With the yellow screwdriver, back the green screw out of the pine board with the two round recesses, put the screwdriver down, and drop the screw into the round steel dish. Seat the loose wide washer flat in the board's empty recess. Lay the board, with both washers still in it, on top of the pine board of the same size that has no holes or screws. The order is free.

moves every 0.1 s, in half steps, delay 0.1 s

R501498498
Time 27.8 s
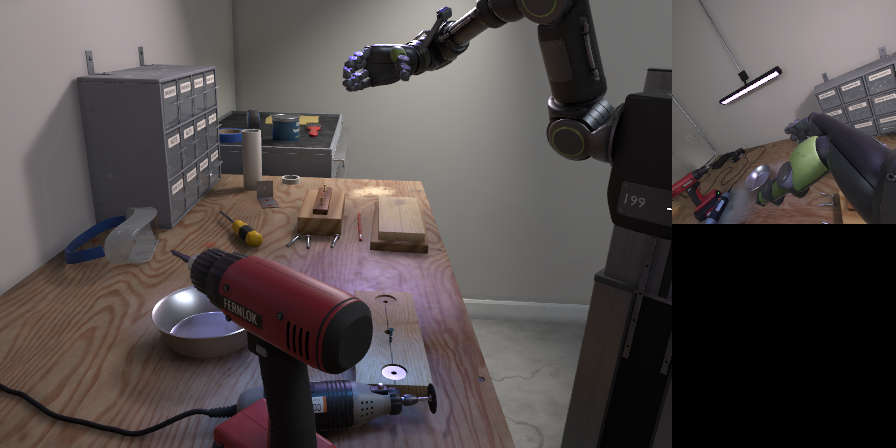C520 R519518502483532407401492515084t516498613i525600610m507602614r489602610l471598591e586482478

Rt506503501i500503499m500501500
Rt532522500i501508497m500508498r500503499
Rt551547488i502521488m499521491r498513494l497504498
Rt547568470i503527481m499527486r496521487l494508495
Rt516576457i503524481m498526484r494526481l490513489
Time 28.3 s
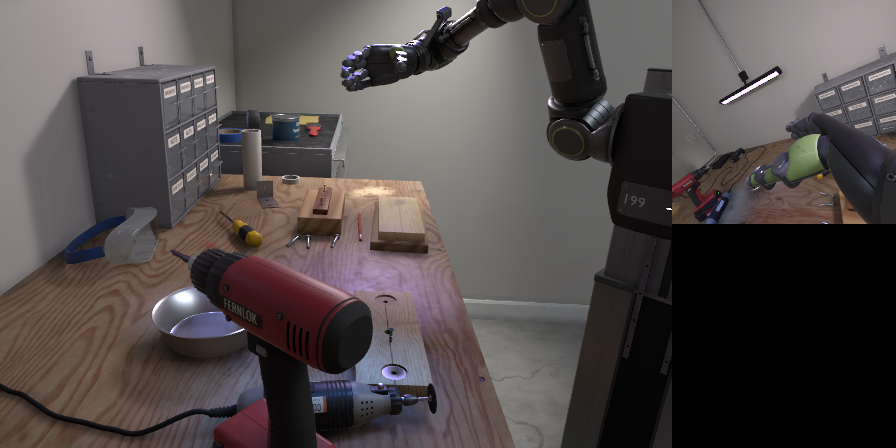C520 R519518502483532407401492515074t556524611i526613604m506615610r488608607l469599590e586482478

Rt491557464i502515486r495519484l490513487
Rt482532480i501503497m499509493l494506493
Rt487511495i501500500r498503496
Rt492499505i501492508m500478513r500493506l499500499
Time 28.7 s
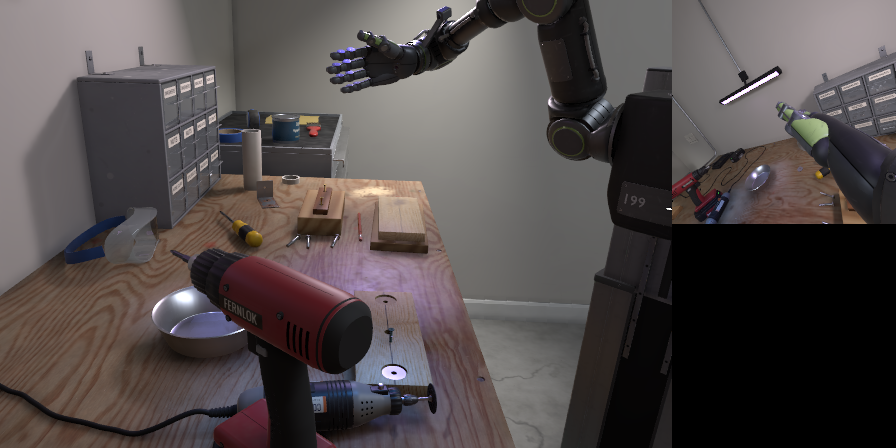C520 R519518502483532407401492515027t560590570i529630589m505637596r482630591l460610581e586482478

Rt491491512i501484513m500432511r502453517l501480511
Rt485485515i501478515m501413479r505420496l509447506
Rt480482515i501485510m501433456r506424464l513434481
Rt484489507i501491505r503456451l511453463
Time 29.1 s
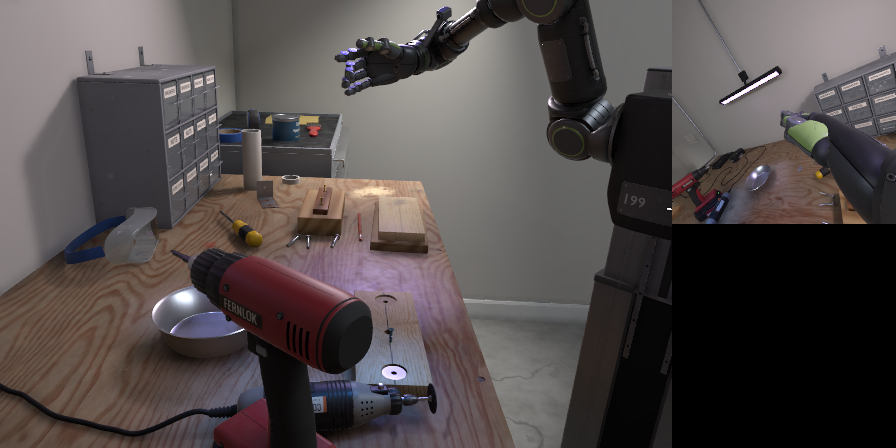C520 R519518502483532407401492515000t547581583i530613603m505560598r487569603l466575594e586482478

Rt490493502i500494503l506481467
Rt497497500l503498485
Rt498498499m500500495r500500496l501500496
R500504497t499499500l501500496
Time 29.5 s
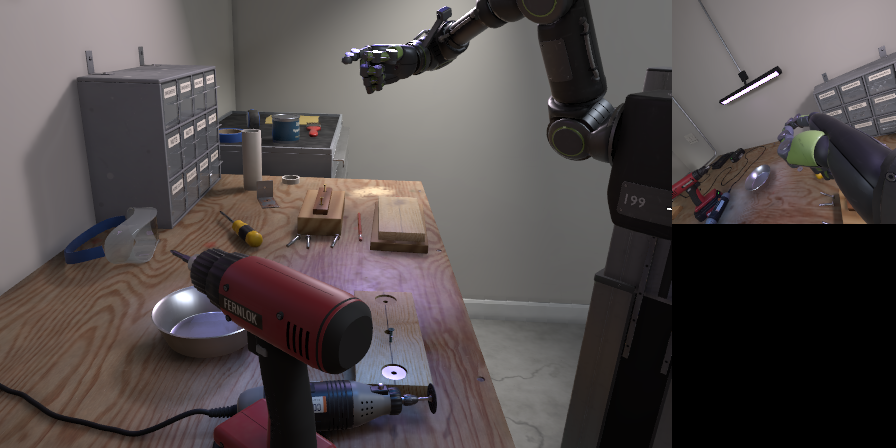C520 R519518502483532407401492515000t535572587i530605607m506546566r488544559l473542557e586482478

R488518496507496497500e492502511
R467542494515492496500e481506526
R444570492524484495500e470510542
R427596485530478497500e459518557
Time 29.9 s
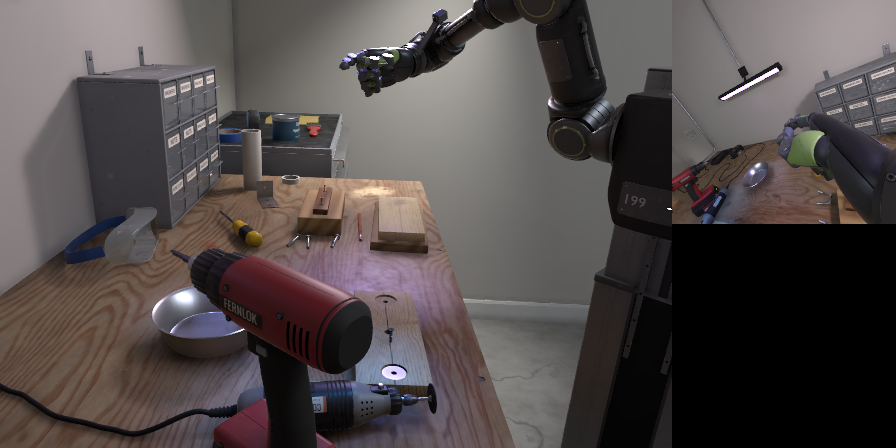C520 R515523501487538408401493511000t534571587i530604607m506546562r488543558l474542554e583483482

R416610476535472503500e452526566
R409612466539468514500e452534574
R404602458540468524500e453540575
R404584455537470534500e459546574
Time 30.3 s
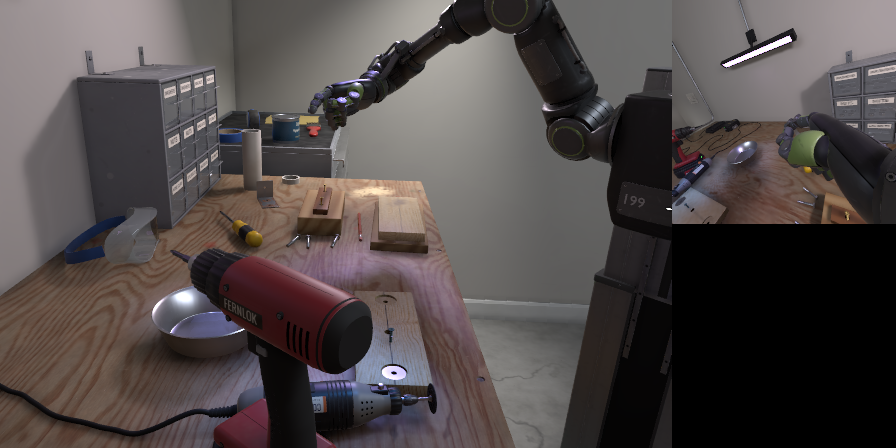C520 R499545497503557418401489489000t534571587i530604607m506546562r488543558l474542554e573490496

R409560459531476539500e466548567
R417538468525484540500e473546557
R430518477520492537500e482538546
R448506487515498528500e488528533
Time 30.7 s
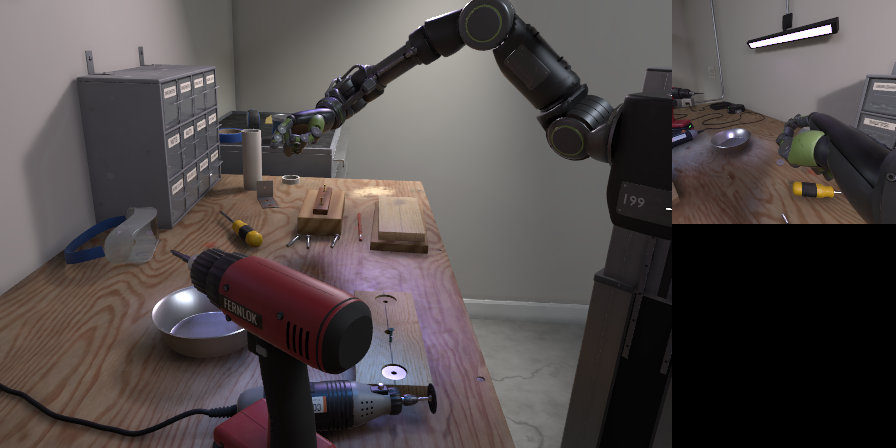C520 R482556490499572430409470470000t534571587i530604607m506546562r488543558l474542554e567499507

R470500493509500519500
hold
hold
hold
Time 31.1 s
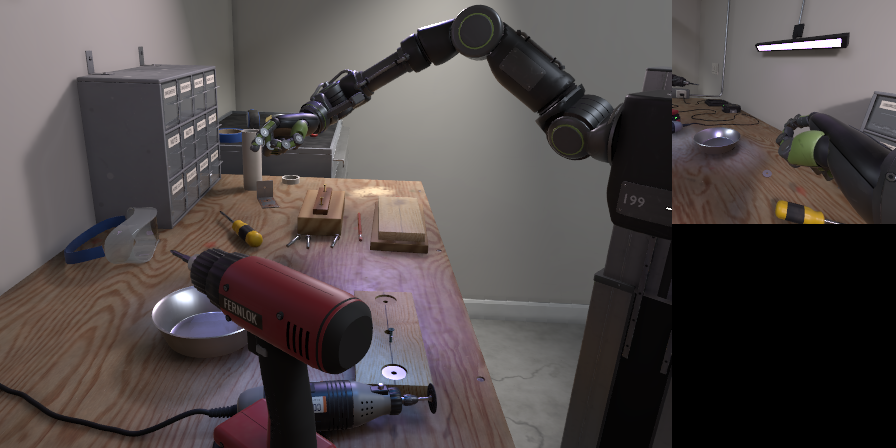C520 R476557489492575434413462468000t534571587i530604607m506546562r488543558l474542554e566500509

hold
hold
R504496498
hold
hold
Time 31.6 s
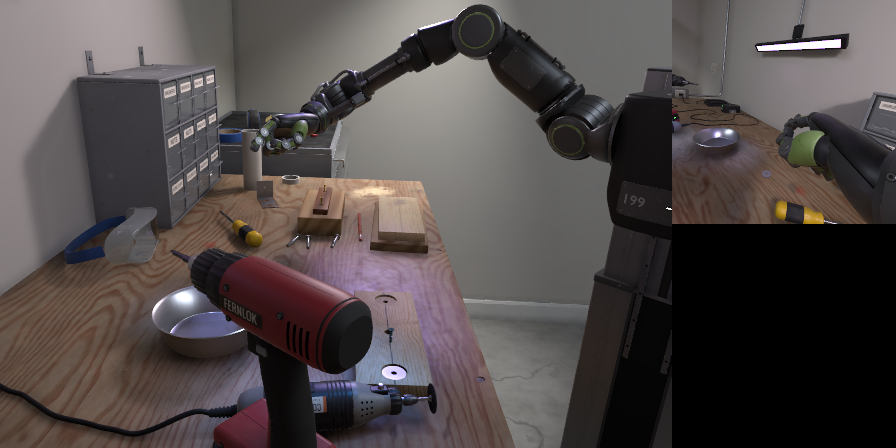C520 R476557489492575434413462468000t534571587i530604607m506546562r488543558l474542554e567500509

hold
hold
R500500497
R494508491503502502500
R487520481509502504500e493510500
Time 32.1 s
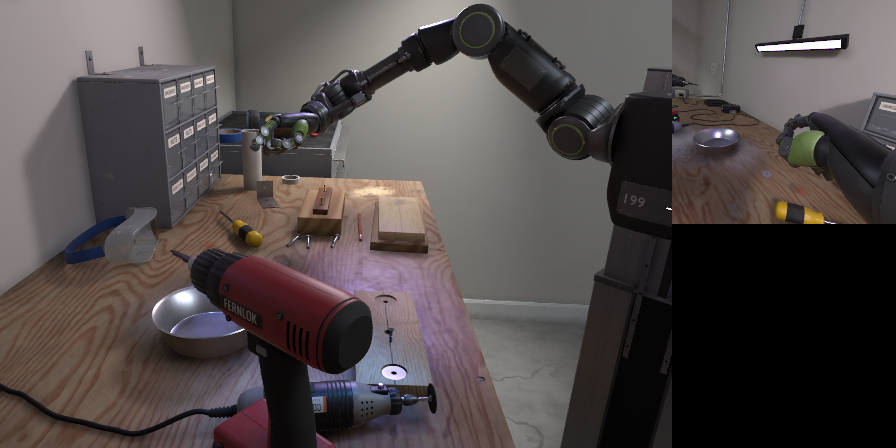C520 R476557488491575434413462468000t534571587i530604607m506546562r488543558l474542554e566500509

R479534468514504508500e489514502
R470546459520504510500e485520504
R465556450523506512500e482522502
R459560444528506515500e481526499
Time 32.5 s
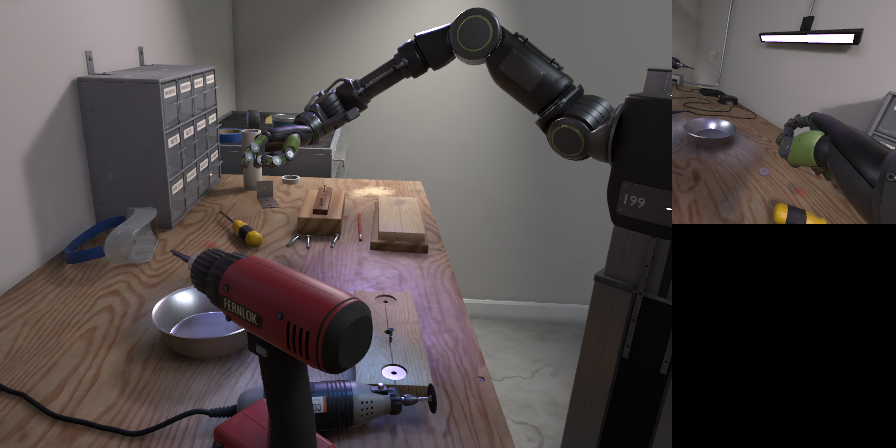C520 R470566481485581444415461466000t534571587i530604607m506546562r488543558l474542554e564503509

R462560440534508517500e480528500
R463558439539510518500e482530502
R466550441542510518500e482532504
R470544449544512514500e482534504
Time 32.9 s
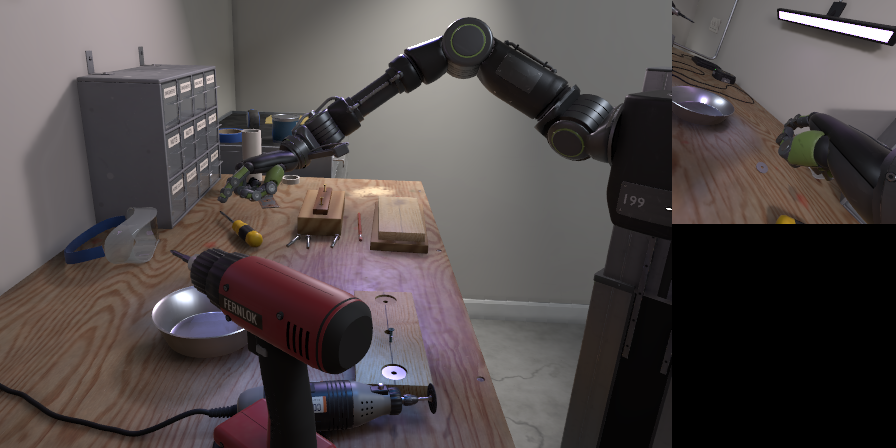C520 R462578470473590465417460461000t534571587i530604607m506546562r488543558l474542554e560509509

R475532460545512513500
R481520469545514513500
R487508481545514510500e488536513
R493498493543514506500e491534513
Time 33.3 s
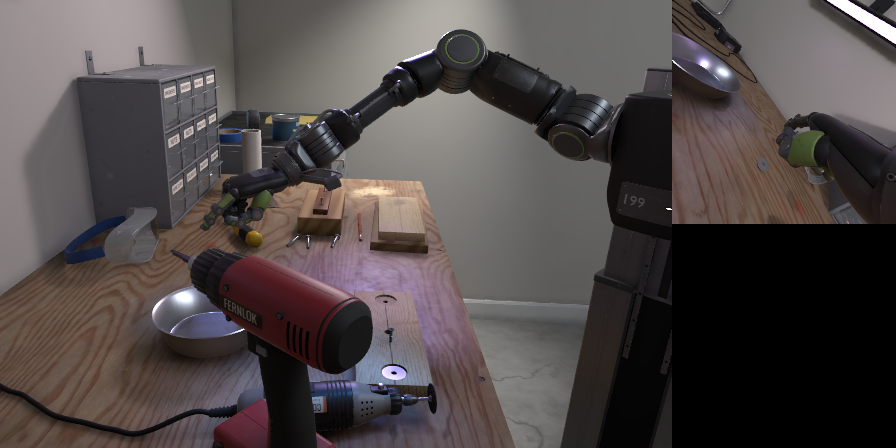C520 R458583465464593495416466457000t534571587i530604607m506546562r488543558l474542554e557515510

R498490503539514501500e493526507
R503486512536514499500e494524508
R507482517531514498500e496520509
R509484519525512496500e497518508
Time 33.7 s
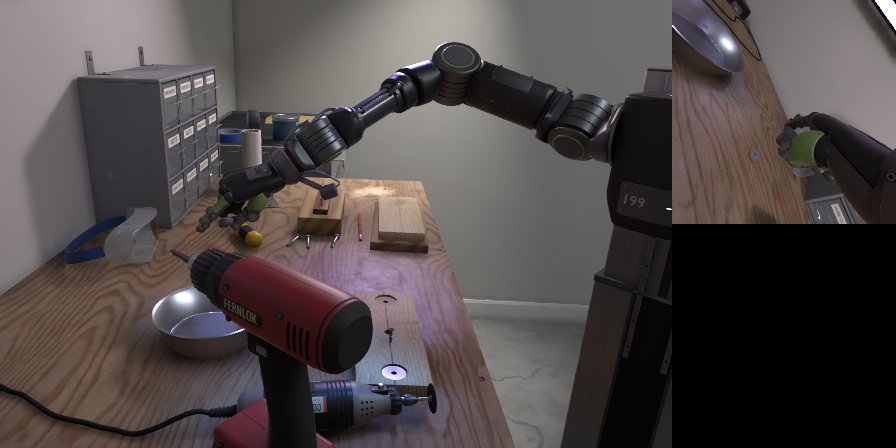C520 R457581467465591521413476458000t534571587i530604607m506546562r488543558l474542554e556520512

R508484516520510497500e498514506
R508488513515506496500e497508500
R507492507e500504503
Re498500499
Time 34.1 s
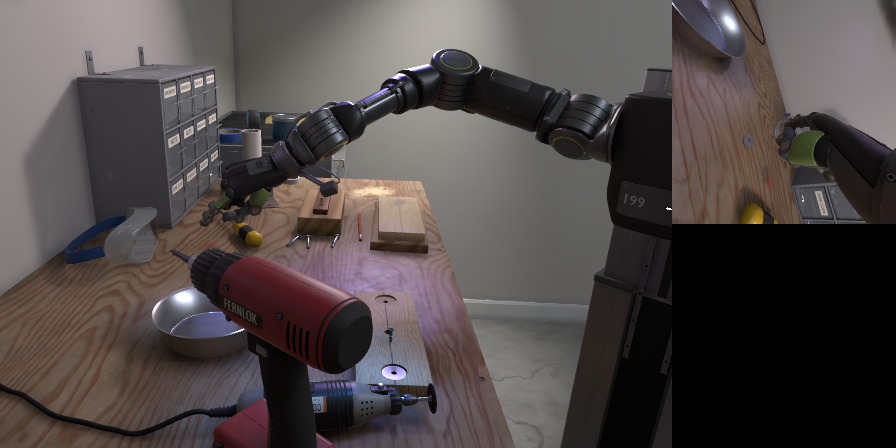C520 R458579470468589532410483460000t534571587i530604607m506546562r488543558l474542554e556522513

hold
hold
hold
R503512502
R505530504
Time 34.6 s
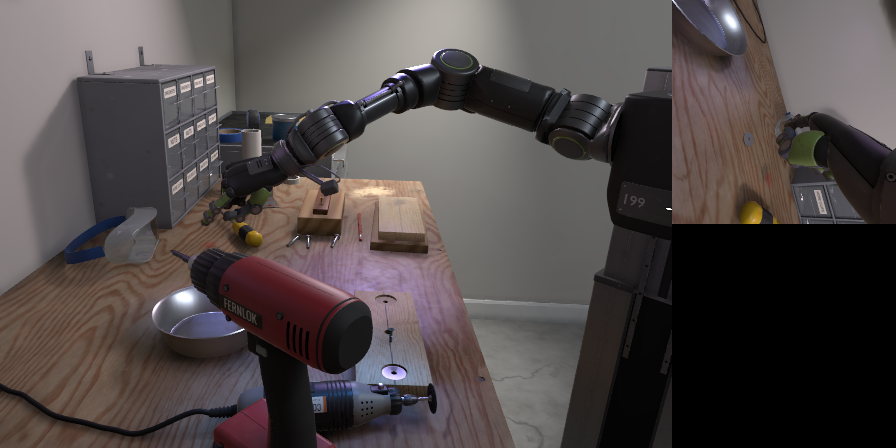C520 R459579470468589532410483460000t534571587i530604607m506546562r488543558l474542554e556521513

R506554505
R508564503
R508562503
R508550503
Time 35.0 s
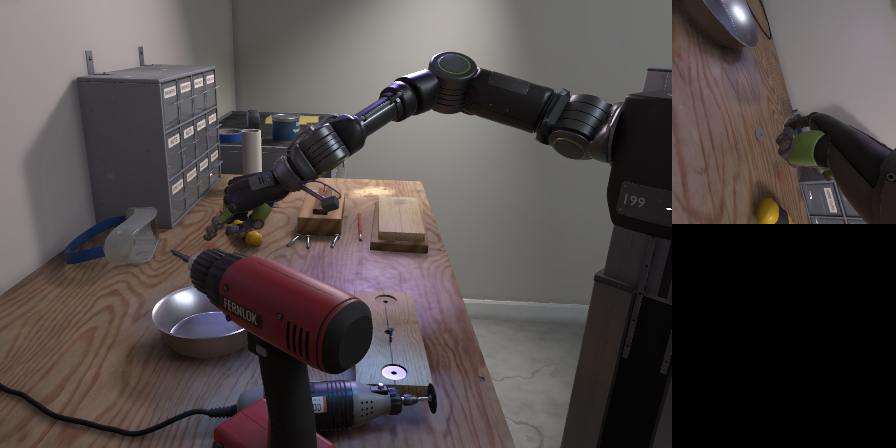C520 R459589471469589532410483460000t534571587i530604607m506546562r488543558l474542554e555524512

R504536501
R504526501
R503514500
hold
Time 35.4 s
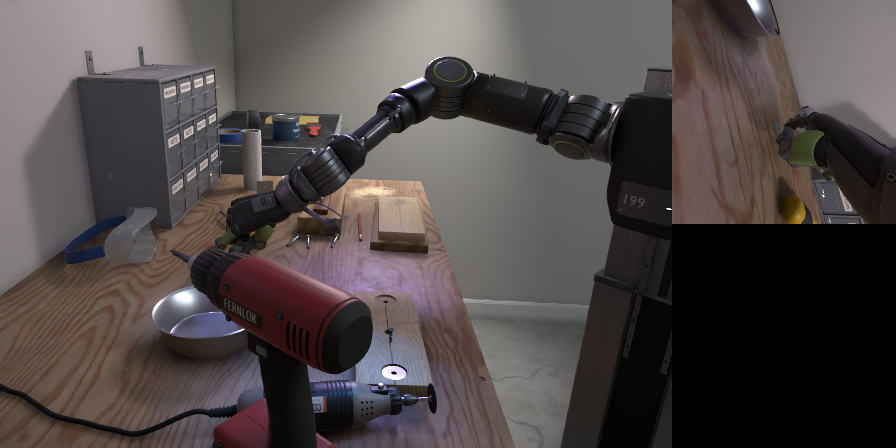C520 R460596472468589532410483460000t534571587i530604607m506546562r488543558l474542554e554526510

hold
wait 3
R503502500
R503506500
R503510500
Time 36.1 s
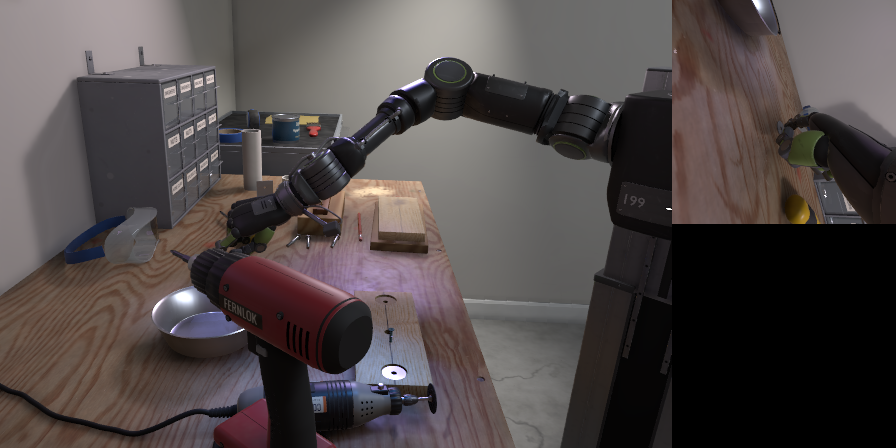C520 R460597472468589532410483460000t534571587i530604607m506546562r488543558l474542554e554526510

R501508498
R501510498
R503510500
R503498500i501499500
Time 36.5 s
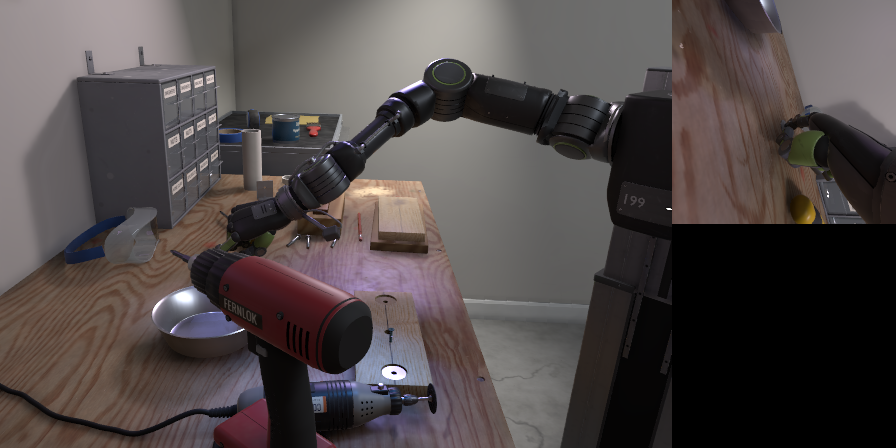C520 R460599471468589532410482460000t534571587i529606607m506546562r488543558l474542554e553526509

hold
Ri502497501
hold
R503498500
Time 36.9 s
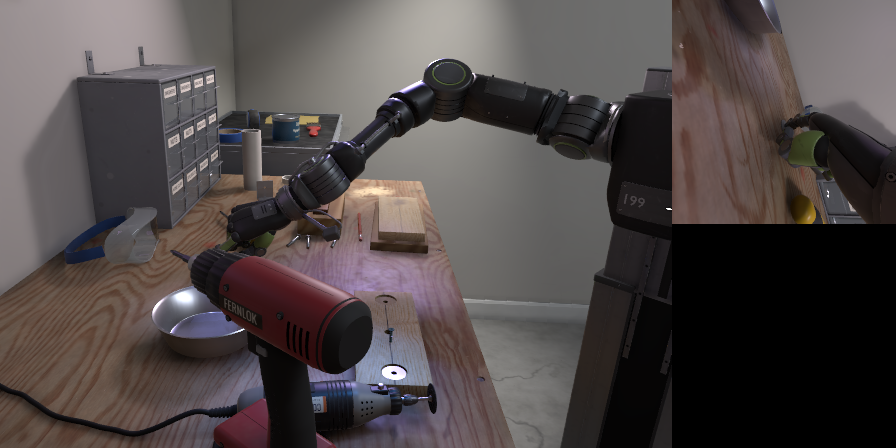C520 R460598472468589532410482460000t534571587i531604607m506546562r488543558l474542554e554526509

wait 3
R503500500
R508500499i500499501
R522500494
R537500490
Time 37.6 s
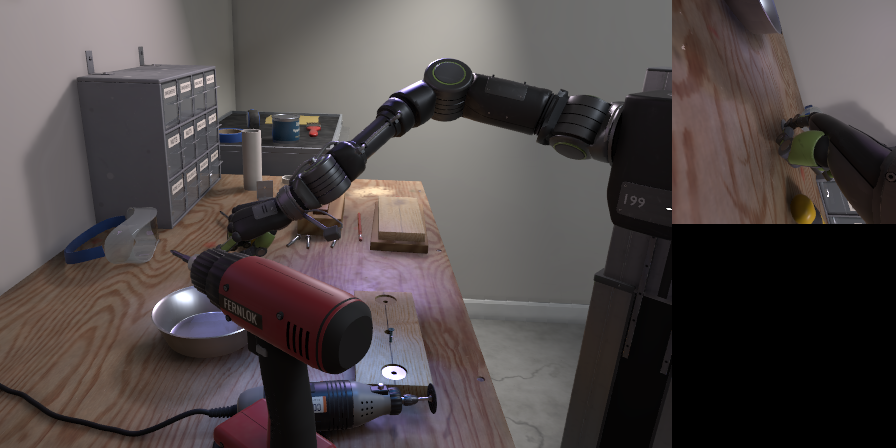C520 R461599471468589532410482460000t534571587i530605607m506546562r488543558l474542554e554526510

R547500487
R551500485i500498500
R544500487501502498500
R534500490
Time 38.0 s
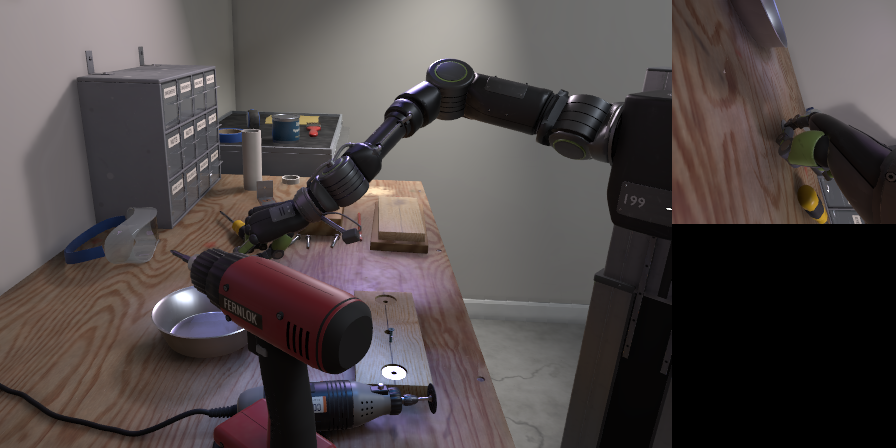C520 R470599469468589532410482460000t534571587i530604607m506546562r488543558l474542554e556526516

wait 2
R503500500
hold
R501498498500500500500i501498501
R500482497498500499500
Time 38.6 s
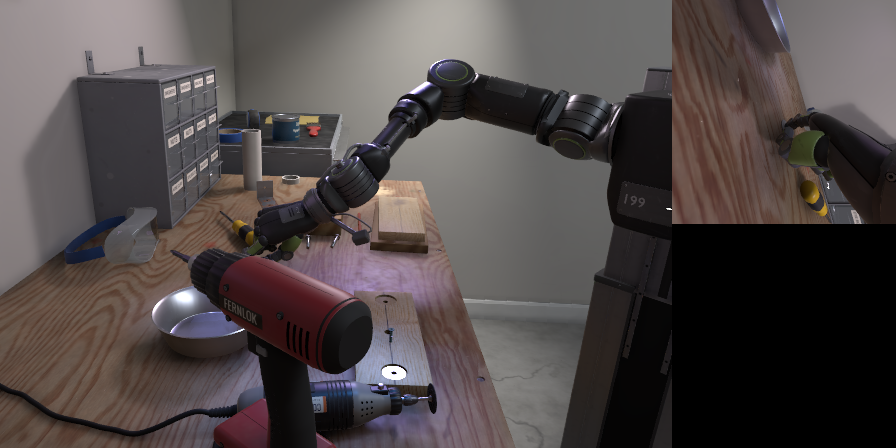C520 R472599468469589532410482461000t534571587i530605607m506546562r488543558l474542554e557527516

R496462495495504496500
R481452489484516488500
R464454479468530477500i500501500
R452464468456538468500
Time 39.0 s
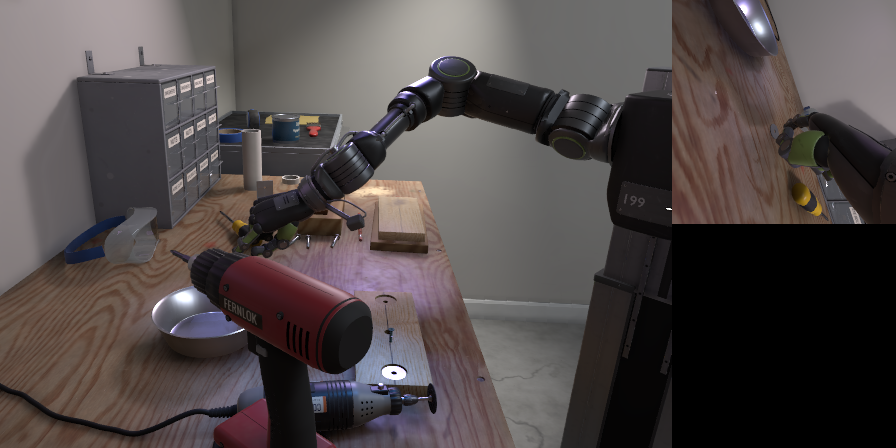C520 R469592466479594525405486471000t534571587i531603608m506546562r488543558l474542554e556523513

R451472465455538470500
R464480471463530476500
R478486482475520484500
R491490491484512491500
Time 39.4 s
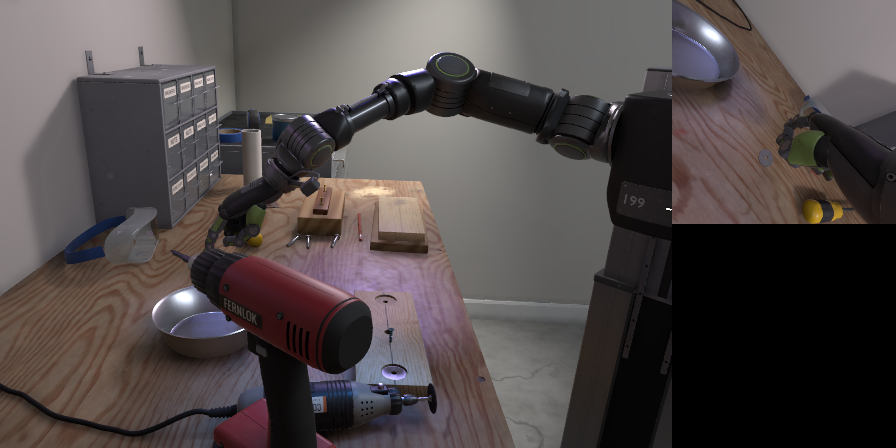C520 R461588460499600503400499493000t534571587i531604607m506546562r488543558l474542554e552523502

R498494496
hold
hold
hold
hold
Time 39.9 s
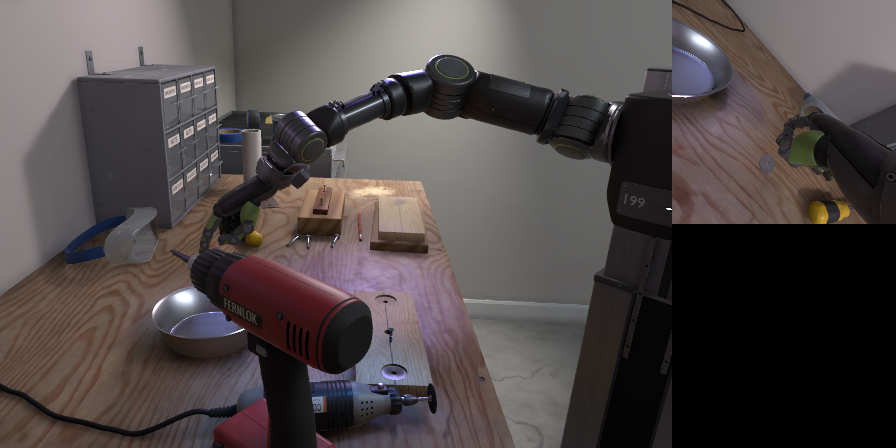C520 R461588460500600500400500496000t534571587i531604607m506546562r488543558l474542554e552524501

hold
R503498502
hold
R503496502
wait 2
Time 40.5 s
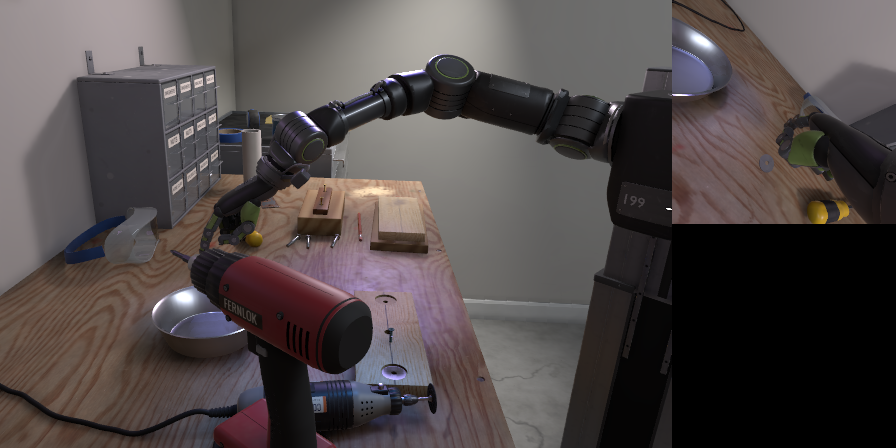C520 R461588460500600500400500496000t534571587i531604607m506546562r488543558l474542554e552524502

hold
Rt499499501i499500500
Rt499492509i497500500
Rt495471522i492498501m500501503r500501501l500501501
Rt490450526i489497502m501501504r500501503l500501502
Rt487439519m501503507r500501504l500501503
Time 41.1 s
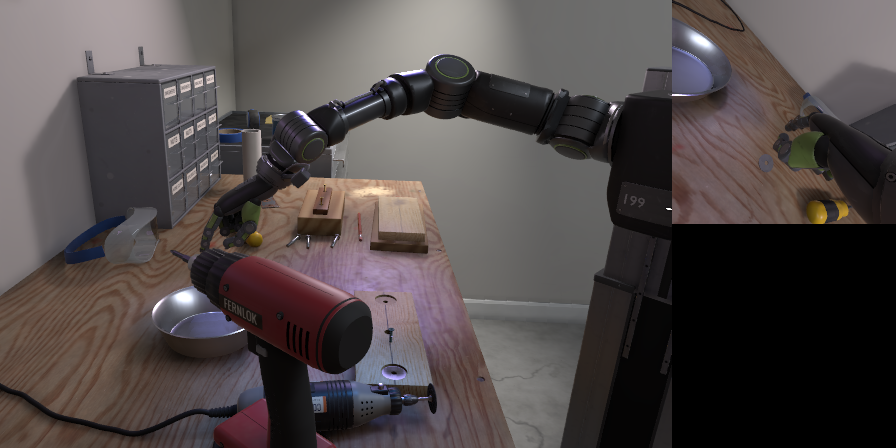C520 R461588460500600500400500496010t530549606i524603608m506547565r488544558l474542554e552524502

Rt486451507i494497501m501502505r500501504l500501503
Rt491468499i497498500m500502504r500502503l500501503
Rt495485498r500502503
hold
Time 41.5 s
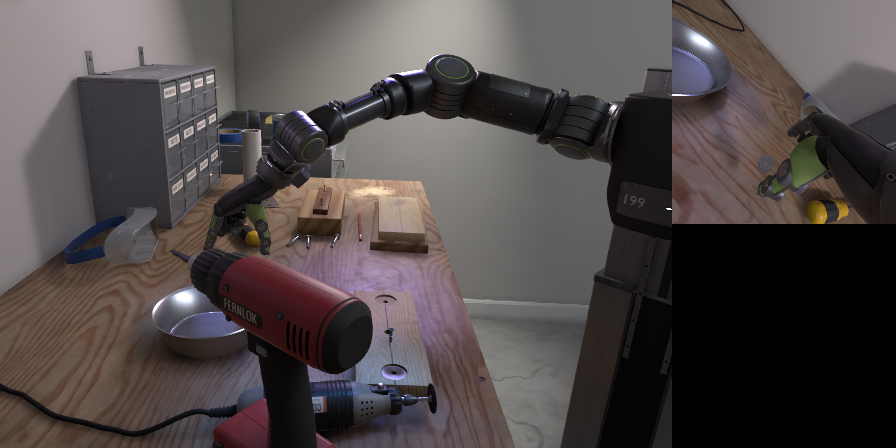C520 R461588460500600500400500496057t517501614i518598610m506549570r488546563l474543558e552524502

R503500500t499503500i499497501
R503508500t500509498i499494500
R502514501t500511494i500489492
R500518500t501510490i501489489
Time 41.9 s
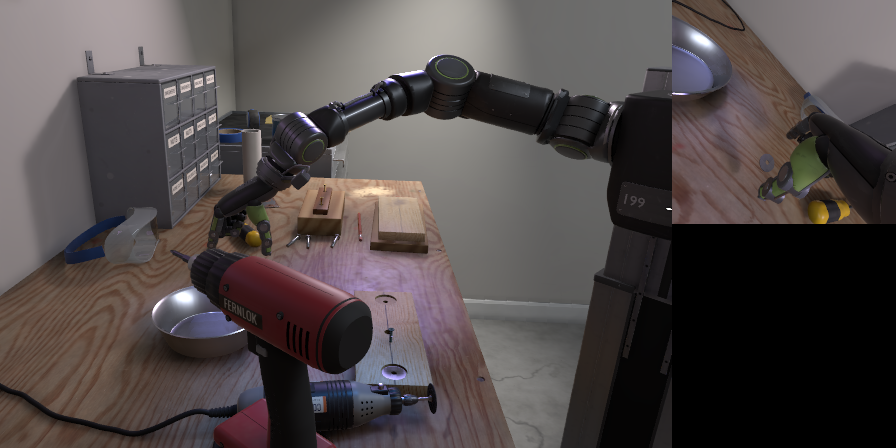C520 R461589460500600500400500496047t517507612i517590610m506550570r488547564l474544558e552524502

R500518500501500498500t502512485i502491487
R503518500t502511488i502494492
R503514500t501505494i501497497
R503514500t500503497i500498499
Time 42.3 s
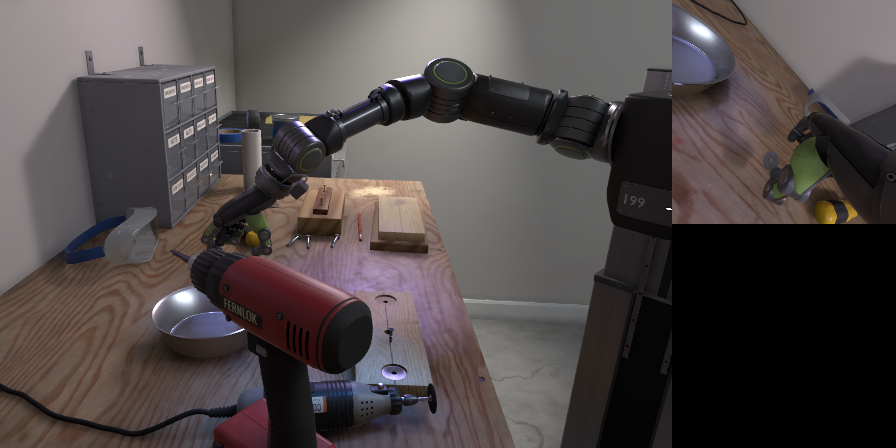C520 R460593460501600501400501495029t519520598i519580597m506550570r488547564l474544558e551526500

R503514500i500497500r500500499
R503512500t500501499i500499500
R503512500t500501500
R503512500t500501500
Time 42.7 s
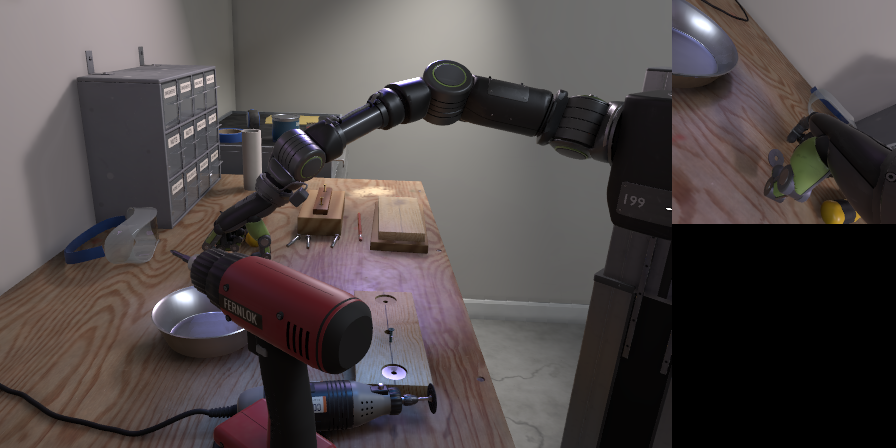C520 R460596460501600501400501496027t519521597i519578597m506550570r488547563l474544558e551526499

R503514500
R502514501
R503512500r500500501
R503506500
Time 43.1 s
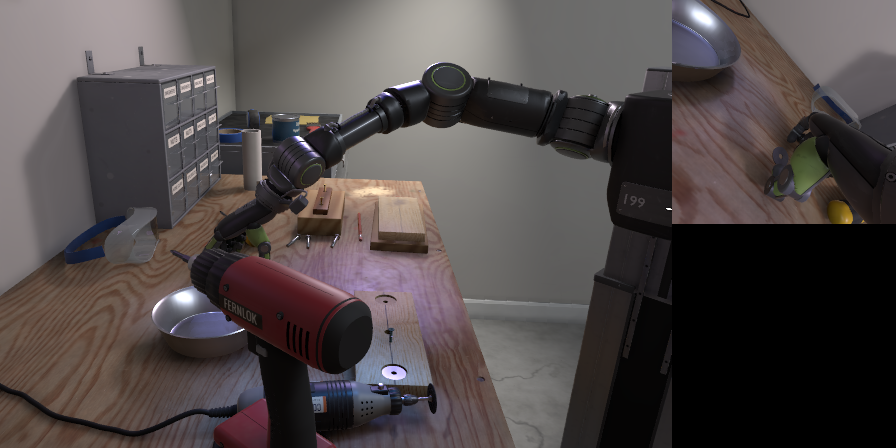C520 R460599460501600501400501496026t519522597i519579597m506550570r488547563l474544558e550528499

hold
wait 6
R504498498
R504502498
R503506500
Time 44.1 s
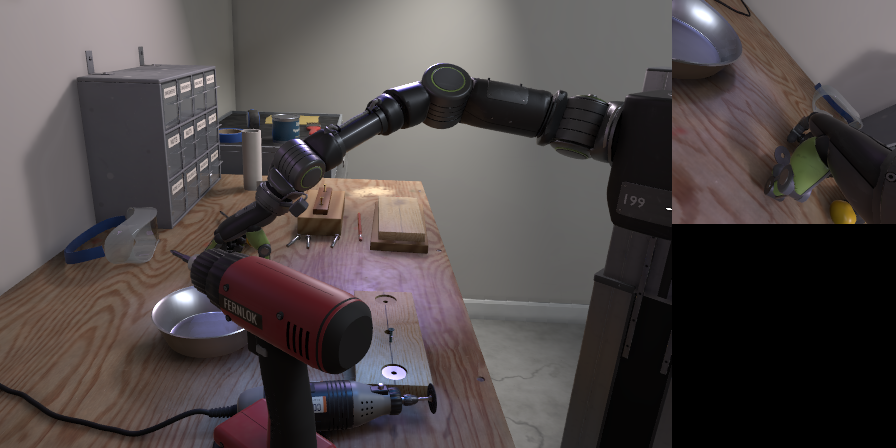C520 R460599460501600501400501496026t519522597i519579597m506550570r488547564l474544558e550528498

R502510501
R503510500
R503498500
hold
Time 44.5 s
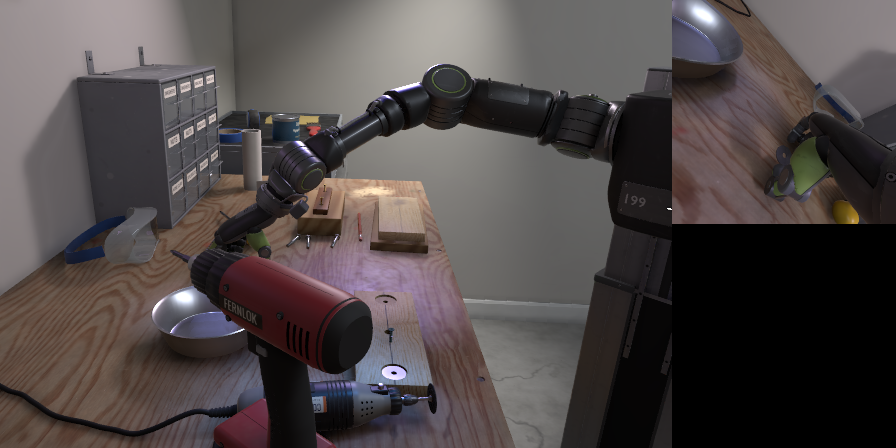C520 R460600460501600501400501496026t519522597i519579597m506550570r488547564l474544558e550528498

hold
hold
Ri500501501
hold
hold
R503500500
R503502500
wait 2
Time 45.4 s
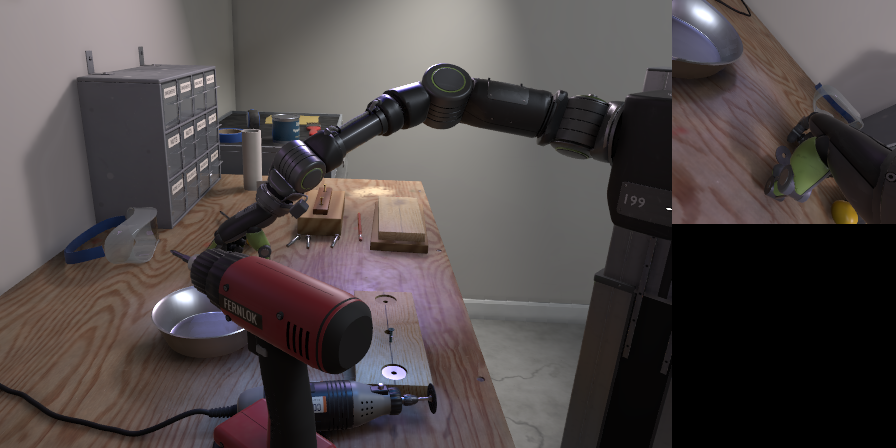C520 R460600460501600501400501496026t519522597i519579597m506550570r488547564l474544558e550528498

hold
Rt500504500i500496500
Rt500505500i501495500
hold
R503502500t500503500i501495500
Ri500495500
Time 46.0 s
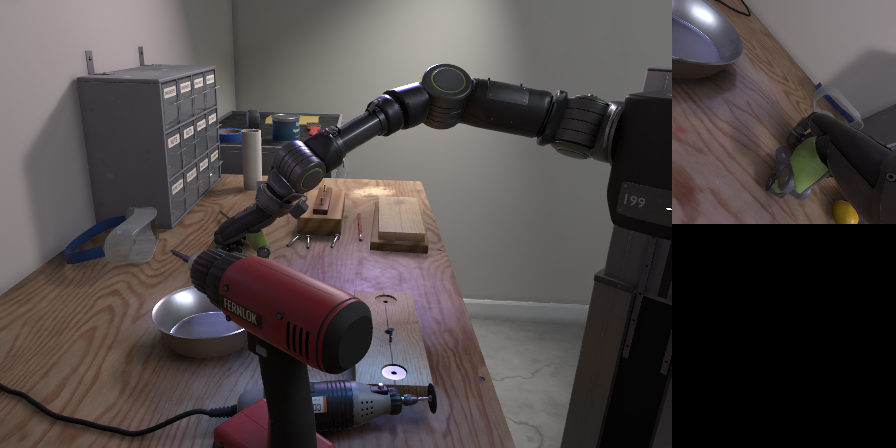C520 R460600460501600501400501496020t519526597i520575597m506550570r488547564l474544558e550528498

R503502500t500502500
Rt500502500i501496500
Rt500503500i501496500
R502504501t500504500i501496500
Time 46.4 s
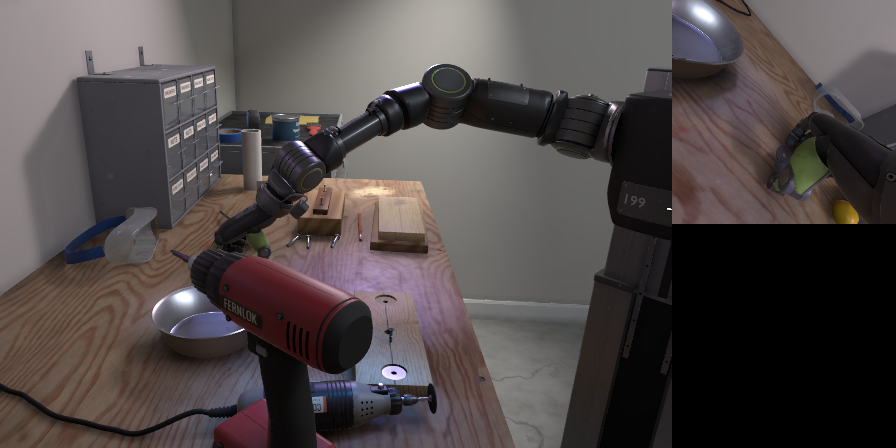C520 R461600460501600501400501495016t519528597i521570597m506550570r488547564l474544558e550528498

Ri500496500
Rt500501500i500499500r500500499
R502504501t500502499i500498499m500500498r500500498l500500498
Rl501500498
Rm500500497r500500498
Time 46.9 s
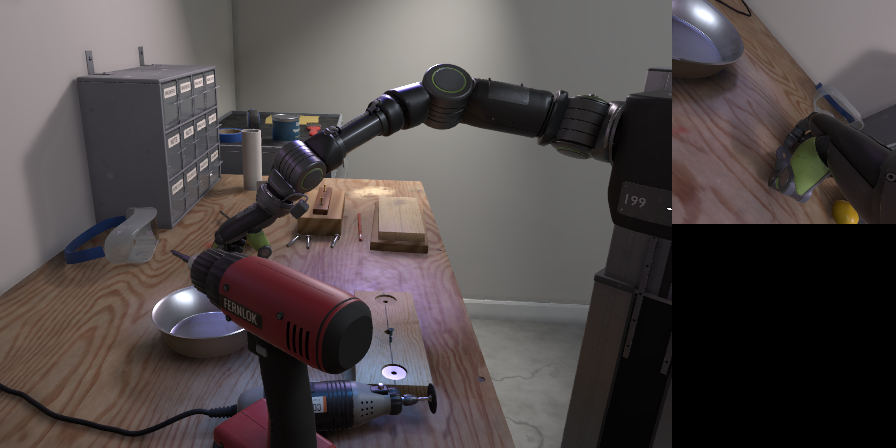C520 R461600460501600501400501495014t519529597i521569597m506550569r488547563l474544557e550528498

R502504501500500500500t500501499i500497499m500500497r500500498l501500498
hold
Rm500500498r500500498
R501498498
R500494500
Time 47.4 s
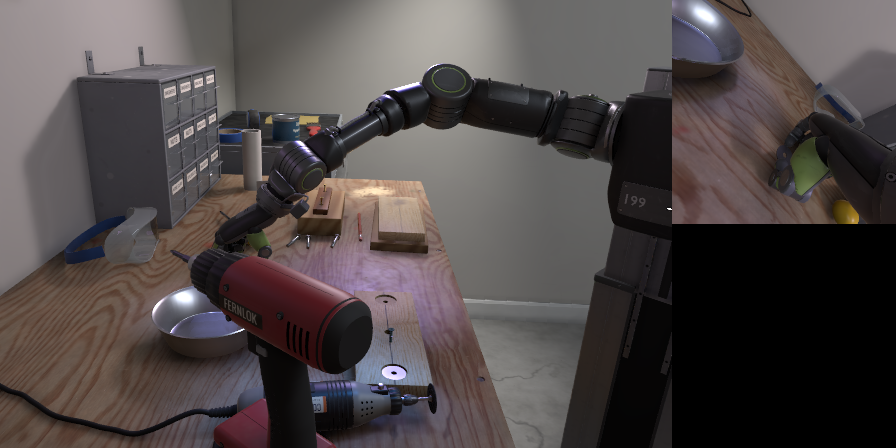C520 R461600460501600500400501495014t519529597i521569597m506550566r488547560l475544555e550528498

R500488500
R502474501
R506458499
R514438495
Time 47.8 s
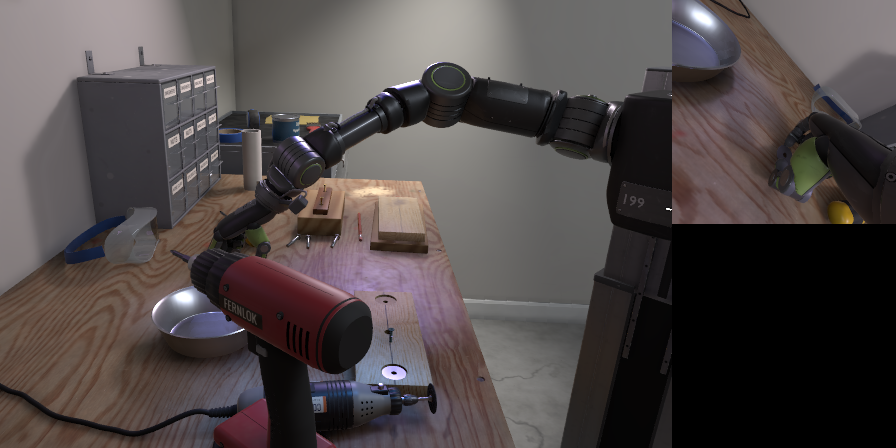C520 R460596460501600501400501495014t519529597i521569597m506550565r488547560l475544555e551526499

R523424489500498500500r500500499l500501499
R546432477500494500500
R570454464500490500500e522476548
R587472454500488500500
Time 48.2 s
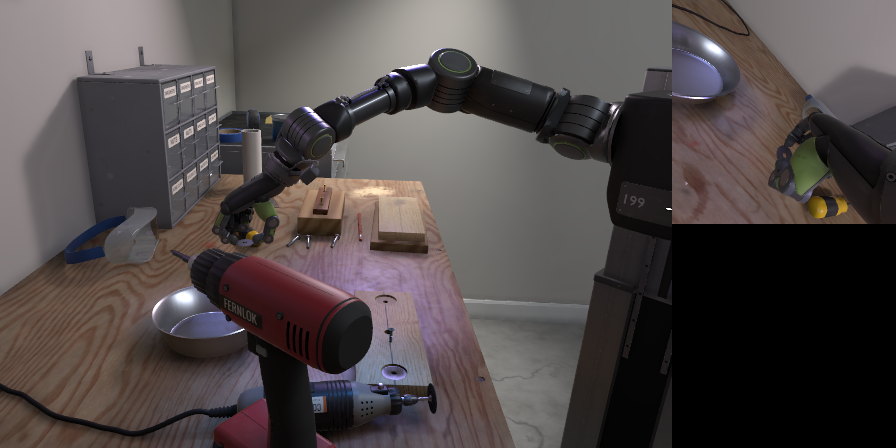C520 R468584456501600501400501492014t519529597i521569597m506550565r488547559l475545554e554520506

R591480452500488500500
R592482451501488498500
R592484451501488498500
R592488451500488497500
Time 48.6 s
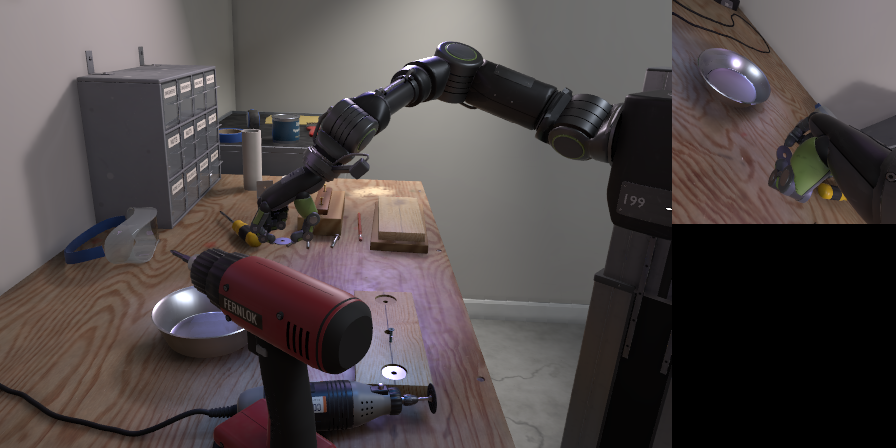C520 R485581447500600501401500484014t519529597i521569597m506550565r488547559l475545554e557517513

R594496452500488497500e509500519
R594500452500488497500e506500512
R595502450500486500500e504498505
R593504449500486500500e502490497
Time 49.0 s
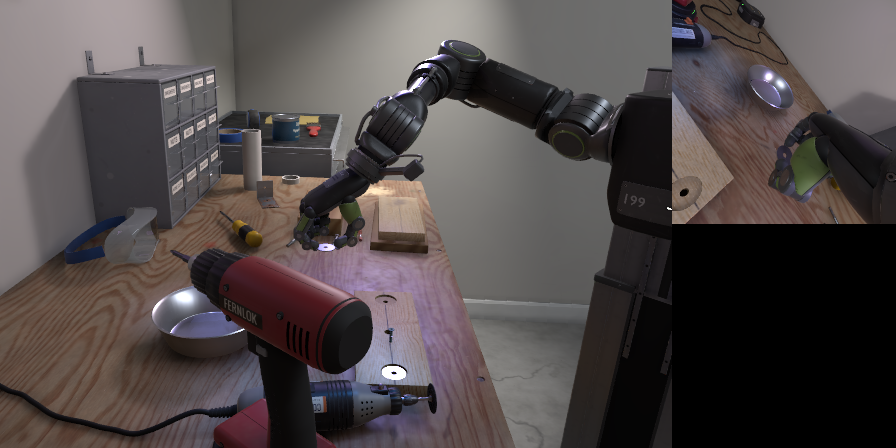C520 R503580438501600500403501477014t519529597i521569597m506550565r488547559l475545554e559517515

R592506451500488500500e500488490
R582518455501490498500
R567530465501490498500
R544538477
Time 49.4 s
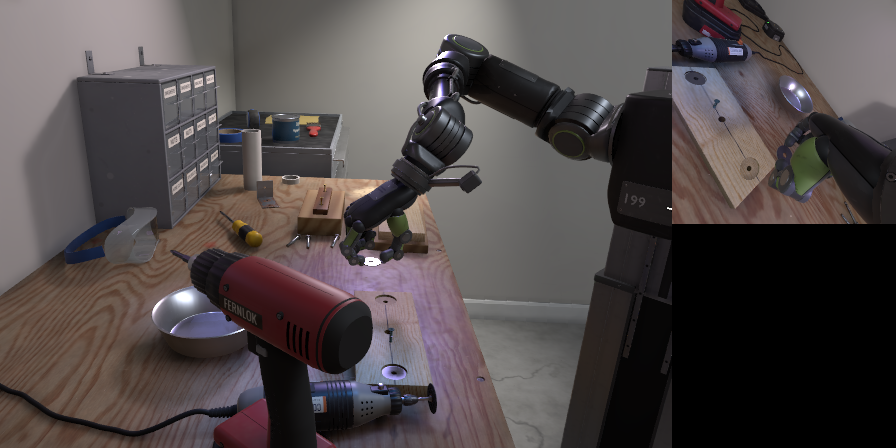C520 R518583430500600501405501469013t519530597i521567597m506550565r488547559l475545554e559514512

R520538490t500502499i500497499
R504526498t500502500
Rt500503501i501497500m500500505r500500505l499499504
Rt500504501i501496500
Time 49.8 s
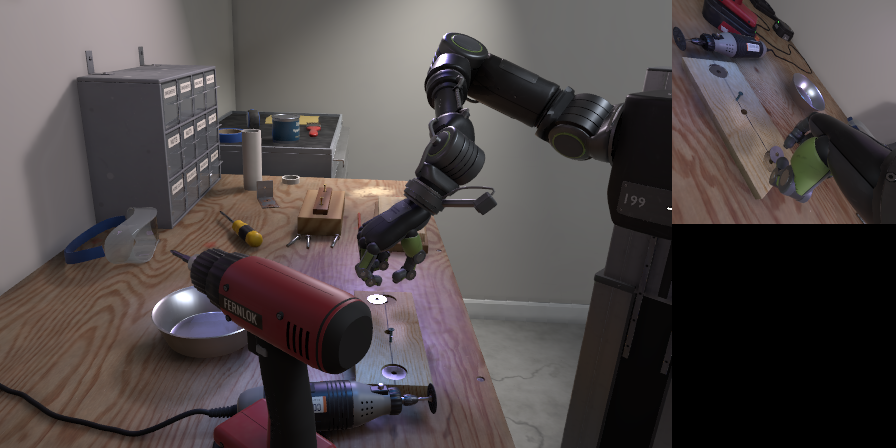C520 R520589429501600501405501468009t519532597i521564596m506549566r488546560l475544554e558514510

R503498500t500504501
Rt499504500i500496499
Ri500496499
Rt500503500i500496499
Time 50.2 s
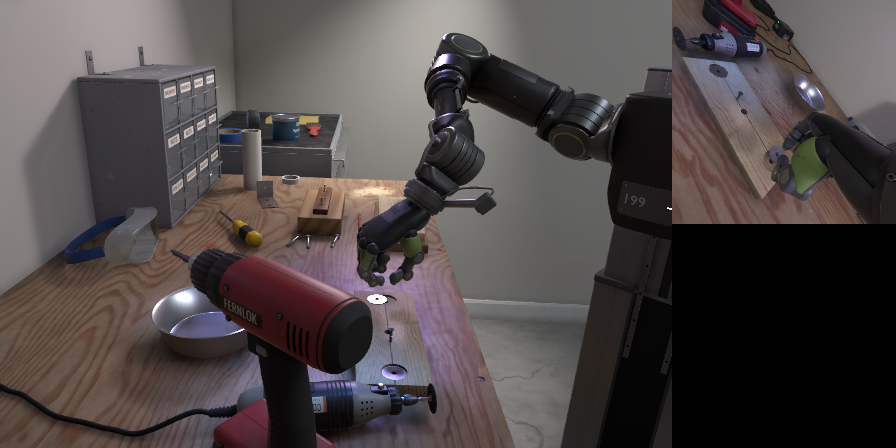C520 R520589429501600501405501468003t518536597i522560596m506550570r488547564l474544558e558514510

Rt500504500i500496499
Rt500504500
R500500500500502500500t500497500i499509502
R497502500501508496500t500490500i498515502
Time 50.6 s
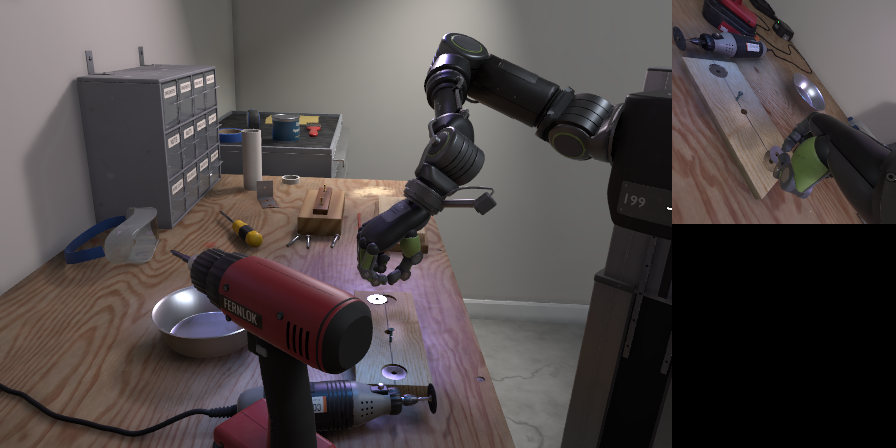C520 R520589429501600501405501469000t518539597i522558595m506550570r488547564l474544558e558514510

R494506501502512494500t500484500i497519502
R493508500502514494500t501487499i498515501
R494510501501510496500t500490500
R497512500500506497500
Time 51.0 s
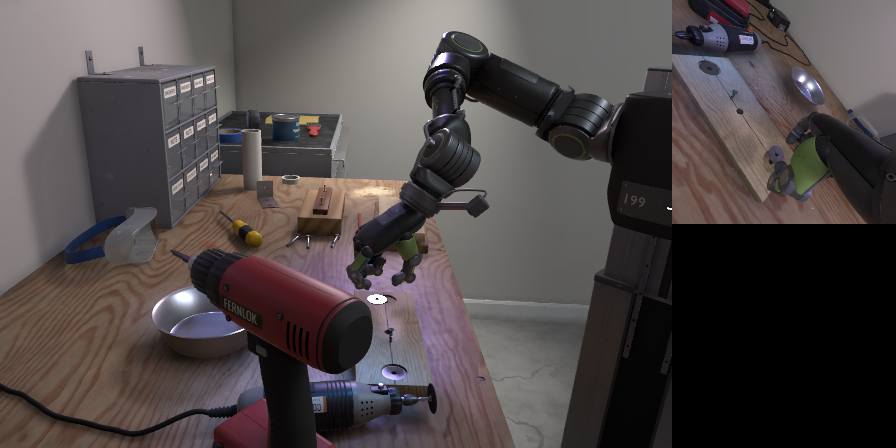C520 R519591429505600502403505476023t519524597i519577598m506550570r488547564l474544558e557514507

R499514502
R502516501t500499500
R503512500
hold
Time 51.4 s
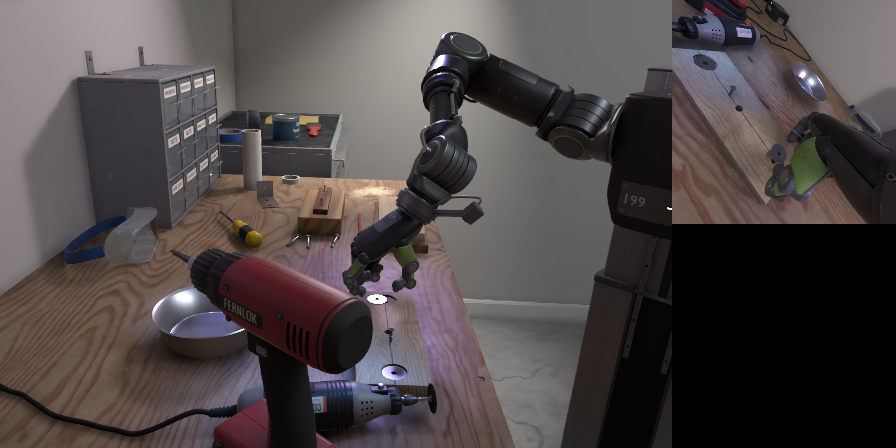C520 R519594430506600501403506477026t518522597i519579598m506550570r488547564l474544558e556514506

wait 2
R502500501
R500502500
R501504498
R501504498
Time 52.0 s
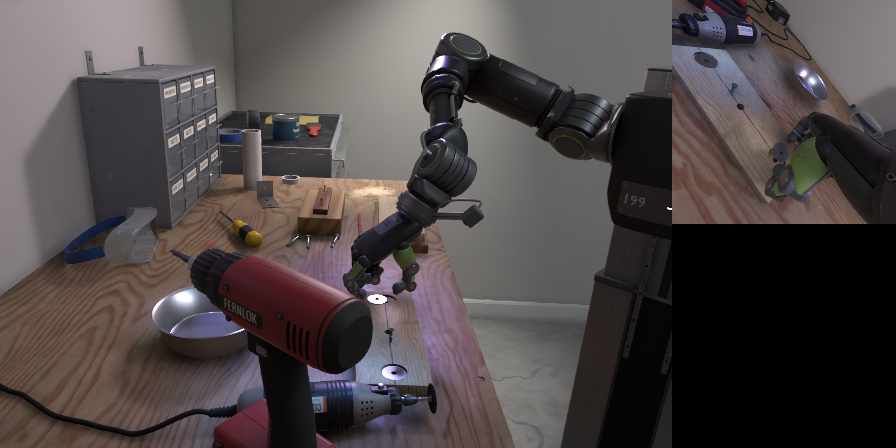C520 R519594430506600501403506477026t518522597i519579598m506550570r488547564l474544558e556514506

R503504500
R503504500
R503504500
R503498500
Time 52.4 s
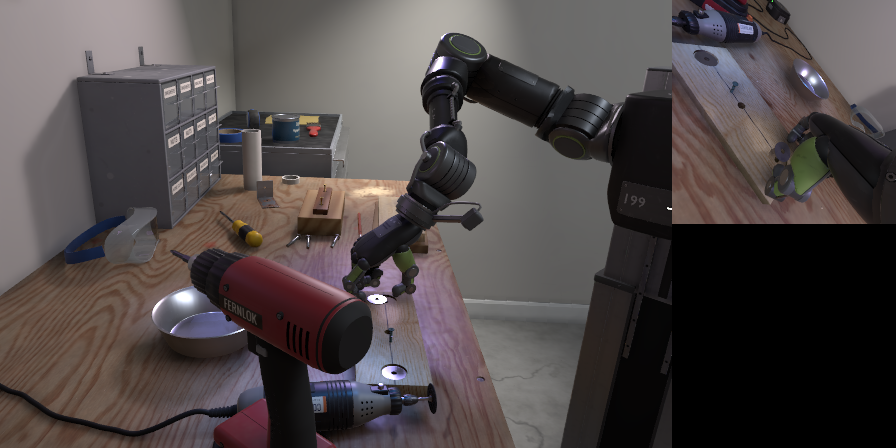C520 R519595430505600501403505477026t518522597i519579598m506550570r488547564l474544558e556514506

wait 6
R503498500
R508498499
R514498501
R516498502
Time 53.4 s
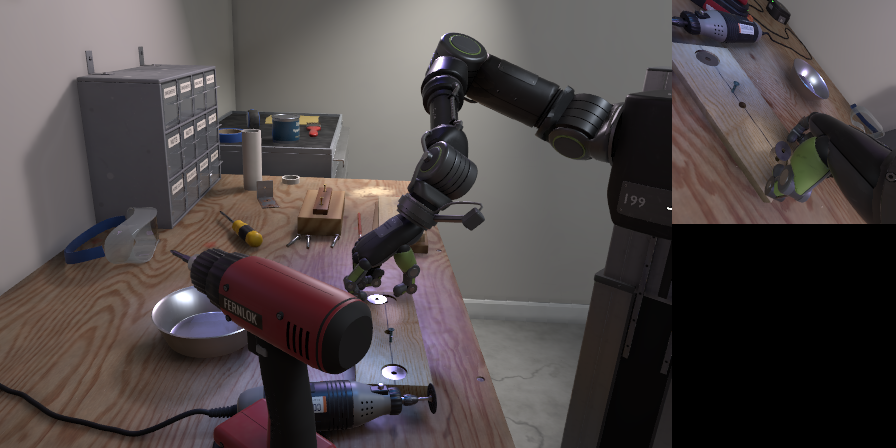C520 R520595430505600501403506477026t518522597i519579598m506550570r488547564l474544558e556514506

R516498502
R516498502
R514498501
R512500501
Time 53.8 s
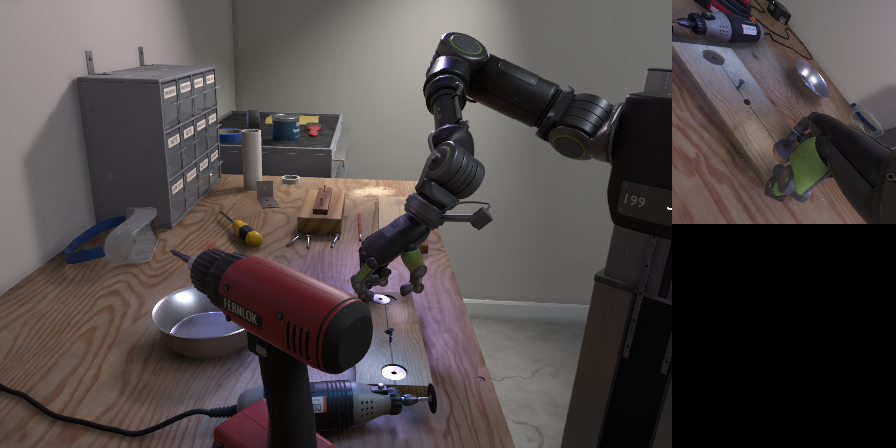C520 R522595430505600501403506477027t518522597i519579598m506550570r488547564l474544558e557514507

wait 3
R501498498
hold
hold
R501500498
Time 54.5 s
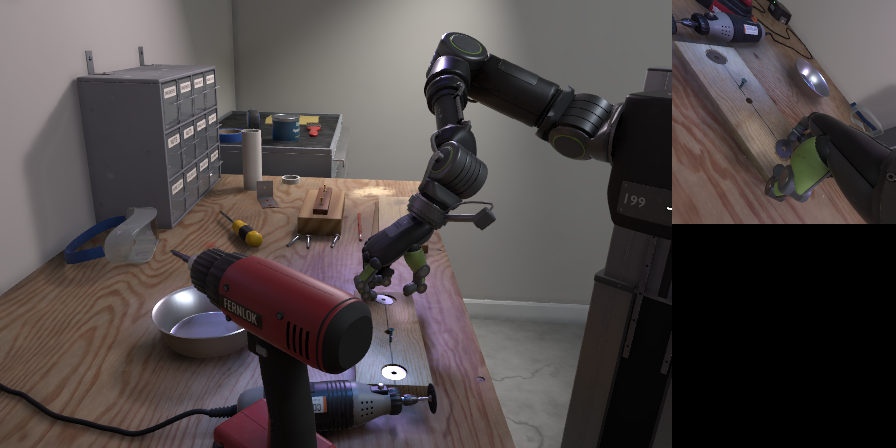C520 R523595430505600501403506477026t518522597i519579598m506550570r488547564l474544558e557514507

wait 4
R503498500
R504498501
R506500499
hold
hold
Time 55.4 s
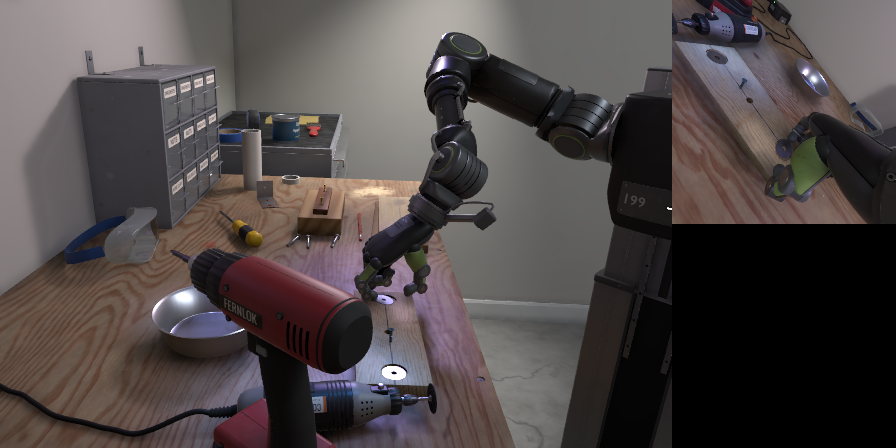C520 R523595430505600501403506477026t518522597i519579598m506550570r488547564l474544558e557514507

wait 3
R503500500
hold
hold
R504500501
hold
R507500500
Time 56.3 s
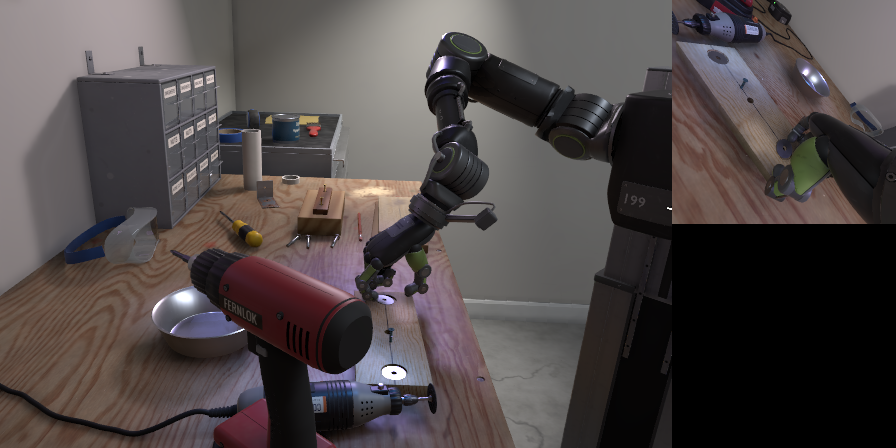C520 R524595430505600501403506477027t518522597i519579598m506550570r488547564l474544558e557514507

hold
R506500499
hold
hold
R503498500
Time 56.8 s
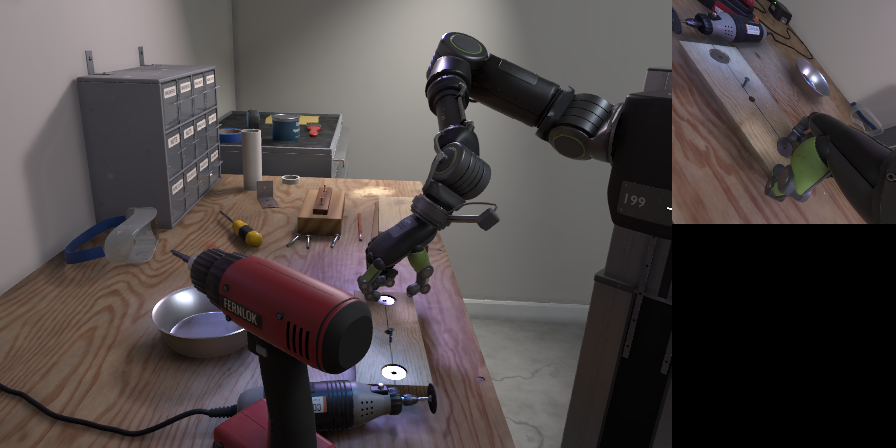C520 R524595430505600501403506477027t518522597i519579598m506550570r488547564l474544558e557514507

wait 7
R501482498t500494503i499505502
R499464502502500501500t498489510i497510508
R488440513506498505500t498486514i498511513
R472432529514494508500t498489512
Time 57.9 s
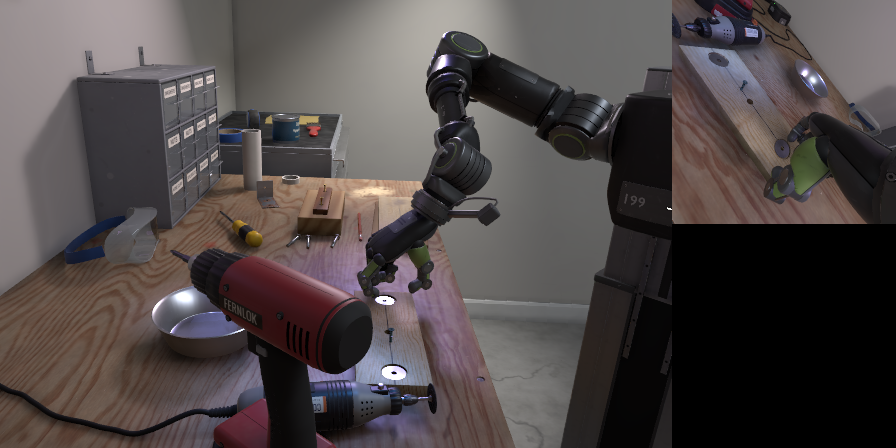C520 R524591431505600502403505477037t517515603i518586603m506550570r488547564l474544558e558513509

R448434551526488512500i500501505e517496532
R430448570535482516500t500498502i500501501e515502531
R417456581540480519500e513504529
R415458584542480520500e512502524
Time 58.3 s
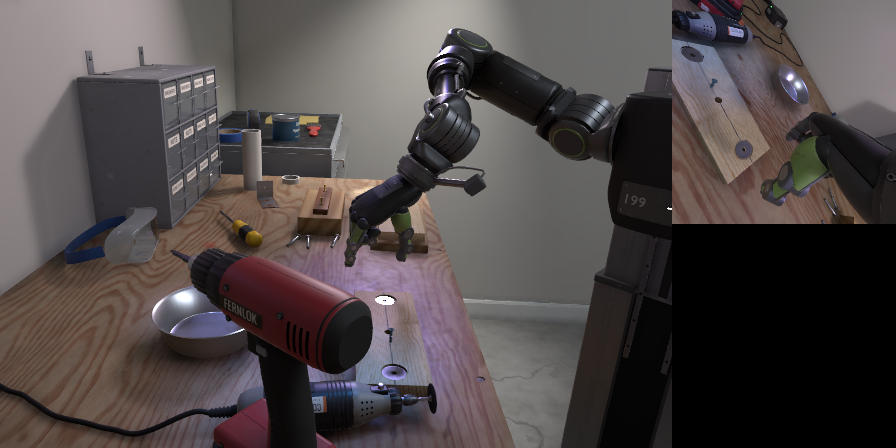C520 R513580442496598519405502469048t516507612i517592611m506550570r488547564l474544558e561513515

R415458584542480520500e512500521
R415462584540480519500e510502520
R411476586534484517500e508510520
R410494588528488515500e505518521
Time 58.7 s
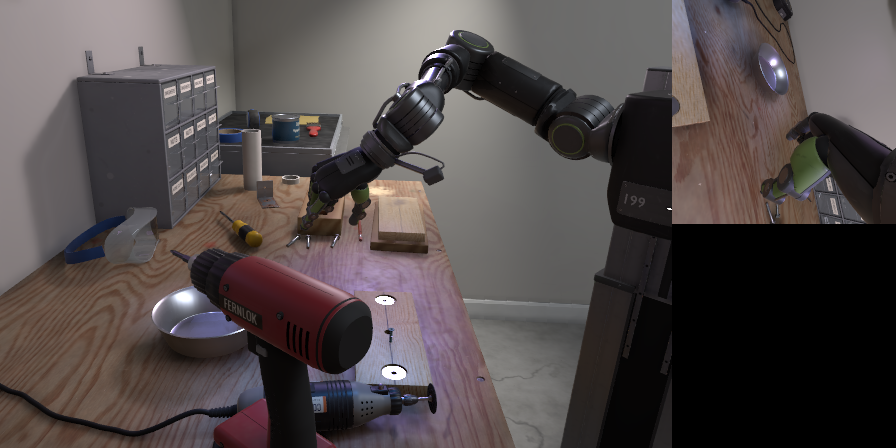C520 R495572458479588542410499457048t516507612i517593611m506550570r488547564l474544558e563513520

R407510588523490512500e501522516
R408516586519492508500e496522509
R409520585516492509500
R413522583516492509500
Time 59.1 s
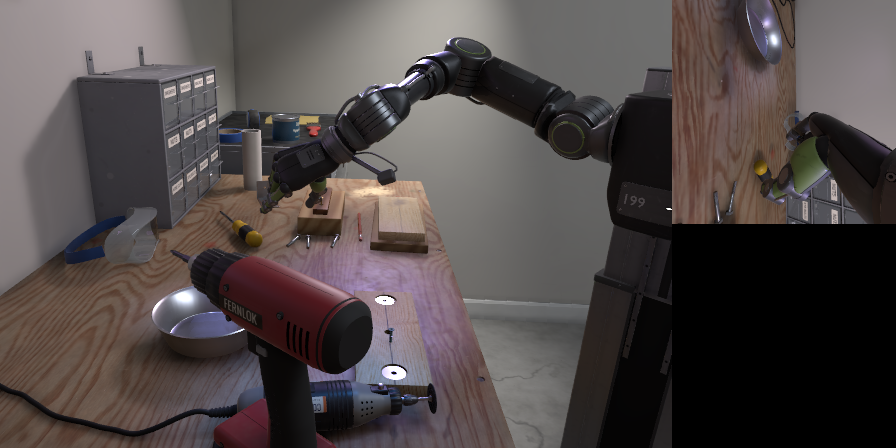C520 R477573476471580552413500451048t516507612i517593611m506550570r488547564l474544558e562517522

R425526574511494508500
R441526561508496506500
R463524545
R479518529
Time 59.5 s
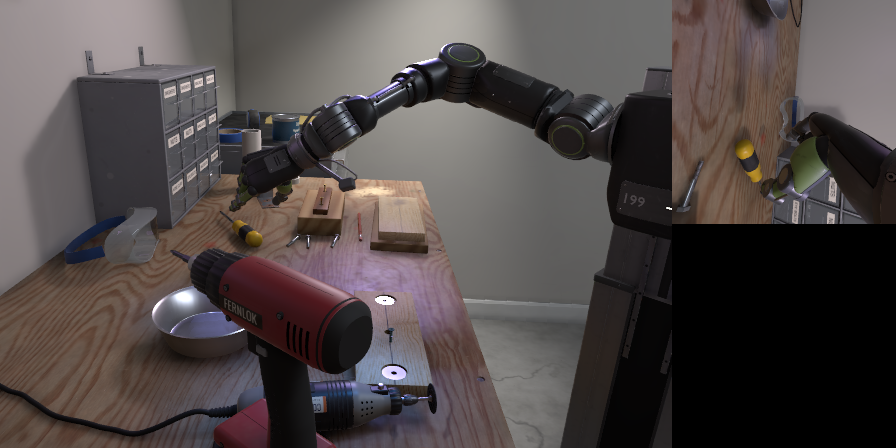C520 R462578490466575557415501448048t516507612i517593611m506550570r488547564l474544558e560520520

R493510513
Re499510504
hold
hold
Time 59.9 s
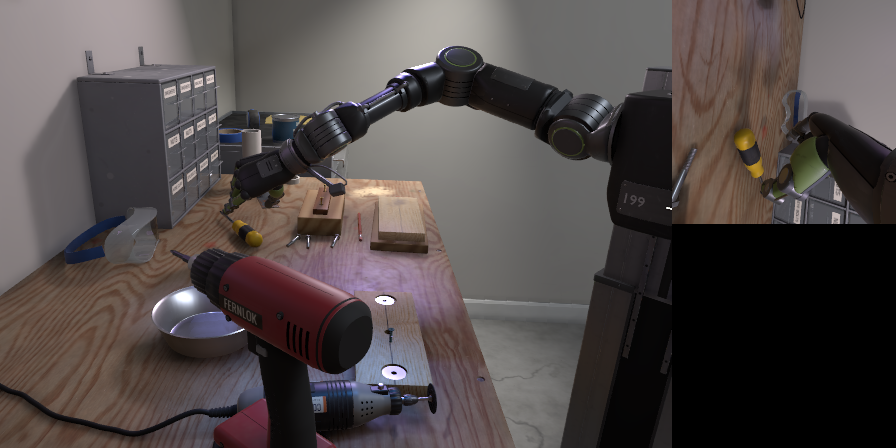C520 R461580492465574557415500448048t516507612i517593611m506550570r488547564l474544558e560521520

hold
Rm500500501
Rt500498501i502502500m499500511
Rt500495501i505505499m499510530
Rt500493501i506507499m499536541
Rt500493501i506506499m501552533
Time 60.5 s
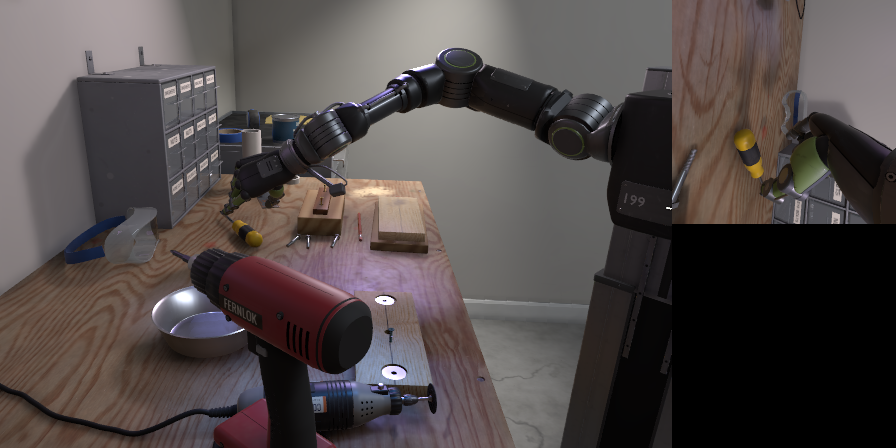C520 R461581492465574557415500448054t516504613i520596610m505552590r488547564l474544558e560521520

Ri505503499m501541516
Ri503501500m501525502
Rm501509499
hold
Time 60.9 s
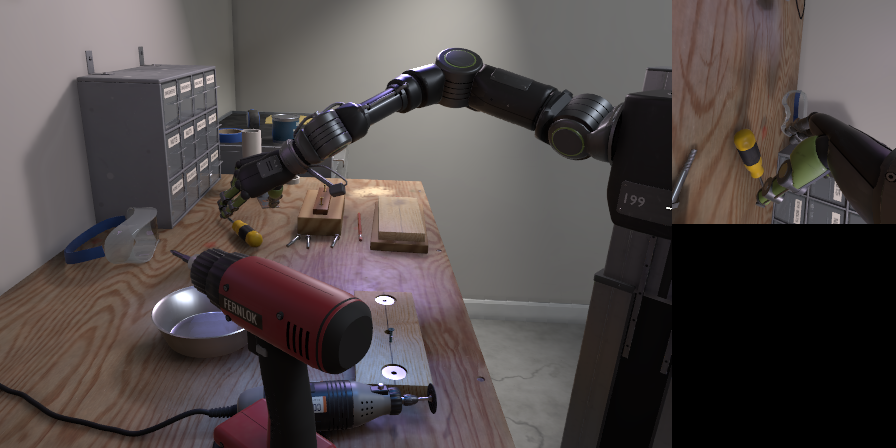C520 R461581492465574557415500448084t516498614i525600610m506599615r488547564l474544558e560521520

R501506498t500506500i500495502m500494500
R501520498t500511500i500490503m500488500
R501532498t500511500i500490503
R501536498t500508499i500490502m500489499
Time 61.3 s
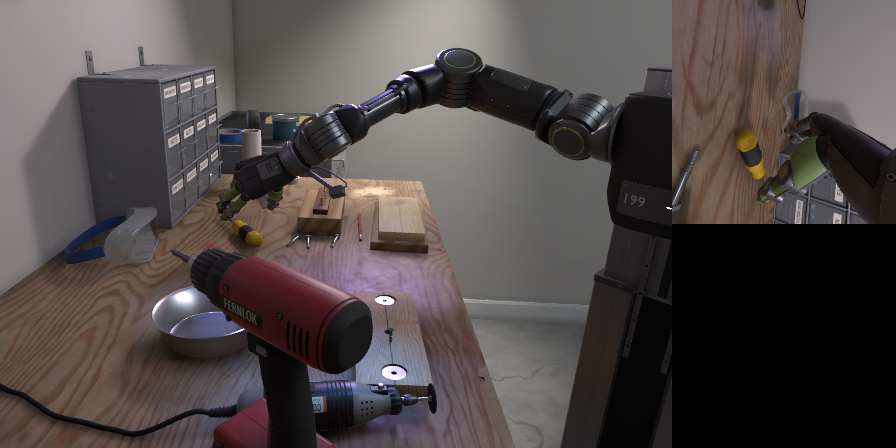C520 R461583492466574557415500448073t516505614i525595611m507593615r488547564l474544558e559522519

R501534498t500508500i500489502m500494500
R503528500t500509500i500496501m500495500
R503524500t500503499i500498500m500496500
R503520500t500502499i500497500
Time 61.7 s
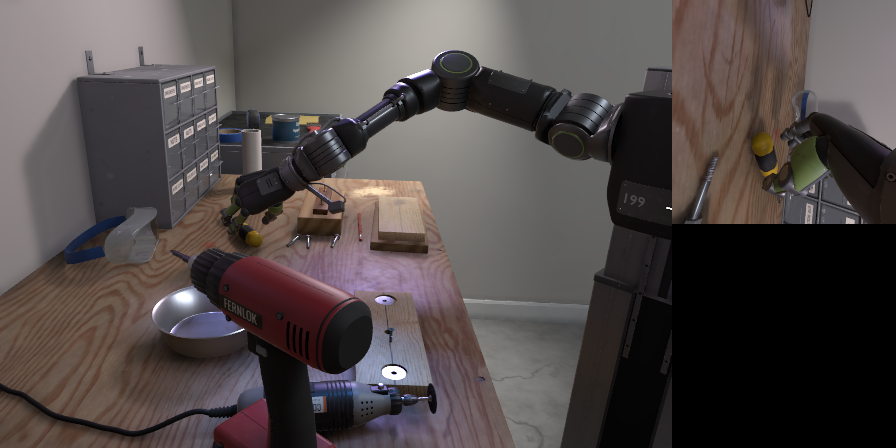C520 R460590492465574557415500448055t516515614i525585613m507585614r488547564l474544558e558523518

R502520501t500499500i500499500m500499500
R503520500t501509499i500496500m500495500r500500499l500500499
R503514500t500501500i501502500m500499500r500499500l501500500
R503506500t500502500
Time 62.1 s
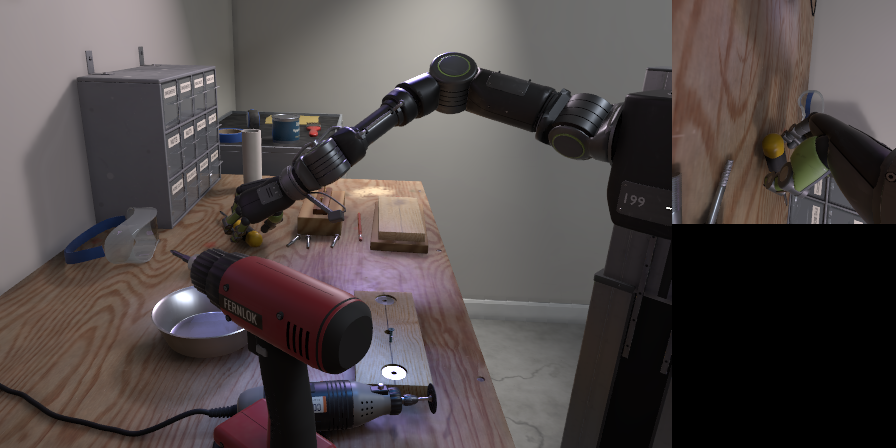C520 R460594492465574557415500448046t517518613i525579614m507582614r488547563l474544557e557524517

Rl500500501
Ri500502500
hold
Rt500503500i500497500m500497500r500501500
R501498498t500505500i500495500m500495500
hold
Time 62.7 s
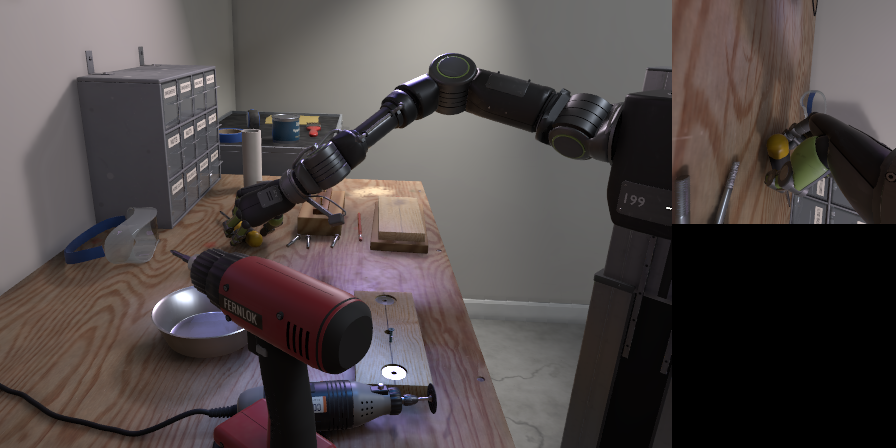C520 R460594492465574557415500448046t516519613i526580614m507581614r488546564l474544558e557524517

Rt500504500i500498500m500495500
R503498500t500504500m500495500
hold
Rt500504500i500504500m500496500
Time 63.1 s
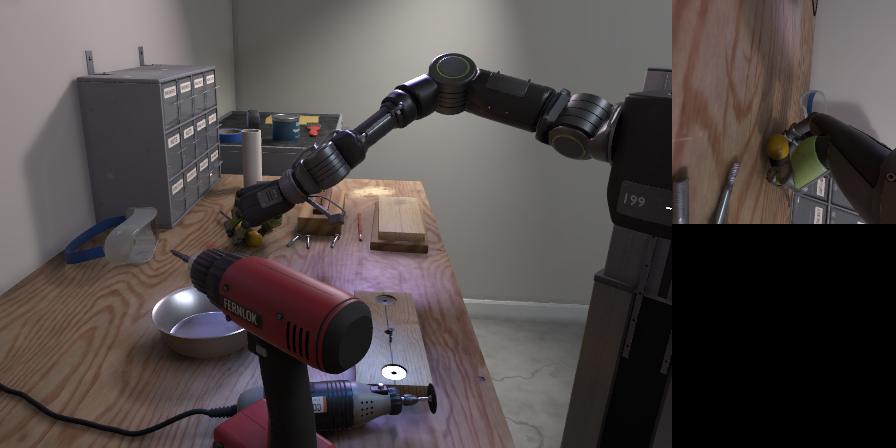C520 R460594492465574557415500448036t516524613i526577614m507575614r488547564l474544558e557524516

Rt500504500m500496500
Rm500496500
Rt500504500m500496500
Rt500499500m500498500
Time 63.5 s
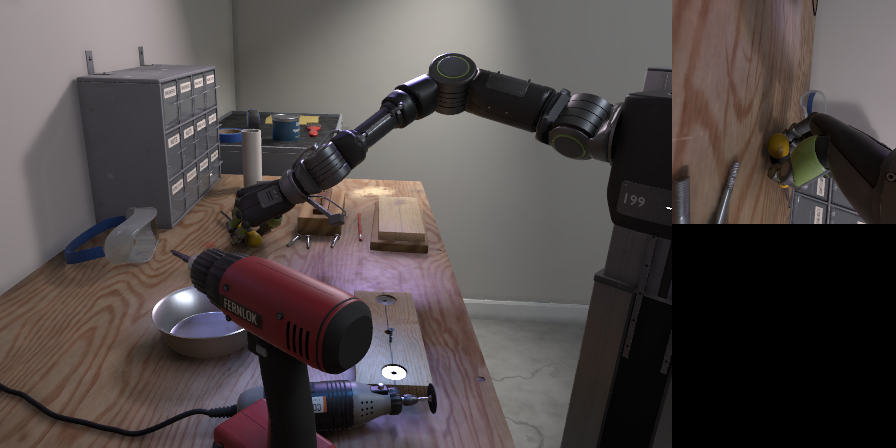C520 R460594492465574557415500448033t516527614i526581614m507571614r488547564l474544558e557524517

Rt501514496i499494500m500494498r500500499l500500499
Rt503529488i499486499m500487495r500500498l501500498
Rt505539480i498480498m499482492
Rt504534482m499479491r500500498l501500498
Ri499486498m499477490r500500498l501500498
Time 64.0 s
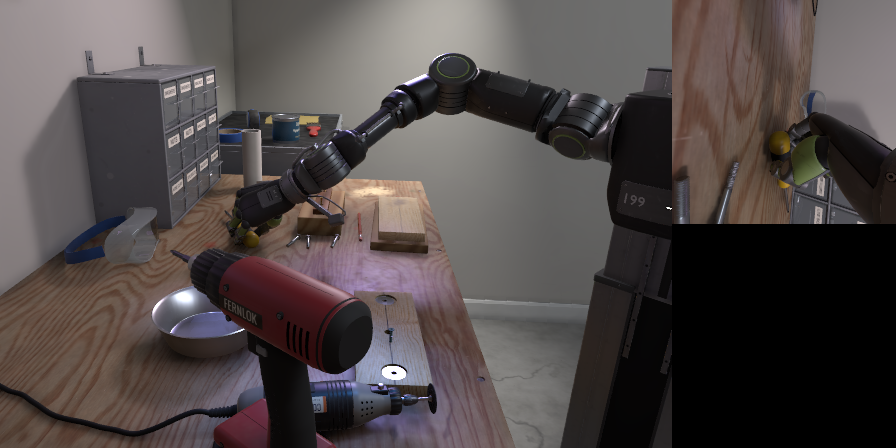C520 R460594492465574557415500448024t516533612i525574614m506571614r488547562l475544557e557524517

Rt505533483r500500498
Rr500500498l500500498
Rt506534482r500500498l500500498
hold
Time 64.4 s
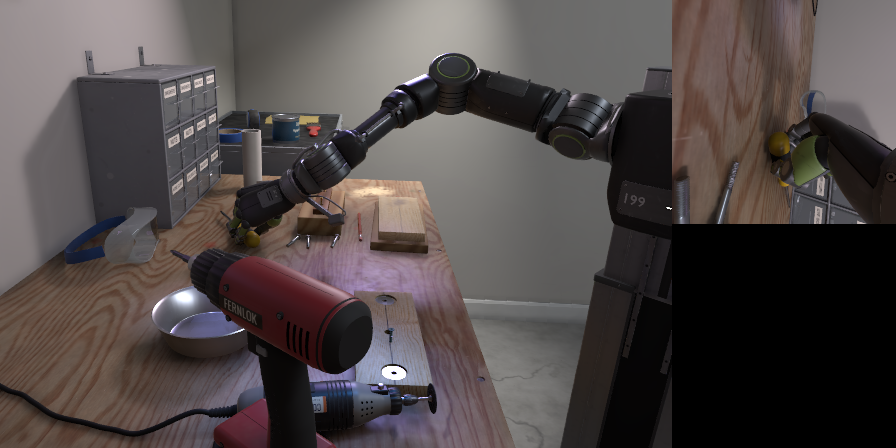C520 R460594492465574557415500448024t515532612i526572614m508571614r488547560l475544554e557524517

R503492500r500500498l500500498
R503478500
R501458498
R502436497t507534481r500500498l500501499e514490518
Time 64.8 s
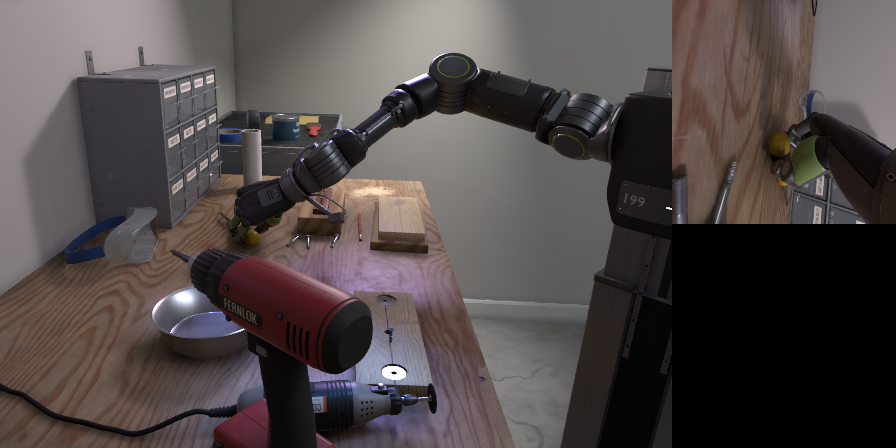C520 R460592492465574557415500448024t515532612i526572614m509571614r488547558l475544552e558523518

R512420484495498496500e516488522
R526410464487498491500e519484521
R538410441477498484500e517480514
R549418425469498478500
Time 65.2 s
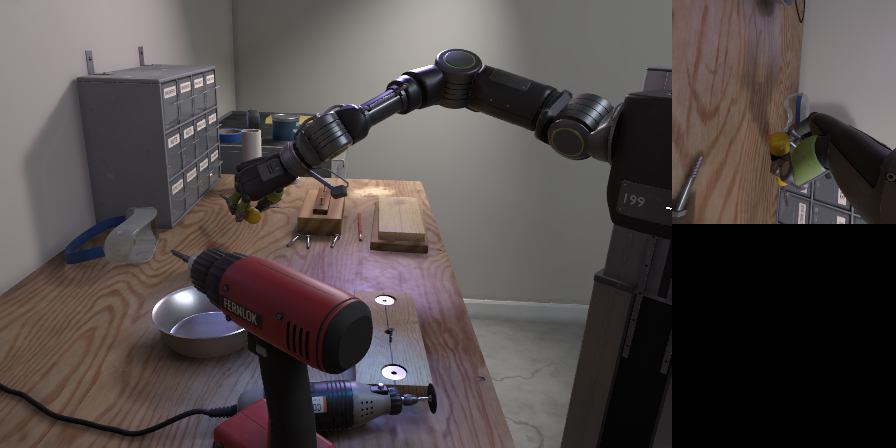C520 R463578488468579553415501447023t516532612i526572614m509571614r488547556l475545551e561520522

R554428415466496475500
R556436412464496474500
R557440411463496473500t507534482m497477490r500501499
R560442407463496473500
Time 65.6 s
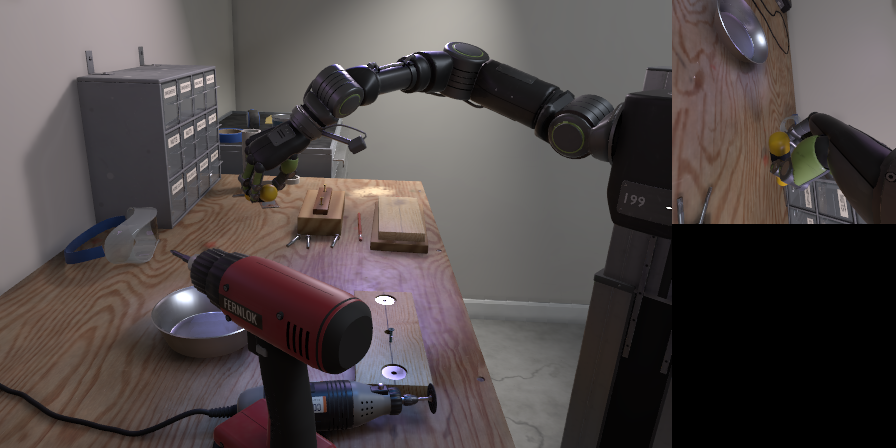C520 R473565472480592533417502445023t516532612i526572614m509571614r488547556l475545551e563516521

R560444407464496471500
R558446406464496471500e495492484
R558448406461496472500e493494483
R557450408461496472500e495494484
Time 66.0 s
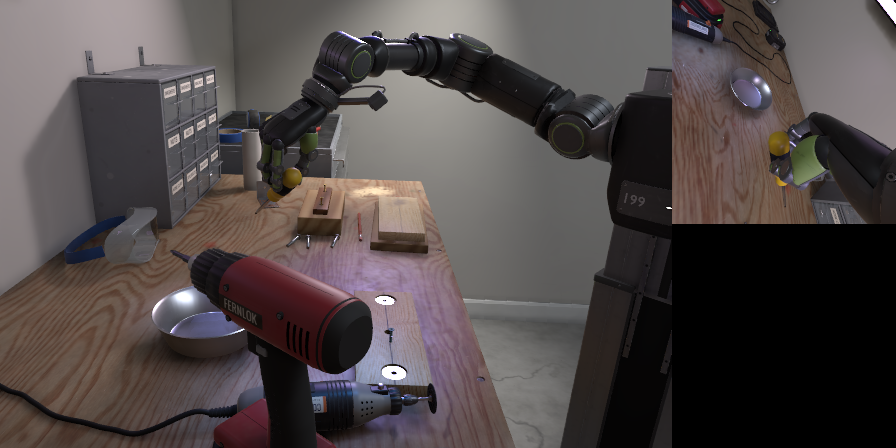C520 R485555454497599510419504442024t518532612i526572614m509571614r488548556l475545551e562514518

R560450407459496471500
R561452406459496471500
R559456405459498471500
R560458403461496472500
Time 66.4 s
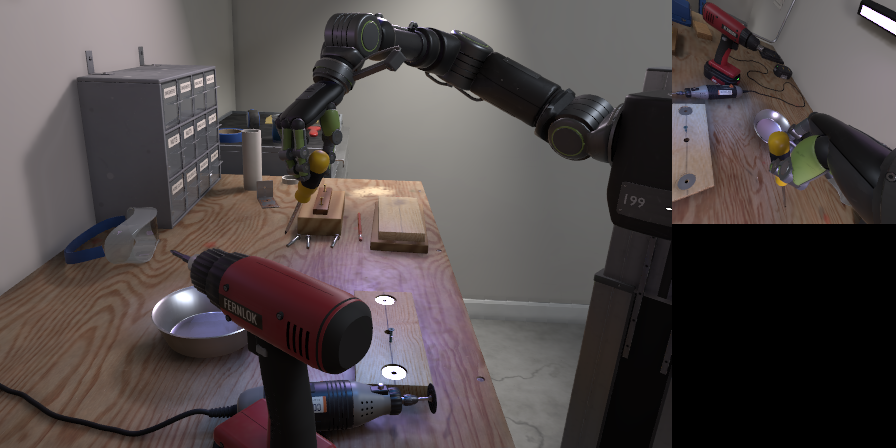C520 R496546436516597484421503438024t518532612i526572614m509571614r488548556l475545551e561512515

R559462405461496472500
R560462403459496471500
R560466403459498471500
R559472405459498471500
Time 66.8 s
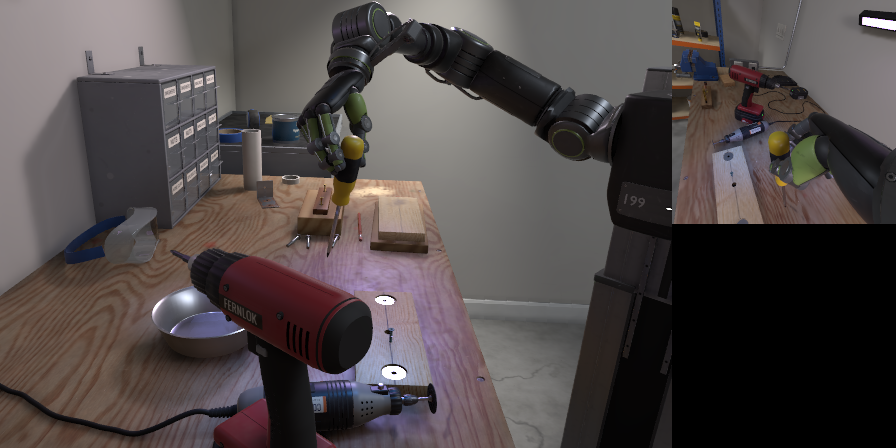C520 R508538417535586462424502436024t518532612i526572614m509571614r488548556l475545551e560511511

R554486415464498474500
R545504431471498479500
R531520453481498486500t506534482i499488498m496476489
R516528477
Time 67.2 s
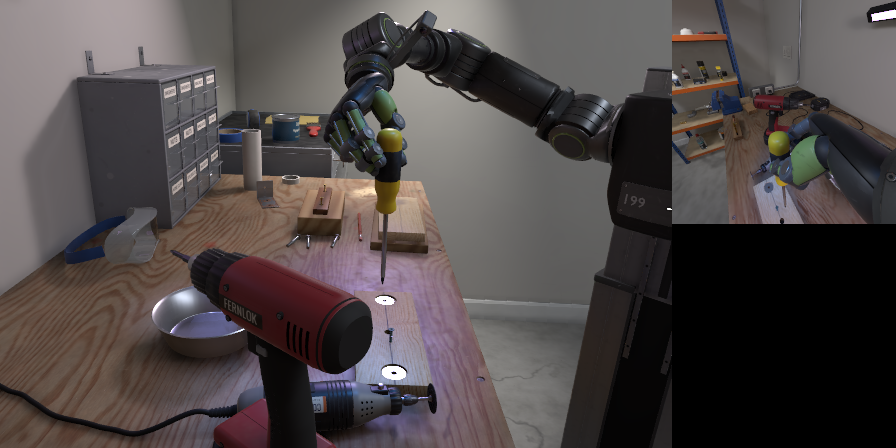C520 R518536402548570446425500434024t518532612i526572614m509571614r488548556l475545551e558513509

R506526492
hold
hold
hold
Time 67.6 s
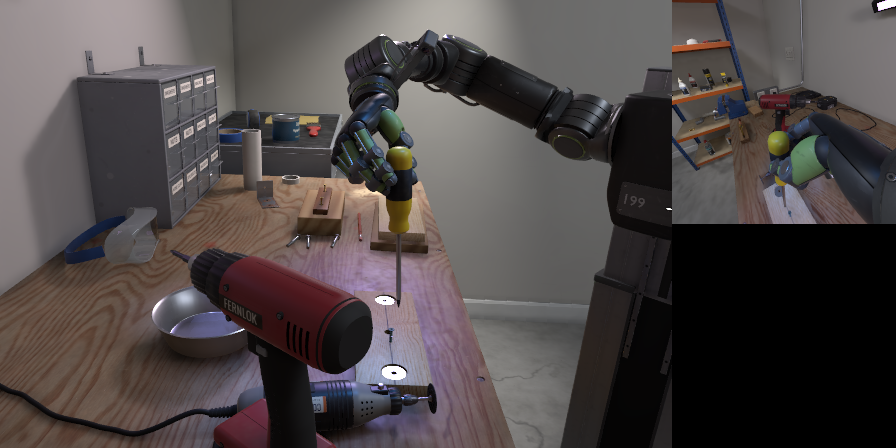C520 R519540400549567445425500434024t518532612i527572614m510571614r488548556l475545551e557515509

R504510501500500503500e498510506
R506520502501500506500e497512508
R506526502501500508500e499512512
R506524502501500508500
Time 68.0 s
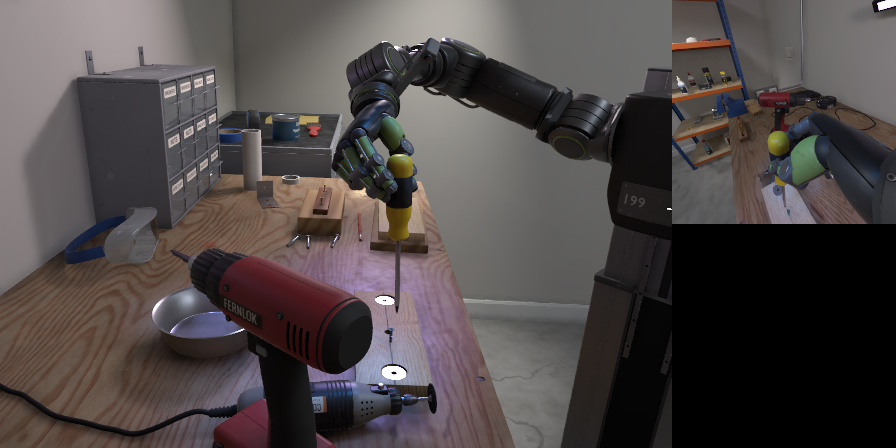C520 R519544401547569445425498434024t518532612i527572614m510571614r488548556l475545551e557516510

R506520502
R504516501
R503508500
hold
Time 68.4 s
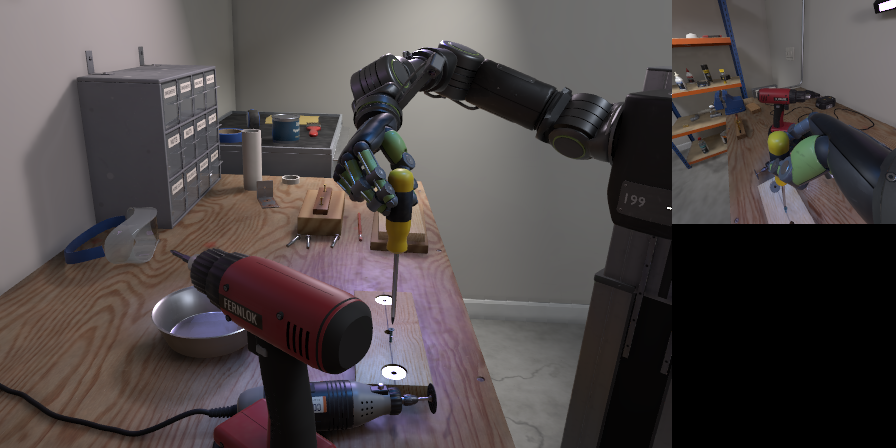C520 R519547401545570445425497434024t518532612i527572614m510571614r488548556l475545551e557517511

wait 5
R502500501
hold
R500502500
R501502498
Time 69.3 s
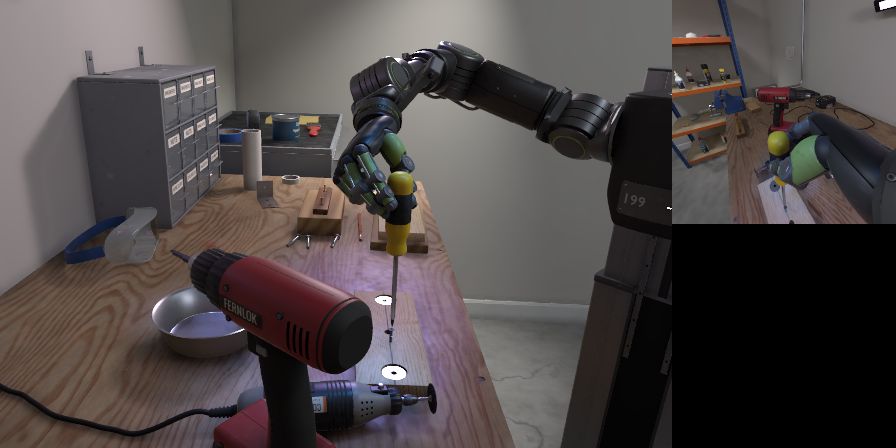C520 R519548401546570445425497434024t518532612i527572614m510571614r488548556l475545551e556517511

R503502500
R503502500t506534483i498489499m495475489
R503502500
R503504500
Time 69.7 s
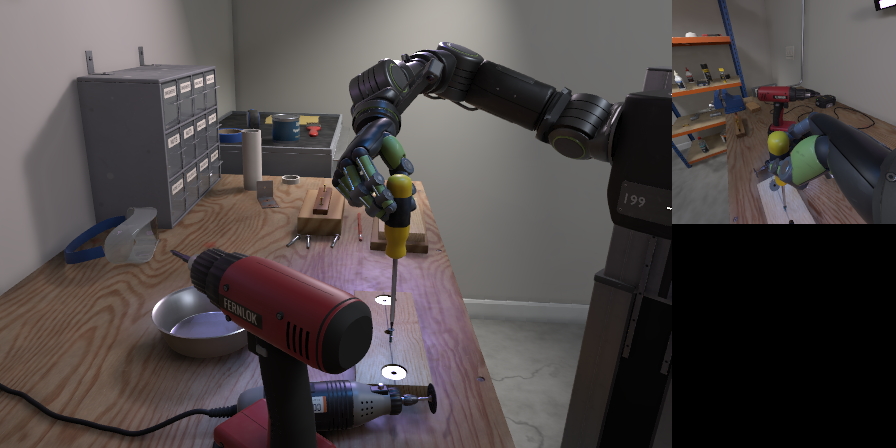C520 R519549401546570445425497434024t519532613i526573614m510570614r488548556l475545551e556518511

hold
R503504500t505536481
R503504500
hold
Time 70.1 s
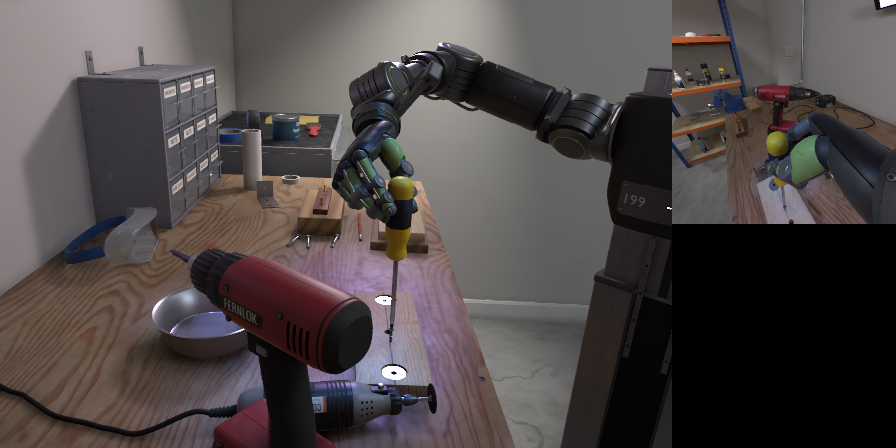C520 R519549401545570445425497434024t520530613i526571614m511569614r488548556l475545551e556518511

R503498500
hold
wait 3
Rt503536481i500491499m495477489
Rt502531485i500494499m495480491
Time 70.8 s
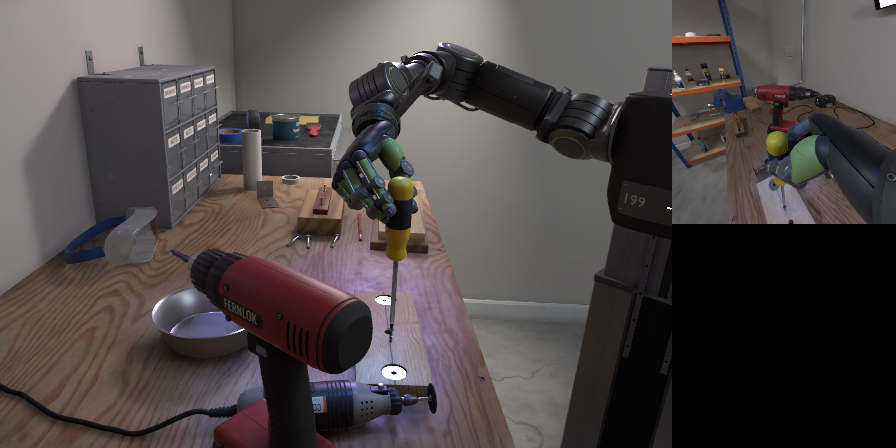C520 R519549401545570445425497434024t521530613i526571614m511569614r488548556l475545551e556518511

R506500499t501524491i501498500m496485494
R506502499503500502500t501518494i500501500m500493498
R504500498511502508500t500515495i500502500m500494498
R505500496519502514500t499512496i500502500m501495499
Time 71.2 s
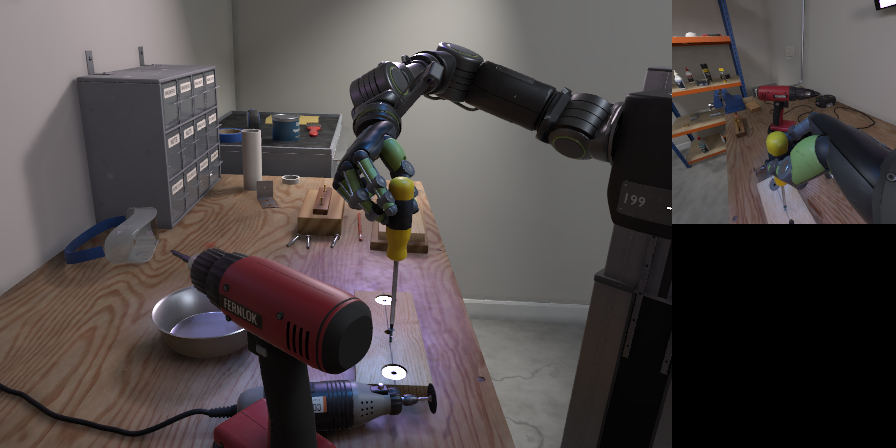C520 R519549401545571446425496434024t520530613i527573614m505567613r488548556l475545551e557517510

R505498494523502519500t499510497i500502500m501496499
R505498494525502520500t498508498
R504498495526502519500t498507498
R504498498526502519500t497506498
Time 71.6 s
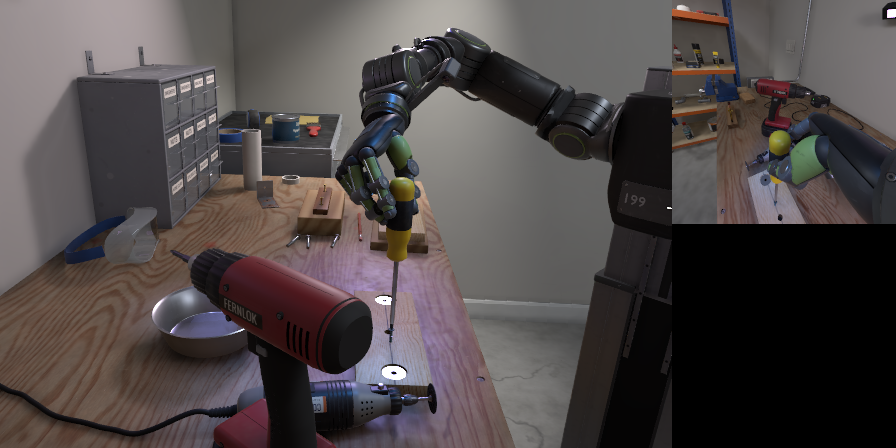C520 R519549400535583456425497434025t519530613i527575614m506569614r488548556l475545551e559509506

R502498497523504519500i500501500
R504498495523504519500t498508499i500499500m500493499
R505498494524504518500
R506498495524504518500
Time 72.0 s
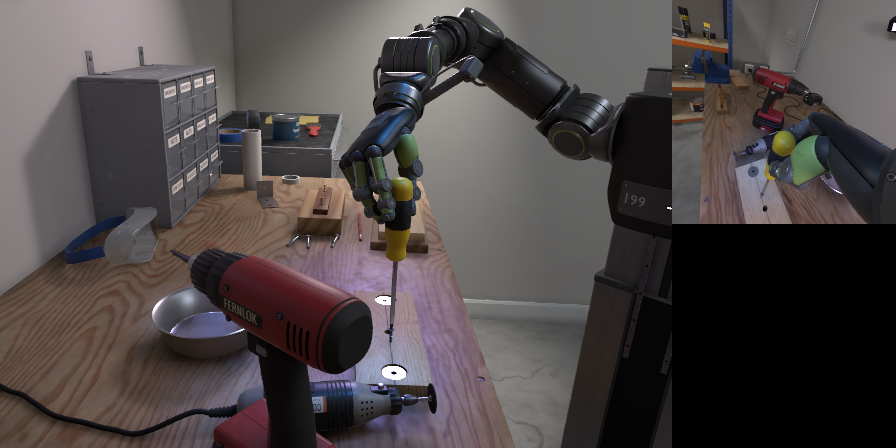C520 R519549400523592470423498436025t517531613i527575614m506568614r488548556l475545551e562501501

R506498495524504518500
R505498494524504518500t500507498i499499500m500497499
R504498495524506518500e520474462
R505498494524506518500t501509498i499496500m500496499
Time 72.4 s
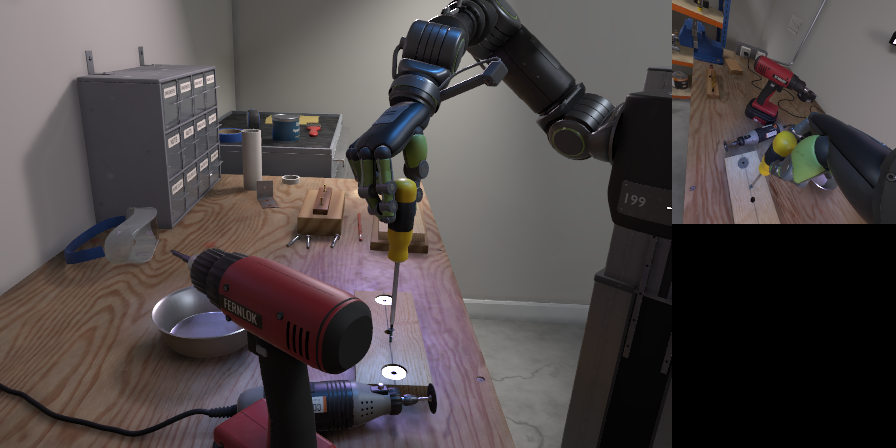C520 R520549400512598485422500438022t517532613i526575614m506565614r488548556l475545551e567495493

R505498494524506518500t501508498
R504498495521504515500
R502500497513502509500
R503500500
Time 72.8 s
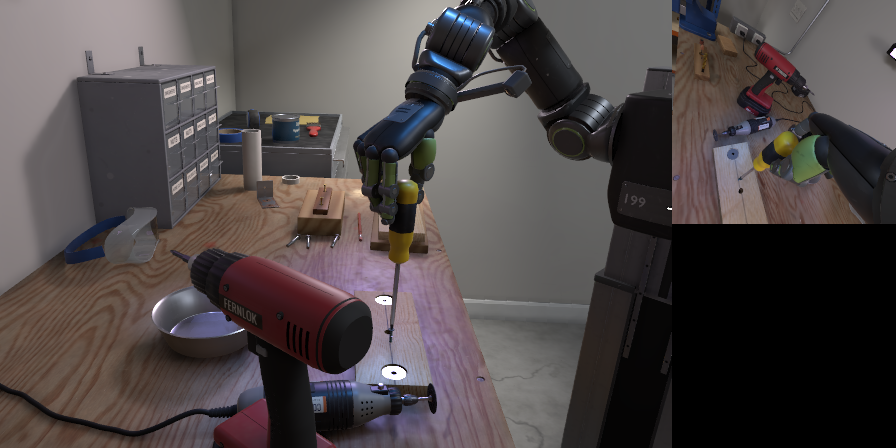C520 R520549400501600499419500441019t516533613i526574614m506561613r488548556l475545551e570491487

hold
hold
hold
Rt503517494i499492499m500495498r500500501l499501500
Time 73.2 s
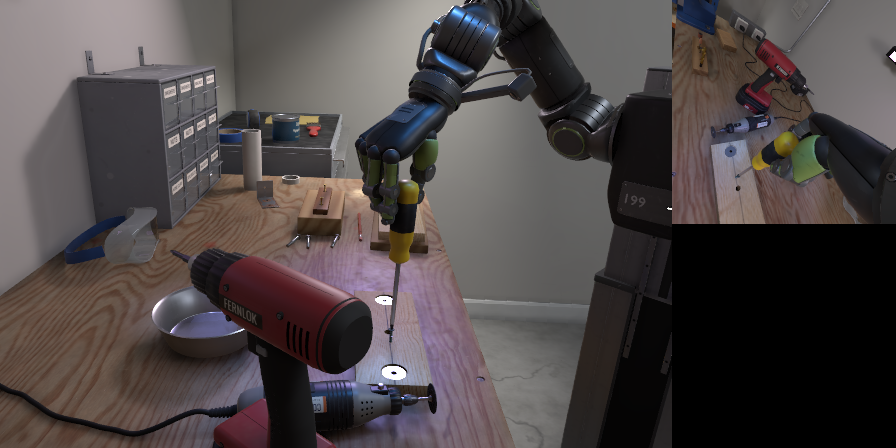C520 R520549400500600500419501441018t516533613i526574614m506561613r488548556l475545551e570491487

Rt505529487i498485498m500489495
Rt506537480i498480496m499486493
Ri498480496r500500499
Rt508536479i498478495m500496498
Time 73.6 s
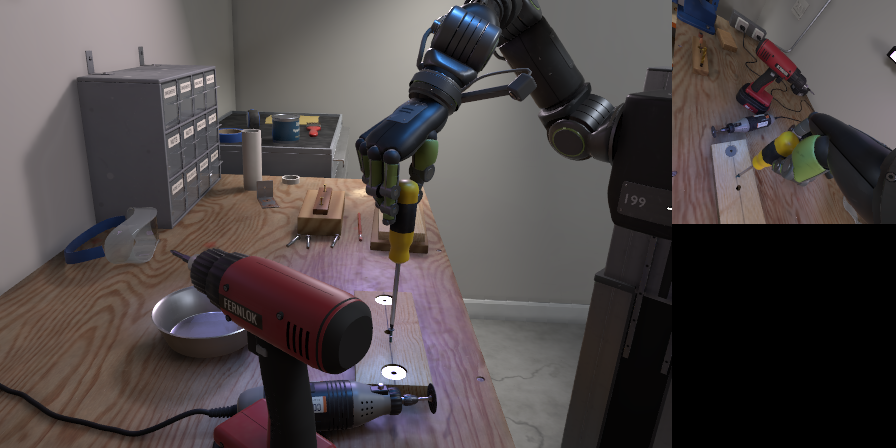C520 R520549400501600501420501441008t513537612i526573614m505549607r488548556l474546551e570491487

Rt511535480i497477495m501501502
Rt512535480
Rt513535480m500500501
Rt513536479r498498505
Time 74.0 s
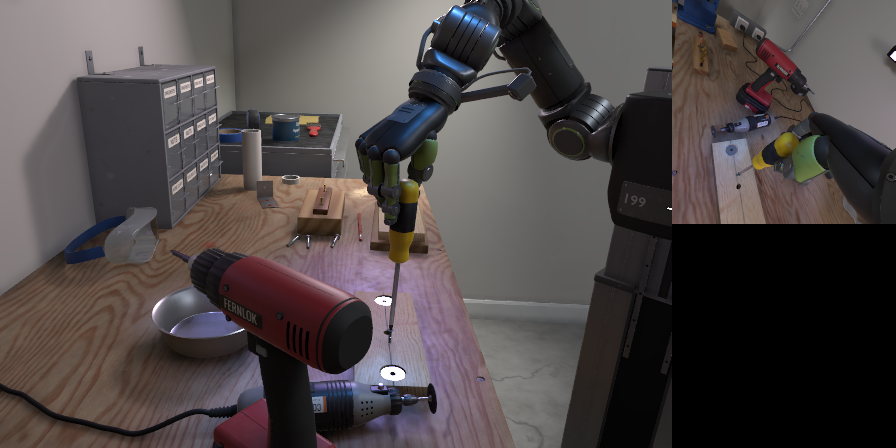C520 R520549400501600501420501441008t513537612i527572614m506550609r488548555l474546551e570491487

Rr498500507
Rr498500507
Rt511537478r499501508
Rr499500507
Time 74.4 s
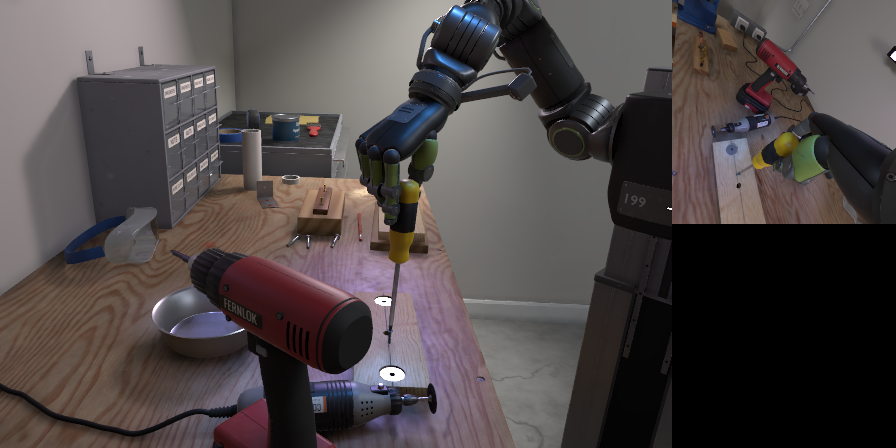C520 R520549400501600501420501441008t514537612i527572614m506549609r486547563l474546552e570491487

hold
Rr500499505l501500499
Rr500499504
hold
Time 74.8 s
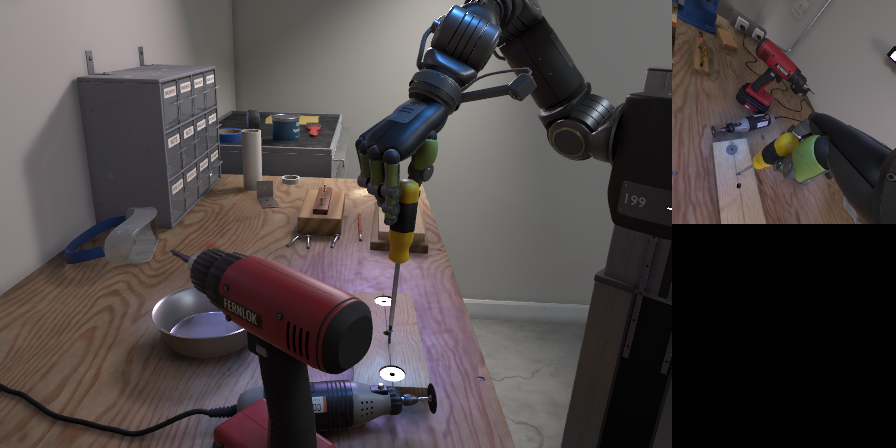C520 R520549400501600501420501441008t513537612i527572614m506549609r486546570l474546551e570491487

hold
R497500500497500500500
R493500503495500496500
R487500508491500491500
R483502513490500490500
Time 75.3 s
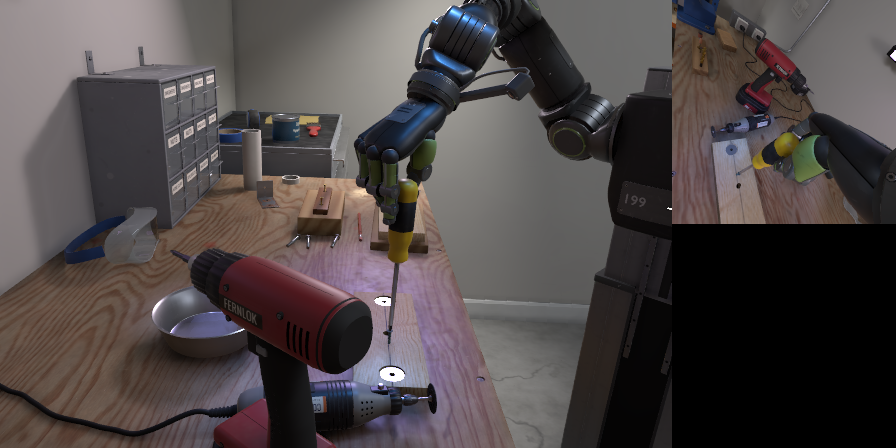C520 R519549400502600499420502441008t513537612i527572614m506549609r486546571l474546551e569492488

R481502513488502489500
R482502514488502489500
R486502509490500490500
R488502506493500493500
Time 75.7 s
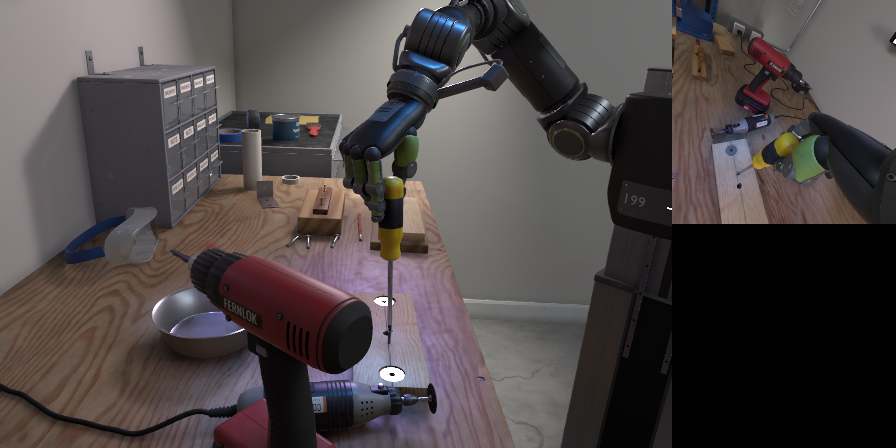C520 R515549403511599493419504441008t513537612i527572614m506549609r486546571l474546551e566496492

R492502504495500494500
R496500502
hold
R501500498497500500500
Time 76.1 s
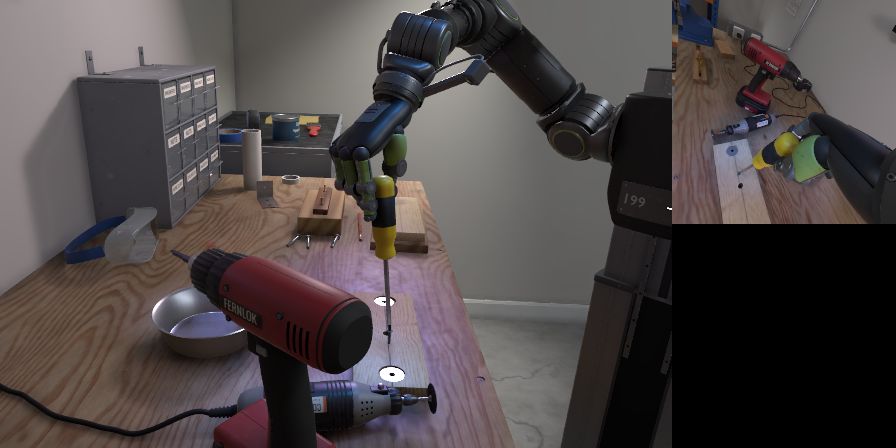C520 R514550404515598490420506441008t513537612i527572614m506549609r486546571l474546551e565497493

R501500498
hold
hold
Rt502505497i500501500m500513505r501495500
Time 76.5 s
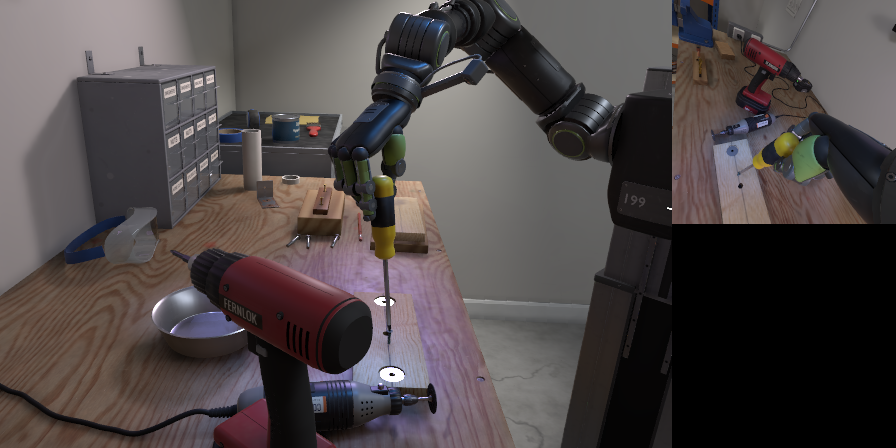C520 R514550404515598490420506441008t513537612i527572614m506549609r486546571l474546551e564497494

Rt497485499i500501500m500514506r500497502
Rt498487498i500499500m500515506r500497502
Rt498486498i500499500m500516505r500499504
Rt498492500m501509502r500499504
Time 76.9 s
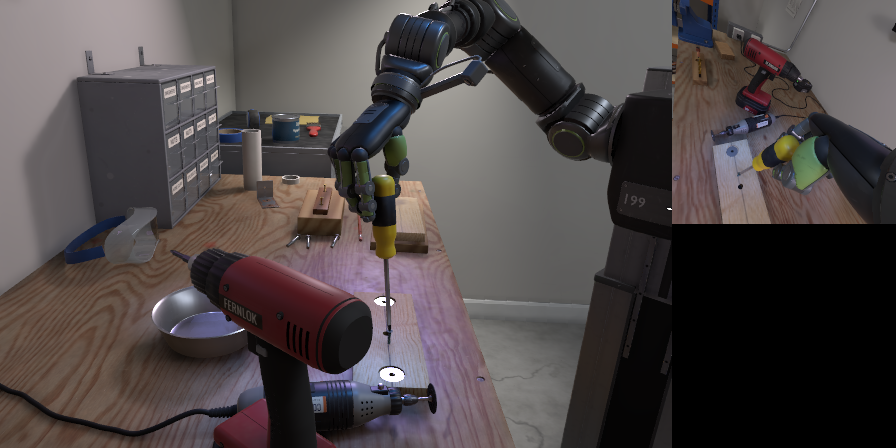C520 R514550404515598489420506441027t511525611i527571614m506565615r486542574l474546551e564497494

Rt500500501m501503500r500499504
Rt500504502m500497498r501500504
Rm500496498r501500504
Rr501500504
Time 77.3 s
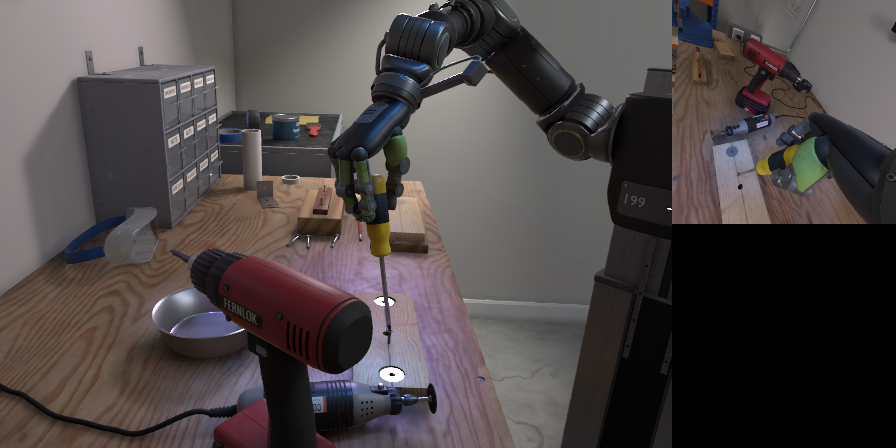C520 R514550404515598489420505441030t510524612i527572614m506568615r487541579l474546551e564497494

Rt501505501m500496499r500500504
Rt501507500m500494498r500500504
Rt502509500m500493498r500500504
Rt502510498m500491497r500500504
Rt503511497i498493499m500490497r500500504
Rt502509496m500489496r500500504
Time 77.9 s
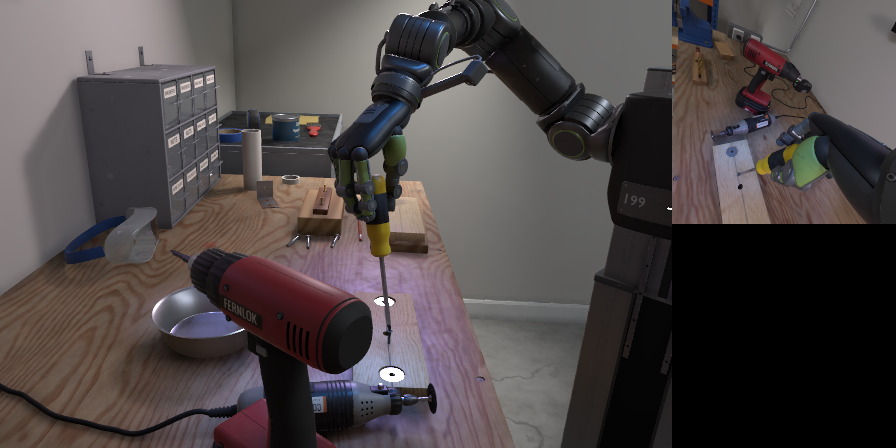C520 R514550404515598489420505441027t511527613i527572614m507568615r487541586l474546551e564497494

Rt501507497m499487496r500501504
Rt501508497m499486495r500501504
Rt502510496r501501504
Rt502514496r501501504
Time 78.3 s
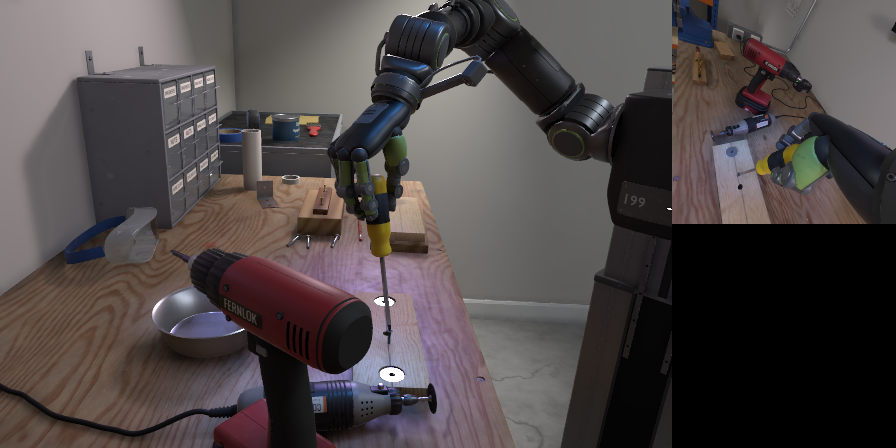C520 R514550404515598489420505441025t512525612i525565613m506565614r487542591l474546551e564497494

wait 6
R504498501
hold
hold
hold
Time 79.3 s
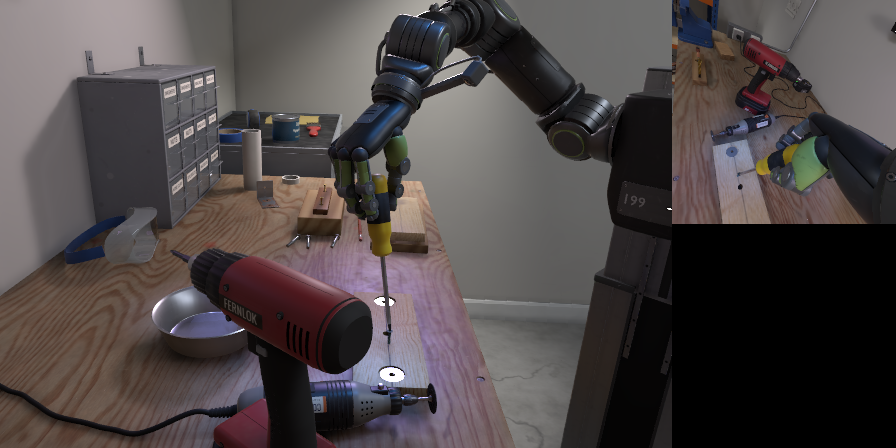C520 R514550404514598489420505441024t512525612i525565613m506565614r488543594l474546551e564497494

Rt501514501i500494499m500497500r500502504
Rt500513501m501496500
Rm501493499r500502504
Ri499493498m500489497r500503504
Rt502512499i498492498m499487496r500503504
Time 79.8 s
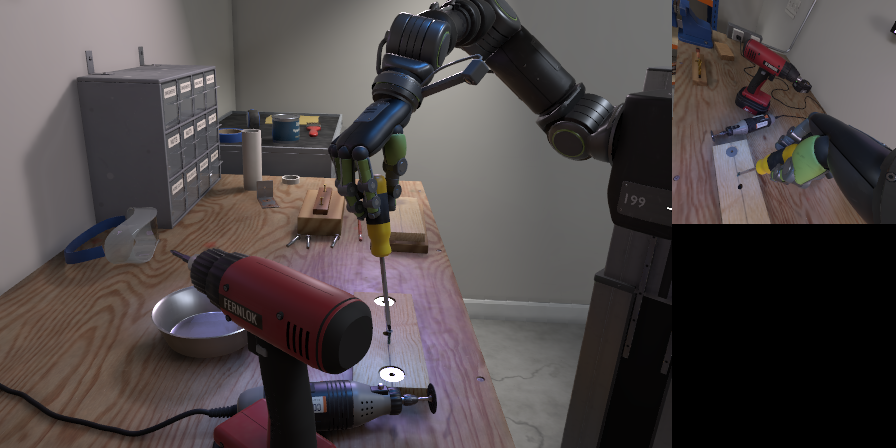C520 R514549404514598489420505441023t510526615i526563613m508568616r488545599l474546551e565497494

Rm499488496r500503504
hold
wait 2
Rt507530493i499493498m499492498r500498500
hold
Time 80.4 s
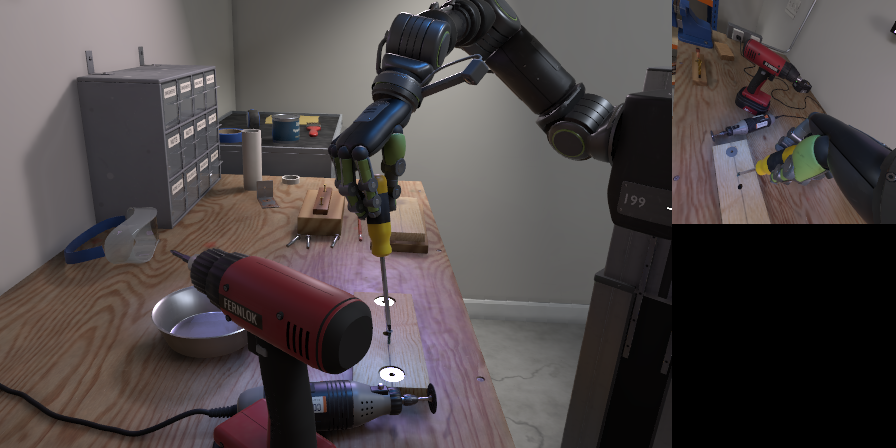C520 R514550404514598489420505441023t510525615i525561612m507566616r488548603l474546551e565497494

Ri499492497m499491497
Rt506525494i499489497m499487496
Ri499487496
hold
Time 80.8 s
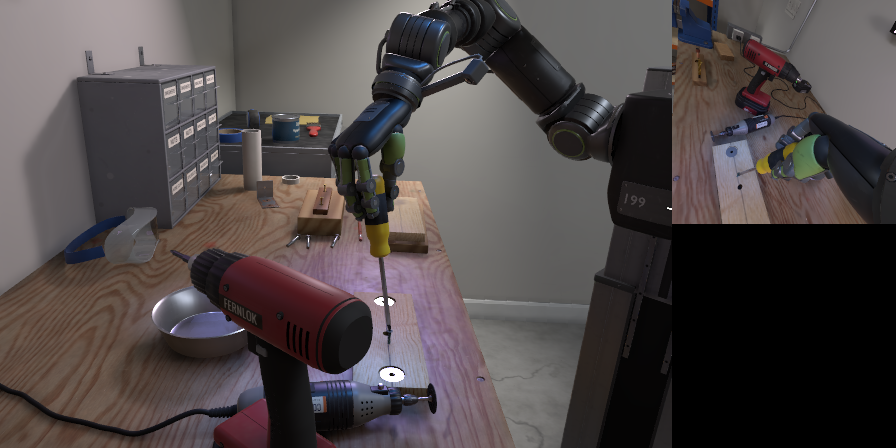C520 R514549404514598489420505441022t511529615i527564613m507570617r488547603l474546551e565497494

Rt505524494
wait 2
R508500496503500502500
R511500491505500504500
R518500486509500509500
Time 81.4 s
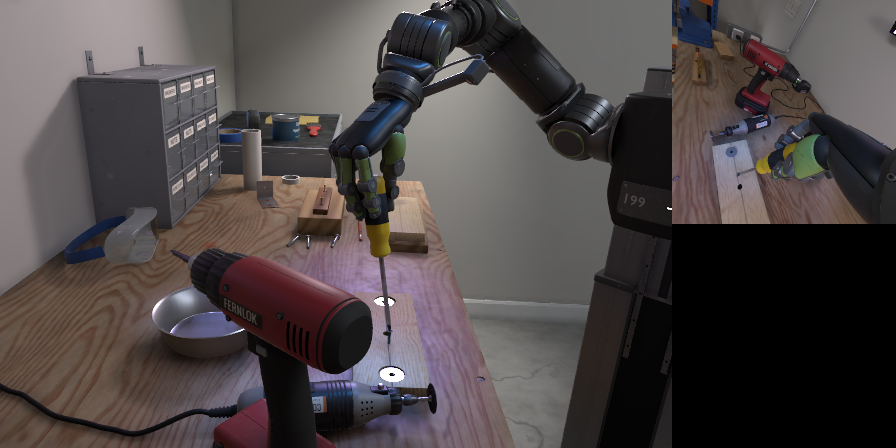C520 R514549404513599490420505441021t511529615i527563613m506569617r488547603l474546551e565496493

R520500482509500511500
R523500482511500513500
R520502482511500513500
R519504484510500510500
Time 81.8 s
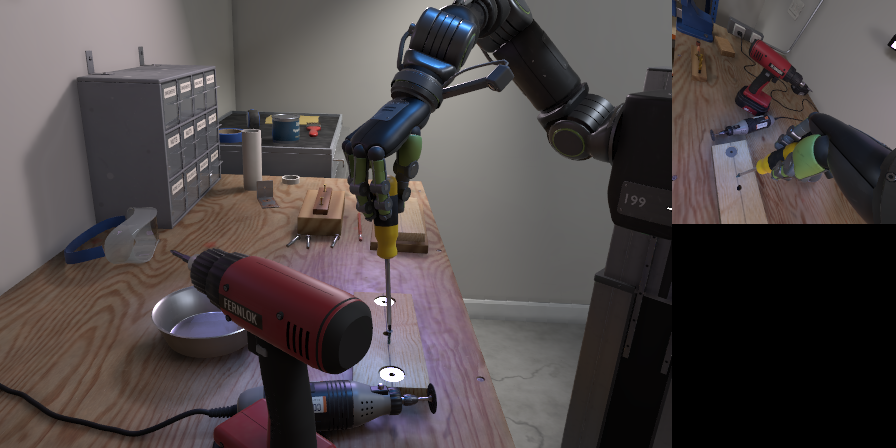C520 R518549401505600496419502441021t510529615i527563613m506569617r488547603l474546551e569493489

R515504486507500507500
R511504491505500506500
R507504493
Re497502498
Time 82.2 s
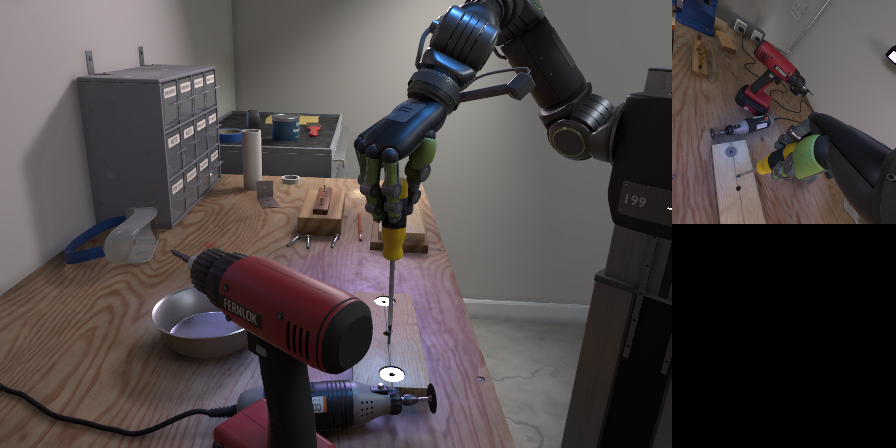C520 R520549399500600500419500441021t510529615i527563613m506569617r488547603l474546551e571491486

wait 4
Rt507529492
Rt507530491
hold
hold
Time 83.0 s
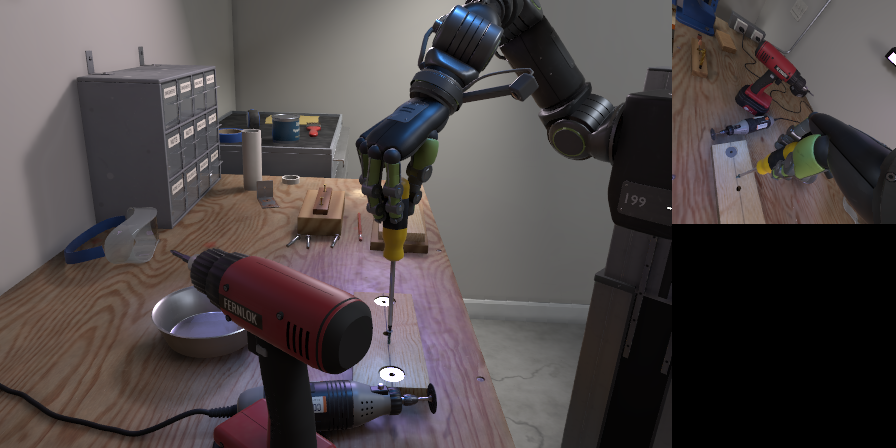C520 R520549399500600500419500441021t510530615i527564613m506570617r488547603l474546551e570491486

hold
hold
hold
hold
hold
hold
Rt507531490
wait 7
R503508500501496498500
R501514498501492498500
R501516498501474498500
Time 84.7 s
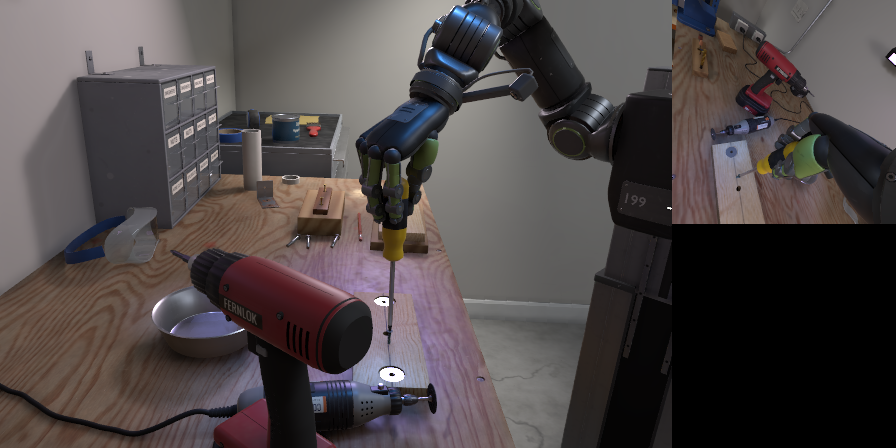C520 R520549399500600500421500439021t510531615i527564613m506570617r488547603l474546551e570491486

R501516498501452498500
R500514500501432498500
R499514502501424498500
R499514502501422498500
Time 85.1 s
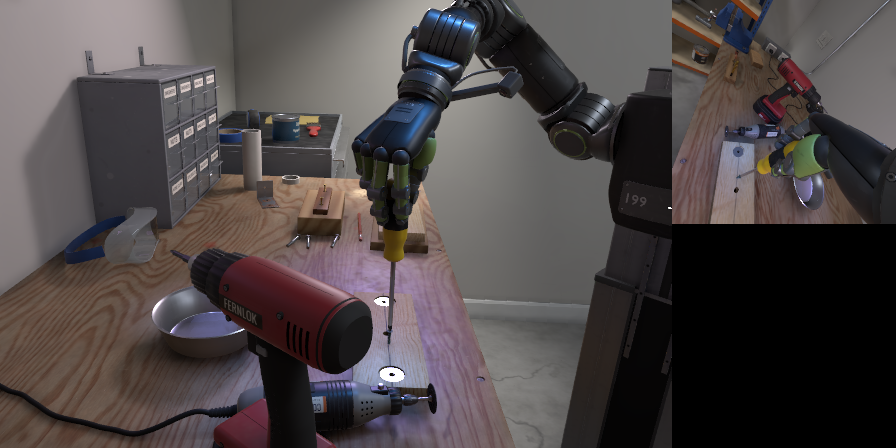C520 R520549399500600500449500414020t513531615i528564613m505571617r488547603l474546551e563499492

R500516500501422498500
R498514499501422498500
R498514499501422498500
R498514499501422498500
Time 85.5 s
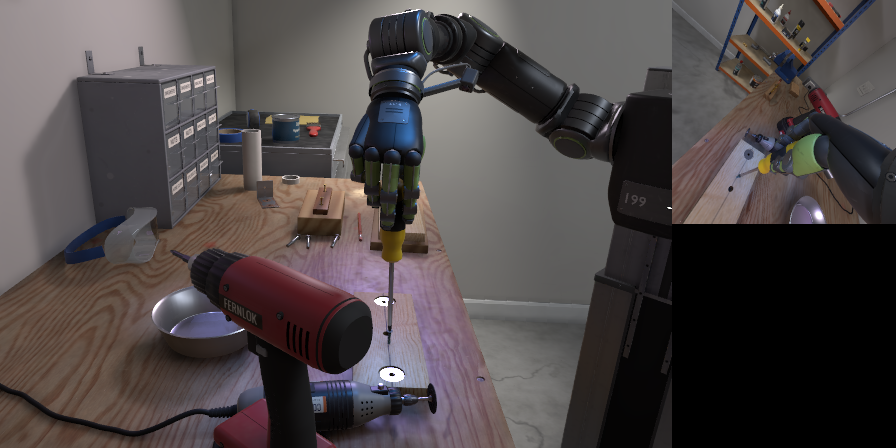C520 R520549399499600500496500400017t517534615i527563613m504573618r488546603l474546551e556509490

R500514500501422498500t500526490r500501499
R501514498501436498500
R501514498500462497500t499525491r501502499
Rr501502500
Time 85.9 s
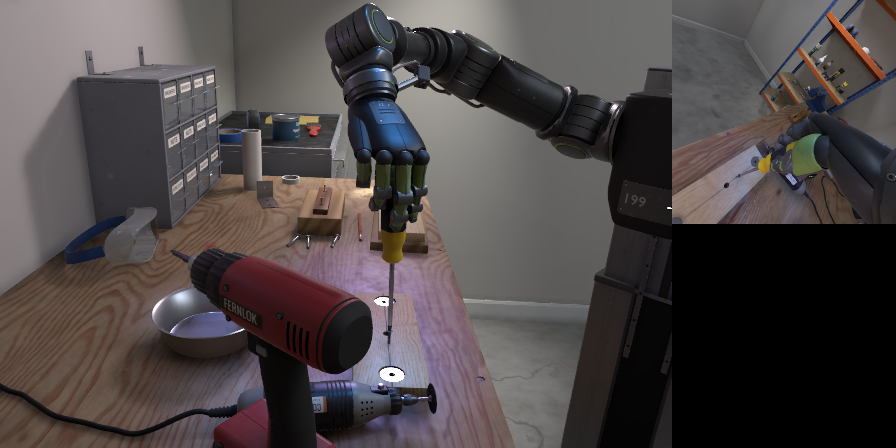C520 R520549399500600500535500406017t517535615i527563613m504573618r488547602l474546551e554514481

Rt498524491r501501501
Rr499499501
Rr500496500
R500508497502504501500r500495500
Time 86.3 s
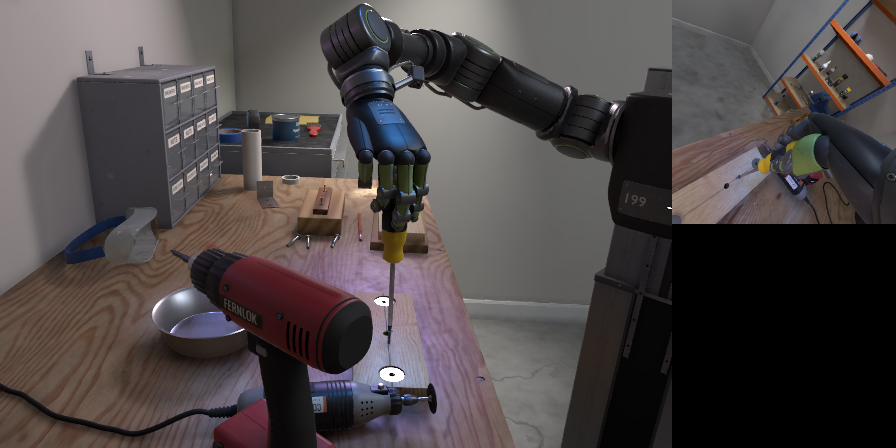C520 R520549399500600500536500407017t517535615i527563613m504573618r488547603l474546551e554514480

R498502499502516501500
R498500499502552501500
R500502500500590500500r500498498
R504500501500616500500
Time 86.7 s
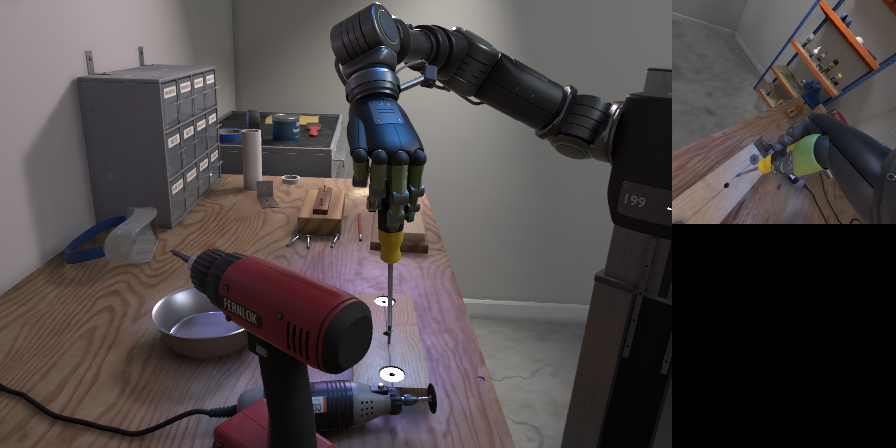C520 R519549398500600502506502400017t513533615i527560612m505573618r488546605l474546551e556509488

R507500500499624502500r500502499
R504500498499624502500t504526491i498493498r500501499
R501500498499622502500r500502499
R499500502499624502500t505526491m500482495r501500498
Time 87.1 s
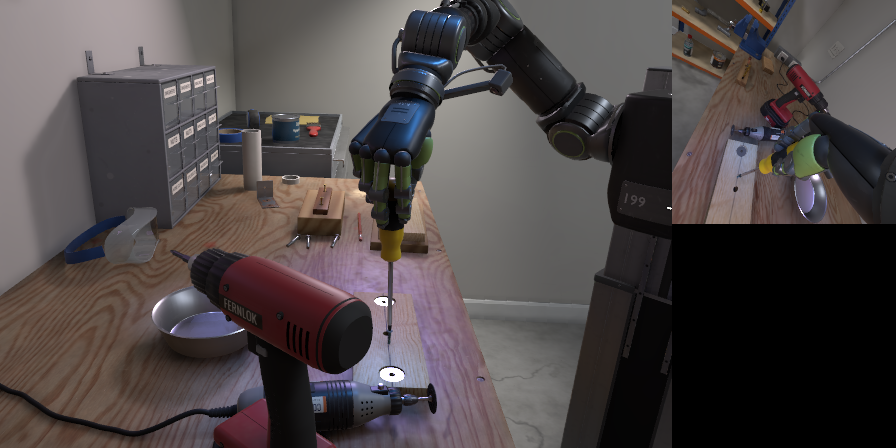C520 R520549398501600501432501426017t511534615i527560612m506574618r488548603l474546551e569492488

R499502502502626501500t506527491r500498497
R499500502502626501500r500496498
R500500500503624502500
R500502500503624502500
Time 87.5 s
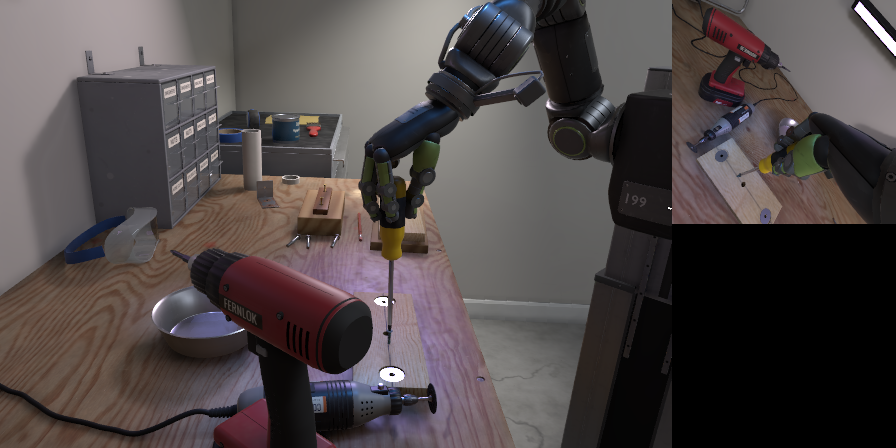C520 R519549399501600500400501501017t512534615i528560612m506574618r488548603l474546551e585486466

R501502498503614502500r500497501
R504502498502576501500r500496500
R504502498502534501500r500495500
R503502502r500494498
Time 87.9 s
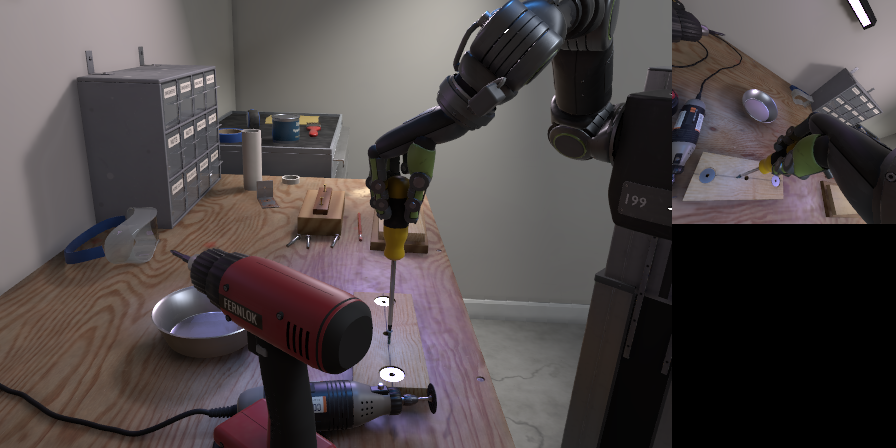C520 R519549398500600500415500552017t513534615i528560612m506573618r488547605l474546551e586495451

Rr500494496
Rm500483495r500495496
R501506498500496500500
R501512498500490500500
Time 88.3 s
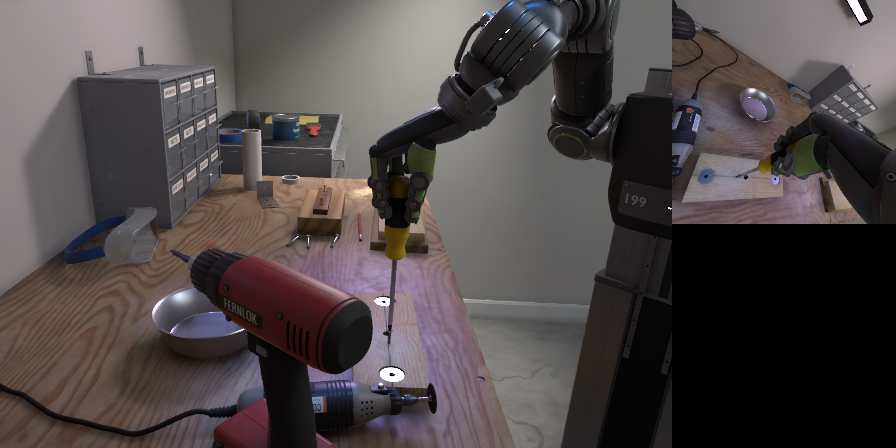C520 R520549399500600500415500552017t513533615i527560612m506573618r488545603l474546551e587494451

R500514500501470498500r500502500
R502514501503442500500r500504500
R500512500501418498500r501505500
R501512498501406498500
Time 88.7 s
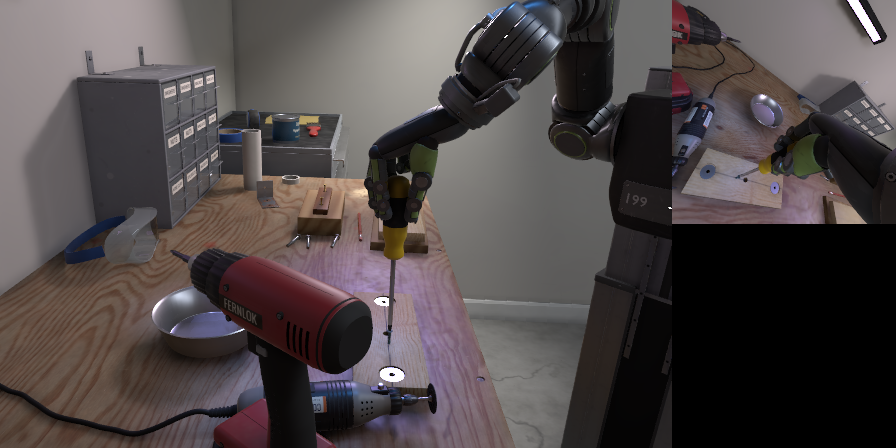C520 R519549399499600500403499524017t515535615i528562612m505574618r488547602l474546551e588489458

R501514498501404498500t502525491i497490497
R501514498501404498500t499524491r501502502
R504512498501402498500
R501514498501402498500
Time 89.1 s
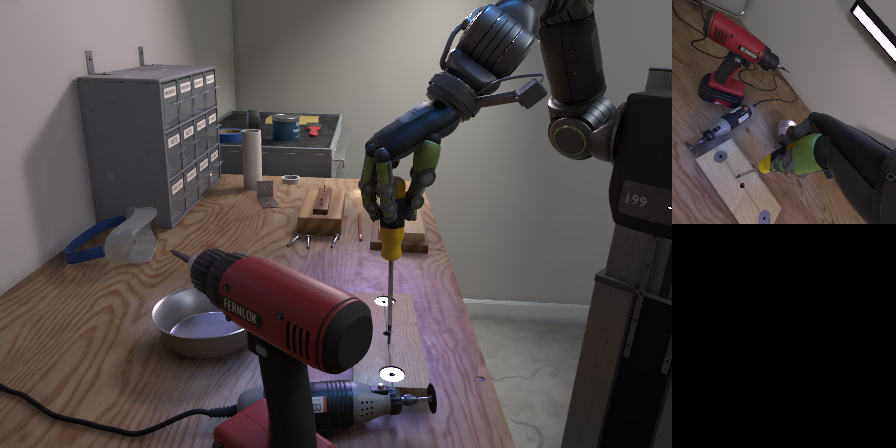C520 R520549399500600500407500464017t517535615i528563613m505574618r489548603l474546551e582485475

R501514498501404498500
R501514498501404498500
R501514498500402500500
R498514499500402500500
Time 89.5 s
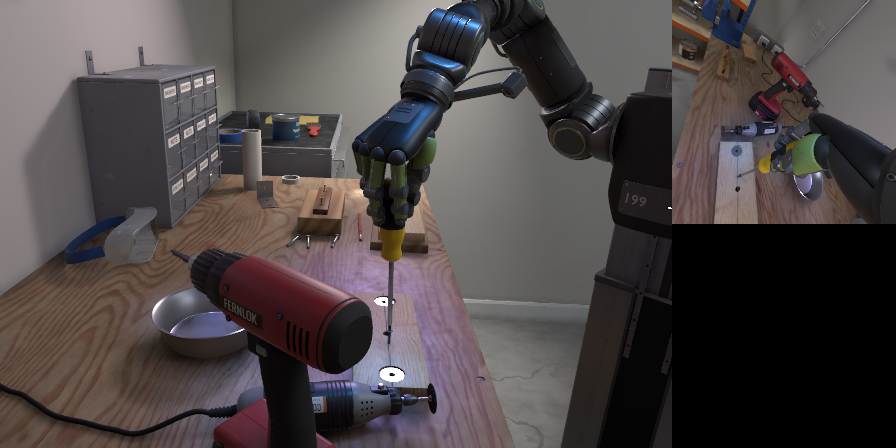C520 R520549399500600500444500417017t517535615i528563613m505574618r489548603l474546551e567494489

R497514500500402500500
R497514500501404498500
R498512499500404500500
R498512499500404500500
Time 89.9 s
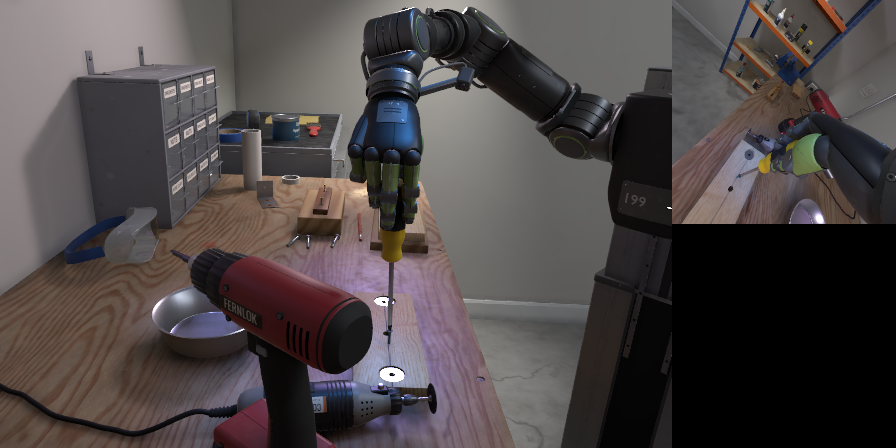C520 R520549399500600501502501400017t517535615i528563613m505573618r489548603l474546551e557507488

R498514499500422500500
R500514500500454500500
hold
hold
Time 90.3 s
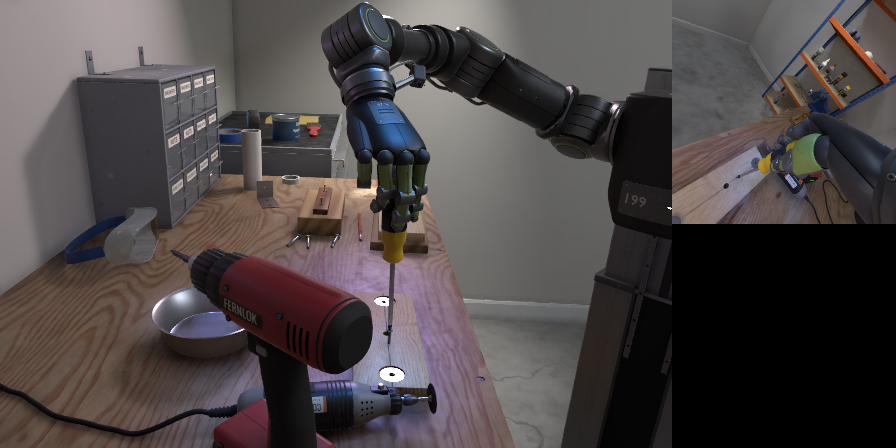C520 R520549399500600500535500406017t517535615i528563613m505573618r489548603l474546551e555512480

hold
R498512499
R497506498500502500500
R497500498500514500500
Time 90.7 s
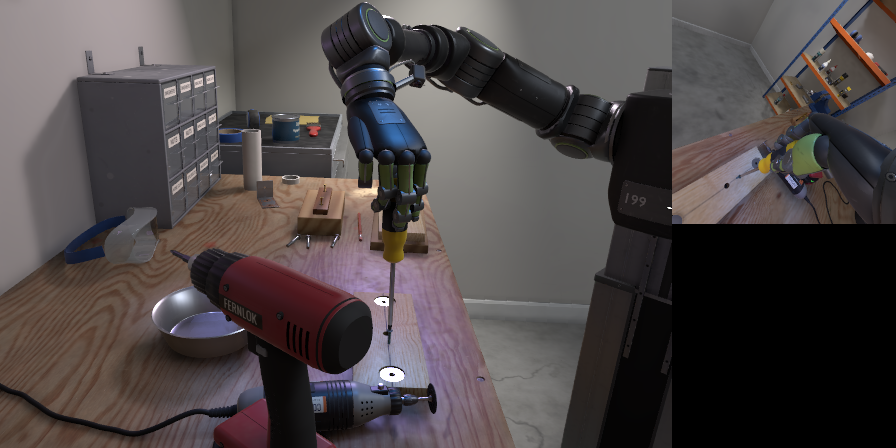C520 R520549399500600500534500406017t517535615i528563613m505573618r489548603l474546551e555512480

R497500498502552501500
R500500500502590501500
R504500501500616503500t501525491r499495499
R504500501498620503500t503525491i497492498r499492497
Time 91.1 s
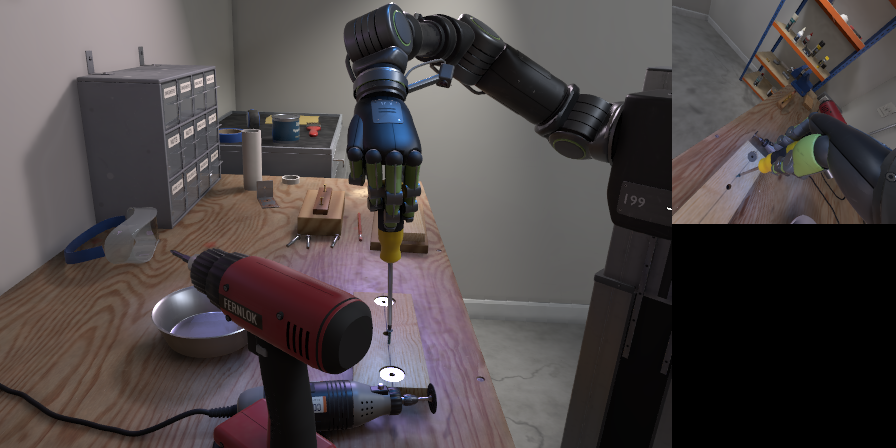C520 R519549399501600502485502401017t513534615i528561612m506574618r489549604l474546551e559503489

R504500498498622503500r500492497
R501500498499622502500t504526491m500482495r501491496
R500500500500626503500i498494498r501492495
R497498500500624503500t505527491r500494496
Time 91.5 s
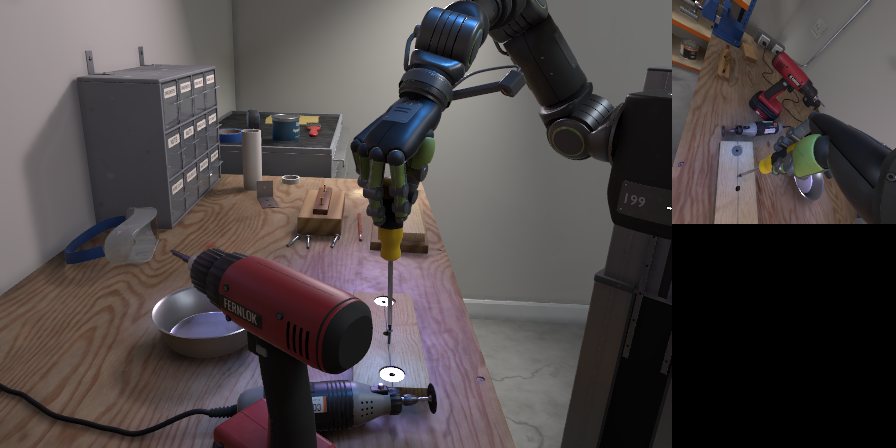C520 R520549399502600501419502442017t513533615i527560612m506573618r488544603l474546551e578486480

R497498500500624503500
R498500499500624503500i497492497r500505501
R501500498502624504500r501507501
R502500497502616504500r501507501
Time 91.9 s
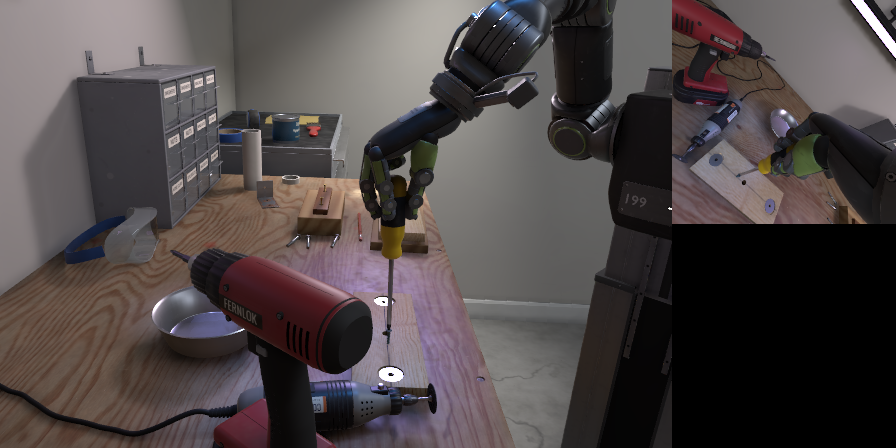C520 R519549399501600500402501521017t513533615i527559612m506573618r488546602l474546551e591488457

R505500496502578501500r501507501
Rr501506502
Rr500506504
hold
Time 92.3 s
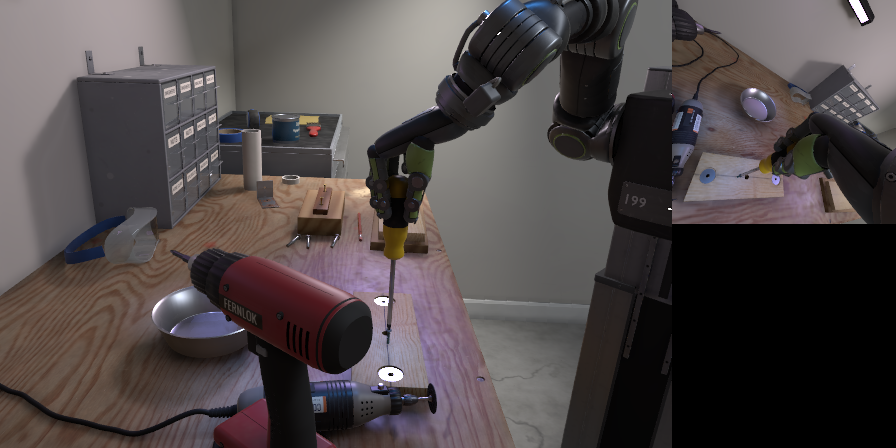C520 R519549399501600500415501553017t512534615i527559612m506574618r488548602l474546551e590495448

hold
R501506498502496501500
R501512498502492501500
R503516500500472500500
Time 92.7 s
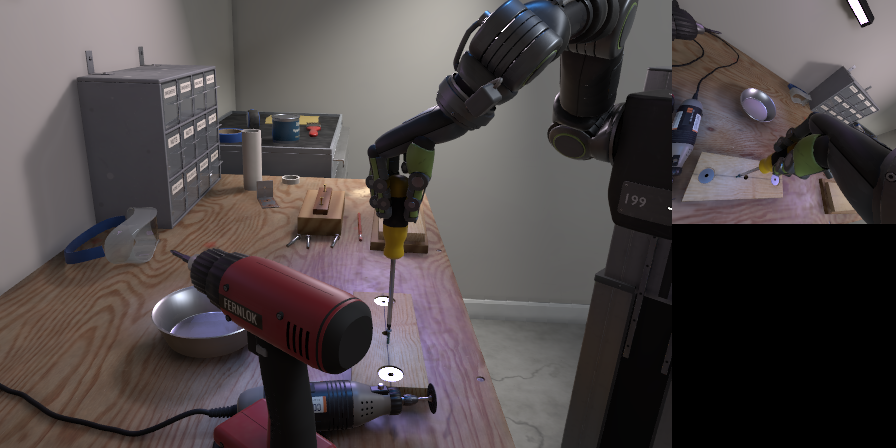C520 R519549399500600501414499551017t511534615i527559612m506574618r488549603l474546551e590495448

R503514500498442499500
R502514501500418497500
R500514500501408498500
R500512500501406498500
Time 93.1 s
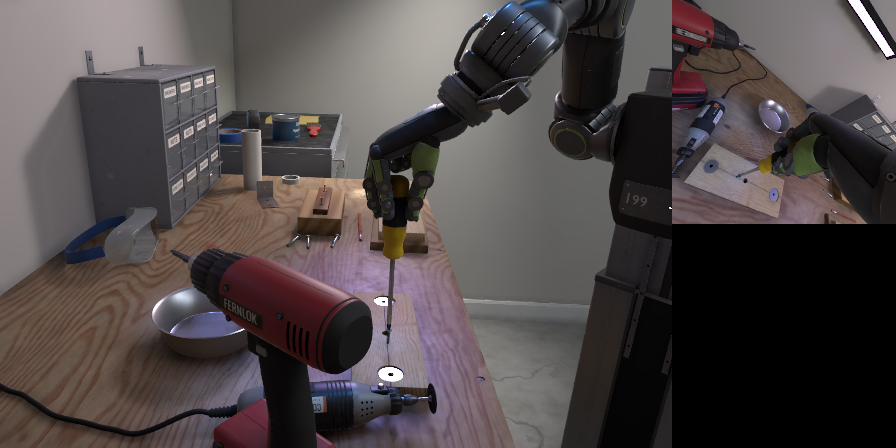C520 R519549399500600500400500508017t514534615i527560612m506573618r488548603l474546551e592487459

R501514498501406498500i497489496r500497500
R501514498501404498500t502527491r500495499
R501514498500404500500m501484495r500494499
R500514497498404499500m501485496
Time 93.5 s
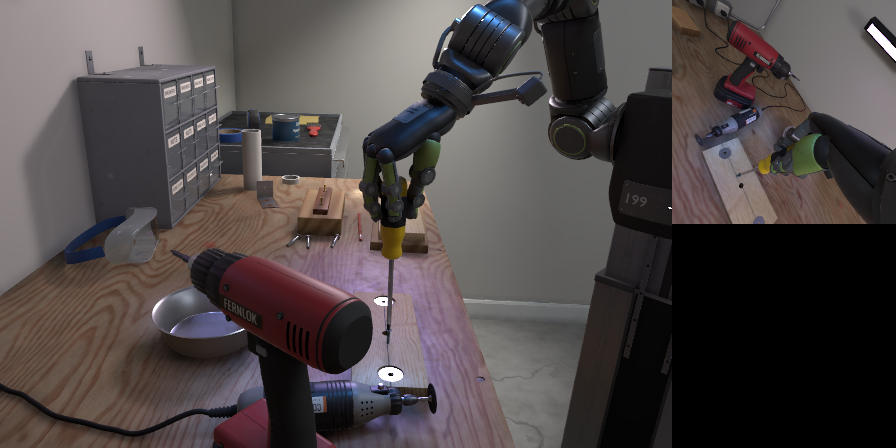C520 R520549399500600501413500450016t516533615i527559612m506572618r488544602l474546551e583484475

R500514497498404499500t499527491r500500501
R496514499500404500500t497527491m500486496r500504501
R497514500500404500500
R496514499500404500500
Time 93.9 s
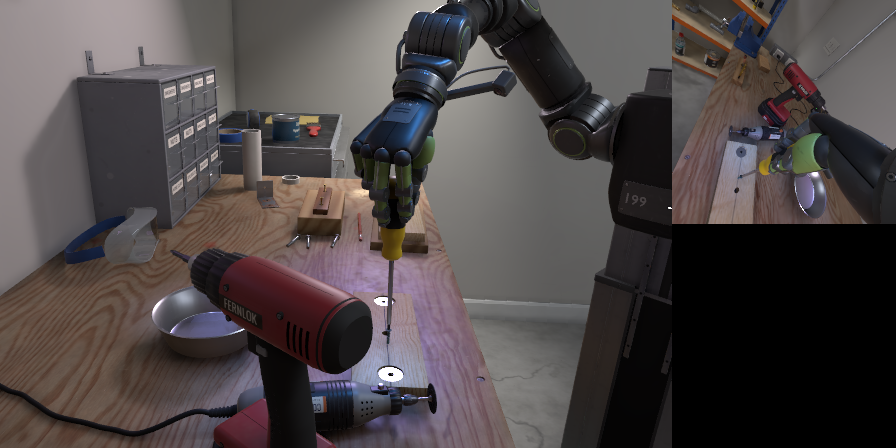C520 R520549399500600500458500409016t517533616i527559612m506572618r488543602l474546551e566495489

R497514500500404500500
R496514499500404500500
R496514499500404500500
R497514498500422500500
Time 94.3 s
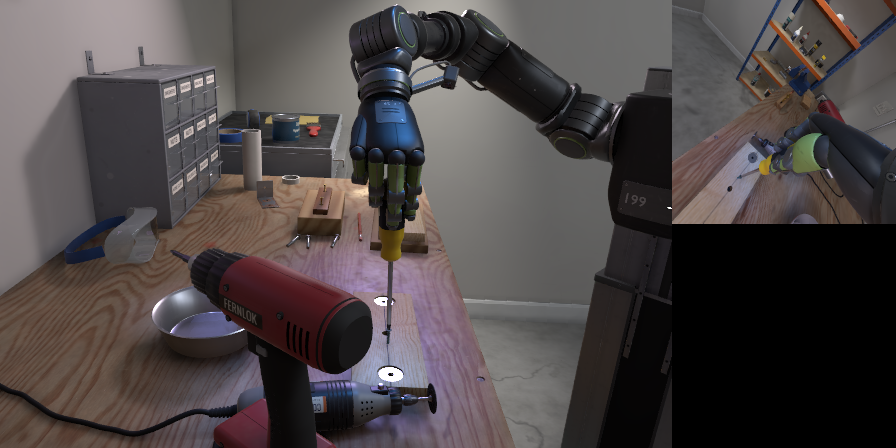C520 R520549399500600501517501401016t517534615i527559612m506572618r488544602l474546551e557508484

R498514499499454502500
hold
hold
hold
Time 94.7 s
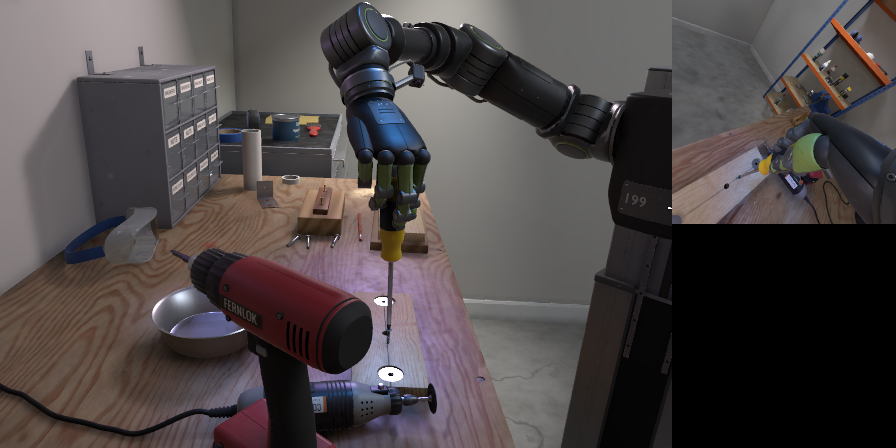C520 R520549399500600500535500406016t517533615i527559612m506572618r488544602l474546551e556511480

R498514496500498500500
R498506496500502500500
R498502496500514500500
R497500498502552501500
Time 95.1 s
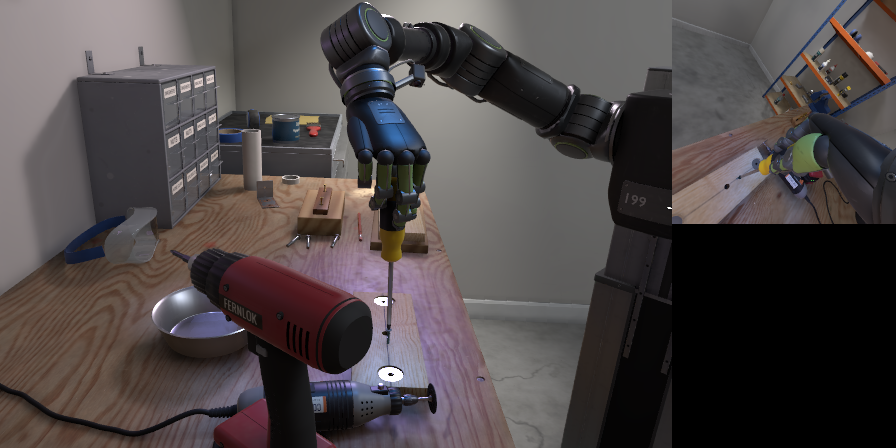C520 R520549399501600501532500405016t515533615i527558612m507573618r488546603l474546551e556510480

R498500499500592503500
R503500500500616503500
R504500501498622503500i497490496
R504502498499622502500r500499499
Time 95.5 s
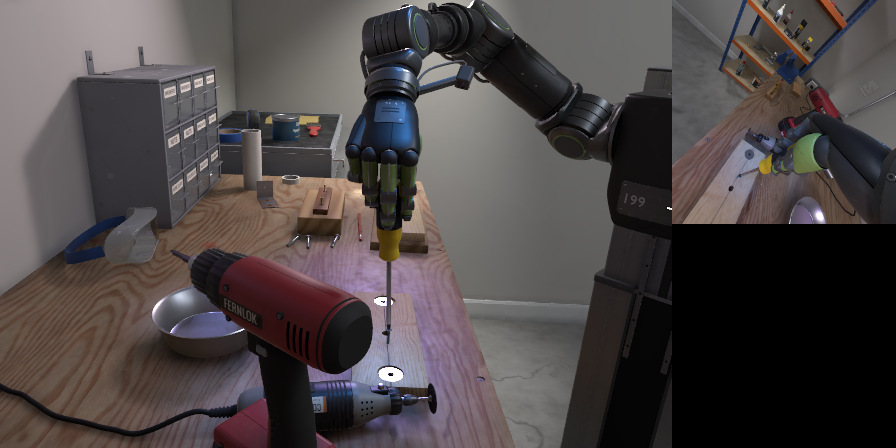C520 R520549399501600502466502406016t514533615i527557612m507573618r488547603l474546551e564497489

R501500498499622502500
R500500500500624503500i497491497
R497500500500624503500t503527491i497493497
R499500502502624504500r500498500
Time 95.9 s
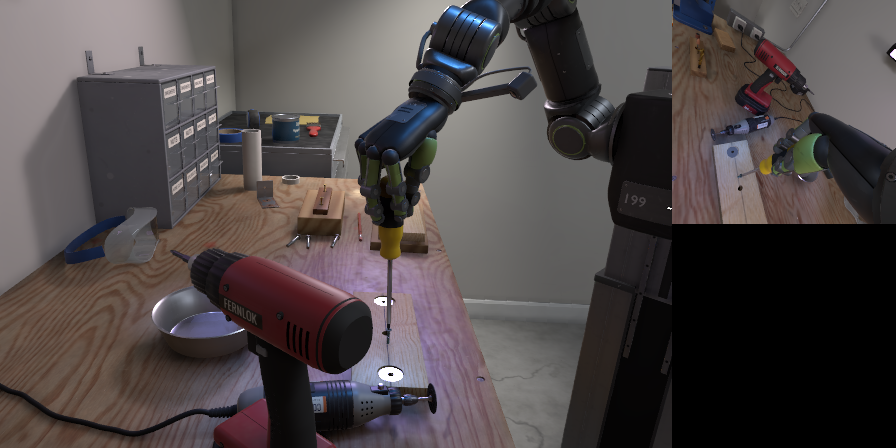C520 R519549399501600500409501460015t513533615i527556611m508573618r488547603l474546551e586484472

R500502500503626502500
R501502498502624501500
R502502497502616501500
R505502496502578501500
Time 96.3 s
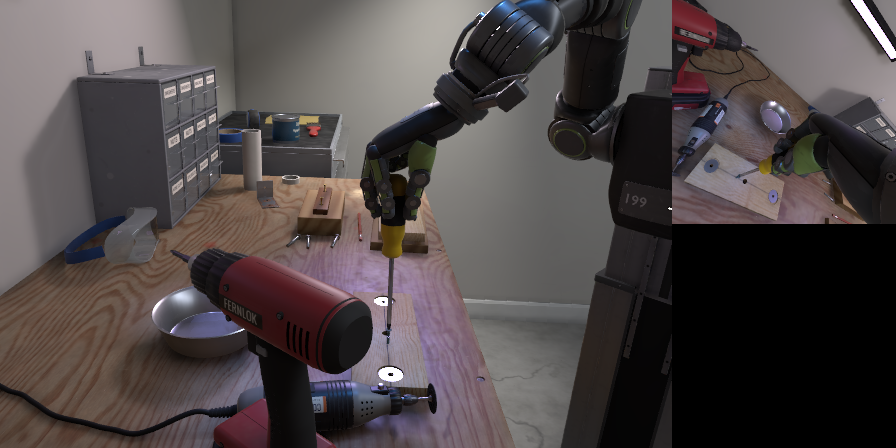C520 R519549399501600499408501539016t513533615i527557611m507573618r487547603l474546551e594492450

hold
hold
hold
hold
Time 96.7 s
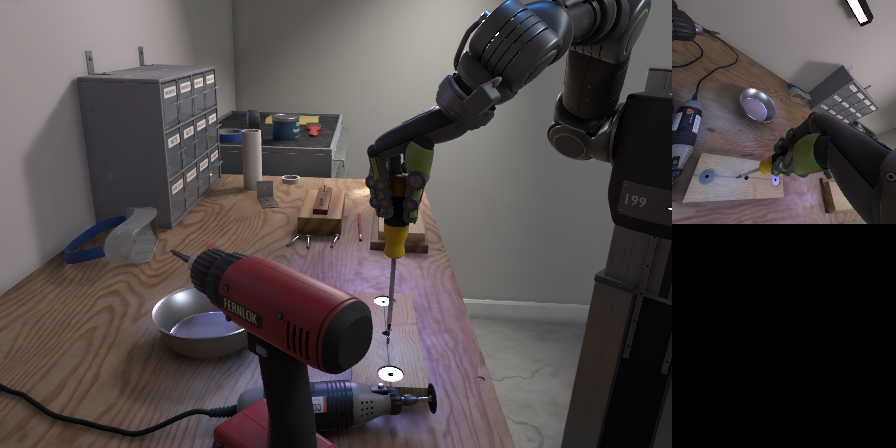C520 R519549399500600500415500552016t513533615i527557611m507573618r487547603l474546551e593496446

R501506498502496501500
R503512500502492501500
R503514500501472498500
R502514501501442498500
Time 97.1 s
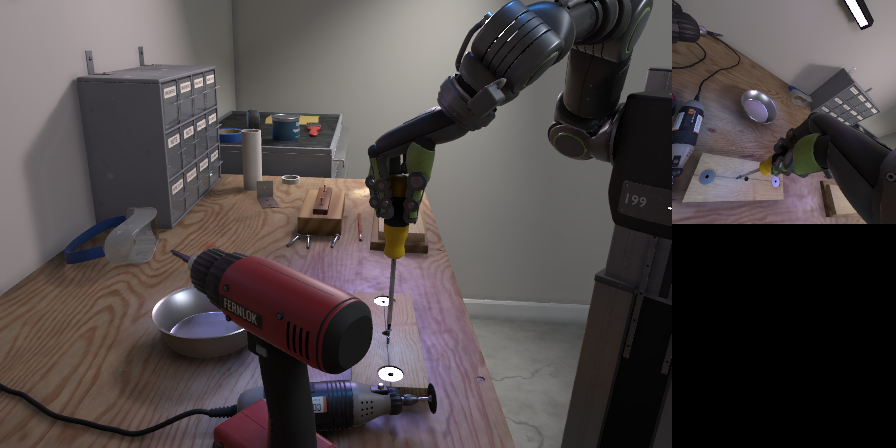C520 R519549399499600500412499547016t513533615i527557611m507573618r487546603l474546551e594494447

R500514500501418498500
R502514501501408498500
R503514500502406497500
R503514500501404498500
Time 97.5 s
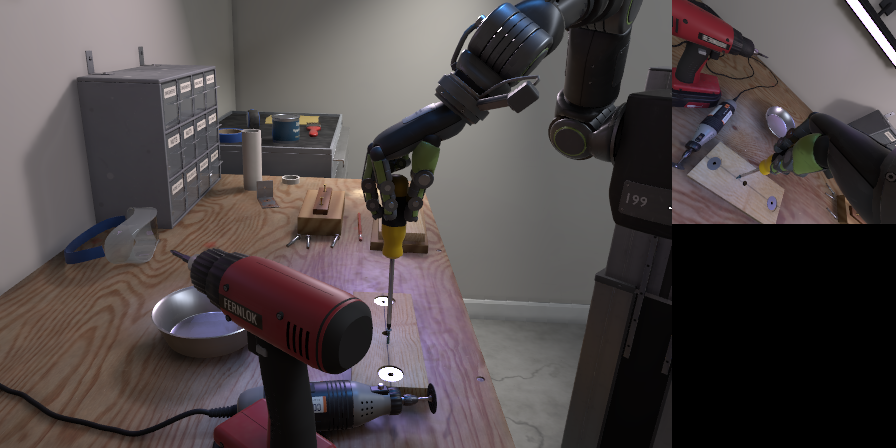C520 R519549399500600500400500493015t516534615i527558612m506573618r488544602l474546551e594485460

R501514498501404498500
R500514500501404498500
R500514500503404500500
R500514500503404500500
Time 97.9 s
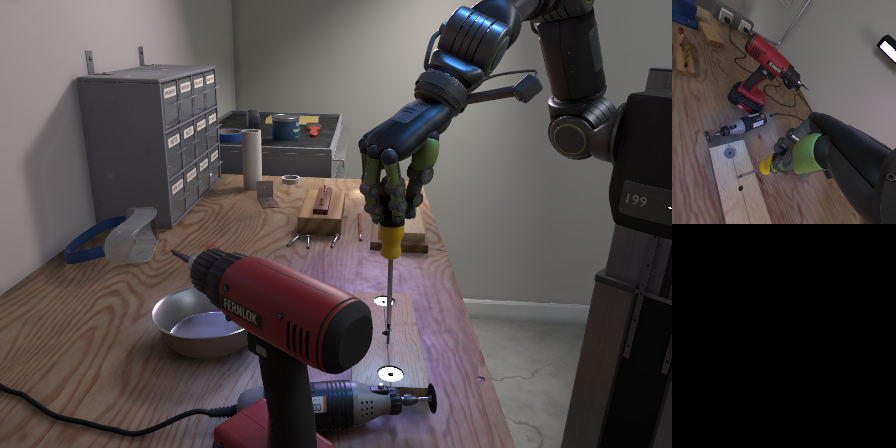C520 R520549399500600500422500437015t516534615i527558612m506573618r488544602l474546551e581485478

R500514500500404500500
R498514499500404500500
R497514500501406498500
R497514500501404498500
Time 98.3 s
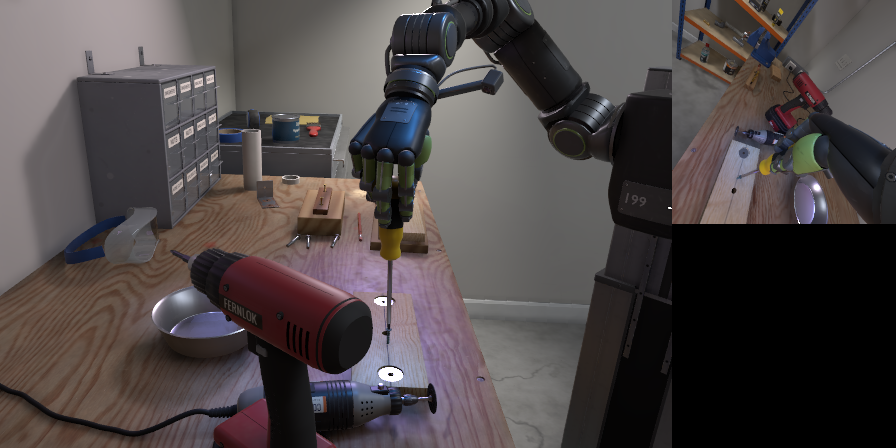C520 R520549399500600501472500404015t516534615i527558612m506573618r488544602l474546551e564497489

R497514500501404498500
R496514499500404500500
R497514500500422500500
R498514499498454499500
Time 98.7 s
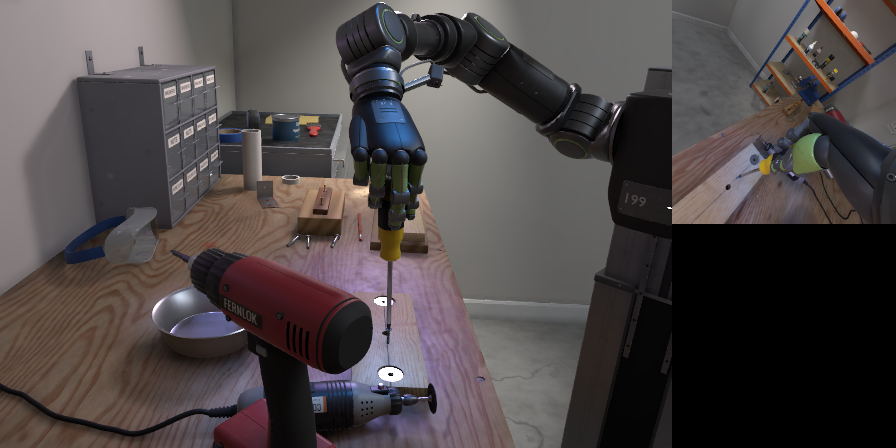C520 R520549399500600501529501404015t516534615i527558612m506573618r488544602l474546551e556509481

hold
hold
hold
hold
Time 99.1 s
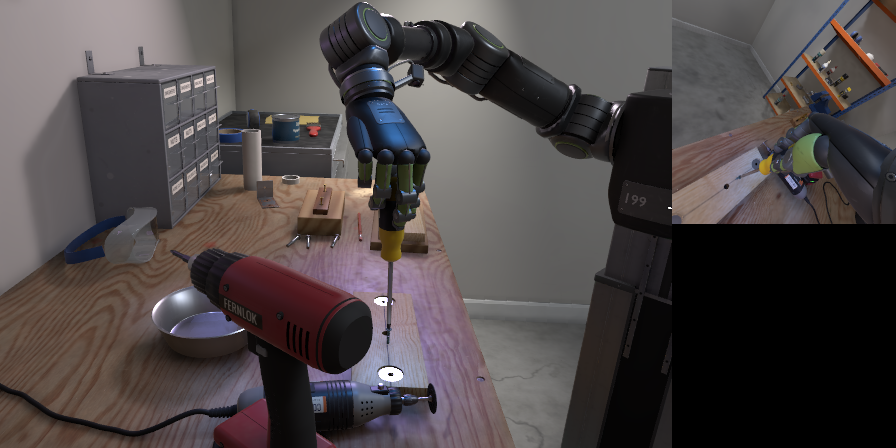C520 R520549399500600500536500407015t516534615i527558612m506573618r488544602l474546551e556510479

R498506499502504501500
R497502498502516501500
R497500498502552501500
R500500497499590502500
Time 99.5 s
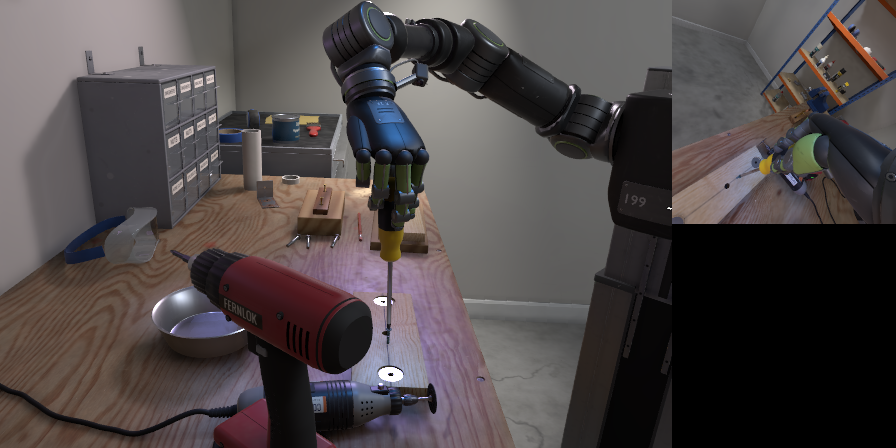C520 R519549398500600502522502403015t515534615i527558612m507573618r487546603l474546551e557508482

R504500501499614502500
R506500502499622502500
R503500500499624502500
R501500498500624503500
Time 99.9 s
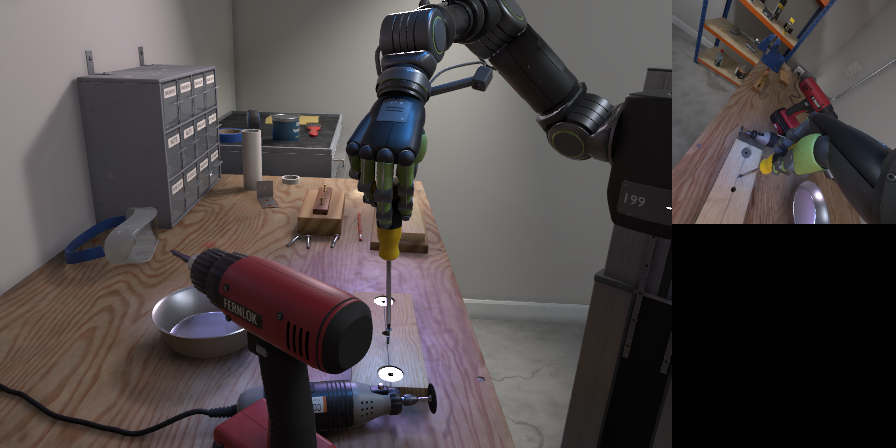C520 R520549399501600501448502414015t513534615i527557611m507574618r487547604l474546551e570491486

R500500500500624503500
R499500502500626503500
R499500502500626503500
R498500499500624503500
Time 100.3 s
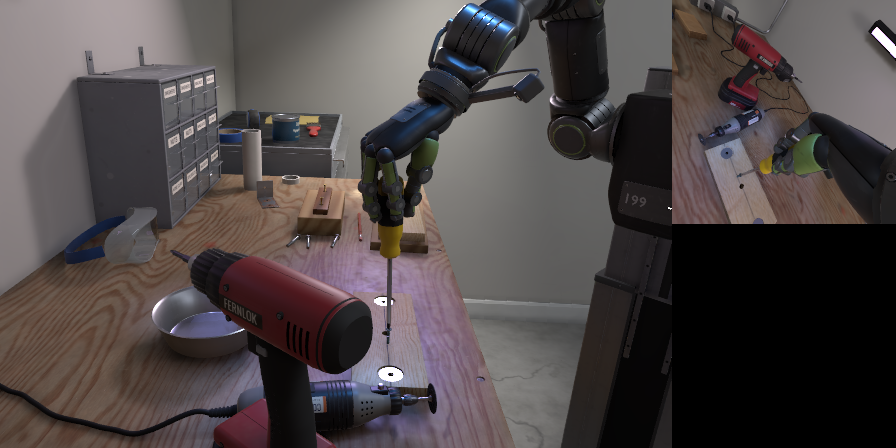C520 R519548399501600500402501480015t513534615i527557611m507574618r487547604l474546551e593484464

R501500498502620501500e520558394
R505502496502586501500e491548434
R504500498502558501500
R504500501502544501500e475534472
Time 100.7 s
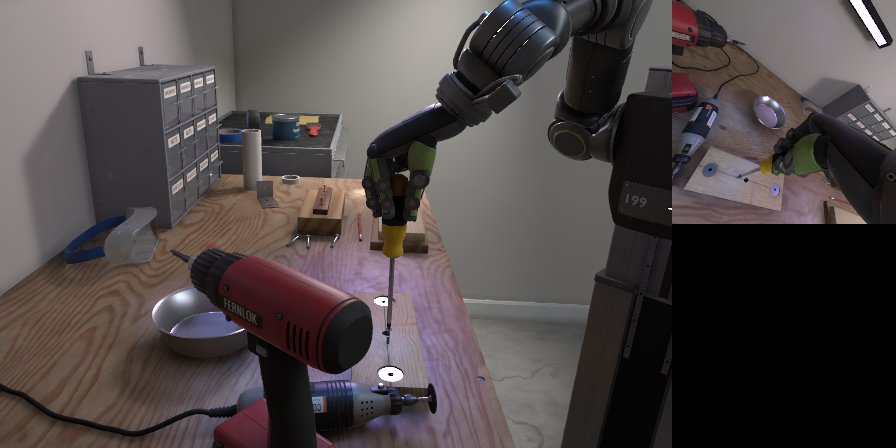C520 R519548398500600500408500540015t513534615i527557611m507574618r487547604l474546551e594493449

R504500501502532501500
R503500500
hold
hold
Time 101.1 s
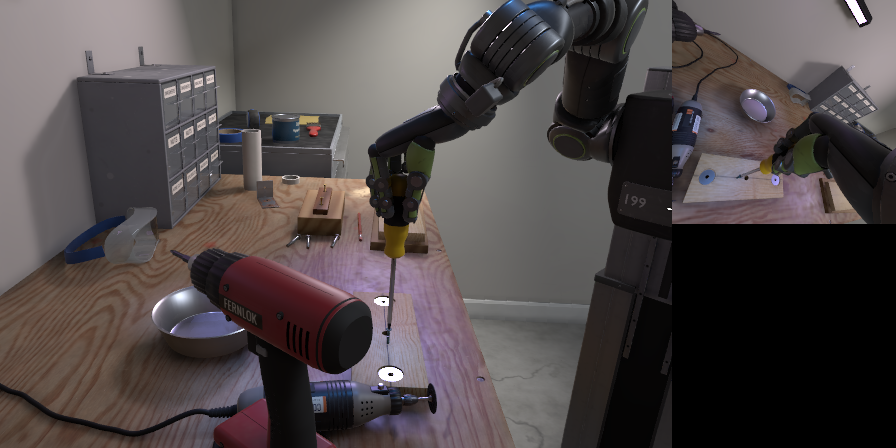C520 R519548398500600500415499553015t513534615i527557611m507574618r487547604l474546551e592496447

R502502501501498498500
R502508501501494498500
R503514502500484500500
R503514502500456500500
R502514501501428498500
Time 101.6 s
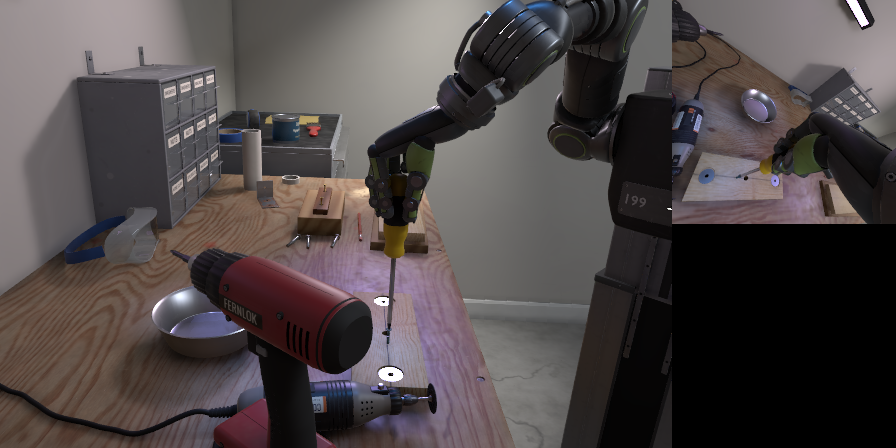C520 R519549399499600500412499547015t513534615i527557611m507574618r487547603l474546551e594493449

R500512500501412498500
R500512500501406498500
R503514500501406498500
R503514500501406498500
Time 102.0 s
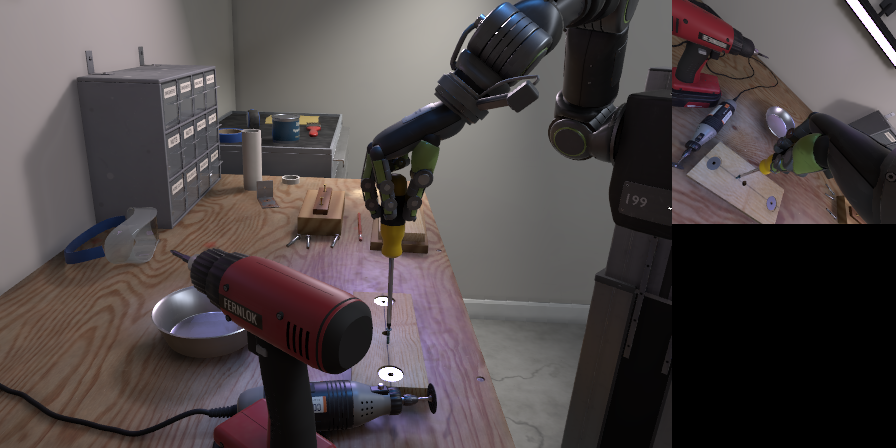C520 R519549399500600500400500493014t516535615i527558612m506573618r488545602l474546551e593484463

R503514500501404498500
R501514498503404500500
R500514500503404500500
R498514499501406498500
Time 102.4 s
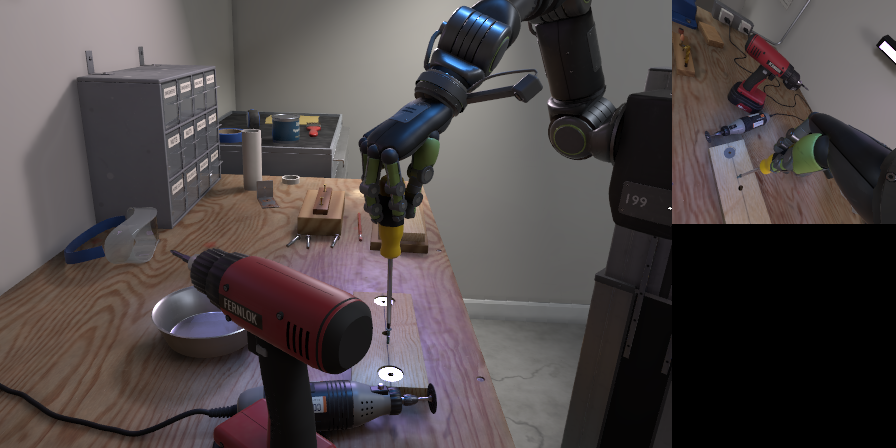C520 R520549399500600500422500437014t516535615i527558612m506573618r488544602l474546551e578486481

R498514499501404498500
R497514500500404500500
R497514500500404500500
R497514500500404500500
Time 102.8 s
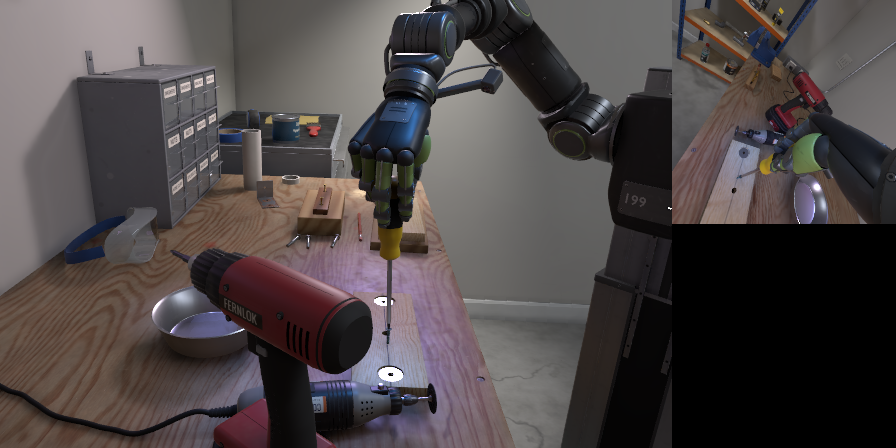C520 R520549399500600500472500404014t516535615i527558612m506573618r488544602l474546551e562500489

R498514499501404498500
R498514499500410500500
R500514497500438500500
R501514498500470500500
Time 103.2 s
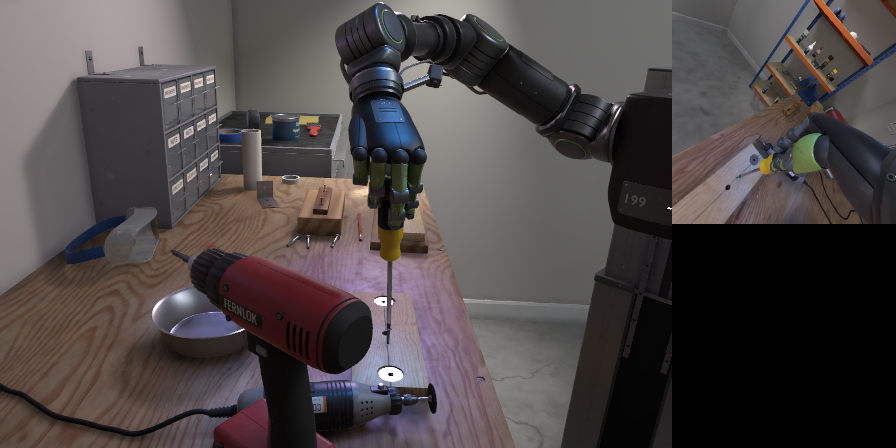C520 R520549399500600500530500404014t517536615i527558612m506573618r488544602l474546551e556510480

hold
R500514500
hold
R498510496502500501500
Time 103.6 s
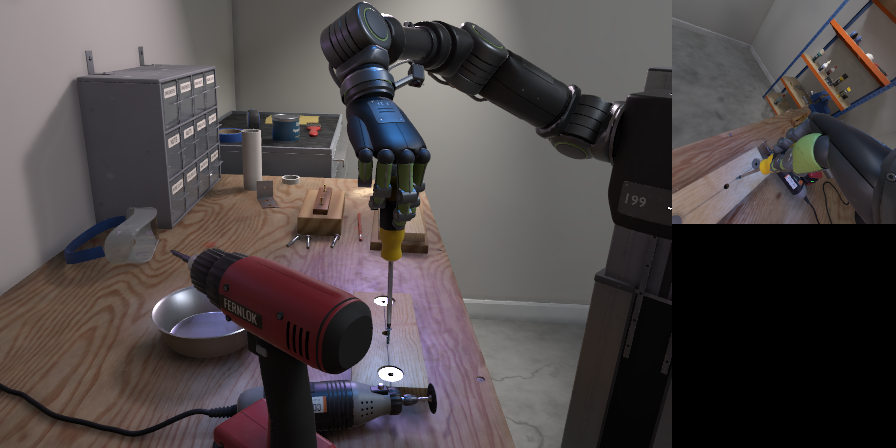C520 R520549399500600500535500406014t517536615i527557612m506574618r488544602l474546551e556511479

R498504496502506501500
R498500496502532501500
R500500497502572501500
R503500500500604500500
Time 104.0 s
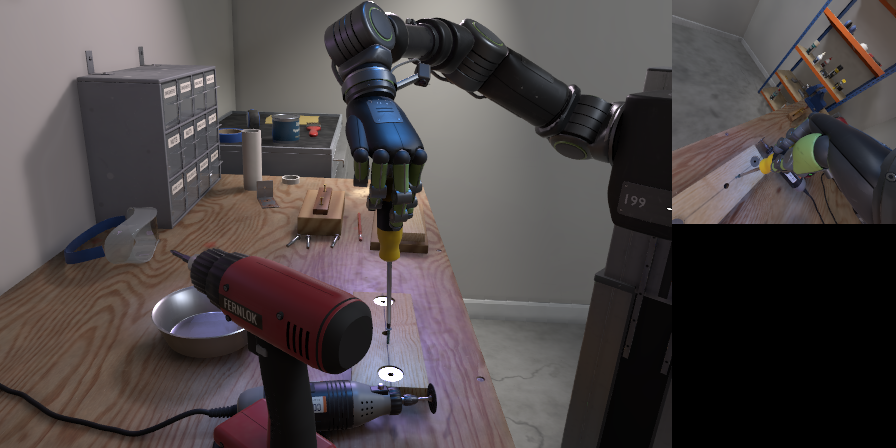C520 R519549398500600502515502401014t515536615i527556611m507574618r487547604l474546551e557507484

R507500500499620502500
R506500499499622502500
R504500498499624502500
R500500500500626503500
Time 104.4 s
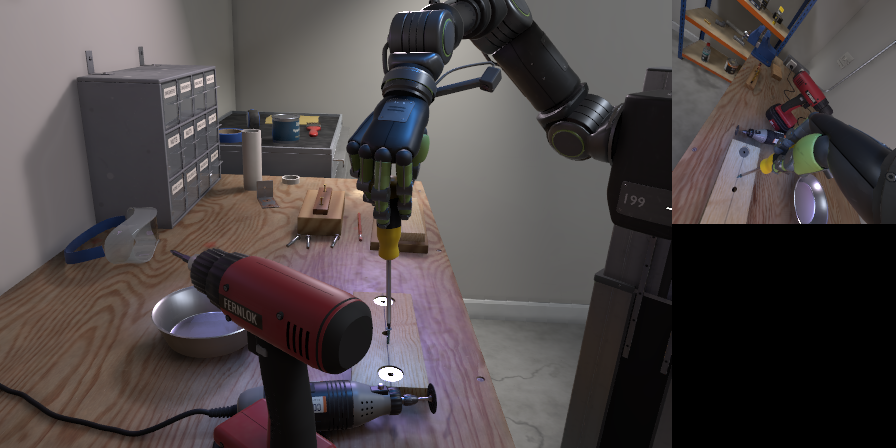C520 R520548398501600501440502420014t514536615i526556611m507575618r487548604l474546551e573489484

R499500502500626503500
R497500500500626503500
R498500499500626503500
R500502497500624503500
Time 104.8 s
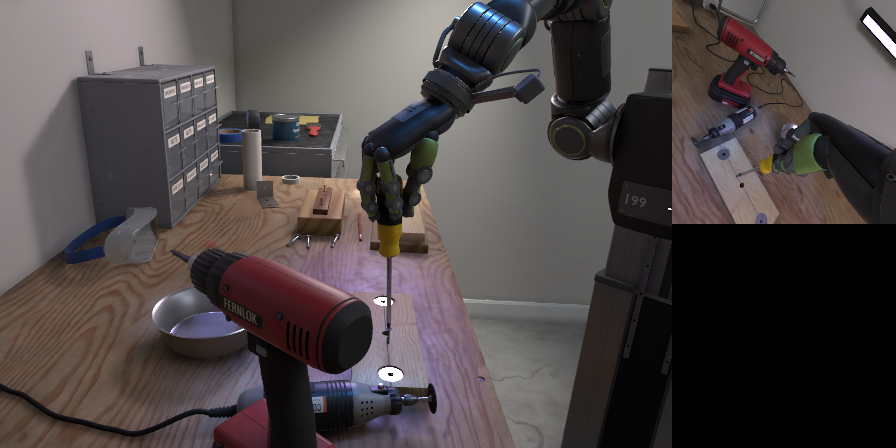C520 R519548399501600500401501489014t514536615i526556611m507575618r487548604l474546551e594485462

R502502497500608503500e511556407
R505502496502566501500e488538452
R503502500502554501500
R502502501502538501500
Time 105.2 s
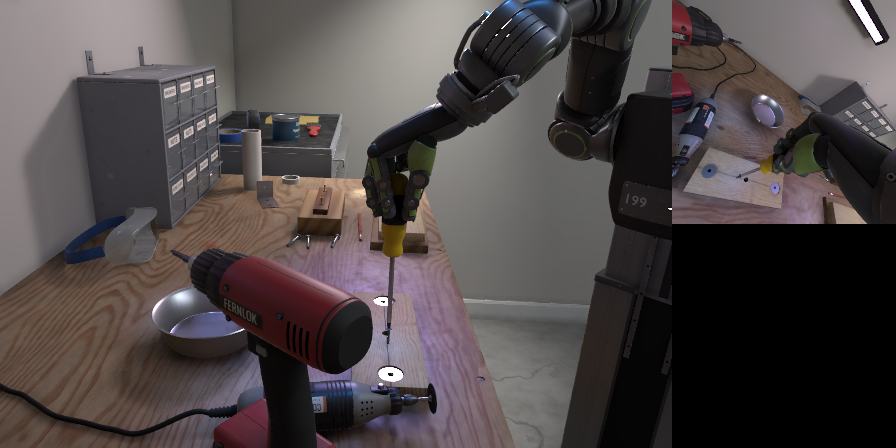C520 R519548399501600500410500543014t514536615i526556611m507575618r487548604l474546551e594493449

R503502500502524501500
hold
hold
R503502500
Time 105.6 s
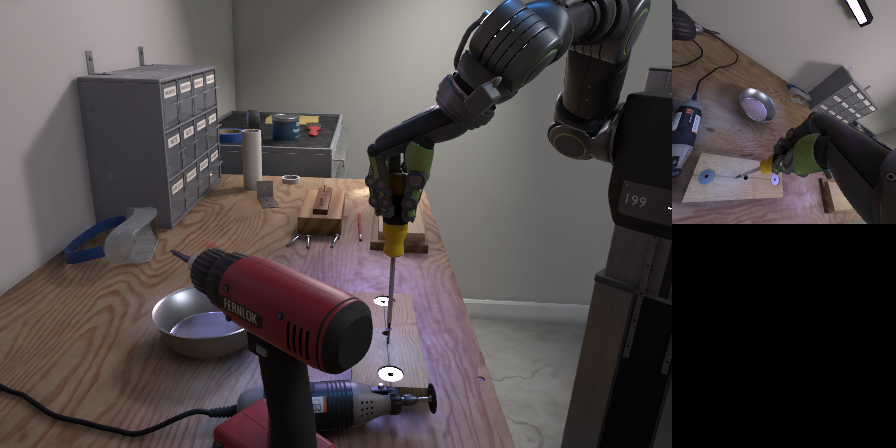C520 R519548399500600500415500552014t514536615i526556611m507575618r487548604l474546551e593496446

R503506500500496500500
R504512498500490500500
R503514500500470500500
R503514500501442498500e510460544
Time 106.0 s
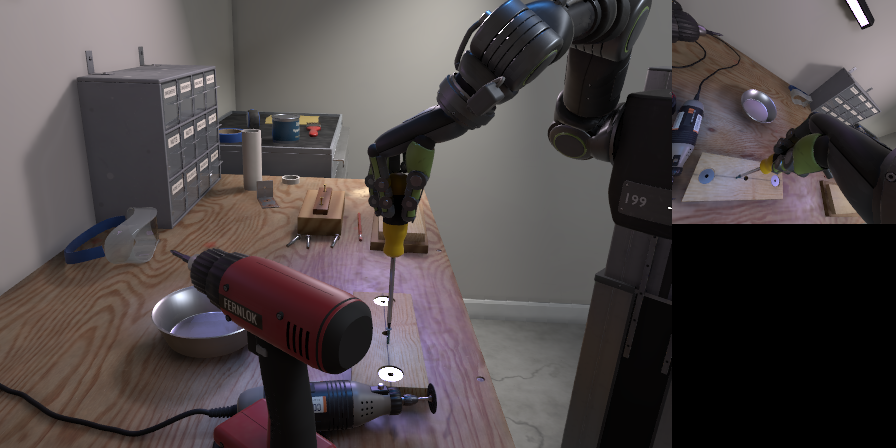C520 R519548399499600500411500546014t514536615i526556611m507575618r487547604l474546551e594494448

R500512500501418498500
R501512498501408498500
R501512498501406498500
R504514498501406498500
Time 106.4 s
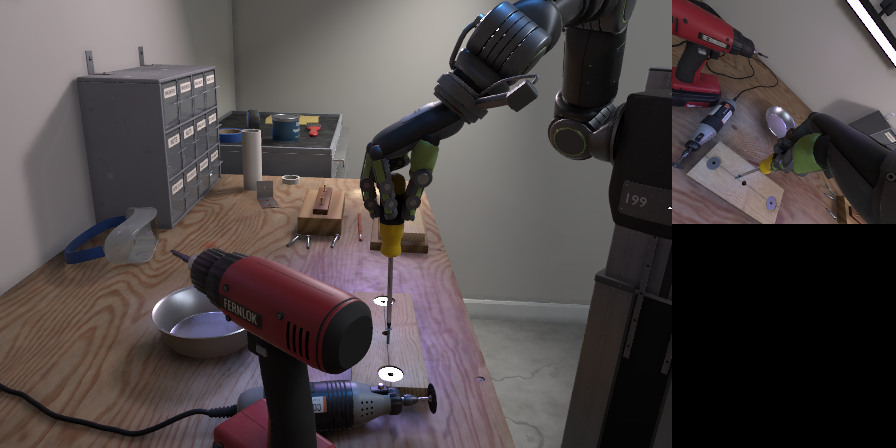C520 R519549399500600500400500493013t516537615i527557611m506574618r488545603l474546551e593485461

R503514500501404498500
R503514500501404498500
R501514498501402498500e402530602
R501514498501404498500
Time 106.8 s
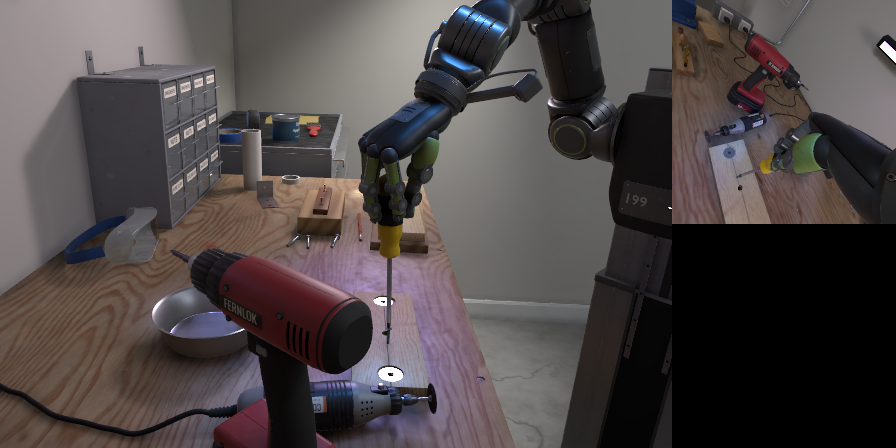C520 R520549399500600500422500437013t517537615i527557611m506574618r488545603l474546551e580485479

R498514499500404500500
R498514499500404500500
R498512499501404498500
R497514500501404498500
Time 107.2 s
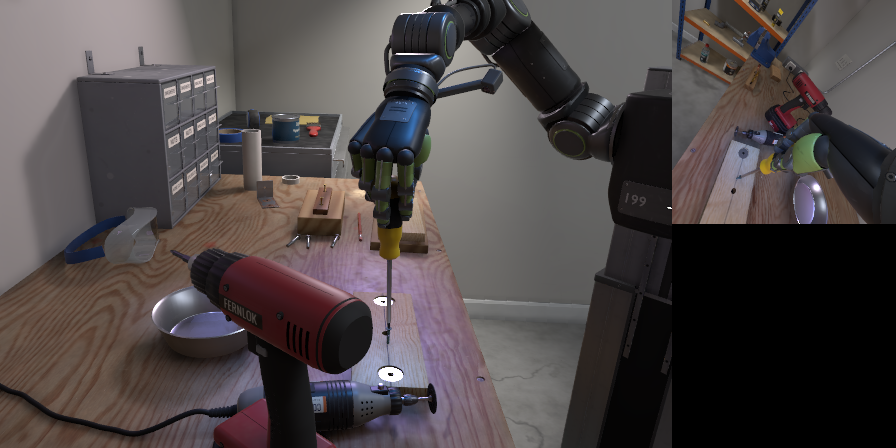C520 R520549399500600500472500404013t517537615i527557611m506574618r488545603l474546551e563498489

R497514500500404500500
R497514500500404500500
R500514500500422500500
R500514497500454500500
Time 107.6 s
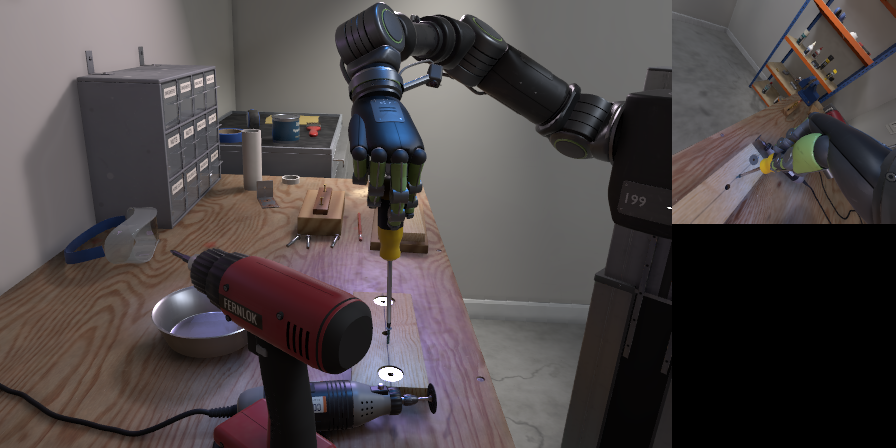C520 R520549399500600500529500404013t517537615i527557611m506574618r488545603l474546551e556510481

hold
hold
hold
R500512497
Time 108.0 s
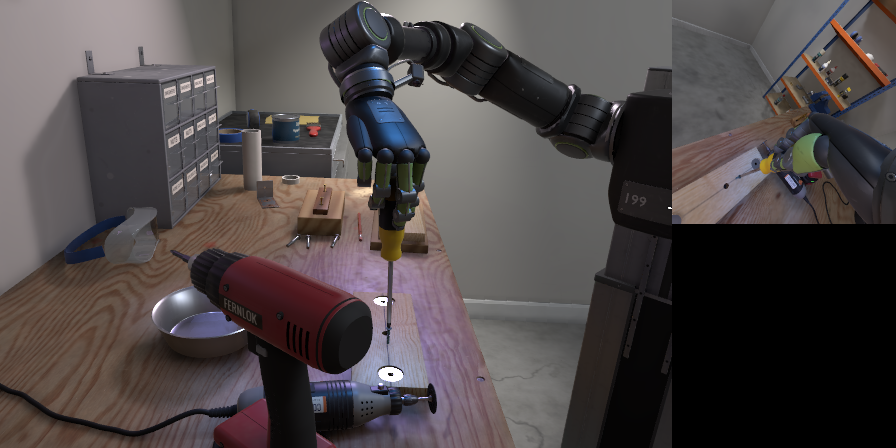C520 R520549399500600500536500407013t517537615i527557611m506574618r488545603l474546551e556511479

R500506497500502500500
R500502497502516501500
R498500499502552501500
R501500498502590501500
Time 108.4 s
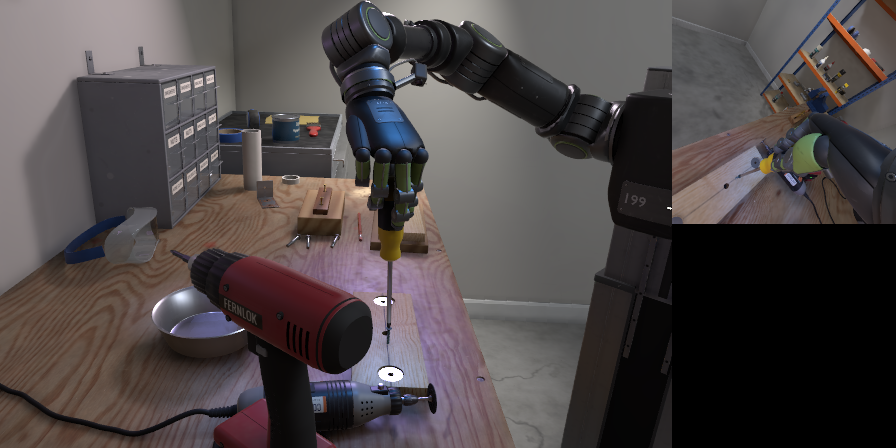C520 R519548399500600501523501403013t515537615i526556611m506575618r487547604l474546551e557508482

R504500498499616502500
R507500497499622502500
R506500499499624502500
R503500500499624502500
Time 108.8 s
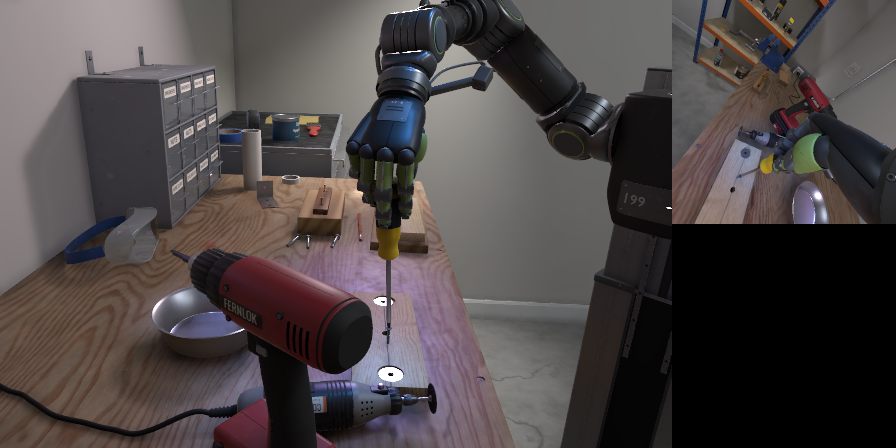C520 R520548398501600501448502415012t514537615i526555611m507575618r487548604l474546551e570492486

R500500500499624502500
R497500500500624503500
R497500500500626503500
R500500497500624503500
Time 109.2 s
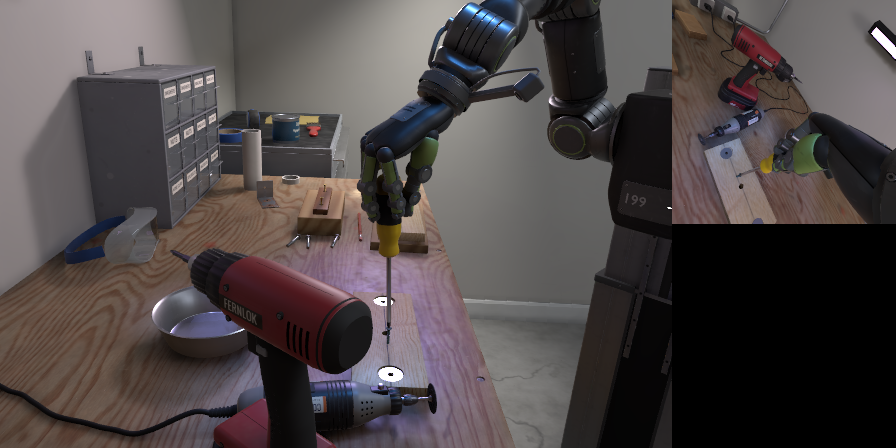C520 R519548399501600500402501480012t514537615i526555611m507575618r487548604l474546551e592484465

R502502497502622501500
R502502497502614501500e485572408
R504502498502578501500
hold
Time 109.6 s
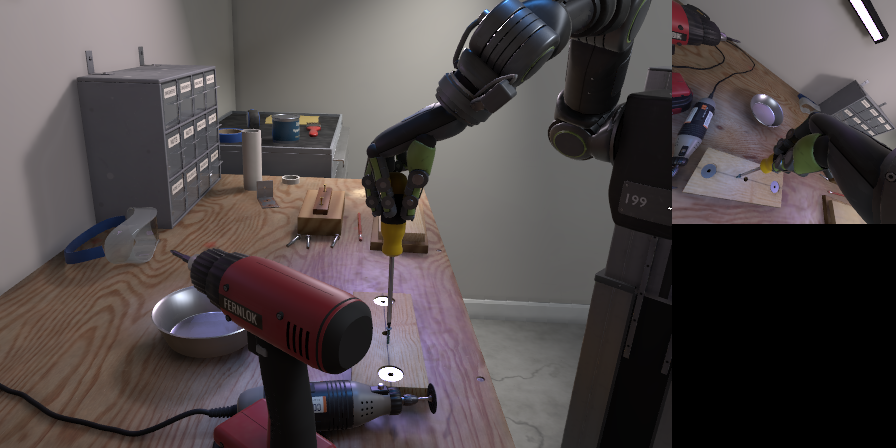C520 R519548398500600500413500549012t514537615i526555611m507575618r487548604l474546551e593495447

hold
hold
R504502498500500500500
hold
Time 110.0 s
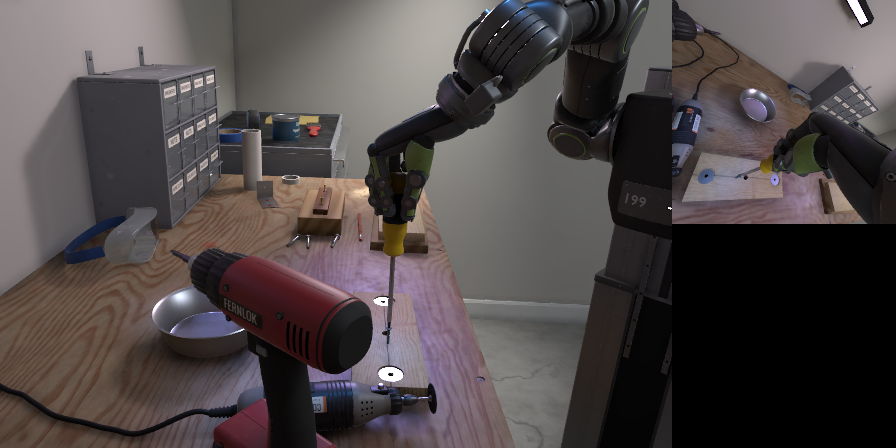C520 R519548399500600500415500552012t514537615i526555611m507575618r487548604l474546551e592496447

hold
R503504500500498500500
R503512500500492500500
R503514500500472500500
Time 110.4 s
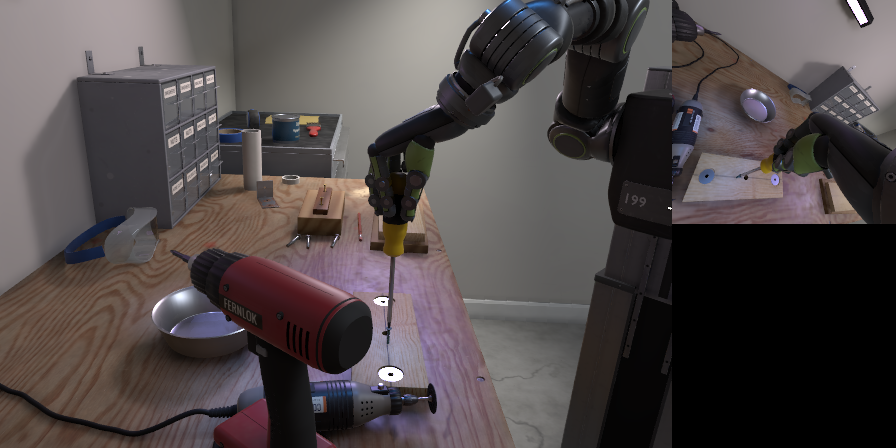C520 R519548399500600500414500551012t514537615i526555611m507575618r487548604l474546551e593495447

R503514500501442498500
R503512500501418498500
R501512498501408498500
R501512498501404498500
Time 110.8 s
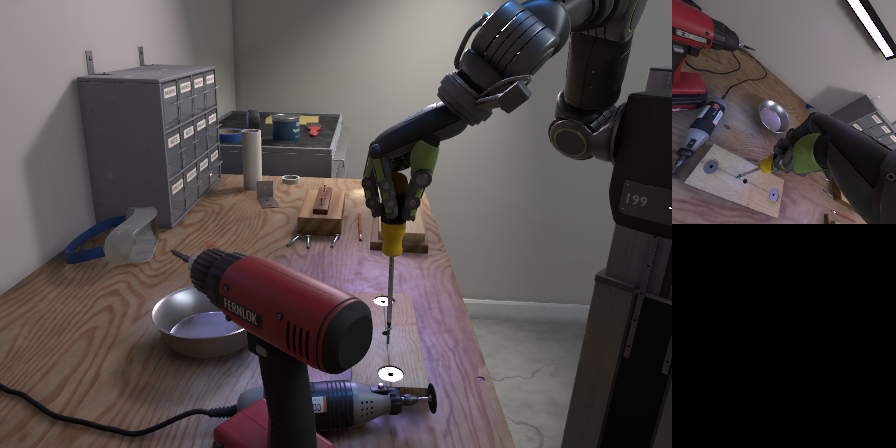C520 R519548399500600500400500508012t516537615i526556611m506575618r487546603l474546551e595487457

R501512498501404498500
R503512500501404498500
R503514500501404498500
R500514500501406498500
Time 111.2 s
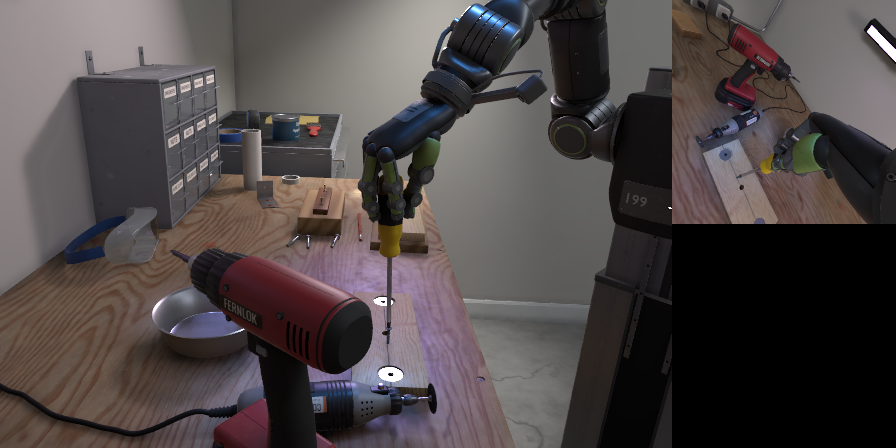C520 R520548399500600500414500449012t516537615i527556611m506575618r487546603l474546551e585483474

R500514500501406498500
R500512500500404500500
R500514500500404500500
R497514500500404500500
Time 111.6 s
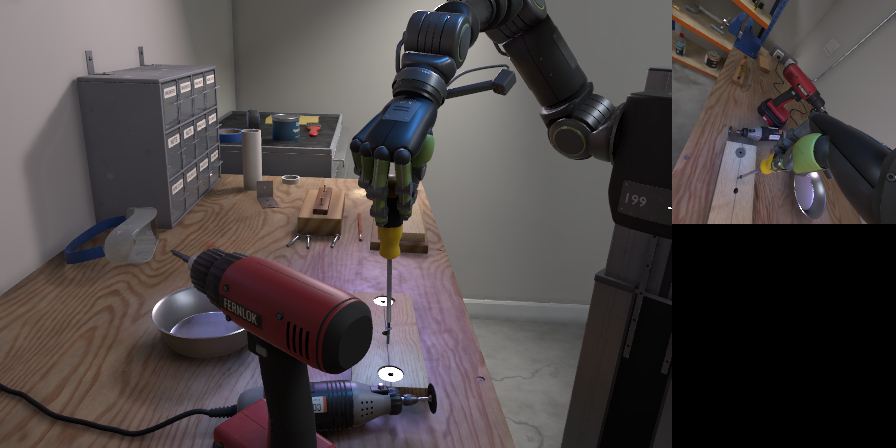C520 R520548398500600500459500409012t516537615i527556611m506575618r488545603l474546551e567494488

R497514500503406500500
R497514500503404500500
R498514499501404498500
R498514499498422499500
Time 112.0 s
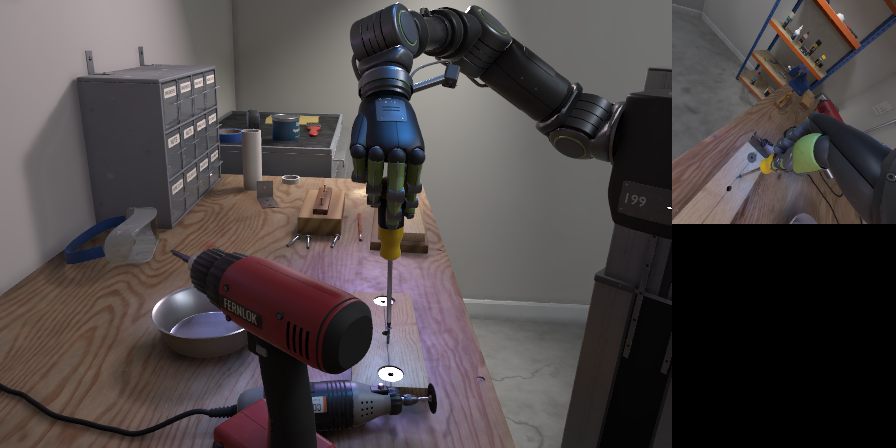C520 R520548399500600501517501402012t517537615i527556611m506575618r488545603l474546551e557507484

R498514499498454499500
hold
hold
hold
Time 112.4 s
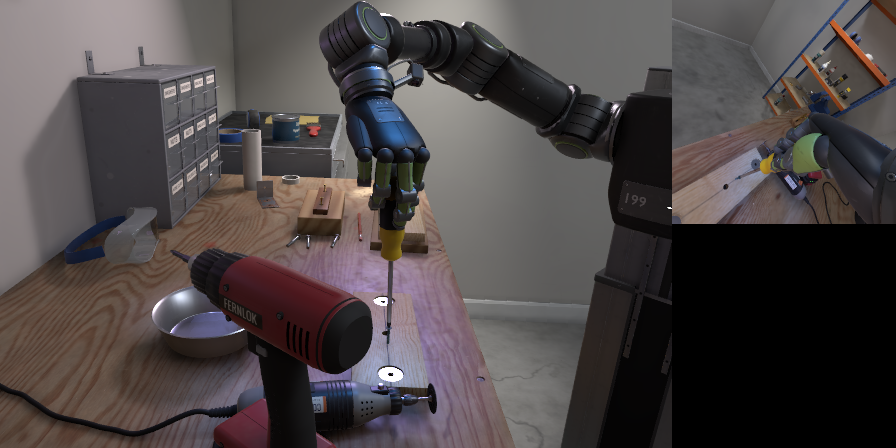C520 R520548399501600500536500407012t517537615i527556611m506575618r487546603l474546551e556510479

R500512497502498501500
R498506496502504501500
R498500496502516501500
R498500499502552501500
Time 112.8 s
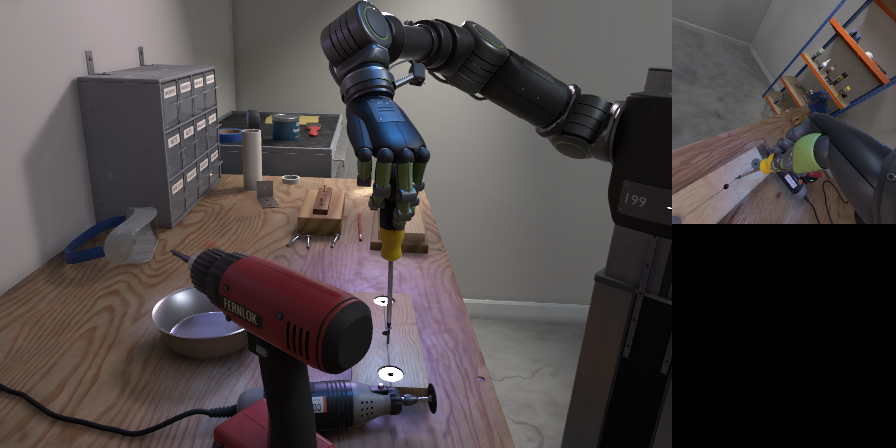C520 R519548399500600501531501405012t516537615i526556611m506575618r487547604l474546551e556509480

R501500498502590501500
R504500501499614502500
R506500499499622502500
R504500498499624502500
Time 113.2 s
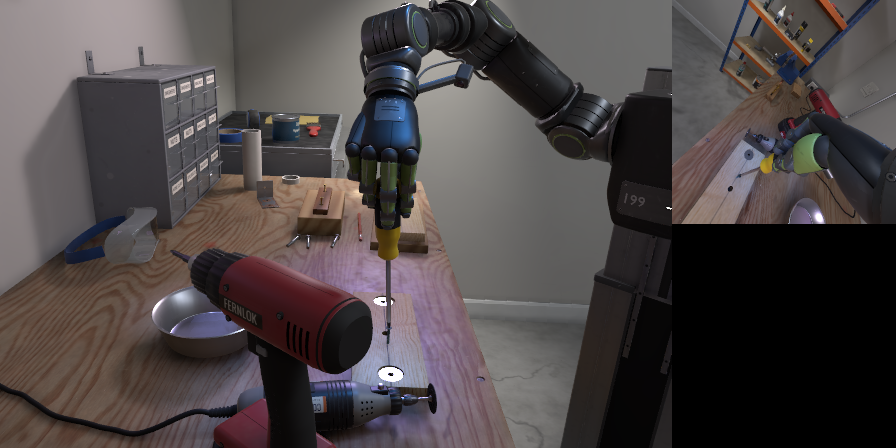C520 R520548399501600501466501406012t514537615i526554611m507576618r487549605l474546551e565496488

R501500498500624503500
R500500500500626503500
R499500502500624503500
R499500502500626503500
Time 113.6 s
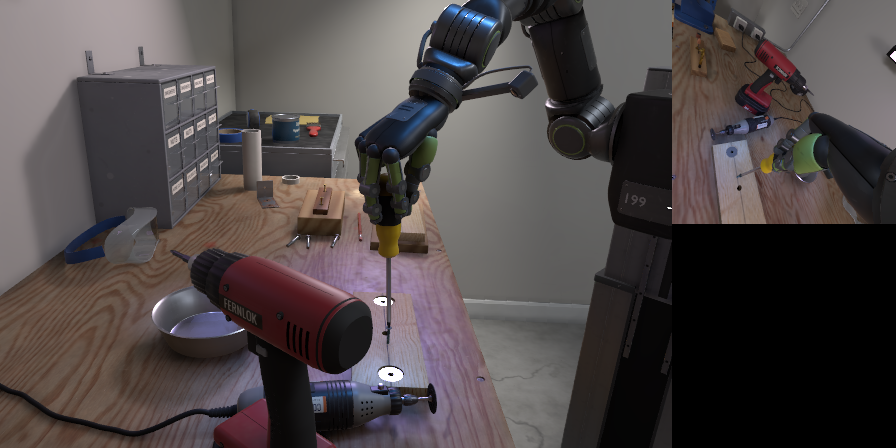C520 R519548399501600501408501460012t514537615i526554611m507576618r487548604l474546551e588483470

R498500499500624503500
R502500497500620503500e521558392
R505502496502586501500
R504500498502560501500e476538461
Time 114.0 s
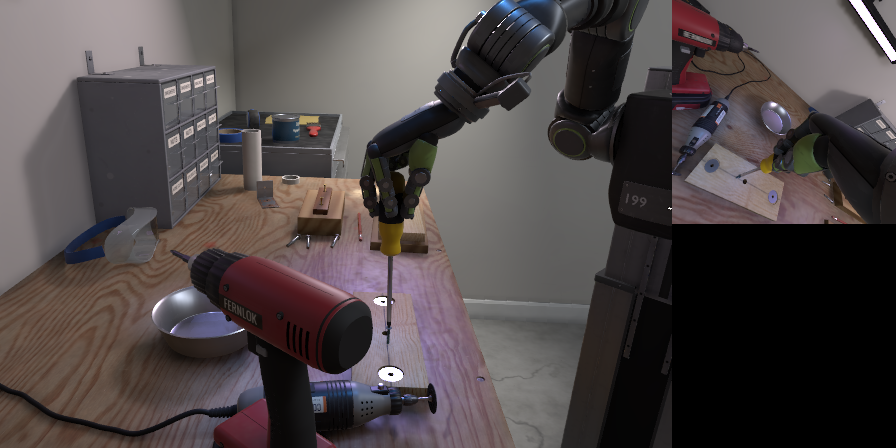C520 R519548398500600500406500533012t514537615i526554611m507576618r487549605l474546551e595491450

R503500500502546501500
R502500501500532500500
R503500500500514500500
hold
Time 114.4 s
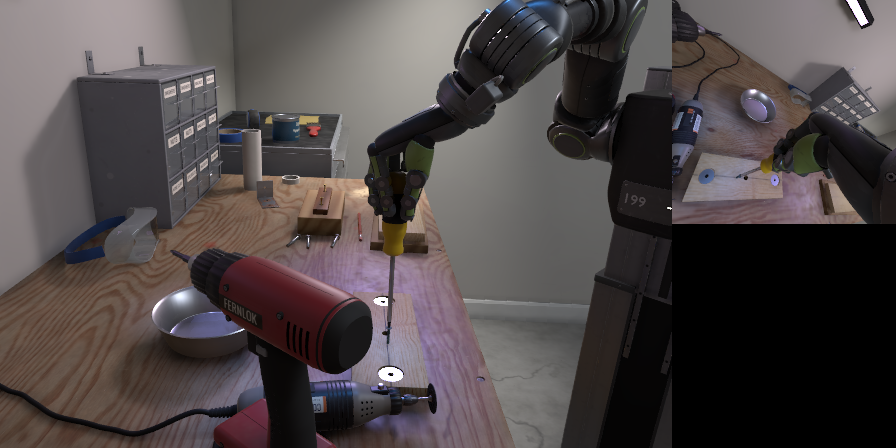C520 R519548398500600500415500552012t514537615i526554611m507576618r487549605l474546551e592496447

hold
R503502500
R503508500500494500500
R503514500500484500500
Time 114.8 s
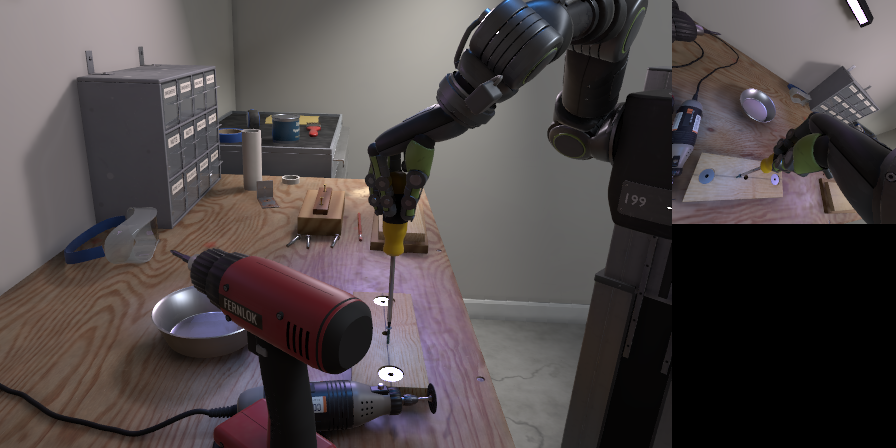C520 R519548398500600500414500551012t514537615i526554611m507576618r487548604l474546551e592495447

R502514501500456500500
R502512501501430498500
R502512501501412498500
R501512498501406498500
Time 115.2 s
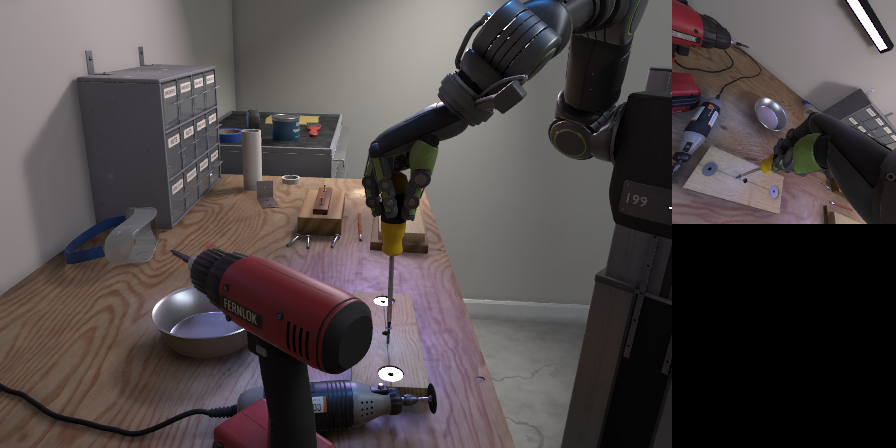C520 R519548399500600500401500516012t516537615i526556611m506575618r487547604l474546551e595488455

R501514498501404498500
R503514500501404498500
R503512500501404498500
R501514498501404498500
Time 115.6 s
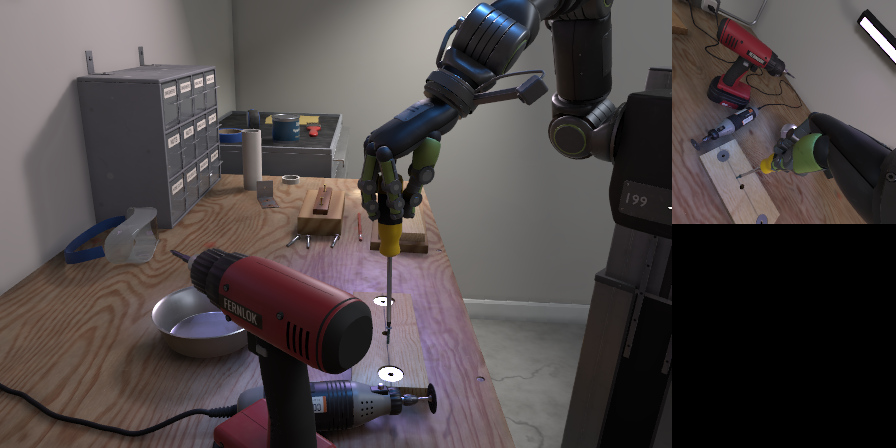C520 R520548399500600500410500456012t516538615i526556611m506575618r487546603l474546551e587483472

R500514500501404498500
R500514500501406498500
R500514500503404500500
R497514500502404501500
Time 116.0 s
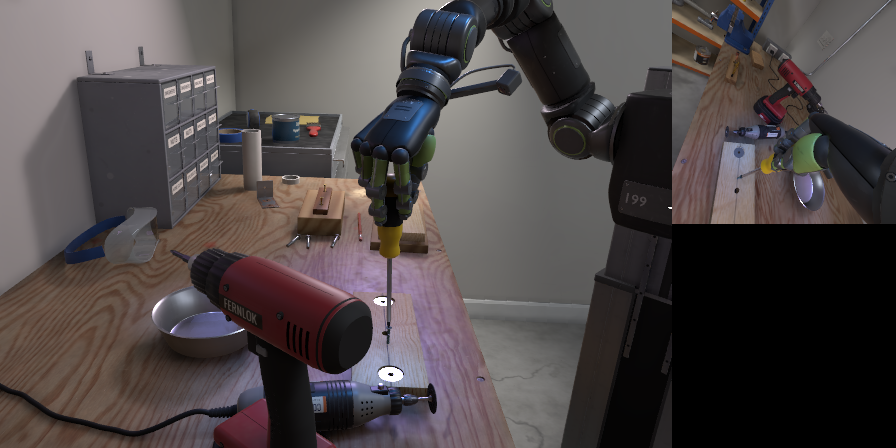C520 R520548398500600500451500413012t516538615i526556611m506575618r487546603l474546551e569492487

R497514500500404500500
R497514500501404498500
R497514500501406498500
R497514500500410500500
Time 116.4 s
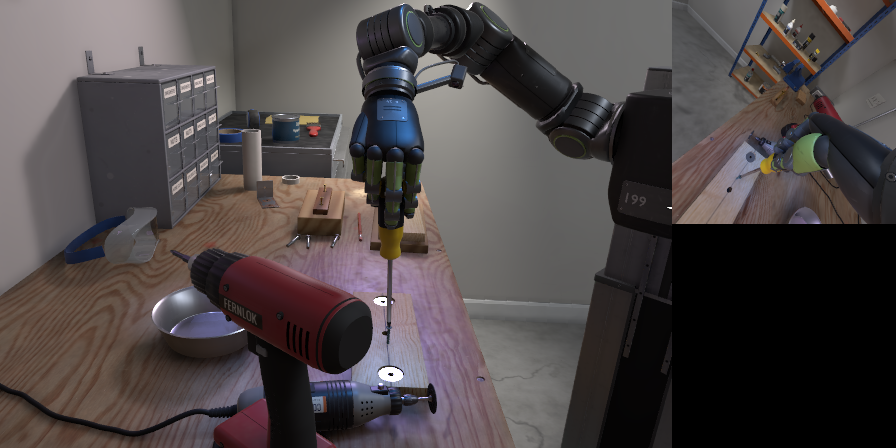C520 R520548399500600501510501400012t517538615i526556611m506575618r487546603l474546551e558506486

R498514499500438500500
R498514499500470500500
hold
hold
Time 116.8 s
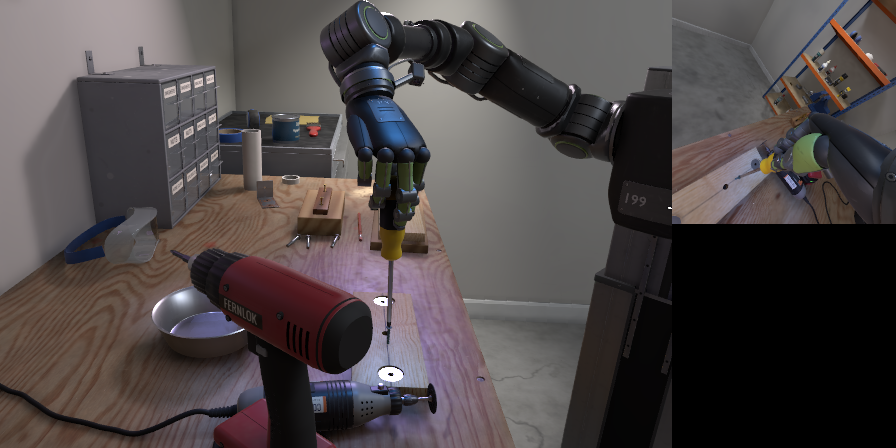C520 R520548399500600500536500407012t517538615i526556611m506575618r487546603l474546551e556510479

hold
R498510496502500501500
R498504496502506501500
R497500498502532501500
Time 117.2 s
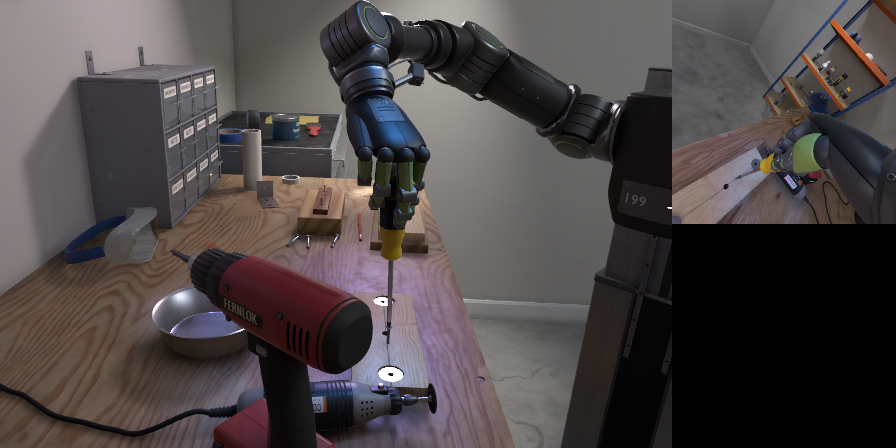C520 R520548399500600500534500406012t516538615i526556611m506575618r487546603l474546551e556510479

R498500499502574501500
R502500501500606503500
R507500500499620502500
R506500499499622502500
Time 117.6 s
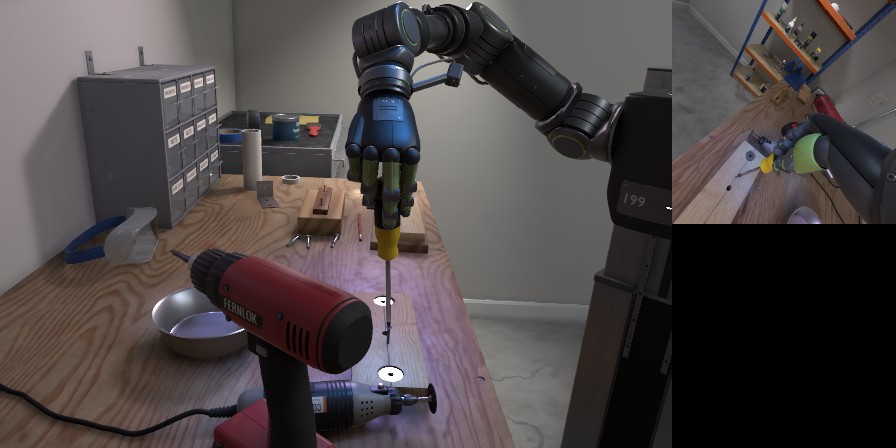C520 R519548399501600501477501403011t514537614i526554610m507576618r487549605l474546551e563498488

R502500497499624502500
R500500500500624503500
R499500502500624503500
R499500502500626503500
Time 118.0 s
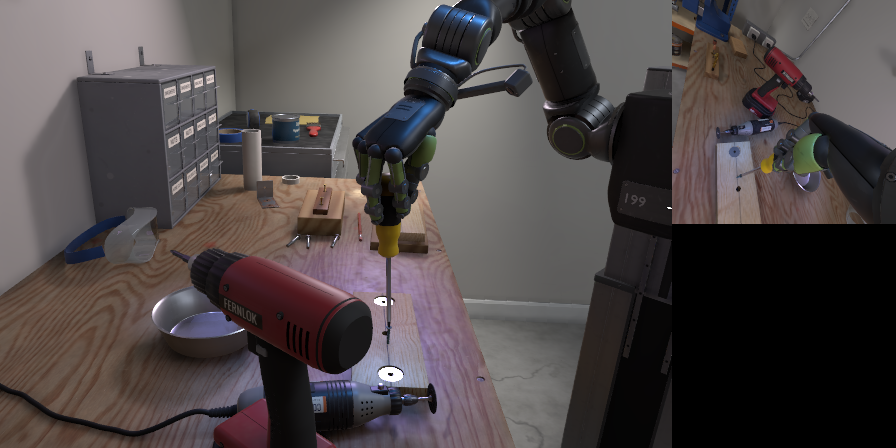C520 R520548399501600501413501450011t514537614i526554610m507576618r487549605l474546551e585483473

R498500499500626503500
R500500497500626503500
R502500497500606503500e508558407
R504500498502568501500e487540453
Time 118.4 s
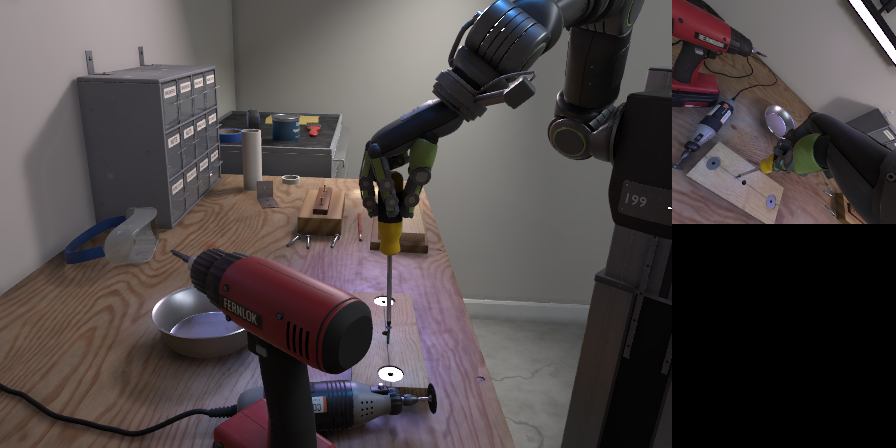C520 R519548398500600500404500527011t514537614i526554610m507576618r487549605l474546551e596490451

R503502500502554501500
R502502501500540500500
hold
hold
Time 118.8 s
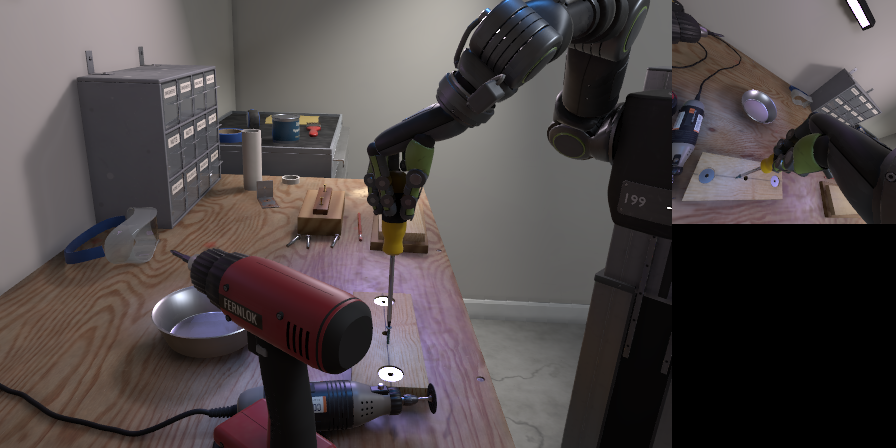C520 R519548399500600500415500552011t514537614i526554610m507576618r487549605l474546551e593496446

hold
hold
R503506500500496500500e495496506
R504512501500492500500
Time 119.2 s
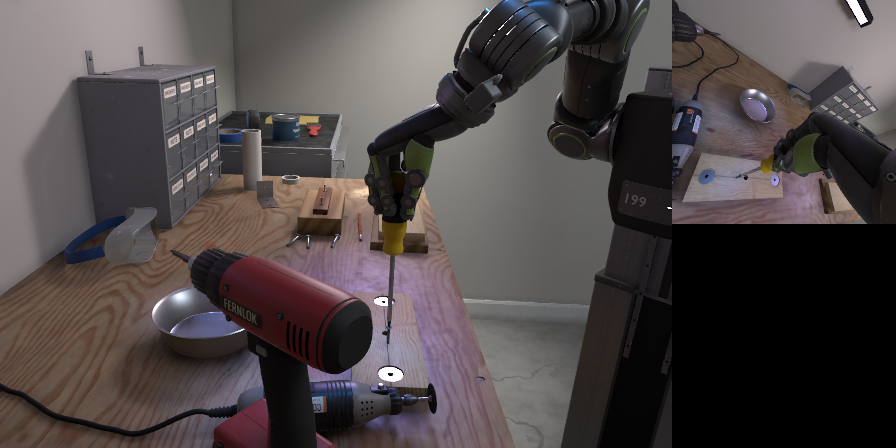C520 R519548399500600500414500552011t514537614i526554610m507576618r487549605l474546551e592496447

R504514501500472500500
R503514500501442498500
R501512498501418498500
R501512498501408498500
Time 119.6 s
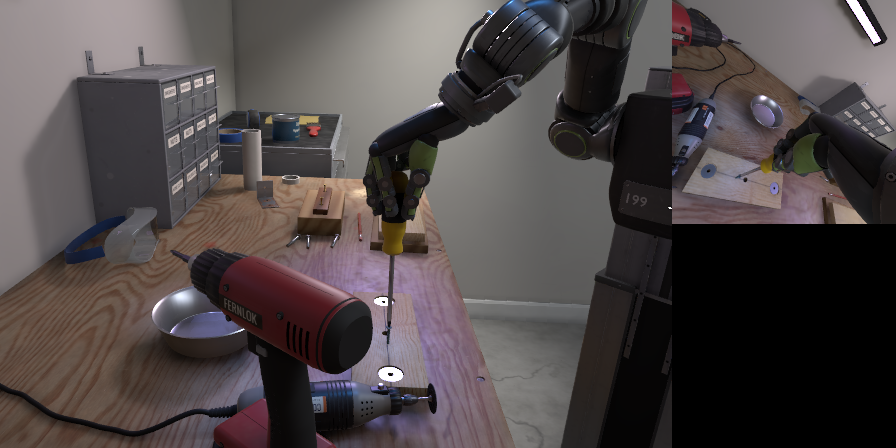C520 R519548399500600500403500523012t515538615i526555611m506576618r487547604l474546551e594489454

R500512500501406498500e474460587
R503514500501404498500
R503514500501404498500
R503514500501404498500
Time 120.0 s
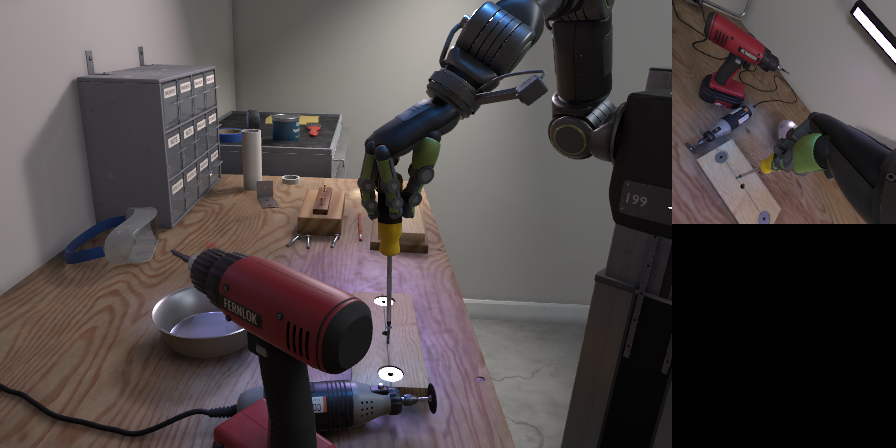C520 R520548399500600500407500463012t516538615i526555611m506576618r487546603l474546551e587483471

R500514500503404500500
R500514500503404500500
R498514499501404498500
R497514500501406498500
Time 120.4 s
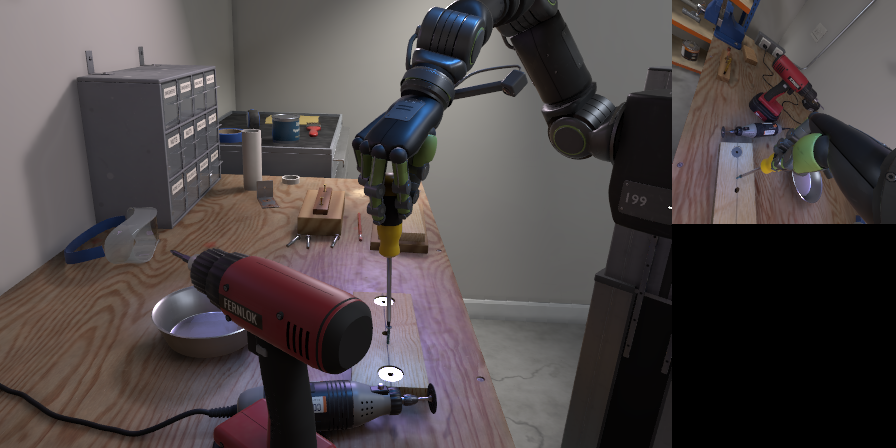C520 R520548398500600500445500416012t516538615i526556611m506576618r487546603l474546551e570491487

R497514500501406498500
R497514500500406500500
R497514500500404500500
R497514500500404500500
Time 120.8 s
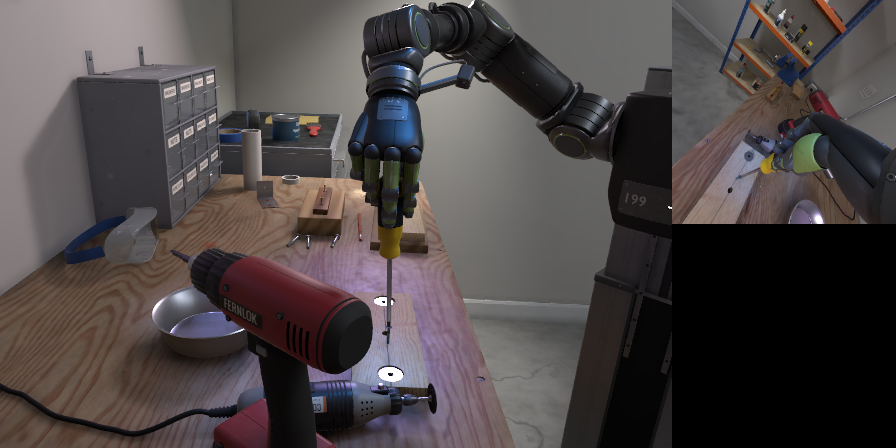C520 R520548399500600500502500400012t516538615i526556611m506575618r487546603l474546551e558505487

R498514499500422500500
R500514497500454500500
hold
R500514500502494501500
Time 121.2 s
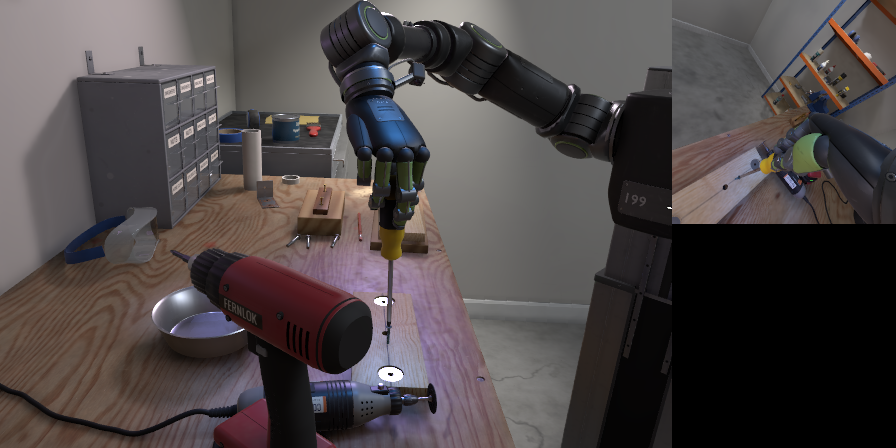C520 R520548399500600500535500406012t516538615i526556611m506575618r487546603l474546551e556510479

hold
R498512499502498501500
R497506498502504501500
R497502498502516501500
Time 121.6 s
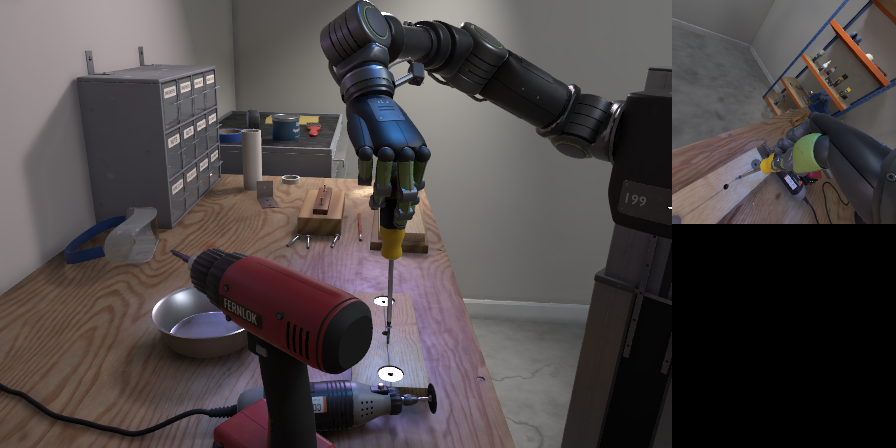C520 R520548399500600500535500406012t516538615i526556611m506576618r487546603l474546551e556510479

R498500499502552501500
R501500498502590501500
R504500501499616502500
R506500499499622502500
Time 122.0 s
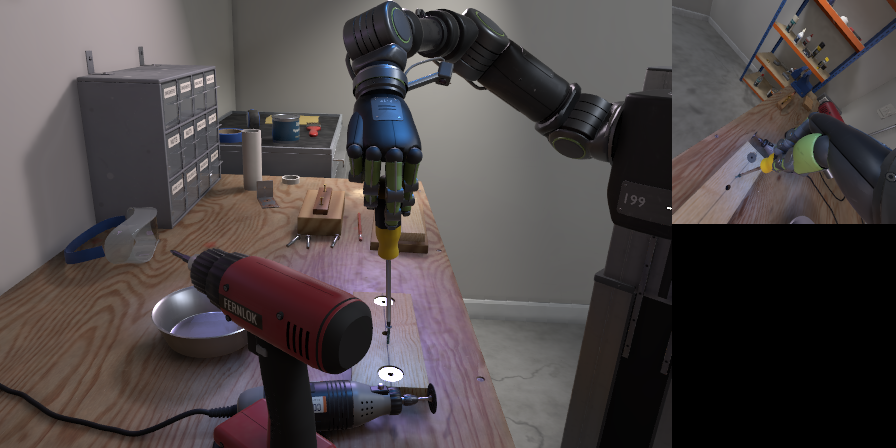C520 R519548399501600501486502401011t514538614i526554610m507576618r487549605l474546551e561501488

R504500498499622502500
R501500498500622503500
R500500500500626503500
R499500502500626503500
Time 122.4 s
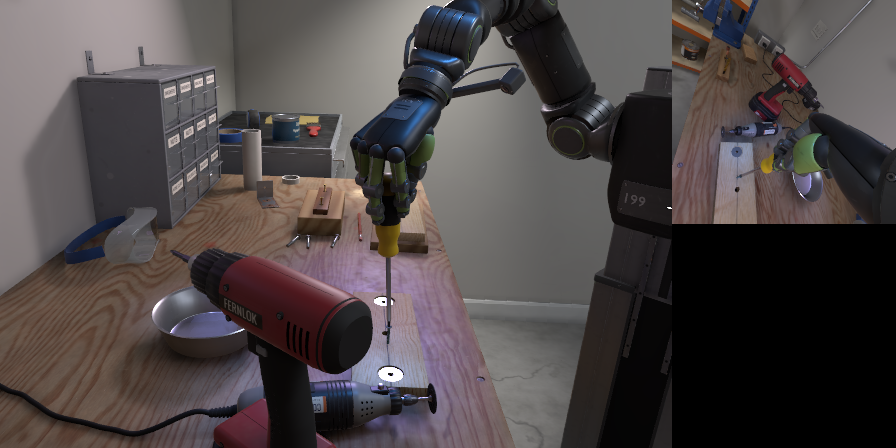C520 R520548399501600501419501442011t514538614i526554610m507576618r487549605l474546551e582484477

R499500502500626503500
R498500499502624501500
R501500498502624501500
R502500497502616501500e489574406
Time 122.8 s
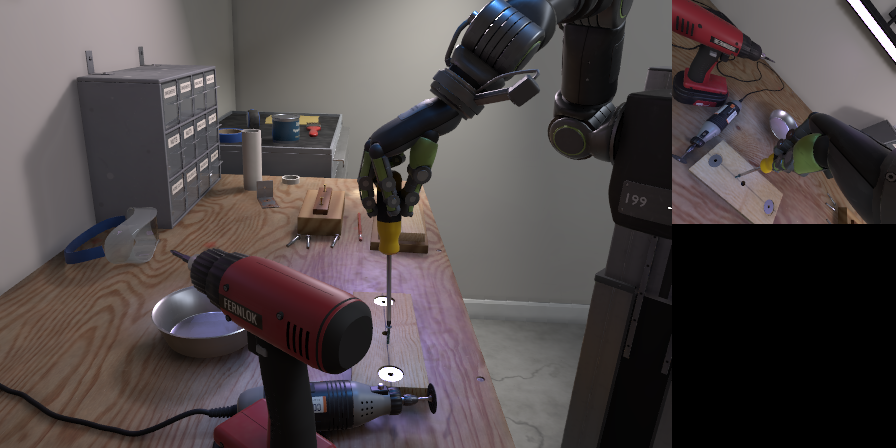C520 R519548399501600500402501520011t514538614i526554610m507576618r487549605l474546551e595489454

R505500496502578501500
R504500498502534501500
R504500501502508501500
hold
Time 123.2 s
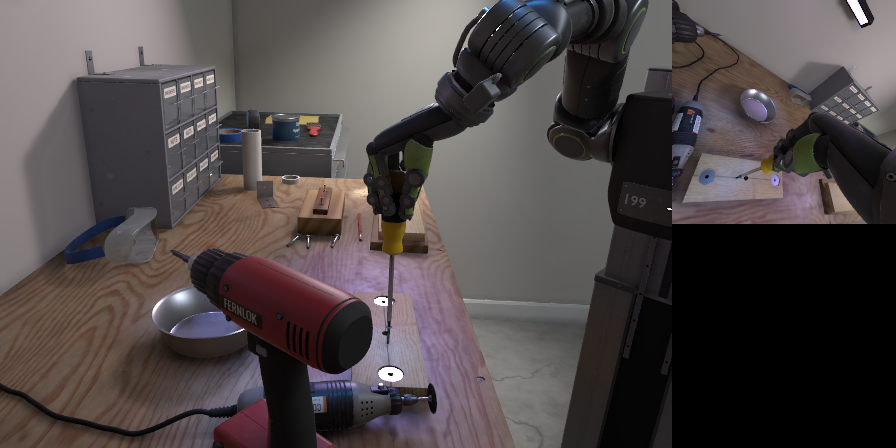C520 R519548399500600500415500552011t514538614i526554610m507576618r487549605l474546551e592496447

hold
R503504500500496500500
R504512501500490500500
R504514501500472500500
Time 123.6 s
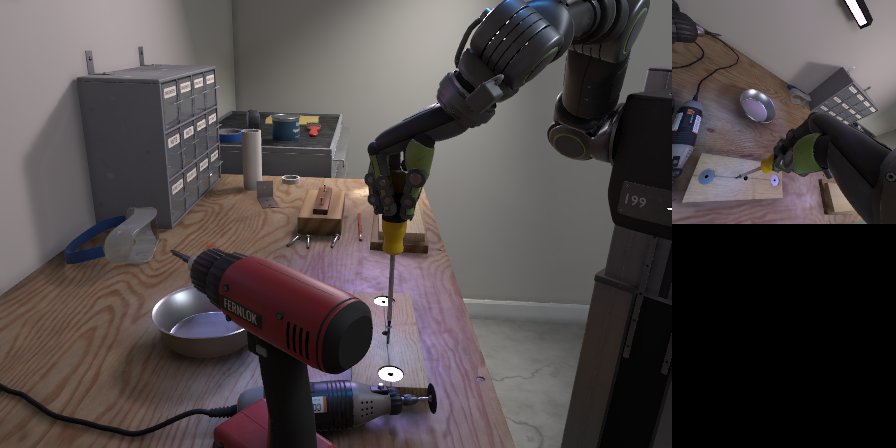C520 R519548399499600500414499550011t514538614i526554610m507576618r487549605l474546551e593495447

R503514500501442498500
R500514500501418498500
R500514500501408498500
R503512500501406498500
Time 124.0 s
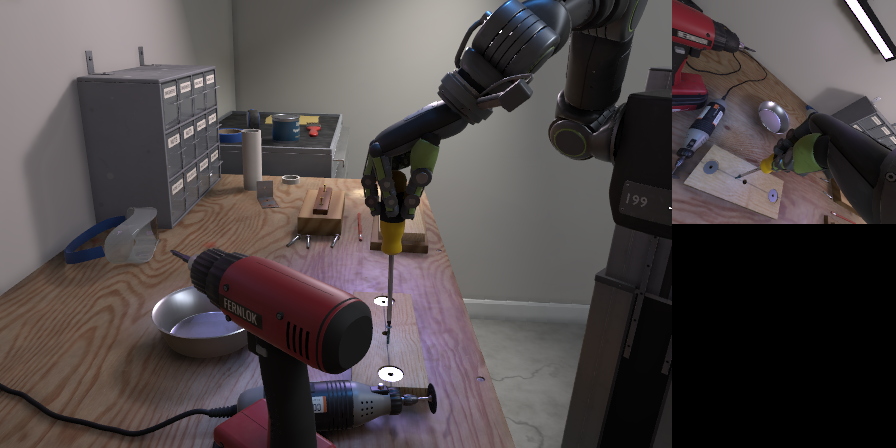C520 R519548399499600500400499508011t516538615i526555611m506576618r487547604l474546551e595487457

R503512500502404497500
R501514498501404498500
R500514500501406498500
R500514500501406498500
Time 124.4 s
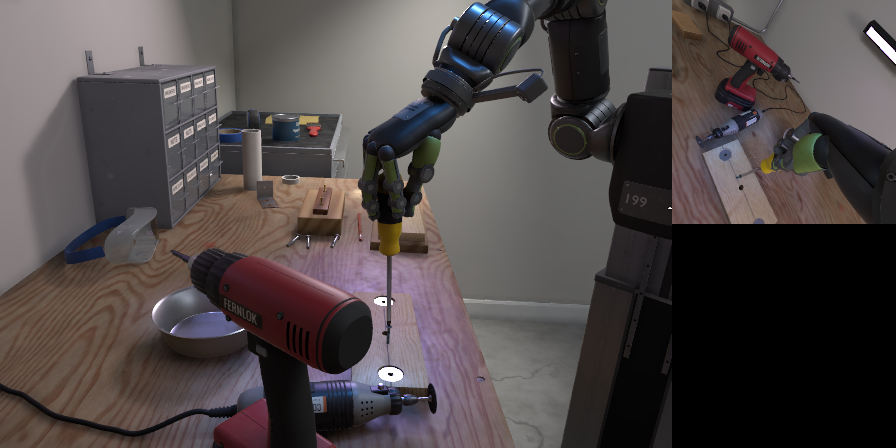C520 R520548398500600500414500449011t516538614i526555611m506576618r487547604l474546551e585483474

R500514500501404498500
R500514500501404498500
R499514502503404500500
R497514500503404500500
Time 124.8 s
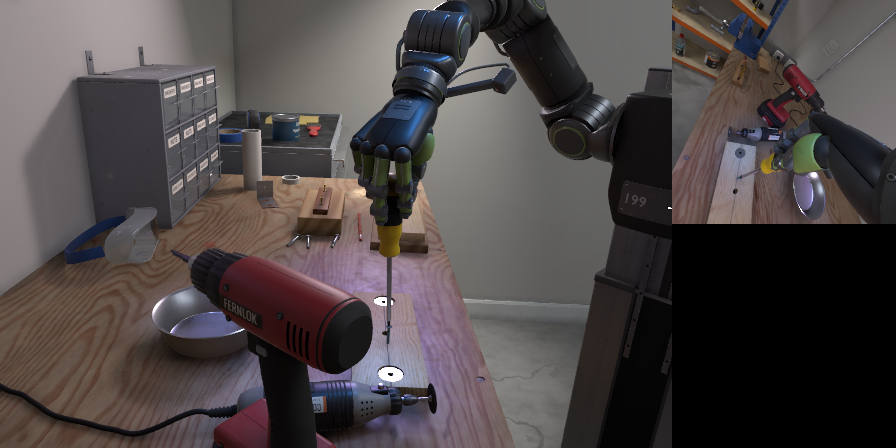C520 R520548398500600500458500409011t516538615i526555611m506576618r487546603l474546551e567494488

R497514500501404498500
R497514500501406498500
R497514500501404498500
R497514500500422500500
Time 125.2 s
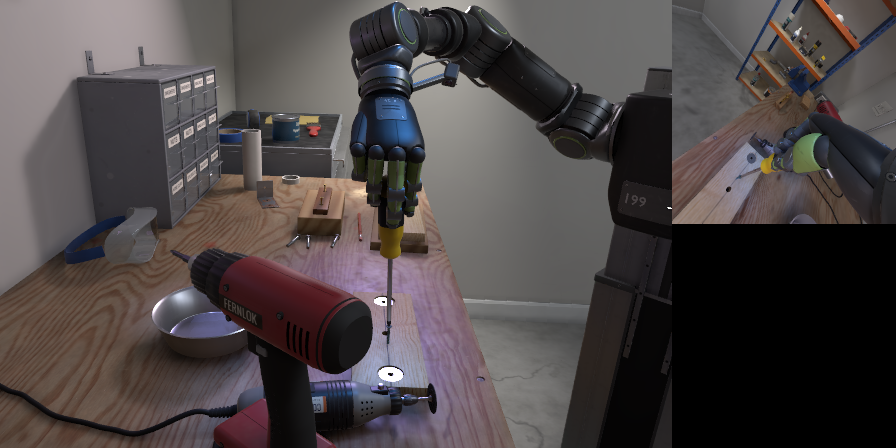C520 R520548399500600501517501401011t516538615i526556611m506576618r487546603l474546551e557507484

R498514499500454500500
R500514500500482500500
hold
hold
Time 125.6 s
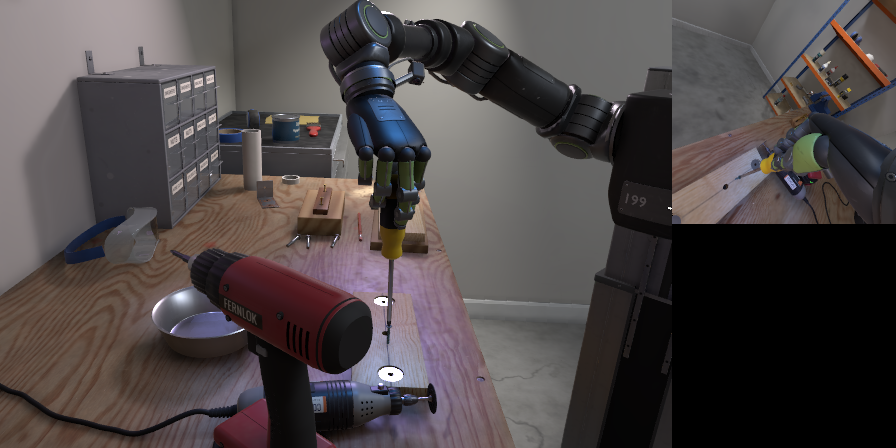C520 R520548399500600500536500407011t516538615i526556611m506576618r487546604l474546551e556510479

hold
R497506498502504501500
R497502498502516501500
R497500498502552501500
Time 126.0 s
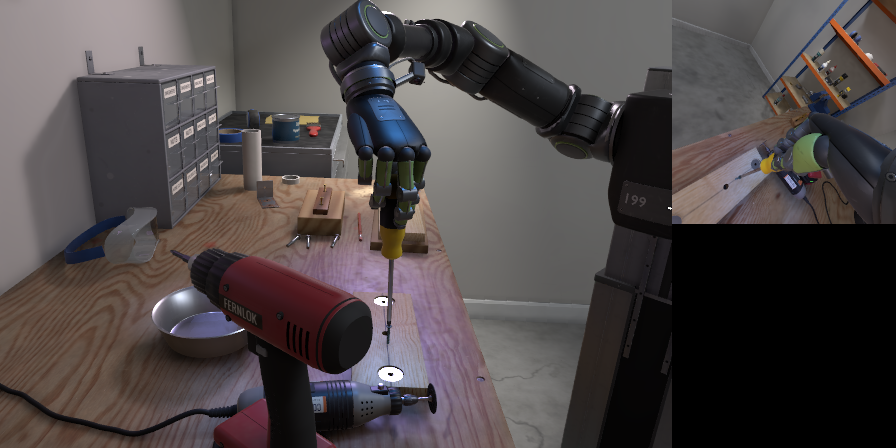C520 R520548399500600500532500405011t516538614i526555611m506576618r487548604l474546551e556509480

R500500500502592501500
R504500501499616502500
R506502499499622502500
R504502498499624502500
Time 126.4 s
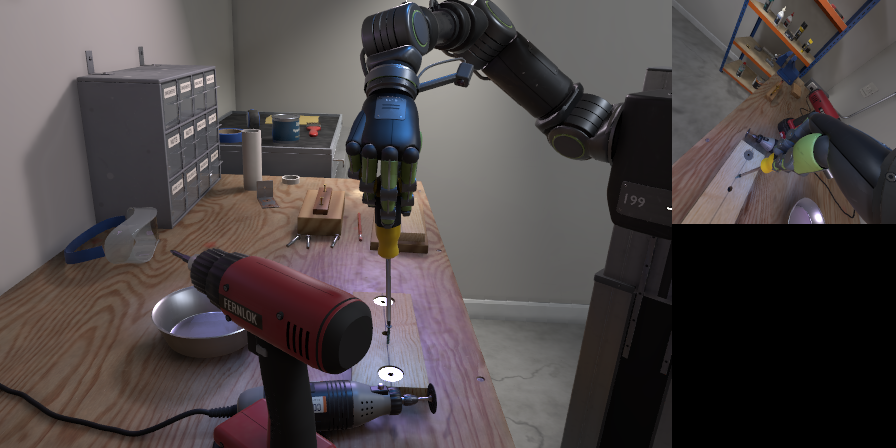C520 R520548398501600501467501406011t514538614i526554611m507576618r487549605l474546551e565496488

R500500500502626501500
R499500502502624501500
R499500502500626503500
R499500502500626503500
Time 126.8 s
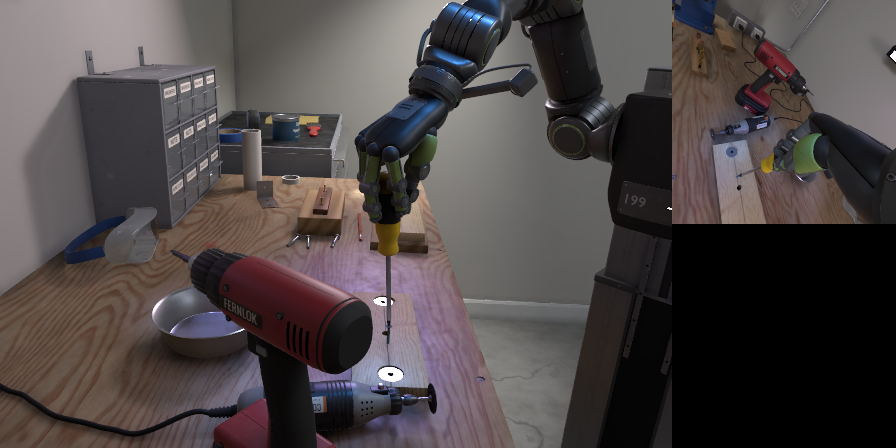C520 R519548399501600501409501459011t514538614i526553610m507577618r487549605l474546551e588483470

R500500500500626503500
R501500498500622503500e522558390
R502502497502586501500
R503502500502560501500e475538462
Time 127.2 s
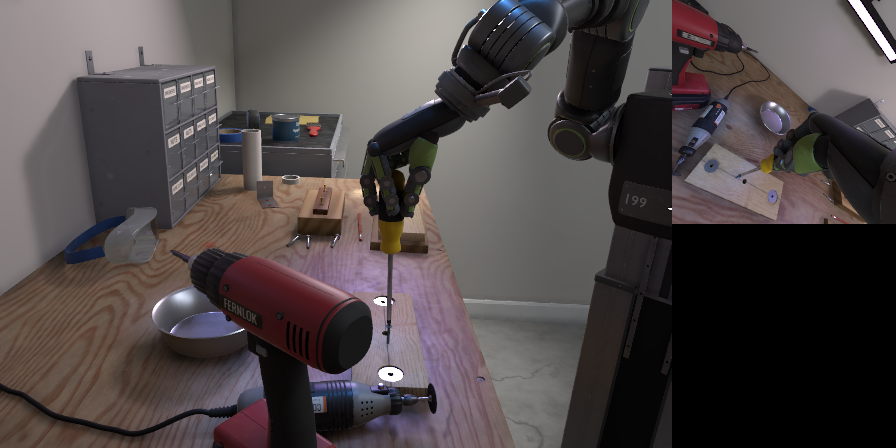C520 R519548399500600500406500533011t514538614i526553610m507576618r487549605l474546551e595491450

R503500500502546501500
R502500501500532500500
hold
R503500500
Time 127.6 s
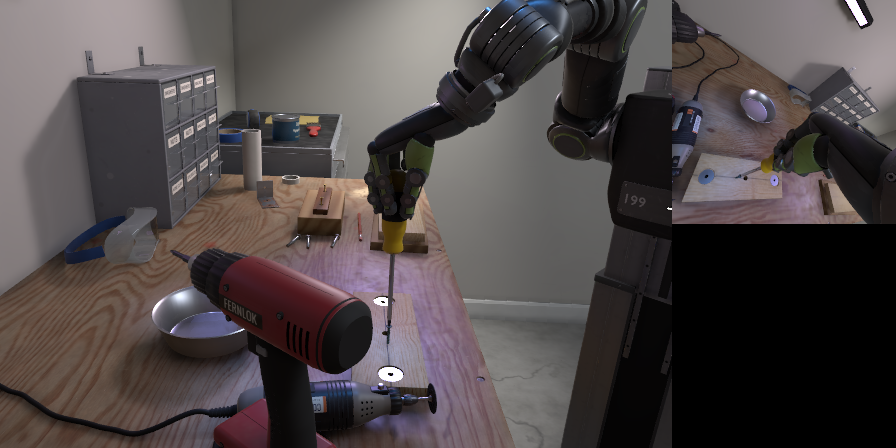C520 R519548398500600500415500552011t514538614i526553610m507576618r487549605l474546551e592496447

hold
R503502500
R503508500500494500500
R504514501500484500500
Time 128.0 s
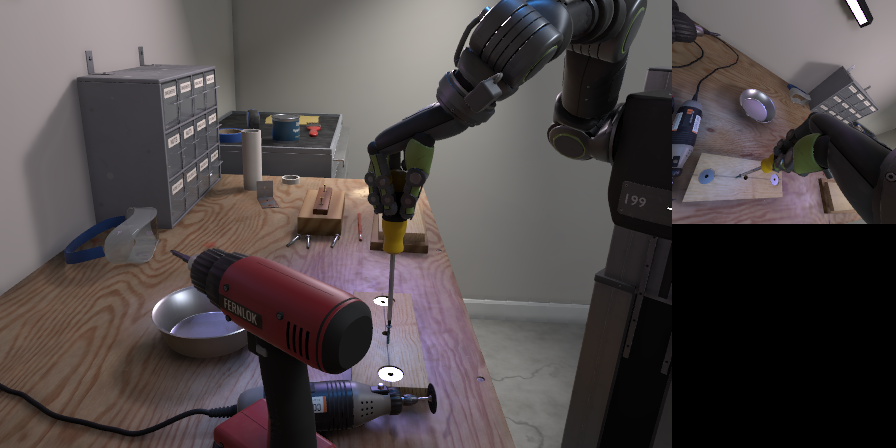C520 R519548399500600500414500551011t514538614i526553610m507576618r487549605l474546551e592496447

R503514502500456500500
R502514501501430498500
R500512500501412498500
R501512498501406498500
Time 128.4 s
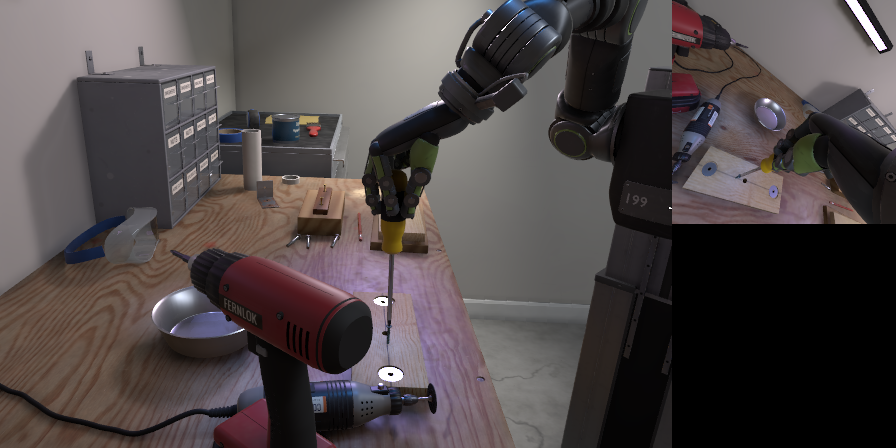C520 R519548399500600500401500516011t516538614i526555611m506576618r487547604l474546551e595488455

R503514500501404498500
R503514500501406498500
R502514501501406498500r501499499
R500514500501404498500r501499498
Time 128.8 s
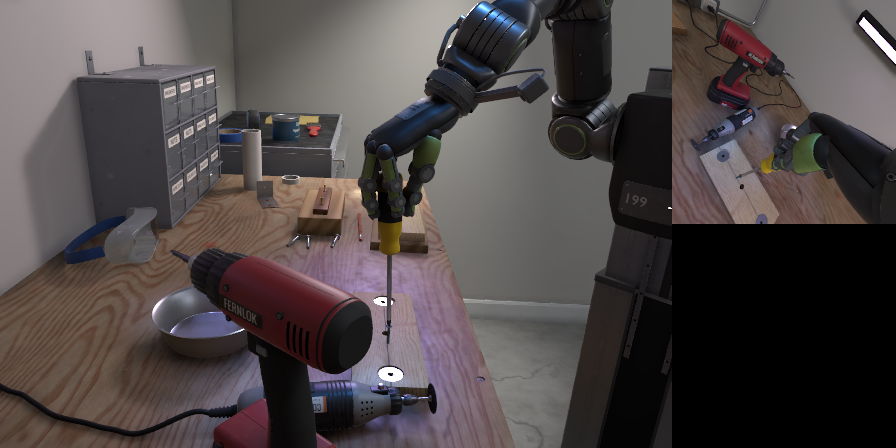C520 R520548399500600500410500456011t516538614i526555611m506576618r487547604l474546551e587483472

R500514500503404500500r501499497
R500514500503404500500
R499514502503404500500t498520492i497492497
R496514502501404498500t496519492i496490496
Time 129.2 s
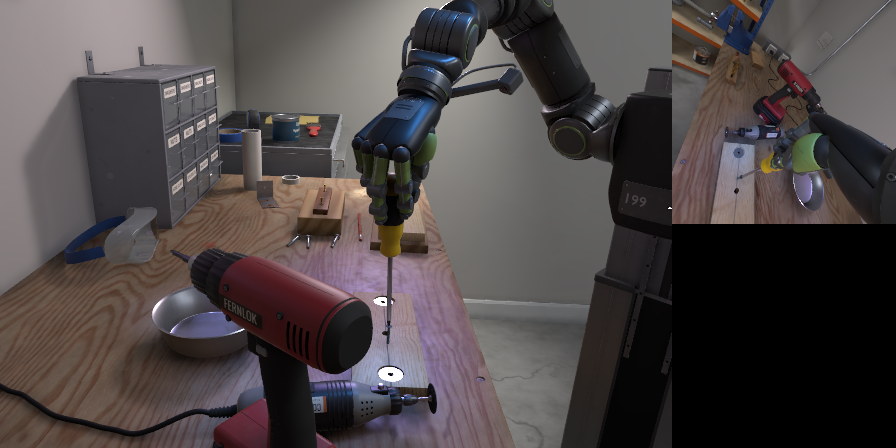C520 R520548398500600500451500413012t519540614i528558612m506576618r488545601l474546551e569492487

R493514503502404501500
R494514501502406501500
R497514500502406501500
R496514499500412500500
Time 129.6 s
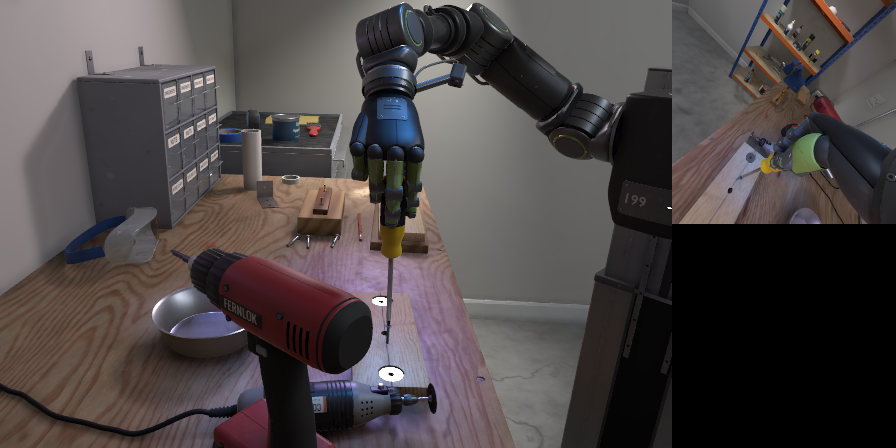C520 R520548399500600500510500401012t519539614i528558612m506576618r488544600l474546551e558506486

R496514499500438500500
hold
R498514499
hold
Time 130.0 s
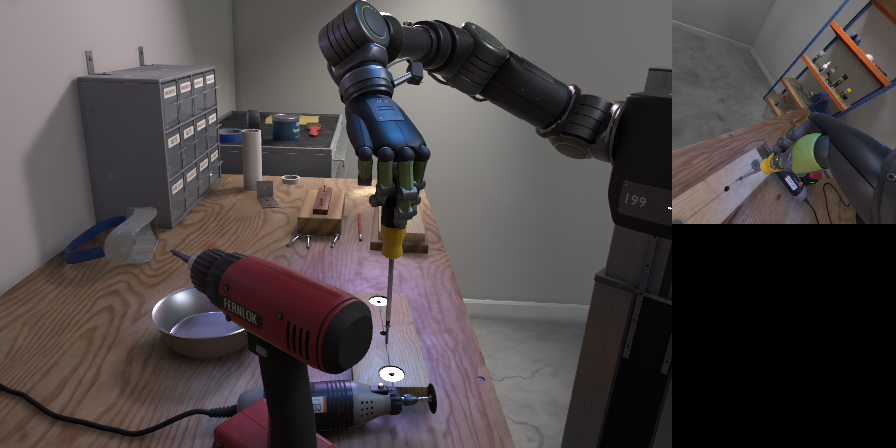C520 R520548399501600500536500407012t519539614i528558612m506575618r488544600l474546551e556510479

hold
Ri501505501r500504504
Ri501508502
Ri501510502r499505504
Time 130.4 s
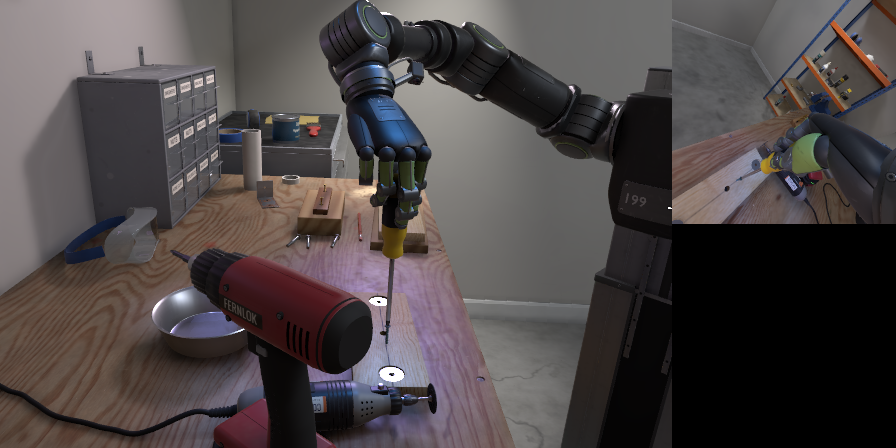C520 R520548399501600500536500407013t519540614i529561612m506577618r488546602l474546551e556510479

Rt495518493i500509501m500480495r499505504
Rt495517493i499504501r499505504
Rt496516493i498496499r501503502
hold
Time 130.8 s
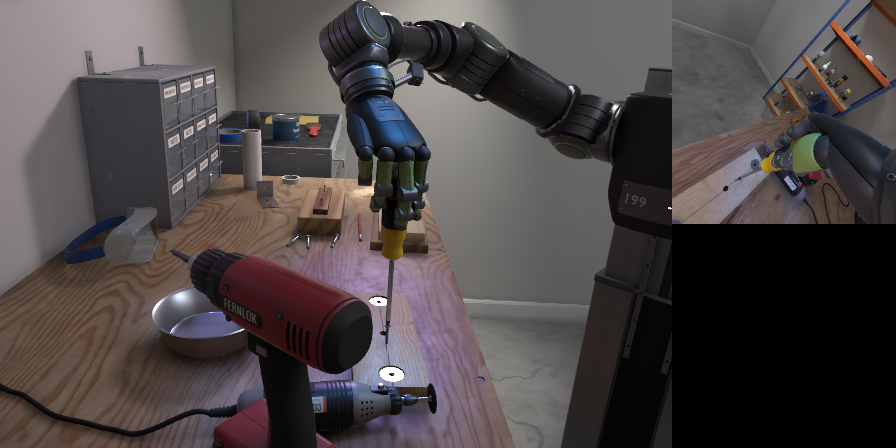C520 R520548399500600499536499407015t518541614i528567613m505578618r487550606l474546551e556510479

Rr501496496
Ri500498500r500495496
Rr500494495
Rt495516493r500494495
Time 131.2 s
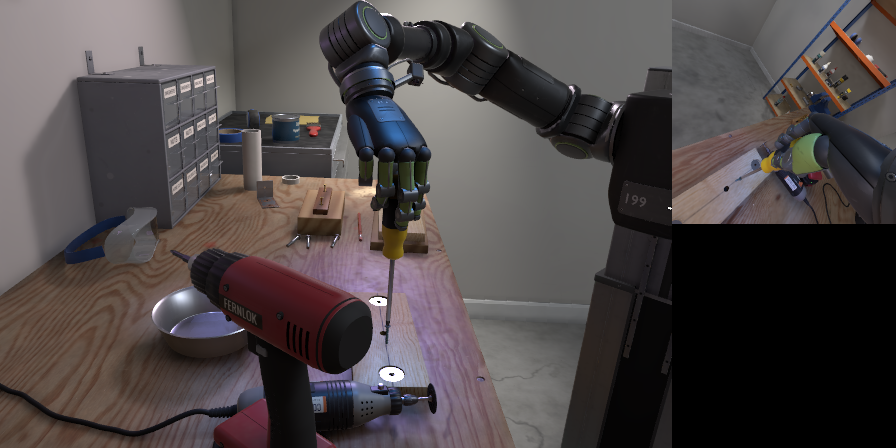C520 R520548399501600500536499407015t518541614i528565613m505577618r487547603l474546551e556510479

Rr500494495
Rr500495497
R496508499502502501500
R496502499502508501500
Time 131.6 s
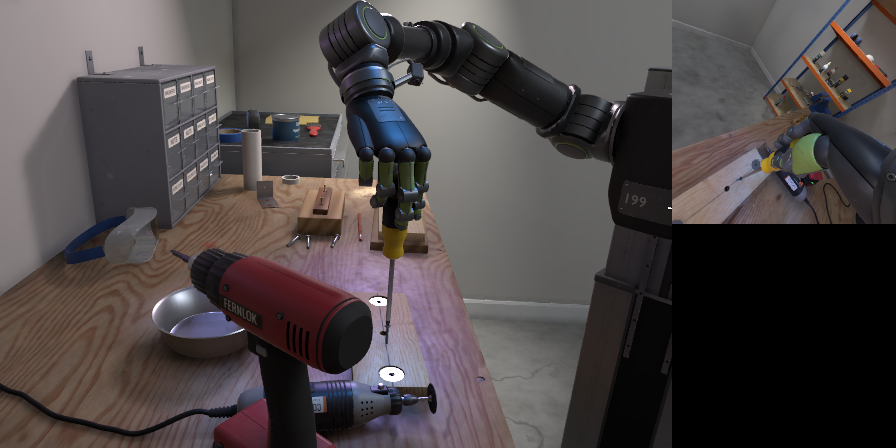C520 R520548399501600500536500407015t519540614i528565613m505577618r488545601l474546551e556510479

R494500498500534503500
R496500499502574504500
R500500500502606504500
R503500500500620503500
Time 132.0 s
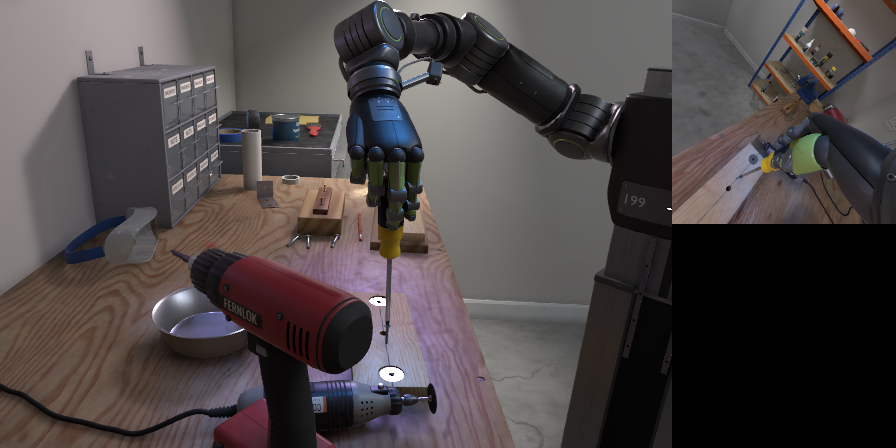C520 R519548399501600502496502400015t518539614i528565613m506577618r488545602l474546551e560503487

R503500500499622504500
R500500500500622503500
R499500502500624503500
R497500500500626503500r500503502
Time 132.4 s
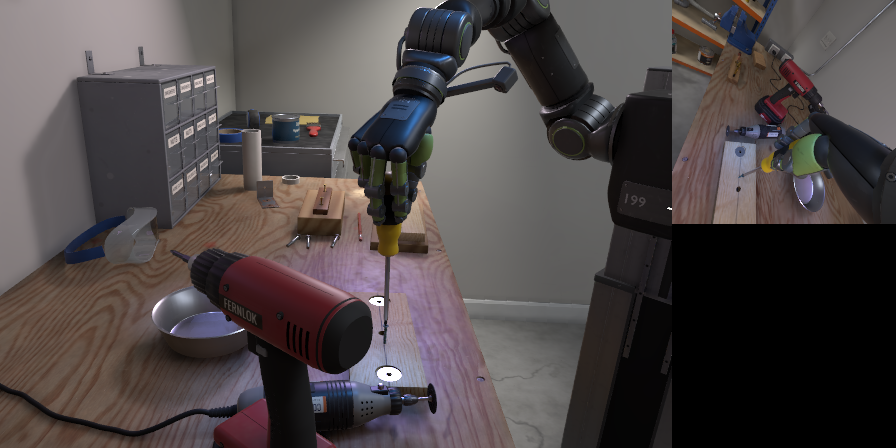C520 R520548399502600500425501434016t517538614i528564613m506576618r488545602l474546551e579485480

R499500502502624504500r500504503
R500500500503624502500r500505504
R501502498503622502500t498520492
R505502496502606501500t499522491r500501501e508556407
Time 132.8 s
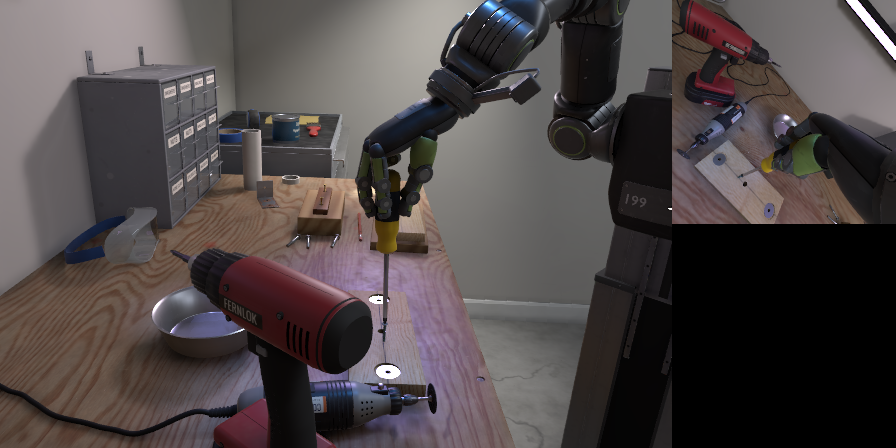C520 R518548399501600500401501510016t516538614i528564613m507577618r488549605l474546551e596487456

R505502496502566501500t500524490m499479495r500498499e486540451
R504502501503554500500
R503502502501538498500
hold
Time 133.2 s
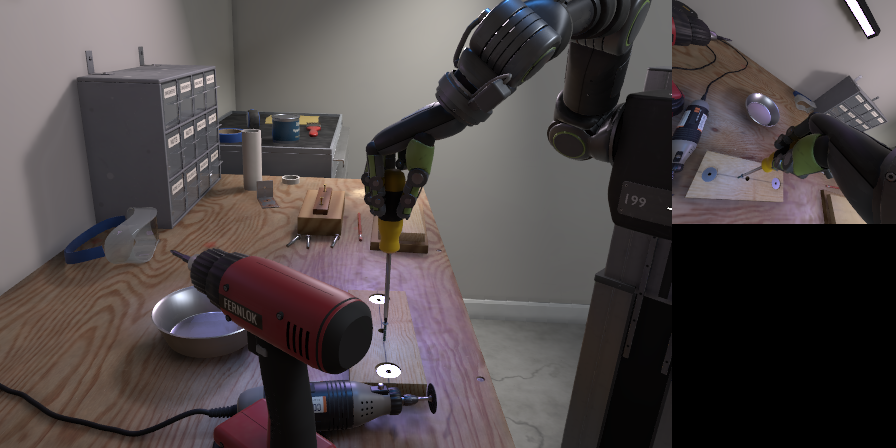C520 R519548399499600500414499550016t516539614i528565613m507577618r488548605l474546551e593495447

hold
R504502501501500498500
hold
R503502500
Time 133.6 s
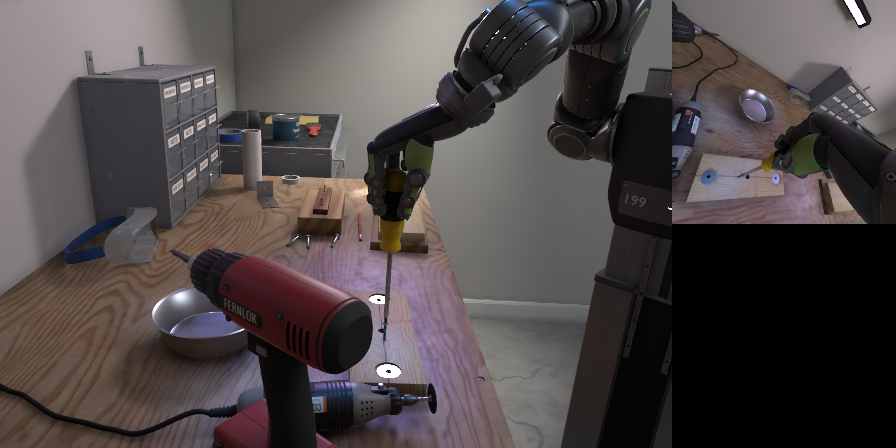C520 R519548399499600500415499552016t516539614i528565613m507577618r488548605l474546551e593496446

hold
R503506500501496498500
R503512500500490497500
R502514501500470497500
R502514501500442497500
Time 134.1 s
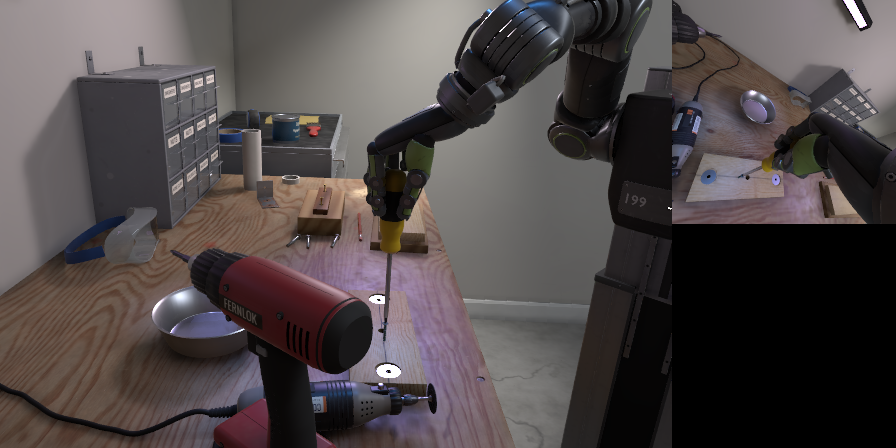C520 R519548399499600500411499546016t516539614i528565613m506577618r488548604l474546551e594494448

R502514501501418496500
R503514500501408496500
R503512500500406497500
R504512498501404498500t496520491r500501499
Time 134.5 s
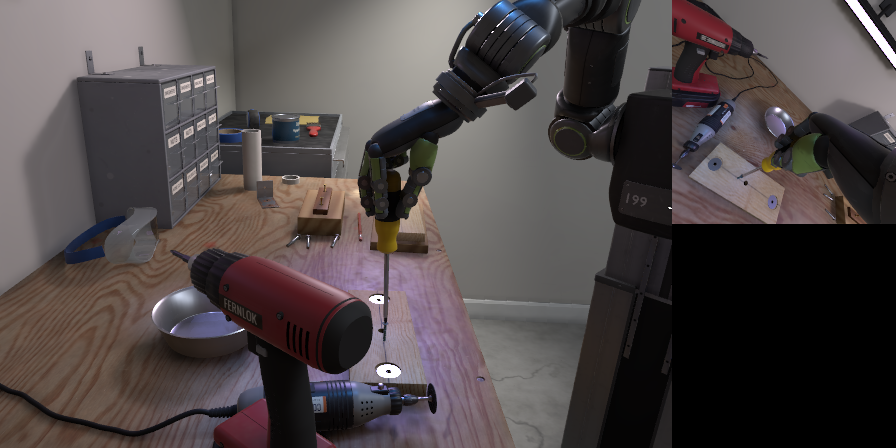C520 R519548399499600500400499494014t520542613i528566613m504578618r488546603l474546551e594485460

R504514498501404498500
R504514498501404498500t494518492r500503499
R503512500500404497500r501504500
R501512498500402497500r501505502
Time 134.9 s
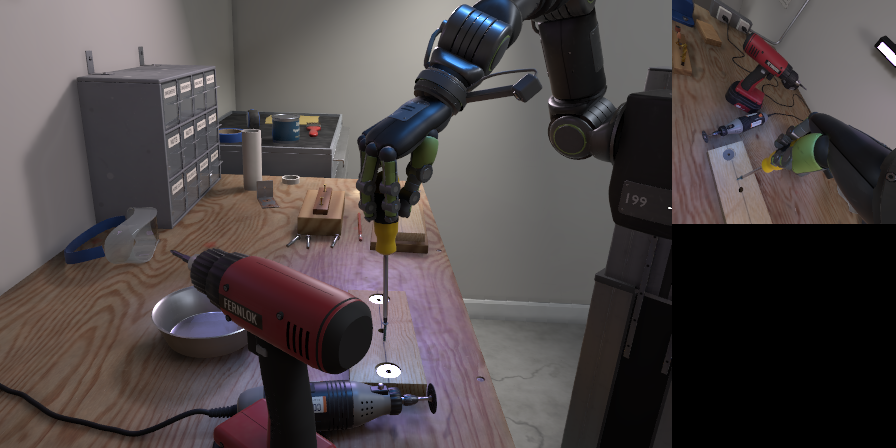C520 R520548399499600500422500437013t520542613i529566613m504578618r488546601l474546551e581484478

R498514499500404497500t494517492r501506504
R498514499501404498500
R499514502501406498500
R497514500501404498500
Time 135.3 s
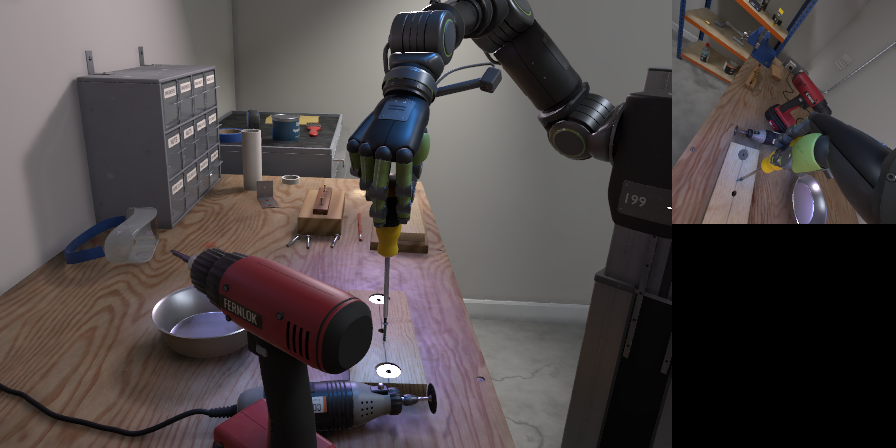C520 R520548399500600501472501404014t521542613i529567613m504578618r488546602l474546551e564497489

R497512500501404498500
R497514498498402499500
R498514499498422499500
R498514499498454499500
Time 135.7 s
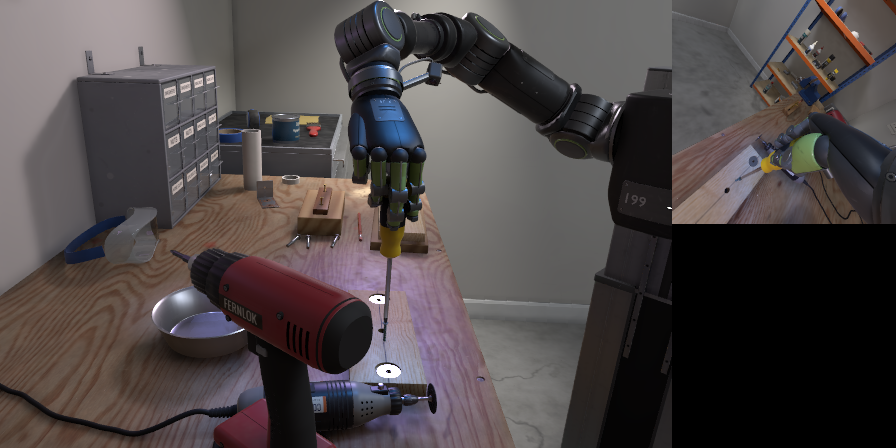C520 R520548399500600501530501405014t521542613i529567613m504577618r488546602l474546551e556509480

hold
hold
hold
R497512498499498502500
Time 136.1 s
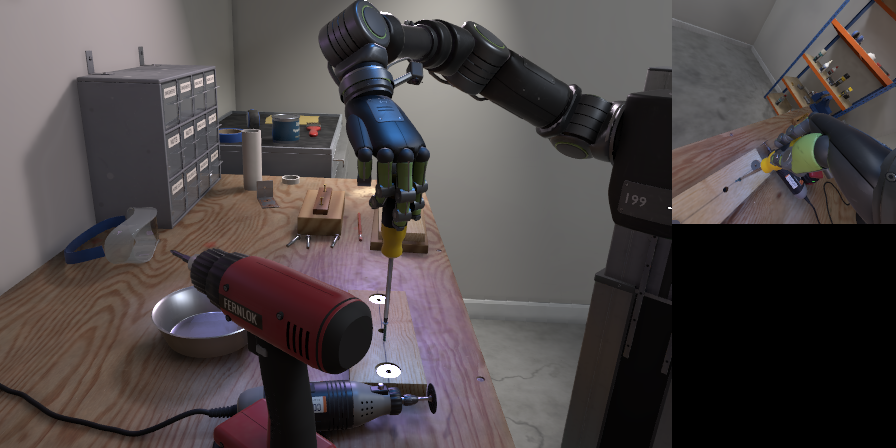C520 R520548399501600501536501407014t521542613i529567613m504577618r488546602l474546551e556510478

R497506498499504502500
R495500496499516502500
R495498496499552502500
R498500499499590502500
R503500500499614502500
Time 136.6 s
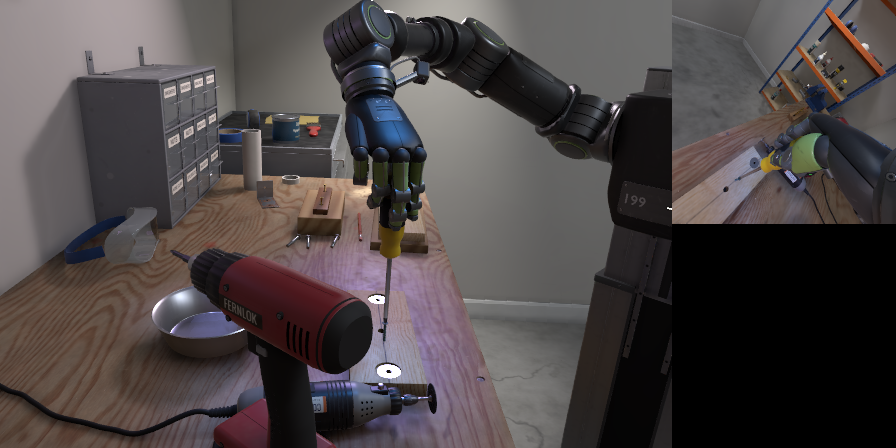C520 R519548399500600502514502401014t521542613i529566613m505578619r488548603l474546551e559504485

R504500501498620503500
R504500498499624502500t496518492r500496499
R500500500499622502500t500521491i499499500r500492498
R497500500500624503500t502522491
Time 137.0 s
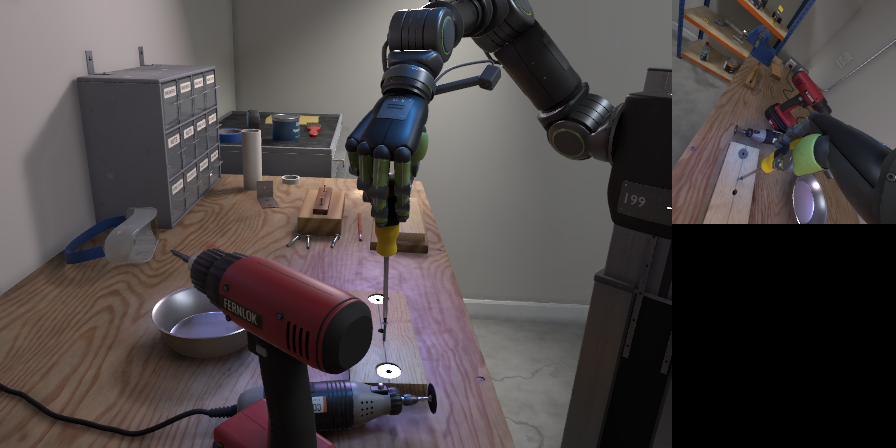C520 R519548399501600501440502420016t515539614i529565613m507578619r488551604l474546551e576487482

R497500500500626503500t503524490m498479495r500492497
R498500499502624504500t502525489m498481495r500490495
R500500497502624504500t501526489i499498500r500491494
R502500497503622502500e524558389
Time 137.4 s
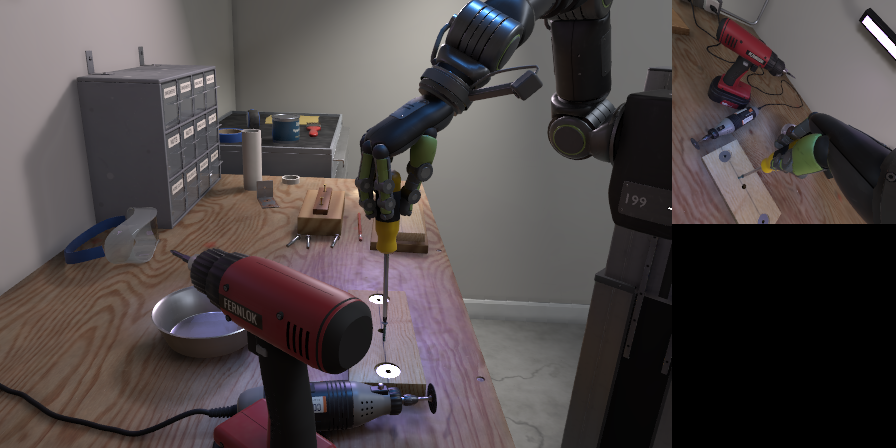C520 R518548399501600500401501489016t518539614i528565613m505576618r488544603l474546551e595486458

R505500496502586501500
R504500498502558501500e477536464
R503500502502544501500
R503500502500532500500
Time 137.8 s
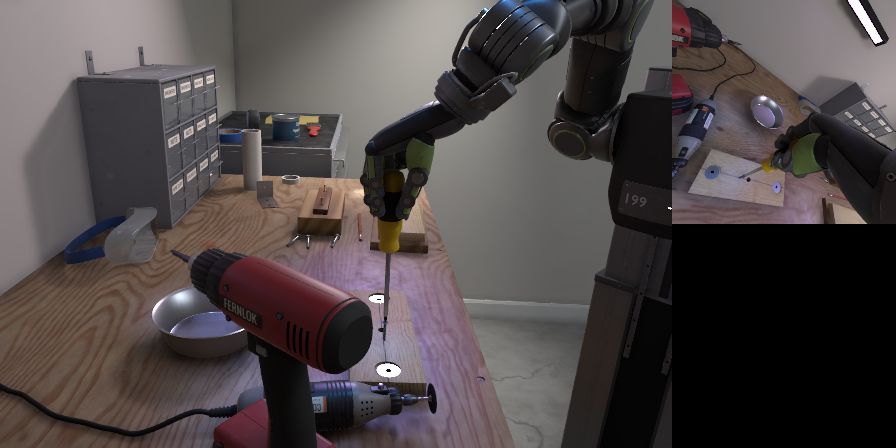C520 R519548399500600500410500543015t519540614i528566613m505576618r488541600l474546551e593494448

hold
hold
hold
R503502502501498498500
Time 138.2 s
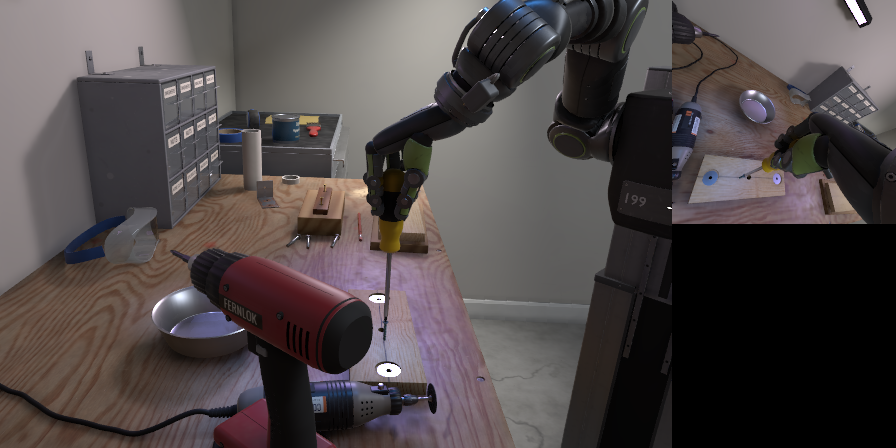C520 R519548399500600500415500552015t519540614i528566613m505576618r488541600l474546551e592496447

R503508502501494498500
R505514504501484498500
R504514501501456498500
R503514502501430498500
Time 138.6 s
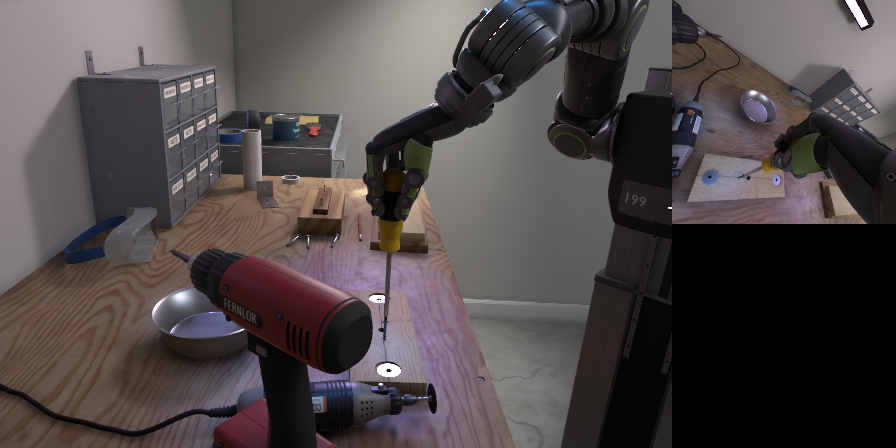C520 R519548399499600500411499546015t519540614i528566613m504576618r488540600l474546551e594493449

R502512501501412498500
R502512501501408498500
R501512498500404497500r500509505
R501512498500404497500t495518491r500509505
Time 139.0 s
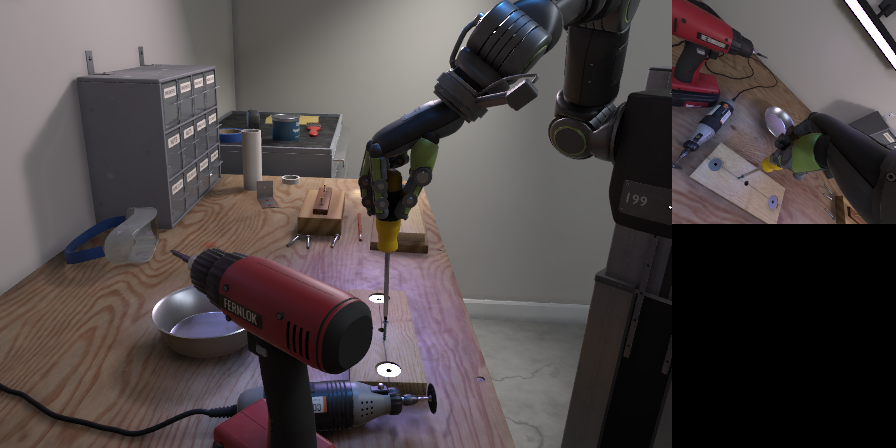C520 R519548399499600500400499493012t523544613i528566613m502577618r488538598l474546551e593484463

R501512498500404497500t494516492
R501512498501406498500t493515493r501509504
R501512498501404498500r501510504
R501512498501404498500t492514493
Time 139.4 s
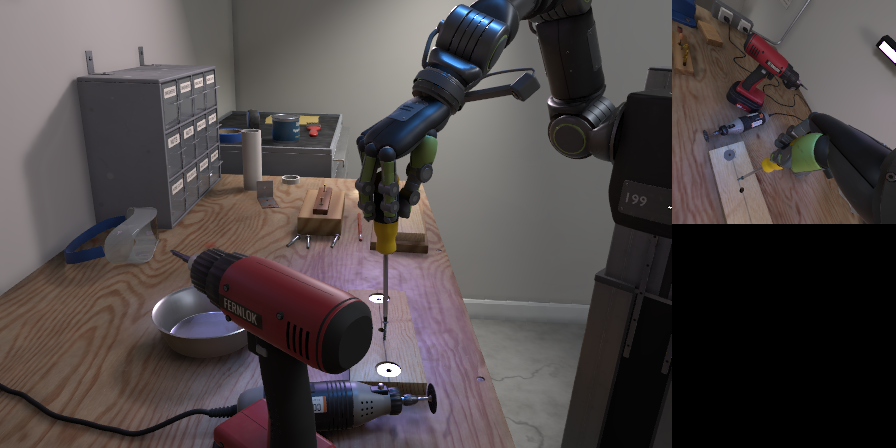C520 R519548399500600501422500437012t523544613i529567613m502577618r488543601l474546551e578486481

R500512500498404499500
R497512500498406499500
R497514500498406499500
R497512500500404500500
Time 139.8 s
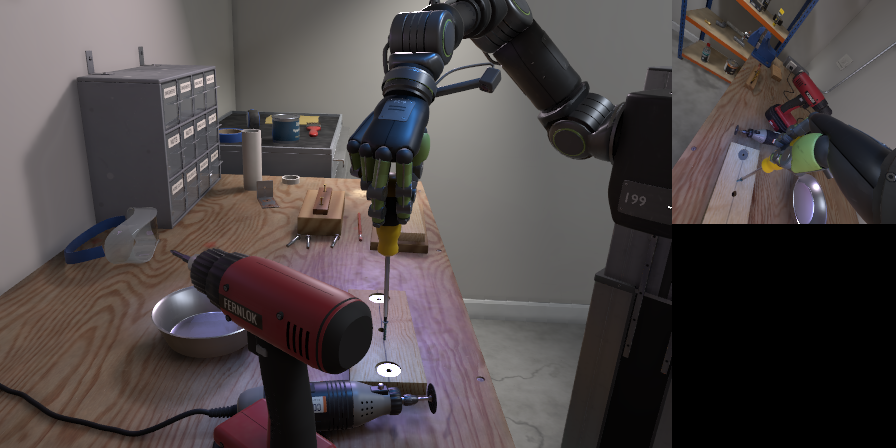C520 R520548399500600501473501404012t523544613i529567613m502577618r488544601l474546551e562499489

R497512498500404500500
R497514498500408500500
R498514496498438499500r500502503
hold
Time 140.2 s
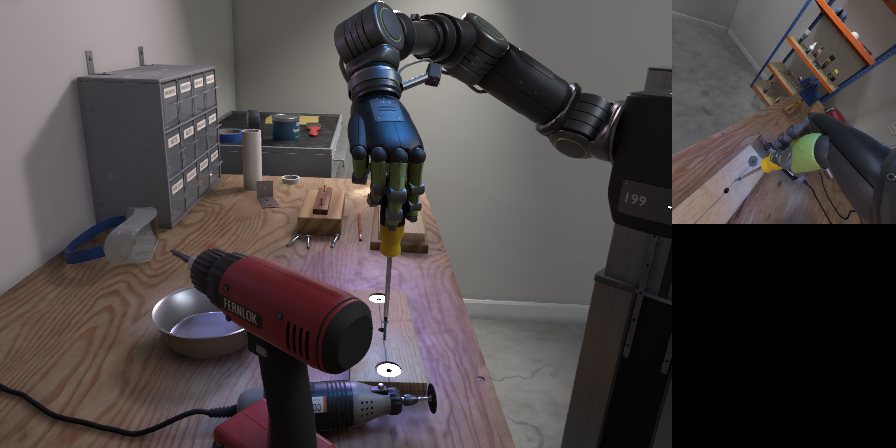C520 R519548399500600501531501405012t523544612i529567613m503577618r488545601l474546551e556510479

hold
Rr499506504
R498514499r498508505
Rr498510504
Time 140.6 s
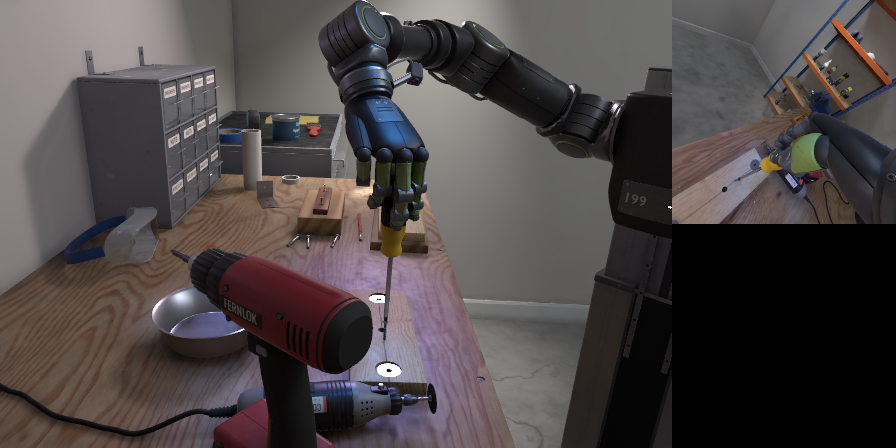C520 R519548399500600501536501407012t523544612i529567613m503577618r488546603l474546551e556510479

hold
R498508499500500500500r501495496
R496502502500506500500r502489493
R495500504500532500500r502488492
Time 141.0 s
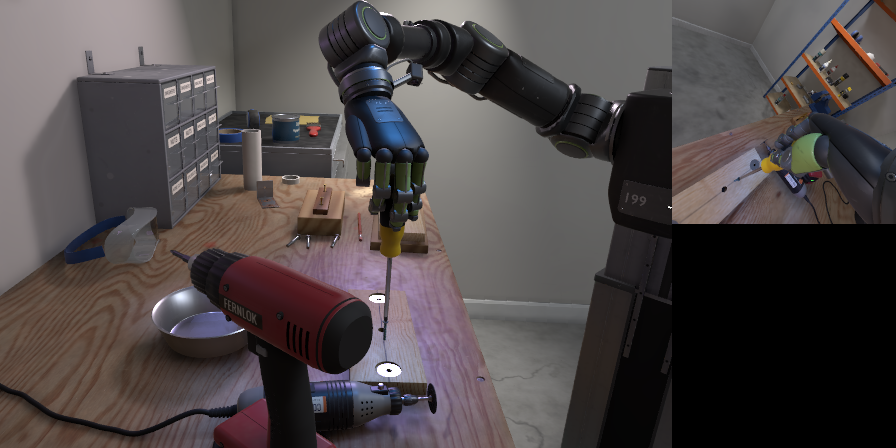C520 R519548399500600501535501406011t522544612i528565613m502577618r487551605l474546551e556510479

R496500502500572500500i500499500r501488491
R503500500500606503500t495517492i500499500
R506502499499620502500r500490493
R504502498498622503500
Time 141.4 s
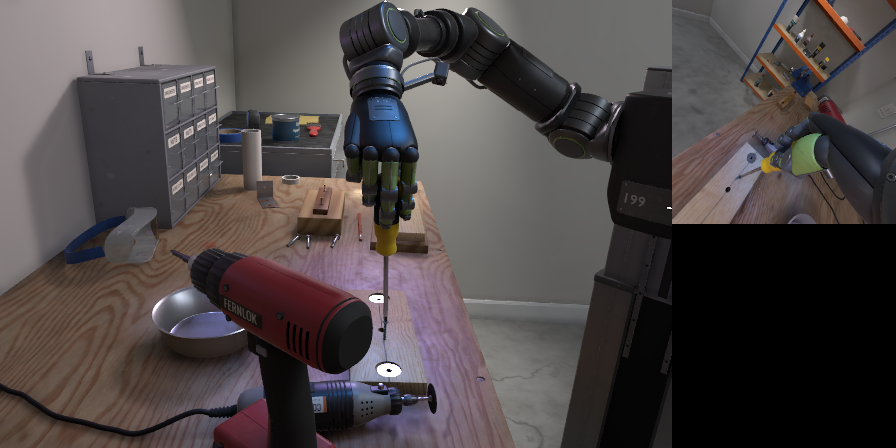C520 R519548400501600502486502401014t520540613i528564613m504576618r488547602l474546551e563498489

R500500497498624503500
R496500499500624503500
R496500502502626504500
R496500502502626504500
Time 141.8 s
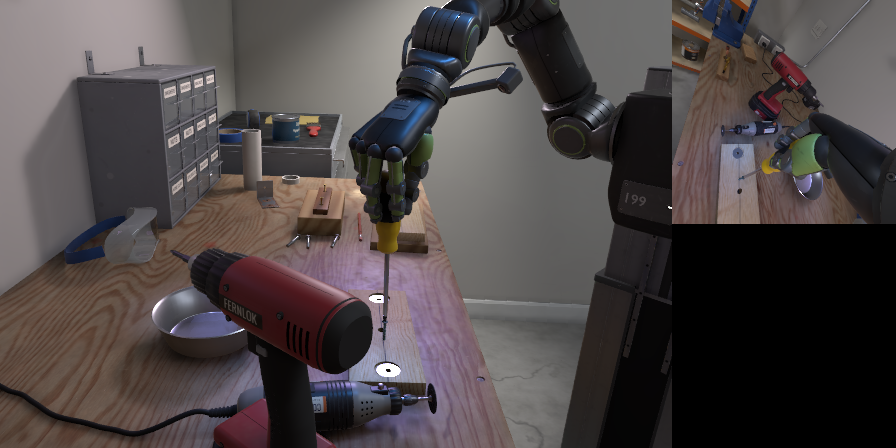C520 R519548400502600500419502442015t520539614i528564613m505575618r488546601l474546551e585483474

R499500502502624504500
R498502499502624504500
R502500497502616504500e504566399
R506502495502580501500
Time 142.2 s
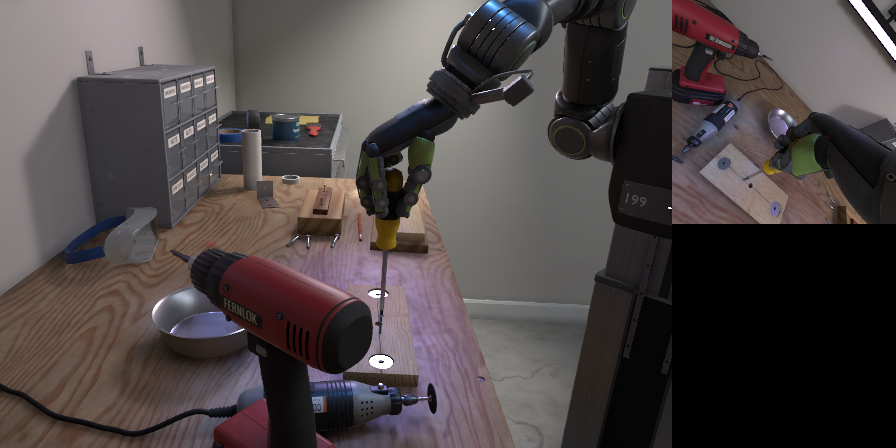C520 R518548400500600500402500520015t520538614i528564613m504574618r488543600l474546551e596490452

R506502499500552500500e471534472
R504500501501526498500
R504500501501514498500
hold
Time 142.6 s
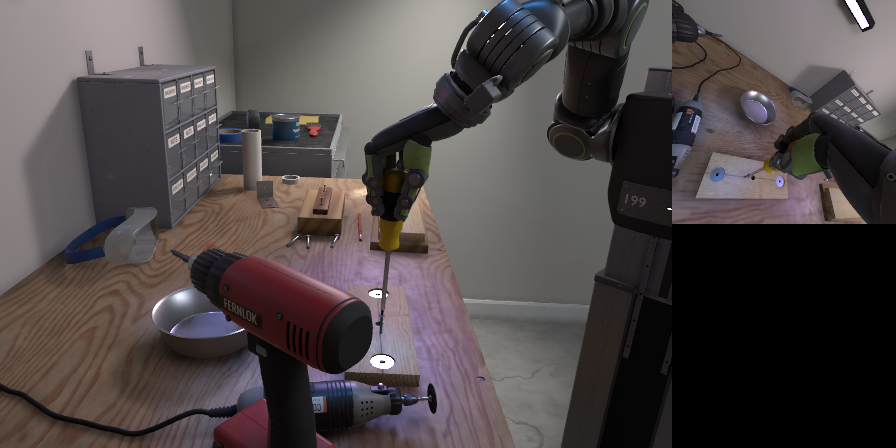C520 R518548400499600501414499551015t520538614i528564613m504574618r488543599l474546551e592495447

hold
hold
R503502502
R503506502
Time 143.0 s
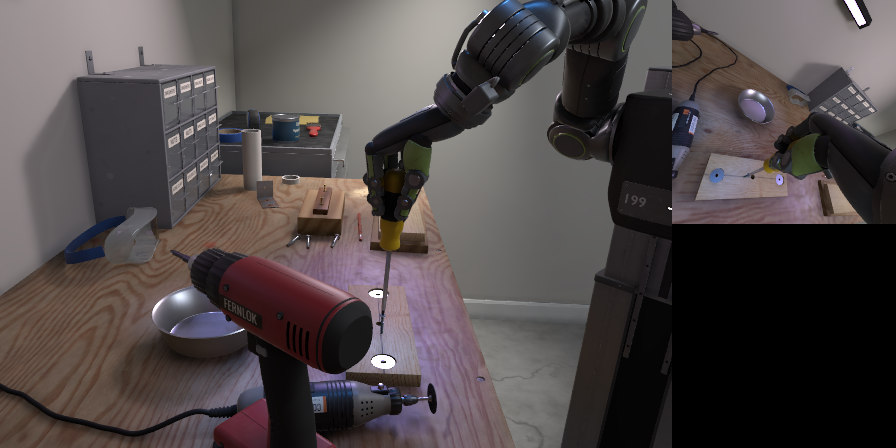C520 R518548400499600501414499552015t520538614i528564613m504574618r488543599l474546551e592495447

R502508504
R501508508498502496500
R499506514
R499506519
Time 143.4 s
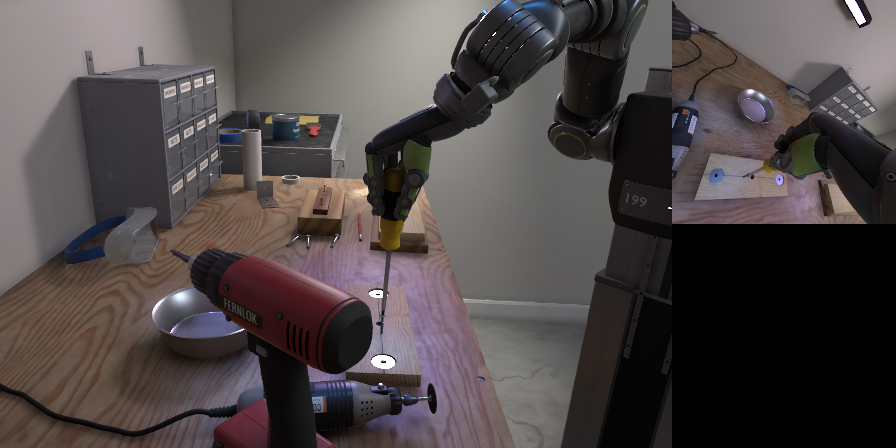C520 R518548401500600500415500552015t520538614i528564613m504574618r488543599l474546551e592494448

R500508520
R502508521
R502508518501500498500
R499508514
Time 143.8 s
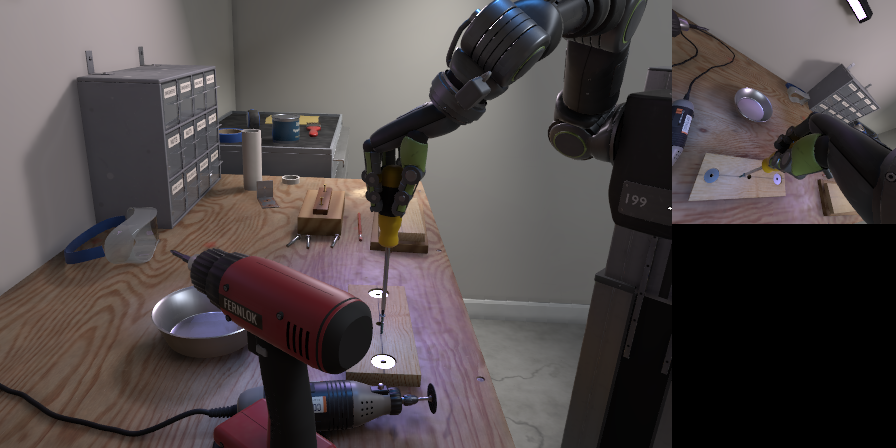C520 R518548404500600498415501552015t521538614i528564613m505574618r488543600l474546551e593492450

R500508510
hold
hold
hold
Rt498491500i496497500m500499500r500506505
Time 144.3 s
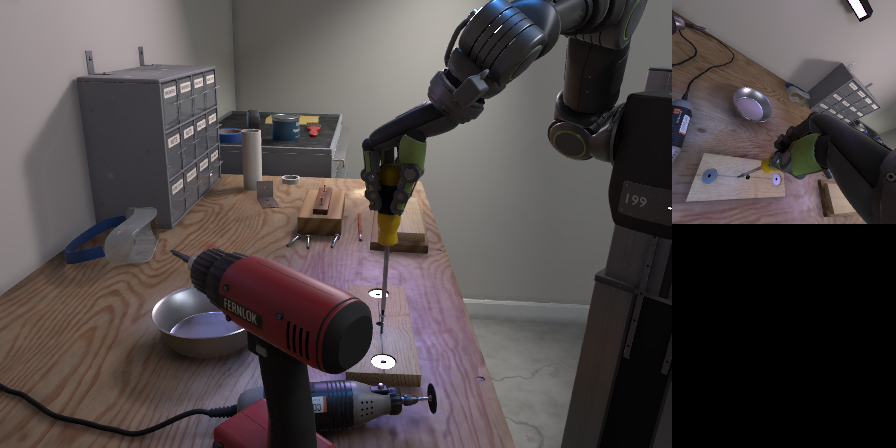C520 R518548405500600498415501552015t521538614i528564613m505574618r488543600l474546551e594491451

Rt499490498i496496499r500508506
Rt499493496i496494499r499509506
Rt499491496i496493499r499510506
R503504500t499491500m500499500
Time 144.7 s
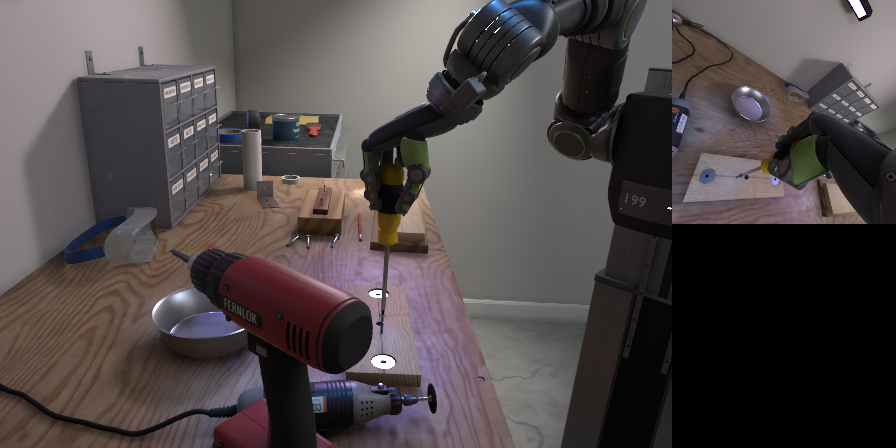C520 R518549405500600499415501552022t520531611i525563613m505574618r487549605l474546551e594492451

Rt499495503i497491498r500506502
Rt499499503i499492498r501503500
Rt500502502i500493498r501500498
Ri501492498r501498497
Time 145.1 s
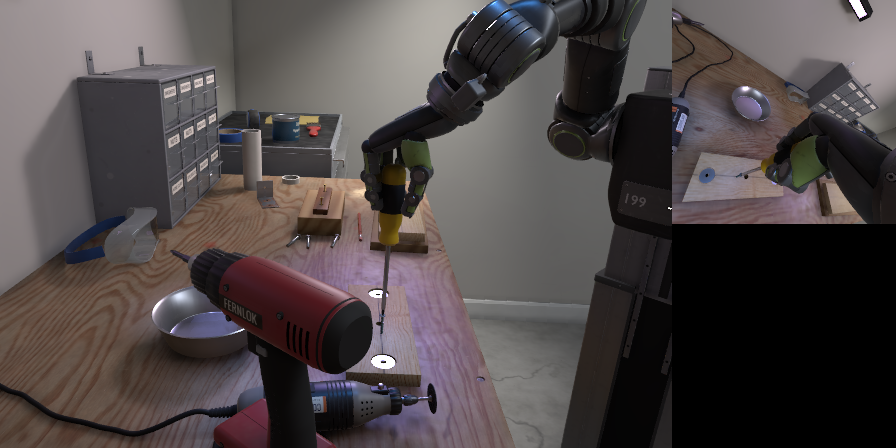C520 R518549405500600499415501552027t519526613i524563613m505574618r488549604l474546551e593492450

Ri501493498r500496496
Ri501493498r500496497
Ri500493498r500497500
Ri499493498r500499502
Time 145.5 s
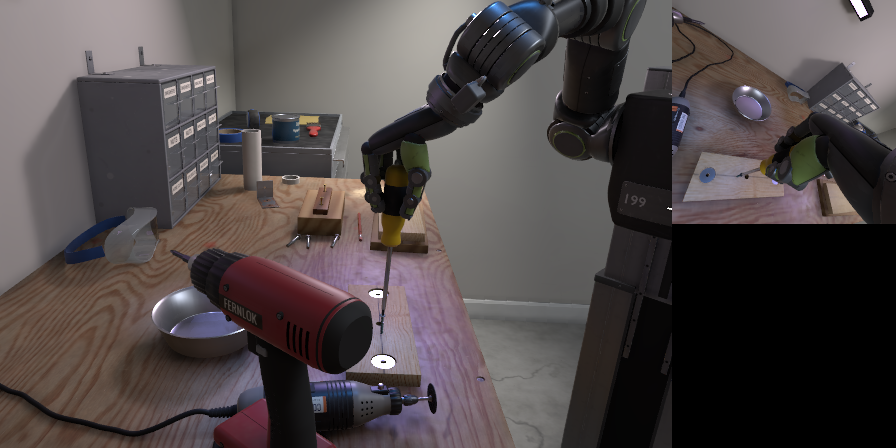C520 R518549405501600499415501552024t519526614i526558611m505574618r488544600l474546551e593492450

Rt500502500i497494498
Ri497495499r499504504
R500500500t500503500i497498500r499508505
Rt500504499i497501500r500511506
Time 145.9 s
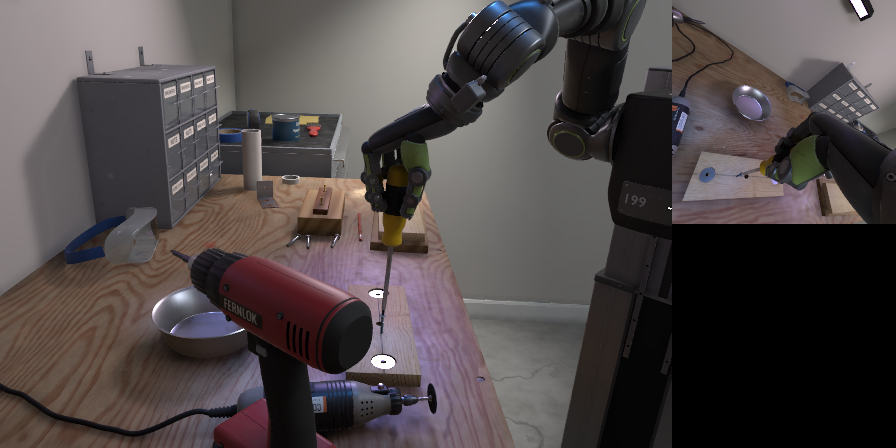C520 R518549405501600500415501552023t520527614i524558612m505574618r488544603l474546551e593492450

Rt500502499i498505501r500511504
R502502501i499506501r501509503
Rt500498500i501504501r502507501
Ri503500500r501503500
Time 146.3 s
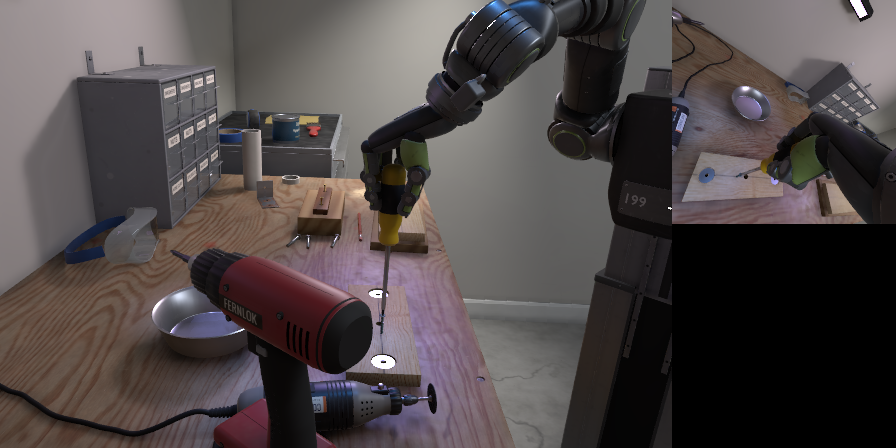C520 R518549405501600500415501552025t520528613i523566613m505574618r488551605l474546551e593492451

Ri503497500r501498499
Ri502493499r499493498
Ri501492499r499492498
Rt496504500i499493499m502505499r500492498
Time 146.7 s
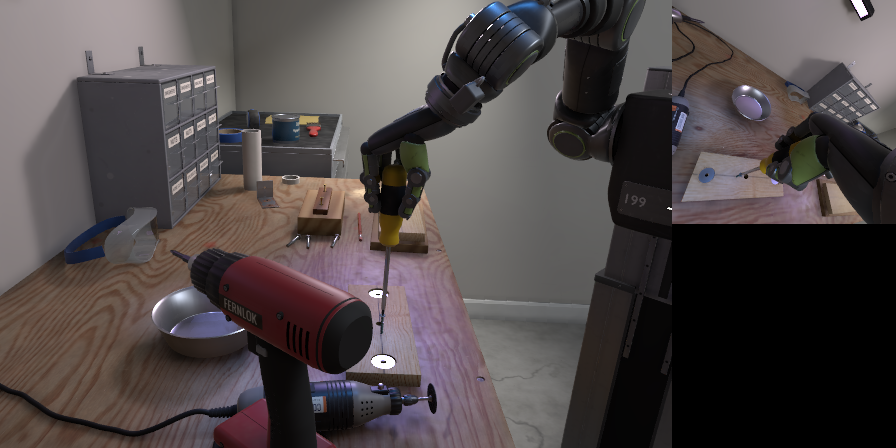C520 R518549405501600500415501552025t519526614i527562613m505574618r487546603l474546551e593492450

Rt491511500i498492498m502496498r500497499
Rt486512499i497492498r500501500
Rt486512497i497492497m500492497r499504500
Rt488512496i497493498m500495498r500504500
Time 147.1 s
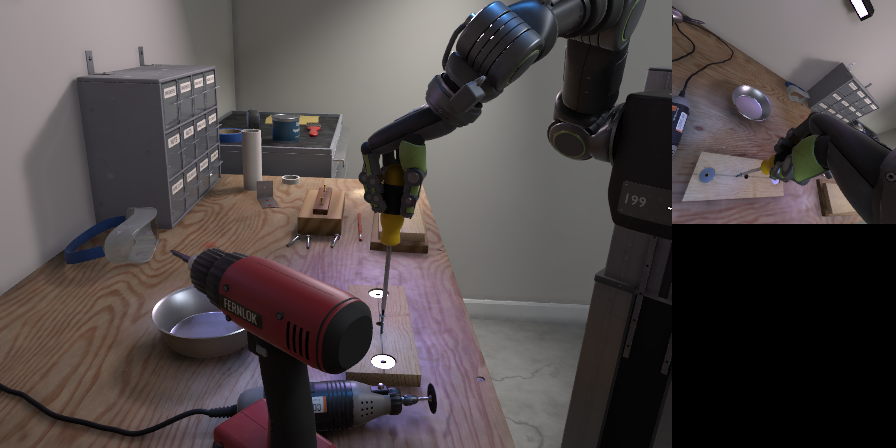C520 R518549405501600499415501552020t508528615i525558612m507571616r486548604l474546551e593492451

Rt496511497m500494497r501502498
Rt505509500m500491497r501497497
hold
hold
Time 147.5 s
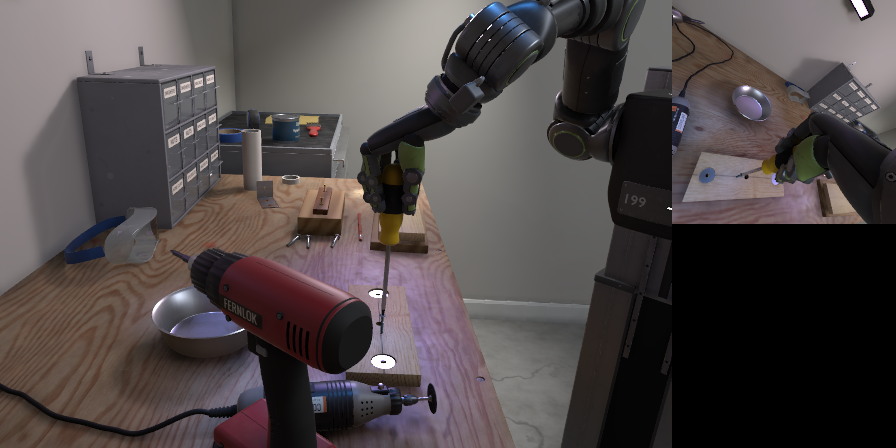C520 R518549405501600499415501552020t505528615i524559612m507571615r486550603l474546551e593492451

hold
Rt517525495i502500500r502495500
Rt521529493i503500500r502493499
Rt519527494
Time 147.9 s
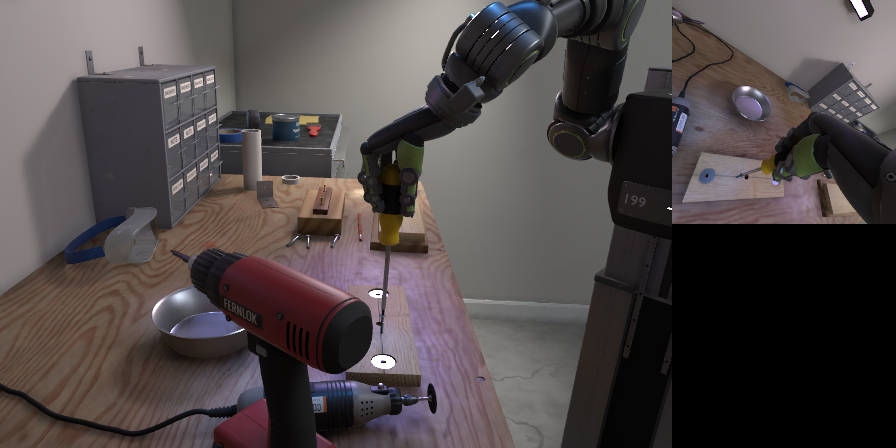C520 R518549405501600499415501552020t516531616i527563613m507571615r488546603l474546551e593492451

Rt511523494i500493498r500495498
Rt497518495i498490498m500492498r500501500
Rt485517494m500494498r500504501
Rt484516494m501495498
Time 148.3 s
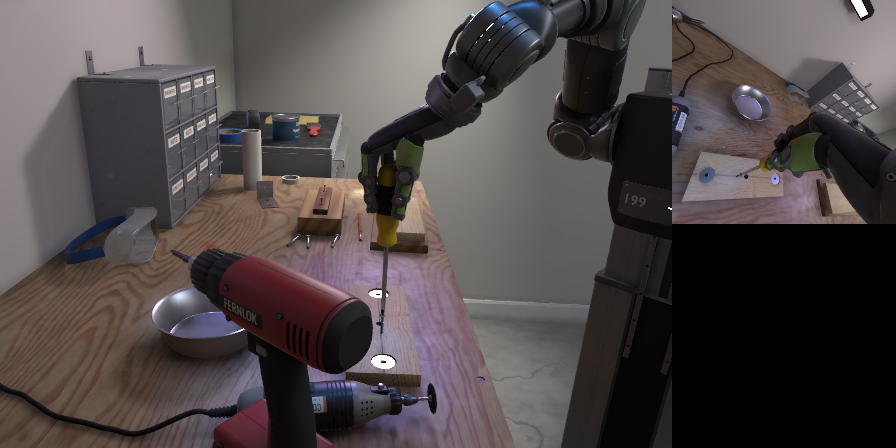C520 R518549405501600500415501552019t519533616i529564613m507572616r488544602l474546551e593492451

hold
Rt498518495r500501500
Rt502518495i499495499
Rt504518495m499492498r500498499
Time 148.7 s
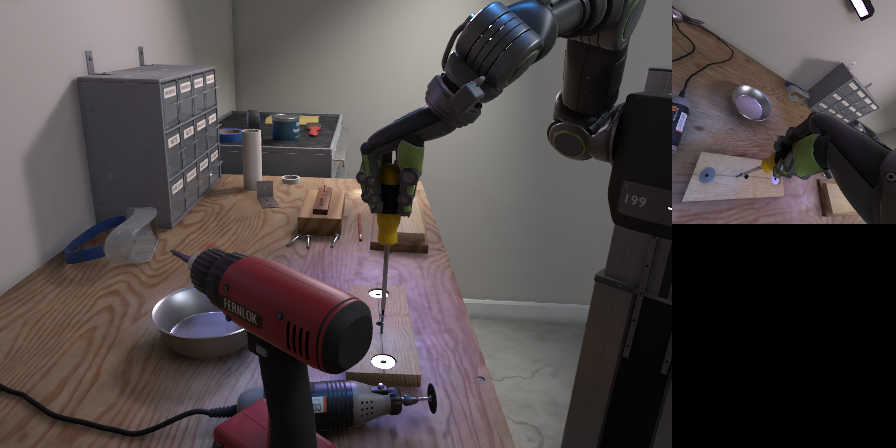C520 R518549405501600499415501552019t510532615i528561612m508574615r488548604l474546551e593492451

Ri499496499r500496498
Rt505518495r500495498
Rt501528490i496494498m498490499r500494497
Rt505537484m498491500
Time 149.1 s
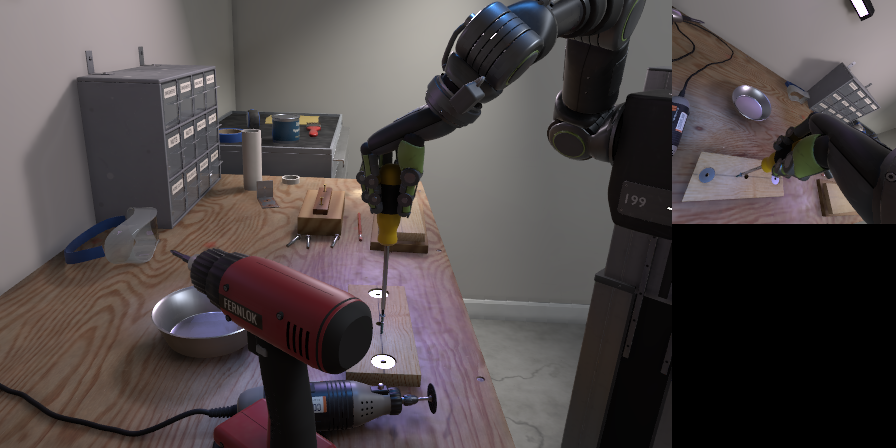C520 R518549405501600499415501552019t512532615i528561612m508573615r488546603l474546551e593492451

Ri496493498
Rr500496498
Rm500490498r500497498
hold
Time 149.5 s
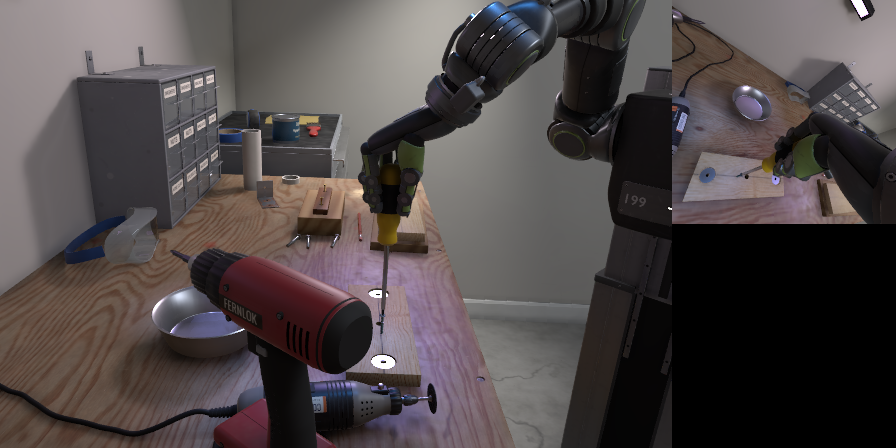C520 R518549405501600499415501552018t511534615i527562613m507574617r488547603l474546551e593492451

Ri498491498r500497498
hold
hold
hold
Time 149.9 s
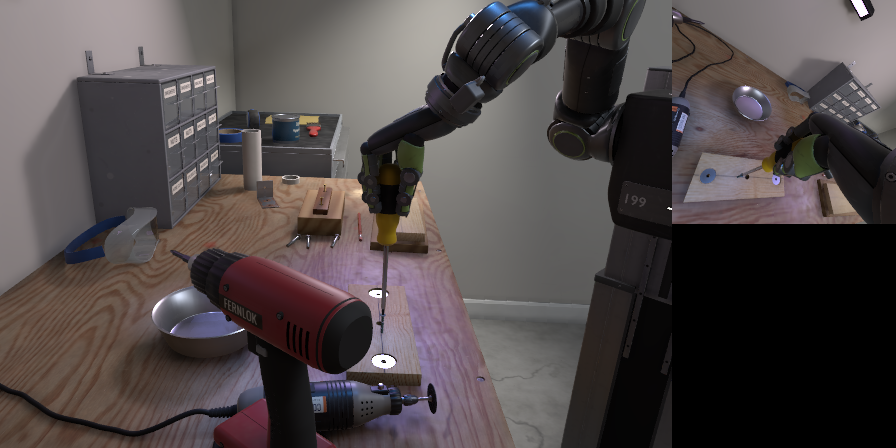C520 R518549405501600499415501552018t511534614i527563613m508575617r488547603l474546551e593492451

R502504501500496500500
R502512501500492500500
R503516502501472498500
R503516500501442498500
R503516500501418498500
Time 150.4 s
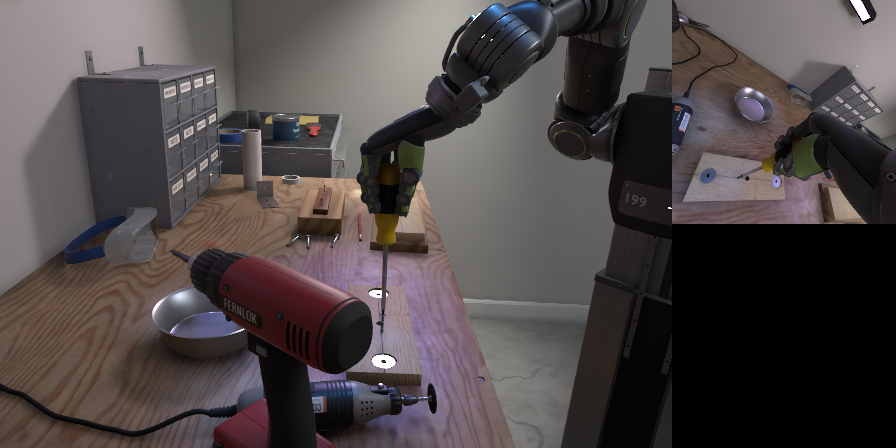C520 R518549405500600499409501543018t512535614i528563613m507575617r488547603l474546551e595489454

R503514500501408498500
R502514501501408498500
R500512500503406500500
R500512497502404501500r500503502
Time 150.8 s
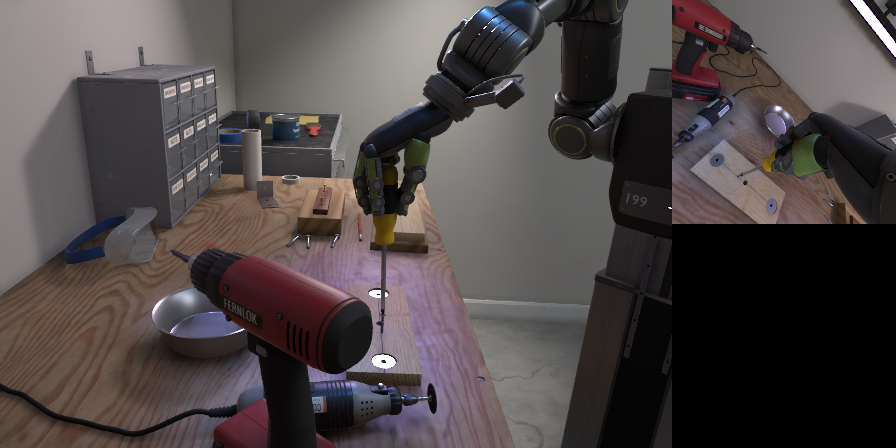C520 R518550406501600499401501486017t516537614i528565613m506576617r488544601l474546551e591482470

R500512497500404500500t500531485r500506503
R501512498500404500500t499530485m501486497r499508504
R500512500500404500500t498527487m500484497r498510505
R500514500500406500500m500483496r498511506
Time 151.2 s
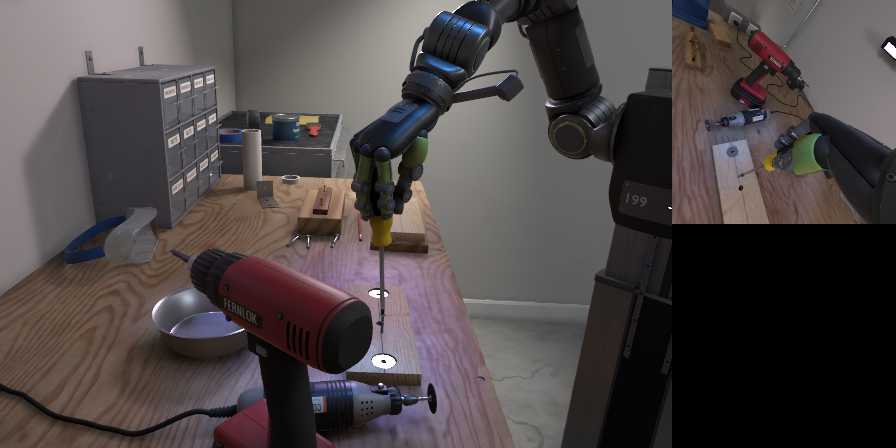C520 R518550405501600500428500431015t517541613i528565613m506579618r488546602l474546551e575487489

R497512500500406500500t498525488i497489497r499510505
R497512500500406500500
R496514499497406500500
R497514498497406500500
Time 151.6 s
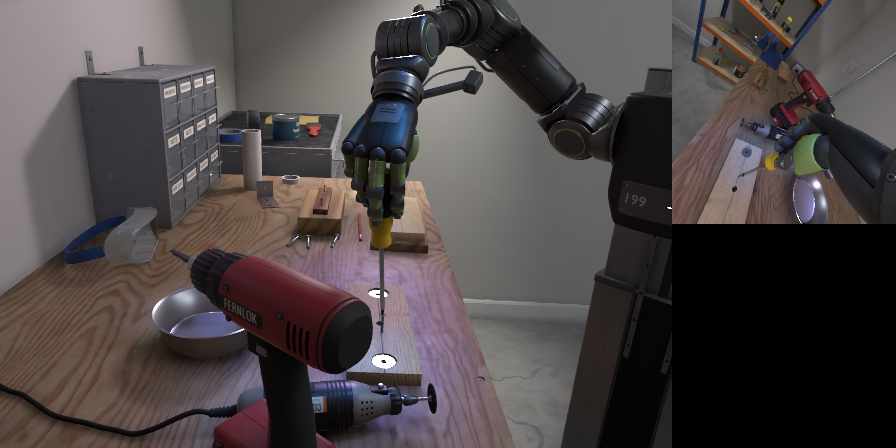C520 R518550406501600500480501402012t514542613i526559612m506580618r486553606l474546551e560502495

R497514498498406499500
R498514496498422499500
R501514496498456499500
hold
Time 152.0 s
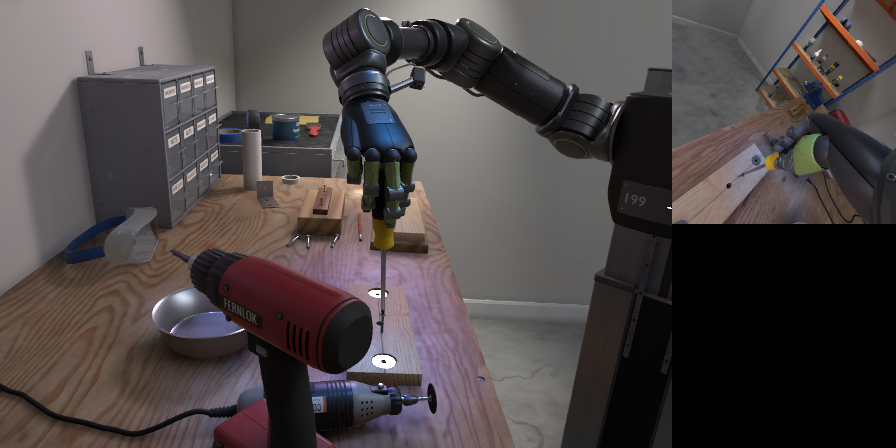C520 R518550406501600500533499406012t514542613i526559612m507580617r486553606l474546551e555510485

hold
hold
R498512496
R498506496500502500500
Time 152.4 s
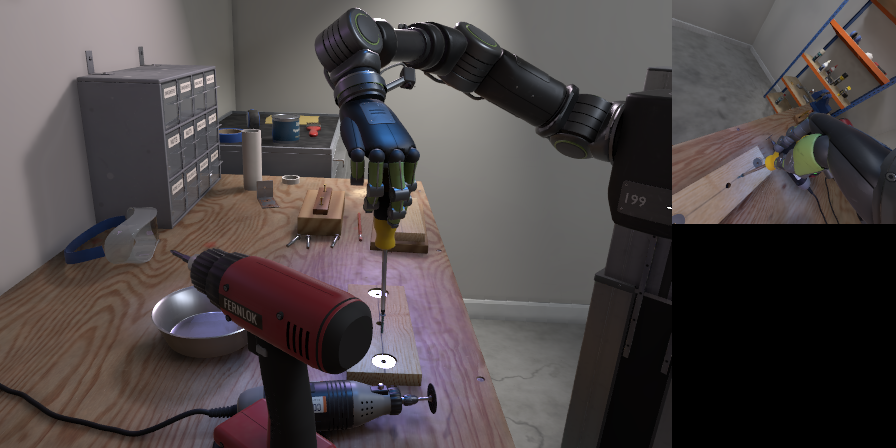C520 R518550406501600500535500406012t514542613i526559612m506580617r486553606l474546551e555510485

R497500493500514500500
R499500494500552500500
R501500496500592500500
R504500498497616500500r502488494
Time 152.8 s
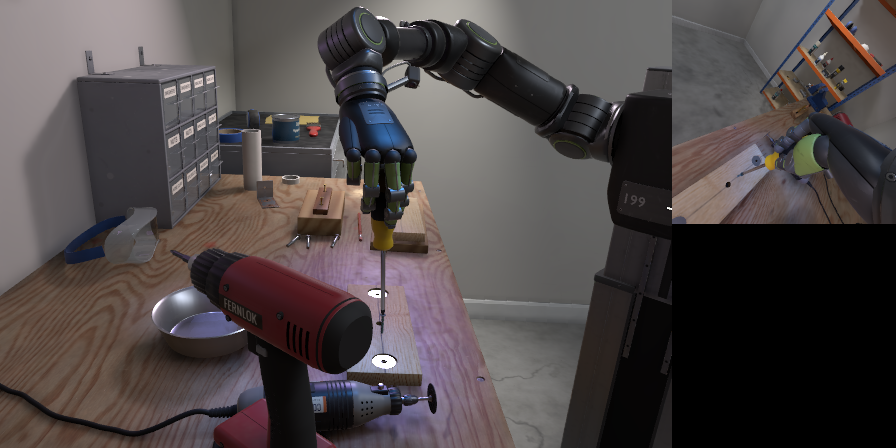C520 R517550405501600502515502401012t511541613i526557611m508581617r486556607l474546551e558505491

R507500497497622500500t504525488i499498499r502487493
R505500496497624500500
R501500496499624502500t504526488r502491495
R498500499500626503500r502493496
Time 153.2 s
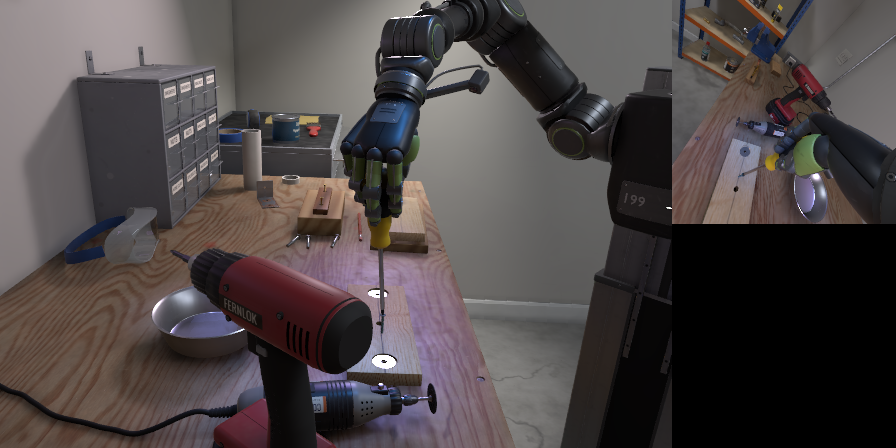C520 R518550405502600500440502420012t512541613i526557611m507580617r486553606l474546551e575487487

R497500500500624503500r502494497
R496500502500624503500
R496500499502624501500
R498502499503622502500
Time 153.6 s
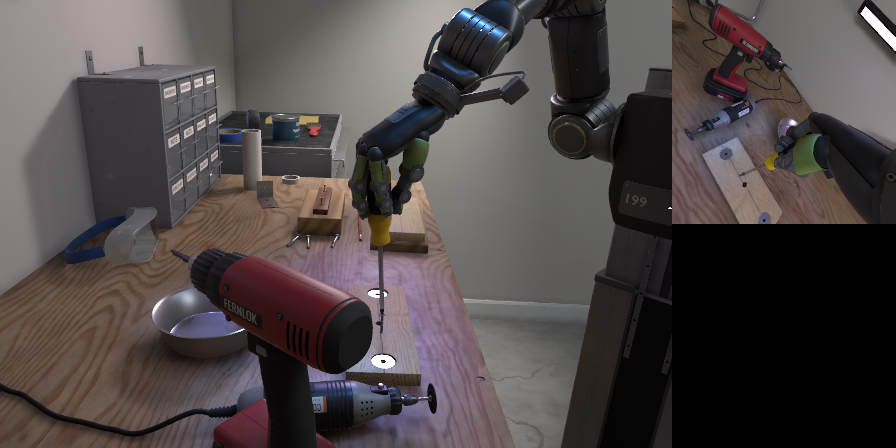C520 R518550405502600499401502490012t514542613i527559611m508580617r488553606l474546551e595484462

R501502498503616502500
R504502498503576502500
R504502498502536501500
hold
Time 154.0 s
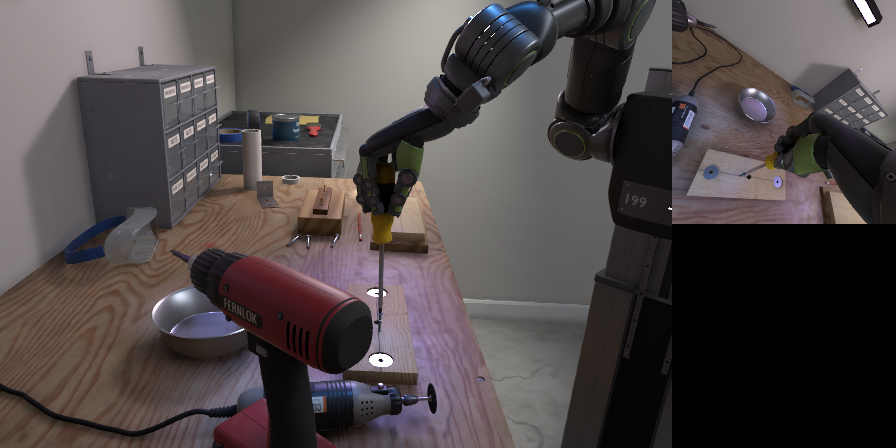C520 R517550405501600499414501552012t514542613i527559611m507581617r488552605l474546551e595493449

hold
hold
R502506501503494500500
R502512501503490500500
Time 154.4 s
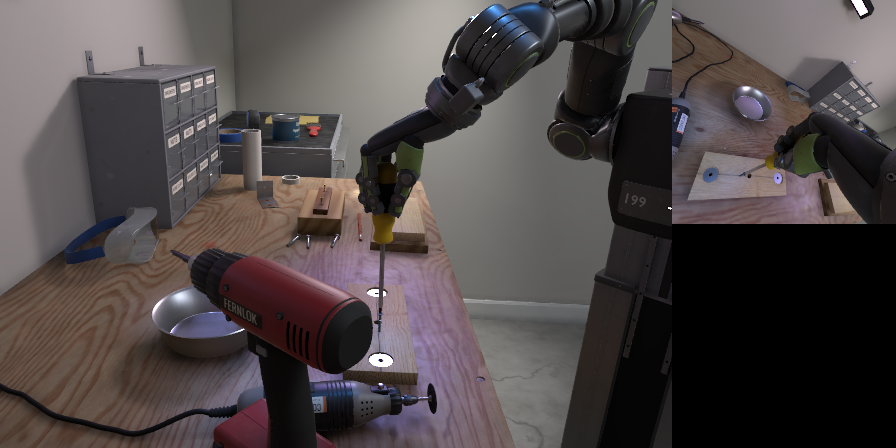C520 R518550405500600499415501553012t514542613i527559611m507581617r488552605l474546551e595493448

R503514502501470498500
R502514504501442498500
R500514503501418498500
R500514503501408498500
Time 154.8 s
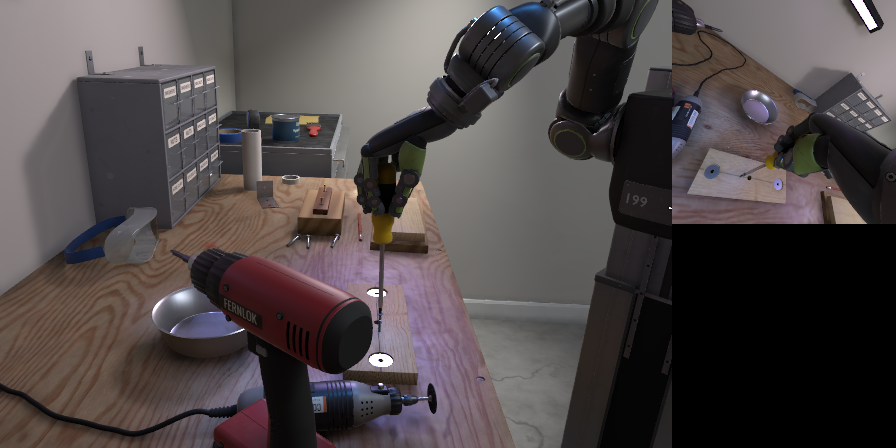C520 R518550405500600498405500530012t516542613i527560612m507580617r488550604l474546551e597487455

R502514501503406500500
R502514501503404500500
R502514501503404500500
R499514502503404500500
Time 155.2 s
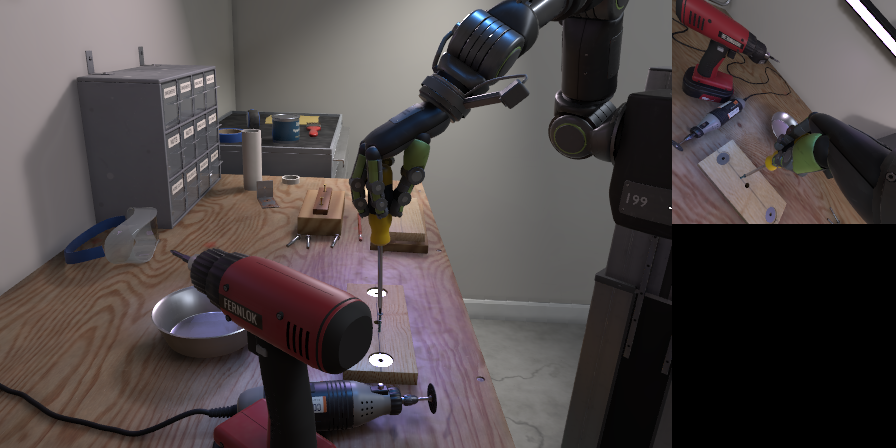C520 R518550405501600498404500471012t518543613i528562612m506580617r488547603l474546551e590482472

R499514502502404501500
R497514500502402501500
R497512500500402503500
R494512501500404503500
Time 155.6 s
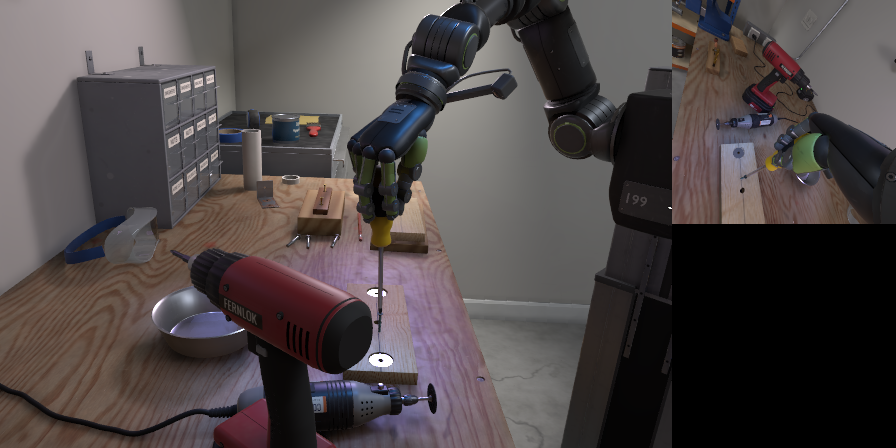C520 R519550405502600499438501421012t519543613i528562612m506579617r488546603l474546551e572490491

R494514501499404502500
R494514498499406502500
R494514498498404503500
R495512496498404503500
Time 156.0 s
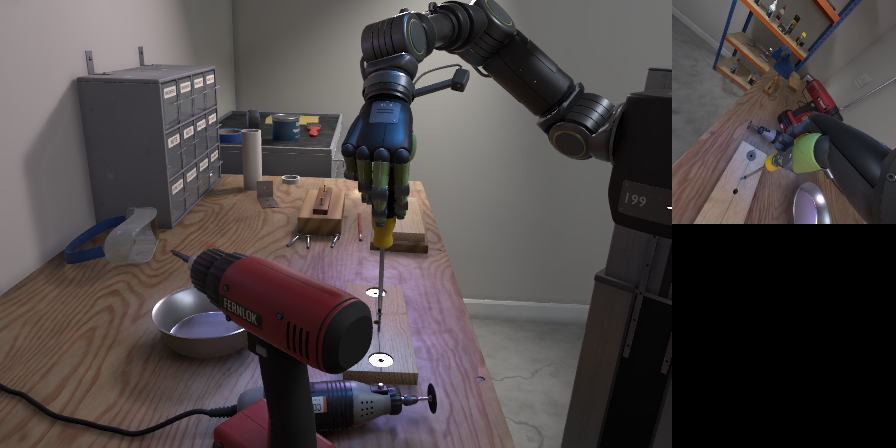C520 R519550406502600501495501400012t519543613i528562612m506579617r488547603l474546551e559504492

R495512496496424502500
R495512496496456502500
R498512499
hold
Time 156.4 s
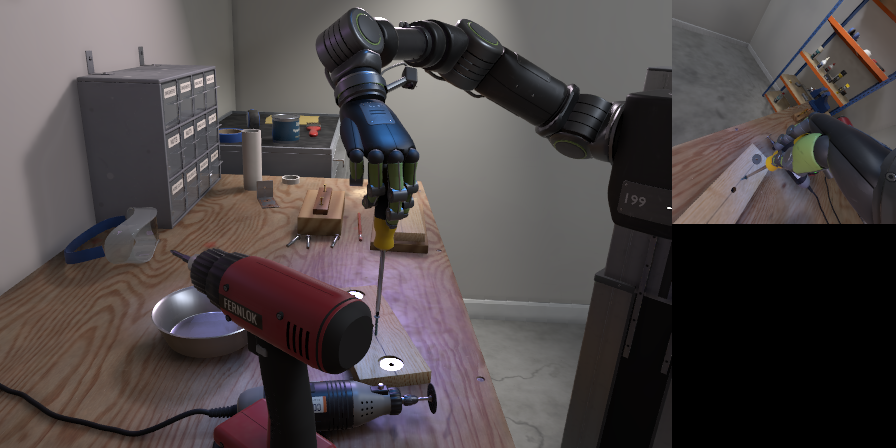C520 R518550405501600500535500406012t519543613i528562612m506579617r488546602l474546551e556510485

hold
R496510499498504499500
R495506504498514499500
R499506502500546500500
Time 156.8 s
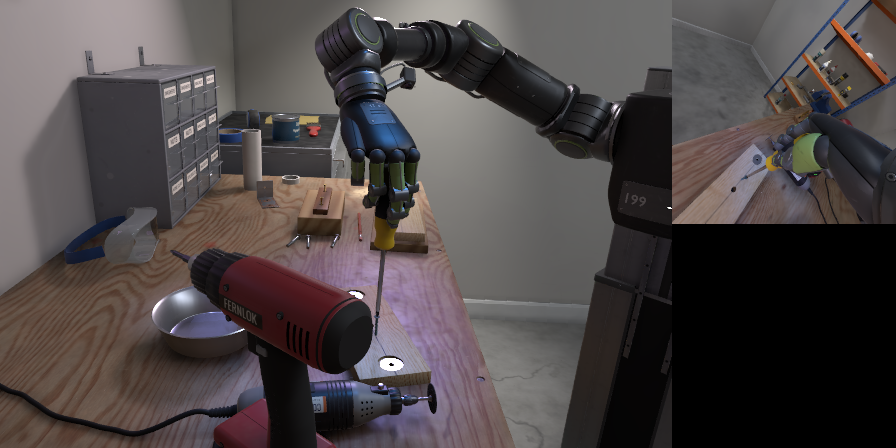C520 R518550406501600500534500406012t518543613i528562612m506579617r488546602l474546551e556509486

R502506497502578501500
R509506491502598501500
R508508489500604500500
R508508486500606500500
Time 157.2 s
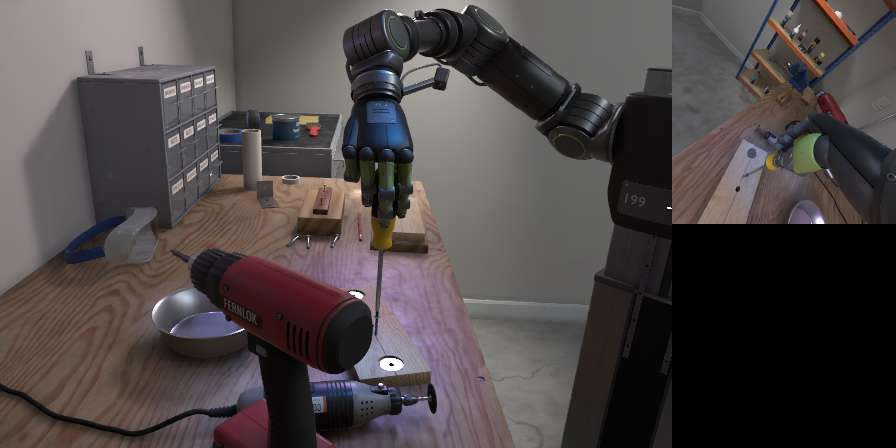C520 R519550405501600501484501401012t516542613i527560612m507580617r488550604l474546551e563498494

R503508485500606500500
R499508487500606500500
R497508488500608500500
R495508489500608500500
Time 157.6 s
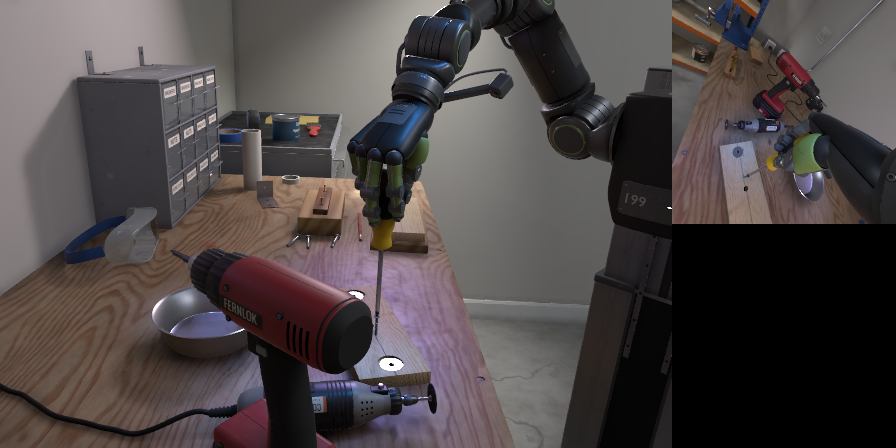C520 R519550403501600500425501434012t515542613i527560612m507580617r488550604l474546551e583483479

R494508488500608500500e582506372
R492508487501608498500e554532381
R491508489501608498500e514548402
R491508489501606498500e475558422
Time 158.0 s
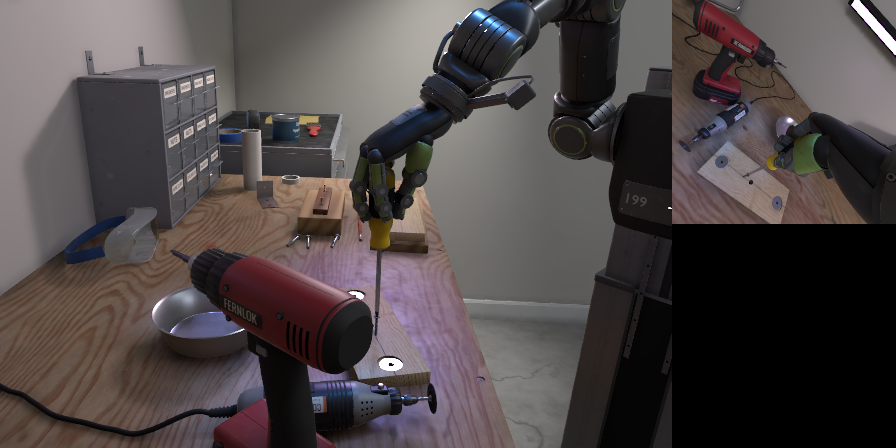C520 R518550401501600499400501499012t515542613i527560612m507580617r488550604l474546551e595487457

R490508493503600500500e450566439
R495508496502568501500e459550461
Re480528480
hold
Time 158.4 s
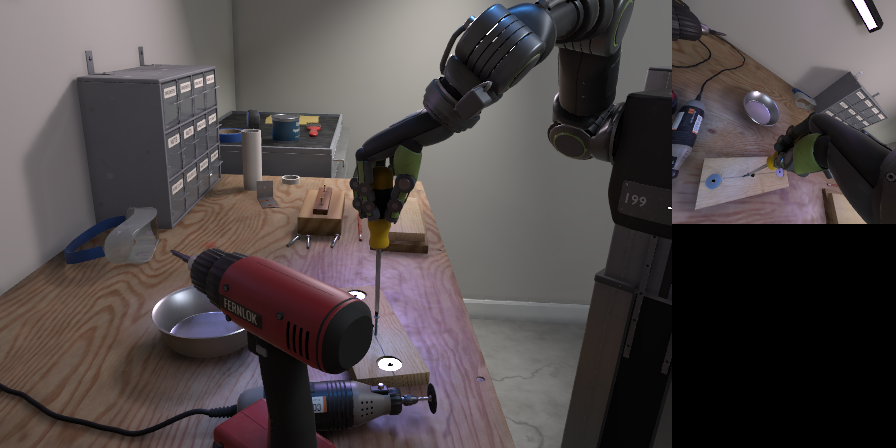C520 R516550400500600500414500551012t515542613i527560612m507580617r488550604l474546551e588496448

hold
hold
R500510500500498497500
R502516501500492497500
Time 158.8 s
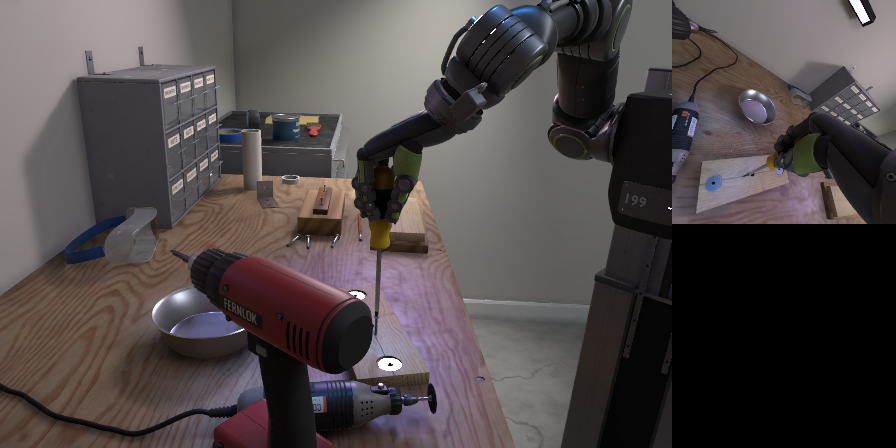C520 R516550400500600500414500552012t515542613i527560612m508580617r488550604l474546551e588496449

R503518502500482497500
R506516502500470497500
R506516502500460497500
R504514501500458497500
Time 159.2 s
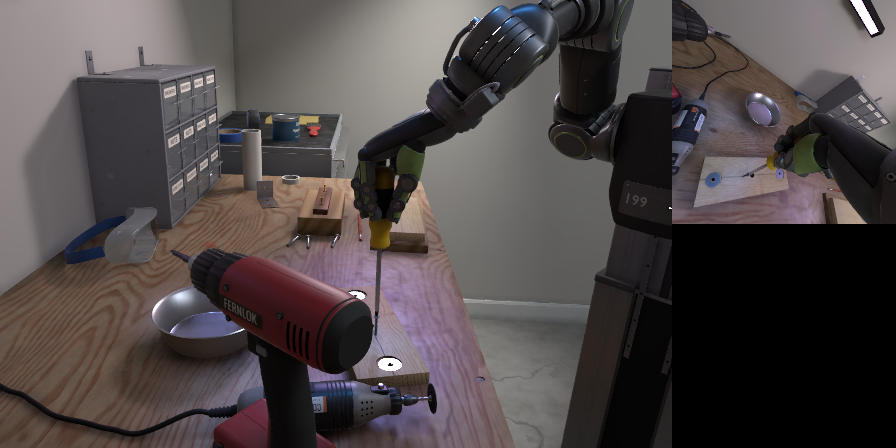C520 R517550400500600500407500536012t515542613i527560612m507580617r488550604l474546551e590492453

R506514502500456497500
R506514502500456497500
R506516502501456498500
R505514504501456498500
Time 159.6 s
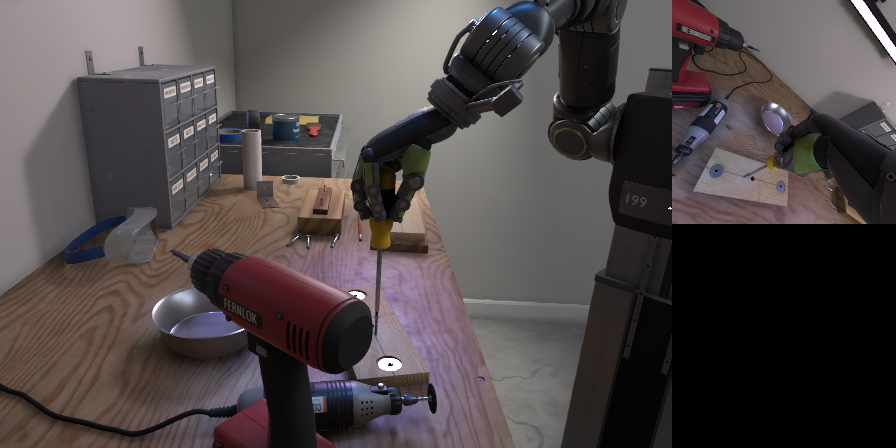C520 R518550401500600499400500509012t517542613i527561612m506580617r488548603l474546551e591487460

R505514504501454498500
R504514505501452498500
R504514505501452498500
R504514505501454498500
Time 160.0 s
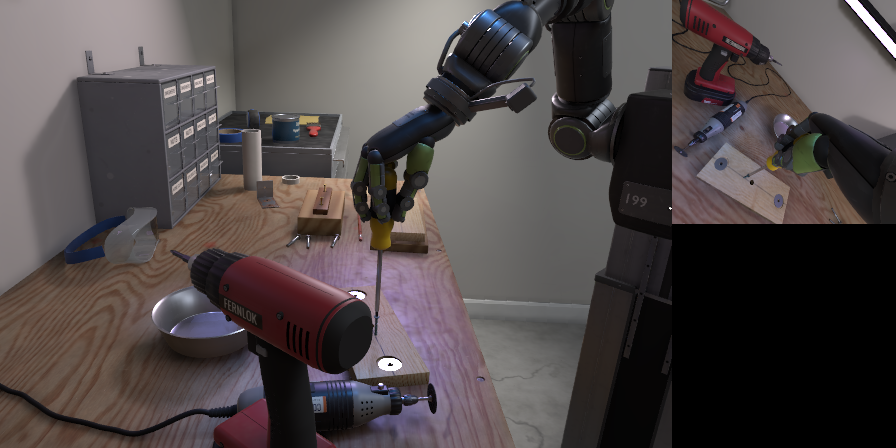C520 R518550401500600498402499481012t518543613i527562612m506580617r488545602l474546551e589484468

R504514505501454498500
R503516507503454500500
R503516507503452500500
R501514506503452500500
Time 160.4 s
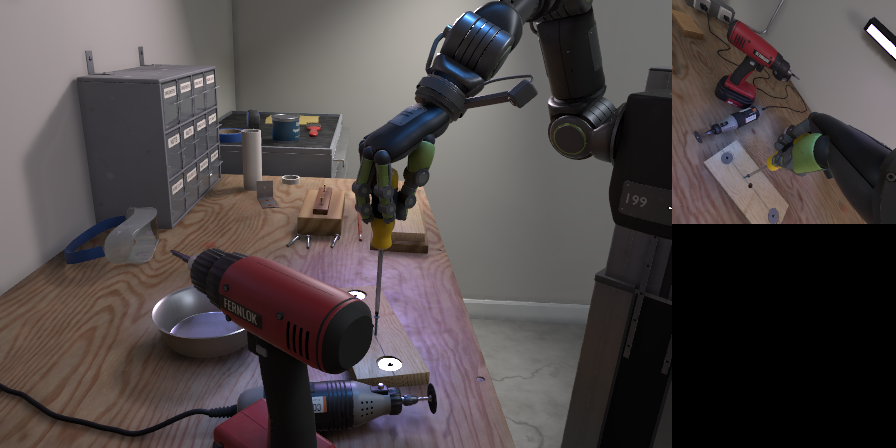C520 R519550402500600498411499454012t518543613i527562612m506580617r488545602l474546551e584483477

R501514506503452500500
R498516506503452500500
R498516506503452500500
R498514506503454500500
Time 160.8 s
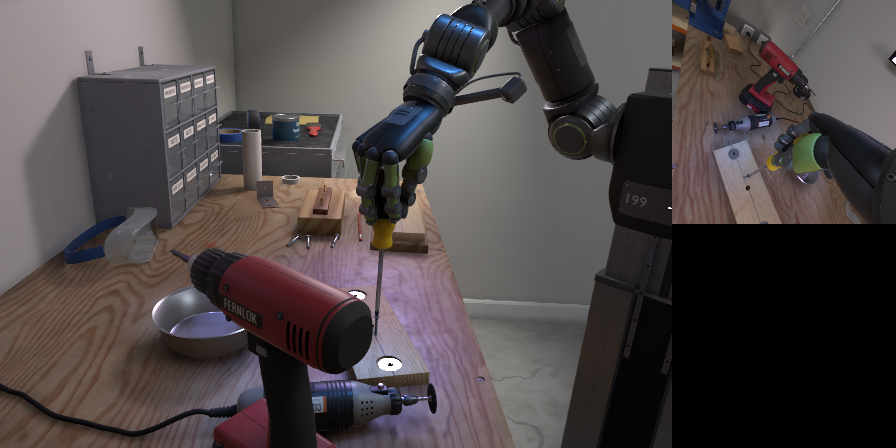C520 R519550403500600499428499431012t518543613i527562612m506580617r488545602l474546551e576487487

R498514506503454500500
R498516506503452500500
R496516505502452501500
R495516506502454501500
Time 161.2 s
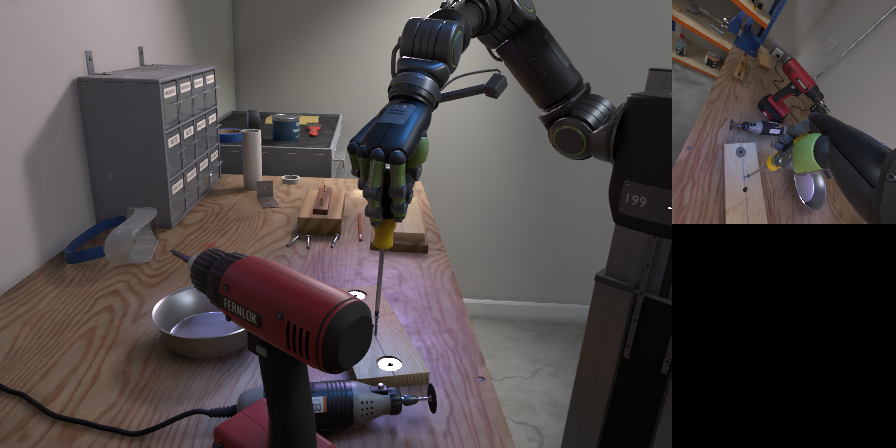C520 R520550404501600499451499413012t519543613i527562612m506580617r488545602l474546551e567494494

R495514506502454501500
R494516505502452501500
R492516504500452500500
R492516504502454501500
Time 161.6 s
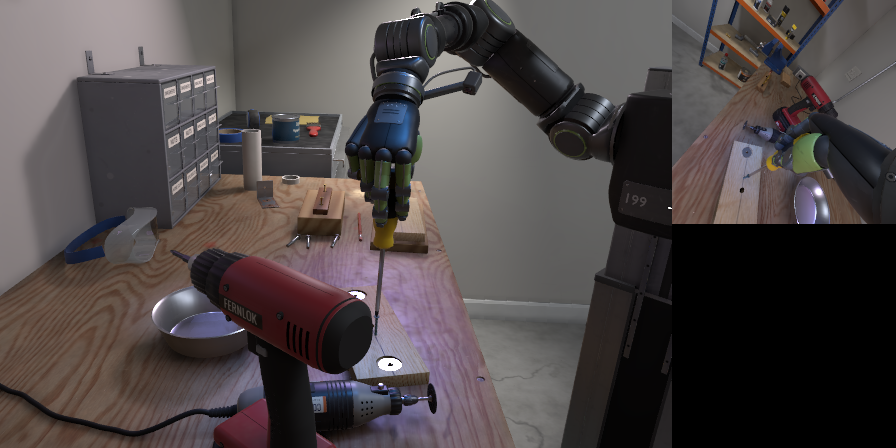C520 R519550405501600499478499403012t519543613i527562612m506579617r488545602l474546551e561502496

R492514504502454501500
R493514503502454501500
R493516503500452500500
R493516503500454503500
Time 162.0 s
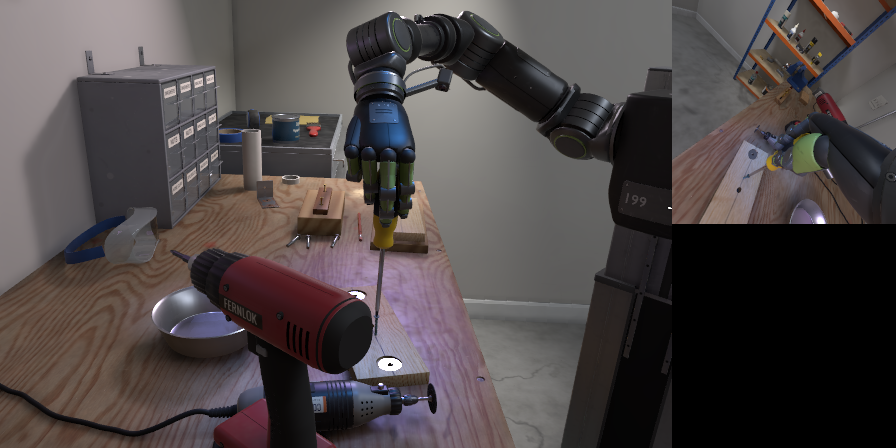C520 R519550406502600499506499400012t519543613i527562612m506579617r488545602l474546551e557507493

R492514501500454503500
R492514501500454503500
R491514499500462500500
hold
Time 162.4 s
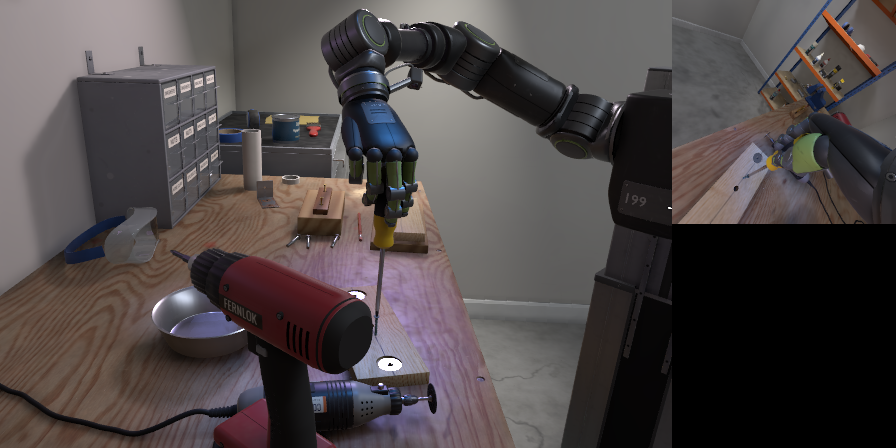C520 R518550407501600499533499406012t519543613i527562612m506579617r488545602l474546551e555511487

hold
R497514498500496503500
hold
hold
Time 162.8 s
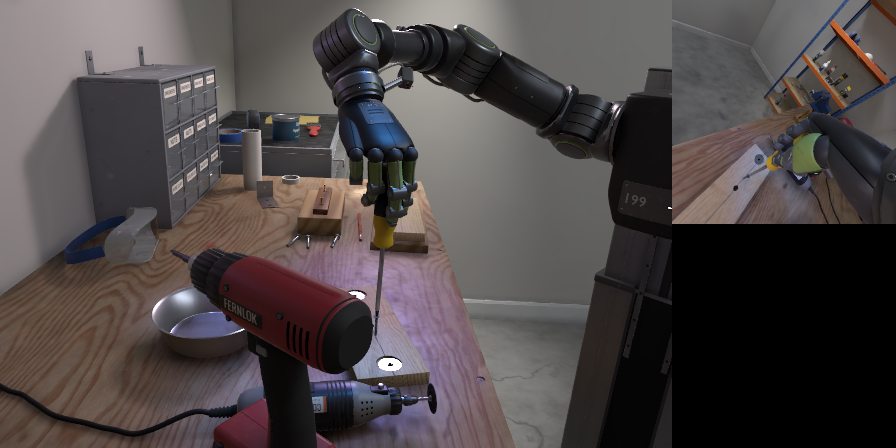C520 R518550407501600500536499407012t519543613i527562612m506579617r488545602l474546551e555511486

R497502498500504500500
R497502498499516502500
R498504496499546502500
R505504494500578503500
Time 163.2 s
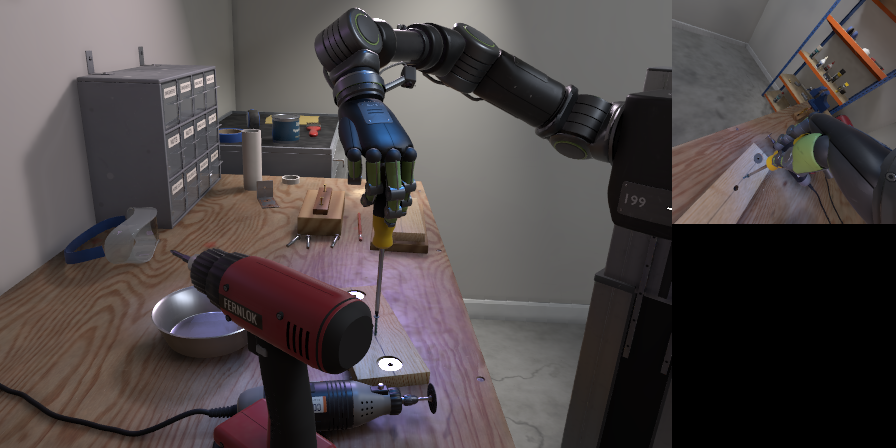C520 R518550406502600500524500403012t518543613i527562612m506580617r488547603l474546551e556509489

R509504491500598503500
R507504487500606503500
R505506486499606502500
R502506487500606500500
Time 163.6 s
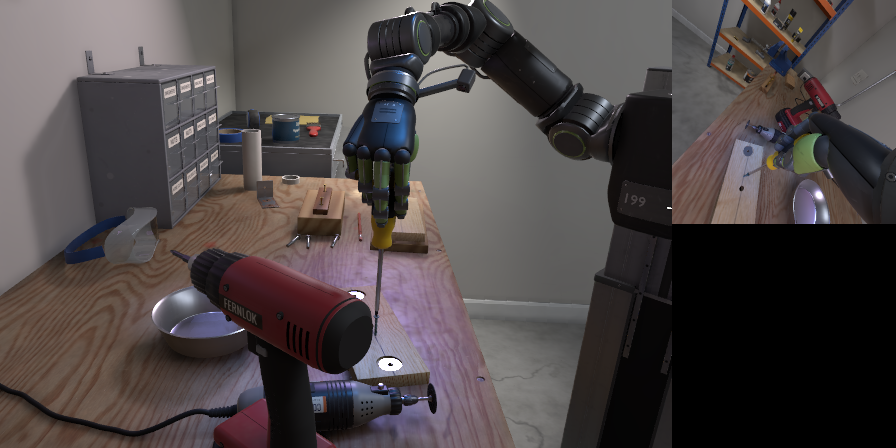C520 R519550404501600500459501409012t516542613i527561612m507580617r488549604l474546551e566496494

R499504487500606500500
R497504488502608501500e604436390
R494504488502606501500e594466380
R493504490502606501500e577494376
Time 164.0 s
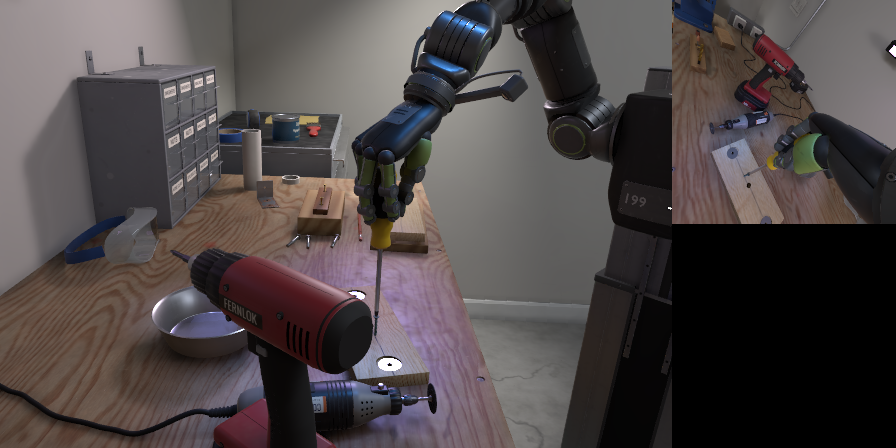C520 R519550402502600500410501456012t515542613i527560612m508581617r488549604l474546551e584483476

R490506490502608501500e556518378
R490506490502608501500e532540385
R491506491503606500500e501560400
R492506494503600500500e473570418
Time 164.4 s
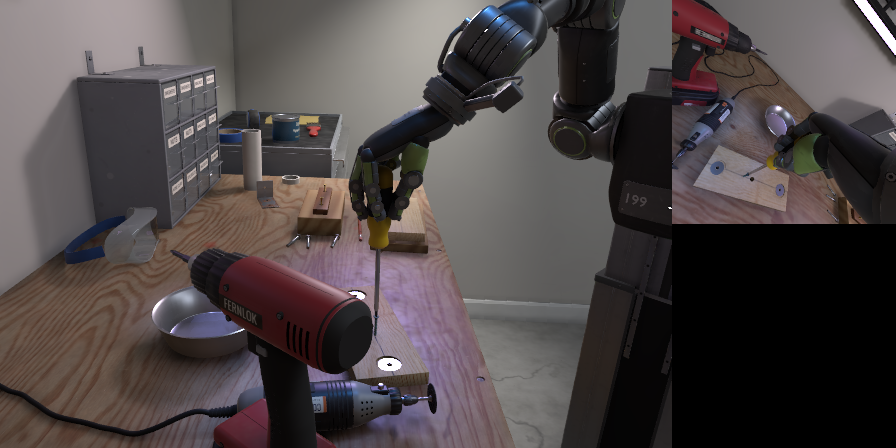C520 R517550401501600499403501525012t515542613i527560612m508581617r488549604l474546551e591489455

R495506496503568500500
hold
hold
hold
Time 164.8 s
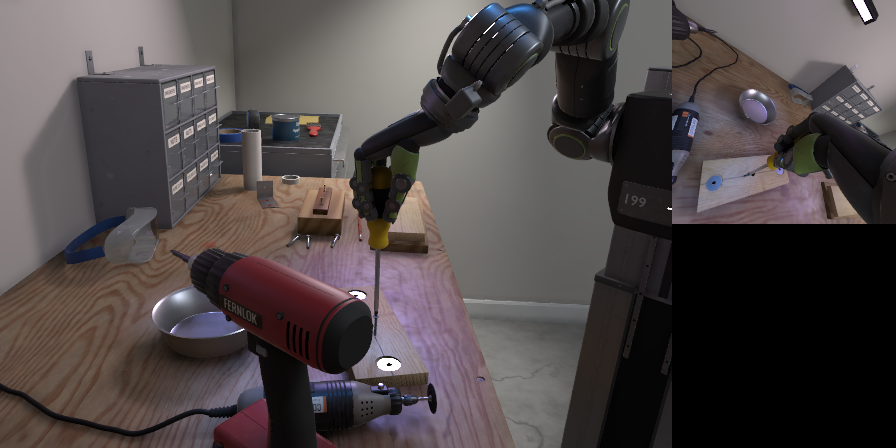C520 R516550400501600499415501552012t515542613i527561612m507581617r488549604l474546551e588496449

hold
R502508501500496500500
R503514502501492498500
R508516503501482498500
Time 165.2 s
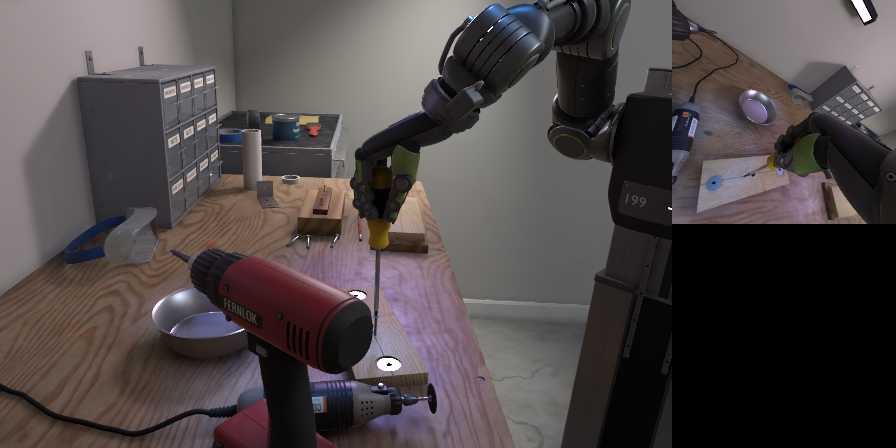C520 R516550400500600499414500550012t515542613i527561612m507580617r488548603l474546551e588495449

R508516503501470498500
R508516503501460498500
R505516504502456497500
R505514504502454497500
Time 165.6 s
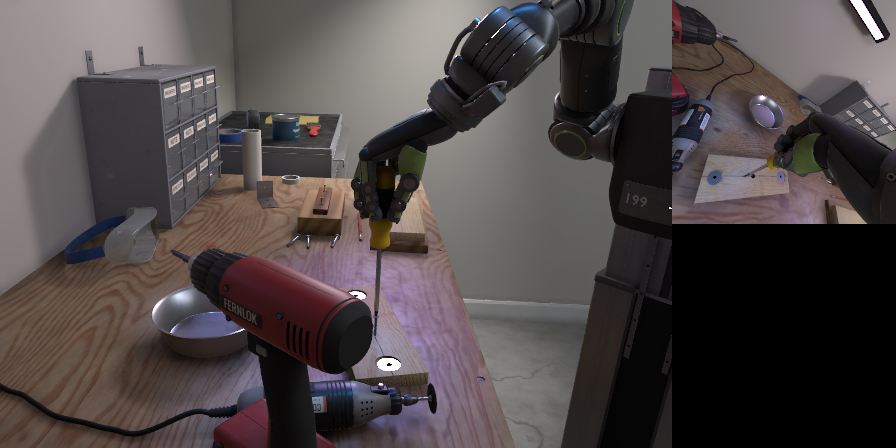C520 R517550400499600499405500530012t517543613i527561612m507580617r488547603l474546551e591490454

R505514504502454497500
R506514505502454497500
R505516506501454498500
R505514506501454498500
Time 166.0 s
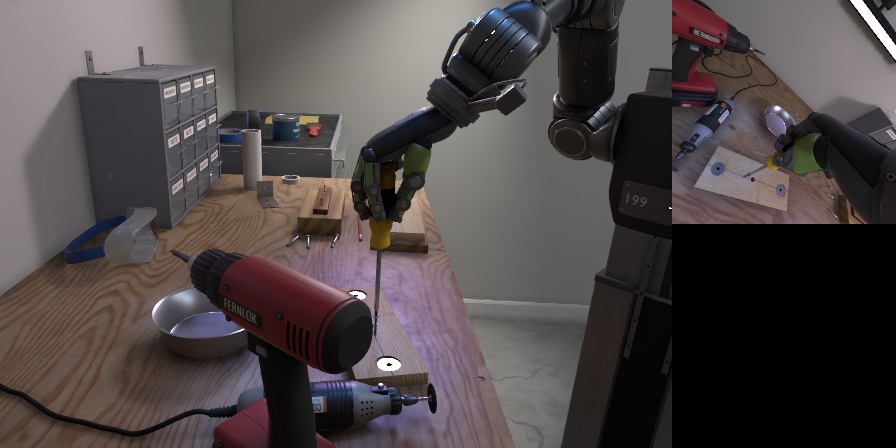C520 R518550401500600498400500502012t518543613i527562612m506580617r488545602l474546551e591485462

R505514506504454498500
R504516505504452498500
R504516505504452498500
R504516508503454500500
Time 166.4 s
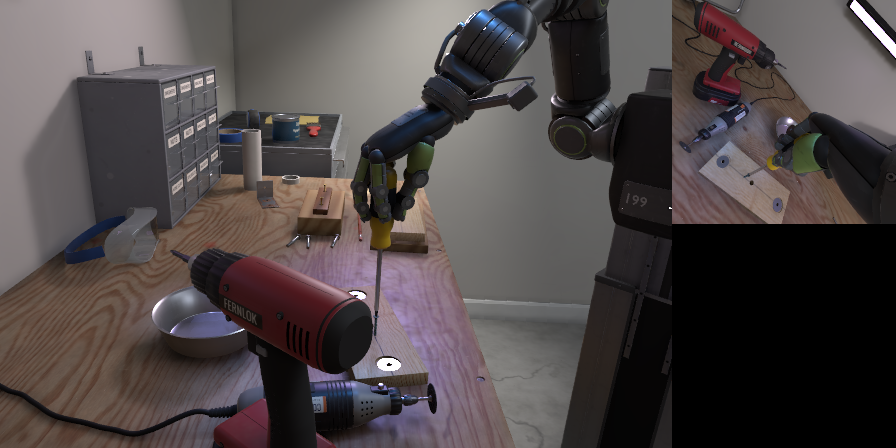C520 R519550401500600498404500474012t518543613i527563612m506580617r488545602l474546551e588483471

R503516507503454500500
R501514508503452500500
R500516507504452498500
R500516507504452498500
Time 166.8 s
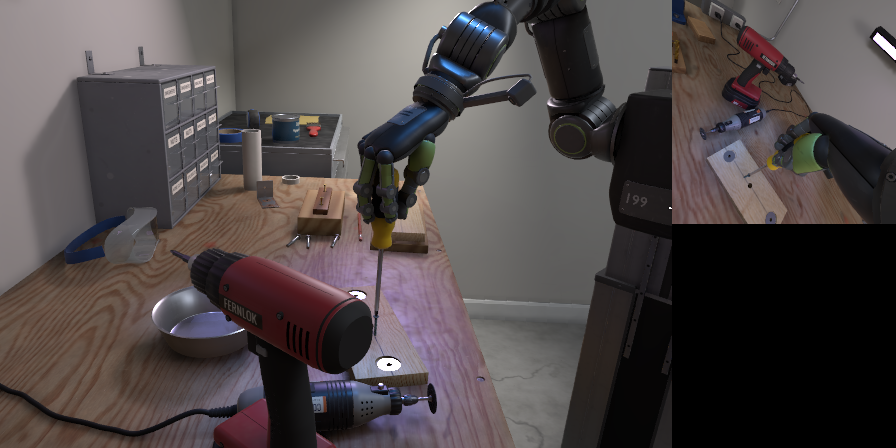C520 R519550403500600498415499447012t518543613i527563612m506580617r488545602l474546551e582484480

R500516507503454500500
R500516507503454500500
R498514506503452500500
R498514506503452500500
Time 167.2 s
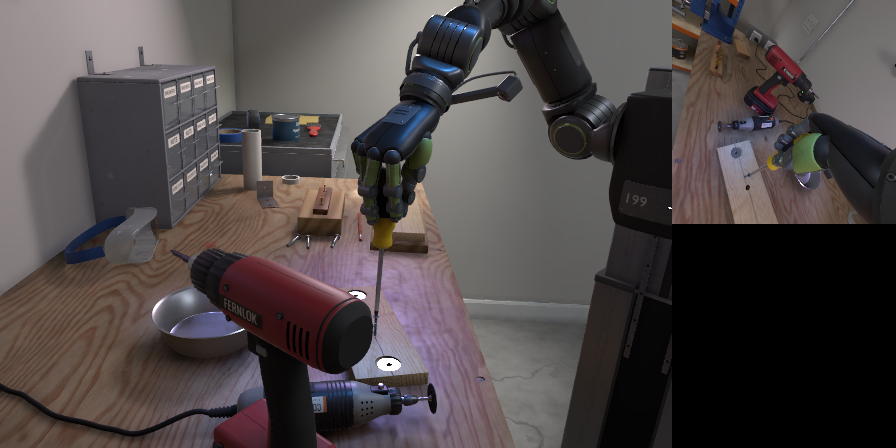C520 R520550404501600498433499426012t518543613i527563612m506580617r488545602l474546551e573489490

R495516506503454500500
R496516505502454501500
R496516505502454501500
R495516506502452501500
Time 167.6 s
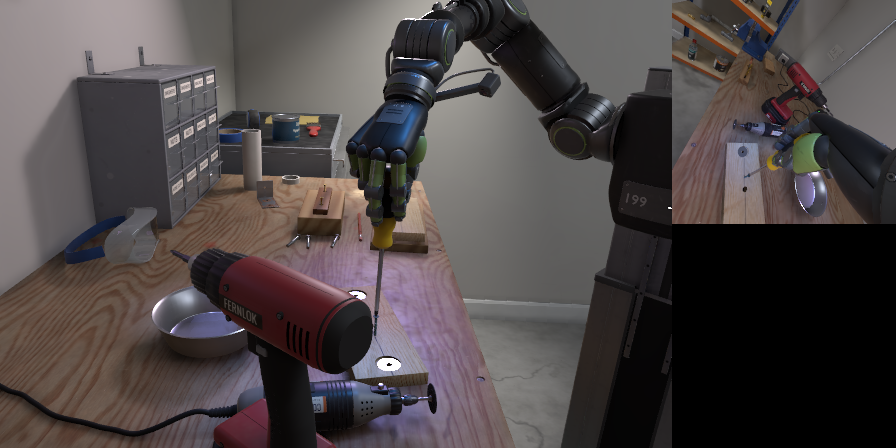C520 R520550404501600499457499410012t518543613i527563612m506580617r488545602l474546551e566496495

R494514505502452501500
R494514505502454501500
R494516505502454501500
R492514504502454501500
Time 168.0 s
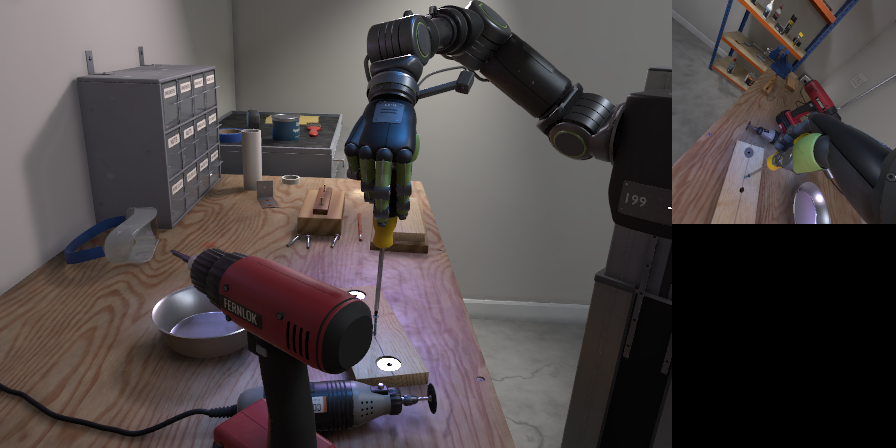C520 R519550406501600499484499401012t518543613i527563612m506580617r488545602l474546551e560503497

R493514503502454501500
R492514501502454501500
R492516501502454501500
R492514501500454500500
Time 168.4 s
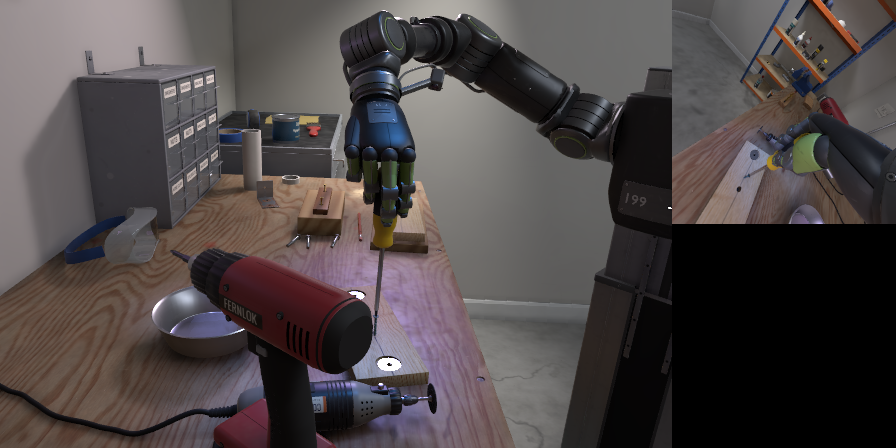C520 R518550407501600500514499401012t518543613i527563612m506580617r488545602l474546551e557508492

R492514501499454502500
R493514500499462502500
hold
R497514498
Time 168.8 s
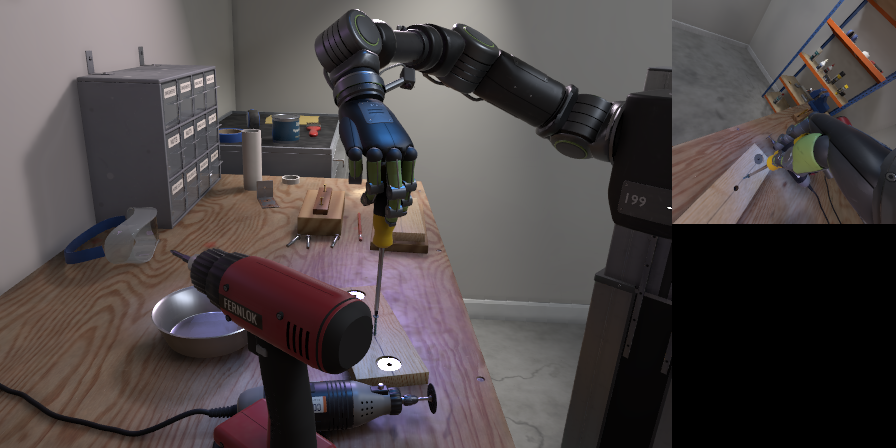C520 R518550407502600499536499407012t518543613i527563612m506580617r488545602l474546551e555511486

hold
hold
R488514496509496494500
R484512495515496486500
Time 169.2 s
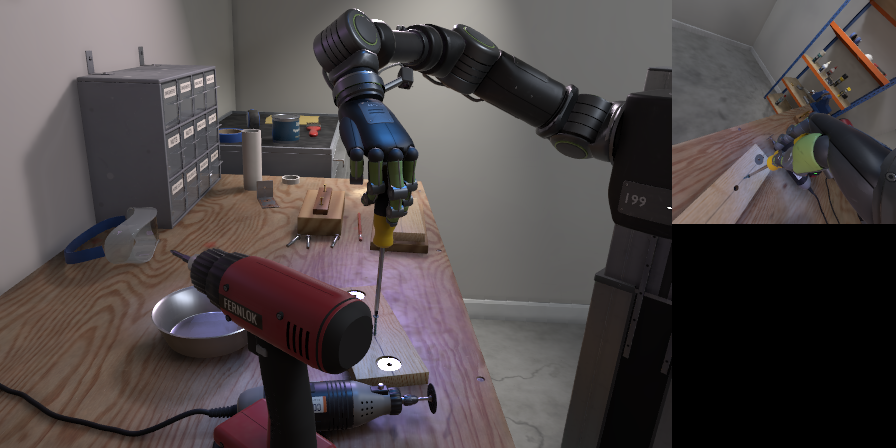C520 R518550407502600501536500407012t518543613i527563612m506580617r488545602l474546551e555511485

R487508493515496486500
R495504496507500493500
R500502503504504498500
R502498504502516501500
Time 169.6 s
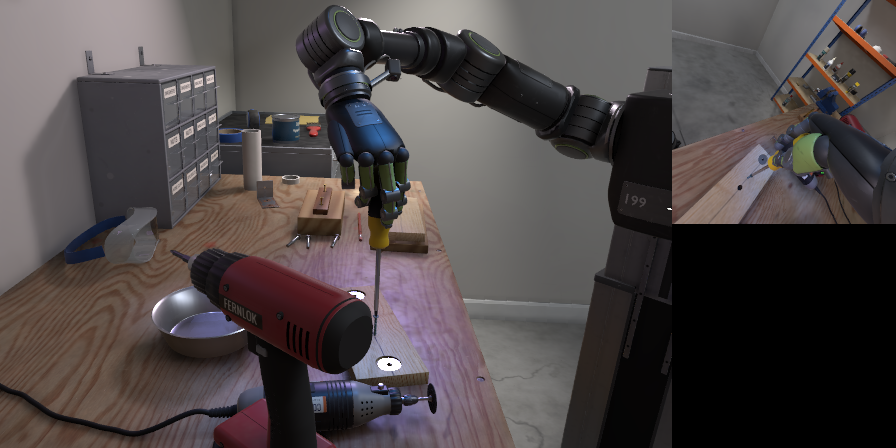C520 R516550406508599506536503407012t518543613i527562612m506580617r488545601l474546551e555513478

R504498501502546501500
R510498497502580501500
R512498497500600500500
R511500495497606500500
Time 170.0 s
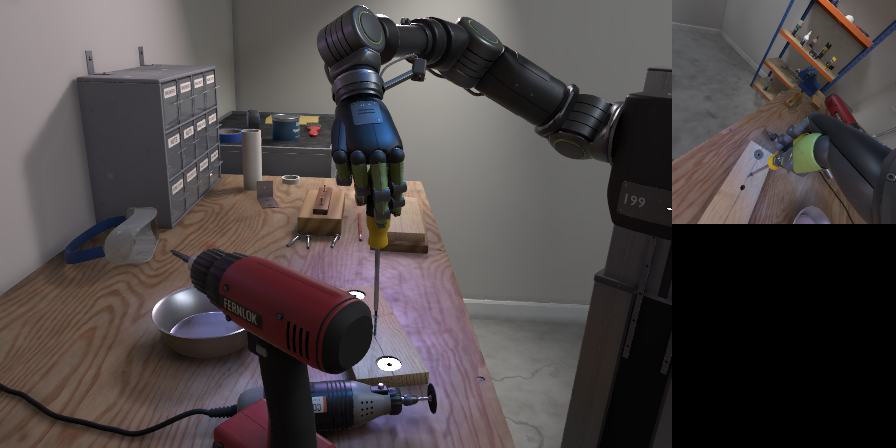C520 R517550406510599504493504400012t517543613i527562612m506581617r488545602l474546551e558505490

R510500490497606500500
R508500489500606500500e571420490
R507500487500604500500
R504500488500606500500
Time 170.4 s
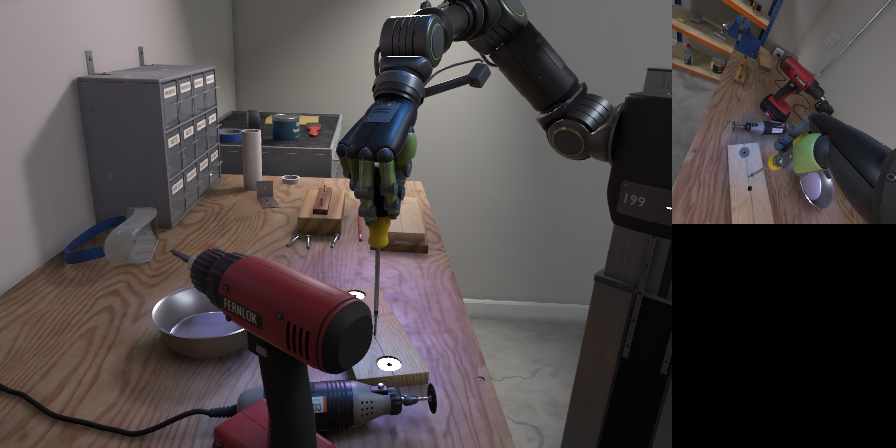C520 R518550404510599496431504428012t517543613i527562612m506580617r488545602l474546551e571491490

R501500488499606502500
R498500489499606502500
R497500488499606502500
R494500488499606502500
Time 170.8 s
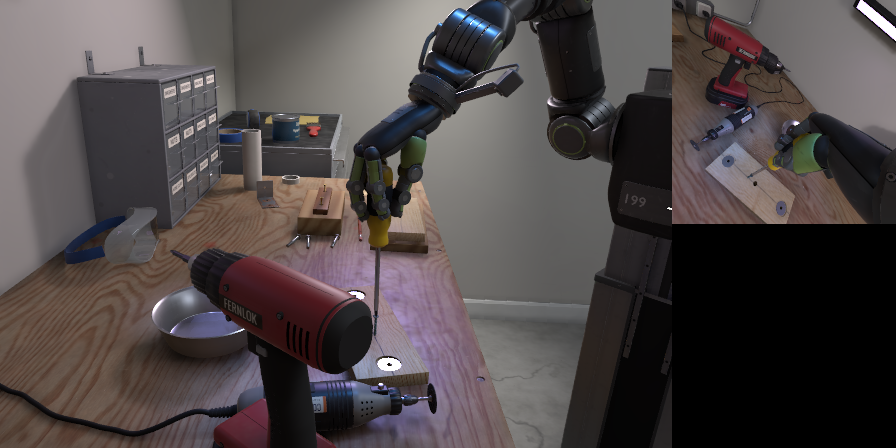C520 R517550402504599491401503489012t517543613i527562612m506580617r488545602l474546551e589483469

R493500490499606502500e527540394
R495500489499598502500e493550418
R496500492499566502500e482538453
hold
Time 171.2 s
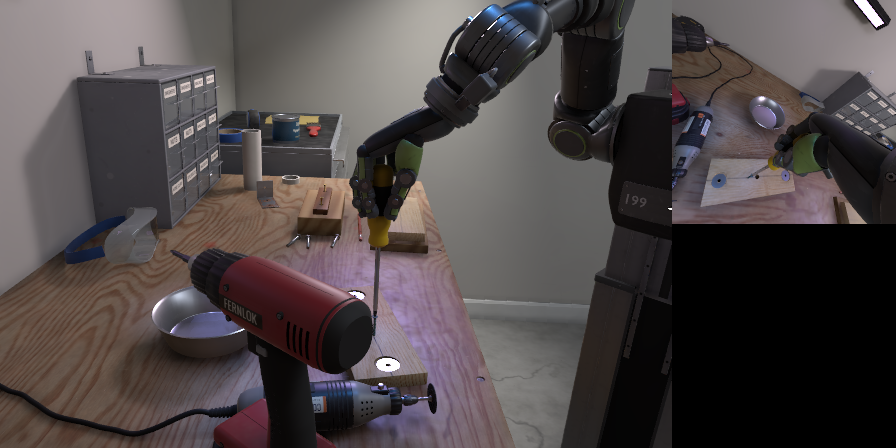C520 R516550401497599490413503549012t517543613i527562612m506580617r488545602l474546551e591491453

R501500498
hold
hold
R501504496500498500500
R502508494504494498500
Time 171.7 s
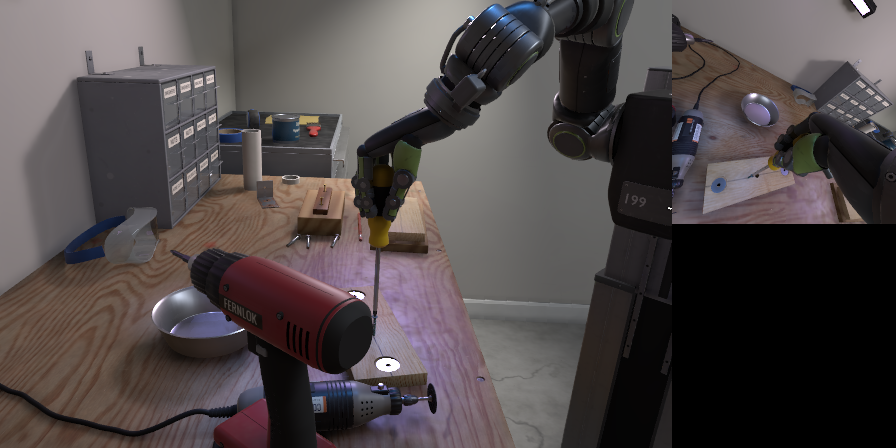C520 R516550401497599490414503551012t517543613i527562612m506580617r488545601l474546551e591492452

R504510495506482499500
R505510496503470500500
R506510499501460498500
R506508502501456498500
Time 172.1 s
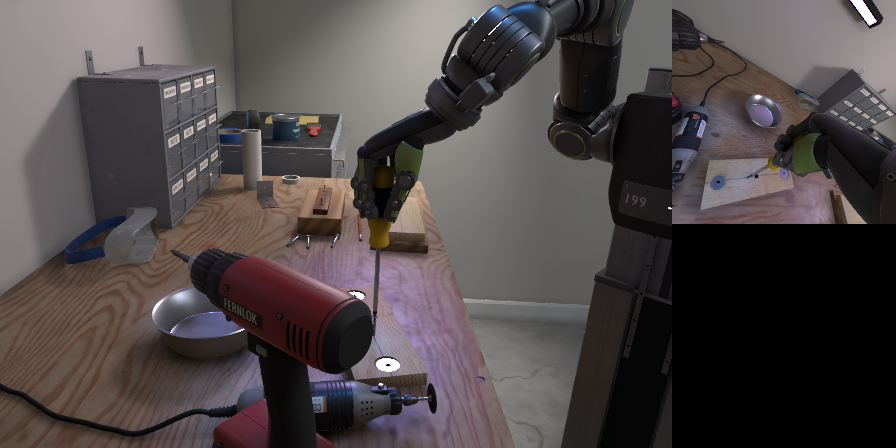C520 R516550400498600492408501540012t517543613i527562612m506580617r488545601l474546551e591489455

R503508502500454500500
R504508501500454500500
R506508502500456500500
R505508504501456498500
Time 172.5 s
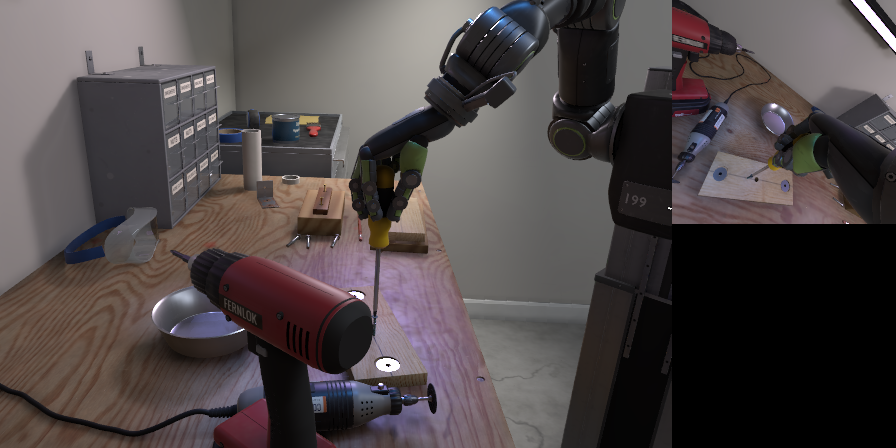C520 R517550401500600492401501512012t518543613i527562612m506580617r488544601l474546551e591485462

R505508504501454498500
R503510502500454500500
R502508504500454500500
R504508505500454500500
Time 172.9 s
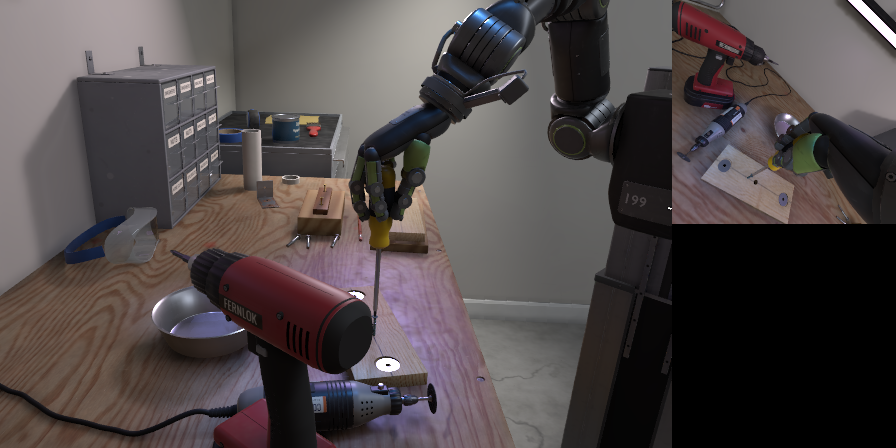C520 R518550401502600493401501484012t518543613i527562612m506580617r488544601l474546551e588483471

R502508504501454498500
R502510504503456500500
R500510503502456501500
R502508504502454501500
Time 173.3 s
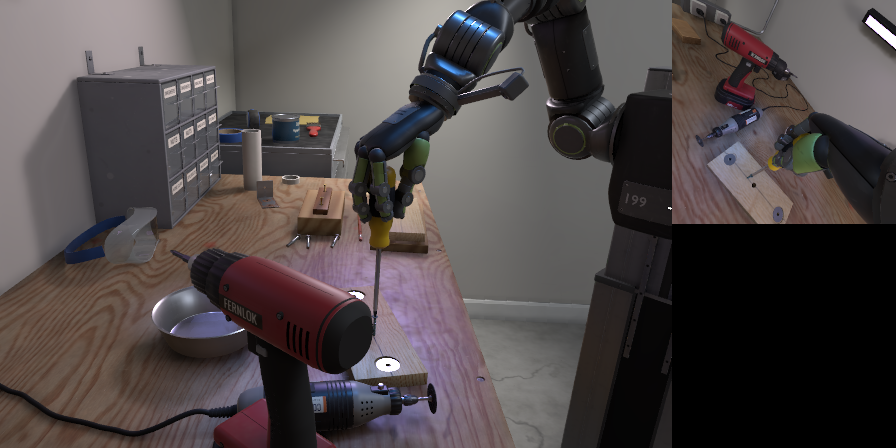C520 R518550402504600494410501457012t518543613i527562612m506580617r488544601l474546551e581484480

R502508504500454500500
R499510504501454498500
R499510504500454500500
R499510504500454500500
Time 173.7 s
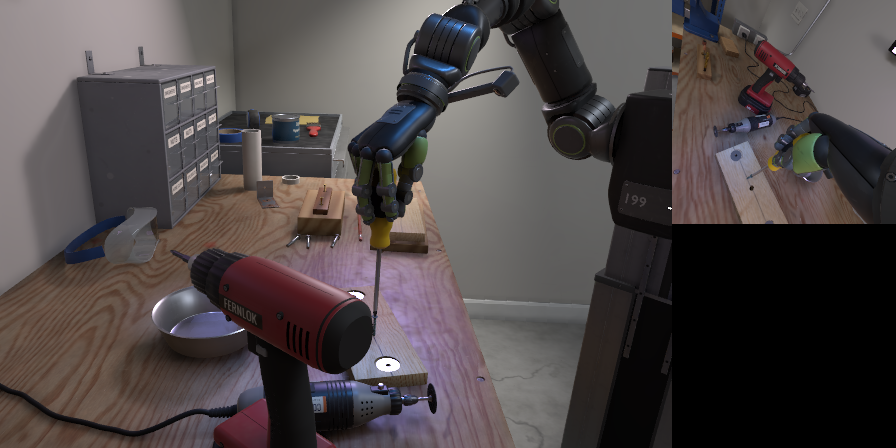C520 R519550403505600496426501433012t518543613i527562612m506580617r488544601l474546551e573489489

R499510504502454501500
R498508503502454501500
R498508503500454500500
R498510503500456500500
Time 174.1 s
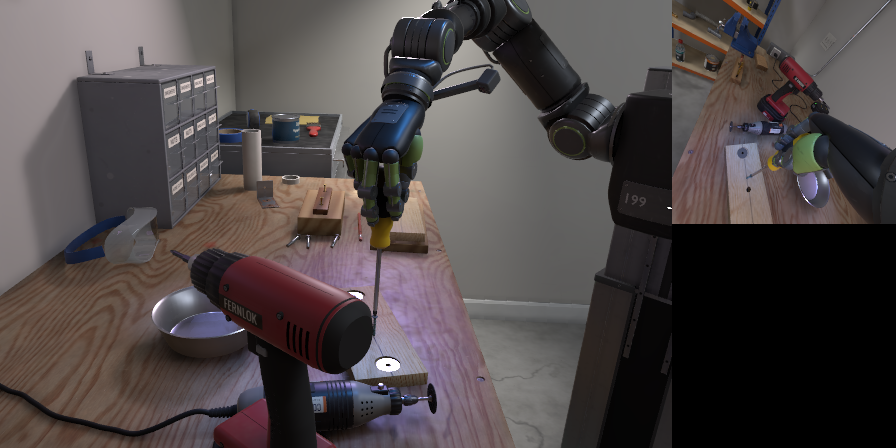C520 R519550404506600497449501414012t518543613i527562612m506580617r488544601l474546551e565496494

R498510503500456500500
R496510502502456501500
R496508502502454501500
R496510502502454501500
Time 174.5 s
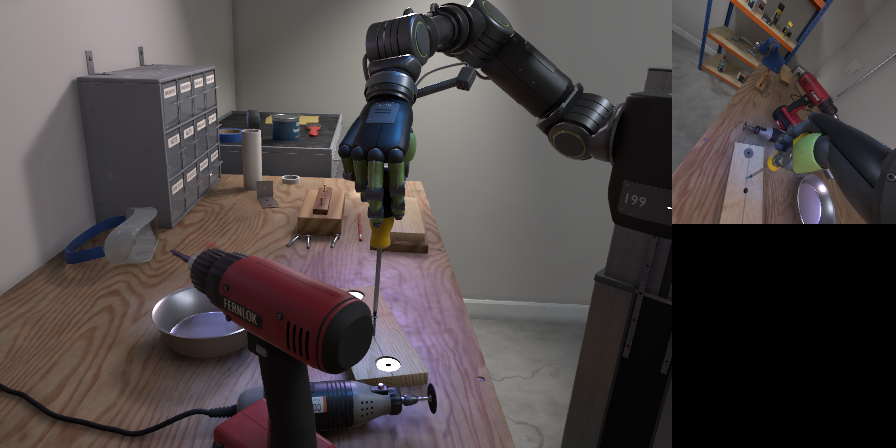C520 R518550405506600499474501403012t518543613i527562612m506580617r488544601l474546551e560503495

R495510504500454500500
R495510504500456500500
R494508501500456500500
R494508501502454501500
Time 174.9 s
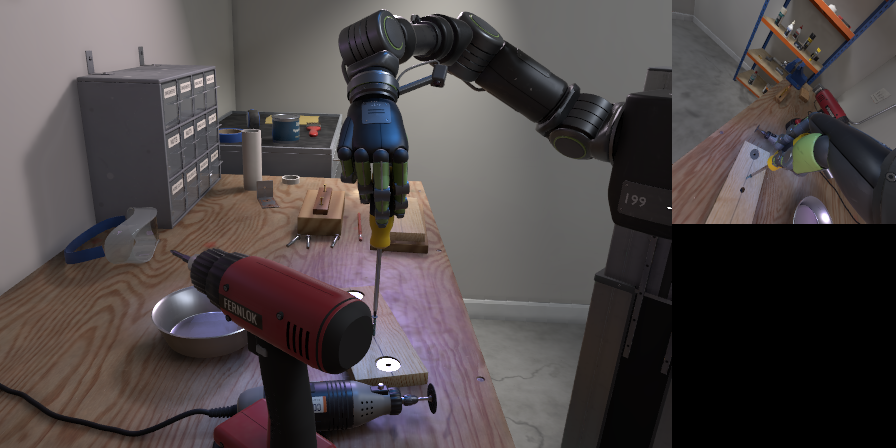C520 R518550406506600501503501400012t518543613i527562612m506580617r488544601l474546551e557508490

R494510501502454501500
R494510501499454502500
R496510499499464502500
hold
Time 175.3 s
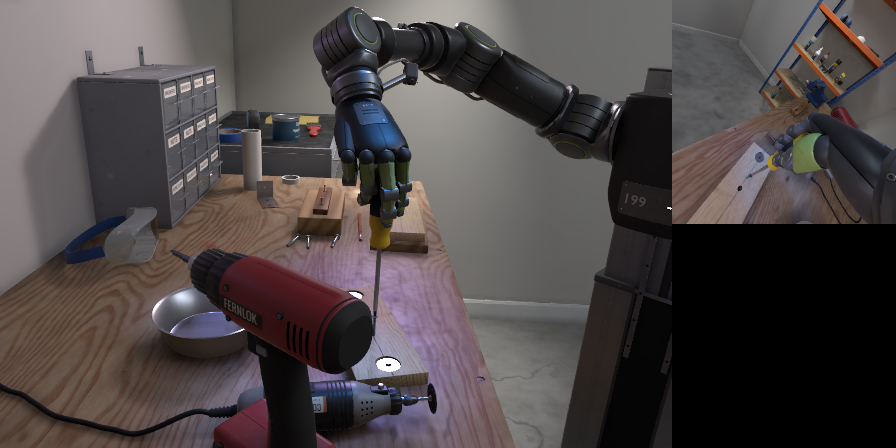C520 R517550406505600503531501405012t518543613i527562612m506580617r488544601l474546551e555512482

R500510497502492501500
hold
hold
R498502499503498500500
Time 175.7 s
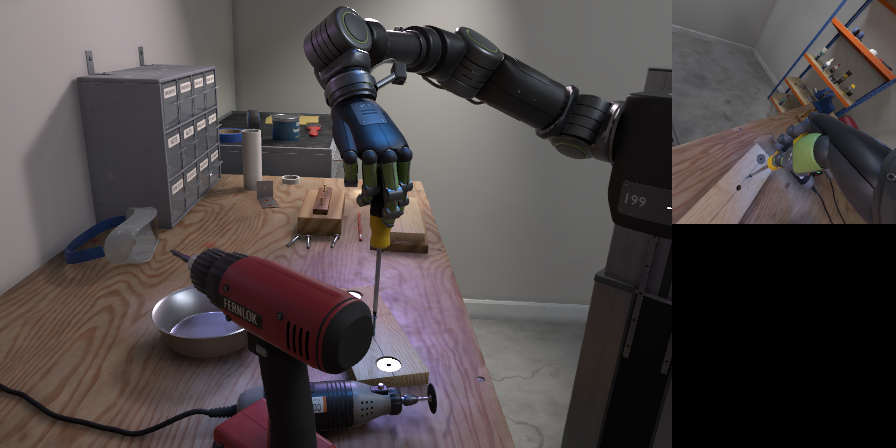C520 R517550406505600503536501407012t518543613i527562612m506580617r488544601l474546551e555512481

R496502499504498498500
R497500498504504498500
R500500500501516498500
R506500499500548500500
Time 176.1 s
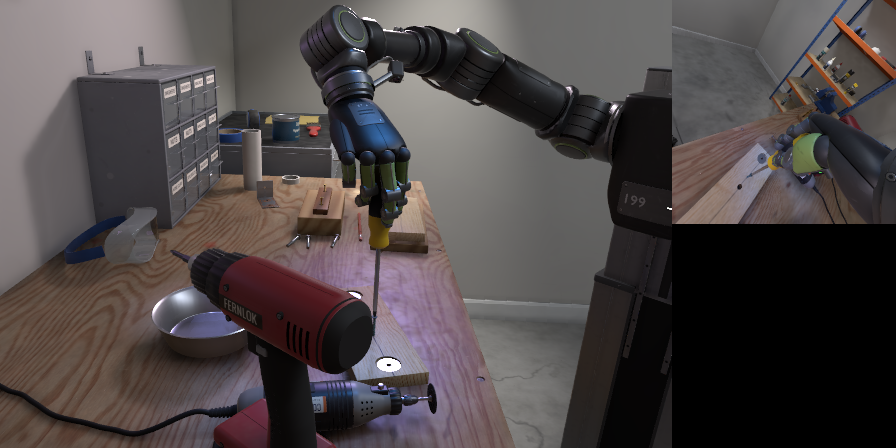C520 R516550406506600506535503406012t518543613i527562612m506580617r488544601l474546551e555512480

R508500499500580500500
R511500495500600500500
R510500493500604500500
R508500489502606501500
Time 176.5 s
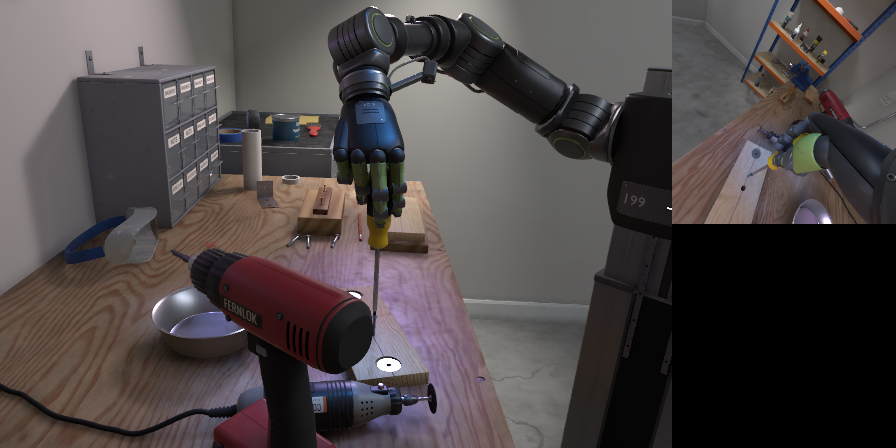C520 R517550405509600502484503401012t518543613i527562612m506580617r488545601l474546551e560502493

R508500489502606501500
R505500489502606501500
R503500490500608500500e598428415
R500500490500608500500
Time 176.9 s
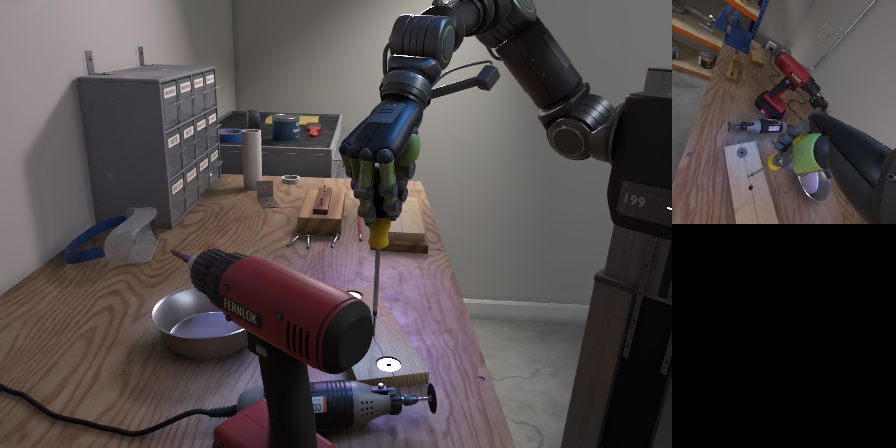C520 R518550403508600496425504434012t517543613i527562612m506580617r488545601l474546551e577486484

R497500490502606501500
R495500489502606501500
R494500491502606501500
R494500491502606501500e522544395
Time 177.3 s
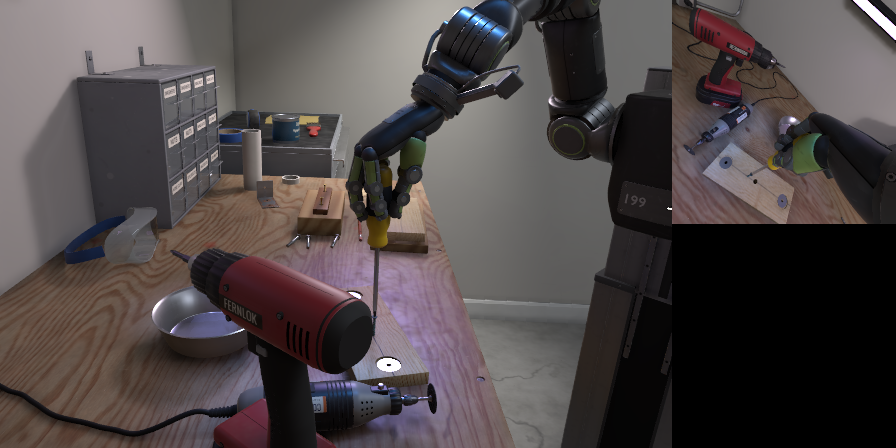C520 R517550401504600492400504498012t517543613i527562612m506580617r488545601l474546551e591485463

R493500493502600501500e494556412
R497500493502566501500e484544447
R501500498502528501500
R503500500500506500500
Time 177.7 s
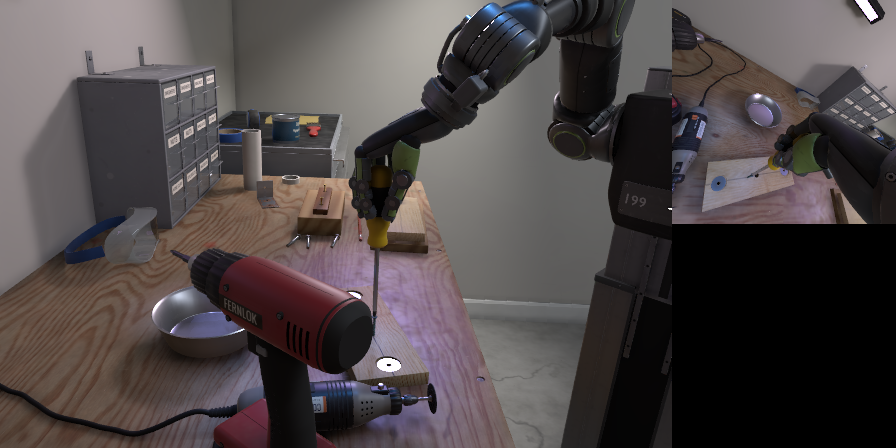C520 R515550400499600492414503551012t517543613i527562612m506580617r488545601l474546551e590493451

hold
hold
hold
R503506500
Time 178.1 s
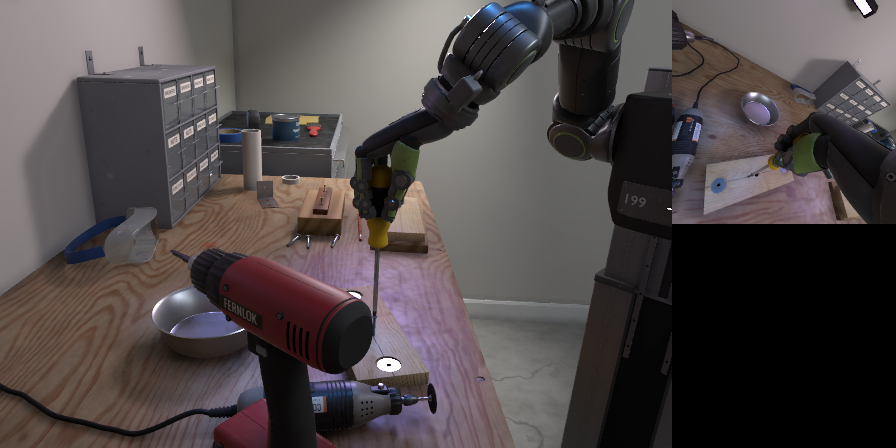C520 R516550400499600492415503552012t517543613i527562612m506580617r488545601l474546551e590493451

R504516501
R506522502500496500500
R506526499500492500500
R503524500501482498500
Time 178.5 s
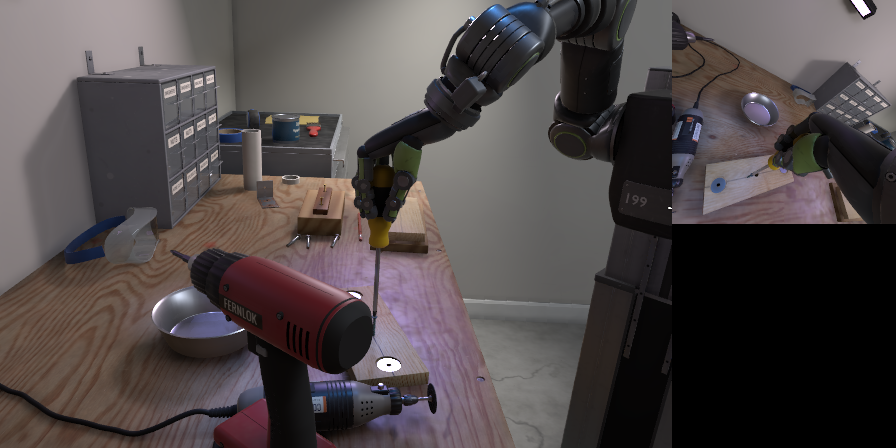C520 R516550401497600491413502550012t517543613i527562612m506580617r488544601l474546551e591492451

R503522500502470497500
R503522500501460496500
R504520501501456496500
R503520502501454496500
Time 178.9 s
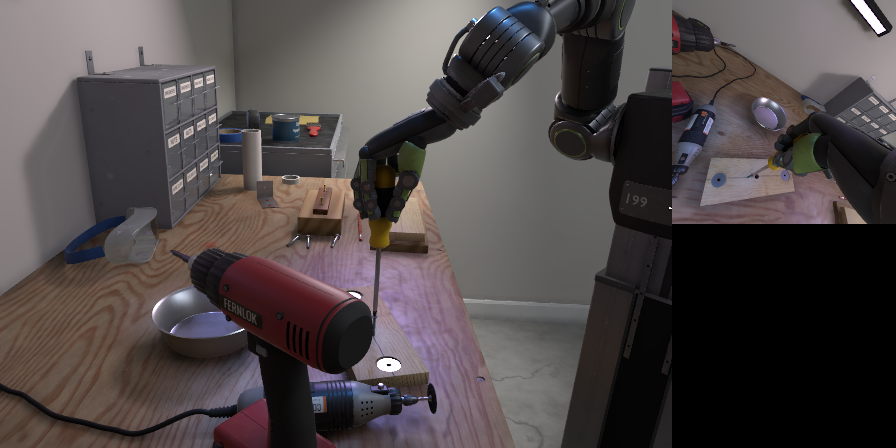C520 R517550401499600491405502530012t518543613i527562612m506580617r488543601l474546551e592488457

R503520502502454497500
R503520502502454497500
R505520504502454497500
R504520505502454497500
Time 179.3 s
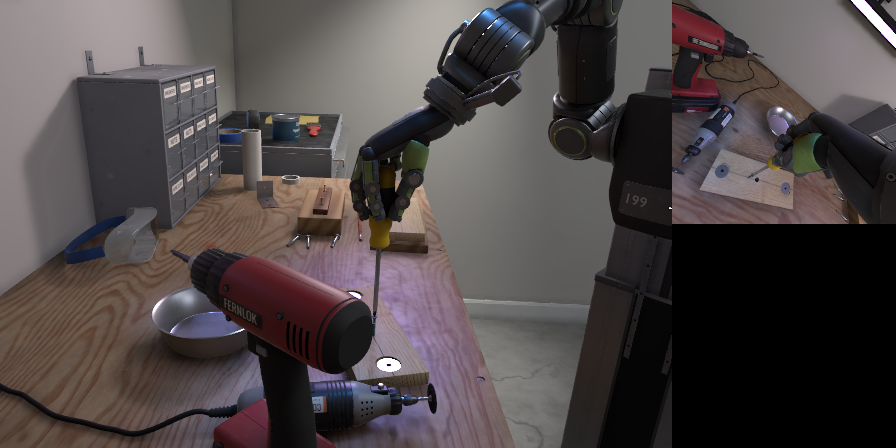C520 R518550401501600492400502501012t518543613i527562612m506580617r488543600l474546551e591485464

R504520505502454497500
R502520504502454497500
R502520504502454497500
R501520506502454497500
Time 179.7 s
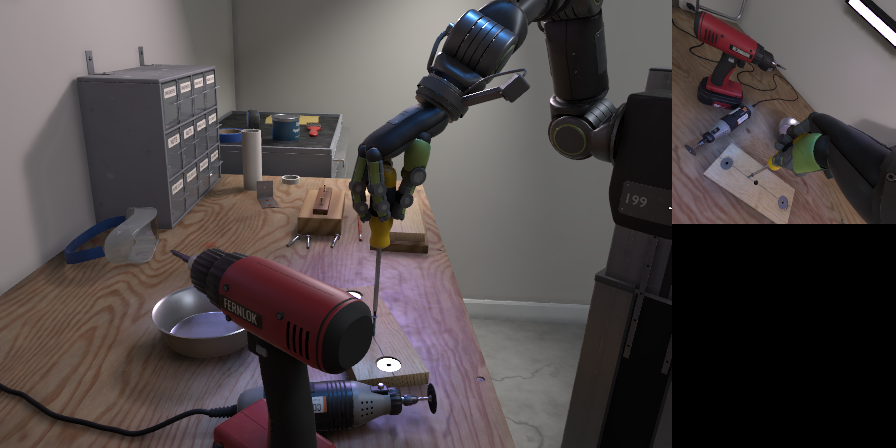C520 R518550402504600493404502473012t518543613i527562612m506580617r488543600l474546551e586483473

R501520506502454497500
R501520506502454497500
R501520506502454497500
R501520506504454498500
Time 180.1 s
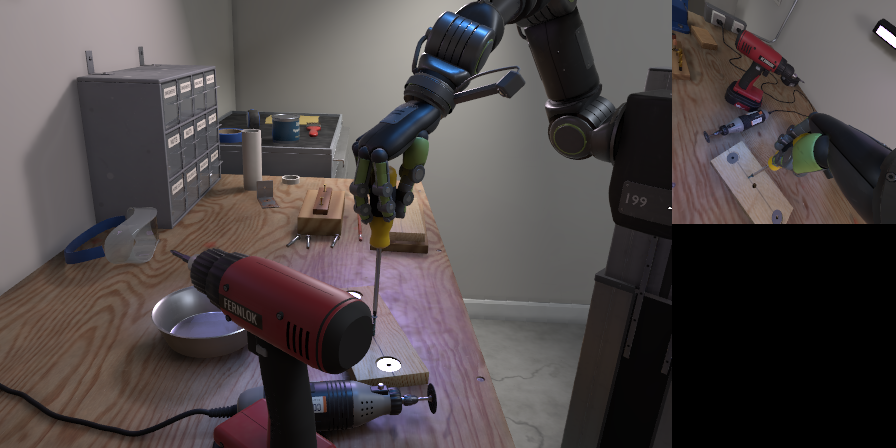C520 R519550403506600494415502447012t518543613i527562612m506580617r488543600l474546551e579485483

R499520504504454498500
R499520504504454498500
R498522506502454497500
R498522506502454497500
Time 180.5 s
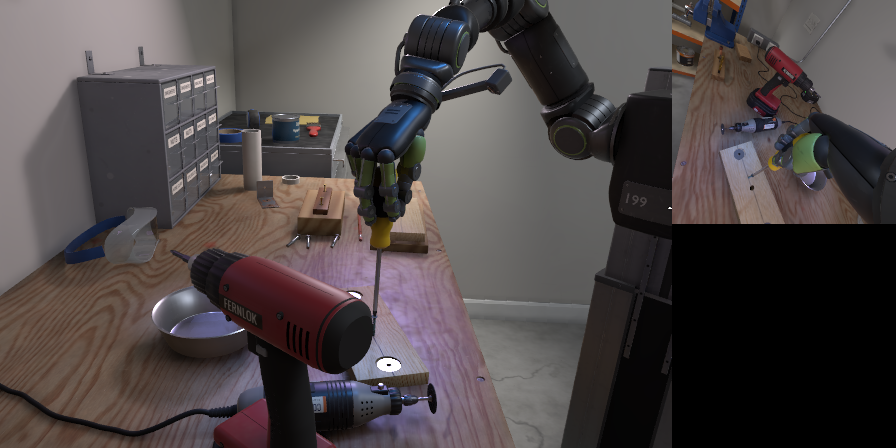C520 R519550403507600496434502425012t518543613i527563612m506580617r488542600l474546551e571491490

R497522508502454497500
R496522505503454500500
R496522505503454500500
R496520505504454498500
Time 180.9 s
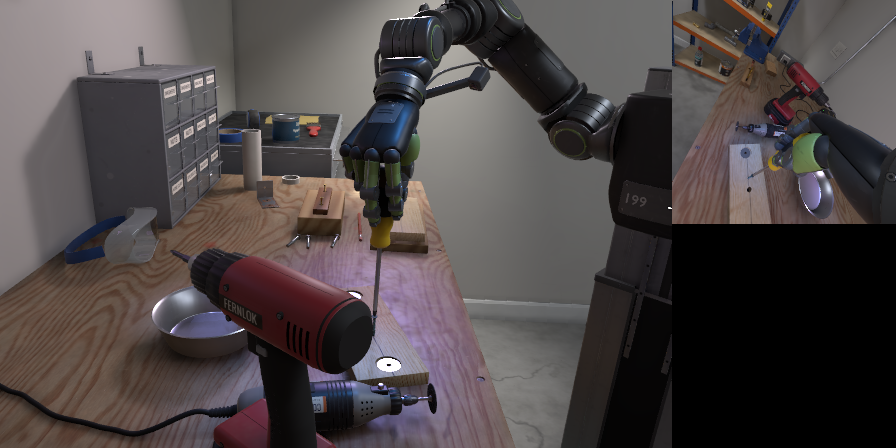C520 R519550404507600498457501410012t518543613i527563612m506580617r488542600l474546551e564498494

R496522505504452498500
R495522504504452498500
R495522504503454500500
R495522504503454500500
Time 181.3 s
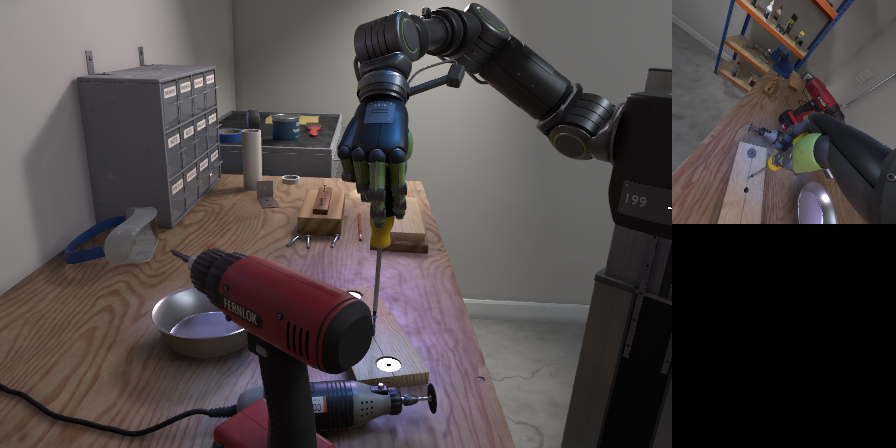C520 R518550405507600501485502401012t518543613i527563612m506580617r488542600l474546551e559504493

R495522504503454500500
R493522503504452498500
R493522503504452498500
R494522501503454500500
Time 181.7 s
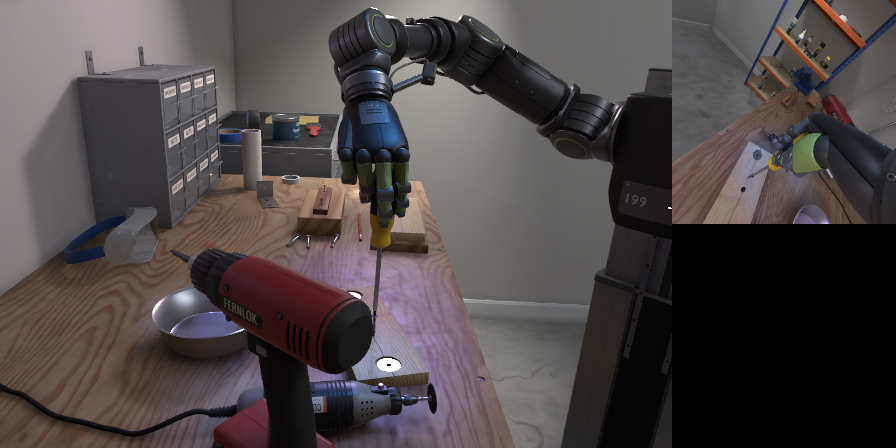C520 R518550406507600503514502401012t519543613i527563612m506580617r488542600l474546551e556509487

R494522501503454500500
R494522501503462500500
hold
hold
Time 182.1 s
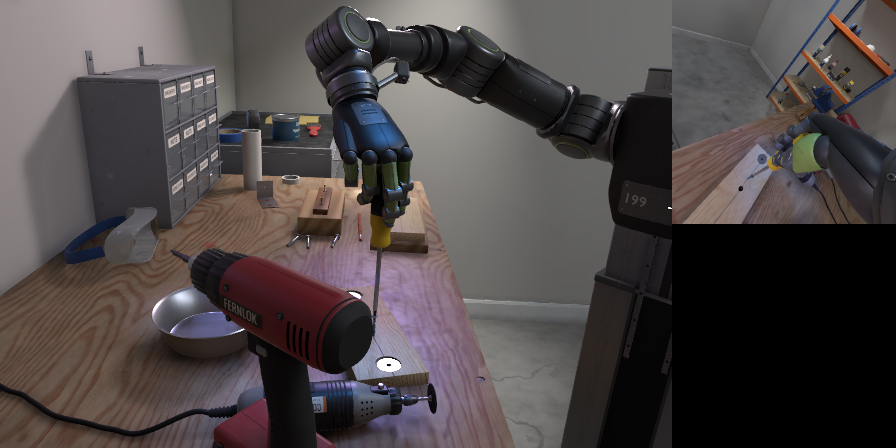C520 R517550406506600504535502406012t519543613i527563612m506580617r488542600l474546551e555512480

hold
R494504498
R492506497506496499500
R495502496506500499500
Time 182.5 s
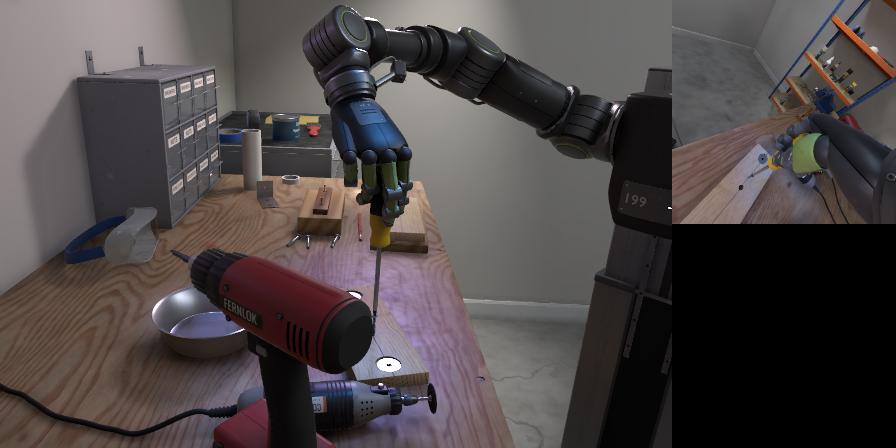C520 R516550406507600505536503407012t518543613i527562612m506580617r488543601l474546551e555513479

R501498498504512501500
R506498499503546502500
R507498497500578503500
R510500497499600504500
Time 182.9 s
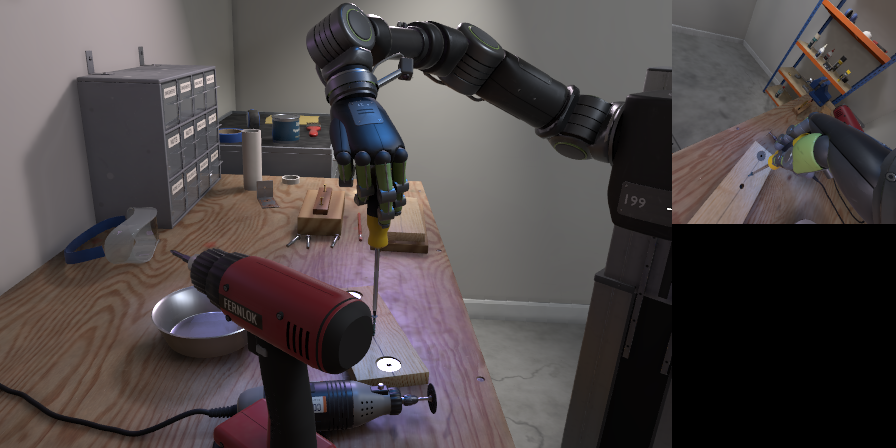C520 R516550406508599506511505401012t518543613i527562612m506581617r488544601l474546551e557508486

R511500495499606504500
R510500490500606503500
R507500487500606503500
R504500488500606503500e589418446
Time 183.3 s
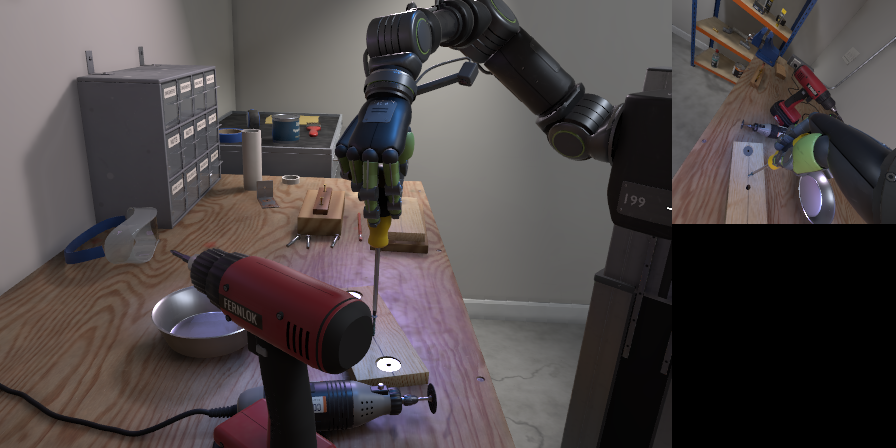C520 R518550404509600500445505417012t518543613i527562612m507581617r488544601l474546551e567494491

R501500491500606503500
R499500492500606503500
R497500490502606504500
R495500489503606502500
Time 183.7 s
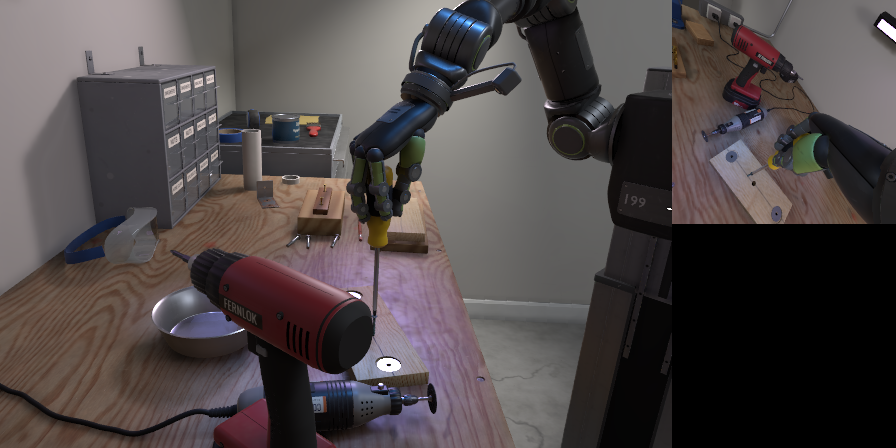C520 R517550402506600494404504472012t518543613i527562612m507581617r488545601l474546551e586484473

R494500491503606502500e546526385
R493500493502604501500e519544398
R495500494500596503500e490554419
R498500496500566503500e482542450
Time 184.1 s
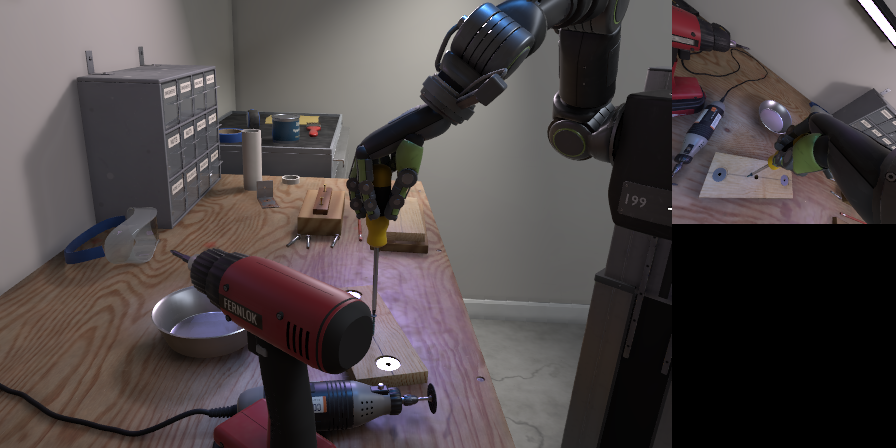C520 R516549401501600493408503539012t517543613i527562612m507581617r488545601l474546551e591490454

hold
R502500501502506501500
hold
hold
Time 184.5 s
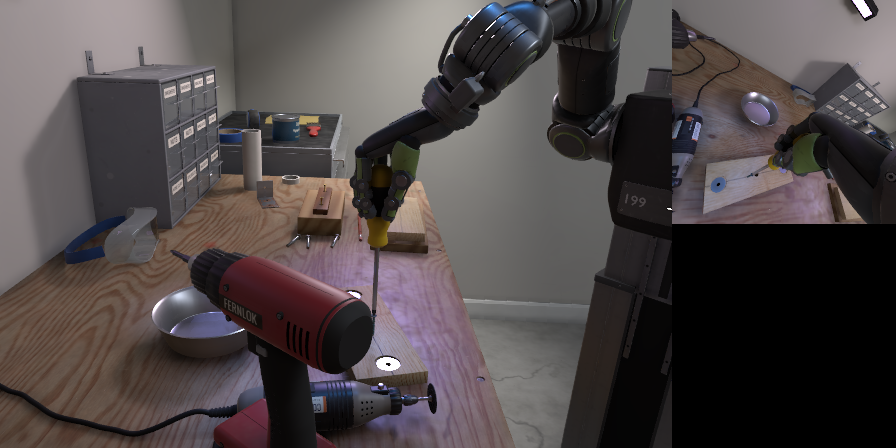C520 R516550400498600493414502551012t517543613i527562612m507581617r488544601l474546551e590493451

R502506501500500500500
R503514502498502499500
R505522504498498499500
R504524501498492499500
R503524500500482497500
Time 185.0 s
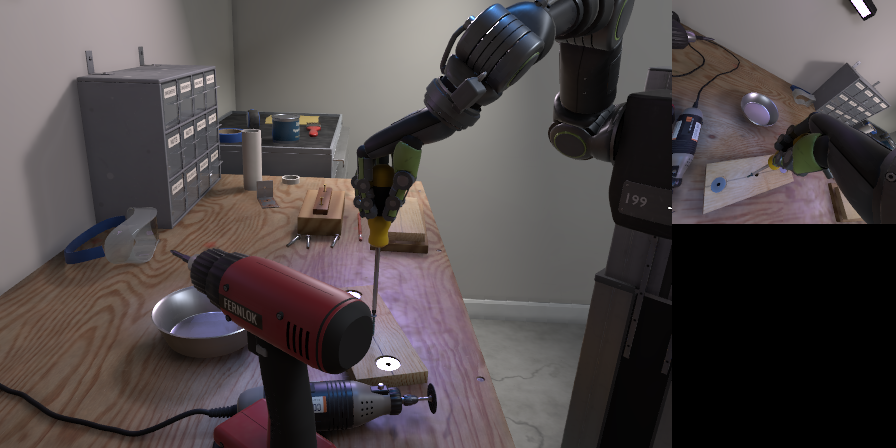C520 R516550401497600492413502550012t518543613i527562612m507581617r488544601l474546551e590492452

R503522500500470497500
R503520500501460496500
R504520501502456497500
R504520501502456497500
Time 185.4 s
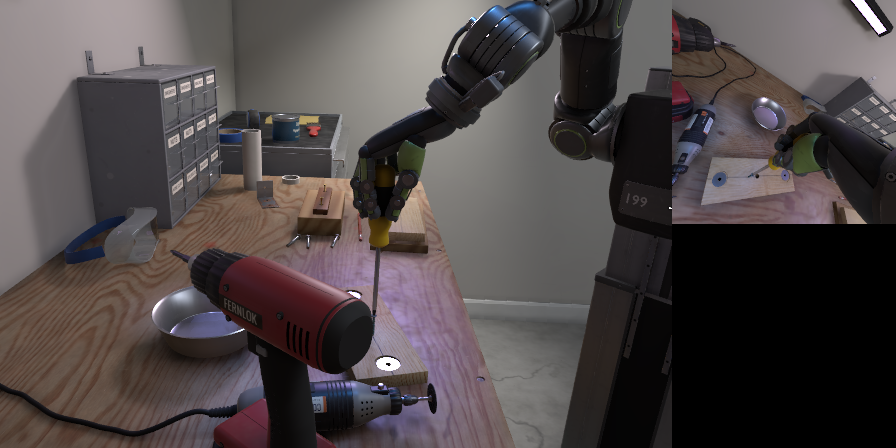C520 R517550401499600492405502530012t518543613i527562612m506580617r488543600l474546551e591488457

R504520501502454497500
R505518504501454496500
R504518505501454496500
R504518505500454497500
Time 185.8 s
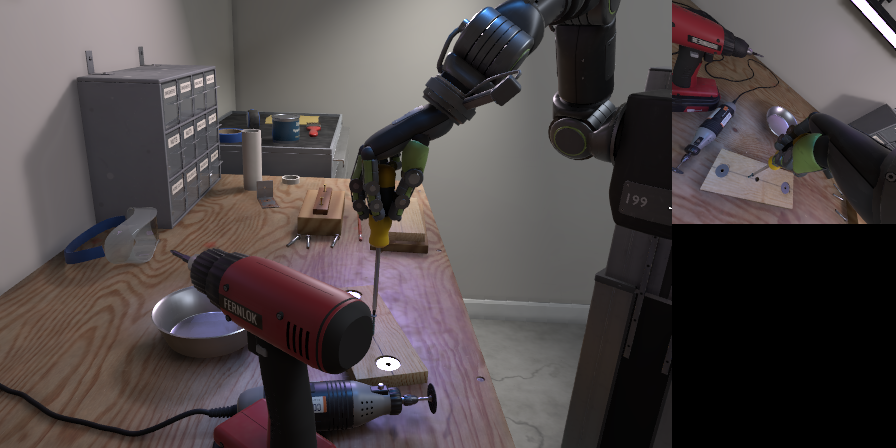C520 R517550401502600492400502501012t518543613i527562612m506580617r488543600l474546551e590484465

R503518502501454498500
R503518502502454497500
R503518502502454497500
R502518504502454497500
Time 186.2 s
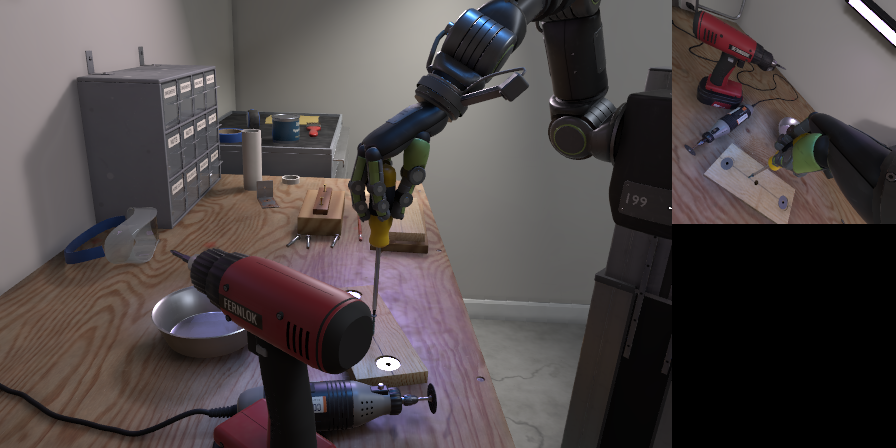C520 R518550402504600493404502473012t518543613i527563612m506580617r488542600l474546551e586483474

R501518506502454497500
R501520506502454497500
R501520506501454498500
R502520504503454500500
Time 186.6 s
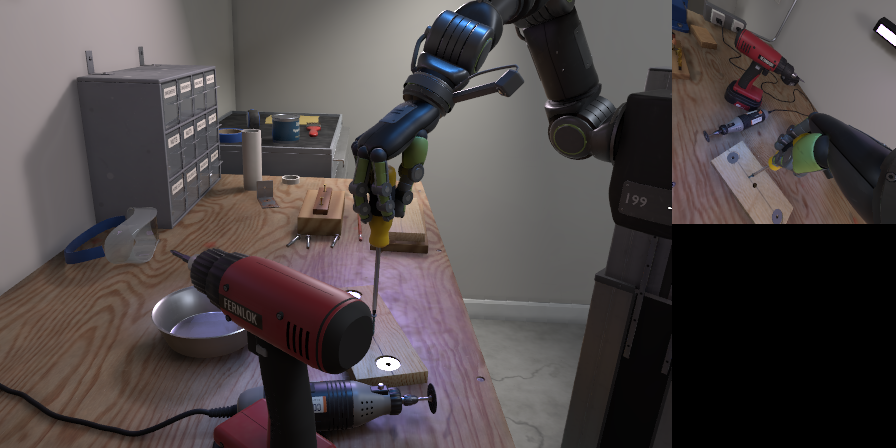C520 R518550403506600494415502447012t518543613i527563612m506580617r488542600l474546551e578485483

R500518503504454498500
R499518504502454497500
R496520505502454497500
R498520506501452498500
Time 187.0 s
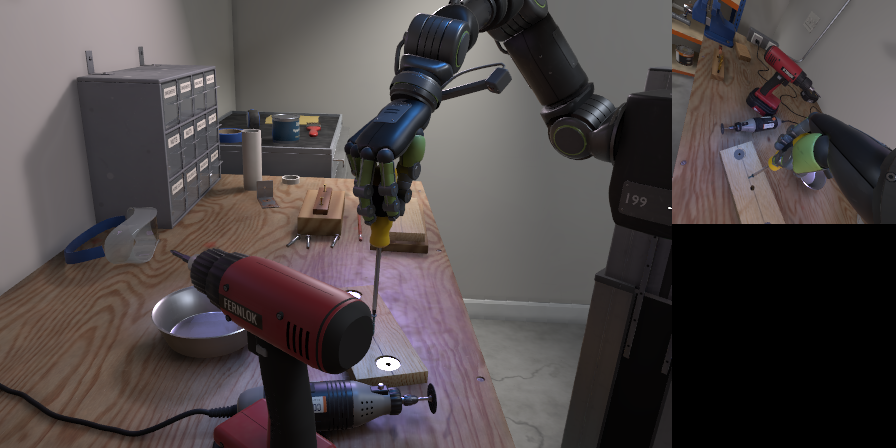C520 R519550404507600497434502425012t518543613i527563612m506580617r488542600l474546551e570491491

R499520504501454498500
R499520504501452498500
R496518505504454498500
R495520504504454498500
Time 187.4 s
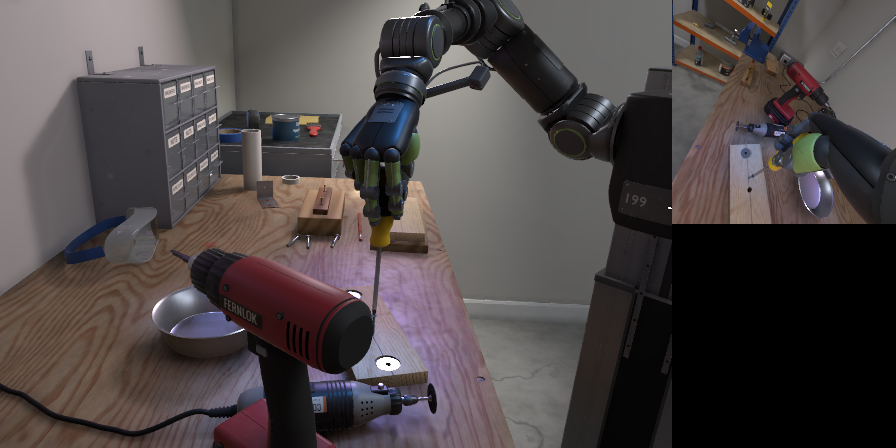C520 R519550405508600499458502409012t518543613i527563612m506580617r488542600l474546551e564498495

R496520502503454500500
R496520502501454498500
R495520504501452498500
R495518504503452500500
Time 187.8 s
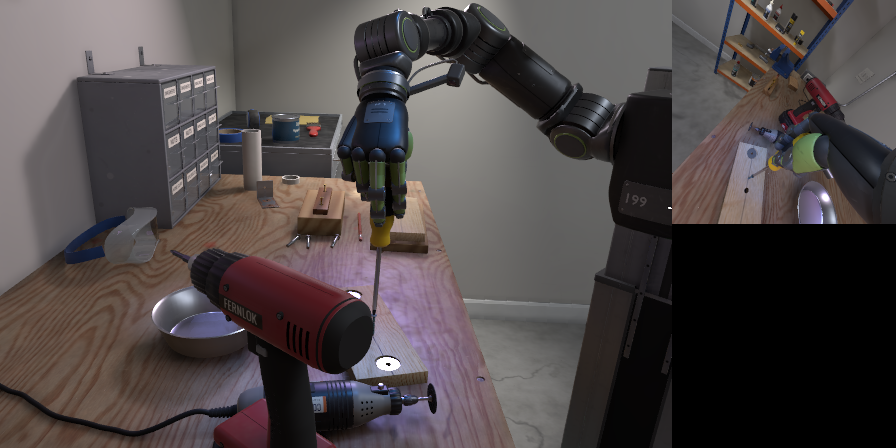C520 R518550406508600501485502401012t518543613i527563612m505580617r488542600l474546551e559504493

R493520503503454500500
R494520501503454500500
R494520501503454500500
R494518501503454500500
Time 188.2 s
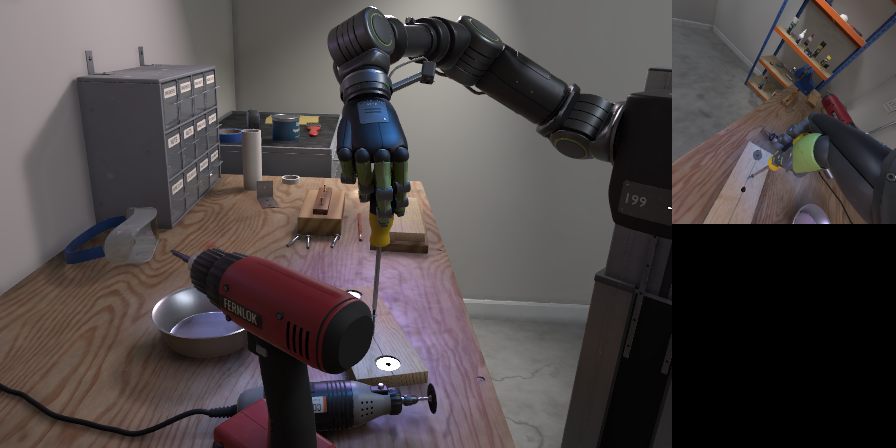C520 R517550406507600504513503401012t519543613i527563612m506580617r488542600l474546551e556509487

R493518500503454500500
R496518499501462498500
R497518498501476498500
hold
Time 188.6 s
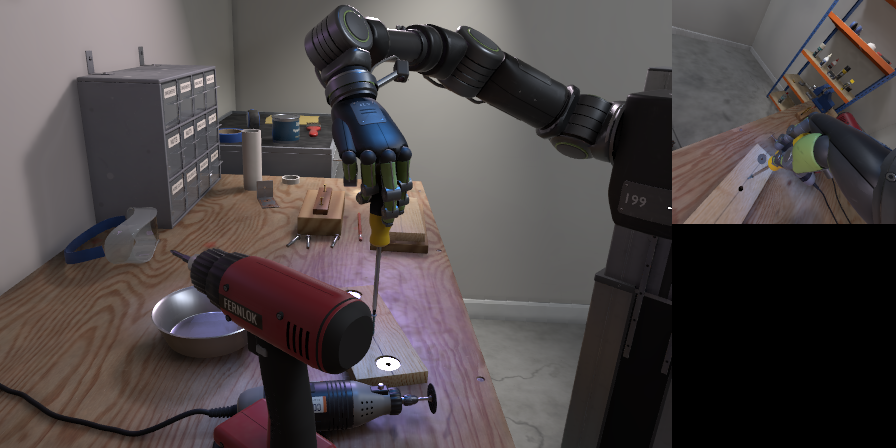C520 R517550407507600505535502407012t519543613i527563612m506580617r488542600l474546551e555512480

hold
R500518497502498501500
hold
hold
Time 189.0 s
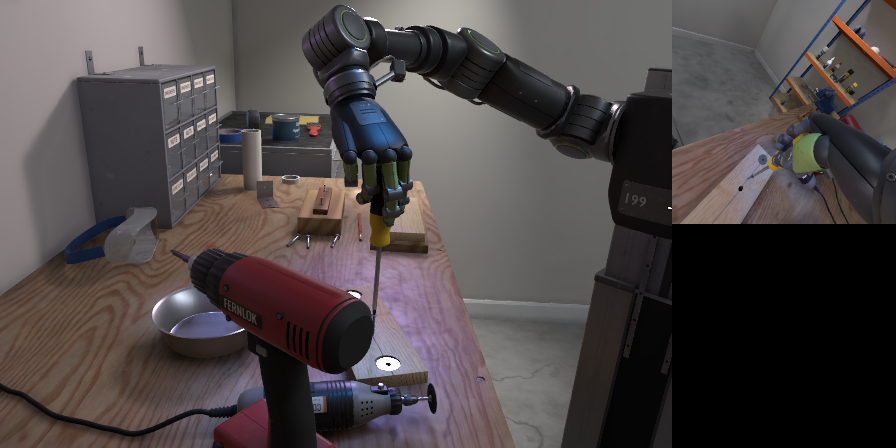C520 R517550407506600505536503407012t519543613i527563612m506580617r488542600l474546551e555512480

R495504496
R491506499
R494502498503502500500
R500500497502514501500
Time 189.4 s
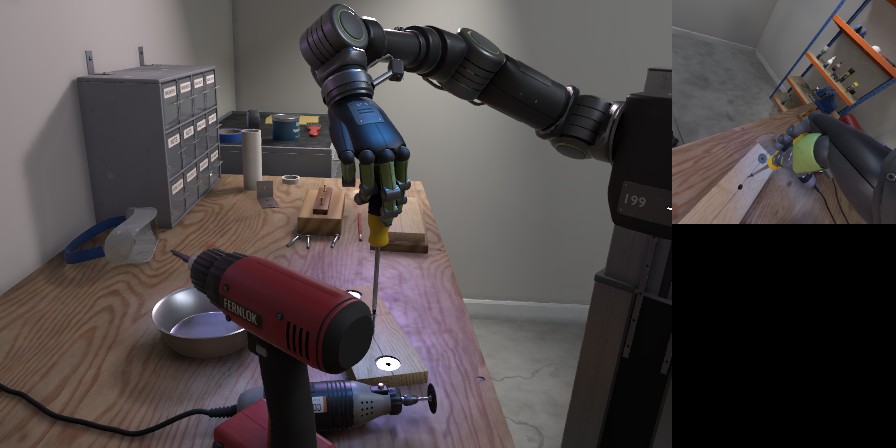C520 R516550407507600506536503407012t518543613i527562612m506580617r488543600l474546551e555513479

R505498496502546501500
R508500496500578503500
R510500497499600502500
R510500493499606502500
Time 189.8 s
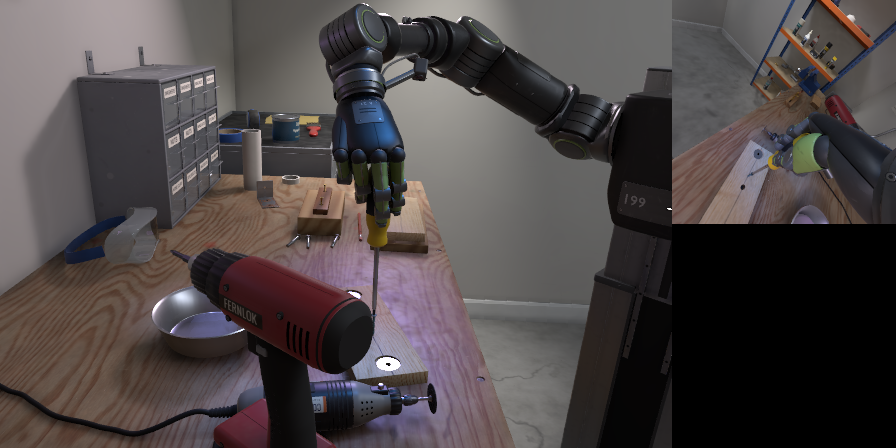C520 R517549406508600504493505400012t518543613i527562612m507581617r488544601l474546551e558505490

R508500489499604502500
R507500487500604503500
R504502488500606503500e587418447
R503500490500606503500
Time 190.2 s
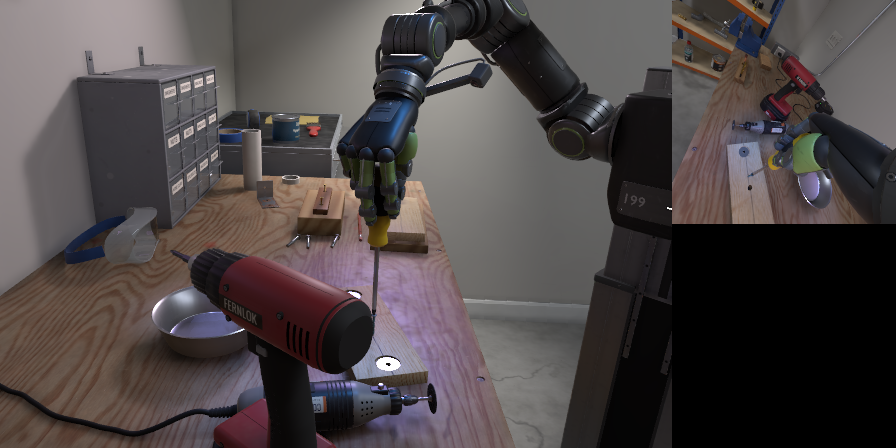C520 R518549404508600498431504428012t518543613i527562612m507581617r488544601l474546551e572490489

R498500489502606501500
R495500489502606501500
R495500489502606501500
R495500489500606503500
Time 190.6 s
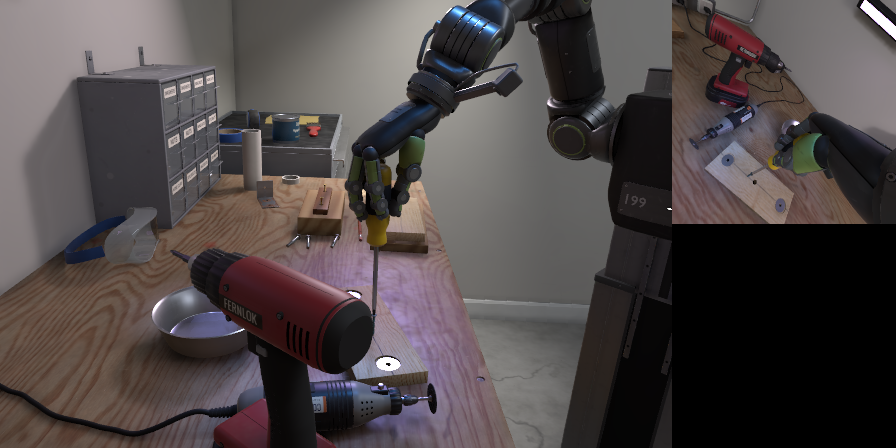C520 R517549402505600493401504490012t518543613i527562612m507581617r488544601l474546551e589484468

R494500491502604501500e522544395
R493502493503600502500e494556412
R496502495502566501500
hold
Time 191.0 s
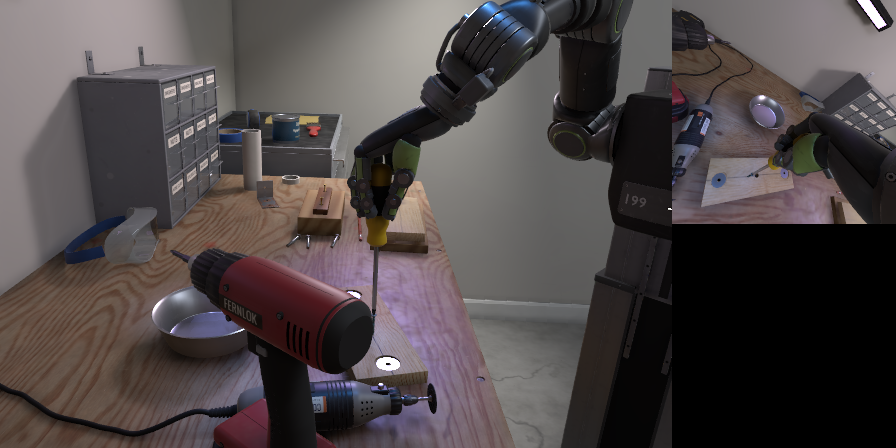C520 R515549400499600493413503549012t517543613i527562612m507581617r488544601l474546551e590492452

hold
R503500502
hold
R503506500500500500500
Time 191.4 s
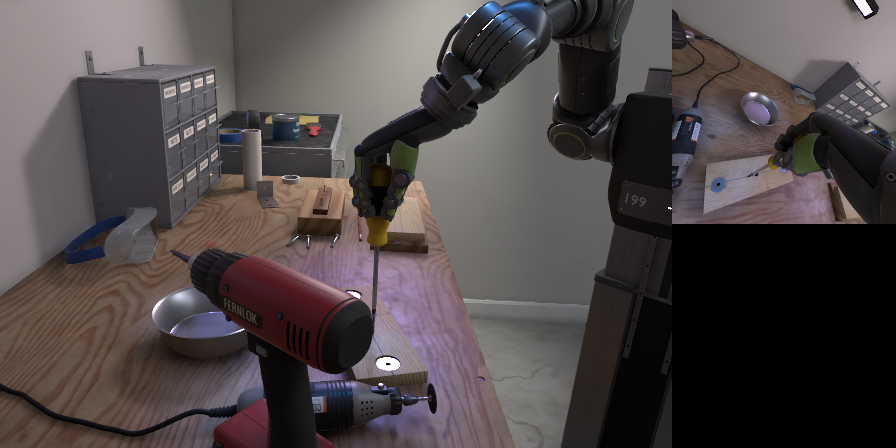C520 R515549401499600492414503551012t517543613i527562612m507581617r488544601l474546551e590493451

R504514501
R506518502499498502500
R506520502500492500500
R504520501501482498500
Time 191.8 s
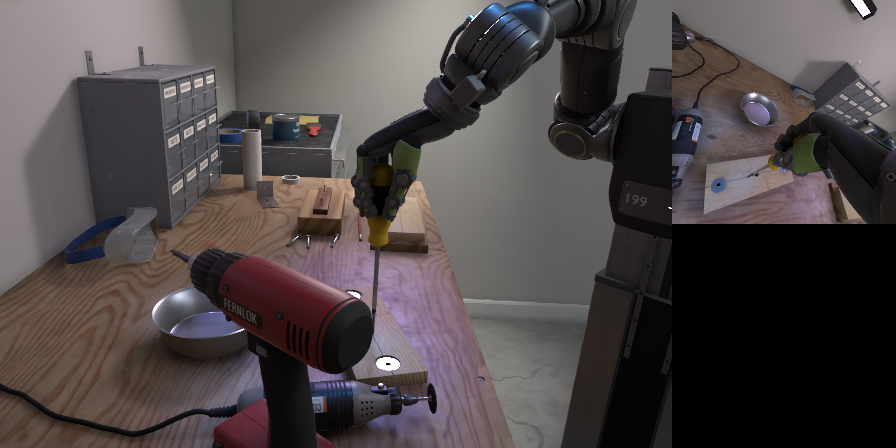C520 R516549401497600491413502550012t518543613i527562612m507581617r488544601l474546551e591492452

R503520500502470497500
R504518501502460497500
R504518501501456496500
R505518504500454497500
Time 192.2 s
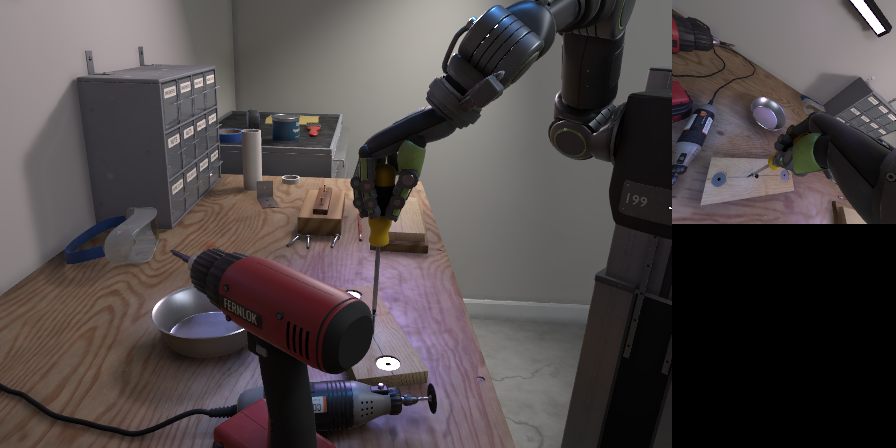C520 R517550401499600492404502529012t518543613i527562612m506580617r488543600l474546551e592488457

R505516504500454497500
R505518504502454497500
R503518502502454497500
R503516502502454497500
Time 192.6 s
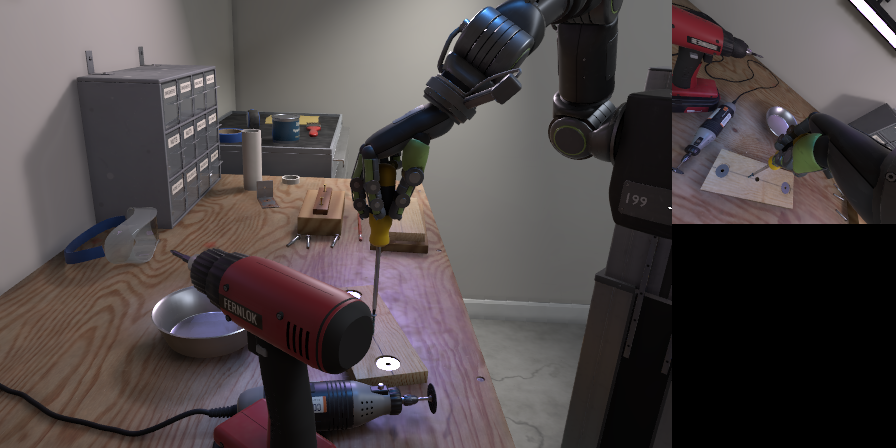C520 R518550402502600492400502501012t518543613i527562612m506580617r488543600l474546551e591484465

R504516505502454497500
R504518505502454497500
R502518504502454497500
R502518504502454497500
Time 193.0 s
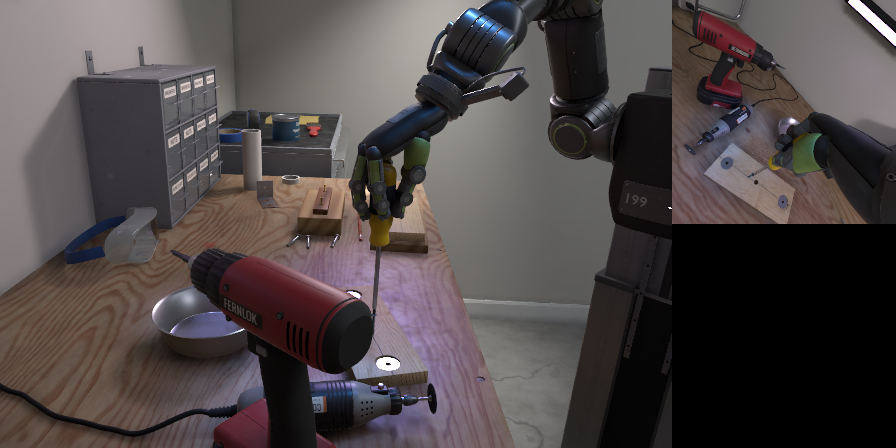C520 R518550402504600493404502473012t518543613i527562612m506580617r488542600l474546551e586483474

R502516504501454498500
R501518506501454498500
R501518506502454497500
R501516506504452498500
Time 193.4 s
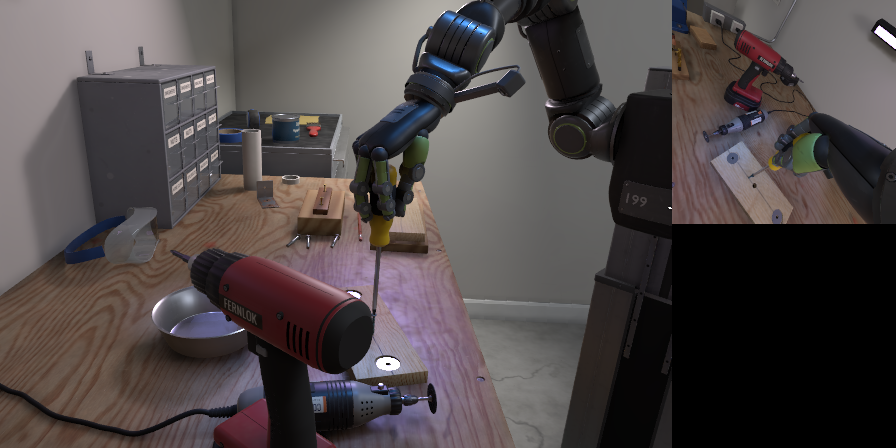C520 R519550403506600494415502447012t518543613i527563612m506580617r488542600l474546551e579485483

R499518504504452498500
R499518504501454498500
R498518506501454498500
R498518506501454498500
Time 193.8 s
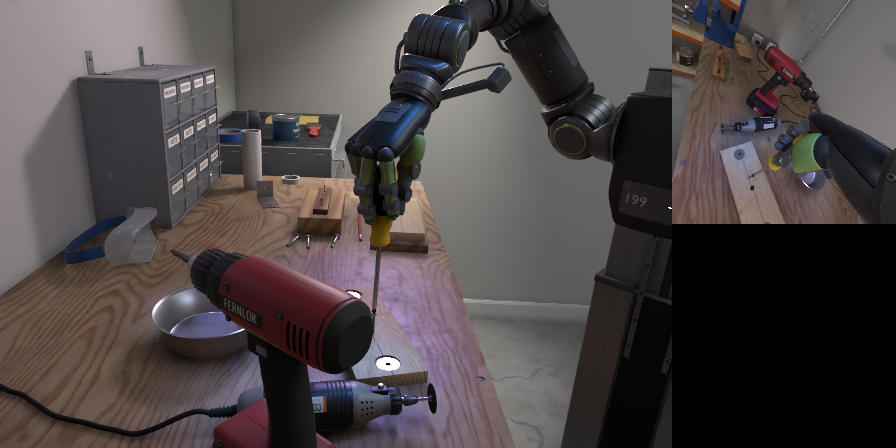C520 R519550404507600496434502425012t518543613i527563612m506580617r488542600l474546551e571491491

R496518505504454498500
R498518503504454498500
R498518503504454498500
R496518505501454498500
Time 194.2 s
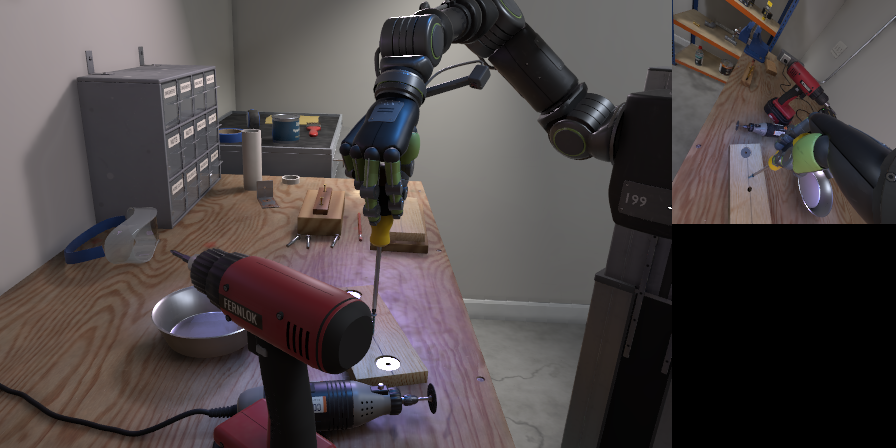C520 R519550405508600499457502410012t518543613i527563612m506580617r488542600l474546551e564498494

R496518505501452498500
R496518505501452498500
R495518504503454500500
R495518504503454500500
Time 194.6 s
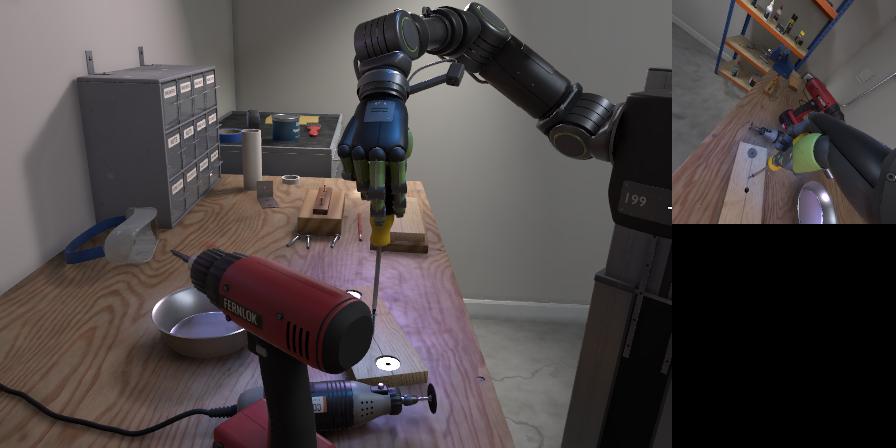C520 R518550406508600501485502401012t518543613i527562612m506580617r488543600l474546551e559504493

R496512502503454500500
R496514502501454498500
R494516501501454498500
R494516501501456498500
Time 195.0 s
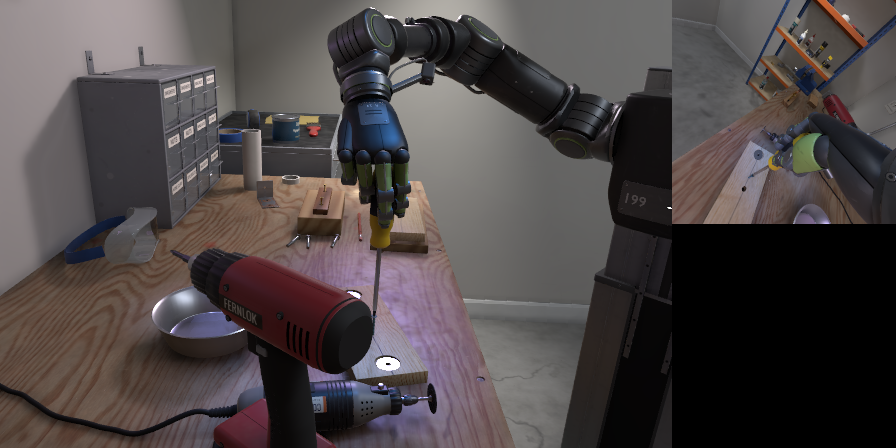C520 R517550407507600504515503401012t518543613i527562612m506580617r488543600l474546551e556509488

R494516501503456500500
R496516499503464500500
hold
R498516499501492498500
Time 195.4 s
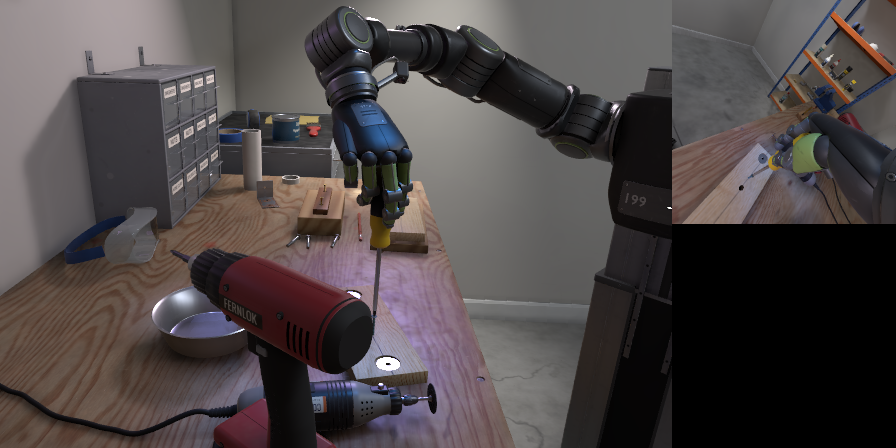C520 R517550407506600506536503407012t518543613i527562612m506580617r488543600l474546551e555512480

hold
hold
R498502499
hold
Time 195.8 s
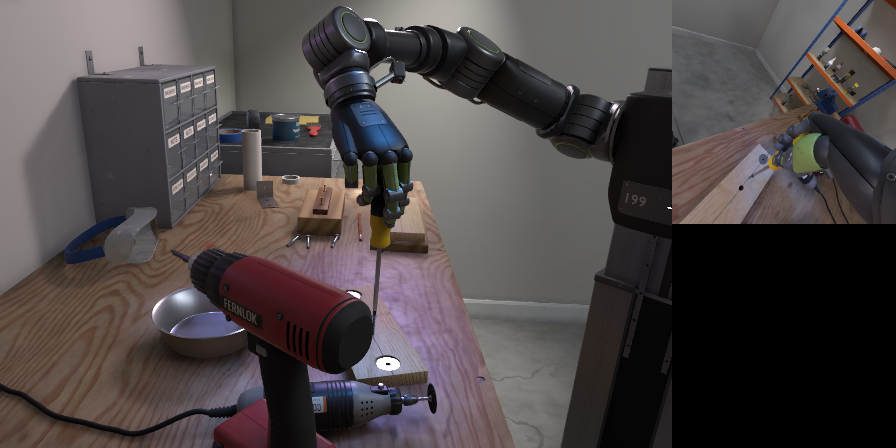C520 R517550407506600506537503407012t518543613i527562612m506580617r488543600l474546551e555512480

R498498499500500500500
R500490500
R500484503
R500476503
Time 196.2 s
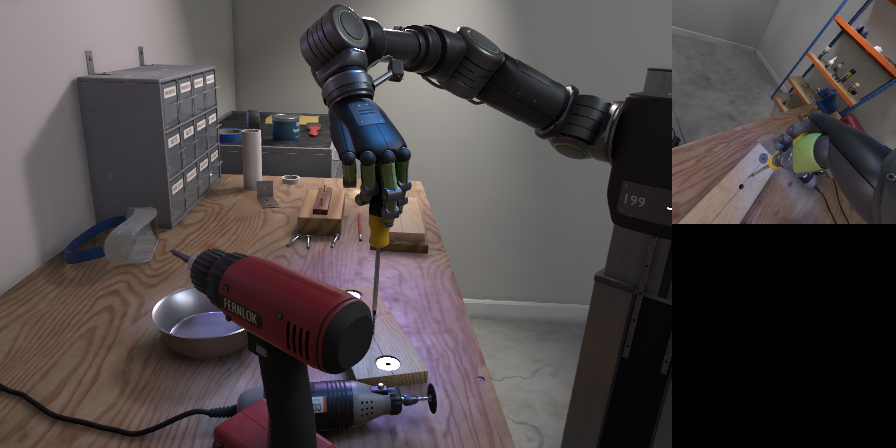C520 R516549407506600506537503407012t518543613i527562612m506580617r488543600l474546551e555512479

R495466514501506506500
R483458530503512512500
R465468559506526522500
R450490583509534529500
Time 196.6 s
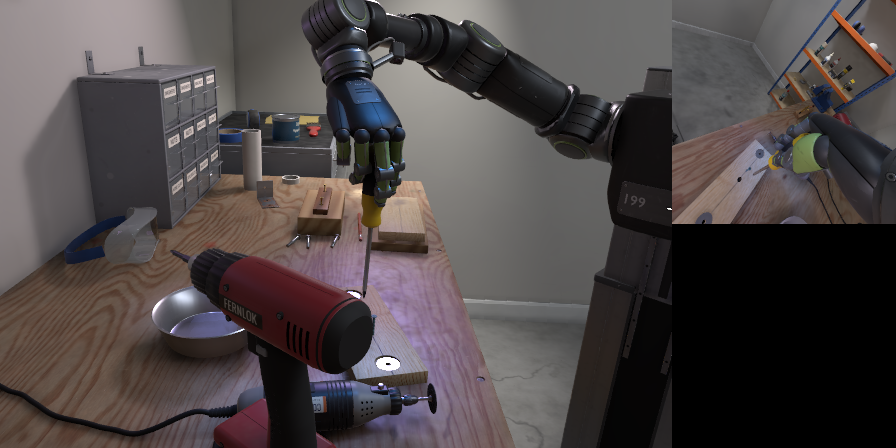C520 R512543412499600508529508405012t518543613i527562612m506580617r488543600l474546551e557508484

R440508597511540533500
R437516600510542534500
R438518596510542534500
R439520594511542535500e521500574
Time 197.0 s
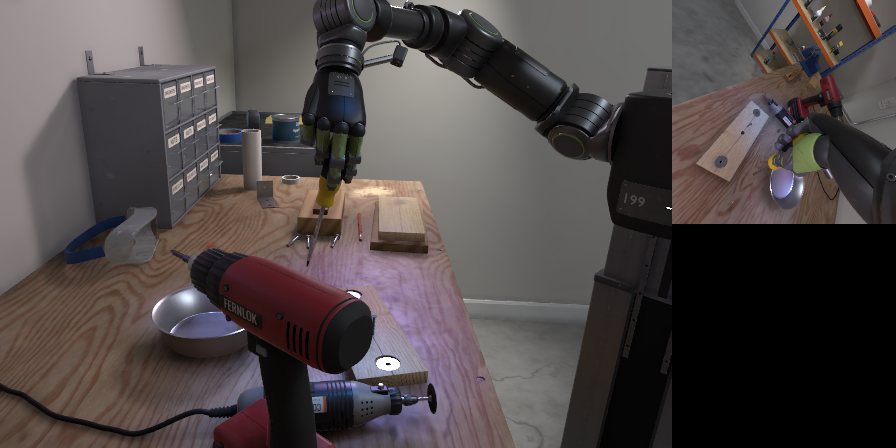C520 R499546431481597517499517401012t518543613i527562612m506581617r488543601l474546551e560505501

R439522594511542535500
R439524594511542535500
R438526596511542535500
R439526594511542535500
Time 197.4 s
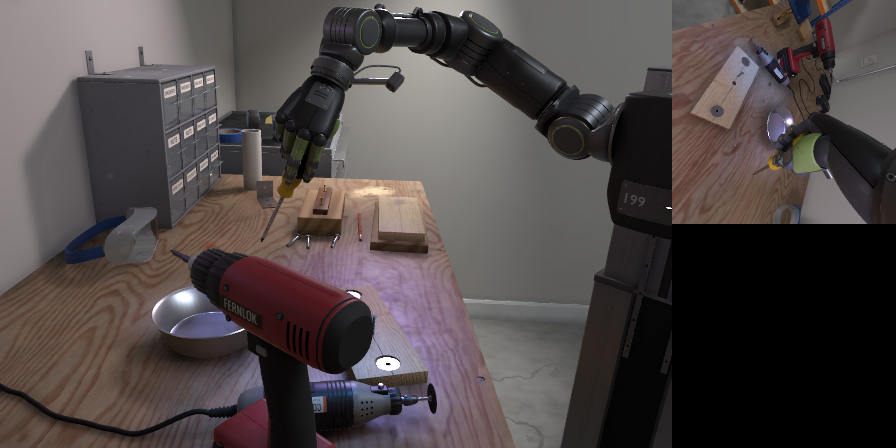C520 R486551450466589531468520407012t518543613i527562612m506581617r488544601l474546551e564505512

R438528593511542535500
R438530593513542534500e511492508
R436532592513542534500
R436534592511540535500
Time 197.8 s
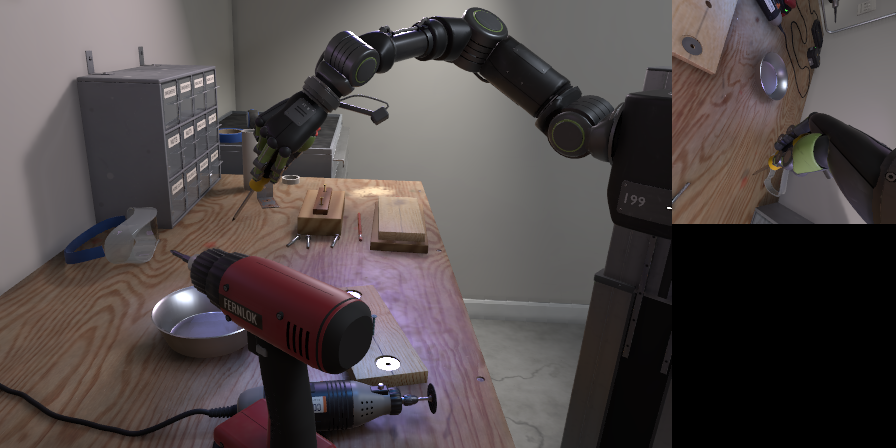C520 R474557468459578547440515422012t518543613i527562612m506581617r488544601l474546551e566503515

R435538594511540535500e493490473
R438538589511540533500e481504469
R447540577509534529500e472516470
R457542560510528524500e472524475
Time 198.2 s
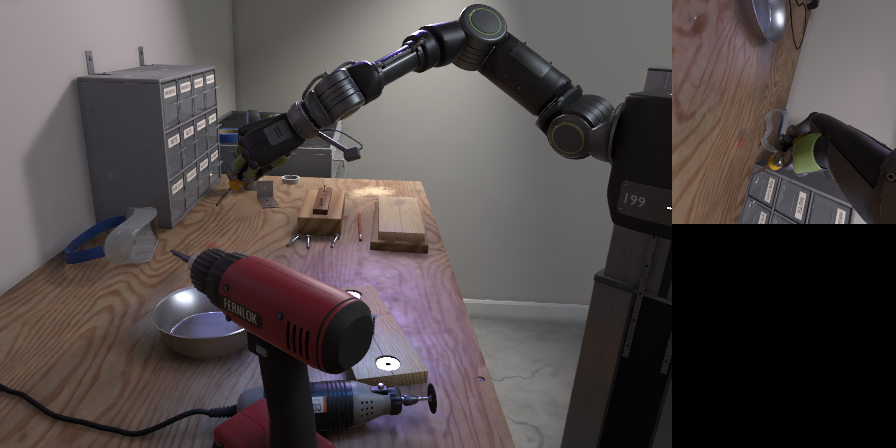C520 R462564485458566562420505440012t518543613i527562612m506581617r488544601l474546551e564503509

R476546537505516516500
R490548517503508510500
R498544506
R502534501502502501500
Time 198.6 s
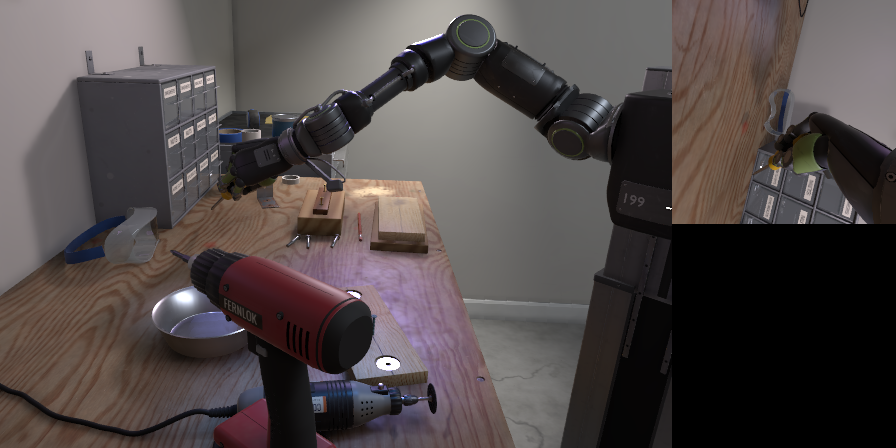C520 R458574491458562567415500447012t518543613i527562612m506581617r488544601l474546551e560508507

R501518498
hold
hold
hold
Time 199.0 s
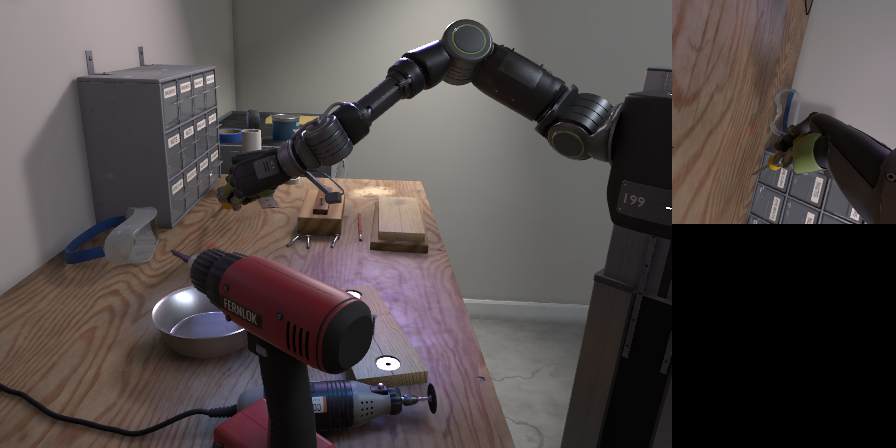C520 R458576491458561567415501447012t518543613i527562612m506581617r488544601l474546551e559509506

hold
hold
hold
R503496500
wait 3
Ri501511501
Ri500511501
Ri498512501
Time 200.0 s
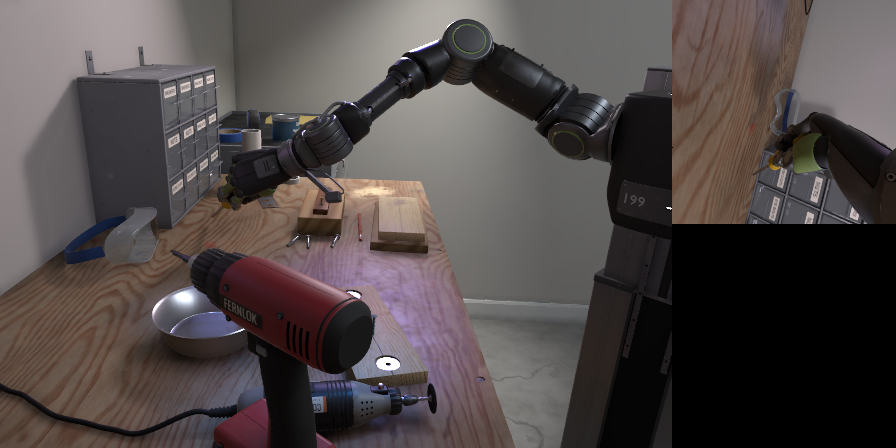C520 R458576491458561567415501447016t518543613i528569613m507581618r488545601l474546551e559509506

Ri496514500r500501501
Ri496516499
Ri497516499
Ri502515498
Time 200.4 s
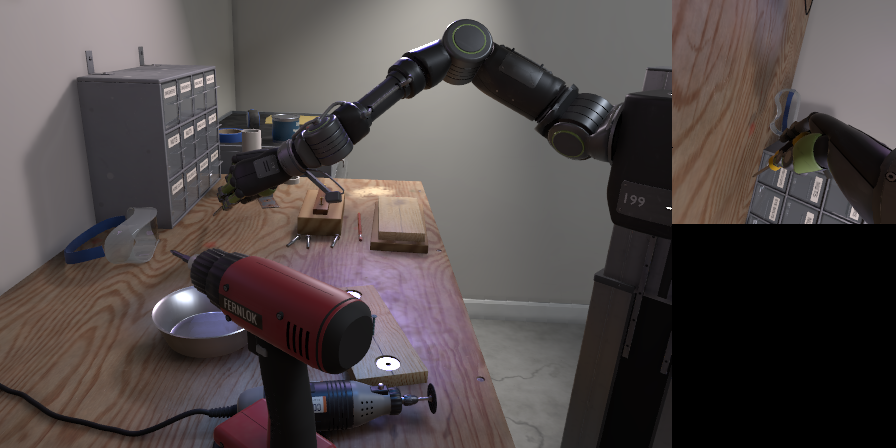C520 R458576491458561567415501447024t516544613i524587613m507581618r488546602l474546551e559509506

Rt500524488i508513497r500499499
hold
hold
hold
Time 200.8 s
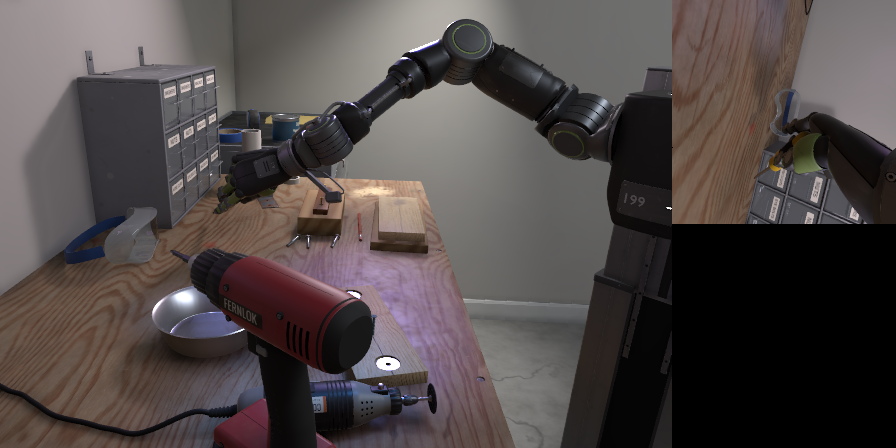C520 R458576491458561567415501447030t516543613i531598610m507581618r488545601l474546551e559509506

R507510497497500500500
R511524495496500499500
R513534492491500496500
R514534488487500493500
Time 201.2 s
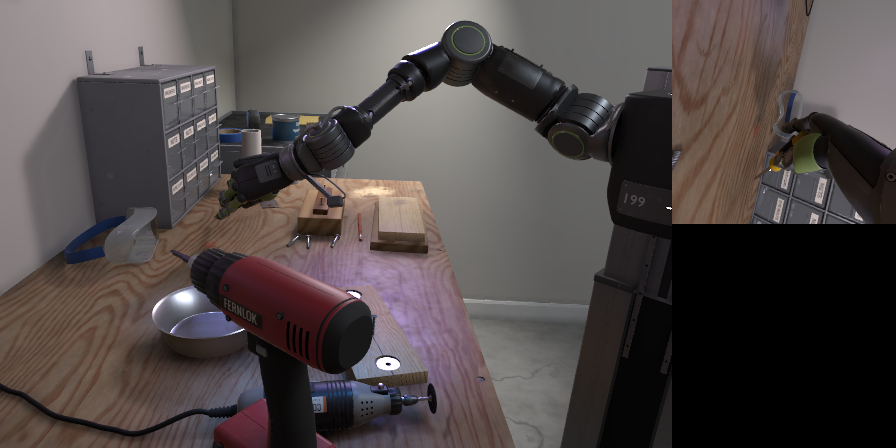C520 R459580490459564565415500447030t516543613i532598610m507581618r488545601l474546551e558510506

R513532485486500492500
R513534485484500491500
R509536487483500490500i498497501
R507538490481500489500t503525488r500503502
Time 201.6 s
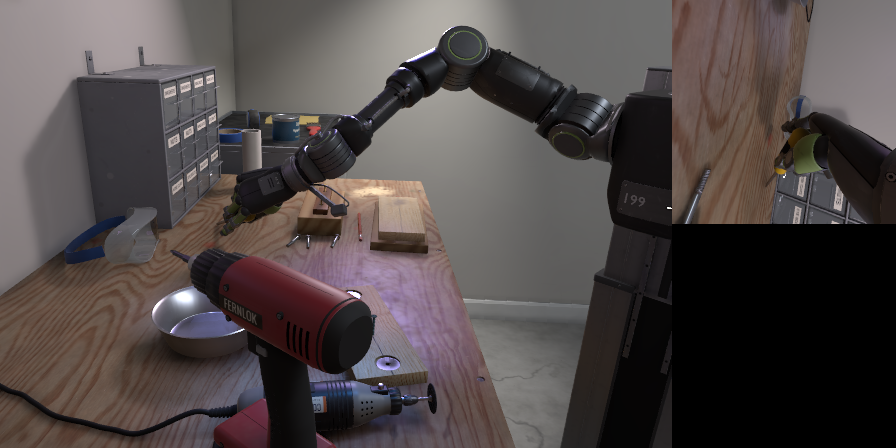C520 R461587487463572559415500447031t512543613i532599610m507581618r488543600l474546551e557513507

R506534492484500491500t505525488i498496501
R505528494486500492500t507526487i499498500r500504503
R504514495i500501499
R503504500t508526487i501503499
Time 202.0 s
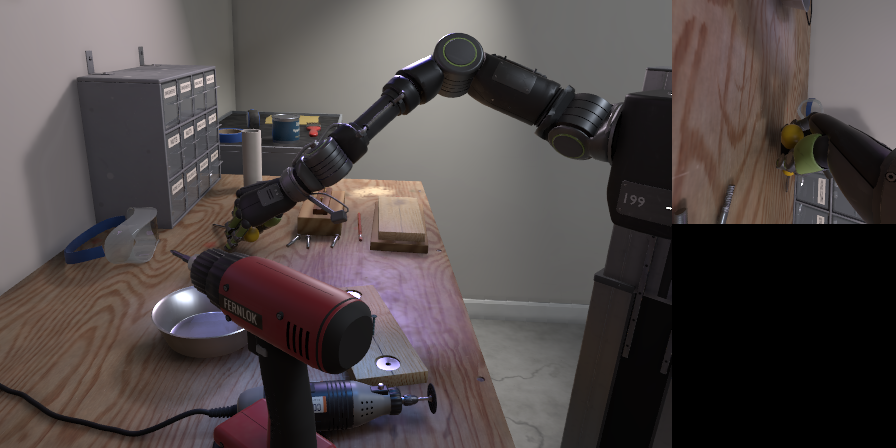C520 R462593486467578553415500447028t512543613i530594612m507581618r488544601l474546551e556515508

R503500500498498499500
hold
R503498500
hold
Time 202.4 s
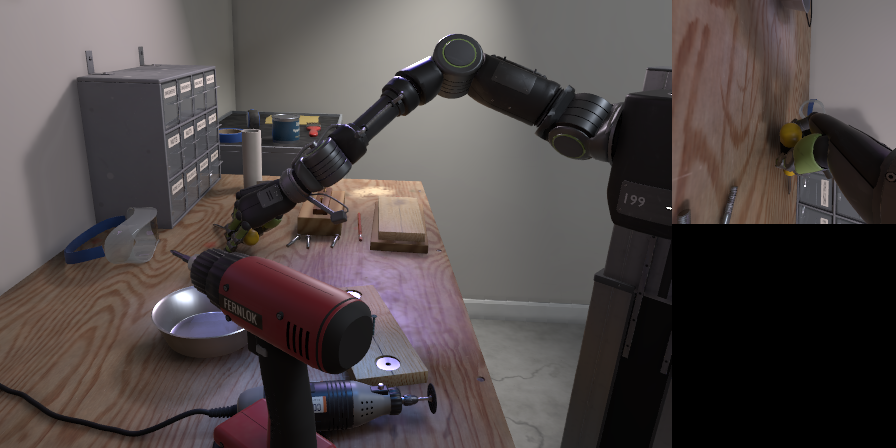C520 R462594486467579552415500447029t513544613i531596611m507582618r488545602l474546551e556515508

R503500500
R503504500
R503510500i501500500
R503512500
R503510500
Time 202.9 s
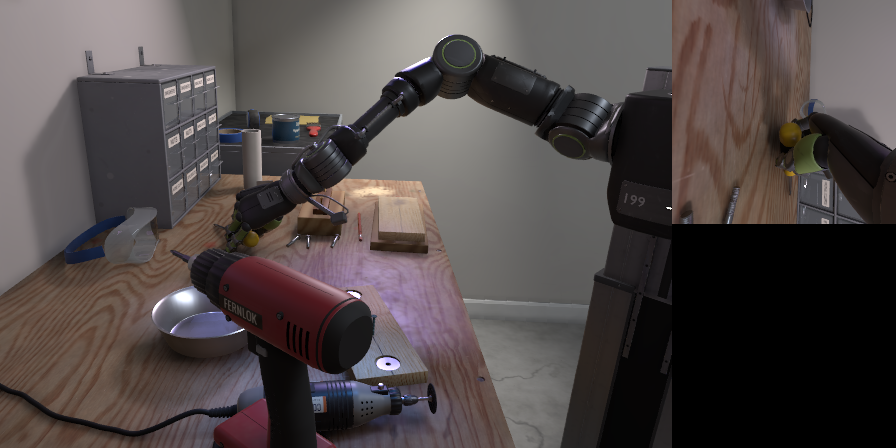C520 R462595486467579552415500447029t513544612i531597611m507582618r488545602l474546551e556516507

R503498500i500499500
hold
Ri500496501
hold
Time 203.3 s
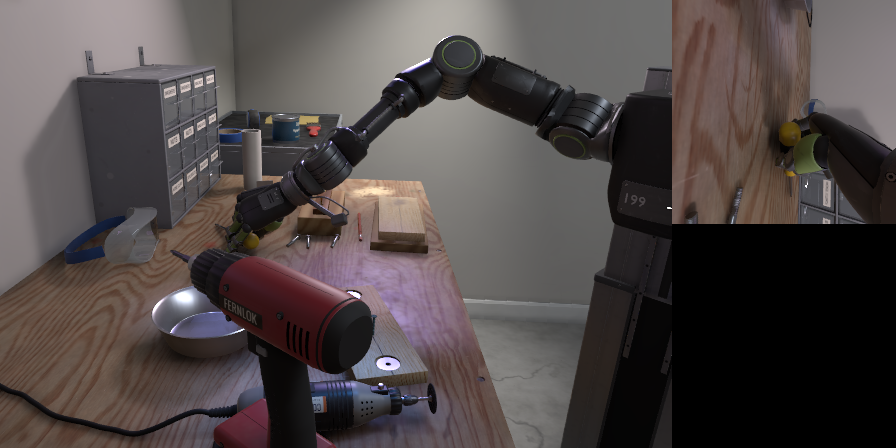C520 R462595486467579552415499447029t513544612i530596611m507582618r488545602l474546551e556516508

hold
Ri500499500
Rt504517492i501500500m499486498
Rt501504499i500501500m500497500r500501500
Rt500499500m500501500r500501500
Rt500499500i500502500m500501500r500499500
Rt500499499i500502499m500502499r500499500
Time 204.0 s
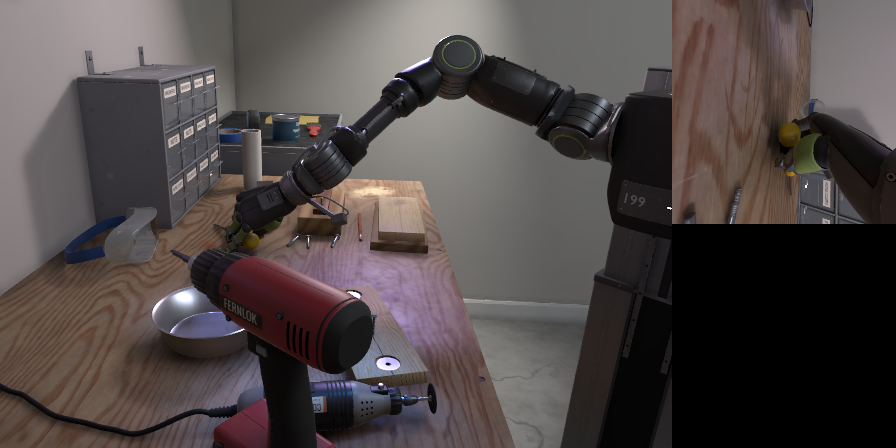C520 R462595486467579552415500447031t513542613i530595611m508583618r488545601l474546551e556516508

Rt500498500i501503499m500502499r500499500
Rt501487500i499507498m499504498r500494485l500499503
Rt502472500i497508498m499505497r500495475l500498504
Rt503468499i496507498m499508497r500499471l500498505
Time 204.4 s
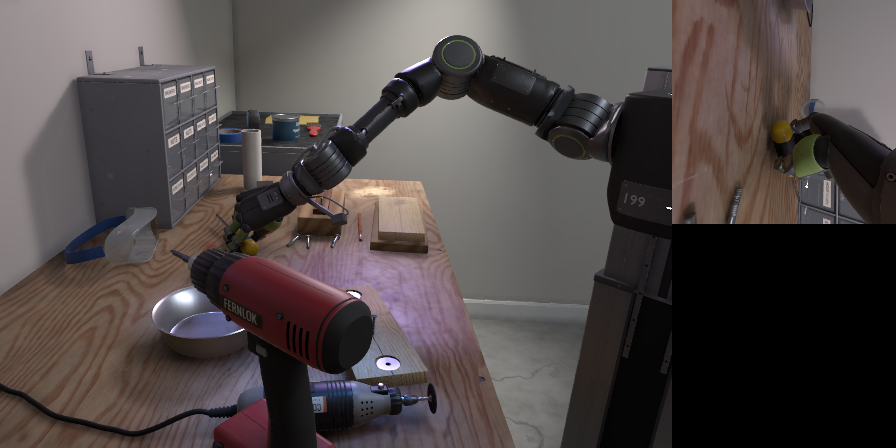C520 R462595486467579552415500447040t514536613i529598610m507586616r488541594l475545552e556516508

Rt502472500i497501500m500510499r500504480l500499504
Rt501483500m500508500r500505489l500500503
Rr500504493l500500502
hold
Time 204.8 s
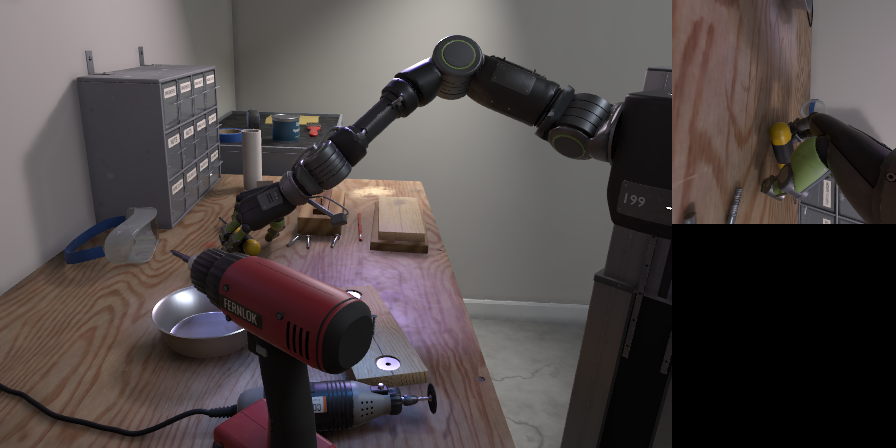C520 R462595486467579552415500447078t516505613i526601609m507596615r488543568l475544557e556516507

Rr500502497l500500501
hold
Rr500501499
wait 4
R503494500
R503484500
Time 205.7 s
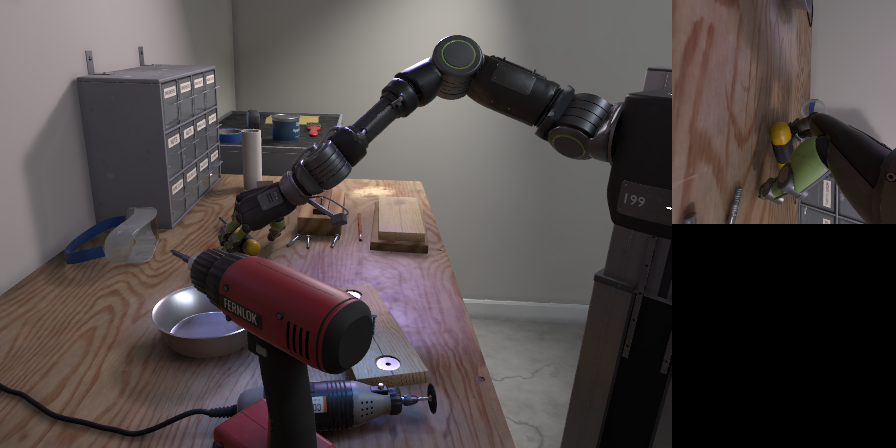C520 R462595486467579552415500447080t516503613i526601610m507597615r488546564l474544558e556516508

R503472500
R503464500i500499501
R503458500i500498501
R503448500i500497501
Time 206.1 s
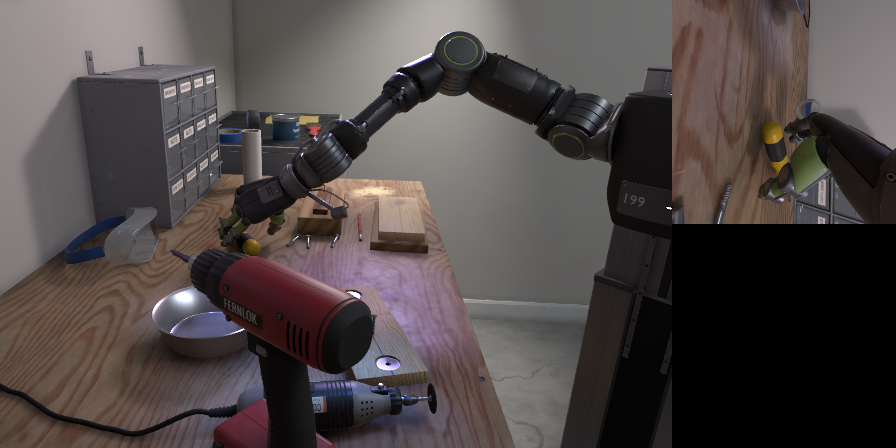C520 R462590486467579552415500447080t516503613i526600610m507597615r488546564l474544558e558513508

R503444500i500497501
R501452498
R503468500
hold
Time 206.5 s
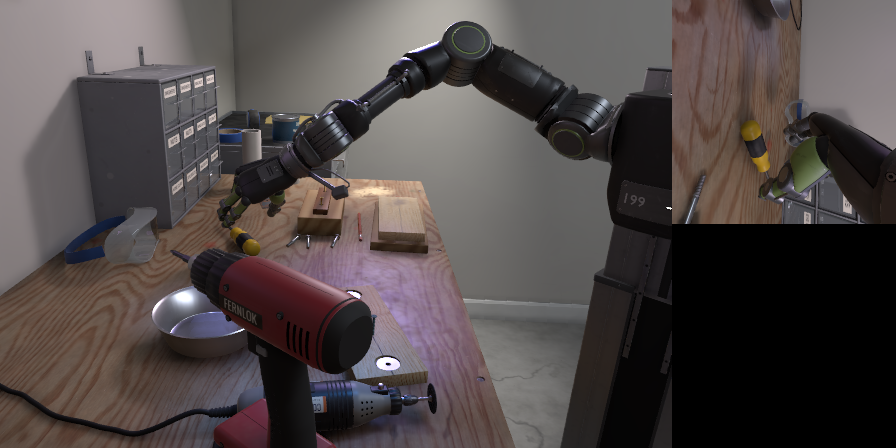C520 R462581486467579552415500447078t516503613i526597611m507597615r488546564l474544558e560509509

Ri500499500
hold
hold
R514490481497500498500t500501500i500503499
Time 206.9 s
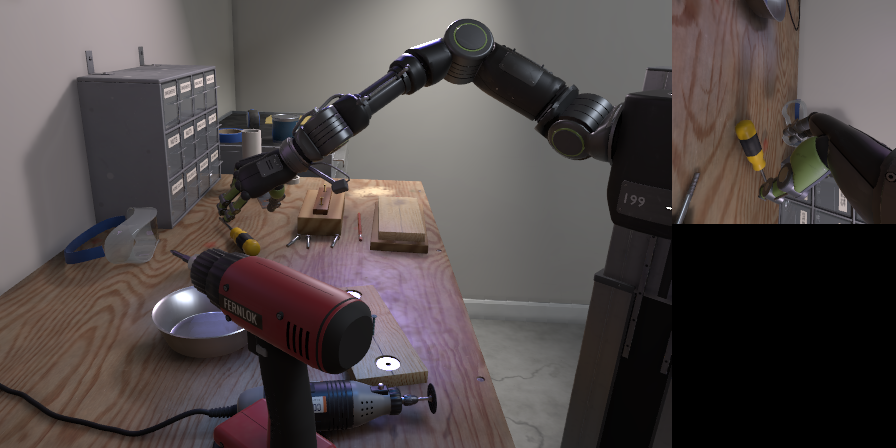C520 R462580486467579552415500447077t516503613i526595611m507597615r488546564l474544558e560509509

R528484458494500495500t500507500i500498501m500494500e506492505
R547472428486500492500t500512500i500494502m500489500
R561466406481500489500t500512500m500489500
R569462394478500486500t500511500i500491502m500489500
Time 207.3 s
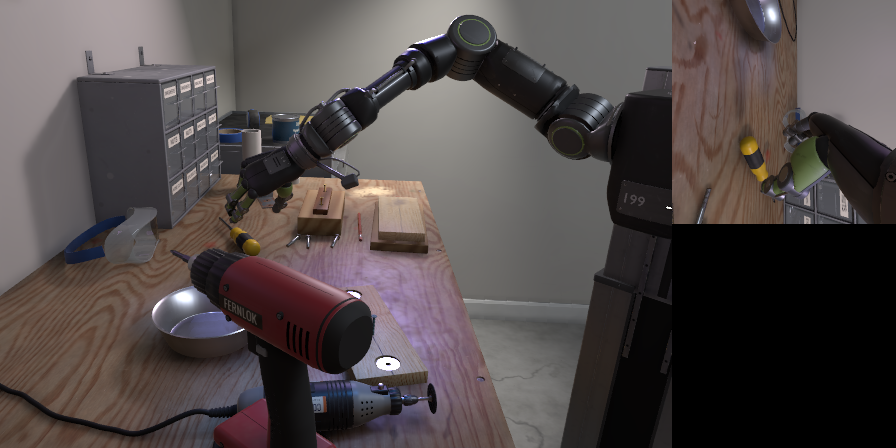C520 R469576474471584545415499447062t516512613i526592612m507588615r488546564l474544558e562505509

R572462389477500484500t500510500i500489502m500489500e511480491
R574462388477500484500t500509500i500488502m500488500e509486491
R573464385475500484500t500509500i500489501m500493500
R574478388475500484500t500505500i500490500m500494500
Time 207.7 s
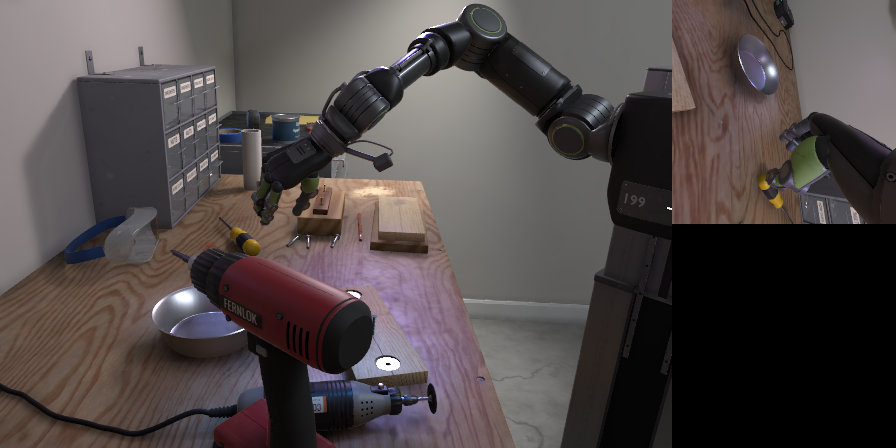C520 R483569453480593532415500447038t516523614i526579614m507576615r488546564l474544558e564502507

R574492383475500484500t500503500
R575506386477500484500t500503500e493494465
R574514383476498485500t501508498i500498500m500495499r500500499e490498463
R575516386475498484500t500502500i500502501m500499500r500501500e489500460
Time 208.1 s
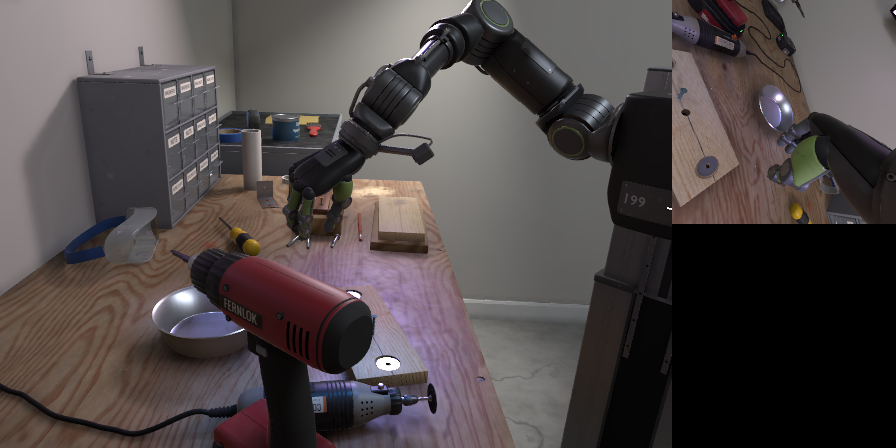C520 R498570430490598517415500447029t516528613i526572614m507572615r488546564l474544558e564500500

R574516388475498484500t500504499m500498499r500500499e492498453
R565520399478500486500t500498501i500499500m500502500r500500501e492500453
R553524420483500490500i500499500e493504458
R533530450487500493500
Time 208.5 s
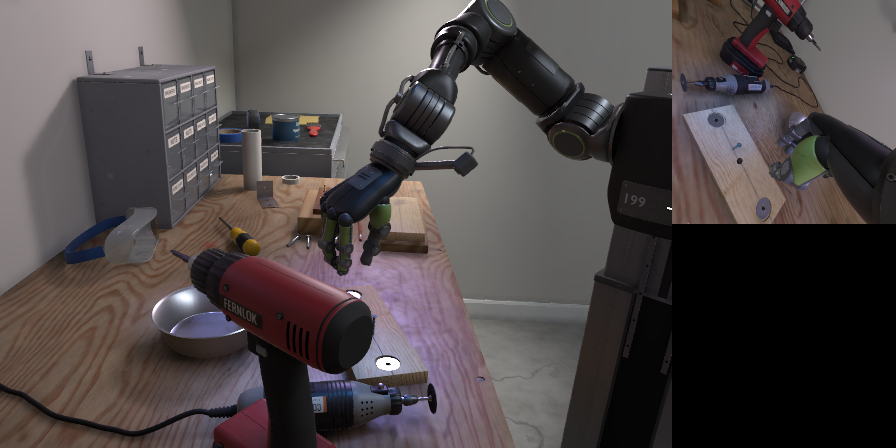C520 R510574411499600503416501446027t516529613i526572614m507572614r488546564l474544558e562499491

R515530479t500499500
R504520498
Rr500500499
hold
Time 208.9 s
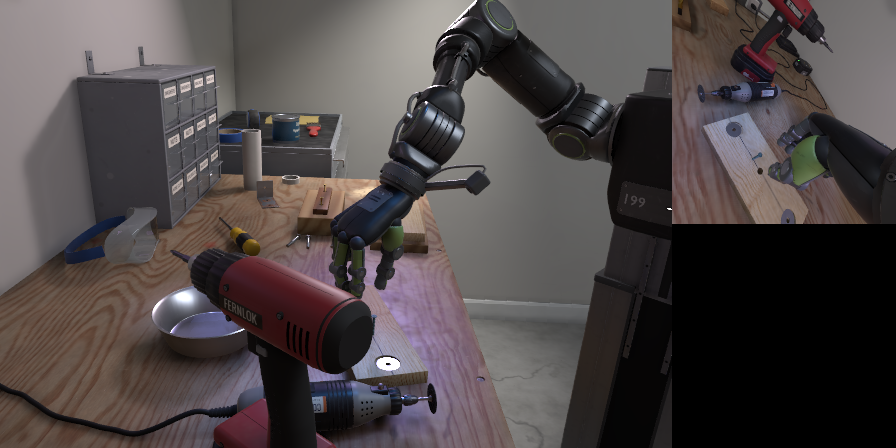C520 R512578408500600500416500446028t516528613i526572614m507572614r488546564l474544558e562500488

hold
hold
R510508490
R516520482
R519530477
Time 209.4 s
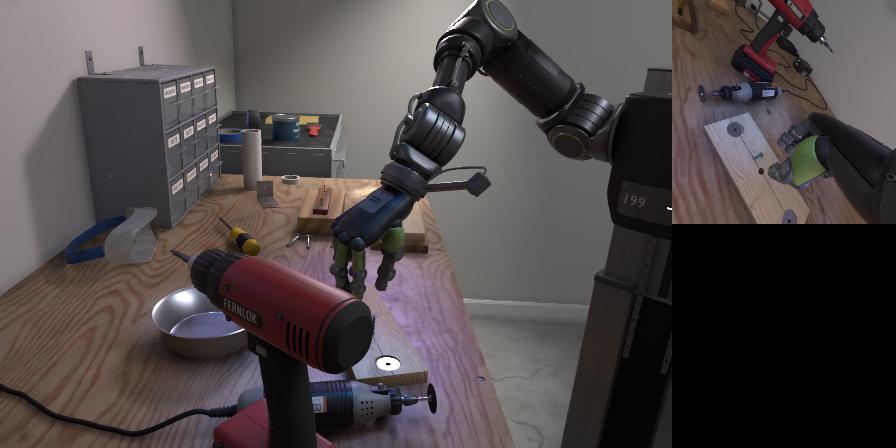C520 R513580407500600500416500446029t516528613i526572614m507572614r488546563l474544558e562500487

R514530481
R508530489
R505528496
R504526501
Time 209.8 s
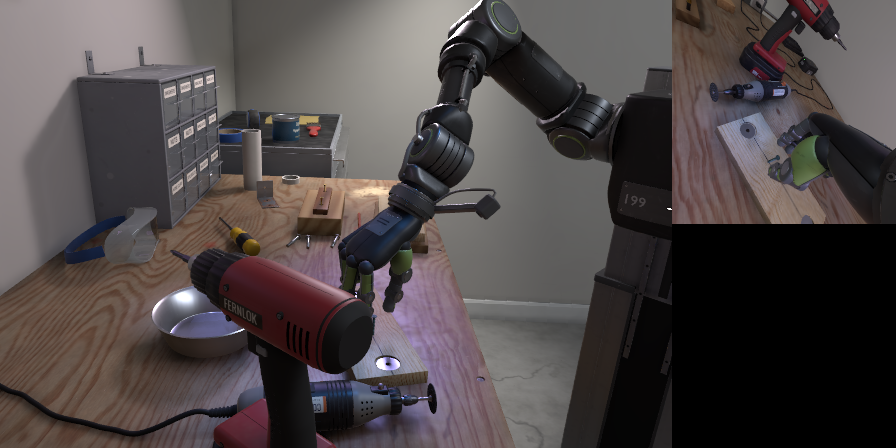C520 R515586404500600500416500446029t516528613i526572614m507572614r488546563l474544558e561501482

R503520500
R503512500
hold
hold
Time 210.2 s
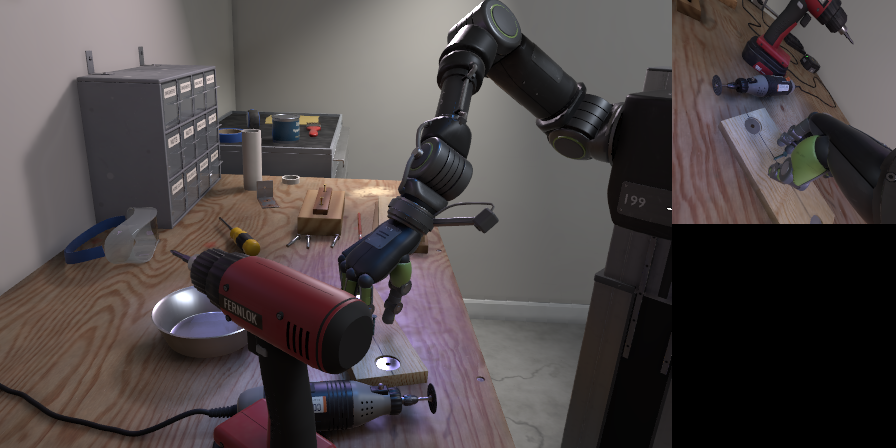C520 R515589404500600500416500446029t516528613i526572614m507572614r488546563l474544558e561502481

hold
Rt500503500i500497500m500498500
Rt500505500i500495500m500495500
hold
Rt500505500i500495499m500495500
Rt500505500m500495500
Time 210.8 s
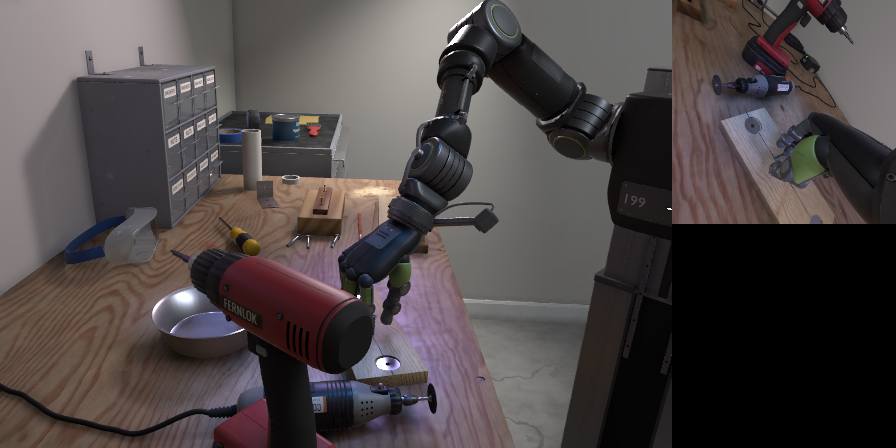C520 R515589404500600500416500446020t517532613i526568614m507568614r488546563l474544558e561502481

Rt500505500i500498500m500495500
Rt500505500m500495500
Rt500505500m500495500
Rt500505500i500496500m500495500
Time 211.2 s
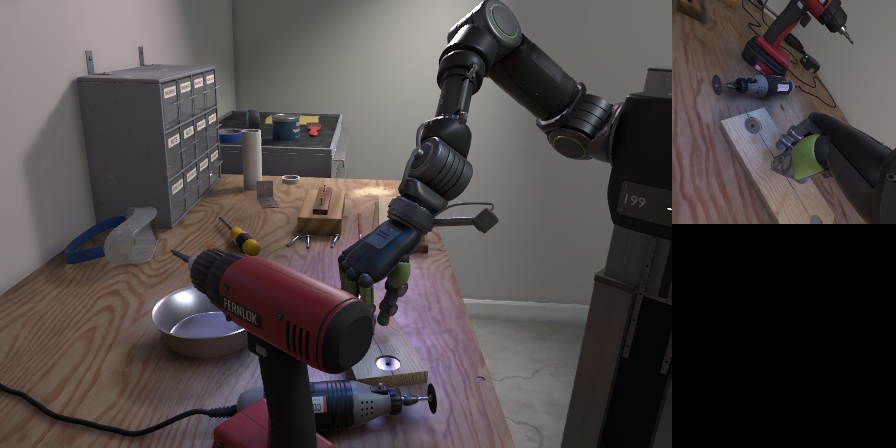C520 R515589404500600500416500446011t517537614i526566613m507563614r488546563l474544558e561502481

Rt500505500i500496499m500495500
Rt500505500m500495500
Rt500505499m500495500
hold
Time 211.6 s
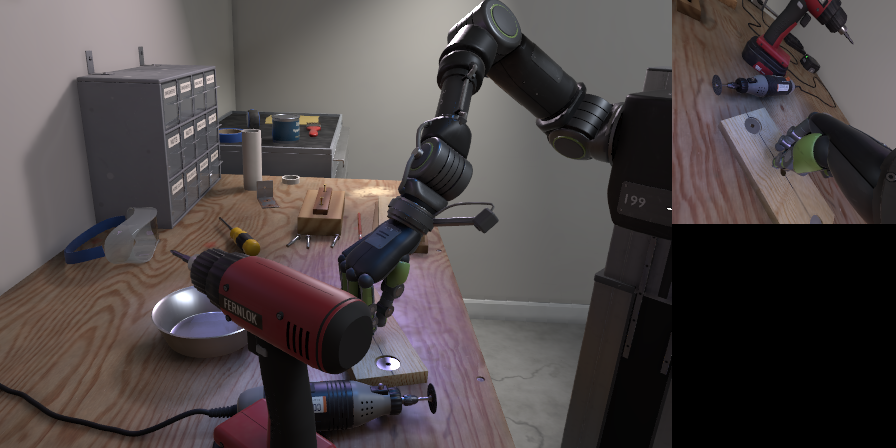C520 R515589404500600500416500446001t516542614i526562612m507557615r488546563l474544558e561502481

hold
hold
Ri499497499
hold
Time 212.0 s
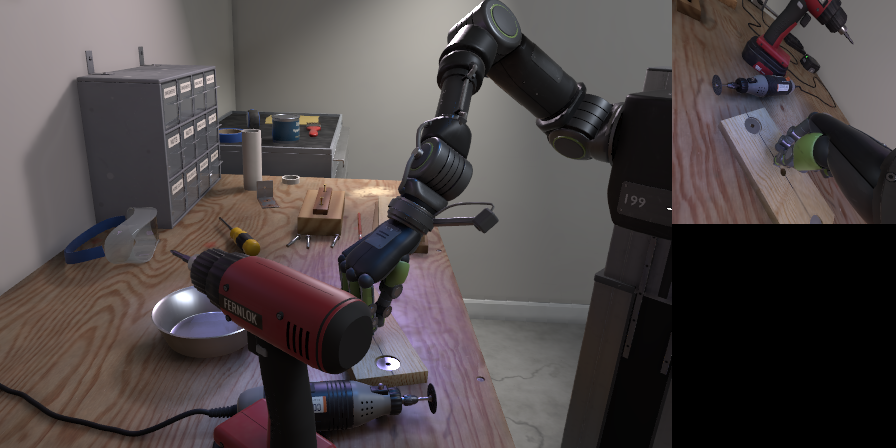C520 R515589404500600500416500446000t517544613i526562612m507555615r488546563l474544558e561502481

hold
Ri500497499
Ri500497499
hold
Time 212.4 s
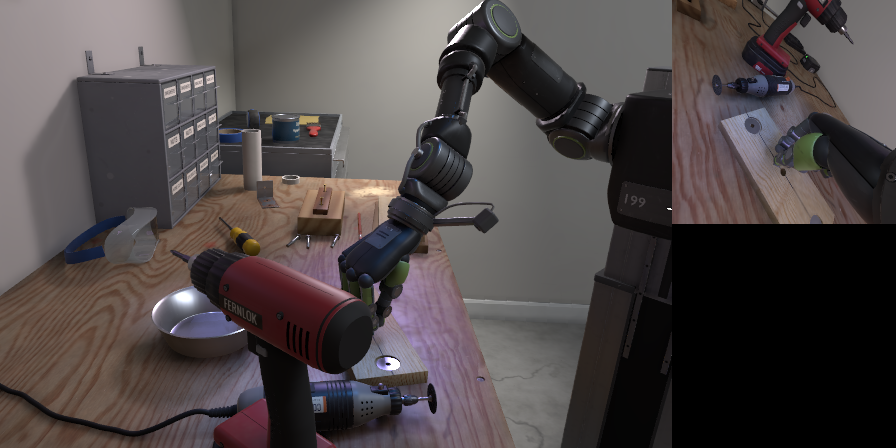C520 R515589404500600500416500446000t516544613i525558611m507555615r488546563l474544558e561502481

Ri499497499
hold
Ri499497499
Ri500497499
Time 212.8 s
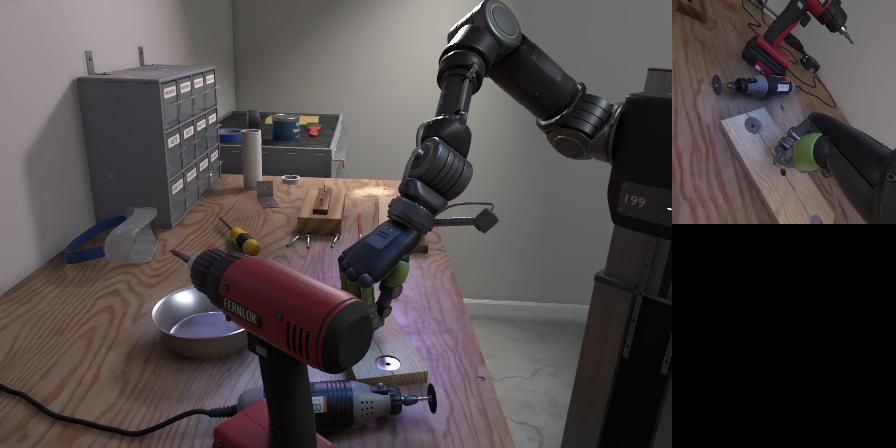C520 R515589404500600500416500446000t516544613i524556610m507554615r488546563l474544558e561502481

hold
Ri500499500
hold
R503494500
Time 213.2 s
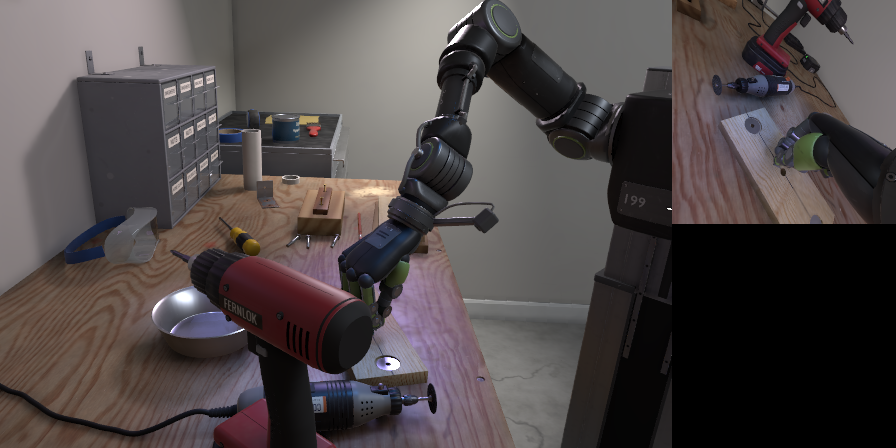C520 R515589404500600500416500446000t516544613i524555610m507554615r488546563l474544558e561502481

R503486500
R503478500
R503474500e499498514
R503466500
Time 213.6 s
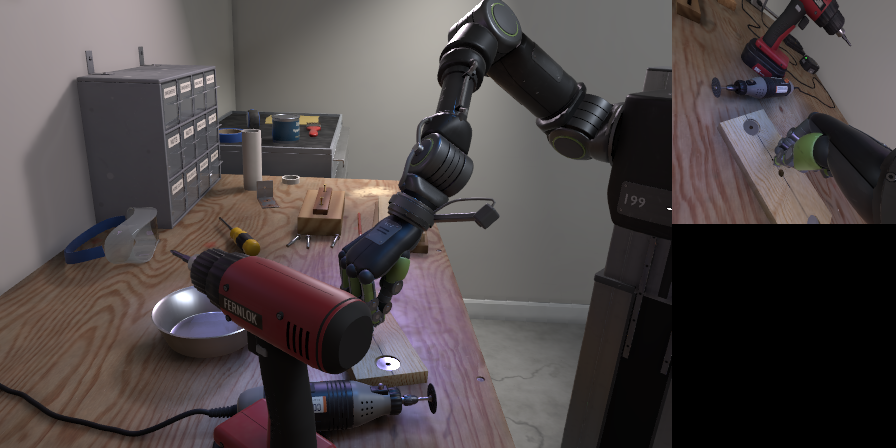C520 R515586404500600500416500446000t516544613i524555610m507554615r488546563l474544558e562501482

R503454500
R501450498
R503460500
R503474500
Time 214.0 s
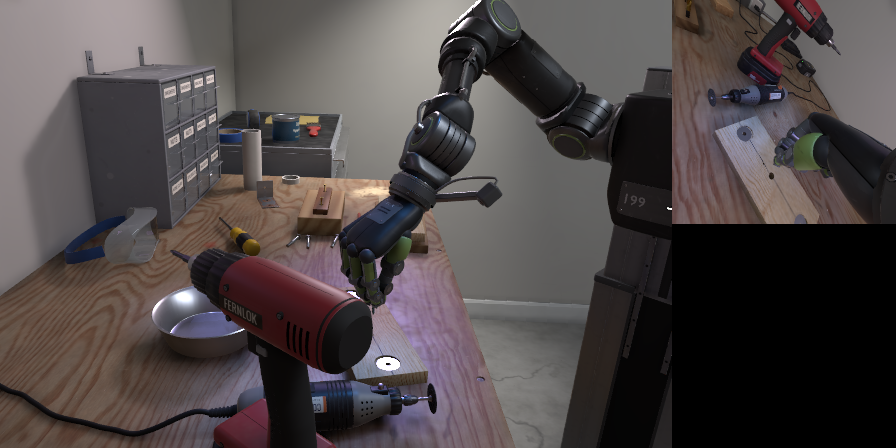C520 R515578404500600500416500446000t516544613i524555610m507554615r488546563l474544558e563499485

hold
hold
hold
R482498502498502503500
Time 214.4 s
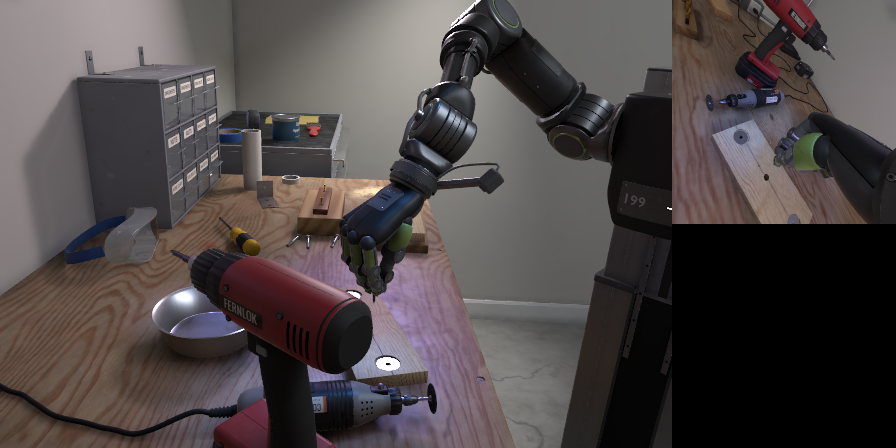C520 R515576404500600500416500446000t516544613i524555610m507554615r488546563l474544558e563499486

R459496505496506509500
R433496508492510514500
R419496510488512516500e489514492
R410498512486514519500e485518489
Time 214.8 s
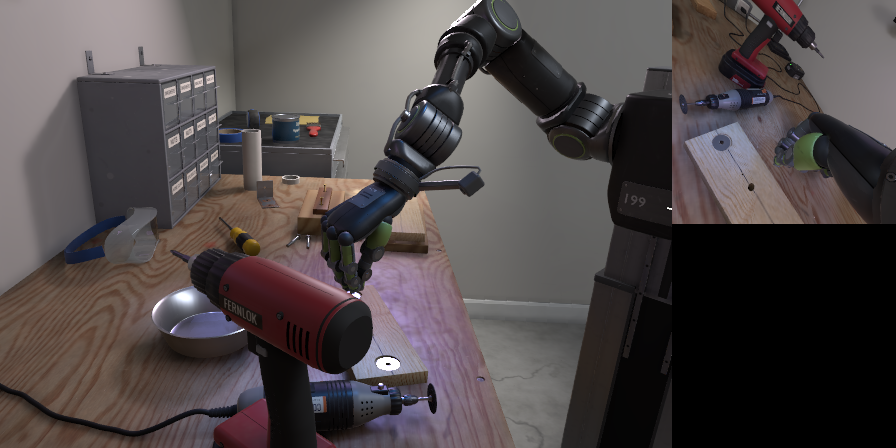C520 R504576405493600496413492451000t516544613i524555610m507554615r488546563l474544558e562500484

R407496512486514519500e485520487
R409496510488514521500e487522481
R407496509488514521500
R407496509486514522500
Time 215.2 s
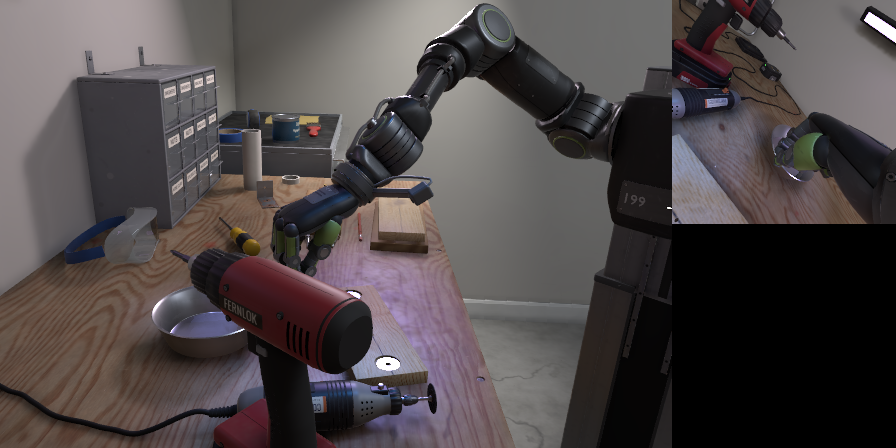C520 R485576407480597488411477460000t516544613i524555610m507554615r488546563l474544558e559505481

R410498509488512521500
R421512510488510516500
R433528508492508511500
R449546505494506508500
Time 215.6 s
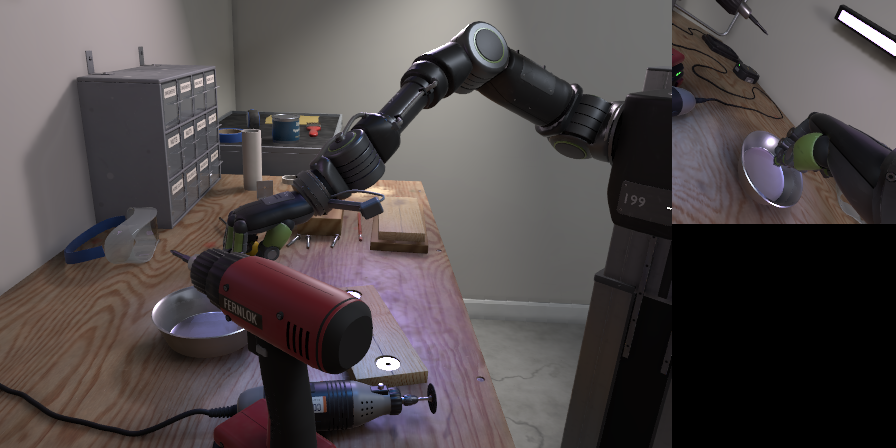C520 R469578409469594483412465468000t516544613i524555610m507554615r488546563l474544558e555513476

R463552503
R476548502
R484534501
R493518500
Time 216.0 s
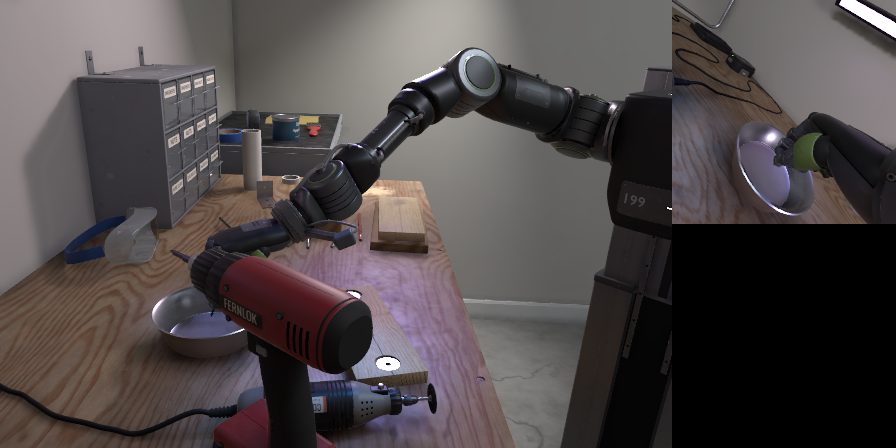C520 R463587409467593483412464470000t516544613i524555610m507554615r488546563l474544558e553521472

hold
hold
hold
Rt500501500
Rt500499500
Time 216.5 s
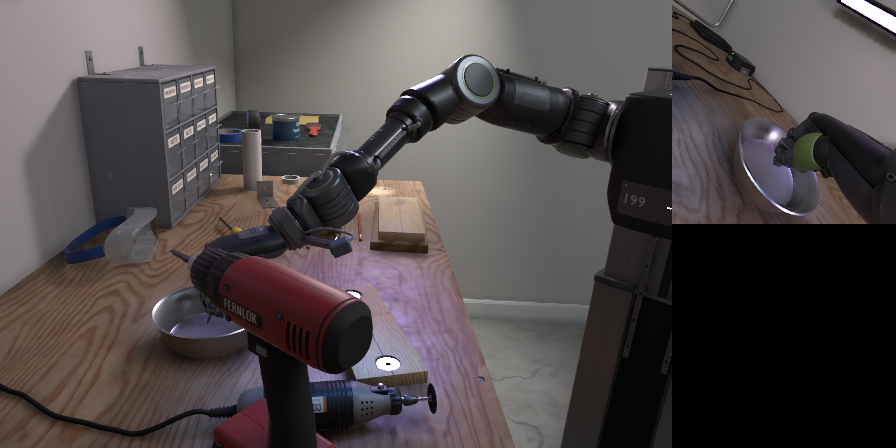C520 R462588409467593482412463470000t516544613i524555610m507554615r488546563l474544558e553522472

Ri500501500m500501500
Rt500498500i500502501m500502500
Rt500497500i500503501m500503500
Rt500497500i500503501m500504500
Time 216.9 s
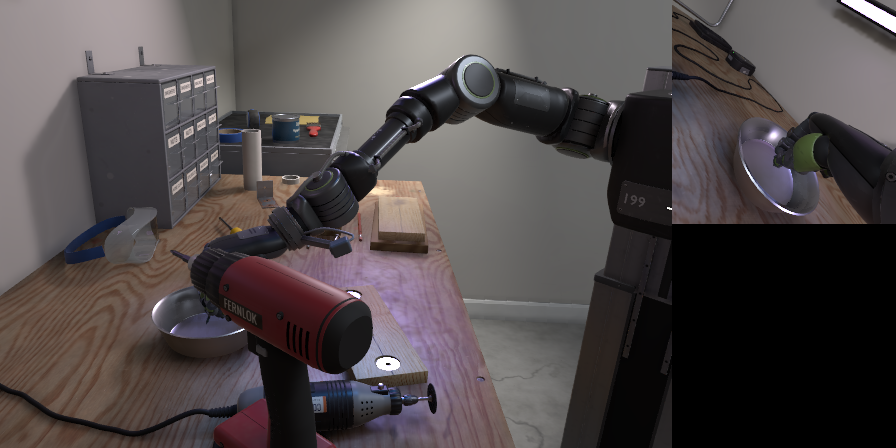C520 R462588409467593483412463470000t516542613i524557611m507556615r488546563l474544558e553522472

Rt500491500i500512502m500516501
Rt500485501i501522503m500521500
Rt500486500i501525501m499521498
Ri501513501m500508499
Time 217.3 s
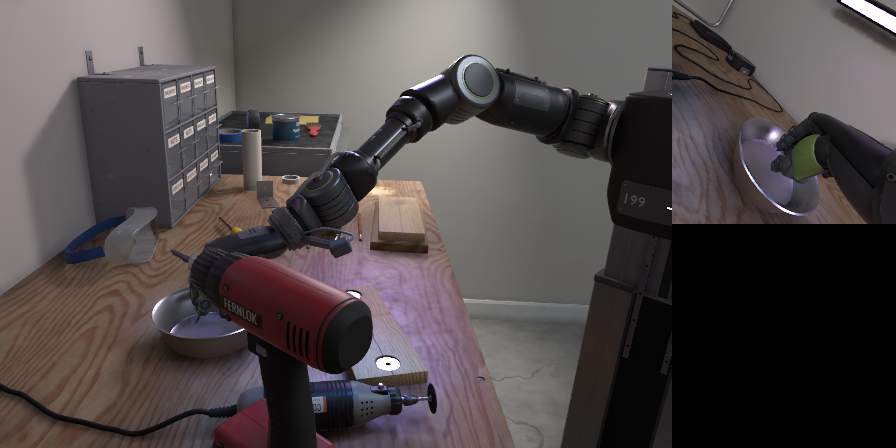C520 R462588409467593483412463470029t516531614i525576614m507575615r488546563l474544558e553522472

Ri501501500m500500499
Ri501496500m501496501
Ri500495500
Ri500496500
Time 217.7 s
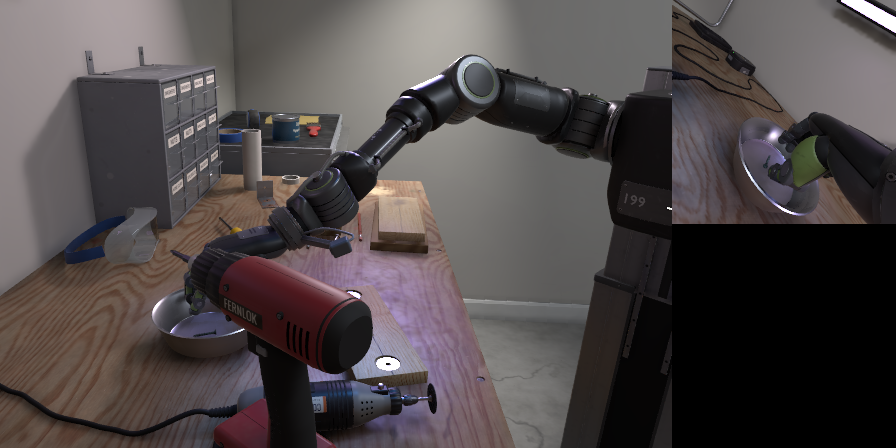C520 R462588409467593483412463470033t516526613i526576614m507575614r488546563l474544558e553522472

Rm500499500
hold
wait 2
R504490501
R504476501
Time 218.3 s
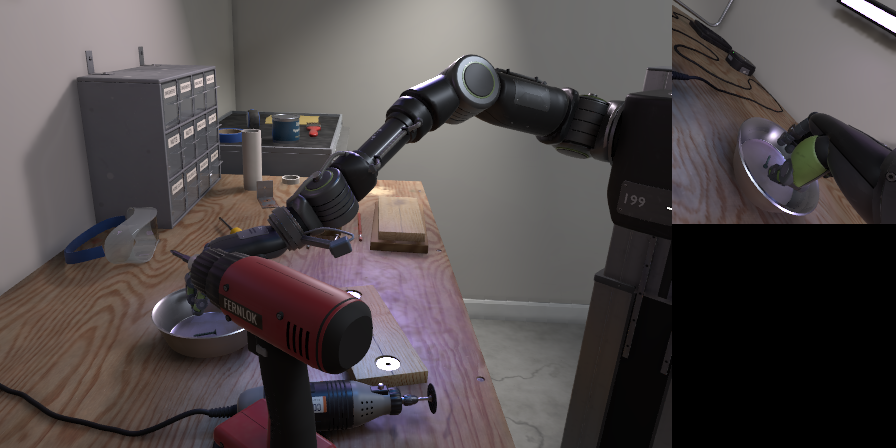C520 R462588409467593483412463470031t516526613i526574614m507574614r488546563l474544558e553522472

R506452502
R506432502
R508424503
R508428503
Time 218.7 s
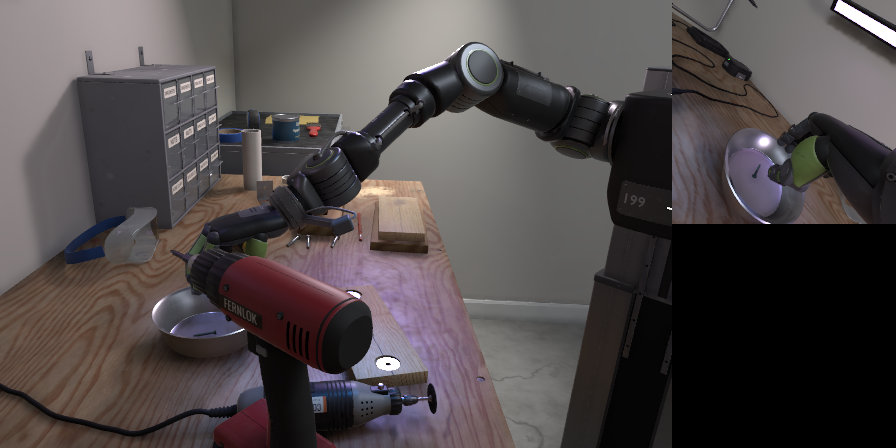C520 R463577410467593482412463470031t516526613i526574614m507574614r488546563l474544558e555516474

R507442500
R506458499
R506476499
hold
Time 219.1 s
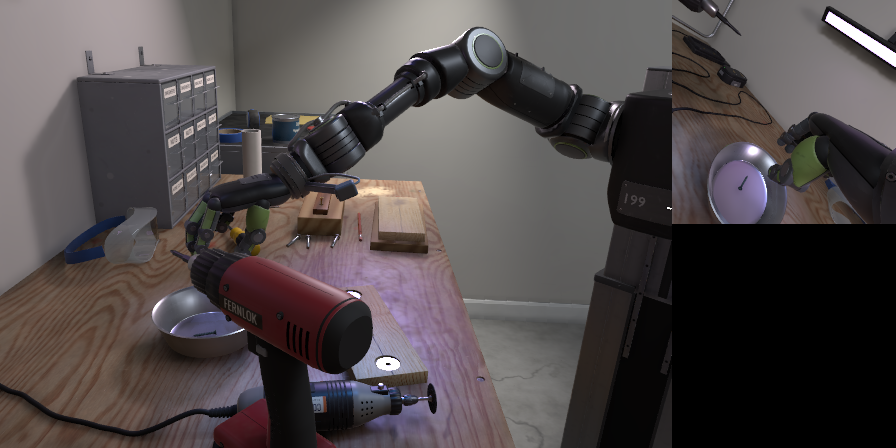C520 R463569410467593483412463470031t516526613i526574614m507574614r488546563l474544558e556512476

hold
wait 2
Rt500496501i500507500m500503500r500500501
Rt499482501i500521497m500514500r500500513l500500505
Rt500467498i500532492m500525498r499517536l499506523
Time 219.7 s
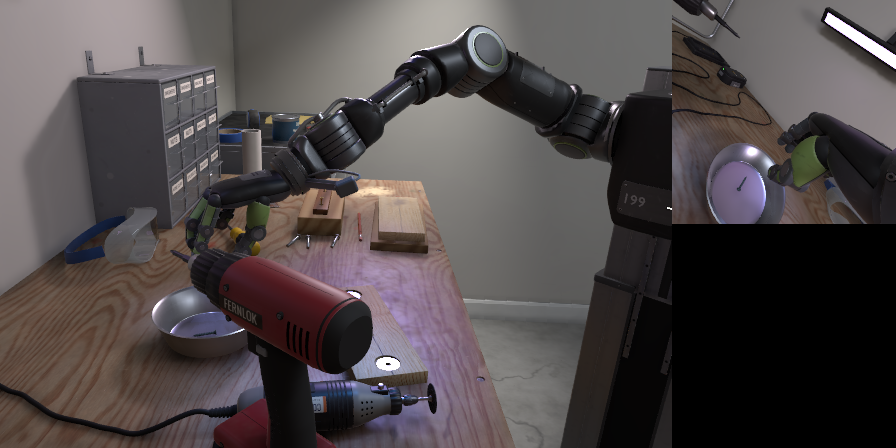C520 R463569410467593483412463470041t516522614i526580614m507577615r488546566l475543559e556511476

Rt500465495i499532489m499534494r498548542l495532536
Rt501471493i499524489m499530491r500565526l493561522
Rt500483494i499515492r501554506l493559504
Ri500509493m500511494r502529494l497538489
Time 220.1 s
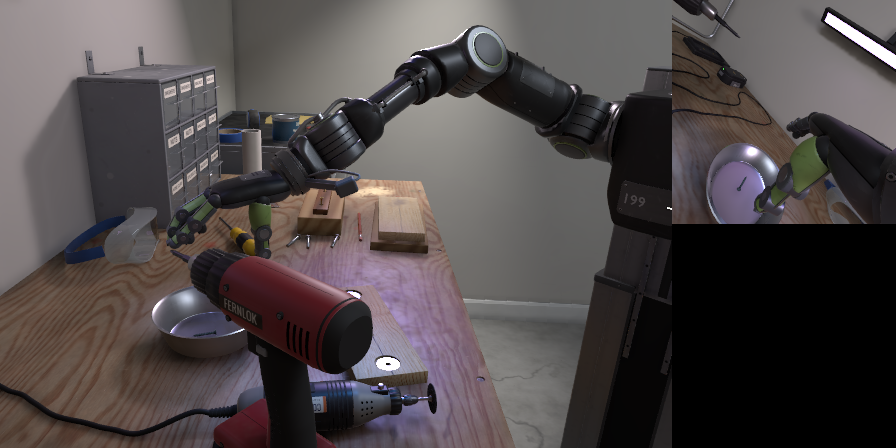C520 R463569410467593483412463470084t516486609i525609606m506612607r487603606l468594592e556512476

Ri501507494r502513494
Ri501506495r501507496l501506495
R507494500501500498500t500503500i500499500m500498502r500502500l500502499
R524484500504502495500
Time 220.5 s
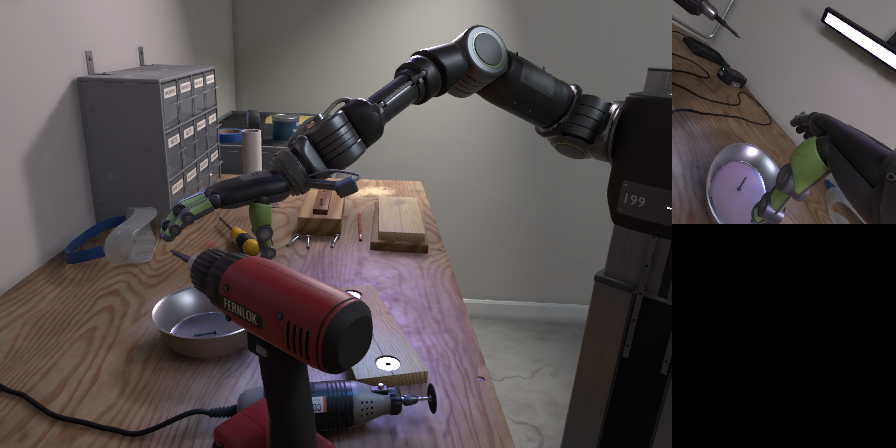C520 R464569410468593483412464470084t516484607i525616600m506617605r489616601l468609582e556511476

R550472499504502491500r500498502e512470524
R581456497506504485500e523452534
R603446498510506480500e530446537
R617438498512508477500e535442533
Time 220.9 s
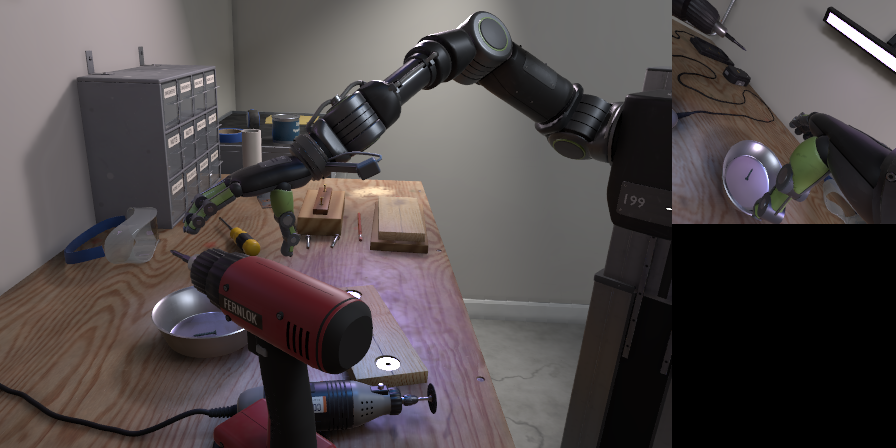C520 R476562410475596487408472471084t516486607i525613602m506615607r488614603l468608583e560503482

R623438497513508475500e538450530
R622436495512508474500e537456524
R618440497512508474500e534464517
R606446497510506475500e531468512
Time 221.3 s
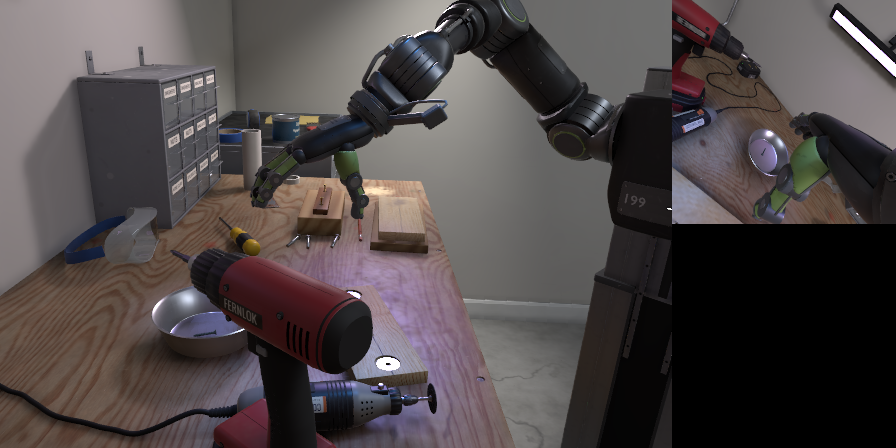C520 R499550410490599495404489476084t516486607i525613602m506615607r488614603l468608583e567494487

R587456499510504480500e524478508
R563468498508504486500e515486503
R541480498
R521490498
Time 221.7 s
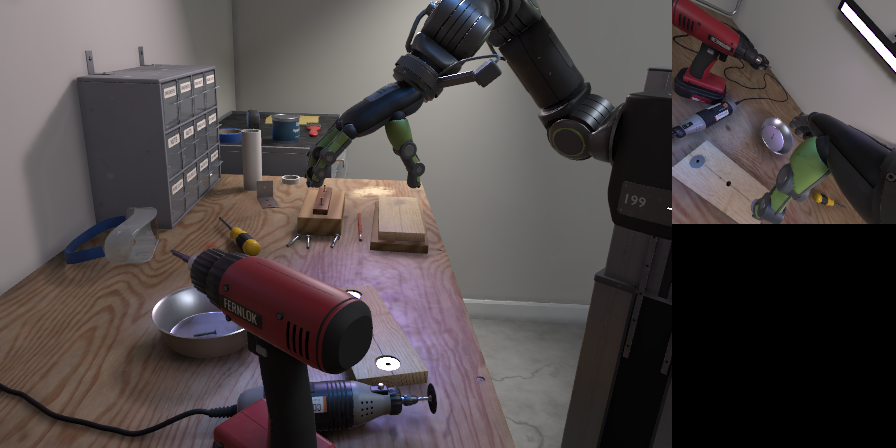C520 R512544410499600500402499478084t516486607i525613602m506615607r488614603l468608583e571491488

R510496497501500498500
hold
hold
hold
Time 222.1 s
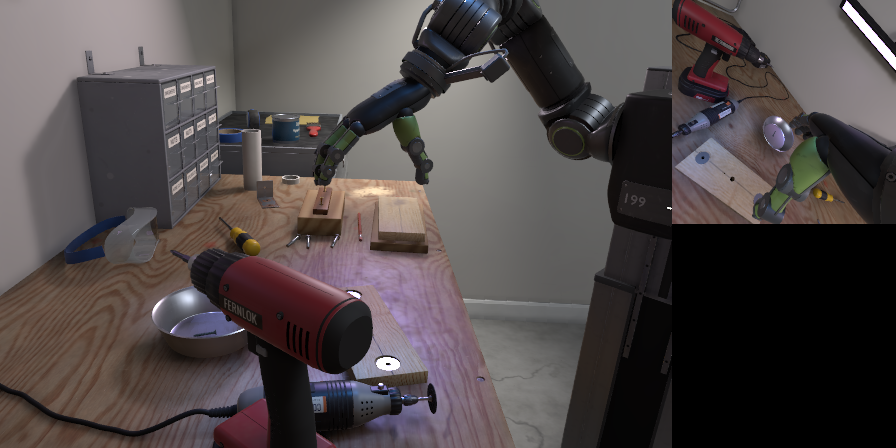C520 R513544410500600500402500478084t516486607i525613602m506615607r488614603l468608583e571491488

R503502500
R503514500e500516500
R503530500e500532500
R503544500e500546500
R501552498e500548500
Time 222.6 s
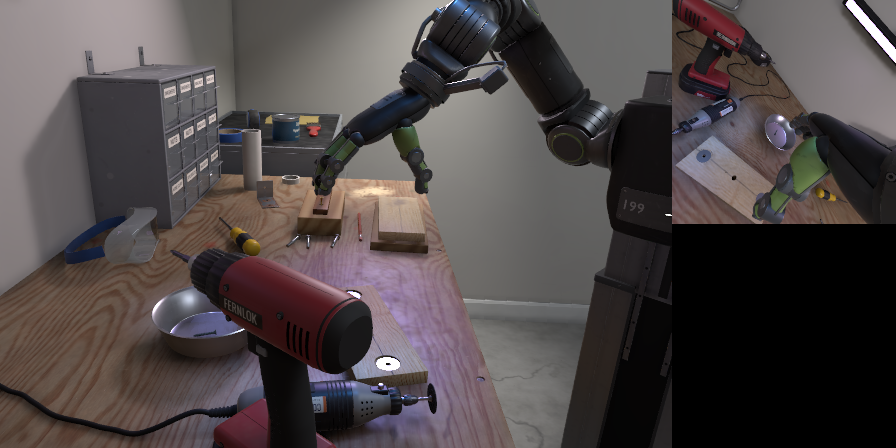C520 R513549410500600500402500478084t516486607i525613602m506615607r488614603l468608583e571495488

R503556500e498550499
R503554500e498548499
R503546500e500546500
R503542500e500546500
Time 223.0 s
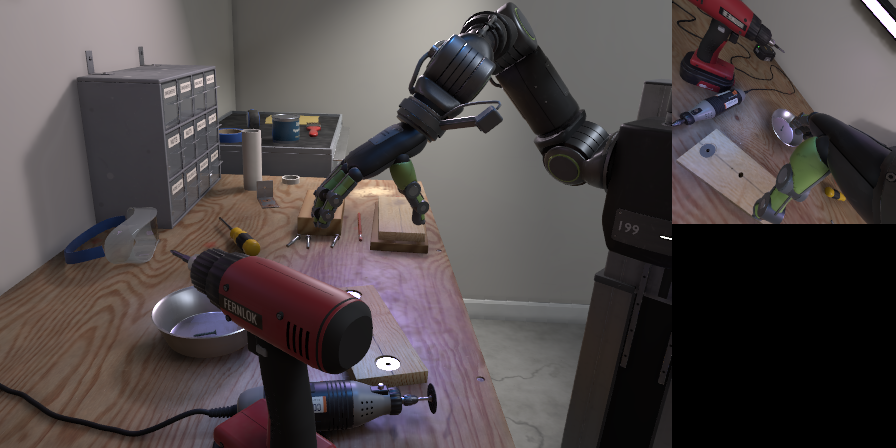C520 R513560410500600500402500478084t516486607i525613602m506615607r488614603l468608583e571505488

R503542500e500546500
R503542500e500546500
R503544500e500546500
R504544498e500546500
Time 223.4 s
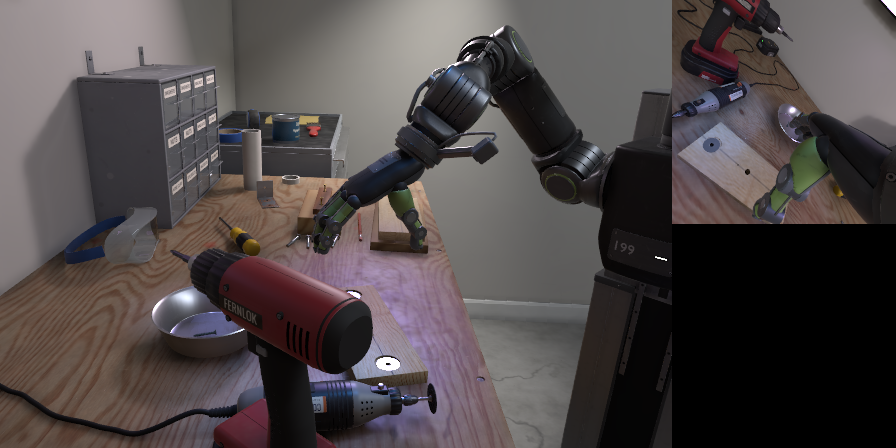C520 R513568410500600500402500478084t516486607i525613602m506615607r488614603l468608583e571514488

R504544498e500546500
R503544500e500546500
R503538500e500546500
R503526500e502540501
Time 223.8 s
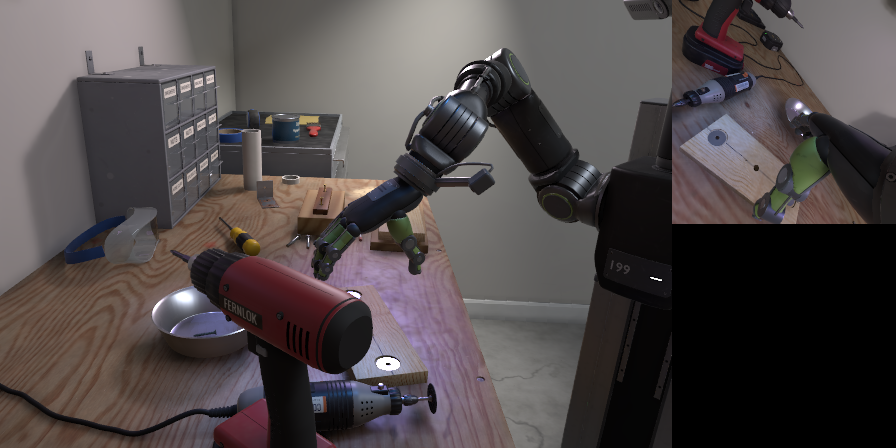C520 R513577410500600500402500478084t516486607i525613602m506615607r488614603l468608583e571522488

R503512500
hold
hold
hold
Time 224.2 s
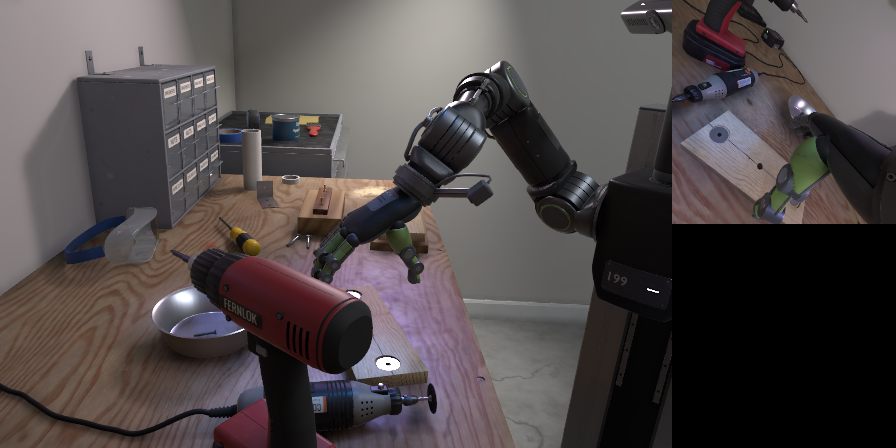C520 R513578410500600500402500478084t516486607i525613602m506615607r488614603l468608583e571525488

R501500498
hold
R503508500
R504526498
R503542500498498499500
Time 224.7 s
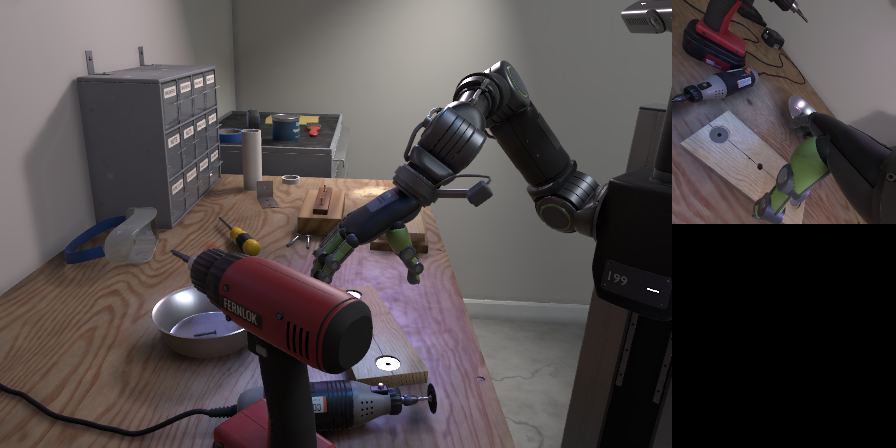C520 R513580410500600500402500478084t516486607i525613602m506615607r488614603l468608583e571526488

R503550500
R503550500
R503546500
R503538500
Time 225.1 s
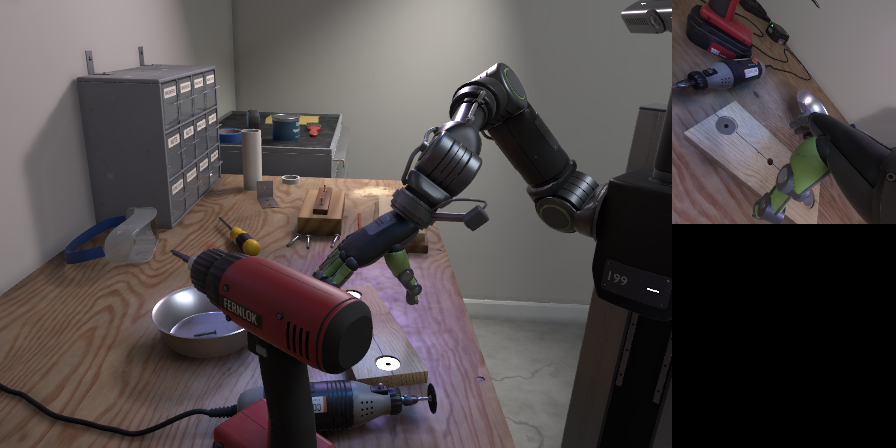C520 R513589410501600500403501477084t516486607i525613602m506615607r488614603l468608583e569527487

R503530500
R503522500
hold
hold
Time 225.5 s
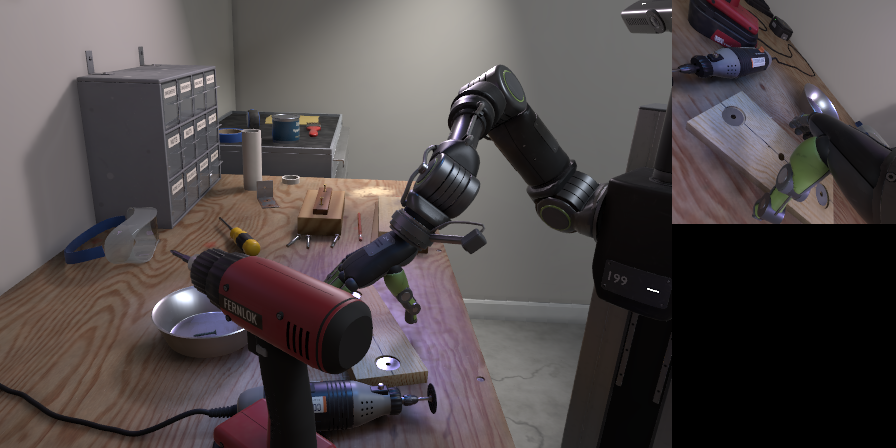C520 R513595410501600500403501477084t516486607i525613602m506615607r488614603l468608583e569527486

hold
Rt500502500i500496502m500497502r500497502l501498502
Rt500504502i500494504m500495504r500494504l502496504
Rt500505502m500495503
Rt500504502i500495503m500494503r500494503l501496503
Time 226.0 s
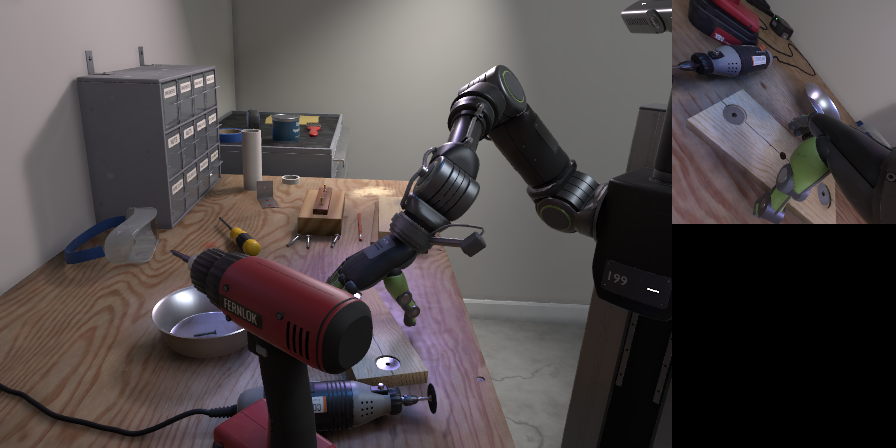C520 R513595410501600500403501477084t516489609i525608605m506611610r489610606l469605586e569527486

Rt500501500i500494503m500494503r500494504l501496503
Ri500494503m500495503r500495503l501496503
Rt500503503m500496503r500495503l501496503
Rt500504502i500496502m500495502r500494502l501494504
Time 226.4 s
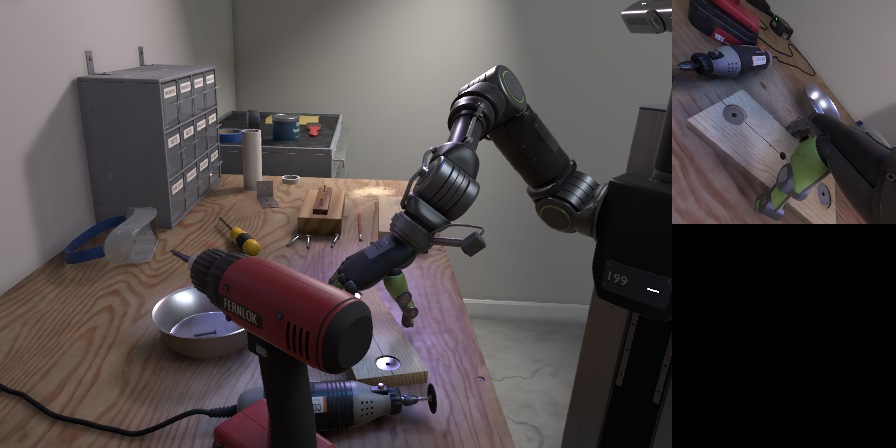C520 R513595410501600500403500477084t516491609i525602609m506605613r489604609l470600589e569527486

Rt500505503i500496502m500494501r500494502l501495503
Rt500506502i500501499m500494500r500501500l501496502
Rm500495500r500503499l501497502
Rt500504501m500494500
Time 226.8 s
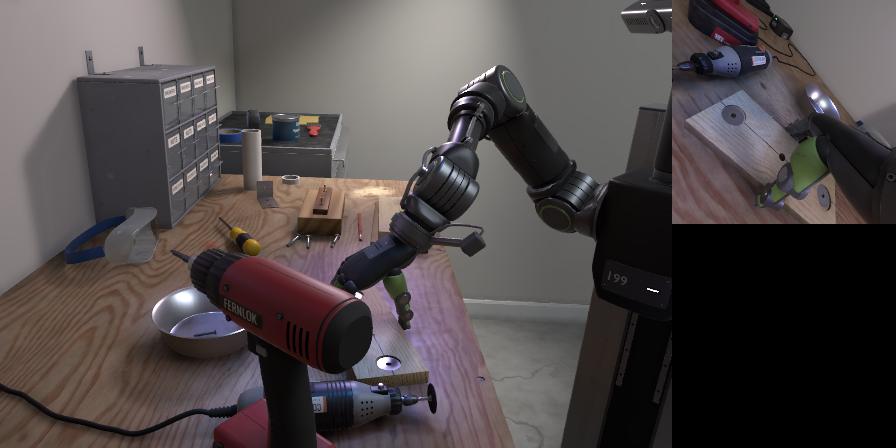C520 R513595410501600500403500477084t516496612i525601609m506599614r489602610l471595592e569527486

Rt500507501i500495502m500497501l500498501
Rt501524501i500488503m500492501r500498501l500498501
Rt502541498i500481504m500488501r500496502
Rt502544496i500480504m500486501r500495502
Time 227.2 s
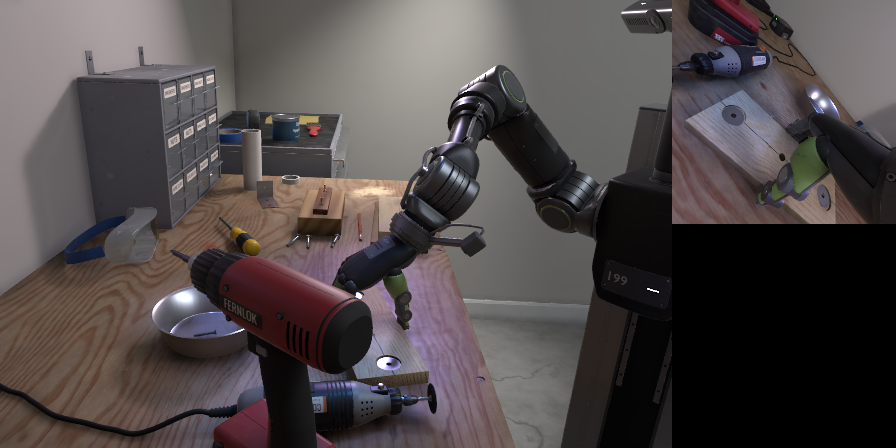C520 R513595410501600500403501477084t516499613i525599610m506598614r489601610l472591594e569527486

Rt502545496i499477503m500483500r500496501
Rt503545496l500499501
hold
Rt504546496i499478503r500493502
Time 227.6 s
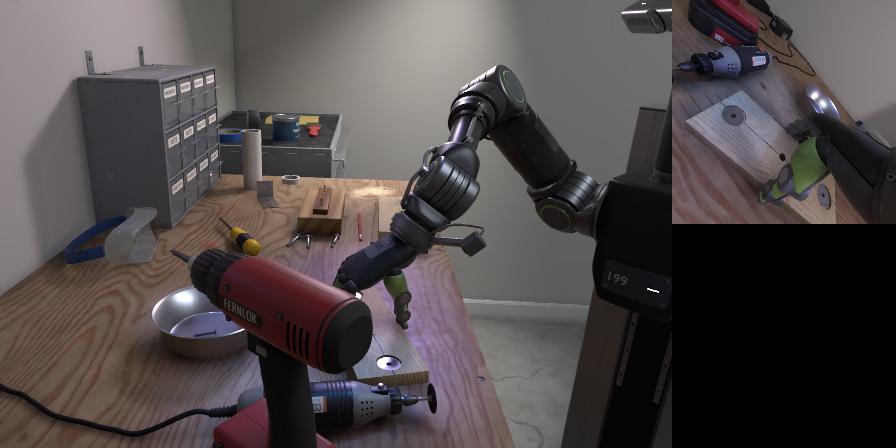C520 R513595410501600500403501477083t515499613i525598610m506598614r489599611l472590595e569527486

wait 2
R503492500
R503484500e499502504
R503476500e500502507
R503474500
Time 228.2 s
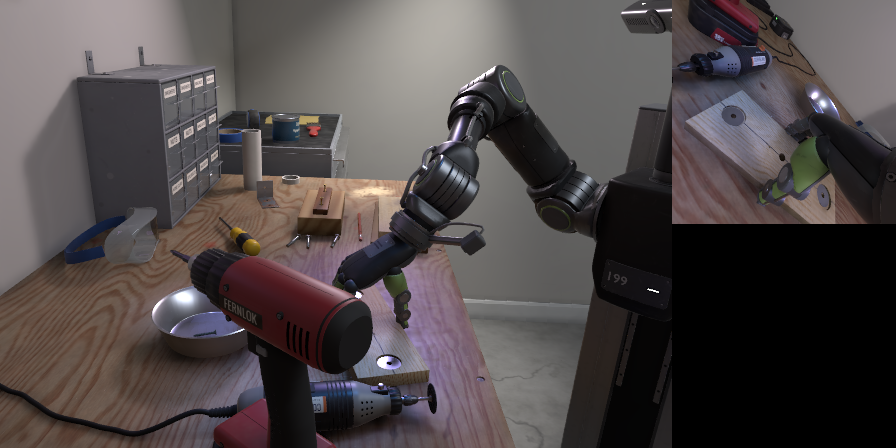C520 R513593410501600500403501477083t515498613i525598610m506598614r489599611l472590595e569527487

R504466498
R504462498
R501462498
R503470500
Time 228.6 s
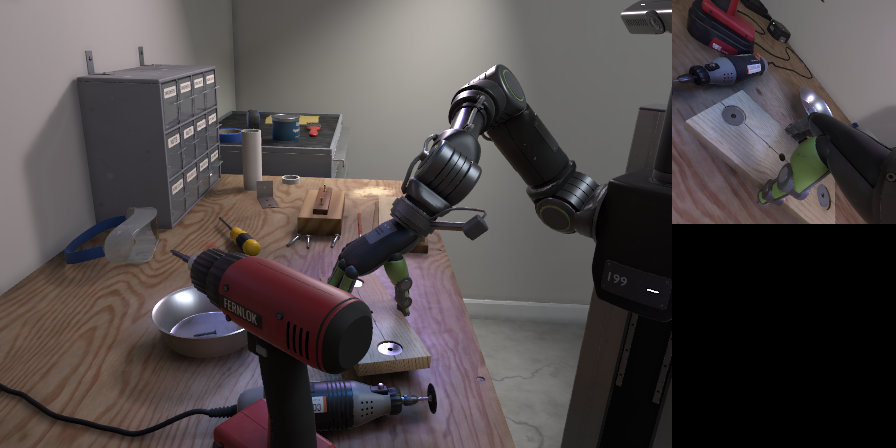C520 R513588410501600500403501477083t516498613i525598610m506598614r489599611l472590595e570527488

R503482500
R503490500
hold
hold
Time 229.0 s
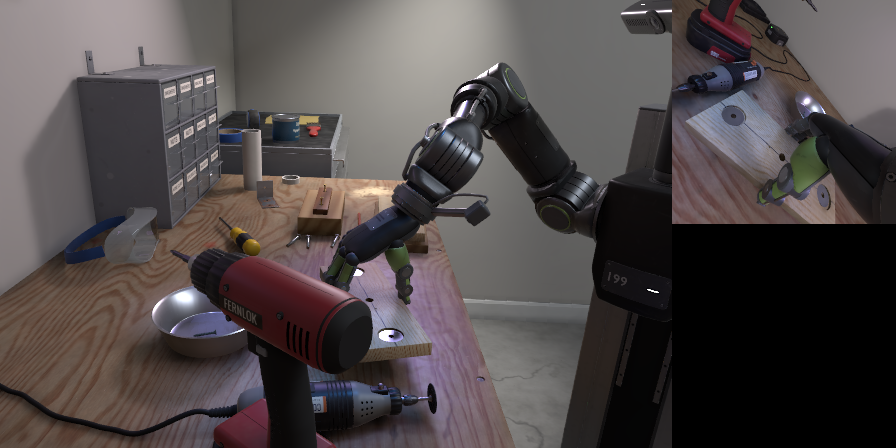C520 R513585410501600500403501477083t516498613i525598610m506598614r489599611l472590595e570526488

R507488517500502500500
R512476538t505547496
R518460564500506500500
R520454581502506501500e519498580
R524458594502508501500e510516596
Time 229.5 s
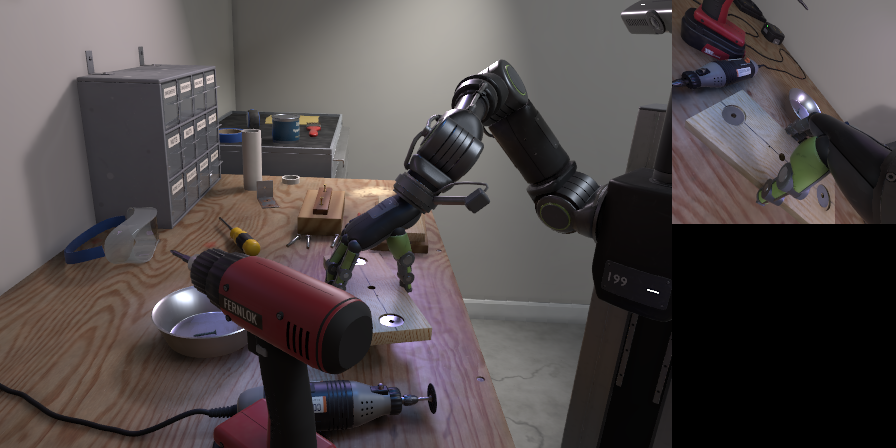C520 R514580418501600499402500480083t517499613i525598610m506598614r489598611l472590595e573525498

R526472600501508498500e481558615
R526486600501508498500e459604616
R524492604500508500500e452638608
R523496605502510501500e465644586
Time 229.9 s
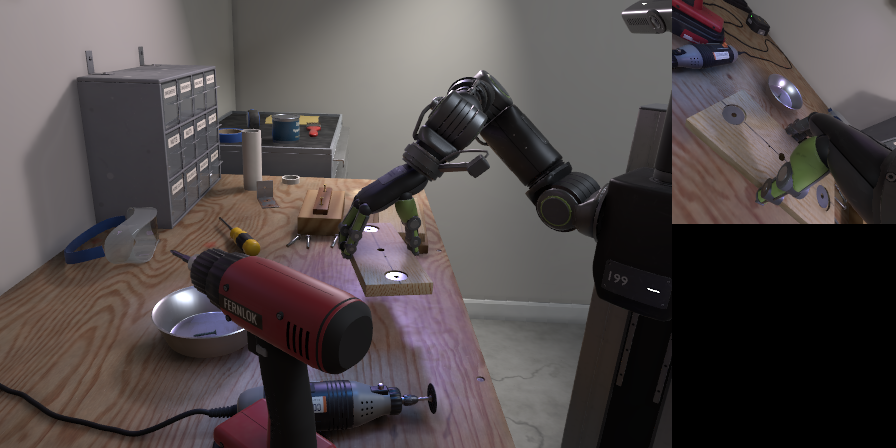C520 R519576437500600499401500484083t517498613i524598610m506598614r488598611l472590595e567542520

R525496602503510500500e479640566
R528496602503508500500e493628547
R526498605503508500500t502546495r500495501
R524498606501508498500e517606532
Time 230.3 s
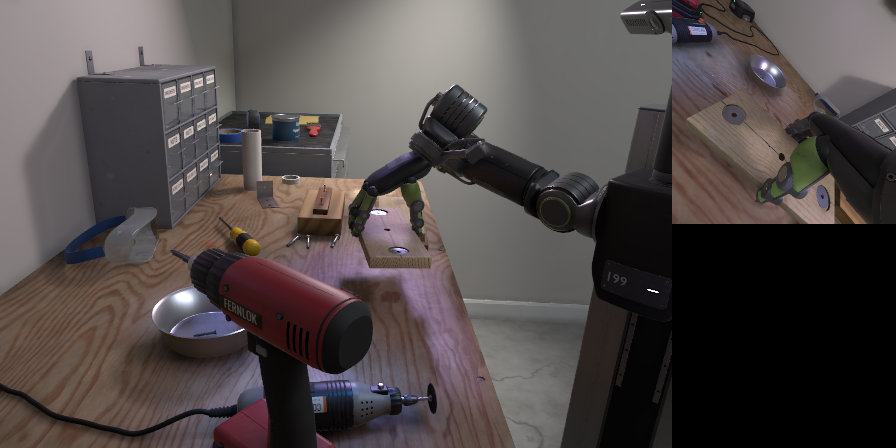C520 R523575457500600499401499490083t517498613i524598610m506598614r488598611l472590595e565567530

R524498604502510497500e525592528
R521498597504510498500e535564530
R521498587503508500500e542540530
R520498581503506500500e554524539
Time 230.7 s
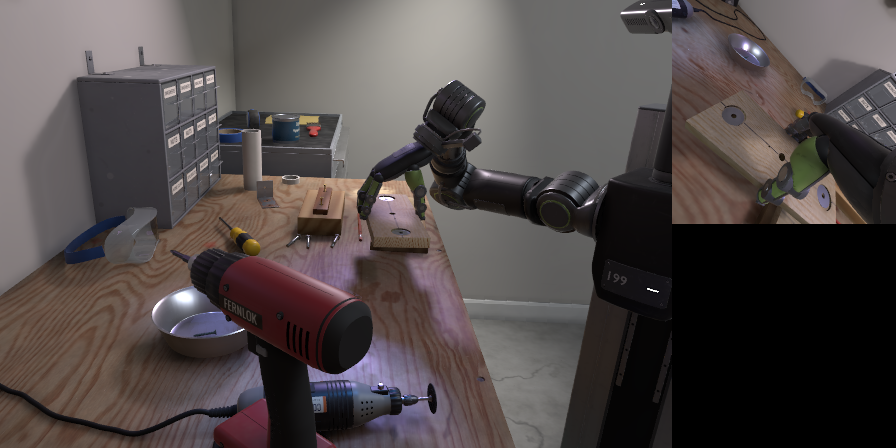C520 R527575476500600499400500495083t516499613i524598610m506598614r488598611l472590595e571582536

R521498577503506500500e556520538
R519496573503506500500e552516530
R517498569503506500500e548520525
R517498569501506498500e549516521
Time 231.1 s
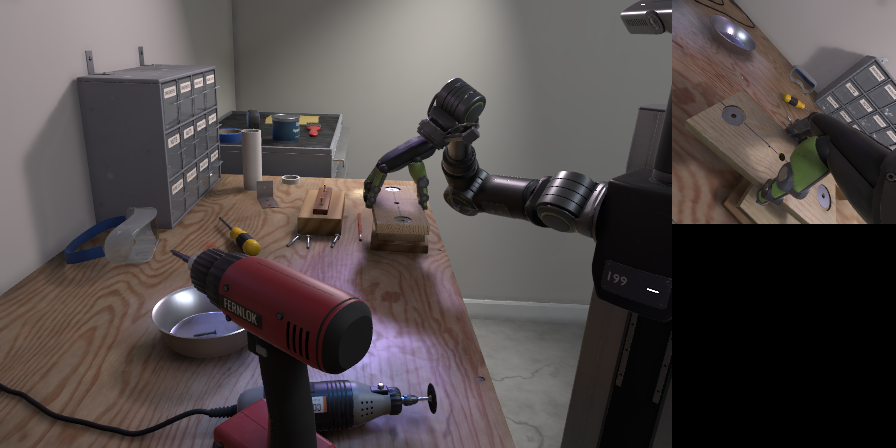C520 R530575491500600499400500499083t516499613i524598610m506598614r488598611l472590595e581585542

R517500569501506498500e555514523
R516500571500506500500e562508523
R517502569500506500500e570504523
R516504566500506500500e566506518
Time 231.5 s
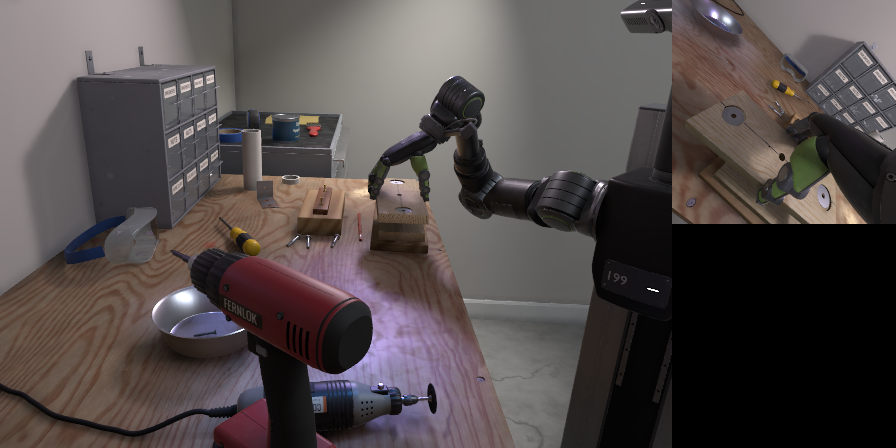C520 R533576505500600499400500503083t516499613i524598610m506598614r488598611l472590595e593588546

R515510558503506500500e564504514
R511518543e557504509
R507522527500504500500e553504506
R505520514500502500500t502546496m500483501e539504504
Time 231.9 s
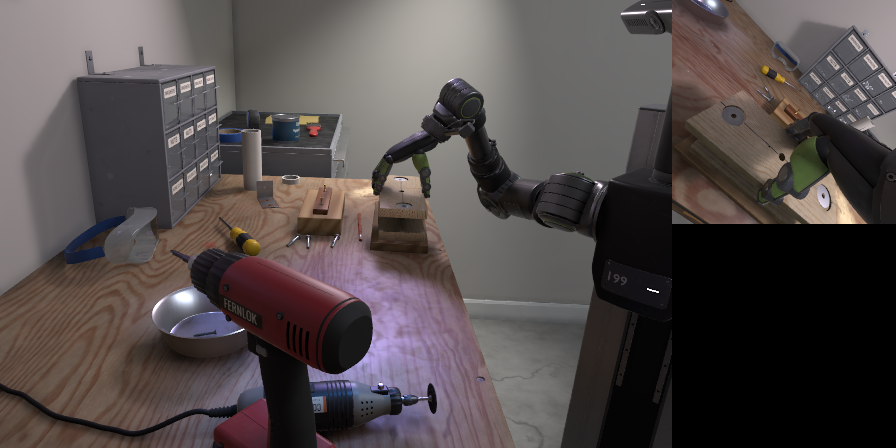C520 R536578515500600500400500506083t516499613i524598610m506598614r488598611l472590595e604588549

R504510505
hold
hold
hold
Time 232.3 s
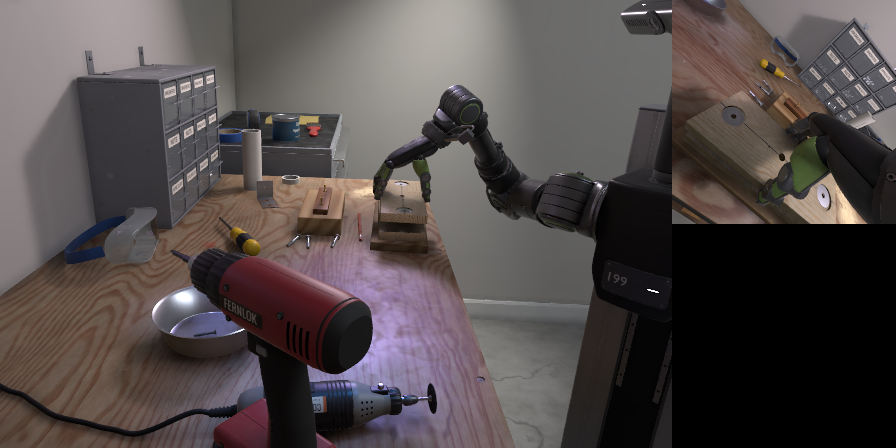C520 R536581517500600500400500507083t516498613i524598610m506598614r488598611l472590595e607589549

hold
R500498497
R498498496
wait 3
R500508497500502500500
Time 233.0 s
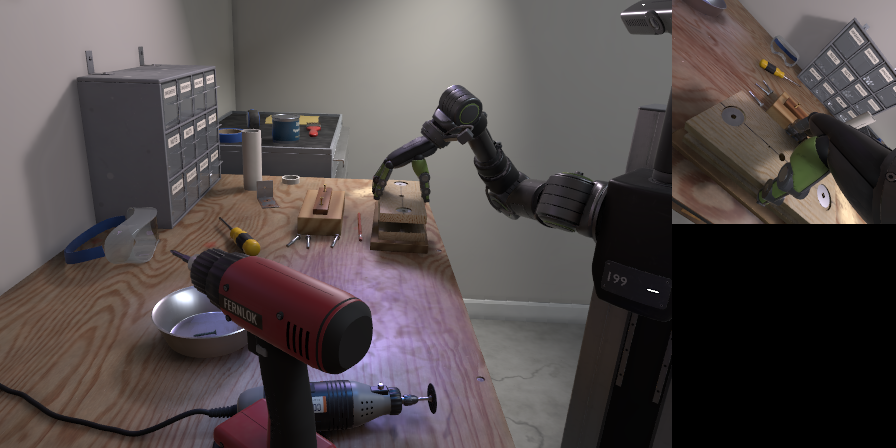C520 R536581517500600500400500507083t516498613i524598610m506598614r488598611l472590595e607589549

R500518497
R502522497500502500500
R502516497
R501508498
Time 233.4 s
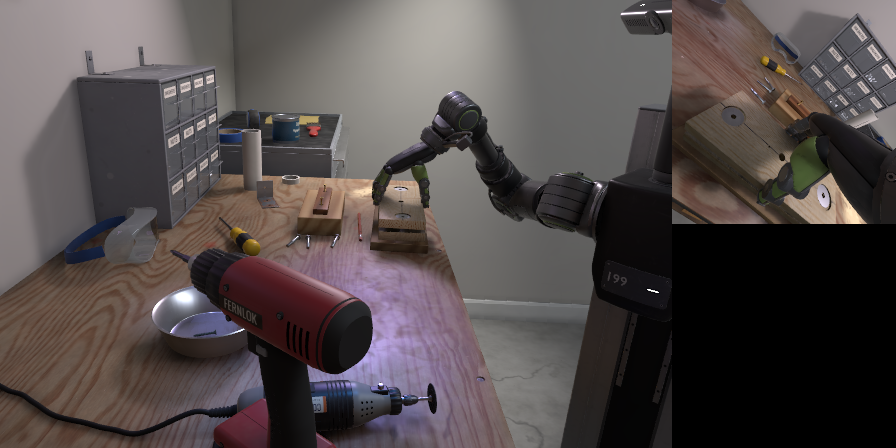C520 R536584517500600500400500508083t516498613i524598610m506598614r488598611l472590595e609590549

R500502497
hold
hold
R501500498
R501504498
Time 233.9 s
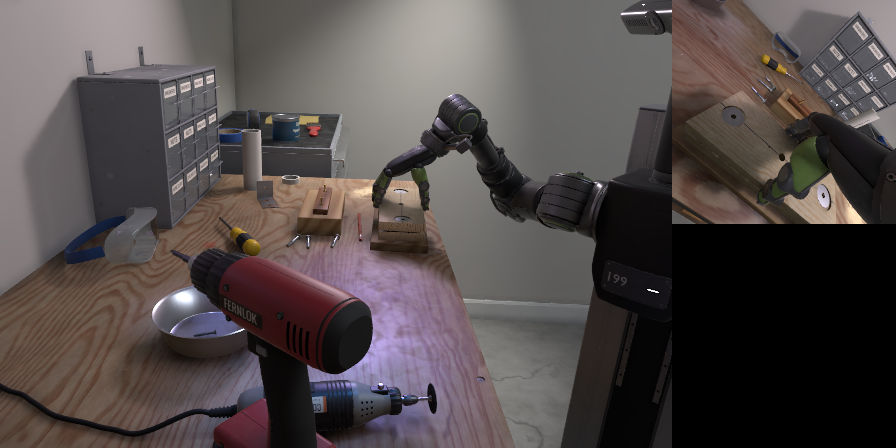C520 R536585517500600500400500508083t516498613i524598610m506598614r488598611l472590595e610590549

R501508498
R500508497
R500498497
hold
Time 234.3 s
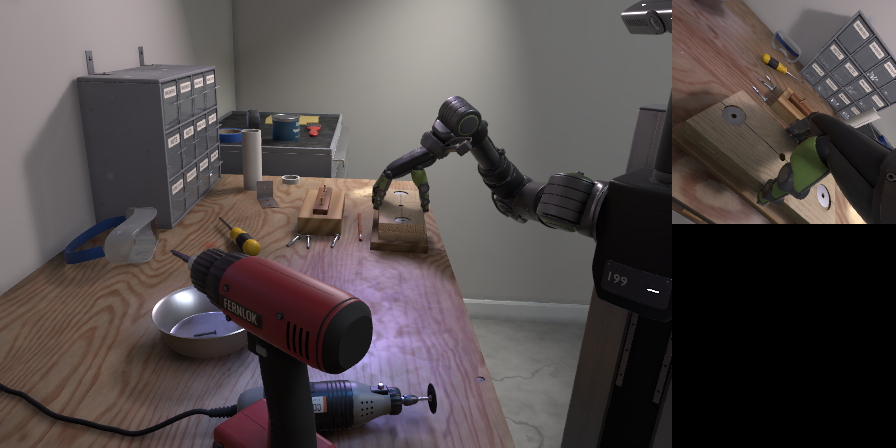C520 R536586517501600500400501508083t515498613i524598610m506598614r488598611l472590595e610590548

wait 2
Rt504546496i500480503r501494501
hold
Rt504544497
Rt501521502i500491503m500492501r500498501
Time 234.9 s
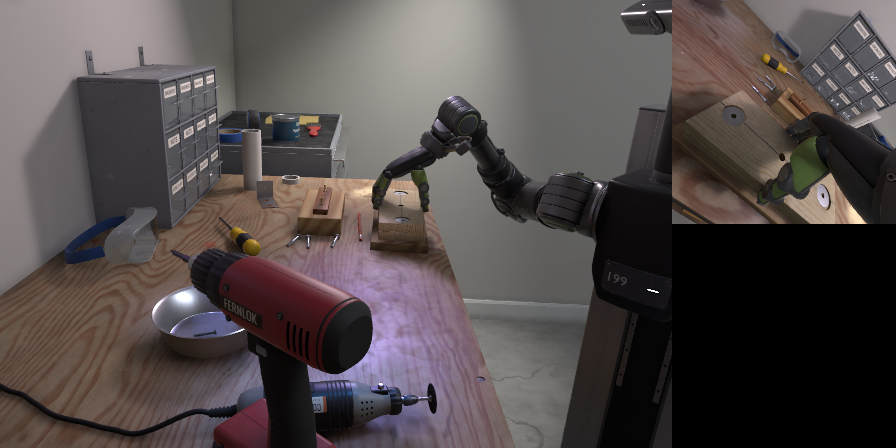C520 R536586517500600500400500508084t516498613i525598610m506598614r489599611l472590595e610591548

Rt499500500i499500500m499500500r499500500
Rt500499500i500501499m500501500l500501500
Rt500499499i500502499m500502500r500500501l500502499
Rt500499499i500502498m500502500l500502499
Rt500498499i500504498m500504500r500501500l500503499
Rt500492495i500510495m500512495r500510495l498513492
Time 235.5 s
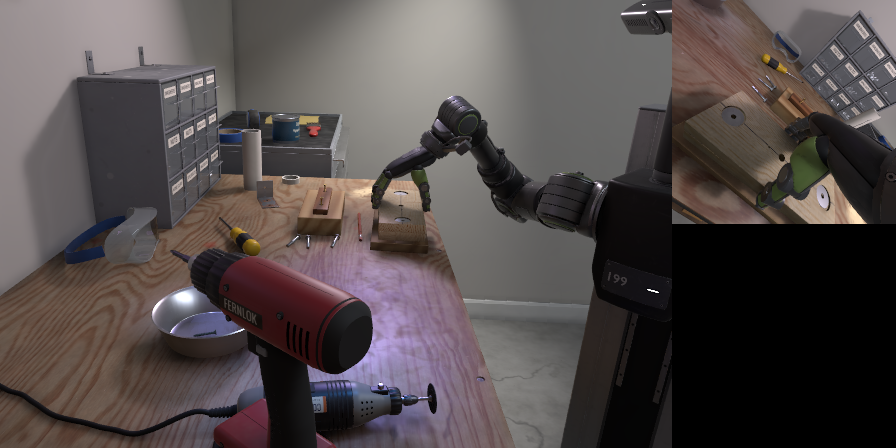C520 R536586517500600500400500508084t516495612i525600609m506600614r488599611l472591594e610590548

Rt500487494i500514492m500515491r500521487l497516489
Rt500489496r500518489
Rm500508494r500509494l498508494
Ri500503498l499505496
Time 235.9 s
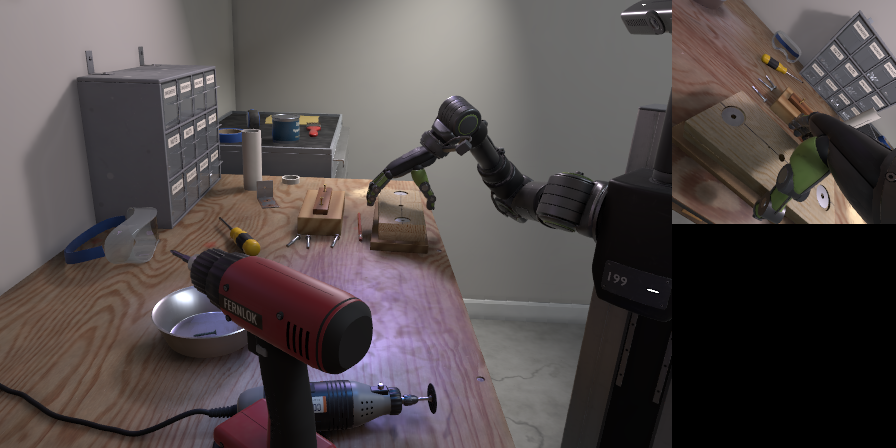C520 R536586517500600500400500508084t515484607i525613602m506614607r488617600l469606585e610590548

Rt501500500l499504497
hold
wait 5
R501490498
R501478498
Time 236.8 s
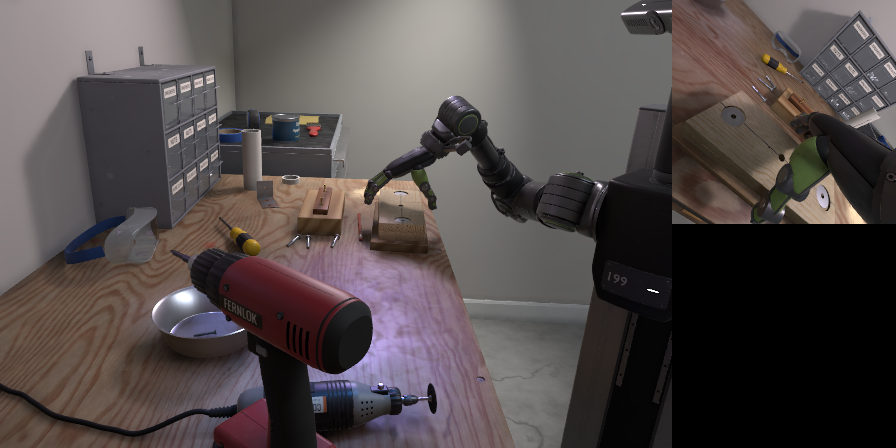C520 R536586517500600500400500508084t516483607i525615600m506617605r488617601l468610581e610590549

R500464497
R501458496
R500446497e469468505
R501432498e475448507
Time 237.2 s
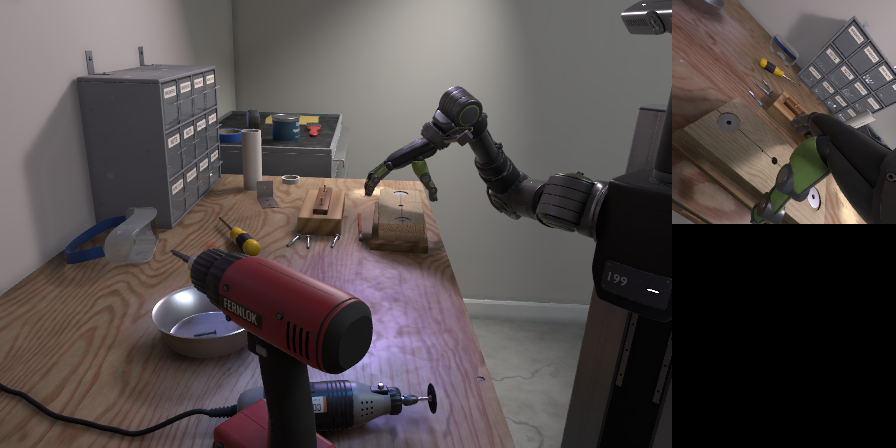C520 R536579516500600500400500508084t516483607i525615600m506617605r488617601l468610581e605587549

R492416501e473432507
R476410505e451432499
R463414510
R457428511
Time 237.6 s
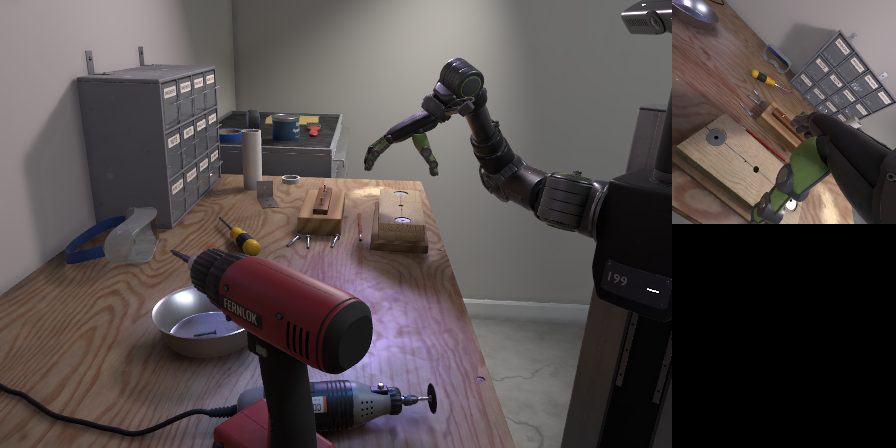C520 R533563518500600500400500508084t516483607i525615600m506617605r488617601l468610581e596574549

R465448511
R474464508
R486478505
hold
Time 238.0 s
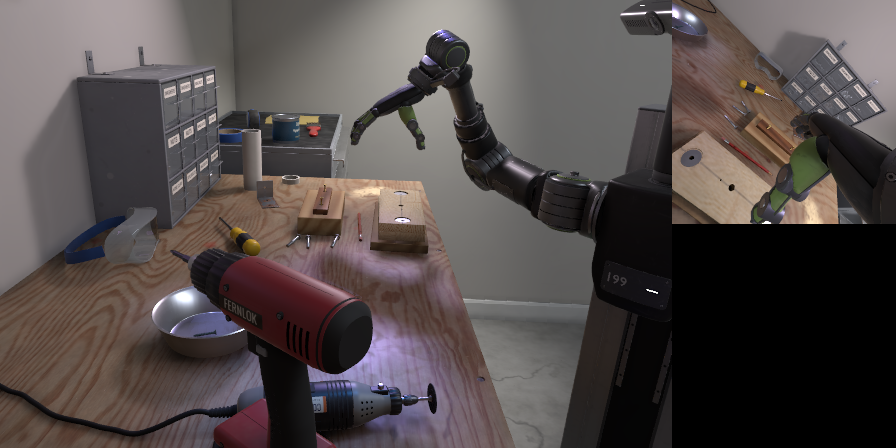C520 R527554520501600500400501508084t516483607i525615600m506617605r488617601l468610581e588570546

hold
hold
hold
R500498497
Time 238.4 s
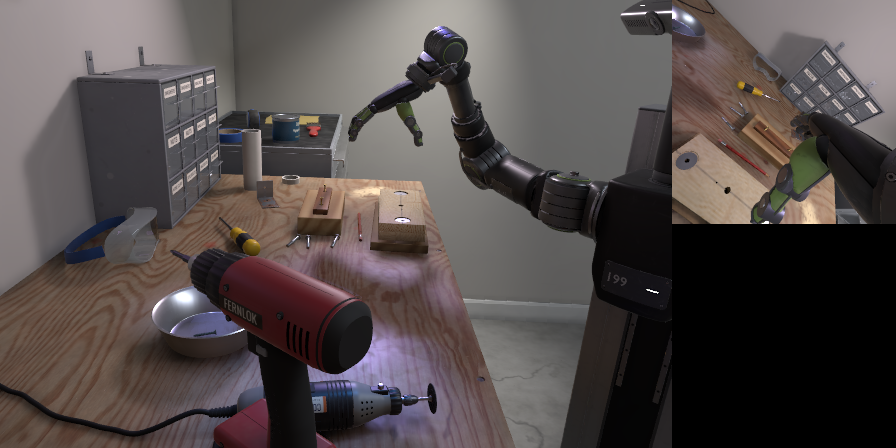C520 R526553520500600500400500508084t516483607i525615600m506617605r488617601l468610581e588570546

hold
hold
hold
hold
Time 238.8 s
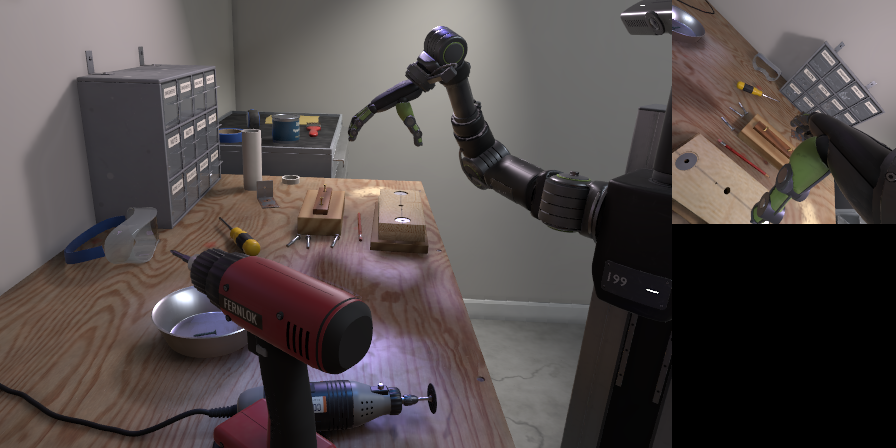C520 R526553520500600500400500508084t516483607i525615600m506617605r488617601l468610581e588570546

hold
hold
hold
hold
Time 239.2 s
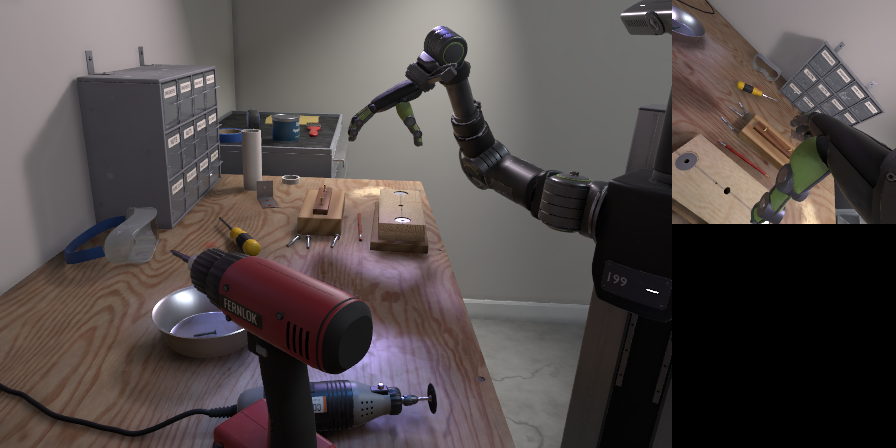C520 R526553520500600500400500508084t516483607i525615600m506617605r488617601l468610581e588570546

done
